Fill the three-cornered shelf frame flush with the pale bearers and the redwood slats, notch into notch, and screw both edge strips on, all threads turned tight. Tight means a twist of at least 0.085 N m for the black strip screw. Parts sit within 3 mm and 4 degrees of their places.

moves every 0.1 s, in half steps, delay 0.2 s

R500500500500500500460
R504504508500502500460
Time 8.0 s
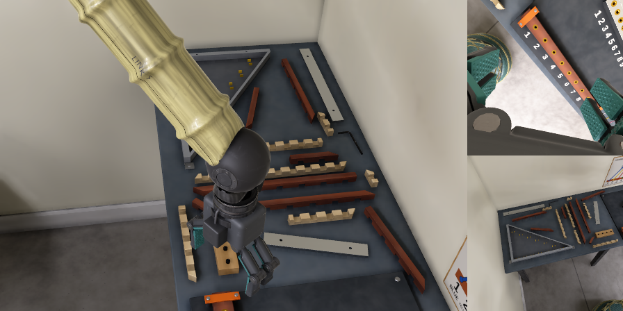C544 R505690388500600500571500430112e421552421

R512508519500502500460
R526518540500504500460
R540526558500508500460e528532540
R553536575500512500472e534546558
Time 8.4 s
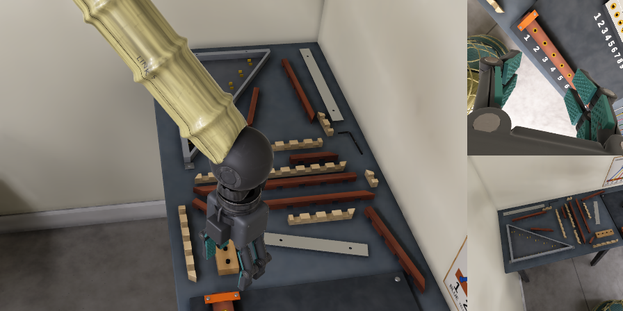C544 R507691391500600500570500429065e422553423

R562542592500518500500e537556565
R566544597501520498500e539562568
R566544597501522498500
R566544597501524498500
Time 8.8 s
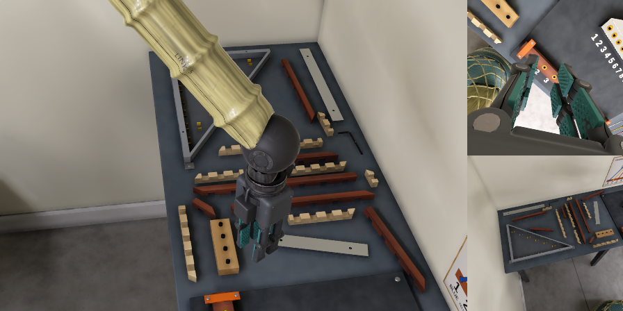C544 R518699409499600500562501422029e430562434

R566544597501524498500e533572561
R568546598501526498500e533578561
R566546597501526498500e532578552
R566544597501524498500e532580546
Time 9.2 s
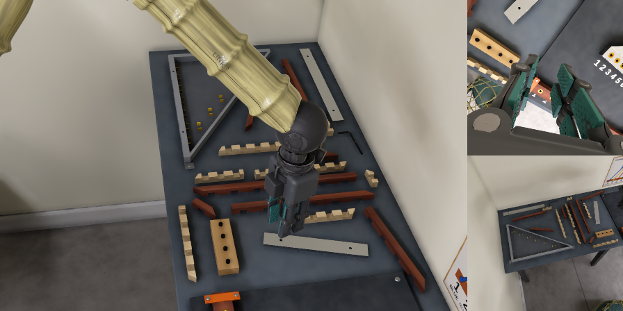C544 R533709430499600500548500412029e437578448

R566544597501524498500e533582542
R566548597501522498500e535584537
R565554595501520498500e537588531
R563564590501516496500e540592524
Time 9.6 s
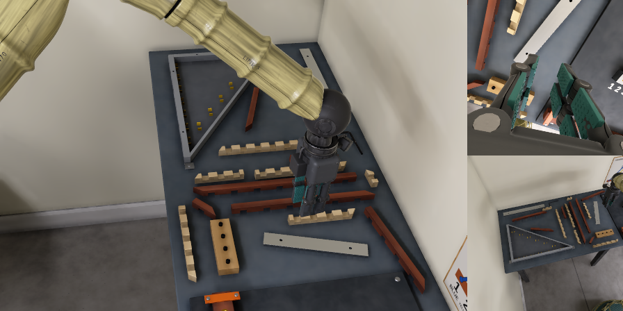C544 R547719451499600499530500405029e444596460

R557576581503514497500e542596518
R544584564503510499500
R531586544501506498500
R519572524
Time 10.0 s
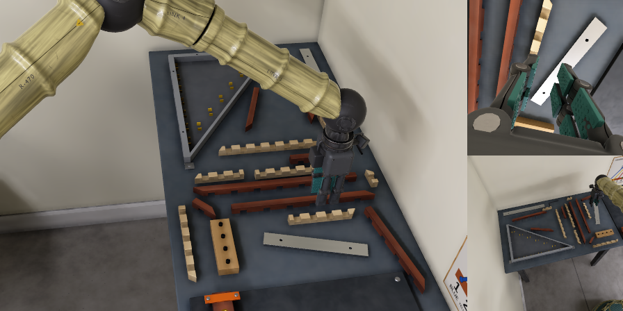C544 R559735470499600499519500402029e453616466

R509548510
R501524503
R500508500
hold
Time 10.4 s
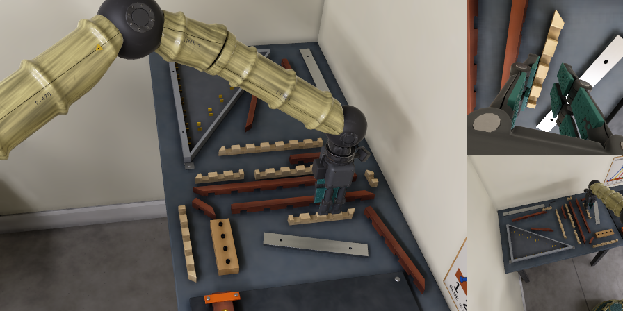C544 R562749474499600499517500402029e459630466

hold
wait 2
R498498499500502500500
hold
R498498499
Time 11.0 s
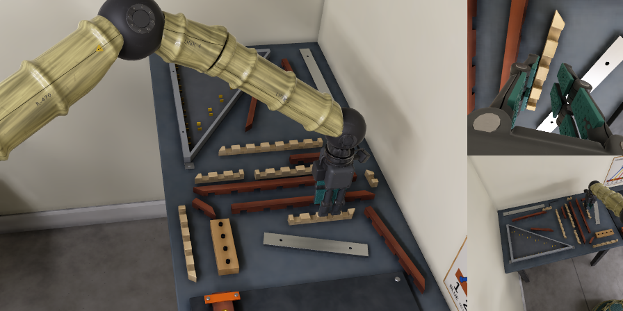C544 R563749474500600500517500402029e459630466

hold
hold
R497510503
R494524504502500501500e500516504
R495532502
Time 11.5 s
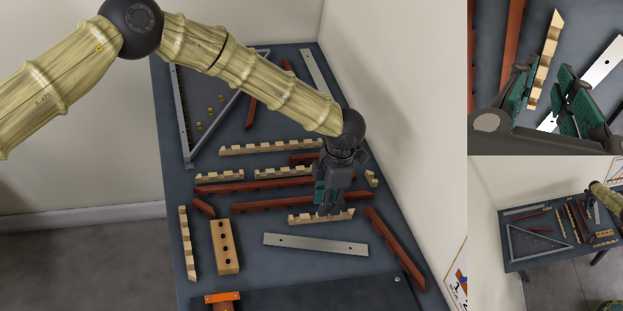C544 R562749474500600500517500401029e459630466

R498532499
R498530499
R498524499
R499512502
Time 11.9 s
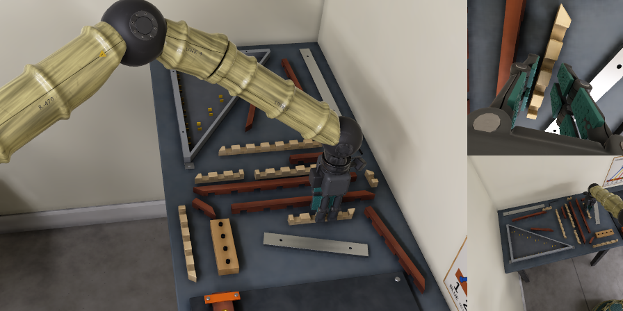C544 R562757475499600501517501401029e460635466

hold
hold
R498498499500500500478
hold
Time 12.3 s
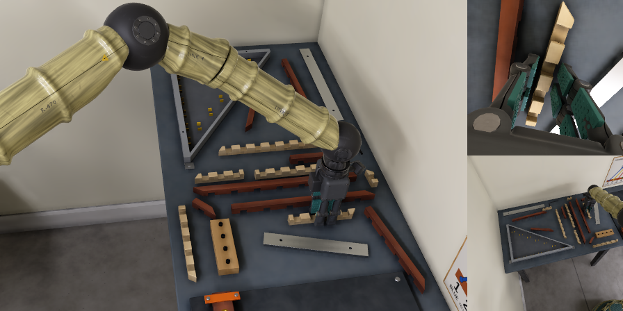C544 R562759475499600501517501401029e461636466

hold
hold
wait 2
R498484499
R497468501
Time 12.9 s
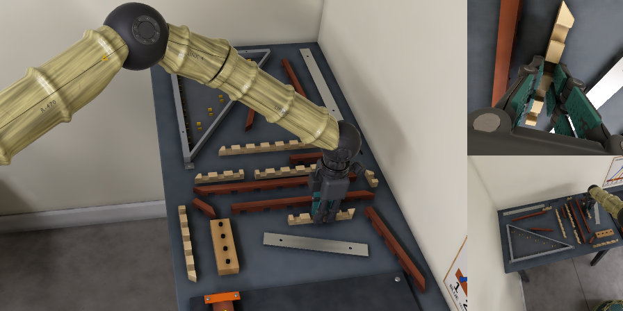C544 R562758475499600501517501401016e461636466

R492452510
R485450522e474472514
R469458548e458476527
R451470574e447482538
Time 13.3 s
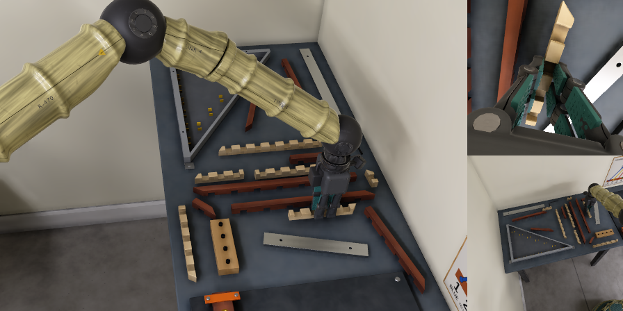C544 R561753475499600501516501401016e459631466

R437480594e438490545
R434488603e438500545
R432494607e444496537
R433498605e467478515
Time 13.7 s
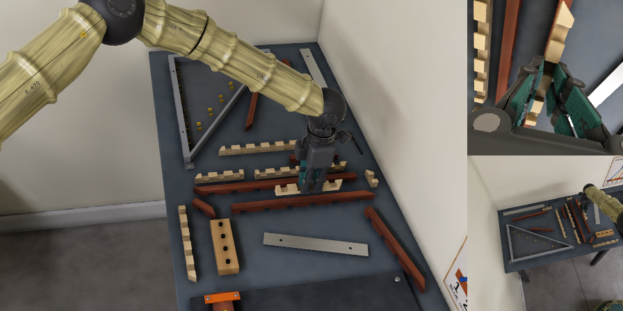C544 R551746490499600500517501401016e448628474

R432500603e477470504
R431500604e486470497
R433500605e494476493
R433498605503498499500e493482497
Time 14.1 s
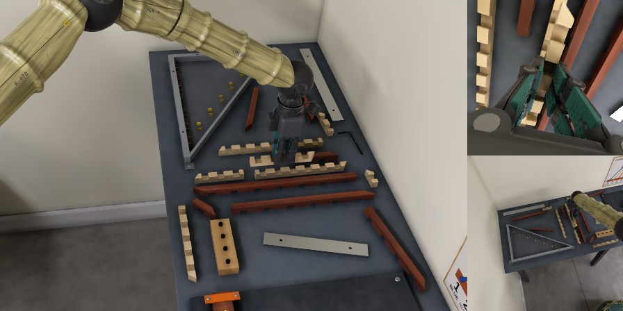C544 R536745512499600500516500401016e439624479

R433500605e488494504
R430498606501500498500e490500505
R430498606501500496500e493506508
R432500607501500496500e490514509
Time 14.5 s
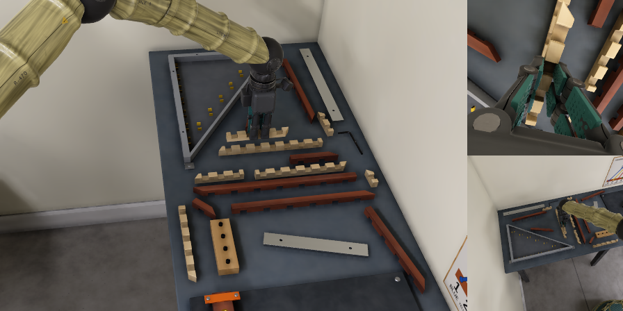C544 R519745538500600500517500401016e436622480

R434500603501500496500e488524515
R431502604501500496500e489532517
R432502603e492540516
R438502596503500499500e490548520
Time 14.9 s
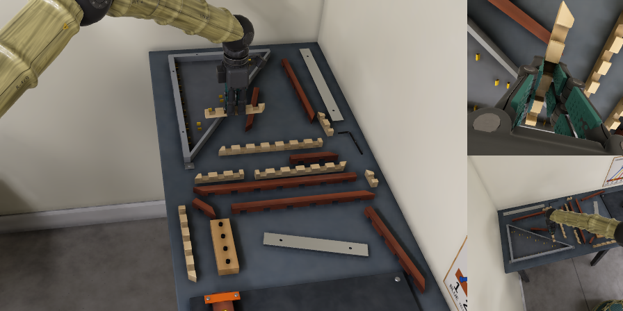C544 R506745558503600500517500401016e434625482

R447506578e494546515
R458508561e498542510
R478510537
R490512515
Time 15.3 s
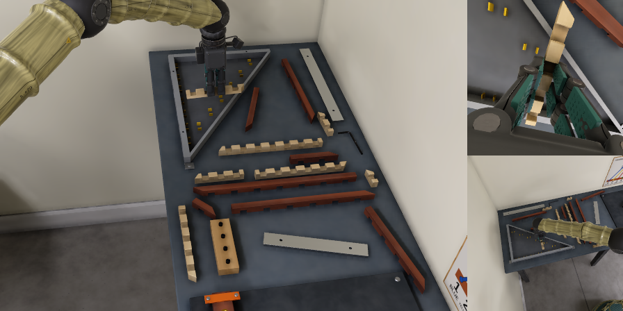C544 R492746578504600501517500401016e432635486

R499508504
hold
hold
R500508500
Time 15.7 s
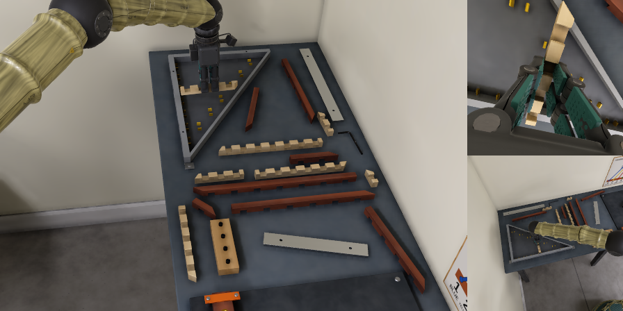C544 R489748583504600501517500401016e432640487

R500516500
R500518500
R500512500
R498508499
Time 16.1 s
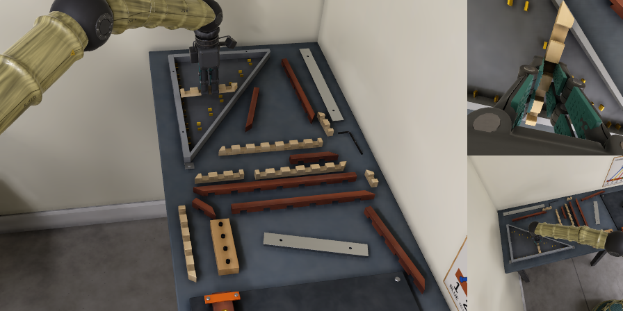C544 R489750583504600501517501401016e432642488

R496506499
R496508499499498504500
R498510499498498506500
R500516500500500506500
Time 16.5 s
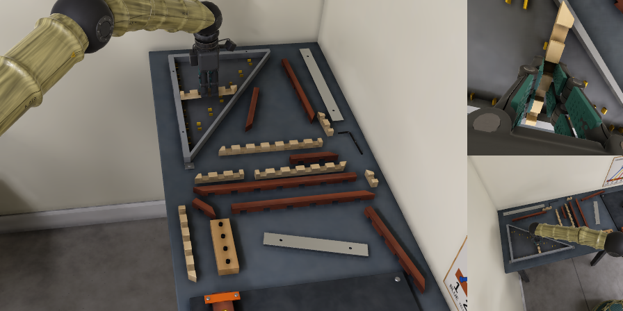C544 R489752583504600501517501401016e432643488

R500518500500500506500
R500516500
R497516501
R497510501500500500500
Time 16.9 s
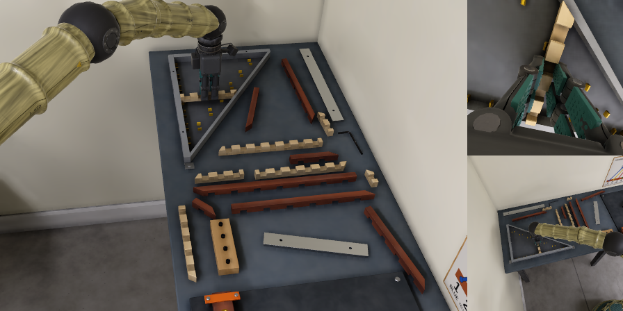C544 R489756583499600500518500402016e435648487

hold
hold
R498502499499500502510
R498502499500500500508
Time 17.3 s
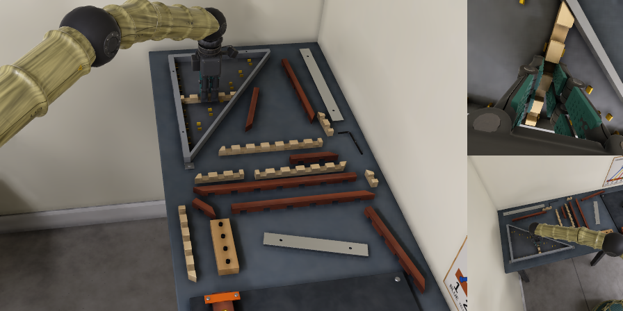C544 R489757583499600500517500402016e435650487

hold
hold
R500490500
R500476500
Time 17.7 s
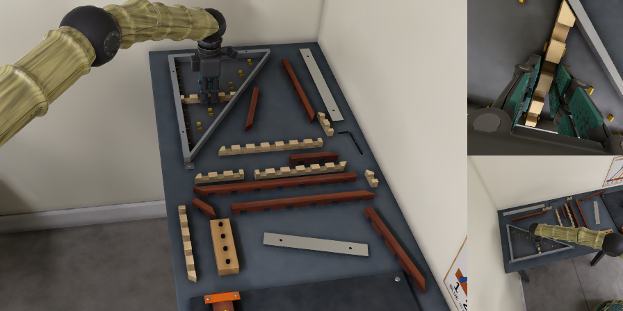C544 R489757583499600500517500402024e435650487

R499460497
R499452491
R503454469499500502505
R509464437
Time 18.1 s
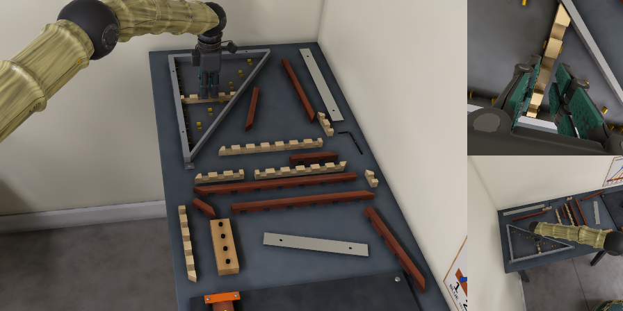C544 R489752583499600500517500402024e435646487

R514474407500500500500
R516482384
R515490375
R515496373
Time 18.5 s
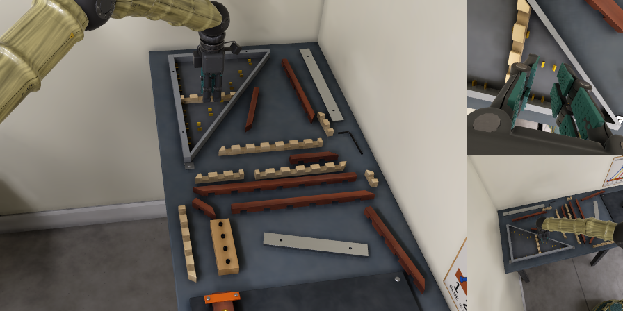C544 R491745568499600501517501402029e436627482

R515500375
R516500371498498499500
R515500373
R514502371
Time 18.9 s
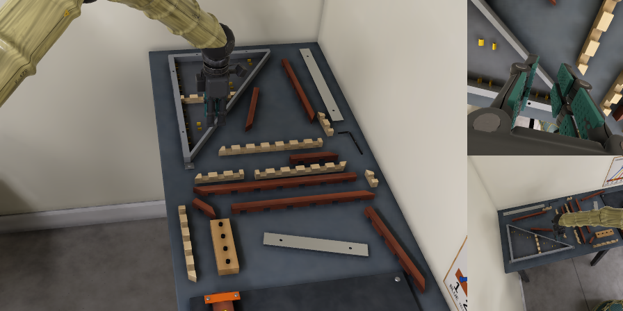C544 R495744541499600501517501402029e439607471

R514510382
R515516397
R510522423
R505524453
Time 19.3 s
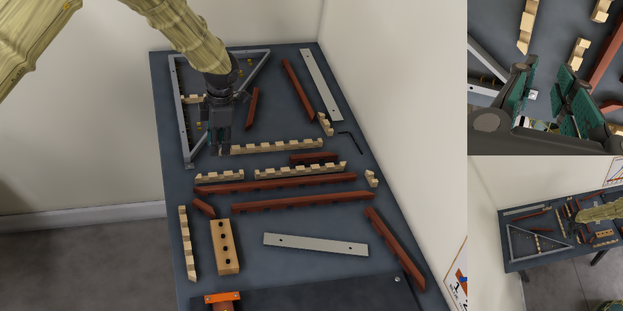C544 R498745514500600501518501402029e445595459

R502520477
hold
hold
hold
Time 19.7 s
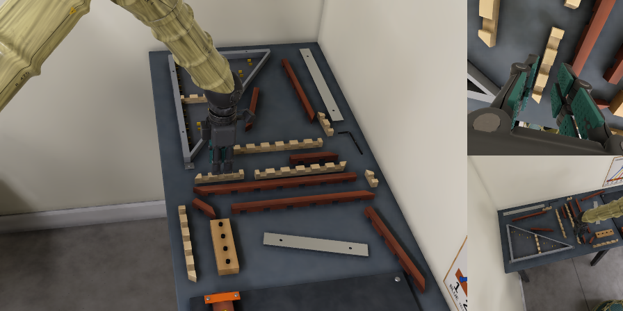C544 R499750505500600500518500402029e449594454

R500510500
R500520500
R500528500
R500528500
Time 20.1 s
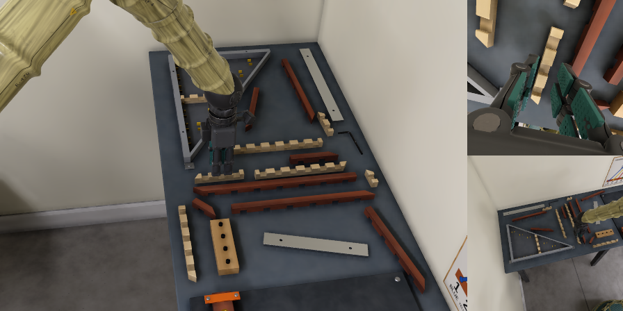C544 R499752505500600500518500402029e450596455

R500524500500502500500
R500520500
hold
hold
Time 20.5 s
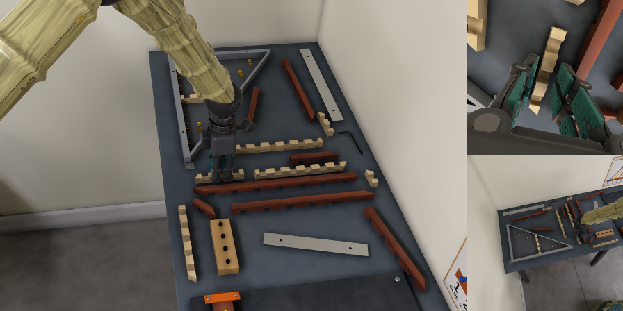C544 R499757505499600500517500401029e451599456

hold
R497500501500500500478
hold
R500500500
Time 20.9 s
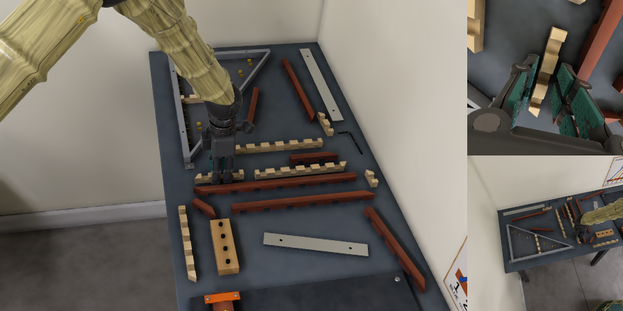C544 R499757505500600500517500401029e451600457

hold
hold
hold
hold
hold
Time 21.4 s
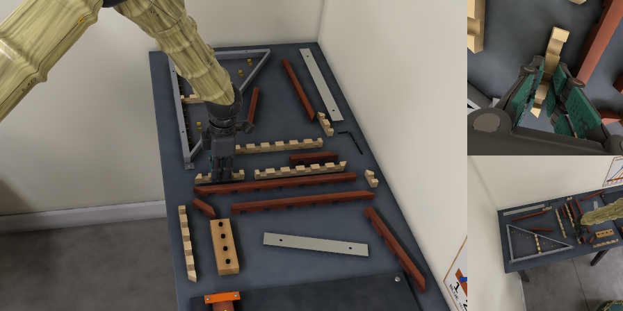C544 R499758505500600500517500401015e451600457

R500484500
R499466502500498500500
R498456506500494500500
R495458513500488500500
R493466529500472500500
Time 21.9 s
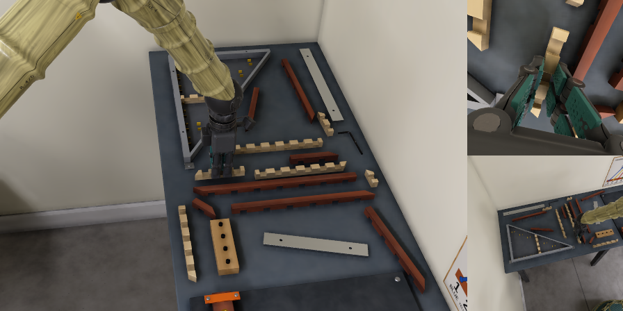C544 R499753505500600500518500402015e451598456

R492476544500454500500
R491484552500442500500
R492490550498438499500
R493494548500434500500
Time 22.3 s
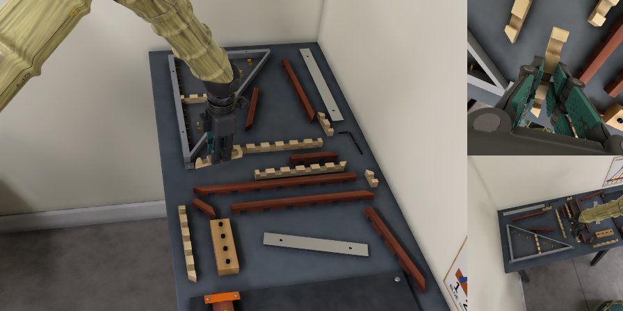C544 R498746512500600500543500410015e449594454

R492496544500434500500
R493498542500434500500
R493498540500434500500
R493498540500434500500
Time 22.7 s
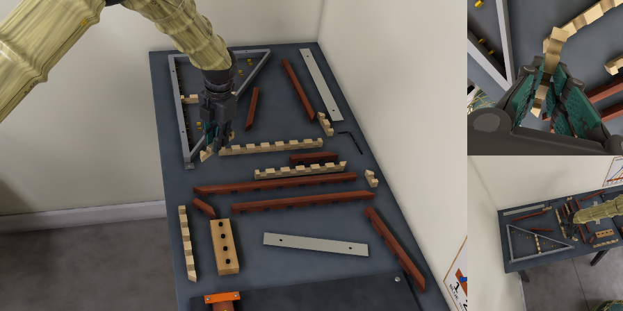C544 R496745522500600499581500441015e453598454

R493498540502434501500
R492500538502434501500e528526489
R492498538500434500500e526528493
R492500540498434499500e521532501
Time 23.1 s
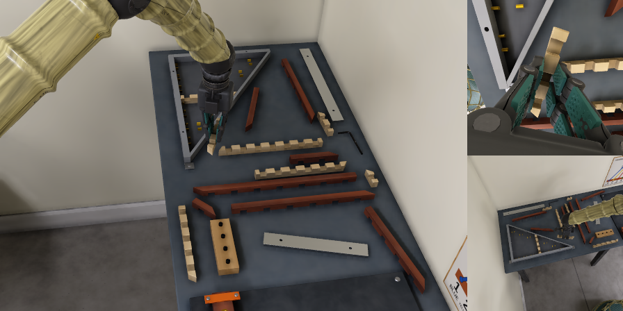C544 R495745532500600500600500493015e459604452

R493500540498434499500
R492500540500436500500
R490498539498436499500
R489500541499434497500
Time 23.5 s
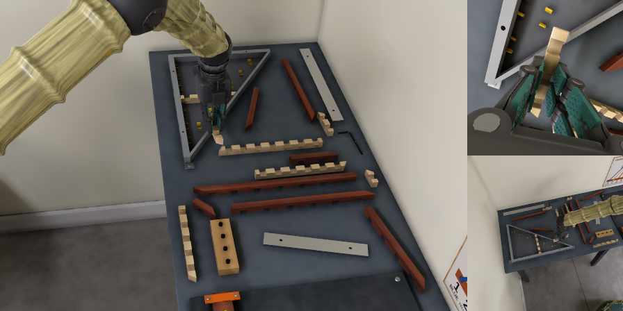C544 R493745541500600499591500542015e463611452

R489502541499434497500
R491500541497434497500
R489500541497434497500
R488500544499434497500
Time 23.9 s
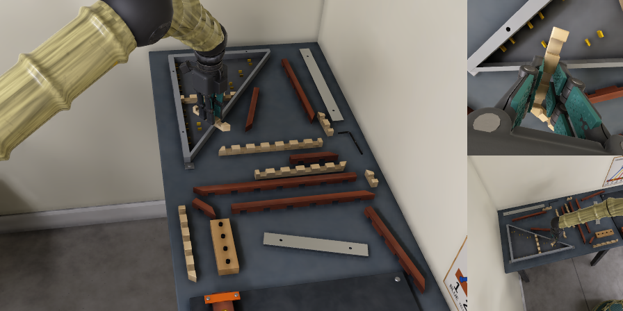C544 R491745548502600498565500576015e464616454

R487502546500434496500
R487502551500436496500e499536519
R485502552499438497500
R487504546501448498500
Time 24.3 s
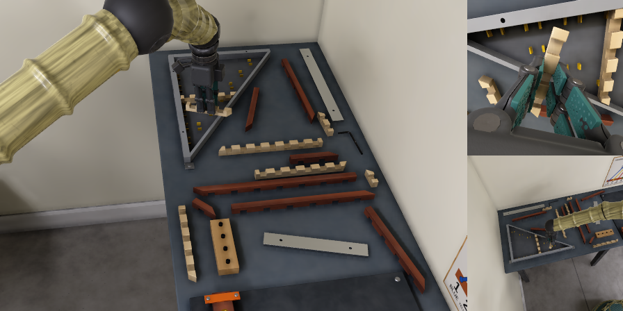C544 R488745558506600499520500598015e464622458

R490506539501462498500
R493508525500478500500
R496510511500490500500
R500508504
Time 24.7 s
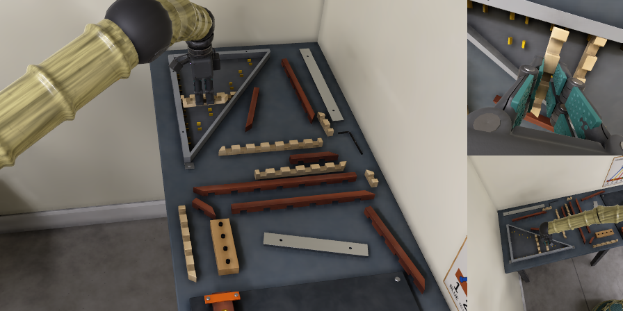C544 R486746567507600501485500599015e463630462

hold
R498500499
hold
hold
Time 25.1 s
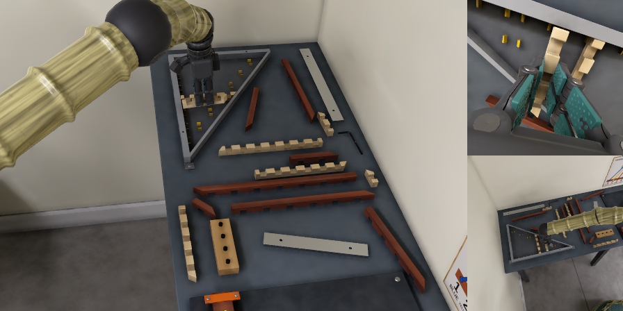C544 R486748568507600501483500599015e462632464

hold
R501506498499500502500
R501512498
R501514498
R500512500
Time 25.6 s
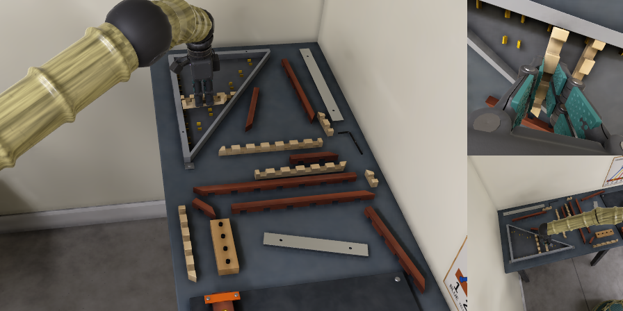C544 R486748568506600501483500599015e462632464

R496508499
R494506500
R498506499500500504500
R500512500499500508500
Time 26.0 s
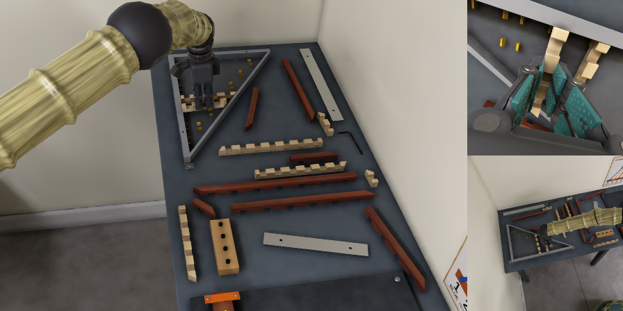C544 R486751568506600501483500599015e463634464

R500516500498500510500
R500518500499500508500
R498518499500500506500
R496514500
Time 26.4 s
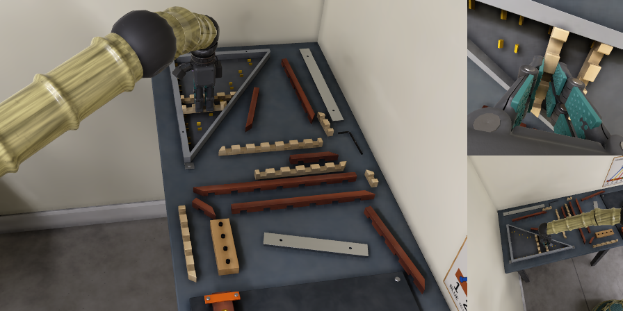C544 R486754568500600500483500599015e464638464

R496510500
hold
hold
hold
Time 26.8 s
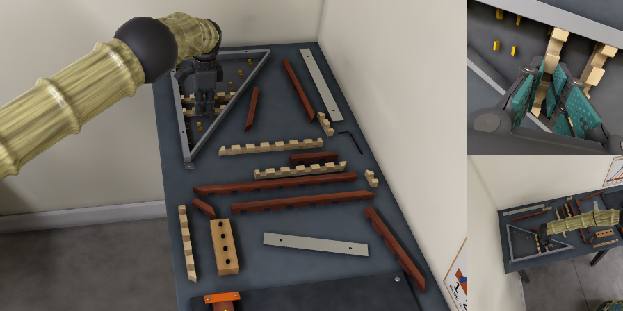C544 R486756568499600500483499599015e465641464

R496500499500500500510
R496500499500500500509
hold
hold
R500492500
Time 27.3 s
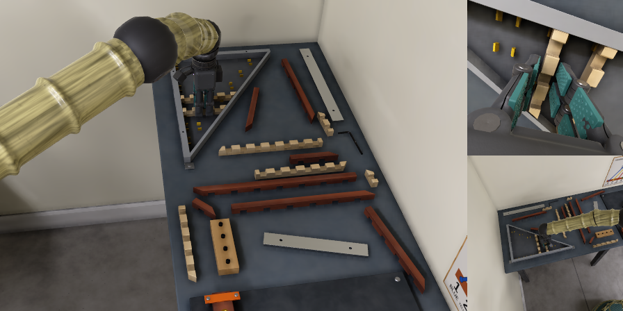C544 R486756568499600500483499599024e465641464

R498478499
R499462497
R499452491500502500500
R499454470500506500505e518456470
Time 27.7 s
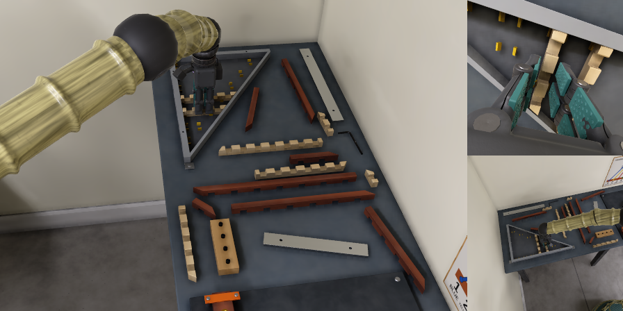C544 R485753568498600500483499599024e465639464

R496468441500514500500e526444452
R499476412500524500500
R496484392499534502500
R494490380499542502500
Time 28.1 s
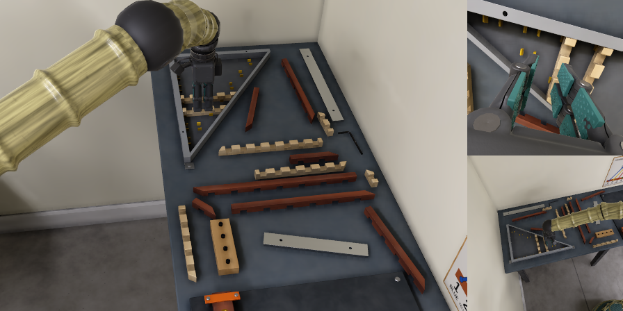C544 R485745559499600501491499600029e468629457

R495496376500548500500
R496498375498554499500
R495500372497558501500
R494500374497558501500
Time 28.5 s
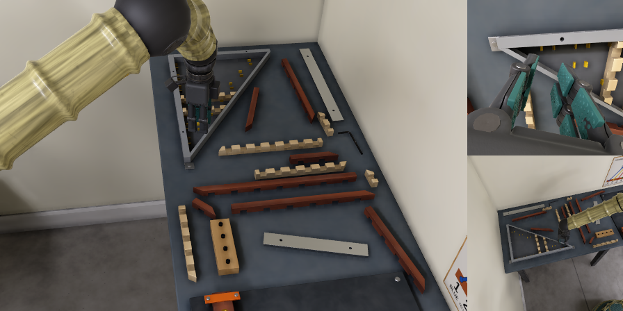C544 R485743530500600501528499596029e472607438

R496500373499560502500
R494498374499560502500
R494498374498560499500
R493500376498558499500
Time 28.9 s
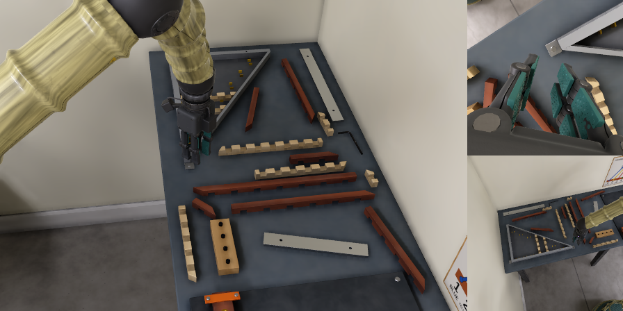C544 R484743506499600502562499578029e470596430

R493500376497556501500
R494502374497552501500
R495504376497546501500
R495508387497538501500
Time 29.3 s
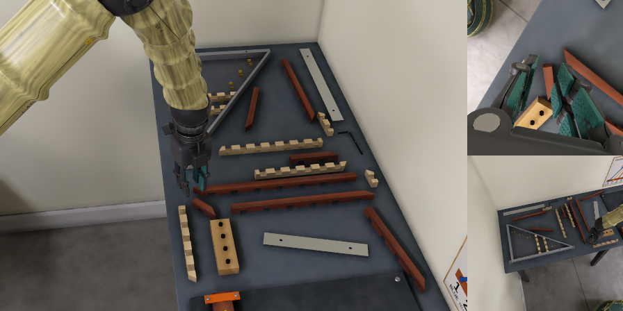C544 R483743479500600501589500545029e464583421

R495514404498528499500
R497522428498518499500
R496524458497510501500
R499518480
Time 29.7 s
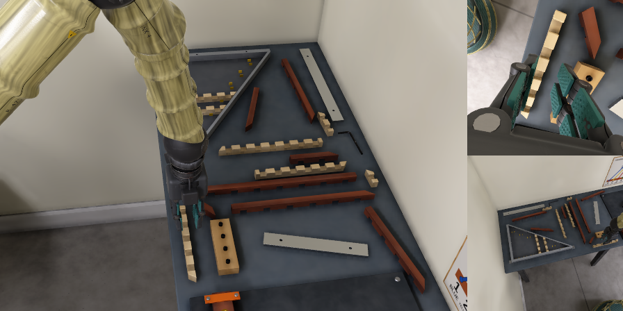C544 R482747454500600501598500520029e462577415

R500510494
hold
hold
hold
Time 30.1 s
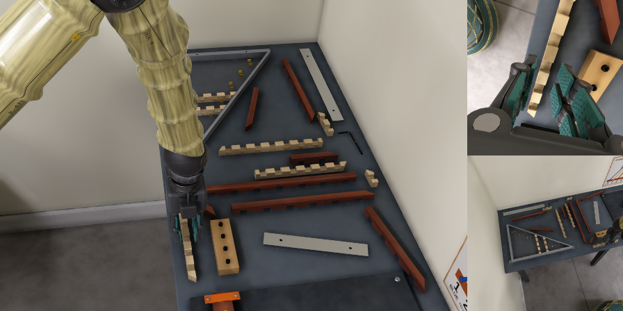C544 R482749452499600500598501518029e463578415

hold
hold
R499500502
hold
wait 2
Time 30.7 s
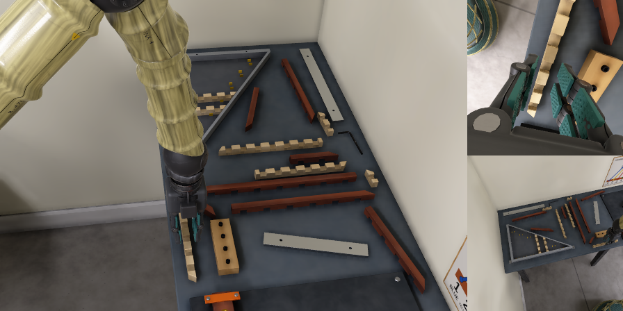C544 R482749452499600500598501518029e463578416

R500512500
R499524502
R499530502501502498500
R500530500
R500526500500500500500
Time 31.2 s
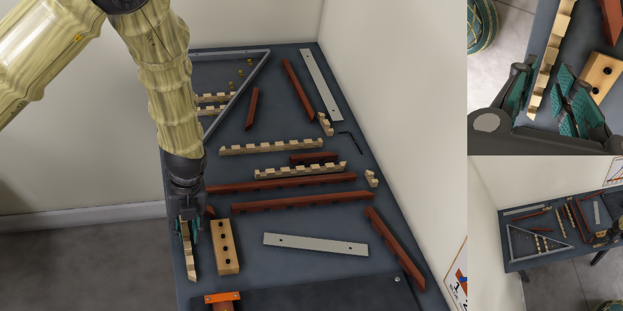C544 R482752452499600500598501518029e464580418

R500520500
R498514499
hold
hold
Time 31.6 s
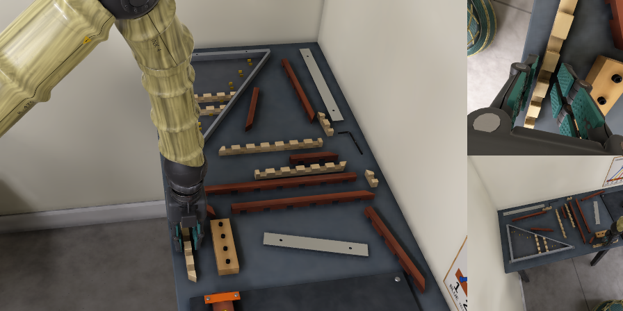C544 R482758452500600500598500518029e465584422

R500498500500500500478
hold
hold
hold
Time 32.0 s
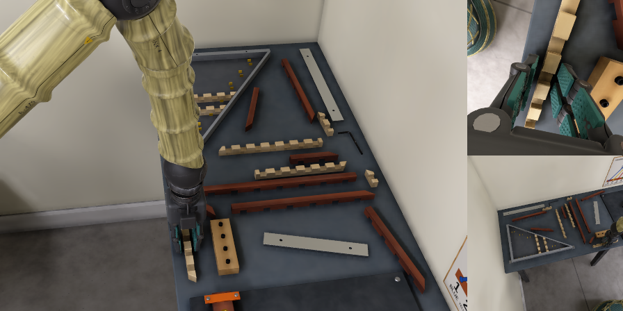C544 R482758452500600500598500518028e466585422

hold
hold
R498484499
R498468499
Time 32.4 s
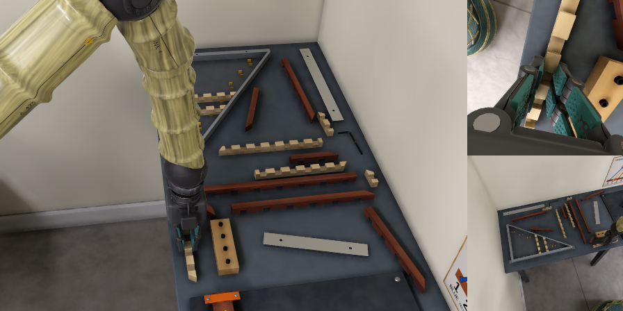C544 R482758452500600500598500518015e466585422

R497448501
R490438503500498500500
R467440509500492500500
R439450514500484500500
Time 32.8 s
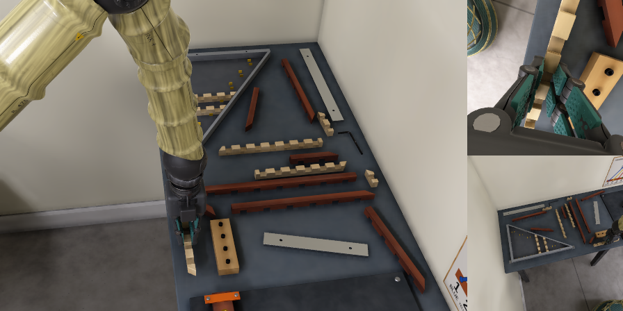C544 R482750452500600500598500518015e463580418

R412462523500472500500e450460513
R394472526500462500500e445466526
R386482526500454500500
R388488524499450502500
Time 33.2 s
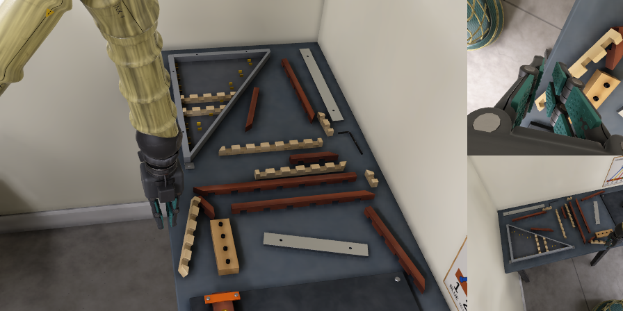C544 R467740456500600500594500533008e454570417

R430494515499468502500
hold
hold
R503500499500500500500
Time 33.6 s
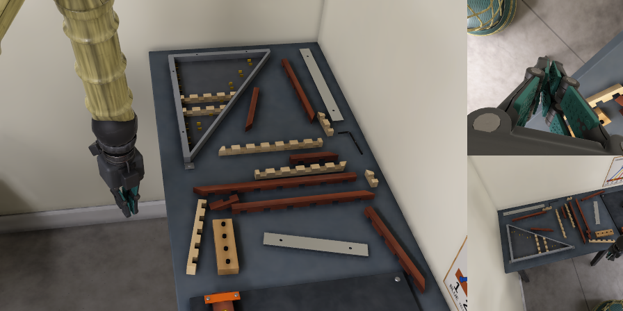C544 R448738459501600500582499558005e441565425

hold
R497498501500500500527
R511502500500504500500
R531504497500508500500
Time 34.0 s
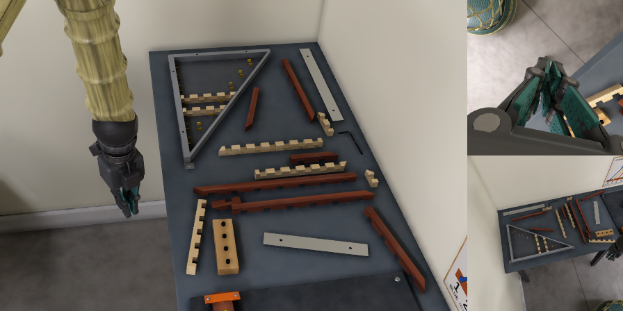C544 R449738459501600500582500558005e441565425

R553504496500520500500
R572506497499532502500
R585508496499542504500
R591508496500546506500
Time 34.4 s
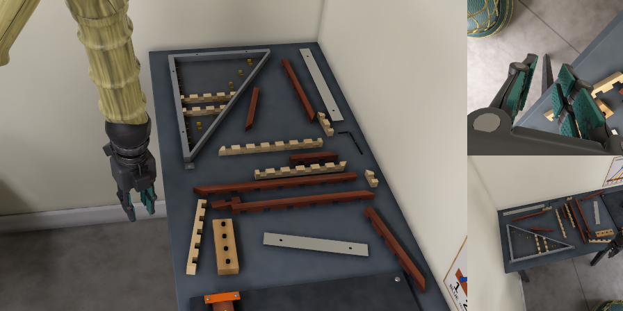C544 R457739459500600500587500549032e445566422

R587508496496546516500e576542434
R579508493493546529500e587556428
R576510496495542537500e584566429
R574514498498534533500e579570431
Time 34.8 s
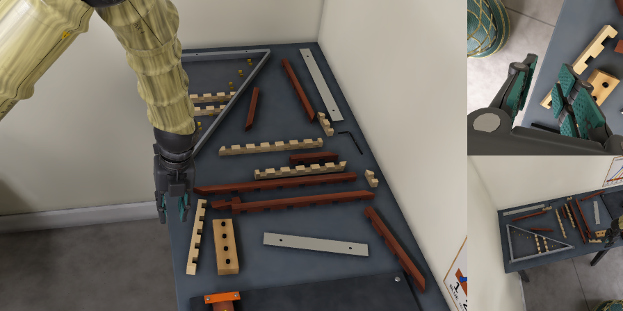C544 R478741458486599498598514512032e465577406

R558518498500524522500
R539518500501514509500
R517514500500506500500
R506504502
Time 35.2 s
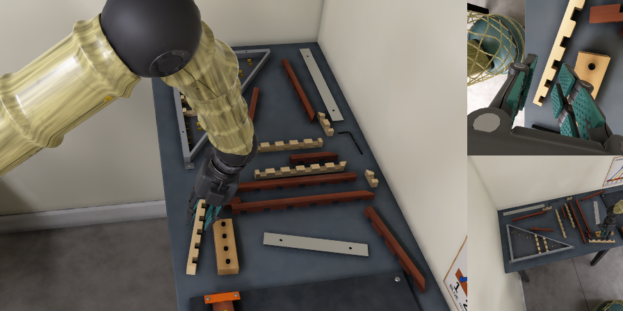C544 R491744457469595502595531493032e479589396

R500502500501502498500
R500500500
R500500500
hold
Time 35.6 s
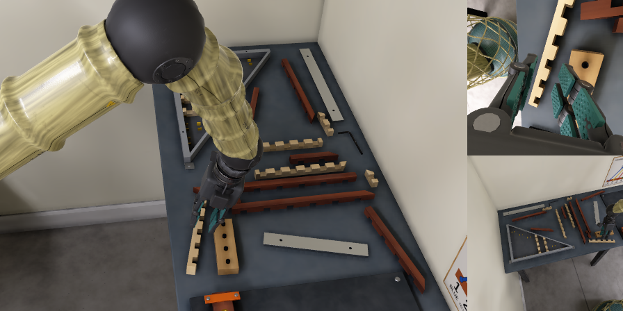C544 R492745458470595503595530492032e479590396

hold
hold
hold
R498500499
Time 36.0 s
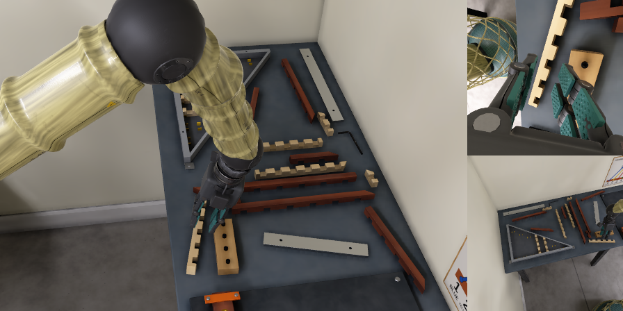C544 R492745458470595503595530492032e479590396

hold
hold
R498502499
R494514500
R489530500
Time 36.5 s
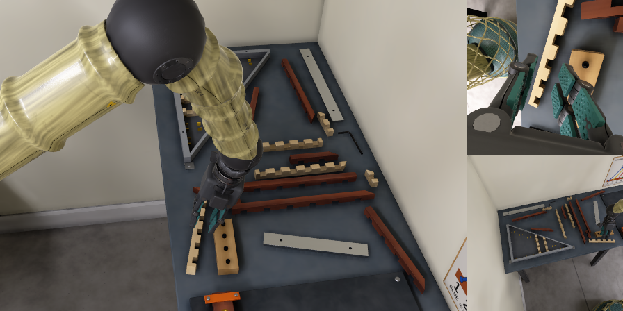C544 R492745458470595503595530492032e479590396

R486540503
R484542503
R487536501
R491524501501498498493
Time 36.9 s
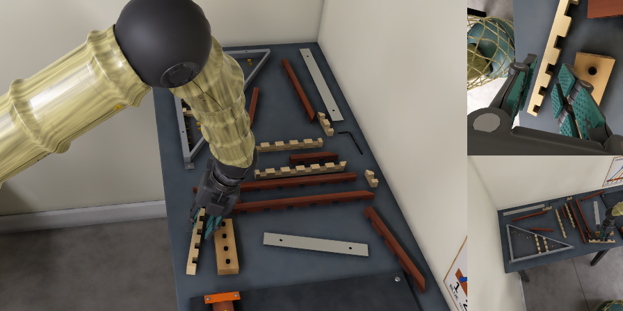C544 R489752458470595503595530492032e480593399

R497512501
R502504501500500500500
hold
hold
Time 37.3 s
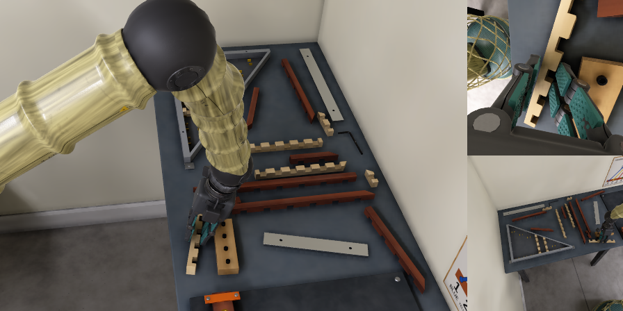C544 R488757458470595503595530493025e482597402

R500500500500500500489
hold
hold
hold
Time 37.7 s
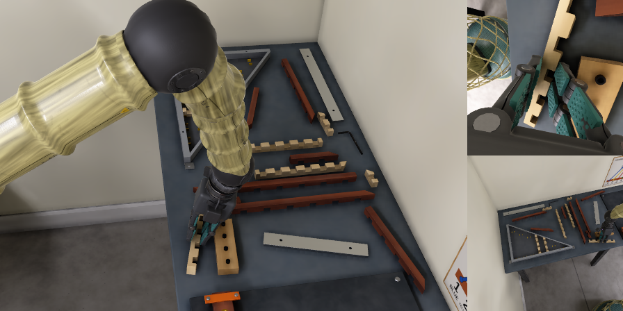C544 R488757458470595503595530492021e482597401

hold
R500500500500500500490
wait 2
Re492492516
Re482488536
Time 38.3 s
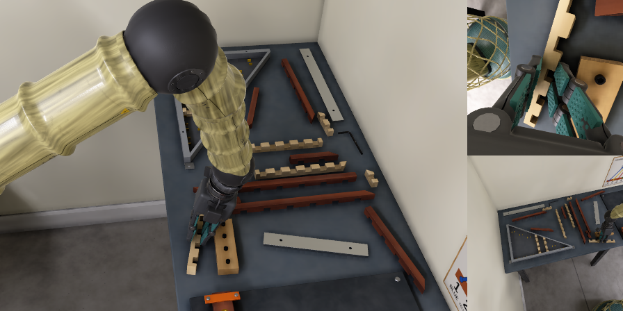C544 R489757458470595503595531492020e482597401

R497500501e474482548
Re472482552
Re471484553
R500498500e471486553
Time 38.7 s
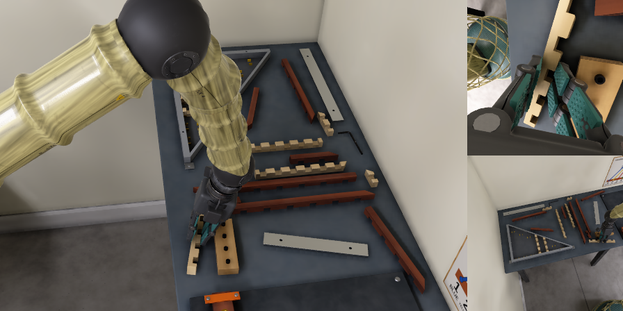C544 R488757458470595503595530492020e479595407

Re470488553
Re470492553
Re470494553
Re470494553
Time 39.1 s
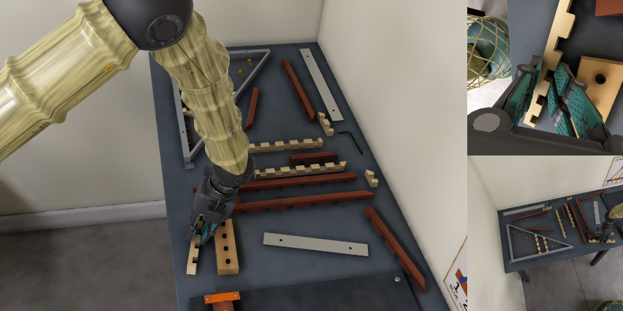C544 R488757458470595503595530492020e473592419

Re467496554
Re467500554
Re464502555
Re464504557
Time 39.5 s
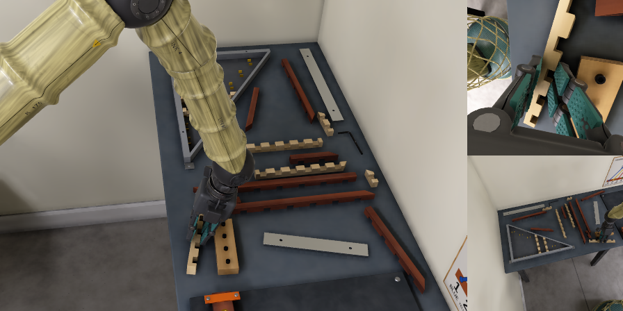C544 R488757458470595503595530492020e466591430

Re461506558
R500498500e460508560
R500498500499500497500e459510557
R497498501499500491500e464500540
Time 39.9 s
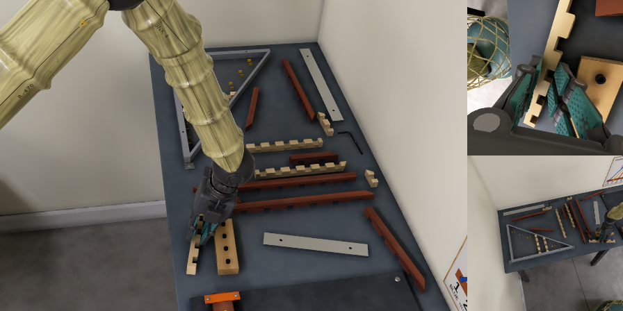C544 R488757458470595503595530492020e459592442

R496498500499500485500
R494496500498500476500
R491496501497500469500
R489496502496500464500
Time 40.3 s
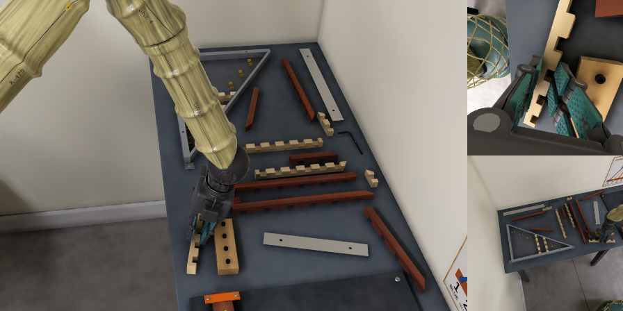C544 R488757458478597502597522492020e449590451

R489496502497500463500
R491498501498500461500
R489500500495500462500
R489500502497500463500
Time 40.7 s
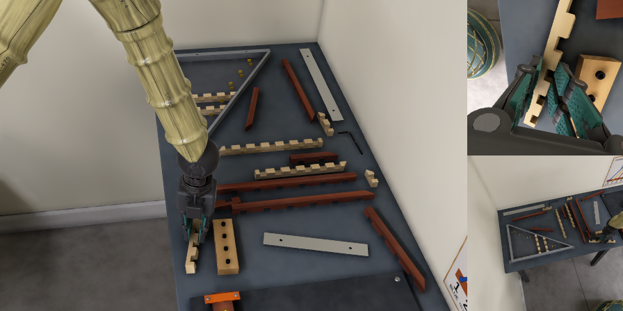C544 R486756458504600500600496492020e441585453

R488500504497500463500
R491502501497500463500
R491502501497500463500e492516522
R490504503497500463500e488524532
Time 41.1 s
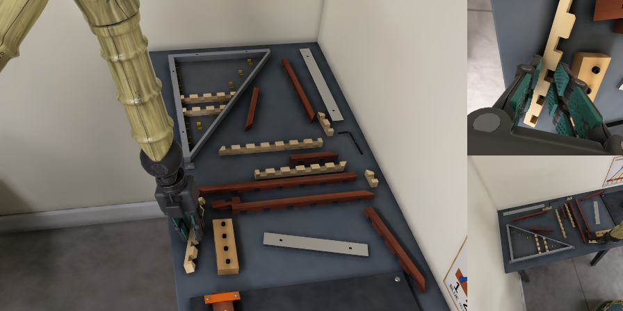C544 R484756458529596498595471492020e438584454

R490504503496500464500e479532544
R490504503497500467500
R493504502498500471500e486536537
R496504500498500476500e500532523
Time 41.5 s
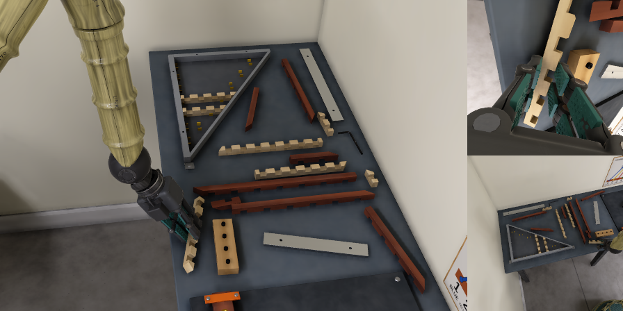C544 R482757458554584496584446493020e435589461

R498504499499500480500e507528515
R498504499499500487500e512518507
Re518512496
R498504499501500498500
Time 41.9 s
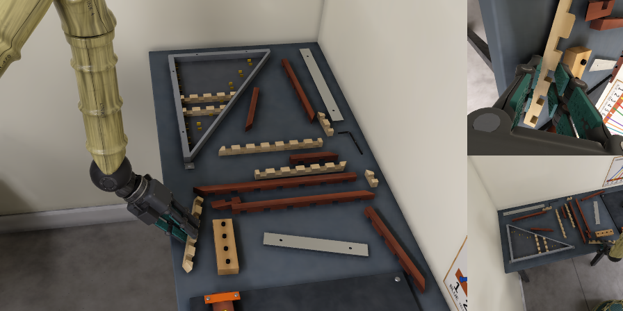C544 R481758458569572495572431494020e433596467

hold
hold
R502502501499500502510
R504500500499500502515
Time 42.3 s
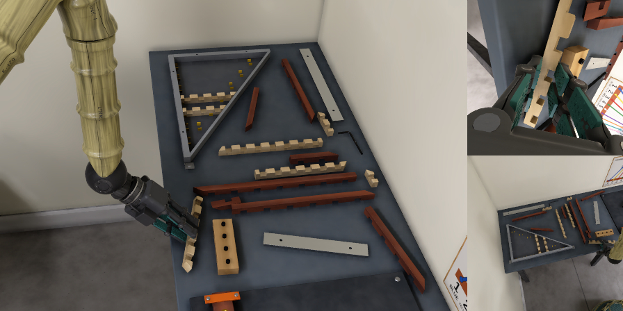C544 R481758458572569494569428494020e435597468

R504496500
hold
R496500500
R491500501
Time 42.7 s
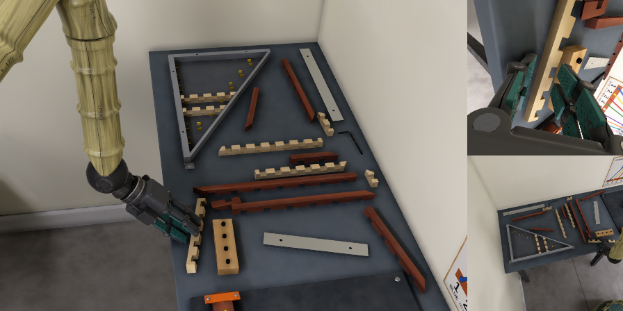C544 R481757458572570494569428495034e435596467

R487498500e501496496
R485494501
R482486502
R477480504
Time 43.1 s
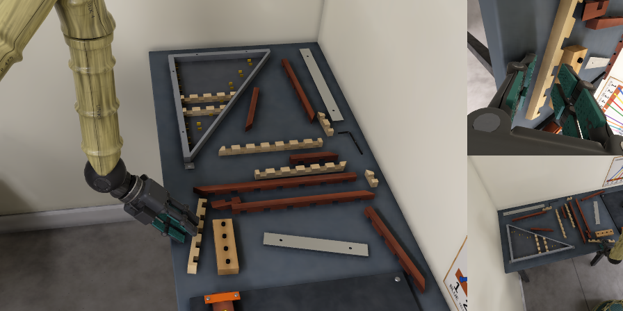C544 R480757458571570494569428495035e434596467

R469472503e496472482
R467470503e515468465
R481480499e514480473
Re505494491
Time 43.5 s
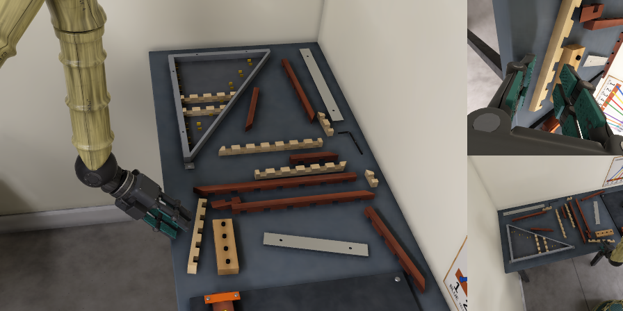C544 R474751459571570494570428495035e433590463

hold
R499500502
R500498500
R503486499
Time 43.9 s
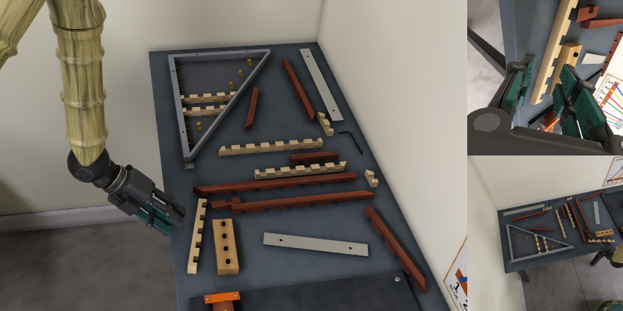C544 R472750459571570494570429495035e434589462

R505474498502500501497
R511472493502500507500
R519478490502500518500
R524486488501500537500
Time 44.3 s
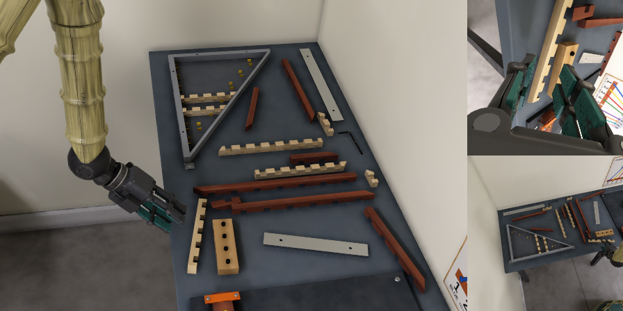C544 R473747459571570495570429494032e433586460

R521492489503500548500
R511494493504500540500e529462428
R505496498503500527500e522480453
R503500499501500520500
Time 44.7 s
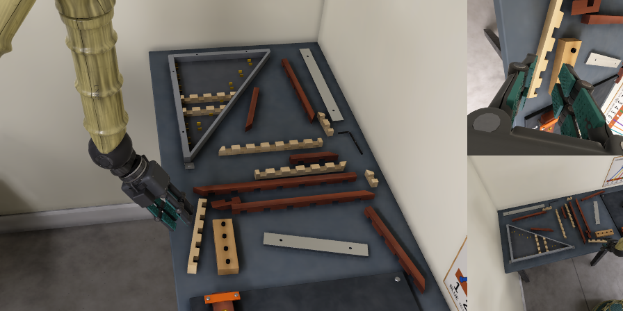C544 R477744457552585496585447493032e438575445

R503500497500500517500
R503498497501500515500
R503498499503500516500
R503500497502500518500
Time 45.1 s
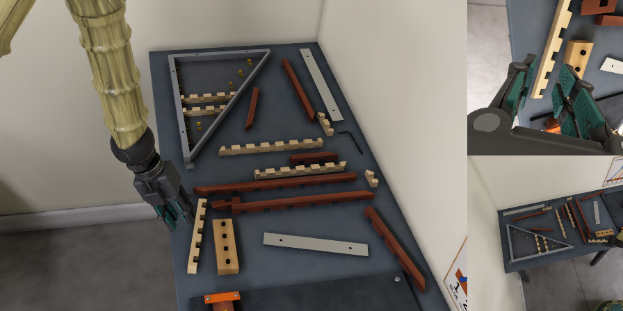C544 R478744456537593497593463493032e439572440

R507500498502500518500e389528614
R506496502502500518500e386546622
R504496500500500522500e430544585
R508498495502500524500
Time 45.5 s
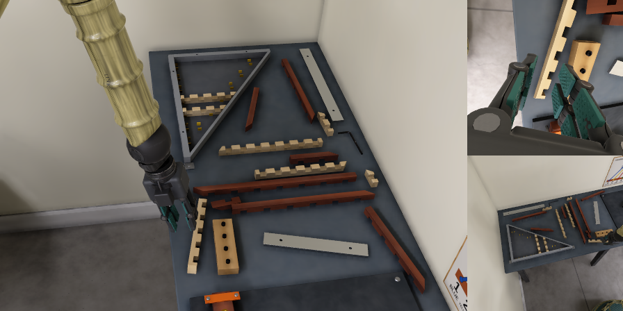C544 R480744455525597499597475492032e425574453

R512502492502500524500e518516504
R511502493501500526500e541510488
R518500492503500537500e576512469
R531500486504500546500e601524459
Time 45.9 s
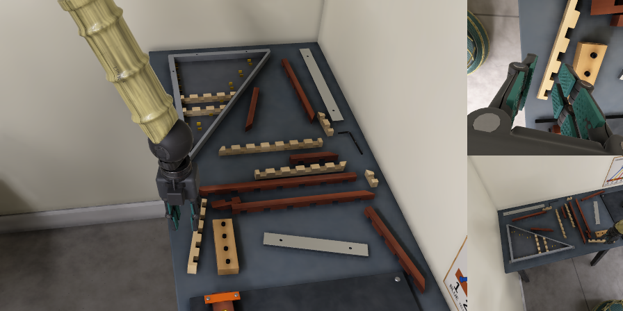C544 R482744455506600500600494492032e420581463

R540506479503500548500e603538464
R540506479503500544500e592544470
R529508485503500527500e565536480
R518510492503500510500
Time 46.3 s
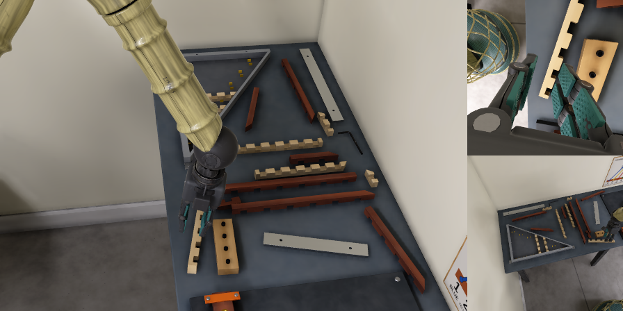C544 R487744452477597502597523493032e436585458

R508506495501500503500
hold
R502500501
hold
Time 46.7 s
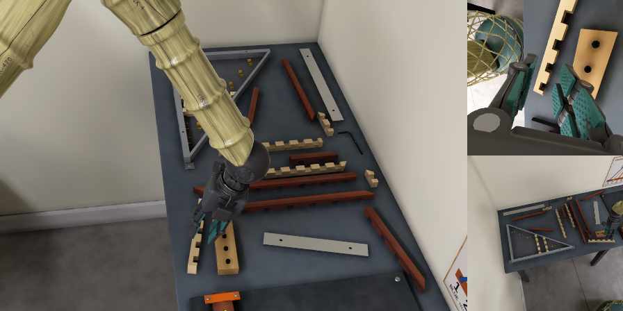C544 R492745450464593503593536493032e446591454

hold
hold
R493516502
R487534501
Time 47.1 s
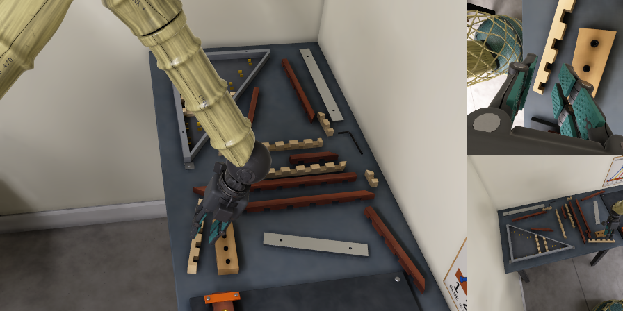C544 R492745450465593503593536493032e446591454

R484544503
R484544503e514526509
R485536501e509524510
R489526500500500500493
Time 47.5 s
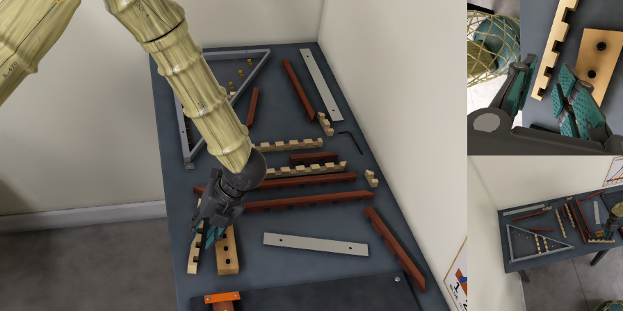C544 R490751450464593503593536493032e449594455

R496514500
R503506499
hold
hold
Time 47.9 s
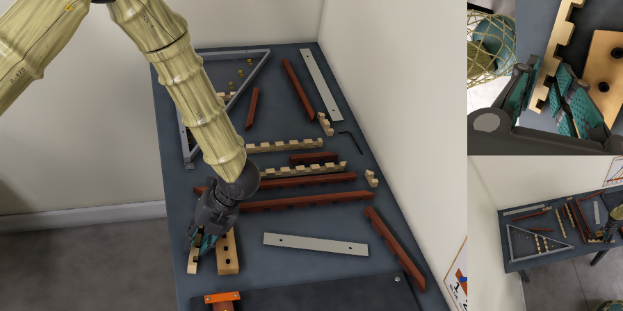C544 R488758450464593503593536493025e450598456

R499498502500500500489
hold
R500500500
hold
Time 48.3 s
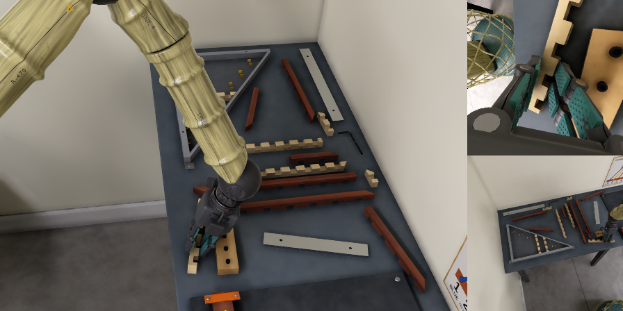C544 R488758450464593503593536493021e451598456

hold
R500500500501500498490
hold
R500500500500500500500
hold
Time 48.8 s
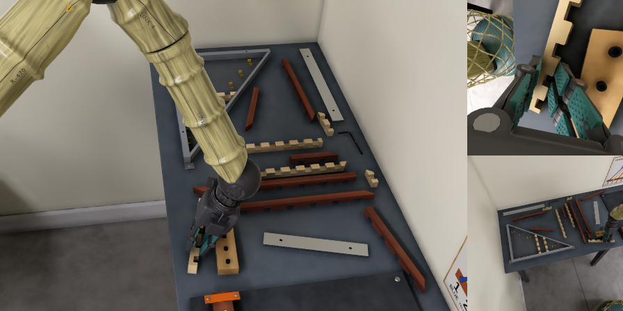C544 R488758450465594503593535493021e451598456

hold
R497500501500500494500
R495498502499500485500
R493498502498500476500
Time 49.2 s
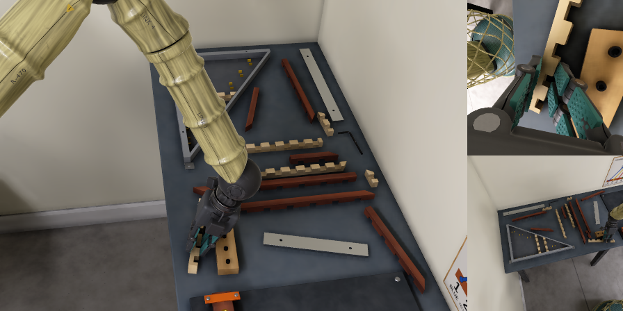C544 R489758450465594503593535493021e451598456

R491496501497500469500
R491496501496500464500e458468510
R491498501496500464500e465468502
R490498503497500463500e482466485
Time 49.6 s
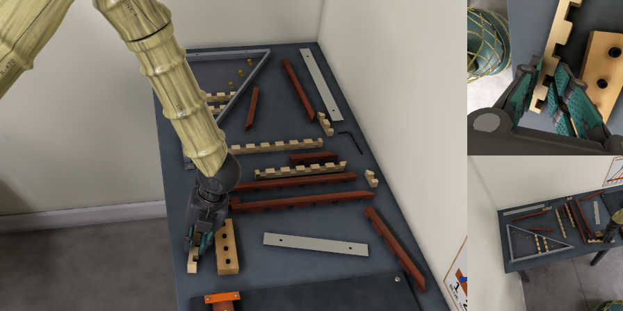C544 R487757450484599502598516493020e445593457

R491500501497500463500
R492502499496500464500
R490502498496500464500e578476395
R489504500498500465500e585494399
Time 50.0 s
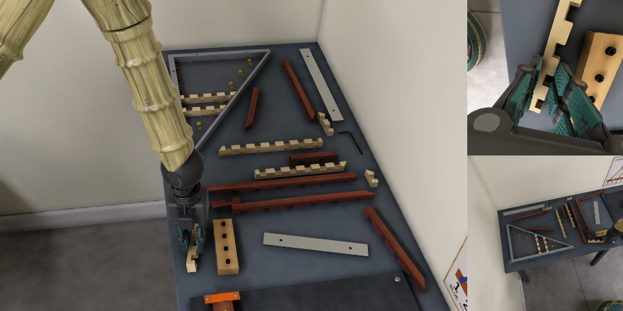C544 R485757451512599500599488492020e441585453

R490504503498500465500e568514434
R492504505498500465500e545526472
R492504505497500467500
R492504504499498470500
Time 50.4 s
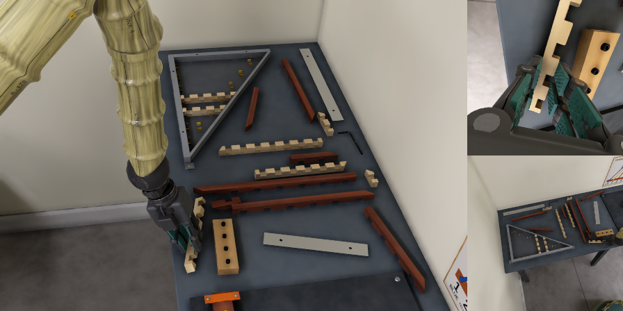C544 R483757450538593497592462493020e456583436

R495506502500498472500
R495506502498500476500
R496504500500500483500
R497504501500500489500
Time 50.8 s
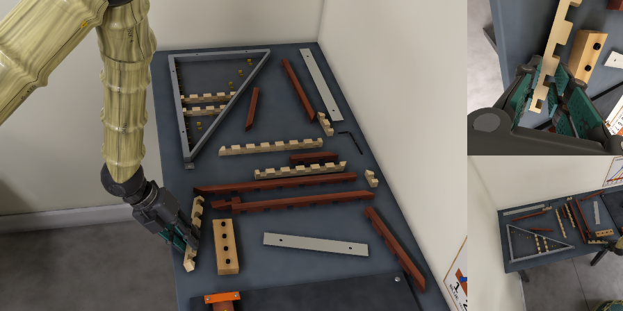C544 R482757451558582496581442494020e458590440

R500504500500500494500
hold
hold
R500502500502500501510
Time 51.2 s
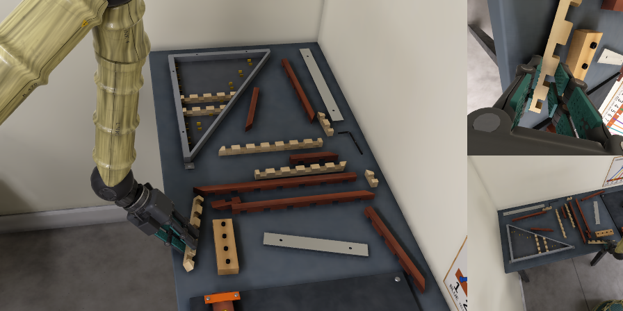C544 R481758451564576496576436494020e456593446

R500502500502500501506
hold
hold
hold
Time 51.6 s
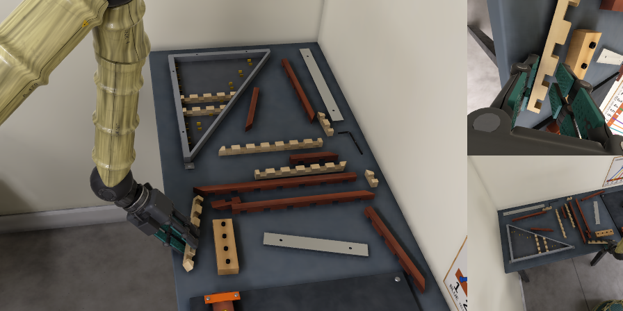C544 R481758451564576496576435494025e456594446

hold
R500500500
R496500500
R491500501499500502504
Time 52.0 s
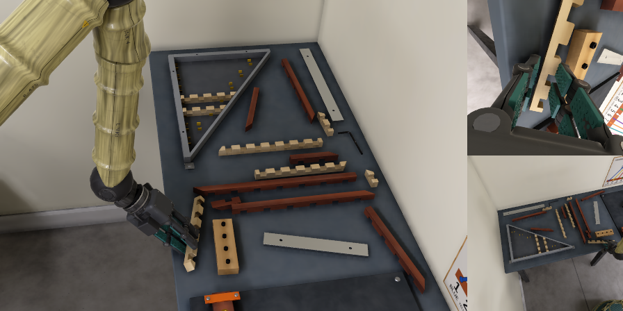C544 R481757451564576496576436494025e456594446

R489498500
R489494502500502500506e498494499
R487484501
R482474502
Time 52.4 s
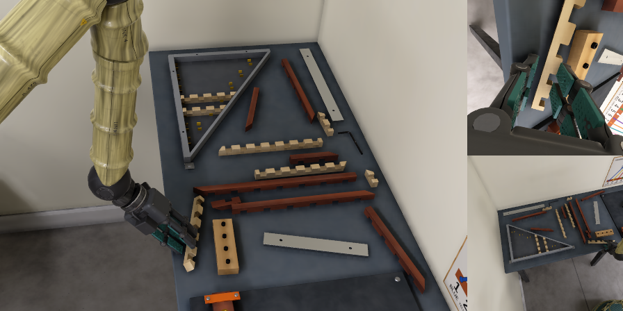C544 R480757451564577496576436494032e455593446

R476466502
R471466502
R482478502
R494492500
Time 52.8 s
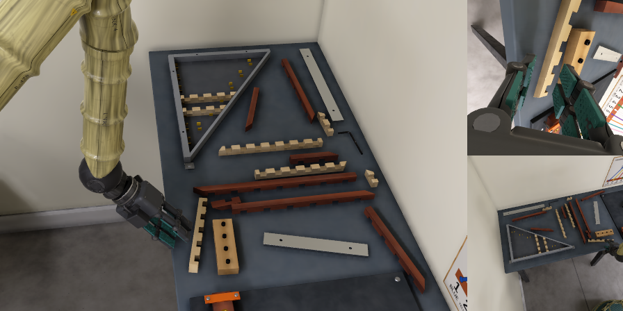C544 R475751451564577496576436494035e452588446

hold
hold
hold
hold
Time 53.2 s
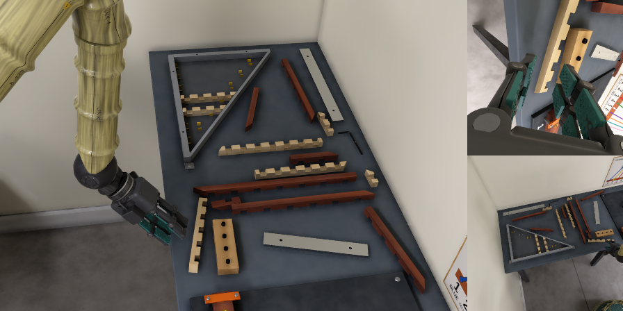C544 R474749451564577495576436494035e449585446

R504486501
R506476500
R504480500e474478501
R500492500e462490526
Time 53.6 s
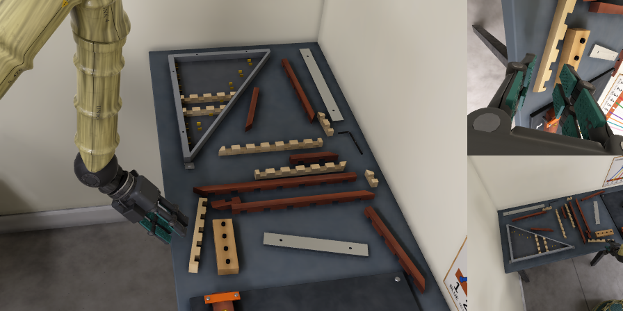C544 R474747452564577495576436494035e448584445

Re453494540
Re452498542
Re451500539
Re452500537
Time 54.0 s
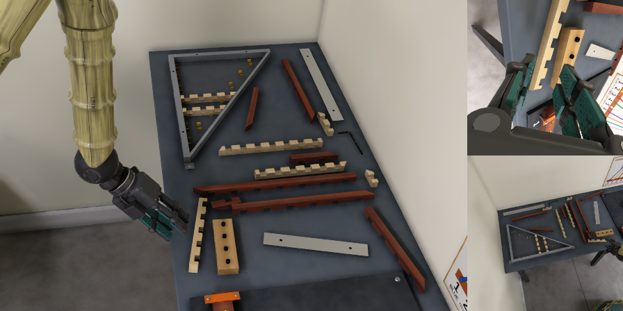C544 R475746452564577496576436494035e441581449

Re452502536
R502498501500500504496e464496523
R509494499501498513500e486480491
R516490497501498526500e501464464
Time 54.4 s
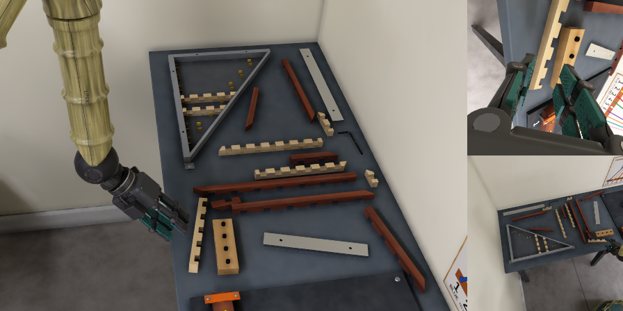C544 R475746452564577496577436494035e431581457

R518492496503500544500e513456443
R516494497504502557500e517462444
R515494499505500560500
R515496501505500560500e515498484
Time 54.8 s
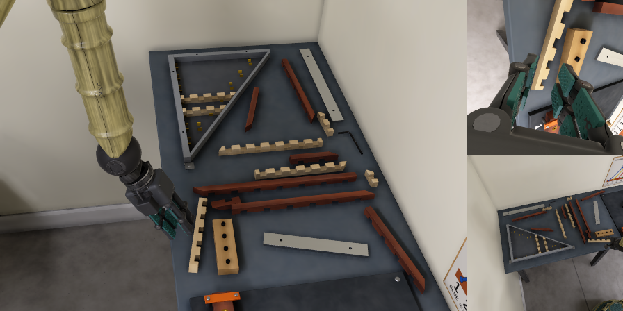C544 R478744451543590497590457493031e430575451

R520496499503500555500e529512492
R529496496503500550500e545522489
R536500496504498546500
R537504497503498544500
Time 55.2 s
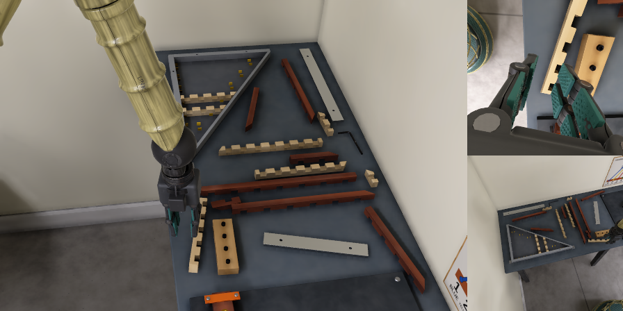C544 R482743451503600500600497493031e434573446

R533508497501500530500
R524514498501500515500
R513510499
R504504500
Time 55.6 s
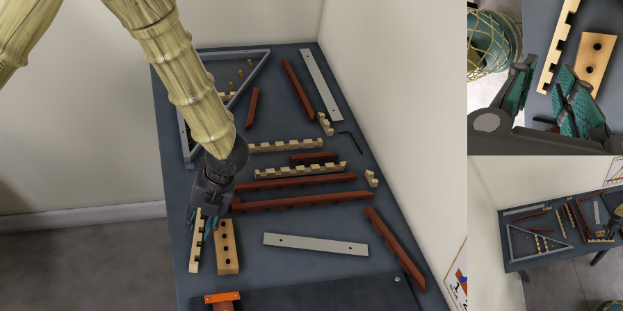C544 R490745451476597502597524494031e447580442

hold
hold
hold
R496516500
R491532501
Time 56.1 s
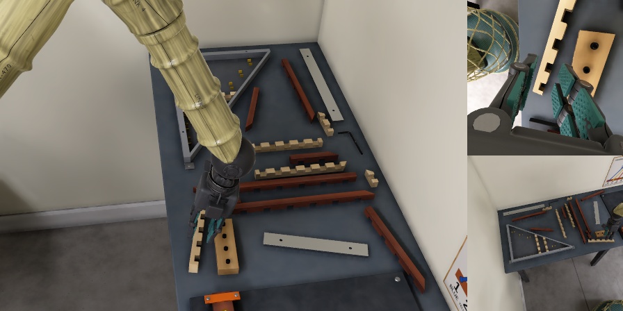C544 R491746451475597502597525494031e450583442

R491542501e520528510
R490542503e518528509
R489536502e517524506
R491524501500500500493e514518503
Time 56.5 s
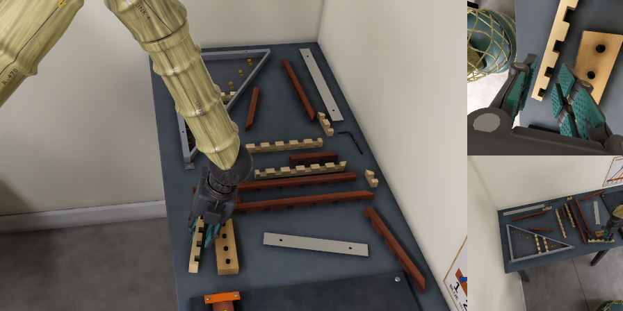C544 R490752451475597502597525494031e453586443

R498512499e509510499
R503506499e504506500
Re503502499
hold
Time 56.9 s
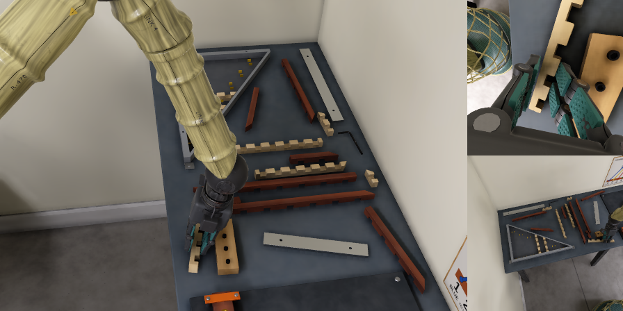C544 R488757451475597502597525494024e456590444

hold
R500498500500500500489
hold
hold
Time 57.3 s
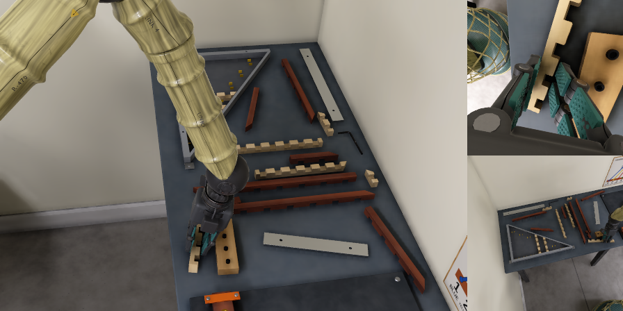C544 R488758451475597502597525494024e456591444

hold
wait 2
R497500501500502494490
R496498500501502485500
R493498502500500477500
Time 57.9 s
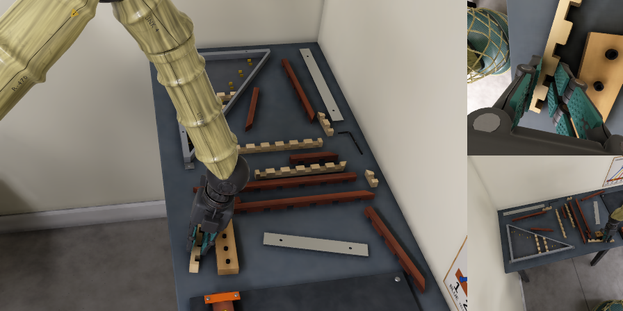C544 R489758451475597502597525494020e456591444

R491498501499500470500
R491496501496500464500
R489496500497500463500
R489496500497500463500
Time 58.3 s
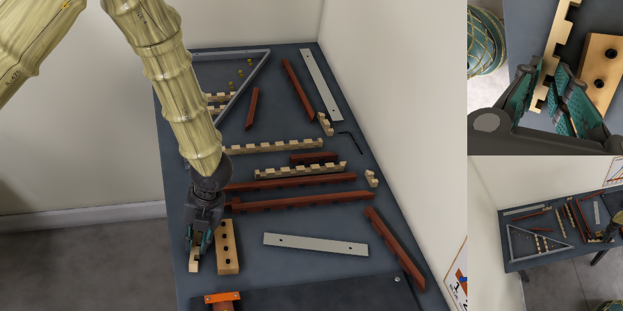C544 R487757451494600502600506493020e450585445

R489498500497500463500
R489500500497500463500
R490500503497500463500e494504511
R490500503497500467500e496510516
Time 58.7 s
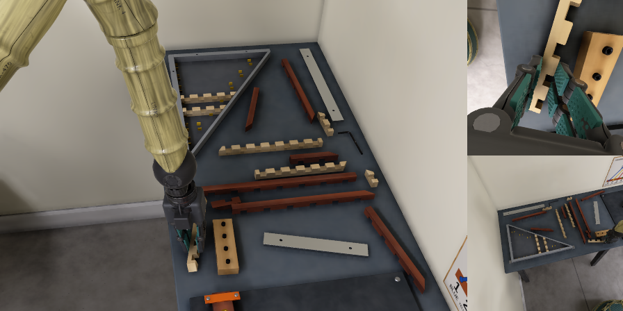C544 R485757451522598499597478493020e446583446

R491500501498500471500e493516523
R494502500498500476500e493516523
R496500500498500482500
R496500500499500491500
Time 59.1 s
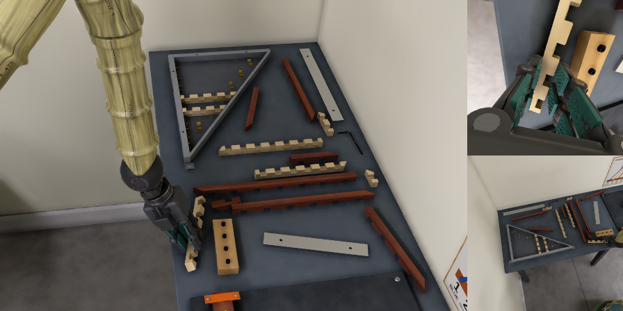C544 R483757451542591497590457494020e445585449

hold
hold
hold
hold
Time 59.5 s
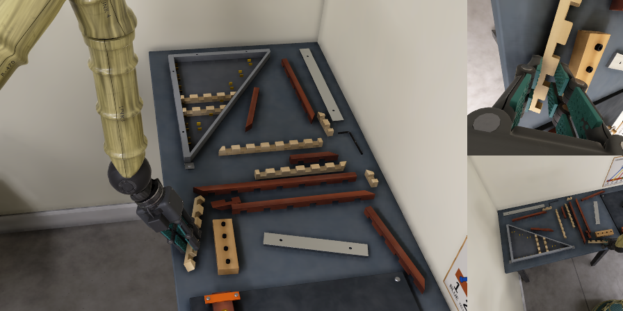C544 R483757451550587497586450494020e444587452

hold
R500500500500500500510
R500500500500500500504
hold
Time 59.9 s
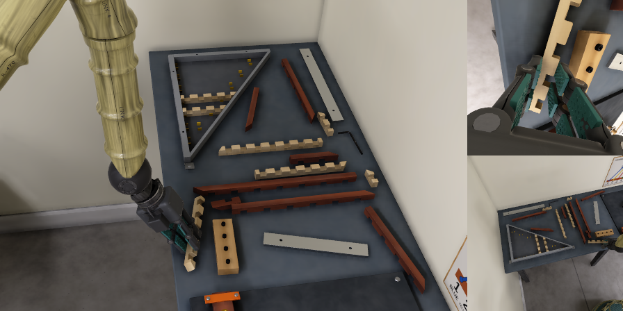C544 R483757451550587497586450494020e444587452

R497500501
R496498500
R493498502
R491498501
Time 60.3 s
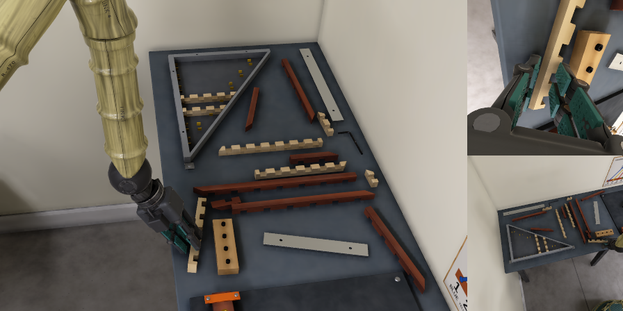C544 R483757451550587497586450494024e444587452

R491498501
R492498499
R494498500
R494498500
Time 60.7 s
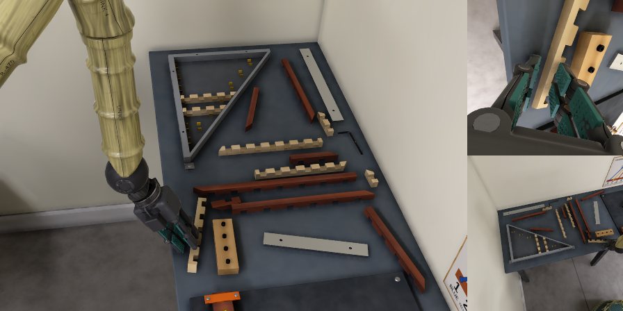C544 R481757451550587497587450494024e443586453

R496500500
R496500500
hold
hold
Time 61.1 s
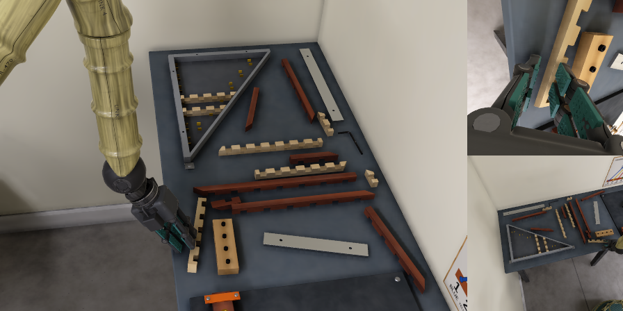C544 R480757451550587497586450494024e442586453

hold
R500488500
R500478500500500500507
R502476501502500507500e493472478
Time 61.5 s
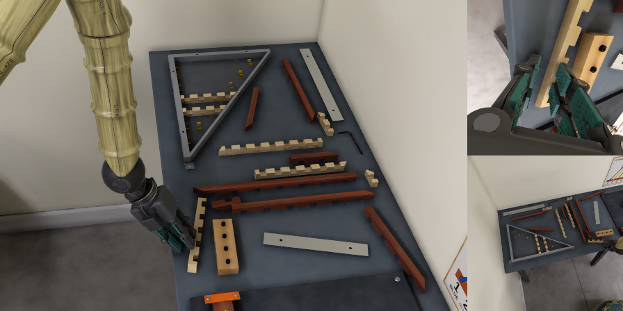C544 R479757451550587497587450494024e442586453

R506484500502500518500e503472469
R516492497501500532500e506474468
R520498497502500546500e505482476
R522498500504500553500
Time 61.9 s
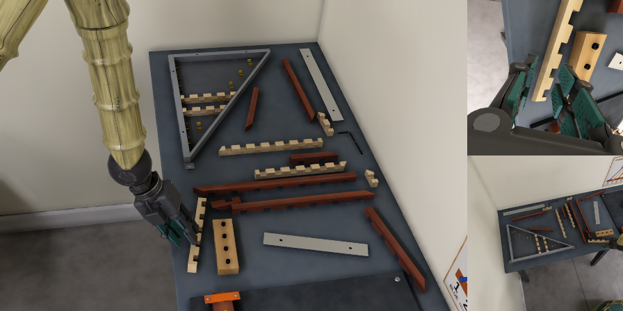C544 R481752451542591498591458494031e440581449

R522496500505500555500
R521496501504500553500
R520498499504500546500
R513500499502500535500
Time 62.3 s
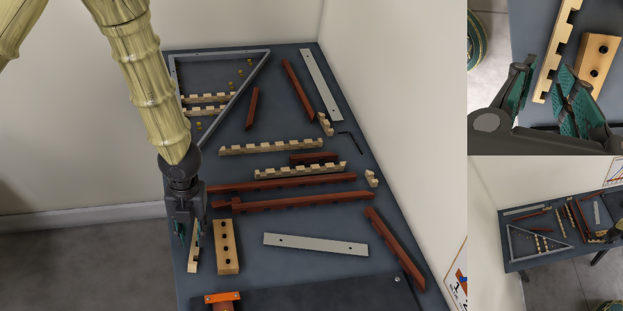C544 R485752451504600500600496493031e442580447

R507500498502500524500
R503500499
R502498501500500504500
hold
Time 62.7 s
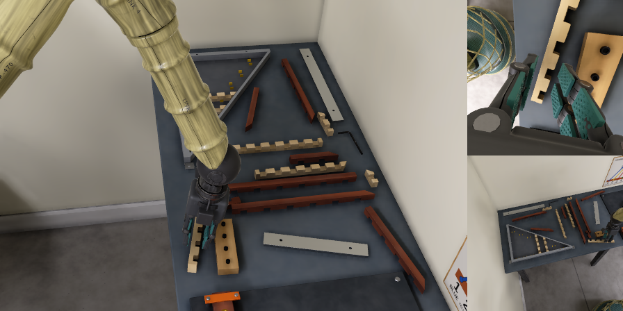C544 R488752451480598502598520493031e449585446

R500500500
hold
hold
R497510501
R496522500
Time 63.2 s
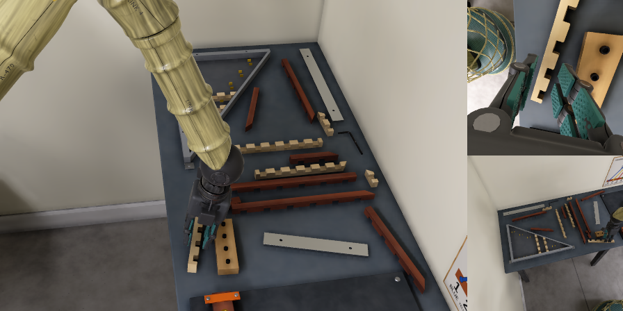C544 R488752451480598502598520493031e449586446

R494528500
R494526500500500500493
R498514499
R503504499
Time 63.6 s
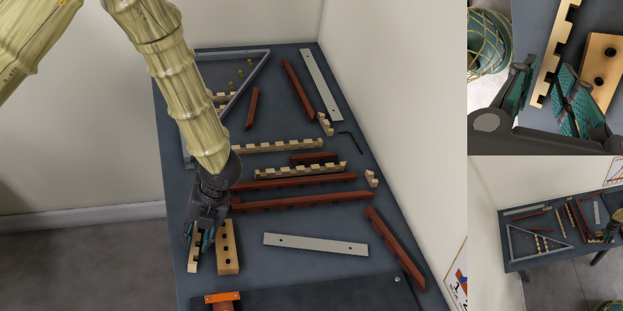C544 R487756451480598502598520493031e451588446

hold
hold
R500500500500500500488
hold
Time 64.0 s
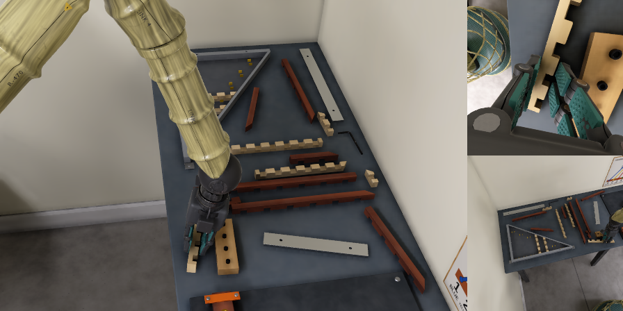C544 R487758451480598502598520493024e453590446

hold
hold
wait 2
R500484500500500496500e482488508
R500468500499500491500
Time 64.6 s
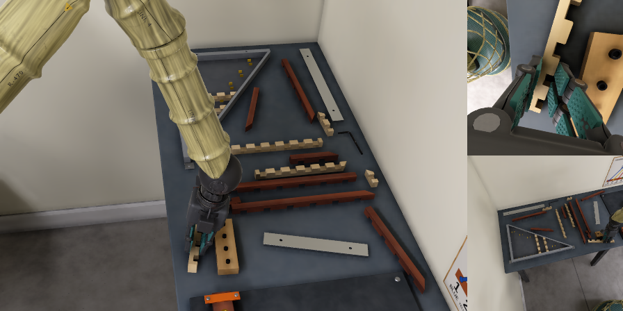C544 R488758451480598502598520493020e453590446

R500452504499500487500
R502448511499500480500
R512462530498496471500
R521482553496494464500
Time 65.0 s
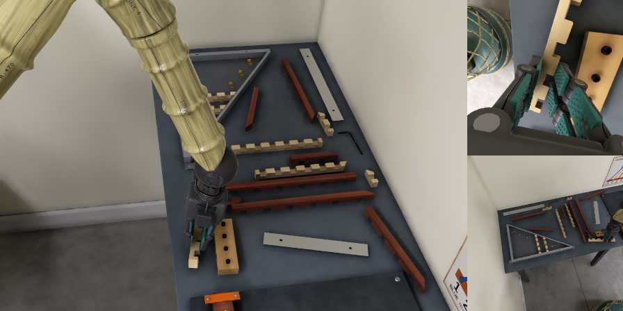C544 R488752451485599502599515493020e447585447

R529494571497492456500
R531498582499490451500
R531498582500490449500
R532500585501488447500
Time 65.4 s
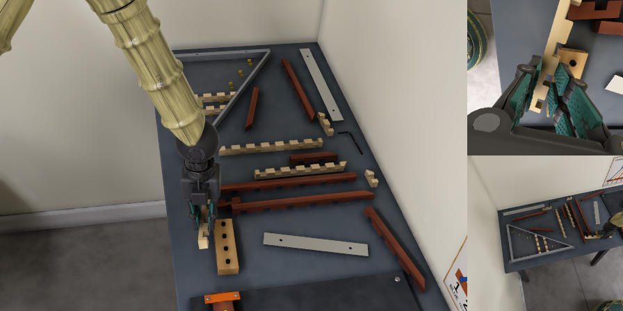C544 R492747461511599500599489497020e433581455

R532500587503488448500e453536557
R531500588504488448500e467542549
R531500588504488448500e496542533
R532500585504490448500e528542517
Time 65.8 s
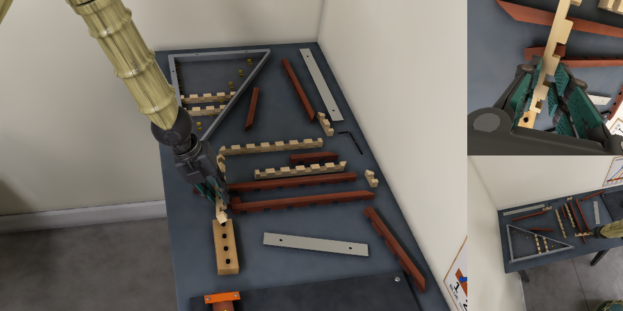C544 R499747479547588502588453504020e420587468

R533500583506490449500e544550512
R531502578507490452500e548558514
R523510564508492456500e548566516
R515518546507494464500e543568516
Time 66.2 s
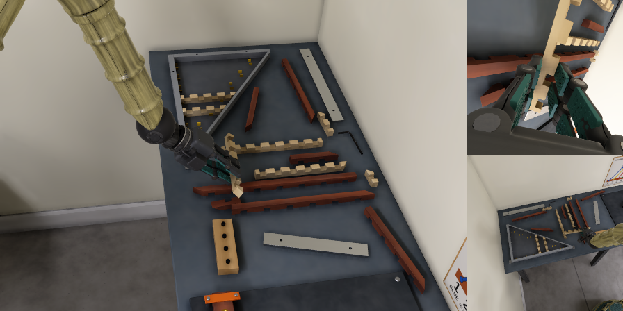C544 R506747497575565509564424508020e422596474

R508526524505496474500e536558511
R504526508504498484500e532546506
R500518500501498492500e529526496
Re528510489
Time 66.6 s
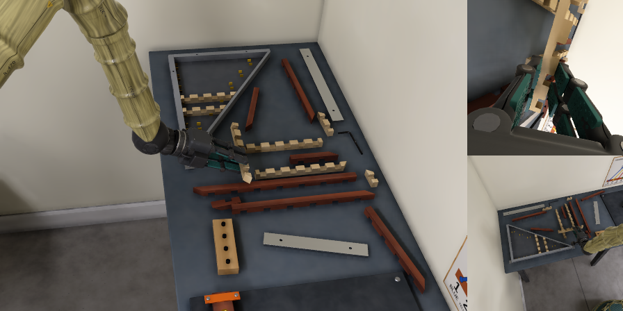C544 R509751507590542515541409506020e432611478

hold
hold
hold
R498510499501500496500e514512497
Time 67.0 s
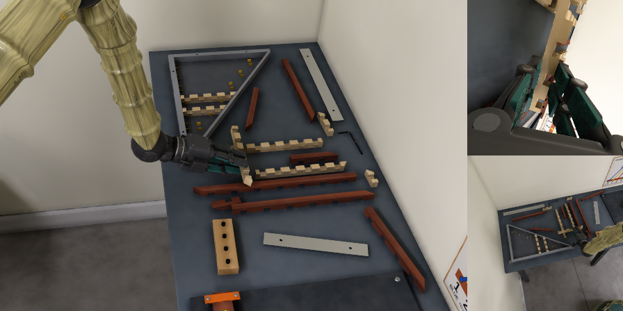C544 R509752507591539516539408507020e436612476

R499518497503500493500e527526495
R501518496e531526492
R503510499501498498511e526512488
Re516506491
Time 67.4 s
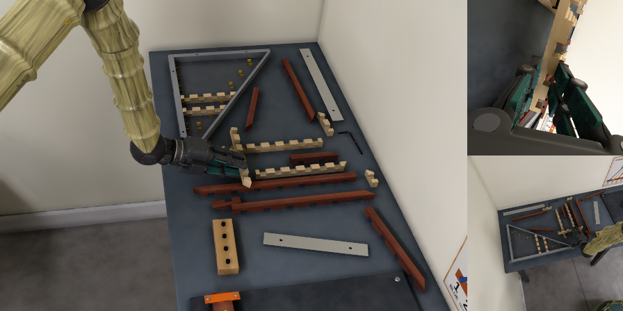C544 R509755507592537516536407506020e440616475

hold
R499500502
hold
R494498500
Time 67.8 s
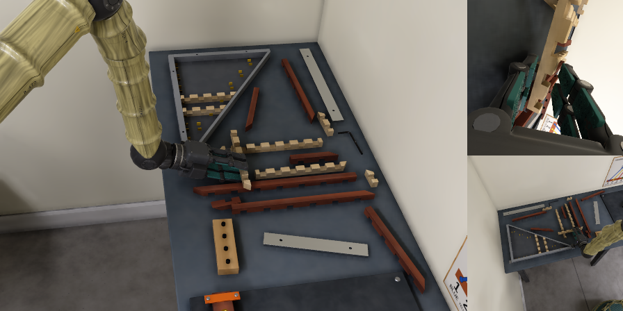C544 R509755507592536517536407506031e442617474

R486494497
R480488497
R474484495
R476476495
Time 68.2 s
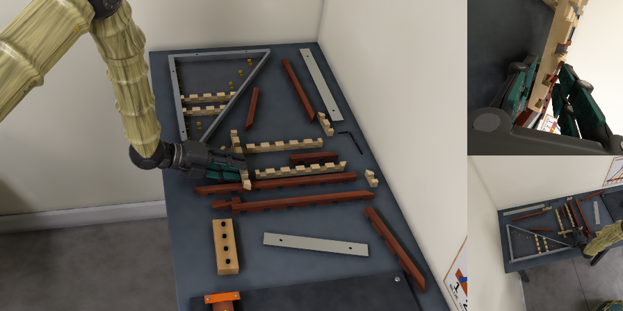C544 R508755507592536517536407506031e441616474

R482470497
R488478498
R494490500
hold
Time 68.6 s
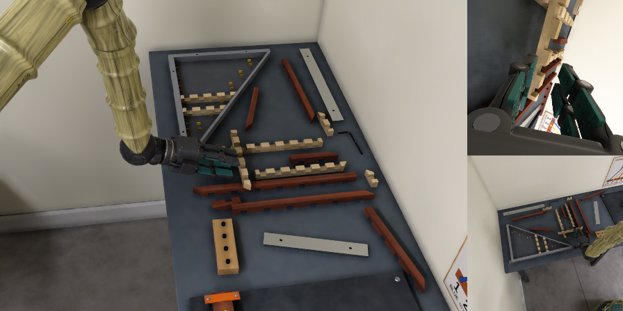C544 R503750506592536517536407506031e437610474

hold
hold
hold
R498484499500500500497
R496468499501500503500
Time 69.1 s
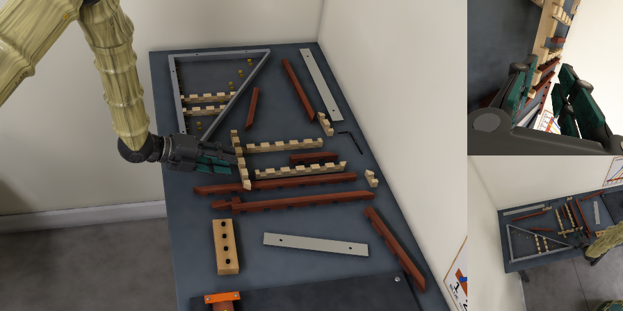C544 R503749506592536517536407506031e437610474

R484468492501494509500
R470478484502486518500e518444453
R448486472501474532500e538426422
R432488464501466543500e555416394
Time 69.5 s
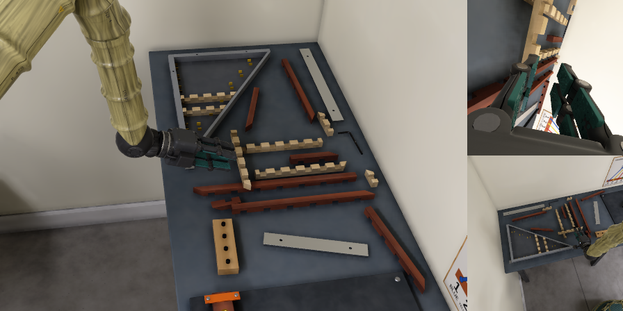C544 R501744505590539519538408506028e436604471

R418488456498460551500e567416367
R412488454495458554500e575424346
R408488455492456555500e573438339
R407488452490458556500e561450348
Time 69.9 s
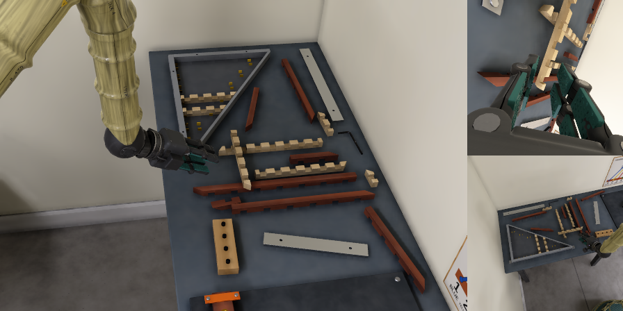C544 R485741497564566539563426521028e451584442

R402486448483464551500e526454386
R396486446477472545500
R393490445470484534500
R394492445466496523500
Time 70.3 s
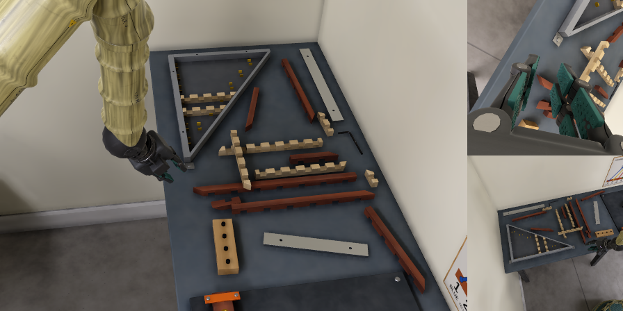C544 R467738488528585545576452543028e457576422

R398494447463504518500
R403494446465506515500
R408496449465506513500
R419496455468506511500
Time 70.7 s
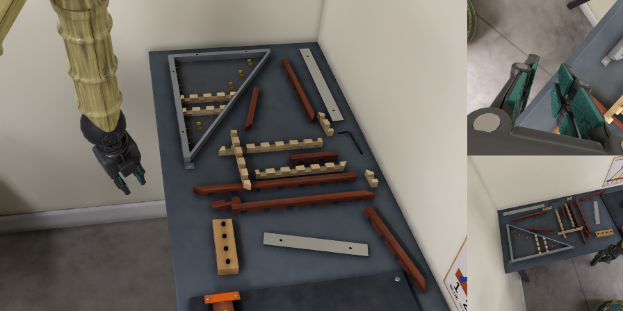C544 R445736476508596525580478555028e437564430

R436498465475506510500
R459498478485504507500
R482500487492502504500
hold
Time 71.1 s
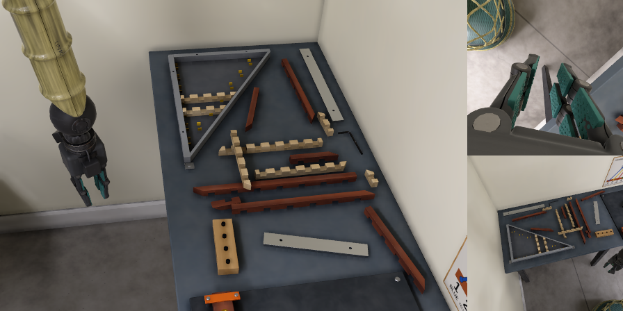C544 R426735465501600502584498554028e408560445

hold
hold
hold
hold
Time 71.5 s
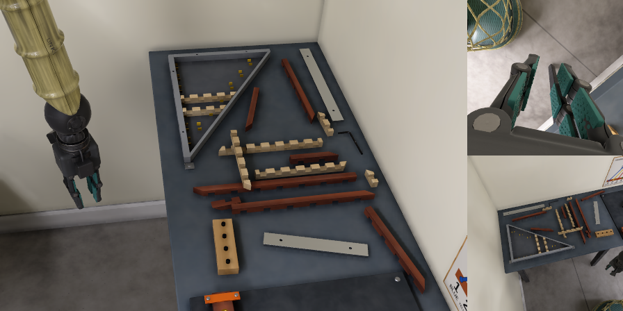C544 R425736464500600500584500554028e407560446

hold
R500500500
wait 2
R500500500 B502500501
B508500507
B516500516
B526501526
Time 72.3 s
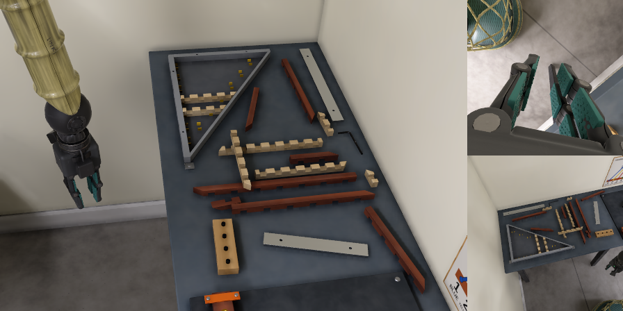C544 R425735465500600500584500554028e408560447

B535501535
R500502504 B542502541
B549502548
R499500504 B556503553
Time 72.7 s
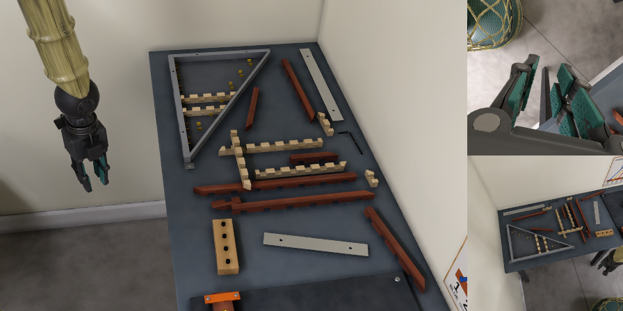C544 R428736479500600501580500560028e411560460

B562503559
B565504562
B567504565
B567504564
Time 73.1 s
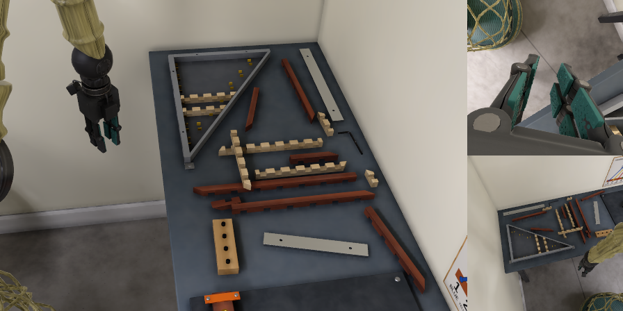C544 R429736514500600500569500572028e415560492

B567504564
B566504563
B563504560
B558503556
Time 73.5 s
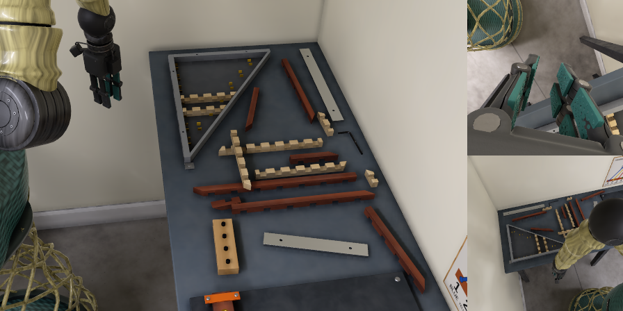C544 R422736555500600500554500584028e413560531

B553503550
B547502544
B538502536
B530501529
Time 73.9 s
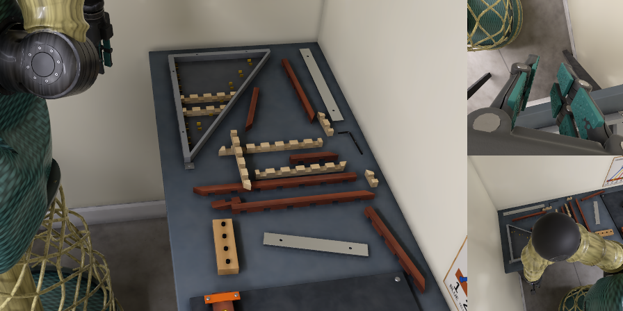C544 R410736590500600500538500592028e405560565

R500496494 B521501519
B512501511
B504501503
R501500498 B500501494
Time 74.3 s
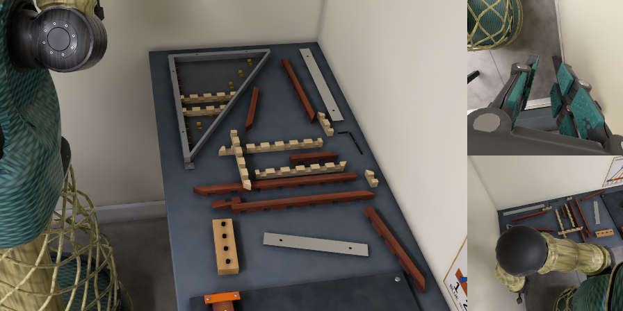C544 R402736608500600500530500595028e399560582

B499501486
B499501477
R503500499 B499501467
B500501458
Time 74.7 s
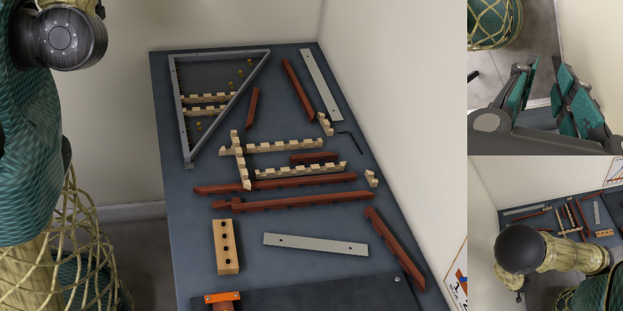C544 R404736608500600500532500595028e401560582

B500501451
B500501443
R500500500 B500501437
B500501431
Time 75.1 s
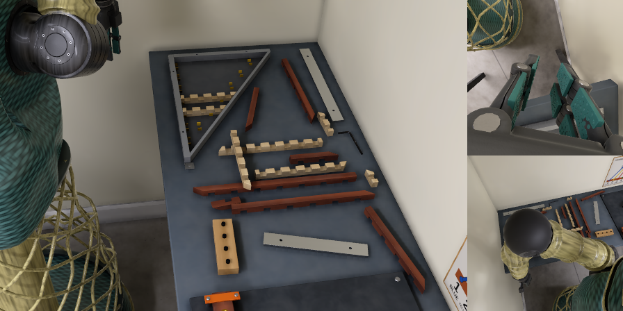C544 R418736602500600500543500590028e412560577

B500501426
R501500498 B501501424
B501501421
R500500500 B501501418
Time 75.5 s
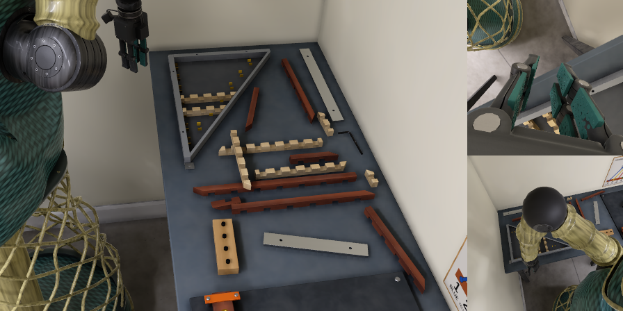C544 R442736586500600500563500578028e433560561

R500498500500502500500 B500501417
B500501418
B501501421
B501501422
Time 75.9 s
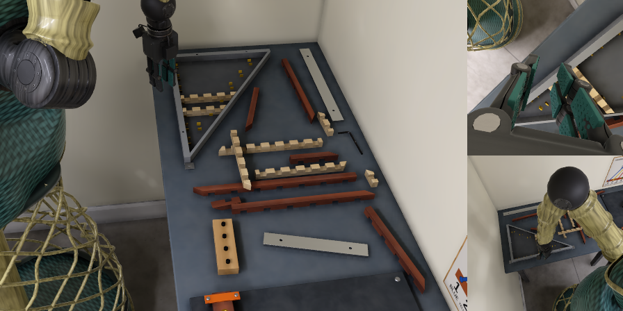C544 R460736567500600500578500562028e444560547

B501501426
B501501430
R498500499 B501501435
B501501441
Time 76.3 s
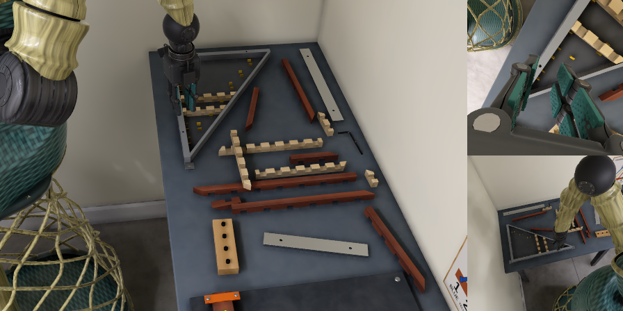C544 R475736542500600500591500542028e455560526

B501501447
B501501455
B501501464
R499500502 B501501472
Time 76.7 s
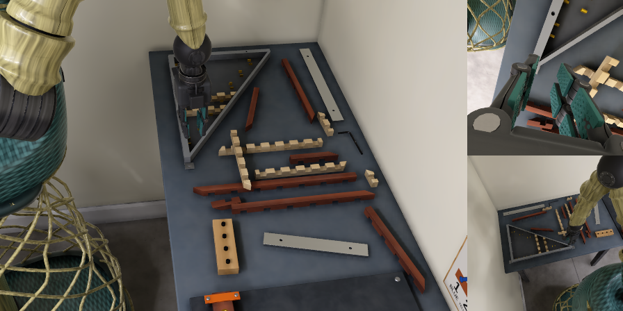C544 R482736521500600501597500525028e460560509

R499500504 B501501480
B501501489
R499498502500498500500
hold
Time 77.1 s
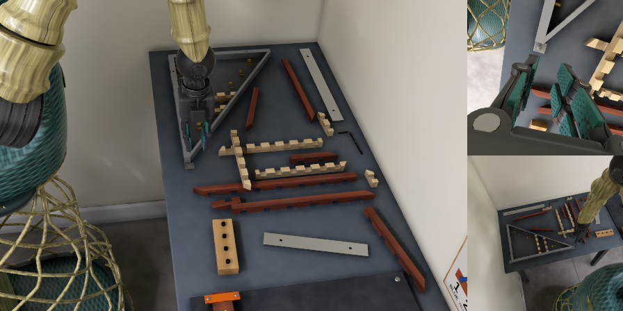C544 R484736511500600501599500516028e461560501

hold
hold
R516502504 B500500500
R538506508
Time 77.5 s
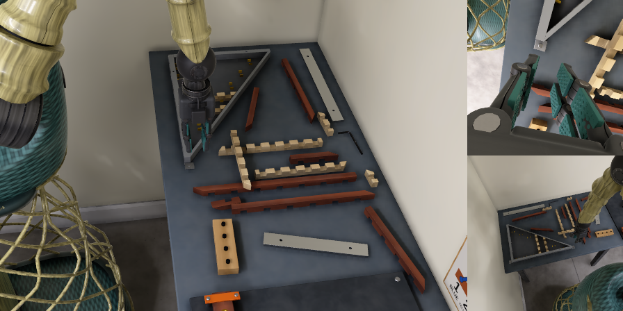C544 R484736510500600501599500516028e461560500

R565512514
R588518520500498500500
R597524521
R590526521
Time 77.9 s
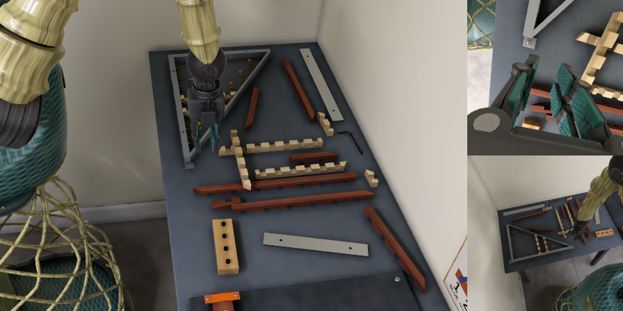C544 R492737512500600501599500516028e464562501

R563526515
R535524509e523528517
R514514503e510516512
Re500504504
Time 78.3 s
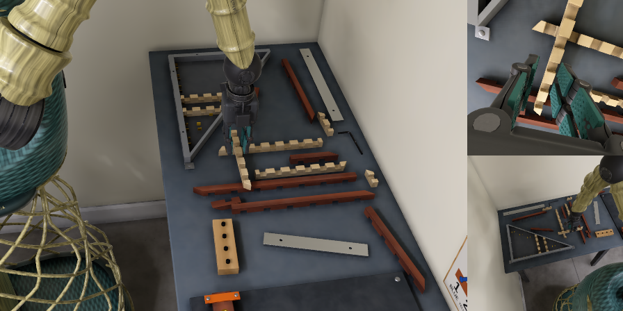C544 R511743516499600501599501517028e475572505

hold
hold
R498512499
R498524499
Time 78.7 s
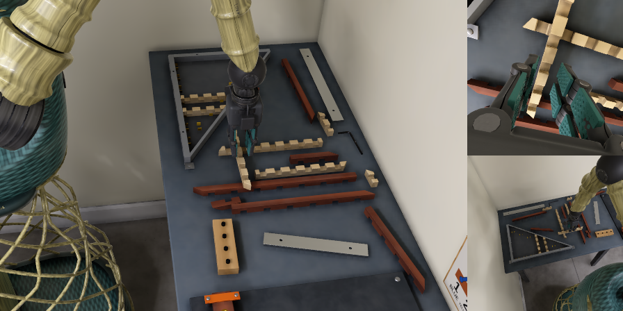C544 R512744517500600501599500517028e475573506

R500530500
R500528500
R498526499
R500522500
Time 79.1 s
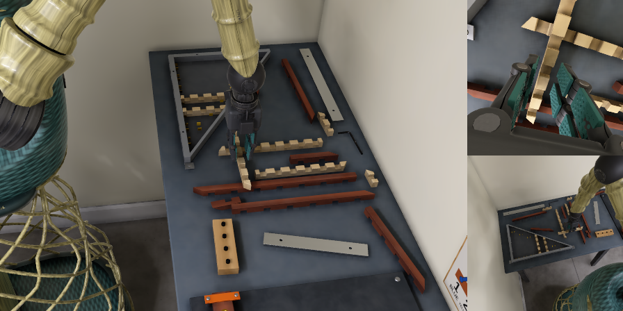C544 R512749517499600501599500517028e479577506

R500512500
R500504500
hold
R499500502500500500479
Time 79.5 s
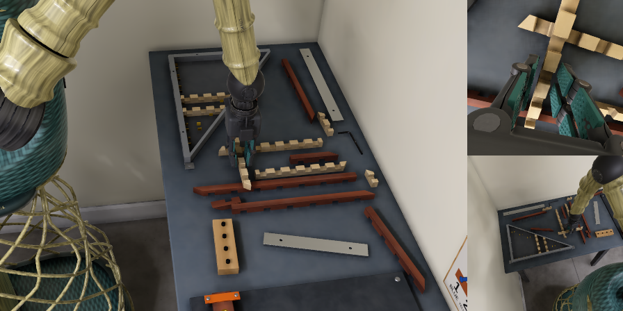C544 R512753516500600501599500517028e482579506

hold
hold
hold
hold
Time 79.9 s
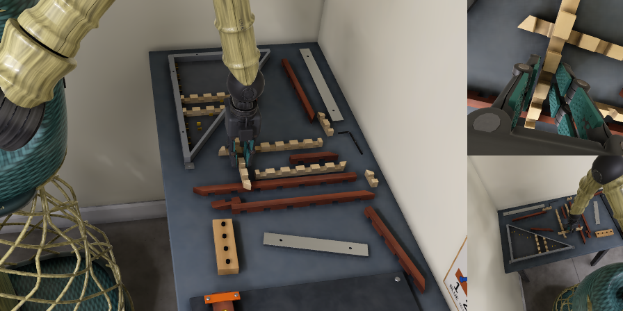C544 R512753517500600501599500517016e482579506

hold
R500482500
R500468500
R497466503500498500500
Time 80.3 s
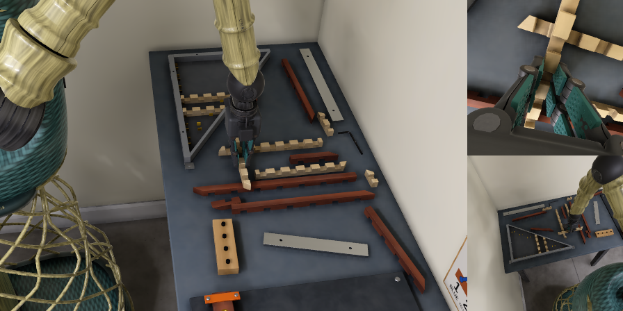C544 R512752517500600501599500517015e481578506

R496474511500496500500
R493484531500490500500
R489490553498480499500
R482492577498466499500
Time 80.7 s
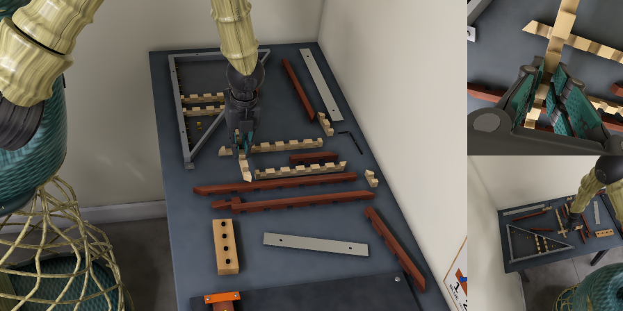C544 R512747518500600501598500519015e477575506

R477494596500454500500
R476498604502444501500e488508526
R475500606502438501500e505512508
R477500602502436501500e514514503
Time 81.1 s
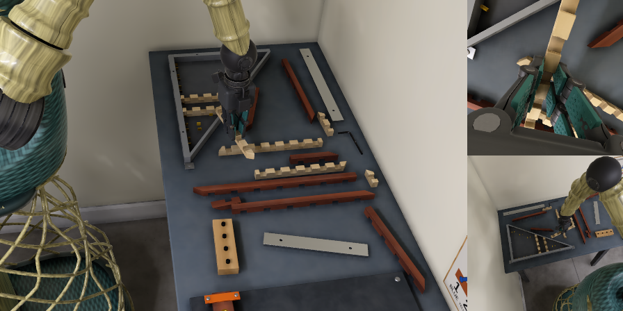C544 R507745536500600500589500546015e469575515

R477500600500434500500e516518504
R475500600501434498500e513520511
R475502600501434498500e514522514
R475500602499434497500e513526518
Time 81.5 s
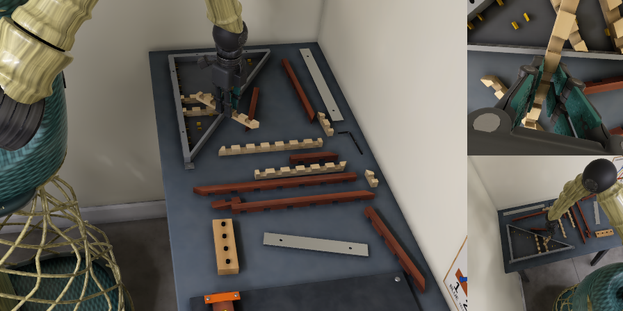C544 R502745558500600499556501583015e471578517

R476500604500434496500e517530517
R473502605501440496500e527538514
R475504600501450498500e540544507
R479506584501462498500e542546503
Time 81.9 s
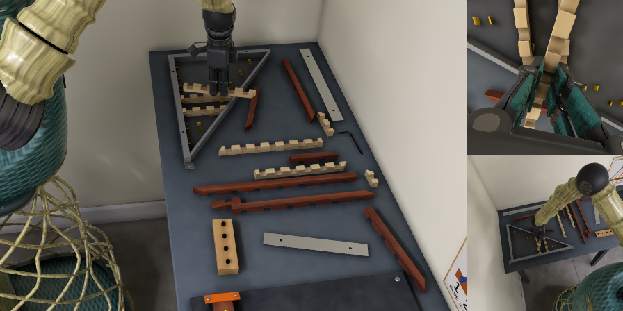C544 R496745581503600499510500600015e473584522

R484508565503474499500e535542503
R490510539502486501500e526532499
R496510518502494501500e520522499
R498506506e511510498
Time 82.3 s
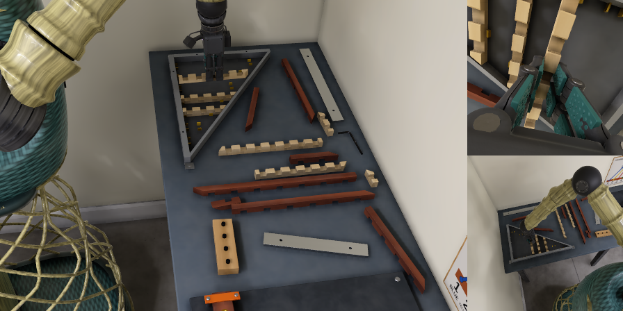C544 R492747597504600501484500599015e481593523

R499502502
hold
hold
R500508500
R503516499
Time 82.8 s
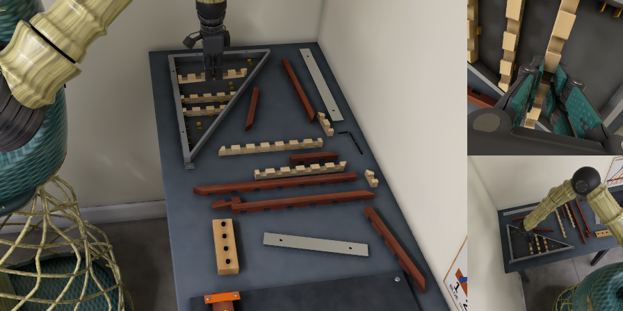C544 R492748599503600501483499599015e484596523

R503516499
R502510501
R498506499
R494506498
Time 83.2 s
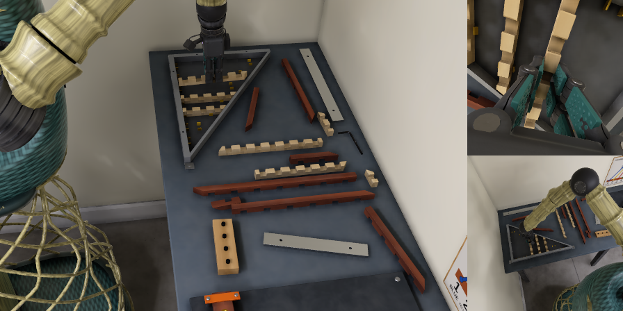C544 R492751599503600501483499599015e484598524

R496508499499500502500
R500512500498500506500
R500516500498500506500
R500518500500500504500
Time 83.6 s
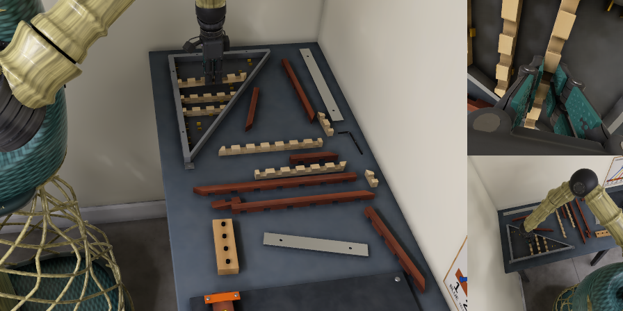C544 R491752599503600501483499599015e484599525

R498516499
R496516499499500502500
hold
R496504500
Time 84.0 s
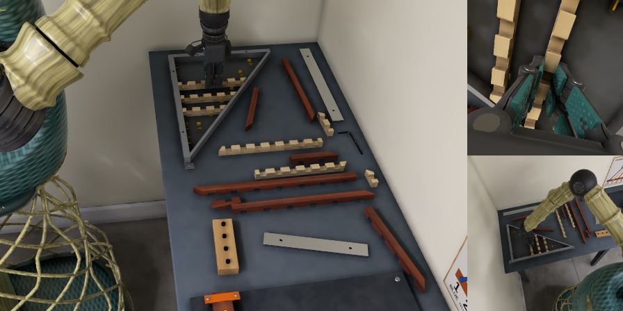C544 R492756599500600501483499599015e488603524

hold
hold
R496502500500500500510
R496502499500500500508
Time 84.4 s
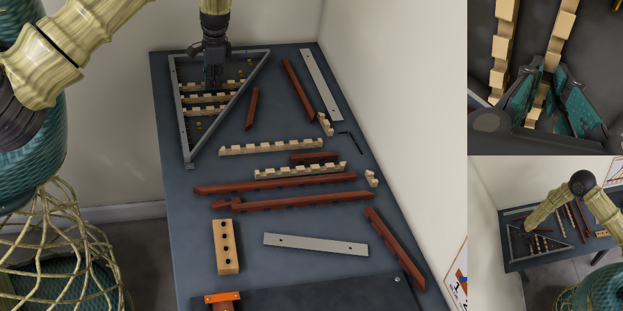C544 R492757599499600500483500599015e489604524

R498502499
hold
R500490500
R500476500
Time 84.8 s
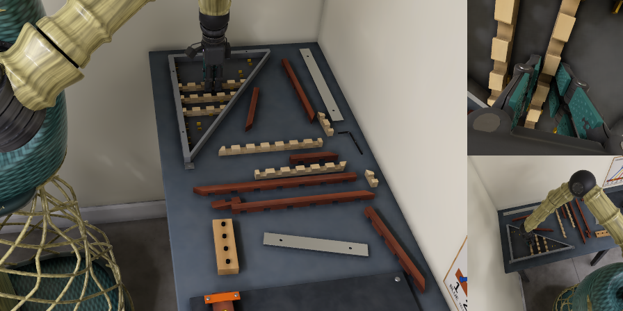C544 R491757598499600500483500599024e488604524

R501460498
R502452494
R515454478500500500504
R535462453
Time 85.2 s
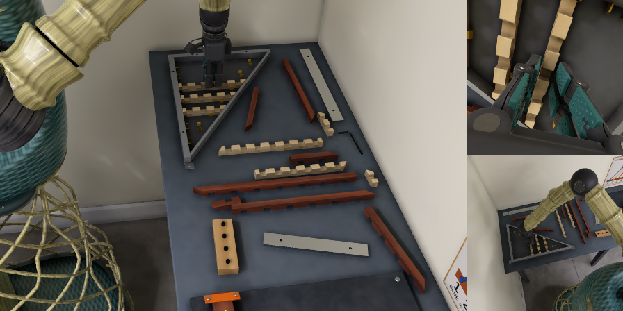C544 R491753598499600500483500599024e488601522

R551474427
R564484409
R569492400
R573498397
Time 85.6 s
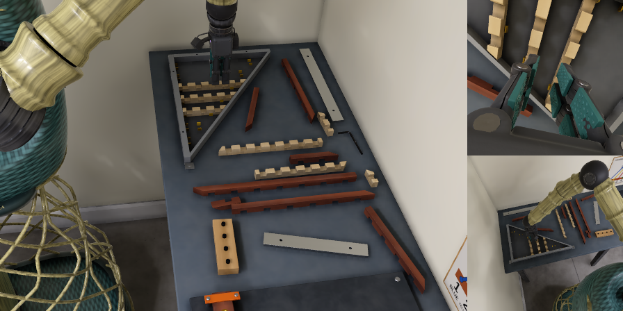C544 R500744587499600500483499599028e493593507

R570500398
R573498397
R573498397
R571500396
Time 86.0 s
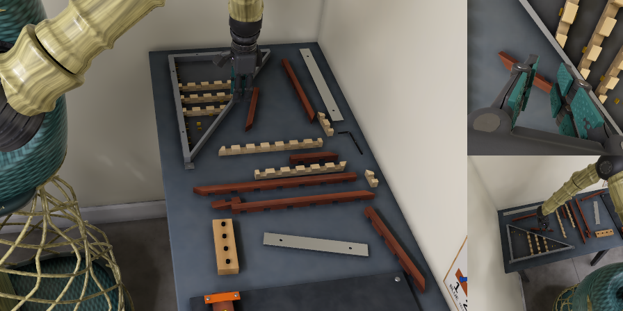C544 R514743567499600501483499599028e500591493

R571500396498498499500
R573500397
R573500397
R570504398
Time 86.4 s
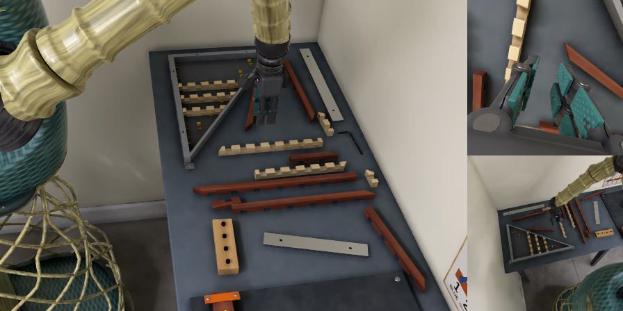C544 R530743545499600501482499598028e507591473

R566510405
R559516417
R545520438
R527522463
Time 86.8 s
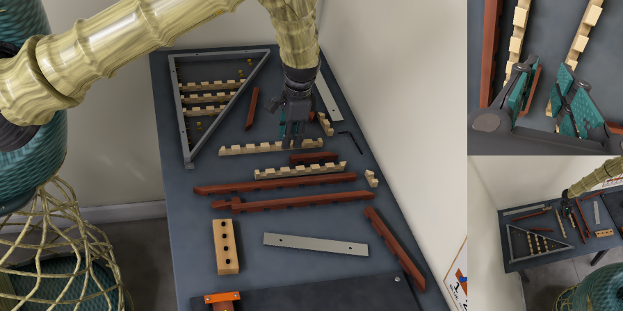C544 R545744523499600501482499598028e511594454

R511518483
R501508496
hold
hold
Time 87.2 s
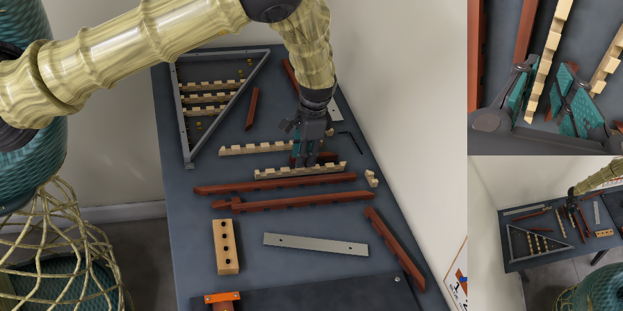C544 R552749514499600500482499598028e514598447

hold
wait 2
R499500502
hold
hold
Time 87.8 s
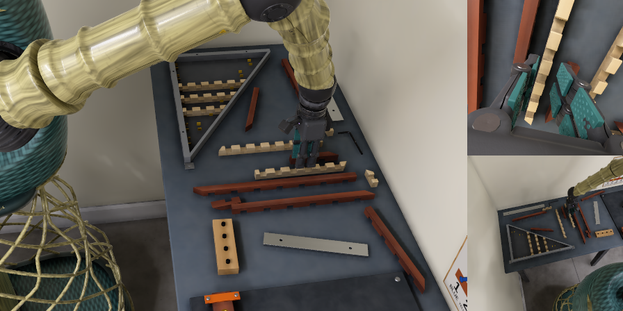C544 R552749514499600500482500598028e514598448

hold
R499510502
R500522500
R500530500
R502530501
R500526500
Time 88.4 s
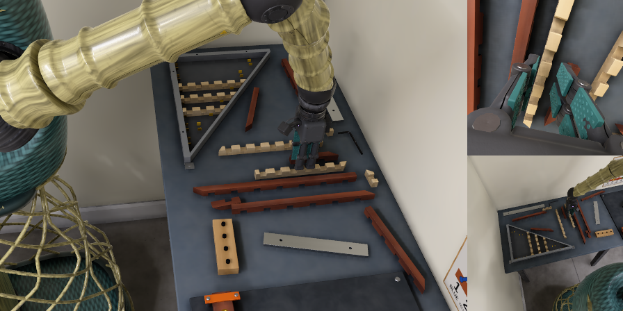C544 R552752514499600500482500598028e515600449

R500520500
R500512500
hold
hold
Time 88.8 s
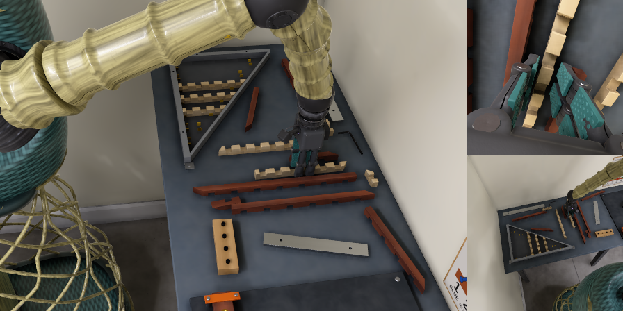C544 R553757514499600500482500598028e517603451

R497500501500500500480
hold
hold
hold
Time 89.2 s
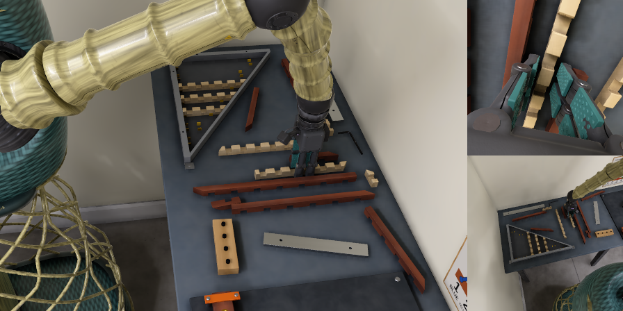C544 R553758514499600500482500598023e517603451

hold
hold
R500484500
R499466502
R495454509
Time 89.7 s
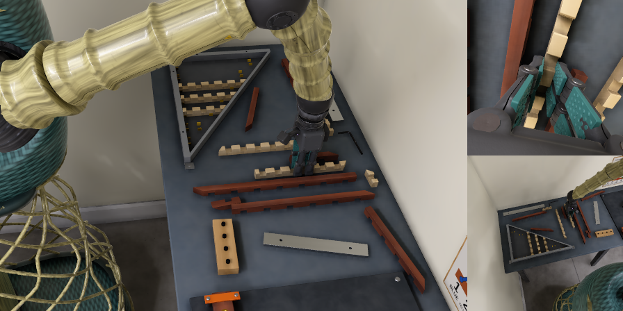C544 R552758514499600500482500598015e517603451

R488452521
R471460549
R456470577
R445482595
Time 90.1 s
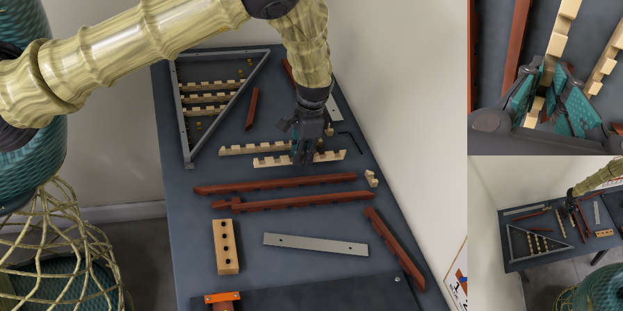C544 R551748517500600500482500598015e514598450

R440490608
R440496610
R440498608
R438498607
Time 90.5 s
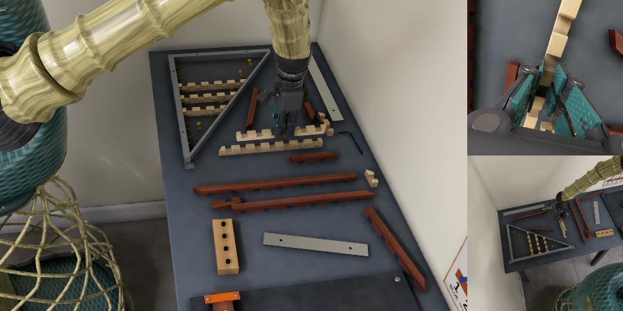C544 R538745538500600500482500598015e510594466

R436500608
R437500611
R440498610503502499500
R440498608
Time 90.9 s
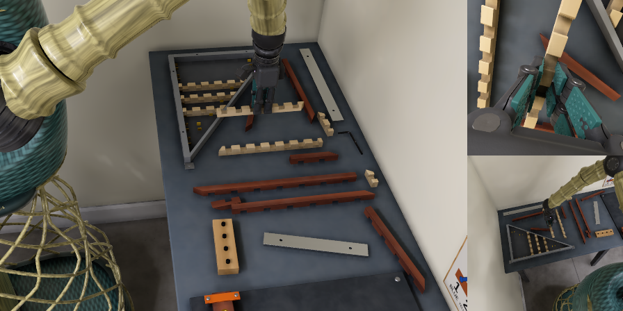C544 R525745561499600499482500598015e505594485

R438498607501500496500
R438500607
R438500609501500496500
R441502606
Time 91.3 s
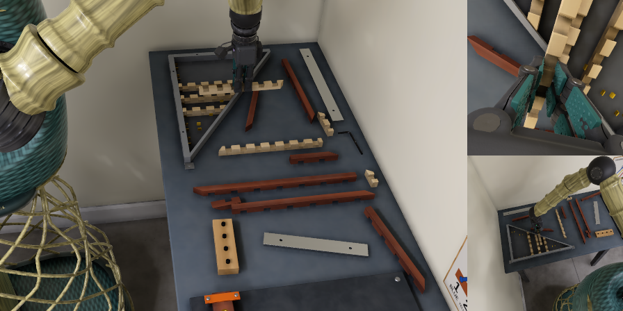C544 R511745585501600500483500599015e497596505

R443502600501500496500
R455504581e471524553
R464506561e493530529
R480510535e511530511
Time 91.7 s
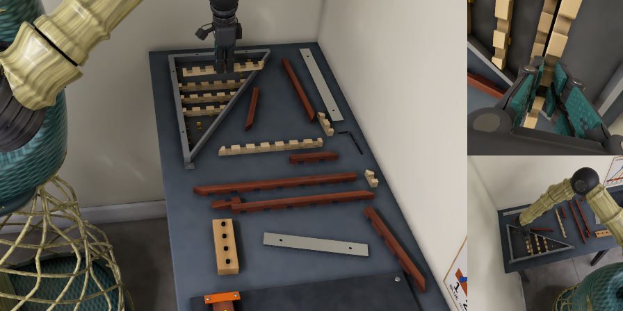C544 R498745607503600500483500599015e487600522

R493512514e515522501
R498506506502500501500
R497502501
hold
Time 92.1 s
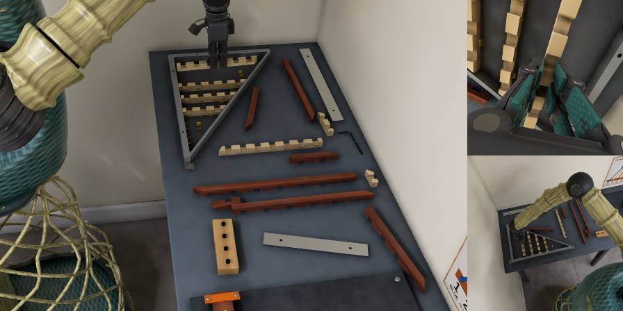C544 R494748614503600501483500599015e487606527

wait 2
R500500500
hold
R501500498
R501500498
hold
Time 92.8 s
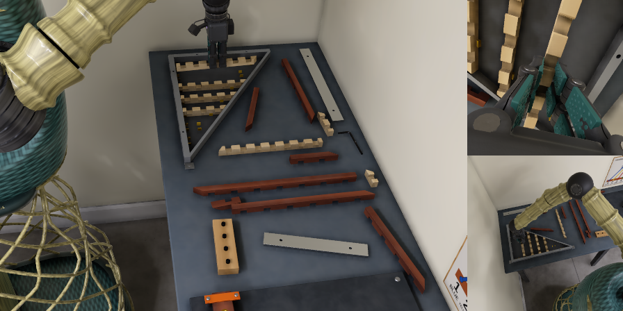C544 R494748614503600501483500599015e488606527

hold
R500508500
R501514498
R501516498
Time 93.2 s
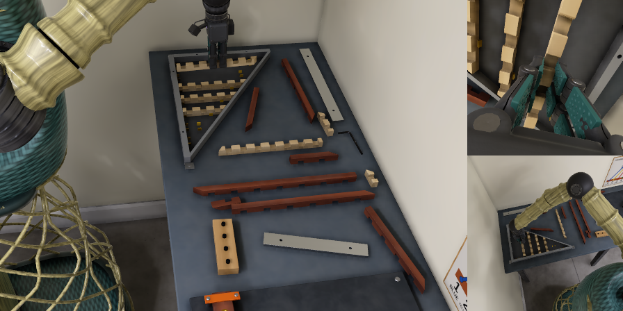C544 R494748614503600501483500599015e488606527

R500512500
R496508500e507510498
R494506500e513512494
R496508499499500502500e521520491
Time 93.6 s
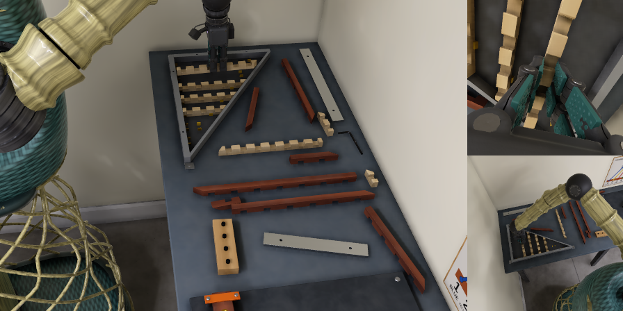C544 R494751614503600501483500599015e488608527

R501512498500500504500e526526488
R501516498500500506500
R500516500
R499516502499500502500
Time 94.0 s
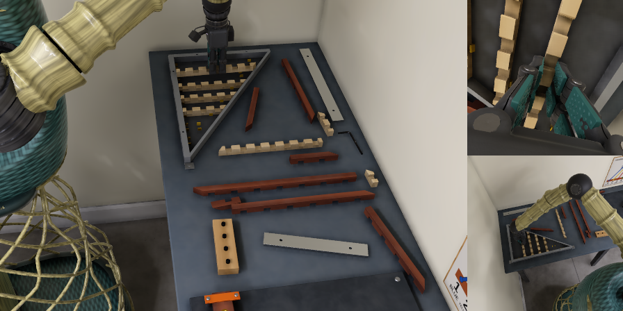C544 R494754613500600501483500599015e493614525

R497514501
R498510499
hold
R498502499500500500500
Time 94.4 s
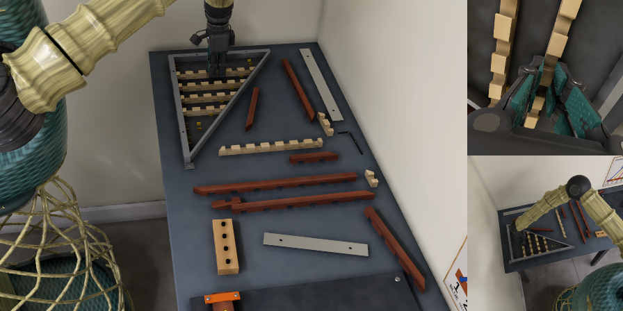C544 R494757614499600500483500599015e494616526

hold
R498502499500500500510
R498502499500500500508
hold
hold
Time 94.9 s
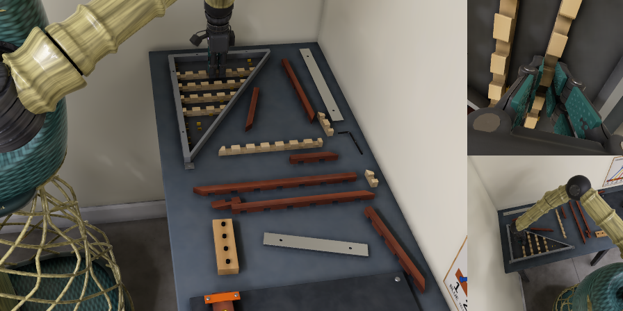C544 R494757614499600500483500599022e494616526

R500496500
R500484500
R500468500
R503456497
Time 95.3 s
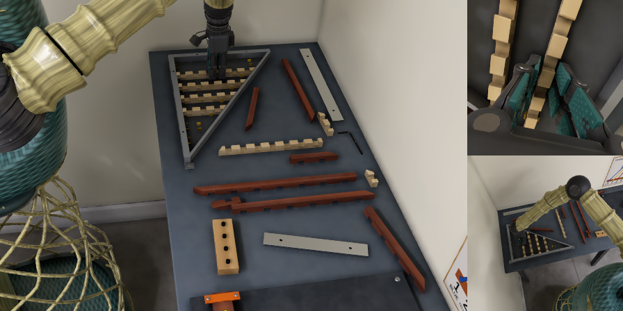C544 R494757614499600500483500599024e494616526

R509452493500502500504
R529460479500510500500
R551470461500520500500
R573480446500532500500
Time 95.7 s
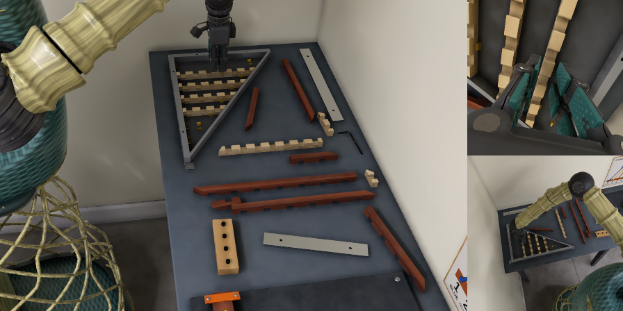C544 R495747612499600500484499599027e494609521

R588486437499542502500
R596492431499550502500
R598496432500556500500
R598500432500562500500
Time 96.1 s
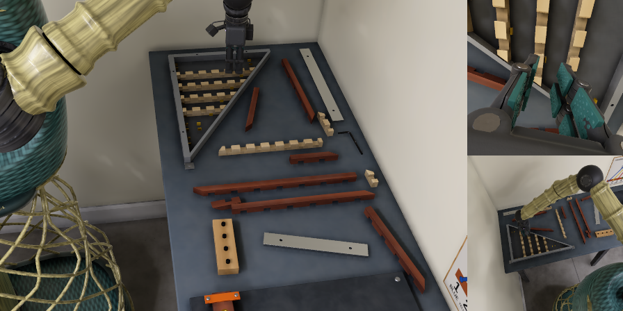C544 R510744602499600500506500600028e498606513

R596500431498564499500e519496460
R594500433498562499500
R595500433498562499500
R595500433501562498500
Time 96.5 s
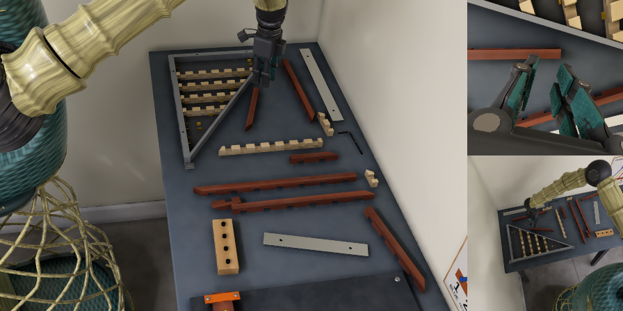C544 R531743588499600501549500587028e503604503

R596500431501562498500
R597502430498556499500
R594508431498548499500
R581514443500538500500
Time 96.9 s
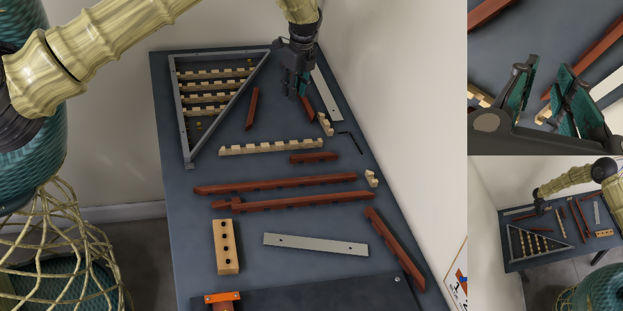C544 R552743573499600501583500555028e507605496

R564516456500526500500
R544522469499516497500
R523522483499508497500
R508514495
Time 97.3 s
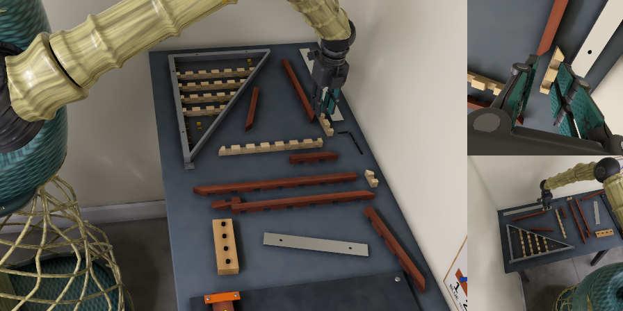C544 R570746561498600501596502528028e512610490

hold
hold
hold
hold
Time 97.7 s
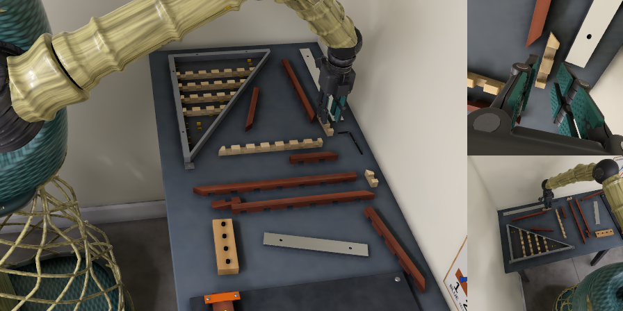C544 R574749559499600500597501525028e513612490

R500510500
R498520499
R498526499
R500526500
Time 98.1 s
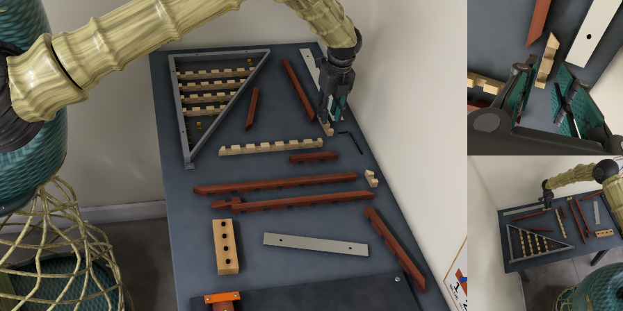C544 R574750558499600500597501525028e513613491

R500526500
R499520502
R499510502
hold
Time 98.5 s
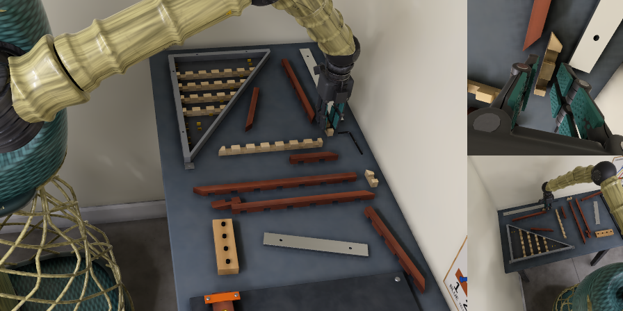C544 R574756558499600500597501525028e514617492

R498500499
R498500499500500500479
hold
hold
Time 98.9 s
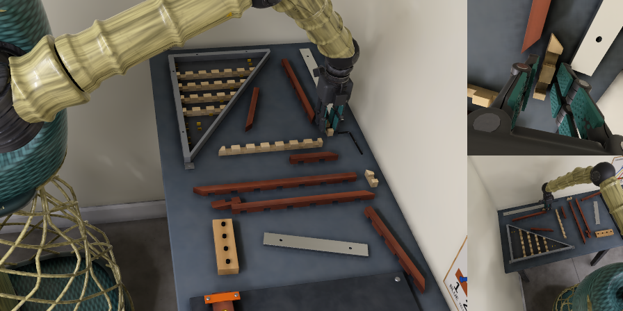C544 R573757558499600500597501525028e515618492

hold
hold
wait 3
Re508506484
Re520516463
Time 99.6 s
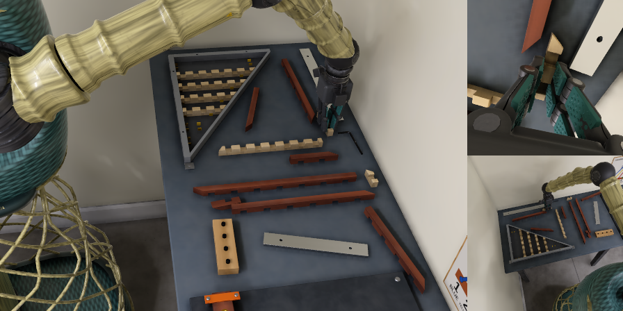C544 R573757558499600500597501525015e515618492

Re527524450
Re529530447
Re527534446
R499500502e524536447
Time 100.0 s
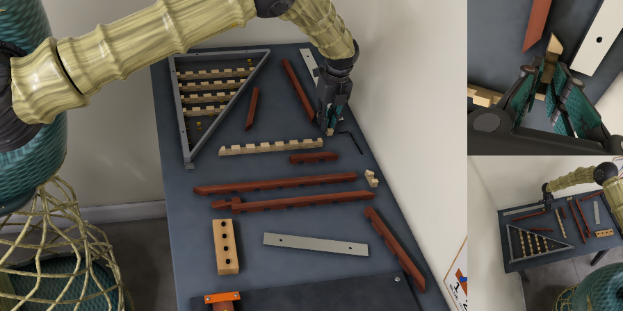C544 R573757558499600500597501525015e520622483

Re523540449
Re523544449
R498502499e522546448
R497502501e520552452
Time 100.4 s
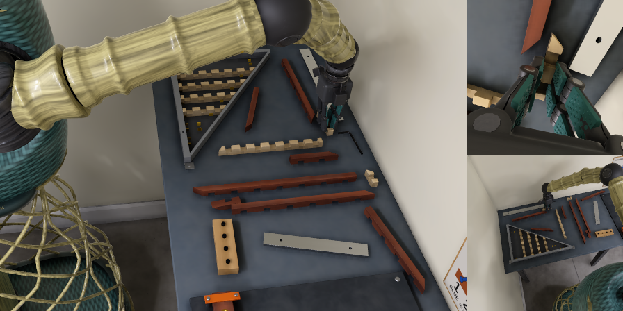C544 R573757559499600500597501525015e523628475

Re517552455
Re515554459
R500490500e509532469
R500474500e503504482
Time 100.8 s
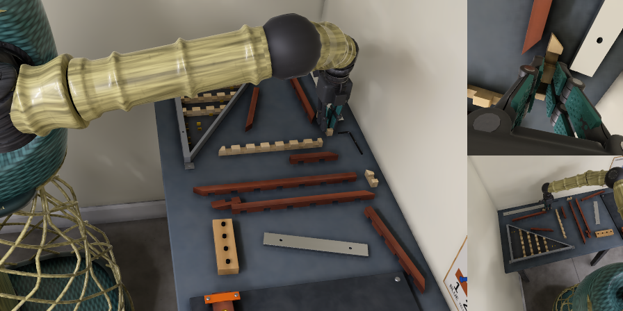C544 R573757558499600500597501525015e528639465

R493458502500502500500e497478486
R480452501500504500500e495466485
R456456498500514500500e493456485
R429470497500526500500e490450481
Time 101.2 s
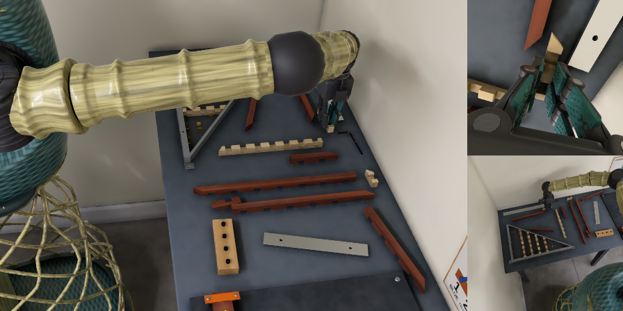C544 R573752558499600501597501524015e529641459

R403480496500542500500e489446485
R389486495499554502500e485442490
R387492494499560502500e483442500
R388498492499564502500e482444508
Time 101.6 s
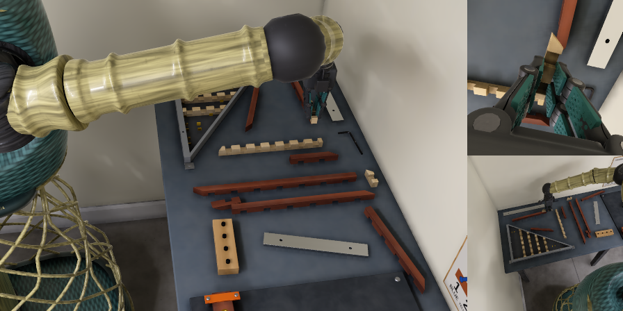C544 R559745558500600501600500505015e527630456

R391500493501566503500e480444514
R393500494502568501500e477446521
R395500495503566499500e474444529
R395500495503566497500e469438537
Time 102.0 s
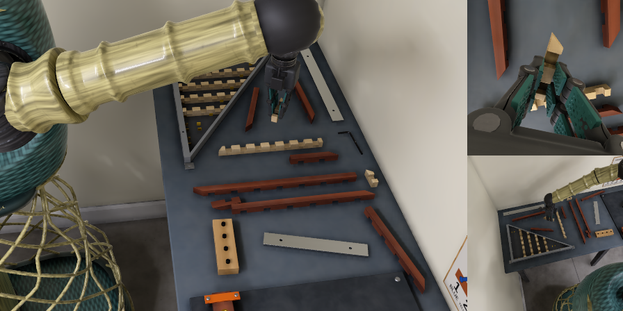C544 R532744556500600501589500454015e521614458

R397500496506564496500e462434550
R399500496507560494500e454432560
R399500496504556495500e450436571
R395502495502552494500e448444577
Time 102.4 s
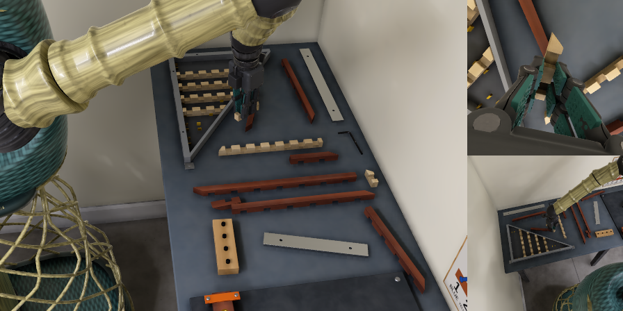C544 R512744554504600503561500421015e516604465

R401504495501544496500e461464564
R418506497501532498500e475486548
R443508498500522500500
R469512497501512503500
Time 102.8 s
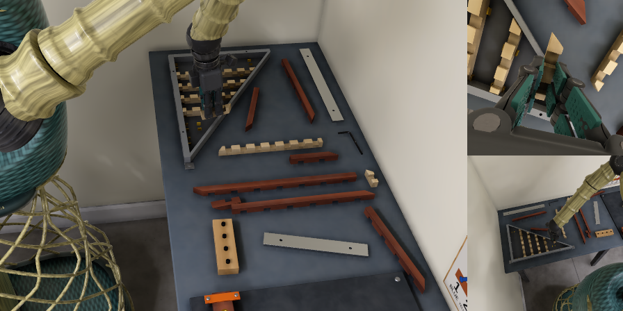C544 R490745553510599503528500404015e505592481

R487510500
R496508500500502500500
hold
hold
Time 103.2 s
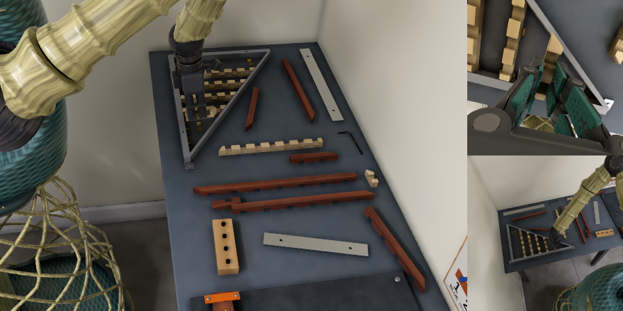C544 R482747553510600502517500401015e503591486

hold
hold
R500506500
R500512500
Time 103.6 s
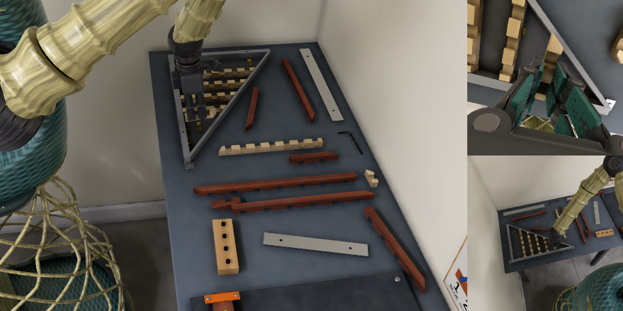C544 R482747553510599502517500401015e502591487

R500514500
R500512500
R498508499
R496504500499498502500
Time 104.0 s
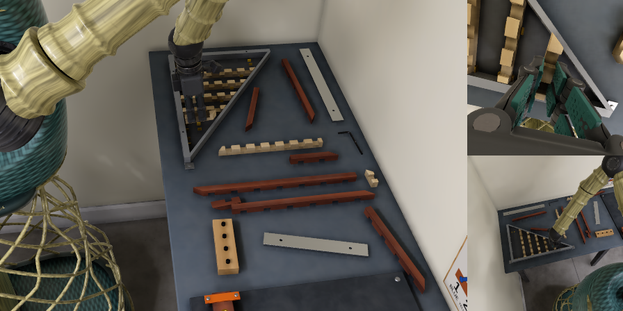C544 R482750553510599502517500401015e503593489

R496506500500498506500
R502510501500500511500
R503516499499500515500
R501518498498500512500
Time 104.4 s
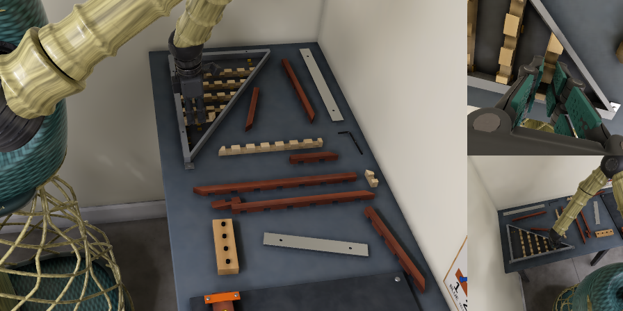C544 R481751553508600502518500402015e504594489

R500516500497500507500
R497514501499500504500
hold
hold
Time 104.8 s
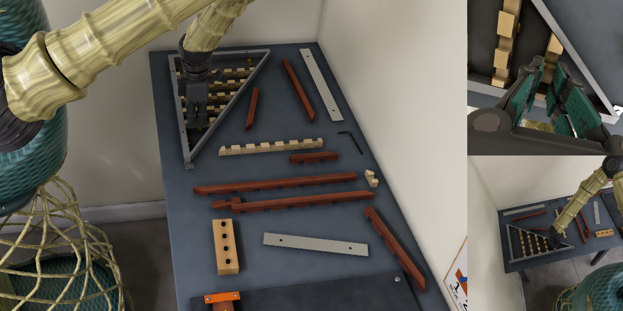C544 R482755553499600500517500402015e509601485

hold
R498502499500500500510
R498502499500500500509
R498500499
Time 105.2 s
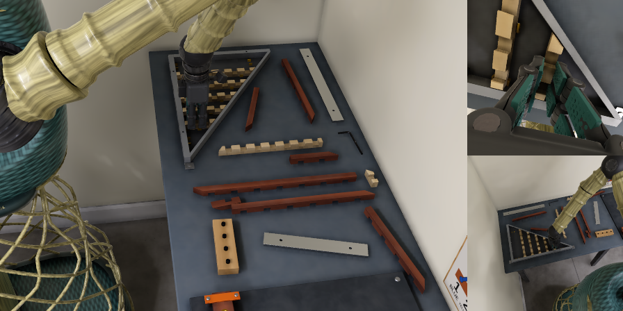C544 R482756553499600500517500401015e510602485

hold
R500490500
R500474500e497488484
R503460499e499482470
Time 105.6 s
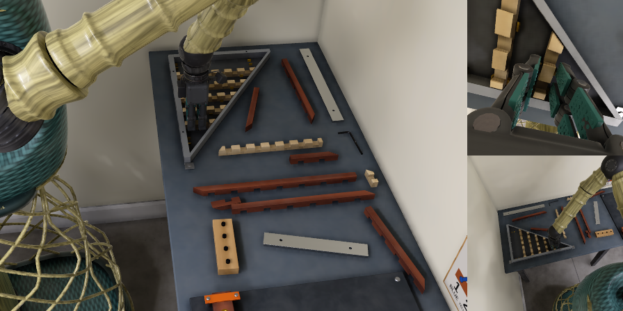C544 R482756553499600500517500401024e510602485

R512454496e500478460
R537458488500500500505e505484446
R569468477e514496428
R597480464e522508414
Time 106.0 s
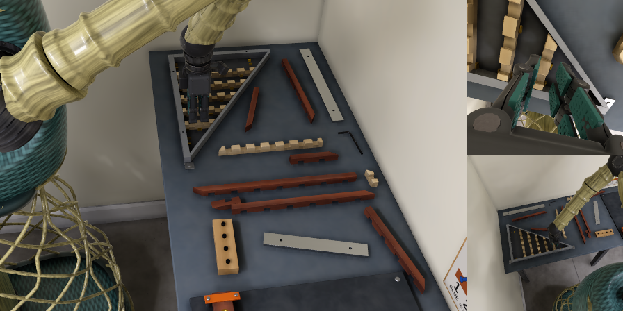C544 R484747552499600500517501402024e509598479

R612490459e526520414
R619498457e525528417
R621502458e522530425
R614508459e519534437
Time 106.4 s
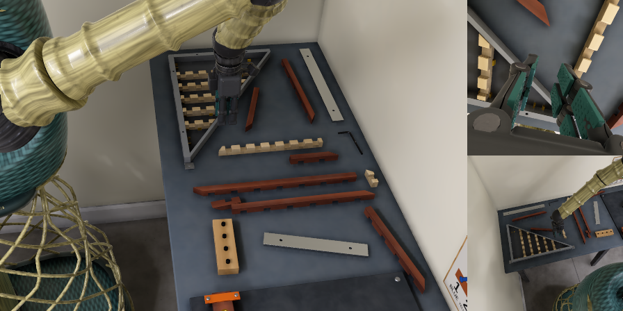C544 R505743544499600501517501401029e514599462

R601516463e518534453
R574522472e514530473
R544524485e512524490
R519520494e507514503
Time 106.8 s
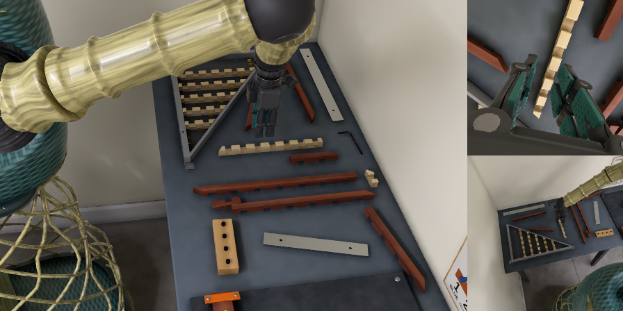C544 R529746536498600501517501401029e518607447

Re502504505
hold
hold
hold
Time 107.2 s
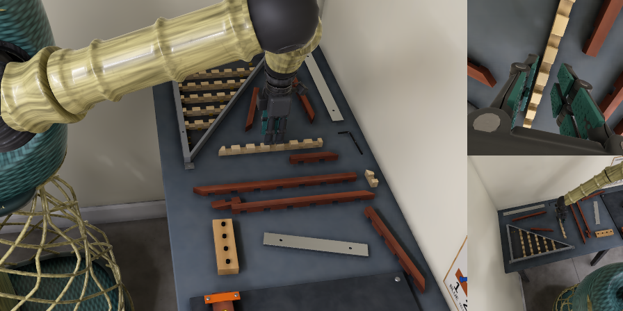C544 R533749535499600501517501401029e520610446

hold
hold
hold
R499500502
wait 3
R500510500
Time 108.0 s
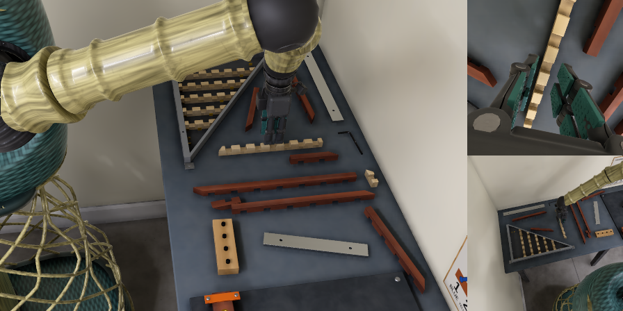C544 R533749535499600501517501401029e520610446

R500522500
R500530500
R499530502e507518511
R498526499e507520511
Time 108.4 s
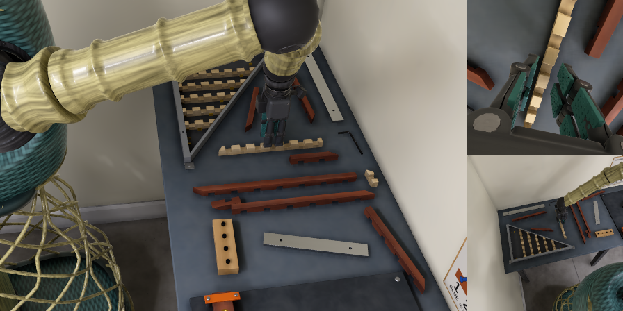C544 R533752535499600500517501401029e521611447

R498520499e506516507
R500512500
hold
hold
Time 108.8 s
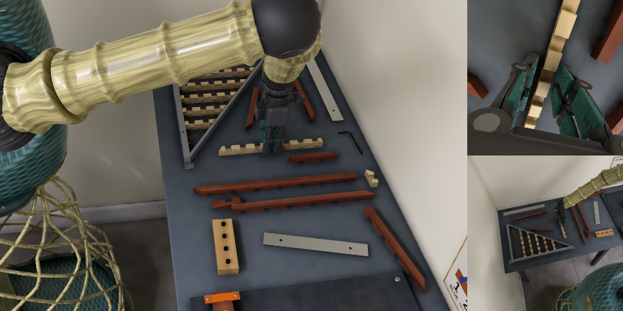C544 R533758535499600500517501401029e522615449

R500498500500500500478
hold
hold
hold
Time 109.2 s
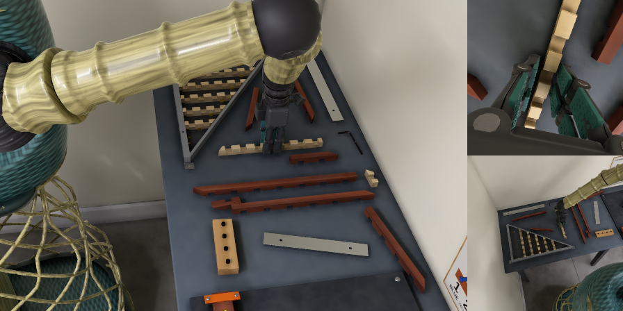C544 R533758535499600500517501401018e522615449

hold
hold
R500482500
R499466502
R495454509500496500500
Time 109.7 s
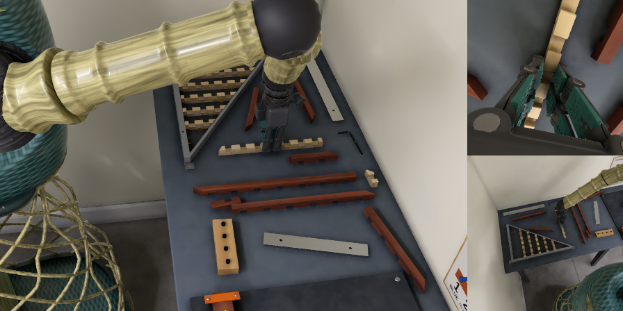C544 R533757535499600500517501401015e522614449

R490456522498488499500e492482499
R483462545498472499500e496492518
R476474564500458500500e501504537
R474484576500446500500e504512546
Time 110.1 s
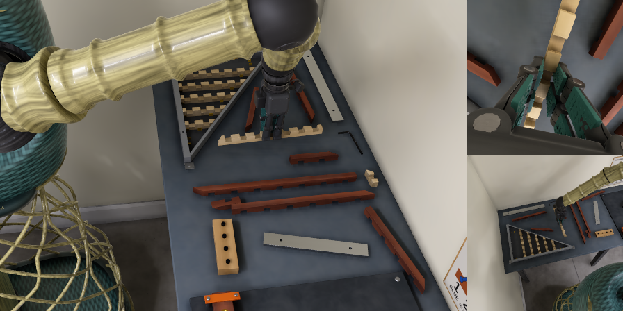C544 R532748538499600500524500403015e520611448

R472490579500436500500e507520550
R473494573500432500500e506524547
R475498567501432498500e505524544
R478498564501434498500e506528541
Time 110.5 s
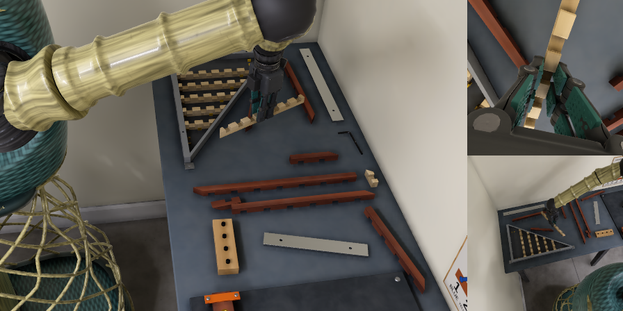C544 R526745554499600499562500422015e521613457

R478498564500434500500e506528541
R479500563500432500500e504526540
R478502560502432501500e502528539
R480500559502434501500e501526537
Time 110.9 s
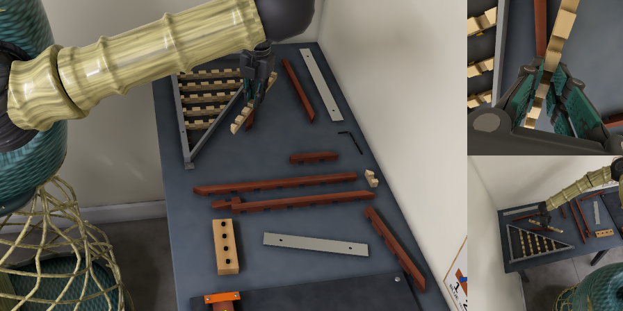C544 R521744568500600499593500462015e522619467

R479498556500434500500e500528539
R478498558501432498500e500526540
R478500558500432500500e498528546
R480500559500432500500e496526545
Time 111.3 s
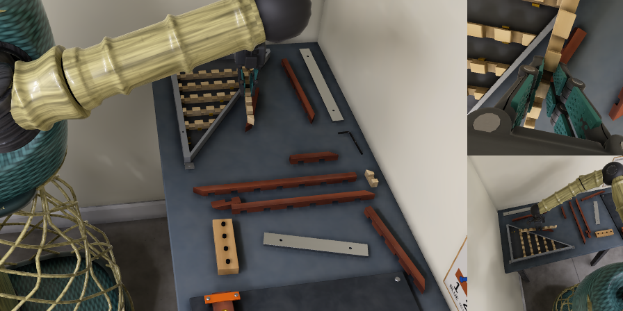C544 R516744580500600500599500512015e522625476

R476500557498434499500e494526545
R476500559499434497500e493528548
R477500562501434498500
R475500561501432498500
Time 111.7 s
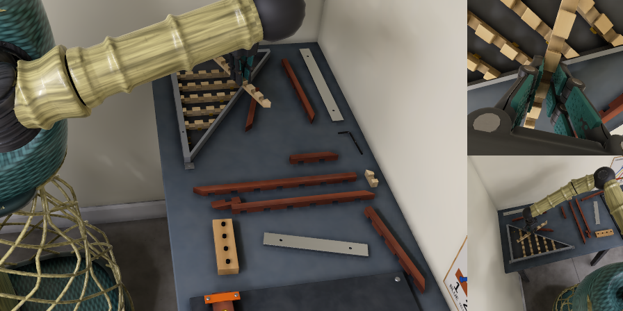C544 R511744593500600499581500559015e521631486

R474498563499432497500e485522552
R473500567499432497500e483530556
R471502572498432499500e480530559
R469500576501436498500e478528560
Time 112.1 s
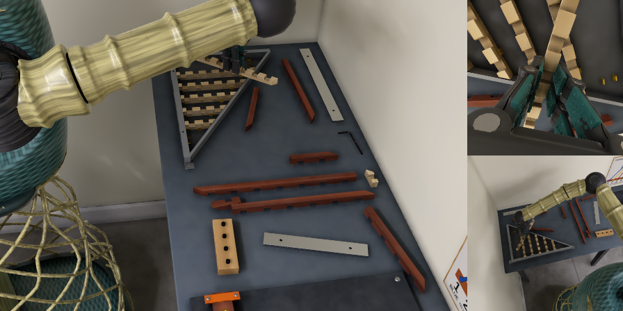C544 R505745609502600499535500594015e517638500

R469502576501440498500e475530561
R474504565501452498500e476526553
R478506554500466500500
R485508533502480501500
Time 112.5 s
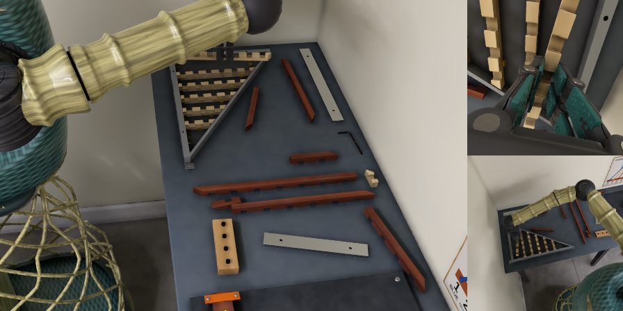C544 R499745623502600500496500600015e513642510

R494510515
R499508504
R500504500500500500500
hold
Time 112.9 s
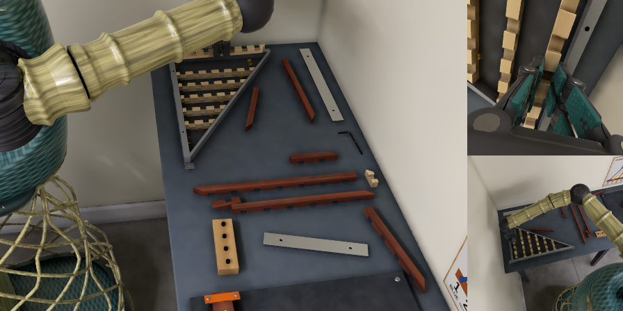C544 R497747629502600501483500599015e510646517

hold
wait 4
R501498498
hold
hold
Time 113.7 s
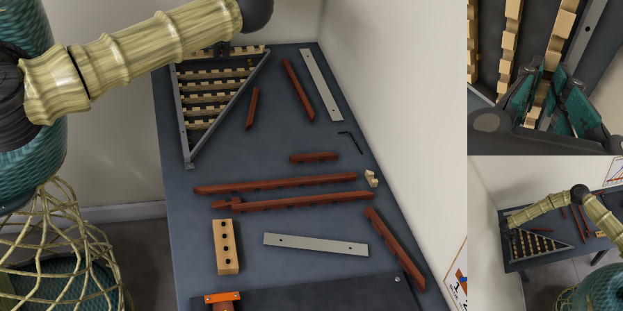C544 R497747629502600501483500599015e510646517

hold
R501508498
R503516499500498500500
R503516499
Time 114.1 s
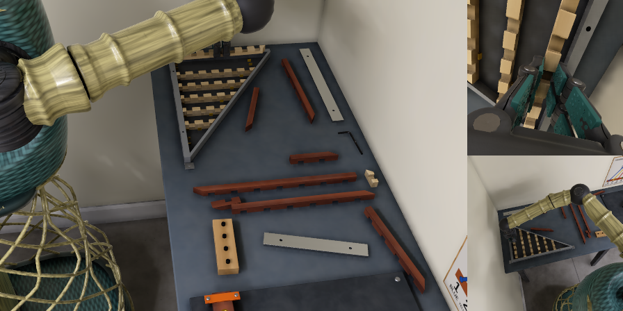C544 R497747629502600501483500599015e510646517

R500512500
R496506499
R494504500
R496506499499500502500
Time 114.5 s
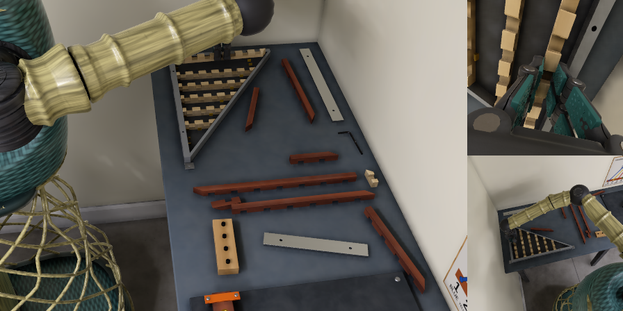C544 R497751629502600501482500598015e510648517

R500512500e503518497
R500516500500500504500
R500518500
R498516499499500502500
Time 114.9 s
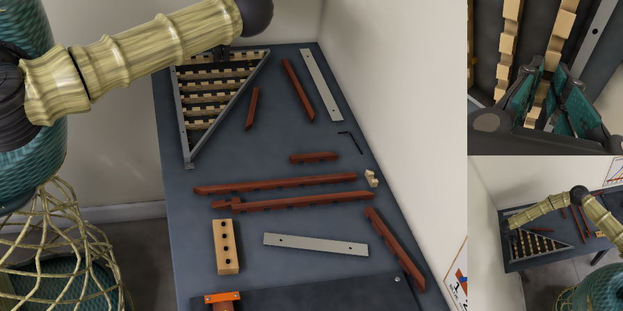C544 R497752628501600500482500598015e510650517

R498514499
R496510499
R496508499
hold
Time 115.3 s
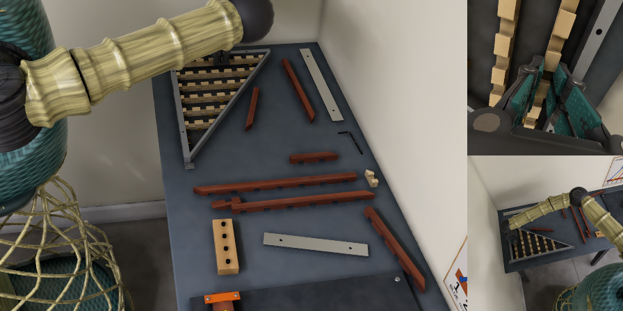C544 R497755629499600500483499599016e511653517

hold
R498500499499500502510
R498500499499500502508
hold
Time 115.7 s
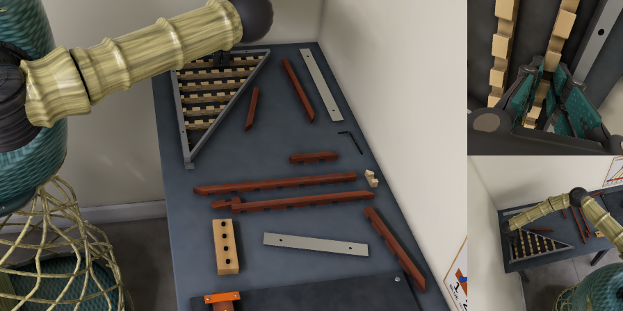C544 R497756629500600501483499599016e510653518

hold
R500498500
R500484500
R501468498
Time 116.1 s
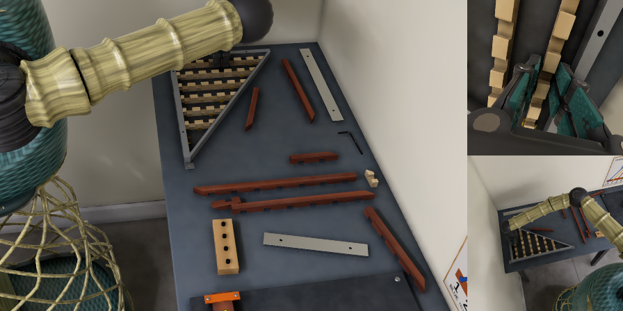C544 R497756629499600500483500599024e510653518

R501456496e504476489
R506452489500502500506e508478484
R525460469500506500500
R544470444500512500500
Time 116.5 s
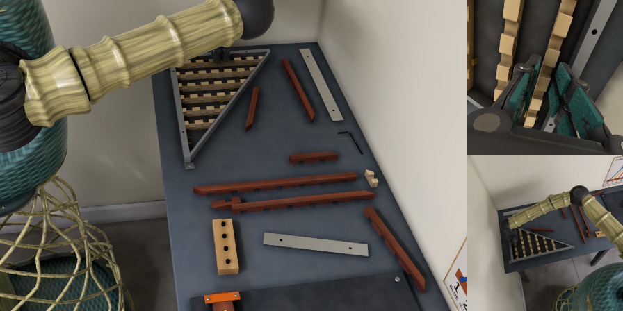C544 R497750628499600500483500599024e511649516

R563480423500520500500e536474422
R573486408499526502500e540482410
R577494403499530502500e537484407
R577498403500532500500e532484409
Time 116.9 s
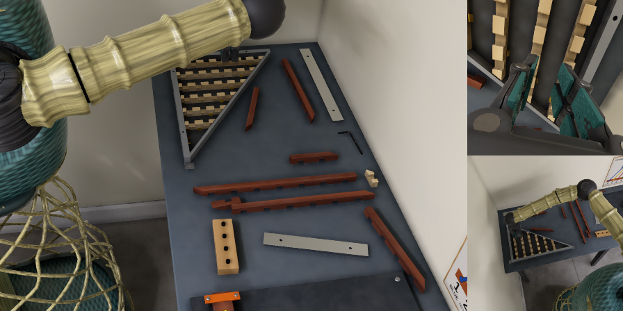C544 R506744617500600501492499600030e516643505

R576500405500534500500e527486412
R579498404497538501500e522486412
R579500404497540501500e519490415
R576500405500542500500e516490412
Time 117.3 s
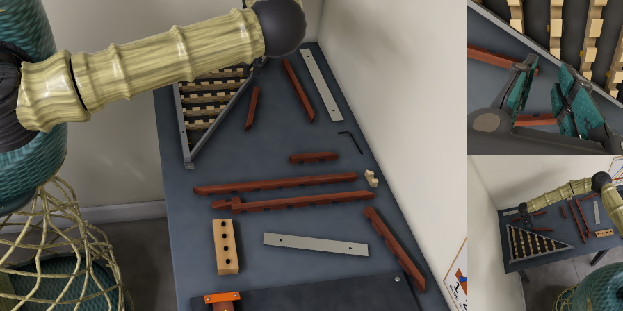C544 R523743597499600501516499599030e524639484

R576500405500542500500e513492415
R579498404500542500500e509492418
R579500404501544498500e505488419
R576500405501544498500e502492420
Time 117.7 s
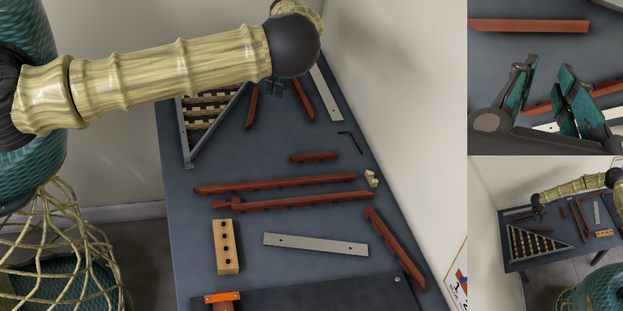C544 R540743576499600501545499589030e528637465

R577500403501542496500e500496419
R578500405504540495500e499498423
R579500404504540495500e496498424
R579498404502540494500e493496427
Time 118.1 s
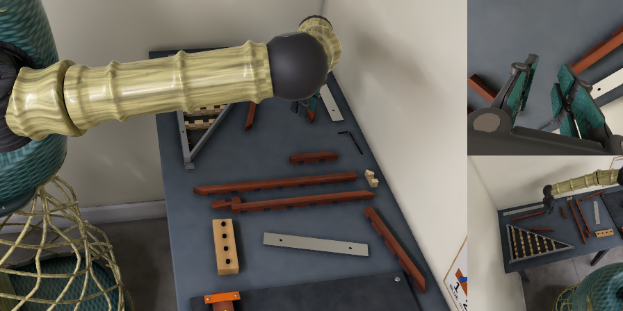C544 R557743555501600502572498570030e528636447

R576498405502536494500e492498435
R578500405502534494500e491500439
R578504405502532494500e491504443
R576508407500528496500e493510450
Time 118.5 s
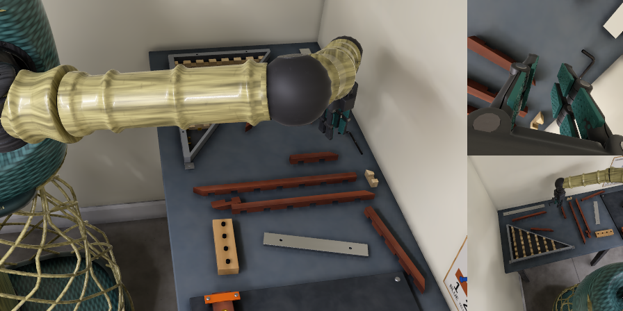C544 R575743534505600504589493546030e527636431

R565512418499522497500e495514462
R553518432498518499500e497518473
R533522457500510500500e500516487
R518522479500504500500e501512496
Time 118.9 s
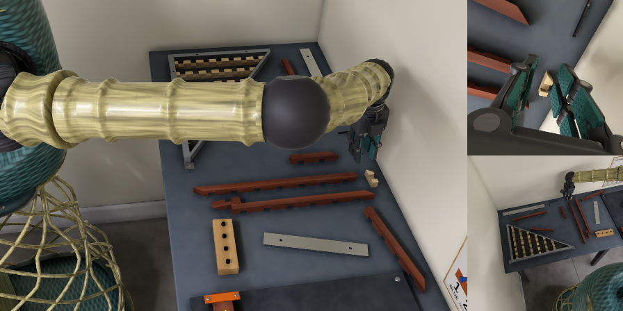C544 R591745514509600503596491526030e526638420

R507512492
hold
hold
hold
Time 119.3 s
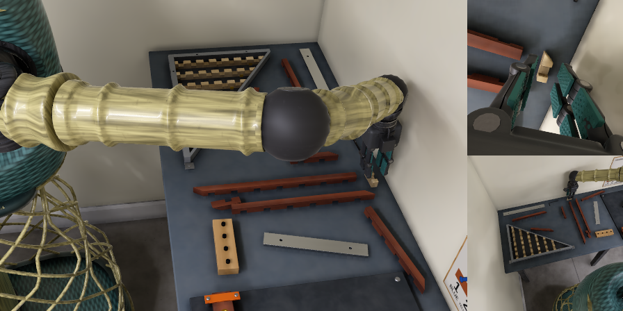C544 R597749508508600503597491521030e526641418

hold
hold
R499500504
hold
hold
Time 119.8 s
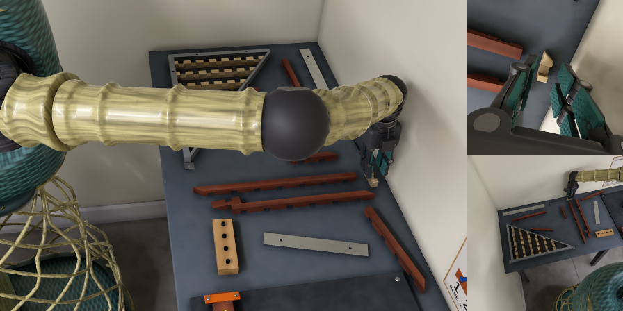C544 R597749508509600503597491521030e526641418

hold
R499512502
R502526501501502498500
R502532501
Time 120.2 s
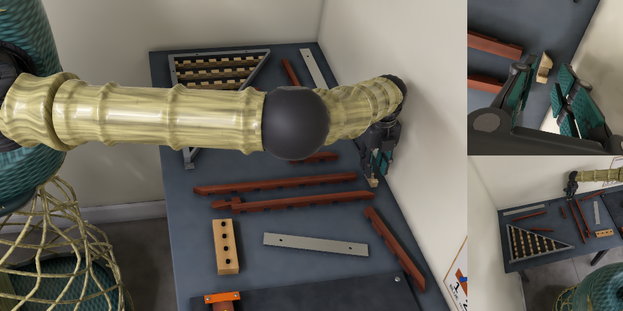C544 R597749508509600503597491521030e526641419

R502526501500500500500
R499514502
R499504502
hold
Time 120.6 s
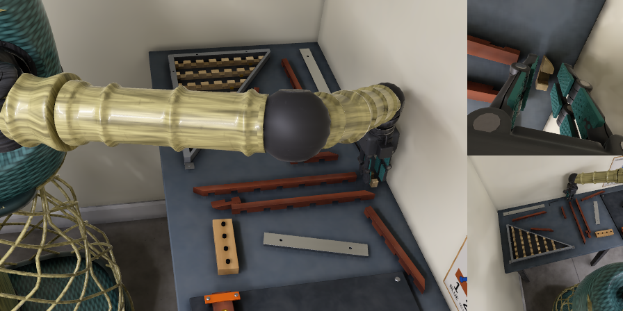C544 R597755508509600503597491521030e527643420

R500498500500500500477
hold
hold
hold
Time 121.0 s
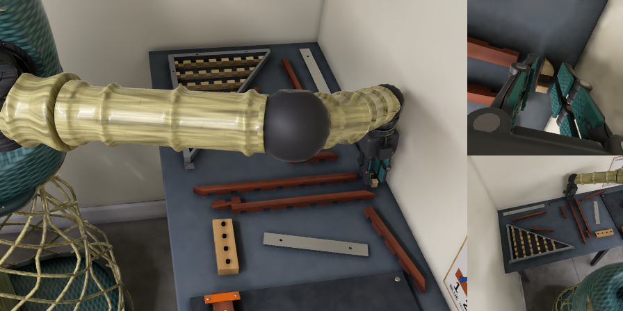C544 R597756508509600503597491521025e527644421

hold
hold
R498484499e498498493
R496466500e495486490
R489454502500502500500e493476489
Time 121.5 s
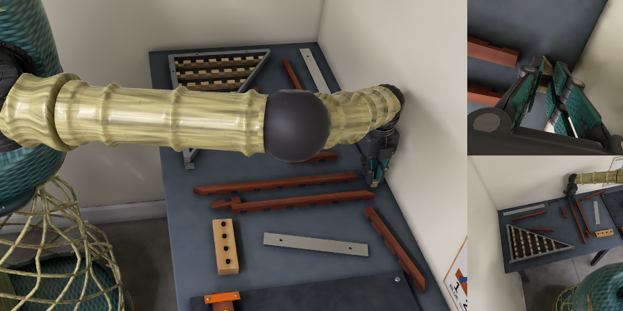C544 R597755508509600503597491521015e527644420

R474452507498506499500e492470488
R448460515500512500500
R421470522499520502500
R398482528499532504500e489458496
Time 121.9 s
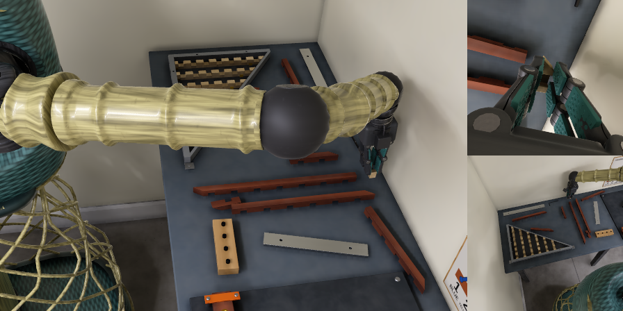C544 R591745509510599503598490516015e525637417

R383490533500542506500e492466504
R378494535501550509500e495470509
R373498536500556511500e495470513
R374500534502558511500e496474516
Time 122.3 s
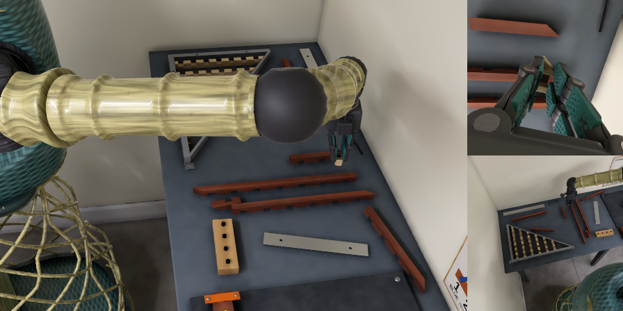C544 R570743515508600500599492492015e523631416

R373500536504560508500e496474518
R373500536505562504500e495470524
R373500536504564500500
R380498534504560495500e487428570
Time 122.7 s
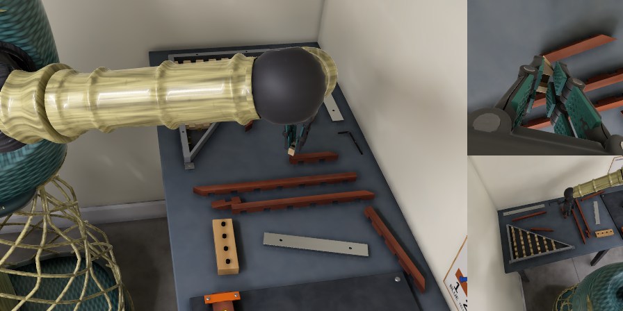C544 R543742522502600500587498450015e522624419

R386500532501554492500e482422587
R385500534499552491500e485438592
R385500534499552491500e486456595
R386500532499548491500e486462599
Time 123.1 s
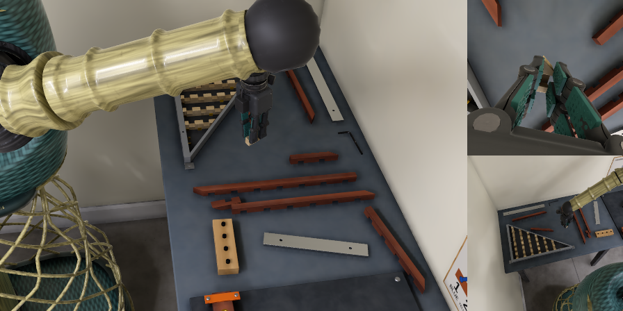C544 R518743529508600500557495418015e519610433

R383502533498544493500e487476602
R396504532500534496500e490490590
R416510524500524500500e492500572
R445512516499516502500e497506548
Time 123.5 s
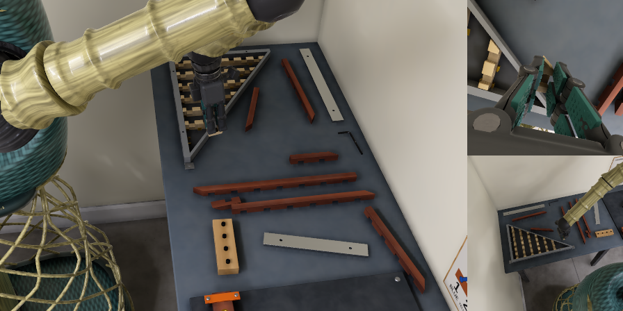C544 R492743536514599495526492404015e516602455

R472514507499508502500e503510527
R489510502
R496506500
hold
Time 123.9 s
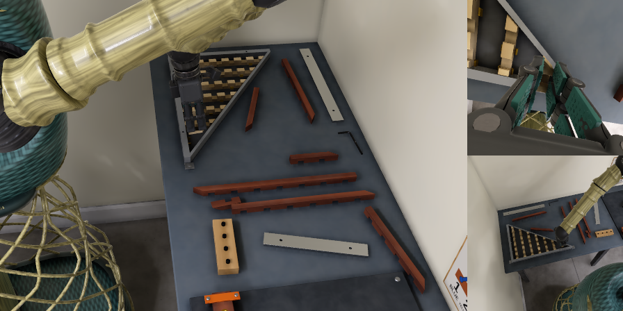C544 R482745538513599493516491402015e515603467

hold
hold
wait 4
R501508498501502498500
R501516498
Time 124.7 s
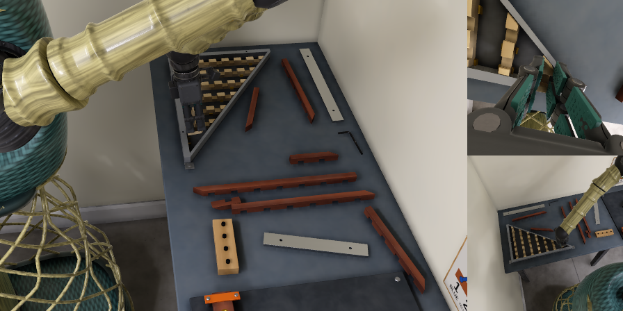C544 R482746538513599493517491402015e515603467

R500516500
R500512500
R498508499
R496504499501500503500
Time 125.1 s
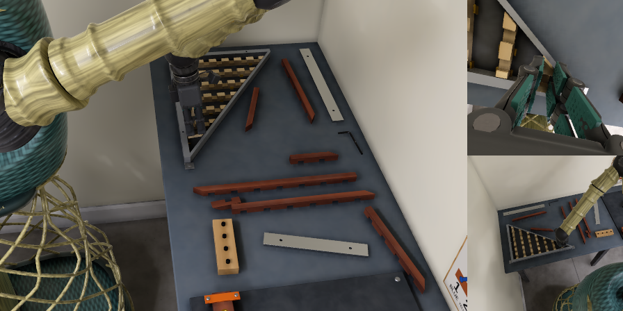C544 R482749538513599493516491402015e516605469

R497506501499500508500
R502510501498500512500
R504510501499500515500
R504508501500500513500
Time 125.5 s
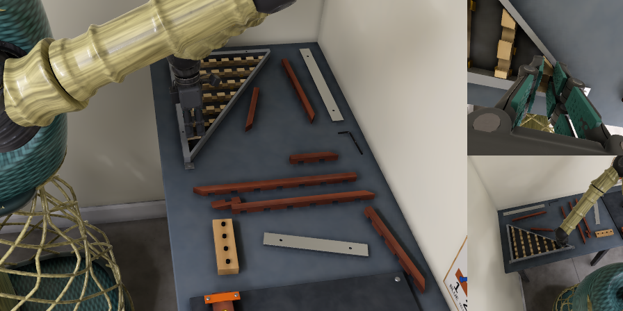C544 R482750538509599493516491402015e516606468

R502506501499500508500
R500506500499500504500
hold
hold
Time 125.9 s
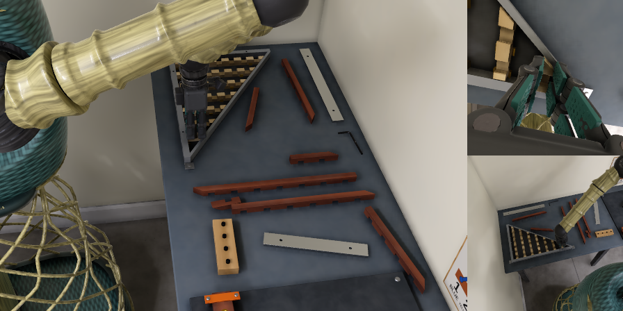C544 R482752538501600492517492402015e519610465

hold
R500500500500500500510
R500500500500500500509e502504494
Re502504494
hold
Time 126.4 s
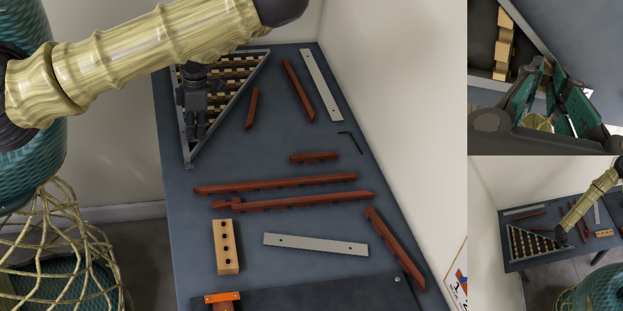C544 R482752538501600492517492402016e519611465

R500492500
R500480500
R508466495
R526458482e495478451
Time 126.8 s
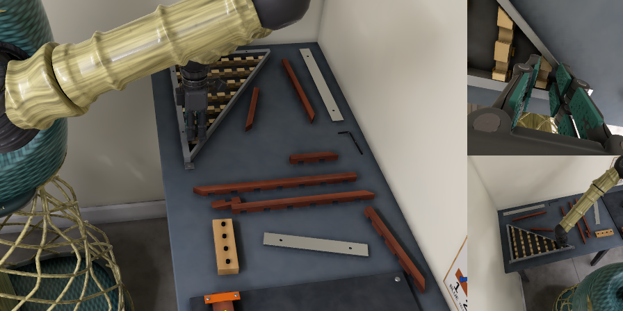C544 R482751538501600492517492402024e519610463

R549456465502500501505e497482418
R573458448504500501500e497486388
R585462438507500503500e493494369
R591468434510500502500e490504362
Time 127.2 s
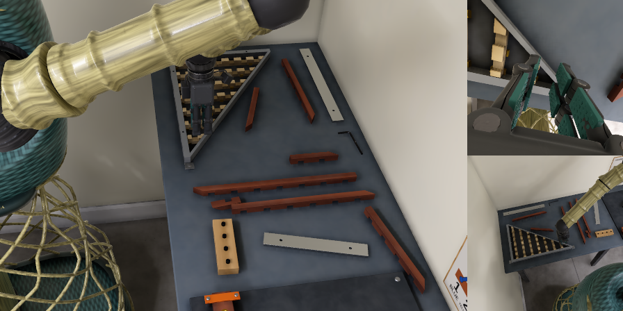C544 R488744534501600492517492402029e518606453

R594472433508500501500e485510370
R593474434504500500500e482512389
R595474435503500499500e481512403
R595474433e479510413
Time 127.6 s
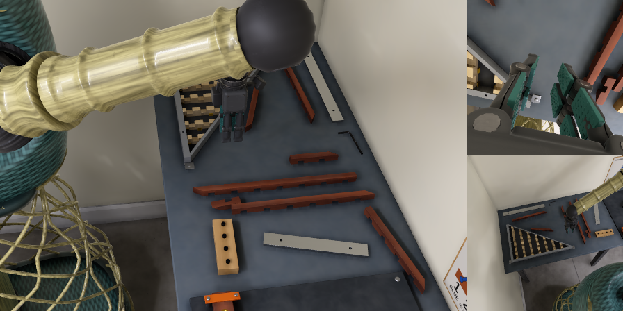C544 R508736520499600499517499401029e516607424

R588476437e481514431
R579478444
R560484459
R540490474498500499500
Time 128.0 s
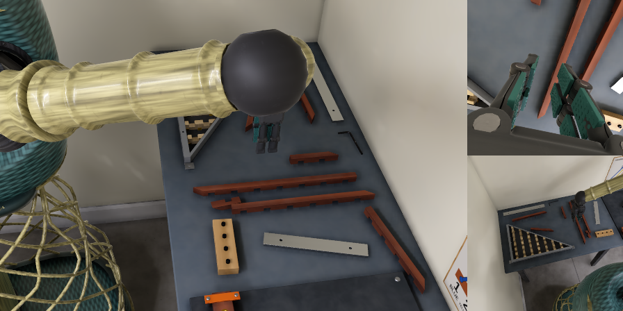C544 R530730504499600501517501401029e511610401

R522494487
R508496495
hold
hold
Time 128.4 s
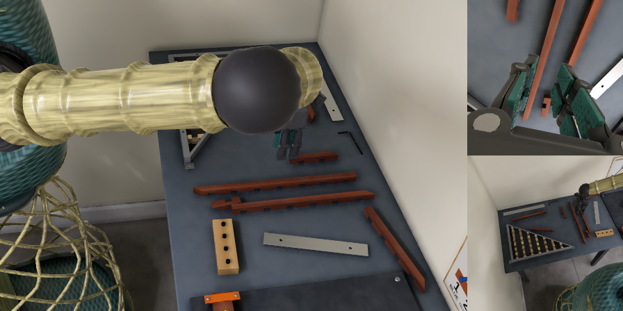C544 R538728499499600501517501401029e510611398

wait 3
R499498502
hold
R499500502
R499500502
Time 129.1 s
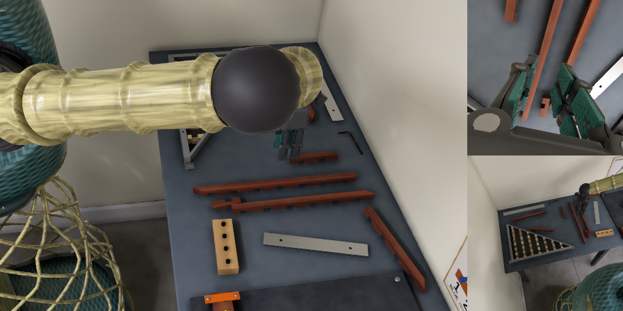C544 R539728499499600500517500401029e509610398

hold
R499502502
R497512501e504510500
R496526500e509516504
R493548502e515520512
R490564503e520526520
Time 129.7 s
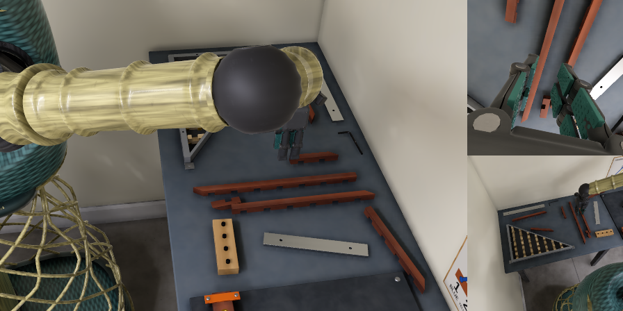C544 R538729499500600500517500401029e510611399

R490574505e523532524
R490572503e521528523
R491566501e519528522
R495552502e516526519
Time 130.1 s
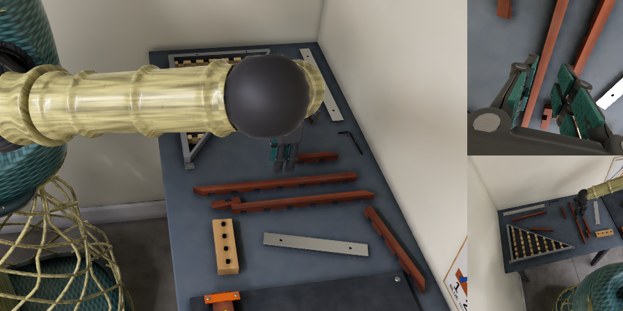C544 R536744500499600500517500401029e515618404

R497538503
R497526501
R498514499
hold
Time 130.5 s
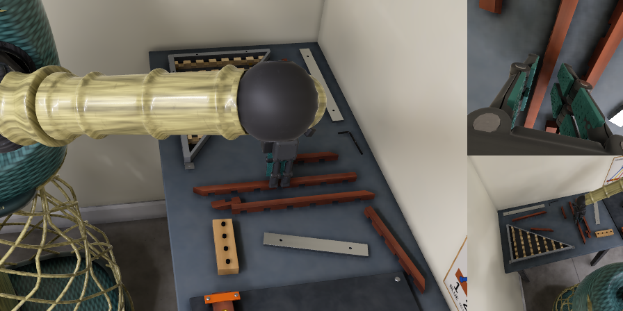C544 R536755500499600500517500401029e518622408

hold
R499498502500500500478
hold
hold
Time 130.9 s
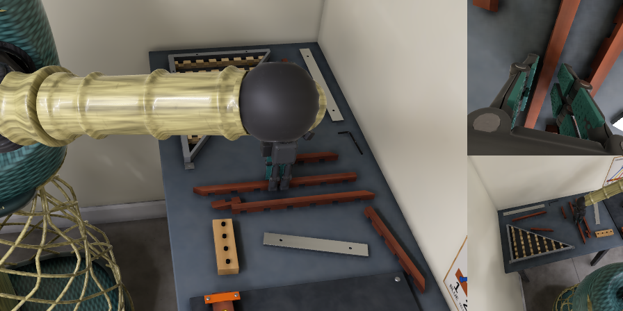C544 R535756500500600500517500401029e518622408

hold
hold
hold
R500484500
R499466502
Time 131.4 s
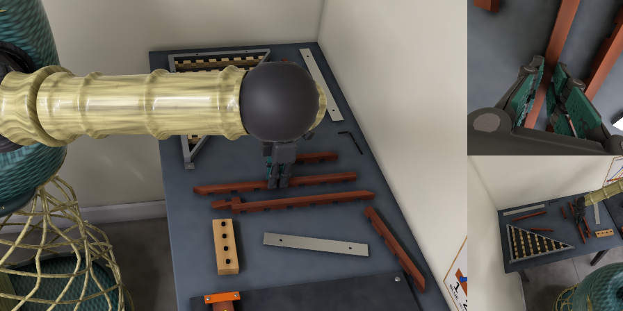C544 R536756500499600500517500401015e518622408

R493454508500496500500e489480489
R484452520500492500500e492482499
R467460543500484500500e500480523
R449472568500474500500e510480553
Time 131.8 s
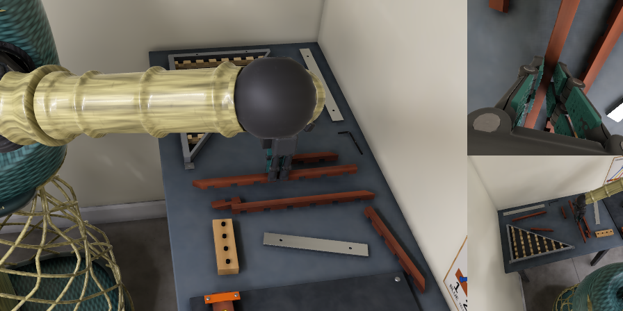C544 R534749501499600500519500402015e517619406

R435484587500460500500e516484577
R427490597500448500500e519492591
R422494599500440500500e520496595
R425496598500438500500e517500596
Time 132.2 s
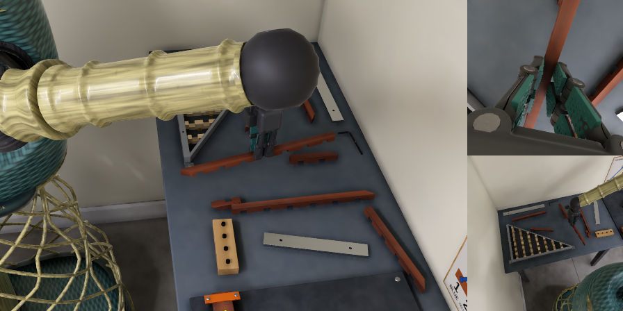C544 R523743516500600500542500409015e518615416

R426500596501436503500e515506597
R428500595501434503500e510508598
R429500593500434500500e508510599
R426500594500436500500e503510601
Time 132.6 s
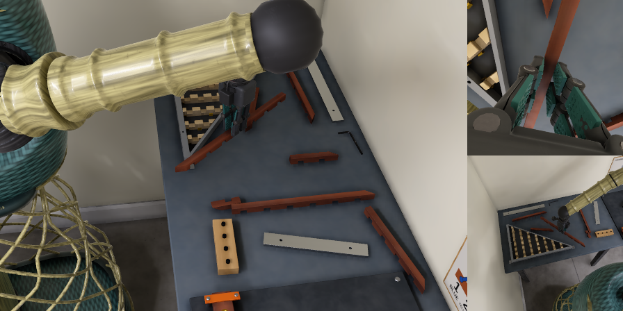C544 R506743537499600500579500439015e521615438

R425498598499436502500e498512608
R425498598499438502500e493516609
R426500596499446502500e490518607
R433504588500456500500e487520598
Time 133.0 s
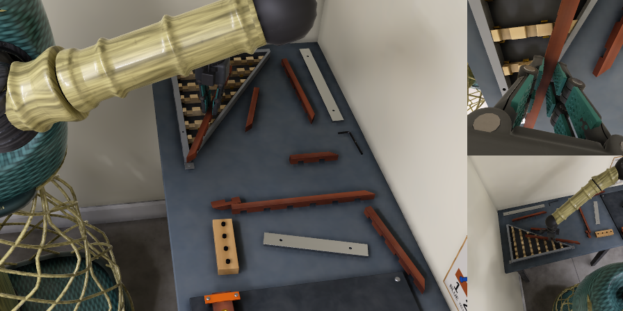C544 R488742560499600498599501489015e521617467

R445504571500468500500e485516580
R458506555500478500500e488514562
R475510531502488501500
R489510513
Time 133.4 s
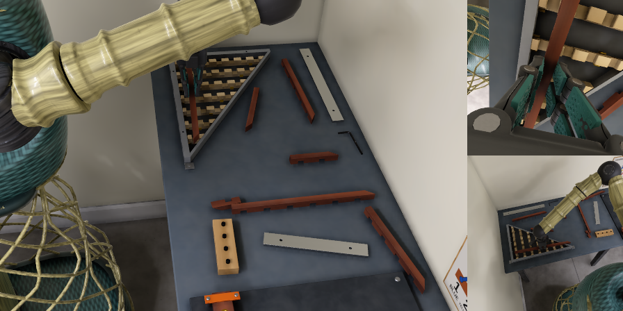C544 R476743575500600497599501514015e519620483

R497508503
hold
hold
hold
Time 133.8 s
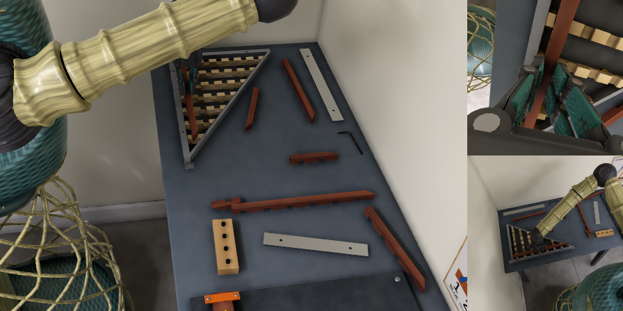C544 R474745578499600498599501517015e518622488

hold
hold
R501500498
hold
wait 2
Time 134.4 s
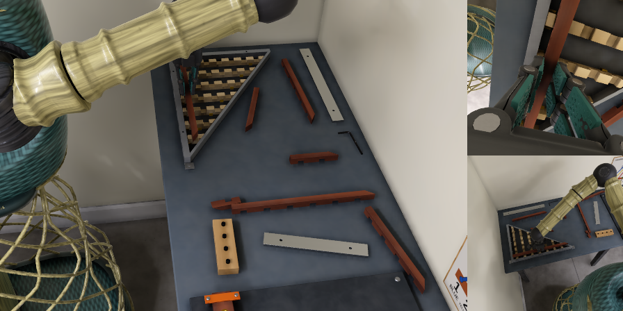C544 R474745578499600498599501517015e518622488

R500508500
R500516500
R500516500
R502512501
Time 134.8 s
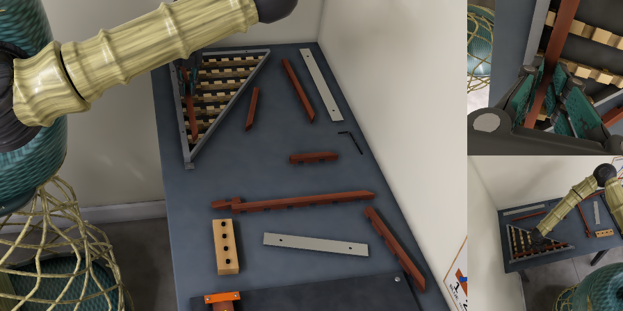C544 R474747578499600498599501517015e518623488

R499508502
R499506504
R499508504
R500510500503500499500
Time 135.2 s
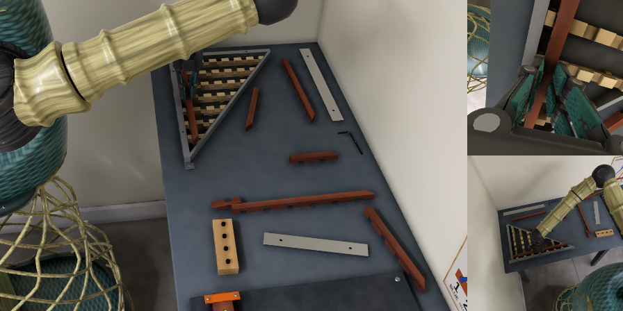C544 R474749578499600498599501517015e518624489

R500510500e507512494
R500508500504500501500e507514492
R501508498
R501508498
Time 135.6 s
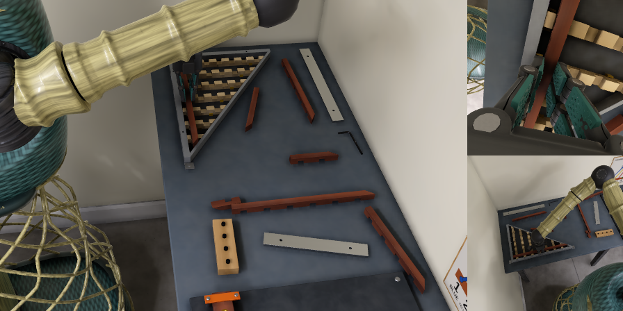C544 R474751579500600499599501517015e519626490

hold
hold
hold
R498500499498500499510
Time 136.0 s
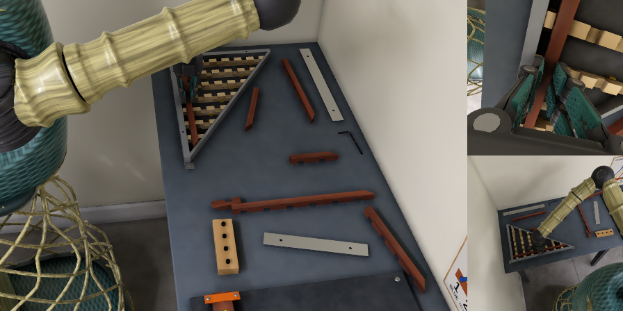C544 R474753578499600500599501517015e519627489

R498500499498500499509
hold
hold
R500492500
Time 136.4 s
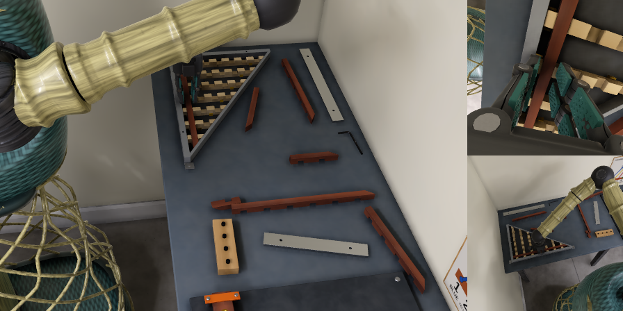C544 R474753578499600500599501517024e519627489

R500476500
R508464490500496500500
R522460470500492500500e507478452
R544464446500484500505e517482421
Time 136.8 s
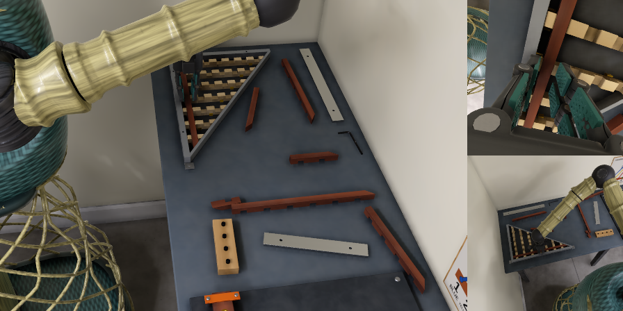C544 R474749578499600500598501517024e519625489

R561472423500472500500e519486398
R573478408500462500500e520490379
R580484402500456500500e516496371
R581488398498450499500e510500369
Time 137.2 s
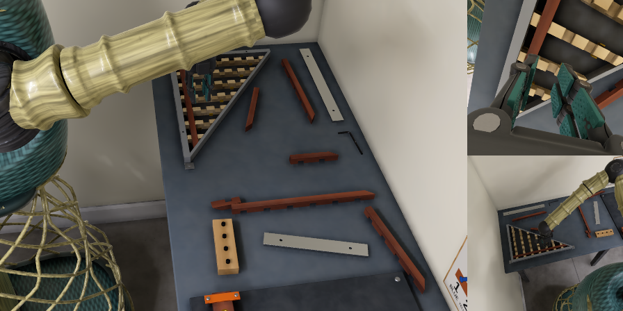C544 R485742565499600500594500533030e522621473

R581490398498444499500e505504367
R581490398498440499500e498506369
R582488400498438499500e491510375
R583490399498438499500e485512379
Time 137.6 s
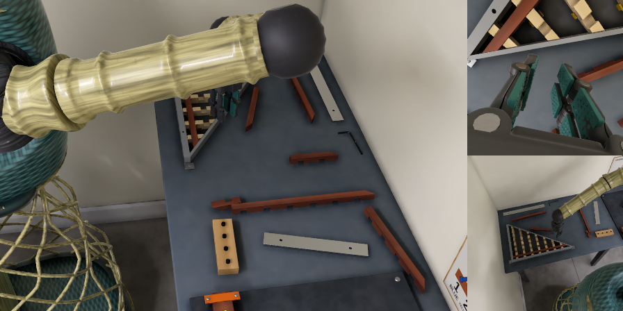C544 R503740543499600501575500567029e524621444

R580492400498438499500e480514382
R580490400498440499500e476516388
R581490398498442499500e470518391
R580490400500446500500e468518403
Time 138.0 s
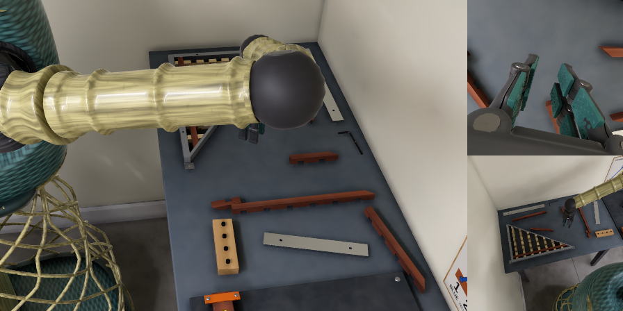C544 R523737518499600500532500595030e520625411

R578490401500450500500e465518406
R572490410498458499500e468520420
R564492419498466499500
R551494438498476499500
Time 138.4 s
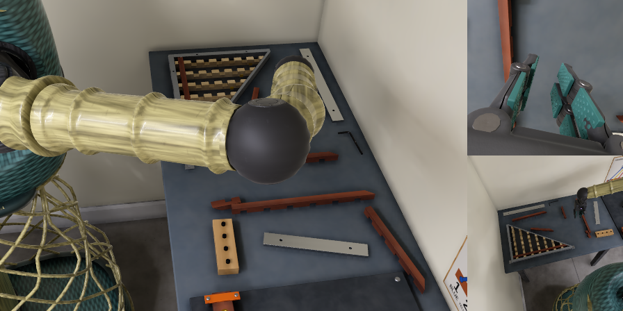C544 R539735499499600501499499600030e514628394

R535494458498486499500
R517496478499492497500
R507498494
hold
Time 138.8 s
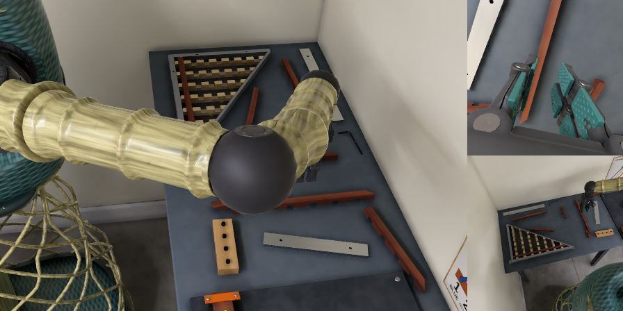C544 R549734487499600501483499599030e509631383

R499500502
hold
hold
hold
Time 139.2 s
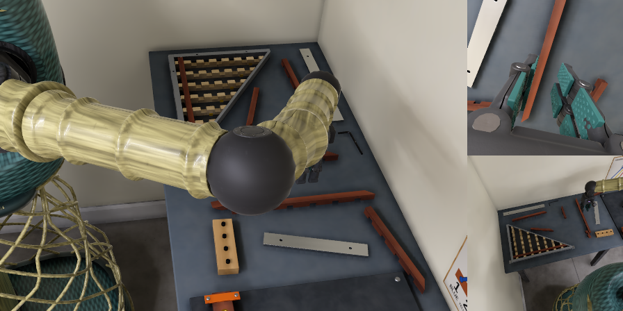C544 R549734486500600500482500598030e509631382

R499498504
hold
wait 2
R502514501
R504532500e509518505
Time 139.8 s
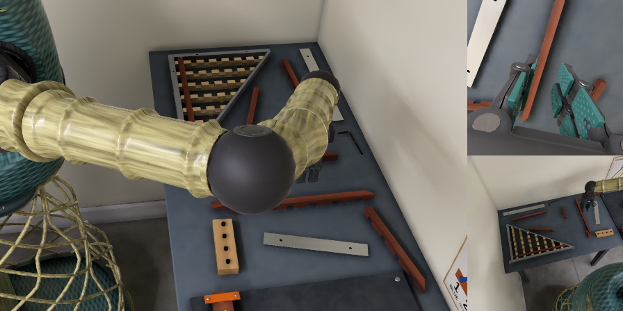C544 R549734487500600500482500598030e509630382

R507554498e513524511
R510566497e516530515
R509568499
R507560498
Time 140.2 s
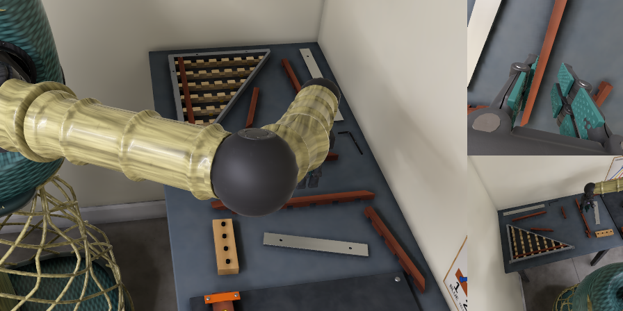C544 R550741486500600500482500598030e511633384

R504544500
R499528502
R499514502500500500500
hold
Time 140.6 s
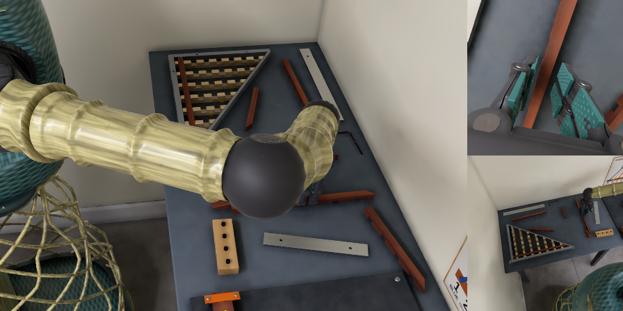C544 R552754486499600500482500598029e514638387

hold
R498498499500500500478
hold
hold
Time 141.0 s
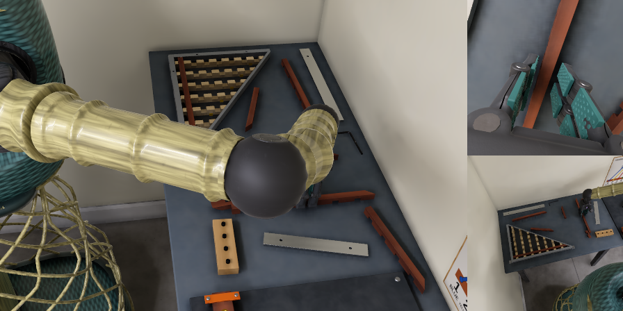C544 R552756486499600500482500598029e514639388

hold
hold
hold
R499482502e495502490
R499464504e492492488
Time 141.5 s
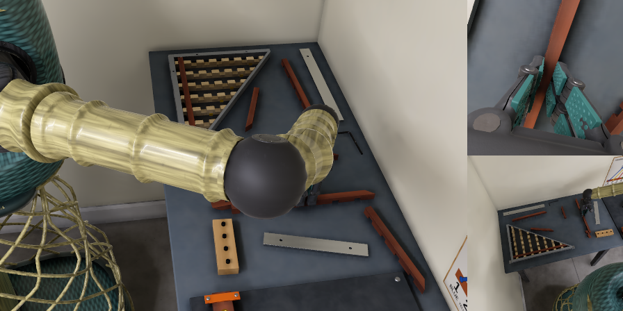C544 R552756486499600500482500598015e514639388

R491454512500502500500
R484452526500506500500
R465460553500514500500
R450470577500524500500e521476553
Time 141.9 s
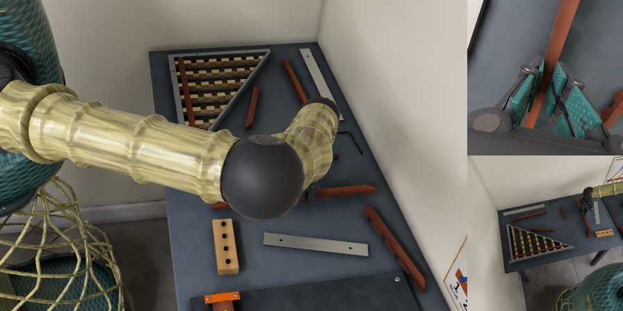C544 R551748488500600501483499599015e513636387

R436482596500534500500e530480575
R430492606500542500500e533480589
R427496609500548500500e532480597
R427498609502554501500e529482605
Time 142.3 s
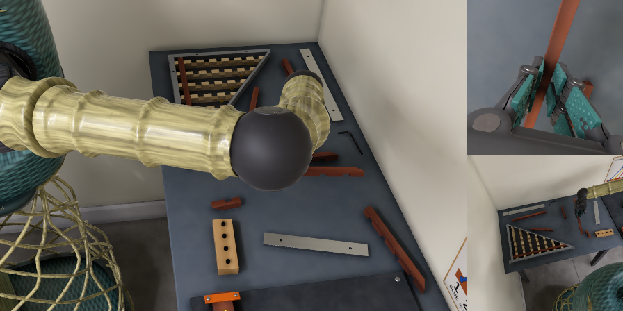C544 R541743502500600500500500600015e517631397

R427498609502558501500e526482608
R429498610502558501500e521486615
R426498611500560500500e517486620
R427500609500560500500e510486621
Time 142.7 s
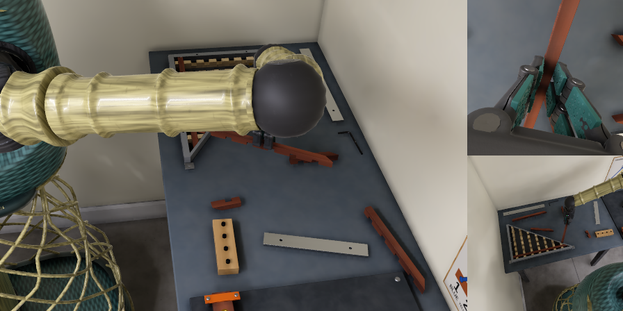C544 R525743525500600500539500592015e523627420

R427500609501560498500e503484623
R425500609501558498500e497488629
R427500609500554500500e491492627
R427498609500552500500e485496627
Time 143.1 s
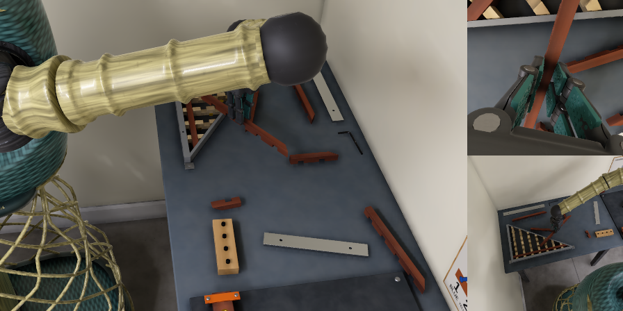C544 R507743552500600499579500562015e525623454

R428500606498546499500e480502623
R433500599500538500500e476502610
R444504581502528501500e478506588
R457506563502518501500e481506568
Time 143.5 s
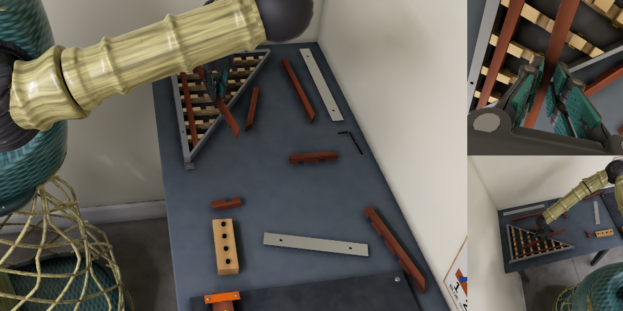C544 R493743573500600497594501533015e522622475

R475510538502510501500e489508541
R489512517e495508519
R497508503500502500500e500506506
R500502500
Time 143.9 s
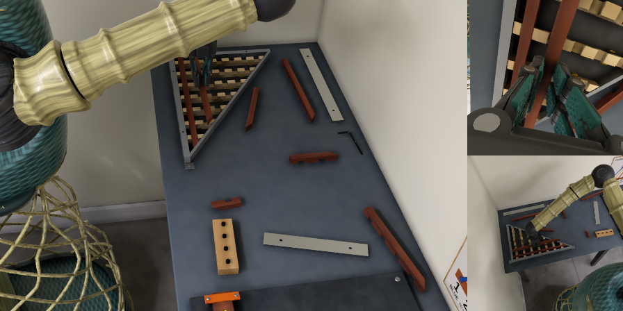C544 R483744587499600497598501518015e517624492

hold
hold
hold
hold
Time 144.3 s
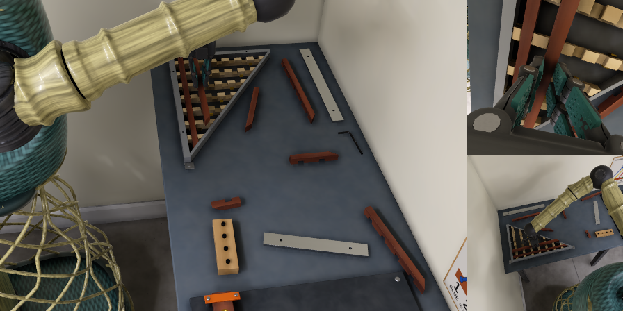C544 R482745587499600497599501517015e517625492

hold
hold
R501500498
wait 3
R500508500
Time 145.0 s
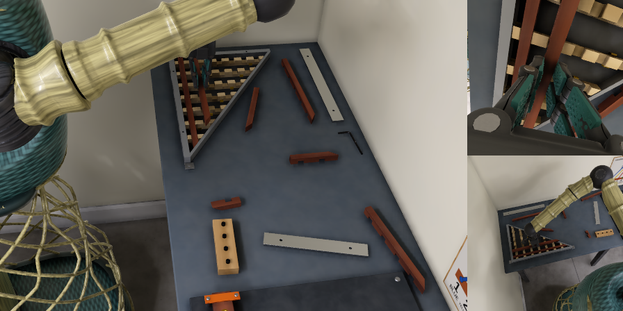C544 R483745587499600497599501517015e517624492

R500516500
R500516500
R500512500
R499508502
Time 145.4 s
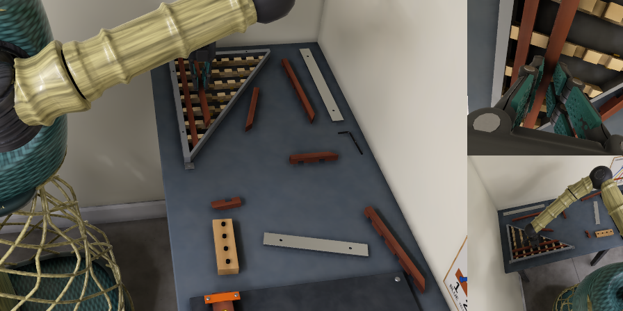C544 R483748587499600497599501517015e517625492

R498506506
R499508504502500501500
R500510500504500500500
R501510498
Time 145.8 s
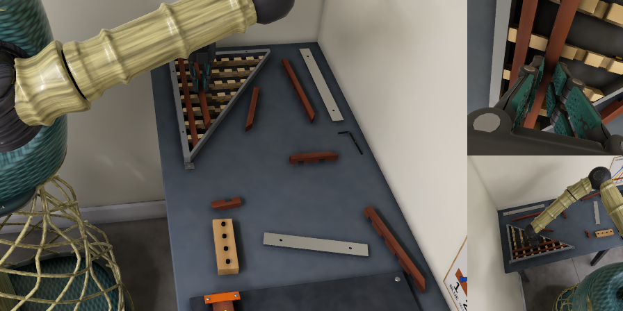C544 R483749588499600497599501517015e517626494

R501510498502500501500e504510495
R498510499502498501500e507514494
R500508500
R500502500500500500500
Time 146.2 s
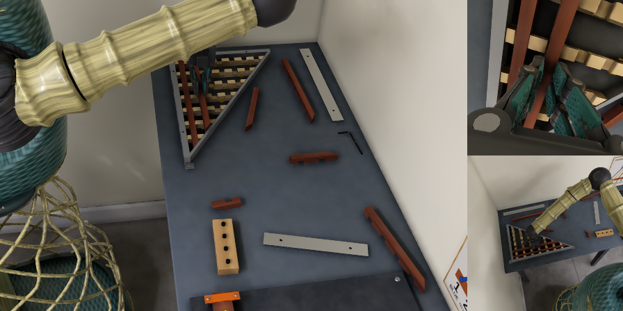C544 R483752588499600500599501517015e518628493

R498502499
hold
hold
R500500500500500500510
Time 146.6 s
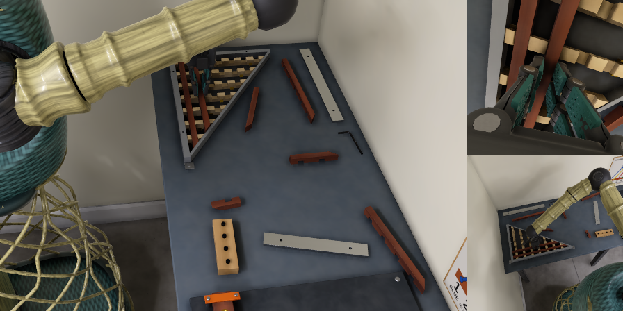C544 R483753588499600500599501517015e518629493

R500500500500500500509
hold
hold
R500496500
R500484500
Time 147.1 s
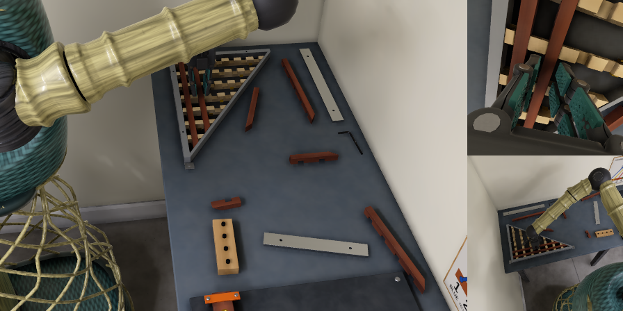C544 R483753588499600500599501517024e518629493

R501470496
R516462480
R534464459500498500505e511476442
R557474434e521488416
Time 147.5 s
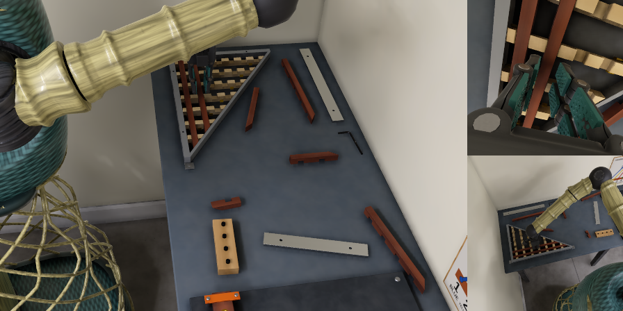C544 R483749587499600500599501517024e518627492

R575482415500498500500e523492398
R584490408500496500500e522496391
R585496404e516498389
R585500404498496499500e511500391
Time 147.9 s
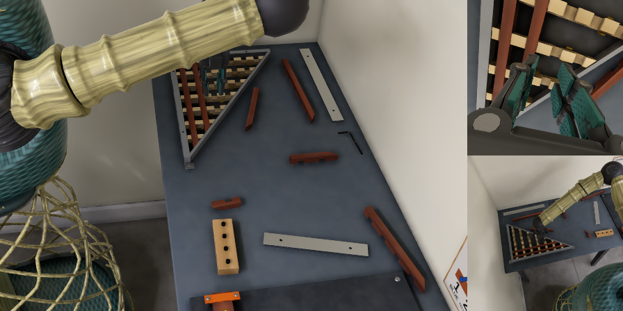C544 R497743572499600501598500519029e523623468

R588500403498496499500e508506394
R588500403498496499500e503506394
R586500402500496500500e498506397
R585500404500494500500e494508402
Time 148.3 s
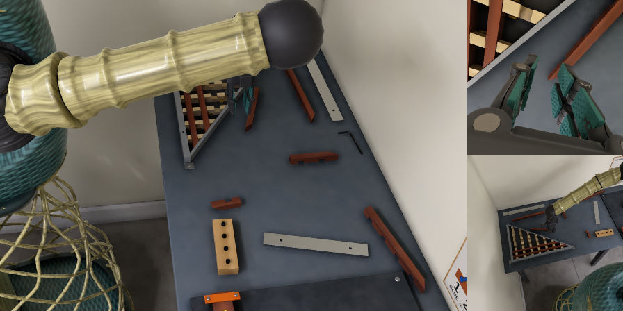C544 R516743551499600501598500522029e525624444

R588500403498494499500e491510405
R587500404498494499500e488514408
R588500403498494499500e485514413
R586498402498496499500e483514415
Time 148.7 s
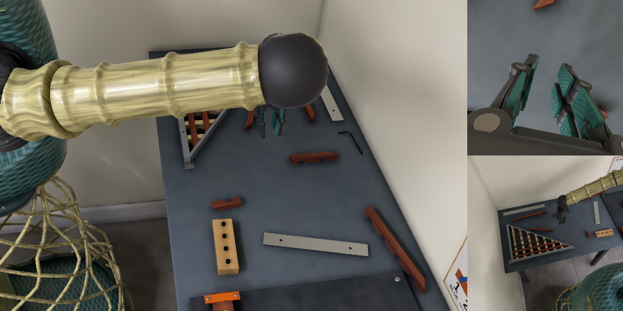C544 R533743532499600501597501525029e524625428

R585498404500496500500e482516423
R587500404500494500500e482518429
R584500406498494499500e483518438
R585500404499496497500e482518444
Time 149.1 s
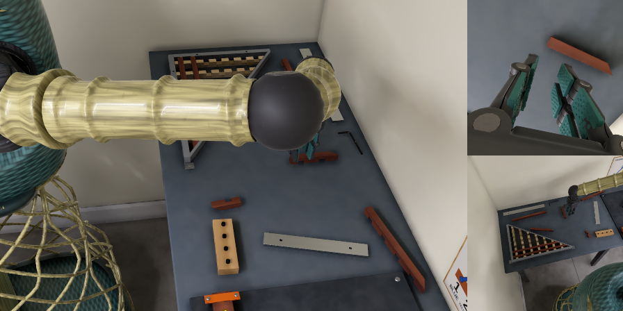C544 R552743511499600501596501529029e521629409

R585500404499496497500e483520449
R587498404498496499500e485520456
R586498406498496499500e487516465
R587500404498496499500e490518471
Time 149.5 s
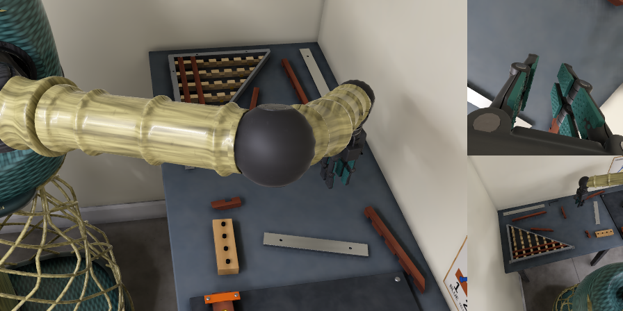C544 R574743487499600501594501533029e516635393

R584502406501496498500e491520473
R577502414e494520481
R566502426499498497500e499516491
R547504449e503512499
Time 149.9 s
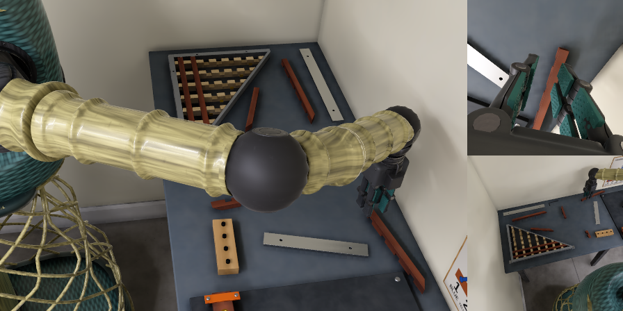C544 R591743469499600501593501536029e514638389

R528504470e504510501
R513502488
hold
hold
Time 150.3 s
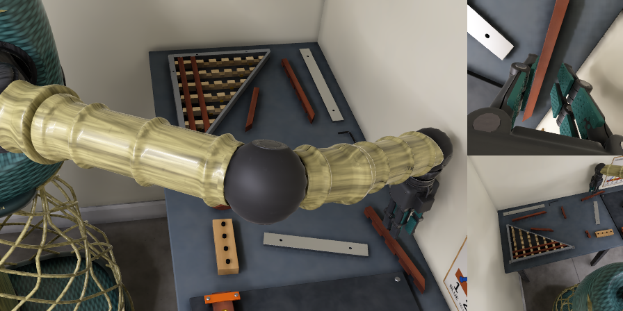C544 R602744457499600501593500537029e514641387

R499498502
hold
hold
hold
R497498503
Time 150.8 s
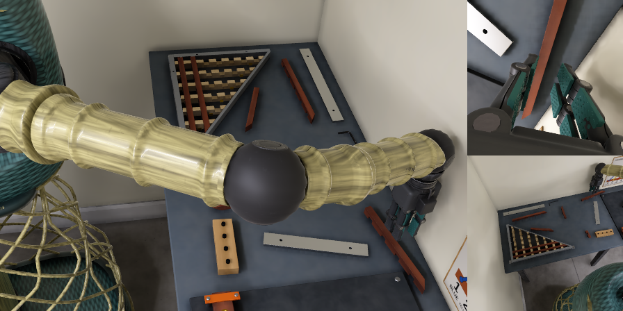C544 R602745456500600501593500537029e514641387

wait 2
R499498502
hold
R499504497
R498516493
R498532489
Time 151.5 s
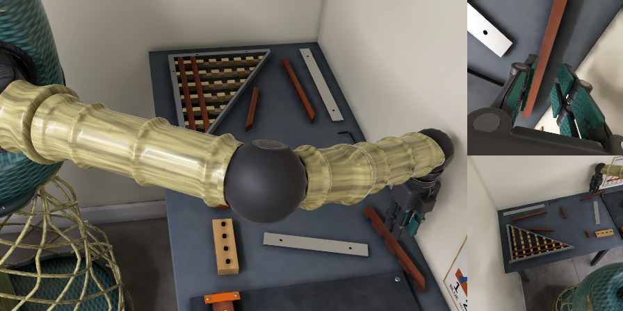C544 R602744456500600501593500537029e514641387

R499542487
R498542489
R498534495
R497520501e504514501
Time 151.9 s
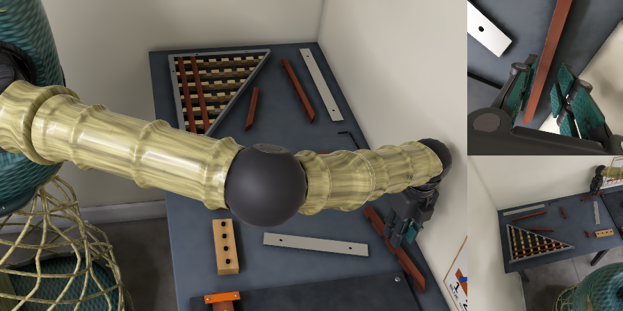C544 R602751454500600501593500537029e515643387

hold
hold
hold
R499498502499500502478
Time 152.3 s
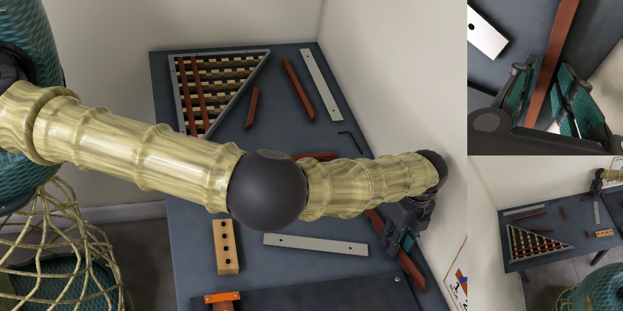C544 R602756453500600501593500537029e515646387

hold
hold
hold
hold
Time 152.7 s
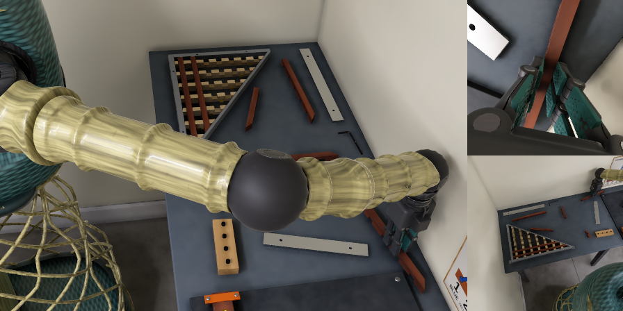C544 R602756453499600501593501537015e515646388

hold
R500480500
R499462502
R495442507
R488434515e489474489
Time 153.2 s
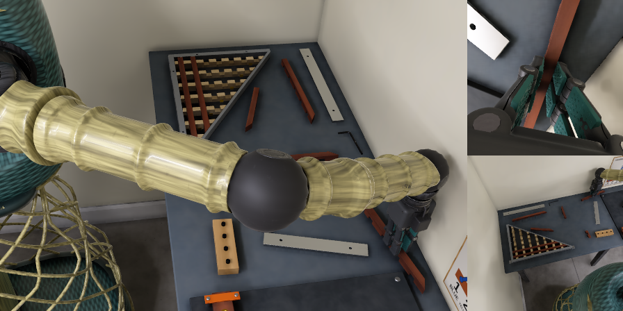C544 R602755453499600501593501537015e515645387

R471440543e491474495
R452456572500502500500e496472505
R439472595e505472521
R430484608500502500500e511476532
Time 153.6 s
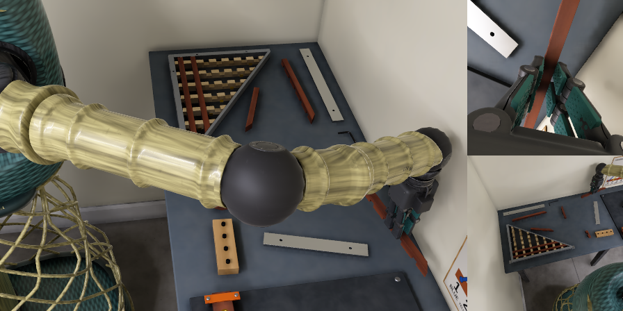C544 R598741460499600501593500537015e513638386

R426492613499504502500e516478542
R426496611e518476549
R426498611502504501500e520480555
R426500611502506501500e519482556
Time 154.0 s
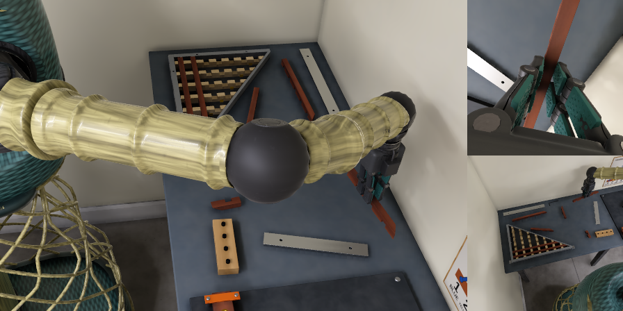C544 R585738479500600500594500535015e515634392

R426500611502506501500e520482565
R429500610500504500500e520482572
R428498612500504500500e520484578
R426498613502506501500e519486582
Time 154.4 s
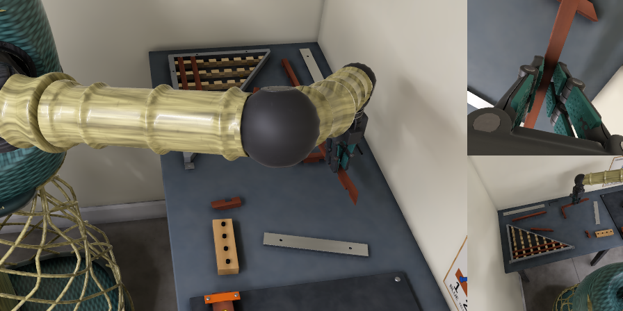C544 R568738503500600500595500531015e519629405

R426498611502506501500e516486587
R426498611499504502500e514488593
R429500610500504500500e512490599
R428500612500506500500e508490603
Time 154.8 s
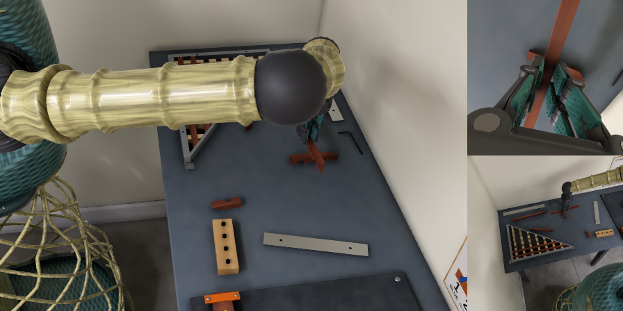C544 R552738527500600500596500527015e523625424

R427498609498506499500e503490606
R426498611498504499500e499496611
R428498612498504499500e495496611
R426500611500504500500e490500612
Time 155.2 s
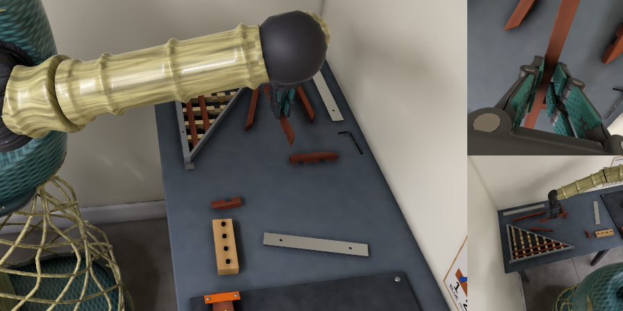C544 R534738554500600498597501523015e525623452

R426500611500504500500e485500610
R426500611500504500500e479504612
R426502611500504500500e476508610
R429506610500504500500e472514609
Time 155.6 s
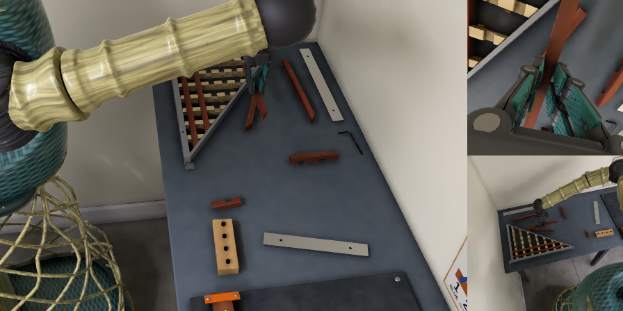C544 R520738575500600497598501520015e523623471

R436516596e472520598
R446524580e475526583
R468528550e485522552
R485528522e495520526
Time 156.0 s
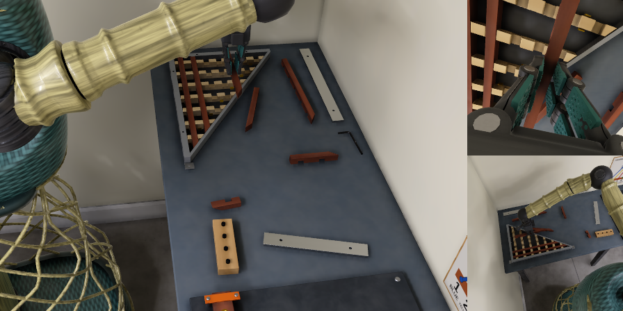C544 R504740598499600496598502518015e516625495

R496518505e501514509
R500508500500502500500e501508503
R500502500
hold
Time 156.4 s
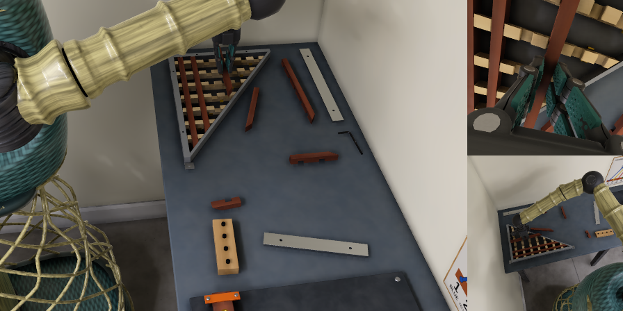C544 R500745606499600496598501518015e514630503

hold
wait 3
R499500497
hold
hold
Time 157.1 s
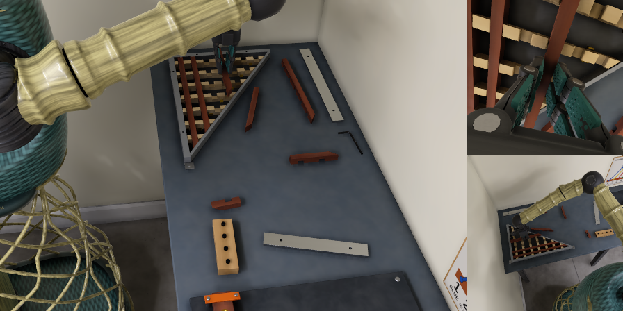C544 R500746606499600496599501517015e514630503

hold
R500508500
R500516500
R500516500
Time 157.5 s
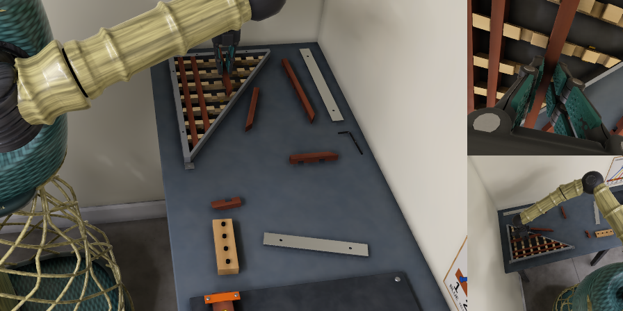C544 R500746605499600496599501517015e514630502

R500512500
R499508502
R499506504
R499508502503500499500
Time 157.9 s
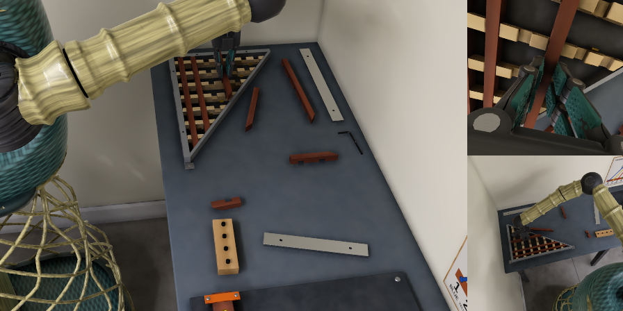C544 R500749605499600496599501517015e514632503

R500512500504498500500
R501510498504498501500
R501508498504500501500
R501506498
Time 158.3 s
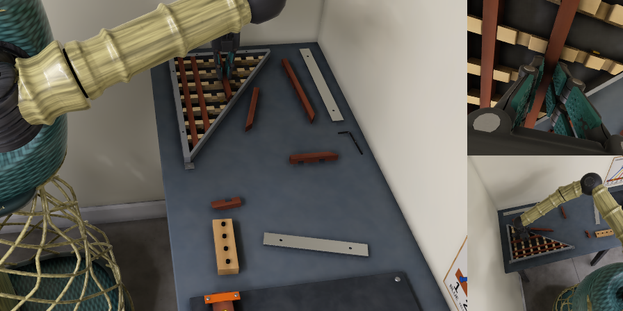C544 R500751606499600499598501518015e515633503

R498506499502500501500
hold
hold
R500500500
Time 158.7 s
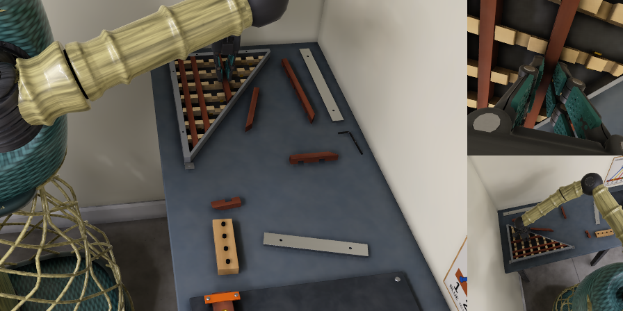C544 R500752606499600500599501517015e515633502

hold
R500500500500500500510
R498500499500500500509
hold
hold
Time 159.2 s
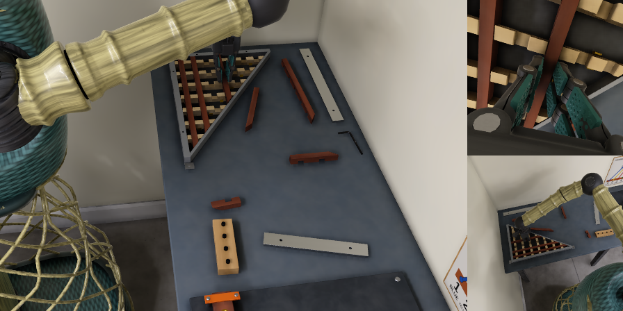C544 R500753605499600500598501517024e516634502

R500496500
R500484500e501496496
R504472500e501488492
R522464500e503486486
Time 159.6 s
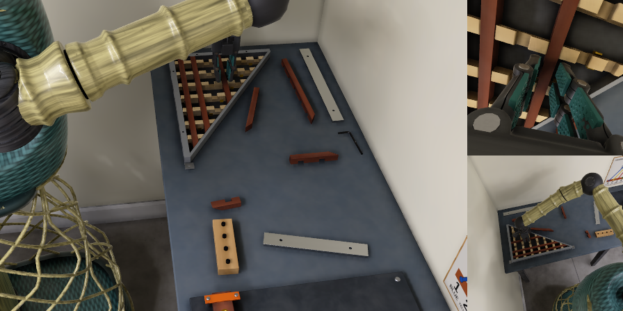C544 R500751605499600500598501517024e516633502

R544462497500500500505e507488477
R575468494500498500500e512502473
R601478493e515514471
R616486492500496500500e515522476
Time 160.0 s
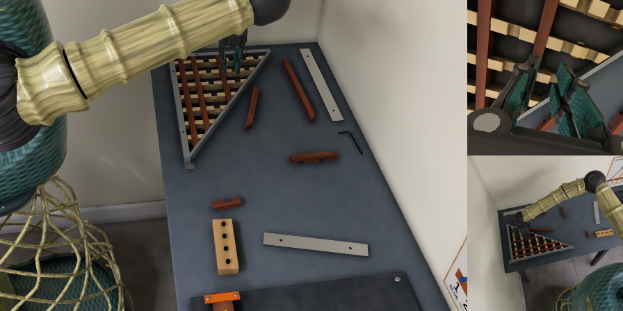C544 R506744605499600501598501518029e516631499

R620490494e513524482
R620492494501496498500e513530488
R619496491499494497500e509532493
R608496491e506532500
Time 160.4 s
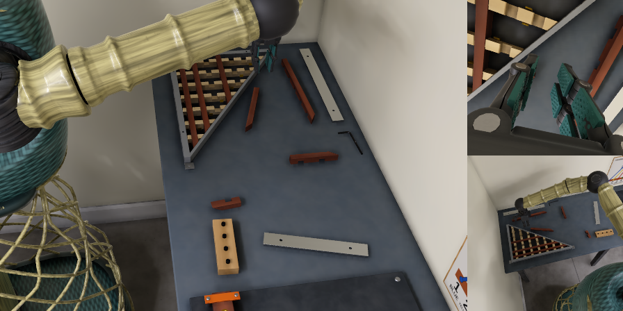C544 R531741604498600501598502520029e520635494

R591496496501498498500
R565496499
R541496498
R517500500
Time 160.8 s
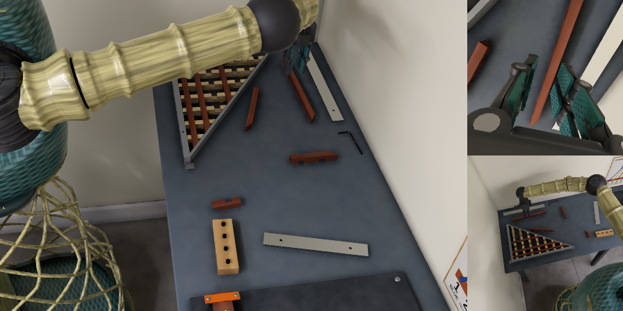C544 R553741602498600501597501523029e521642493

R504500500
hold
R500498500500500500500
hold
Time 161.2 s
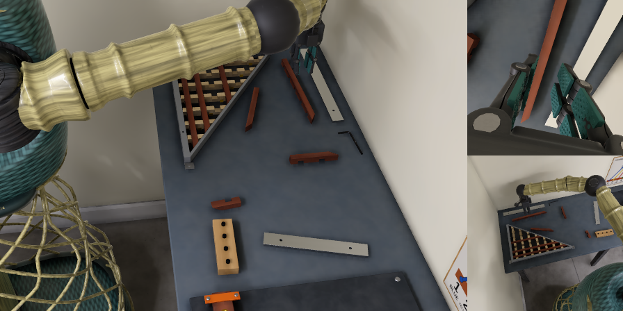C544 R557741602499600501597501523029e521643494

R498504499
R497518497
R497534490
R497552486e507528492
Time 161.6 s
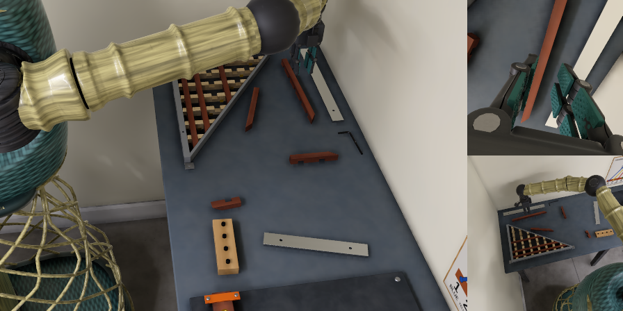C544 R557741602499600501597501523029e521643494

R497560484e508534490
R497552490
R499536497
R499516502
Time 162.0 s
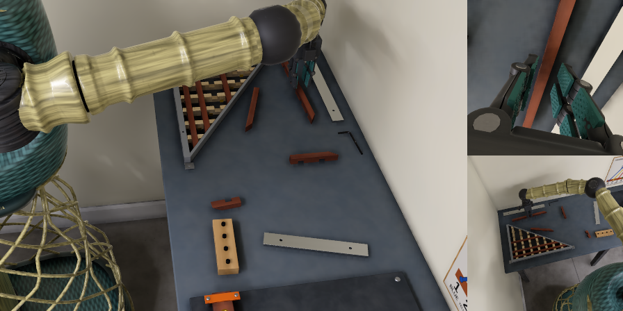C544 R557752599499600501597501523029e522649493

hold
hold
R498500499500500500478
R498500499
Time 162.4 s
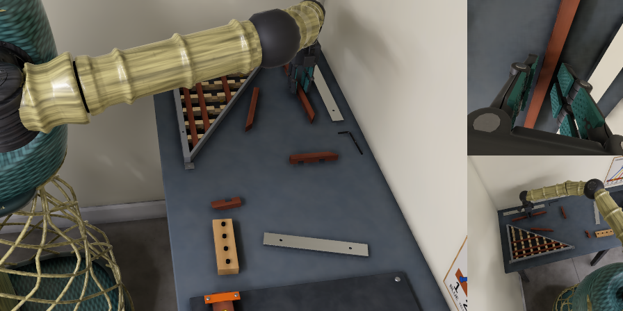C544 R557756599499600501597501523029e522651493

hold
hold
hold
hold
R500482500
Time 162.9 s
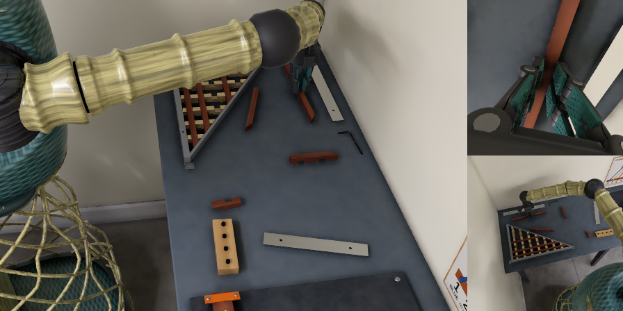C544 R556756599499600501597501523015e522651493

R498466499
R487452500
R470450500e501466485
R439458498e501460481
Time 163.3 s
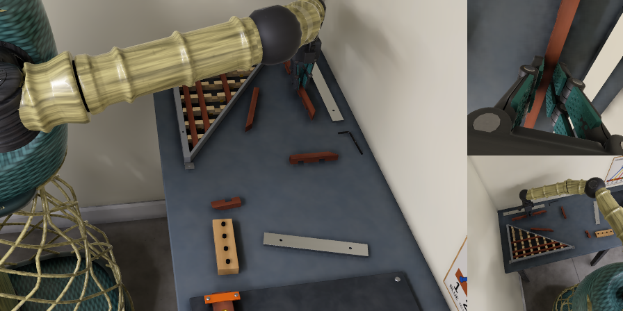C544 R556751599499600501597501523015e522649493

R407472497499502502500e497454486
R384484495499504502500e493452489
R374490495499504502500e491454495
R369496496497504501500e489462507
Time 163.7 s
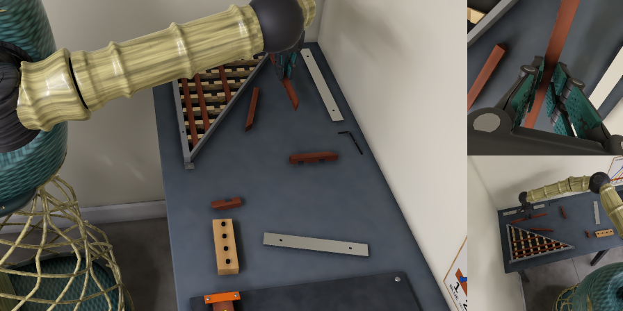C544 R541743599499600501598501522015e522639489

R371500497496504500500e485466516
R372502495496504500500e483468523
R376502494496504500500e481470529
R398504498e483480528
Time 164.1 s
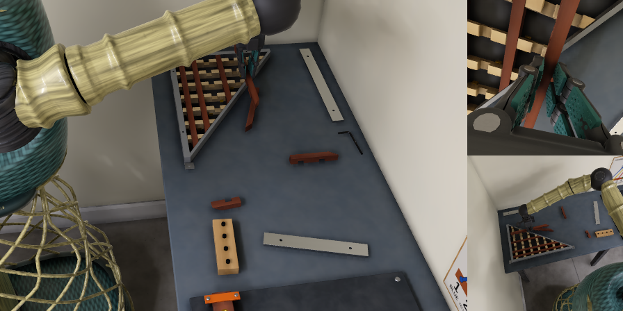C544 R513743597500600499598500519015e520630490

R422506498
R454510498
R479512499
R494508500
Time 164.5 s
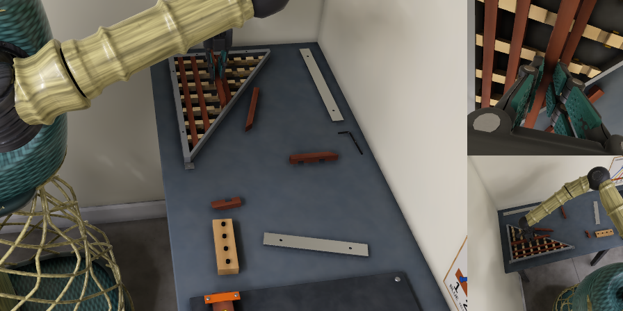C544 R493744596500600497598501518015e516625496

R497504501
hold
hold
hold
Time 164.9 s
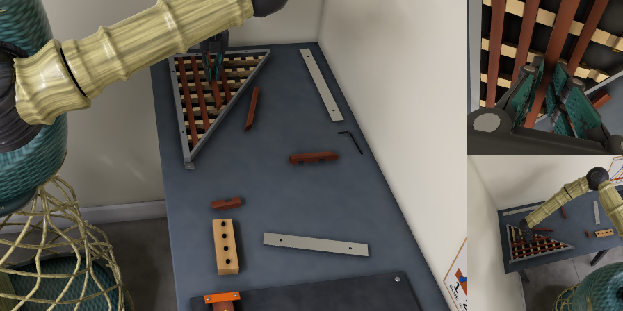C544 R491745596499600497598501517015e515625497

R500508500
R500516500
R499518502
R499512502
R499508504
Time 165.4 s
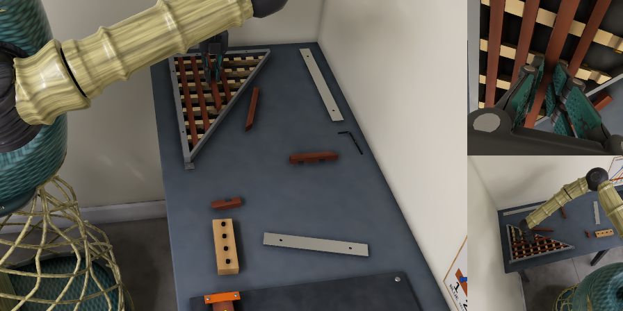C544 R491747596499600497598501517015e515626498

R499504504
R497508503502500501500e504512500
R498512499
R501512498504500501500
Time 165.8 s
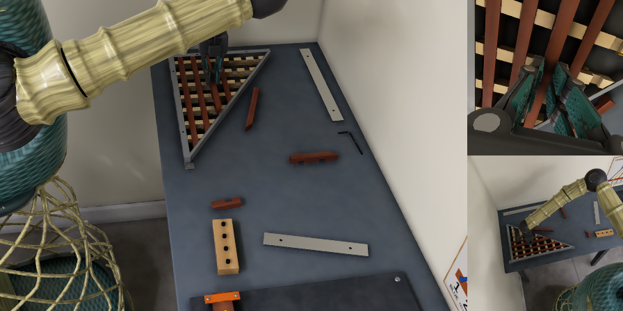C544 R491749597499600497598501517015e515627499

R500510500
R500508500503500499500
R500506500
R498504499500500500500
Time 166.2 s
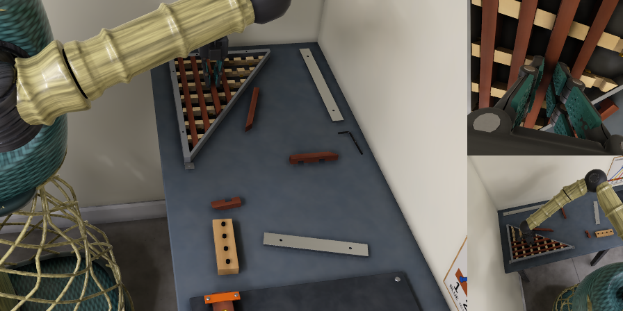C544 R491752597499600500598501517015e516629498

hold
hold
hold
R498500499500500500510
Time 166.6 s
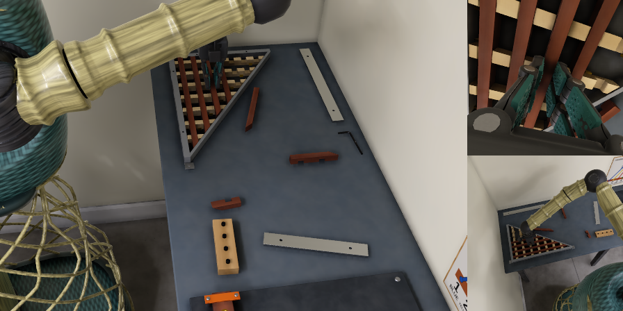C544 R491753597499600500599501517015e516629498

R498500499500500500509
hold
R500500500
R500492500
R500478500
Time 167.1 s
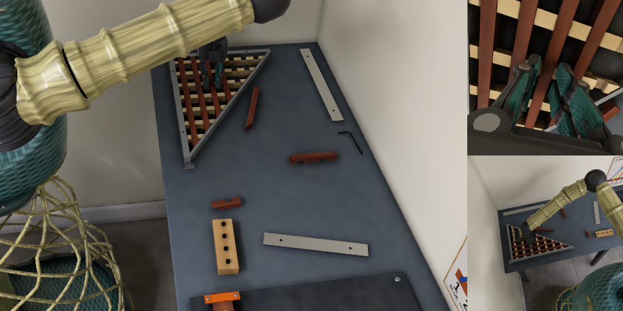C544 R491753597499600500599501517024e516629498

R508466495500502500500e503484480
R521460484500504500500
R542466467500510500505
R564476449499520502500e517482438
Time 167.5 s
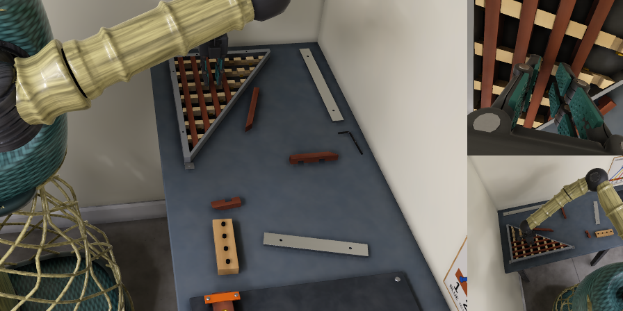C544 R492749596499600500599501517024e516627497

R580486436499528502500e522492425
R587498432500530500500e520498429
R584508435500528500500e517502438
R572516446500524500500e514508450
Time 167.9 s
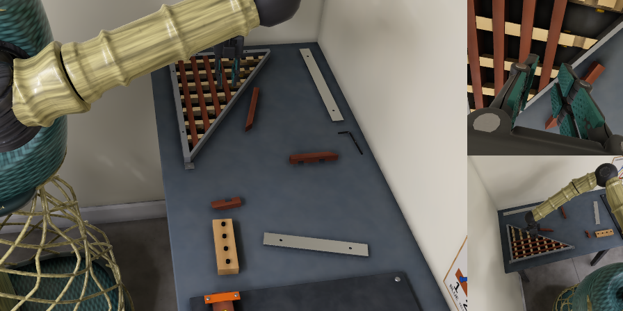C544 R504743586499600500600501503029e520623484

R549520461498516499500e511512466
R528524476
R512520492
R503510499
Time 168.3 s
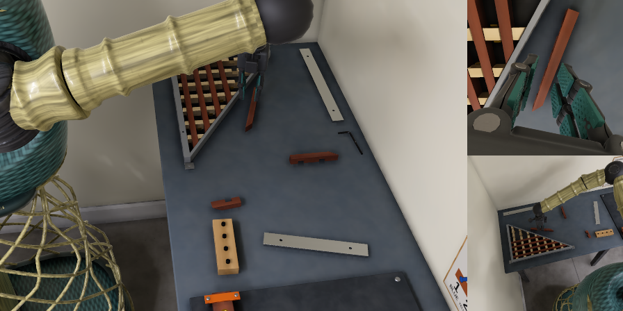C544 R520746575499600500599501486029e523624472

hold
hold
R500514500
R500528500
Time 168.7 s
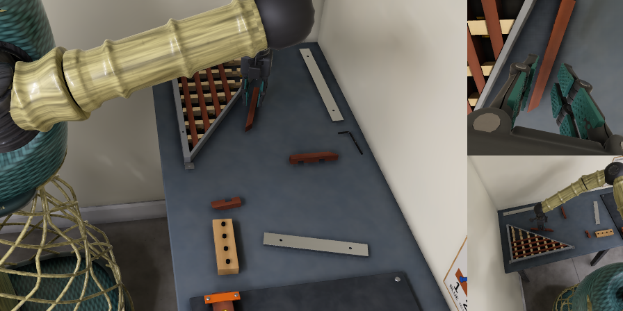C544 R521749573499600500599501485029e523626472

R500534500
R500526500
R499516502
hold
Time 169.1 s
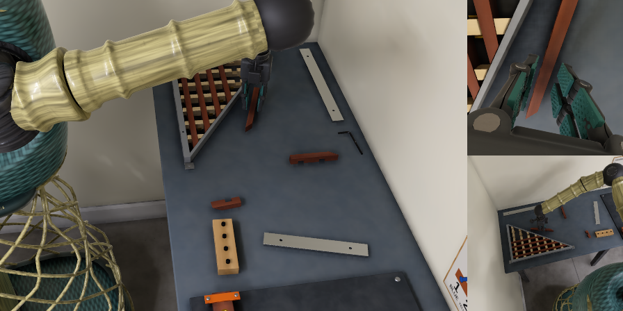C544 R522754573499600500599501485029e524628474

hold
R498498499500502500478
hold
hold
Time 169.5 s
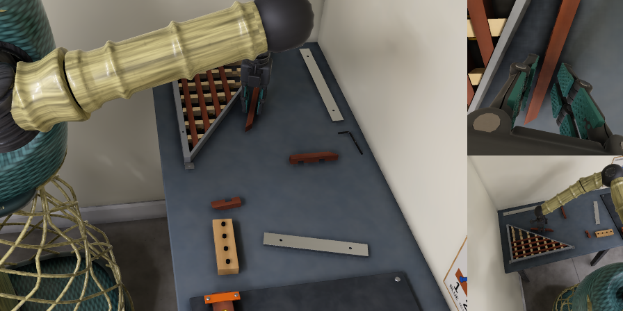C544 R522756574499600500599501485029e524629474

hold
hold
hold
R500486500e502498490
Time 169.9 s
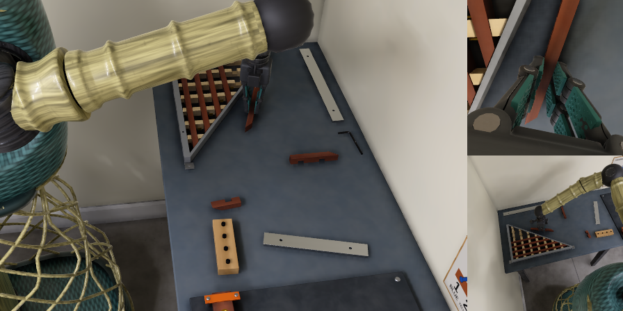C544 R521756573499600500599501484015e524629474

R499470502
R497456507500498500500
R494450517500496500500
R488456544500492500500e491486524
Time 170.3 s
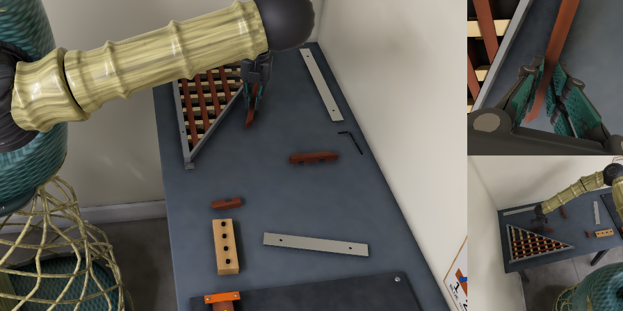C544 R521751574499600500599501485015e524628473

R479468573500486500500e489502552
R468484597500478500500e485514575
R466492609498472499500e479522590
R464498606494472498500e474528599
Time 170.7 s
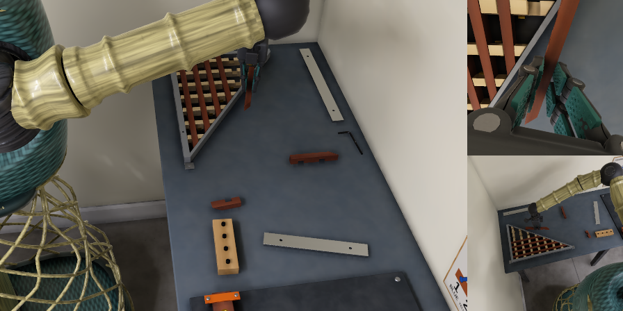C544 R518743585499600500600501493015e522625479

R467502599494474500500e470530598
R474506580494480498500e472526581
R481506561498488499500
R489508536500494500500
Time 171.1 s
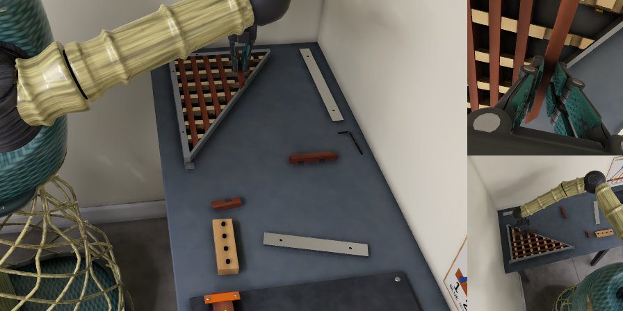C544 R510743607499600495599502513015e516631499

R494510515
R499508504
R500504500
hold
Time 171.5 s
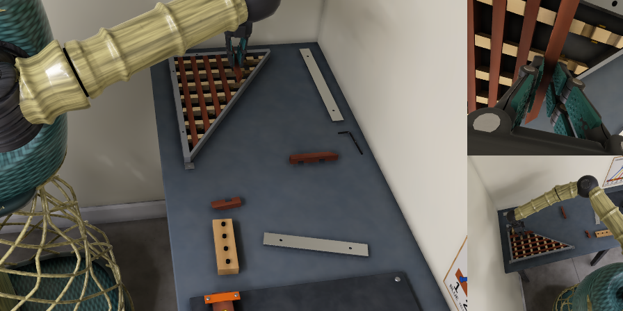C544 R508745614499600495599502517015e513634508

hold
R500500500
hold
R500502500
R500508500
R500514500501500498500
R500516500
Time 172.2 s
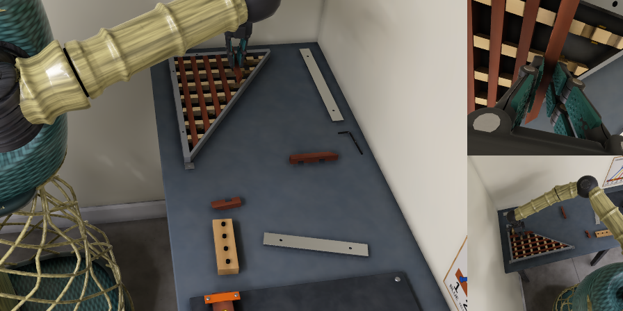C544 R508745614499600495599502517015e513635509

R500512500
R499508502
R499506504
R499508504502500501500
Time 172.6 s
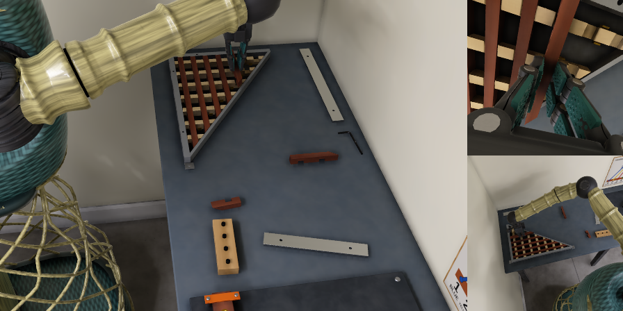C544 R508749614500600495599501517015e512636509

R500510500506500502500
R501510498506500500500e510510485
R499510497506500500500
R499510497
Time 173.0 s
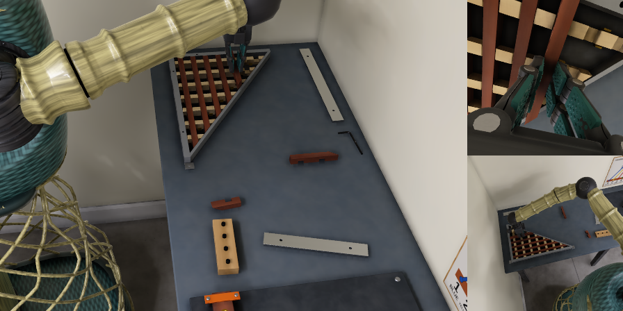C544 R508750614499600497599501517015e513637509

R500508500502500501500
hold
hold
hold
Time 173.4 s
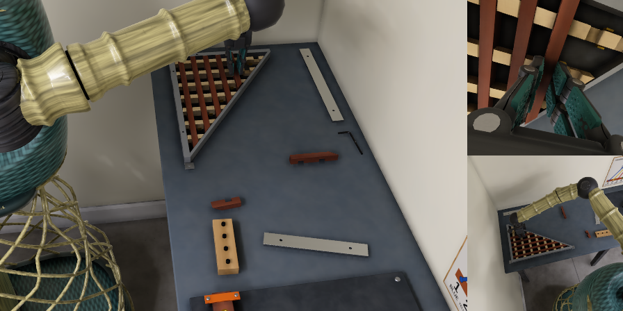C544 R508752614499600500599501517015e514639507

hold
R498500499500500500510
R498500499500500500509
hold
hold
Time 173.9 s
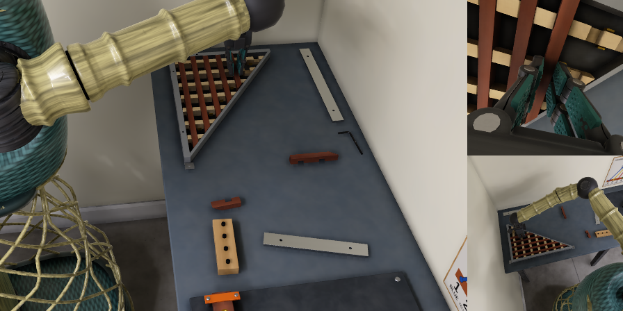C544 R508753614499600500599501517022e514639507

R500492500
R500478500
R505468491500498500500
R513464477500492500500
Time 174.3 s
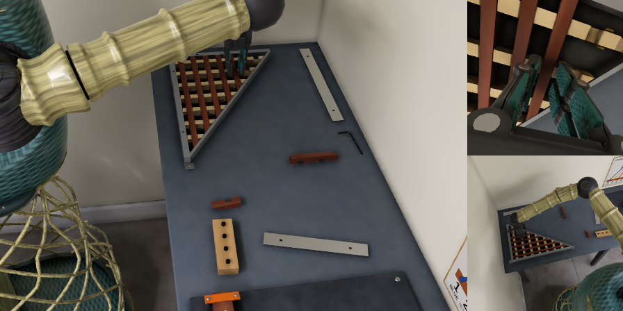C544 R508752614499600500599501517024e514639507

R528468455500484500505e520480448
R541478430500476500500e530488426
R553486411500464500500e534492410
R559490398500454500500e533494399
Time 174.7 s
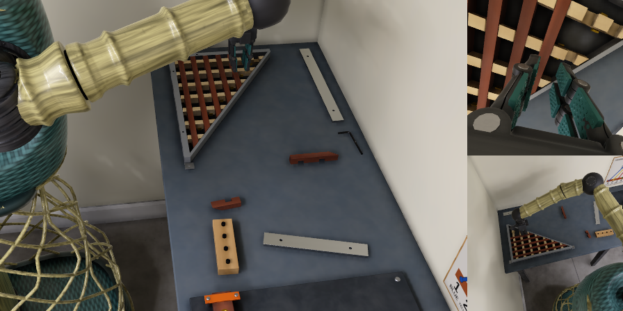C544 R513745607500600500597500525030e516634501

R563494395499446502500e531498394
R563498395497442501500e529508395
R559502398498440499500e523510400
R559502400500438500500e518510396
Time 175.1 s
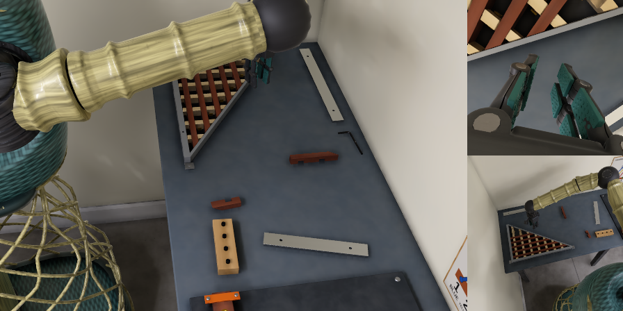C544 R527743583499600500578500562029e525633474

R559498400500436500500e513508398
R559500400498436499500e509510403
R559500400498438499500e504512403
R559502398497440501500e500514402
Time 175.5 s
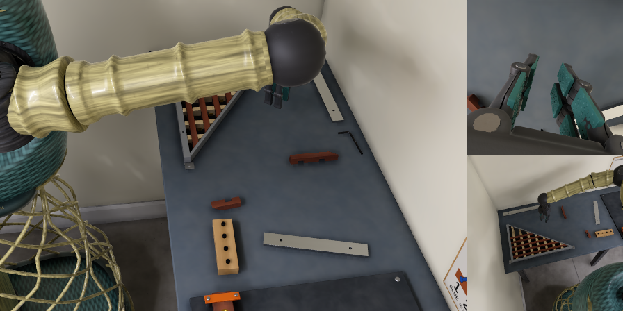C544 R541743561500600501541499591029e528635452

R559502398499444502500e496514407
R558504402500450500500e494512414
R551510410498458499500e492514424
R543516424498468499500e493516440
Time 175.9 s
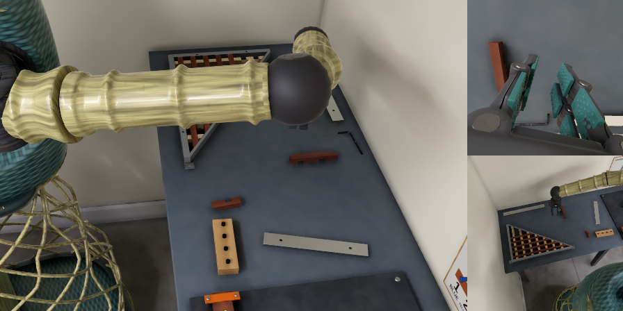C544 R552743541499600501504499600029e528638436

R531520445500480500500e496516460
R518522468500490500500e498512478
R509518486e500510494
R503508497
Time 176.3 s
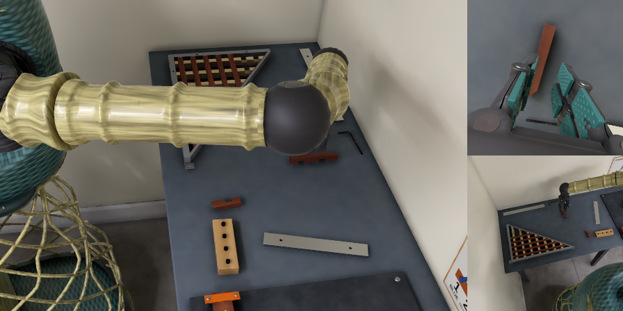C544 R561747527499600501484499599029e527641422

R500500500
hold
hold
hold
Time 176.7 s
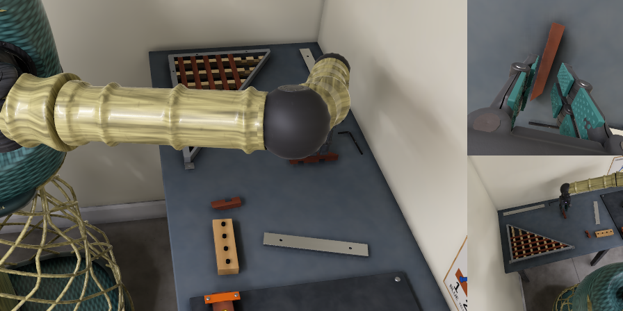C544 R562749526499600501483499599029e527642421

hold
R499498504
hold
hold
hold
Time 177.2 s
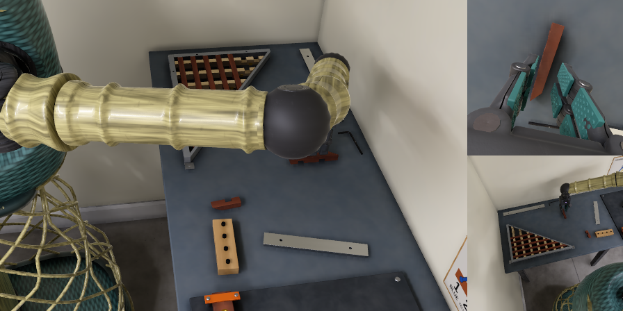C544 R562749526499600501483499599029e527642421

R498514499
R498528499
R500532500
R500528500
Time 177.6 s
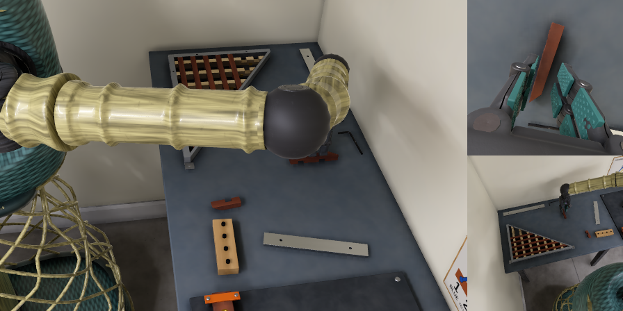C544 R562751526499600501483499599029e527643421

hold
R499504502
R499498502
R499500502500500500478
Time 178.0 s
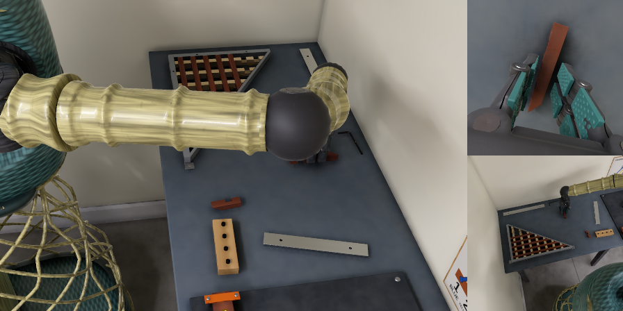C544 R562756526499600501483499599029e528645423

R500498500
hold
hold
hold
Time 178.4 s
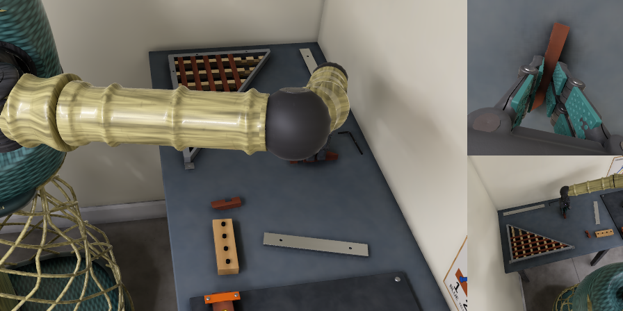C544 R562756526499600501483499599015e528645423

hold
R499484502e498498493
R499466504e496488492
R494452511498502499500e496478499
R486452525498506499500
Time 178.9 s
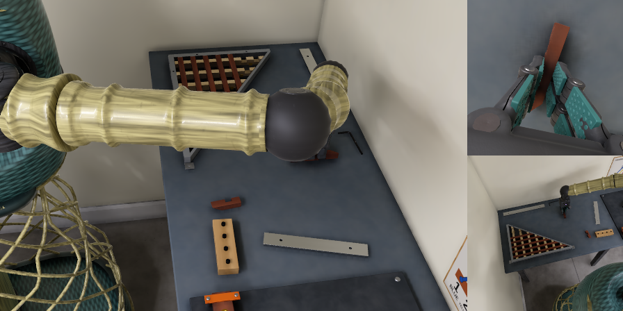C544 R562753526499600501483499599015e527645422

R475460557500516500500
R464472585500528500500e507478567
R454484605498540499500e509486589
R449492618500550500500e508490603
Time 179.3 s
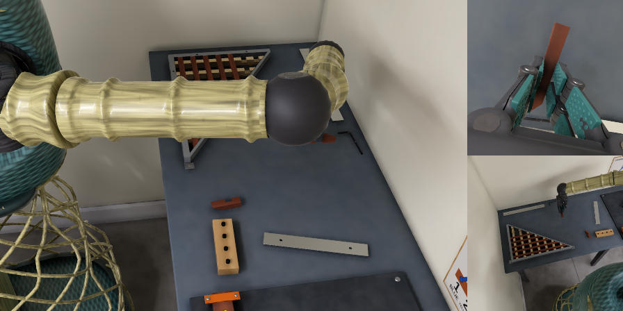C544 R558744534499600501492499600015e527639426

R447496619500558500500e504490610
R448498617500562500500e498492613
R448500617501566498500e493492610
R447500619501568498500e487492615
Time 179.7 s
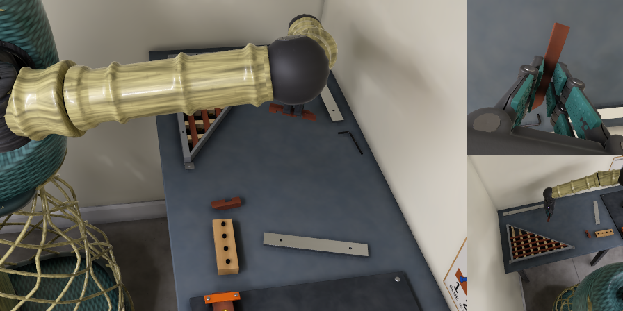C544 R547742559499600499531501595015e529637448

R444500620499568497500e480494621
R444498620498566495500e473492624
R444498620496564494500e464494630
R447500619496560494500e458502629
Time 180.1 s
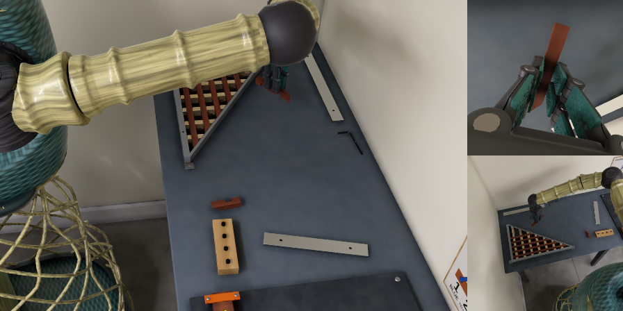C544 R535743585500600498573501568015e526635473

R447502613497554497500e455508620
R451502608499544497500e455516609
R460502590498532499500e460518585
R468506567500522500500e467516565
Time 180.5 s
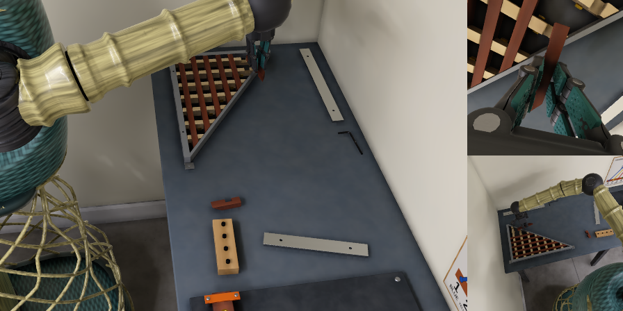C544 R522743613501600493596501528015e514637507

R481510540503512499500e482514536
R492512516503506499500
R499506504
R499502502
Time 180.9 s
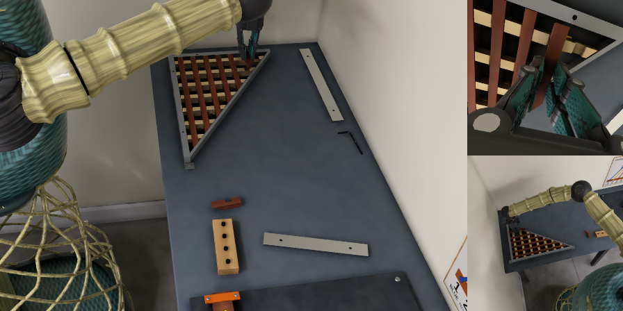C544 R517745623500600493598501518015e509639516

hold
hold
hold
hold
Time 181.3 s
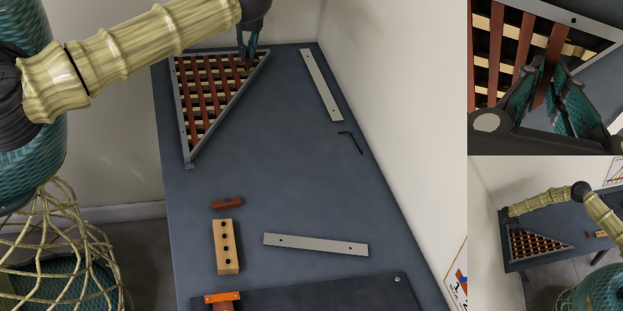C544 R517745623500600494599501517015e509640516

hold
R501500498
hold
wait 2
R498508499
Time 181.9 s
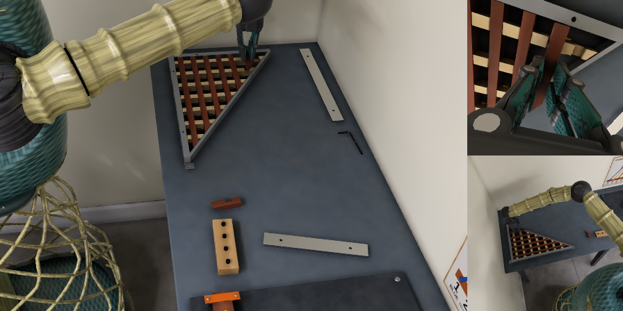C544 R517745623500600494599501517015e509640516

R498516499497500501500
R500518500
R500514500500500500500
R499508502
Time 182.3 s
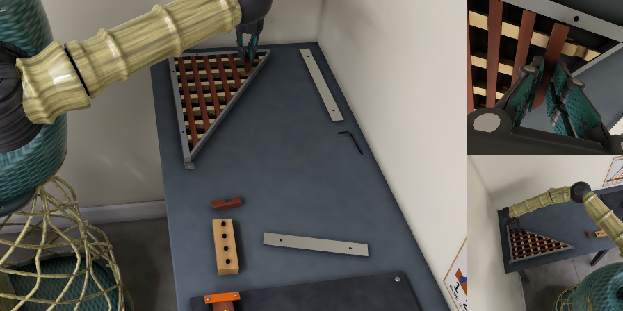C544 R517748623500600492599502517015e509642517

R499504504
R499506504504500500500
R498512499508500501500
R500512496510500502500
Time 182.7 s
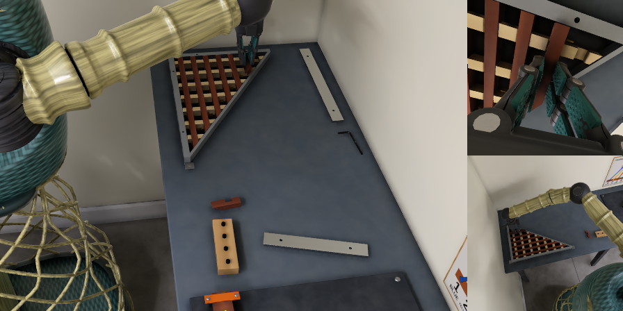C544 R517750624500600494599501517015e509643517

R500510496507500503500
R501508498506500502500
R500506500
R500504500
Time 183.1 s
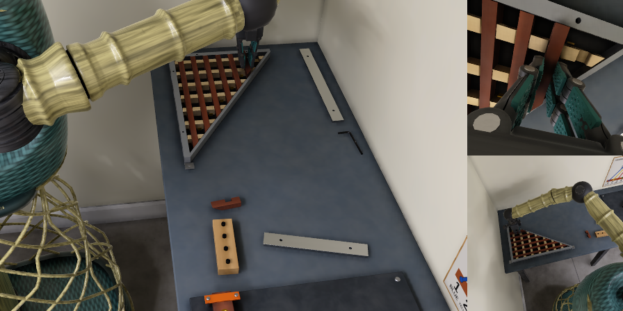C544 R517752623499600500599502517015e511643514

hold
hold
hold
R500500500500500500510
R500500500500500500509
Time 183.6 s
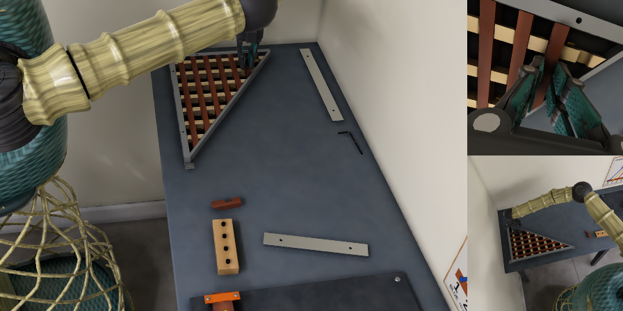C544 R517753623498600500599501517015e512644514

hold
hold
R498490499e503502497
R498476499
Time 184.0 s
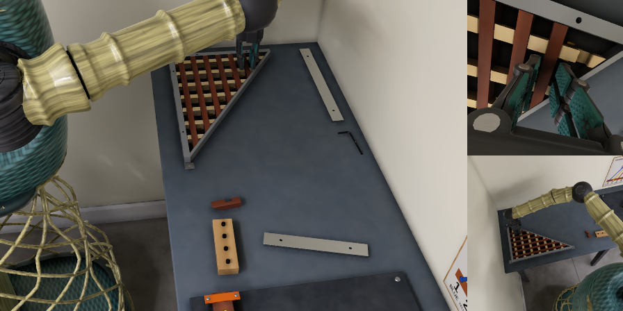C544 R517753623498600500599502517024e512644514

R499466487
R497462463
R494468430500498500540e524454436
R491476398500498500540e531450411
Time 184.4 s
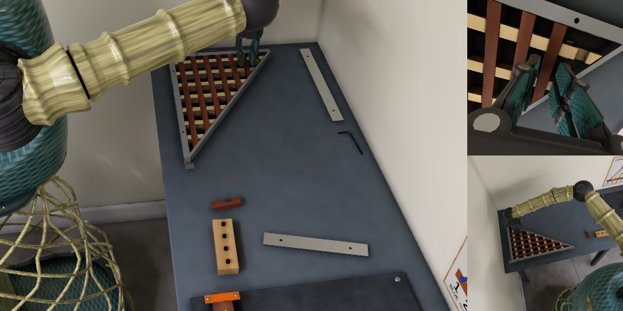C544 R517749622499600500599501517024e512641512

R491486377500498500540e532452397
R489492370499498502540e530458392
R486496371499496502523e525464394
R487500369e518464394
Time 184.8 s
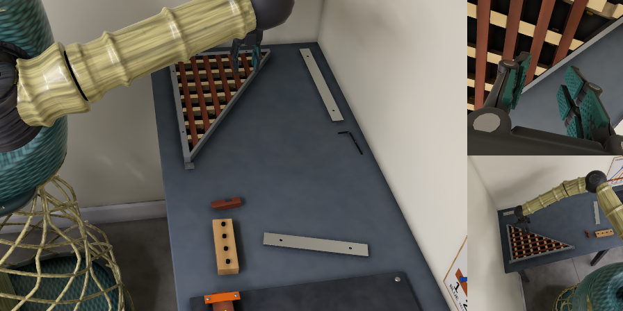C544 R515743602500600501598500518061e518631494

R488502367497498501500e515470392
R489500370497496501500e510474393
R487500369e505476389
R487500369499496502500e500476385
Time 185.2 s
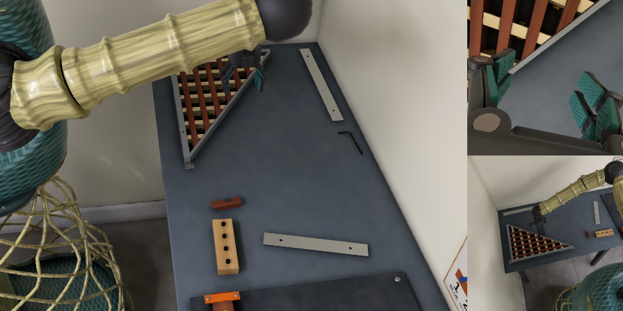C544 R513743570500600501598500521084e523621465

R487500369499496502500e496480385
R488500367497496501500e492486384
R489502370497496501500e487490382
R489502370e479492379
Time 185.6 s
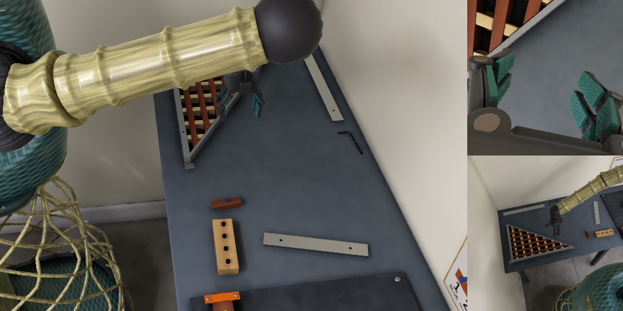C544 R511743546499600501597500523084e523617446

R487500369497498501500e473494372
R488500367498496499500e466500368
R487502369498496499500e460506368
R487506369e452514367
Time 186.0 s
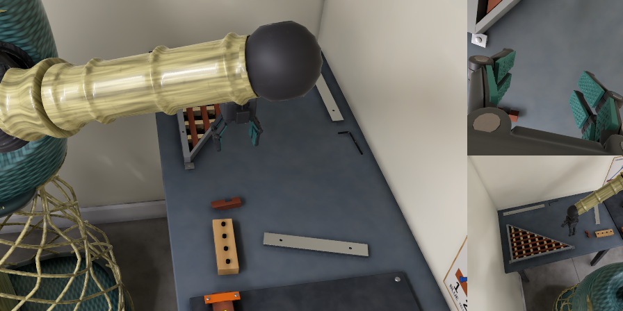C544 R508743514499600501596500526084e517616411

R488514378497498501500e449522374
R489524391e453528393
R493528421e466526425
R497528456
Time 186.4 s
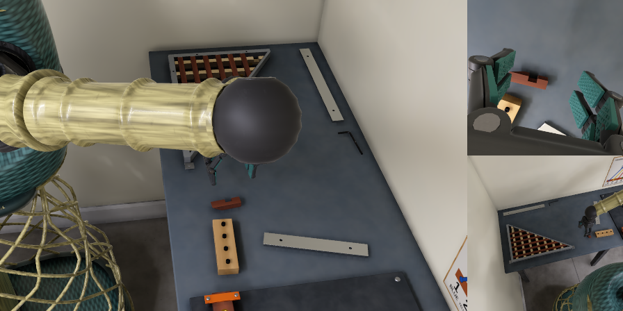C544 R506744490500600501596500528084e509619389

R498524482
R500514494
hold
hold
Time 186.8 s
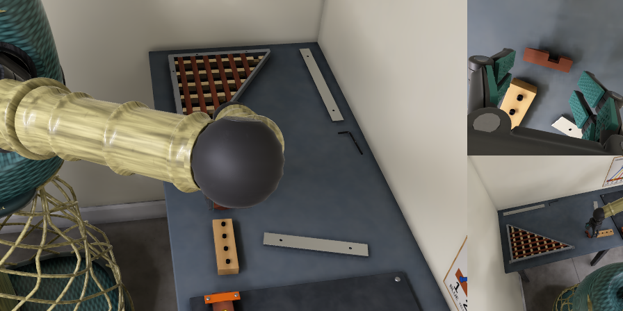C544 R505751478499600500596501528084e504624379

hold
hold
hold
hold
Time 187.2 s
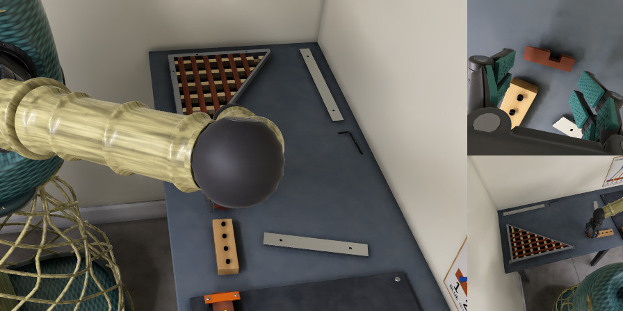C544 R505751477499600500596501528084e504624379

R500510500
R500522500500498500500
R499532502
R499534502e514520509
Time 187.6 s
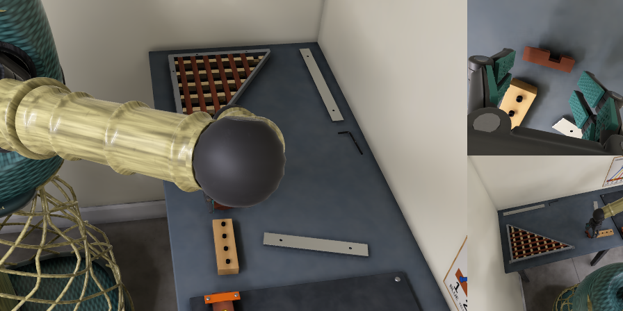C544 R505753477499600500596501529084e505624380

R500528500
R500520500
hold
R499502502
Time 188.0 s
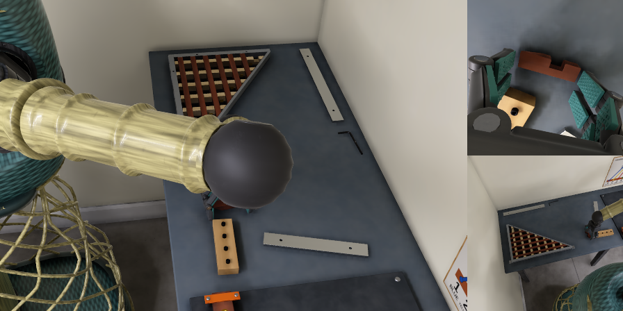C544 R505759477499600500596501529084e508627382

R497500501500500500484
hold
hold
hold
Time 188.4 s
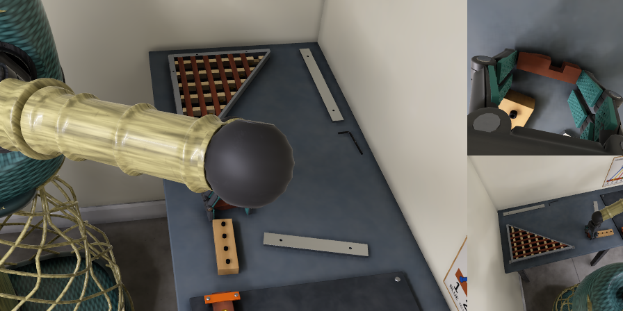C544 R505760478499600500596501529072e508628383

hold
R500500500500500500494
hold
hold
hold
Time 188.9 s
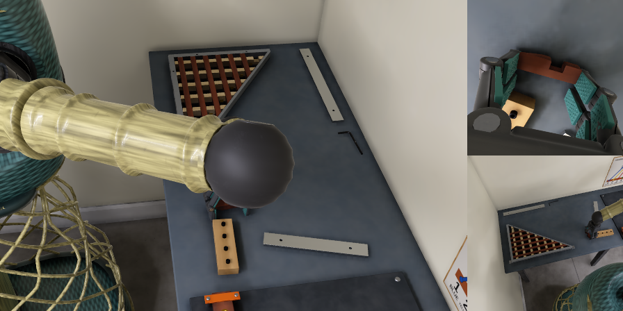C544 R505760478499600500596501529071e508628382

R499482502
R499468502
R501468503496498499500
R506478507489498496500e509482521
R515486516478496492500e532484568
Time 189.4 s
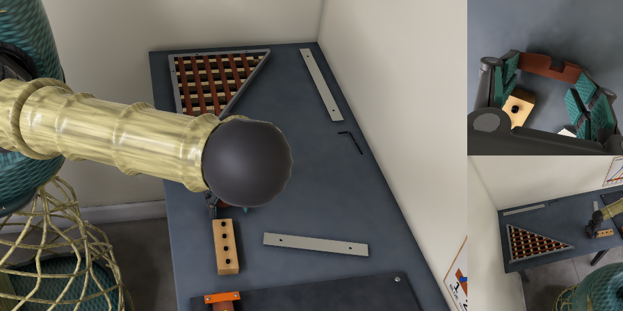C544 R505756478499600500596501529071e507626381

R522494526466492489500e552472618
R525496531458492486500e558484637
R525494531455492483500e553498637
R526494529457490484500e543494648
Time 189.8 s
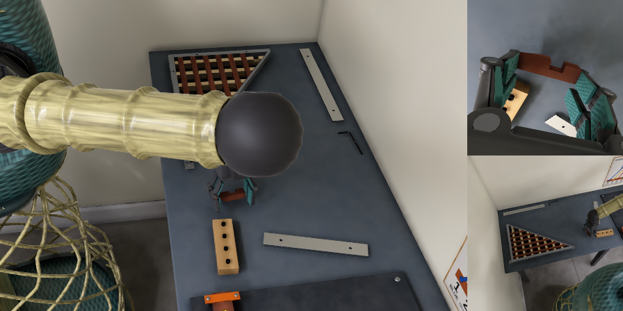C544 R508753480505599485595500532071e513621395

R527494529456490481500e533484664
R528494534454490481500e523486673
R527494536453490478500e515494672
R530492535453490478500e504504672
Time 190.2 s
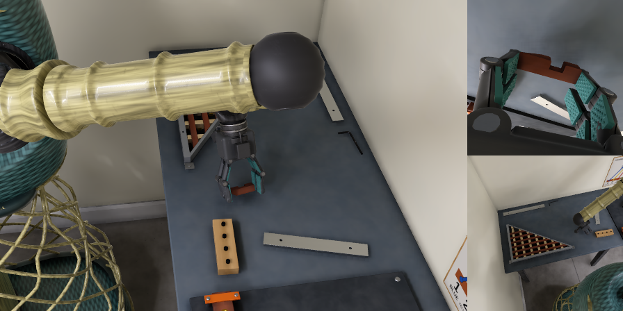C544 R514752487518587455592500539071e522619427

R530492535452490475500e494512669
R531492537450490475500e487526666
R530492539450488473500e479534659
R527494531460490476500e469522640
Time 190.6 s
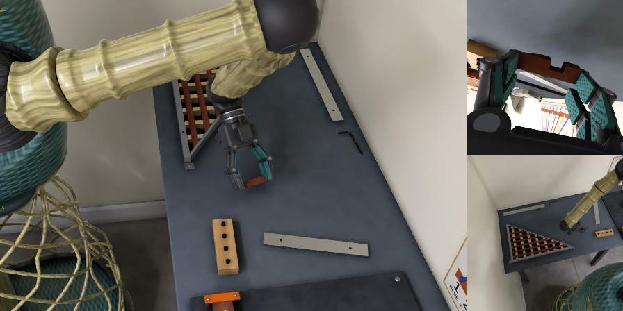C544 R521750495537558427589500546071e522622473

R516498519472492483500e463508616
R509508510486496493500e464498589
R503520503e481506551
R502518501500500500500e494510521
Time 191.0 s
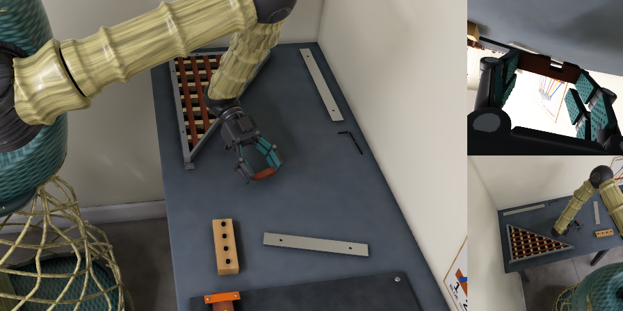C544 R526750501549531418586500552071e515625498

R501510498
hold
R498500499
hold
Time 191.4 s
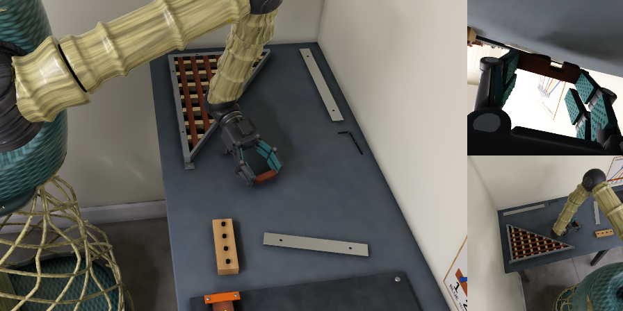C544 R526753502549530418586501552071e514626501

hold
R500508500
R500514500
R500514500
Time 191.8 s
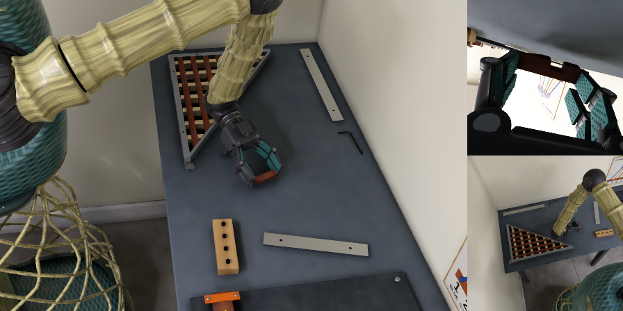C544 R526753501549530418586501552071e514626501

R499510502
R499506502
R500502500500500500512
hold
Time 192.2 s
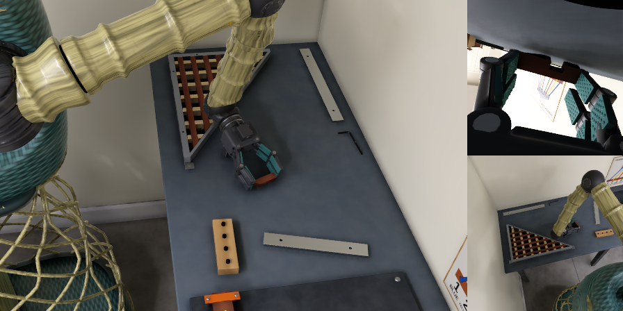C544 R526756502549530418586501552071e514628502

hold
hold
R497496501
R496484505
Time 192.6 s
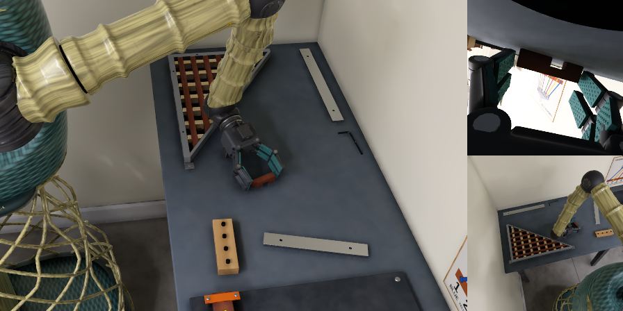C544 R526756502549530418586501551083e514629502

R495472509e495478496
R494466511e495474492
R493472508504504501500e499478485
R497480503511516506500
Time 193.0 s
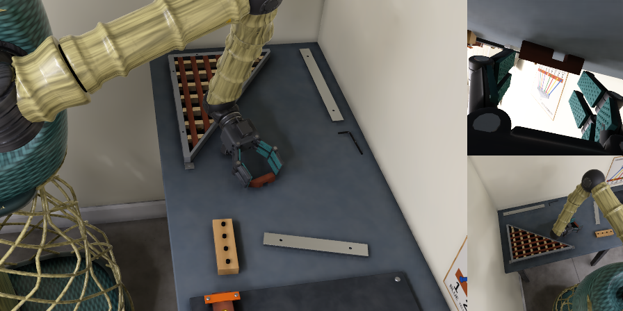C544 R525753503549530418586501552084e514626502

R500486500520528510500
R499490497530540511500e527482410
R500490496536548511460e532484386
R500492494541552509460e529488376
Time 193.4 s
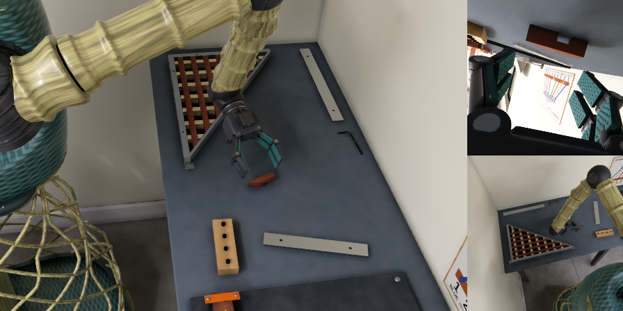C544 R524748504539538416591500542084e515621494

R500494494543554505460e522488372
R500496496544554503466
R501498498543552499500
R501500498543552493500e505496372
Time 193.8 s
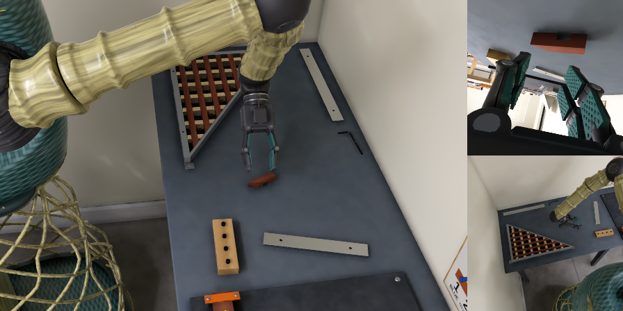C544 R524746503501567426600500501037e522617462

R501502498543554488500
R501504496542554486500e494502374
R501504496539554482500
R503506499538554478500e481496390
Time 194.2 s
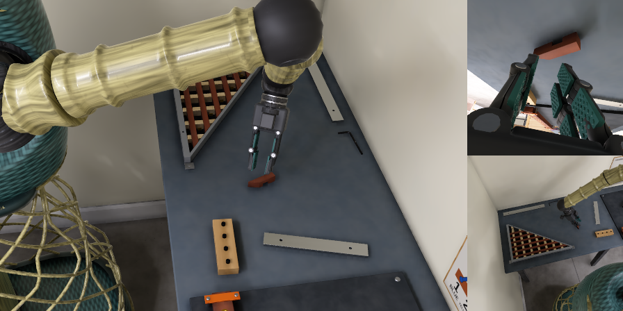C544 R525746503483585450594500467030e522616443

R500508500535552475500
R501508498530550471500e476490421
R503506499526546471500
R502504501518536479500
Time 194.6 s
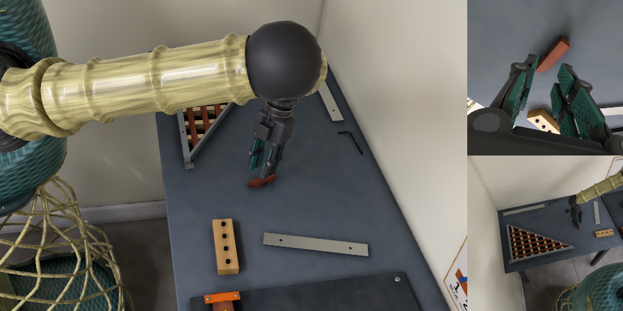C544 R526748502484597483574500433030e519615420

R500502500511522487500
R500502500505510491500
hold
R500500500501502498500
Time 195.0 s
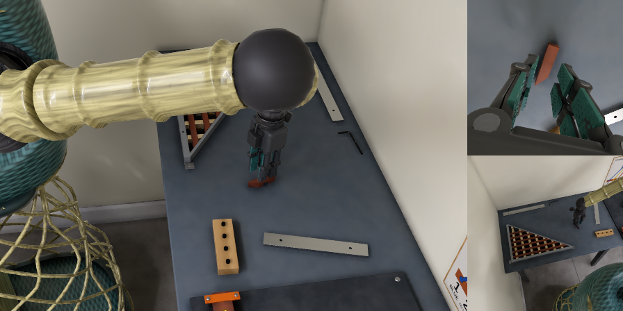C544 R526749502497600499553501415030e515612412

hold
hold
R500514500
R502528501
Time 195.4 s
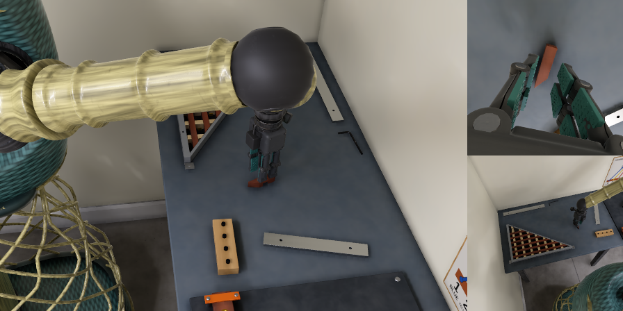C544 R526749502500600500551500414030e515612412

R502532501e512522509
R499528502
R498516499
hold
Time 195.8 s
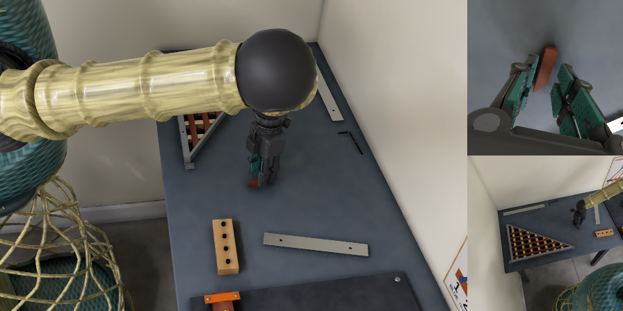C544 R526754502500600500551500414030e517614413

hold
R500498500500500500478
hold
hold
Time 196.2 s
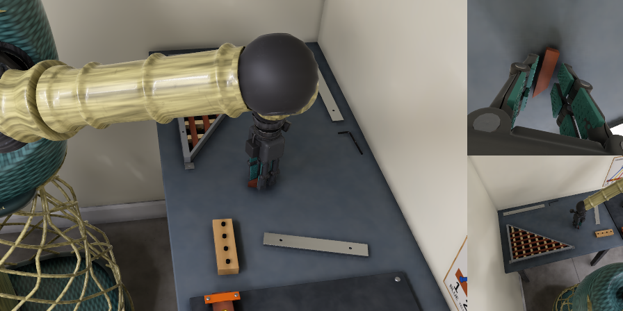C544 R526756502500600500551500414030e517616414

R499500502
hold
hold
hold
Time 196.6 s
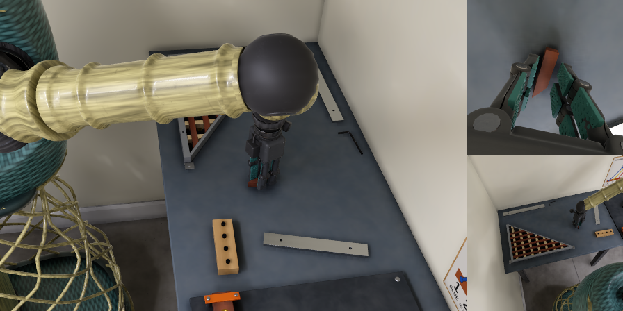C544 R526756502500600500551500414022e517616414

hold
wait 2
R500484500
R499466502
R498454510
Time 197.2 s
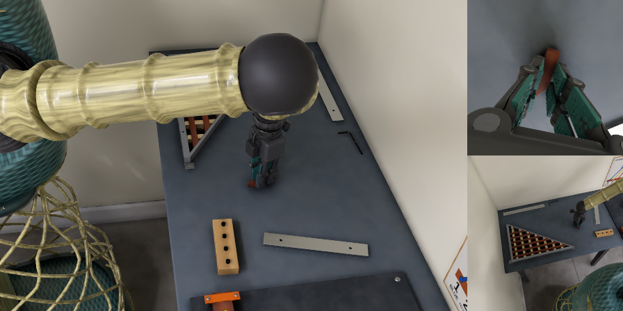C544 R526756502500600500551500414015e517616414

R498454527500496500500e494482504
R499462559499490502500e506488534
R502472591500484500500e515492568
R503482612500478500500e521500593
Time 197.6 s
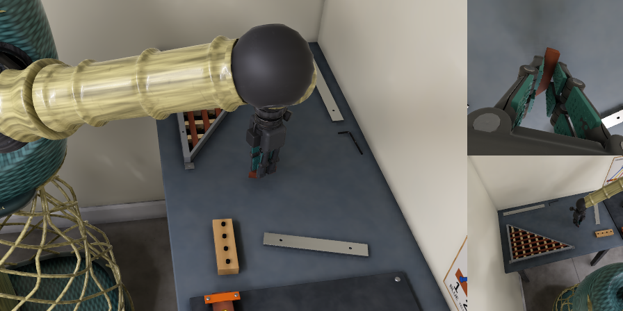C544 R526746506500600500553501415015e516611416

R499490621500472500500e522508602
R499494628503468499500e521518608
R500500626503466499500e519524603
R500500626502462501500e515528602
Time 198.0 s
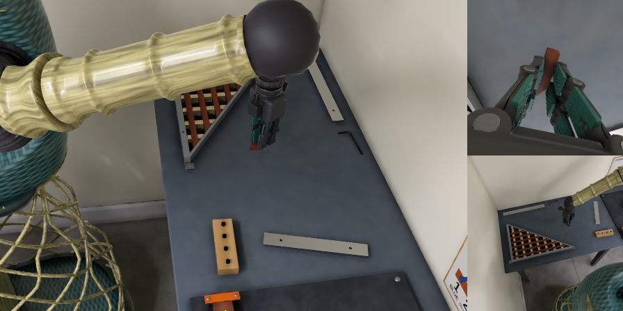C544 R526743527499600500565500424015e519611432

R499500628502460501500e511532602
R501500629501460498500e507534601
R500500626501458498500e503538601
R502500627498458499500e498542608
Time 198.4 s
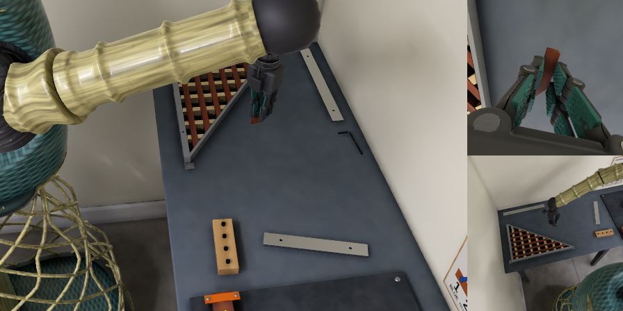C544 R526743554498600500584501445015e522617455

R502500627496458500500e492544612
R500500626493460502500e484546616
R500500626491462501500e477550619
R500500626492464499500e468548620
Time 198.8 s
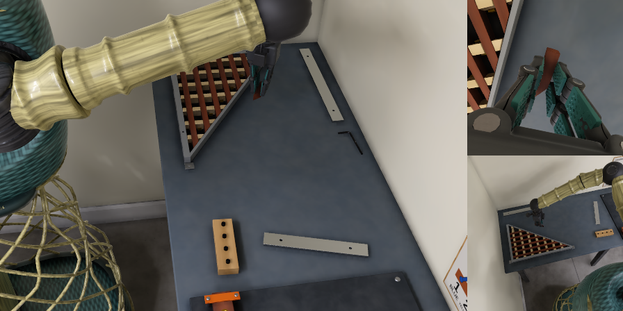C544 R526743582498600497596501474015e522626478

R502500625494466498500e460546619
R502502620494470498500e452548617
R502504614496474499500e449550609
R502506597499480497500e454548589
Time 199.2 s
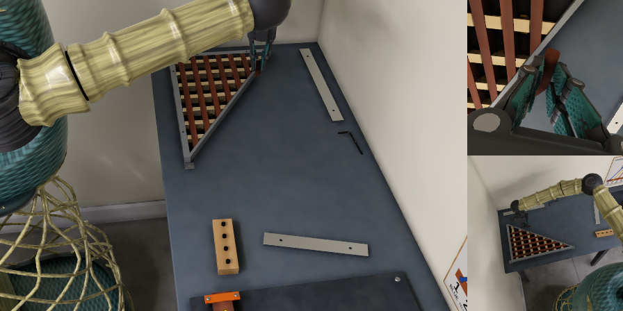C544 R525743609498600490600502501015e515637505

R503508572501488496500
R502510541501494496500
R504510518
R504508506
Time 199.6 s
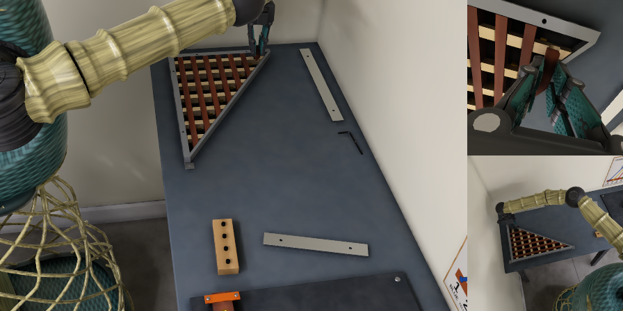C544 R525744630500599488599502516015e505647525

hold
R501500498500498500500
R501500498
R500500500500500500500
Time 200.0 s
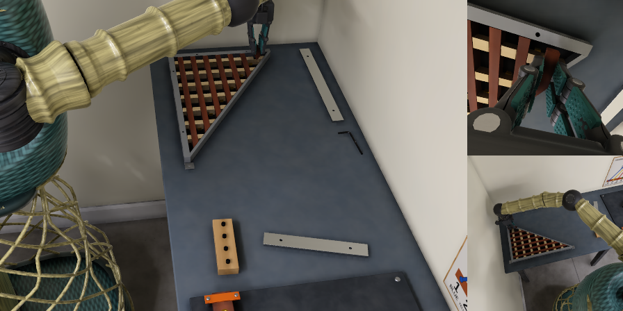C544 R525746633501599489599501517015e503649527

R500500500
hold
R501508498
R501516496
R501516498
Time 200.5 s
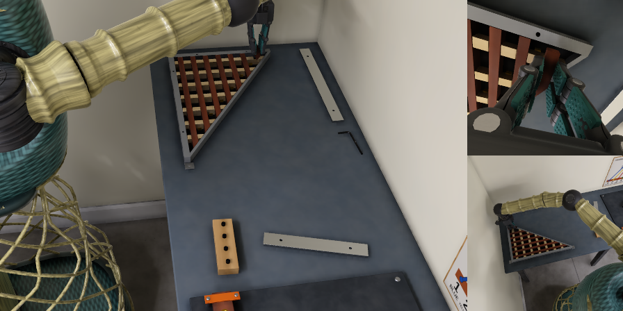C544 R525746633501599489598501517015e503649527

R500512500
R499508502
R499506504502500501500
R499508502506500500500
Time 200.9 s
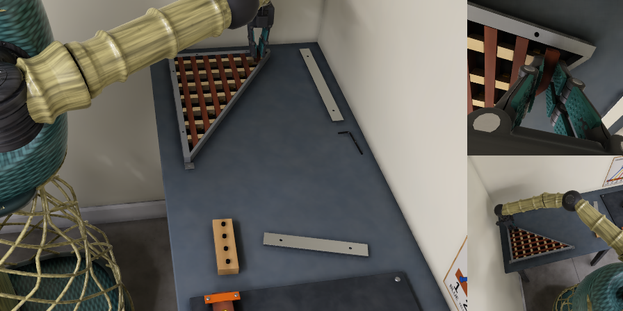C544 R525749632501599489598501517015e503651528

R501510498512500502500
R501510496516500504500
R501510496514500503500e523502468
R499508497510500502500e517504477
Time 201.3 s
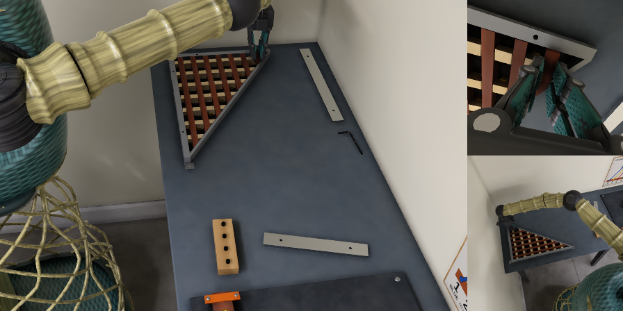C544 R525751633500600493598501517015e505651525

R499506497e509504486
Re504506495
hold
hold
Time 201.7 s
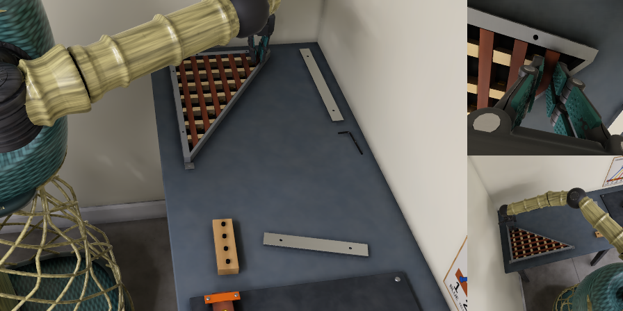C544 R525752632499600501598501517015e508652520

hold
R500498500500500500510
R500500500500500500509
hold
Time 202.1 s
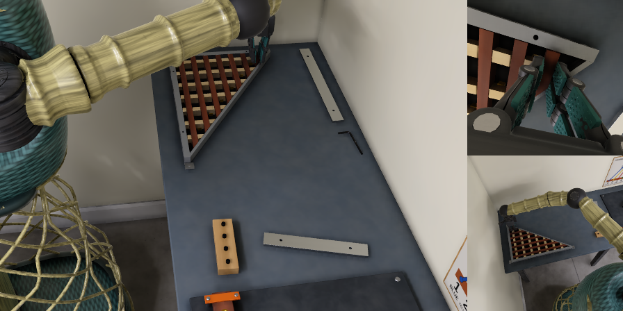C544 R525753632499600501598501517015e509652520

hold
R500496500
R500486500
R503472499
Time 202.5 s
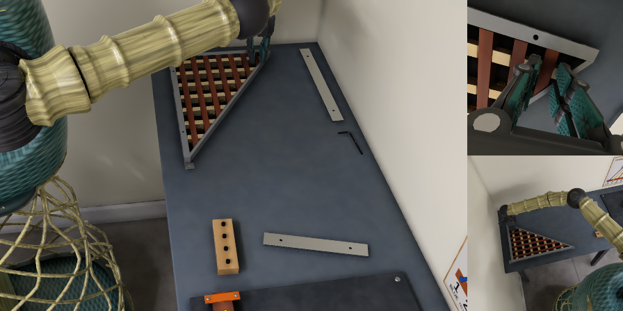C544 R525753632499600501598501517024e509652520

R515462493
R534458483500500500523
R562458470
R585462461e521496467
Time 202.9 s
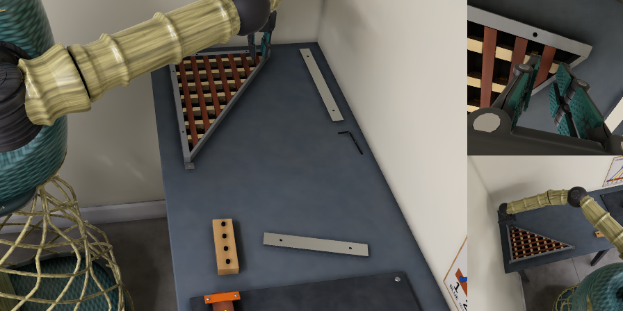C544 R528747631499600501598501517025e509648518

R600472456e520506469
R605478454500498500500e518508470
R603478453e516510474
R600478454e512512479
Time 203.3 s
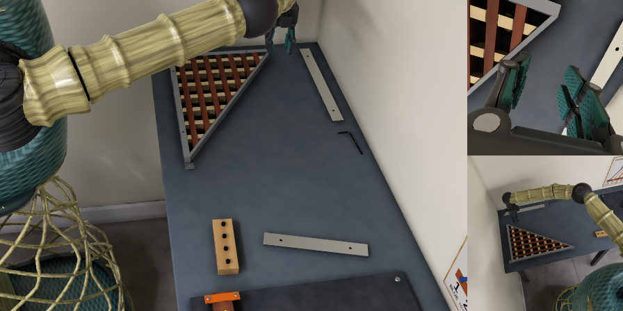C544 R544740624499600501598501517047e513647513

R589482461e508516490
R575486466
R554490475
R533494487
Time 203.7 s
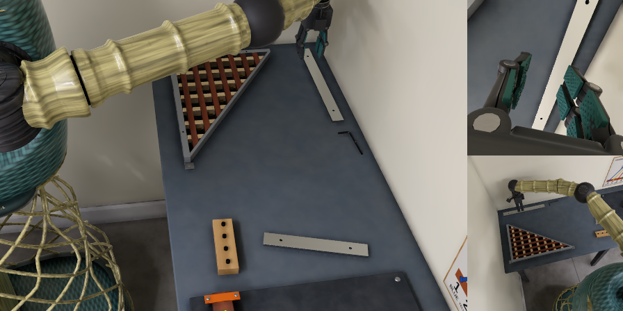C544 R566735614498600501598502518047e516650508

R515498495
hold
R500498500
hold
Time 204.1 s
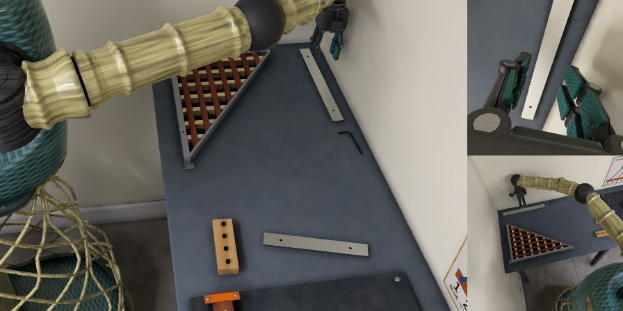C544 R574734611498600501598501518047e516652508

hold
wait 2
R497500501
hold
hold
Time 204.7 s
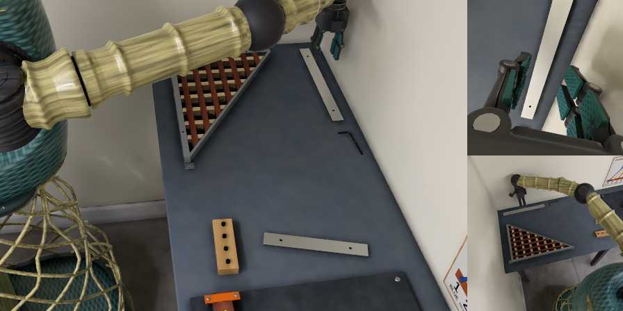C544 R574734611499600501598501518047e516651508

hold
R500516500
R500538500
R499564502
R502578501e498550512
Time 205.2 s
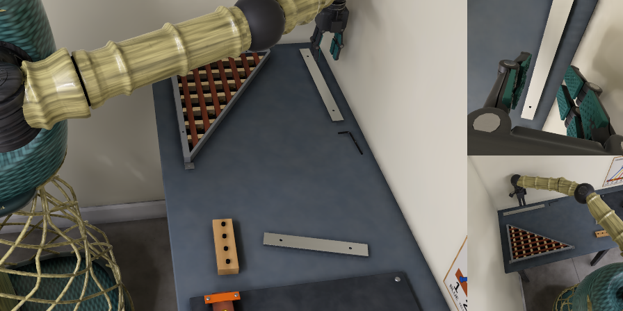C544 R574736611499600501598501518047e516654509

R500582500e497556514
R500570500
R498552499
R500534500
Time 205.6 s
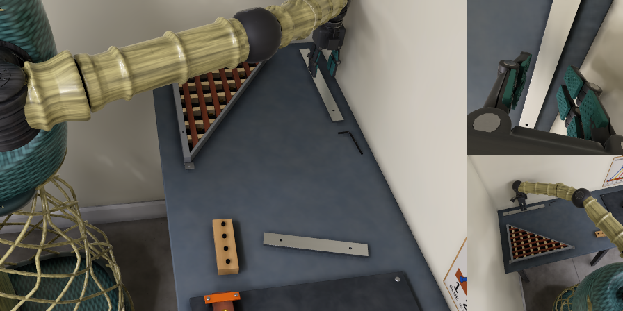C544 R574751611498600501598501518047e515662511

R500516500
hold
R500500500498500499500
R500500500498500499475
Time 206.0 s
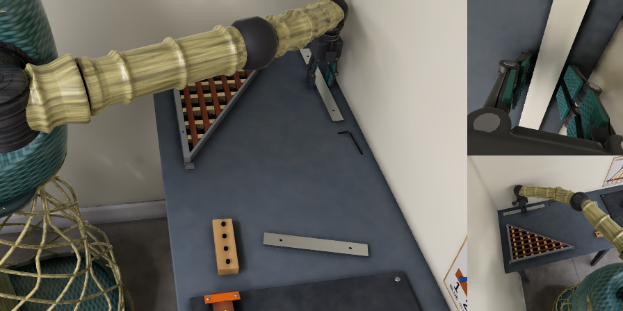C544 R574759611499600501598501518047e514667513

hold
hold
R498498499
hold
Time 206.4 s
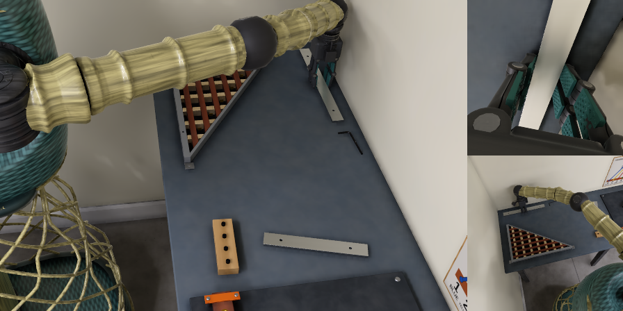C544 R574759611499600500598501518034e514667513

hold
R500498500
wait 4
R501496498
hold
hold
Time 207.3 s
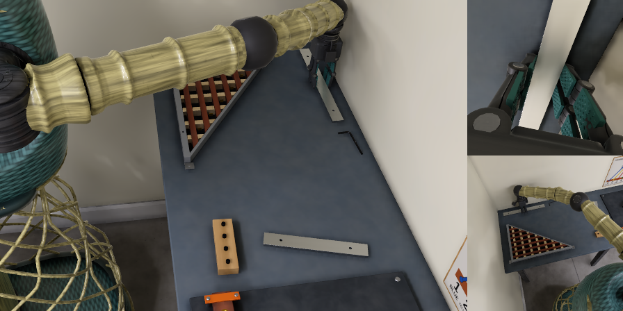C544 R574759611499600500598501518034e514667513

hold
R497480501
R496462500
R487450495e514466475
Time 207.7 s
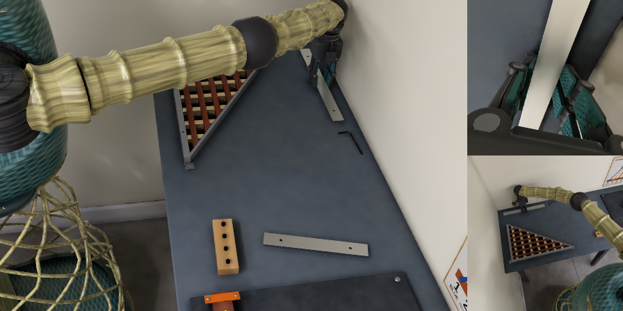C544 R575759611499600500598501518034e514667513

R470450489e519452460
R439458481e525434445
R410468473e526430435
R386482464e524436430
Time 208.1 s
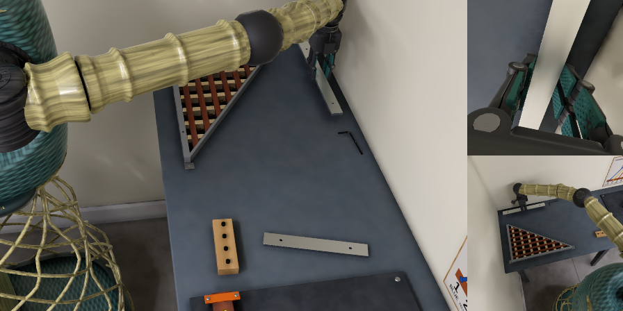C544 R571751610499600500598500518034e516659508

R376488460
R372494460
R372496460e505448459
R370498460e503458465
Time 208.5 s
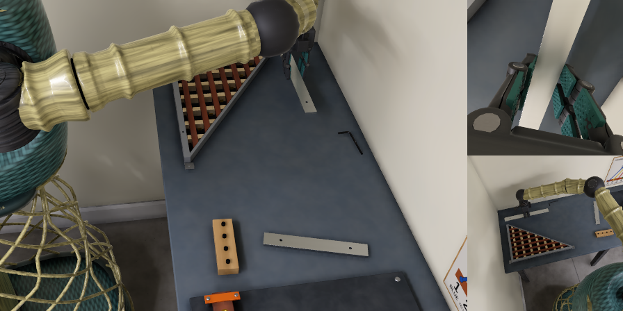C544 R549746603500600501598500518034e521644494

R372500460e499460474
R370498460e493454485
R369498462499502502500e491456490
R371498462e489462500
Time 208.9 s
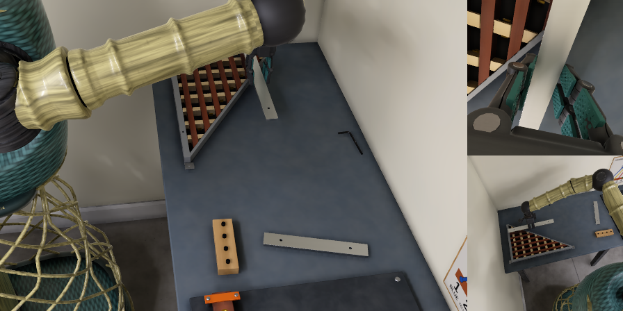C544 R522746594500600500598500518034e522633486

R374498461e486464508
R375500462e484468513
R375502462e482470521
R392504468e485480524
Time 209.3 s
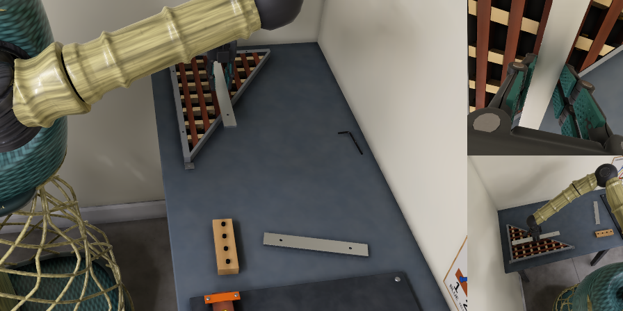C544 R491746584500600500599500517034e518622486

R414506474
R446510484
R475512493
R490508498
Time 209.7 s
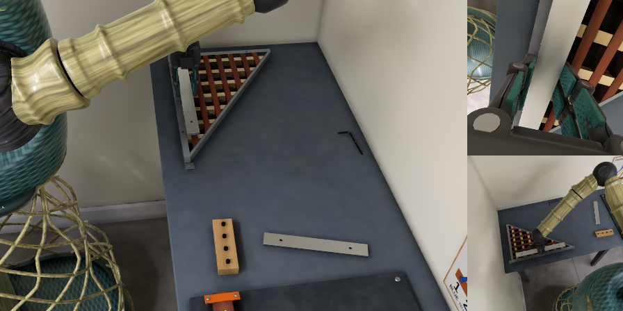C544 R471747577500600500599500517034e516618490

R496504500
hold
R500498500
hold
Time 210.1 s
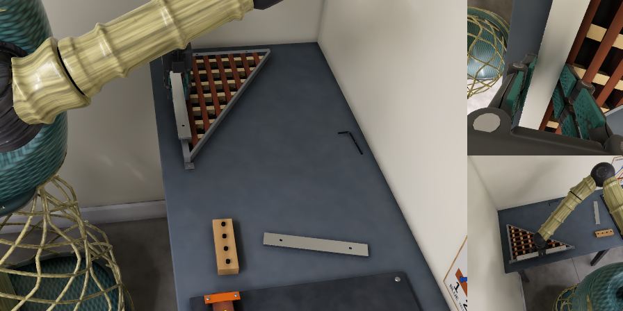C544 R468749576499600500599501517034e515618492

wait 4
R500500500
hold
hold
hold
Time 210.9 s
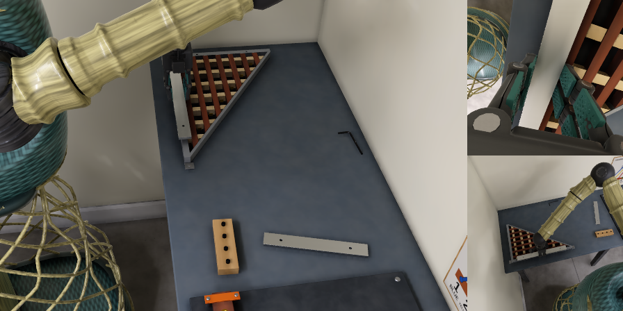C544 R468749576499600500599501517034e515618492

R497504501
R497510501498500499500
R499512502
R499510502
R500508500e505512498
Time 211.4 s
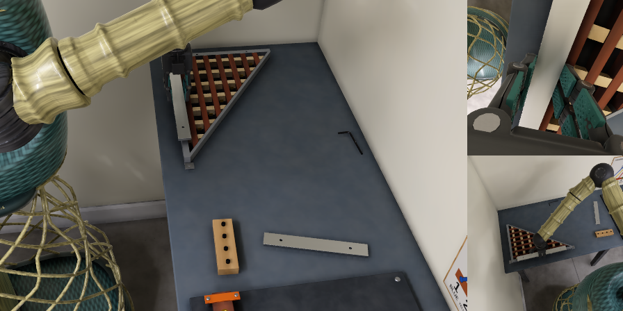C544 R467751577500600499599501517034e515619494

R499506497e506512496
Re503506499
hold
R499500502
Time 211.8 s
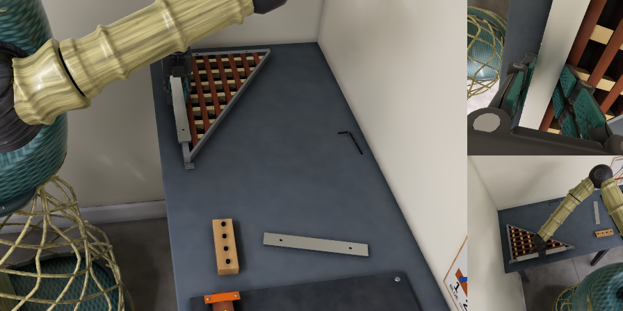C544 R467752577500600499599501517034e515621494

hold
R500500500499500502510
R500500500500500500509
hold
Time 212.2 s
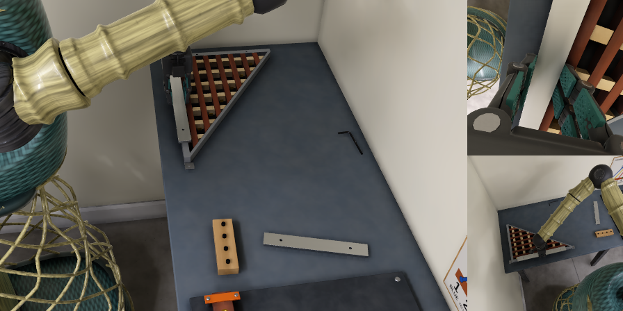C544 R467753577499600499599501517038e516622494

hold
R500498500
R500484500
R501470496
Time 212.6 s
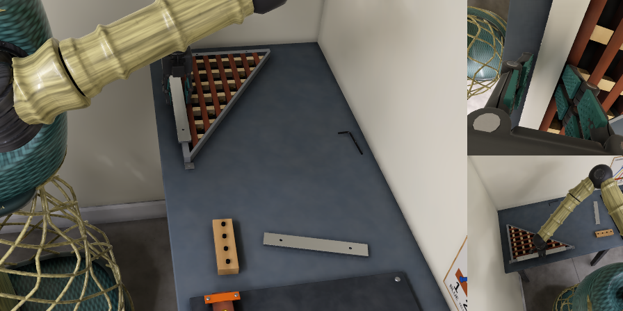C544 R467752577500600499599501517043e515621494

R513464477500496500500
R529466456500492500504e512478438
R553472428499486502500e522482406
R566482405499480502500e524486385
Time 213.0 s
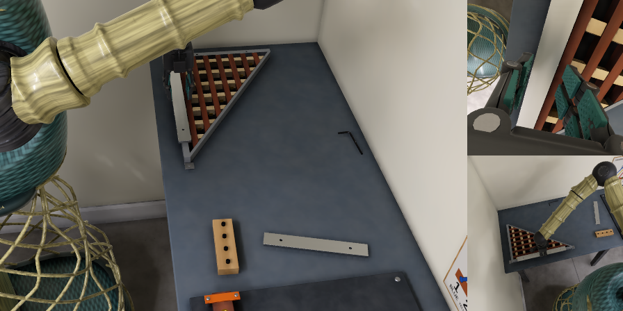C544 R469746574500600499598500519043e515617490

R572490394500474500500e522490374
R572496394500470500500e519498370
R574498393498466499500e513504368
R575500391498464499500e504506369
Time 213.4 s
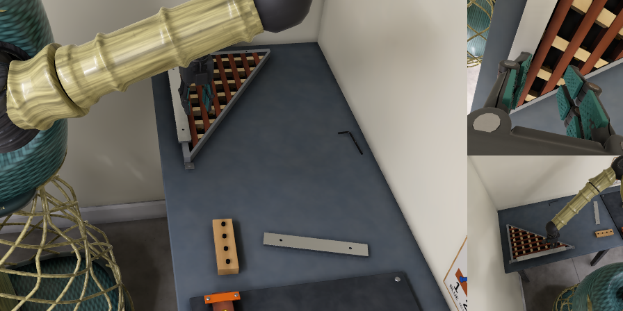C544 R484743553499600500594501535047e520614467

R577500392500462500500e497506366
R575500391500462500500e490508368
R574500393498460499500e485512375
R574500393498460499500e479514375
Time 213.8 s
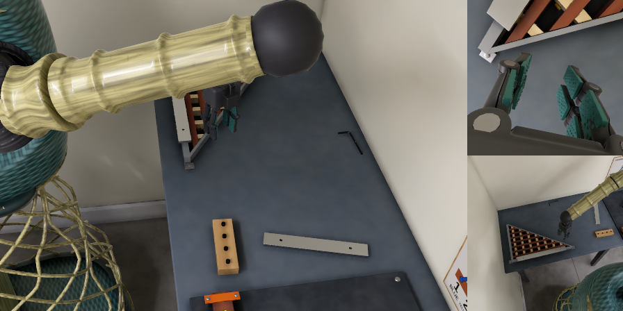C544 R501743530499600501581500559047e522615437

R576500394499460497500e471516378
R576500394499460497500e466518385
R577500392498460499500e462522385
R576498394498462499500e459522397
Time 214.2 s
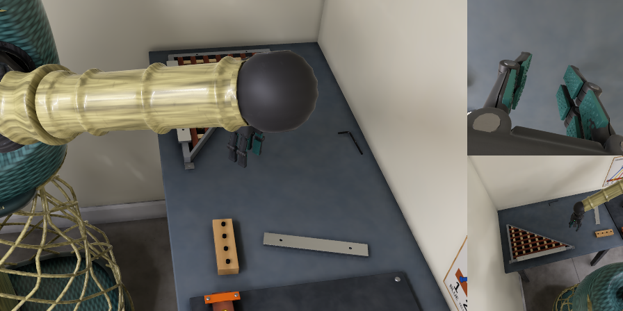C544 R517743507499600501559500581047e517619409

R574500393498464499500e457524403
R573500395498466499500e456526411
R575500396498468499500e456530417
R573504397498470499500e457528426
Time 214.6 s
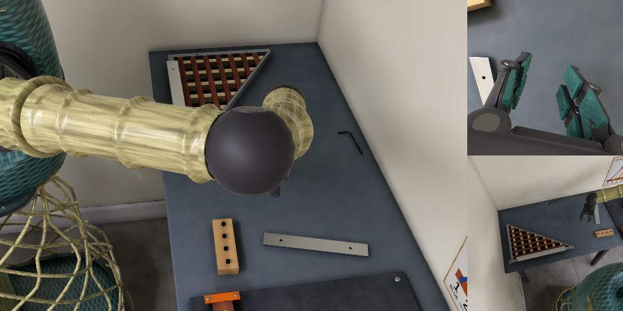C544 R533743483499600501534499594047e508624385

R567508406498476499500e464524442
R557510421499484497500e473522458
R539514446499490497500e486520475
R522516470498494499500
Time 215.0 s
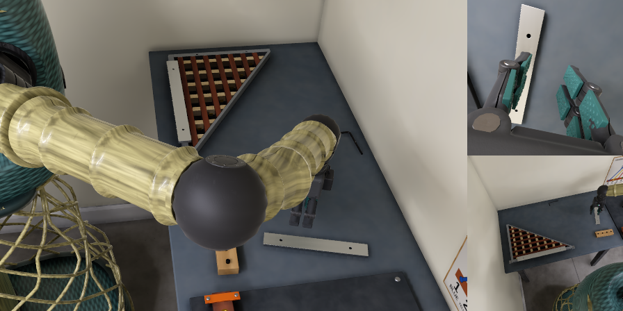C544 R549744462499600501515499599047e499631368

R511510489
R504502500
hold
hold
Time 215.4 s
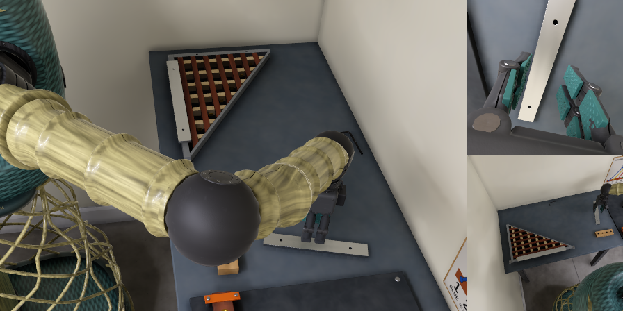C544 R553747456499600501511499599047e497634365

hold
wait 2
R499498504
hold
hold
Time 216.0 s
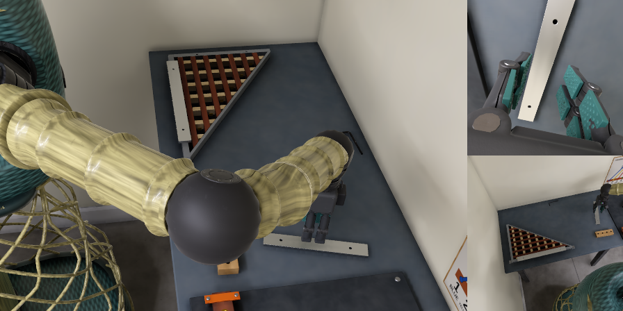C544 R553747456499600500511500599047e497634365

hold
R505512498
R508526495
R512538492
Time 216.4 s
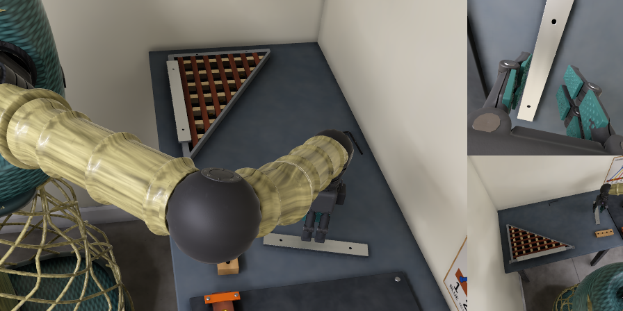C544 R553747456499600500511500599047e497633365

R512544492
R508540495
R501528498
R499512502
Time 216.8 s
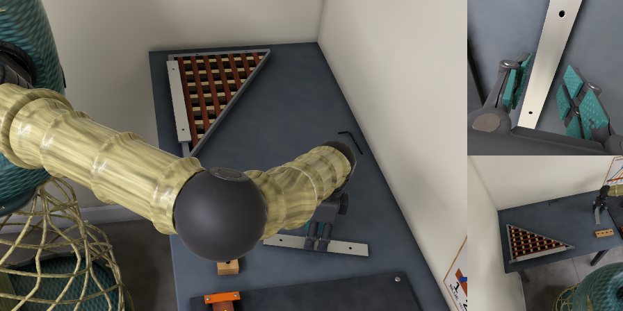C544 R556755455499600500511500599047e500635367

hold
R500500500
R500500500500500500475
hold
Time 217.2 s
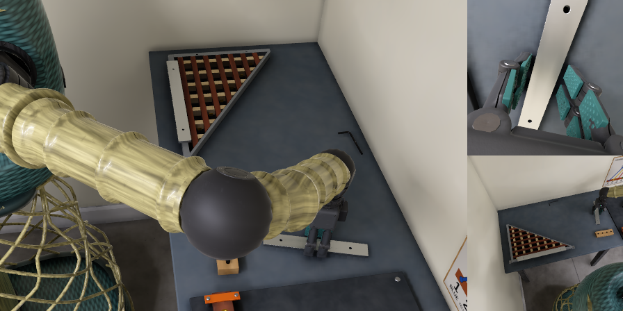C544 R556759454499600500511500599047e501636369

hold
hold
hold
hold
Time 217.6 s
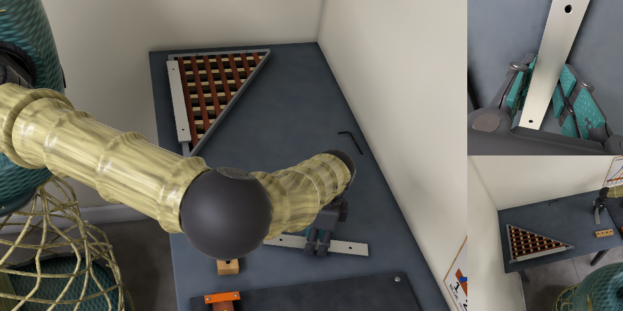C544 R556759454499600500511500599034e501636369

R497482501e493502491
R499464504
R496452511
R491450529500498500500
R481458563e517478530
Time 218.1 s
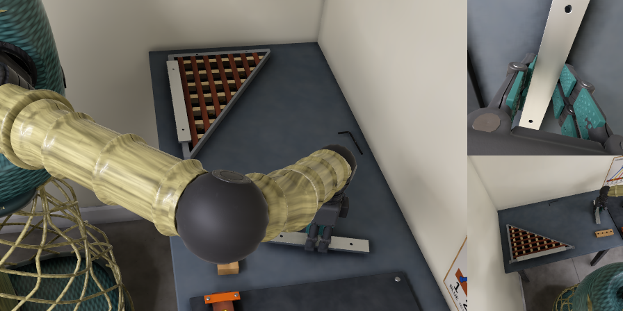C544 R556754455499600501511499599034e500636367

R472470592500498500500e533470555
R467482611500496500500e546470577
R463488623500494500500e551476587
R461494626e551476598
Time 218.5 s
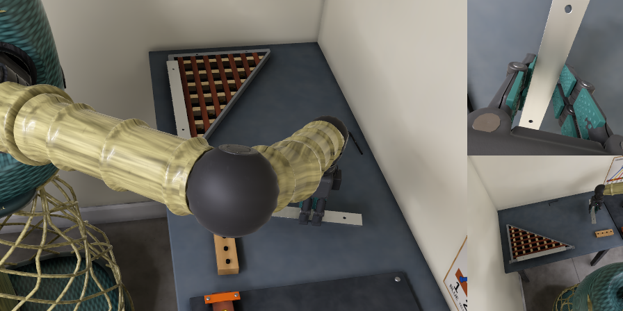C544 R551747469499600500510500600034e503631373

R462498625502496501500e548480601
R460498624502494501500e544486604
R459498626502494501500e540488609
R462498625500494500500e535492611
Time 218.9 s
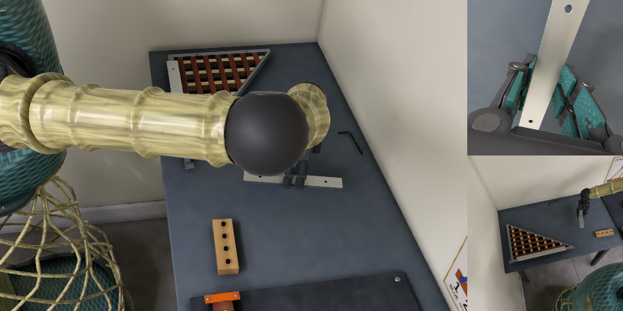C544 R543746496499600500506500600034e514625395

R462498625501494498500e531496612
R463498627503494499500e526498614
R462498625502492501500e521500615
R463498623502492501500e515502614
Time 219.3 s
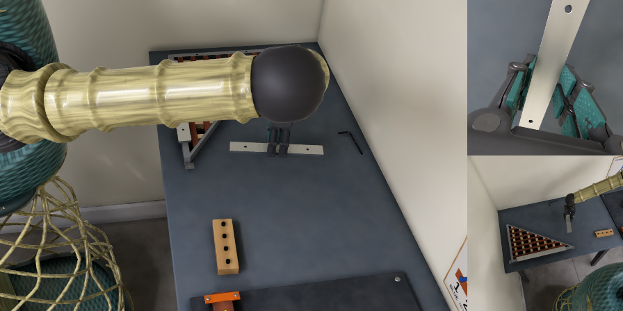C544 R534746523499600500502500600034e522623419

R462498625502494501500e510506615
R462498625501494498500e506510615
R462498625501494498500e500510613
R462498625502492501500e495516616
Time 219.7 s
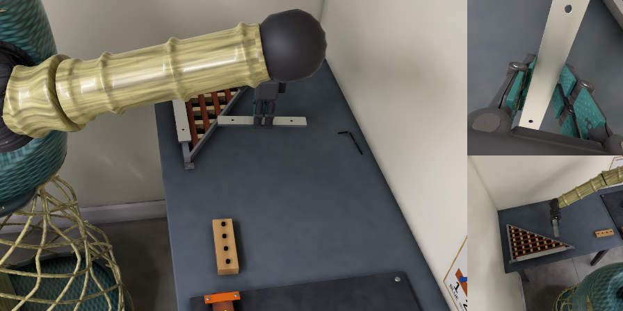C544 R526746550499600500496500600034e525624445

R464498623502492501500e491518610
R462498625502494501500e486520612
R462498625501494498500e480520610
R463500623501494498500e475522606
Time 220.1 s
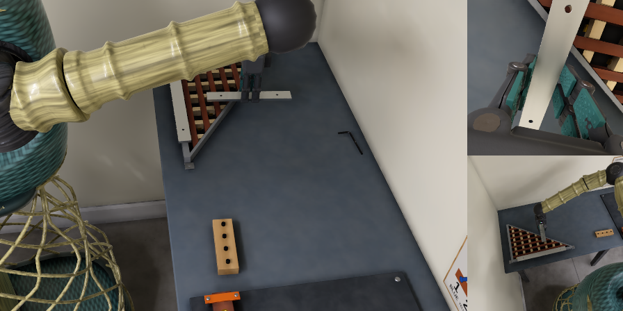C544 R517746577498600500491500600034e524627470

R464498623503494499500e471526605
R464498623e467532605
R463500623501496498500e461534605
R463502621501494498500
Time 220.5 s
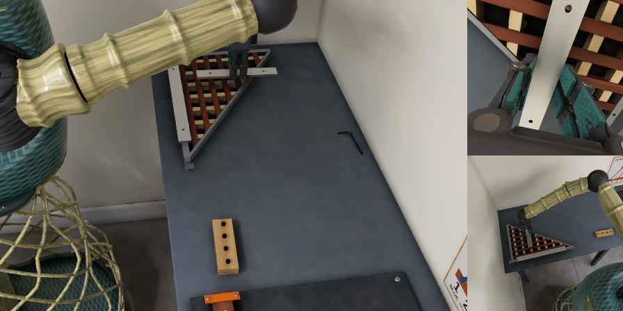C544 R508746604498600500487500599034e519632494

R465500617
R472502598503498499500
R479506573503498499500e467534560
R489510545e481530533
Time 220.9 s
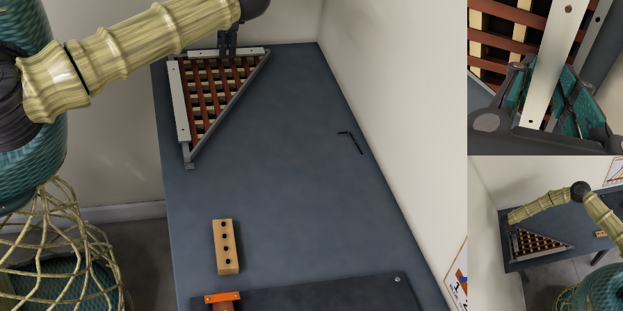C544 R499746632498600499484500599034e506641522

R499512519e491518518
R502508505e497508507
R502500501500500500500e499502502
Re500500500
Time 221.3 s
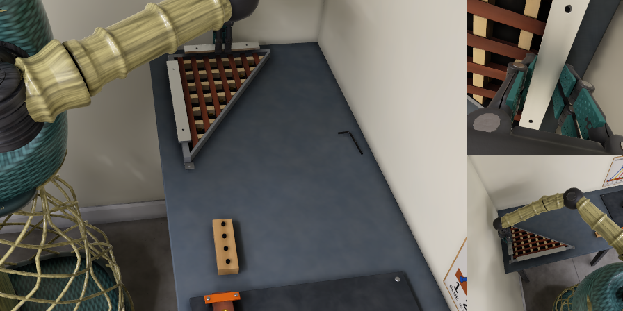C544 R498749639499600500483500599034e503645527

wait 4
R501500498
R501500496
hold
hold
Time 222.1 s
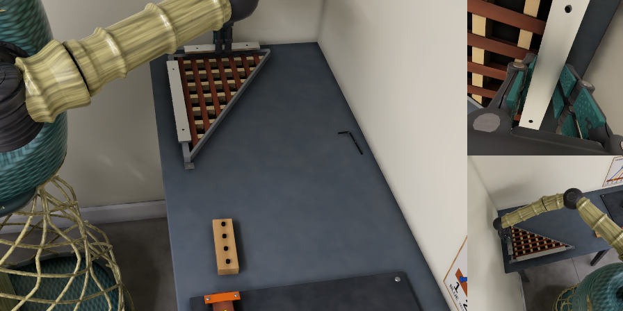C544 R498749639498600500483500599034e503646527

hold
R498502499
R498508499
R498512499
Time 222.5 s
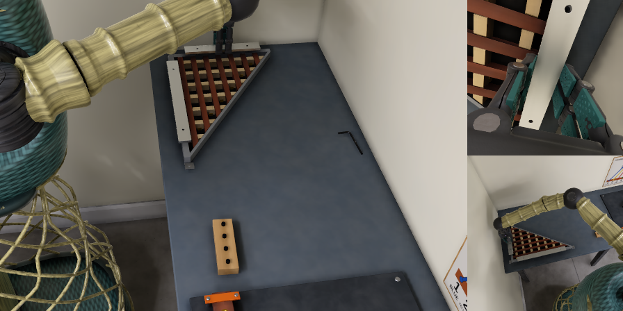C544 R498749638498600500483500599034e503646527

R500510500
R500508500
R500508500
hold
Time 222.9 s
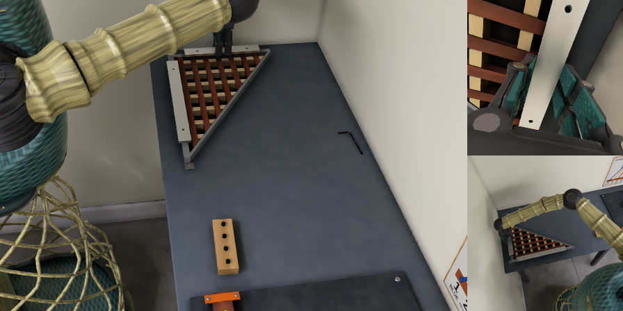C544 R498751638498600500483500599034e503647527

hold
hold
R498500499501500498510
hold
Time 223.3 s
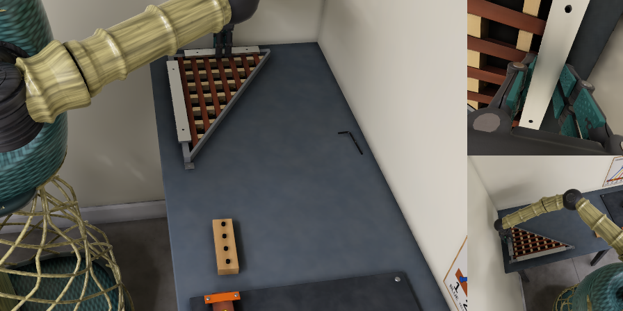C544 R498752638498600500483500599034e503648527

R500500500500500500500
hold
R500492500
R499476497
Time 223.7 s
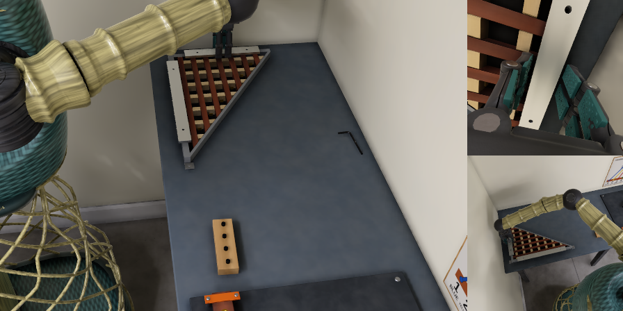C544 R498753638499600500483500599044e503647527

R499464485
R501462464
R502468432500500500477e533458440
R501478400e544454416
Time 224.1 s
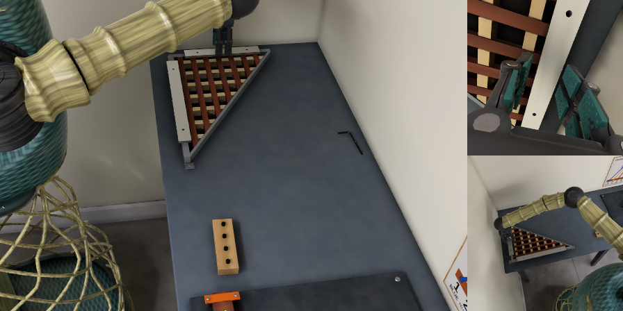C544 R498747636499600500483500599044e503644526

R503486379e545448402
R501492372e542454400
R500498370497502501500e539462397
R501500372
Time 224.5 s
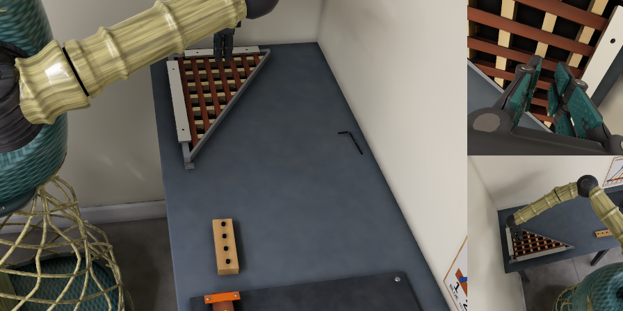C544 R498743614500600501483499599021e512633509

R503500371
R502500370e524470396
R500500370499502502500e522476389
R502500370e515476390
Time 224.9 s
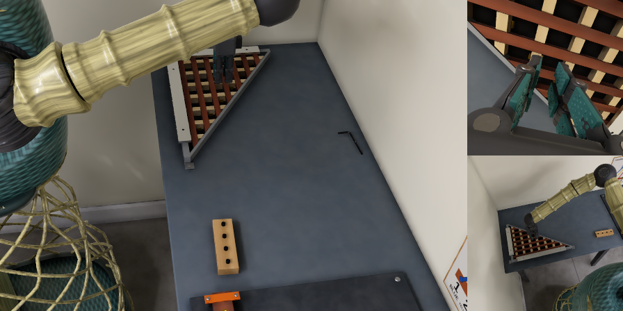C544 R499743586500600501484499599021e519624487

R502500370e509476390
R500500370e505482389
R502500370497502501500e500482387
R503500371e494486385
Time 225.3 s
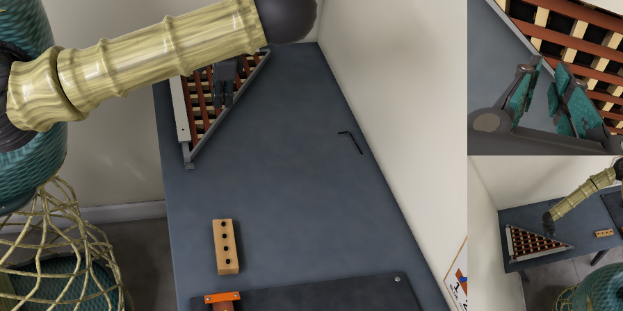C544 R499743558500600501485499599021e522618463

R502500370e489490381
R500500368e485492375
R502500370497502501500e479496375
R501502372e471500372
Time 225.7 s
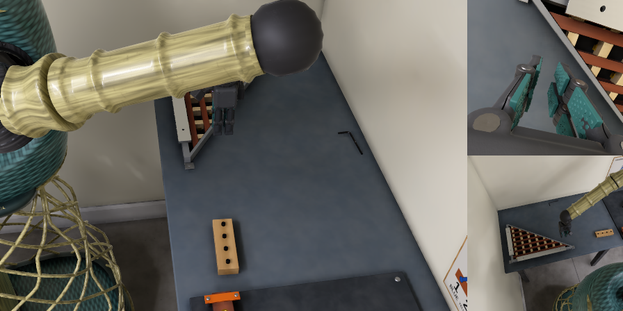C544 R500743530499600501486499599021e521615437

R502502370e463506364
R502500368e453508358
R502500368498502499500e443516357
R502500370e431524354
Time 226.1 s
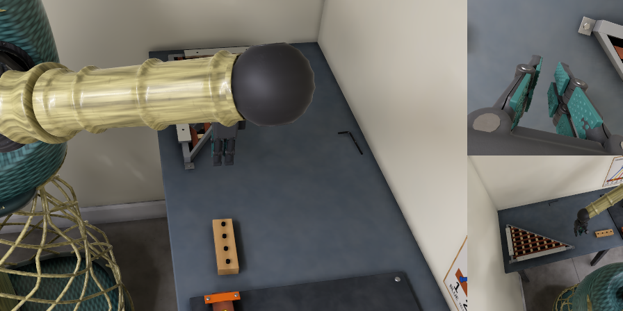C544 R501743498499600501486499599021e513616400

R501500377e423532358
R502502381e415540363
R501502389e411548373
R502502403e412556386
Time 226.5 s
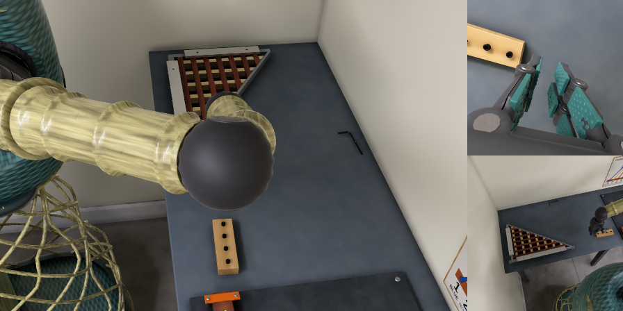C544 R501743475499600502487498599021e501621375

R502500415e416562405
R503502422e414574410
R502502437496502499500
R500504453
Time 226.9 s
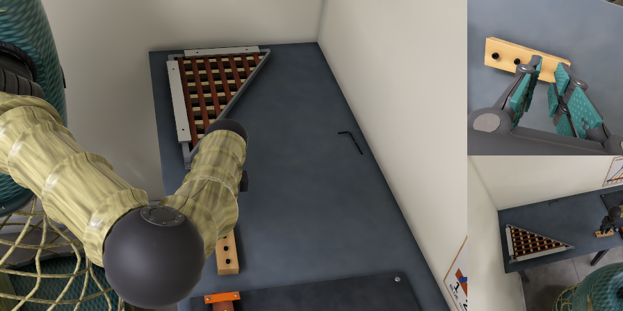C544 R502743455499600501487498599021e481633349

R503504463
R503502465
R501502464
R501506464e437624468
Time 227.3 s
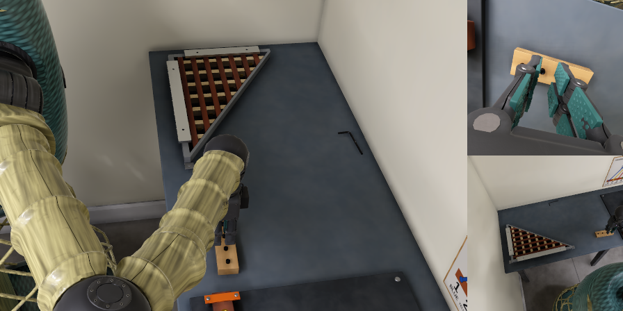C544 R502743445500600501488499599021e466650336

R501510464e438610477
R500510472e456572488
hold
R501500498
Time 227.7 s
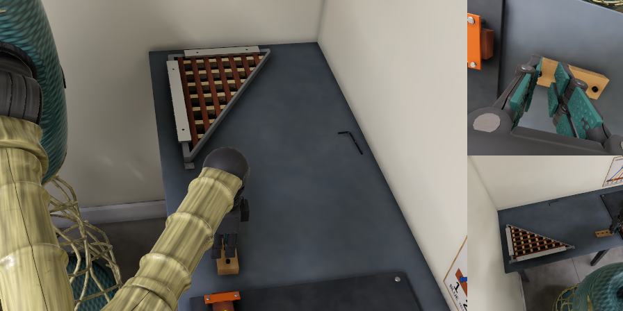C544 R502745437500600501488499599021e452676328

hold
hold
R498508499
R500518500
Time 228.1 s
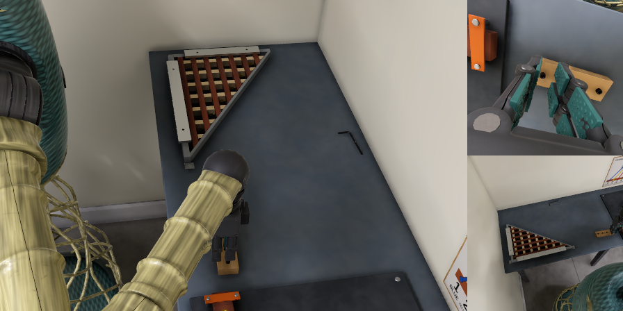C544 R502745436500600500488500599021e450679328

R500528500
R499532502
R499528502
R500518500
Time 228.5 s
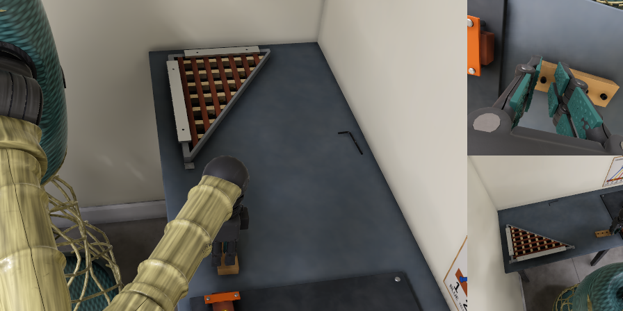C544 R502750436500600500488500599021e451678328

R500510500
hold
hold
R499498502500500500479
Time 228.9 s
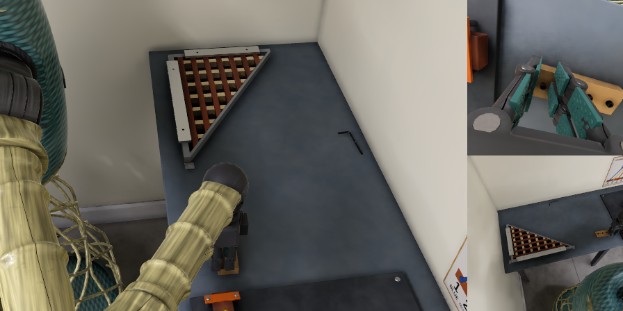C544 R502753436500600500488500599021e452675329

hold
hold
hold
hold
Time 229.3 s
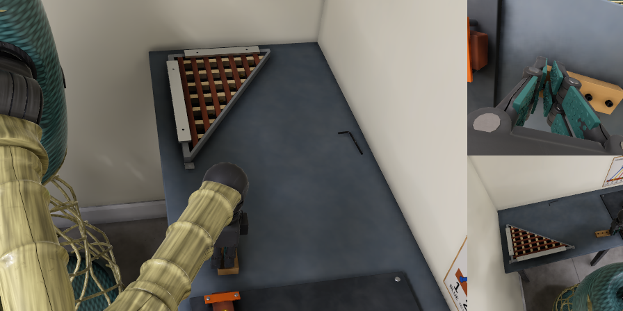C544 R502753436500600500488500599008e453675329

hold
hold
hold
R499500504
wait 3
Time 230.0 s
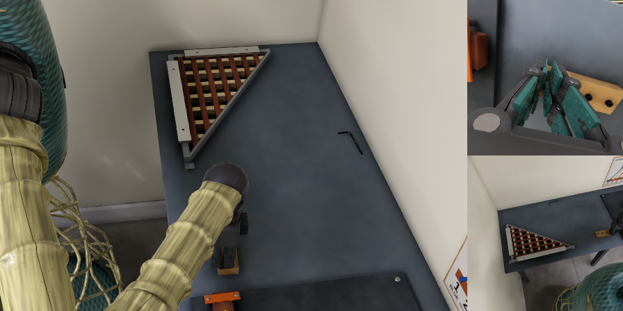C544 R502753436500600500488500599008e453674329

R498484499
R499466504
R497456518500496500500
R499456532500490500500
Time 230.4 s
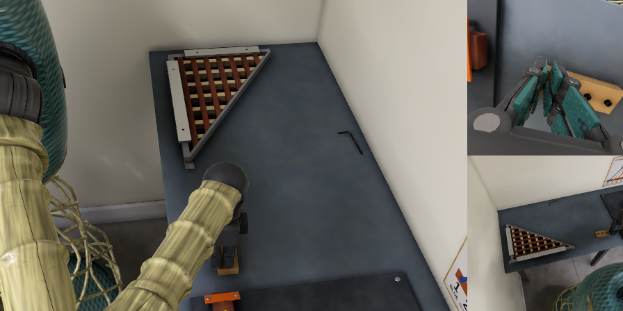C544 R502752436500600500488500599008e452675328

R500468540500488500500
R501482543499486502500e571378537
R504490542499486502500e569402545
R505492543502486501500e557432543
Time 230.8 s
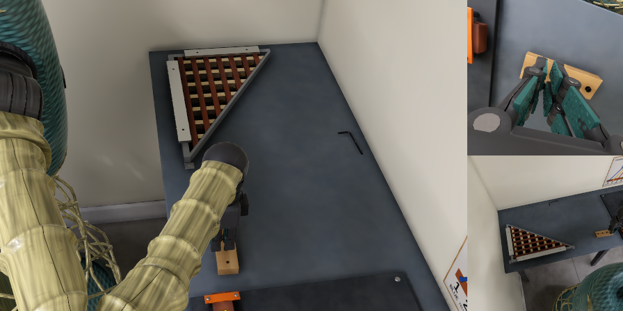C544 R502744442500600500482500598008e461661332

R505492544503484499500e553440546
R506492558503476499500e567426566
R509496574502468501500e583420587
R510496581500464500500e585428598
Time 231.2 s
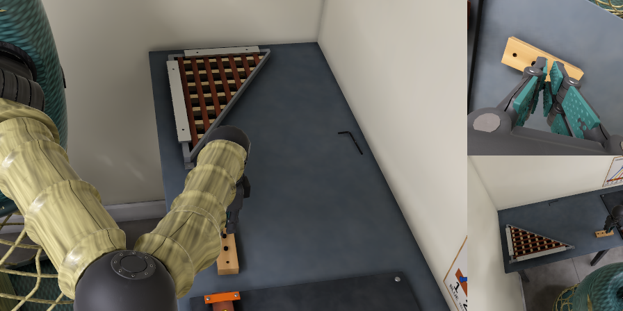C544 R503742451500600500471500596008e475642342

R509496589500458500500e583440604
R507498601502448501500e584446617
R502500610502440501500e581454626
R491500621502430501500e577462636
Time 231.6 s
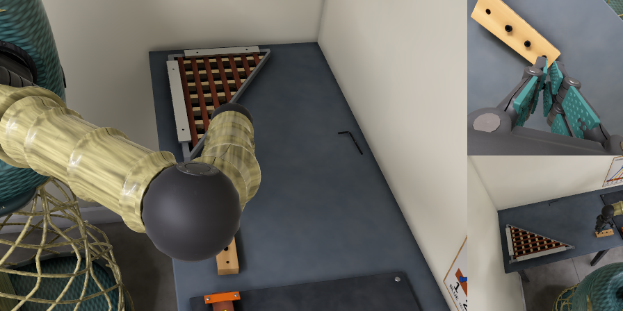C544 R505741468500600499447501585008e493625364

R476498628502422501500e571470646
R459498628502420501500e561478645
R444498622503422499500e549484642
R434500614503428499500e540490639
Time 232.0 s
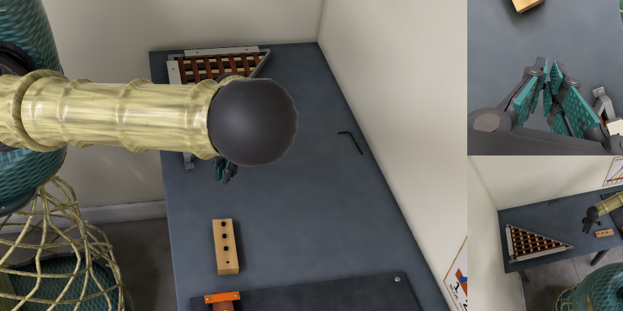C544 R502741493499600499412500548008e510616395

R428500607502434501500e530492635
R425502604501442503500e524498635
R432504596502450501500e515502625
R446508582502462501500e509506606
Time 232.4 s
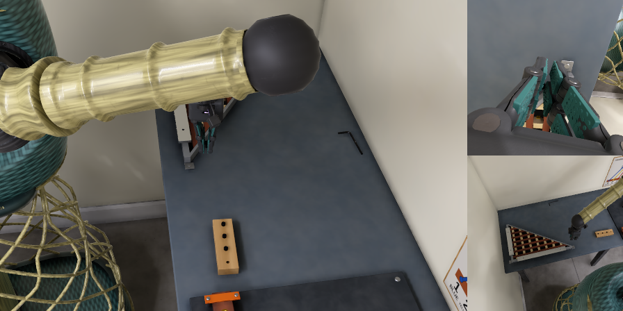C544 R486742521500600499400500490008e520613434

R461510564502474501500e506512581
R479514539502486501500
R494514517
R500510504
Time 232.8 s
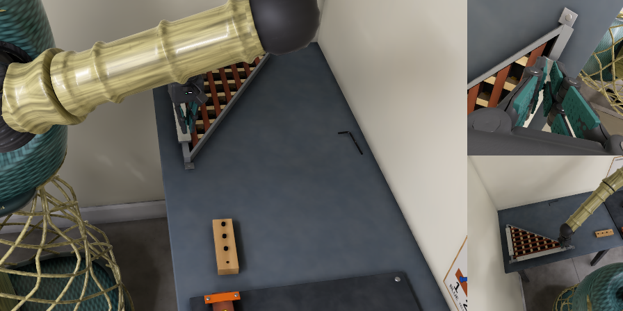C544 R475744538499600500406499466008e522615453

R501504503500500500500
hold
hold
hold
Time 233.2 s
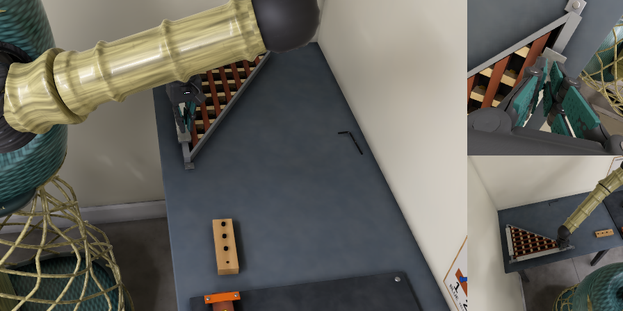C544 R475745539499600500406499465008e522616454

hold
hold
R499502497
R500506496
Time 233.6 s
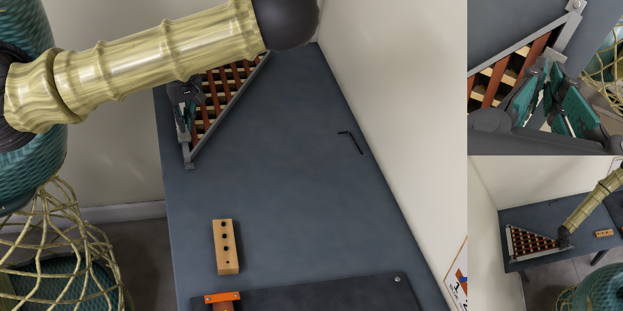C544 R475745539499600500406499465008e522616454

R501510498
R500512500
R499510502
R499508502
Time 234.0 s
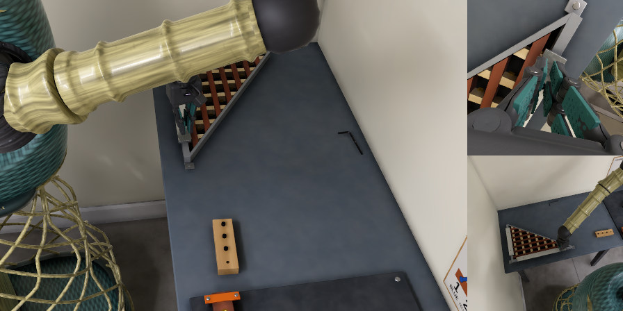C544 R475747538499600500406499465008e522617455

R500508500
R500510500
hold
hold
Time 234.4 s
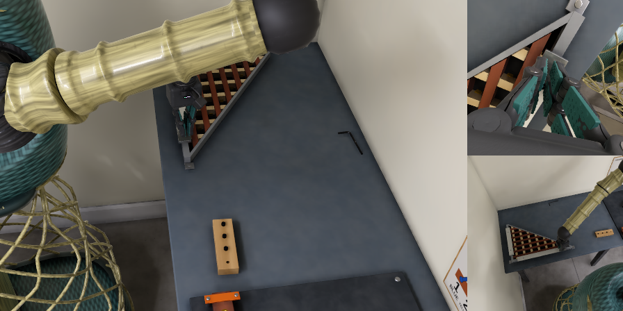C544 R475749539499600500406499465008e523617456

R496502499500540500500e503510497
R490502498500582500500
R487502500500598500500e503510503
R489502502500598500500e503512503
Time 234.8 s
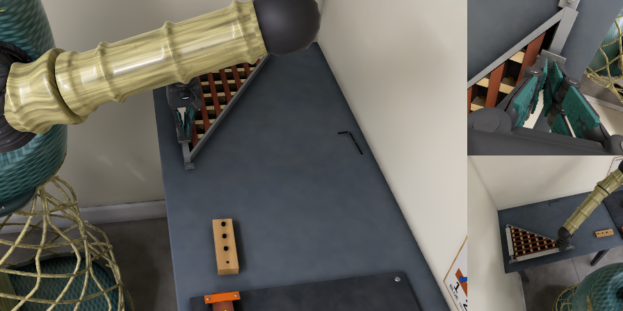C544 R474749538499600500401499485008e523618456

R488502504500598500500e506512502
R489502507499598502500e504510506
R491502507499600502500e504508506
R492502510500598500500e504510508
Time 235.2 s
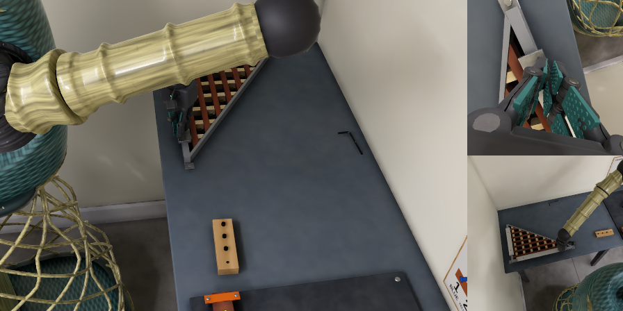C544 R472749539500600500416500555008e524620456

R494502511500598500500e504510506
R496502511500600500500e504510506
R498502512500602500500e501510509
R500502513500602500500e502510505
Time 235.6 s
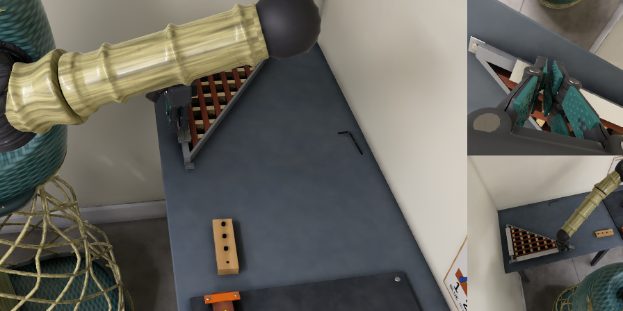C544 R470749541499600500475500597008e524622458

R502502511500602500500e503510503
R505502510502604501500e504512500
R507502511502604501500e502510501
R507502509500606500500e502510501
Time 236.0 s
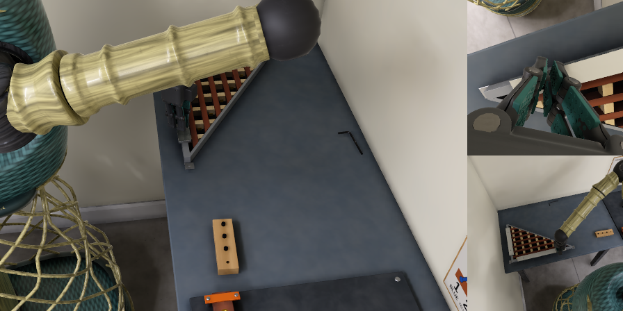C544 R471749544499600500550501587008e524623460

R511502506500608500500e504512495
R511502504500606500500e505510491
R512502502500608500500e503508493
R511502500500606500500e502506490
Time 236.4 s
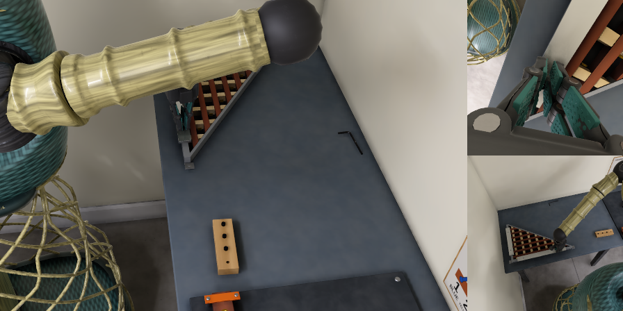C544 R473749545499600500597501524008e525625459

R511502498501608498500e502506488
R510502495501606498500e503506486
R509502493500606500500e503506486
R507502492500604500500e503504486
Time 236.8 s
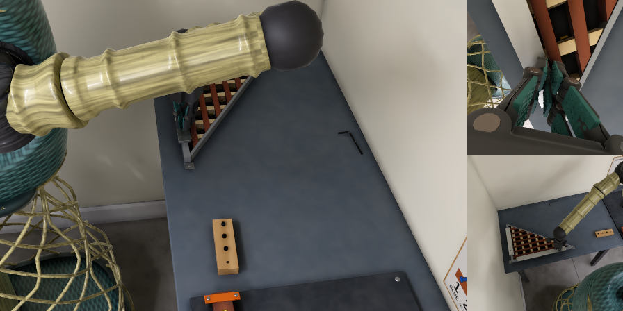C544 R476749545499600500579501439008e526627456

R504502489500602500500e501504485
R502502488500602500500e501506485
R500502489500604500500e503506486
R498502489500604500500e502508488
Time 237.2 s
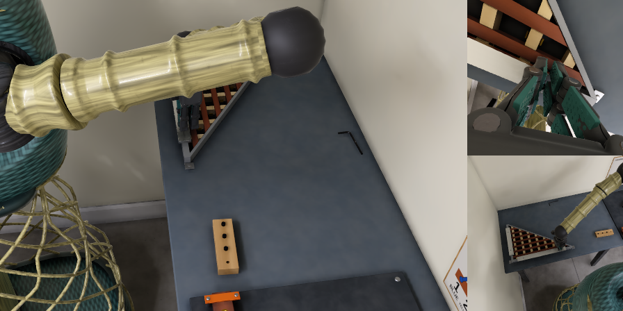C544 R477749543499600500524500403008e526627453

R497502490500582500500e502508488
R497502497500542500500
hold
hold
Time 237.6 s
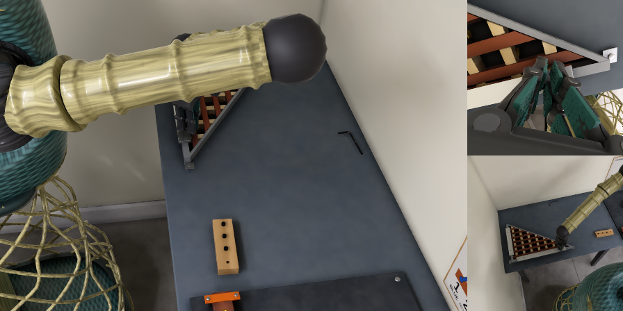C544 R477749540499600500460500408008e527628450

R499502502500498500510
hold
hold
R500500500500500500500
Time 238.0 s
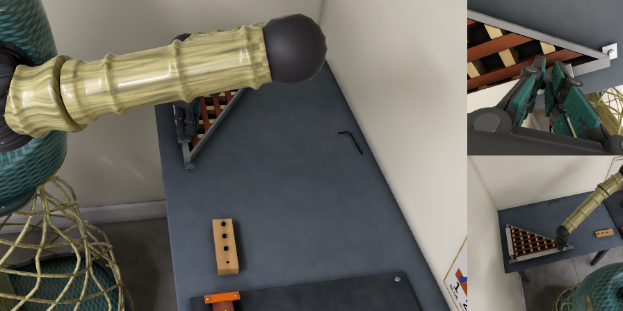C544 R477750541499600500458500409018e527629450

R500500500500496500500
R500498504500462500500
R500498511500422500500e498494512
R501498513500402500500e498496512
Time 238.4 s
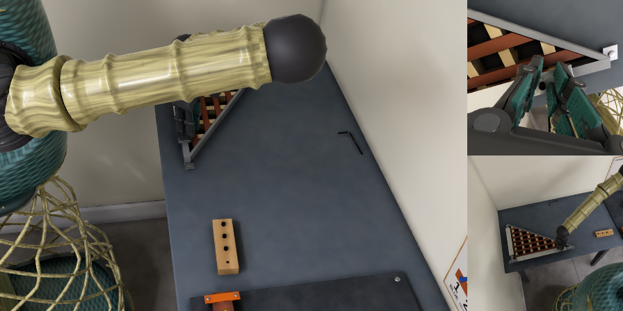C544 R477750540499600500462500407018e527629450

R500500513500400500500e499498515
R498498512500398500500e498496516
R494500511500396500500e498496516
R490500509501396498500e498498516
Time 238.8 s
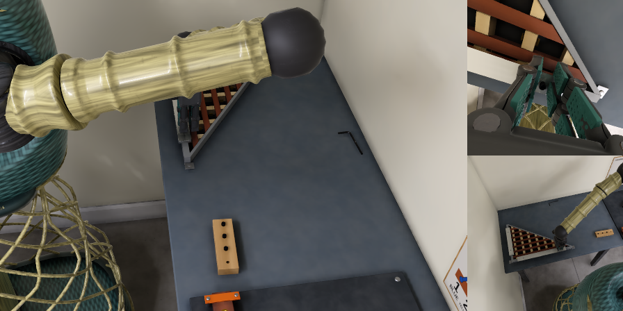C544 R477750543499600500532500405018e526627453

R488500508501396498500e498496516
R489500507500394500500e497494514
R488500504500394500500e498494512
R487498501500396500500e498496510
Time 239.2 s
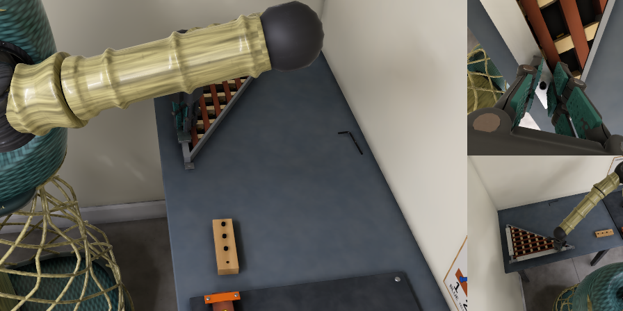C544 R475750545500600500590500456018e526627457

R487498500500396500500e496496509
R488500498500394500500e498496506
R488500493500394500500e499494502
R490500492500394500500e497492501
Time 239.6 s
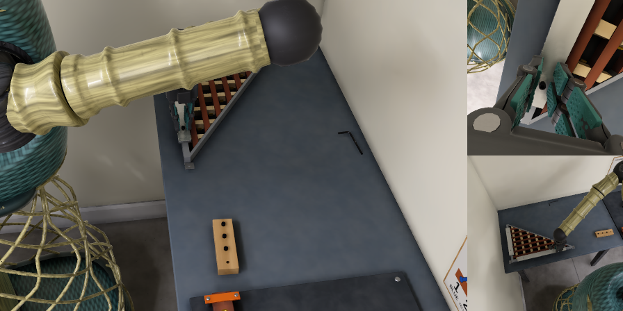C544 R472750545499600500591501542018e525625459

R491500490500396500500e498492499
R493500489500398500500e496492499
R498500489500398500500e498492495
R498500489500400500500e498492495
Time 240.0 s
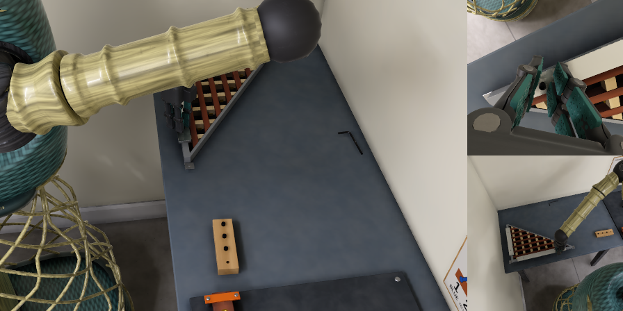C544 R470749543499600500543500590018e525624459

R500498487500400500500e498490493
R502500488500398500500e498492493
R505500491500400500500e499492491
R507500492500400500500e496492492
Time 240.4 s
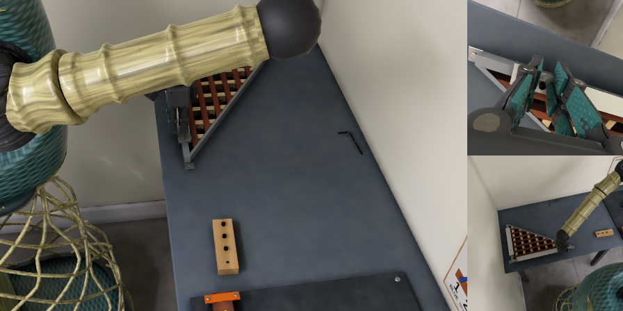C544 R471750541499600500469500595018e524622458

R507500492500402500500e496492492
R509500493500402500500e499492491
R510498495500404500500e498492495
R511498498500404500482e497494497
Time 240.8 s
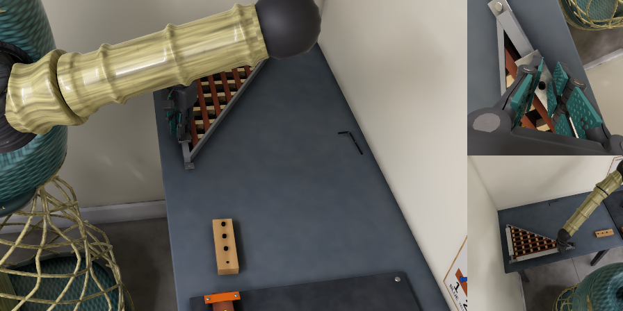C544 R472750539499600500408499540018e524620456

R508500501500428500500e499496497
R504500501500466500500e500498500
hold
hold
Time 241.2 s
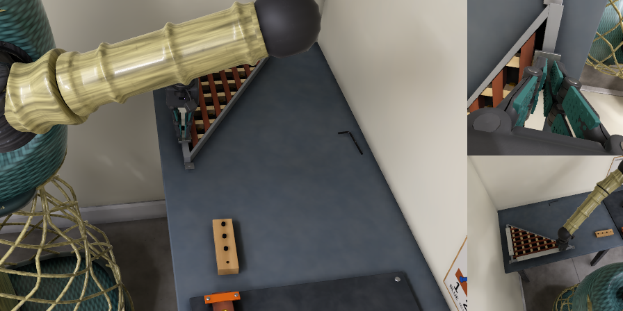C544 R474749538499600500400499492008e523619455

R496500500500526500500
R491500501500566500500e501504503
R489500502500590500500e500510504
R488500504500596500500e502510505
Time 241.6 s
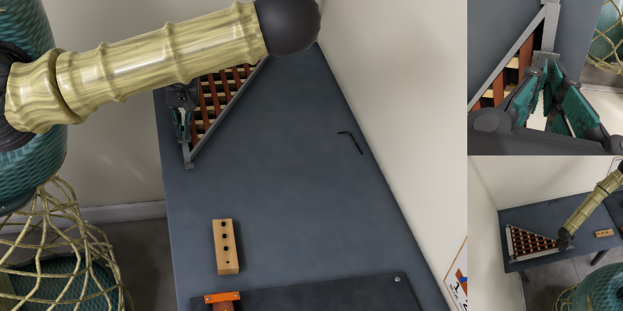C544 R474749538499600500400499505008e523619456

R489500507500598500500e501510509
R490500509500600500500e504510508
R492500510500600500500e504510508
R494500511500600500500e504510508
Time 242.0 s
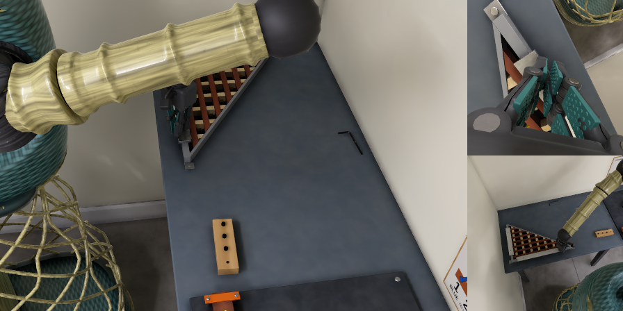C544 R471750539500600500428500570008e524620457

R496500511500602500500e502510507
R498500512500602500500e502510505
R500500513502602501500e503510503
R502500511502602501500e504508501
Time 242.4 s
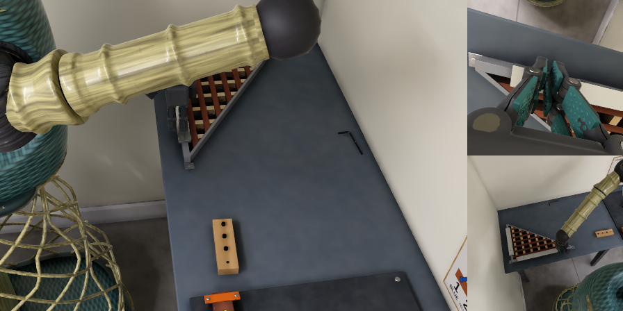C544 R470750542500600500496500600008e524622459

R505500510500602500500e504508500
R507500509500604500500e503508499
R510500508500606500500e501508498
R511500506500606500500e501506496
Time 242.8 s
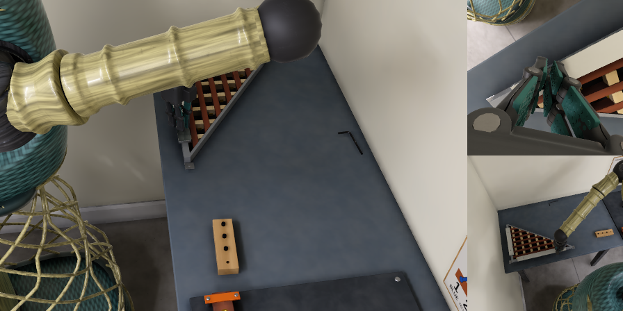C544 R471750544499600500573501568008e525625459

R511500504500606500500e502506494
R512500502500606500500e503506493
R511502500500606500500e504506489
R510500495501606498500e502506490
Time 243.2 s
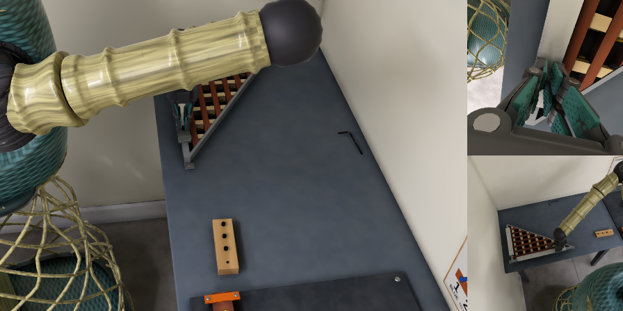C544 R474750545499600500600501504008e525626459

R510502495500606500500e500502487
R509502493500604500500e501504485
R506502489500606500500e502504484
R504502489500604500500e503506486
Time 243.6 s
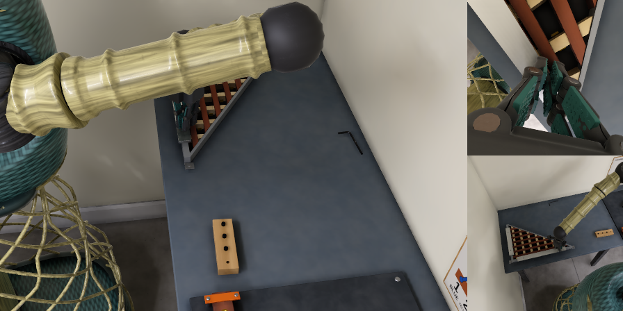C544 R476750544499600500573501431008e526627456

R502502488498604499500e503506486
R500500489498602499500e502508488
R498502489500602500500e503508486
R497502490500586500500e502504490
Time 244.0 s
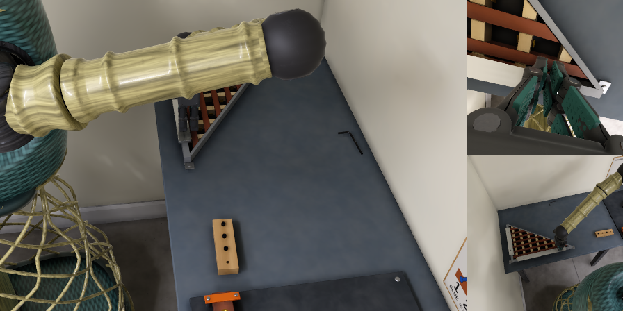C544 R477750542499600500504500400008e526628453

R497502497500546500500
hold
hold
R499500502500500500510
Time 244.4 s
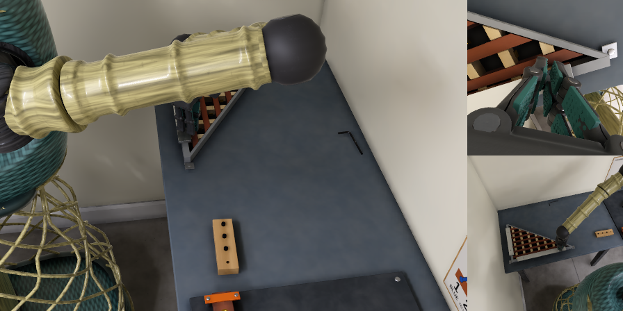C544 R477750540500600500456500410008e527629450

hold
hold
hold
R500500500500496500500
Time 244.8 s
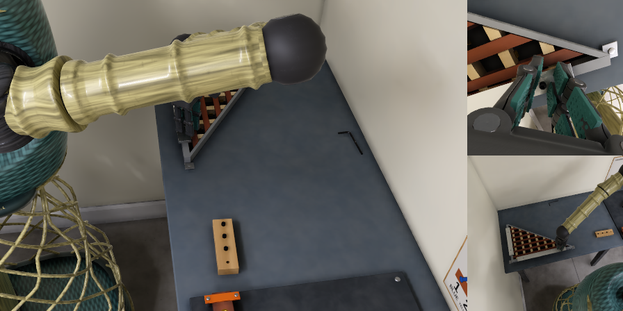C544 R477750540499600500456500410018e527629450

R500500504500466500500
R501500509500426500500e498498510
R501500513500404500500e500500511
R500500513500400500500e499498515
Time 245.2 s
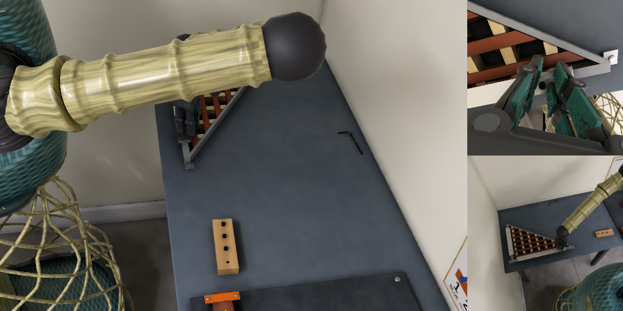C544 R477750541499600500473500404018e526628451

R498500512500398500500e498494516
R494500511500398500500e498496516
R492498510500396500500e498496516
R490498509500394500500e498498516
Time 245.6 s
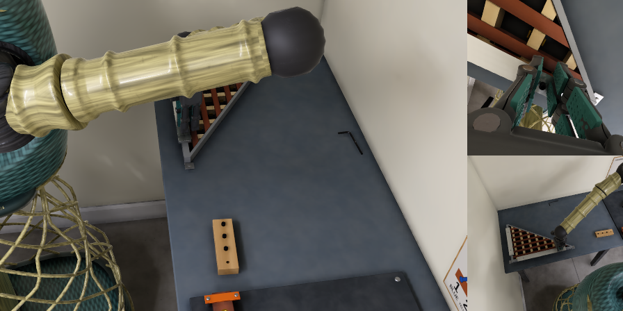C544 R477750544499600500546501411018e526628454

R489500507500394500500e496494516
R488500504500394500500e497494514
R487500501500394500500e498496510
R485500499500394500500e498496510
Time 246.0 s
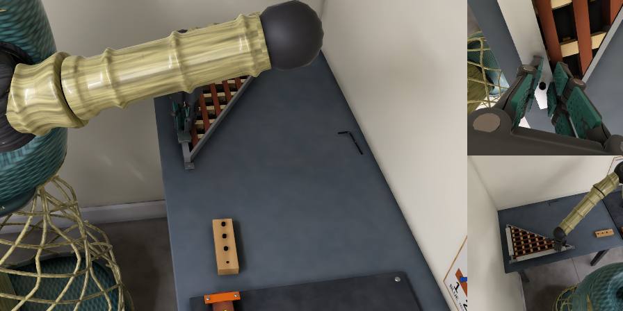C544 R475750545499600500596501470018e526627457

R486500497500394500500e497494507
R489498496500396500500e499492502
R489500494500396500500e500492500
R493500491500396500500e498492499
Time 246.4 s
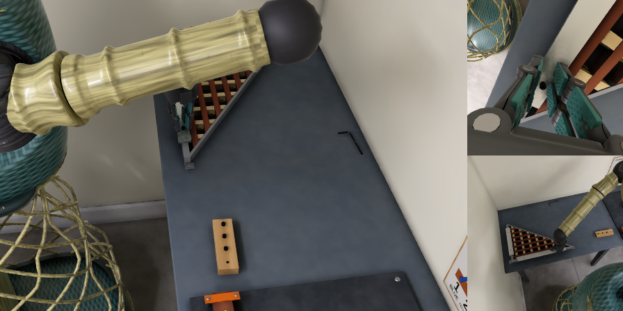C544 R472750545499600500588501548018e525625459

R493500489500396500500e497492497
R495500490500398500500e497490497
R498500489500400500500e498490495
R500498487500398500500e499490491
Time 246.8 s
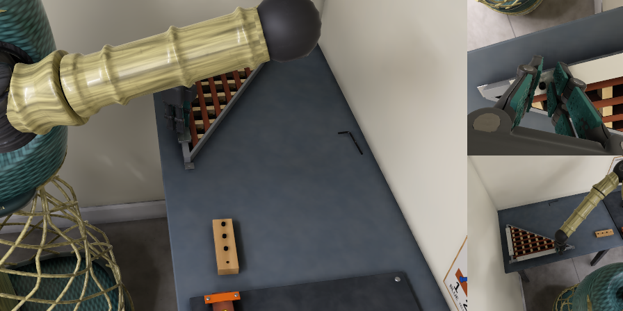C544 R470750542499600500520500598018e524623459

R502498488500400500500e500490489
R504500489500400500500e500492489
R505502491500400500500e499492491
R507500492500400500500e496490492
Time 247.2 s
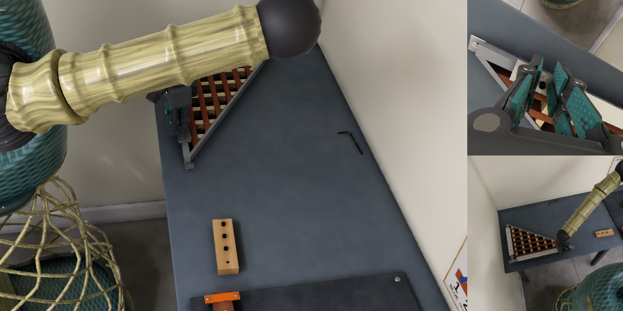C544 R471750540500600500456500590018e524622458

R509500493500402500500e496490494
R510498495500404500500e495492496
R511498498500402500500e498494495
R509500499500426500482e499496497
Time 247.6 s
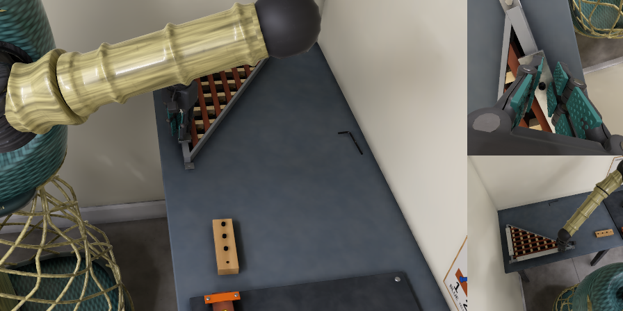C544 R473750538499600500407499536018e524620456

R504500501500464500500e500498500
hold
R499500502
R497500501500522500500
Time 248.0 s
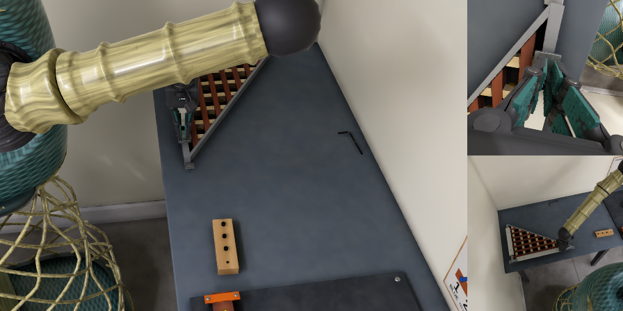C544 R474750538499600500400499493008e523619456

R493500502500560500500e501504503
R489500502500588500500e500508504
R490500505500598500500e502510505
R489500507500596500500e504510506
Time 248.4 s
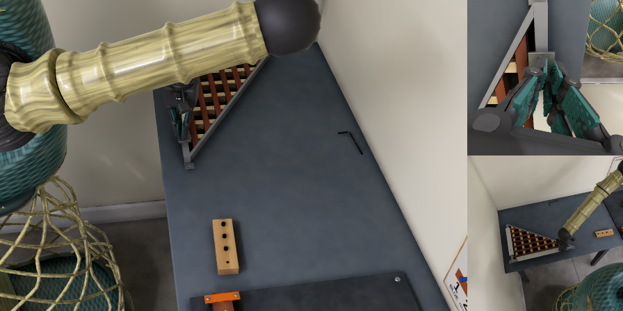C544 R473750538499600500402499522008e523619456

R490500509500598500500e504510508
R492500510500600500500e504510506
R494500511500600500500e505510504
R498500512500602500500e502508507
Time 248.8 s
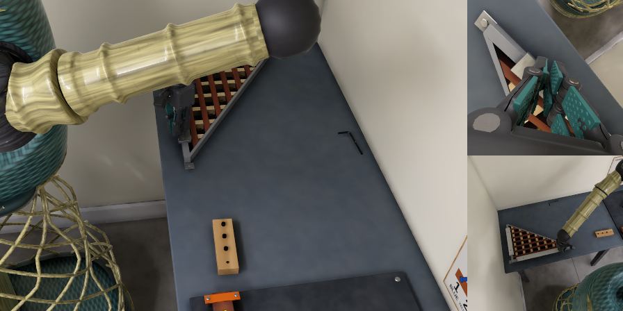C544 R471750540500600500442500582008e524621458

R500500513502600501500e500508506
R502500511502600501500e500508504
R504500512500602500500e504510501
R505500510500604500500e504510501
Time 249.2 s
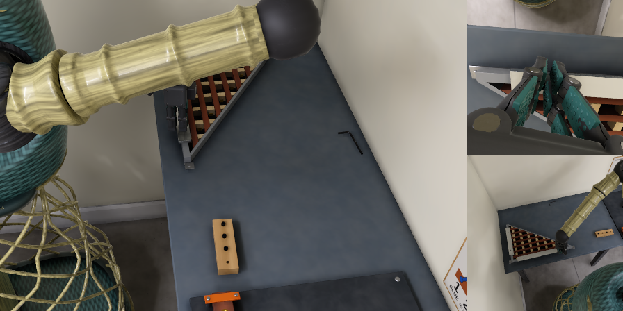C544 R470750542499600500514500599008e524623459

R507500509500604500500e503508499
R510500508500606500500e503508497
R511500506501606498500e501506496
R511500504501604498500e502506494
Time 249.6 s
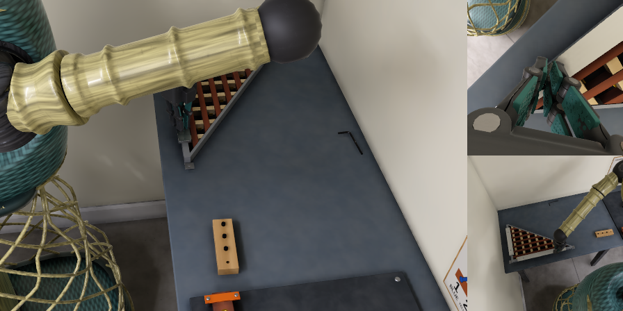C544 R472750545499600500580501560008e525625460

R513500500500606500500e501506492
R511500498500606500500e502504490
R510500495500606500500e502506488
R509500493500606500500e502508488
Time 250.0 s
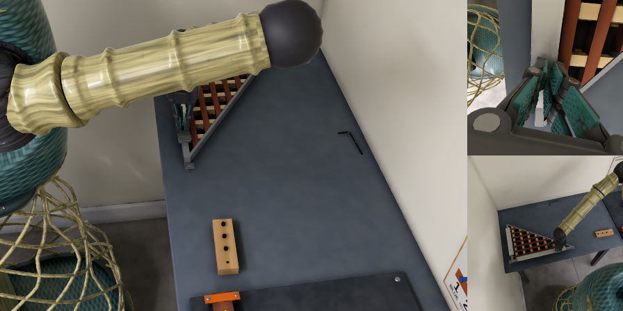C544 R475750545499600500597501476008e526626457

R507500492500606500500e502506488
R506500489500606500500e500504487
R504500489500602500500e500504487
R502500490498600499500e502506488
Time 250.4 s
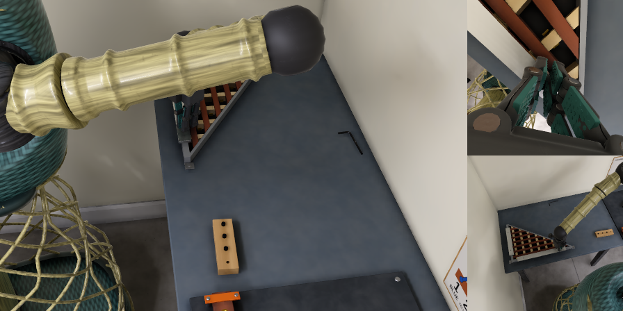C544 R477750544499600500559501419008e526627455

R500502489499602502500e500506487
R498500489500602500500e501506485
R495500490500590500500e502506488
R498500495500550500500
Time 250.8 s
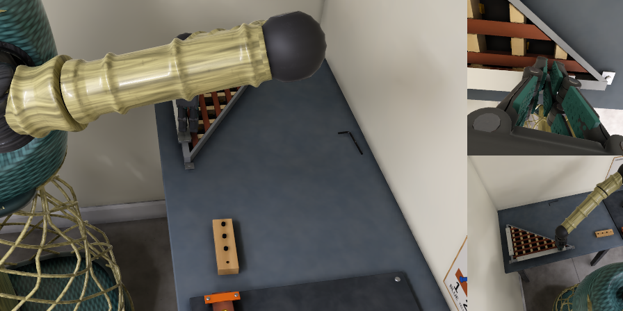C544 R477750541499600500486500401008e526628452

R498500499499516502500
hold
R499500502500500500500
hold
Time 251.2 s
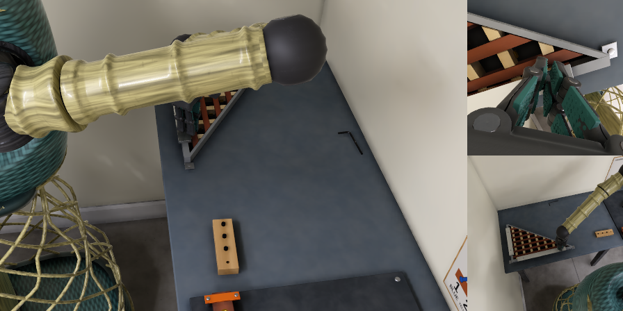C544 R477750540499600500456500410008e527629450

hold
R499500502500500500510
hold
hold
hold
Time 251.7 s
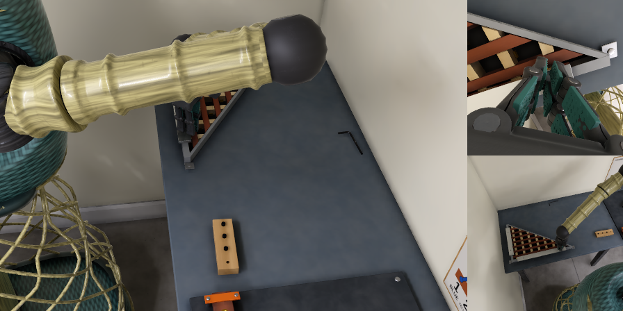C544 R477750540499600500456500410012e527629450

R499500502500486500500
R500500504500450500500e500498506
R500500511500416500500e499498508
R501500513500400500500e498494512
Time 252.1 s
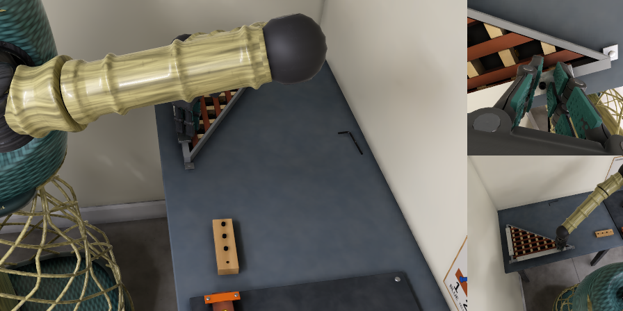C544 R477750541499600500464500407018e527629451

R500500513500400500500e499494515
R498498512500398500500e499494515
R491500512500396500500e498494516
R490500509500394500500e498496516
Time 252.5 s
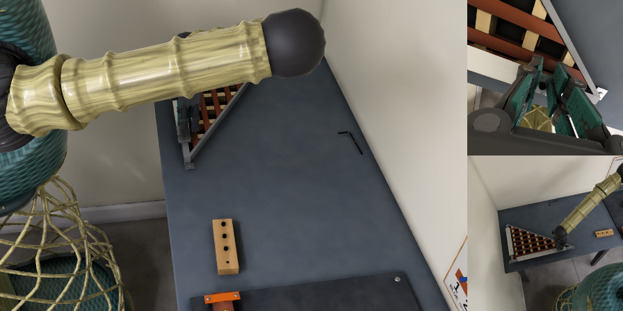C544 R477750543499600500535500406018e526628453

R490498509500394500500e499496515
R489500507500394500500e500496511
R486500503500394500500e498494512
R487500500500394500500e496492509
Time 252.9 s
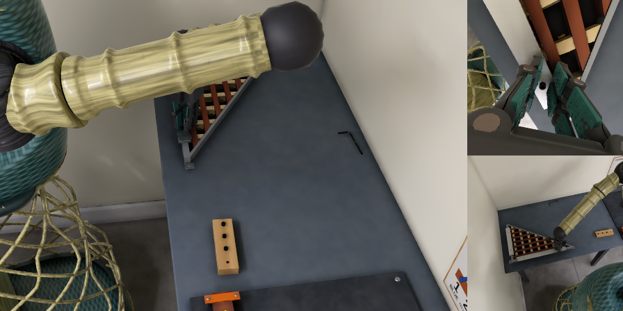C544 R475750545499600500591501459018e526627457

R486500497500392500500e497492507
R486500497500394500500e500494504
R489500496500396500500e498494506
R492500493500396500500e497492501
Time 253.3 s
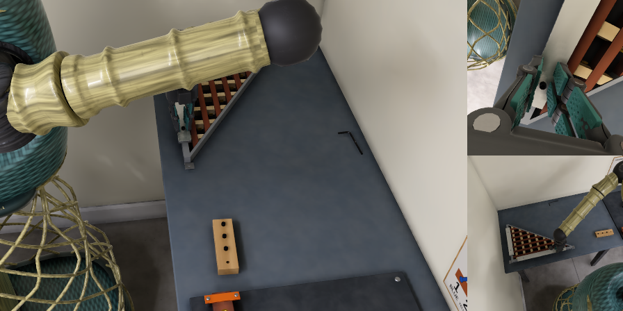C544 R472750545499600500589501546018e525625460

R493498491500396500500e500492496
R493498489500396500500e500490494
R496500488500398500500e498490495
R499500487500400500500e496490494
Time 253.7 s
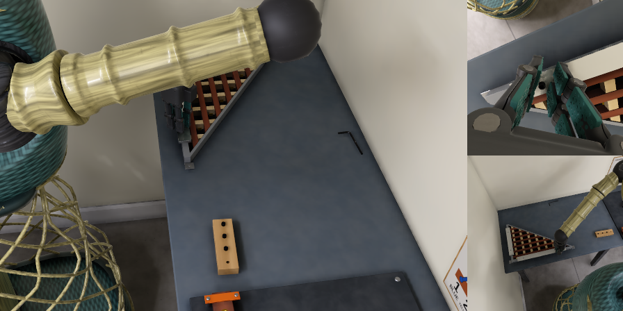C544 R471750543499600500540500592018e525624460

R502500488500400500500e496490492
R504500489500400500500e499490491
R504500491500400500500e498492493
R505500491500400500500e499492491
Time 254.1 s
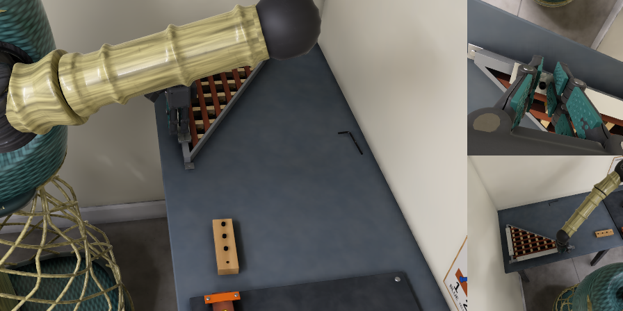C544 R471750541500600500466500594018e524622458

R507500492500402500500e496492492
R511498493500404500500e496490494
R512500496500404500500e498492495
R511500500500408500482e499494497
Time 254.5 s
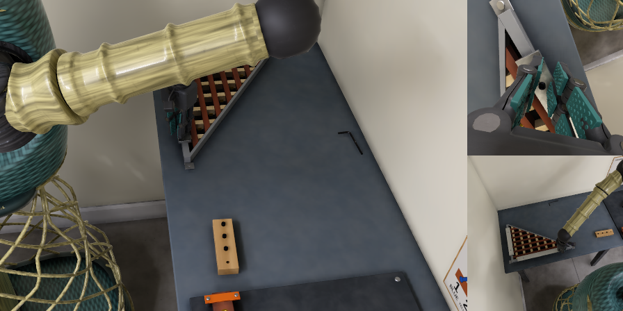C544 R472750539499600500411499546018e524620457

R506500500500438500500e498498499
hold
hold
R500500500500504500500
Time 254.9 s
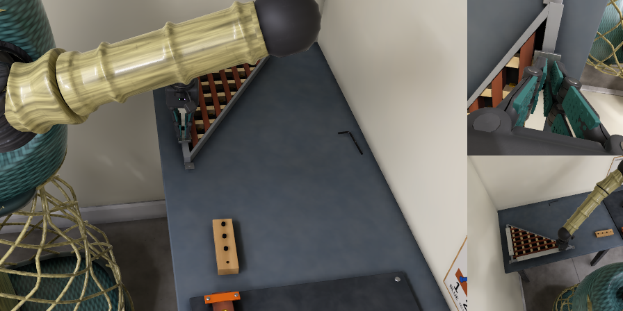C544 R474750538499600500400499493008e523619456

R496500500500536500500
R491500501500574500500e500504504
R489500502498592499500e502510505
R490500505500598500500e502510505
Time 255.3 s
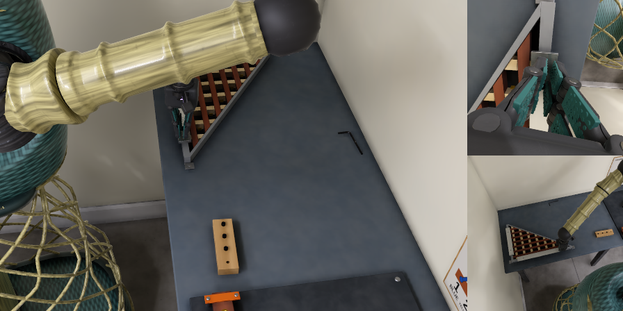C544 R473750538499600500401499512008e523619456

R489500507500598500500e505510504
R490500509500600500500e504510508
R492500510500600500500e504508506
R494500511502600501500e502510505
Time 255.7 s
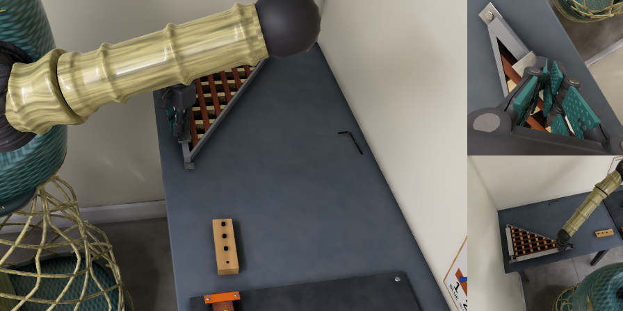C544 R471750540500600500434500575008e524621457

R496500511502600501500e503510503
R500500513499600502500e503510503
R502500511499600502500e503510503
R502500511500602500500e504510501
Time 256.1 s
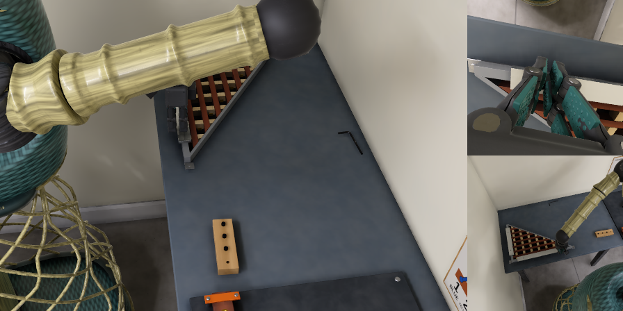C544 R470750542500600500503500600008e524623459

R505500510501604498500e504508500
R507500509501604498500e503508499
R508500507500604500500e504508495
R511500506500606500500e501504496
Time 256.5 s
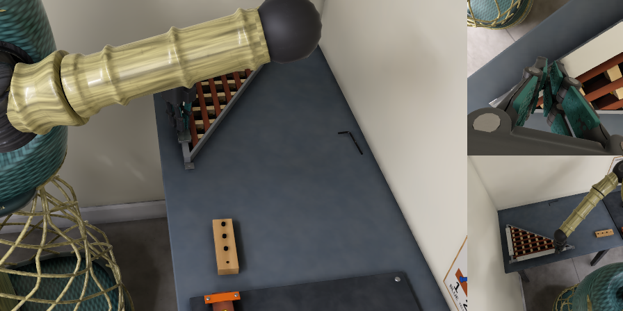C544 R471750544499600500572501569008e525625460

R511500504500606500500e503506493
R511500500501606498500e505508487
R511500498501606498500e502506488
R510500495500606500500e500502487
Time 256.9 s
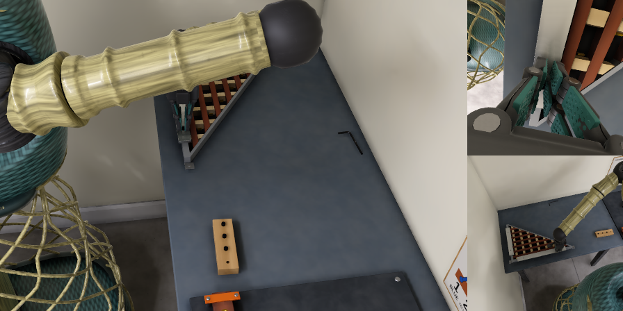C544 R474750545499600500600501498008e525626459

R508500495500604500500e502506488
R507500492500604500500e503504486
R505500491500604500500e501502485
R504500489500604500500e501504485
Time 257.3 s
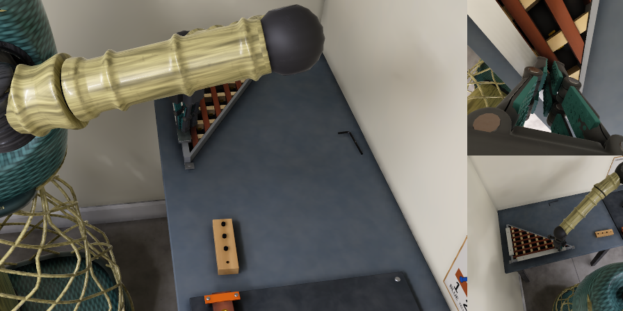C544 R476750544499600500569501427008e526628456

R502500488500604500500e501506485
R500500489500600500500e500506487
R498500489500600500500e500508487
R496500492499574502500e501506492
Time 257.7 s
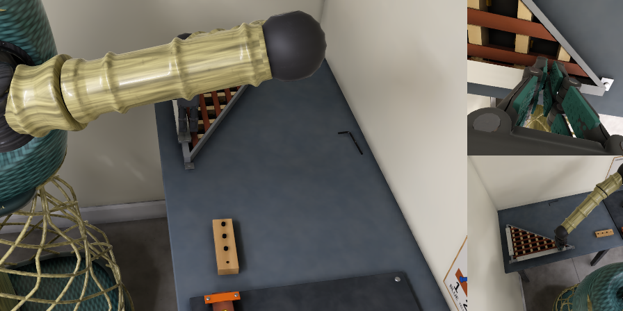C544 R477750542499600501497501400008e527628452

R499500497499534502500
hold
hold
R499500502500500500510
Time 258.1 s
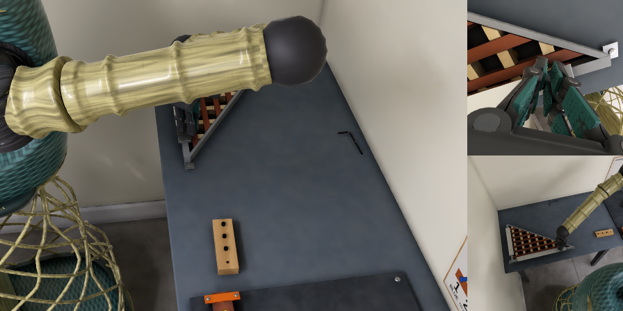C544 R477750540499600500456500410008e527629450

hold
hold
hold
R500500500500490500500
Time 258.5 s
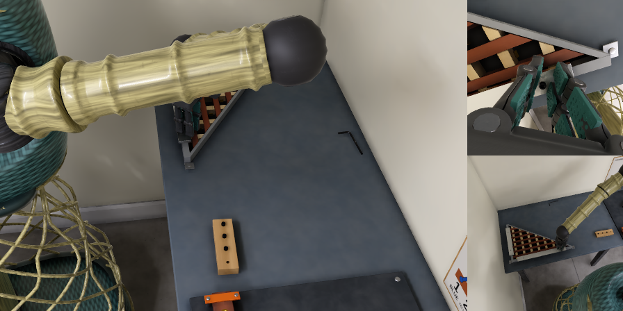C544 R477750540499600500456500410018e527629450

R500500504500454500500e500498506
R502500511500418500500e500496513
R501500513501400498500e498496516
R500500513501398498500e498496516
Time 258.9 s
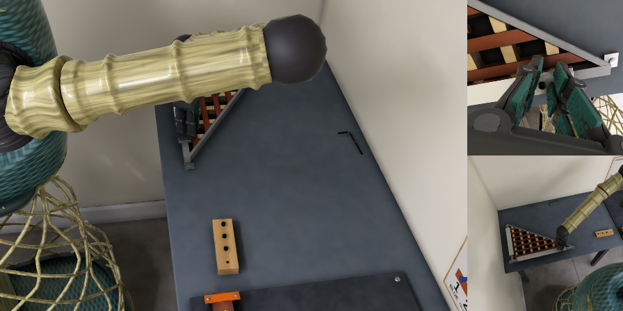C544 R477750541499600500477500403018e527629451

R496498511500398500500e496494516
R494498511500396500500e496492518
R492500510500394500500e498496516
R488500508500392500500e498496516
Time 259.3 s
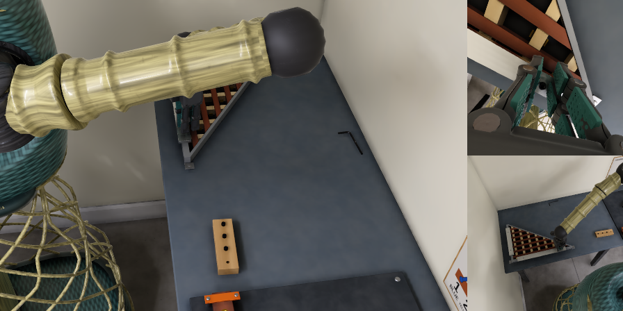C544 R477750544499600500559501419018e526627455

R487500506500394500500e499498515
R488498504501396498500e498496512
R487498501501394498500e498494510
R485500499500394500500e496494509
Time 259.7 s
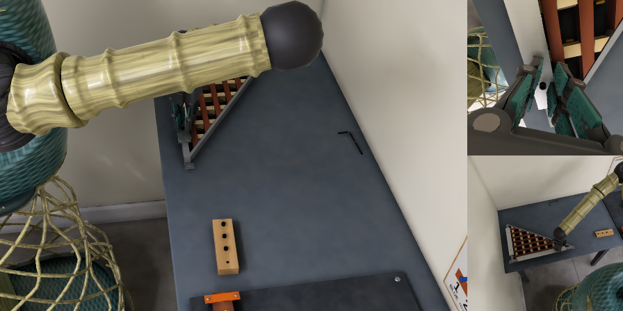C544 R475750545499600500597501476018e526627457

R488500498500396500500e497492507
R489500494500394500500e495492507
R490500492500394500500e497492501
R491500490500396500500e498494499
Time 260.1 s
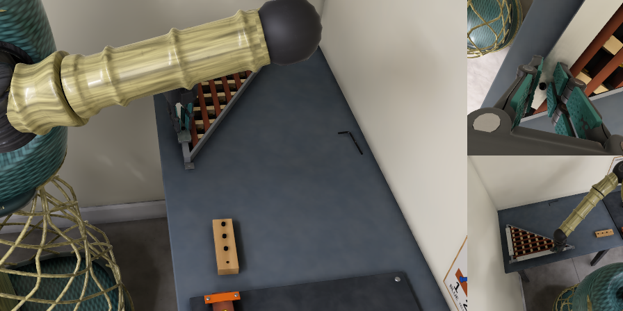C544 R472750545499600500585500553018e525626460

R494498487500394500500e496492499
R497500486500394500500e498490495
R500500489500398500500e498492495
R502498490500398500500e498492493
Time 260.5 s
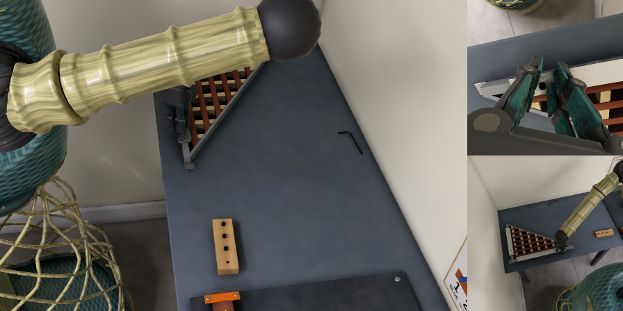C544 R470750542499600500513500599018e524623459

R504500489500398500500e496490492
R504500489500400500500e496490492
R506500489500400500500e496492494
R509500493500402500500e498492493
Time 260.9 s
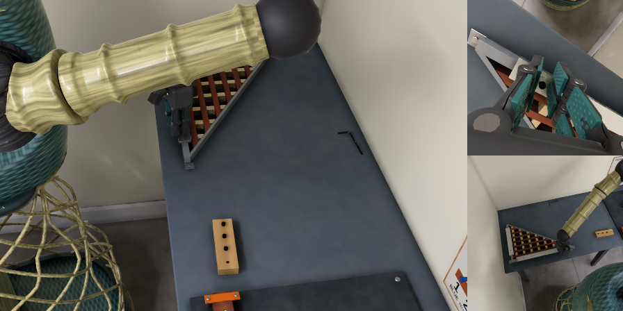C544 R471750540499600500449499586018e524622458

R510500495500404500500e498492495
R510498497500402500500e497492497
R509498499500406500482e497494497
R506500500500440500500e499498497
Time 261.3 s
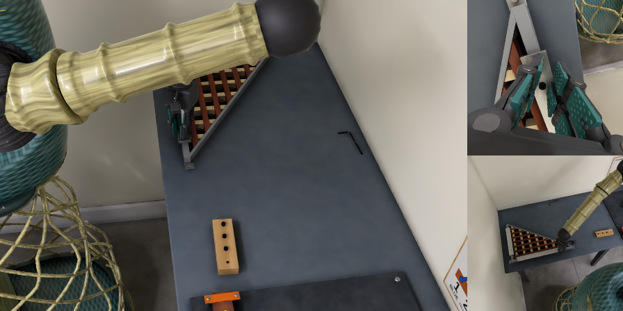C544 R473750538499600500402499520018e523619456

R504502500500478500500
R500500500
R498500499500506500500
R496500500500538500500
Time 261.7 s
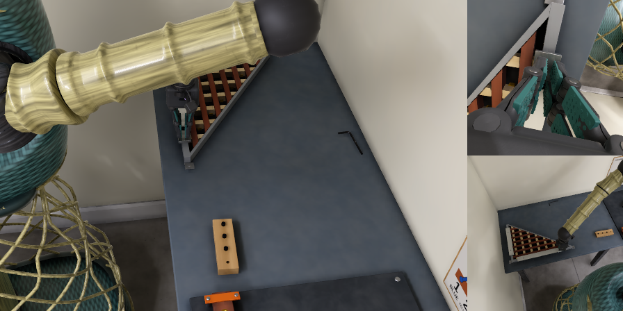C544 R474750538499600500400499493008e523619456

R491500501500574500500e500506506
R489500502500592500500e502512505
R490500505500596500500e505512504
R489500507500598500500e504510508
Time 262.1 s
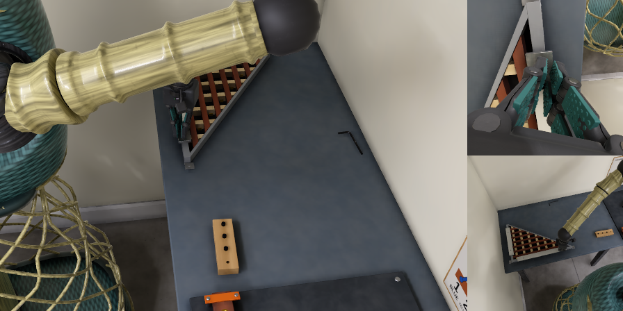C544 R473750539499600500404499530008e523619456

R490500509500600500500e504510508
R492500510499598502500e502510505
R494500511499600502500e502510505
R496500511500602500500e505512504
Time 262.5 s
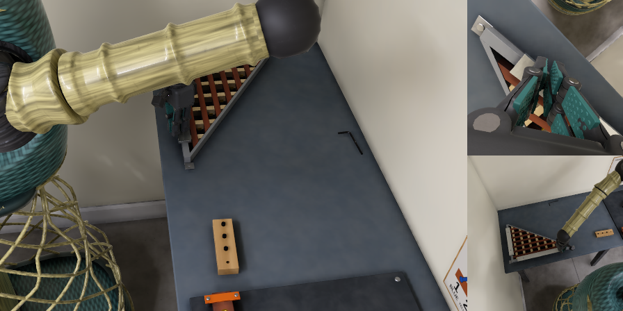C544 R471750540499600500457500590008e524622459

R498500512500600500500e504512506
R500500511500600500500e503510503
R502500511502600501500e502510501
R505500510502602501500e503510497
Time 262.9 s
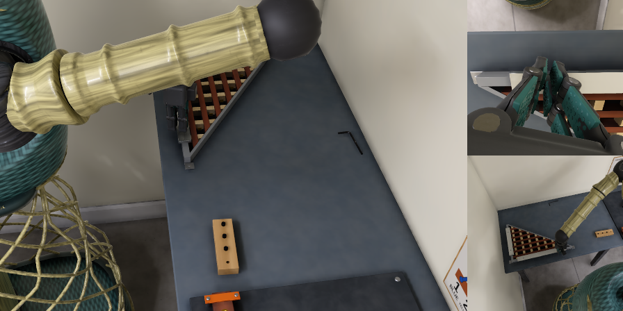C544 R470750543499600499523501597008e525623460

R507502509500604500500e502510501
R508502507500606500500e503510497
R511502506500608500500e501506496
R511502504500606500500e502508494
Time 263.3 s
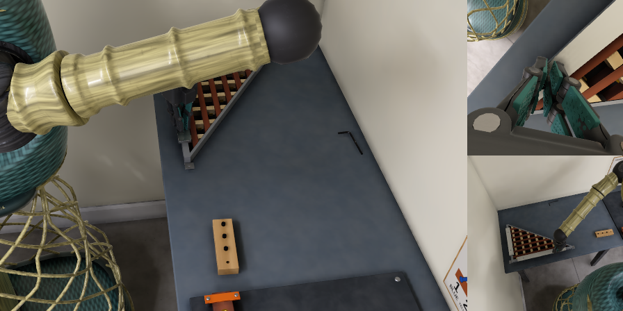C544 R472750545499600500584501554008e525625460

R510502502501604498500e504508491
R511502498501606498500e505508487
R510502495500606500500e503508486
R508502495500606500500e504506484
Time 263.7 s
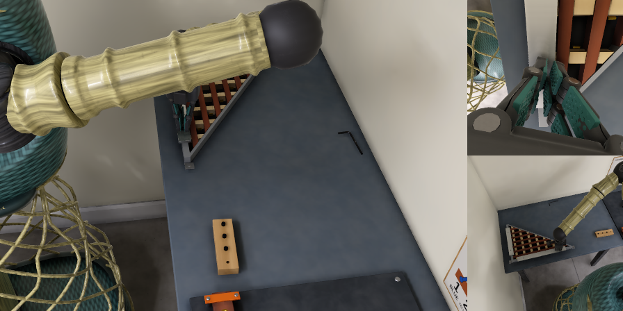C544 R475750545499600500597501478008e525626458

R507502492500606500500e504508484
R505502491500604500500e504508484
R504502489500604500500e502506484
R502502490500602500500e501504485
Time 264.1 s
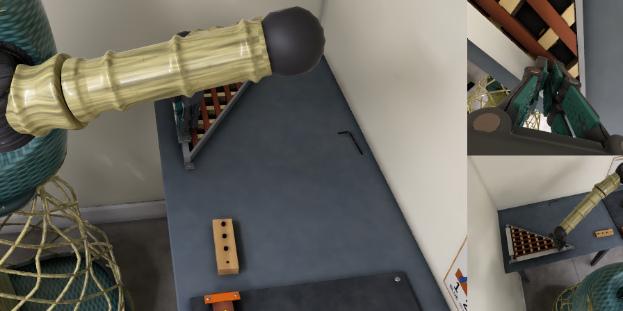C544 R477750544499600500552500415008e526628455

R500502489500602500500e501506485
R498502489500602500500e503508486
R496502492500574500500e503506493
R499502497500534500500
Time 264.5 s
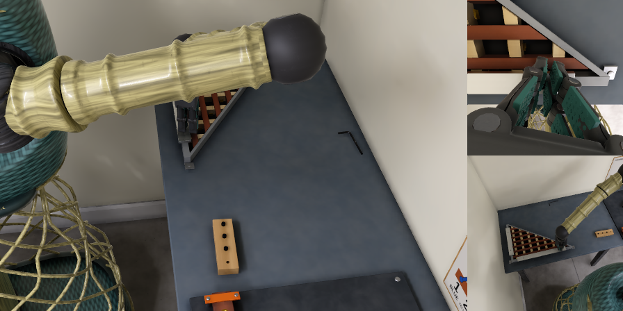C544 R477750541499600500469500405008e527629451

hold
hold
R499502502500500500510
hold
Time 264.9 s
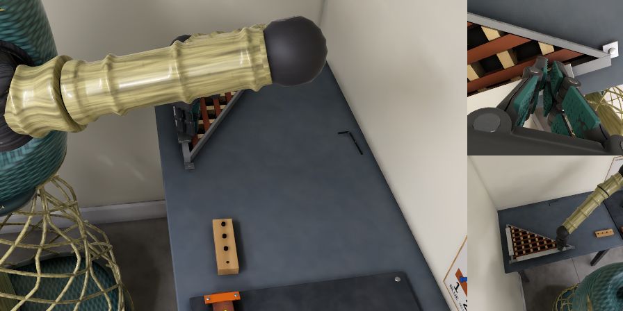C544 R477750540499600500455500411008e527629450

hold
R500500500
R500498500500488500500
R502498505500452500500e498498506
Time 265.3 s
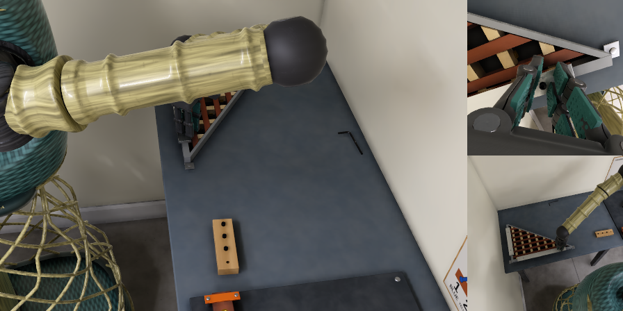C544 R477751540499600500455500411018e527630450

R502500511500418500500e498496512
R500500513500402500500e496496516
R498498512500400500500e496494516
R498498512500398500500e498494516
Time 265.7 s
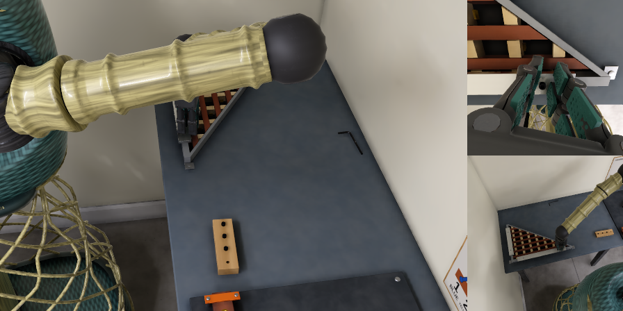C544 R477751542499600500496500400018e527629451

R496500511501396498500e497492518
R492500510501394498500e497496518
R488500508500394500500e498498516
R487498506500394500500e496496516
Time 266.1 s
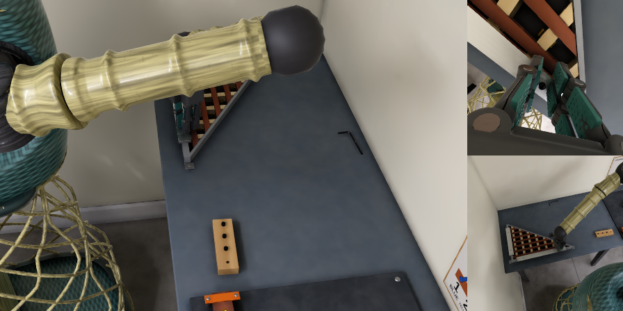C544 R476751544499600500574501433018e526627456

R488500504500394500500e497496514
R487500501500394500500e498494512
R487500500500394500500e498494510
R486500497500394500500e497494507
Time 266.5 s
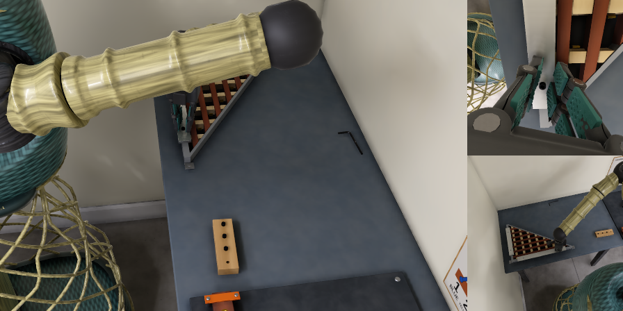C544 R474750545499600500600501505018e525626459

R489498494500394500500e496492505
R490498492500394500500e497492501
R491500490500394500500e498492499
R493502489500394500500e499492497
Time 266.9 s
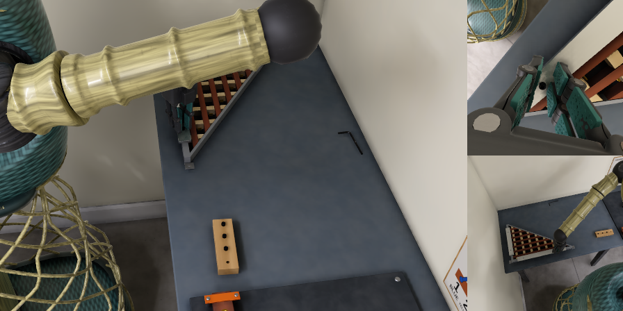C544 R471750544499600500573501568018e525625460

R496500488500396500500e498490495
R499498487500398500500e499490491
R502498488500400500500e496490492
R504500489500398500500e496488494
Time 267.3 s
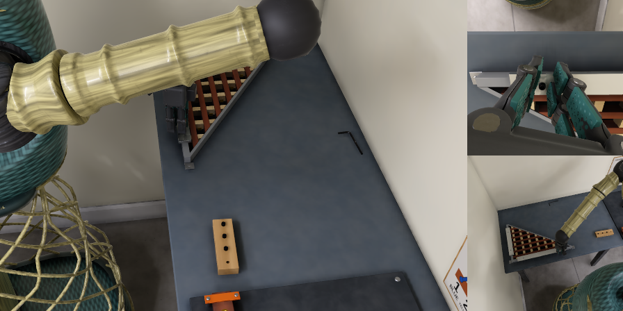C544 R470750542499600500503500600018e524623460

R504502491500400500500e498492493
R507500492500400500500e498492493
R509500493500402500500e498490493
R509500493500404500500e498490493
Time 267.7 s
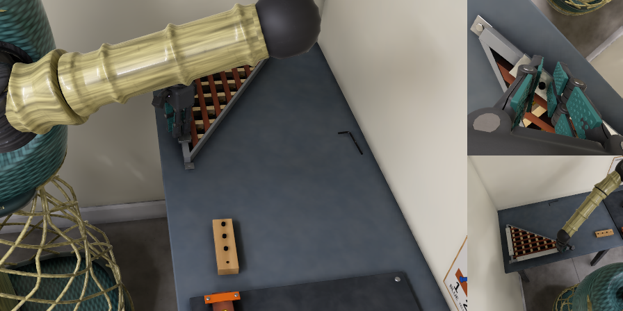C544 R471750540499600500434499575018e524621458

R510498495500402500500e495492496
R511498500500406500482e497494497
R506500500500440500500e498496499
R502500501500478500500
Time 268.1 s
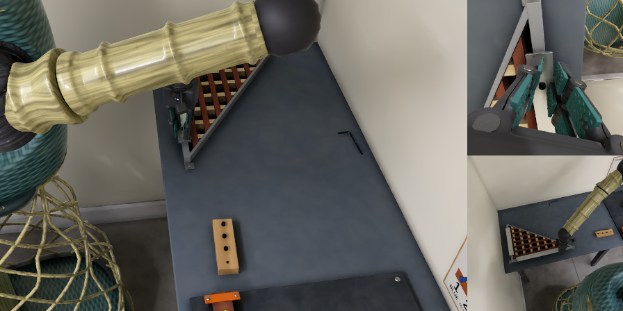C544 R474750538499600500400499503017e523619456

hold
R500500500500504500500
R496500500500538500500e502504501
R491500501500576500500e500508504
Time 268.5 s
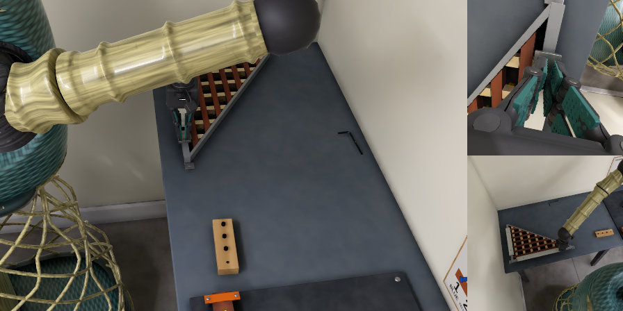C544 R474750538499600500400499494008e523619456

R489500502500594500500e502510505
R490500505500598500500e502510505
R489500507500598500500e504510506
R491500507500598500500e501510509
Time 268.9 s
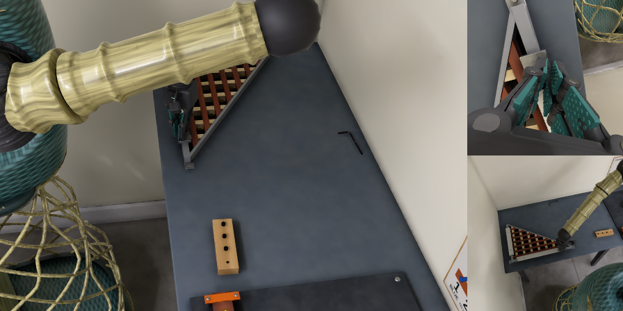C544 R472750539500600500412499547008e523620457

R492500510499598502500e501510509
R494500511499600502500e502512507
R496500511500602500500e504512506
R498500512500602500500e505512504
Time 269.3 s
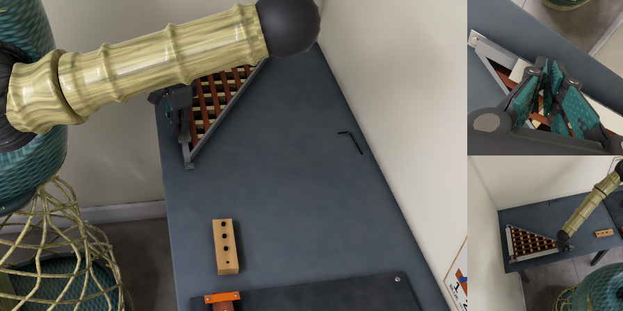C544 R471750541499600500466500594008e524621459

R500500511502600501500e500512504
R502500511502602501500e501510503
R505502510500602500500e504512500
R507502509500604500500e505512498
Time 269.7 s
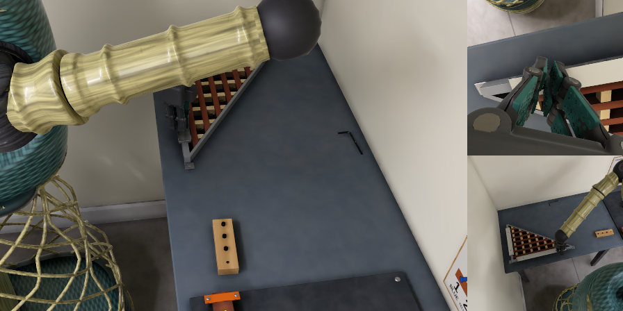C544 R471750543499600500541500591008e525624460

R510502508500606500500e504510495
R511502506500608500500e502506494
R511502504501608498500e503506493
R511502500501606498500e504510489
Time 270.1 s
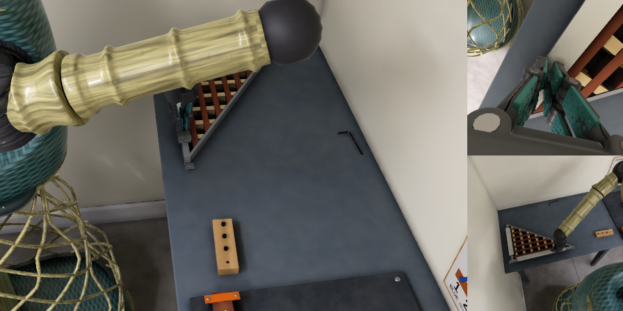C544 R473750545499600500593501535008e525626460

R511502498500608500500e506508485
R510502495500606500500e503506486
R508502495500604500500e503506486
R507502492500604500500e502504484
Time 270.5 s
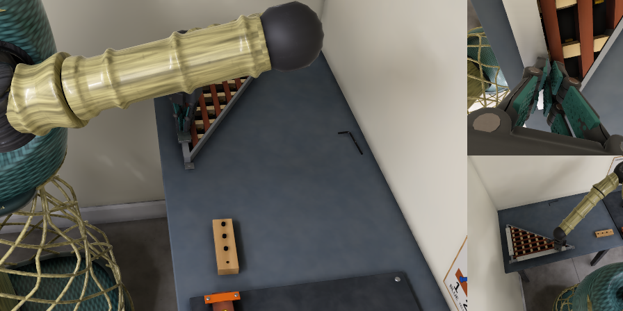C544 R475750545499600500590501457008e526627457

R505502491500604500500e504508484
R504502489500604500500e502508484
R502502490500602500500e503506486
R500502489500602500500e501508485
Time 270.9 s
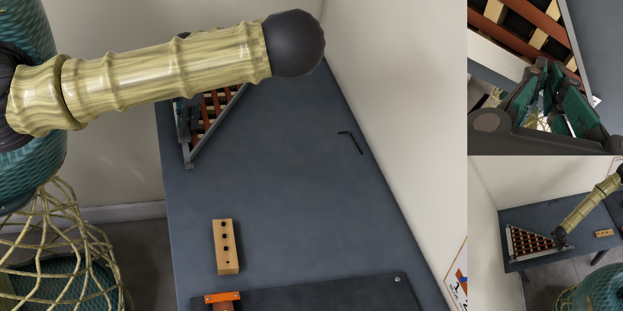C544 R477750543499600500525500403008e526629453

R497502490500586500500e502506490
R498502495500560500500e500506494
R497500497498542499500
R497502497500536500500
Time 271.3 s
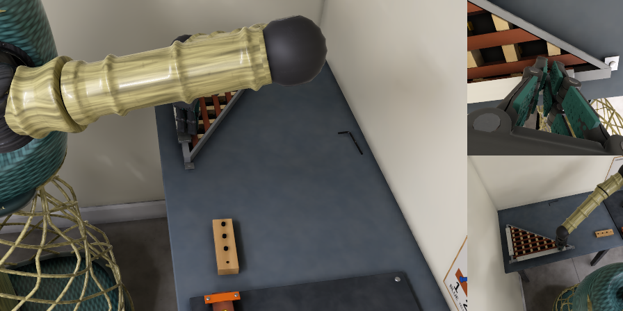C544 R477750541499600500465500406008e527629450

R497502497500536500500e502506494
R497502497500536500500
R499502497500534500500
R497502497500534500500e503506497
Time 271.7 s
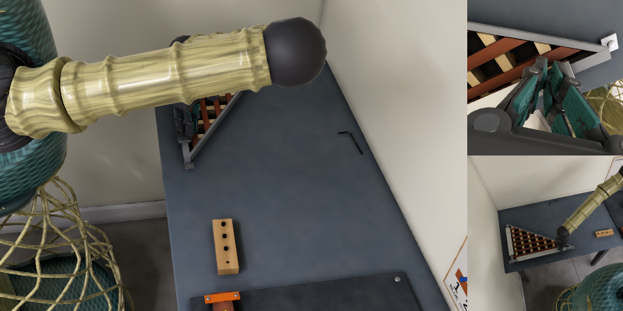C544 R477750540500600500444500417008e527630450

R499502497500528500500
hold
R500502500
hold
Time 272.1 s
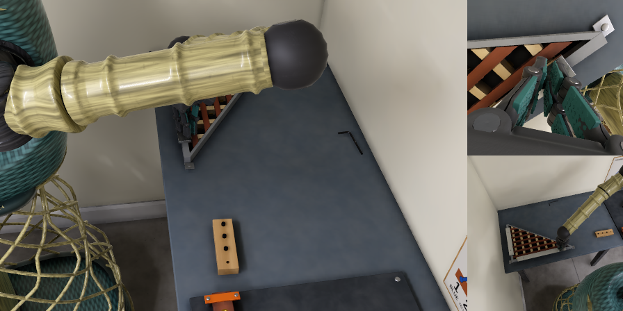C544 R476750539499600501428500431009e527630449

hold
R500502500498500499510
hold
R500500500500500500500
hold
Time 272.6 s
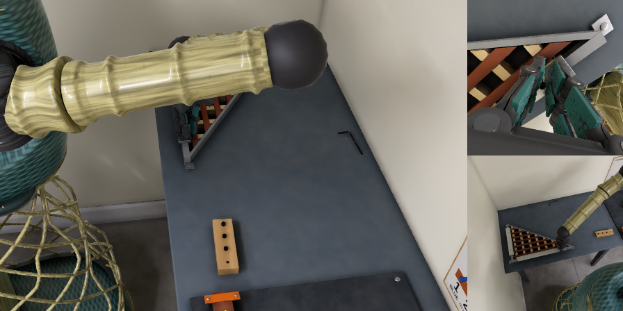C544 R476751539500600500427500431019e527631449

R500492500
R500478500
R503470493
R507472475500496500500e493486461
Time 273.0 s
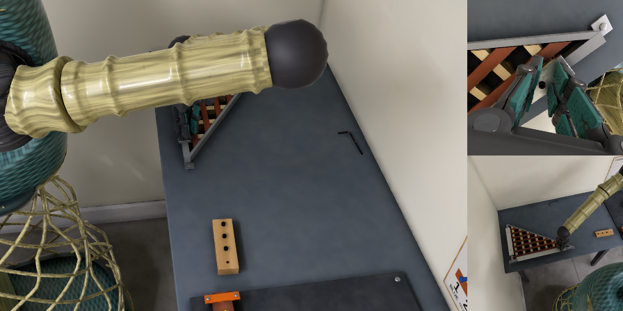C544 R476749539499600500427500431019e527630449

R516478451500490500503e494490431
R525484422500484500500e490490402
R533490399500476500500e481490373
R536494386500470500500e472496359
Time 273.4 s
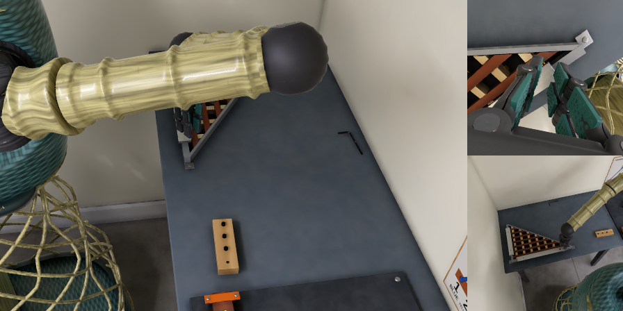C544 R479744532500600500431500428022e526627440

R538496382497464501500e463502354
R541498379498460499500e452506349
R539500378498458499500e442512348
R539500378498458499500e431516353
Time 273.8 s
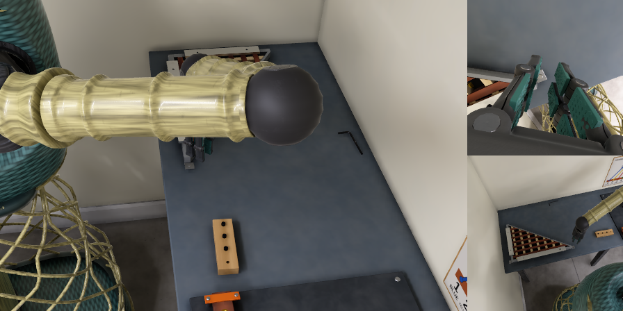C544 R489743504499600501454501411022e517626402

R539500380498458499500e420524359
R539500384498460499500e413532363
R538500386498462499500e405544371
R538502388498464499500e400554375
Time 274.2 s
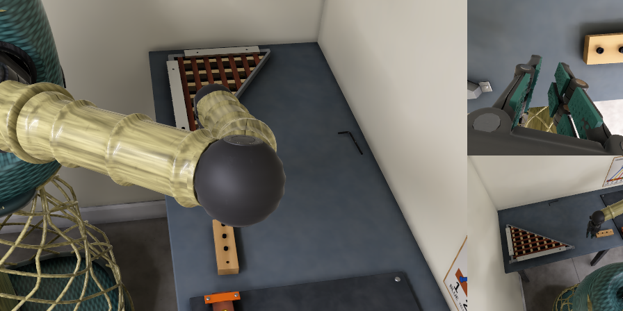C544 R496743481499600501479501402022e505630377

R536502392496468499500e399564387
R532504403496476499500e406570409
R528508419496482499500
R522510442498488499500
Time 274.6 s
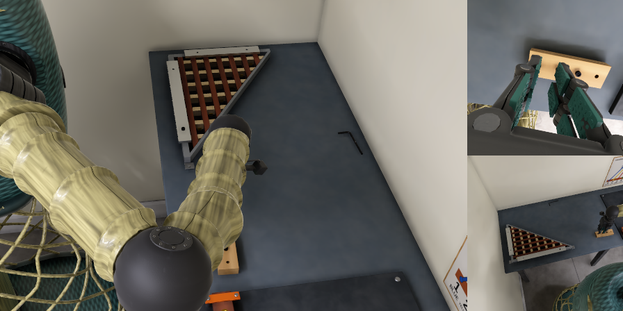C544 R505743455499600501506501400022e478646344

R513508466498494499500
R506506485
R503500497
hold
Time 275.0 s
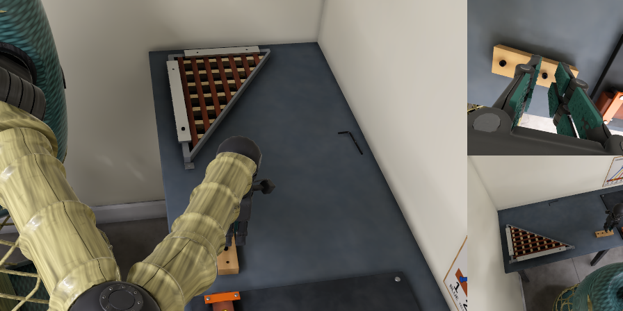C544 R508745446499600501512501401022e469654337

hold
R500518500
R500534500
R500538500
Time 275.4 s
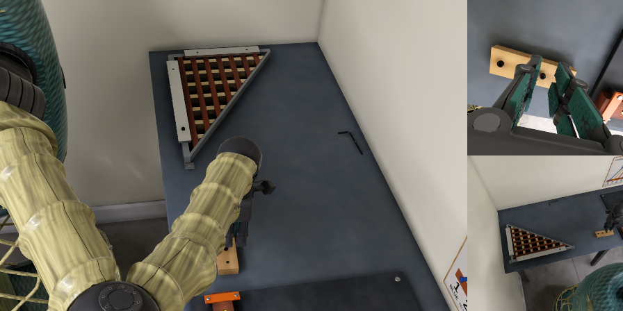C544 R508745446500600501512501401022e469654337

R500532500
R500518500
hold
hold
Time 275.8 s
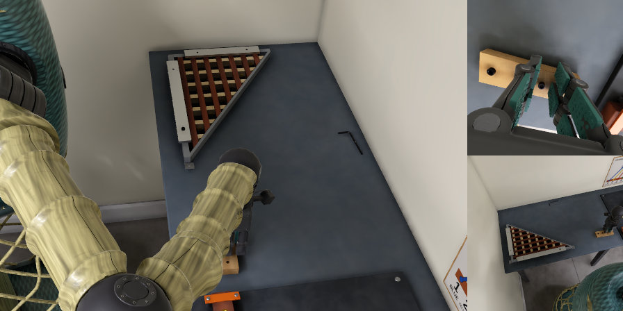C544 R508753446499600500512500401022e472653339

R497498501500500500478
hold
R499500502
hold
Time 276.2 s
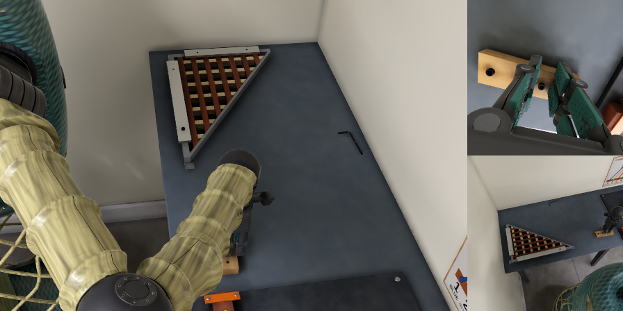C544 R508753446499600500512500401016e472653339

hold
hold
R500484500
R499466504500498500500
R494456515500494500500
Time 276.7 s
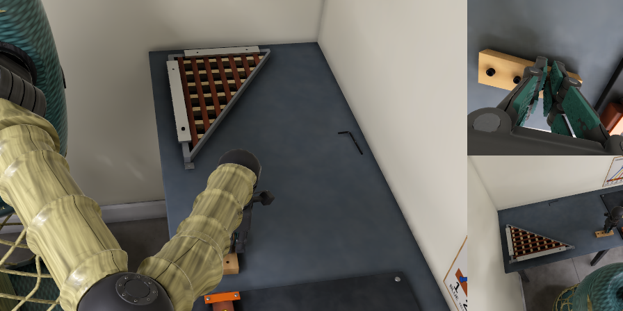C544 R508753446499600500512500401008e472653339

R491456531498486499500
R487464557498470499500
R478476581499454502500e580426571
R474484597499440502500e595422593
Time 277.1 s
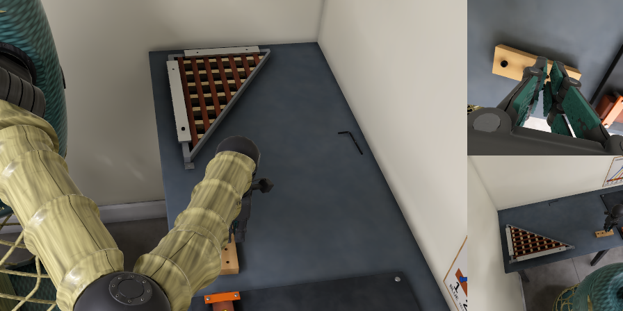C544 R507745449500600500517500401008e473650340

R472490603500430500500e597428607
R471494607502420501500e594434621
R470498608502412501500e585446626
R471500611502404501500e579456630
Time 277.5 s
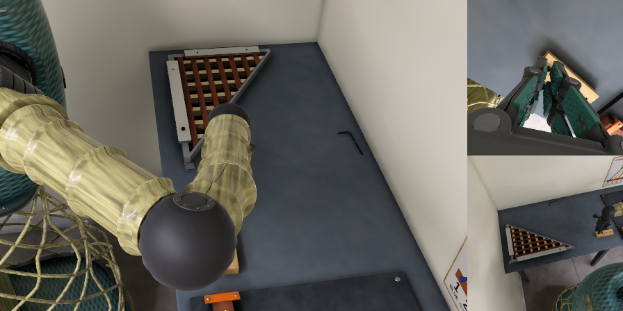C544 R502741468500600499556499417008e493633360

R471500611502398501500e571464636
R473500607502396501500e560470631
R473500605502396501500e550478630
R474500603502396501500e541484624
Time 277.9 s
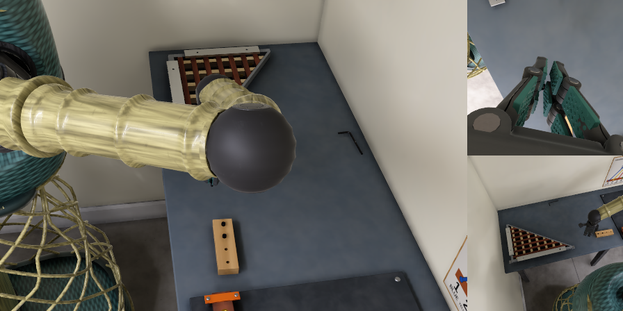C544 R496741492500600499596499473008e510623389

R477500602500394500500e534486620
R477500602500394500500e529494618
R475498602502394501500e520496612
R475500602502394501500e516498606
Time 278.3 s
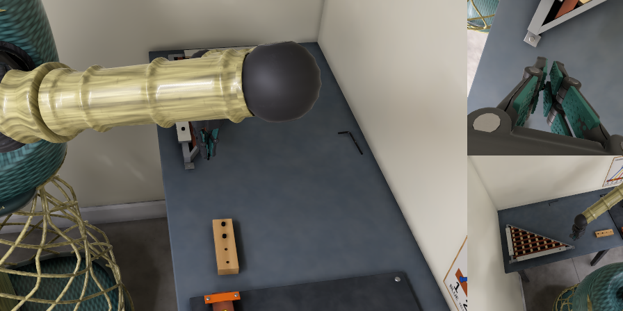C544 R490741514501600499587500549008e520618418

R473500601502394501500e512506605
R472500603502394501500e510512604
R472500603502396501500e505514600
R472500603501396498500e501518599
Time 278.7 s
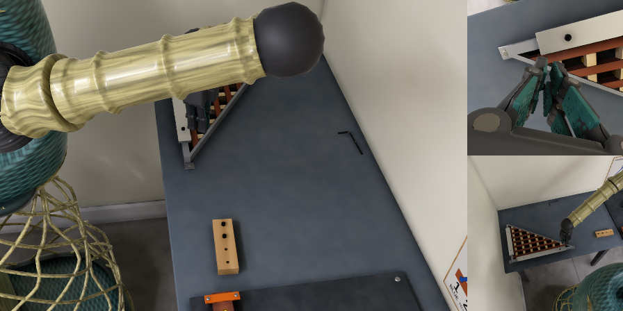C544 R484741536500600500526500597008e523618442

R471500605501394498500e500524598
R469500610502394501500e494524600
R466500613502396501500e490528601
R465500617500398500500e487536604
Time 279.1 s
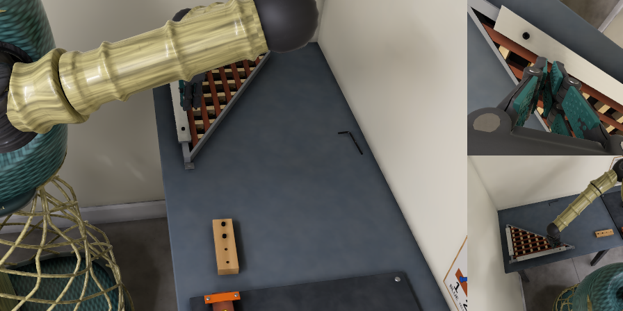C544 R476741561500600500442500581008e523623471

R464500619500400500500e480534606
R467502618500408500500e477536600
R468504608502424501500e475538591
R474506593502440501500e476534576
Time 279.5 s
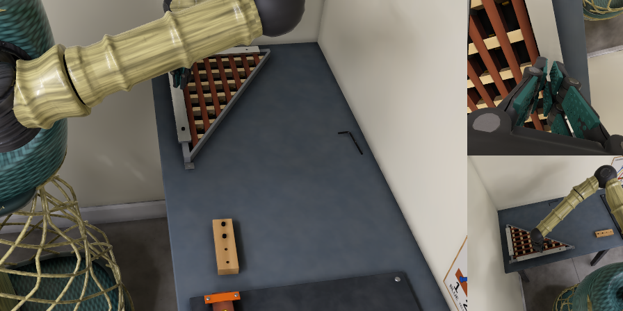C544 R469741583499600500404499527008e520628488

R481508574503456499500e479530561
R487512553503472499500
R494516528501486498500
R498514510500494500500
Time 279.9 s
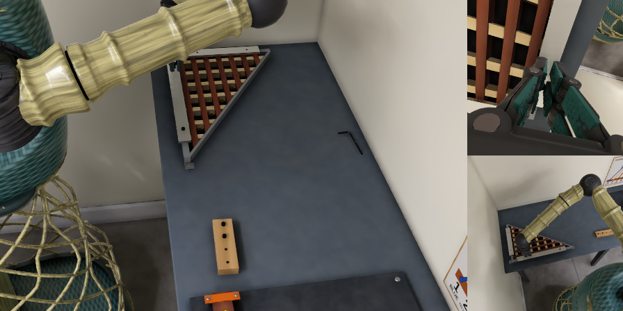C544 R463742603499600499402499481008e515636505

R501506503
R500502500
hold
hold
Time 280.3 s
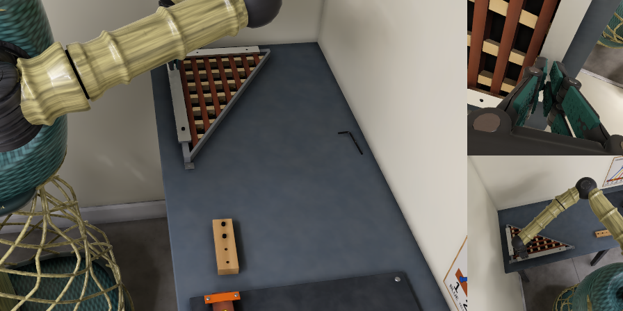C544 R462745607499600500404499474008e513638509

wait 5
R501500498
hold
hold
hold
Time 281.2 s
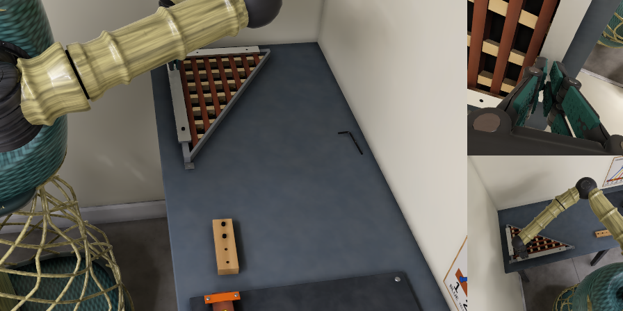C544 R462745607499600500403499474008e513638509

R500502500
R500506500
R500510500
R500510500
R500510500
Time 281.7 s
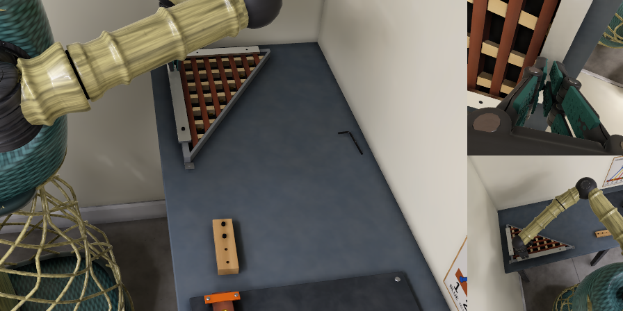C544 R462746607499600500403499474008e513638509

R500510500
R500510500
R500508500
hold
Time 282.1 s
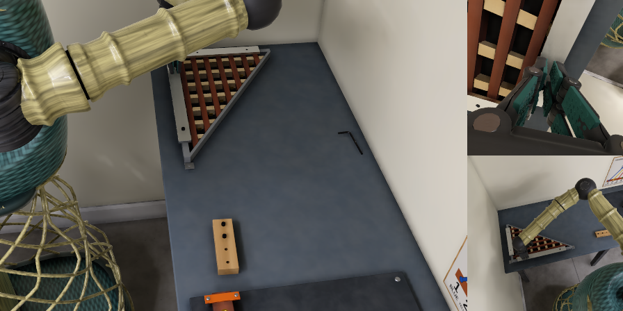C544 R462748607499600500403499474008e513640510

hold
R494500498500542500500e500500500
R488500498500584500500
R487500500500600500500e489482511
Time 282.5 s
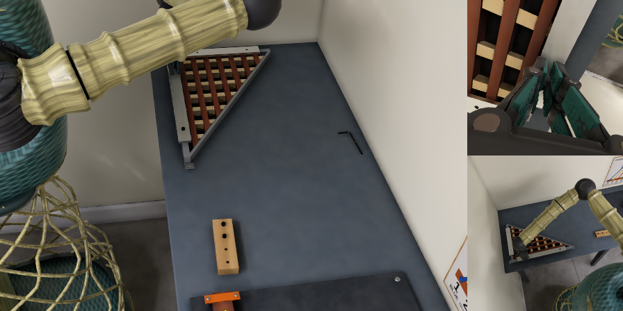C544 R462749607499600500403499477008e513640510

R486500503500602500500e489482513
R488500504500602500500e485480518
R489500507500602500500e485480516
R492500510500602500500e485482516
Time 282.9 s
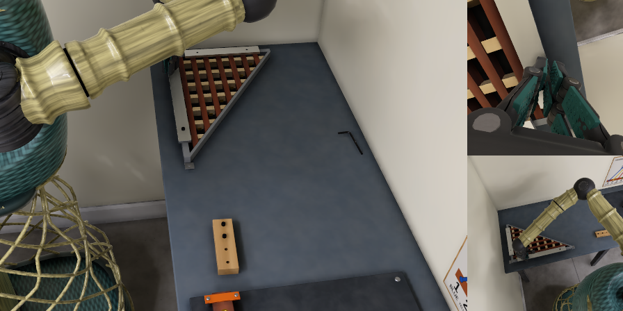C544 R459749607499600500413499550008e511637512

R494500511500604500500e482478519
R496500511500602500500e480474520
R500500513500604500500e480474518
R501500513500606500500e480476518
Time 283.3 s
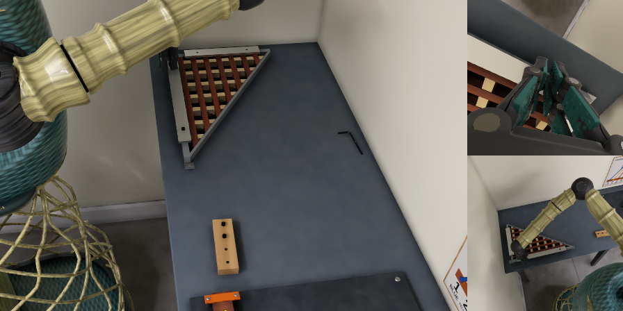C544 R458749610499600500481500598008e506631517

R504500512500606500500e478472518
R507500511500608500500e476470519
R509500510500610500500e474466518
R512500507500610500500e474468518
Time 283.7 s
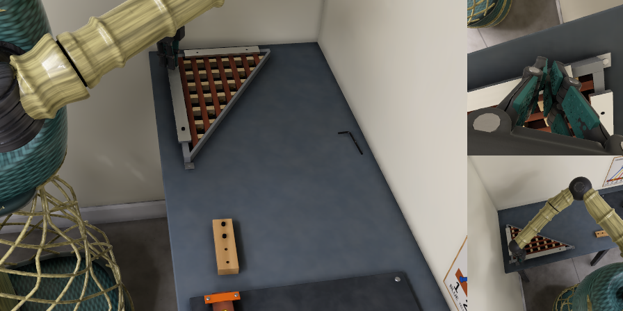C544 R458749613498600500549501587008e503627520

R515500506501612498500e472464517
R516500502499612497500e468460518
R515500499498612499500e465458519
R517500496498612499500e461454519
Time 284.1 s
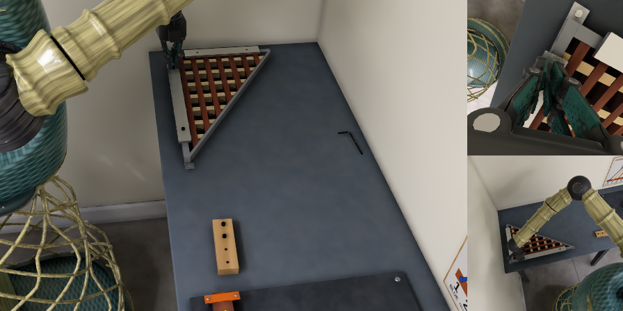C544 R460749614498600501597502523008e498620524

R515500493499612497500e456452520
R514498490499612497500e454452521
R513498488498612499500e449452523
R509498486498610499500e443452526
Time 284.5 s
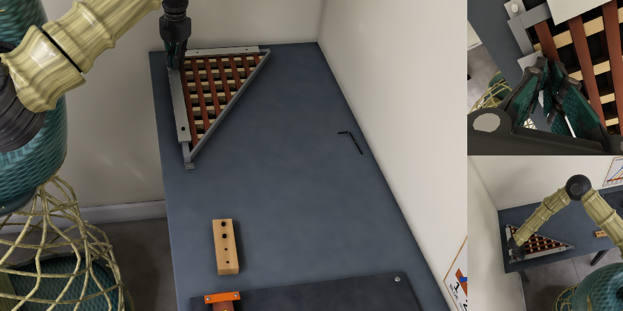C544 R463749614498600501582502443008e490612527

R507498486496600499500e455464517
R505498487498590499500e473478509
R503498486498588499500e492488499
R500498487498586499500e499492497
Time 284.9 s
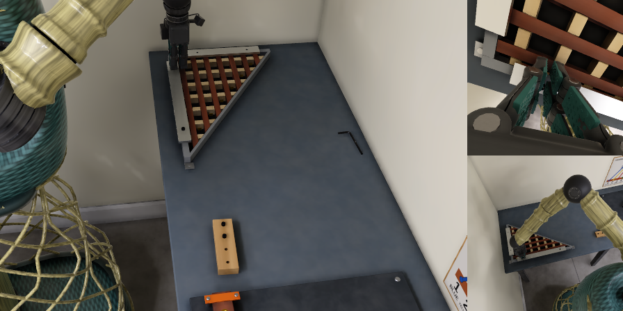C544 R465750611498600501517501401008e481603531

R499498487498584499500e494490500
R499498491498558499500e490490503
Re496496500
hold
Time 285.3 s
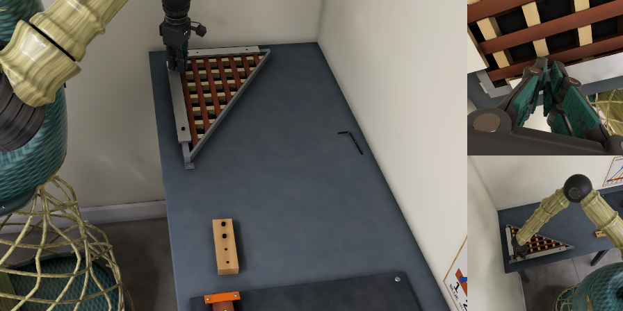C544 R465750609499600501456500410008e479600531

R503498499500500500500
hold
R503498499500498500510
hold
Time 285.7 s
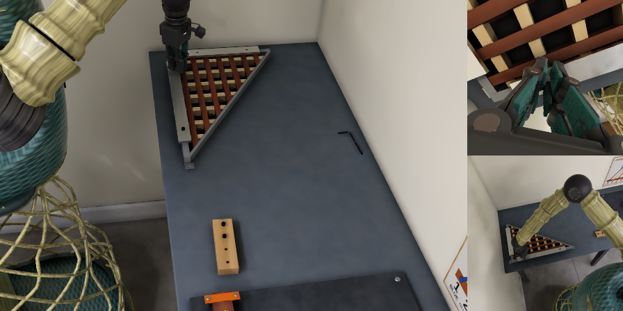C544 R464750609499600500452500412008e478600532

hold
R498500499500500500500
R498500499500496500500
R500500504500460500500
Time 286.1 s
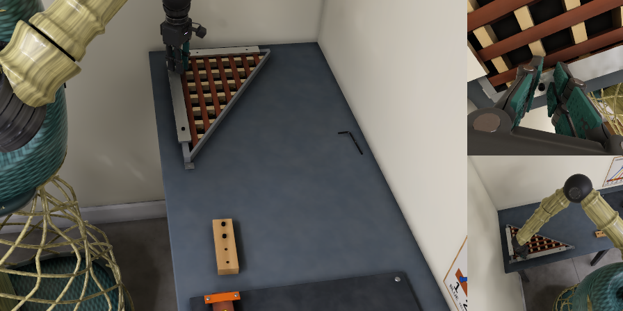C544 R465749609499600500453500412018e478600531

R502500511500416500500e548536480
R501500515500390500500e560552476
R498500516500384500500e556554476
R494500515500386500500e548552480
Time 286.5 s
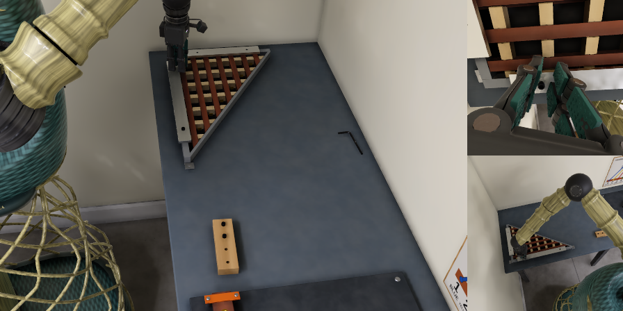C544 R465749611499600500503500400018e486606528

R491500514500388500500e543550482
R489502511500388500500e537548486
R488502508500390500500e530544488
R486500508502390501500e526538488
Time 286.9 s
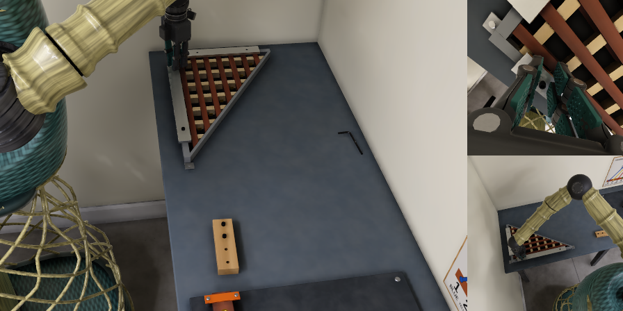C544 R463749614499600500577501437018e496617524

R486500503502390501500e523536489
R485500501500390500500e523538489
R484500496501388498500e521536489
R487500495501390498500e519530488
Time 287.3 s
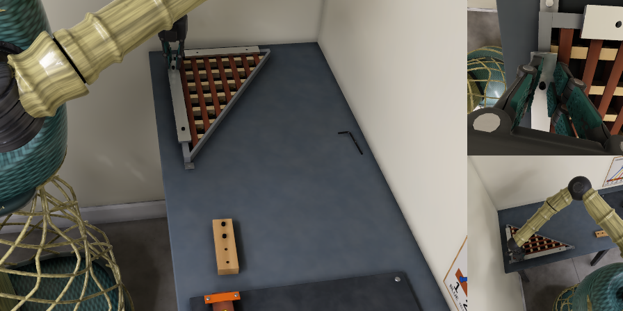C544 R461749614499600500600501504018e500623522

R488500493500390500500e518528487
R489500489500390500500e518528485
R490500488500392500500e516524487
R494500487500394500500e516522485
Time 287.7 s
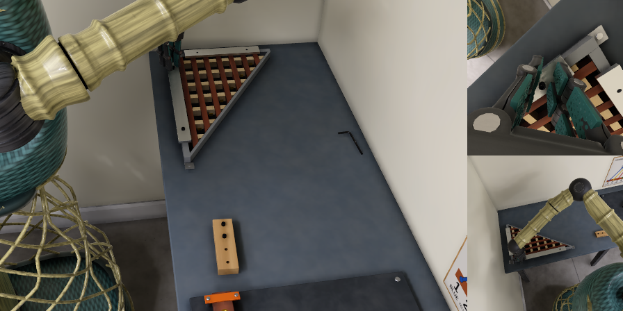C544 R458749613499600500565501576018e505631520

R497500486500394500500e517522483
R501500485500394500500e518522481
R503502486500396500500e515520484
R504500489500398500500e512516485
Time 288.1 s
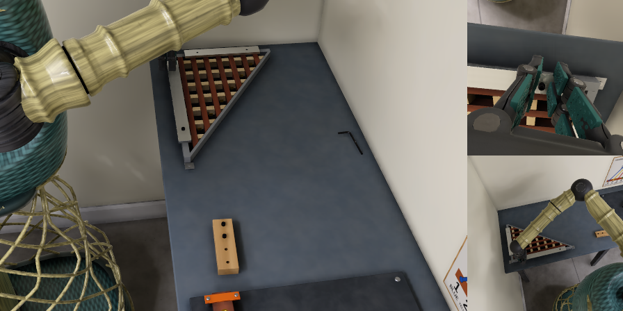C544 R457749610499600500490500600018e508636516

R506500489500400500500e512516485
R508500490500400500500e512516485
R512500492500398500500e512516485
R513500494500398500500e512518485
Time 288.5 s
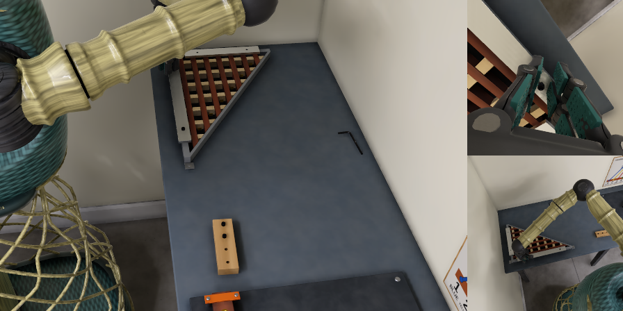C544 R459749608499600500424499565018e511639513

R511500498500406500482e508516490
R506500500500440500500e504510495
hold
hold
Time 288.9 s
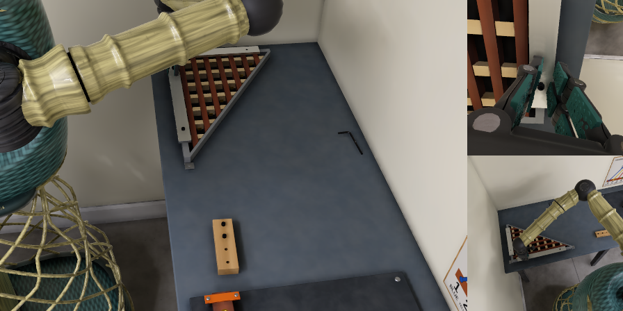C544 R461749607499600500400499501012e514643510

R496498500500508500500
R491498501500542500500e495494507
R487498501500578500500e495492507
R485498505500596500500e491488512
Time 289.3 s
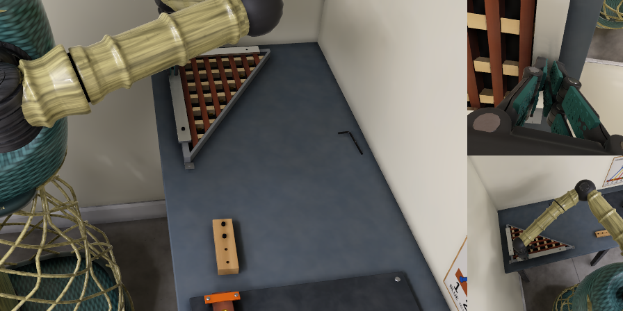C544 R461749607499600500400499503008e514643509

R486498508502600501500e488482515
R488498508502602501500e488482515
R489498511502602501500e488484515
R491498512500604500500e488484515
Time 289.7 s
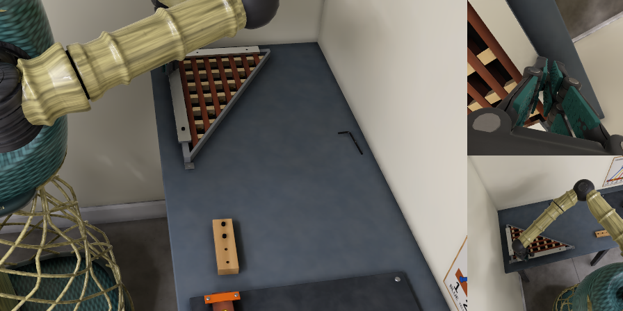C544 R459749608499600500425500566008e512640512

R495498513500604500500e485482518
R497498514502604501500e486480514
R500498513502604501500e483478517
R501498513500606500500e484476515
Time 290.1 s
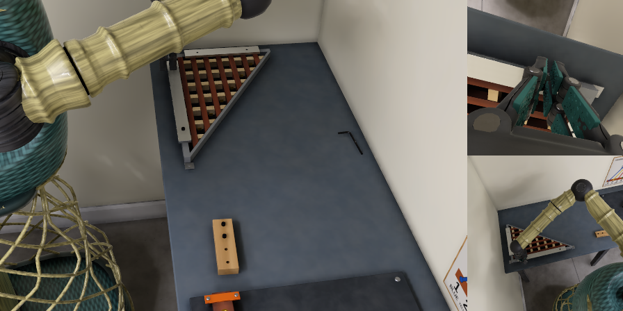C544 R457750610499600500494500600008e509637516

R506498513500608500500e484476515
R507498511500608500500e484476513
R510498508500608500500e482472513
R511498506500608500500e481468512
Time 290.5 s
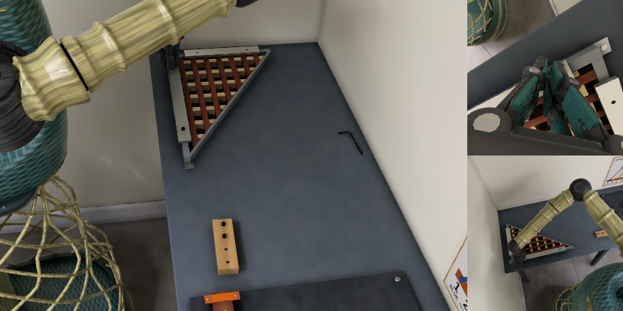C544 R458750613498600500567501574008e506632519

R512498502501608498500e481466512
R513498500499608497500e479464511
R514498497498610499500e476462512
R513498494500610500500e474458512
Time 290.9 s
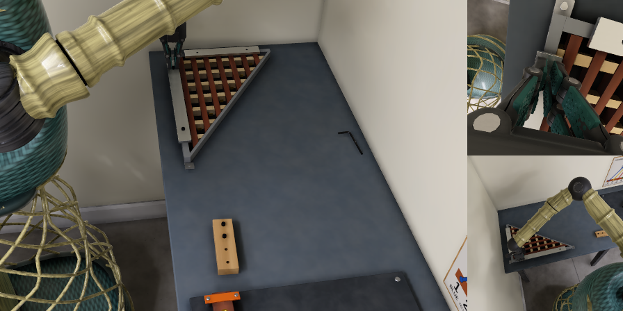C544 R461750615499600501600501502008e502626521

R512498492498614499500e470454512
R509498488498614499500e467454515
R507498486498612499500e462450516
R504498484498612499500e457450518
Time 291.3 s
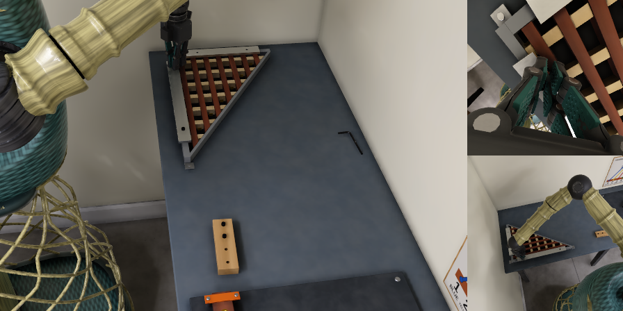C544 R464750613498600501568501426008e497618524

R502498484498614499500e449448522
R497498484498612499500e443448526
R495496485498604499500e441452527
R493496489497592501500e462470516
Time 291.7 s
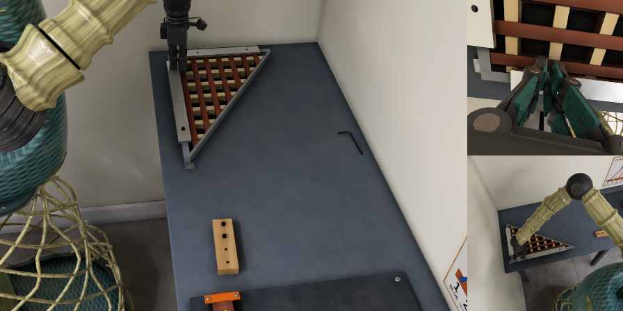C544 R465750610499600501489501401008e488607527

R493496491499584502500e478482509
R496496494500552500500e488490504
hold
hold
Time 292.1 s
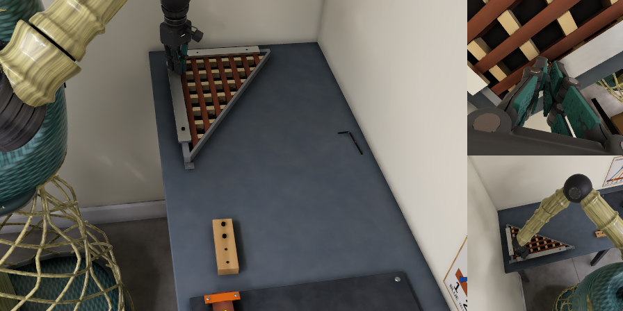C544 R464750608499600500430500428008e478600531

hold
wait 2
R500494500
hold
hold
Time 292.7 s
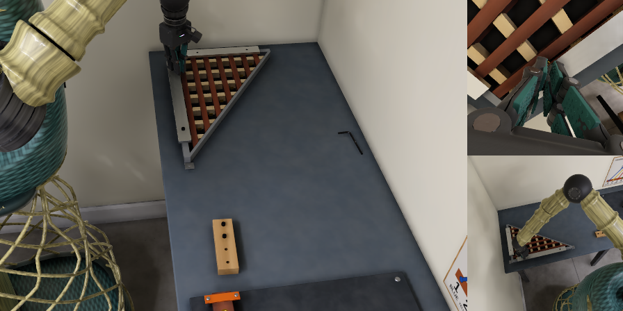C544 R464750608499600500429499430008e478600532

R498494499500502500510
hold
hold
R500500500
R504500501500478500500
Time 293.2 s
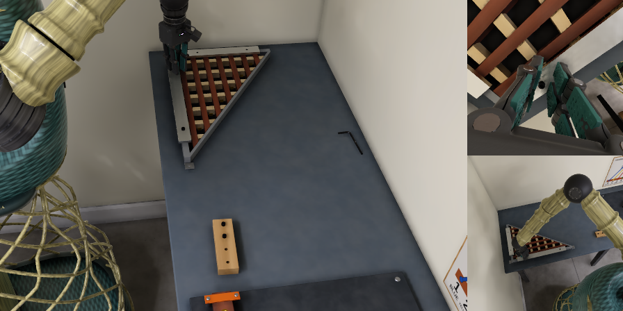C544 R464749608499600500428499431018e478599531

R506500507500432500500e544530478
R507502511499396502500e564548471
R505502515499384502500e561554474
R501500515502384501500e554554475
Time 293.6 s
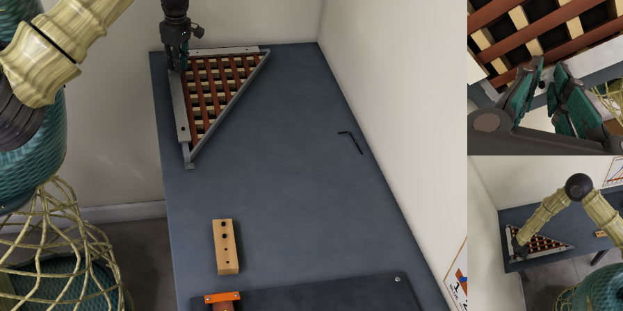C544 R464749609499600500455500411018e482602529

R496500516502388501500e546552481
R493500514500390500500e540550485
R491500512501390498500e535548487
R489502511501388498500e530546488
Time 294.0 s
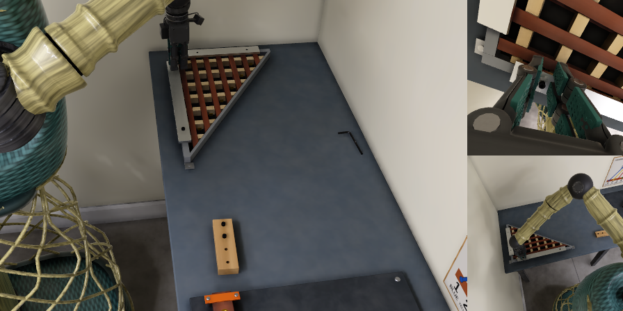C544 R465749612498600500538501407018e494613524

R488500508500390500500e525544490
R485500507500390500500e521538491
R486500503500390500500e518534492
R485500501500390500500e518534492
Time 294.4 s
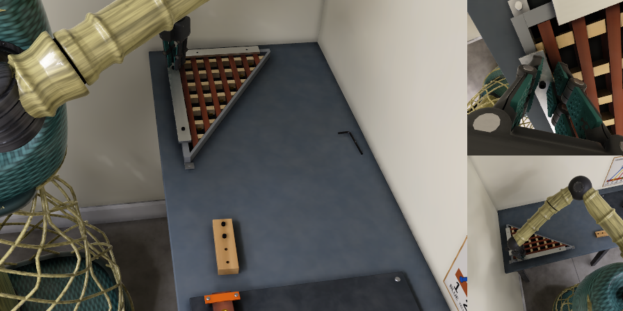C544 R462749614499600500594501465018e501624522

R485500499500390500500e516530491
R486502493500390500500e514526490
R486500491500390500500e515524489
R489500489500394500500e516522487
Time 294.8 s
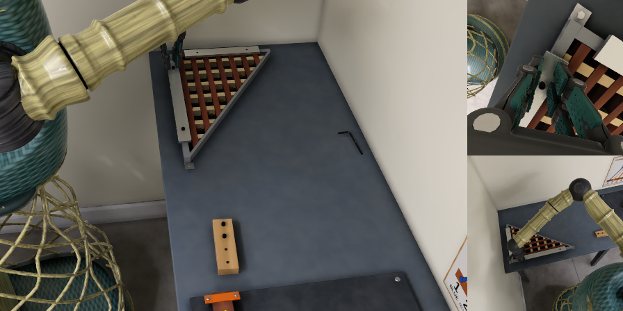C544 R459749614499600500589501546018e505631520

R493500489500394500500e513520488
R496500488500396500500e515520484
R497500486500394500500e515520484
R499500485500396500500e515518482
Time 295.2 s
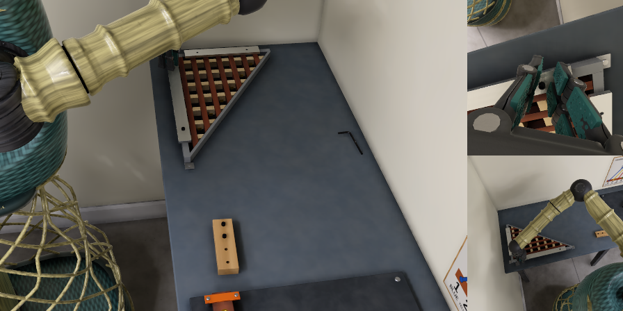C544 R457749611499600500519500598018e508637516

R503500486500394500500e515518482
R504500489500396500500e512516485
R508500490500398500500e512516485
R510500491500400500500e513516483
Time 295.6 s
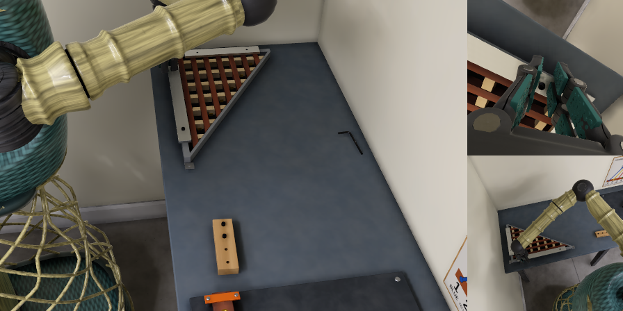C544 R458749609499600500452499588018e511640514

R509500493500402500482e509512486
R506500496500430500500e505508493
R503500499500468500500
hold
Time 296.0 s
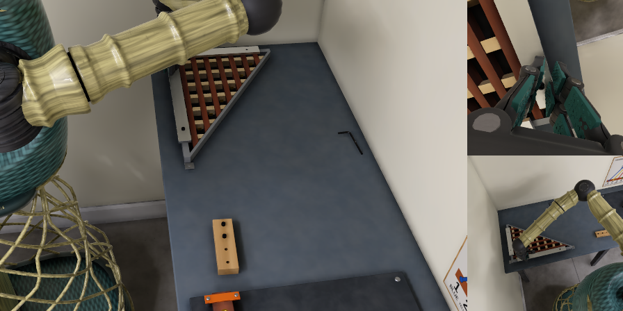C544 R460749607499600500406499534008e513643510

R497498501500502500500
R494498504500532500500e499500502
R489498507500572500500
R488498508500594500500e491488514
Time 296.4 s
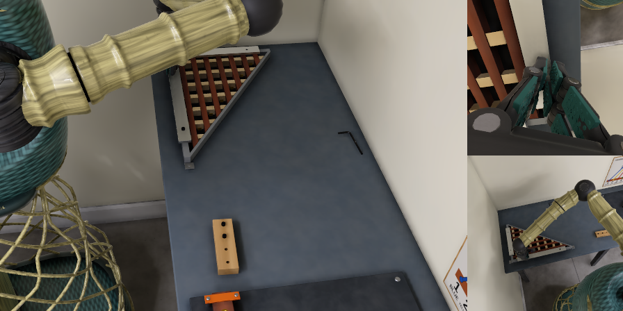C544 R460749607499600500405499530008e514643510

R488498510500600500500e491488512
R491498514502604501500e488486515
R493498514502606501500e485480518
R495498513500604500500e488484515
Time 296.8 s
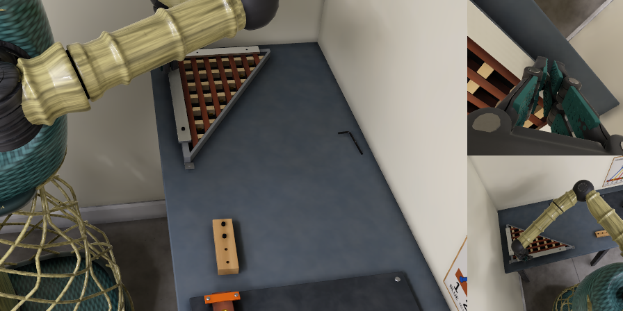C544 R458749608499600500445500584008e512641512

R499498515500606500500e489482513
R501498513502606501500e486480514
R504498512500606500500e487480512
R507498511500606500500e484474513
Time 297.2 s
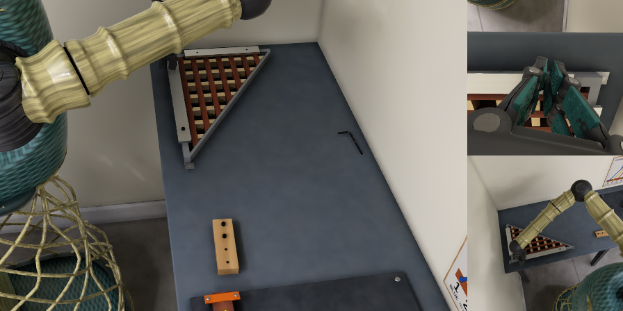C544 R457749612499600500521501598008e509638516

R509498510501606498500e484472513
R511498506501608498500e485474511
R513498505500610500500e483470511
R513498500498610499500e483470511
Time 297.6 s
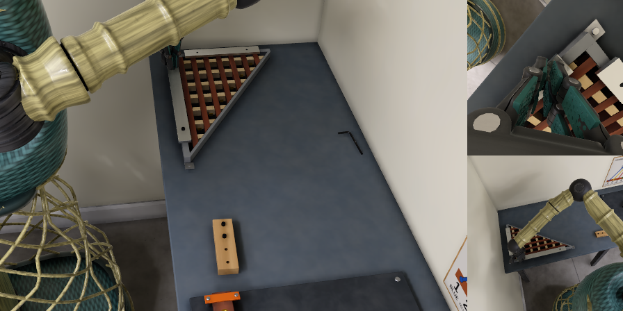C544 R459749614499600500585501553008e506633519

R513498499498612499500e481466510
R513498494498610499500e479462509
R512498492498612499500e477460511
R511498489498610499500e475456510
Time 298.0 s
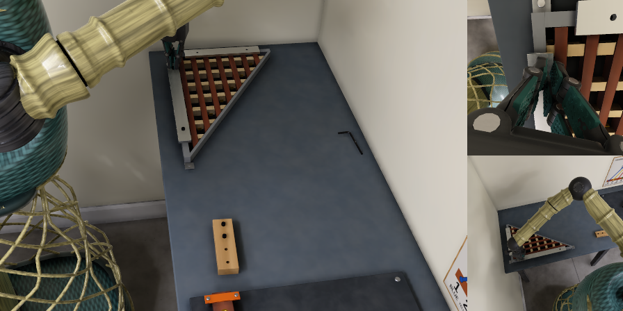C544 R463749614498600501593502463008e502625521

R507498488498610499500e472456513
R505498487498610499500e467452513
R501498485498610499500e462450516
R499498485497610501500e457450518
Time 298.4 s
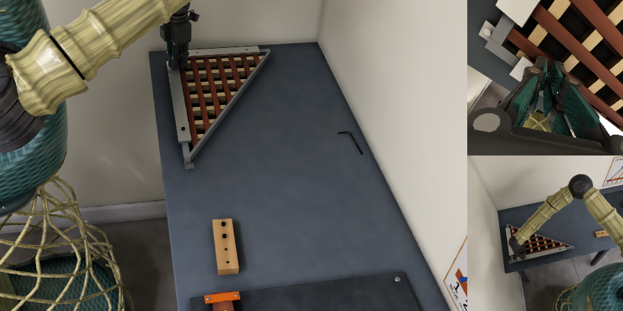C544 R465750613499600501545501411008e498618522

R497498484497610501500e451448522
R493496485498612499500e443448526
R490496488498608499500e440450529
R492496493500572500500e459468519
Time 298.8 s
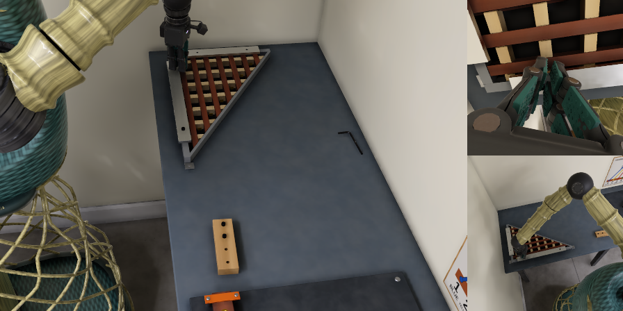C544 R465750609499600501465500407008e489608526

R496496499500528500500e485488507
hold
R500496500499500502500
hold
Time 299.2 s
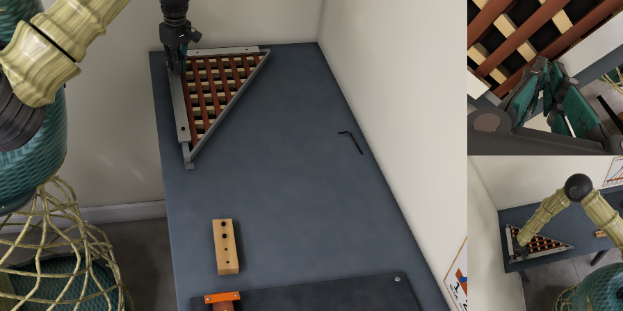C544 R464750608499600500429500430008e480601530

hold
R498496499500500500510
hold
hold
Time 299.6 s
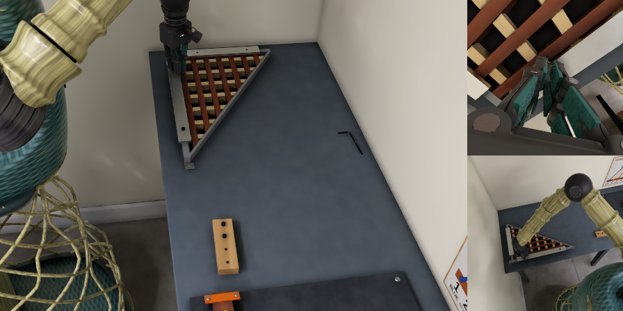C544 R464750608499600500428499430008e481601530

R500500500
R502502501500494500500
R504500506500456500500
R505500510502410501500e551540477
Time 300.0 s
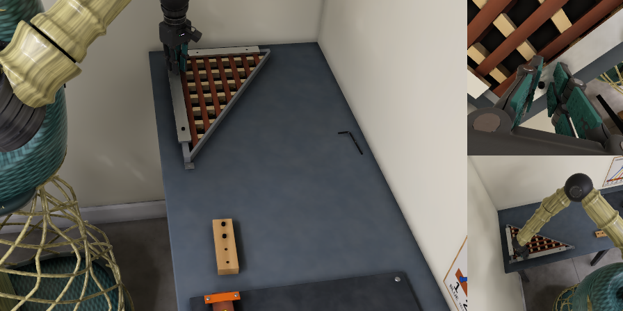C544 R464749608499600500429499430018e480601530

R506502513500390500500e562552470
R504502512500388500500e554554475
R499500515500390500500e546552479
R496500516500390500500e540550483
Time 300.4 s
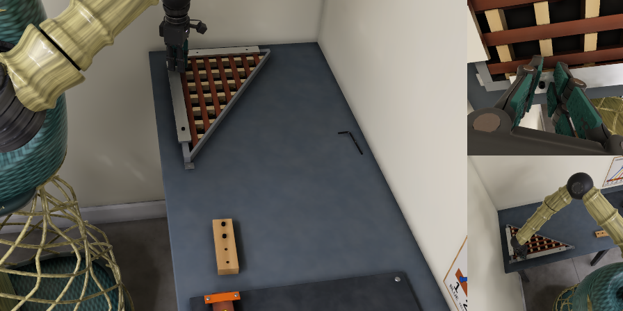C544 R465749610499600500485500401018e489608526

R495500513500390500500e533546487
R491502512500390500500e528544489
R488500510502388501500e525542490
R486500508502390501500e522540491
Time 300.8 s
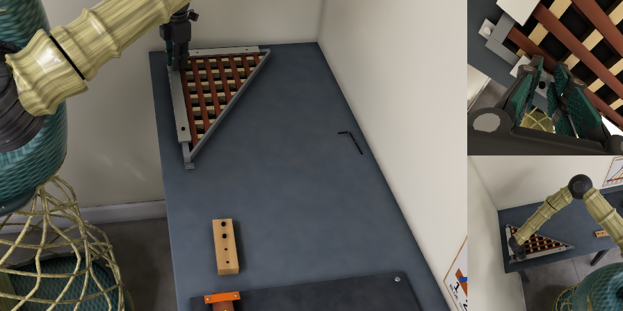C544 R464749613499600500563501422018e498619523

R486500503501392498500e517534494
R485500501501390498500e515532495
R485500499500390500500e516532491
R484500496500390500500e517532489
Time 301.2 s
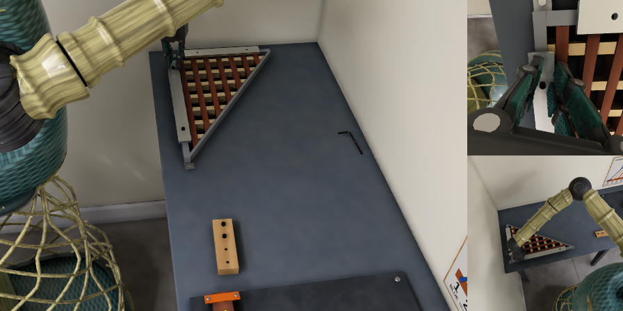C544 R461749614499600500600501495018e503627521

R487500495500390500500e514526490
R488500491500392500500e512520490
R492500488500394500500e513520488
R492500486500394500500e514520486
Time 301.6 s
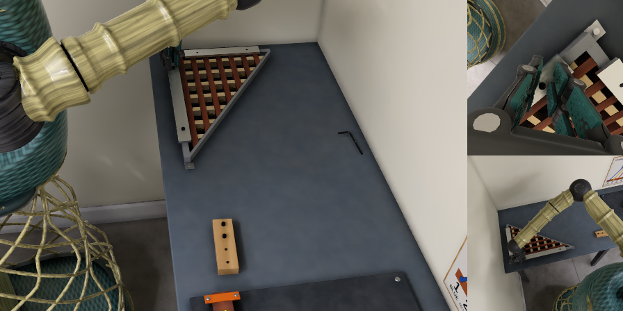C544 R459749614499600500572501570018e506634519

R497500486500394500500e514520486
R499500487500394500500e515520484
R500500487500394500500e515518482
R503500486500396500500e512516485
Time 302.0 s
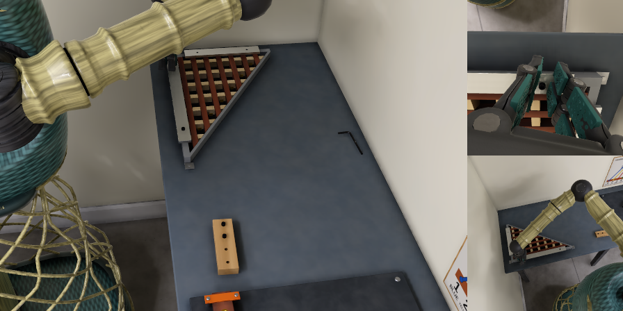C544 R457749611499600500500500600018e509638516

R507500488500398500500e513514483
R508500490500400500500e513516483
R509500493500400500500e513518483
R508502495500408500482e509514488
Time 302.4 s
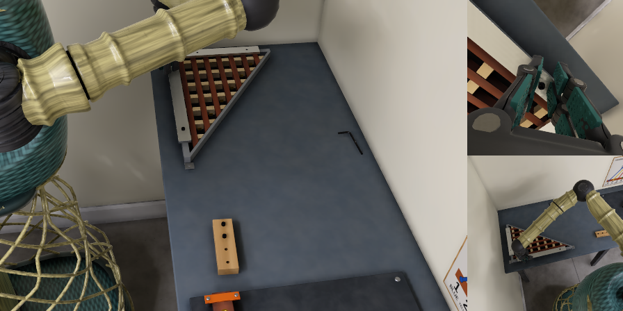C544 R458749608499600500430499572018e512642512

R507500498500444500500
R503500499
hold
R496498500500510500500
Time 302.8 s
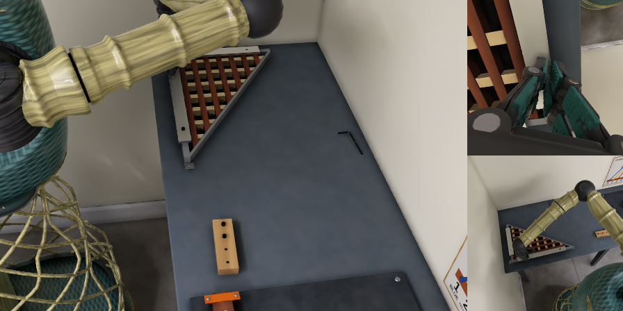C544 R460749607499600500404499527008e514644510

R492498504500546500500e495494507
R487498506500582500500
R486498508500600500500e491488512
R488498510500602500500e491490514
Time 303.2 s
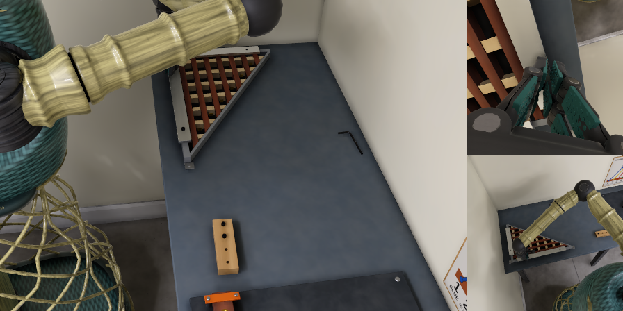C544 R460749607499600500412499548008e514644510

R491498512502602501500e487486517
R493498512502604501500e488484515
R495498513500604500500e488484515
R499498515500604500500e485480516
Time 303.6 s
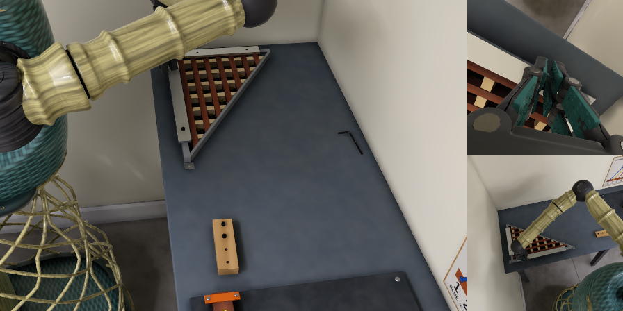C544 R458750609499600500470500595008e511641514

R501498513500604500500e485482516
R504498512500604500500e486480514
R507498511500606500500e488478510
R509498510500608500500e488478510
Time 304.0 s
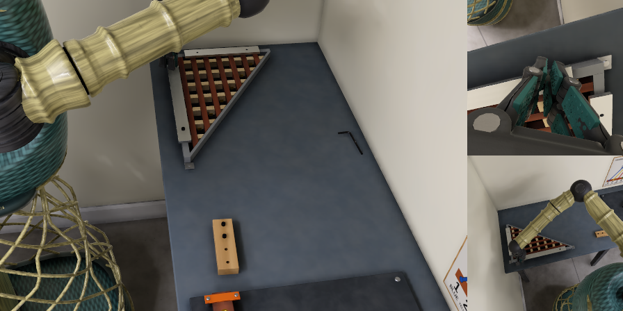C544 R458750612499600500546501589008e508637517

R511498506501608498500e486474510
R511498504501610498500e486472510
R513498500500610500500e484468509
R513498499500610500500e482464508
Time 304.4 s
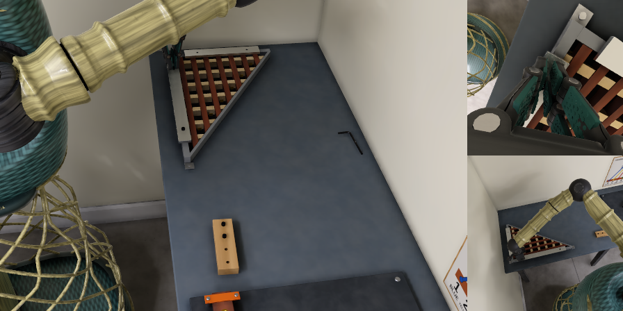C544 R460750614499600500596501529008e505633519

R512498496498610499500e482466508
R511498493498608499500e479462509
R510498491498610499500e475454510
R507498488498610499500e472454511
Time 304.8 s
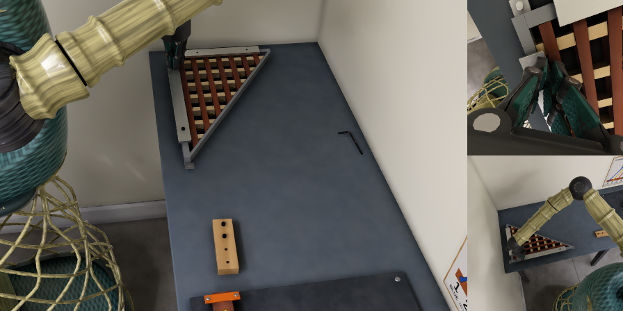C544 R463750614498600500586502448008e502626521

R505498487498610499500e467452513
R501498485498610499500e462448516
R499498485498610499500e459450519
R497496486498610499500e454450521
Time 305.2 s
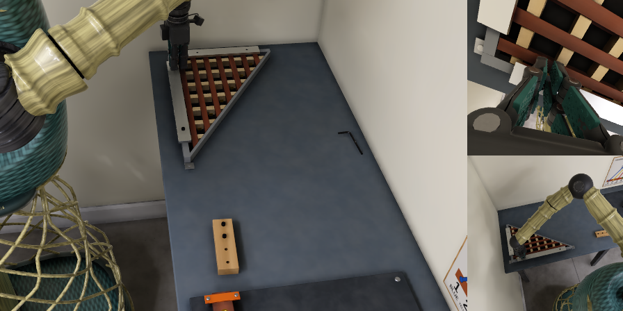C544 R465750612498600501521501402008e497616523

R493496485497612501500e446450525
R492496488497598501500e449456523
R496496494498552499500e472476513
hold
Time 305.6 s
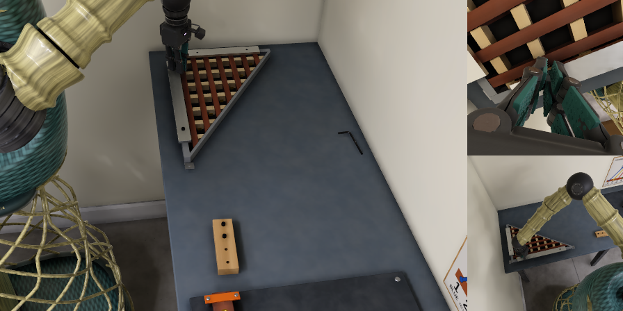C544 R464750608499600500436500423008e484603529

hold
R500496500500500500510
hold
hold
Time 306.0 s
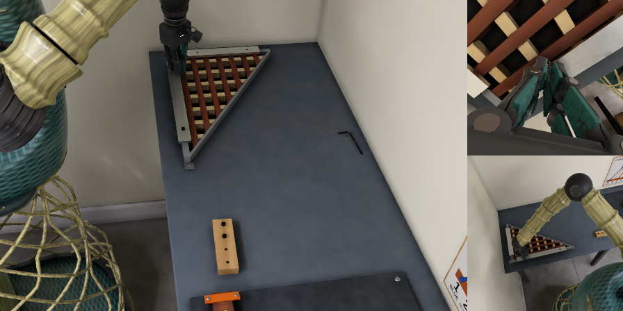C544 R464750608499600500431499428008e482603529

hold
R500502500501496503500
R503500503500460500500
R505500508500416500500e546538479
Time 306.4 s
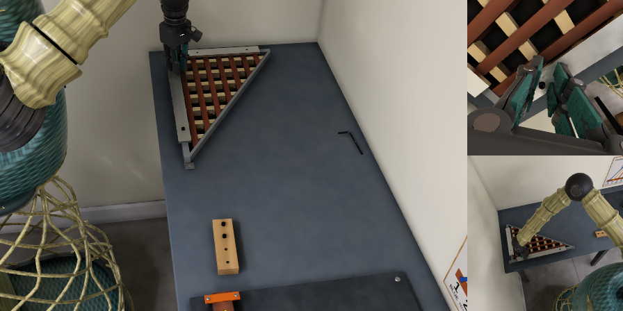C544 R464750608499600500431499428018e482602529

R505500515500392500500e557552474
R503502514500388500500e554556475
R499502515500388500500e544552480
R494500515500390500500e536548484
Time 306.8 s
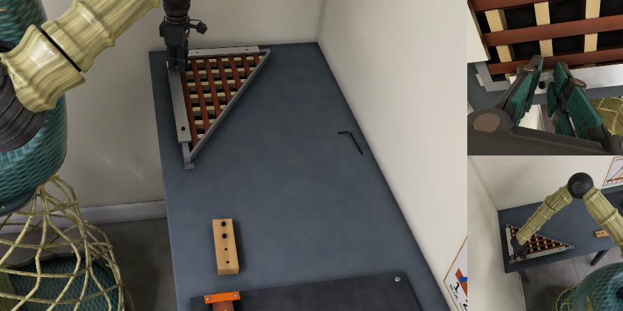C544 R465750610499600500486500401018e491609525

R493500514500390500500e530546488
R491500512500390500500e528544489
R490500509500390500500e522540491
R486500508500388500500e520538493
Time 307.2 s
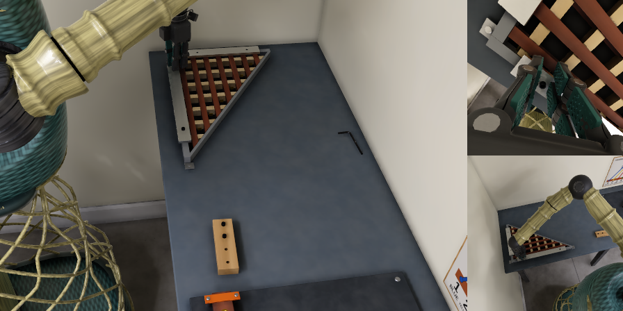C544 R464749613499600500564501423018e499620522

R485500505502390501500e518534492
R485500501502390501500e515530493
R484500498501390498500e514528492
R486500497501392498500e514528492
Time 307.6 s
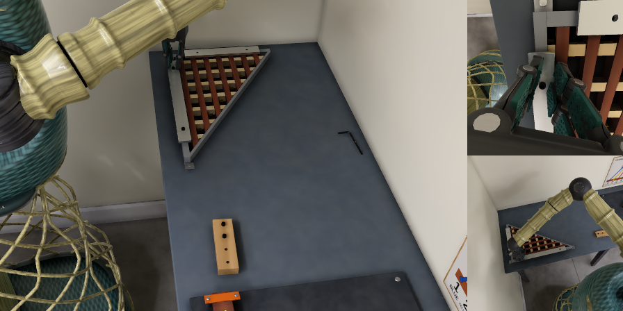C544 R461749615498600500600502495018e504629520

R488502493500394500500e514528490
R489500489500394500500e512522490
R490500488500394500500e514520486
R493500489500394500500e514520486
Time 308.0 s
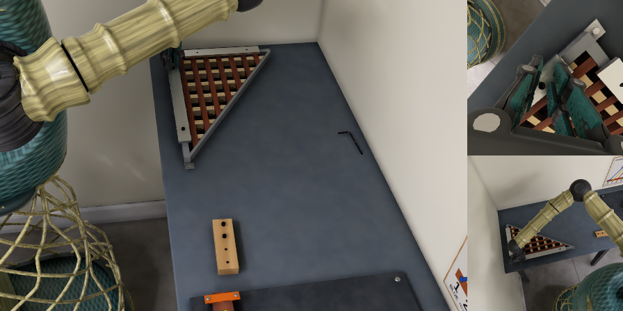C544 R458750613499600500565501576018e507636518

R496500488500396500500e514520486
R499500487500394500500e511516487
R501500485500396500500e512514485
R503500486500396500500e513516483
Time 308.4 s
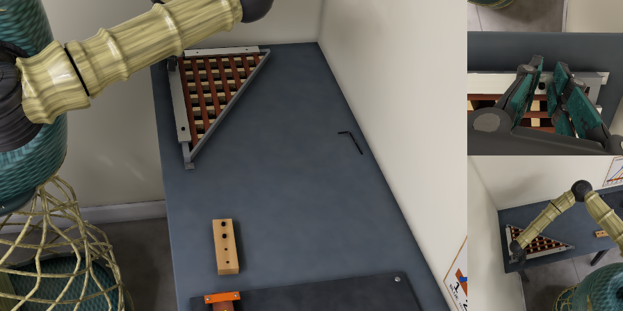C544 R457749611499600500501500600018e510639515

R506500489500396500500e513516483
R508500490500398500500e513518483
R509500493500400500500e509512486
R511500493500402500482e509512488
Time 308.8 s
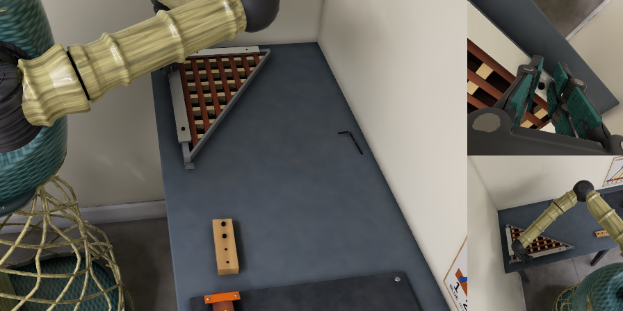C544 R458749608499600500431499572018e512642512

R508500496500436500500e505506493
R503500499500476500500
hold
R497502501500506500500
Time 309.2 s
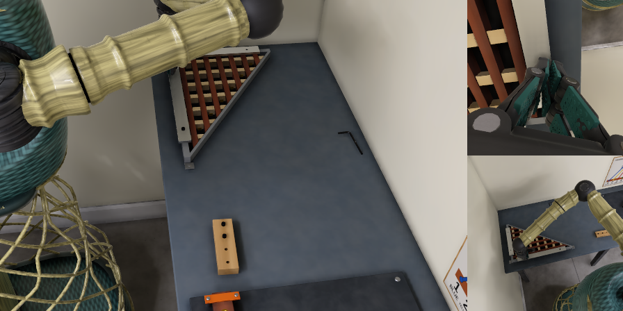C544 R460749607499600500403499524000e514644509

R495502502500538500500e499502504
R490502505500576500500
R489502507500598500500e491488514
R490502509500602500500e491490514
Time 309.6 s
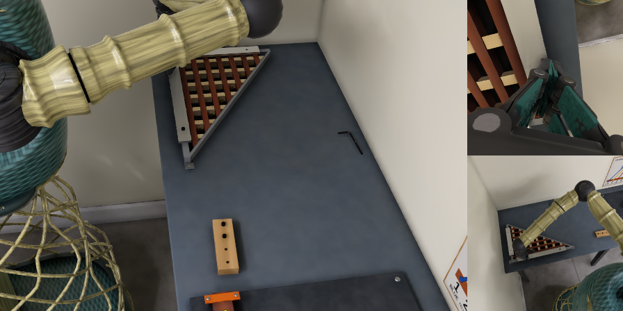C544 R460749607499600500409499541000e514644510

R491502512499600502500e491492514
R493502512499602502500e487488518
R495502513500604500500e487486517
R499502515500606500500e488486515
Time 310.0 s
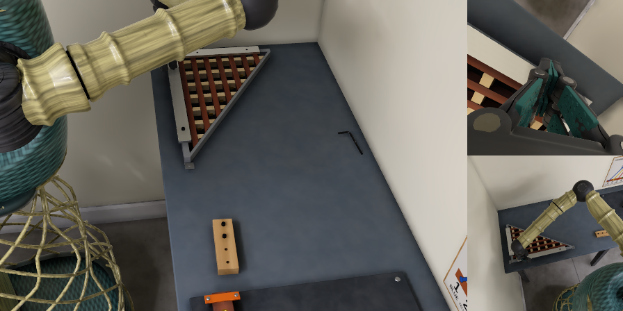C544 R458749609499600500462499593000e512642513

R501502513500604500500e489486513
R506502513500606500500e485482516
R508502512500606500500e487478512
R509502510500606500500e488478510
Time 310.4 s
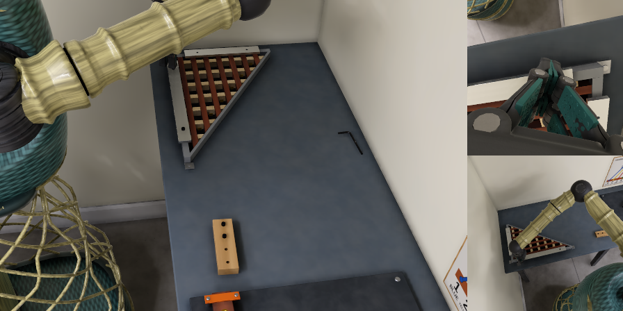C544 R458749612499600500539501592000e509638516

R512502509502608501500e488478510
R513502505502610501500e488478508
R514502503500610500500e489478507
R515502499500610500500e486472508
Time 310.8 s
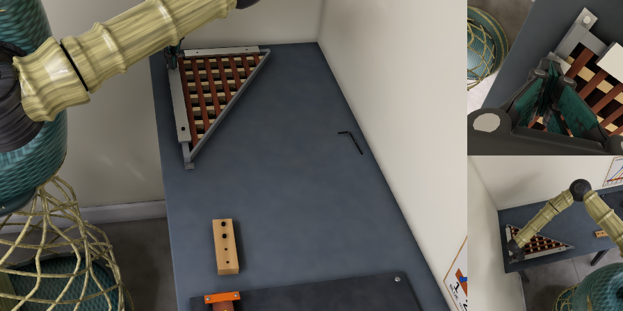C544 R460749614499600500594501535000e506633519

R514502497500608500500e485466507
R513502494500610500500e482464508
R512502492500610500500e480462507
R511502489500610500500e476456508
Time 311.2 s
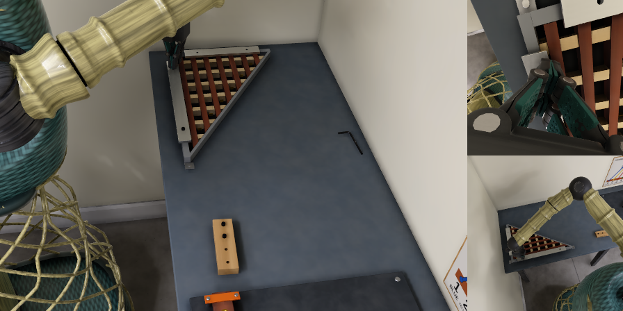C544 R463749614499600500589501455000e503627520

R507502488498610499500e472456511
R506502485498612499500e469456514
R502502484500612500500e462448516
R499502485500610500500e456448520
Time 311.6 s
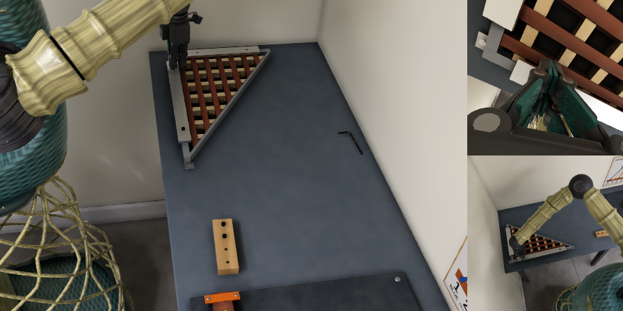C544 R465749612498600500517500401000e497616523

R495500485498612499500e450450524
R494500487498604499500e448454525
R496500492500562500500e466470517
R499500497500522500500
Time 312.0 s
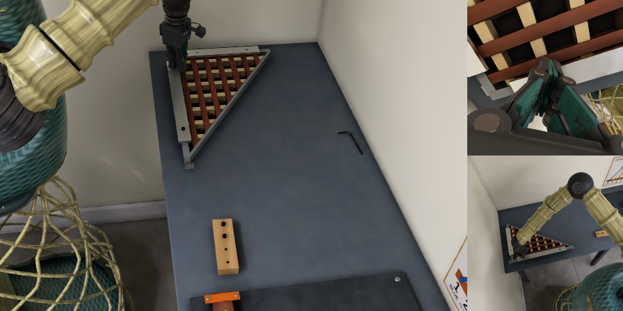C544 R464750609499600500440499420000e487606527

hold
R500500500
hold
hold
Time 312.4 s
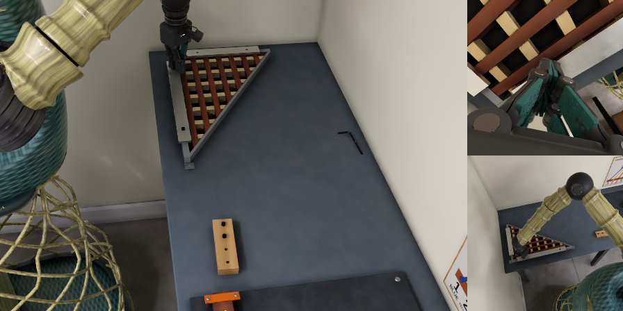C544 R464750608498600500433499426000e485604528

R497502501
R497504501
hold
hold
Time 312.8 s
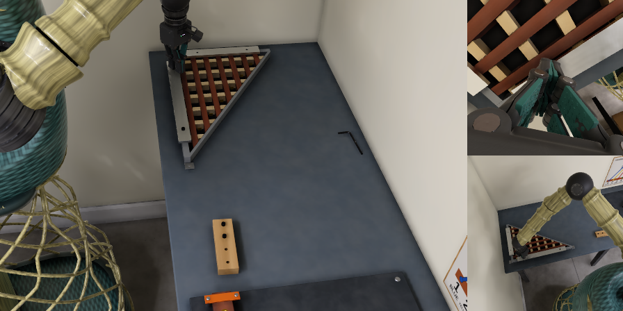C544 R464750608499600500433499426000e485604528

R497504501500500500512
hold
hold
hold
hold
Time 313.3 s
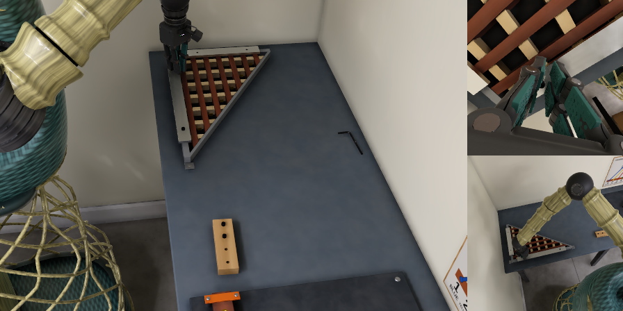C544 R464750608499600500433499426018e485604528

R500496500
R500494500
hold
hold
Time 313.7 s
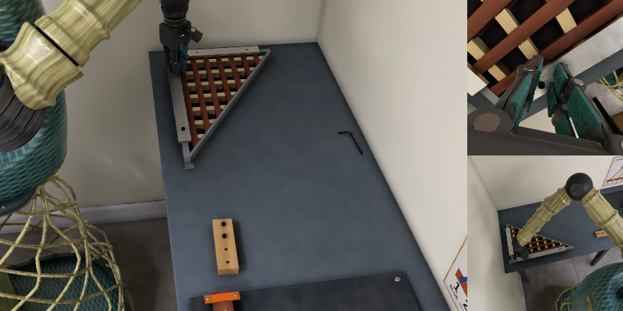C544 R464750608499600500433499426018e484604528

hold
R500502500
R500504500
hold
hold
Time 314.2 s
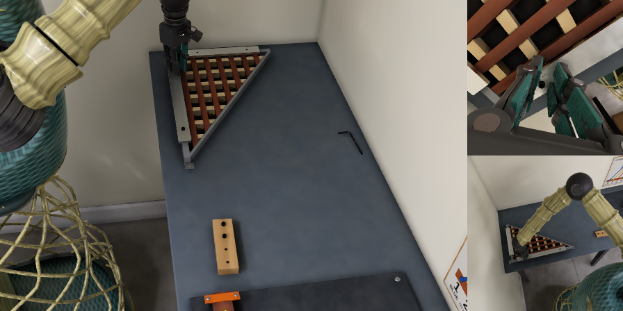C544 R464750608499600500433499426018e484604528

R500500500500500500482
hold
hold
hold
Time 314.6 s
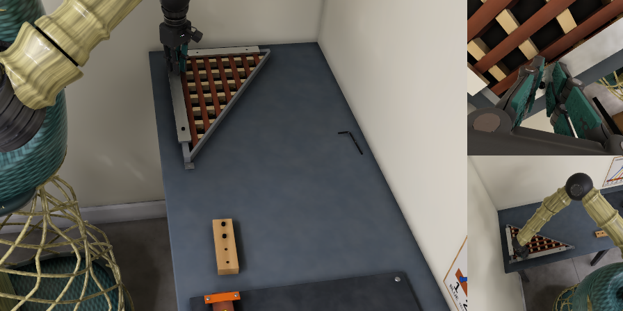C544 R464750608499600500433499426008e485604528

hold
hold
R498500499500500500510
hold
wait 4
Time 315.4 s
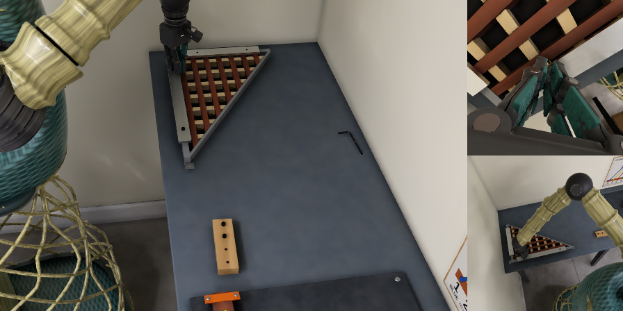C544 R464750608499600500433499426008e484604528

R503500503500474500500e519516490
R505500508500428500500e542538479
R507500511500396500500e552550475
R506500513500388500500e550550476
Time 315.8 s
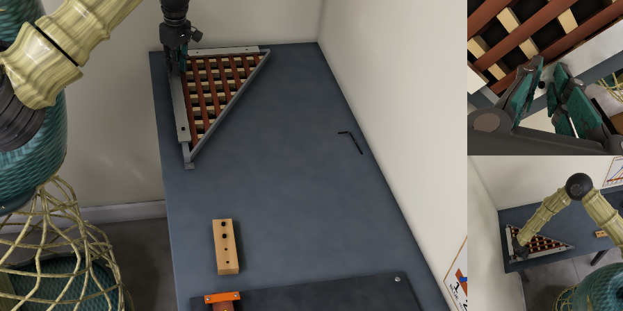C544 R464750609499600500438499421018e486605528

R500502513501388498500e543552482
R497502514501390498500e535550485
R495500513500390500500e530548488
R491500512500390500500e525542490
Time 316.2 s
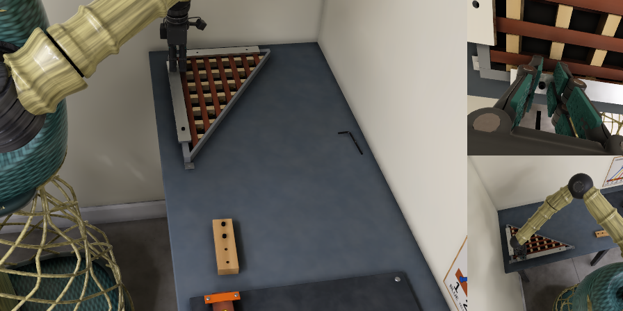C544 R465750611499600500514500401018e496616523

R488500510500390500500e520538493
R486500508500390500500e517536494
R487500506500390500500e518536492
R487500501500390500500e515532493
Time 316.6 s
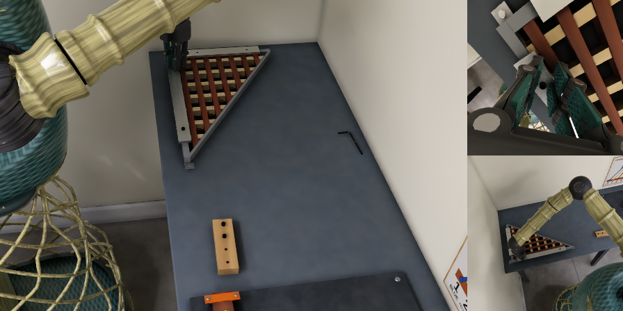C544 R463750614499600500588501452018e503628521

R485500499500392500500e513528494
R484500496500390500500e514528492
R487500495500392500500e512524492
R490502492500396500500e513522488
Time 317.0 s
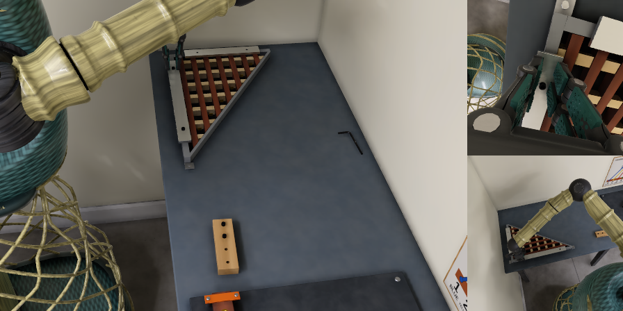C544 R460750614499600500597501522018e505633519

R491500490502394501500e513520488
R492500488502394501500e511514489
R494500487500396500500e511516487
R497500486500396500500e511518487
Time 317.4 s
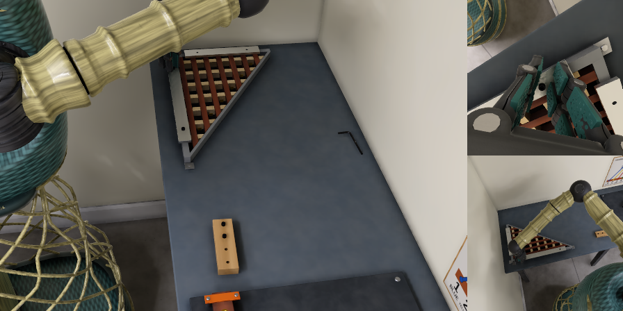C544 R458750613499600500551500586018e508638517

R500500487500398500500e512514485
R505500487501398498500e512516485
R506500489501398498500e512516485
R506500489500400500500e513516483
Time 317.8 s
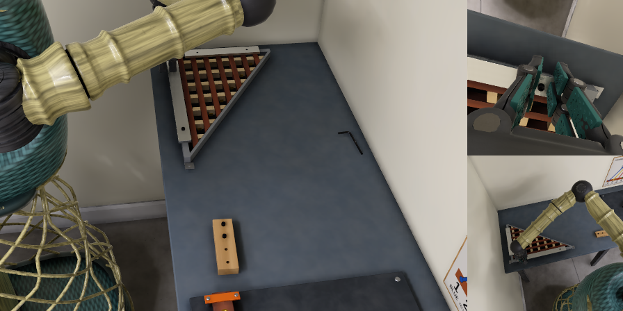C544 R457750610499600500476499597018e511641514

R510500491500400500500e509512486
R511500493500400500500e509512486
R508500496500422500482e508512490
R503500499500462500500
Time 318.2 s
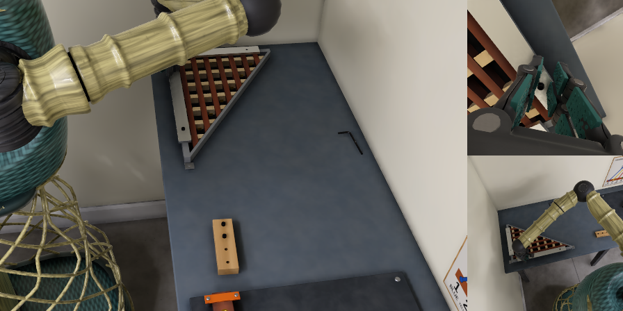C544 R459750608499600501416499554018e513644511

hold
R496500500
R493500502500522500500
R488500504500562500500e491490512
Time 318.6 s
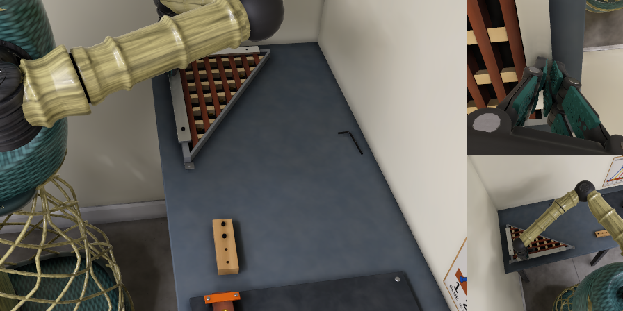C544 R461750607499600501402499521008e514646509

R485500505499592502500e491492514
R486500510499602502500e491492514
R488500510499604502500e490492515
R489500513500604500500e487486518
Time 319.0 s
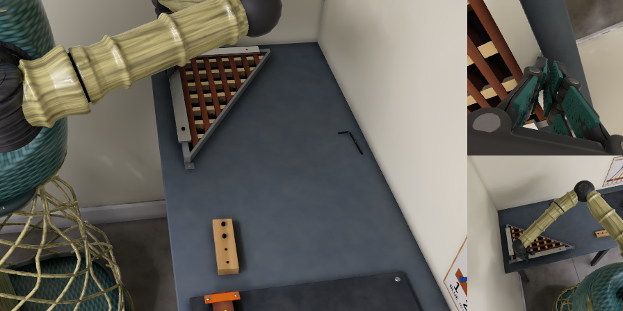C544 R459750608499600500418499557008e513644511

R493500514502606501500e487486517
R494500515502606501500e488486515
R497500514502608501500e488486515
R499500515502608501500e488484515
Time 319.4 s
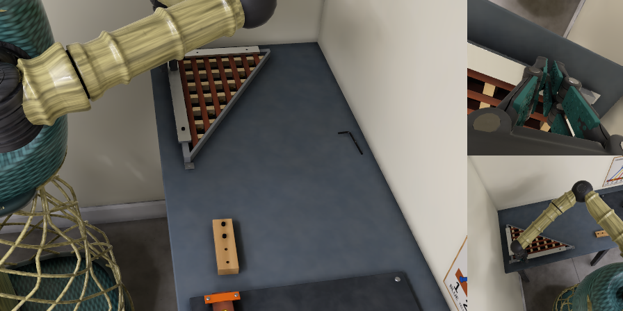C544 R458750610499600500480500598008e511641514

R503500514500608500500e489484513
R504500512500608500500e487480512
R507500509502608501500e488478510
R510500508502608501500e488476508
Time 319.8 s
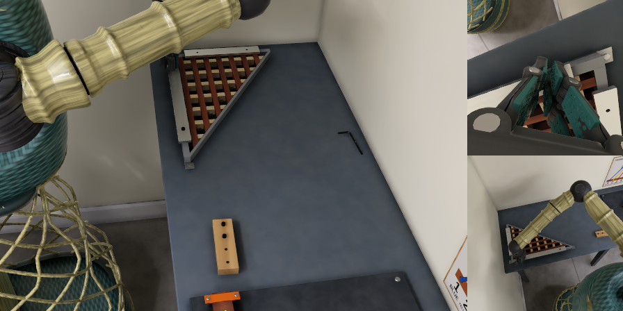C544 R458750613499600500555501583008e508638517

R511500506500608500500e486472510
R512500502500610500500e486472510
R511500500500612500500e486472508
R512500496500612500500e484468509
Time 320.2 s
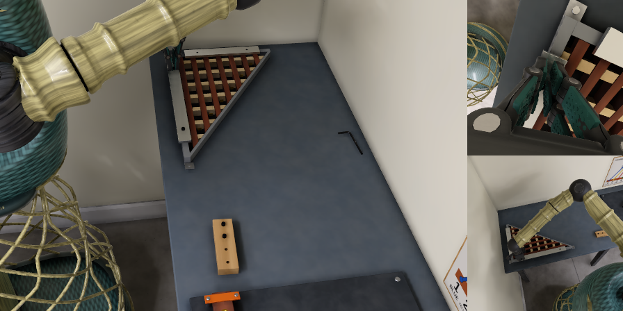C544 R461750614498600500598501518008e506633519

R509500493500610500500e479462509
R508500490498610499500e477458511
R506500489498610499500e477460511
R505500487498610499500e471456515
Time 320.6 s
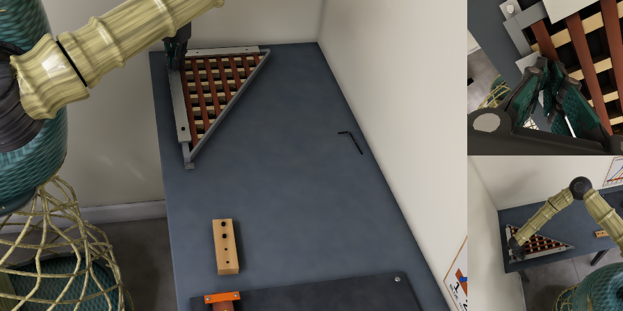C544 R464750614498600501579502439008e503626520

R501500485498610499500e467452515
R499500487498610499500e463454518
R495498485498610499500e458452521
R492498486498610499500e450448524
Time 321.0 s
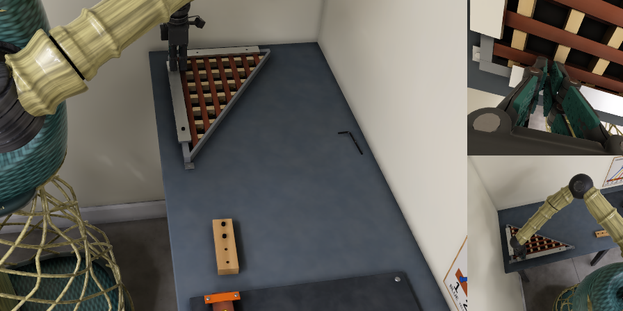C544 R465750611499600501508501400008e497617523

R493498491499584502500
R495498496499542502500
hold
hold
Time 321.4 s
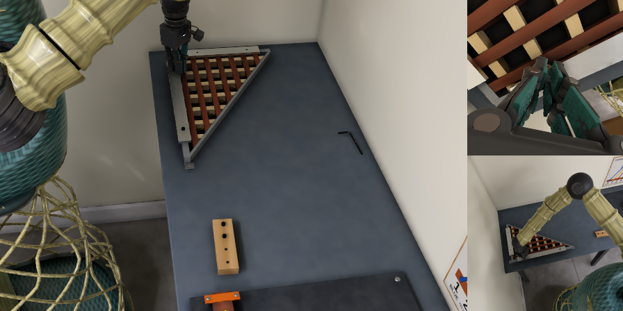C544 R464751608499600501437500422008e488607527

R498498499500498500510
hold
hold
R502500501
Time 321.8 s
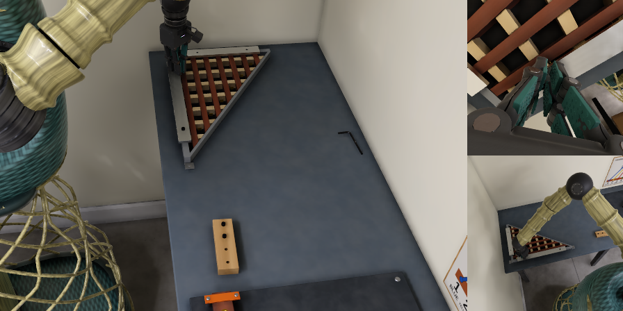C544 R464750608499600500434500425010e487606527

R502500501500492500500
R504500506500454500500e524522488
R505500510500412500500e544544480
R506502513500394500500e549552478
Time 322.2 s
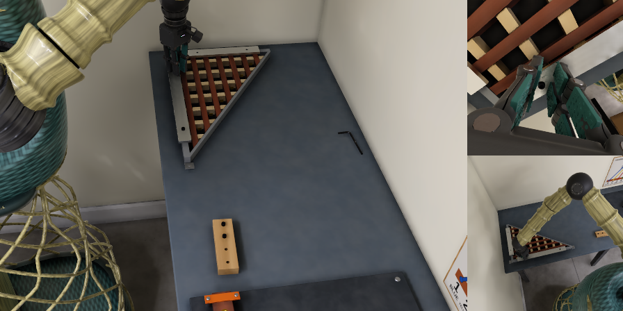C544 R464750608499600500436499423018e487606527

R503502514500392500500e541550481
R497500514500390500500e533546485
R493498512501390498500e530546488
R493500512501388498500e528546489
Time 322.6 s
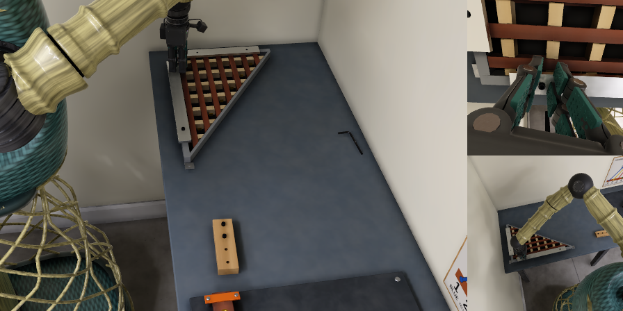C544 R465751611498600500503500400018e497616523

R491502512500388500500e522542493
R488500508500388500500e517538494
R486500508500390500500e515534493
R486502503500392500500e515534493
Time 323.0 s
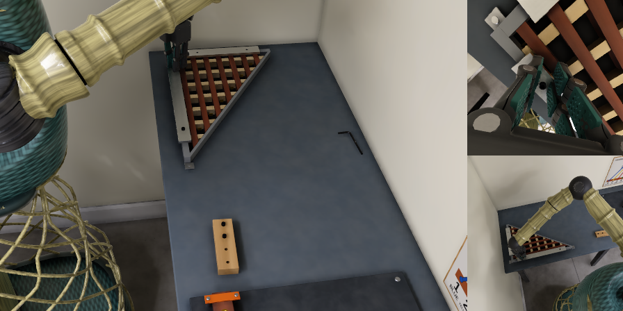C544 R463750614499600500576501435018e502626521

R487500501500394500500e513528494
R485500499500394500500e511522493
R486500497500394500500e512522492
R488500493500396500500e512522490
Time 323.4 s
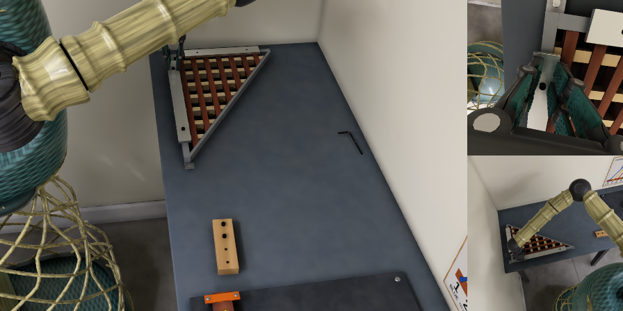C544 R461750614499600500599501511018e506633519

R489500489500396500500e513522488
R492500488500396500500e514520486
R494500487500394500500e511516489
R496500488500394500500e512514485
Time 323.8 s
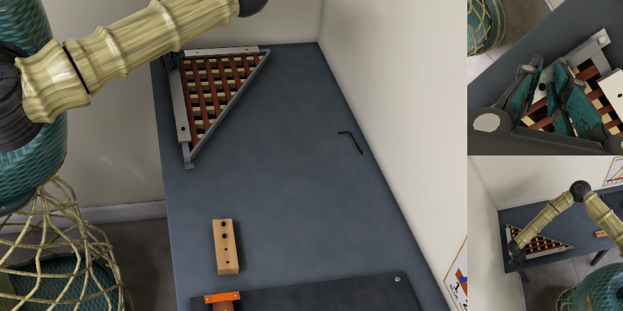C544 R458750613499600500562501578018e508638517

R499500487500394500500e512516485
R500500487500396500500e513514483
R504500489500398500500e513514483
R506500489500400500500e513516483
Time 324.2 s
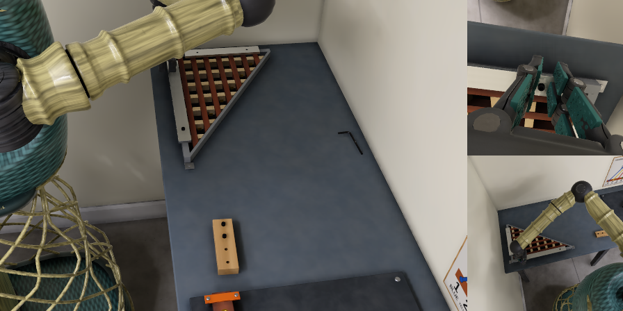C544 R457750610499600500478500598018e511642514

R508500490500400500500e509510486
R510500491500398500500e509510486
R509500493500402500482e509512486
R508500496500432500500e505508493
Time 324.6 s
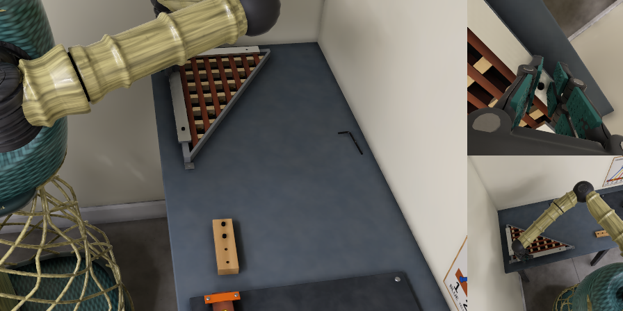C544 R459750608499600500417499556018e514645511

R504500500500472500500
R497500503
R495500502500504500500
R492500504500534500500e499500504
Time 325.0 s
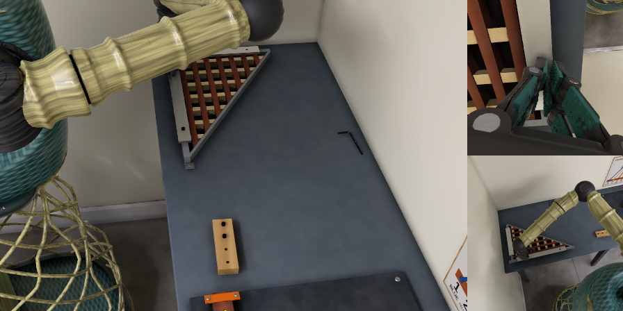C544 R461750607499600500402499519008e514646509

R487500506500572500500
R486500508502596501500e491490514
R488500510502602501500e491490512
R489500513501604503500e491490514
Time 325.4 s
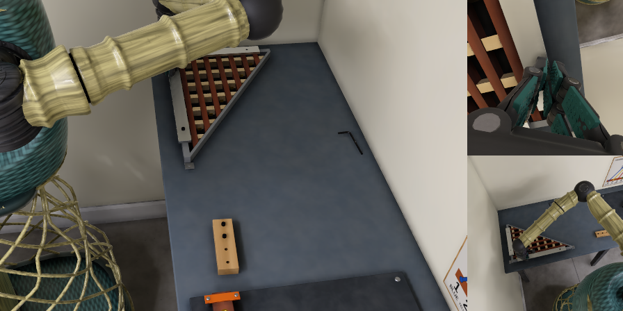C544 R460750607499600500410500544008e514645511

R491500514501604503500e491490514
R494500515502606501500e487486517
R496500516500604500500e488486515
R499500515500604500500e488486515
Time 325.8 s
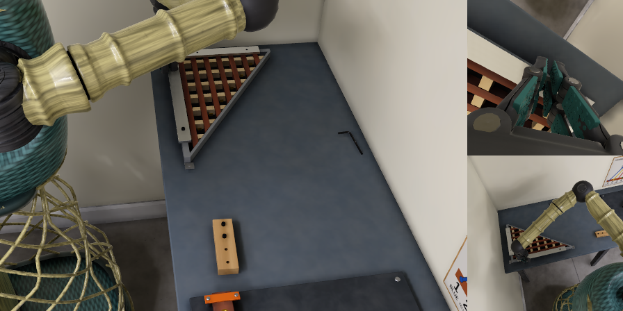C544 R458750609499600500465500594008e511642514

R501500513502604501500e489484513
R504500512502606501500e489482511
R507500511500610500500e489484511
R509500510500610500500e488478510
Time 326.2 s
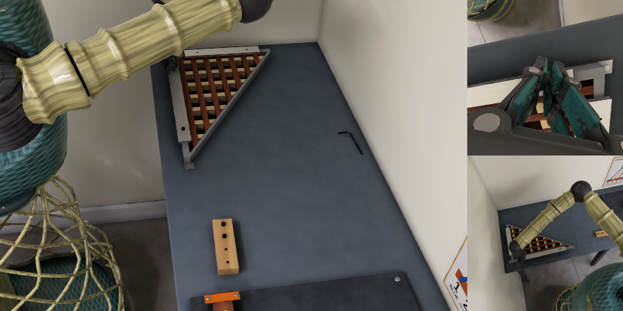C544 R458750612499600500540501591008e509639517

R511500506500610500500e488478510
R512500502500608500500e488476508
R511500498500608500500e486470508
R510500495500606500500e487470506
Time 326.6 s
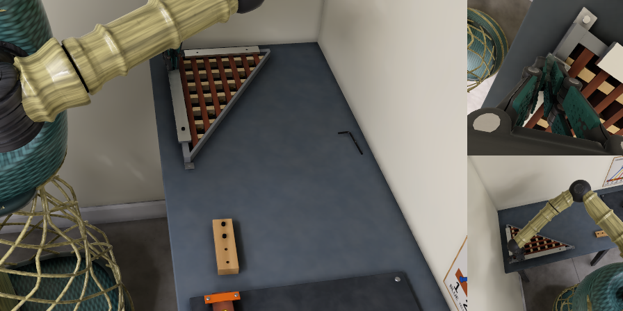C544 R460750615499600500594501534009e507635519

R511500493498608499500e487472506
R509500493498610499500e485468507
R508500490500610500500e480460507
R506500489500608500500e478458509
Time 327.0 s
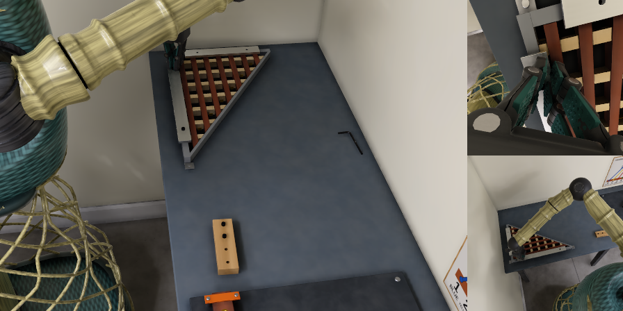C544 R463750614499600500590501456009e504629520

R504500489498608499500e474458512
R502500488498608499500e472456513
R500500487500608500500e467452513
R499500487500602500500e464454516
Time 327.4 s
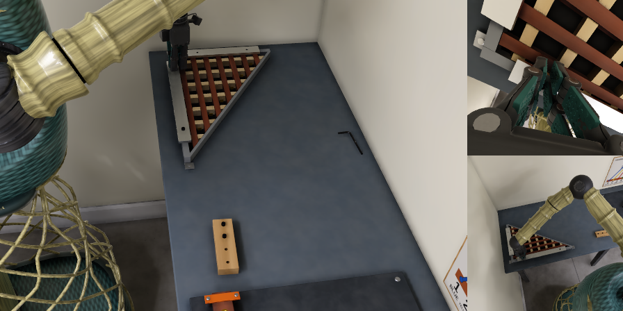C544 R465750612499600500530501404008e500621521

R499500491498576499500e471466515
R498500493498550499500e479478511
R498498495498538499500
R498498495500536500500
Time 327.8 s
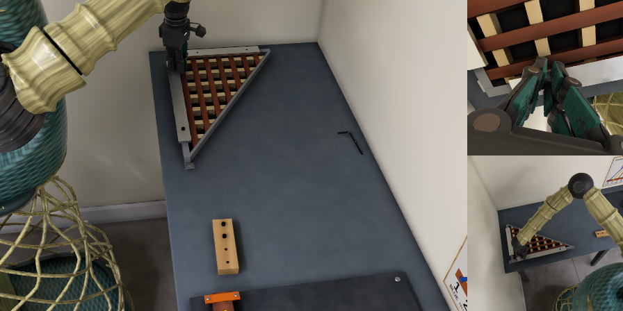C544 R464751609499600500457500410008e492611525

R498498495500536500500
R498500495500536500500e486488508
R498500495497536501500
R498500495499534502500
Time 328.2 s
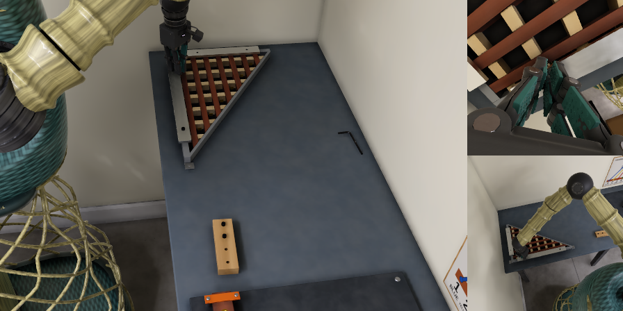C544 R464751609499600501436500423008e488607526

R497500497500520500500
hold
R499500497498502499500
hold
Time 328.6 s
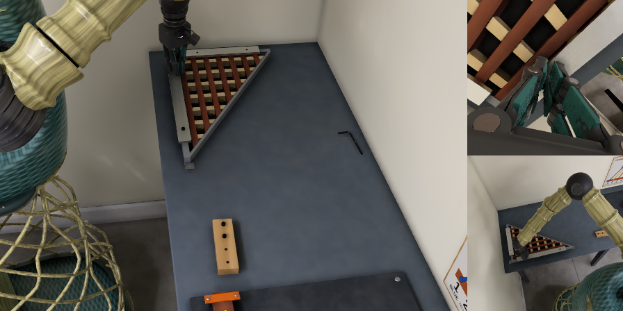C544 R463751608499600501421500439008e485605528

hold
R500500500500500500510
hold
hold
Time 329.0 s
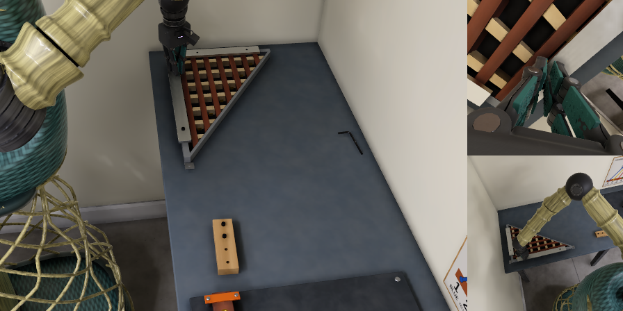C544 R463751608499600501420500440008e485605528

hold
R498496499
R498484499
R501472498500498500500
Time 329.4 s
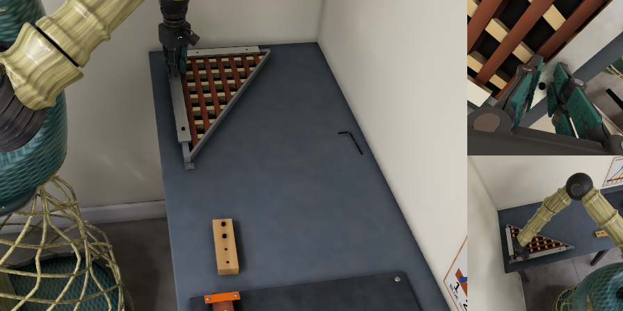C544 R463751608499600501420500440019e485605528

R503472486500492500500e511486476
R505478470498486499500e519486467
R511484448497474501500
R514488433499458502500
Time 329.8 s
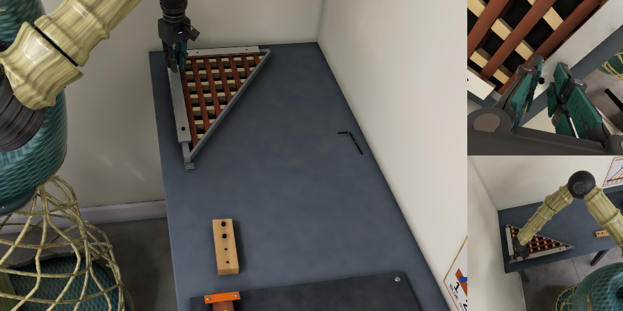C544 R463746607499600501422500438019e486602525

R516492416500442500500e546488430
R518494406500428500500e552494419
R521498399500414500500e555498410
R522500397498406499500e557508404
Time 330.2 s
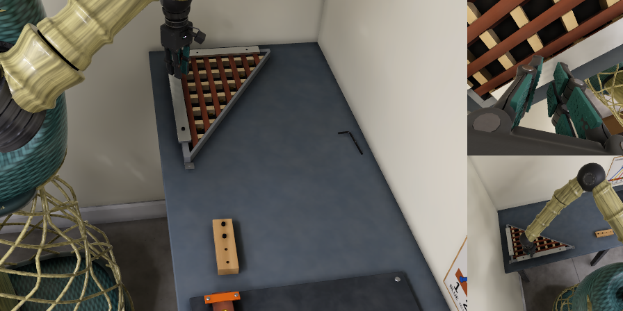C544 R466743593499600500444500417019e493599513

R520500394498402499500e556512401
R519502398498406499500e547510404
R519504403498416499500e538508410
R516508412497430501500e529508421
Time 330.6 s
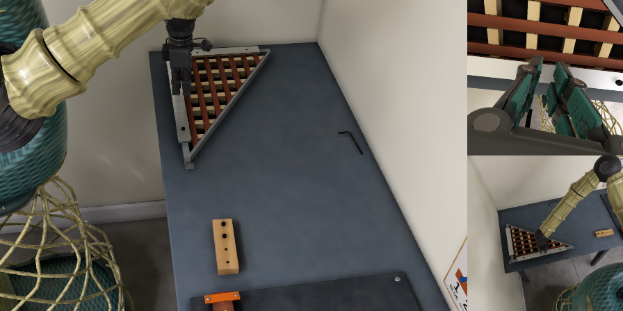C544 R471743571500600501509501400019e505599493

R512512421497444501500e523506434
R509514437498460499500e514506450
R508518456498476499500
R505518476500488500500
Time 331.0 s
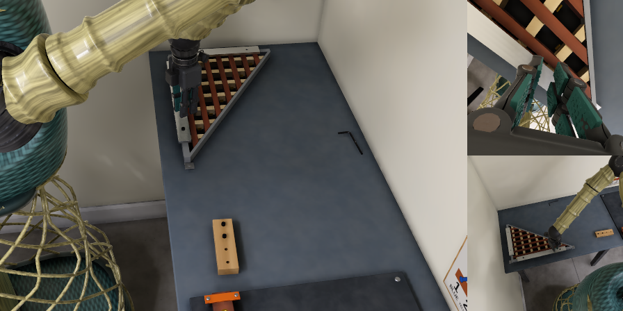C544 R475745549499600500562501422019e513601472

R502520490
R499520497
R499514502
R499508502500500500482
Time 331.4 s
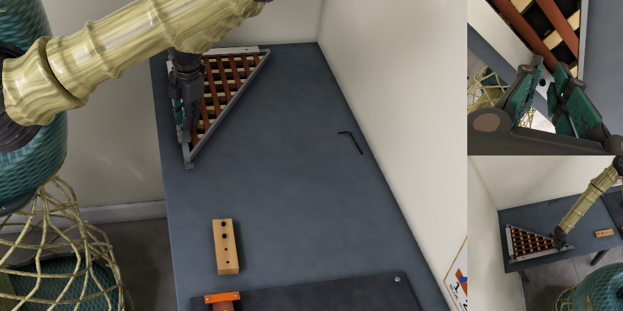C544 R476749544499600501569501427019e514603471

hold
hold
hold
hold
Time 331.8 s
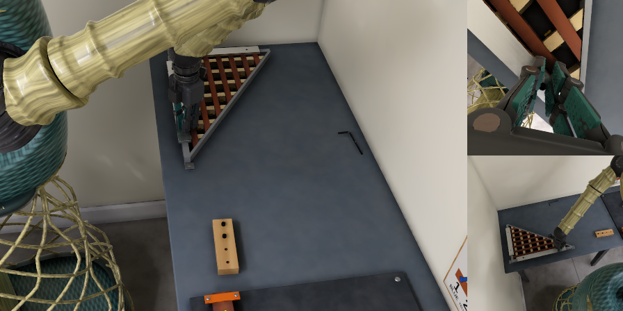C544 R476751544499600501569501427008e514604472

hold
R501500496500540500500e500498500
R503500493500578500500
R504500491500592500500e494490500
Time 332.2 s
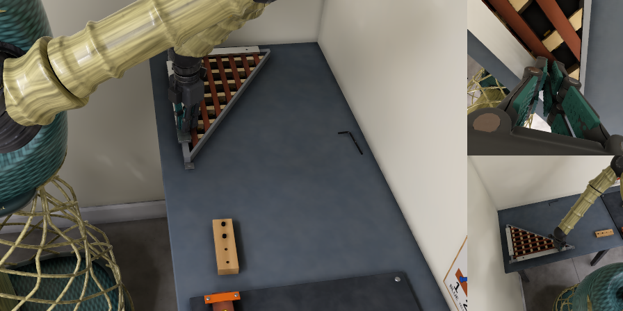C544 R477751544500600500560501420008e514604472

R502500490499590502500e494492498
R499500491499572502500e496492500
R500500496500550500500e497494503
R500500496498540499500
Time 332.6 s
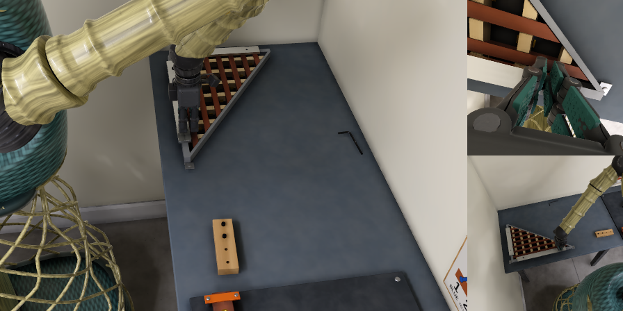C544 R477751542499600501503501400009e513601472

R500502496500538500500
R500502496500538500500
R500502496500536500500e497498501
R500502496498536499500
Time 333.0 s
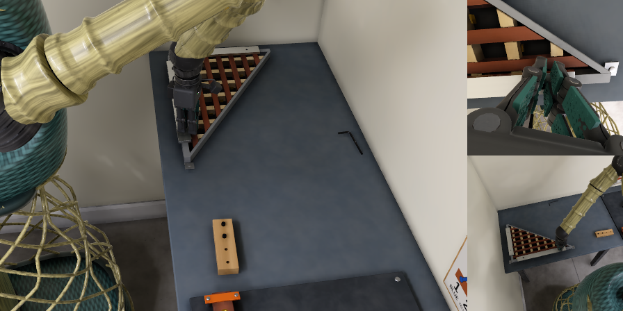C544 R477751541499600501478500403009e512600472

R497502497498534499500
R499502497500522500500
R498502499500506500500
Re506506496
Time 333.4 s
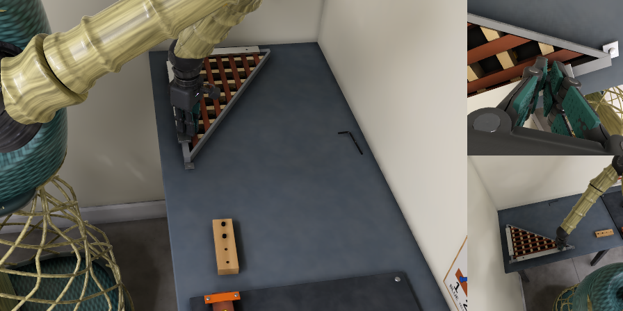C544 R477751540499600500452500412008e511599473

hold
hold
R500502500500498500510
hold
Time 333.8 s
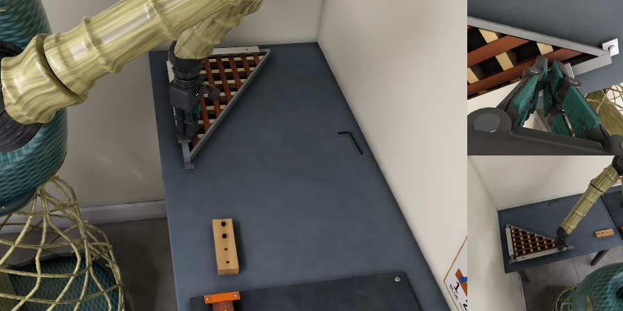C544 R477751540499600500452500412008e512599473

hold
hold
R499500502500494500500
R502500507500460500500
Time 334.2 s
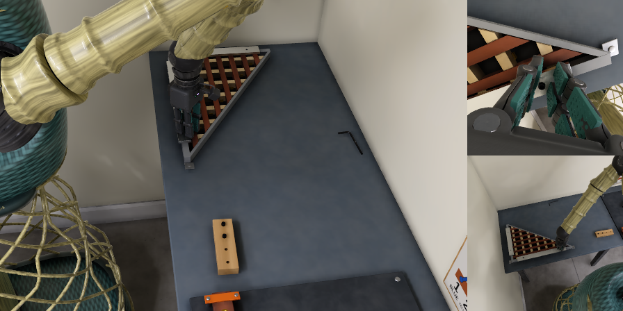C544 R477751540499600500452500412018e512599473

R503500510500426500500e505510498
R502500511500410500500e508514495
R500500513500406500500e510516497
R498500512500406500500e509514499
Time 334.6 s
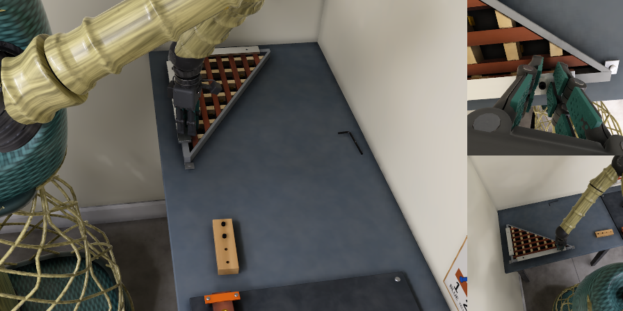C544 R477751542499600500496500400018e513601472

R496502511500414500482e508514501
R497500507501446498500
R499500502
hold
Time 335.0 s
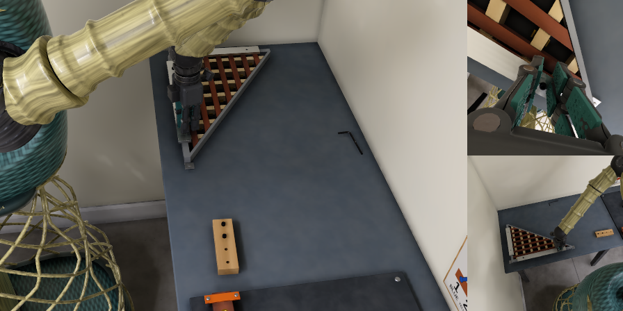C544 R477751544499600500550500413011e514603472

R499500502500502500500
R500500500500512500500
R501500498502524501500
R501500498502530501500
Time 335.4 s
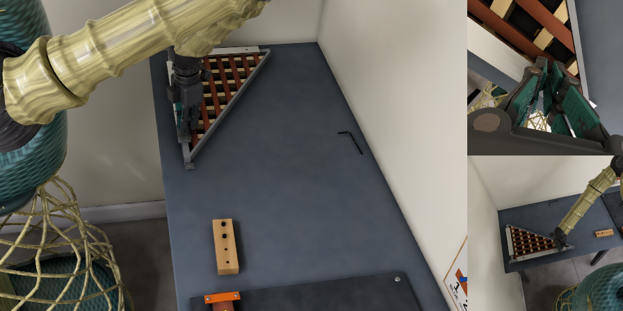C544 R477751544500600500550500413008e514603473

R501500498500532500500e501500498
R501500498500532500500
R501500498500530500500
R499500497500532500500
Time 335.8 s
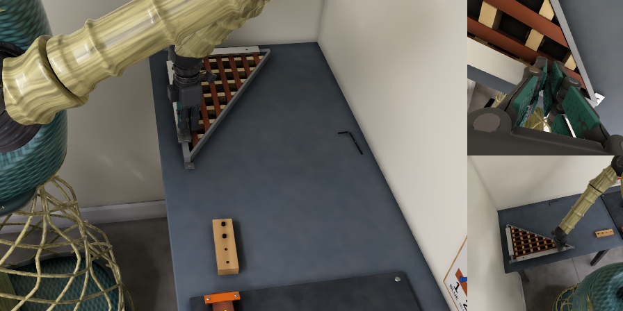C544 R477751543500600500533500406008e514603472

R499500497500530500500
R500500500500518500500
hold
hold
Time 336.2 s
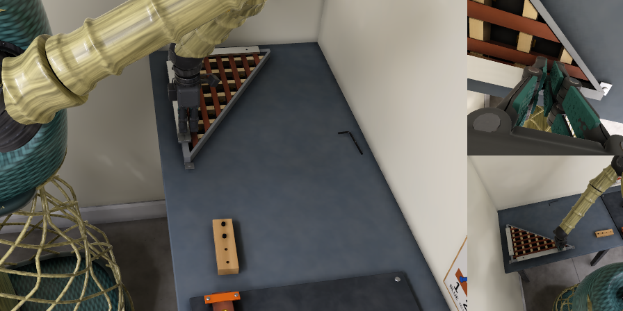C544 R477751542500600500513500401009e513601473

R500500500500502500510
hold
hold
hold
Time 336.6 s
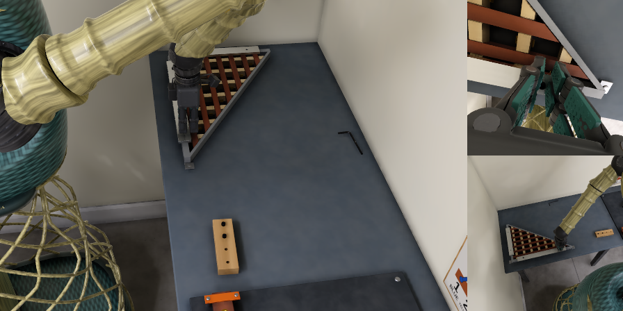C544 R477751542500600500512500401019e513601473

R500498500
R499488502
R501476498e497488480
R505470487
R509474469500500500503
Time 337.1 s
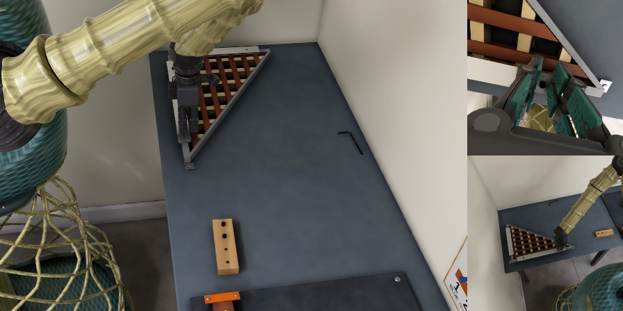C544 R477749542500600500511500401019e513600472

R517482442e502486432
R526486418
R534492397e498486390
R536494387e494490378
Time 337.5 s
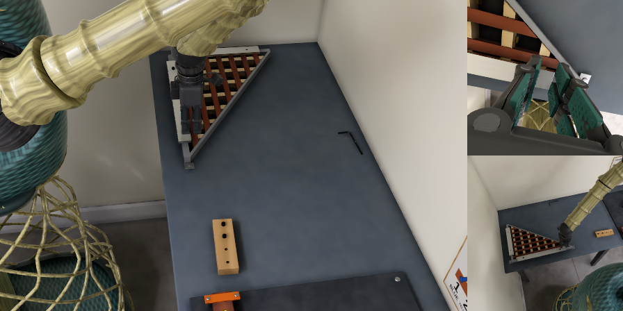C544 R480744533500600500511500401022e512597462

R535498385e489494374
R537498384e483496374
R538500386e476500376
R538500386e470502375
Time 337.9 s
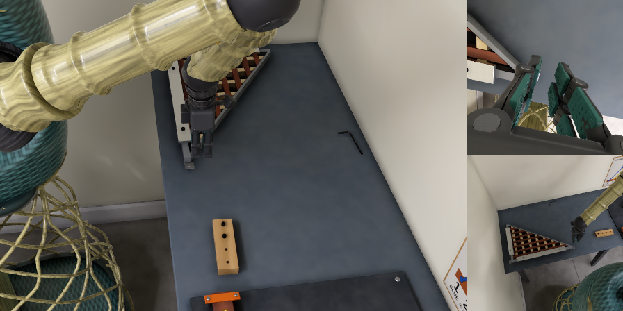C544 R490743506500600501512501401022e510595429

R539500384e460504372
R536498386e453506375
R536500386e447508380
R538502388e442510386
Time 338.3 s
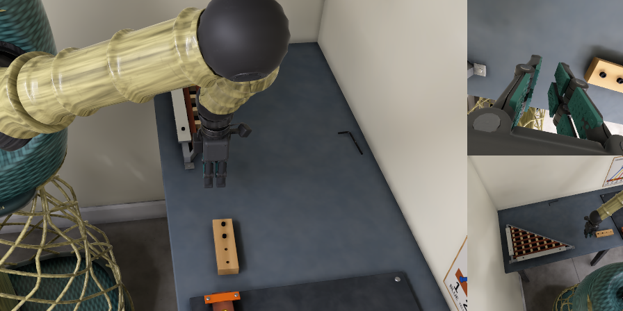C544 R497743484500600501512501401022e505596407

R533504399e445514402
R527506416e453512425
R522508442e470510455
R515508465e487506478
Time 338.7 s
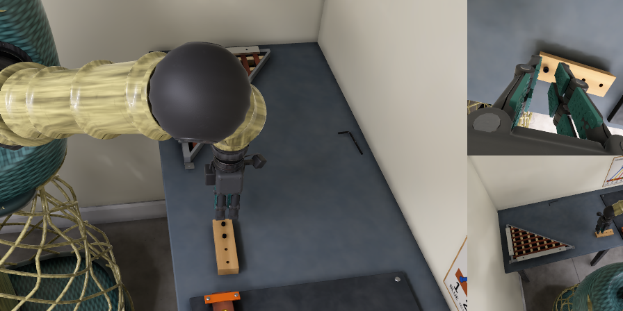C544 R504744462499600502512502401022e492599381

R508504484e496502494
hold
hold
hold
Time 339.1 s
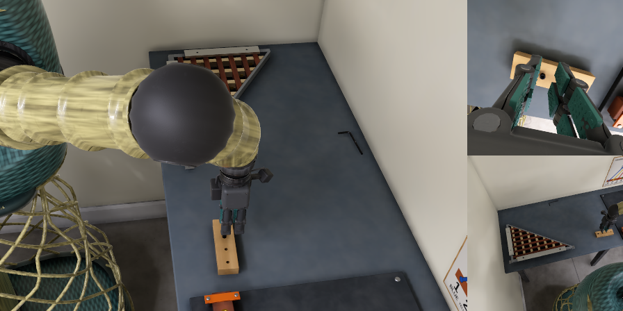C544 R507745455500600501512501401022e488601373

hold
hold
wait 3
R499516502
R499534502
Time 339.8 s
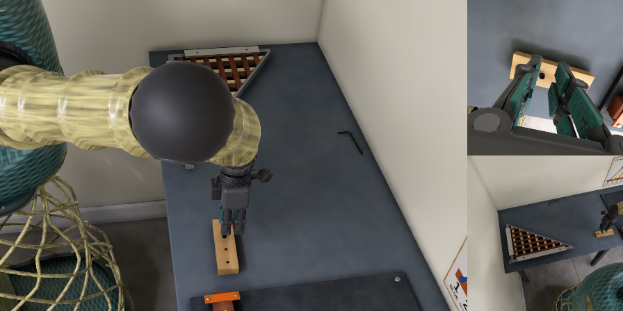C544 R507745455500600500512500401022e488600374

R502540501
R500534500
R498518499500500500500
hold
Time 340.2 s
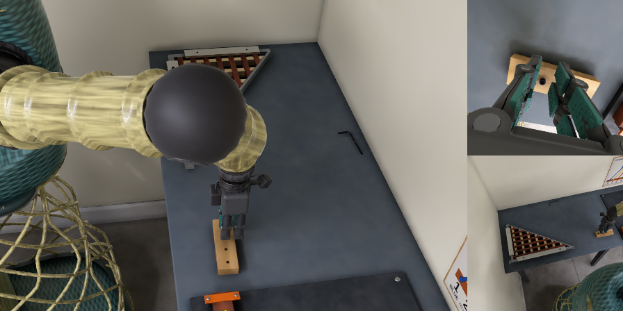C544 R507751455500600500512500401022e492603376

R499498502
R499500502500500500478
hold
hold
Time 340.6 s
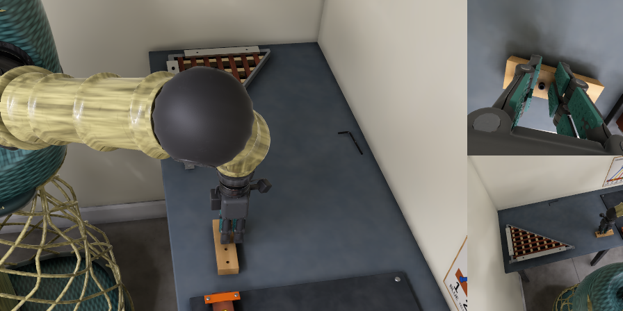C544 R507753455500600500511500401022e494605377

hold
hold
hold
R500482500e487494489
R499466502e479484488
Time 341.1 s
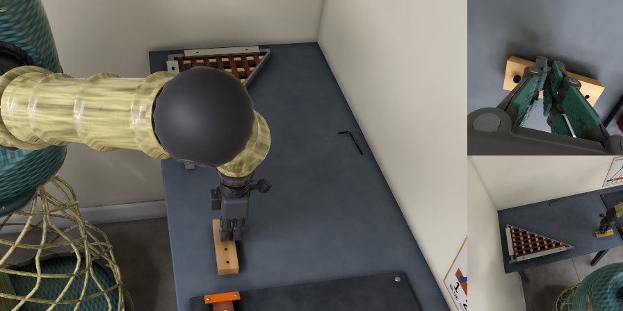C544 R507754455500600500511500401008e494605377

R497458514500494500500e483476500
R494458532500488500500e494472517
R491464559500474500500e515474546
R487474585500460500500e537476573
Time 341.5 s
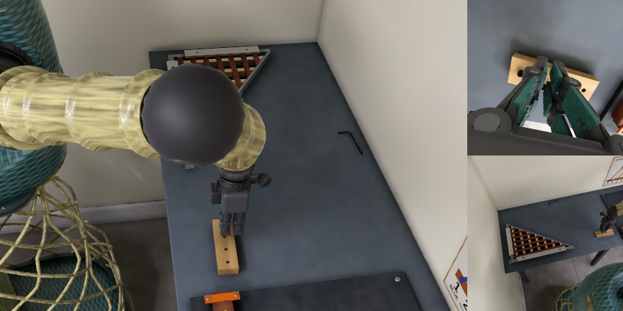C544 R507748456500600500513500401008e491602376

R484484605500444500500e553482599
R482490617500430500500e555486615
R481496625500418500500e556494624
R480500627500412500500e552502622
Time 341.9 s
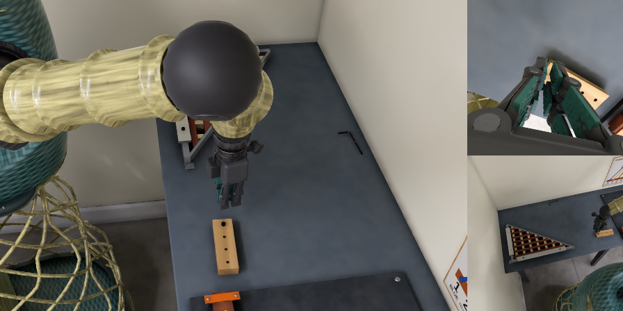C544 R504741476500600499547499412008e500595398

R483500626502404501500e545506619
R485500625502400501500e537510612
R484500622502398501500e532516604
R485500620502396501500e527520598
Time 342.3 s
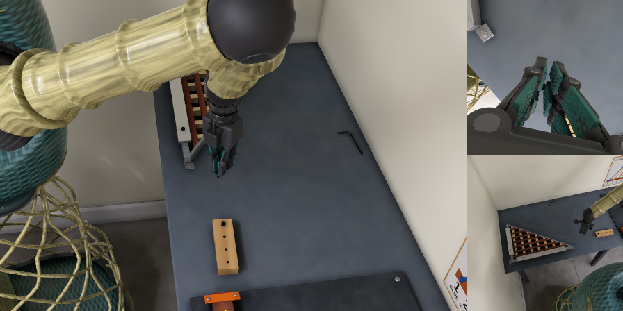C544 R500741503500600499592499461008e510595425

R486498618502396501500e523522592
R486500617502398501500e522532589
R485500614503398499500e520534584
R486500612503396499500e517536581
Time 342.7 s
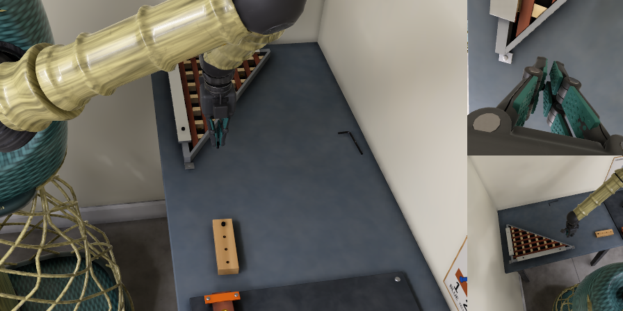C544 R496741525500600499596500527008e514599442

R485500614502396501500e512538581
R484500616500396500500e511544583
R482500617501398498500e510546581
R482500617503398499500e506548581
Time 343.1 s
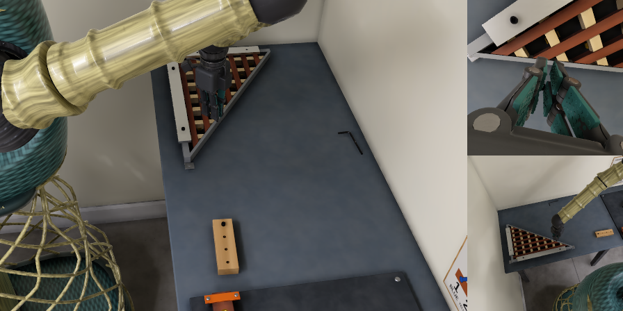C544 R493741550500600500549500587008e518606461

R480502621502396501500e503554584
R480502623500396500500e497554587
R479500625500400500500e492554591
R478500626502404501500e487556591
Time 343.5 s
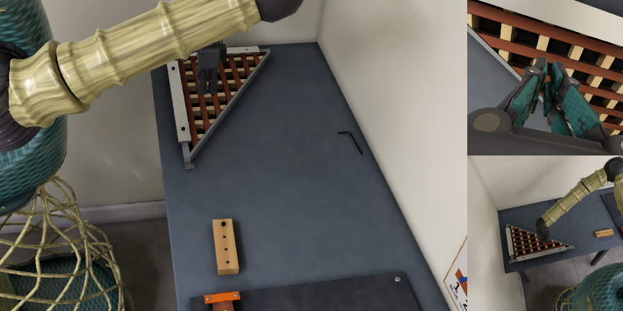C544 R488741578499600500465500594008e518620484

R478500626502408501500e481556591
R479502625503414499500e474554593
R480504616501428498500e470550587
R482504606501438498500e467548582
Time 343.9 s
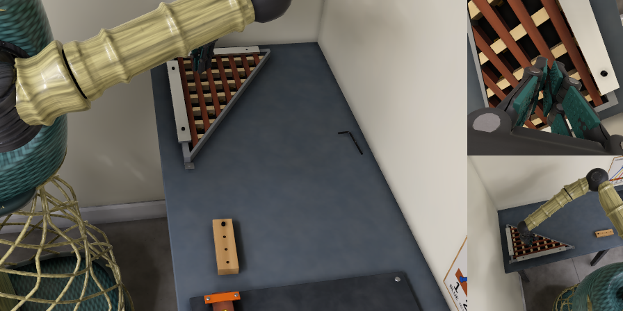C544 R482741606498600500412498548008e514632504

R486508589503454499500e471542566
R492510567503468499500
R497514542503482499500
R499516519501492498500
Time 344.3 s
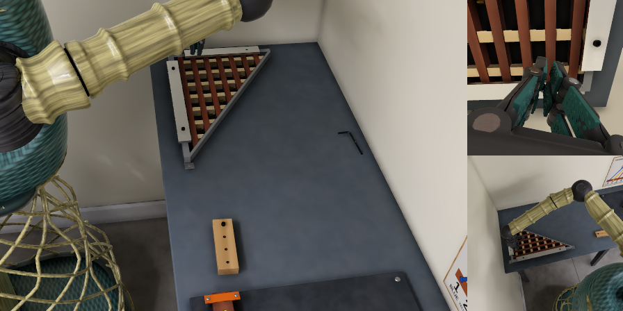C544 R478742625498600499401498512008e509640517

R500512506
hold
hold
hold
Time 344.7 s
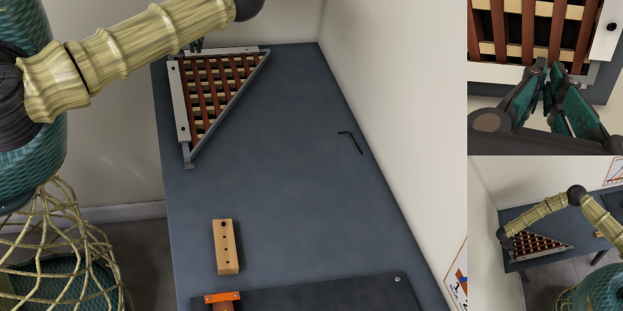C544 R478745631499600500400499503008e506643523

hold
hold
R501500498
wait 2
R500500500
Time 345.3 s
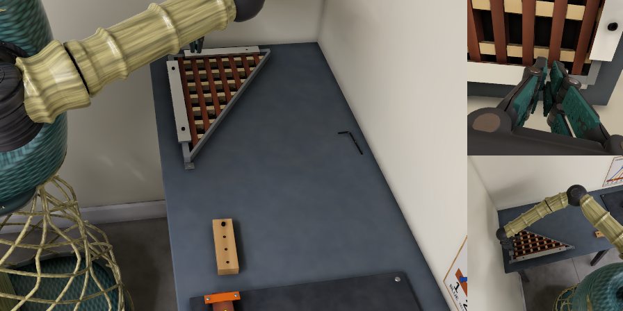C544 R478745631499600500400499503008e506643522

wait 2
R501504498
R503508499502500501500
R502510501
R500510500
R498510499
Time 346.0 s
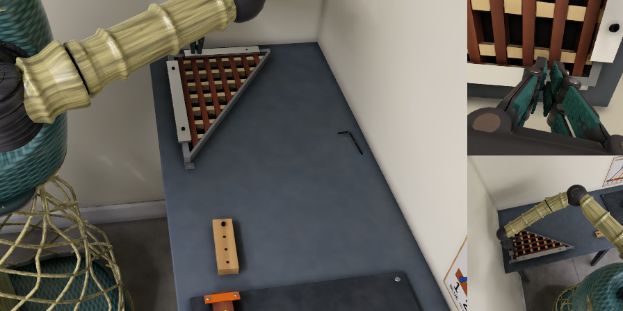C544 R478746631499600500400499503008e506643522

R498508499
R500508500
R499508502
hold
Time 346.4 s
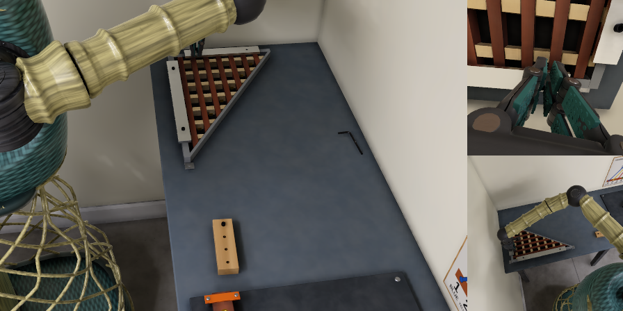C544 R478748631499600501400499503008e506645522

R500502500498500499500
hold
hold
R496502500500542500500e496496505
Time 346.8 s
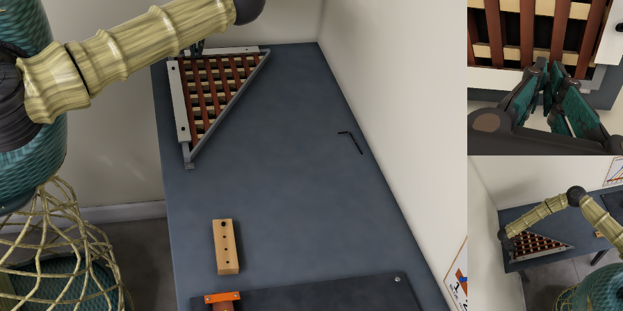C544 R478749631499600501400499503008e506645523

R490502503500582500500
R488502504500600500500e486480514
R489502507500604500500e485482516
R490502509499604502500e483480517
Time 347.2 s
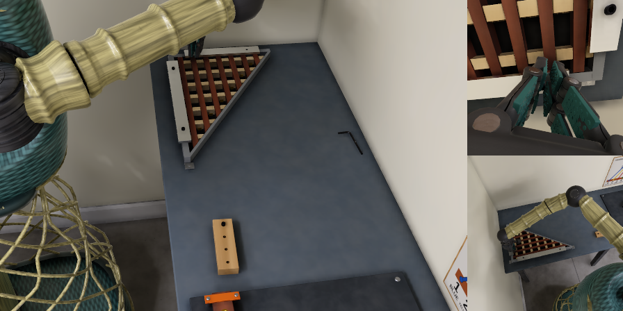C544 R477749631499600501405499532008e505643524

R494502511499604502500e480478520
R496502511500604500500e477476521
R498502512500606500500e476478523
R501502513500608500500e474476522
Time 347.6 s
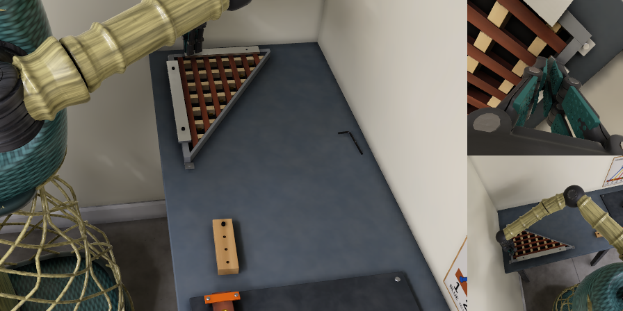C544 R475749633498600500454499589008e501639527

R504502512500610500500e473472522
R508502512500612500500e472474524
R511502511498614499500e470474523
R512502509498612499500e468472522
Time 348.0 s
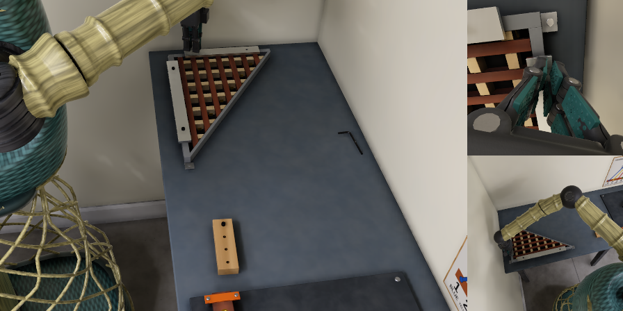C544 R474749636498600501533500595008e496633532

R515502506498614499500e468472522
R516500504499612497500e467468520
R515500499499608497500e468468518
R514500497499598497500e486486508
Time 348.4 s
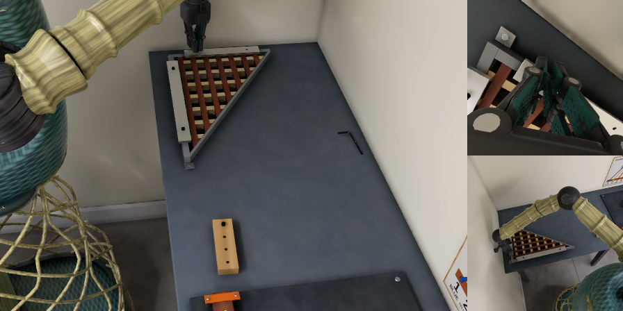C544 R476749638498600500593502537008e489628537

R515500495499592497500e492490504
R514500492500590500500e500496500
R512500492498588499500e496492499
R510500491498588499500e496492500
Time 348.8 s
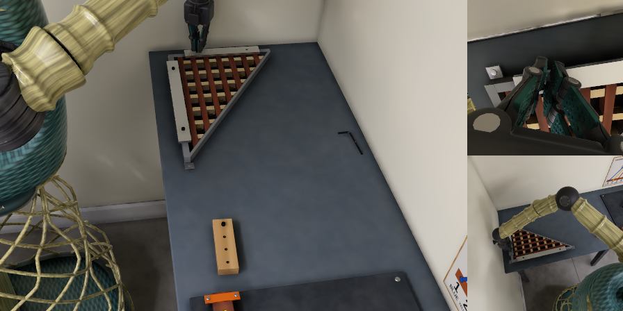C544 R479750638498600501593502463008e486624538

R509500488498586499500e498492499
R507500488498586499500e494486500
R505500487498588499500e497488497
R503500486498588499500e496488499
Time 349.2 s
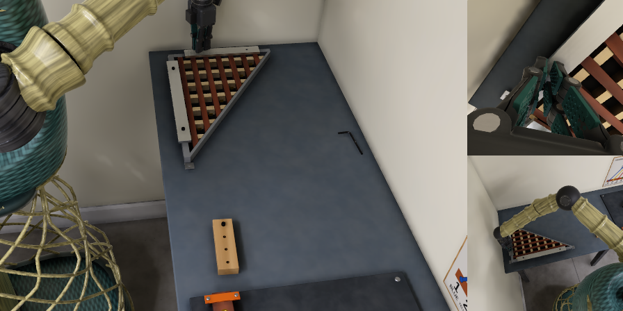C544 R481750637498600501550501413008e486622538

R500500487498588499500e500492496
R500500487498588499500e496490499
R498500489500588500500e497488497
R498500489500580500500e490486505
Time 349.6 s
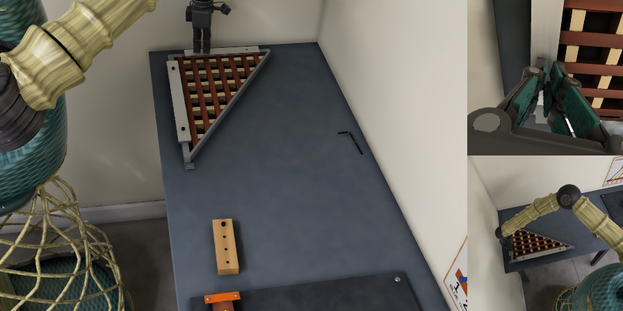C544 R482750634499600501486500401008e485620537

R498500493498548499500e490490505
hold
hold
R503500499500500500510
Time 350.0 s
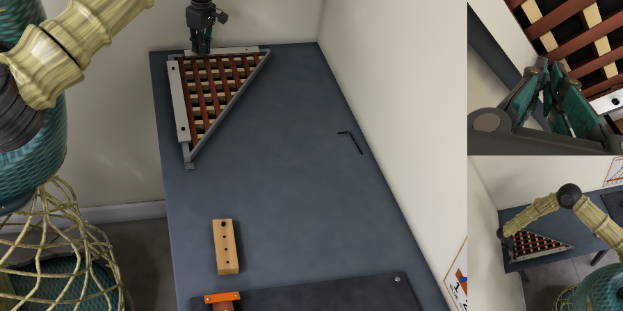C544 R481750632499600501438500422008e483617537

hold
hold
hold
R498500499500498500500
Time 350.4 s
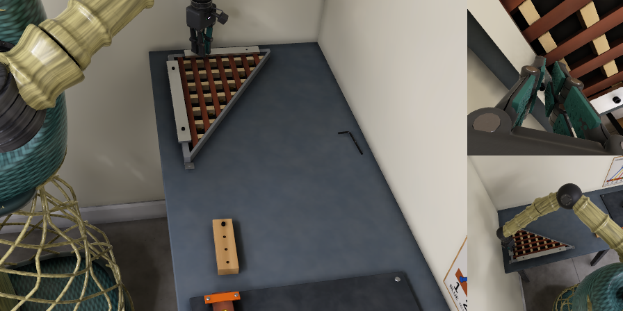C544 R481750632499600500437500423018e484617537

R500500504500470500500
R503500510500426500500
R504500512500398500500e539542482
R503500514500390500500e539548482
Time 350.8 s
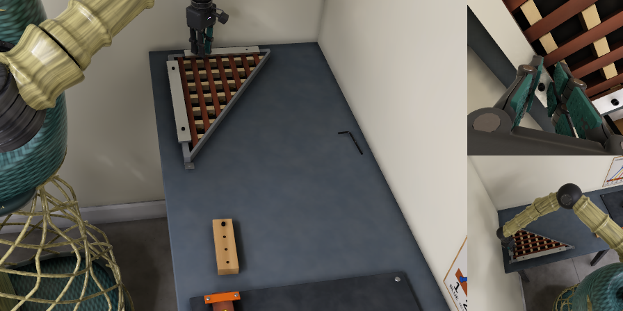C544 R481750633499600500444500417018e484618537

R501500515500388500500e533548487
R495500513500390500500e525542490
R491500514500390500500e522540491
R491500512502390501500e520538493
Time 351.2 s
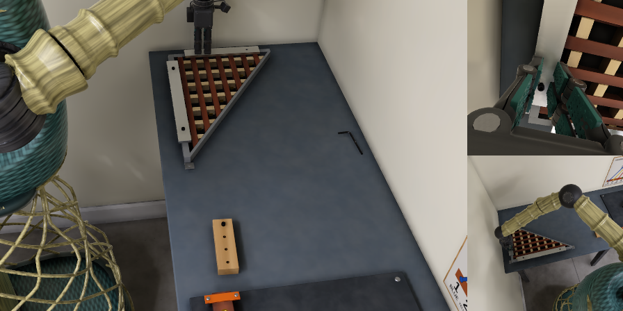C544 R482750636498600500530500405018e493630533

R490500509502390501500e517534494
R485500505500390500500e515534493
R483500504501388498500e514528492
R484502503501388498500e514530492
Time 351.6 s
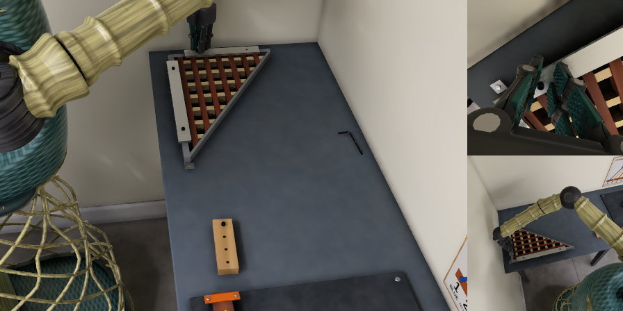C544 R480750638498600500585502448018e496636532

R485498499500388500500e514528492
R485500494500390500500e514526490
R488500493500390500500e513520488
R489500489500392500500e513518488
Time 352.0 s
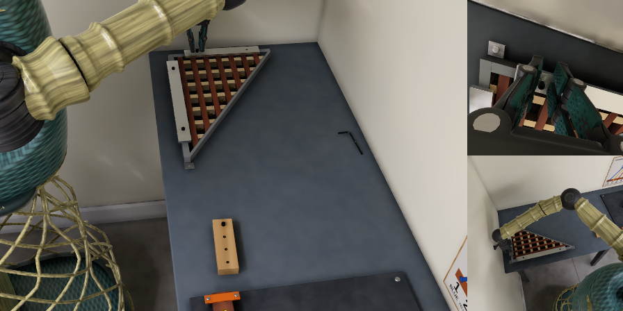C544 R477749638499600500596501529018e499642530

R492500488500392500500e514516486
R494500487500394500500e514516486
R496500488500394500500e514518486
R499502487500394500500e515518484
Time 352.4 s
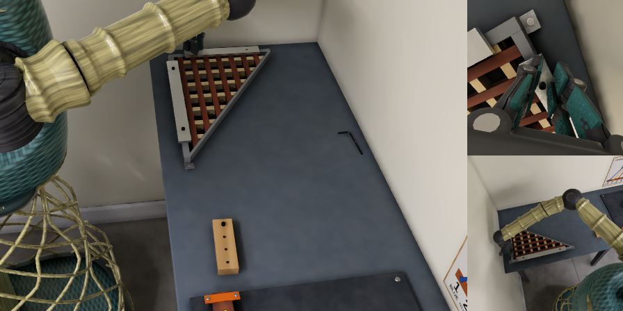C544 R475749636499600500536500593018e503647527

R503500486500394500500e515516482
R503500486500394500500e515518482
R507500488500396500500e515520482
R508500490500400500500e512516485
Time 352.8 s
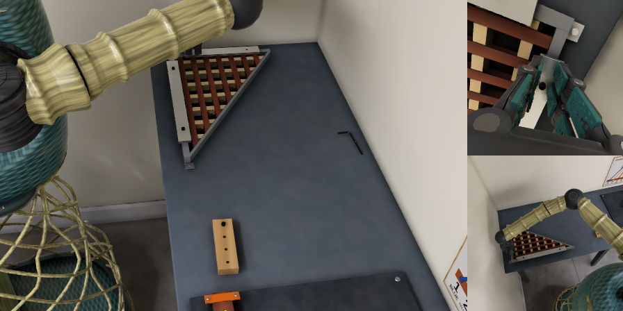C544 R475749633499600500468499595018e505650524

R511500493500400500500e509510488
R510500495500402500482e508514490
R510500497500430500500e507514492
R504500500500468500500e504508495
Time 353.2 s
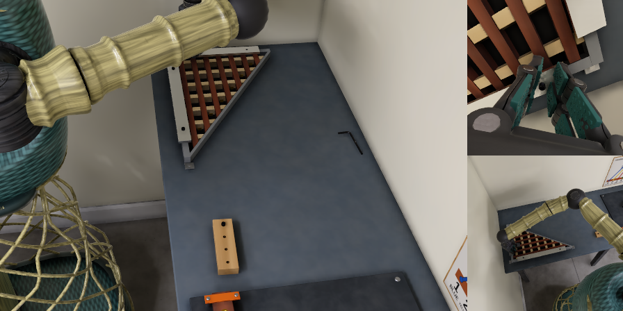C544 R476750631499600500411499545018e508653521

R500500500
R500500500500502500500
R496500500500530500500
R490500503500570500500e492486510
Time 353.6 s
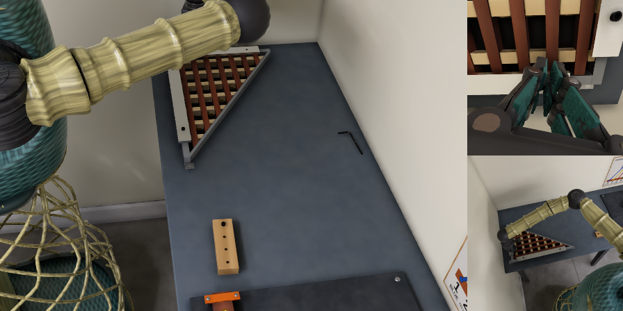C544 R478749631499600501401499515008e509655520

R490500505500594500500e491490514
R489500507500602500500e491490512
R490500509499602502500e487484517
R494500511499602502500e488486515
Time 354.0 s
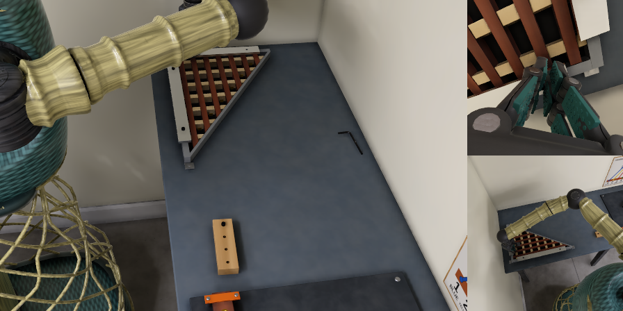C544 R476749632499600501422499563008e507652522

R496500511500602500500e488488515
R498500512500604500500e485482518
R501500513500608500500e485484518
R503500514500608500500e485484516
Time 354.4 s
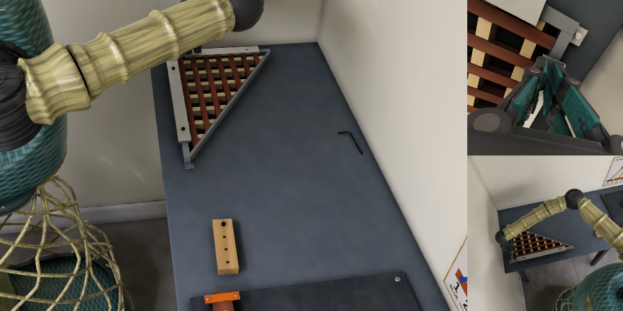C544 R474749634499600500488500599008e504649526

R506500513500610500500e485484518
R509500510500608500500e486480514
R512500509500606500500e487480512
R512500507500606500500e487480512
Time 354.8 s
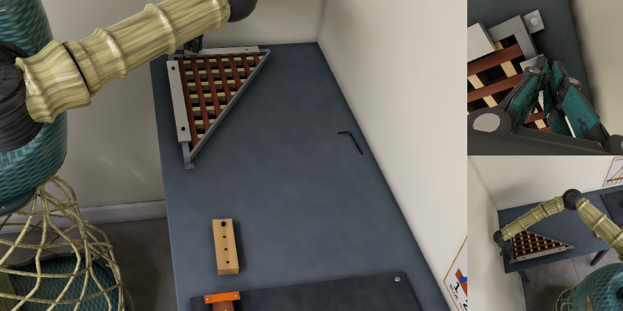C544 R475749637498600500556501583008e502646528

R514500503498608499500e486476510
R515500501498608499500e486474510
R514500497499606497500e486470508
R515500495499606497500e485466507
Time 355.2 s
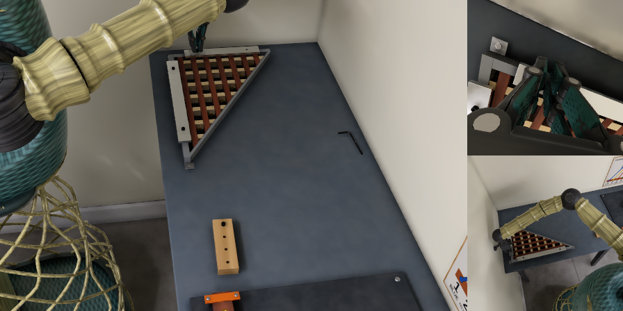C544 R477750639498600500599502517008e499642531

R514500492498608499500e484468509
R512500490498608499500e482464508
R511500489498608499500e481460506
R507500486498608499500e478458509
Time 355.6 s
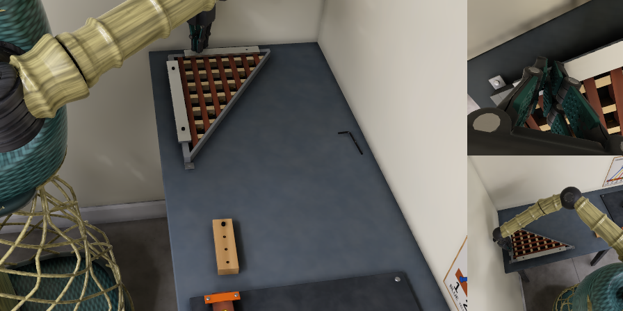C544 R480750638498600501581502441008e496636532

R506500485498608499500e474458512
R502500484496606499500e472460513
R499498485496610499500e466458517
R497498486498608499500e461454519
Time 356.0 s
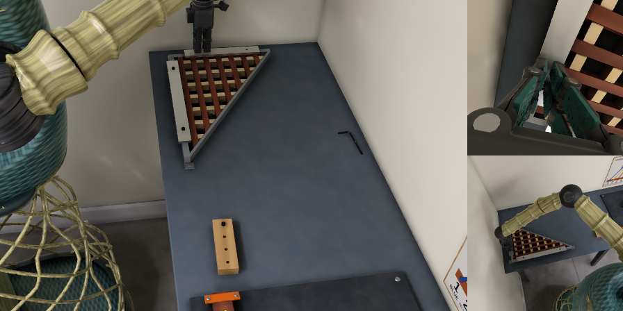C544 R482750635498600501512501401008e492627533

R496498488498598499500e467462515
R493498489498592499500e483478504
R496498492498566499500e490488503
R500498496500530500500
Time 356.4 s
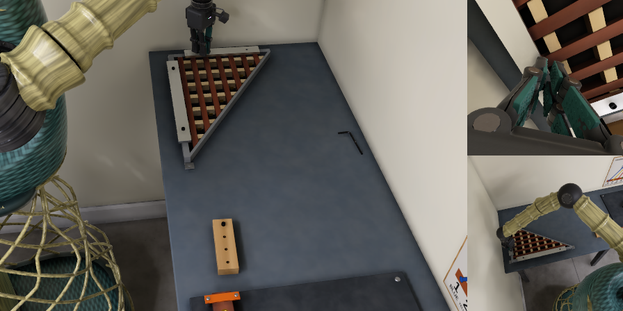C544 R481750633498600501438499421008e485619537

hold
hold
R503498499500498500510
hold
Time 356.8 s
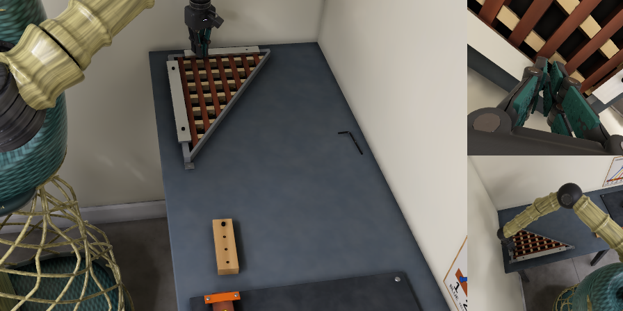C544 R480750632498600501417499444008e484617537

hold
hold
R499500502498490499500
R502500505500450500500e521522491
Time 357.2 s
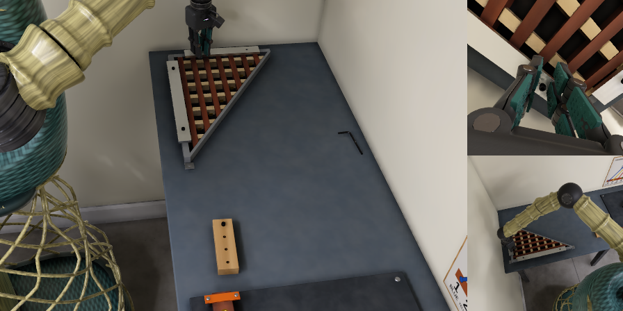C544 R481750631498600501418499443018e484617537

R507502509500408500500
R509502510500392500500e541548481
R506500513500390500500e538550484
R501500515500388500500e531546486
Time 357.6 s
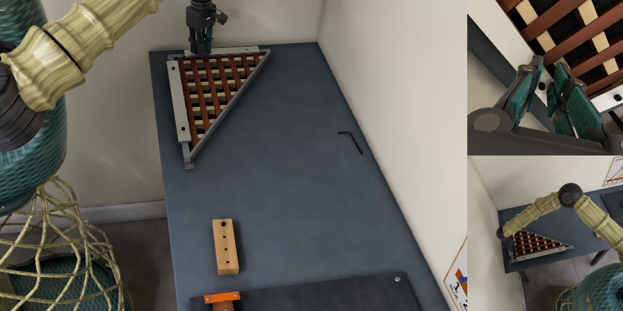C544 R481750633499600500443499418018e488621535

R498500516502388501500e525544490
R494500515502388501500e521538489
R493500512501390498500e517538494
R489500511501390498500e515536495
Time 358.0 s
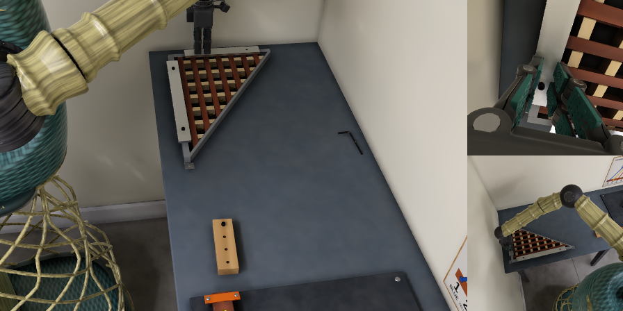C544 R482750636498600500522500402018e495631532

R488500510500388500500e512534496
R487500506500388500500e510528497
R486500503500390500500e511528493
R483502500500390500500e511528493
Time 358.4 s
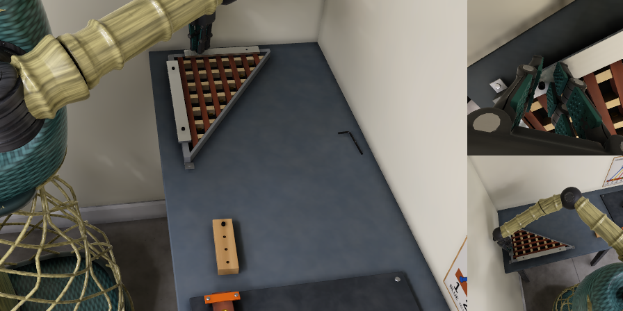C544 R480750638499600500587501451018e498639531

R484500498500390500500e512526492
R487500495500390500500e513522488
R488500493500392500500e511516489
R489500489500394500500e511514489
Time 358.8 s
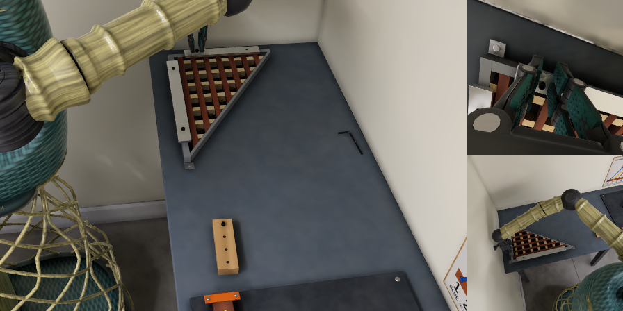C544 R477750638499600500595501531018e501645530

R489500489500394500500e515520484
R494500487500394500500e515518482
R499500487500394500500e512512485
R499502487500396500500e513512482
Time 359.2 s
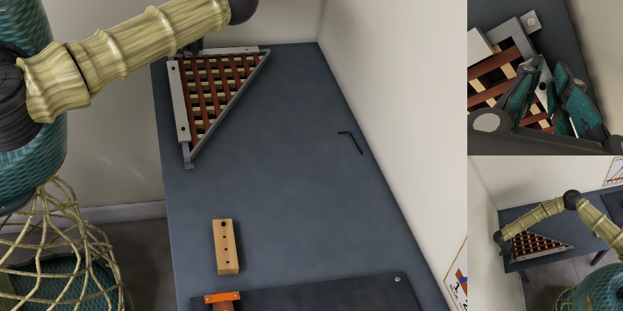C544 R475750636499600500544501590018e503649527

R500500487500396500500e512512485
R504500489500398500500e513512482
R509500488500400500500e512514485
R511500489500398500500e512516485
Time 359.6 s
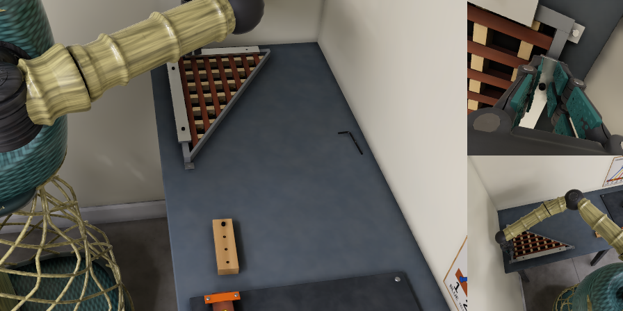C544 R474750633499600500467499594018e506652524

R507500492500412500482e509512488
R503500497500450500500e504506495
R502500501500484500500
hold
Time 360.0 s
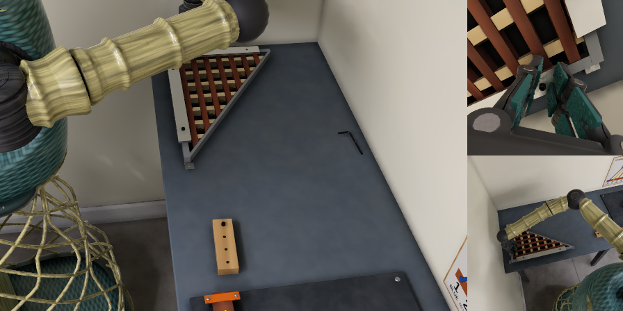C544 R476750631499600500413499549016e508655521

R499500502500512500500
R494500504500550500500e495496509
R491500507500586500500
R492500510500600500500e491490512
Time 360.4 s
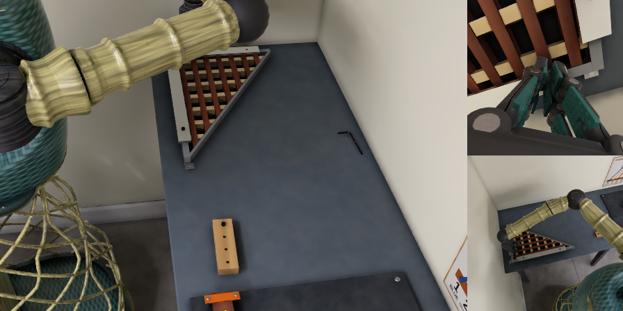C544 R476750631499600500411499546008e508655521

R493500512500602500500e488488515
R496500511500600500500e487488517
R500500513500602500500e488488515
R501500513500606500500e488488515
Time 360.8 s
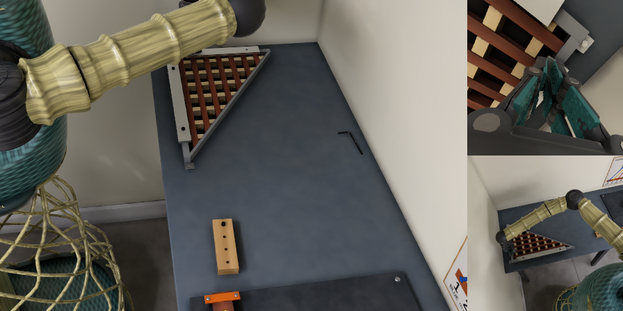C544 R474750633499600500461499592008e506652524

R504500512500606500500e489486513
R507500511500606500500e486480514
R509500510500606500500e487478512
R512500509501606498500e489484511
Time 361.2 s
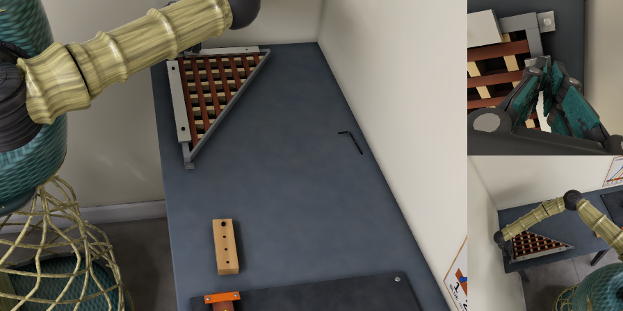C544 R474750636498600500537501593008e504650527

R513500505501608498500e489480511
R514500503500610500500e488474508
R515500499498608499500e488476508
R516500497498610499500e488476510
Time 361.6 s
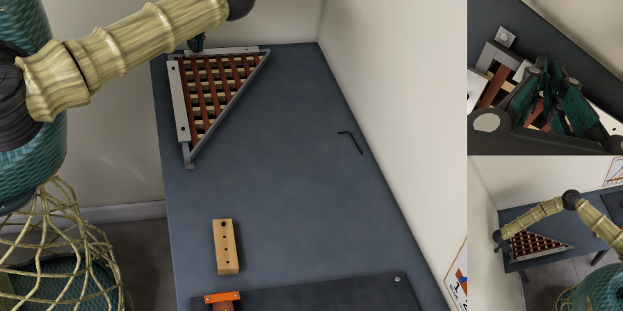C544 R477750639498600501596502529008e501644530

R515500495498612499500e488468504
R514500492498610499500e487468506
R511500489498608499500e485462505
R509500486498610499500e485462505
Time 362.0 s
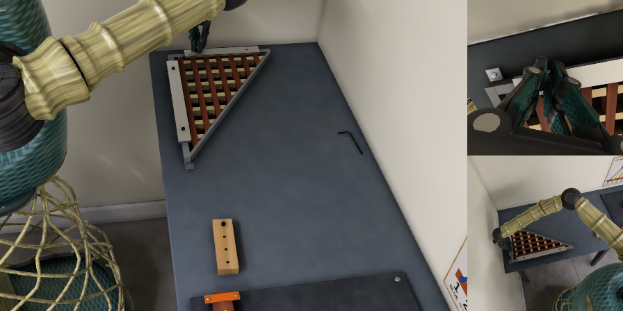C544 R480750638498600501591502458008e499641530

R507500486498612499500e482462508
R504498484498610499500e480460507
R502498484498610499500e476454508
R497498484498608499500e472454513
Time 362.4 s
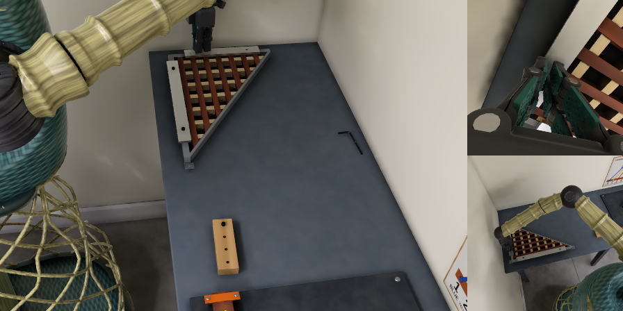C544 R482750636498600501530501405008e496633531

R495498485497610501500e466454517
R492498486497612501500e461454519
R493498491498592499500e463462518
R496498494498550499500
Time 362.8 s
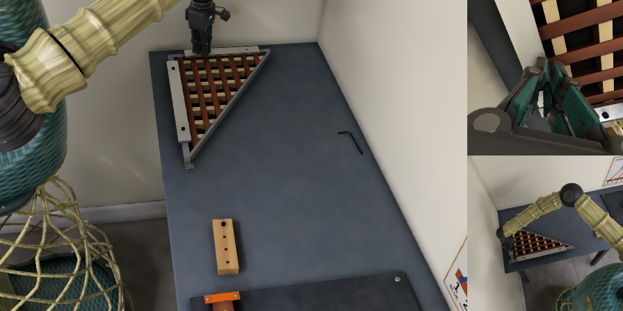C544 R481750633498600501450500413008e490623534

R501498498500516500500
hold
hold
R502498501500500500510
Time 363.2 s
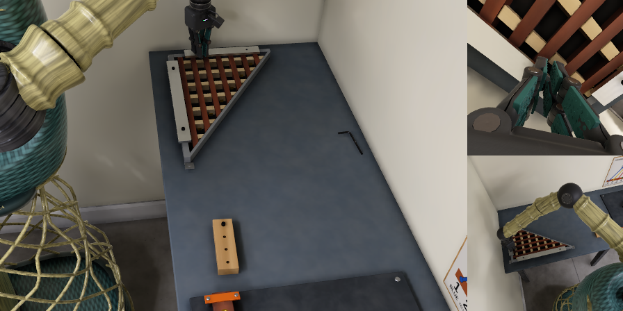C544 R480750632498600500418499442008e485618536

hold
hold
hold
R500500500500482500500
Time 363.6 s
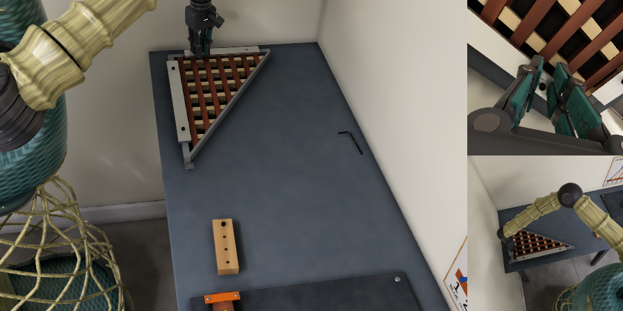C544 R481750632498600500418499443018e486618536

R504500506500440500500e523526489
R509500510500404500500e536542484
R508500512500390500500e539548482
R503500514501390498500e531544486
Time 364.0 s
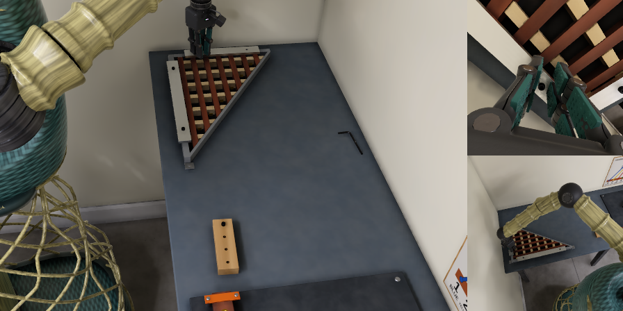C544 R481750632498600500431499428018e488620535

R499500515501392498500e526544488
R497500514500394500500e520540493
R495502513500394500500e517538494
R493502512500394500500e515536495
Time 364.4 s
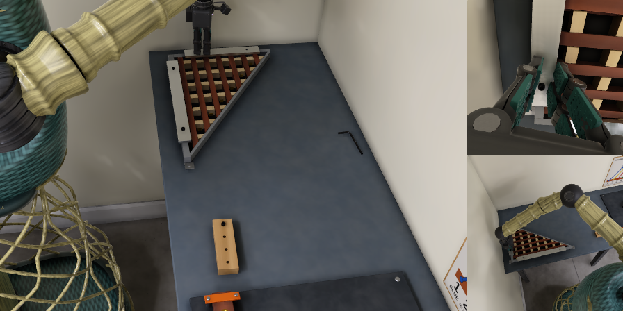C544 R482750635499600500506500400018e495630532

R490500509500394500500e512532496
R488500508500396500500e510528495
R487500506500394500500e511528493
R486500503500392500500e511528493
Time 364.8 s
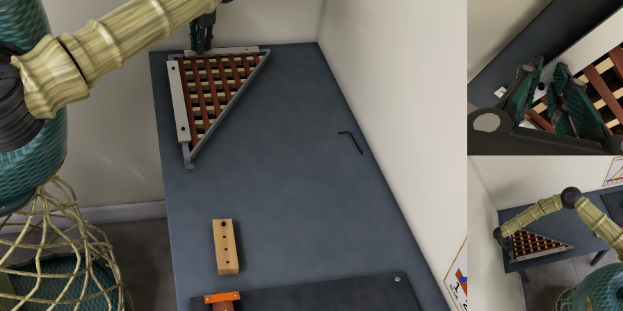C544 R480750638499600500582501442018e499640531

R485500501500390500500e512528492
R484500498500390500500e508522495
R484500496502390501500e512522492
R488500493502392501500e512520490
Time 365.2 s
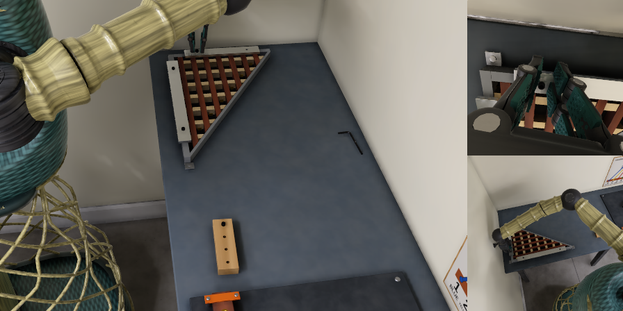C544 R478750638499600500600501509018e500644530

R491500490500394500500e511514487
R492500488500394500500e510516491
R494498487500394500500e515518484
R497500486500394500500e515518482
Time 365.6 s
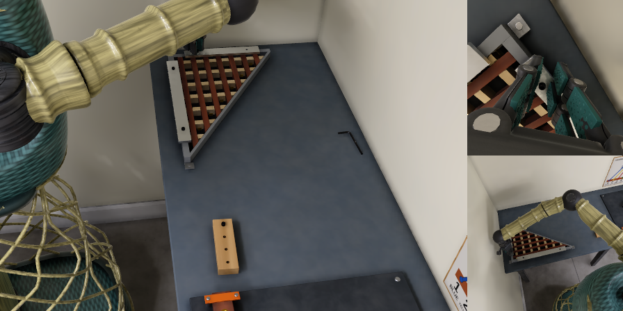C544 R475750637498600500562501579018e503648528

R499502485500394500500e511512487
R500502487500396500500e513514483
R504498489500398500500e513514483
R506498489500400500500e510510485
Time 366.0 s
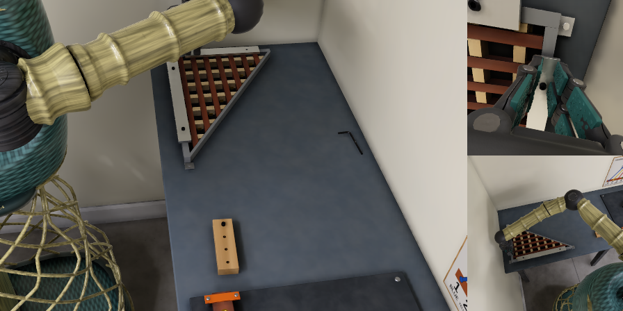C544 R475750634499600500477500597018e506653524

R508502490500398500500e509512488
R509500493500408500482e508510490
R506500496500446500500e505506491
hold
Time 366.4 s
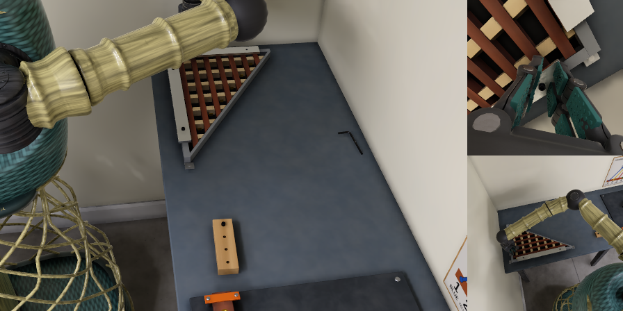C544 R476750632499600500422499562018e508655521

R500500500500498500500
R499500502500510500500
R494500504500546500500e498496506
R491500507500584500500
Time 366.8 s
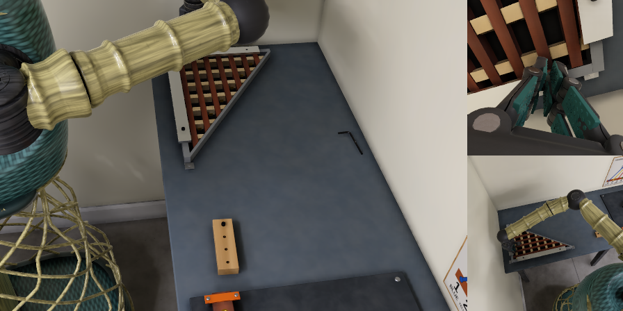C544 R477750631499600500409499541008e509655520

R492500510500600500500e492488510
R493500512500602500500e489490513
R495500513500602500500e489490511
R498500512500602500500e489486513
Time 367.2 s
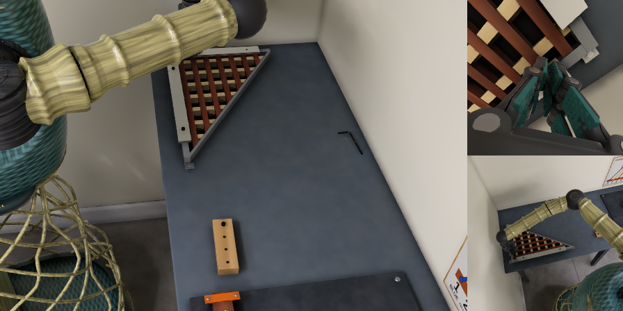C544 R475750632499600500441499581008e507654523

R501500513500606500500e489486511
R504500512500604500500e489486513
R507500511500606500500e488484515
R509500510501606498500e486478514
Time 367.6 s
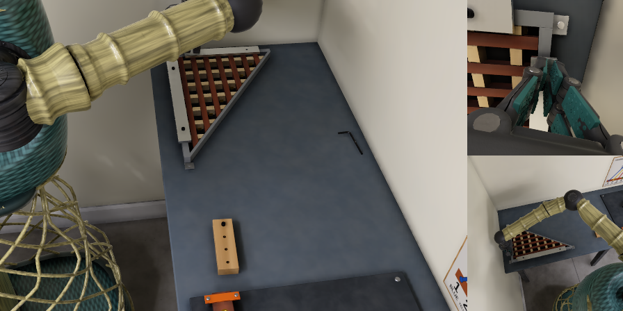C544 R474750635498600500515500599008e505651526

R510500508501606498500e486478514
R512498507500606500500e489482511
R514500503498608499500e491482507
R515500501498610499500e488476508
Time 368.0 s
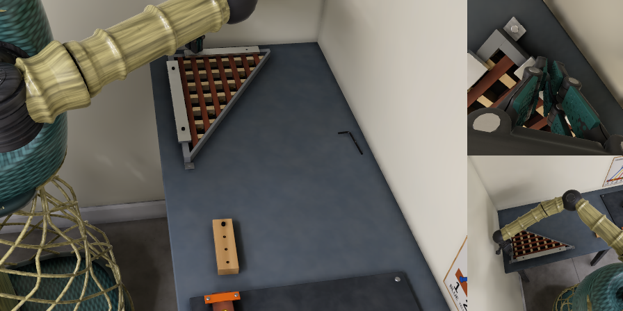C544 R476750638498600501581501559008e502647528

R516500497498610499500e488474508
R515500495498610499500e490472505
R514500492499606497500e490470503
R511500489499604497500e487466506
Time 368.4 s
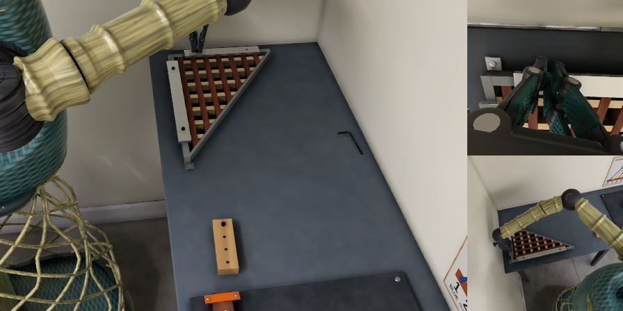C544 R479750639498600501598502481008e500643530

R509500488498604499500e486462503
R507498486498606499500e484464509
R506498485498604499500e482462508
R502498484498606499500e479460509
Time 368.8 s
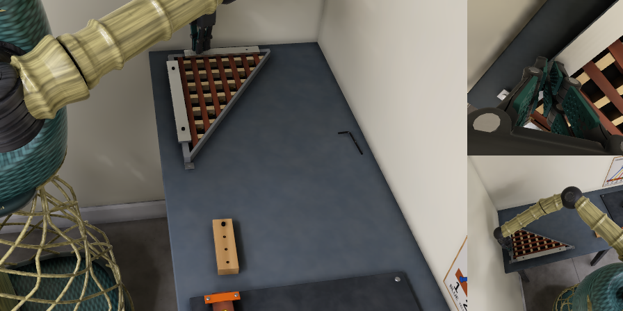C544 R481750637498600501555502416008e498637531

R499498485498608499500e474456512
R497498486497608501500e469454514
R495498485497610501500e466454517
R492498488498606499500e463456518
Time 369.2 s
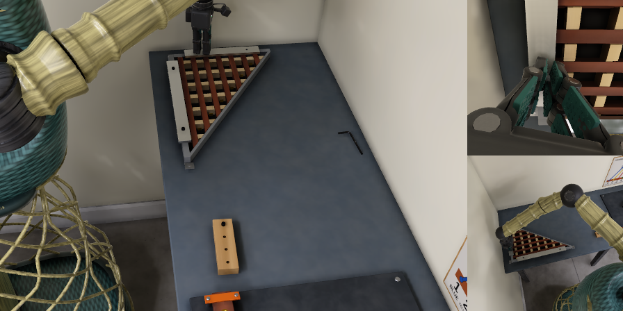C544 R482750634499600501478501402008e494628532

R495498492498568499500
R499498497500526500500
hold
hold
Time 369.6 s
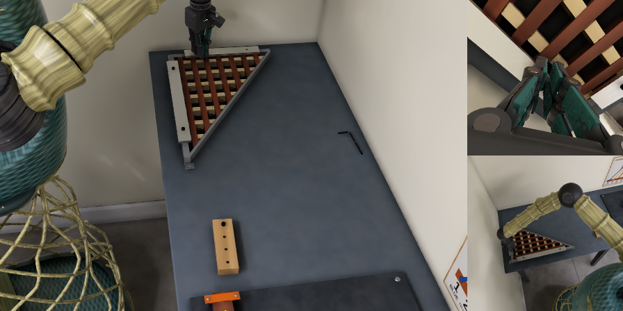C544 R480750632499600500420499439008e487620535

R503498499500498500510
hold
hold
R500500500500500500500
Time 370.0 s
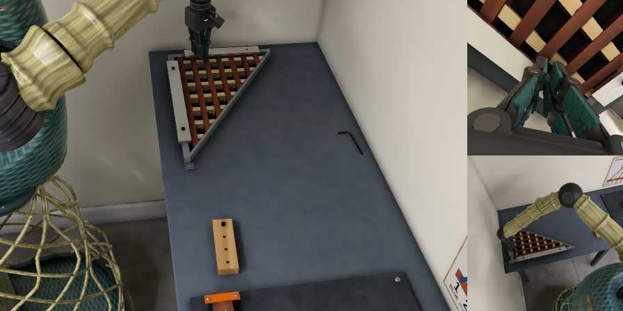C544 R480750632498600500419499441008e487620536

R499500502500496500500
R502500505500458500500
R505500508500414500500e529534485
R508500512500394500500e537546482
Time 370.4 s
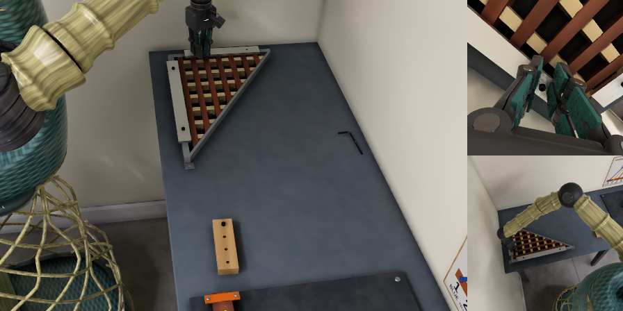C544 R481750632498600500420499440018e487620535

R506500513500392500500e534548483
R501500513501392498500e526542488
R497502514501392498500e521540491
R495502513500394500500e517540496
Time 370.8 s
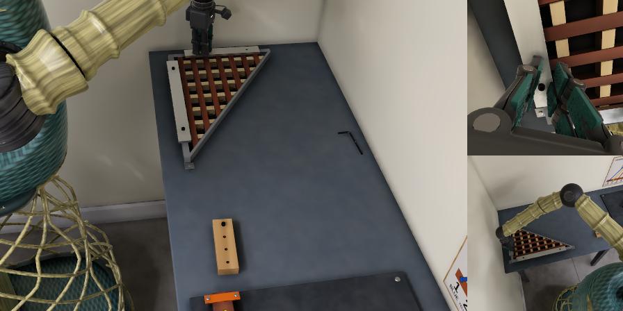C544 R482750634498600500478500402018e494628532

R495500513500394500500e515536495
R491500512500394500500e512534496
R488500508500396500500e512534496
R486500508500394500500e511530493
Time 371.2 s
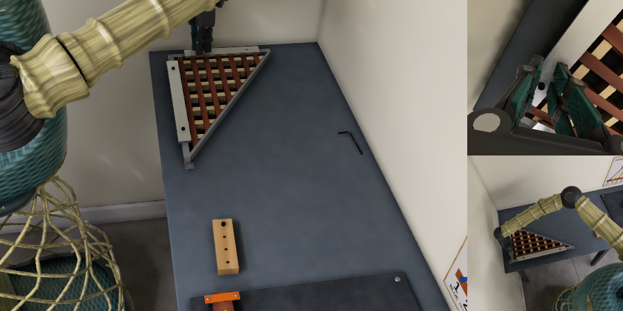C544 R481750637499600500556501417018e498637531

R485500505500394500500e507526498
R486500503500396500500e505520498
R485500499500396500500e510520491
R486500497502394501500e512522490
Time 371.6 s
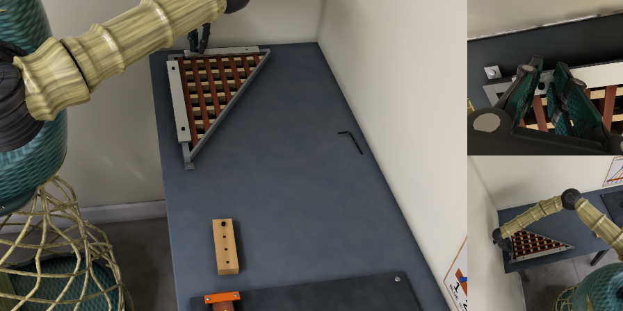C544 R479750639499600500598501482018e500643530

R488500493500394500500e511518489
R488500491500394500500e511516489
R491500490500396500500e511514487
R492500488500396500500e511514487
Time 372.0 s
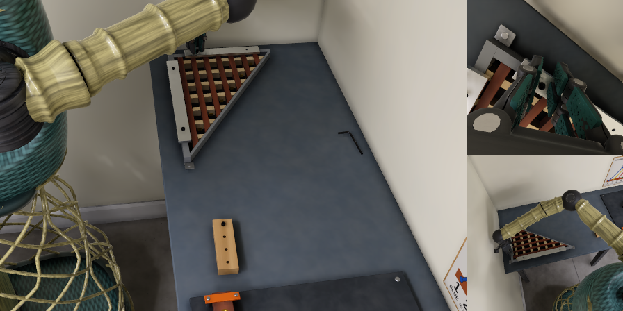C544 R476750638499600500582501557018e502648528

R494500487500394500500e511514487
R499500487500394500500e513512483
R501500485500394500500e515518482
R503500486500398500500e513514483
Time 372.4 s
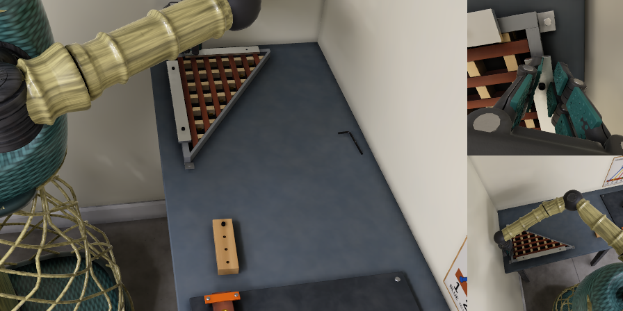C544 R474750635499600500517500598018e504651526

R507500488500400500500e513514483
R506502489500398500500e513516483
R509498493500398500500e509508488
R507502494500422500482e505506493
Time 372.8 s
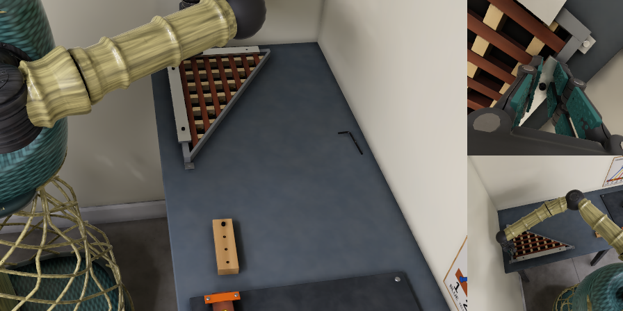C544 R475750632499600500436499577018e508655521

R503500497500462500500e505508493
hold
R500498500
R497498501500522500500
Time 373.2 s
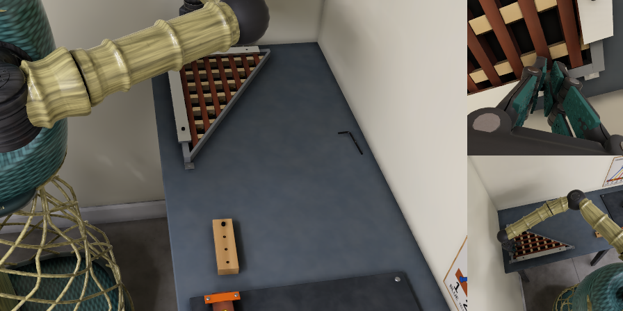C544 R477750631499600500409499541008e509656520

R494498504500562500500
R491498507500592500500e491488512
R492498510500602500500e491492512
R493498512500600500500e488488515
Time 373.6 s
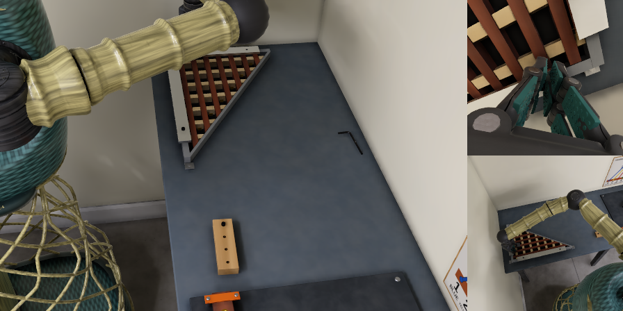C544 R476750632498600500419499558008e508655521

R495498513500602500500e488488515
R500498513500604500500e489484513
R501498513500604500500e489484513
R504498512501604498500e488486515
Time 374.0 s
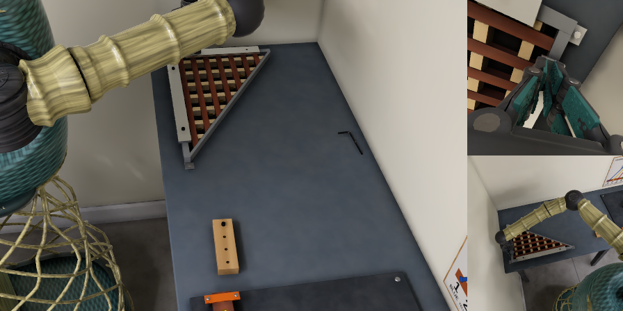C544 R474750634498600500492500600008e505652525

R507498511501606498500e489484513
R509498510501606498500e489482511
R512498509500606500500e489482511
R513498505498608499500e488478510
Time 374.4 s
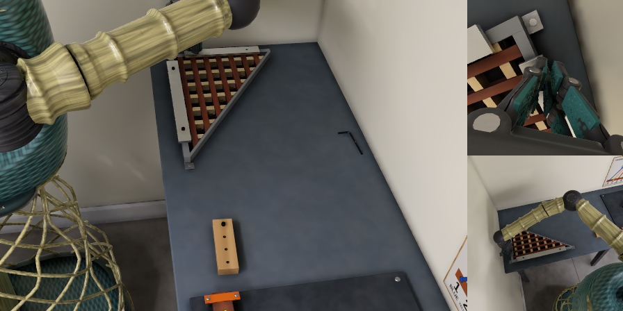C544 R475750637498600500557501582008e503650527

R514498503498610499500e487476512
R515498499499610497500e488472508
R514498497499610497500e490470505
R513498494498608499500e490470503
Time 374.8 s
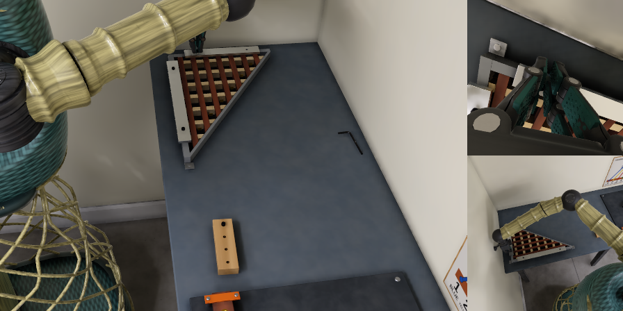C544 R477750639498600500599502515008e501646529

R512498492498606499500e490470505
R511498489498604499500e490470505
R509498488498604499500e488466504
R507498486498604499500e485462505
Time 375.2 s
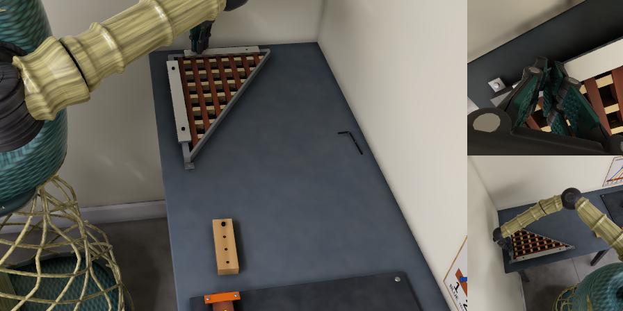C544 R480750638498600501579502438008e499641530

R504498484498604499500e483460506
R501498485498604499500e480460507
R499498485498604499500e477460511
R497498486498604499500e472456513
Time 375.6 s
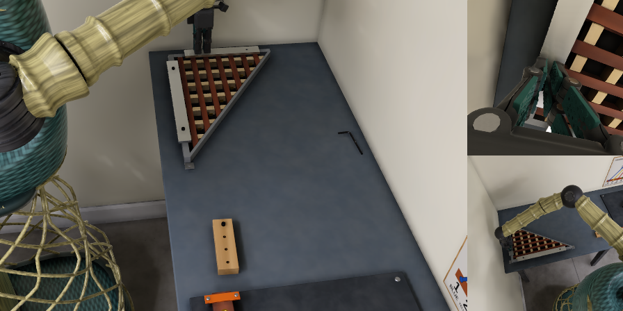C544 R482751635498600501502501400008e495631531

R494498487498608499500e466454517
R493498489498596499500e466458517
R496498494500556500500
hold
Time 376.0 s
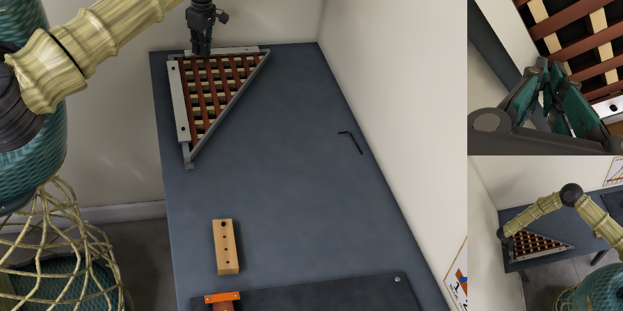C544 R481751632499600501437500422008e491624534

hold
R503498499500500500510
hold
hold
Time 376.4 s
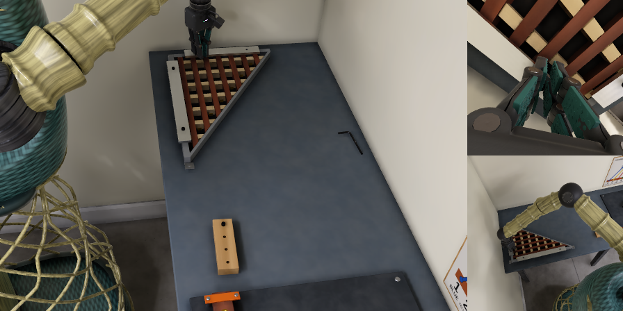C544 R480751632499600500420499440008e488621535

R500500500
R499500502500498500500
R500500504500466500500
R506500507500422500500e526532486
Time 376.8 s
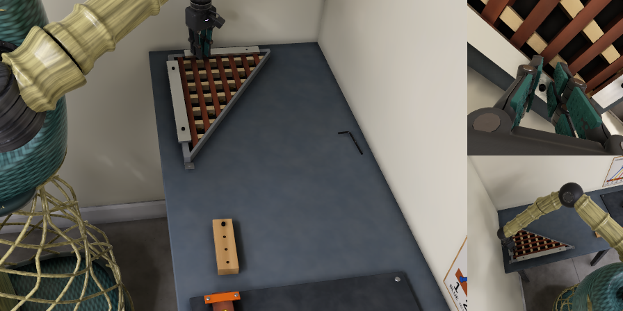C544 R481750632499600500420499440018e488621535

R509500510500398500500e534544483
R506500513500392500500e531546486
R501500513500396500500e525544490
R497500514500394500500e520540493
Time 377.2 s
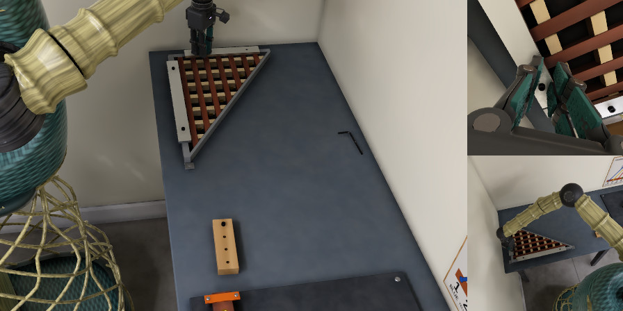C544 R482750633499600500457500410018e493626533

R495500513500394500500e517540494
R495500513500394500500e515538495
R491502512500394500500e513536494
R489500511502394501500e510528495
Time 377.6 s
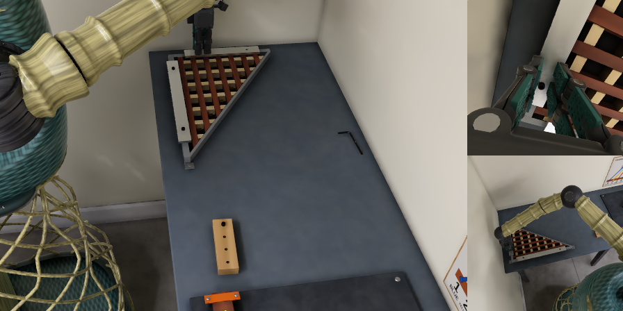C544 R481750636498600500543501410018e498638531

R486500508502394501500e507524498
R485500505501394498500e508526496
R486500503501396498500e508524495
R487500500500396500500e508522495
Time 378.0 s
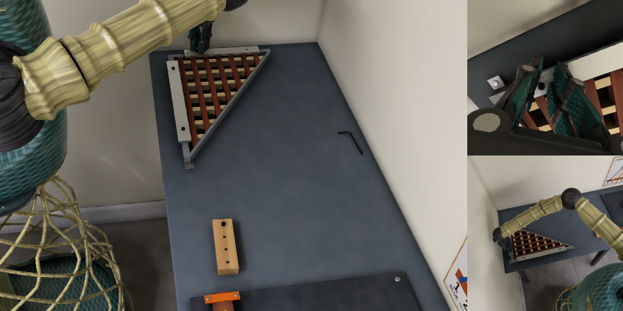C544 R479750638498600500595502468018e500644530

R486500497500394500500e509520493
R488500493500394500500e509518493
R488500493500394500500e511518489
R488500491500394500500e511518487
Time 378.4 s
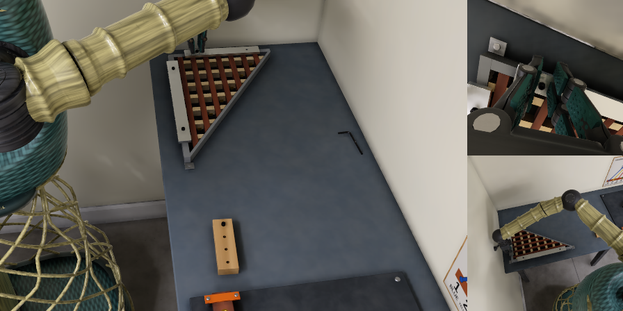C544 R477750638499600500594501535018e502647529

R490500488500394500500e511514489
R494500487500396500500e512512485
R499500487500396500500e515518482
R501500485500394500500e515518482
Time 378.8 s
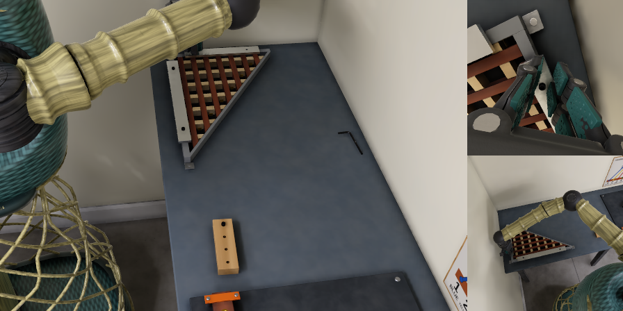C544 R474750636499600500531500595018e504651526

R503500486500396500500e513512483
R505502487500398500500e509510486
R506500489500398500500e510508485
R507498492500400500500e509510488
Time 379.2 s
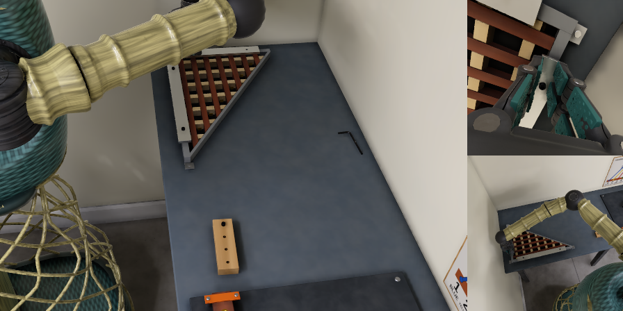C544 R475750633499600500464499593018e507654523

R508498495500410500482e508512490
R506502496500450500500
R503500499500484500500
hold
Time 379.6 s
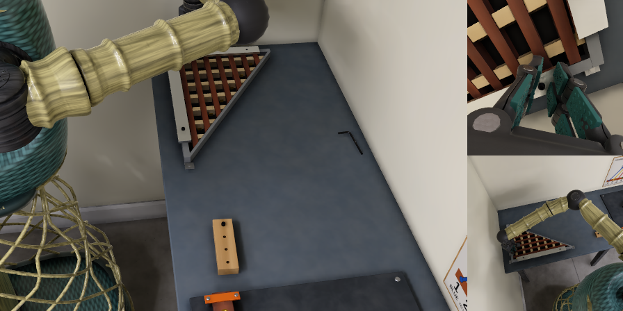C544 R476750631499600500411499545018e509656521

R497500501500514500500e497488503
R494500504500552500500
R491500507500586500500
R490500509500598500500e488482515
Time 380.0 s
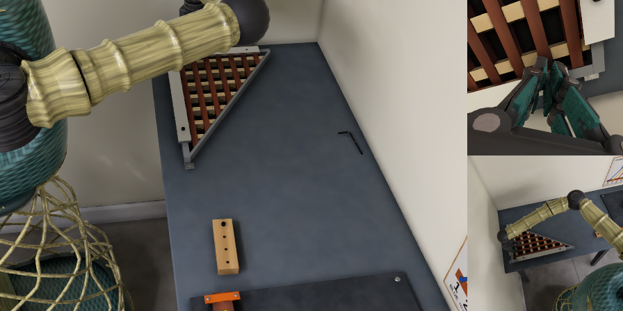C544 R476750631499600500412499547008e508654521

R492500510500600500500e489484513
R496500511500602500500e487488517
R498500512500604500500e485482518
R500500513500604500500e486482514
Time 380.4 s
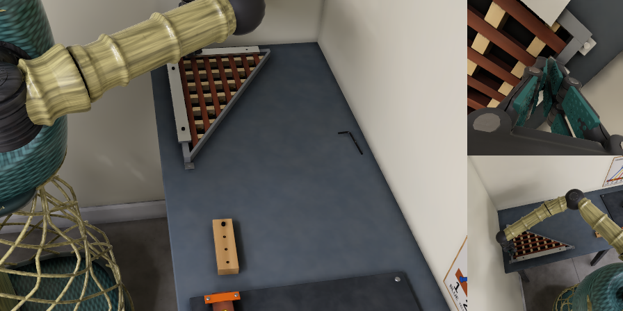C544 R475750633499600500456499590008e506651524

R503500514500606500500e486484514
R506500513500606500500e486484514
R508500512500606500500e487482512
R510500508500608500500e487480512
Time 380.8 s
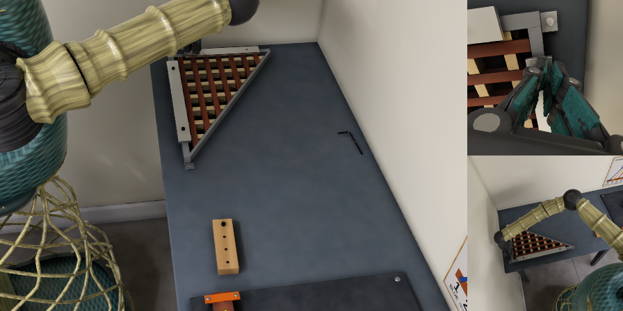C544 R474750636499600500533500594008e503648527

R512500507500608500500e488478510
R514500503500610500500e488476510
R515500501501610498500e488476510
R516500497499612497500e486472508
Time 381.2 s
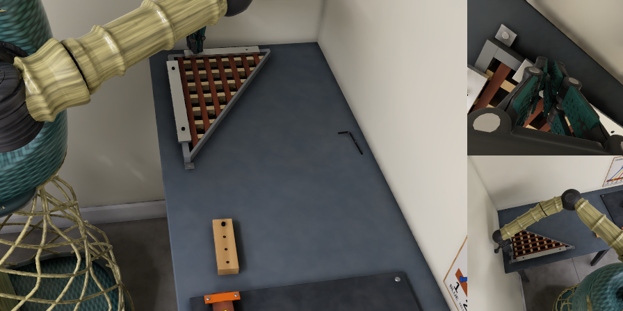C544 R476750638498600500591502541008e500644530

R515500495498612499500e484468509
R514500492498610499500e484466509
R512500490498608499500e482462508
R511500487498610499500e482462508
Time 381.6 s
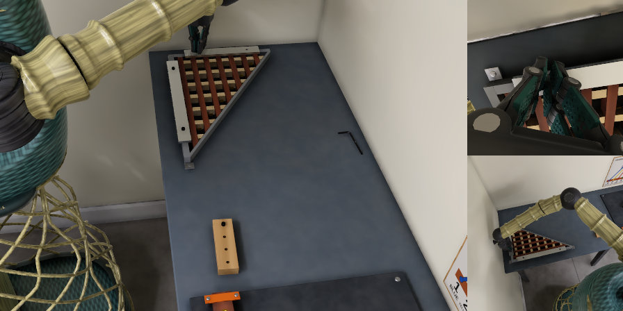C544 R480750638498600501592502460008e497638532

R507500486498610499500e479462509
R506500485498610499500e474458512
R502498484498612499500e469454514
R499498485496610499500e466456517
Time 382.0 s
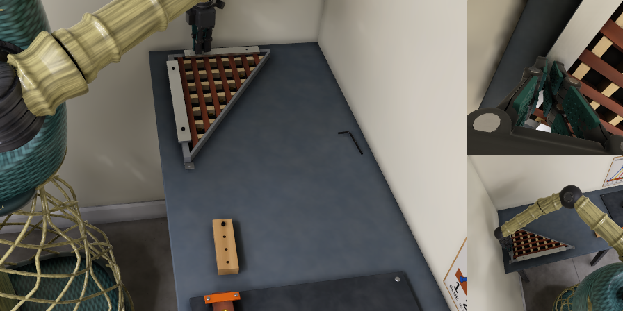C544 R482751636498600501533502406008e494630533

R497498486496610499500e461456519
R496498488498594499500e469466514
R496498492500564500500e485482505
R498498495500544500500
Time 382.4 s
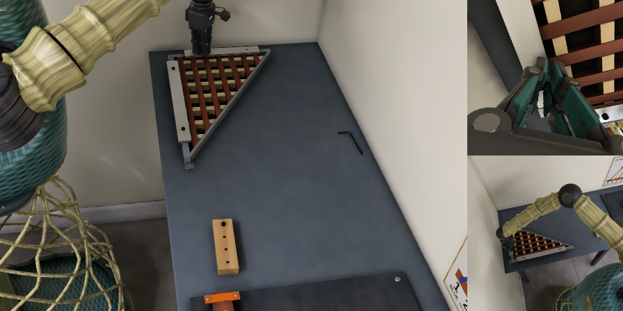C544 R481751633499600501445500417008e486620536

R498498495500538500500e492490504
R497498497498538499500e503500497
R497498497500538500500e505502498
R496498499499538502500
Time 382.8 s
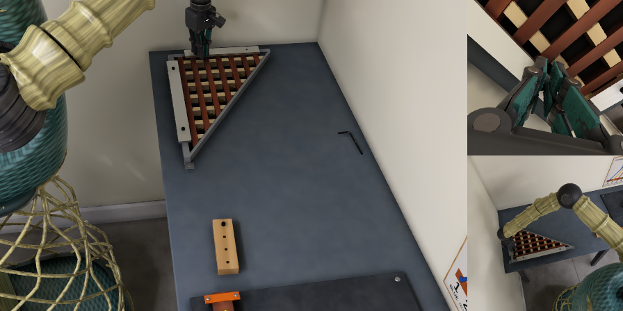C544 R480751632499600501422500437008e484618537

R496498499500538500500e492494504
R498498499500530500500
hold
hold
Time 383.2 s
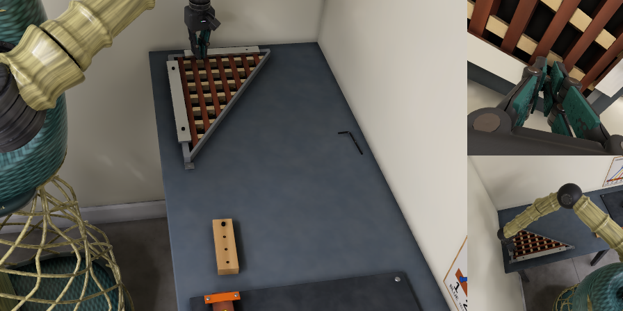C544 R479751631499600500408499461009e484617537

R502498501501500498510
R502498501501500498509
hold
hold
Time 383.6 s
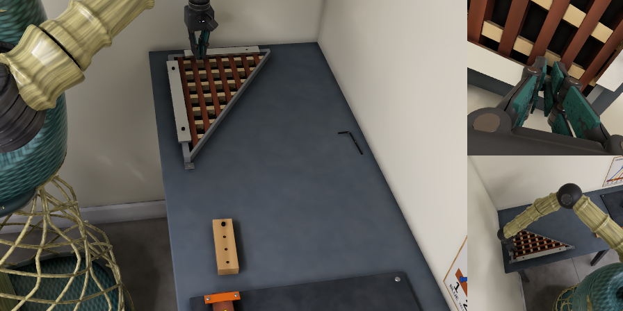C544 R480750631499600500406499467019e483617537

R500498500
R498486499e507496492
R499474497e507488488
R502470484500496500500
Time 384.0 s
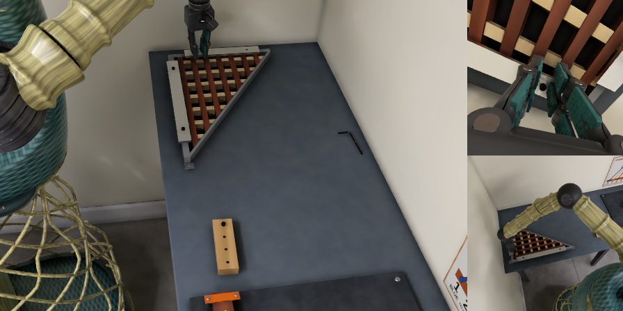C544 R480750631499600500406499467018e483617537

R503474463500492500503
R509480435500484500500
R513488409499474502500e537462435
R516492389499466502500e547464419
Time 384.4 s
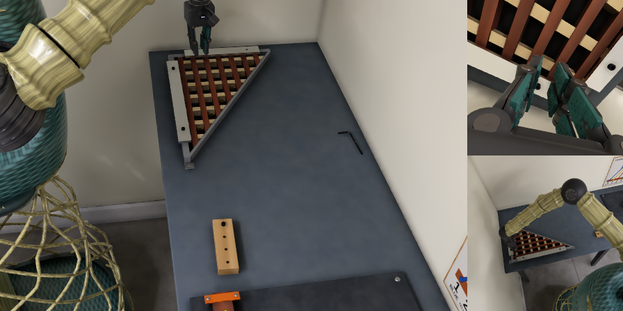C544 R480744626499600500407499463021e485612533

R518496377500458500500e548464411
R519498370498452499500e548468407
R519500370497448501500e547476404
R521500371497444501500e544480399
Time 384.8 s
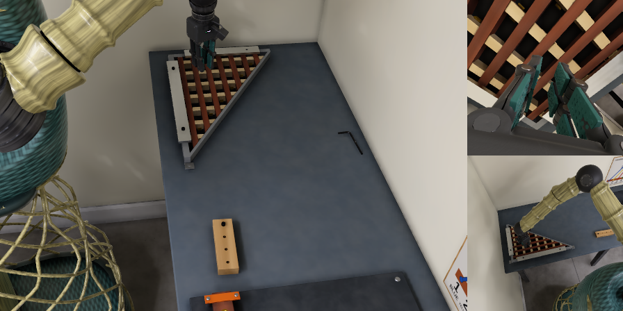C544 R484743601499600501421500439021e494603517

R519500370497440501500e544484395
R518502372498438499500e542490394
R520502373498436499500e538494388
R519500375497436501500e533496384
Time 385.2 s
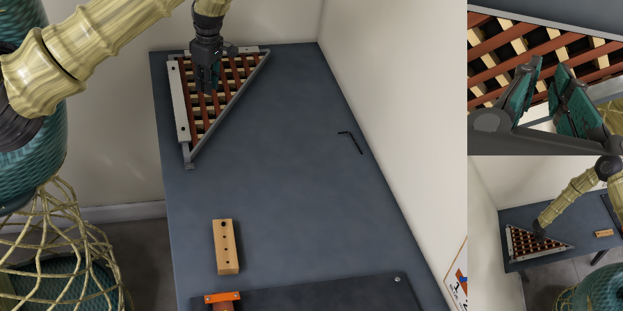C544 R489743570500600500459500409021e505597489

R519500375497436501500e529498383
R517500374498434499500e523500381
R517502374498434499500e517502376
R517500376498436499500e508502375
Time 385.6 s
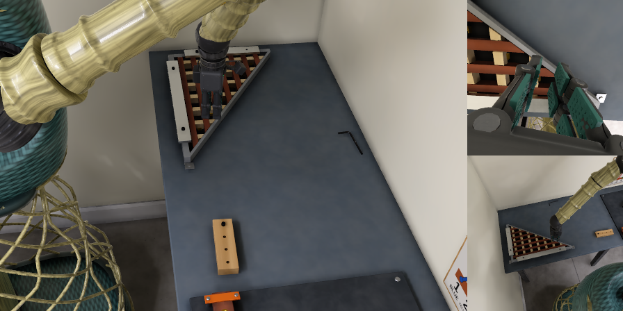C544 R493743546500600500500500400021e510596470

R519500375498436499500e501502372
R517500374497438501500e493504371
R517502374497442501500e485506368
R517500376498444499500e477506368
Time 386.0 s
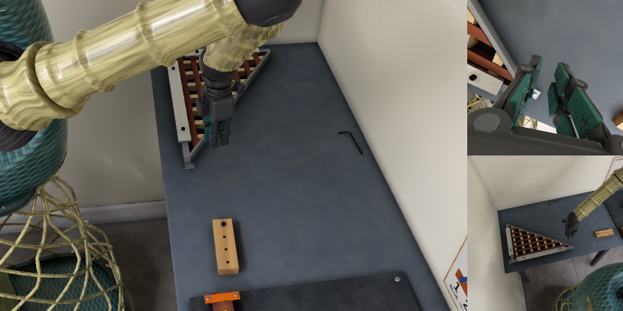C544 R497743519500600501547501412021e513596442

R517500376498448499500e468506368
R517502376498452499500e459508369
R518502379498458499500e452510373
R515504392498466499500e452510390
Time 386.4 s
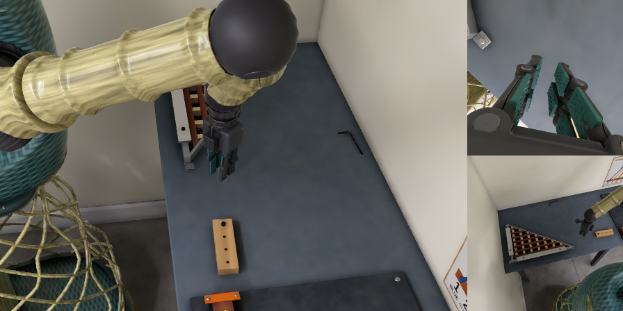C544 R501743492500600501578501438021e508598412

R512506411498474499500e456512411
R509508437496484499500e470510442
R508508460496492500500
R505506481
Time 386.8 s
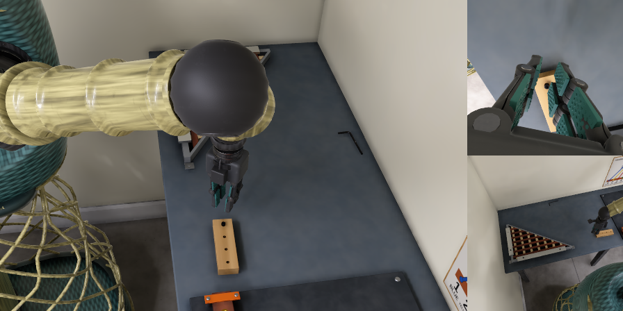C544 R504745469500600501591501459021e496602383

hold
hold
hold
hold
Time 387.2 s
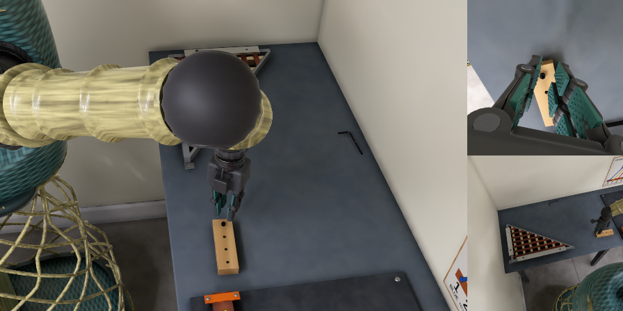C544 R504745466499600500592501460021e496602382

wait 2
R499498502
hold
R499500502
hold
R499502502
R499516502
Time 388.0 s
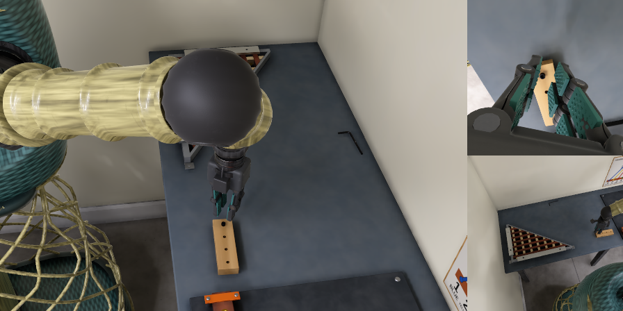C544 R504745466499600500592501460021e496602382

R500532500
R500538500
R499532502e519524507
R499520502e511518500
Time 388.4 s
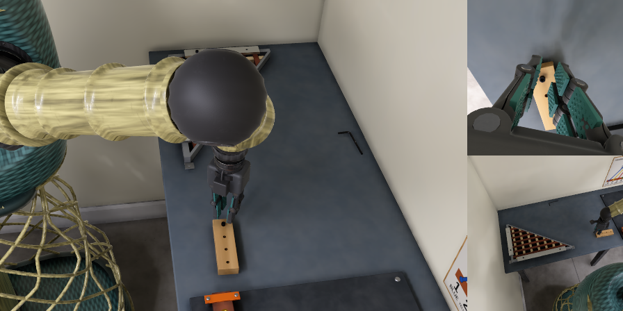C544 R504750467499600500592501460021e499605385

R500506500e501506496
Re499500497
R499500502501500498479
hold
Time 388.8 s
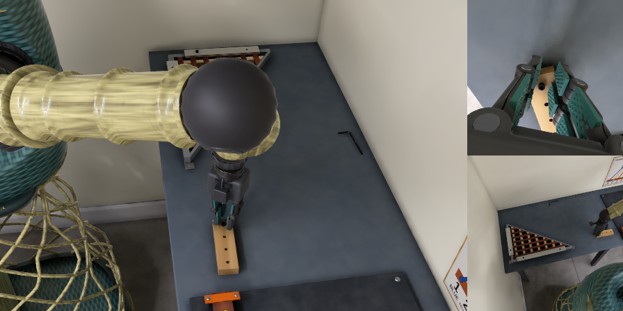C544 R504754467499600500592501460021e501607385

hold
hold
hold
hold
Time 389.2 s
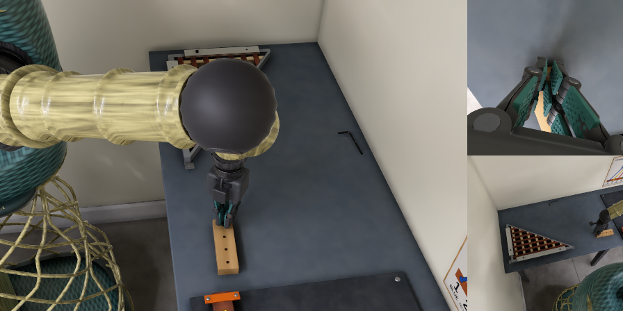C544 R504754467500600500592500460008e501607385

R500484500
R499466502
R499456515500496500500
R501456530499490502500
R505464560499480502500e514476548
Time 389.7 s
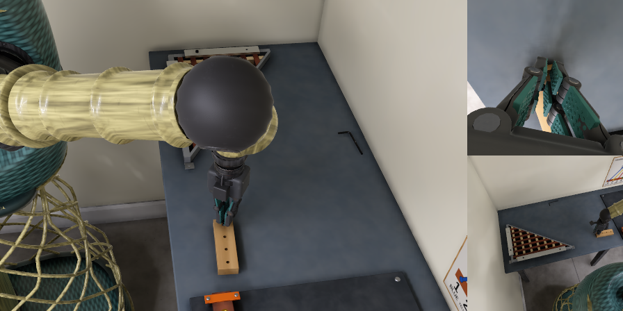C544 R505750467500600500592500460008e499605384

R508476588500470500500e535482577
R511486609500460500500e547488603
R512490622500450500500e547494614
R511496626501440498500e545504615
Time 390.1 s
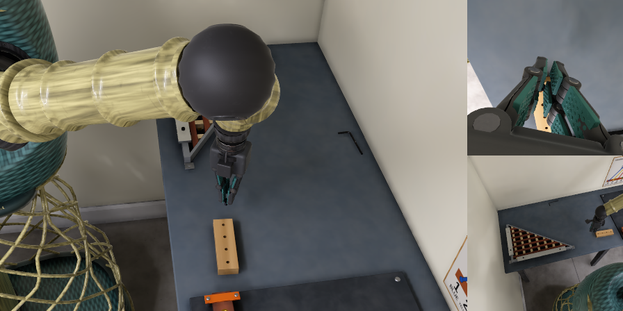C544 R505743479500600500596500474008e501599395

R511498626503434499500e540510609
R512500626502432501500e537518606
R512502626502428501500e533524600
R512502626503424499500e531530595
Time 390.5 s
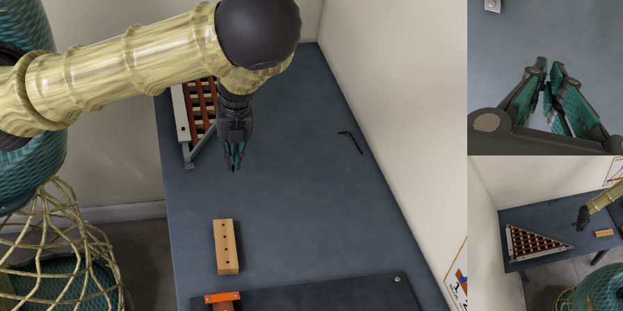C544 R508741509500600499597500523008e513600426

R512500628503420499500e527534593
R511500626503420499500e523540592
R511500626501418498500e521544587
R512500628503416499500e518546588
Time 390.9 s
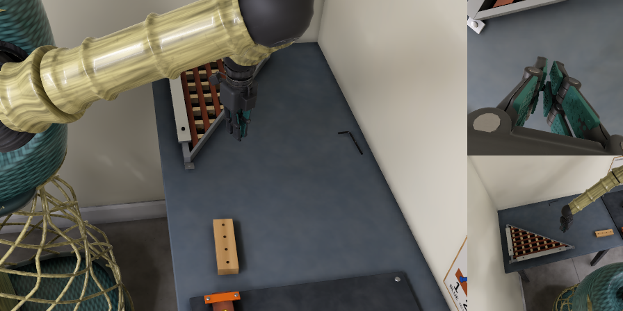C544 R509741533500600500575500566008e517604442

R512500628502416501500e515550587
R511500630500416500500e511554590
R511502626501418498500e506554588
R511500626503420499500e501552588
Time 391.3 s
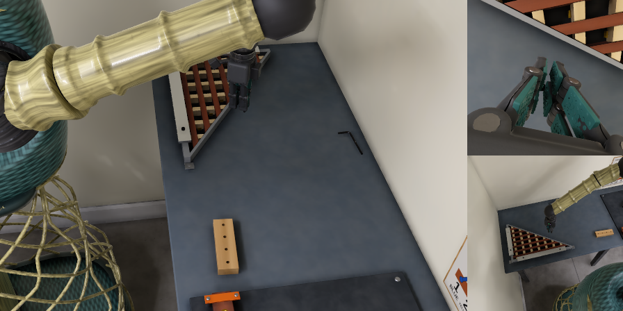C544 R511741560499600500522500598008e521614462

R511500626503422499500e496554590
R511500626503426499500e492556591
R511502626501428498500e485556592
R511502624501434498500e479558597
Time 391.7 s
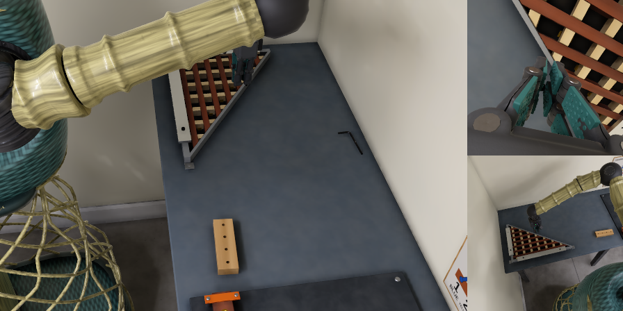C544 R513741588499600500463499593008e521626482

R509502625501438498500e471558600
R510502621503446499500e465554598
R511506613503452499500e460552594
R510508593501464498500e460546577
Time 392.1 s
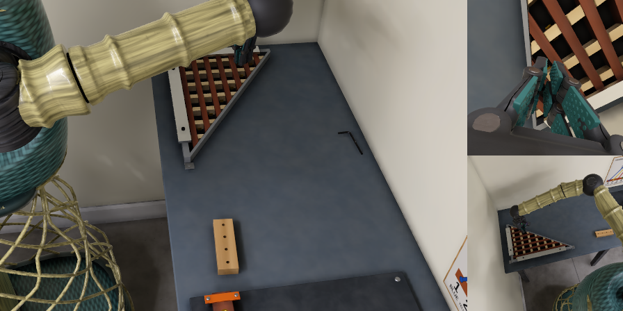C544 R514741618498600500419499559008e514642508

R509512574501474498500
R507516543503486497500
R506516519
R505510504501498498500
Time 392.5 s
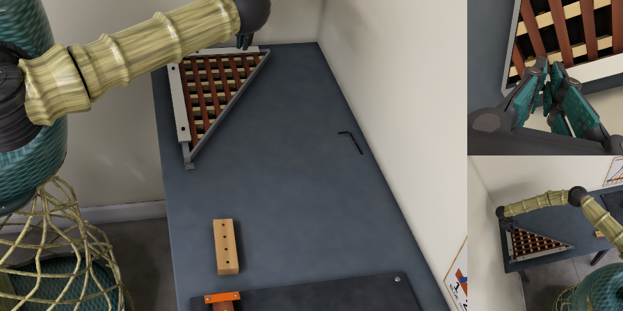C544 R515743636498600499408498539008e508650521

R504504501
hold
hold
hold
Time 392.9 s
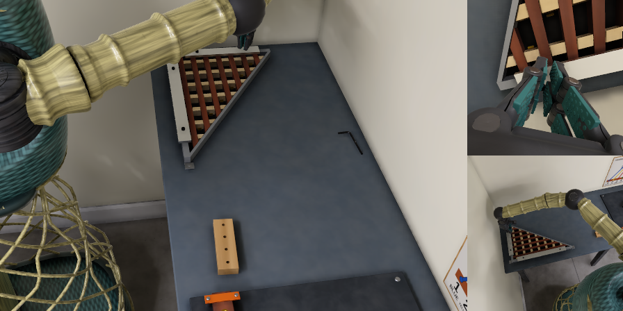C544 R516746638499600500407499537008e506652524

hold
hold
R501504498
R502508494
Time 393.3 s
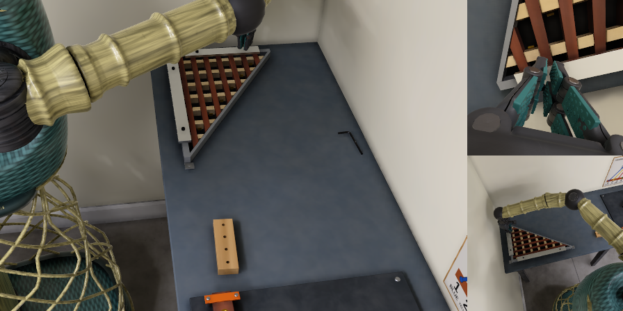C544 R516746638499600500407499537008e506652524

R503510497
R502510501
R499510502
R498508499
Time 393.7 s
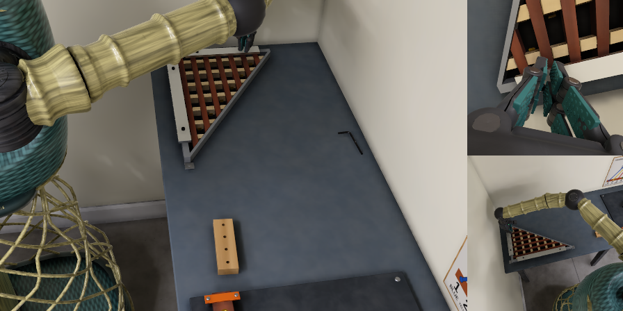C544 R516748638499600500407499537008e506653524

R498508499
R500508500
R500506500
hold
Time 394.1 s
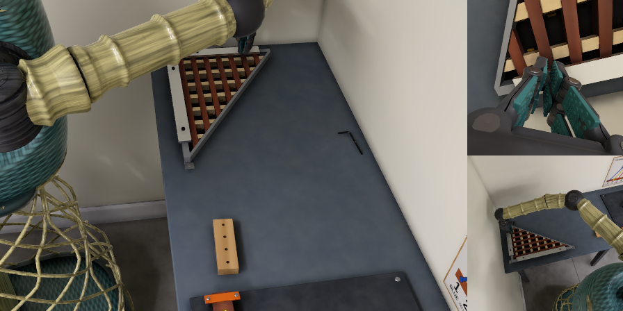C544 R516750638498600501407498537008e506654524

hold
R495502502500544500500
R492502505500586500500
R490502509498604499500
R491502512500604500500
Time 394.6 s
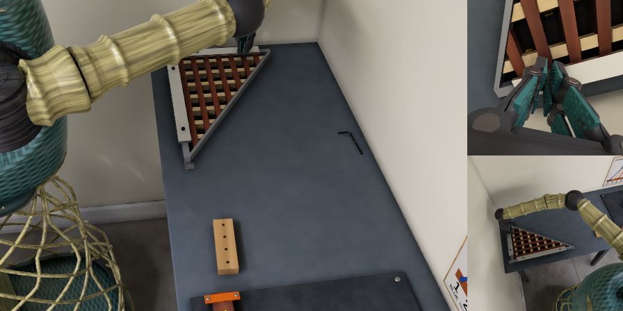C544 R516750638499600501412498547008e506653524

R495502513500606500500e482486519
R497502514500608500500e481488523
R501502513500610500500e482490521
R503502514500608500500
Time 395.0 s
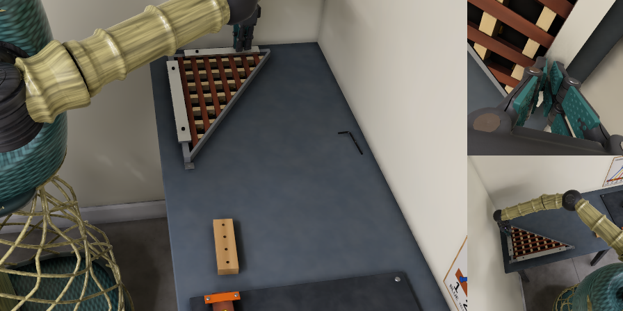C544 R514750641499600500470499595008e502648529

R506502513500610500500
R508502512500610500500e480490520
R512502509500612500500e482492519
R514502507500614500500e480490518
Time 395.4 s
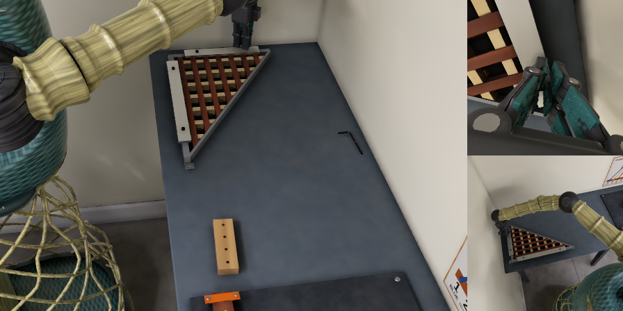C544 R514750644498600500549501587008e497646534

R516502504498614499500e481492516
R517502500499612497500e485492516
R516502497499612497500
R517502494498614499500
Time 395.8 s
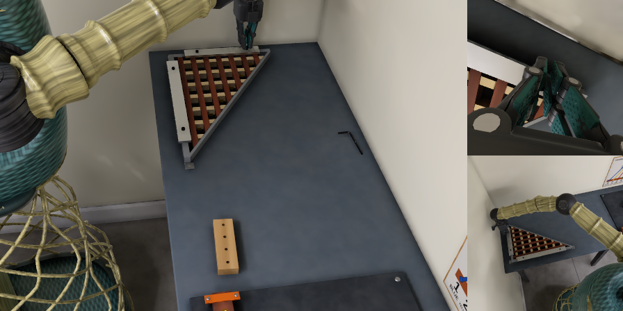C544 R517750646498600500598502520008e493644538

R514502490498614499500
R513502488499612497500e486478508
R512500485499614497500
R508502484498608499500e490480503
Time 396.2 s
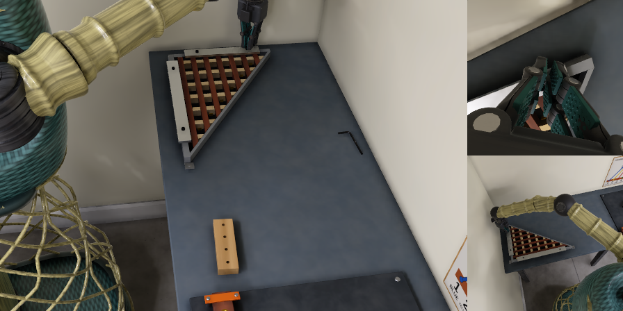C544 R520750645498600501580502440008e490641540

R506502485498598499500e496484500
R503502486498590499500e502490494
R501500485498588499500e499486497
R499500487498588499500e497484497
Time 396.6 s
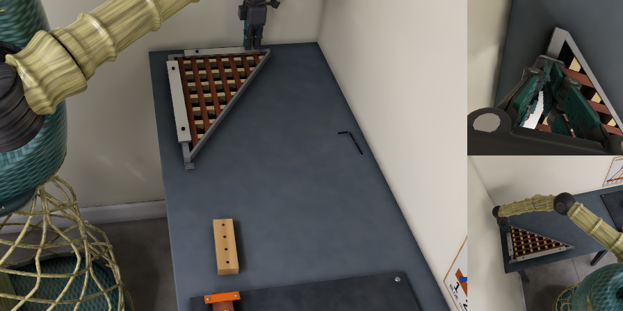C544 R521750643498600501513501401008e489637540

R496500488498588499500e499488497
R496500488498588499500e496486500
R493502489500586500500e500486496
R495502492500572500500e498490499
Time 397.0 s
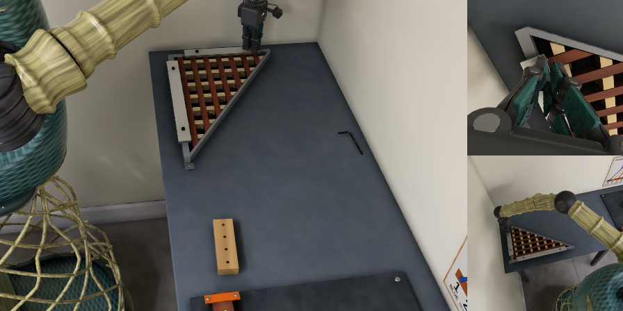C544 R521750640499600501449500414008e489634539

R498502495499536502500
hold
R503500499498500499500
hold
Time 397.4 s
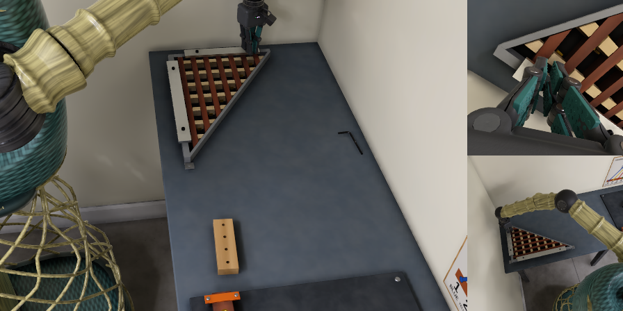C544 R519750638498600501415499448008e488631539

R503500499498500499510
hold
hold
hold
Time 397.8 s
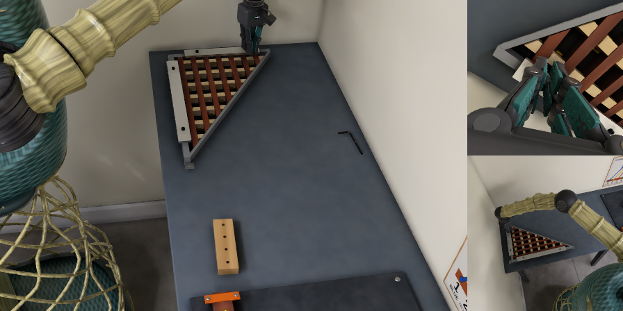C544 R519750638498600500414499449008e488631539

R499500502500478500500e520516486
R502500507500434500500e555554461
R509500510502402501500e575590447
R510502512502388501500e569612447
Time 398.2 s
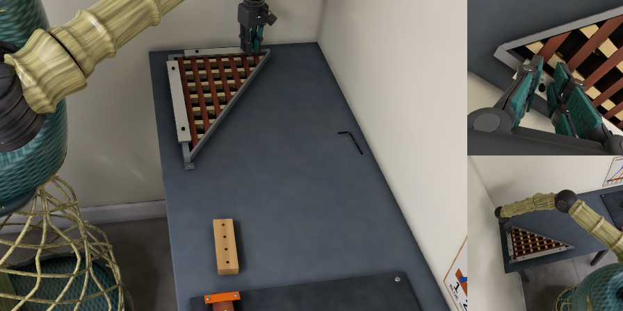C544 R520750639499600500418499443018e489633538

R507500515500388500500e546614462
R501500515500392500500e521582484
R499500515500396500500e502542501
R494500515503398499500e498522506
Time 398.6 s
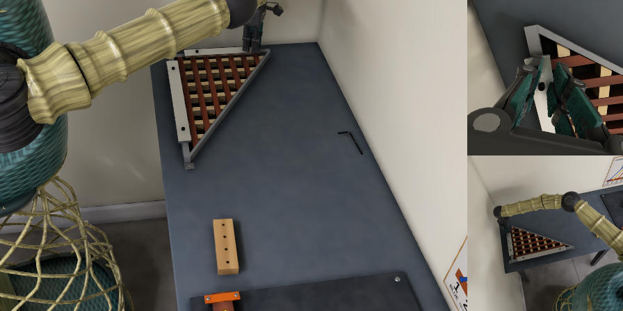C544 R522750642498600500491500400018e503658528

R493500514502398501500e495518507
R491500512500396500500e495516509
R489498511500396500500e494510504
R485500507500396500500e497508501
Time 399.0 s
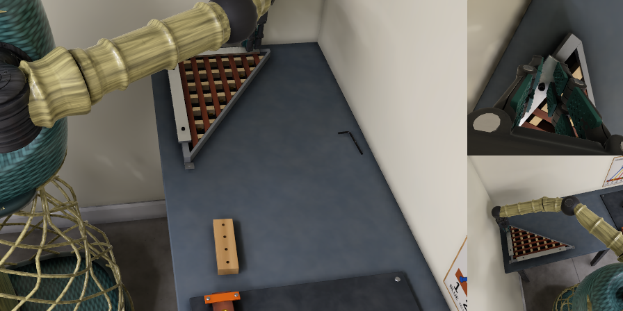C544 R521750644498600500555501417018e503661529

R483502504500394500500e500508500
R487498501501394498500e504504495
R485500499500394500500e504506491
R486498497500396500500e505508493
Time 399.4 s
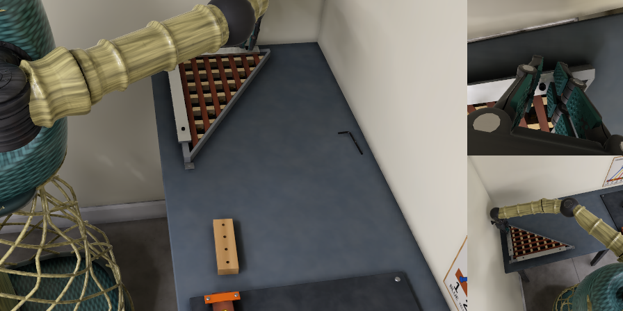C544 R518750646498600500598502480018e502663530

R487500495500394500500e507504488
R488500491500394500500e509502488
R489500489500396500500e510502485
R492500486500394500500e513506483
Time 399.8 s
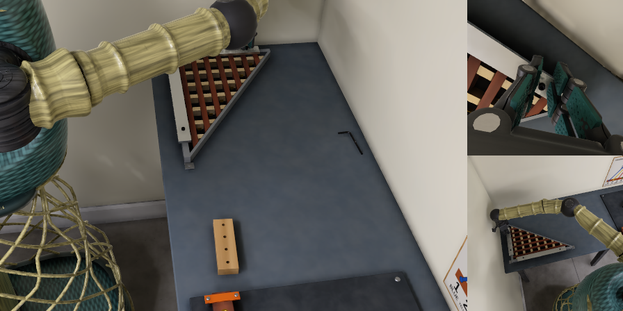C544 R515750645499600500582501557018e503664528

R495500485500394500500e513506482
R497500486499394502500e511504483
R501498485499396502500e510502485
R503500486500396500500e511504483
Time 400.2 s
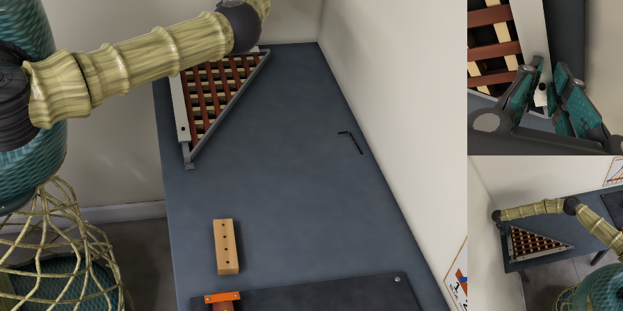C544 R514750642499600500518500598018e506665525

R505502487500398500500e509504488
R509500488500400500500e508506490
R510498491500404500482e507506488
R507500494500436500500e504504495
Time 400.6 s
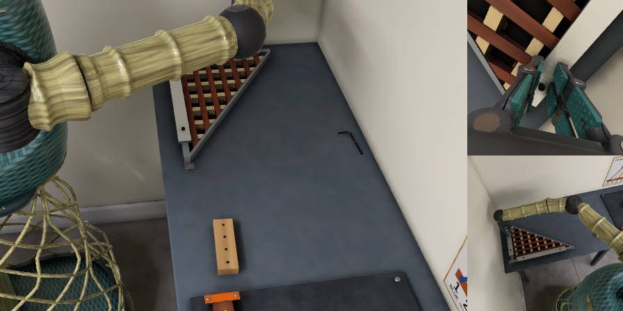C544 R514750639499600500444499583018e508666522

R503500499500476500500e501500498
hold
R499502502500506500500
R497502503500538500500
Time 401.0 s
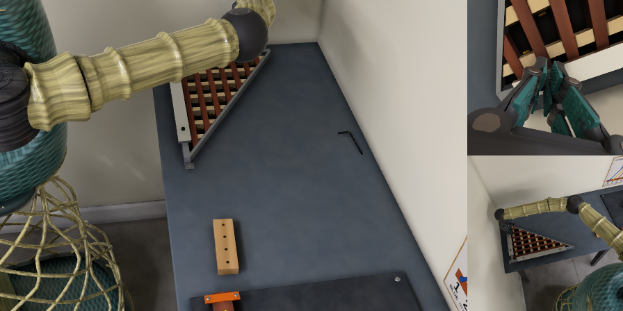C544 R516749638499600500412499548008e509667520

R493502508500576500500e495500509
R491502512500598500500e493500508
R493502512500602500500e491496512
R495502513500602500500e491498514
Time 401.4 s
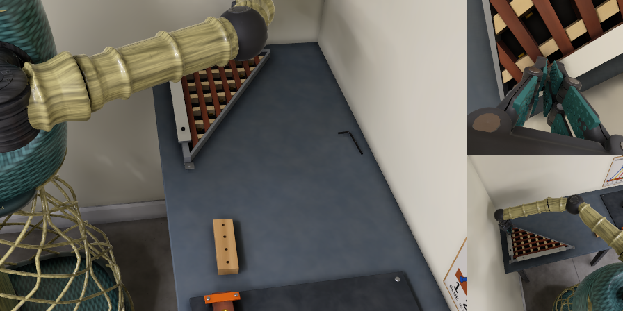C544 R514749639499600500436499577008e508666522

R499502515500604500500e489500517
R501502515500606500500e487494517
R503502514500606500500e489498513
R506502513500606500500e489496513
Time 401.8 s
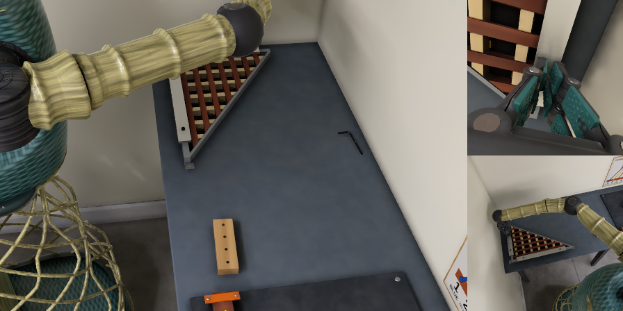C544 R513749642499600500508500600008e506665525

R508502512500608500500e489492513
R512502509500608500500e491498514
R512502507500608500500
R514502503500608500500e495494509
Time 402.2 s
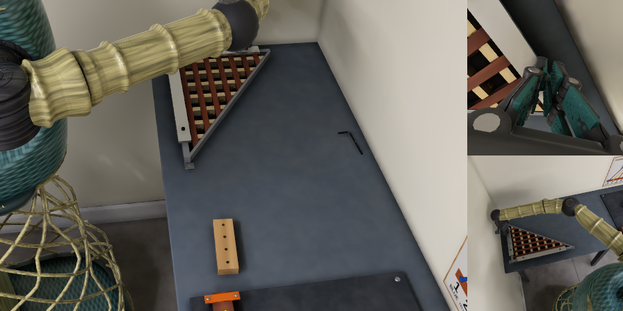C544 R515750645498600500571501571008e504664528

R515502501499608497500e495496502
R514502497498608499500e499494504
R513502494500606500500e502494501
R512502492498604499500
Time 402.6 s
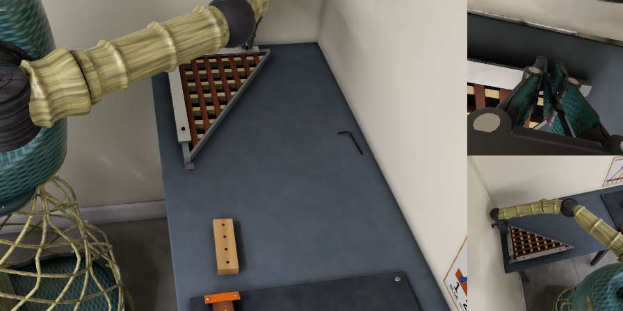C544 R518750646498600500600502497008e502664530

R511502489498602499500
R509502488498602499500
R507502486498604499500
R503502486498602499500e503478493
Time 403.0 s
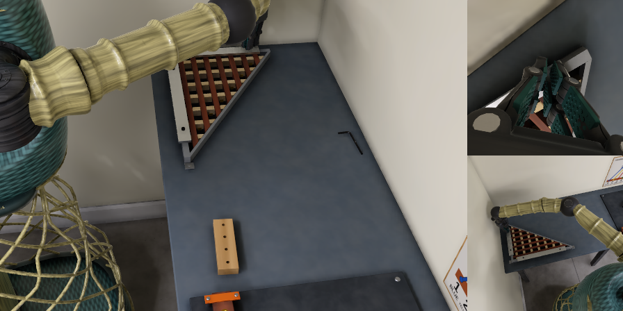C544 R521750645498600501569502428008e502661529

R501502485498602499500e505484493
R499502485498600499500e504482495
R497502486498600499500e502478494
R494502487498598499500e500476494
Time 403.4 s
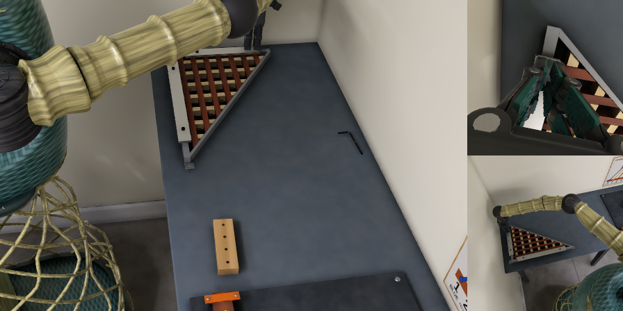C544 R522750642498600501498501400008e503656528

R492502488500598500500e500474500
R489502489499598502500e485450511
R488500491497600501500e466430528
R489500494498584499500
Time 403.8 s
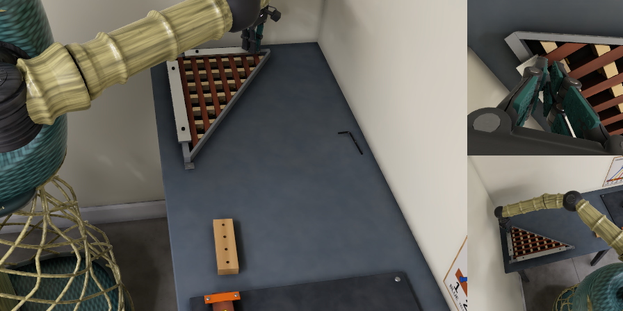C544 R521750639499600501431500428008e504651526

R494500498498544499500
hold
hold
R502500501498500499510
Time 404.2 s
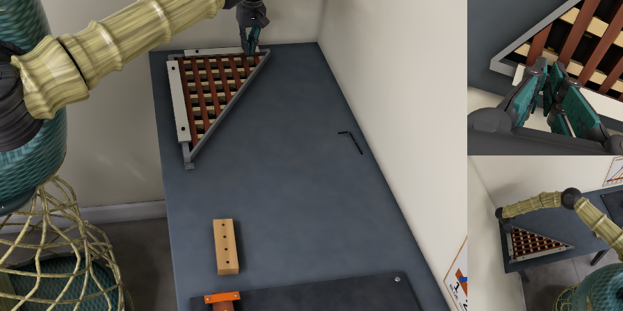C544 R518750638499600501403499476008e499641530

hold
hold
hold
R498500499500494500500
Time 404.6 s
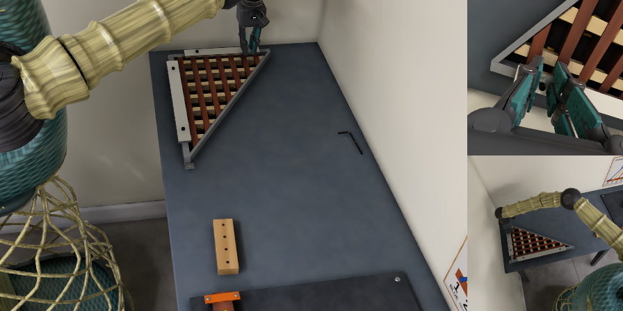C544 R519750638498600500403499477018e499641531

R501500503500458500500e527544474
R509500505502416501500e548590458
R517502506502396501500e535586468
R515500510500394500500e511554489
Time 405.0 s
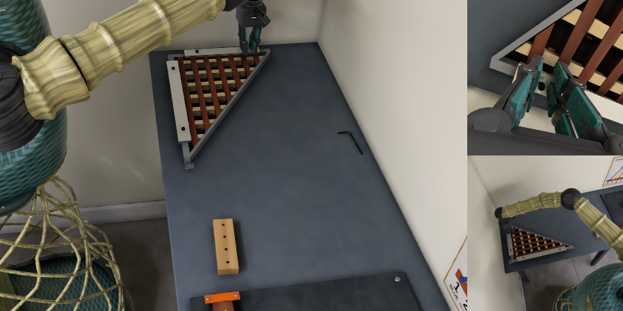C544 R518750638499600500407499464018e501644529

R505498515501398498500e499528504
R501500515501398498500e495520507
R501500513500400500500e494522511
R501500513500400500500e493520512
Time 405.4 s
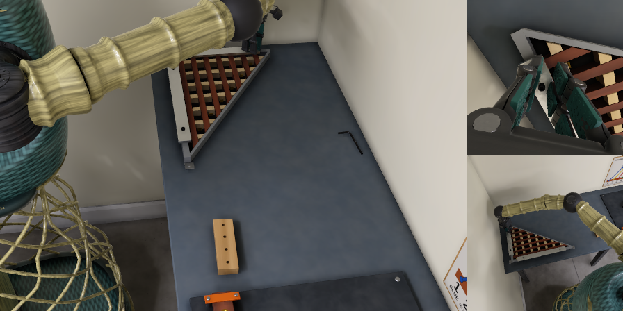C544 R521750640498600500458500409018e505657526

R497500514500400500500e491514512
R493500512500398500500e493512508
R491502512500398500500e495514507
R492500510500398500500e497512507
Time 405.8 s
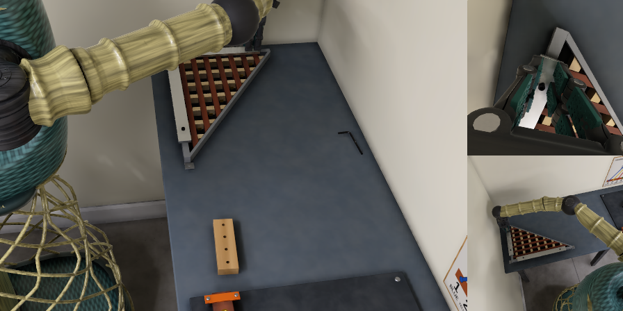C544 R521750643498600500540501409018e503662528

R488498508500396500500e496512505
R486498508501396498500e502506501
R483500504502394501500e501502498
R485498499500396500500e503504497
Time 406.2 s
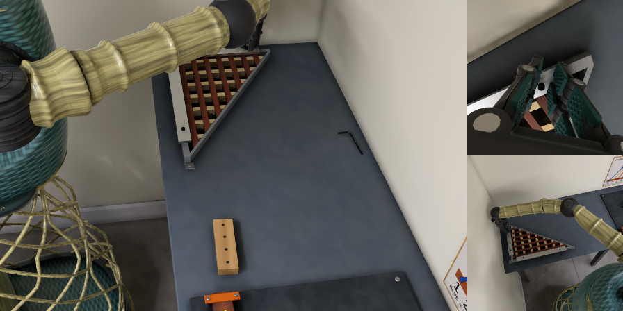C544 R519750645498600500589501454018e502664529

R486500497500396500500e505508493
R487500495500394500500e507508494
R488500493500394500500e507502486
R489502489500396500500e509502486
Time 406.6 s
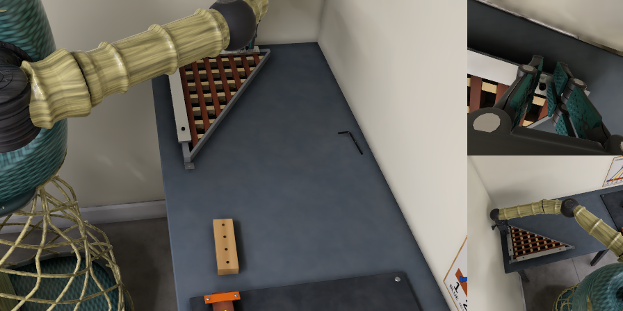C544 R516750645499600500595501530018e503665529

R492498486500396500500e512502485
R492500486500394500500e512506485
R497498486500394500500e511502487
R499500485500394500500e512506485
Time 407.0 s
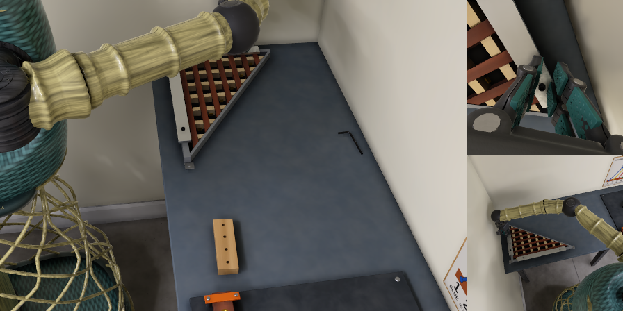C544 R514750643499600500545500589018e505666526

R503500486500396500500e511502483
R505500487499398502500e508504484
R506500489500408500482e507504492
R504502495500444500500e504506495
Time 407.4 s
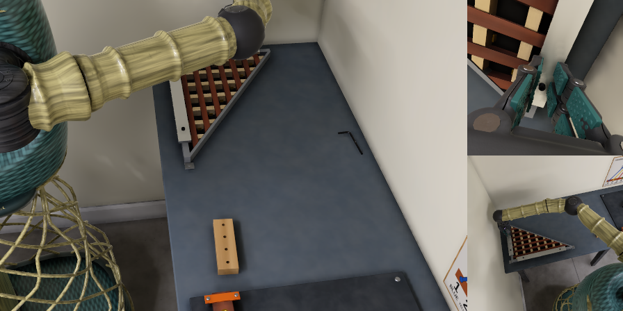C544 R514750640499600500468499595018e508667522

hold
hold
R499498502500510500500
R496498505500548500500
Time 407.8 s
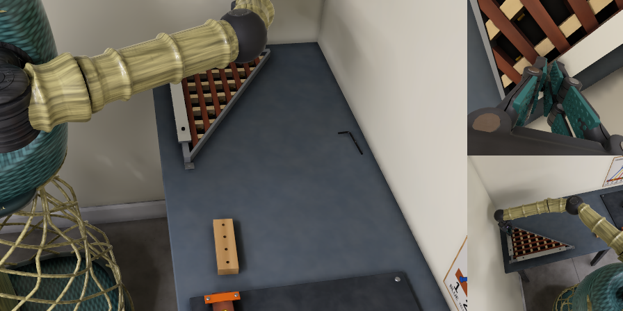C544 R515750639498600500431499572008e509668521

R494498511500584500500e493492508
R495498513500600500500e491498512
R497498514500602500500e491500514
R499498515501602498500e490498515
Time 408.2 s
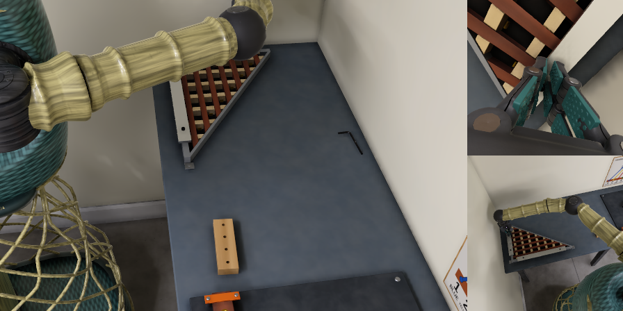C544 R514750640498600500458499591008e508667522

R503498514501606498500e490496515
R506496513500608500500e489494511
R508496512500606500500e490496515
R509498510501606498500e491492514
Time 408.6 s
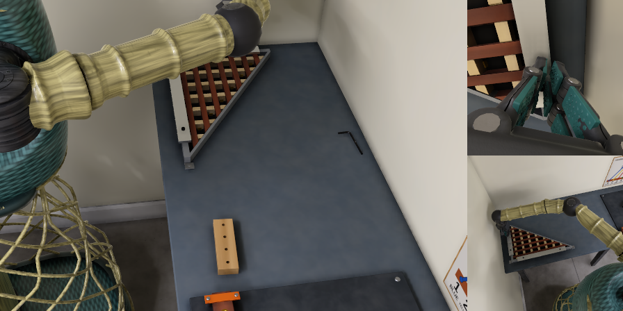C544 R514750643498600500534501594008e505667526

R512496507501606498500e494494511
R513496505500608500500e494492511
R515498501498608499500e493494506
R513498499498606499500e495492507
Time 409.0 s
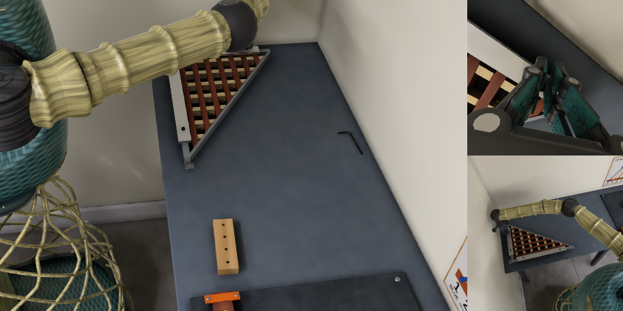C544 R516750645498600501591502541008e503666528

R512498496498604499500e497488501
R511498493499602497500e500484500
R510498491498602499500
R509498488498602499500
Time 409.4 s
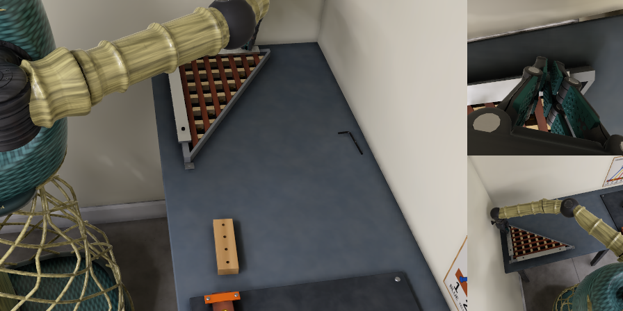C544 R519750646498600501593502463008e502664529

R507498488498604499500e502480494
R505498487498602499500e503482493
R503498486500602500500e507484494
R499498485500602500500e508482490
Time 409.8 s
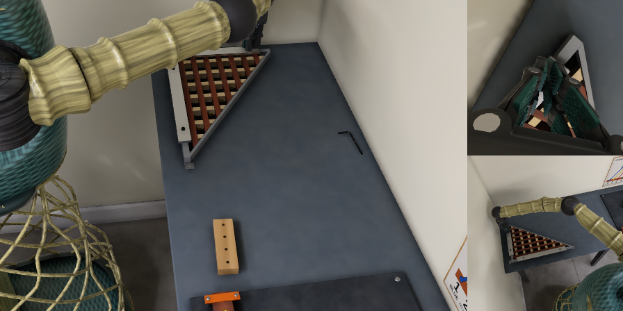C544 R521750643499600501541501409008e503660528

R497498486500604500500e505478491
R494498487499602502500e502476494
R492498488499600502500e501476498
R491498490499602502500e491458507
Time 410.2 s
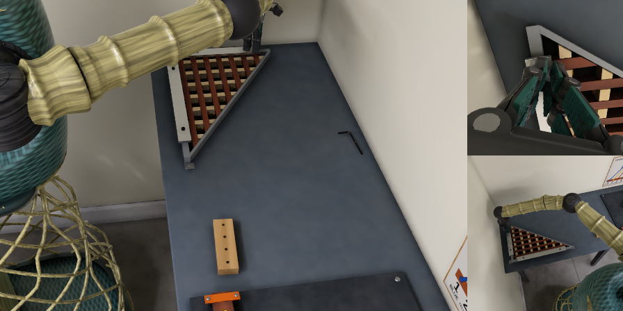C544 R521750640499600501457500410008e505655526

R490498492499594502500
R493496495498556499500
R498496499498518499500
hold
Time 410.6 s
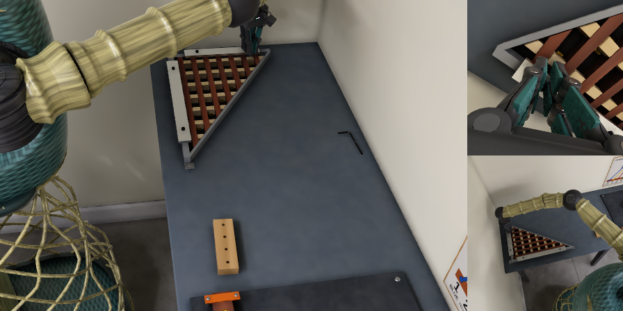C544 R519750638498600501411499454008e503648527

hold
R500498500500500500510
hold
hold
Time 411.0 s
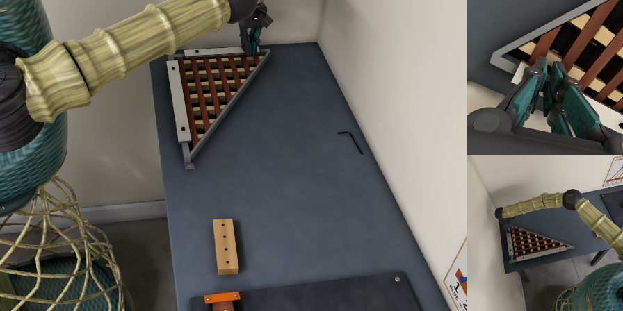C544 R519750638499600500408499461008e502647528

R500500500
R500500500500490500500e507512494
R503500503500454500500e517542483
R511500506500418500500e517554483
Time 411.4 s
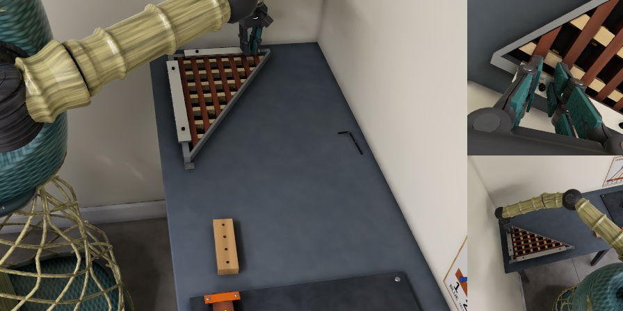C544 R519750638499600500408499461018e502647528

R514502509500402500500e506540496
R508500512500400500500e499526504
R501500513500400500500e496522505
R501500513500400500500e493516508
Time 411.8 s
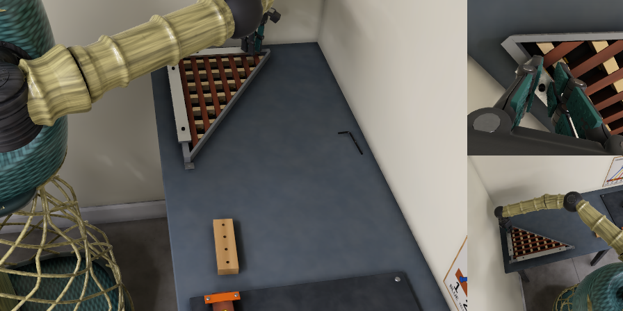C544 R521750639499600500439499421018e505656526

R501502513500398500500e492516510
R499500515500398500500e493518508
R495498513500398500500e493514506
R491500512500400500500e493512506
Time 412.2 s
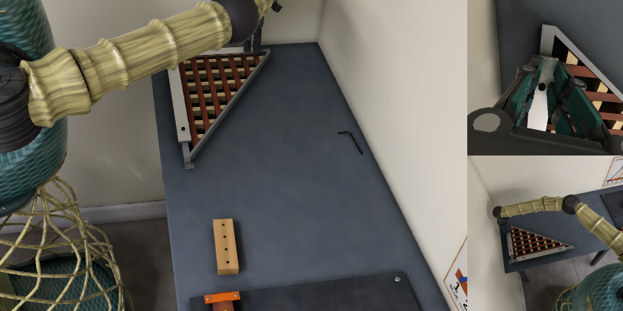C544 R522750642498600500510500400018e504660528

R489498511502398501500e497510507
R486500510500398500500e499510504
R487500506501396498500e499508502
R486500503500394500500e499508502
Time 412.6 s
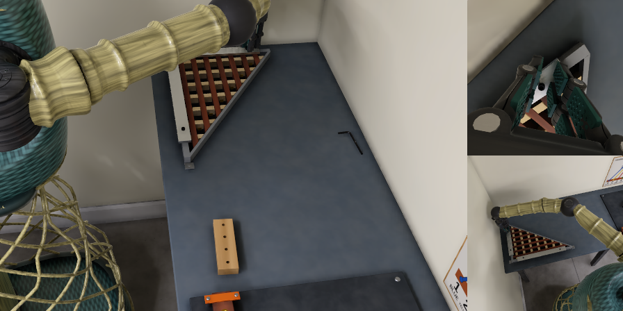C544 R520750645498600500582502442018e502664529

R487498501500396500500e501504496
R485500499500394500500e504506495
R485500494500394500500e507506492
R486500493500394500500e509506486
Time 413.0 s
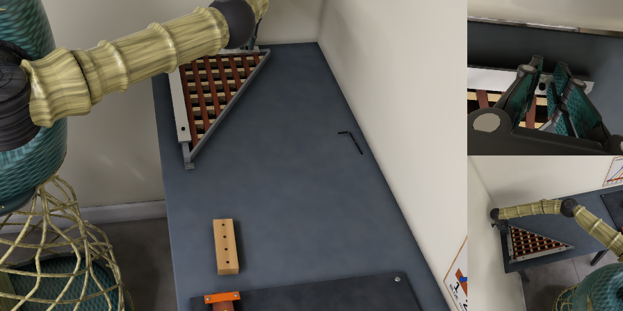C544 R517750646499600500600501507018e502665529

R490496492502396501500e511500489
R492502488500396500500
R492502486500394500500
R497498486500394500500
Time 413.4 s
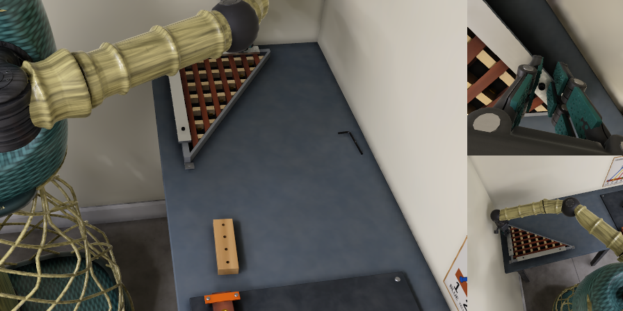C544 R514750644499600501565500576018e504665527

R499498485500394500500
R503498486500398500500
R505500487500398500500
R507500488500398500500
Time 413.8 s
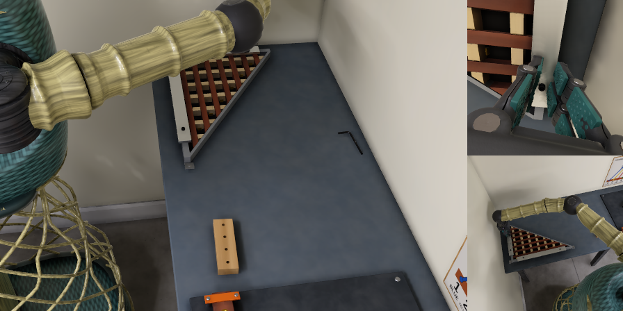C544 R514750641499600501492499600018e506663524

R506500489500406500482
R504500495500442500500
R501500498
R500500500
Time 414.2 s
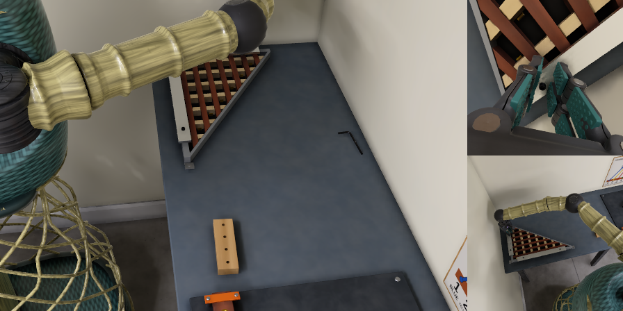C544 R515750639499600501423499564009e508662522

R499500502500508500500
R496500505500542500500
R493500508500578500500
R493500512500598500500
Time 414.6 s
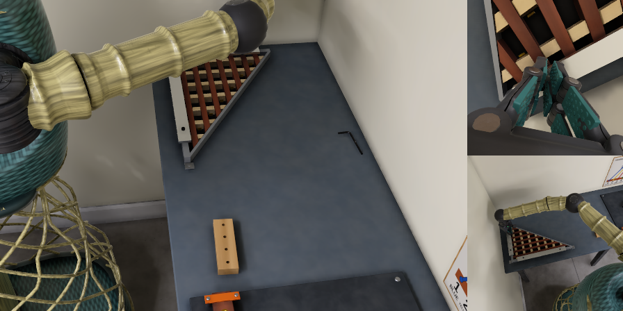C544 R515750639499600501422499562008e508662522

R495500513499604502500
R497500514499606502500
R501500515500606500500
R503500514501604498500
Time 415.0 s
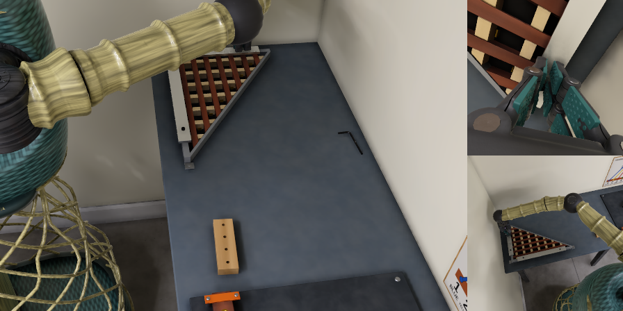C544 R514750641498600500477499597008e505658525

R506500513500604500500
R508500512498606499500
R509500510498606499500e512572490
R512500507501608498500
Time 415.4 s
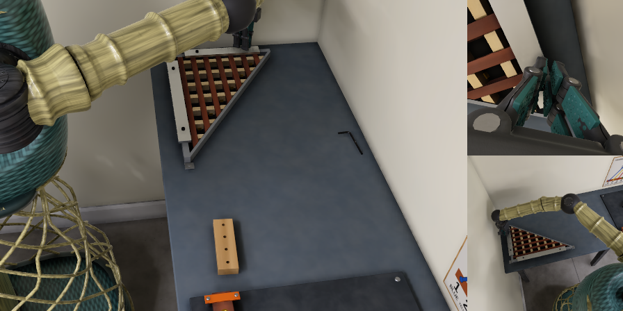C544 R514750644498600501553501585008e501654530

R516500504502612501500
R515500501502610501500
R513500500501606498500
R512500496498604499500e505514493
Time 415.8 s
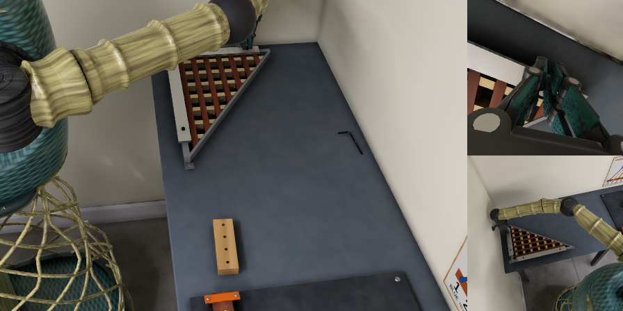C544 R517750646498600500598502520008e502662530

R513500494498602499500
R512500492500604500500
R509500488501604498500e507488492
R507500488498602499500e505488493
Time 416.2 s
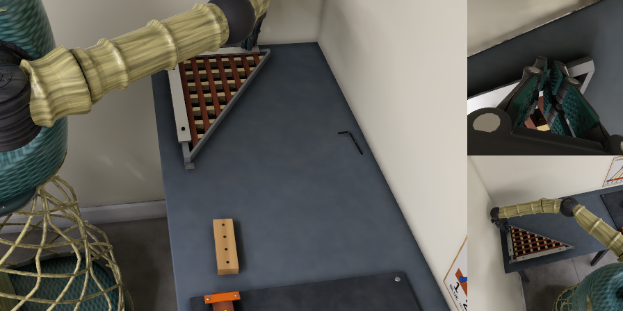C544 R520750645498600500583502445008e502662530

R505500487500600500500e506484496
R503500486498598499500e504482489
R499500485498600499500e505482491
R497500486498602499500e504478491
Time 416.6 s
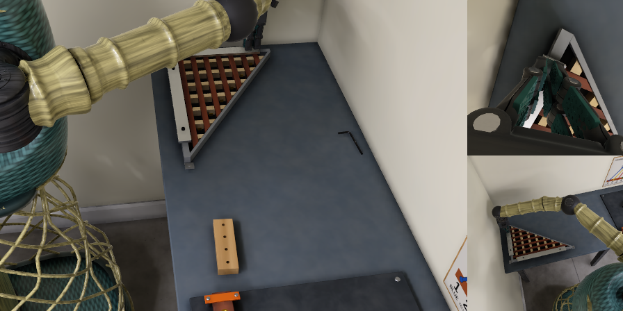C544 R522750643498600501522501402008e503659528

R494500487500602500500e502474494
R492500488500600500500e501474498
R491500490499600502500e494466504
R490500492499588502500e487458512
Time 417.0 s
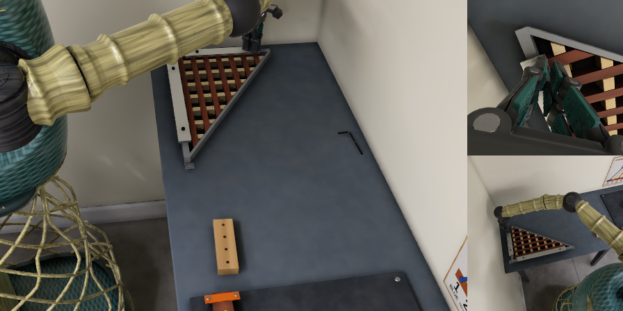C544 R521750639499600501441500419008e504653526

R495500496498552499500e488472510
hold
hold
R500500500500500500510
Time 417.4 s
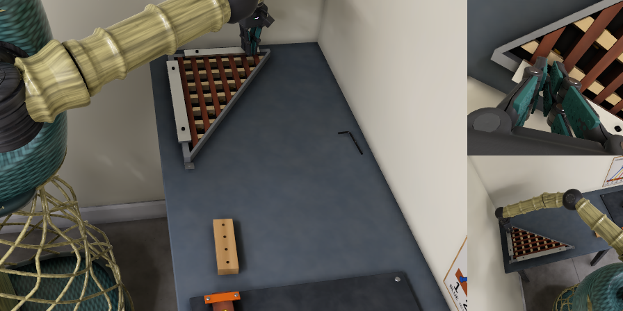C544 R519750638499600501410499457008e503647528

hold
R500500500
hold
R500498500500498500500
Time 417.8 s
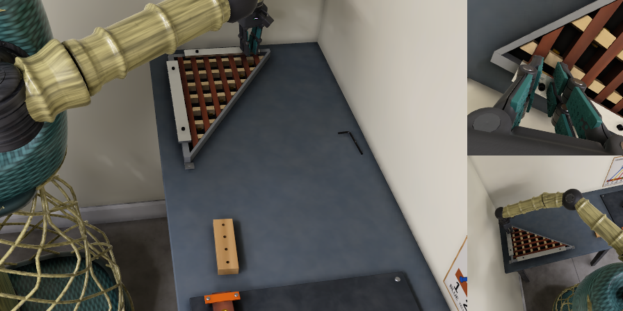C544 R519750638499600500409499458018e502647528

R503500503500468500500e513534488
R506500507500428500500e525572479
R512502509500406500500e517566483
R512500509500400500500e504540500
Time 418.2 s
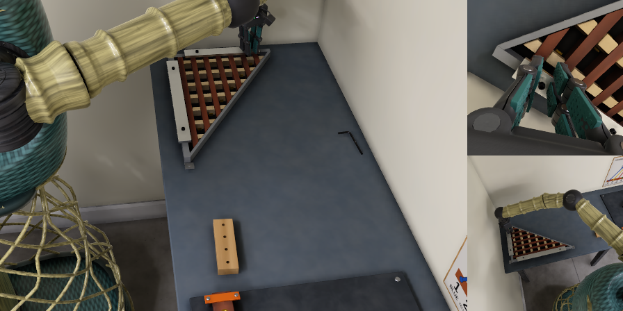C544 R519750639499600500417499444018e504649527

R504500512500398500500e495522507
R501500515500398500500e492520510
R501502515500400500500e491520512
R501500513500400500500e492514510
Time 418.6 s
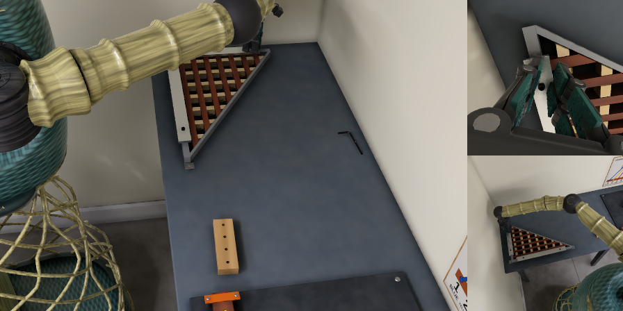C544 R521750641498600500478500402018e505660526

R495500513500398500500e493512508
R491500512501400498500
R492500510501400498500
R490498509500398500500
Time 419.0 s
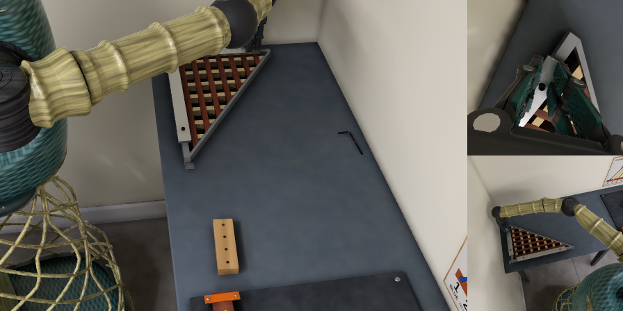C544 R521751644498600500551501414018e503663528

R486498508500396500500
R485500505500396500500
R485500501500396500500
R484500498500394500500
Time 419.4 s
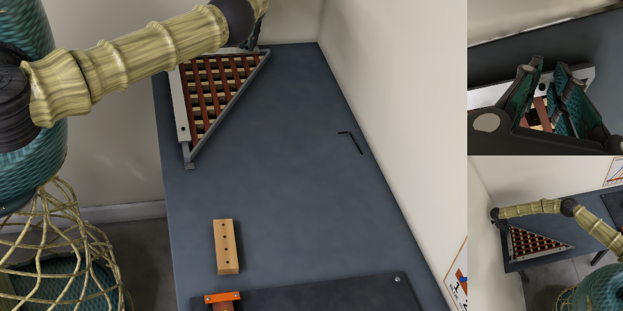C544 R519750646499600500596501474018e502663530

R487498495500394500500
R488500493500394500500
R488500491500396500500
R491500490500396500500
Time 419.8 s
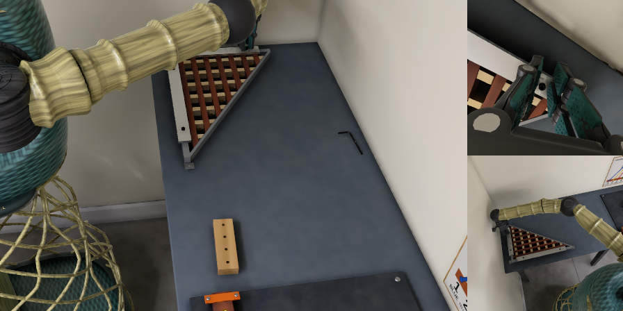C544 R515750645499600500586501551018e502662530

R492498486500394500500
R495498485499394502500
R499498485499396502500
R501500485500396500500
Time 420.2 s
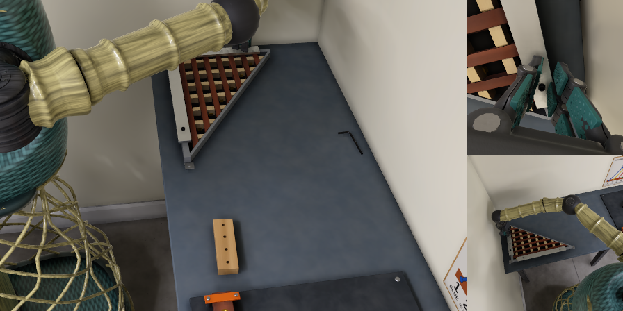C544 R514750643499600500525500597018e504660527

R503500486500398500500
R504500489500398500500
R510500491500400500482
R507500492500426500500
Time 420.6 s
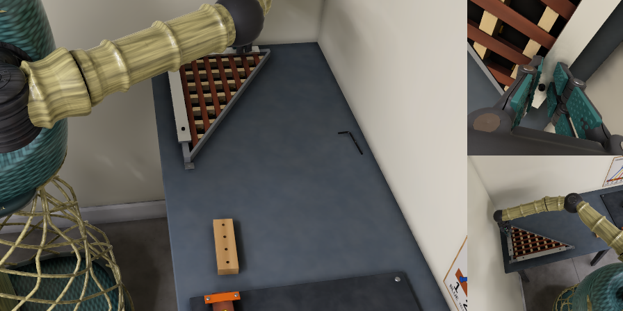C544 R514750640499600500450499587018e506659524

R504500495500466500500
Re511576481
hold
hold
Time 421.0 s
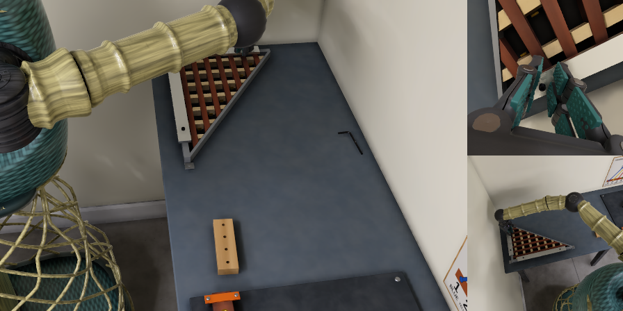C544 R515750638499600500418499557018e507659523

hold
hold
hold
R499500504500528500500
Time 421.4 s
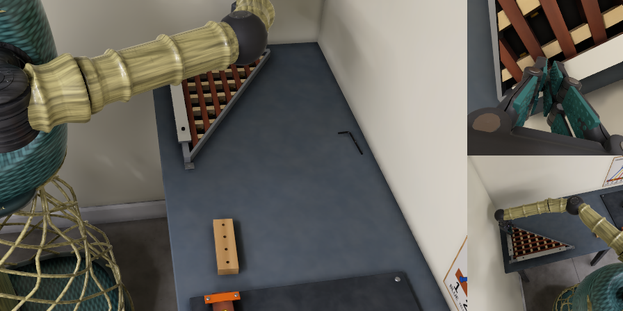C544 R515750638499600500418499557008e509669520

R495500509500568500500e495498509
R493500512500594500500e493500508
R495500513500602500500e491498512
R497500514500602500500e490496515
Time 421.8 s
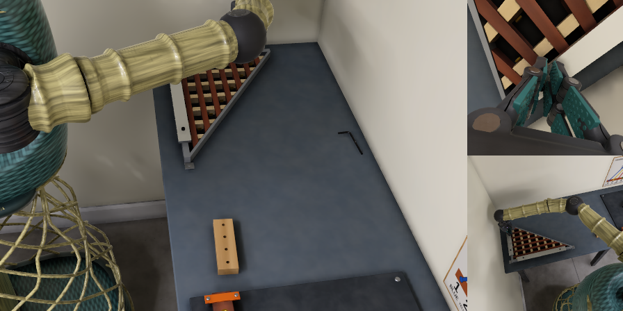C544 R514750639499600500440499580008e508668521

R499500515501604498500e490496515
R503500514501606498500e490496515
R506500513501606498500e490496515
R508500512501606498500e491498514
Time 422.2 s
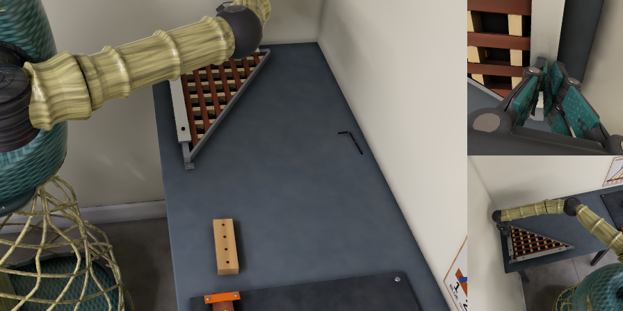C544 R513750643498600500523501597008e506667525

R509500510501604498500e492498510
R512500509501604498500e492496510
R513500505500606500500e493490508
R514500503500606500500e495494509
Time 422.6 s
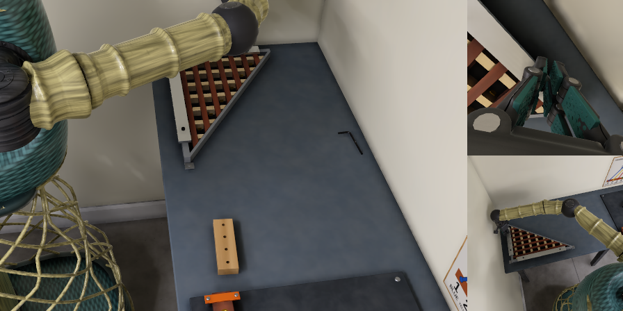C544 R515750645498600500580501560008e504667527

R515500499498606499500e495496507
R514500497498604499500e497492503
R513500494498606499500e499492502
R512500492498604499500e501492496
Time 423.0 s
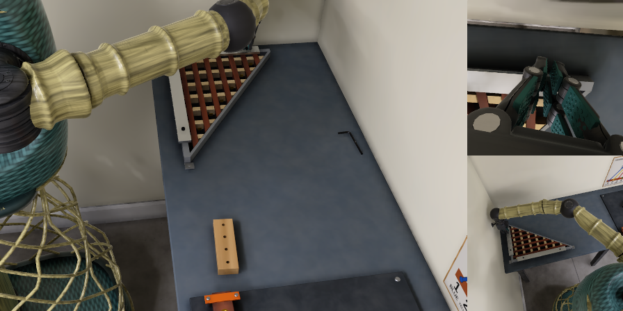C544 R519750646498600501597502475008e503666529

R509500488498604499500e503482497
R507500486498604499500
R506500485498604499500
R501500485498600499500e505482491
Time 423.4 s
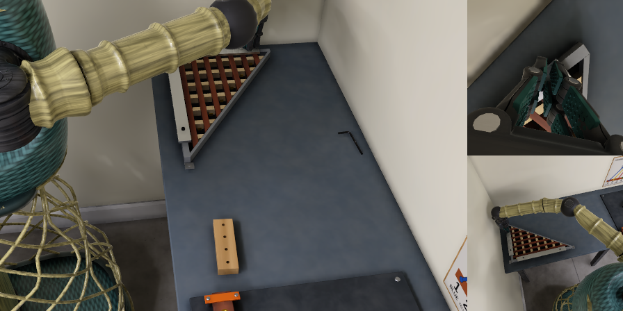C544 R521750644498600501559502419008e503664529

R499500485498600499500e506484489
R497500486497598501500e504486495
R495500485497602501500e503480493
R492500486500602500500e503474497
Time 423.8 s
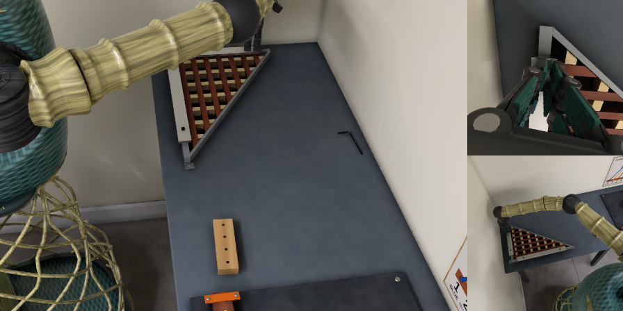C544 R522750641499600501478500402008e505659526

R489500489500600500500e493456506
R488500491499598502500e488452508
R491500495499574502500e493472508
R496500499498534499500e497494501
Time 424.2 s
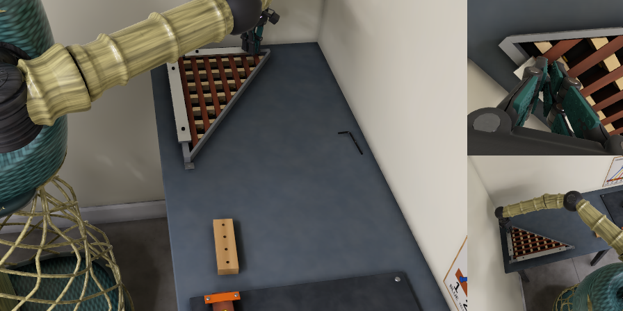C544 R520750638499600501422500437008e505653526

hold
R499500502500500500500
R499500502500498500510
hold
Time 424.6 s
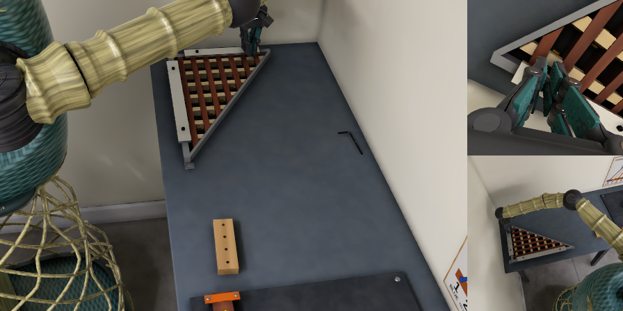C544 R519750638499600500409499458008e504649527

hold
hold
hold
R504498501500474500500e511526489
R509500505500434500500e516552485
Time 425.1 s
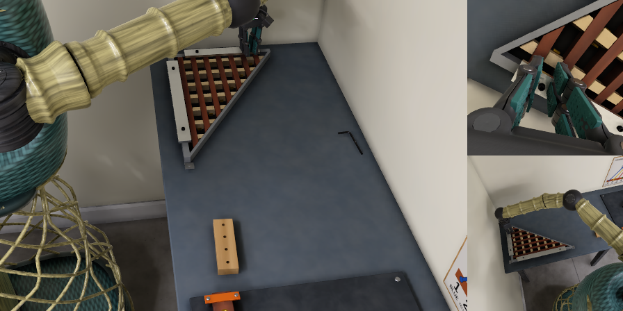C544 R519751638499600500409499457018e504649527

R512502507499408502500e508548495
R509502510500400500500e500532504
R503500514500398500500e494520504
R501500515500400500500e491518512
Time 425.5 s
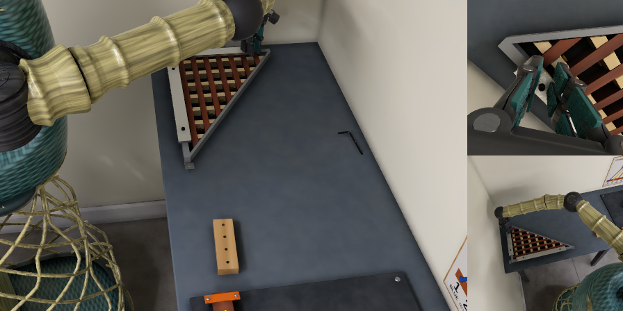C544 R521751639498600500434499425018e506657525

R501500515500398500500e491518512
R500500513500398500500e492514510
R496500511500398500500e495512509
R493498512502400501500e495510509
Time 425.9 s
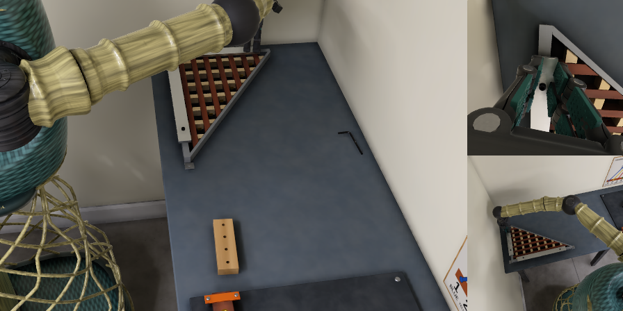C544 R522751642498600500504500400018e504661527

R491498512502398501500
R488500508501400498500
R486500508501398498500
R485500505500396500500
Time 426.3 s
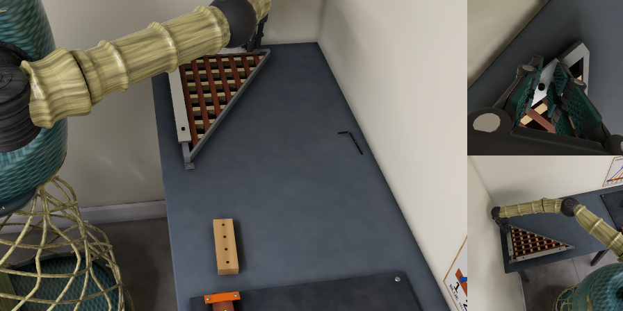C544 R520751645498600500572502431018e503663529

R484500503500394500500
R485500499500394500500
R487498495500396500500
R488498493500394500500
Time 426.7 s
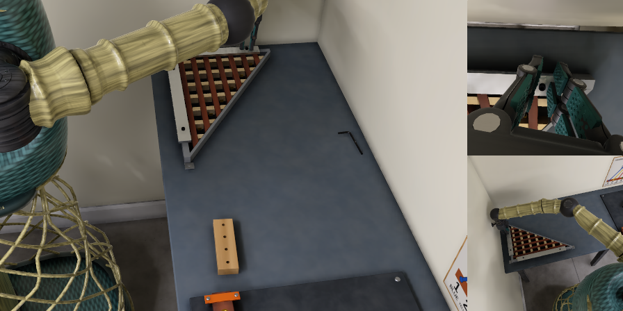C544 R517751646499600500600501502018e502663530

R488500491500392500500
R489500489500394500500
R492500488500396500500
R495498485500396500500
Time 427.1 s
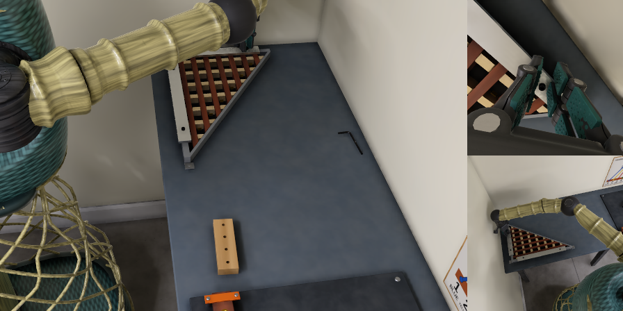C544 R515751644499600500569501572018e503661529

R499498485500396500500
R503500486500396500500
R503500486499398502500
R505500487499398502500
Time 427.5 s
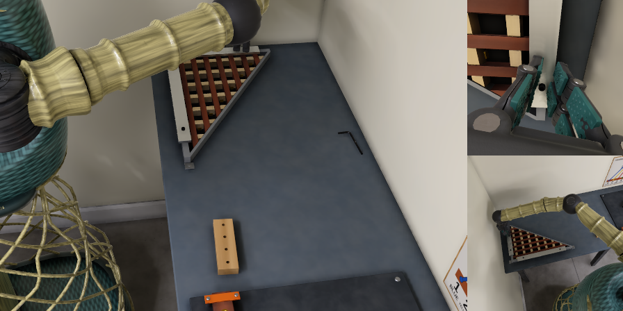C544 R514750642499600500497500600018e505659526

R509500488500400500500
R507500492500422500482
R503500497500462500500
hold
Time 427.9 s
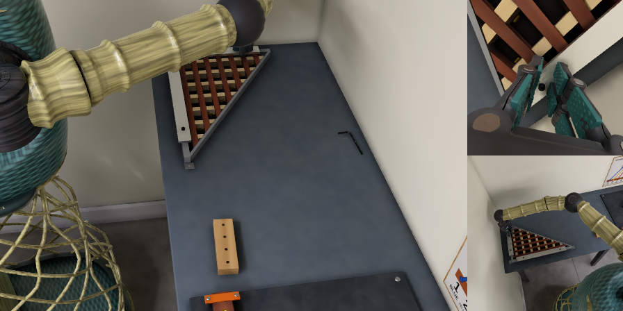C544 R515751639499600500429499570018e507659523

R500500500500500500500
R497500503500522500500
R493500506500562500500
R492500510500590500500
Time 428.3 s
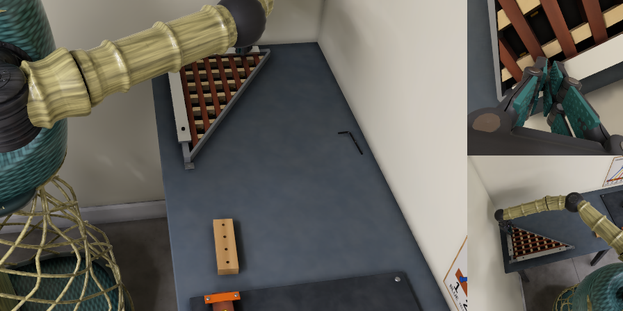C544 R515750638499600500418499557008e507659523

R493500512500600500500
R495500513500602500500
R499500515500604500500
R501500513500604500500
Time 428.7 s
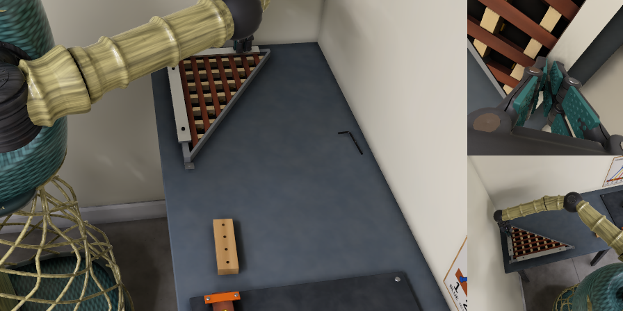C544 R514751640498600500464499593008e505656526

R503500514500604500500e515580489
R506500513500606500500
R511500511502612501500
R512500509502612501500
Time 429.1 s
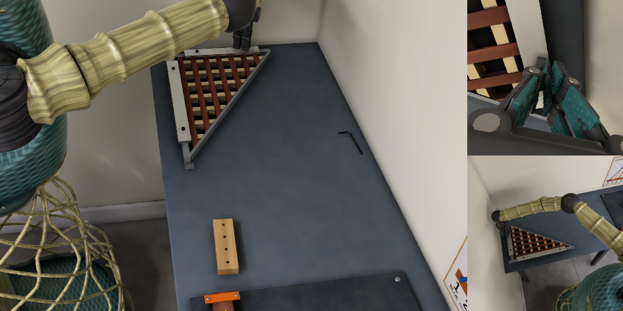C544 R514750644500600499547501588008e503662528

R512500507501608498500
R514500503500608500500
R515500501498608499500
R513500499498604499500
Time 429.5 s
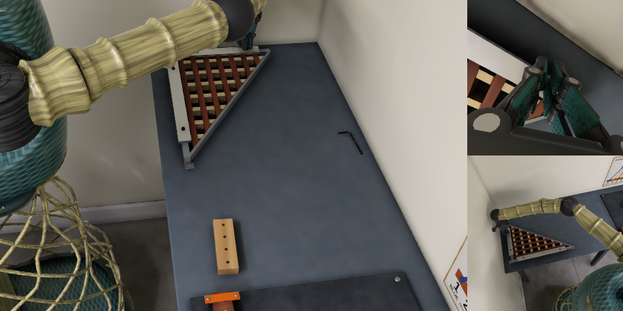C544 R516750646498600501594502534008e502660530

R512500496499602497500
R512500492499604497500
R511500489498604499500e525552473
R509500488498604499500
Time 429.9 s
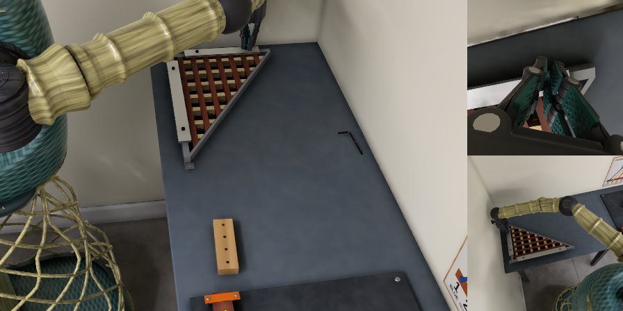C544 R520751645498600501586502448008e500655532

R507502486502606501500
R503502486502604501500e509488486
R500502487498600499500e506490489
R499502487497598501500e505488493
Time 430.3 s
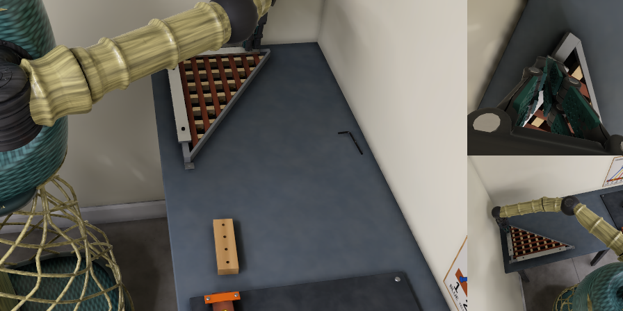C544 R521751643498600501534501406008e503660529

R497502486500600500500e505480491
R494502487500598500500e504478495
R492500488498598499500e491456507
R491500490497594501500e471426526
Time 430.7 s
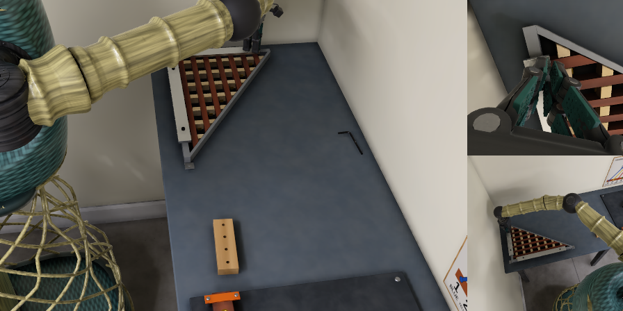C544 R521751640499600501461500408008e505657526

R494500493497570501500e473440522
R495500496498544499500e484468513
R497500497500532500500
R497500497500530500500
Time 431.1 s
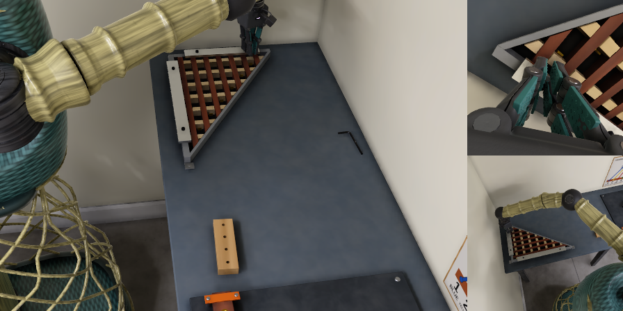C544 R519751638498600501413499451008e501645529

R496500499498530499500
R496500499498530499500
R496500499500530500500e498494499
R496500499500530500500
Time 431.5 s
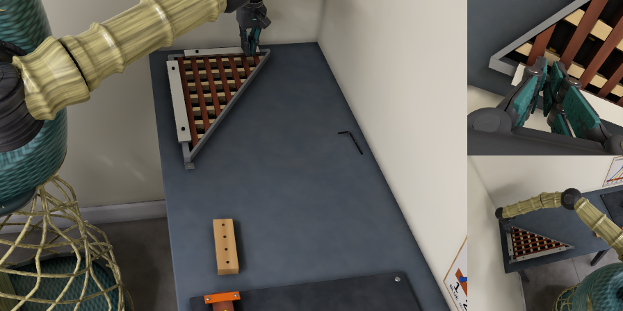C544 R518751638498600500403499474008e499642531

R498500499500518500500
hold
R502500501500502500500
hold
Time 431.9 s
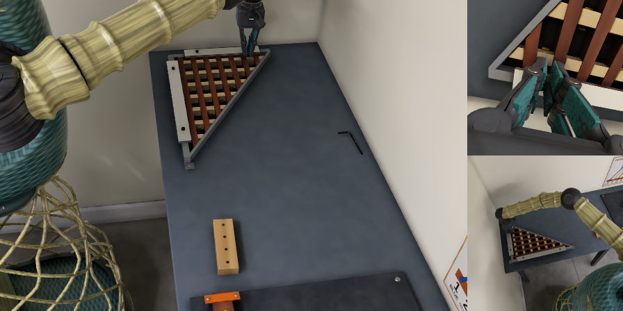C544 R518751638498600500401499490008e499641531

R502500501500502500510
hold
hold
hold
R498498499
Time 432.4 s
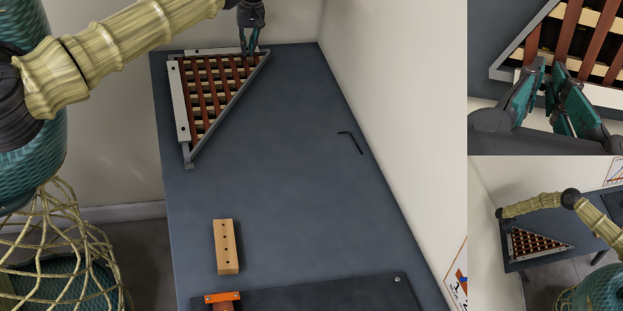C544 R518751638498600500400498491019e499641531

R498486499
R498474499500498500500
R491470495500492500500
R482474487500484500500e509476482
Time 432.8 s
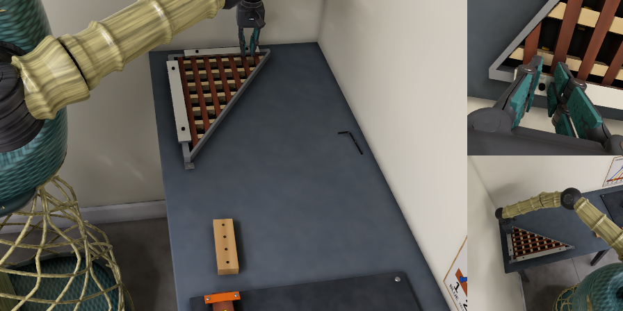C544 R518749638498600500400498491018e499639530

R471482470500468500500e518472470
R465488457500454500500e521468461
R458490448500436500500e523468455
R450494445498422499500e525474452
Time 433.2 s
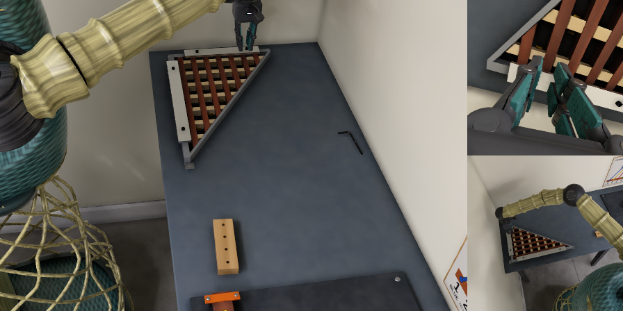C544 R514744634499600500403499478019e501634526

R448496457498410499500e524488460
R446500473499404502500e519502473
R442502500499402502500e508516495
R440504524497404501500e498530516
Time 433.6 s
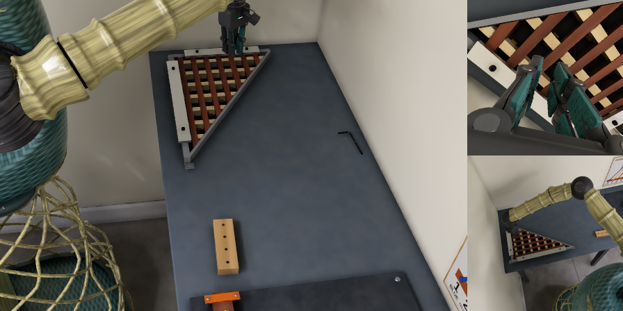C544 R504743624500600500429500429019e506628517

R441504544497410501500e487534534
R444506552500422500500e482536542
R450510548500436500500e481534540
R457512540500452500500e480526535
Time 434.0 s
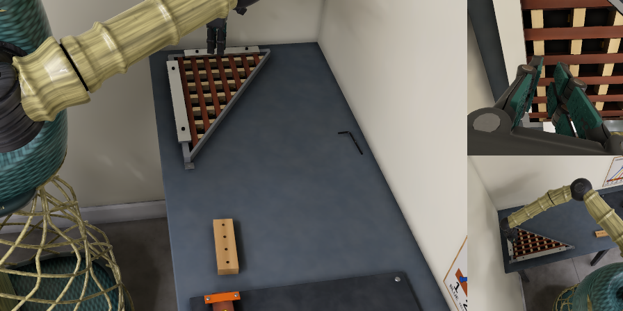C544 R492743627499600500493500400019e506633520

R469516525500470500500e486522525
R481520512502484501500
R490522503502492501500
R498520499
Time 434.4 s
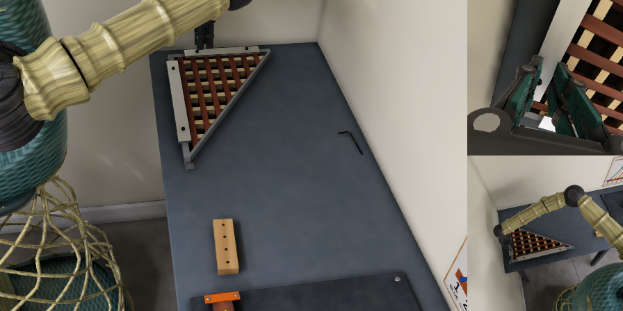C544 R483746636499600500530500405019e502640527

R500514500
R499508502500500500482
hold
hold
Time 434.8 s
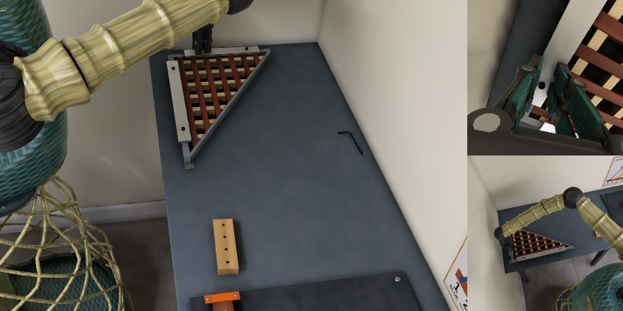C544 R482750636499600500533501406019e501642528

hold
hold
hold
R499498497500516500500
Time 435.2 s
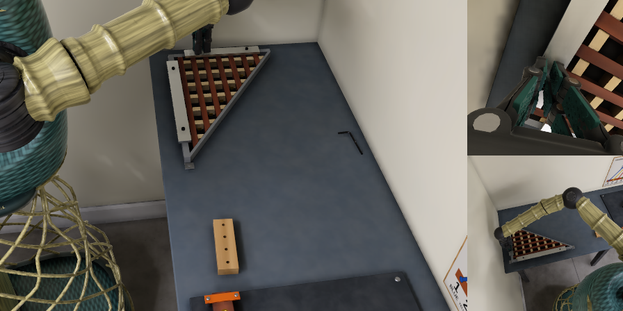C544 R482751636499600500533500406008e501642528

R500498496500530500500
R500498496500534500500e501494498
R500500496500534500500
R500500496499534502500
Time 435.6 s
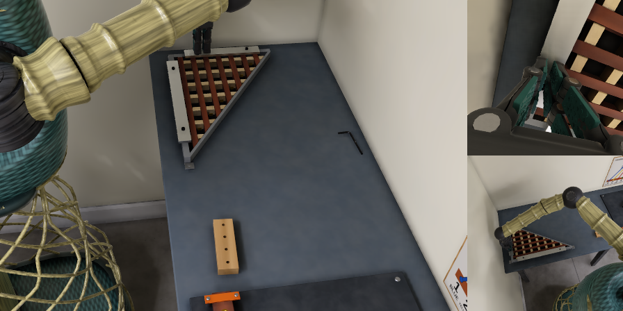C544 R482751636499600500520500402008e501641528

R500500496500534500500
R500500496500534500500
R499500497500532500500e498494499
R499500497500520500500
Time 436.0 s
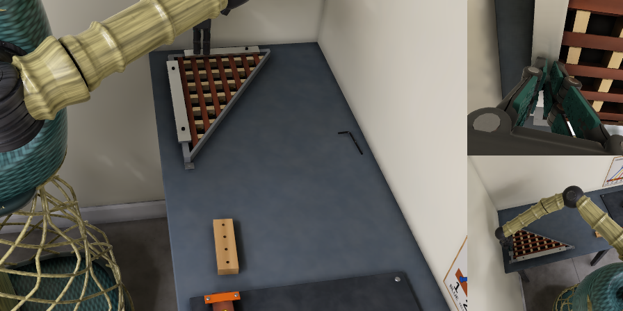C544 R482751635499600500493500400009e500638528

R500500500500508500500
R500500500
hold
R500500500500500500510
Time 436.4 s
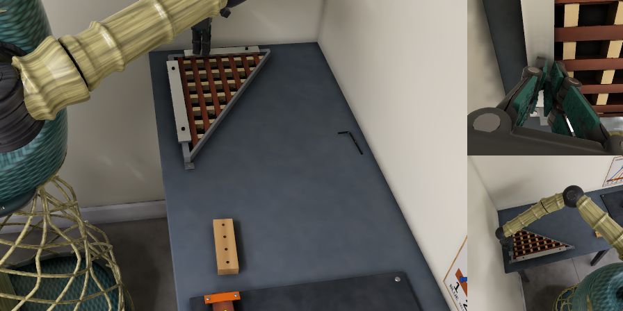C544 R482751634499600500484500401009e500638528

hold
hold
hold
R500498500
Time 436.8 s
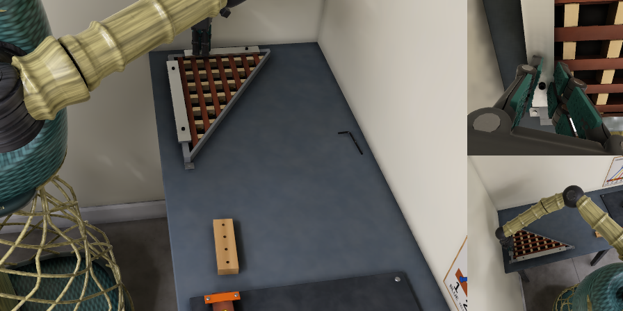C544 R482751634499600500484500401019e500638528

R500486500
R501472498
R500452487
R502438473500500500540e512456468
R505426453500500500540e522446446
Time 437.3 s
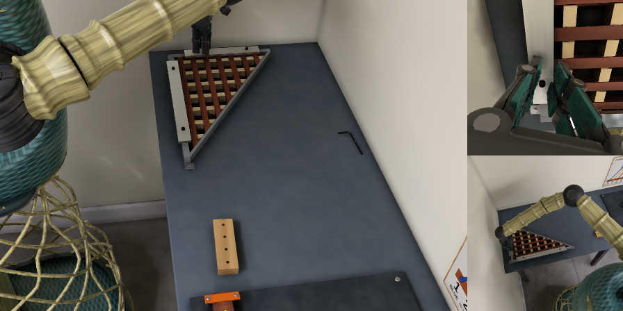C544 R482748634499600500484500401019e500636528

R507426434500500500537e525438434
R507432434e519440437
R505444446e513452447
R503462463e510470461
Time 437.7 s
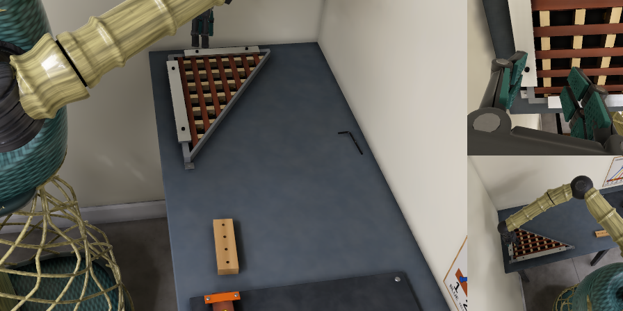C544 R483733625499600501484501401061e504624517

R503476475
R502488488
hold
hold
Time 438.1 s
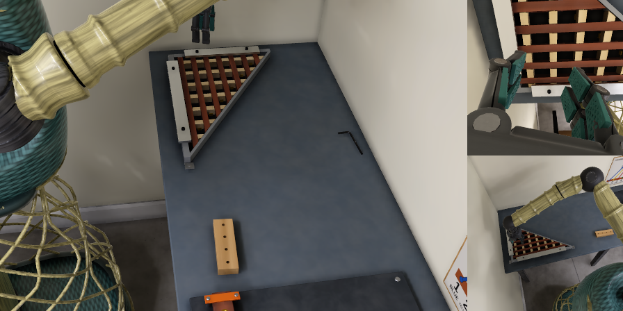C544 R484723615499600501484501401060e506615507

hold
hold
hold
hold
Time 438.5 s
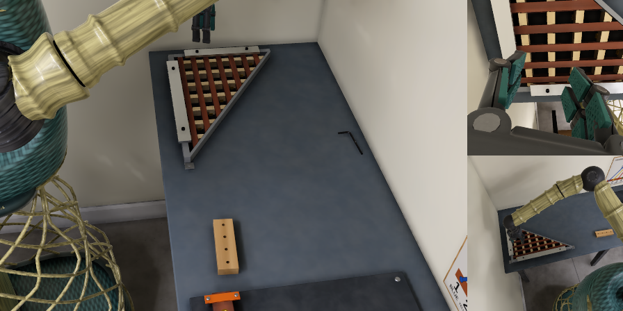C544 R484723615499600500484500401060e506616508

hold
hold
hold
hold
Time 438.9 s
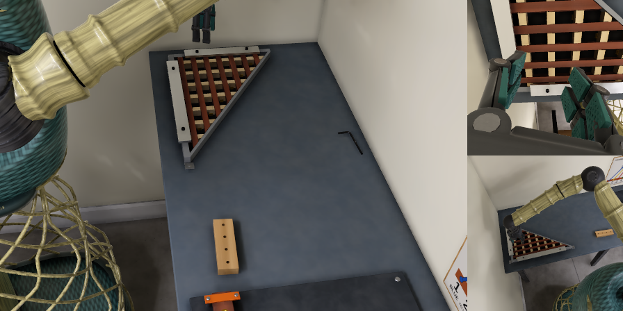C544 R484723615499600500484500401060e506616508

hold
hold
hold
hold
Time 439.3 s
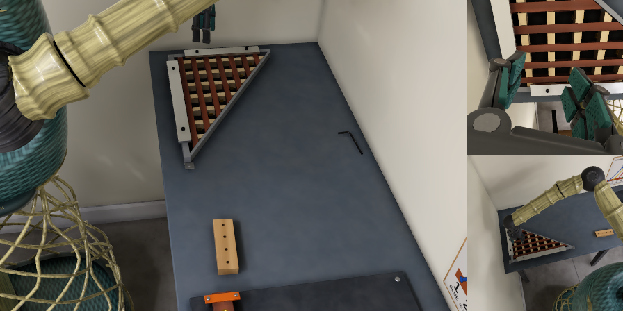C544 R484723615499600500484500401060e506616508

done
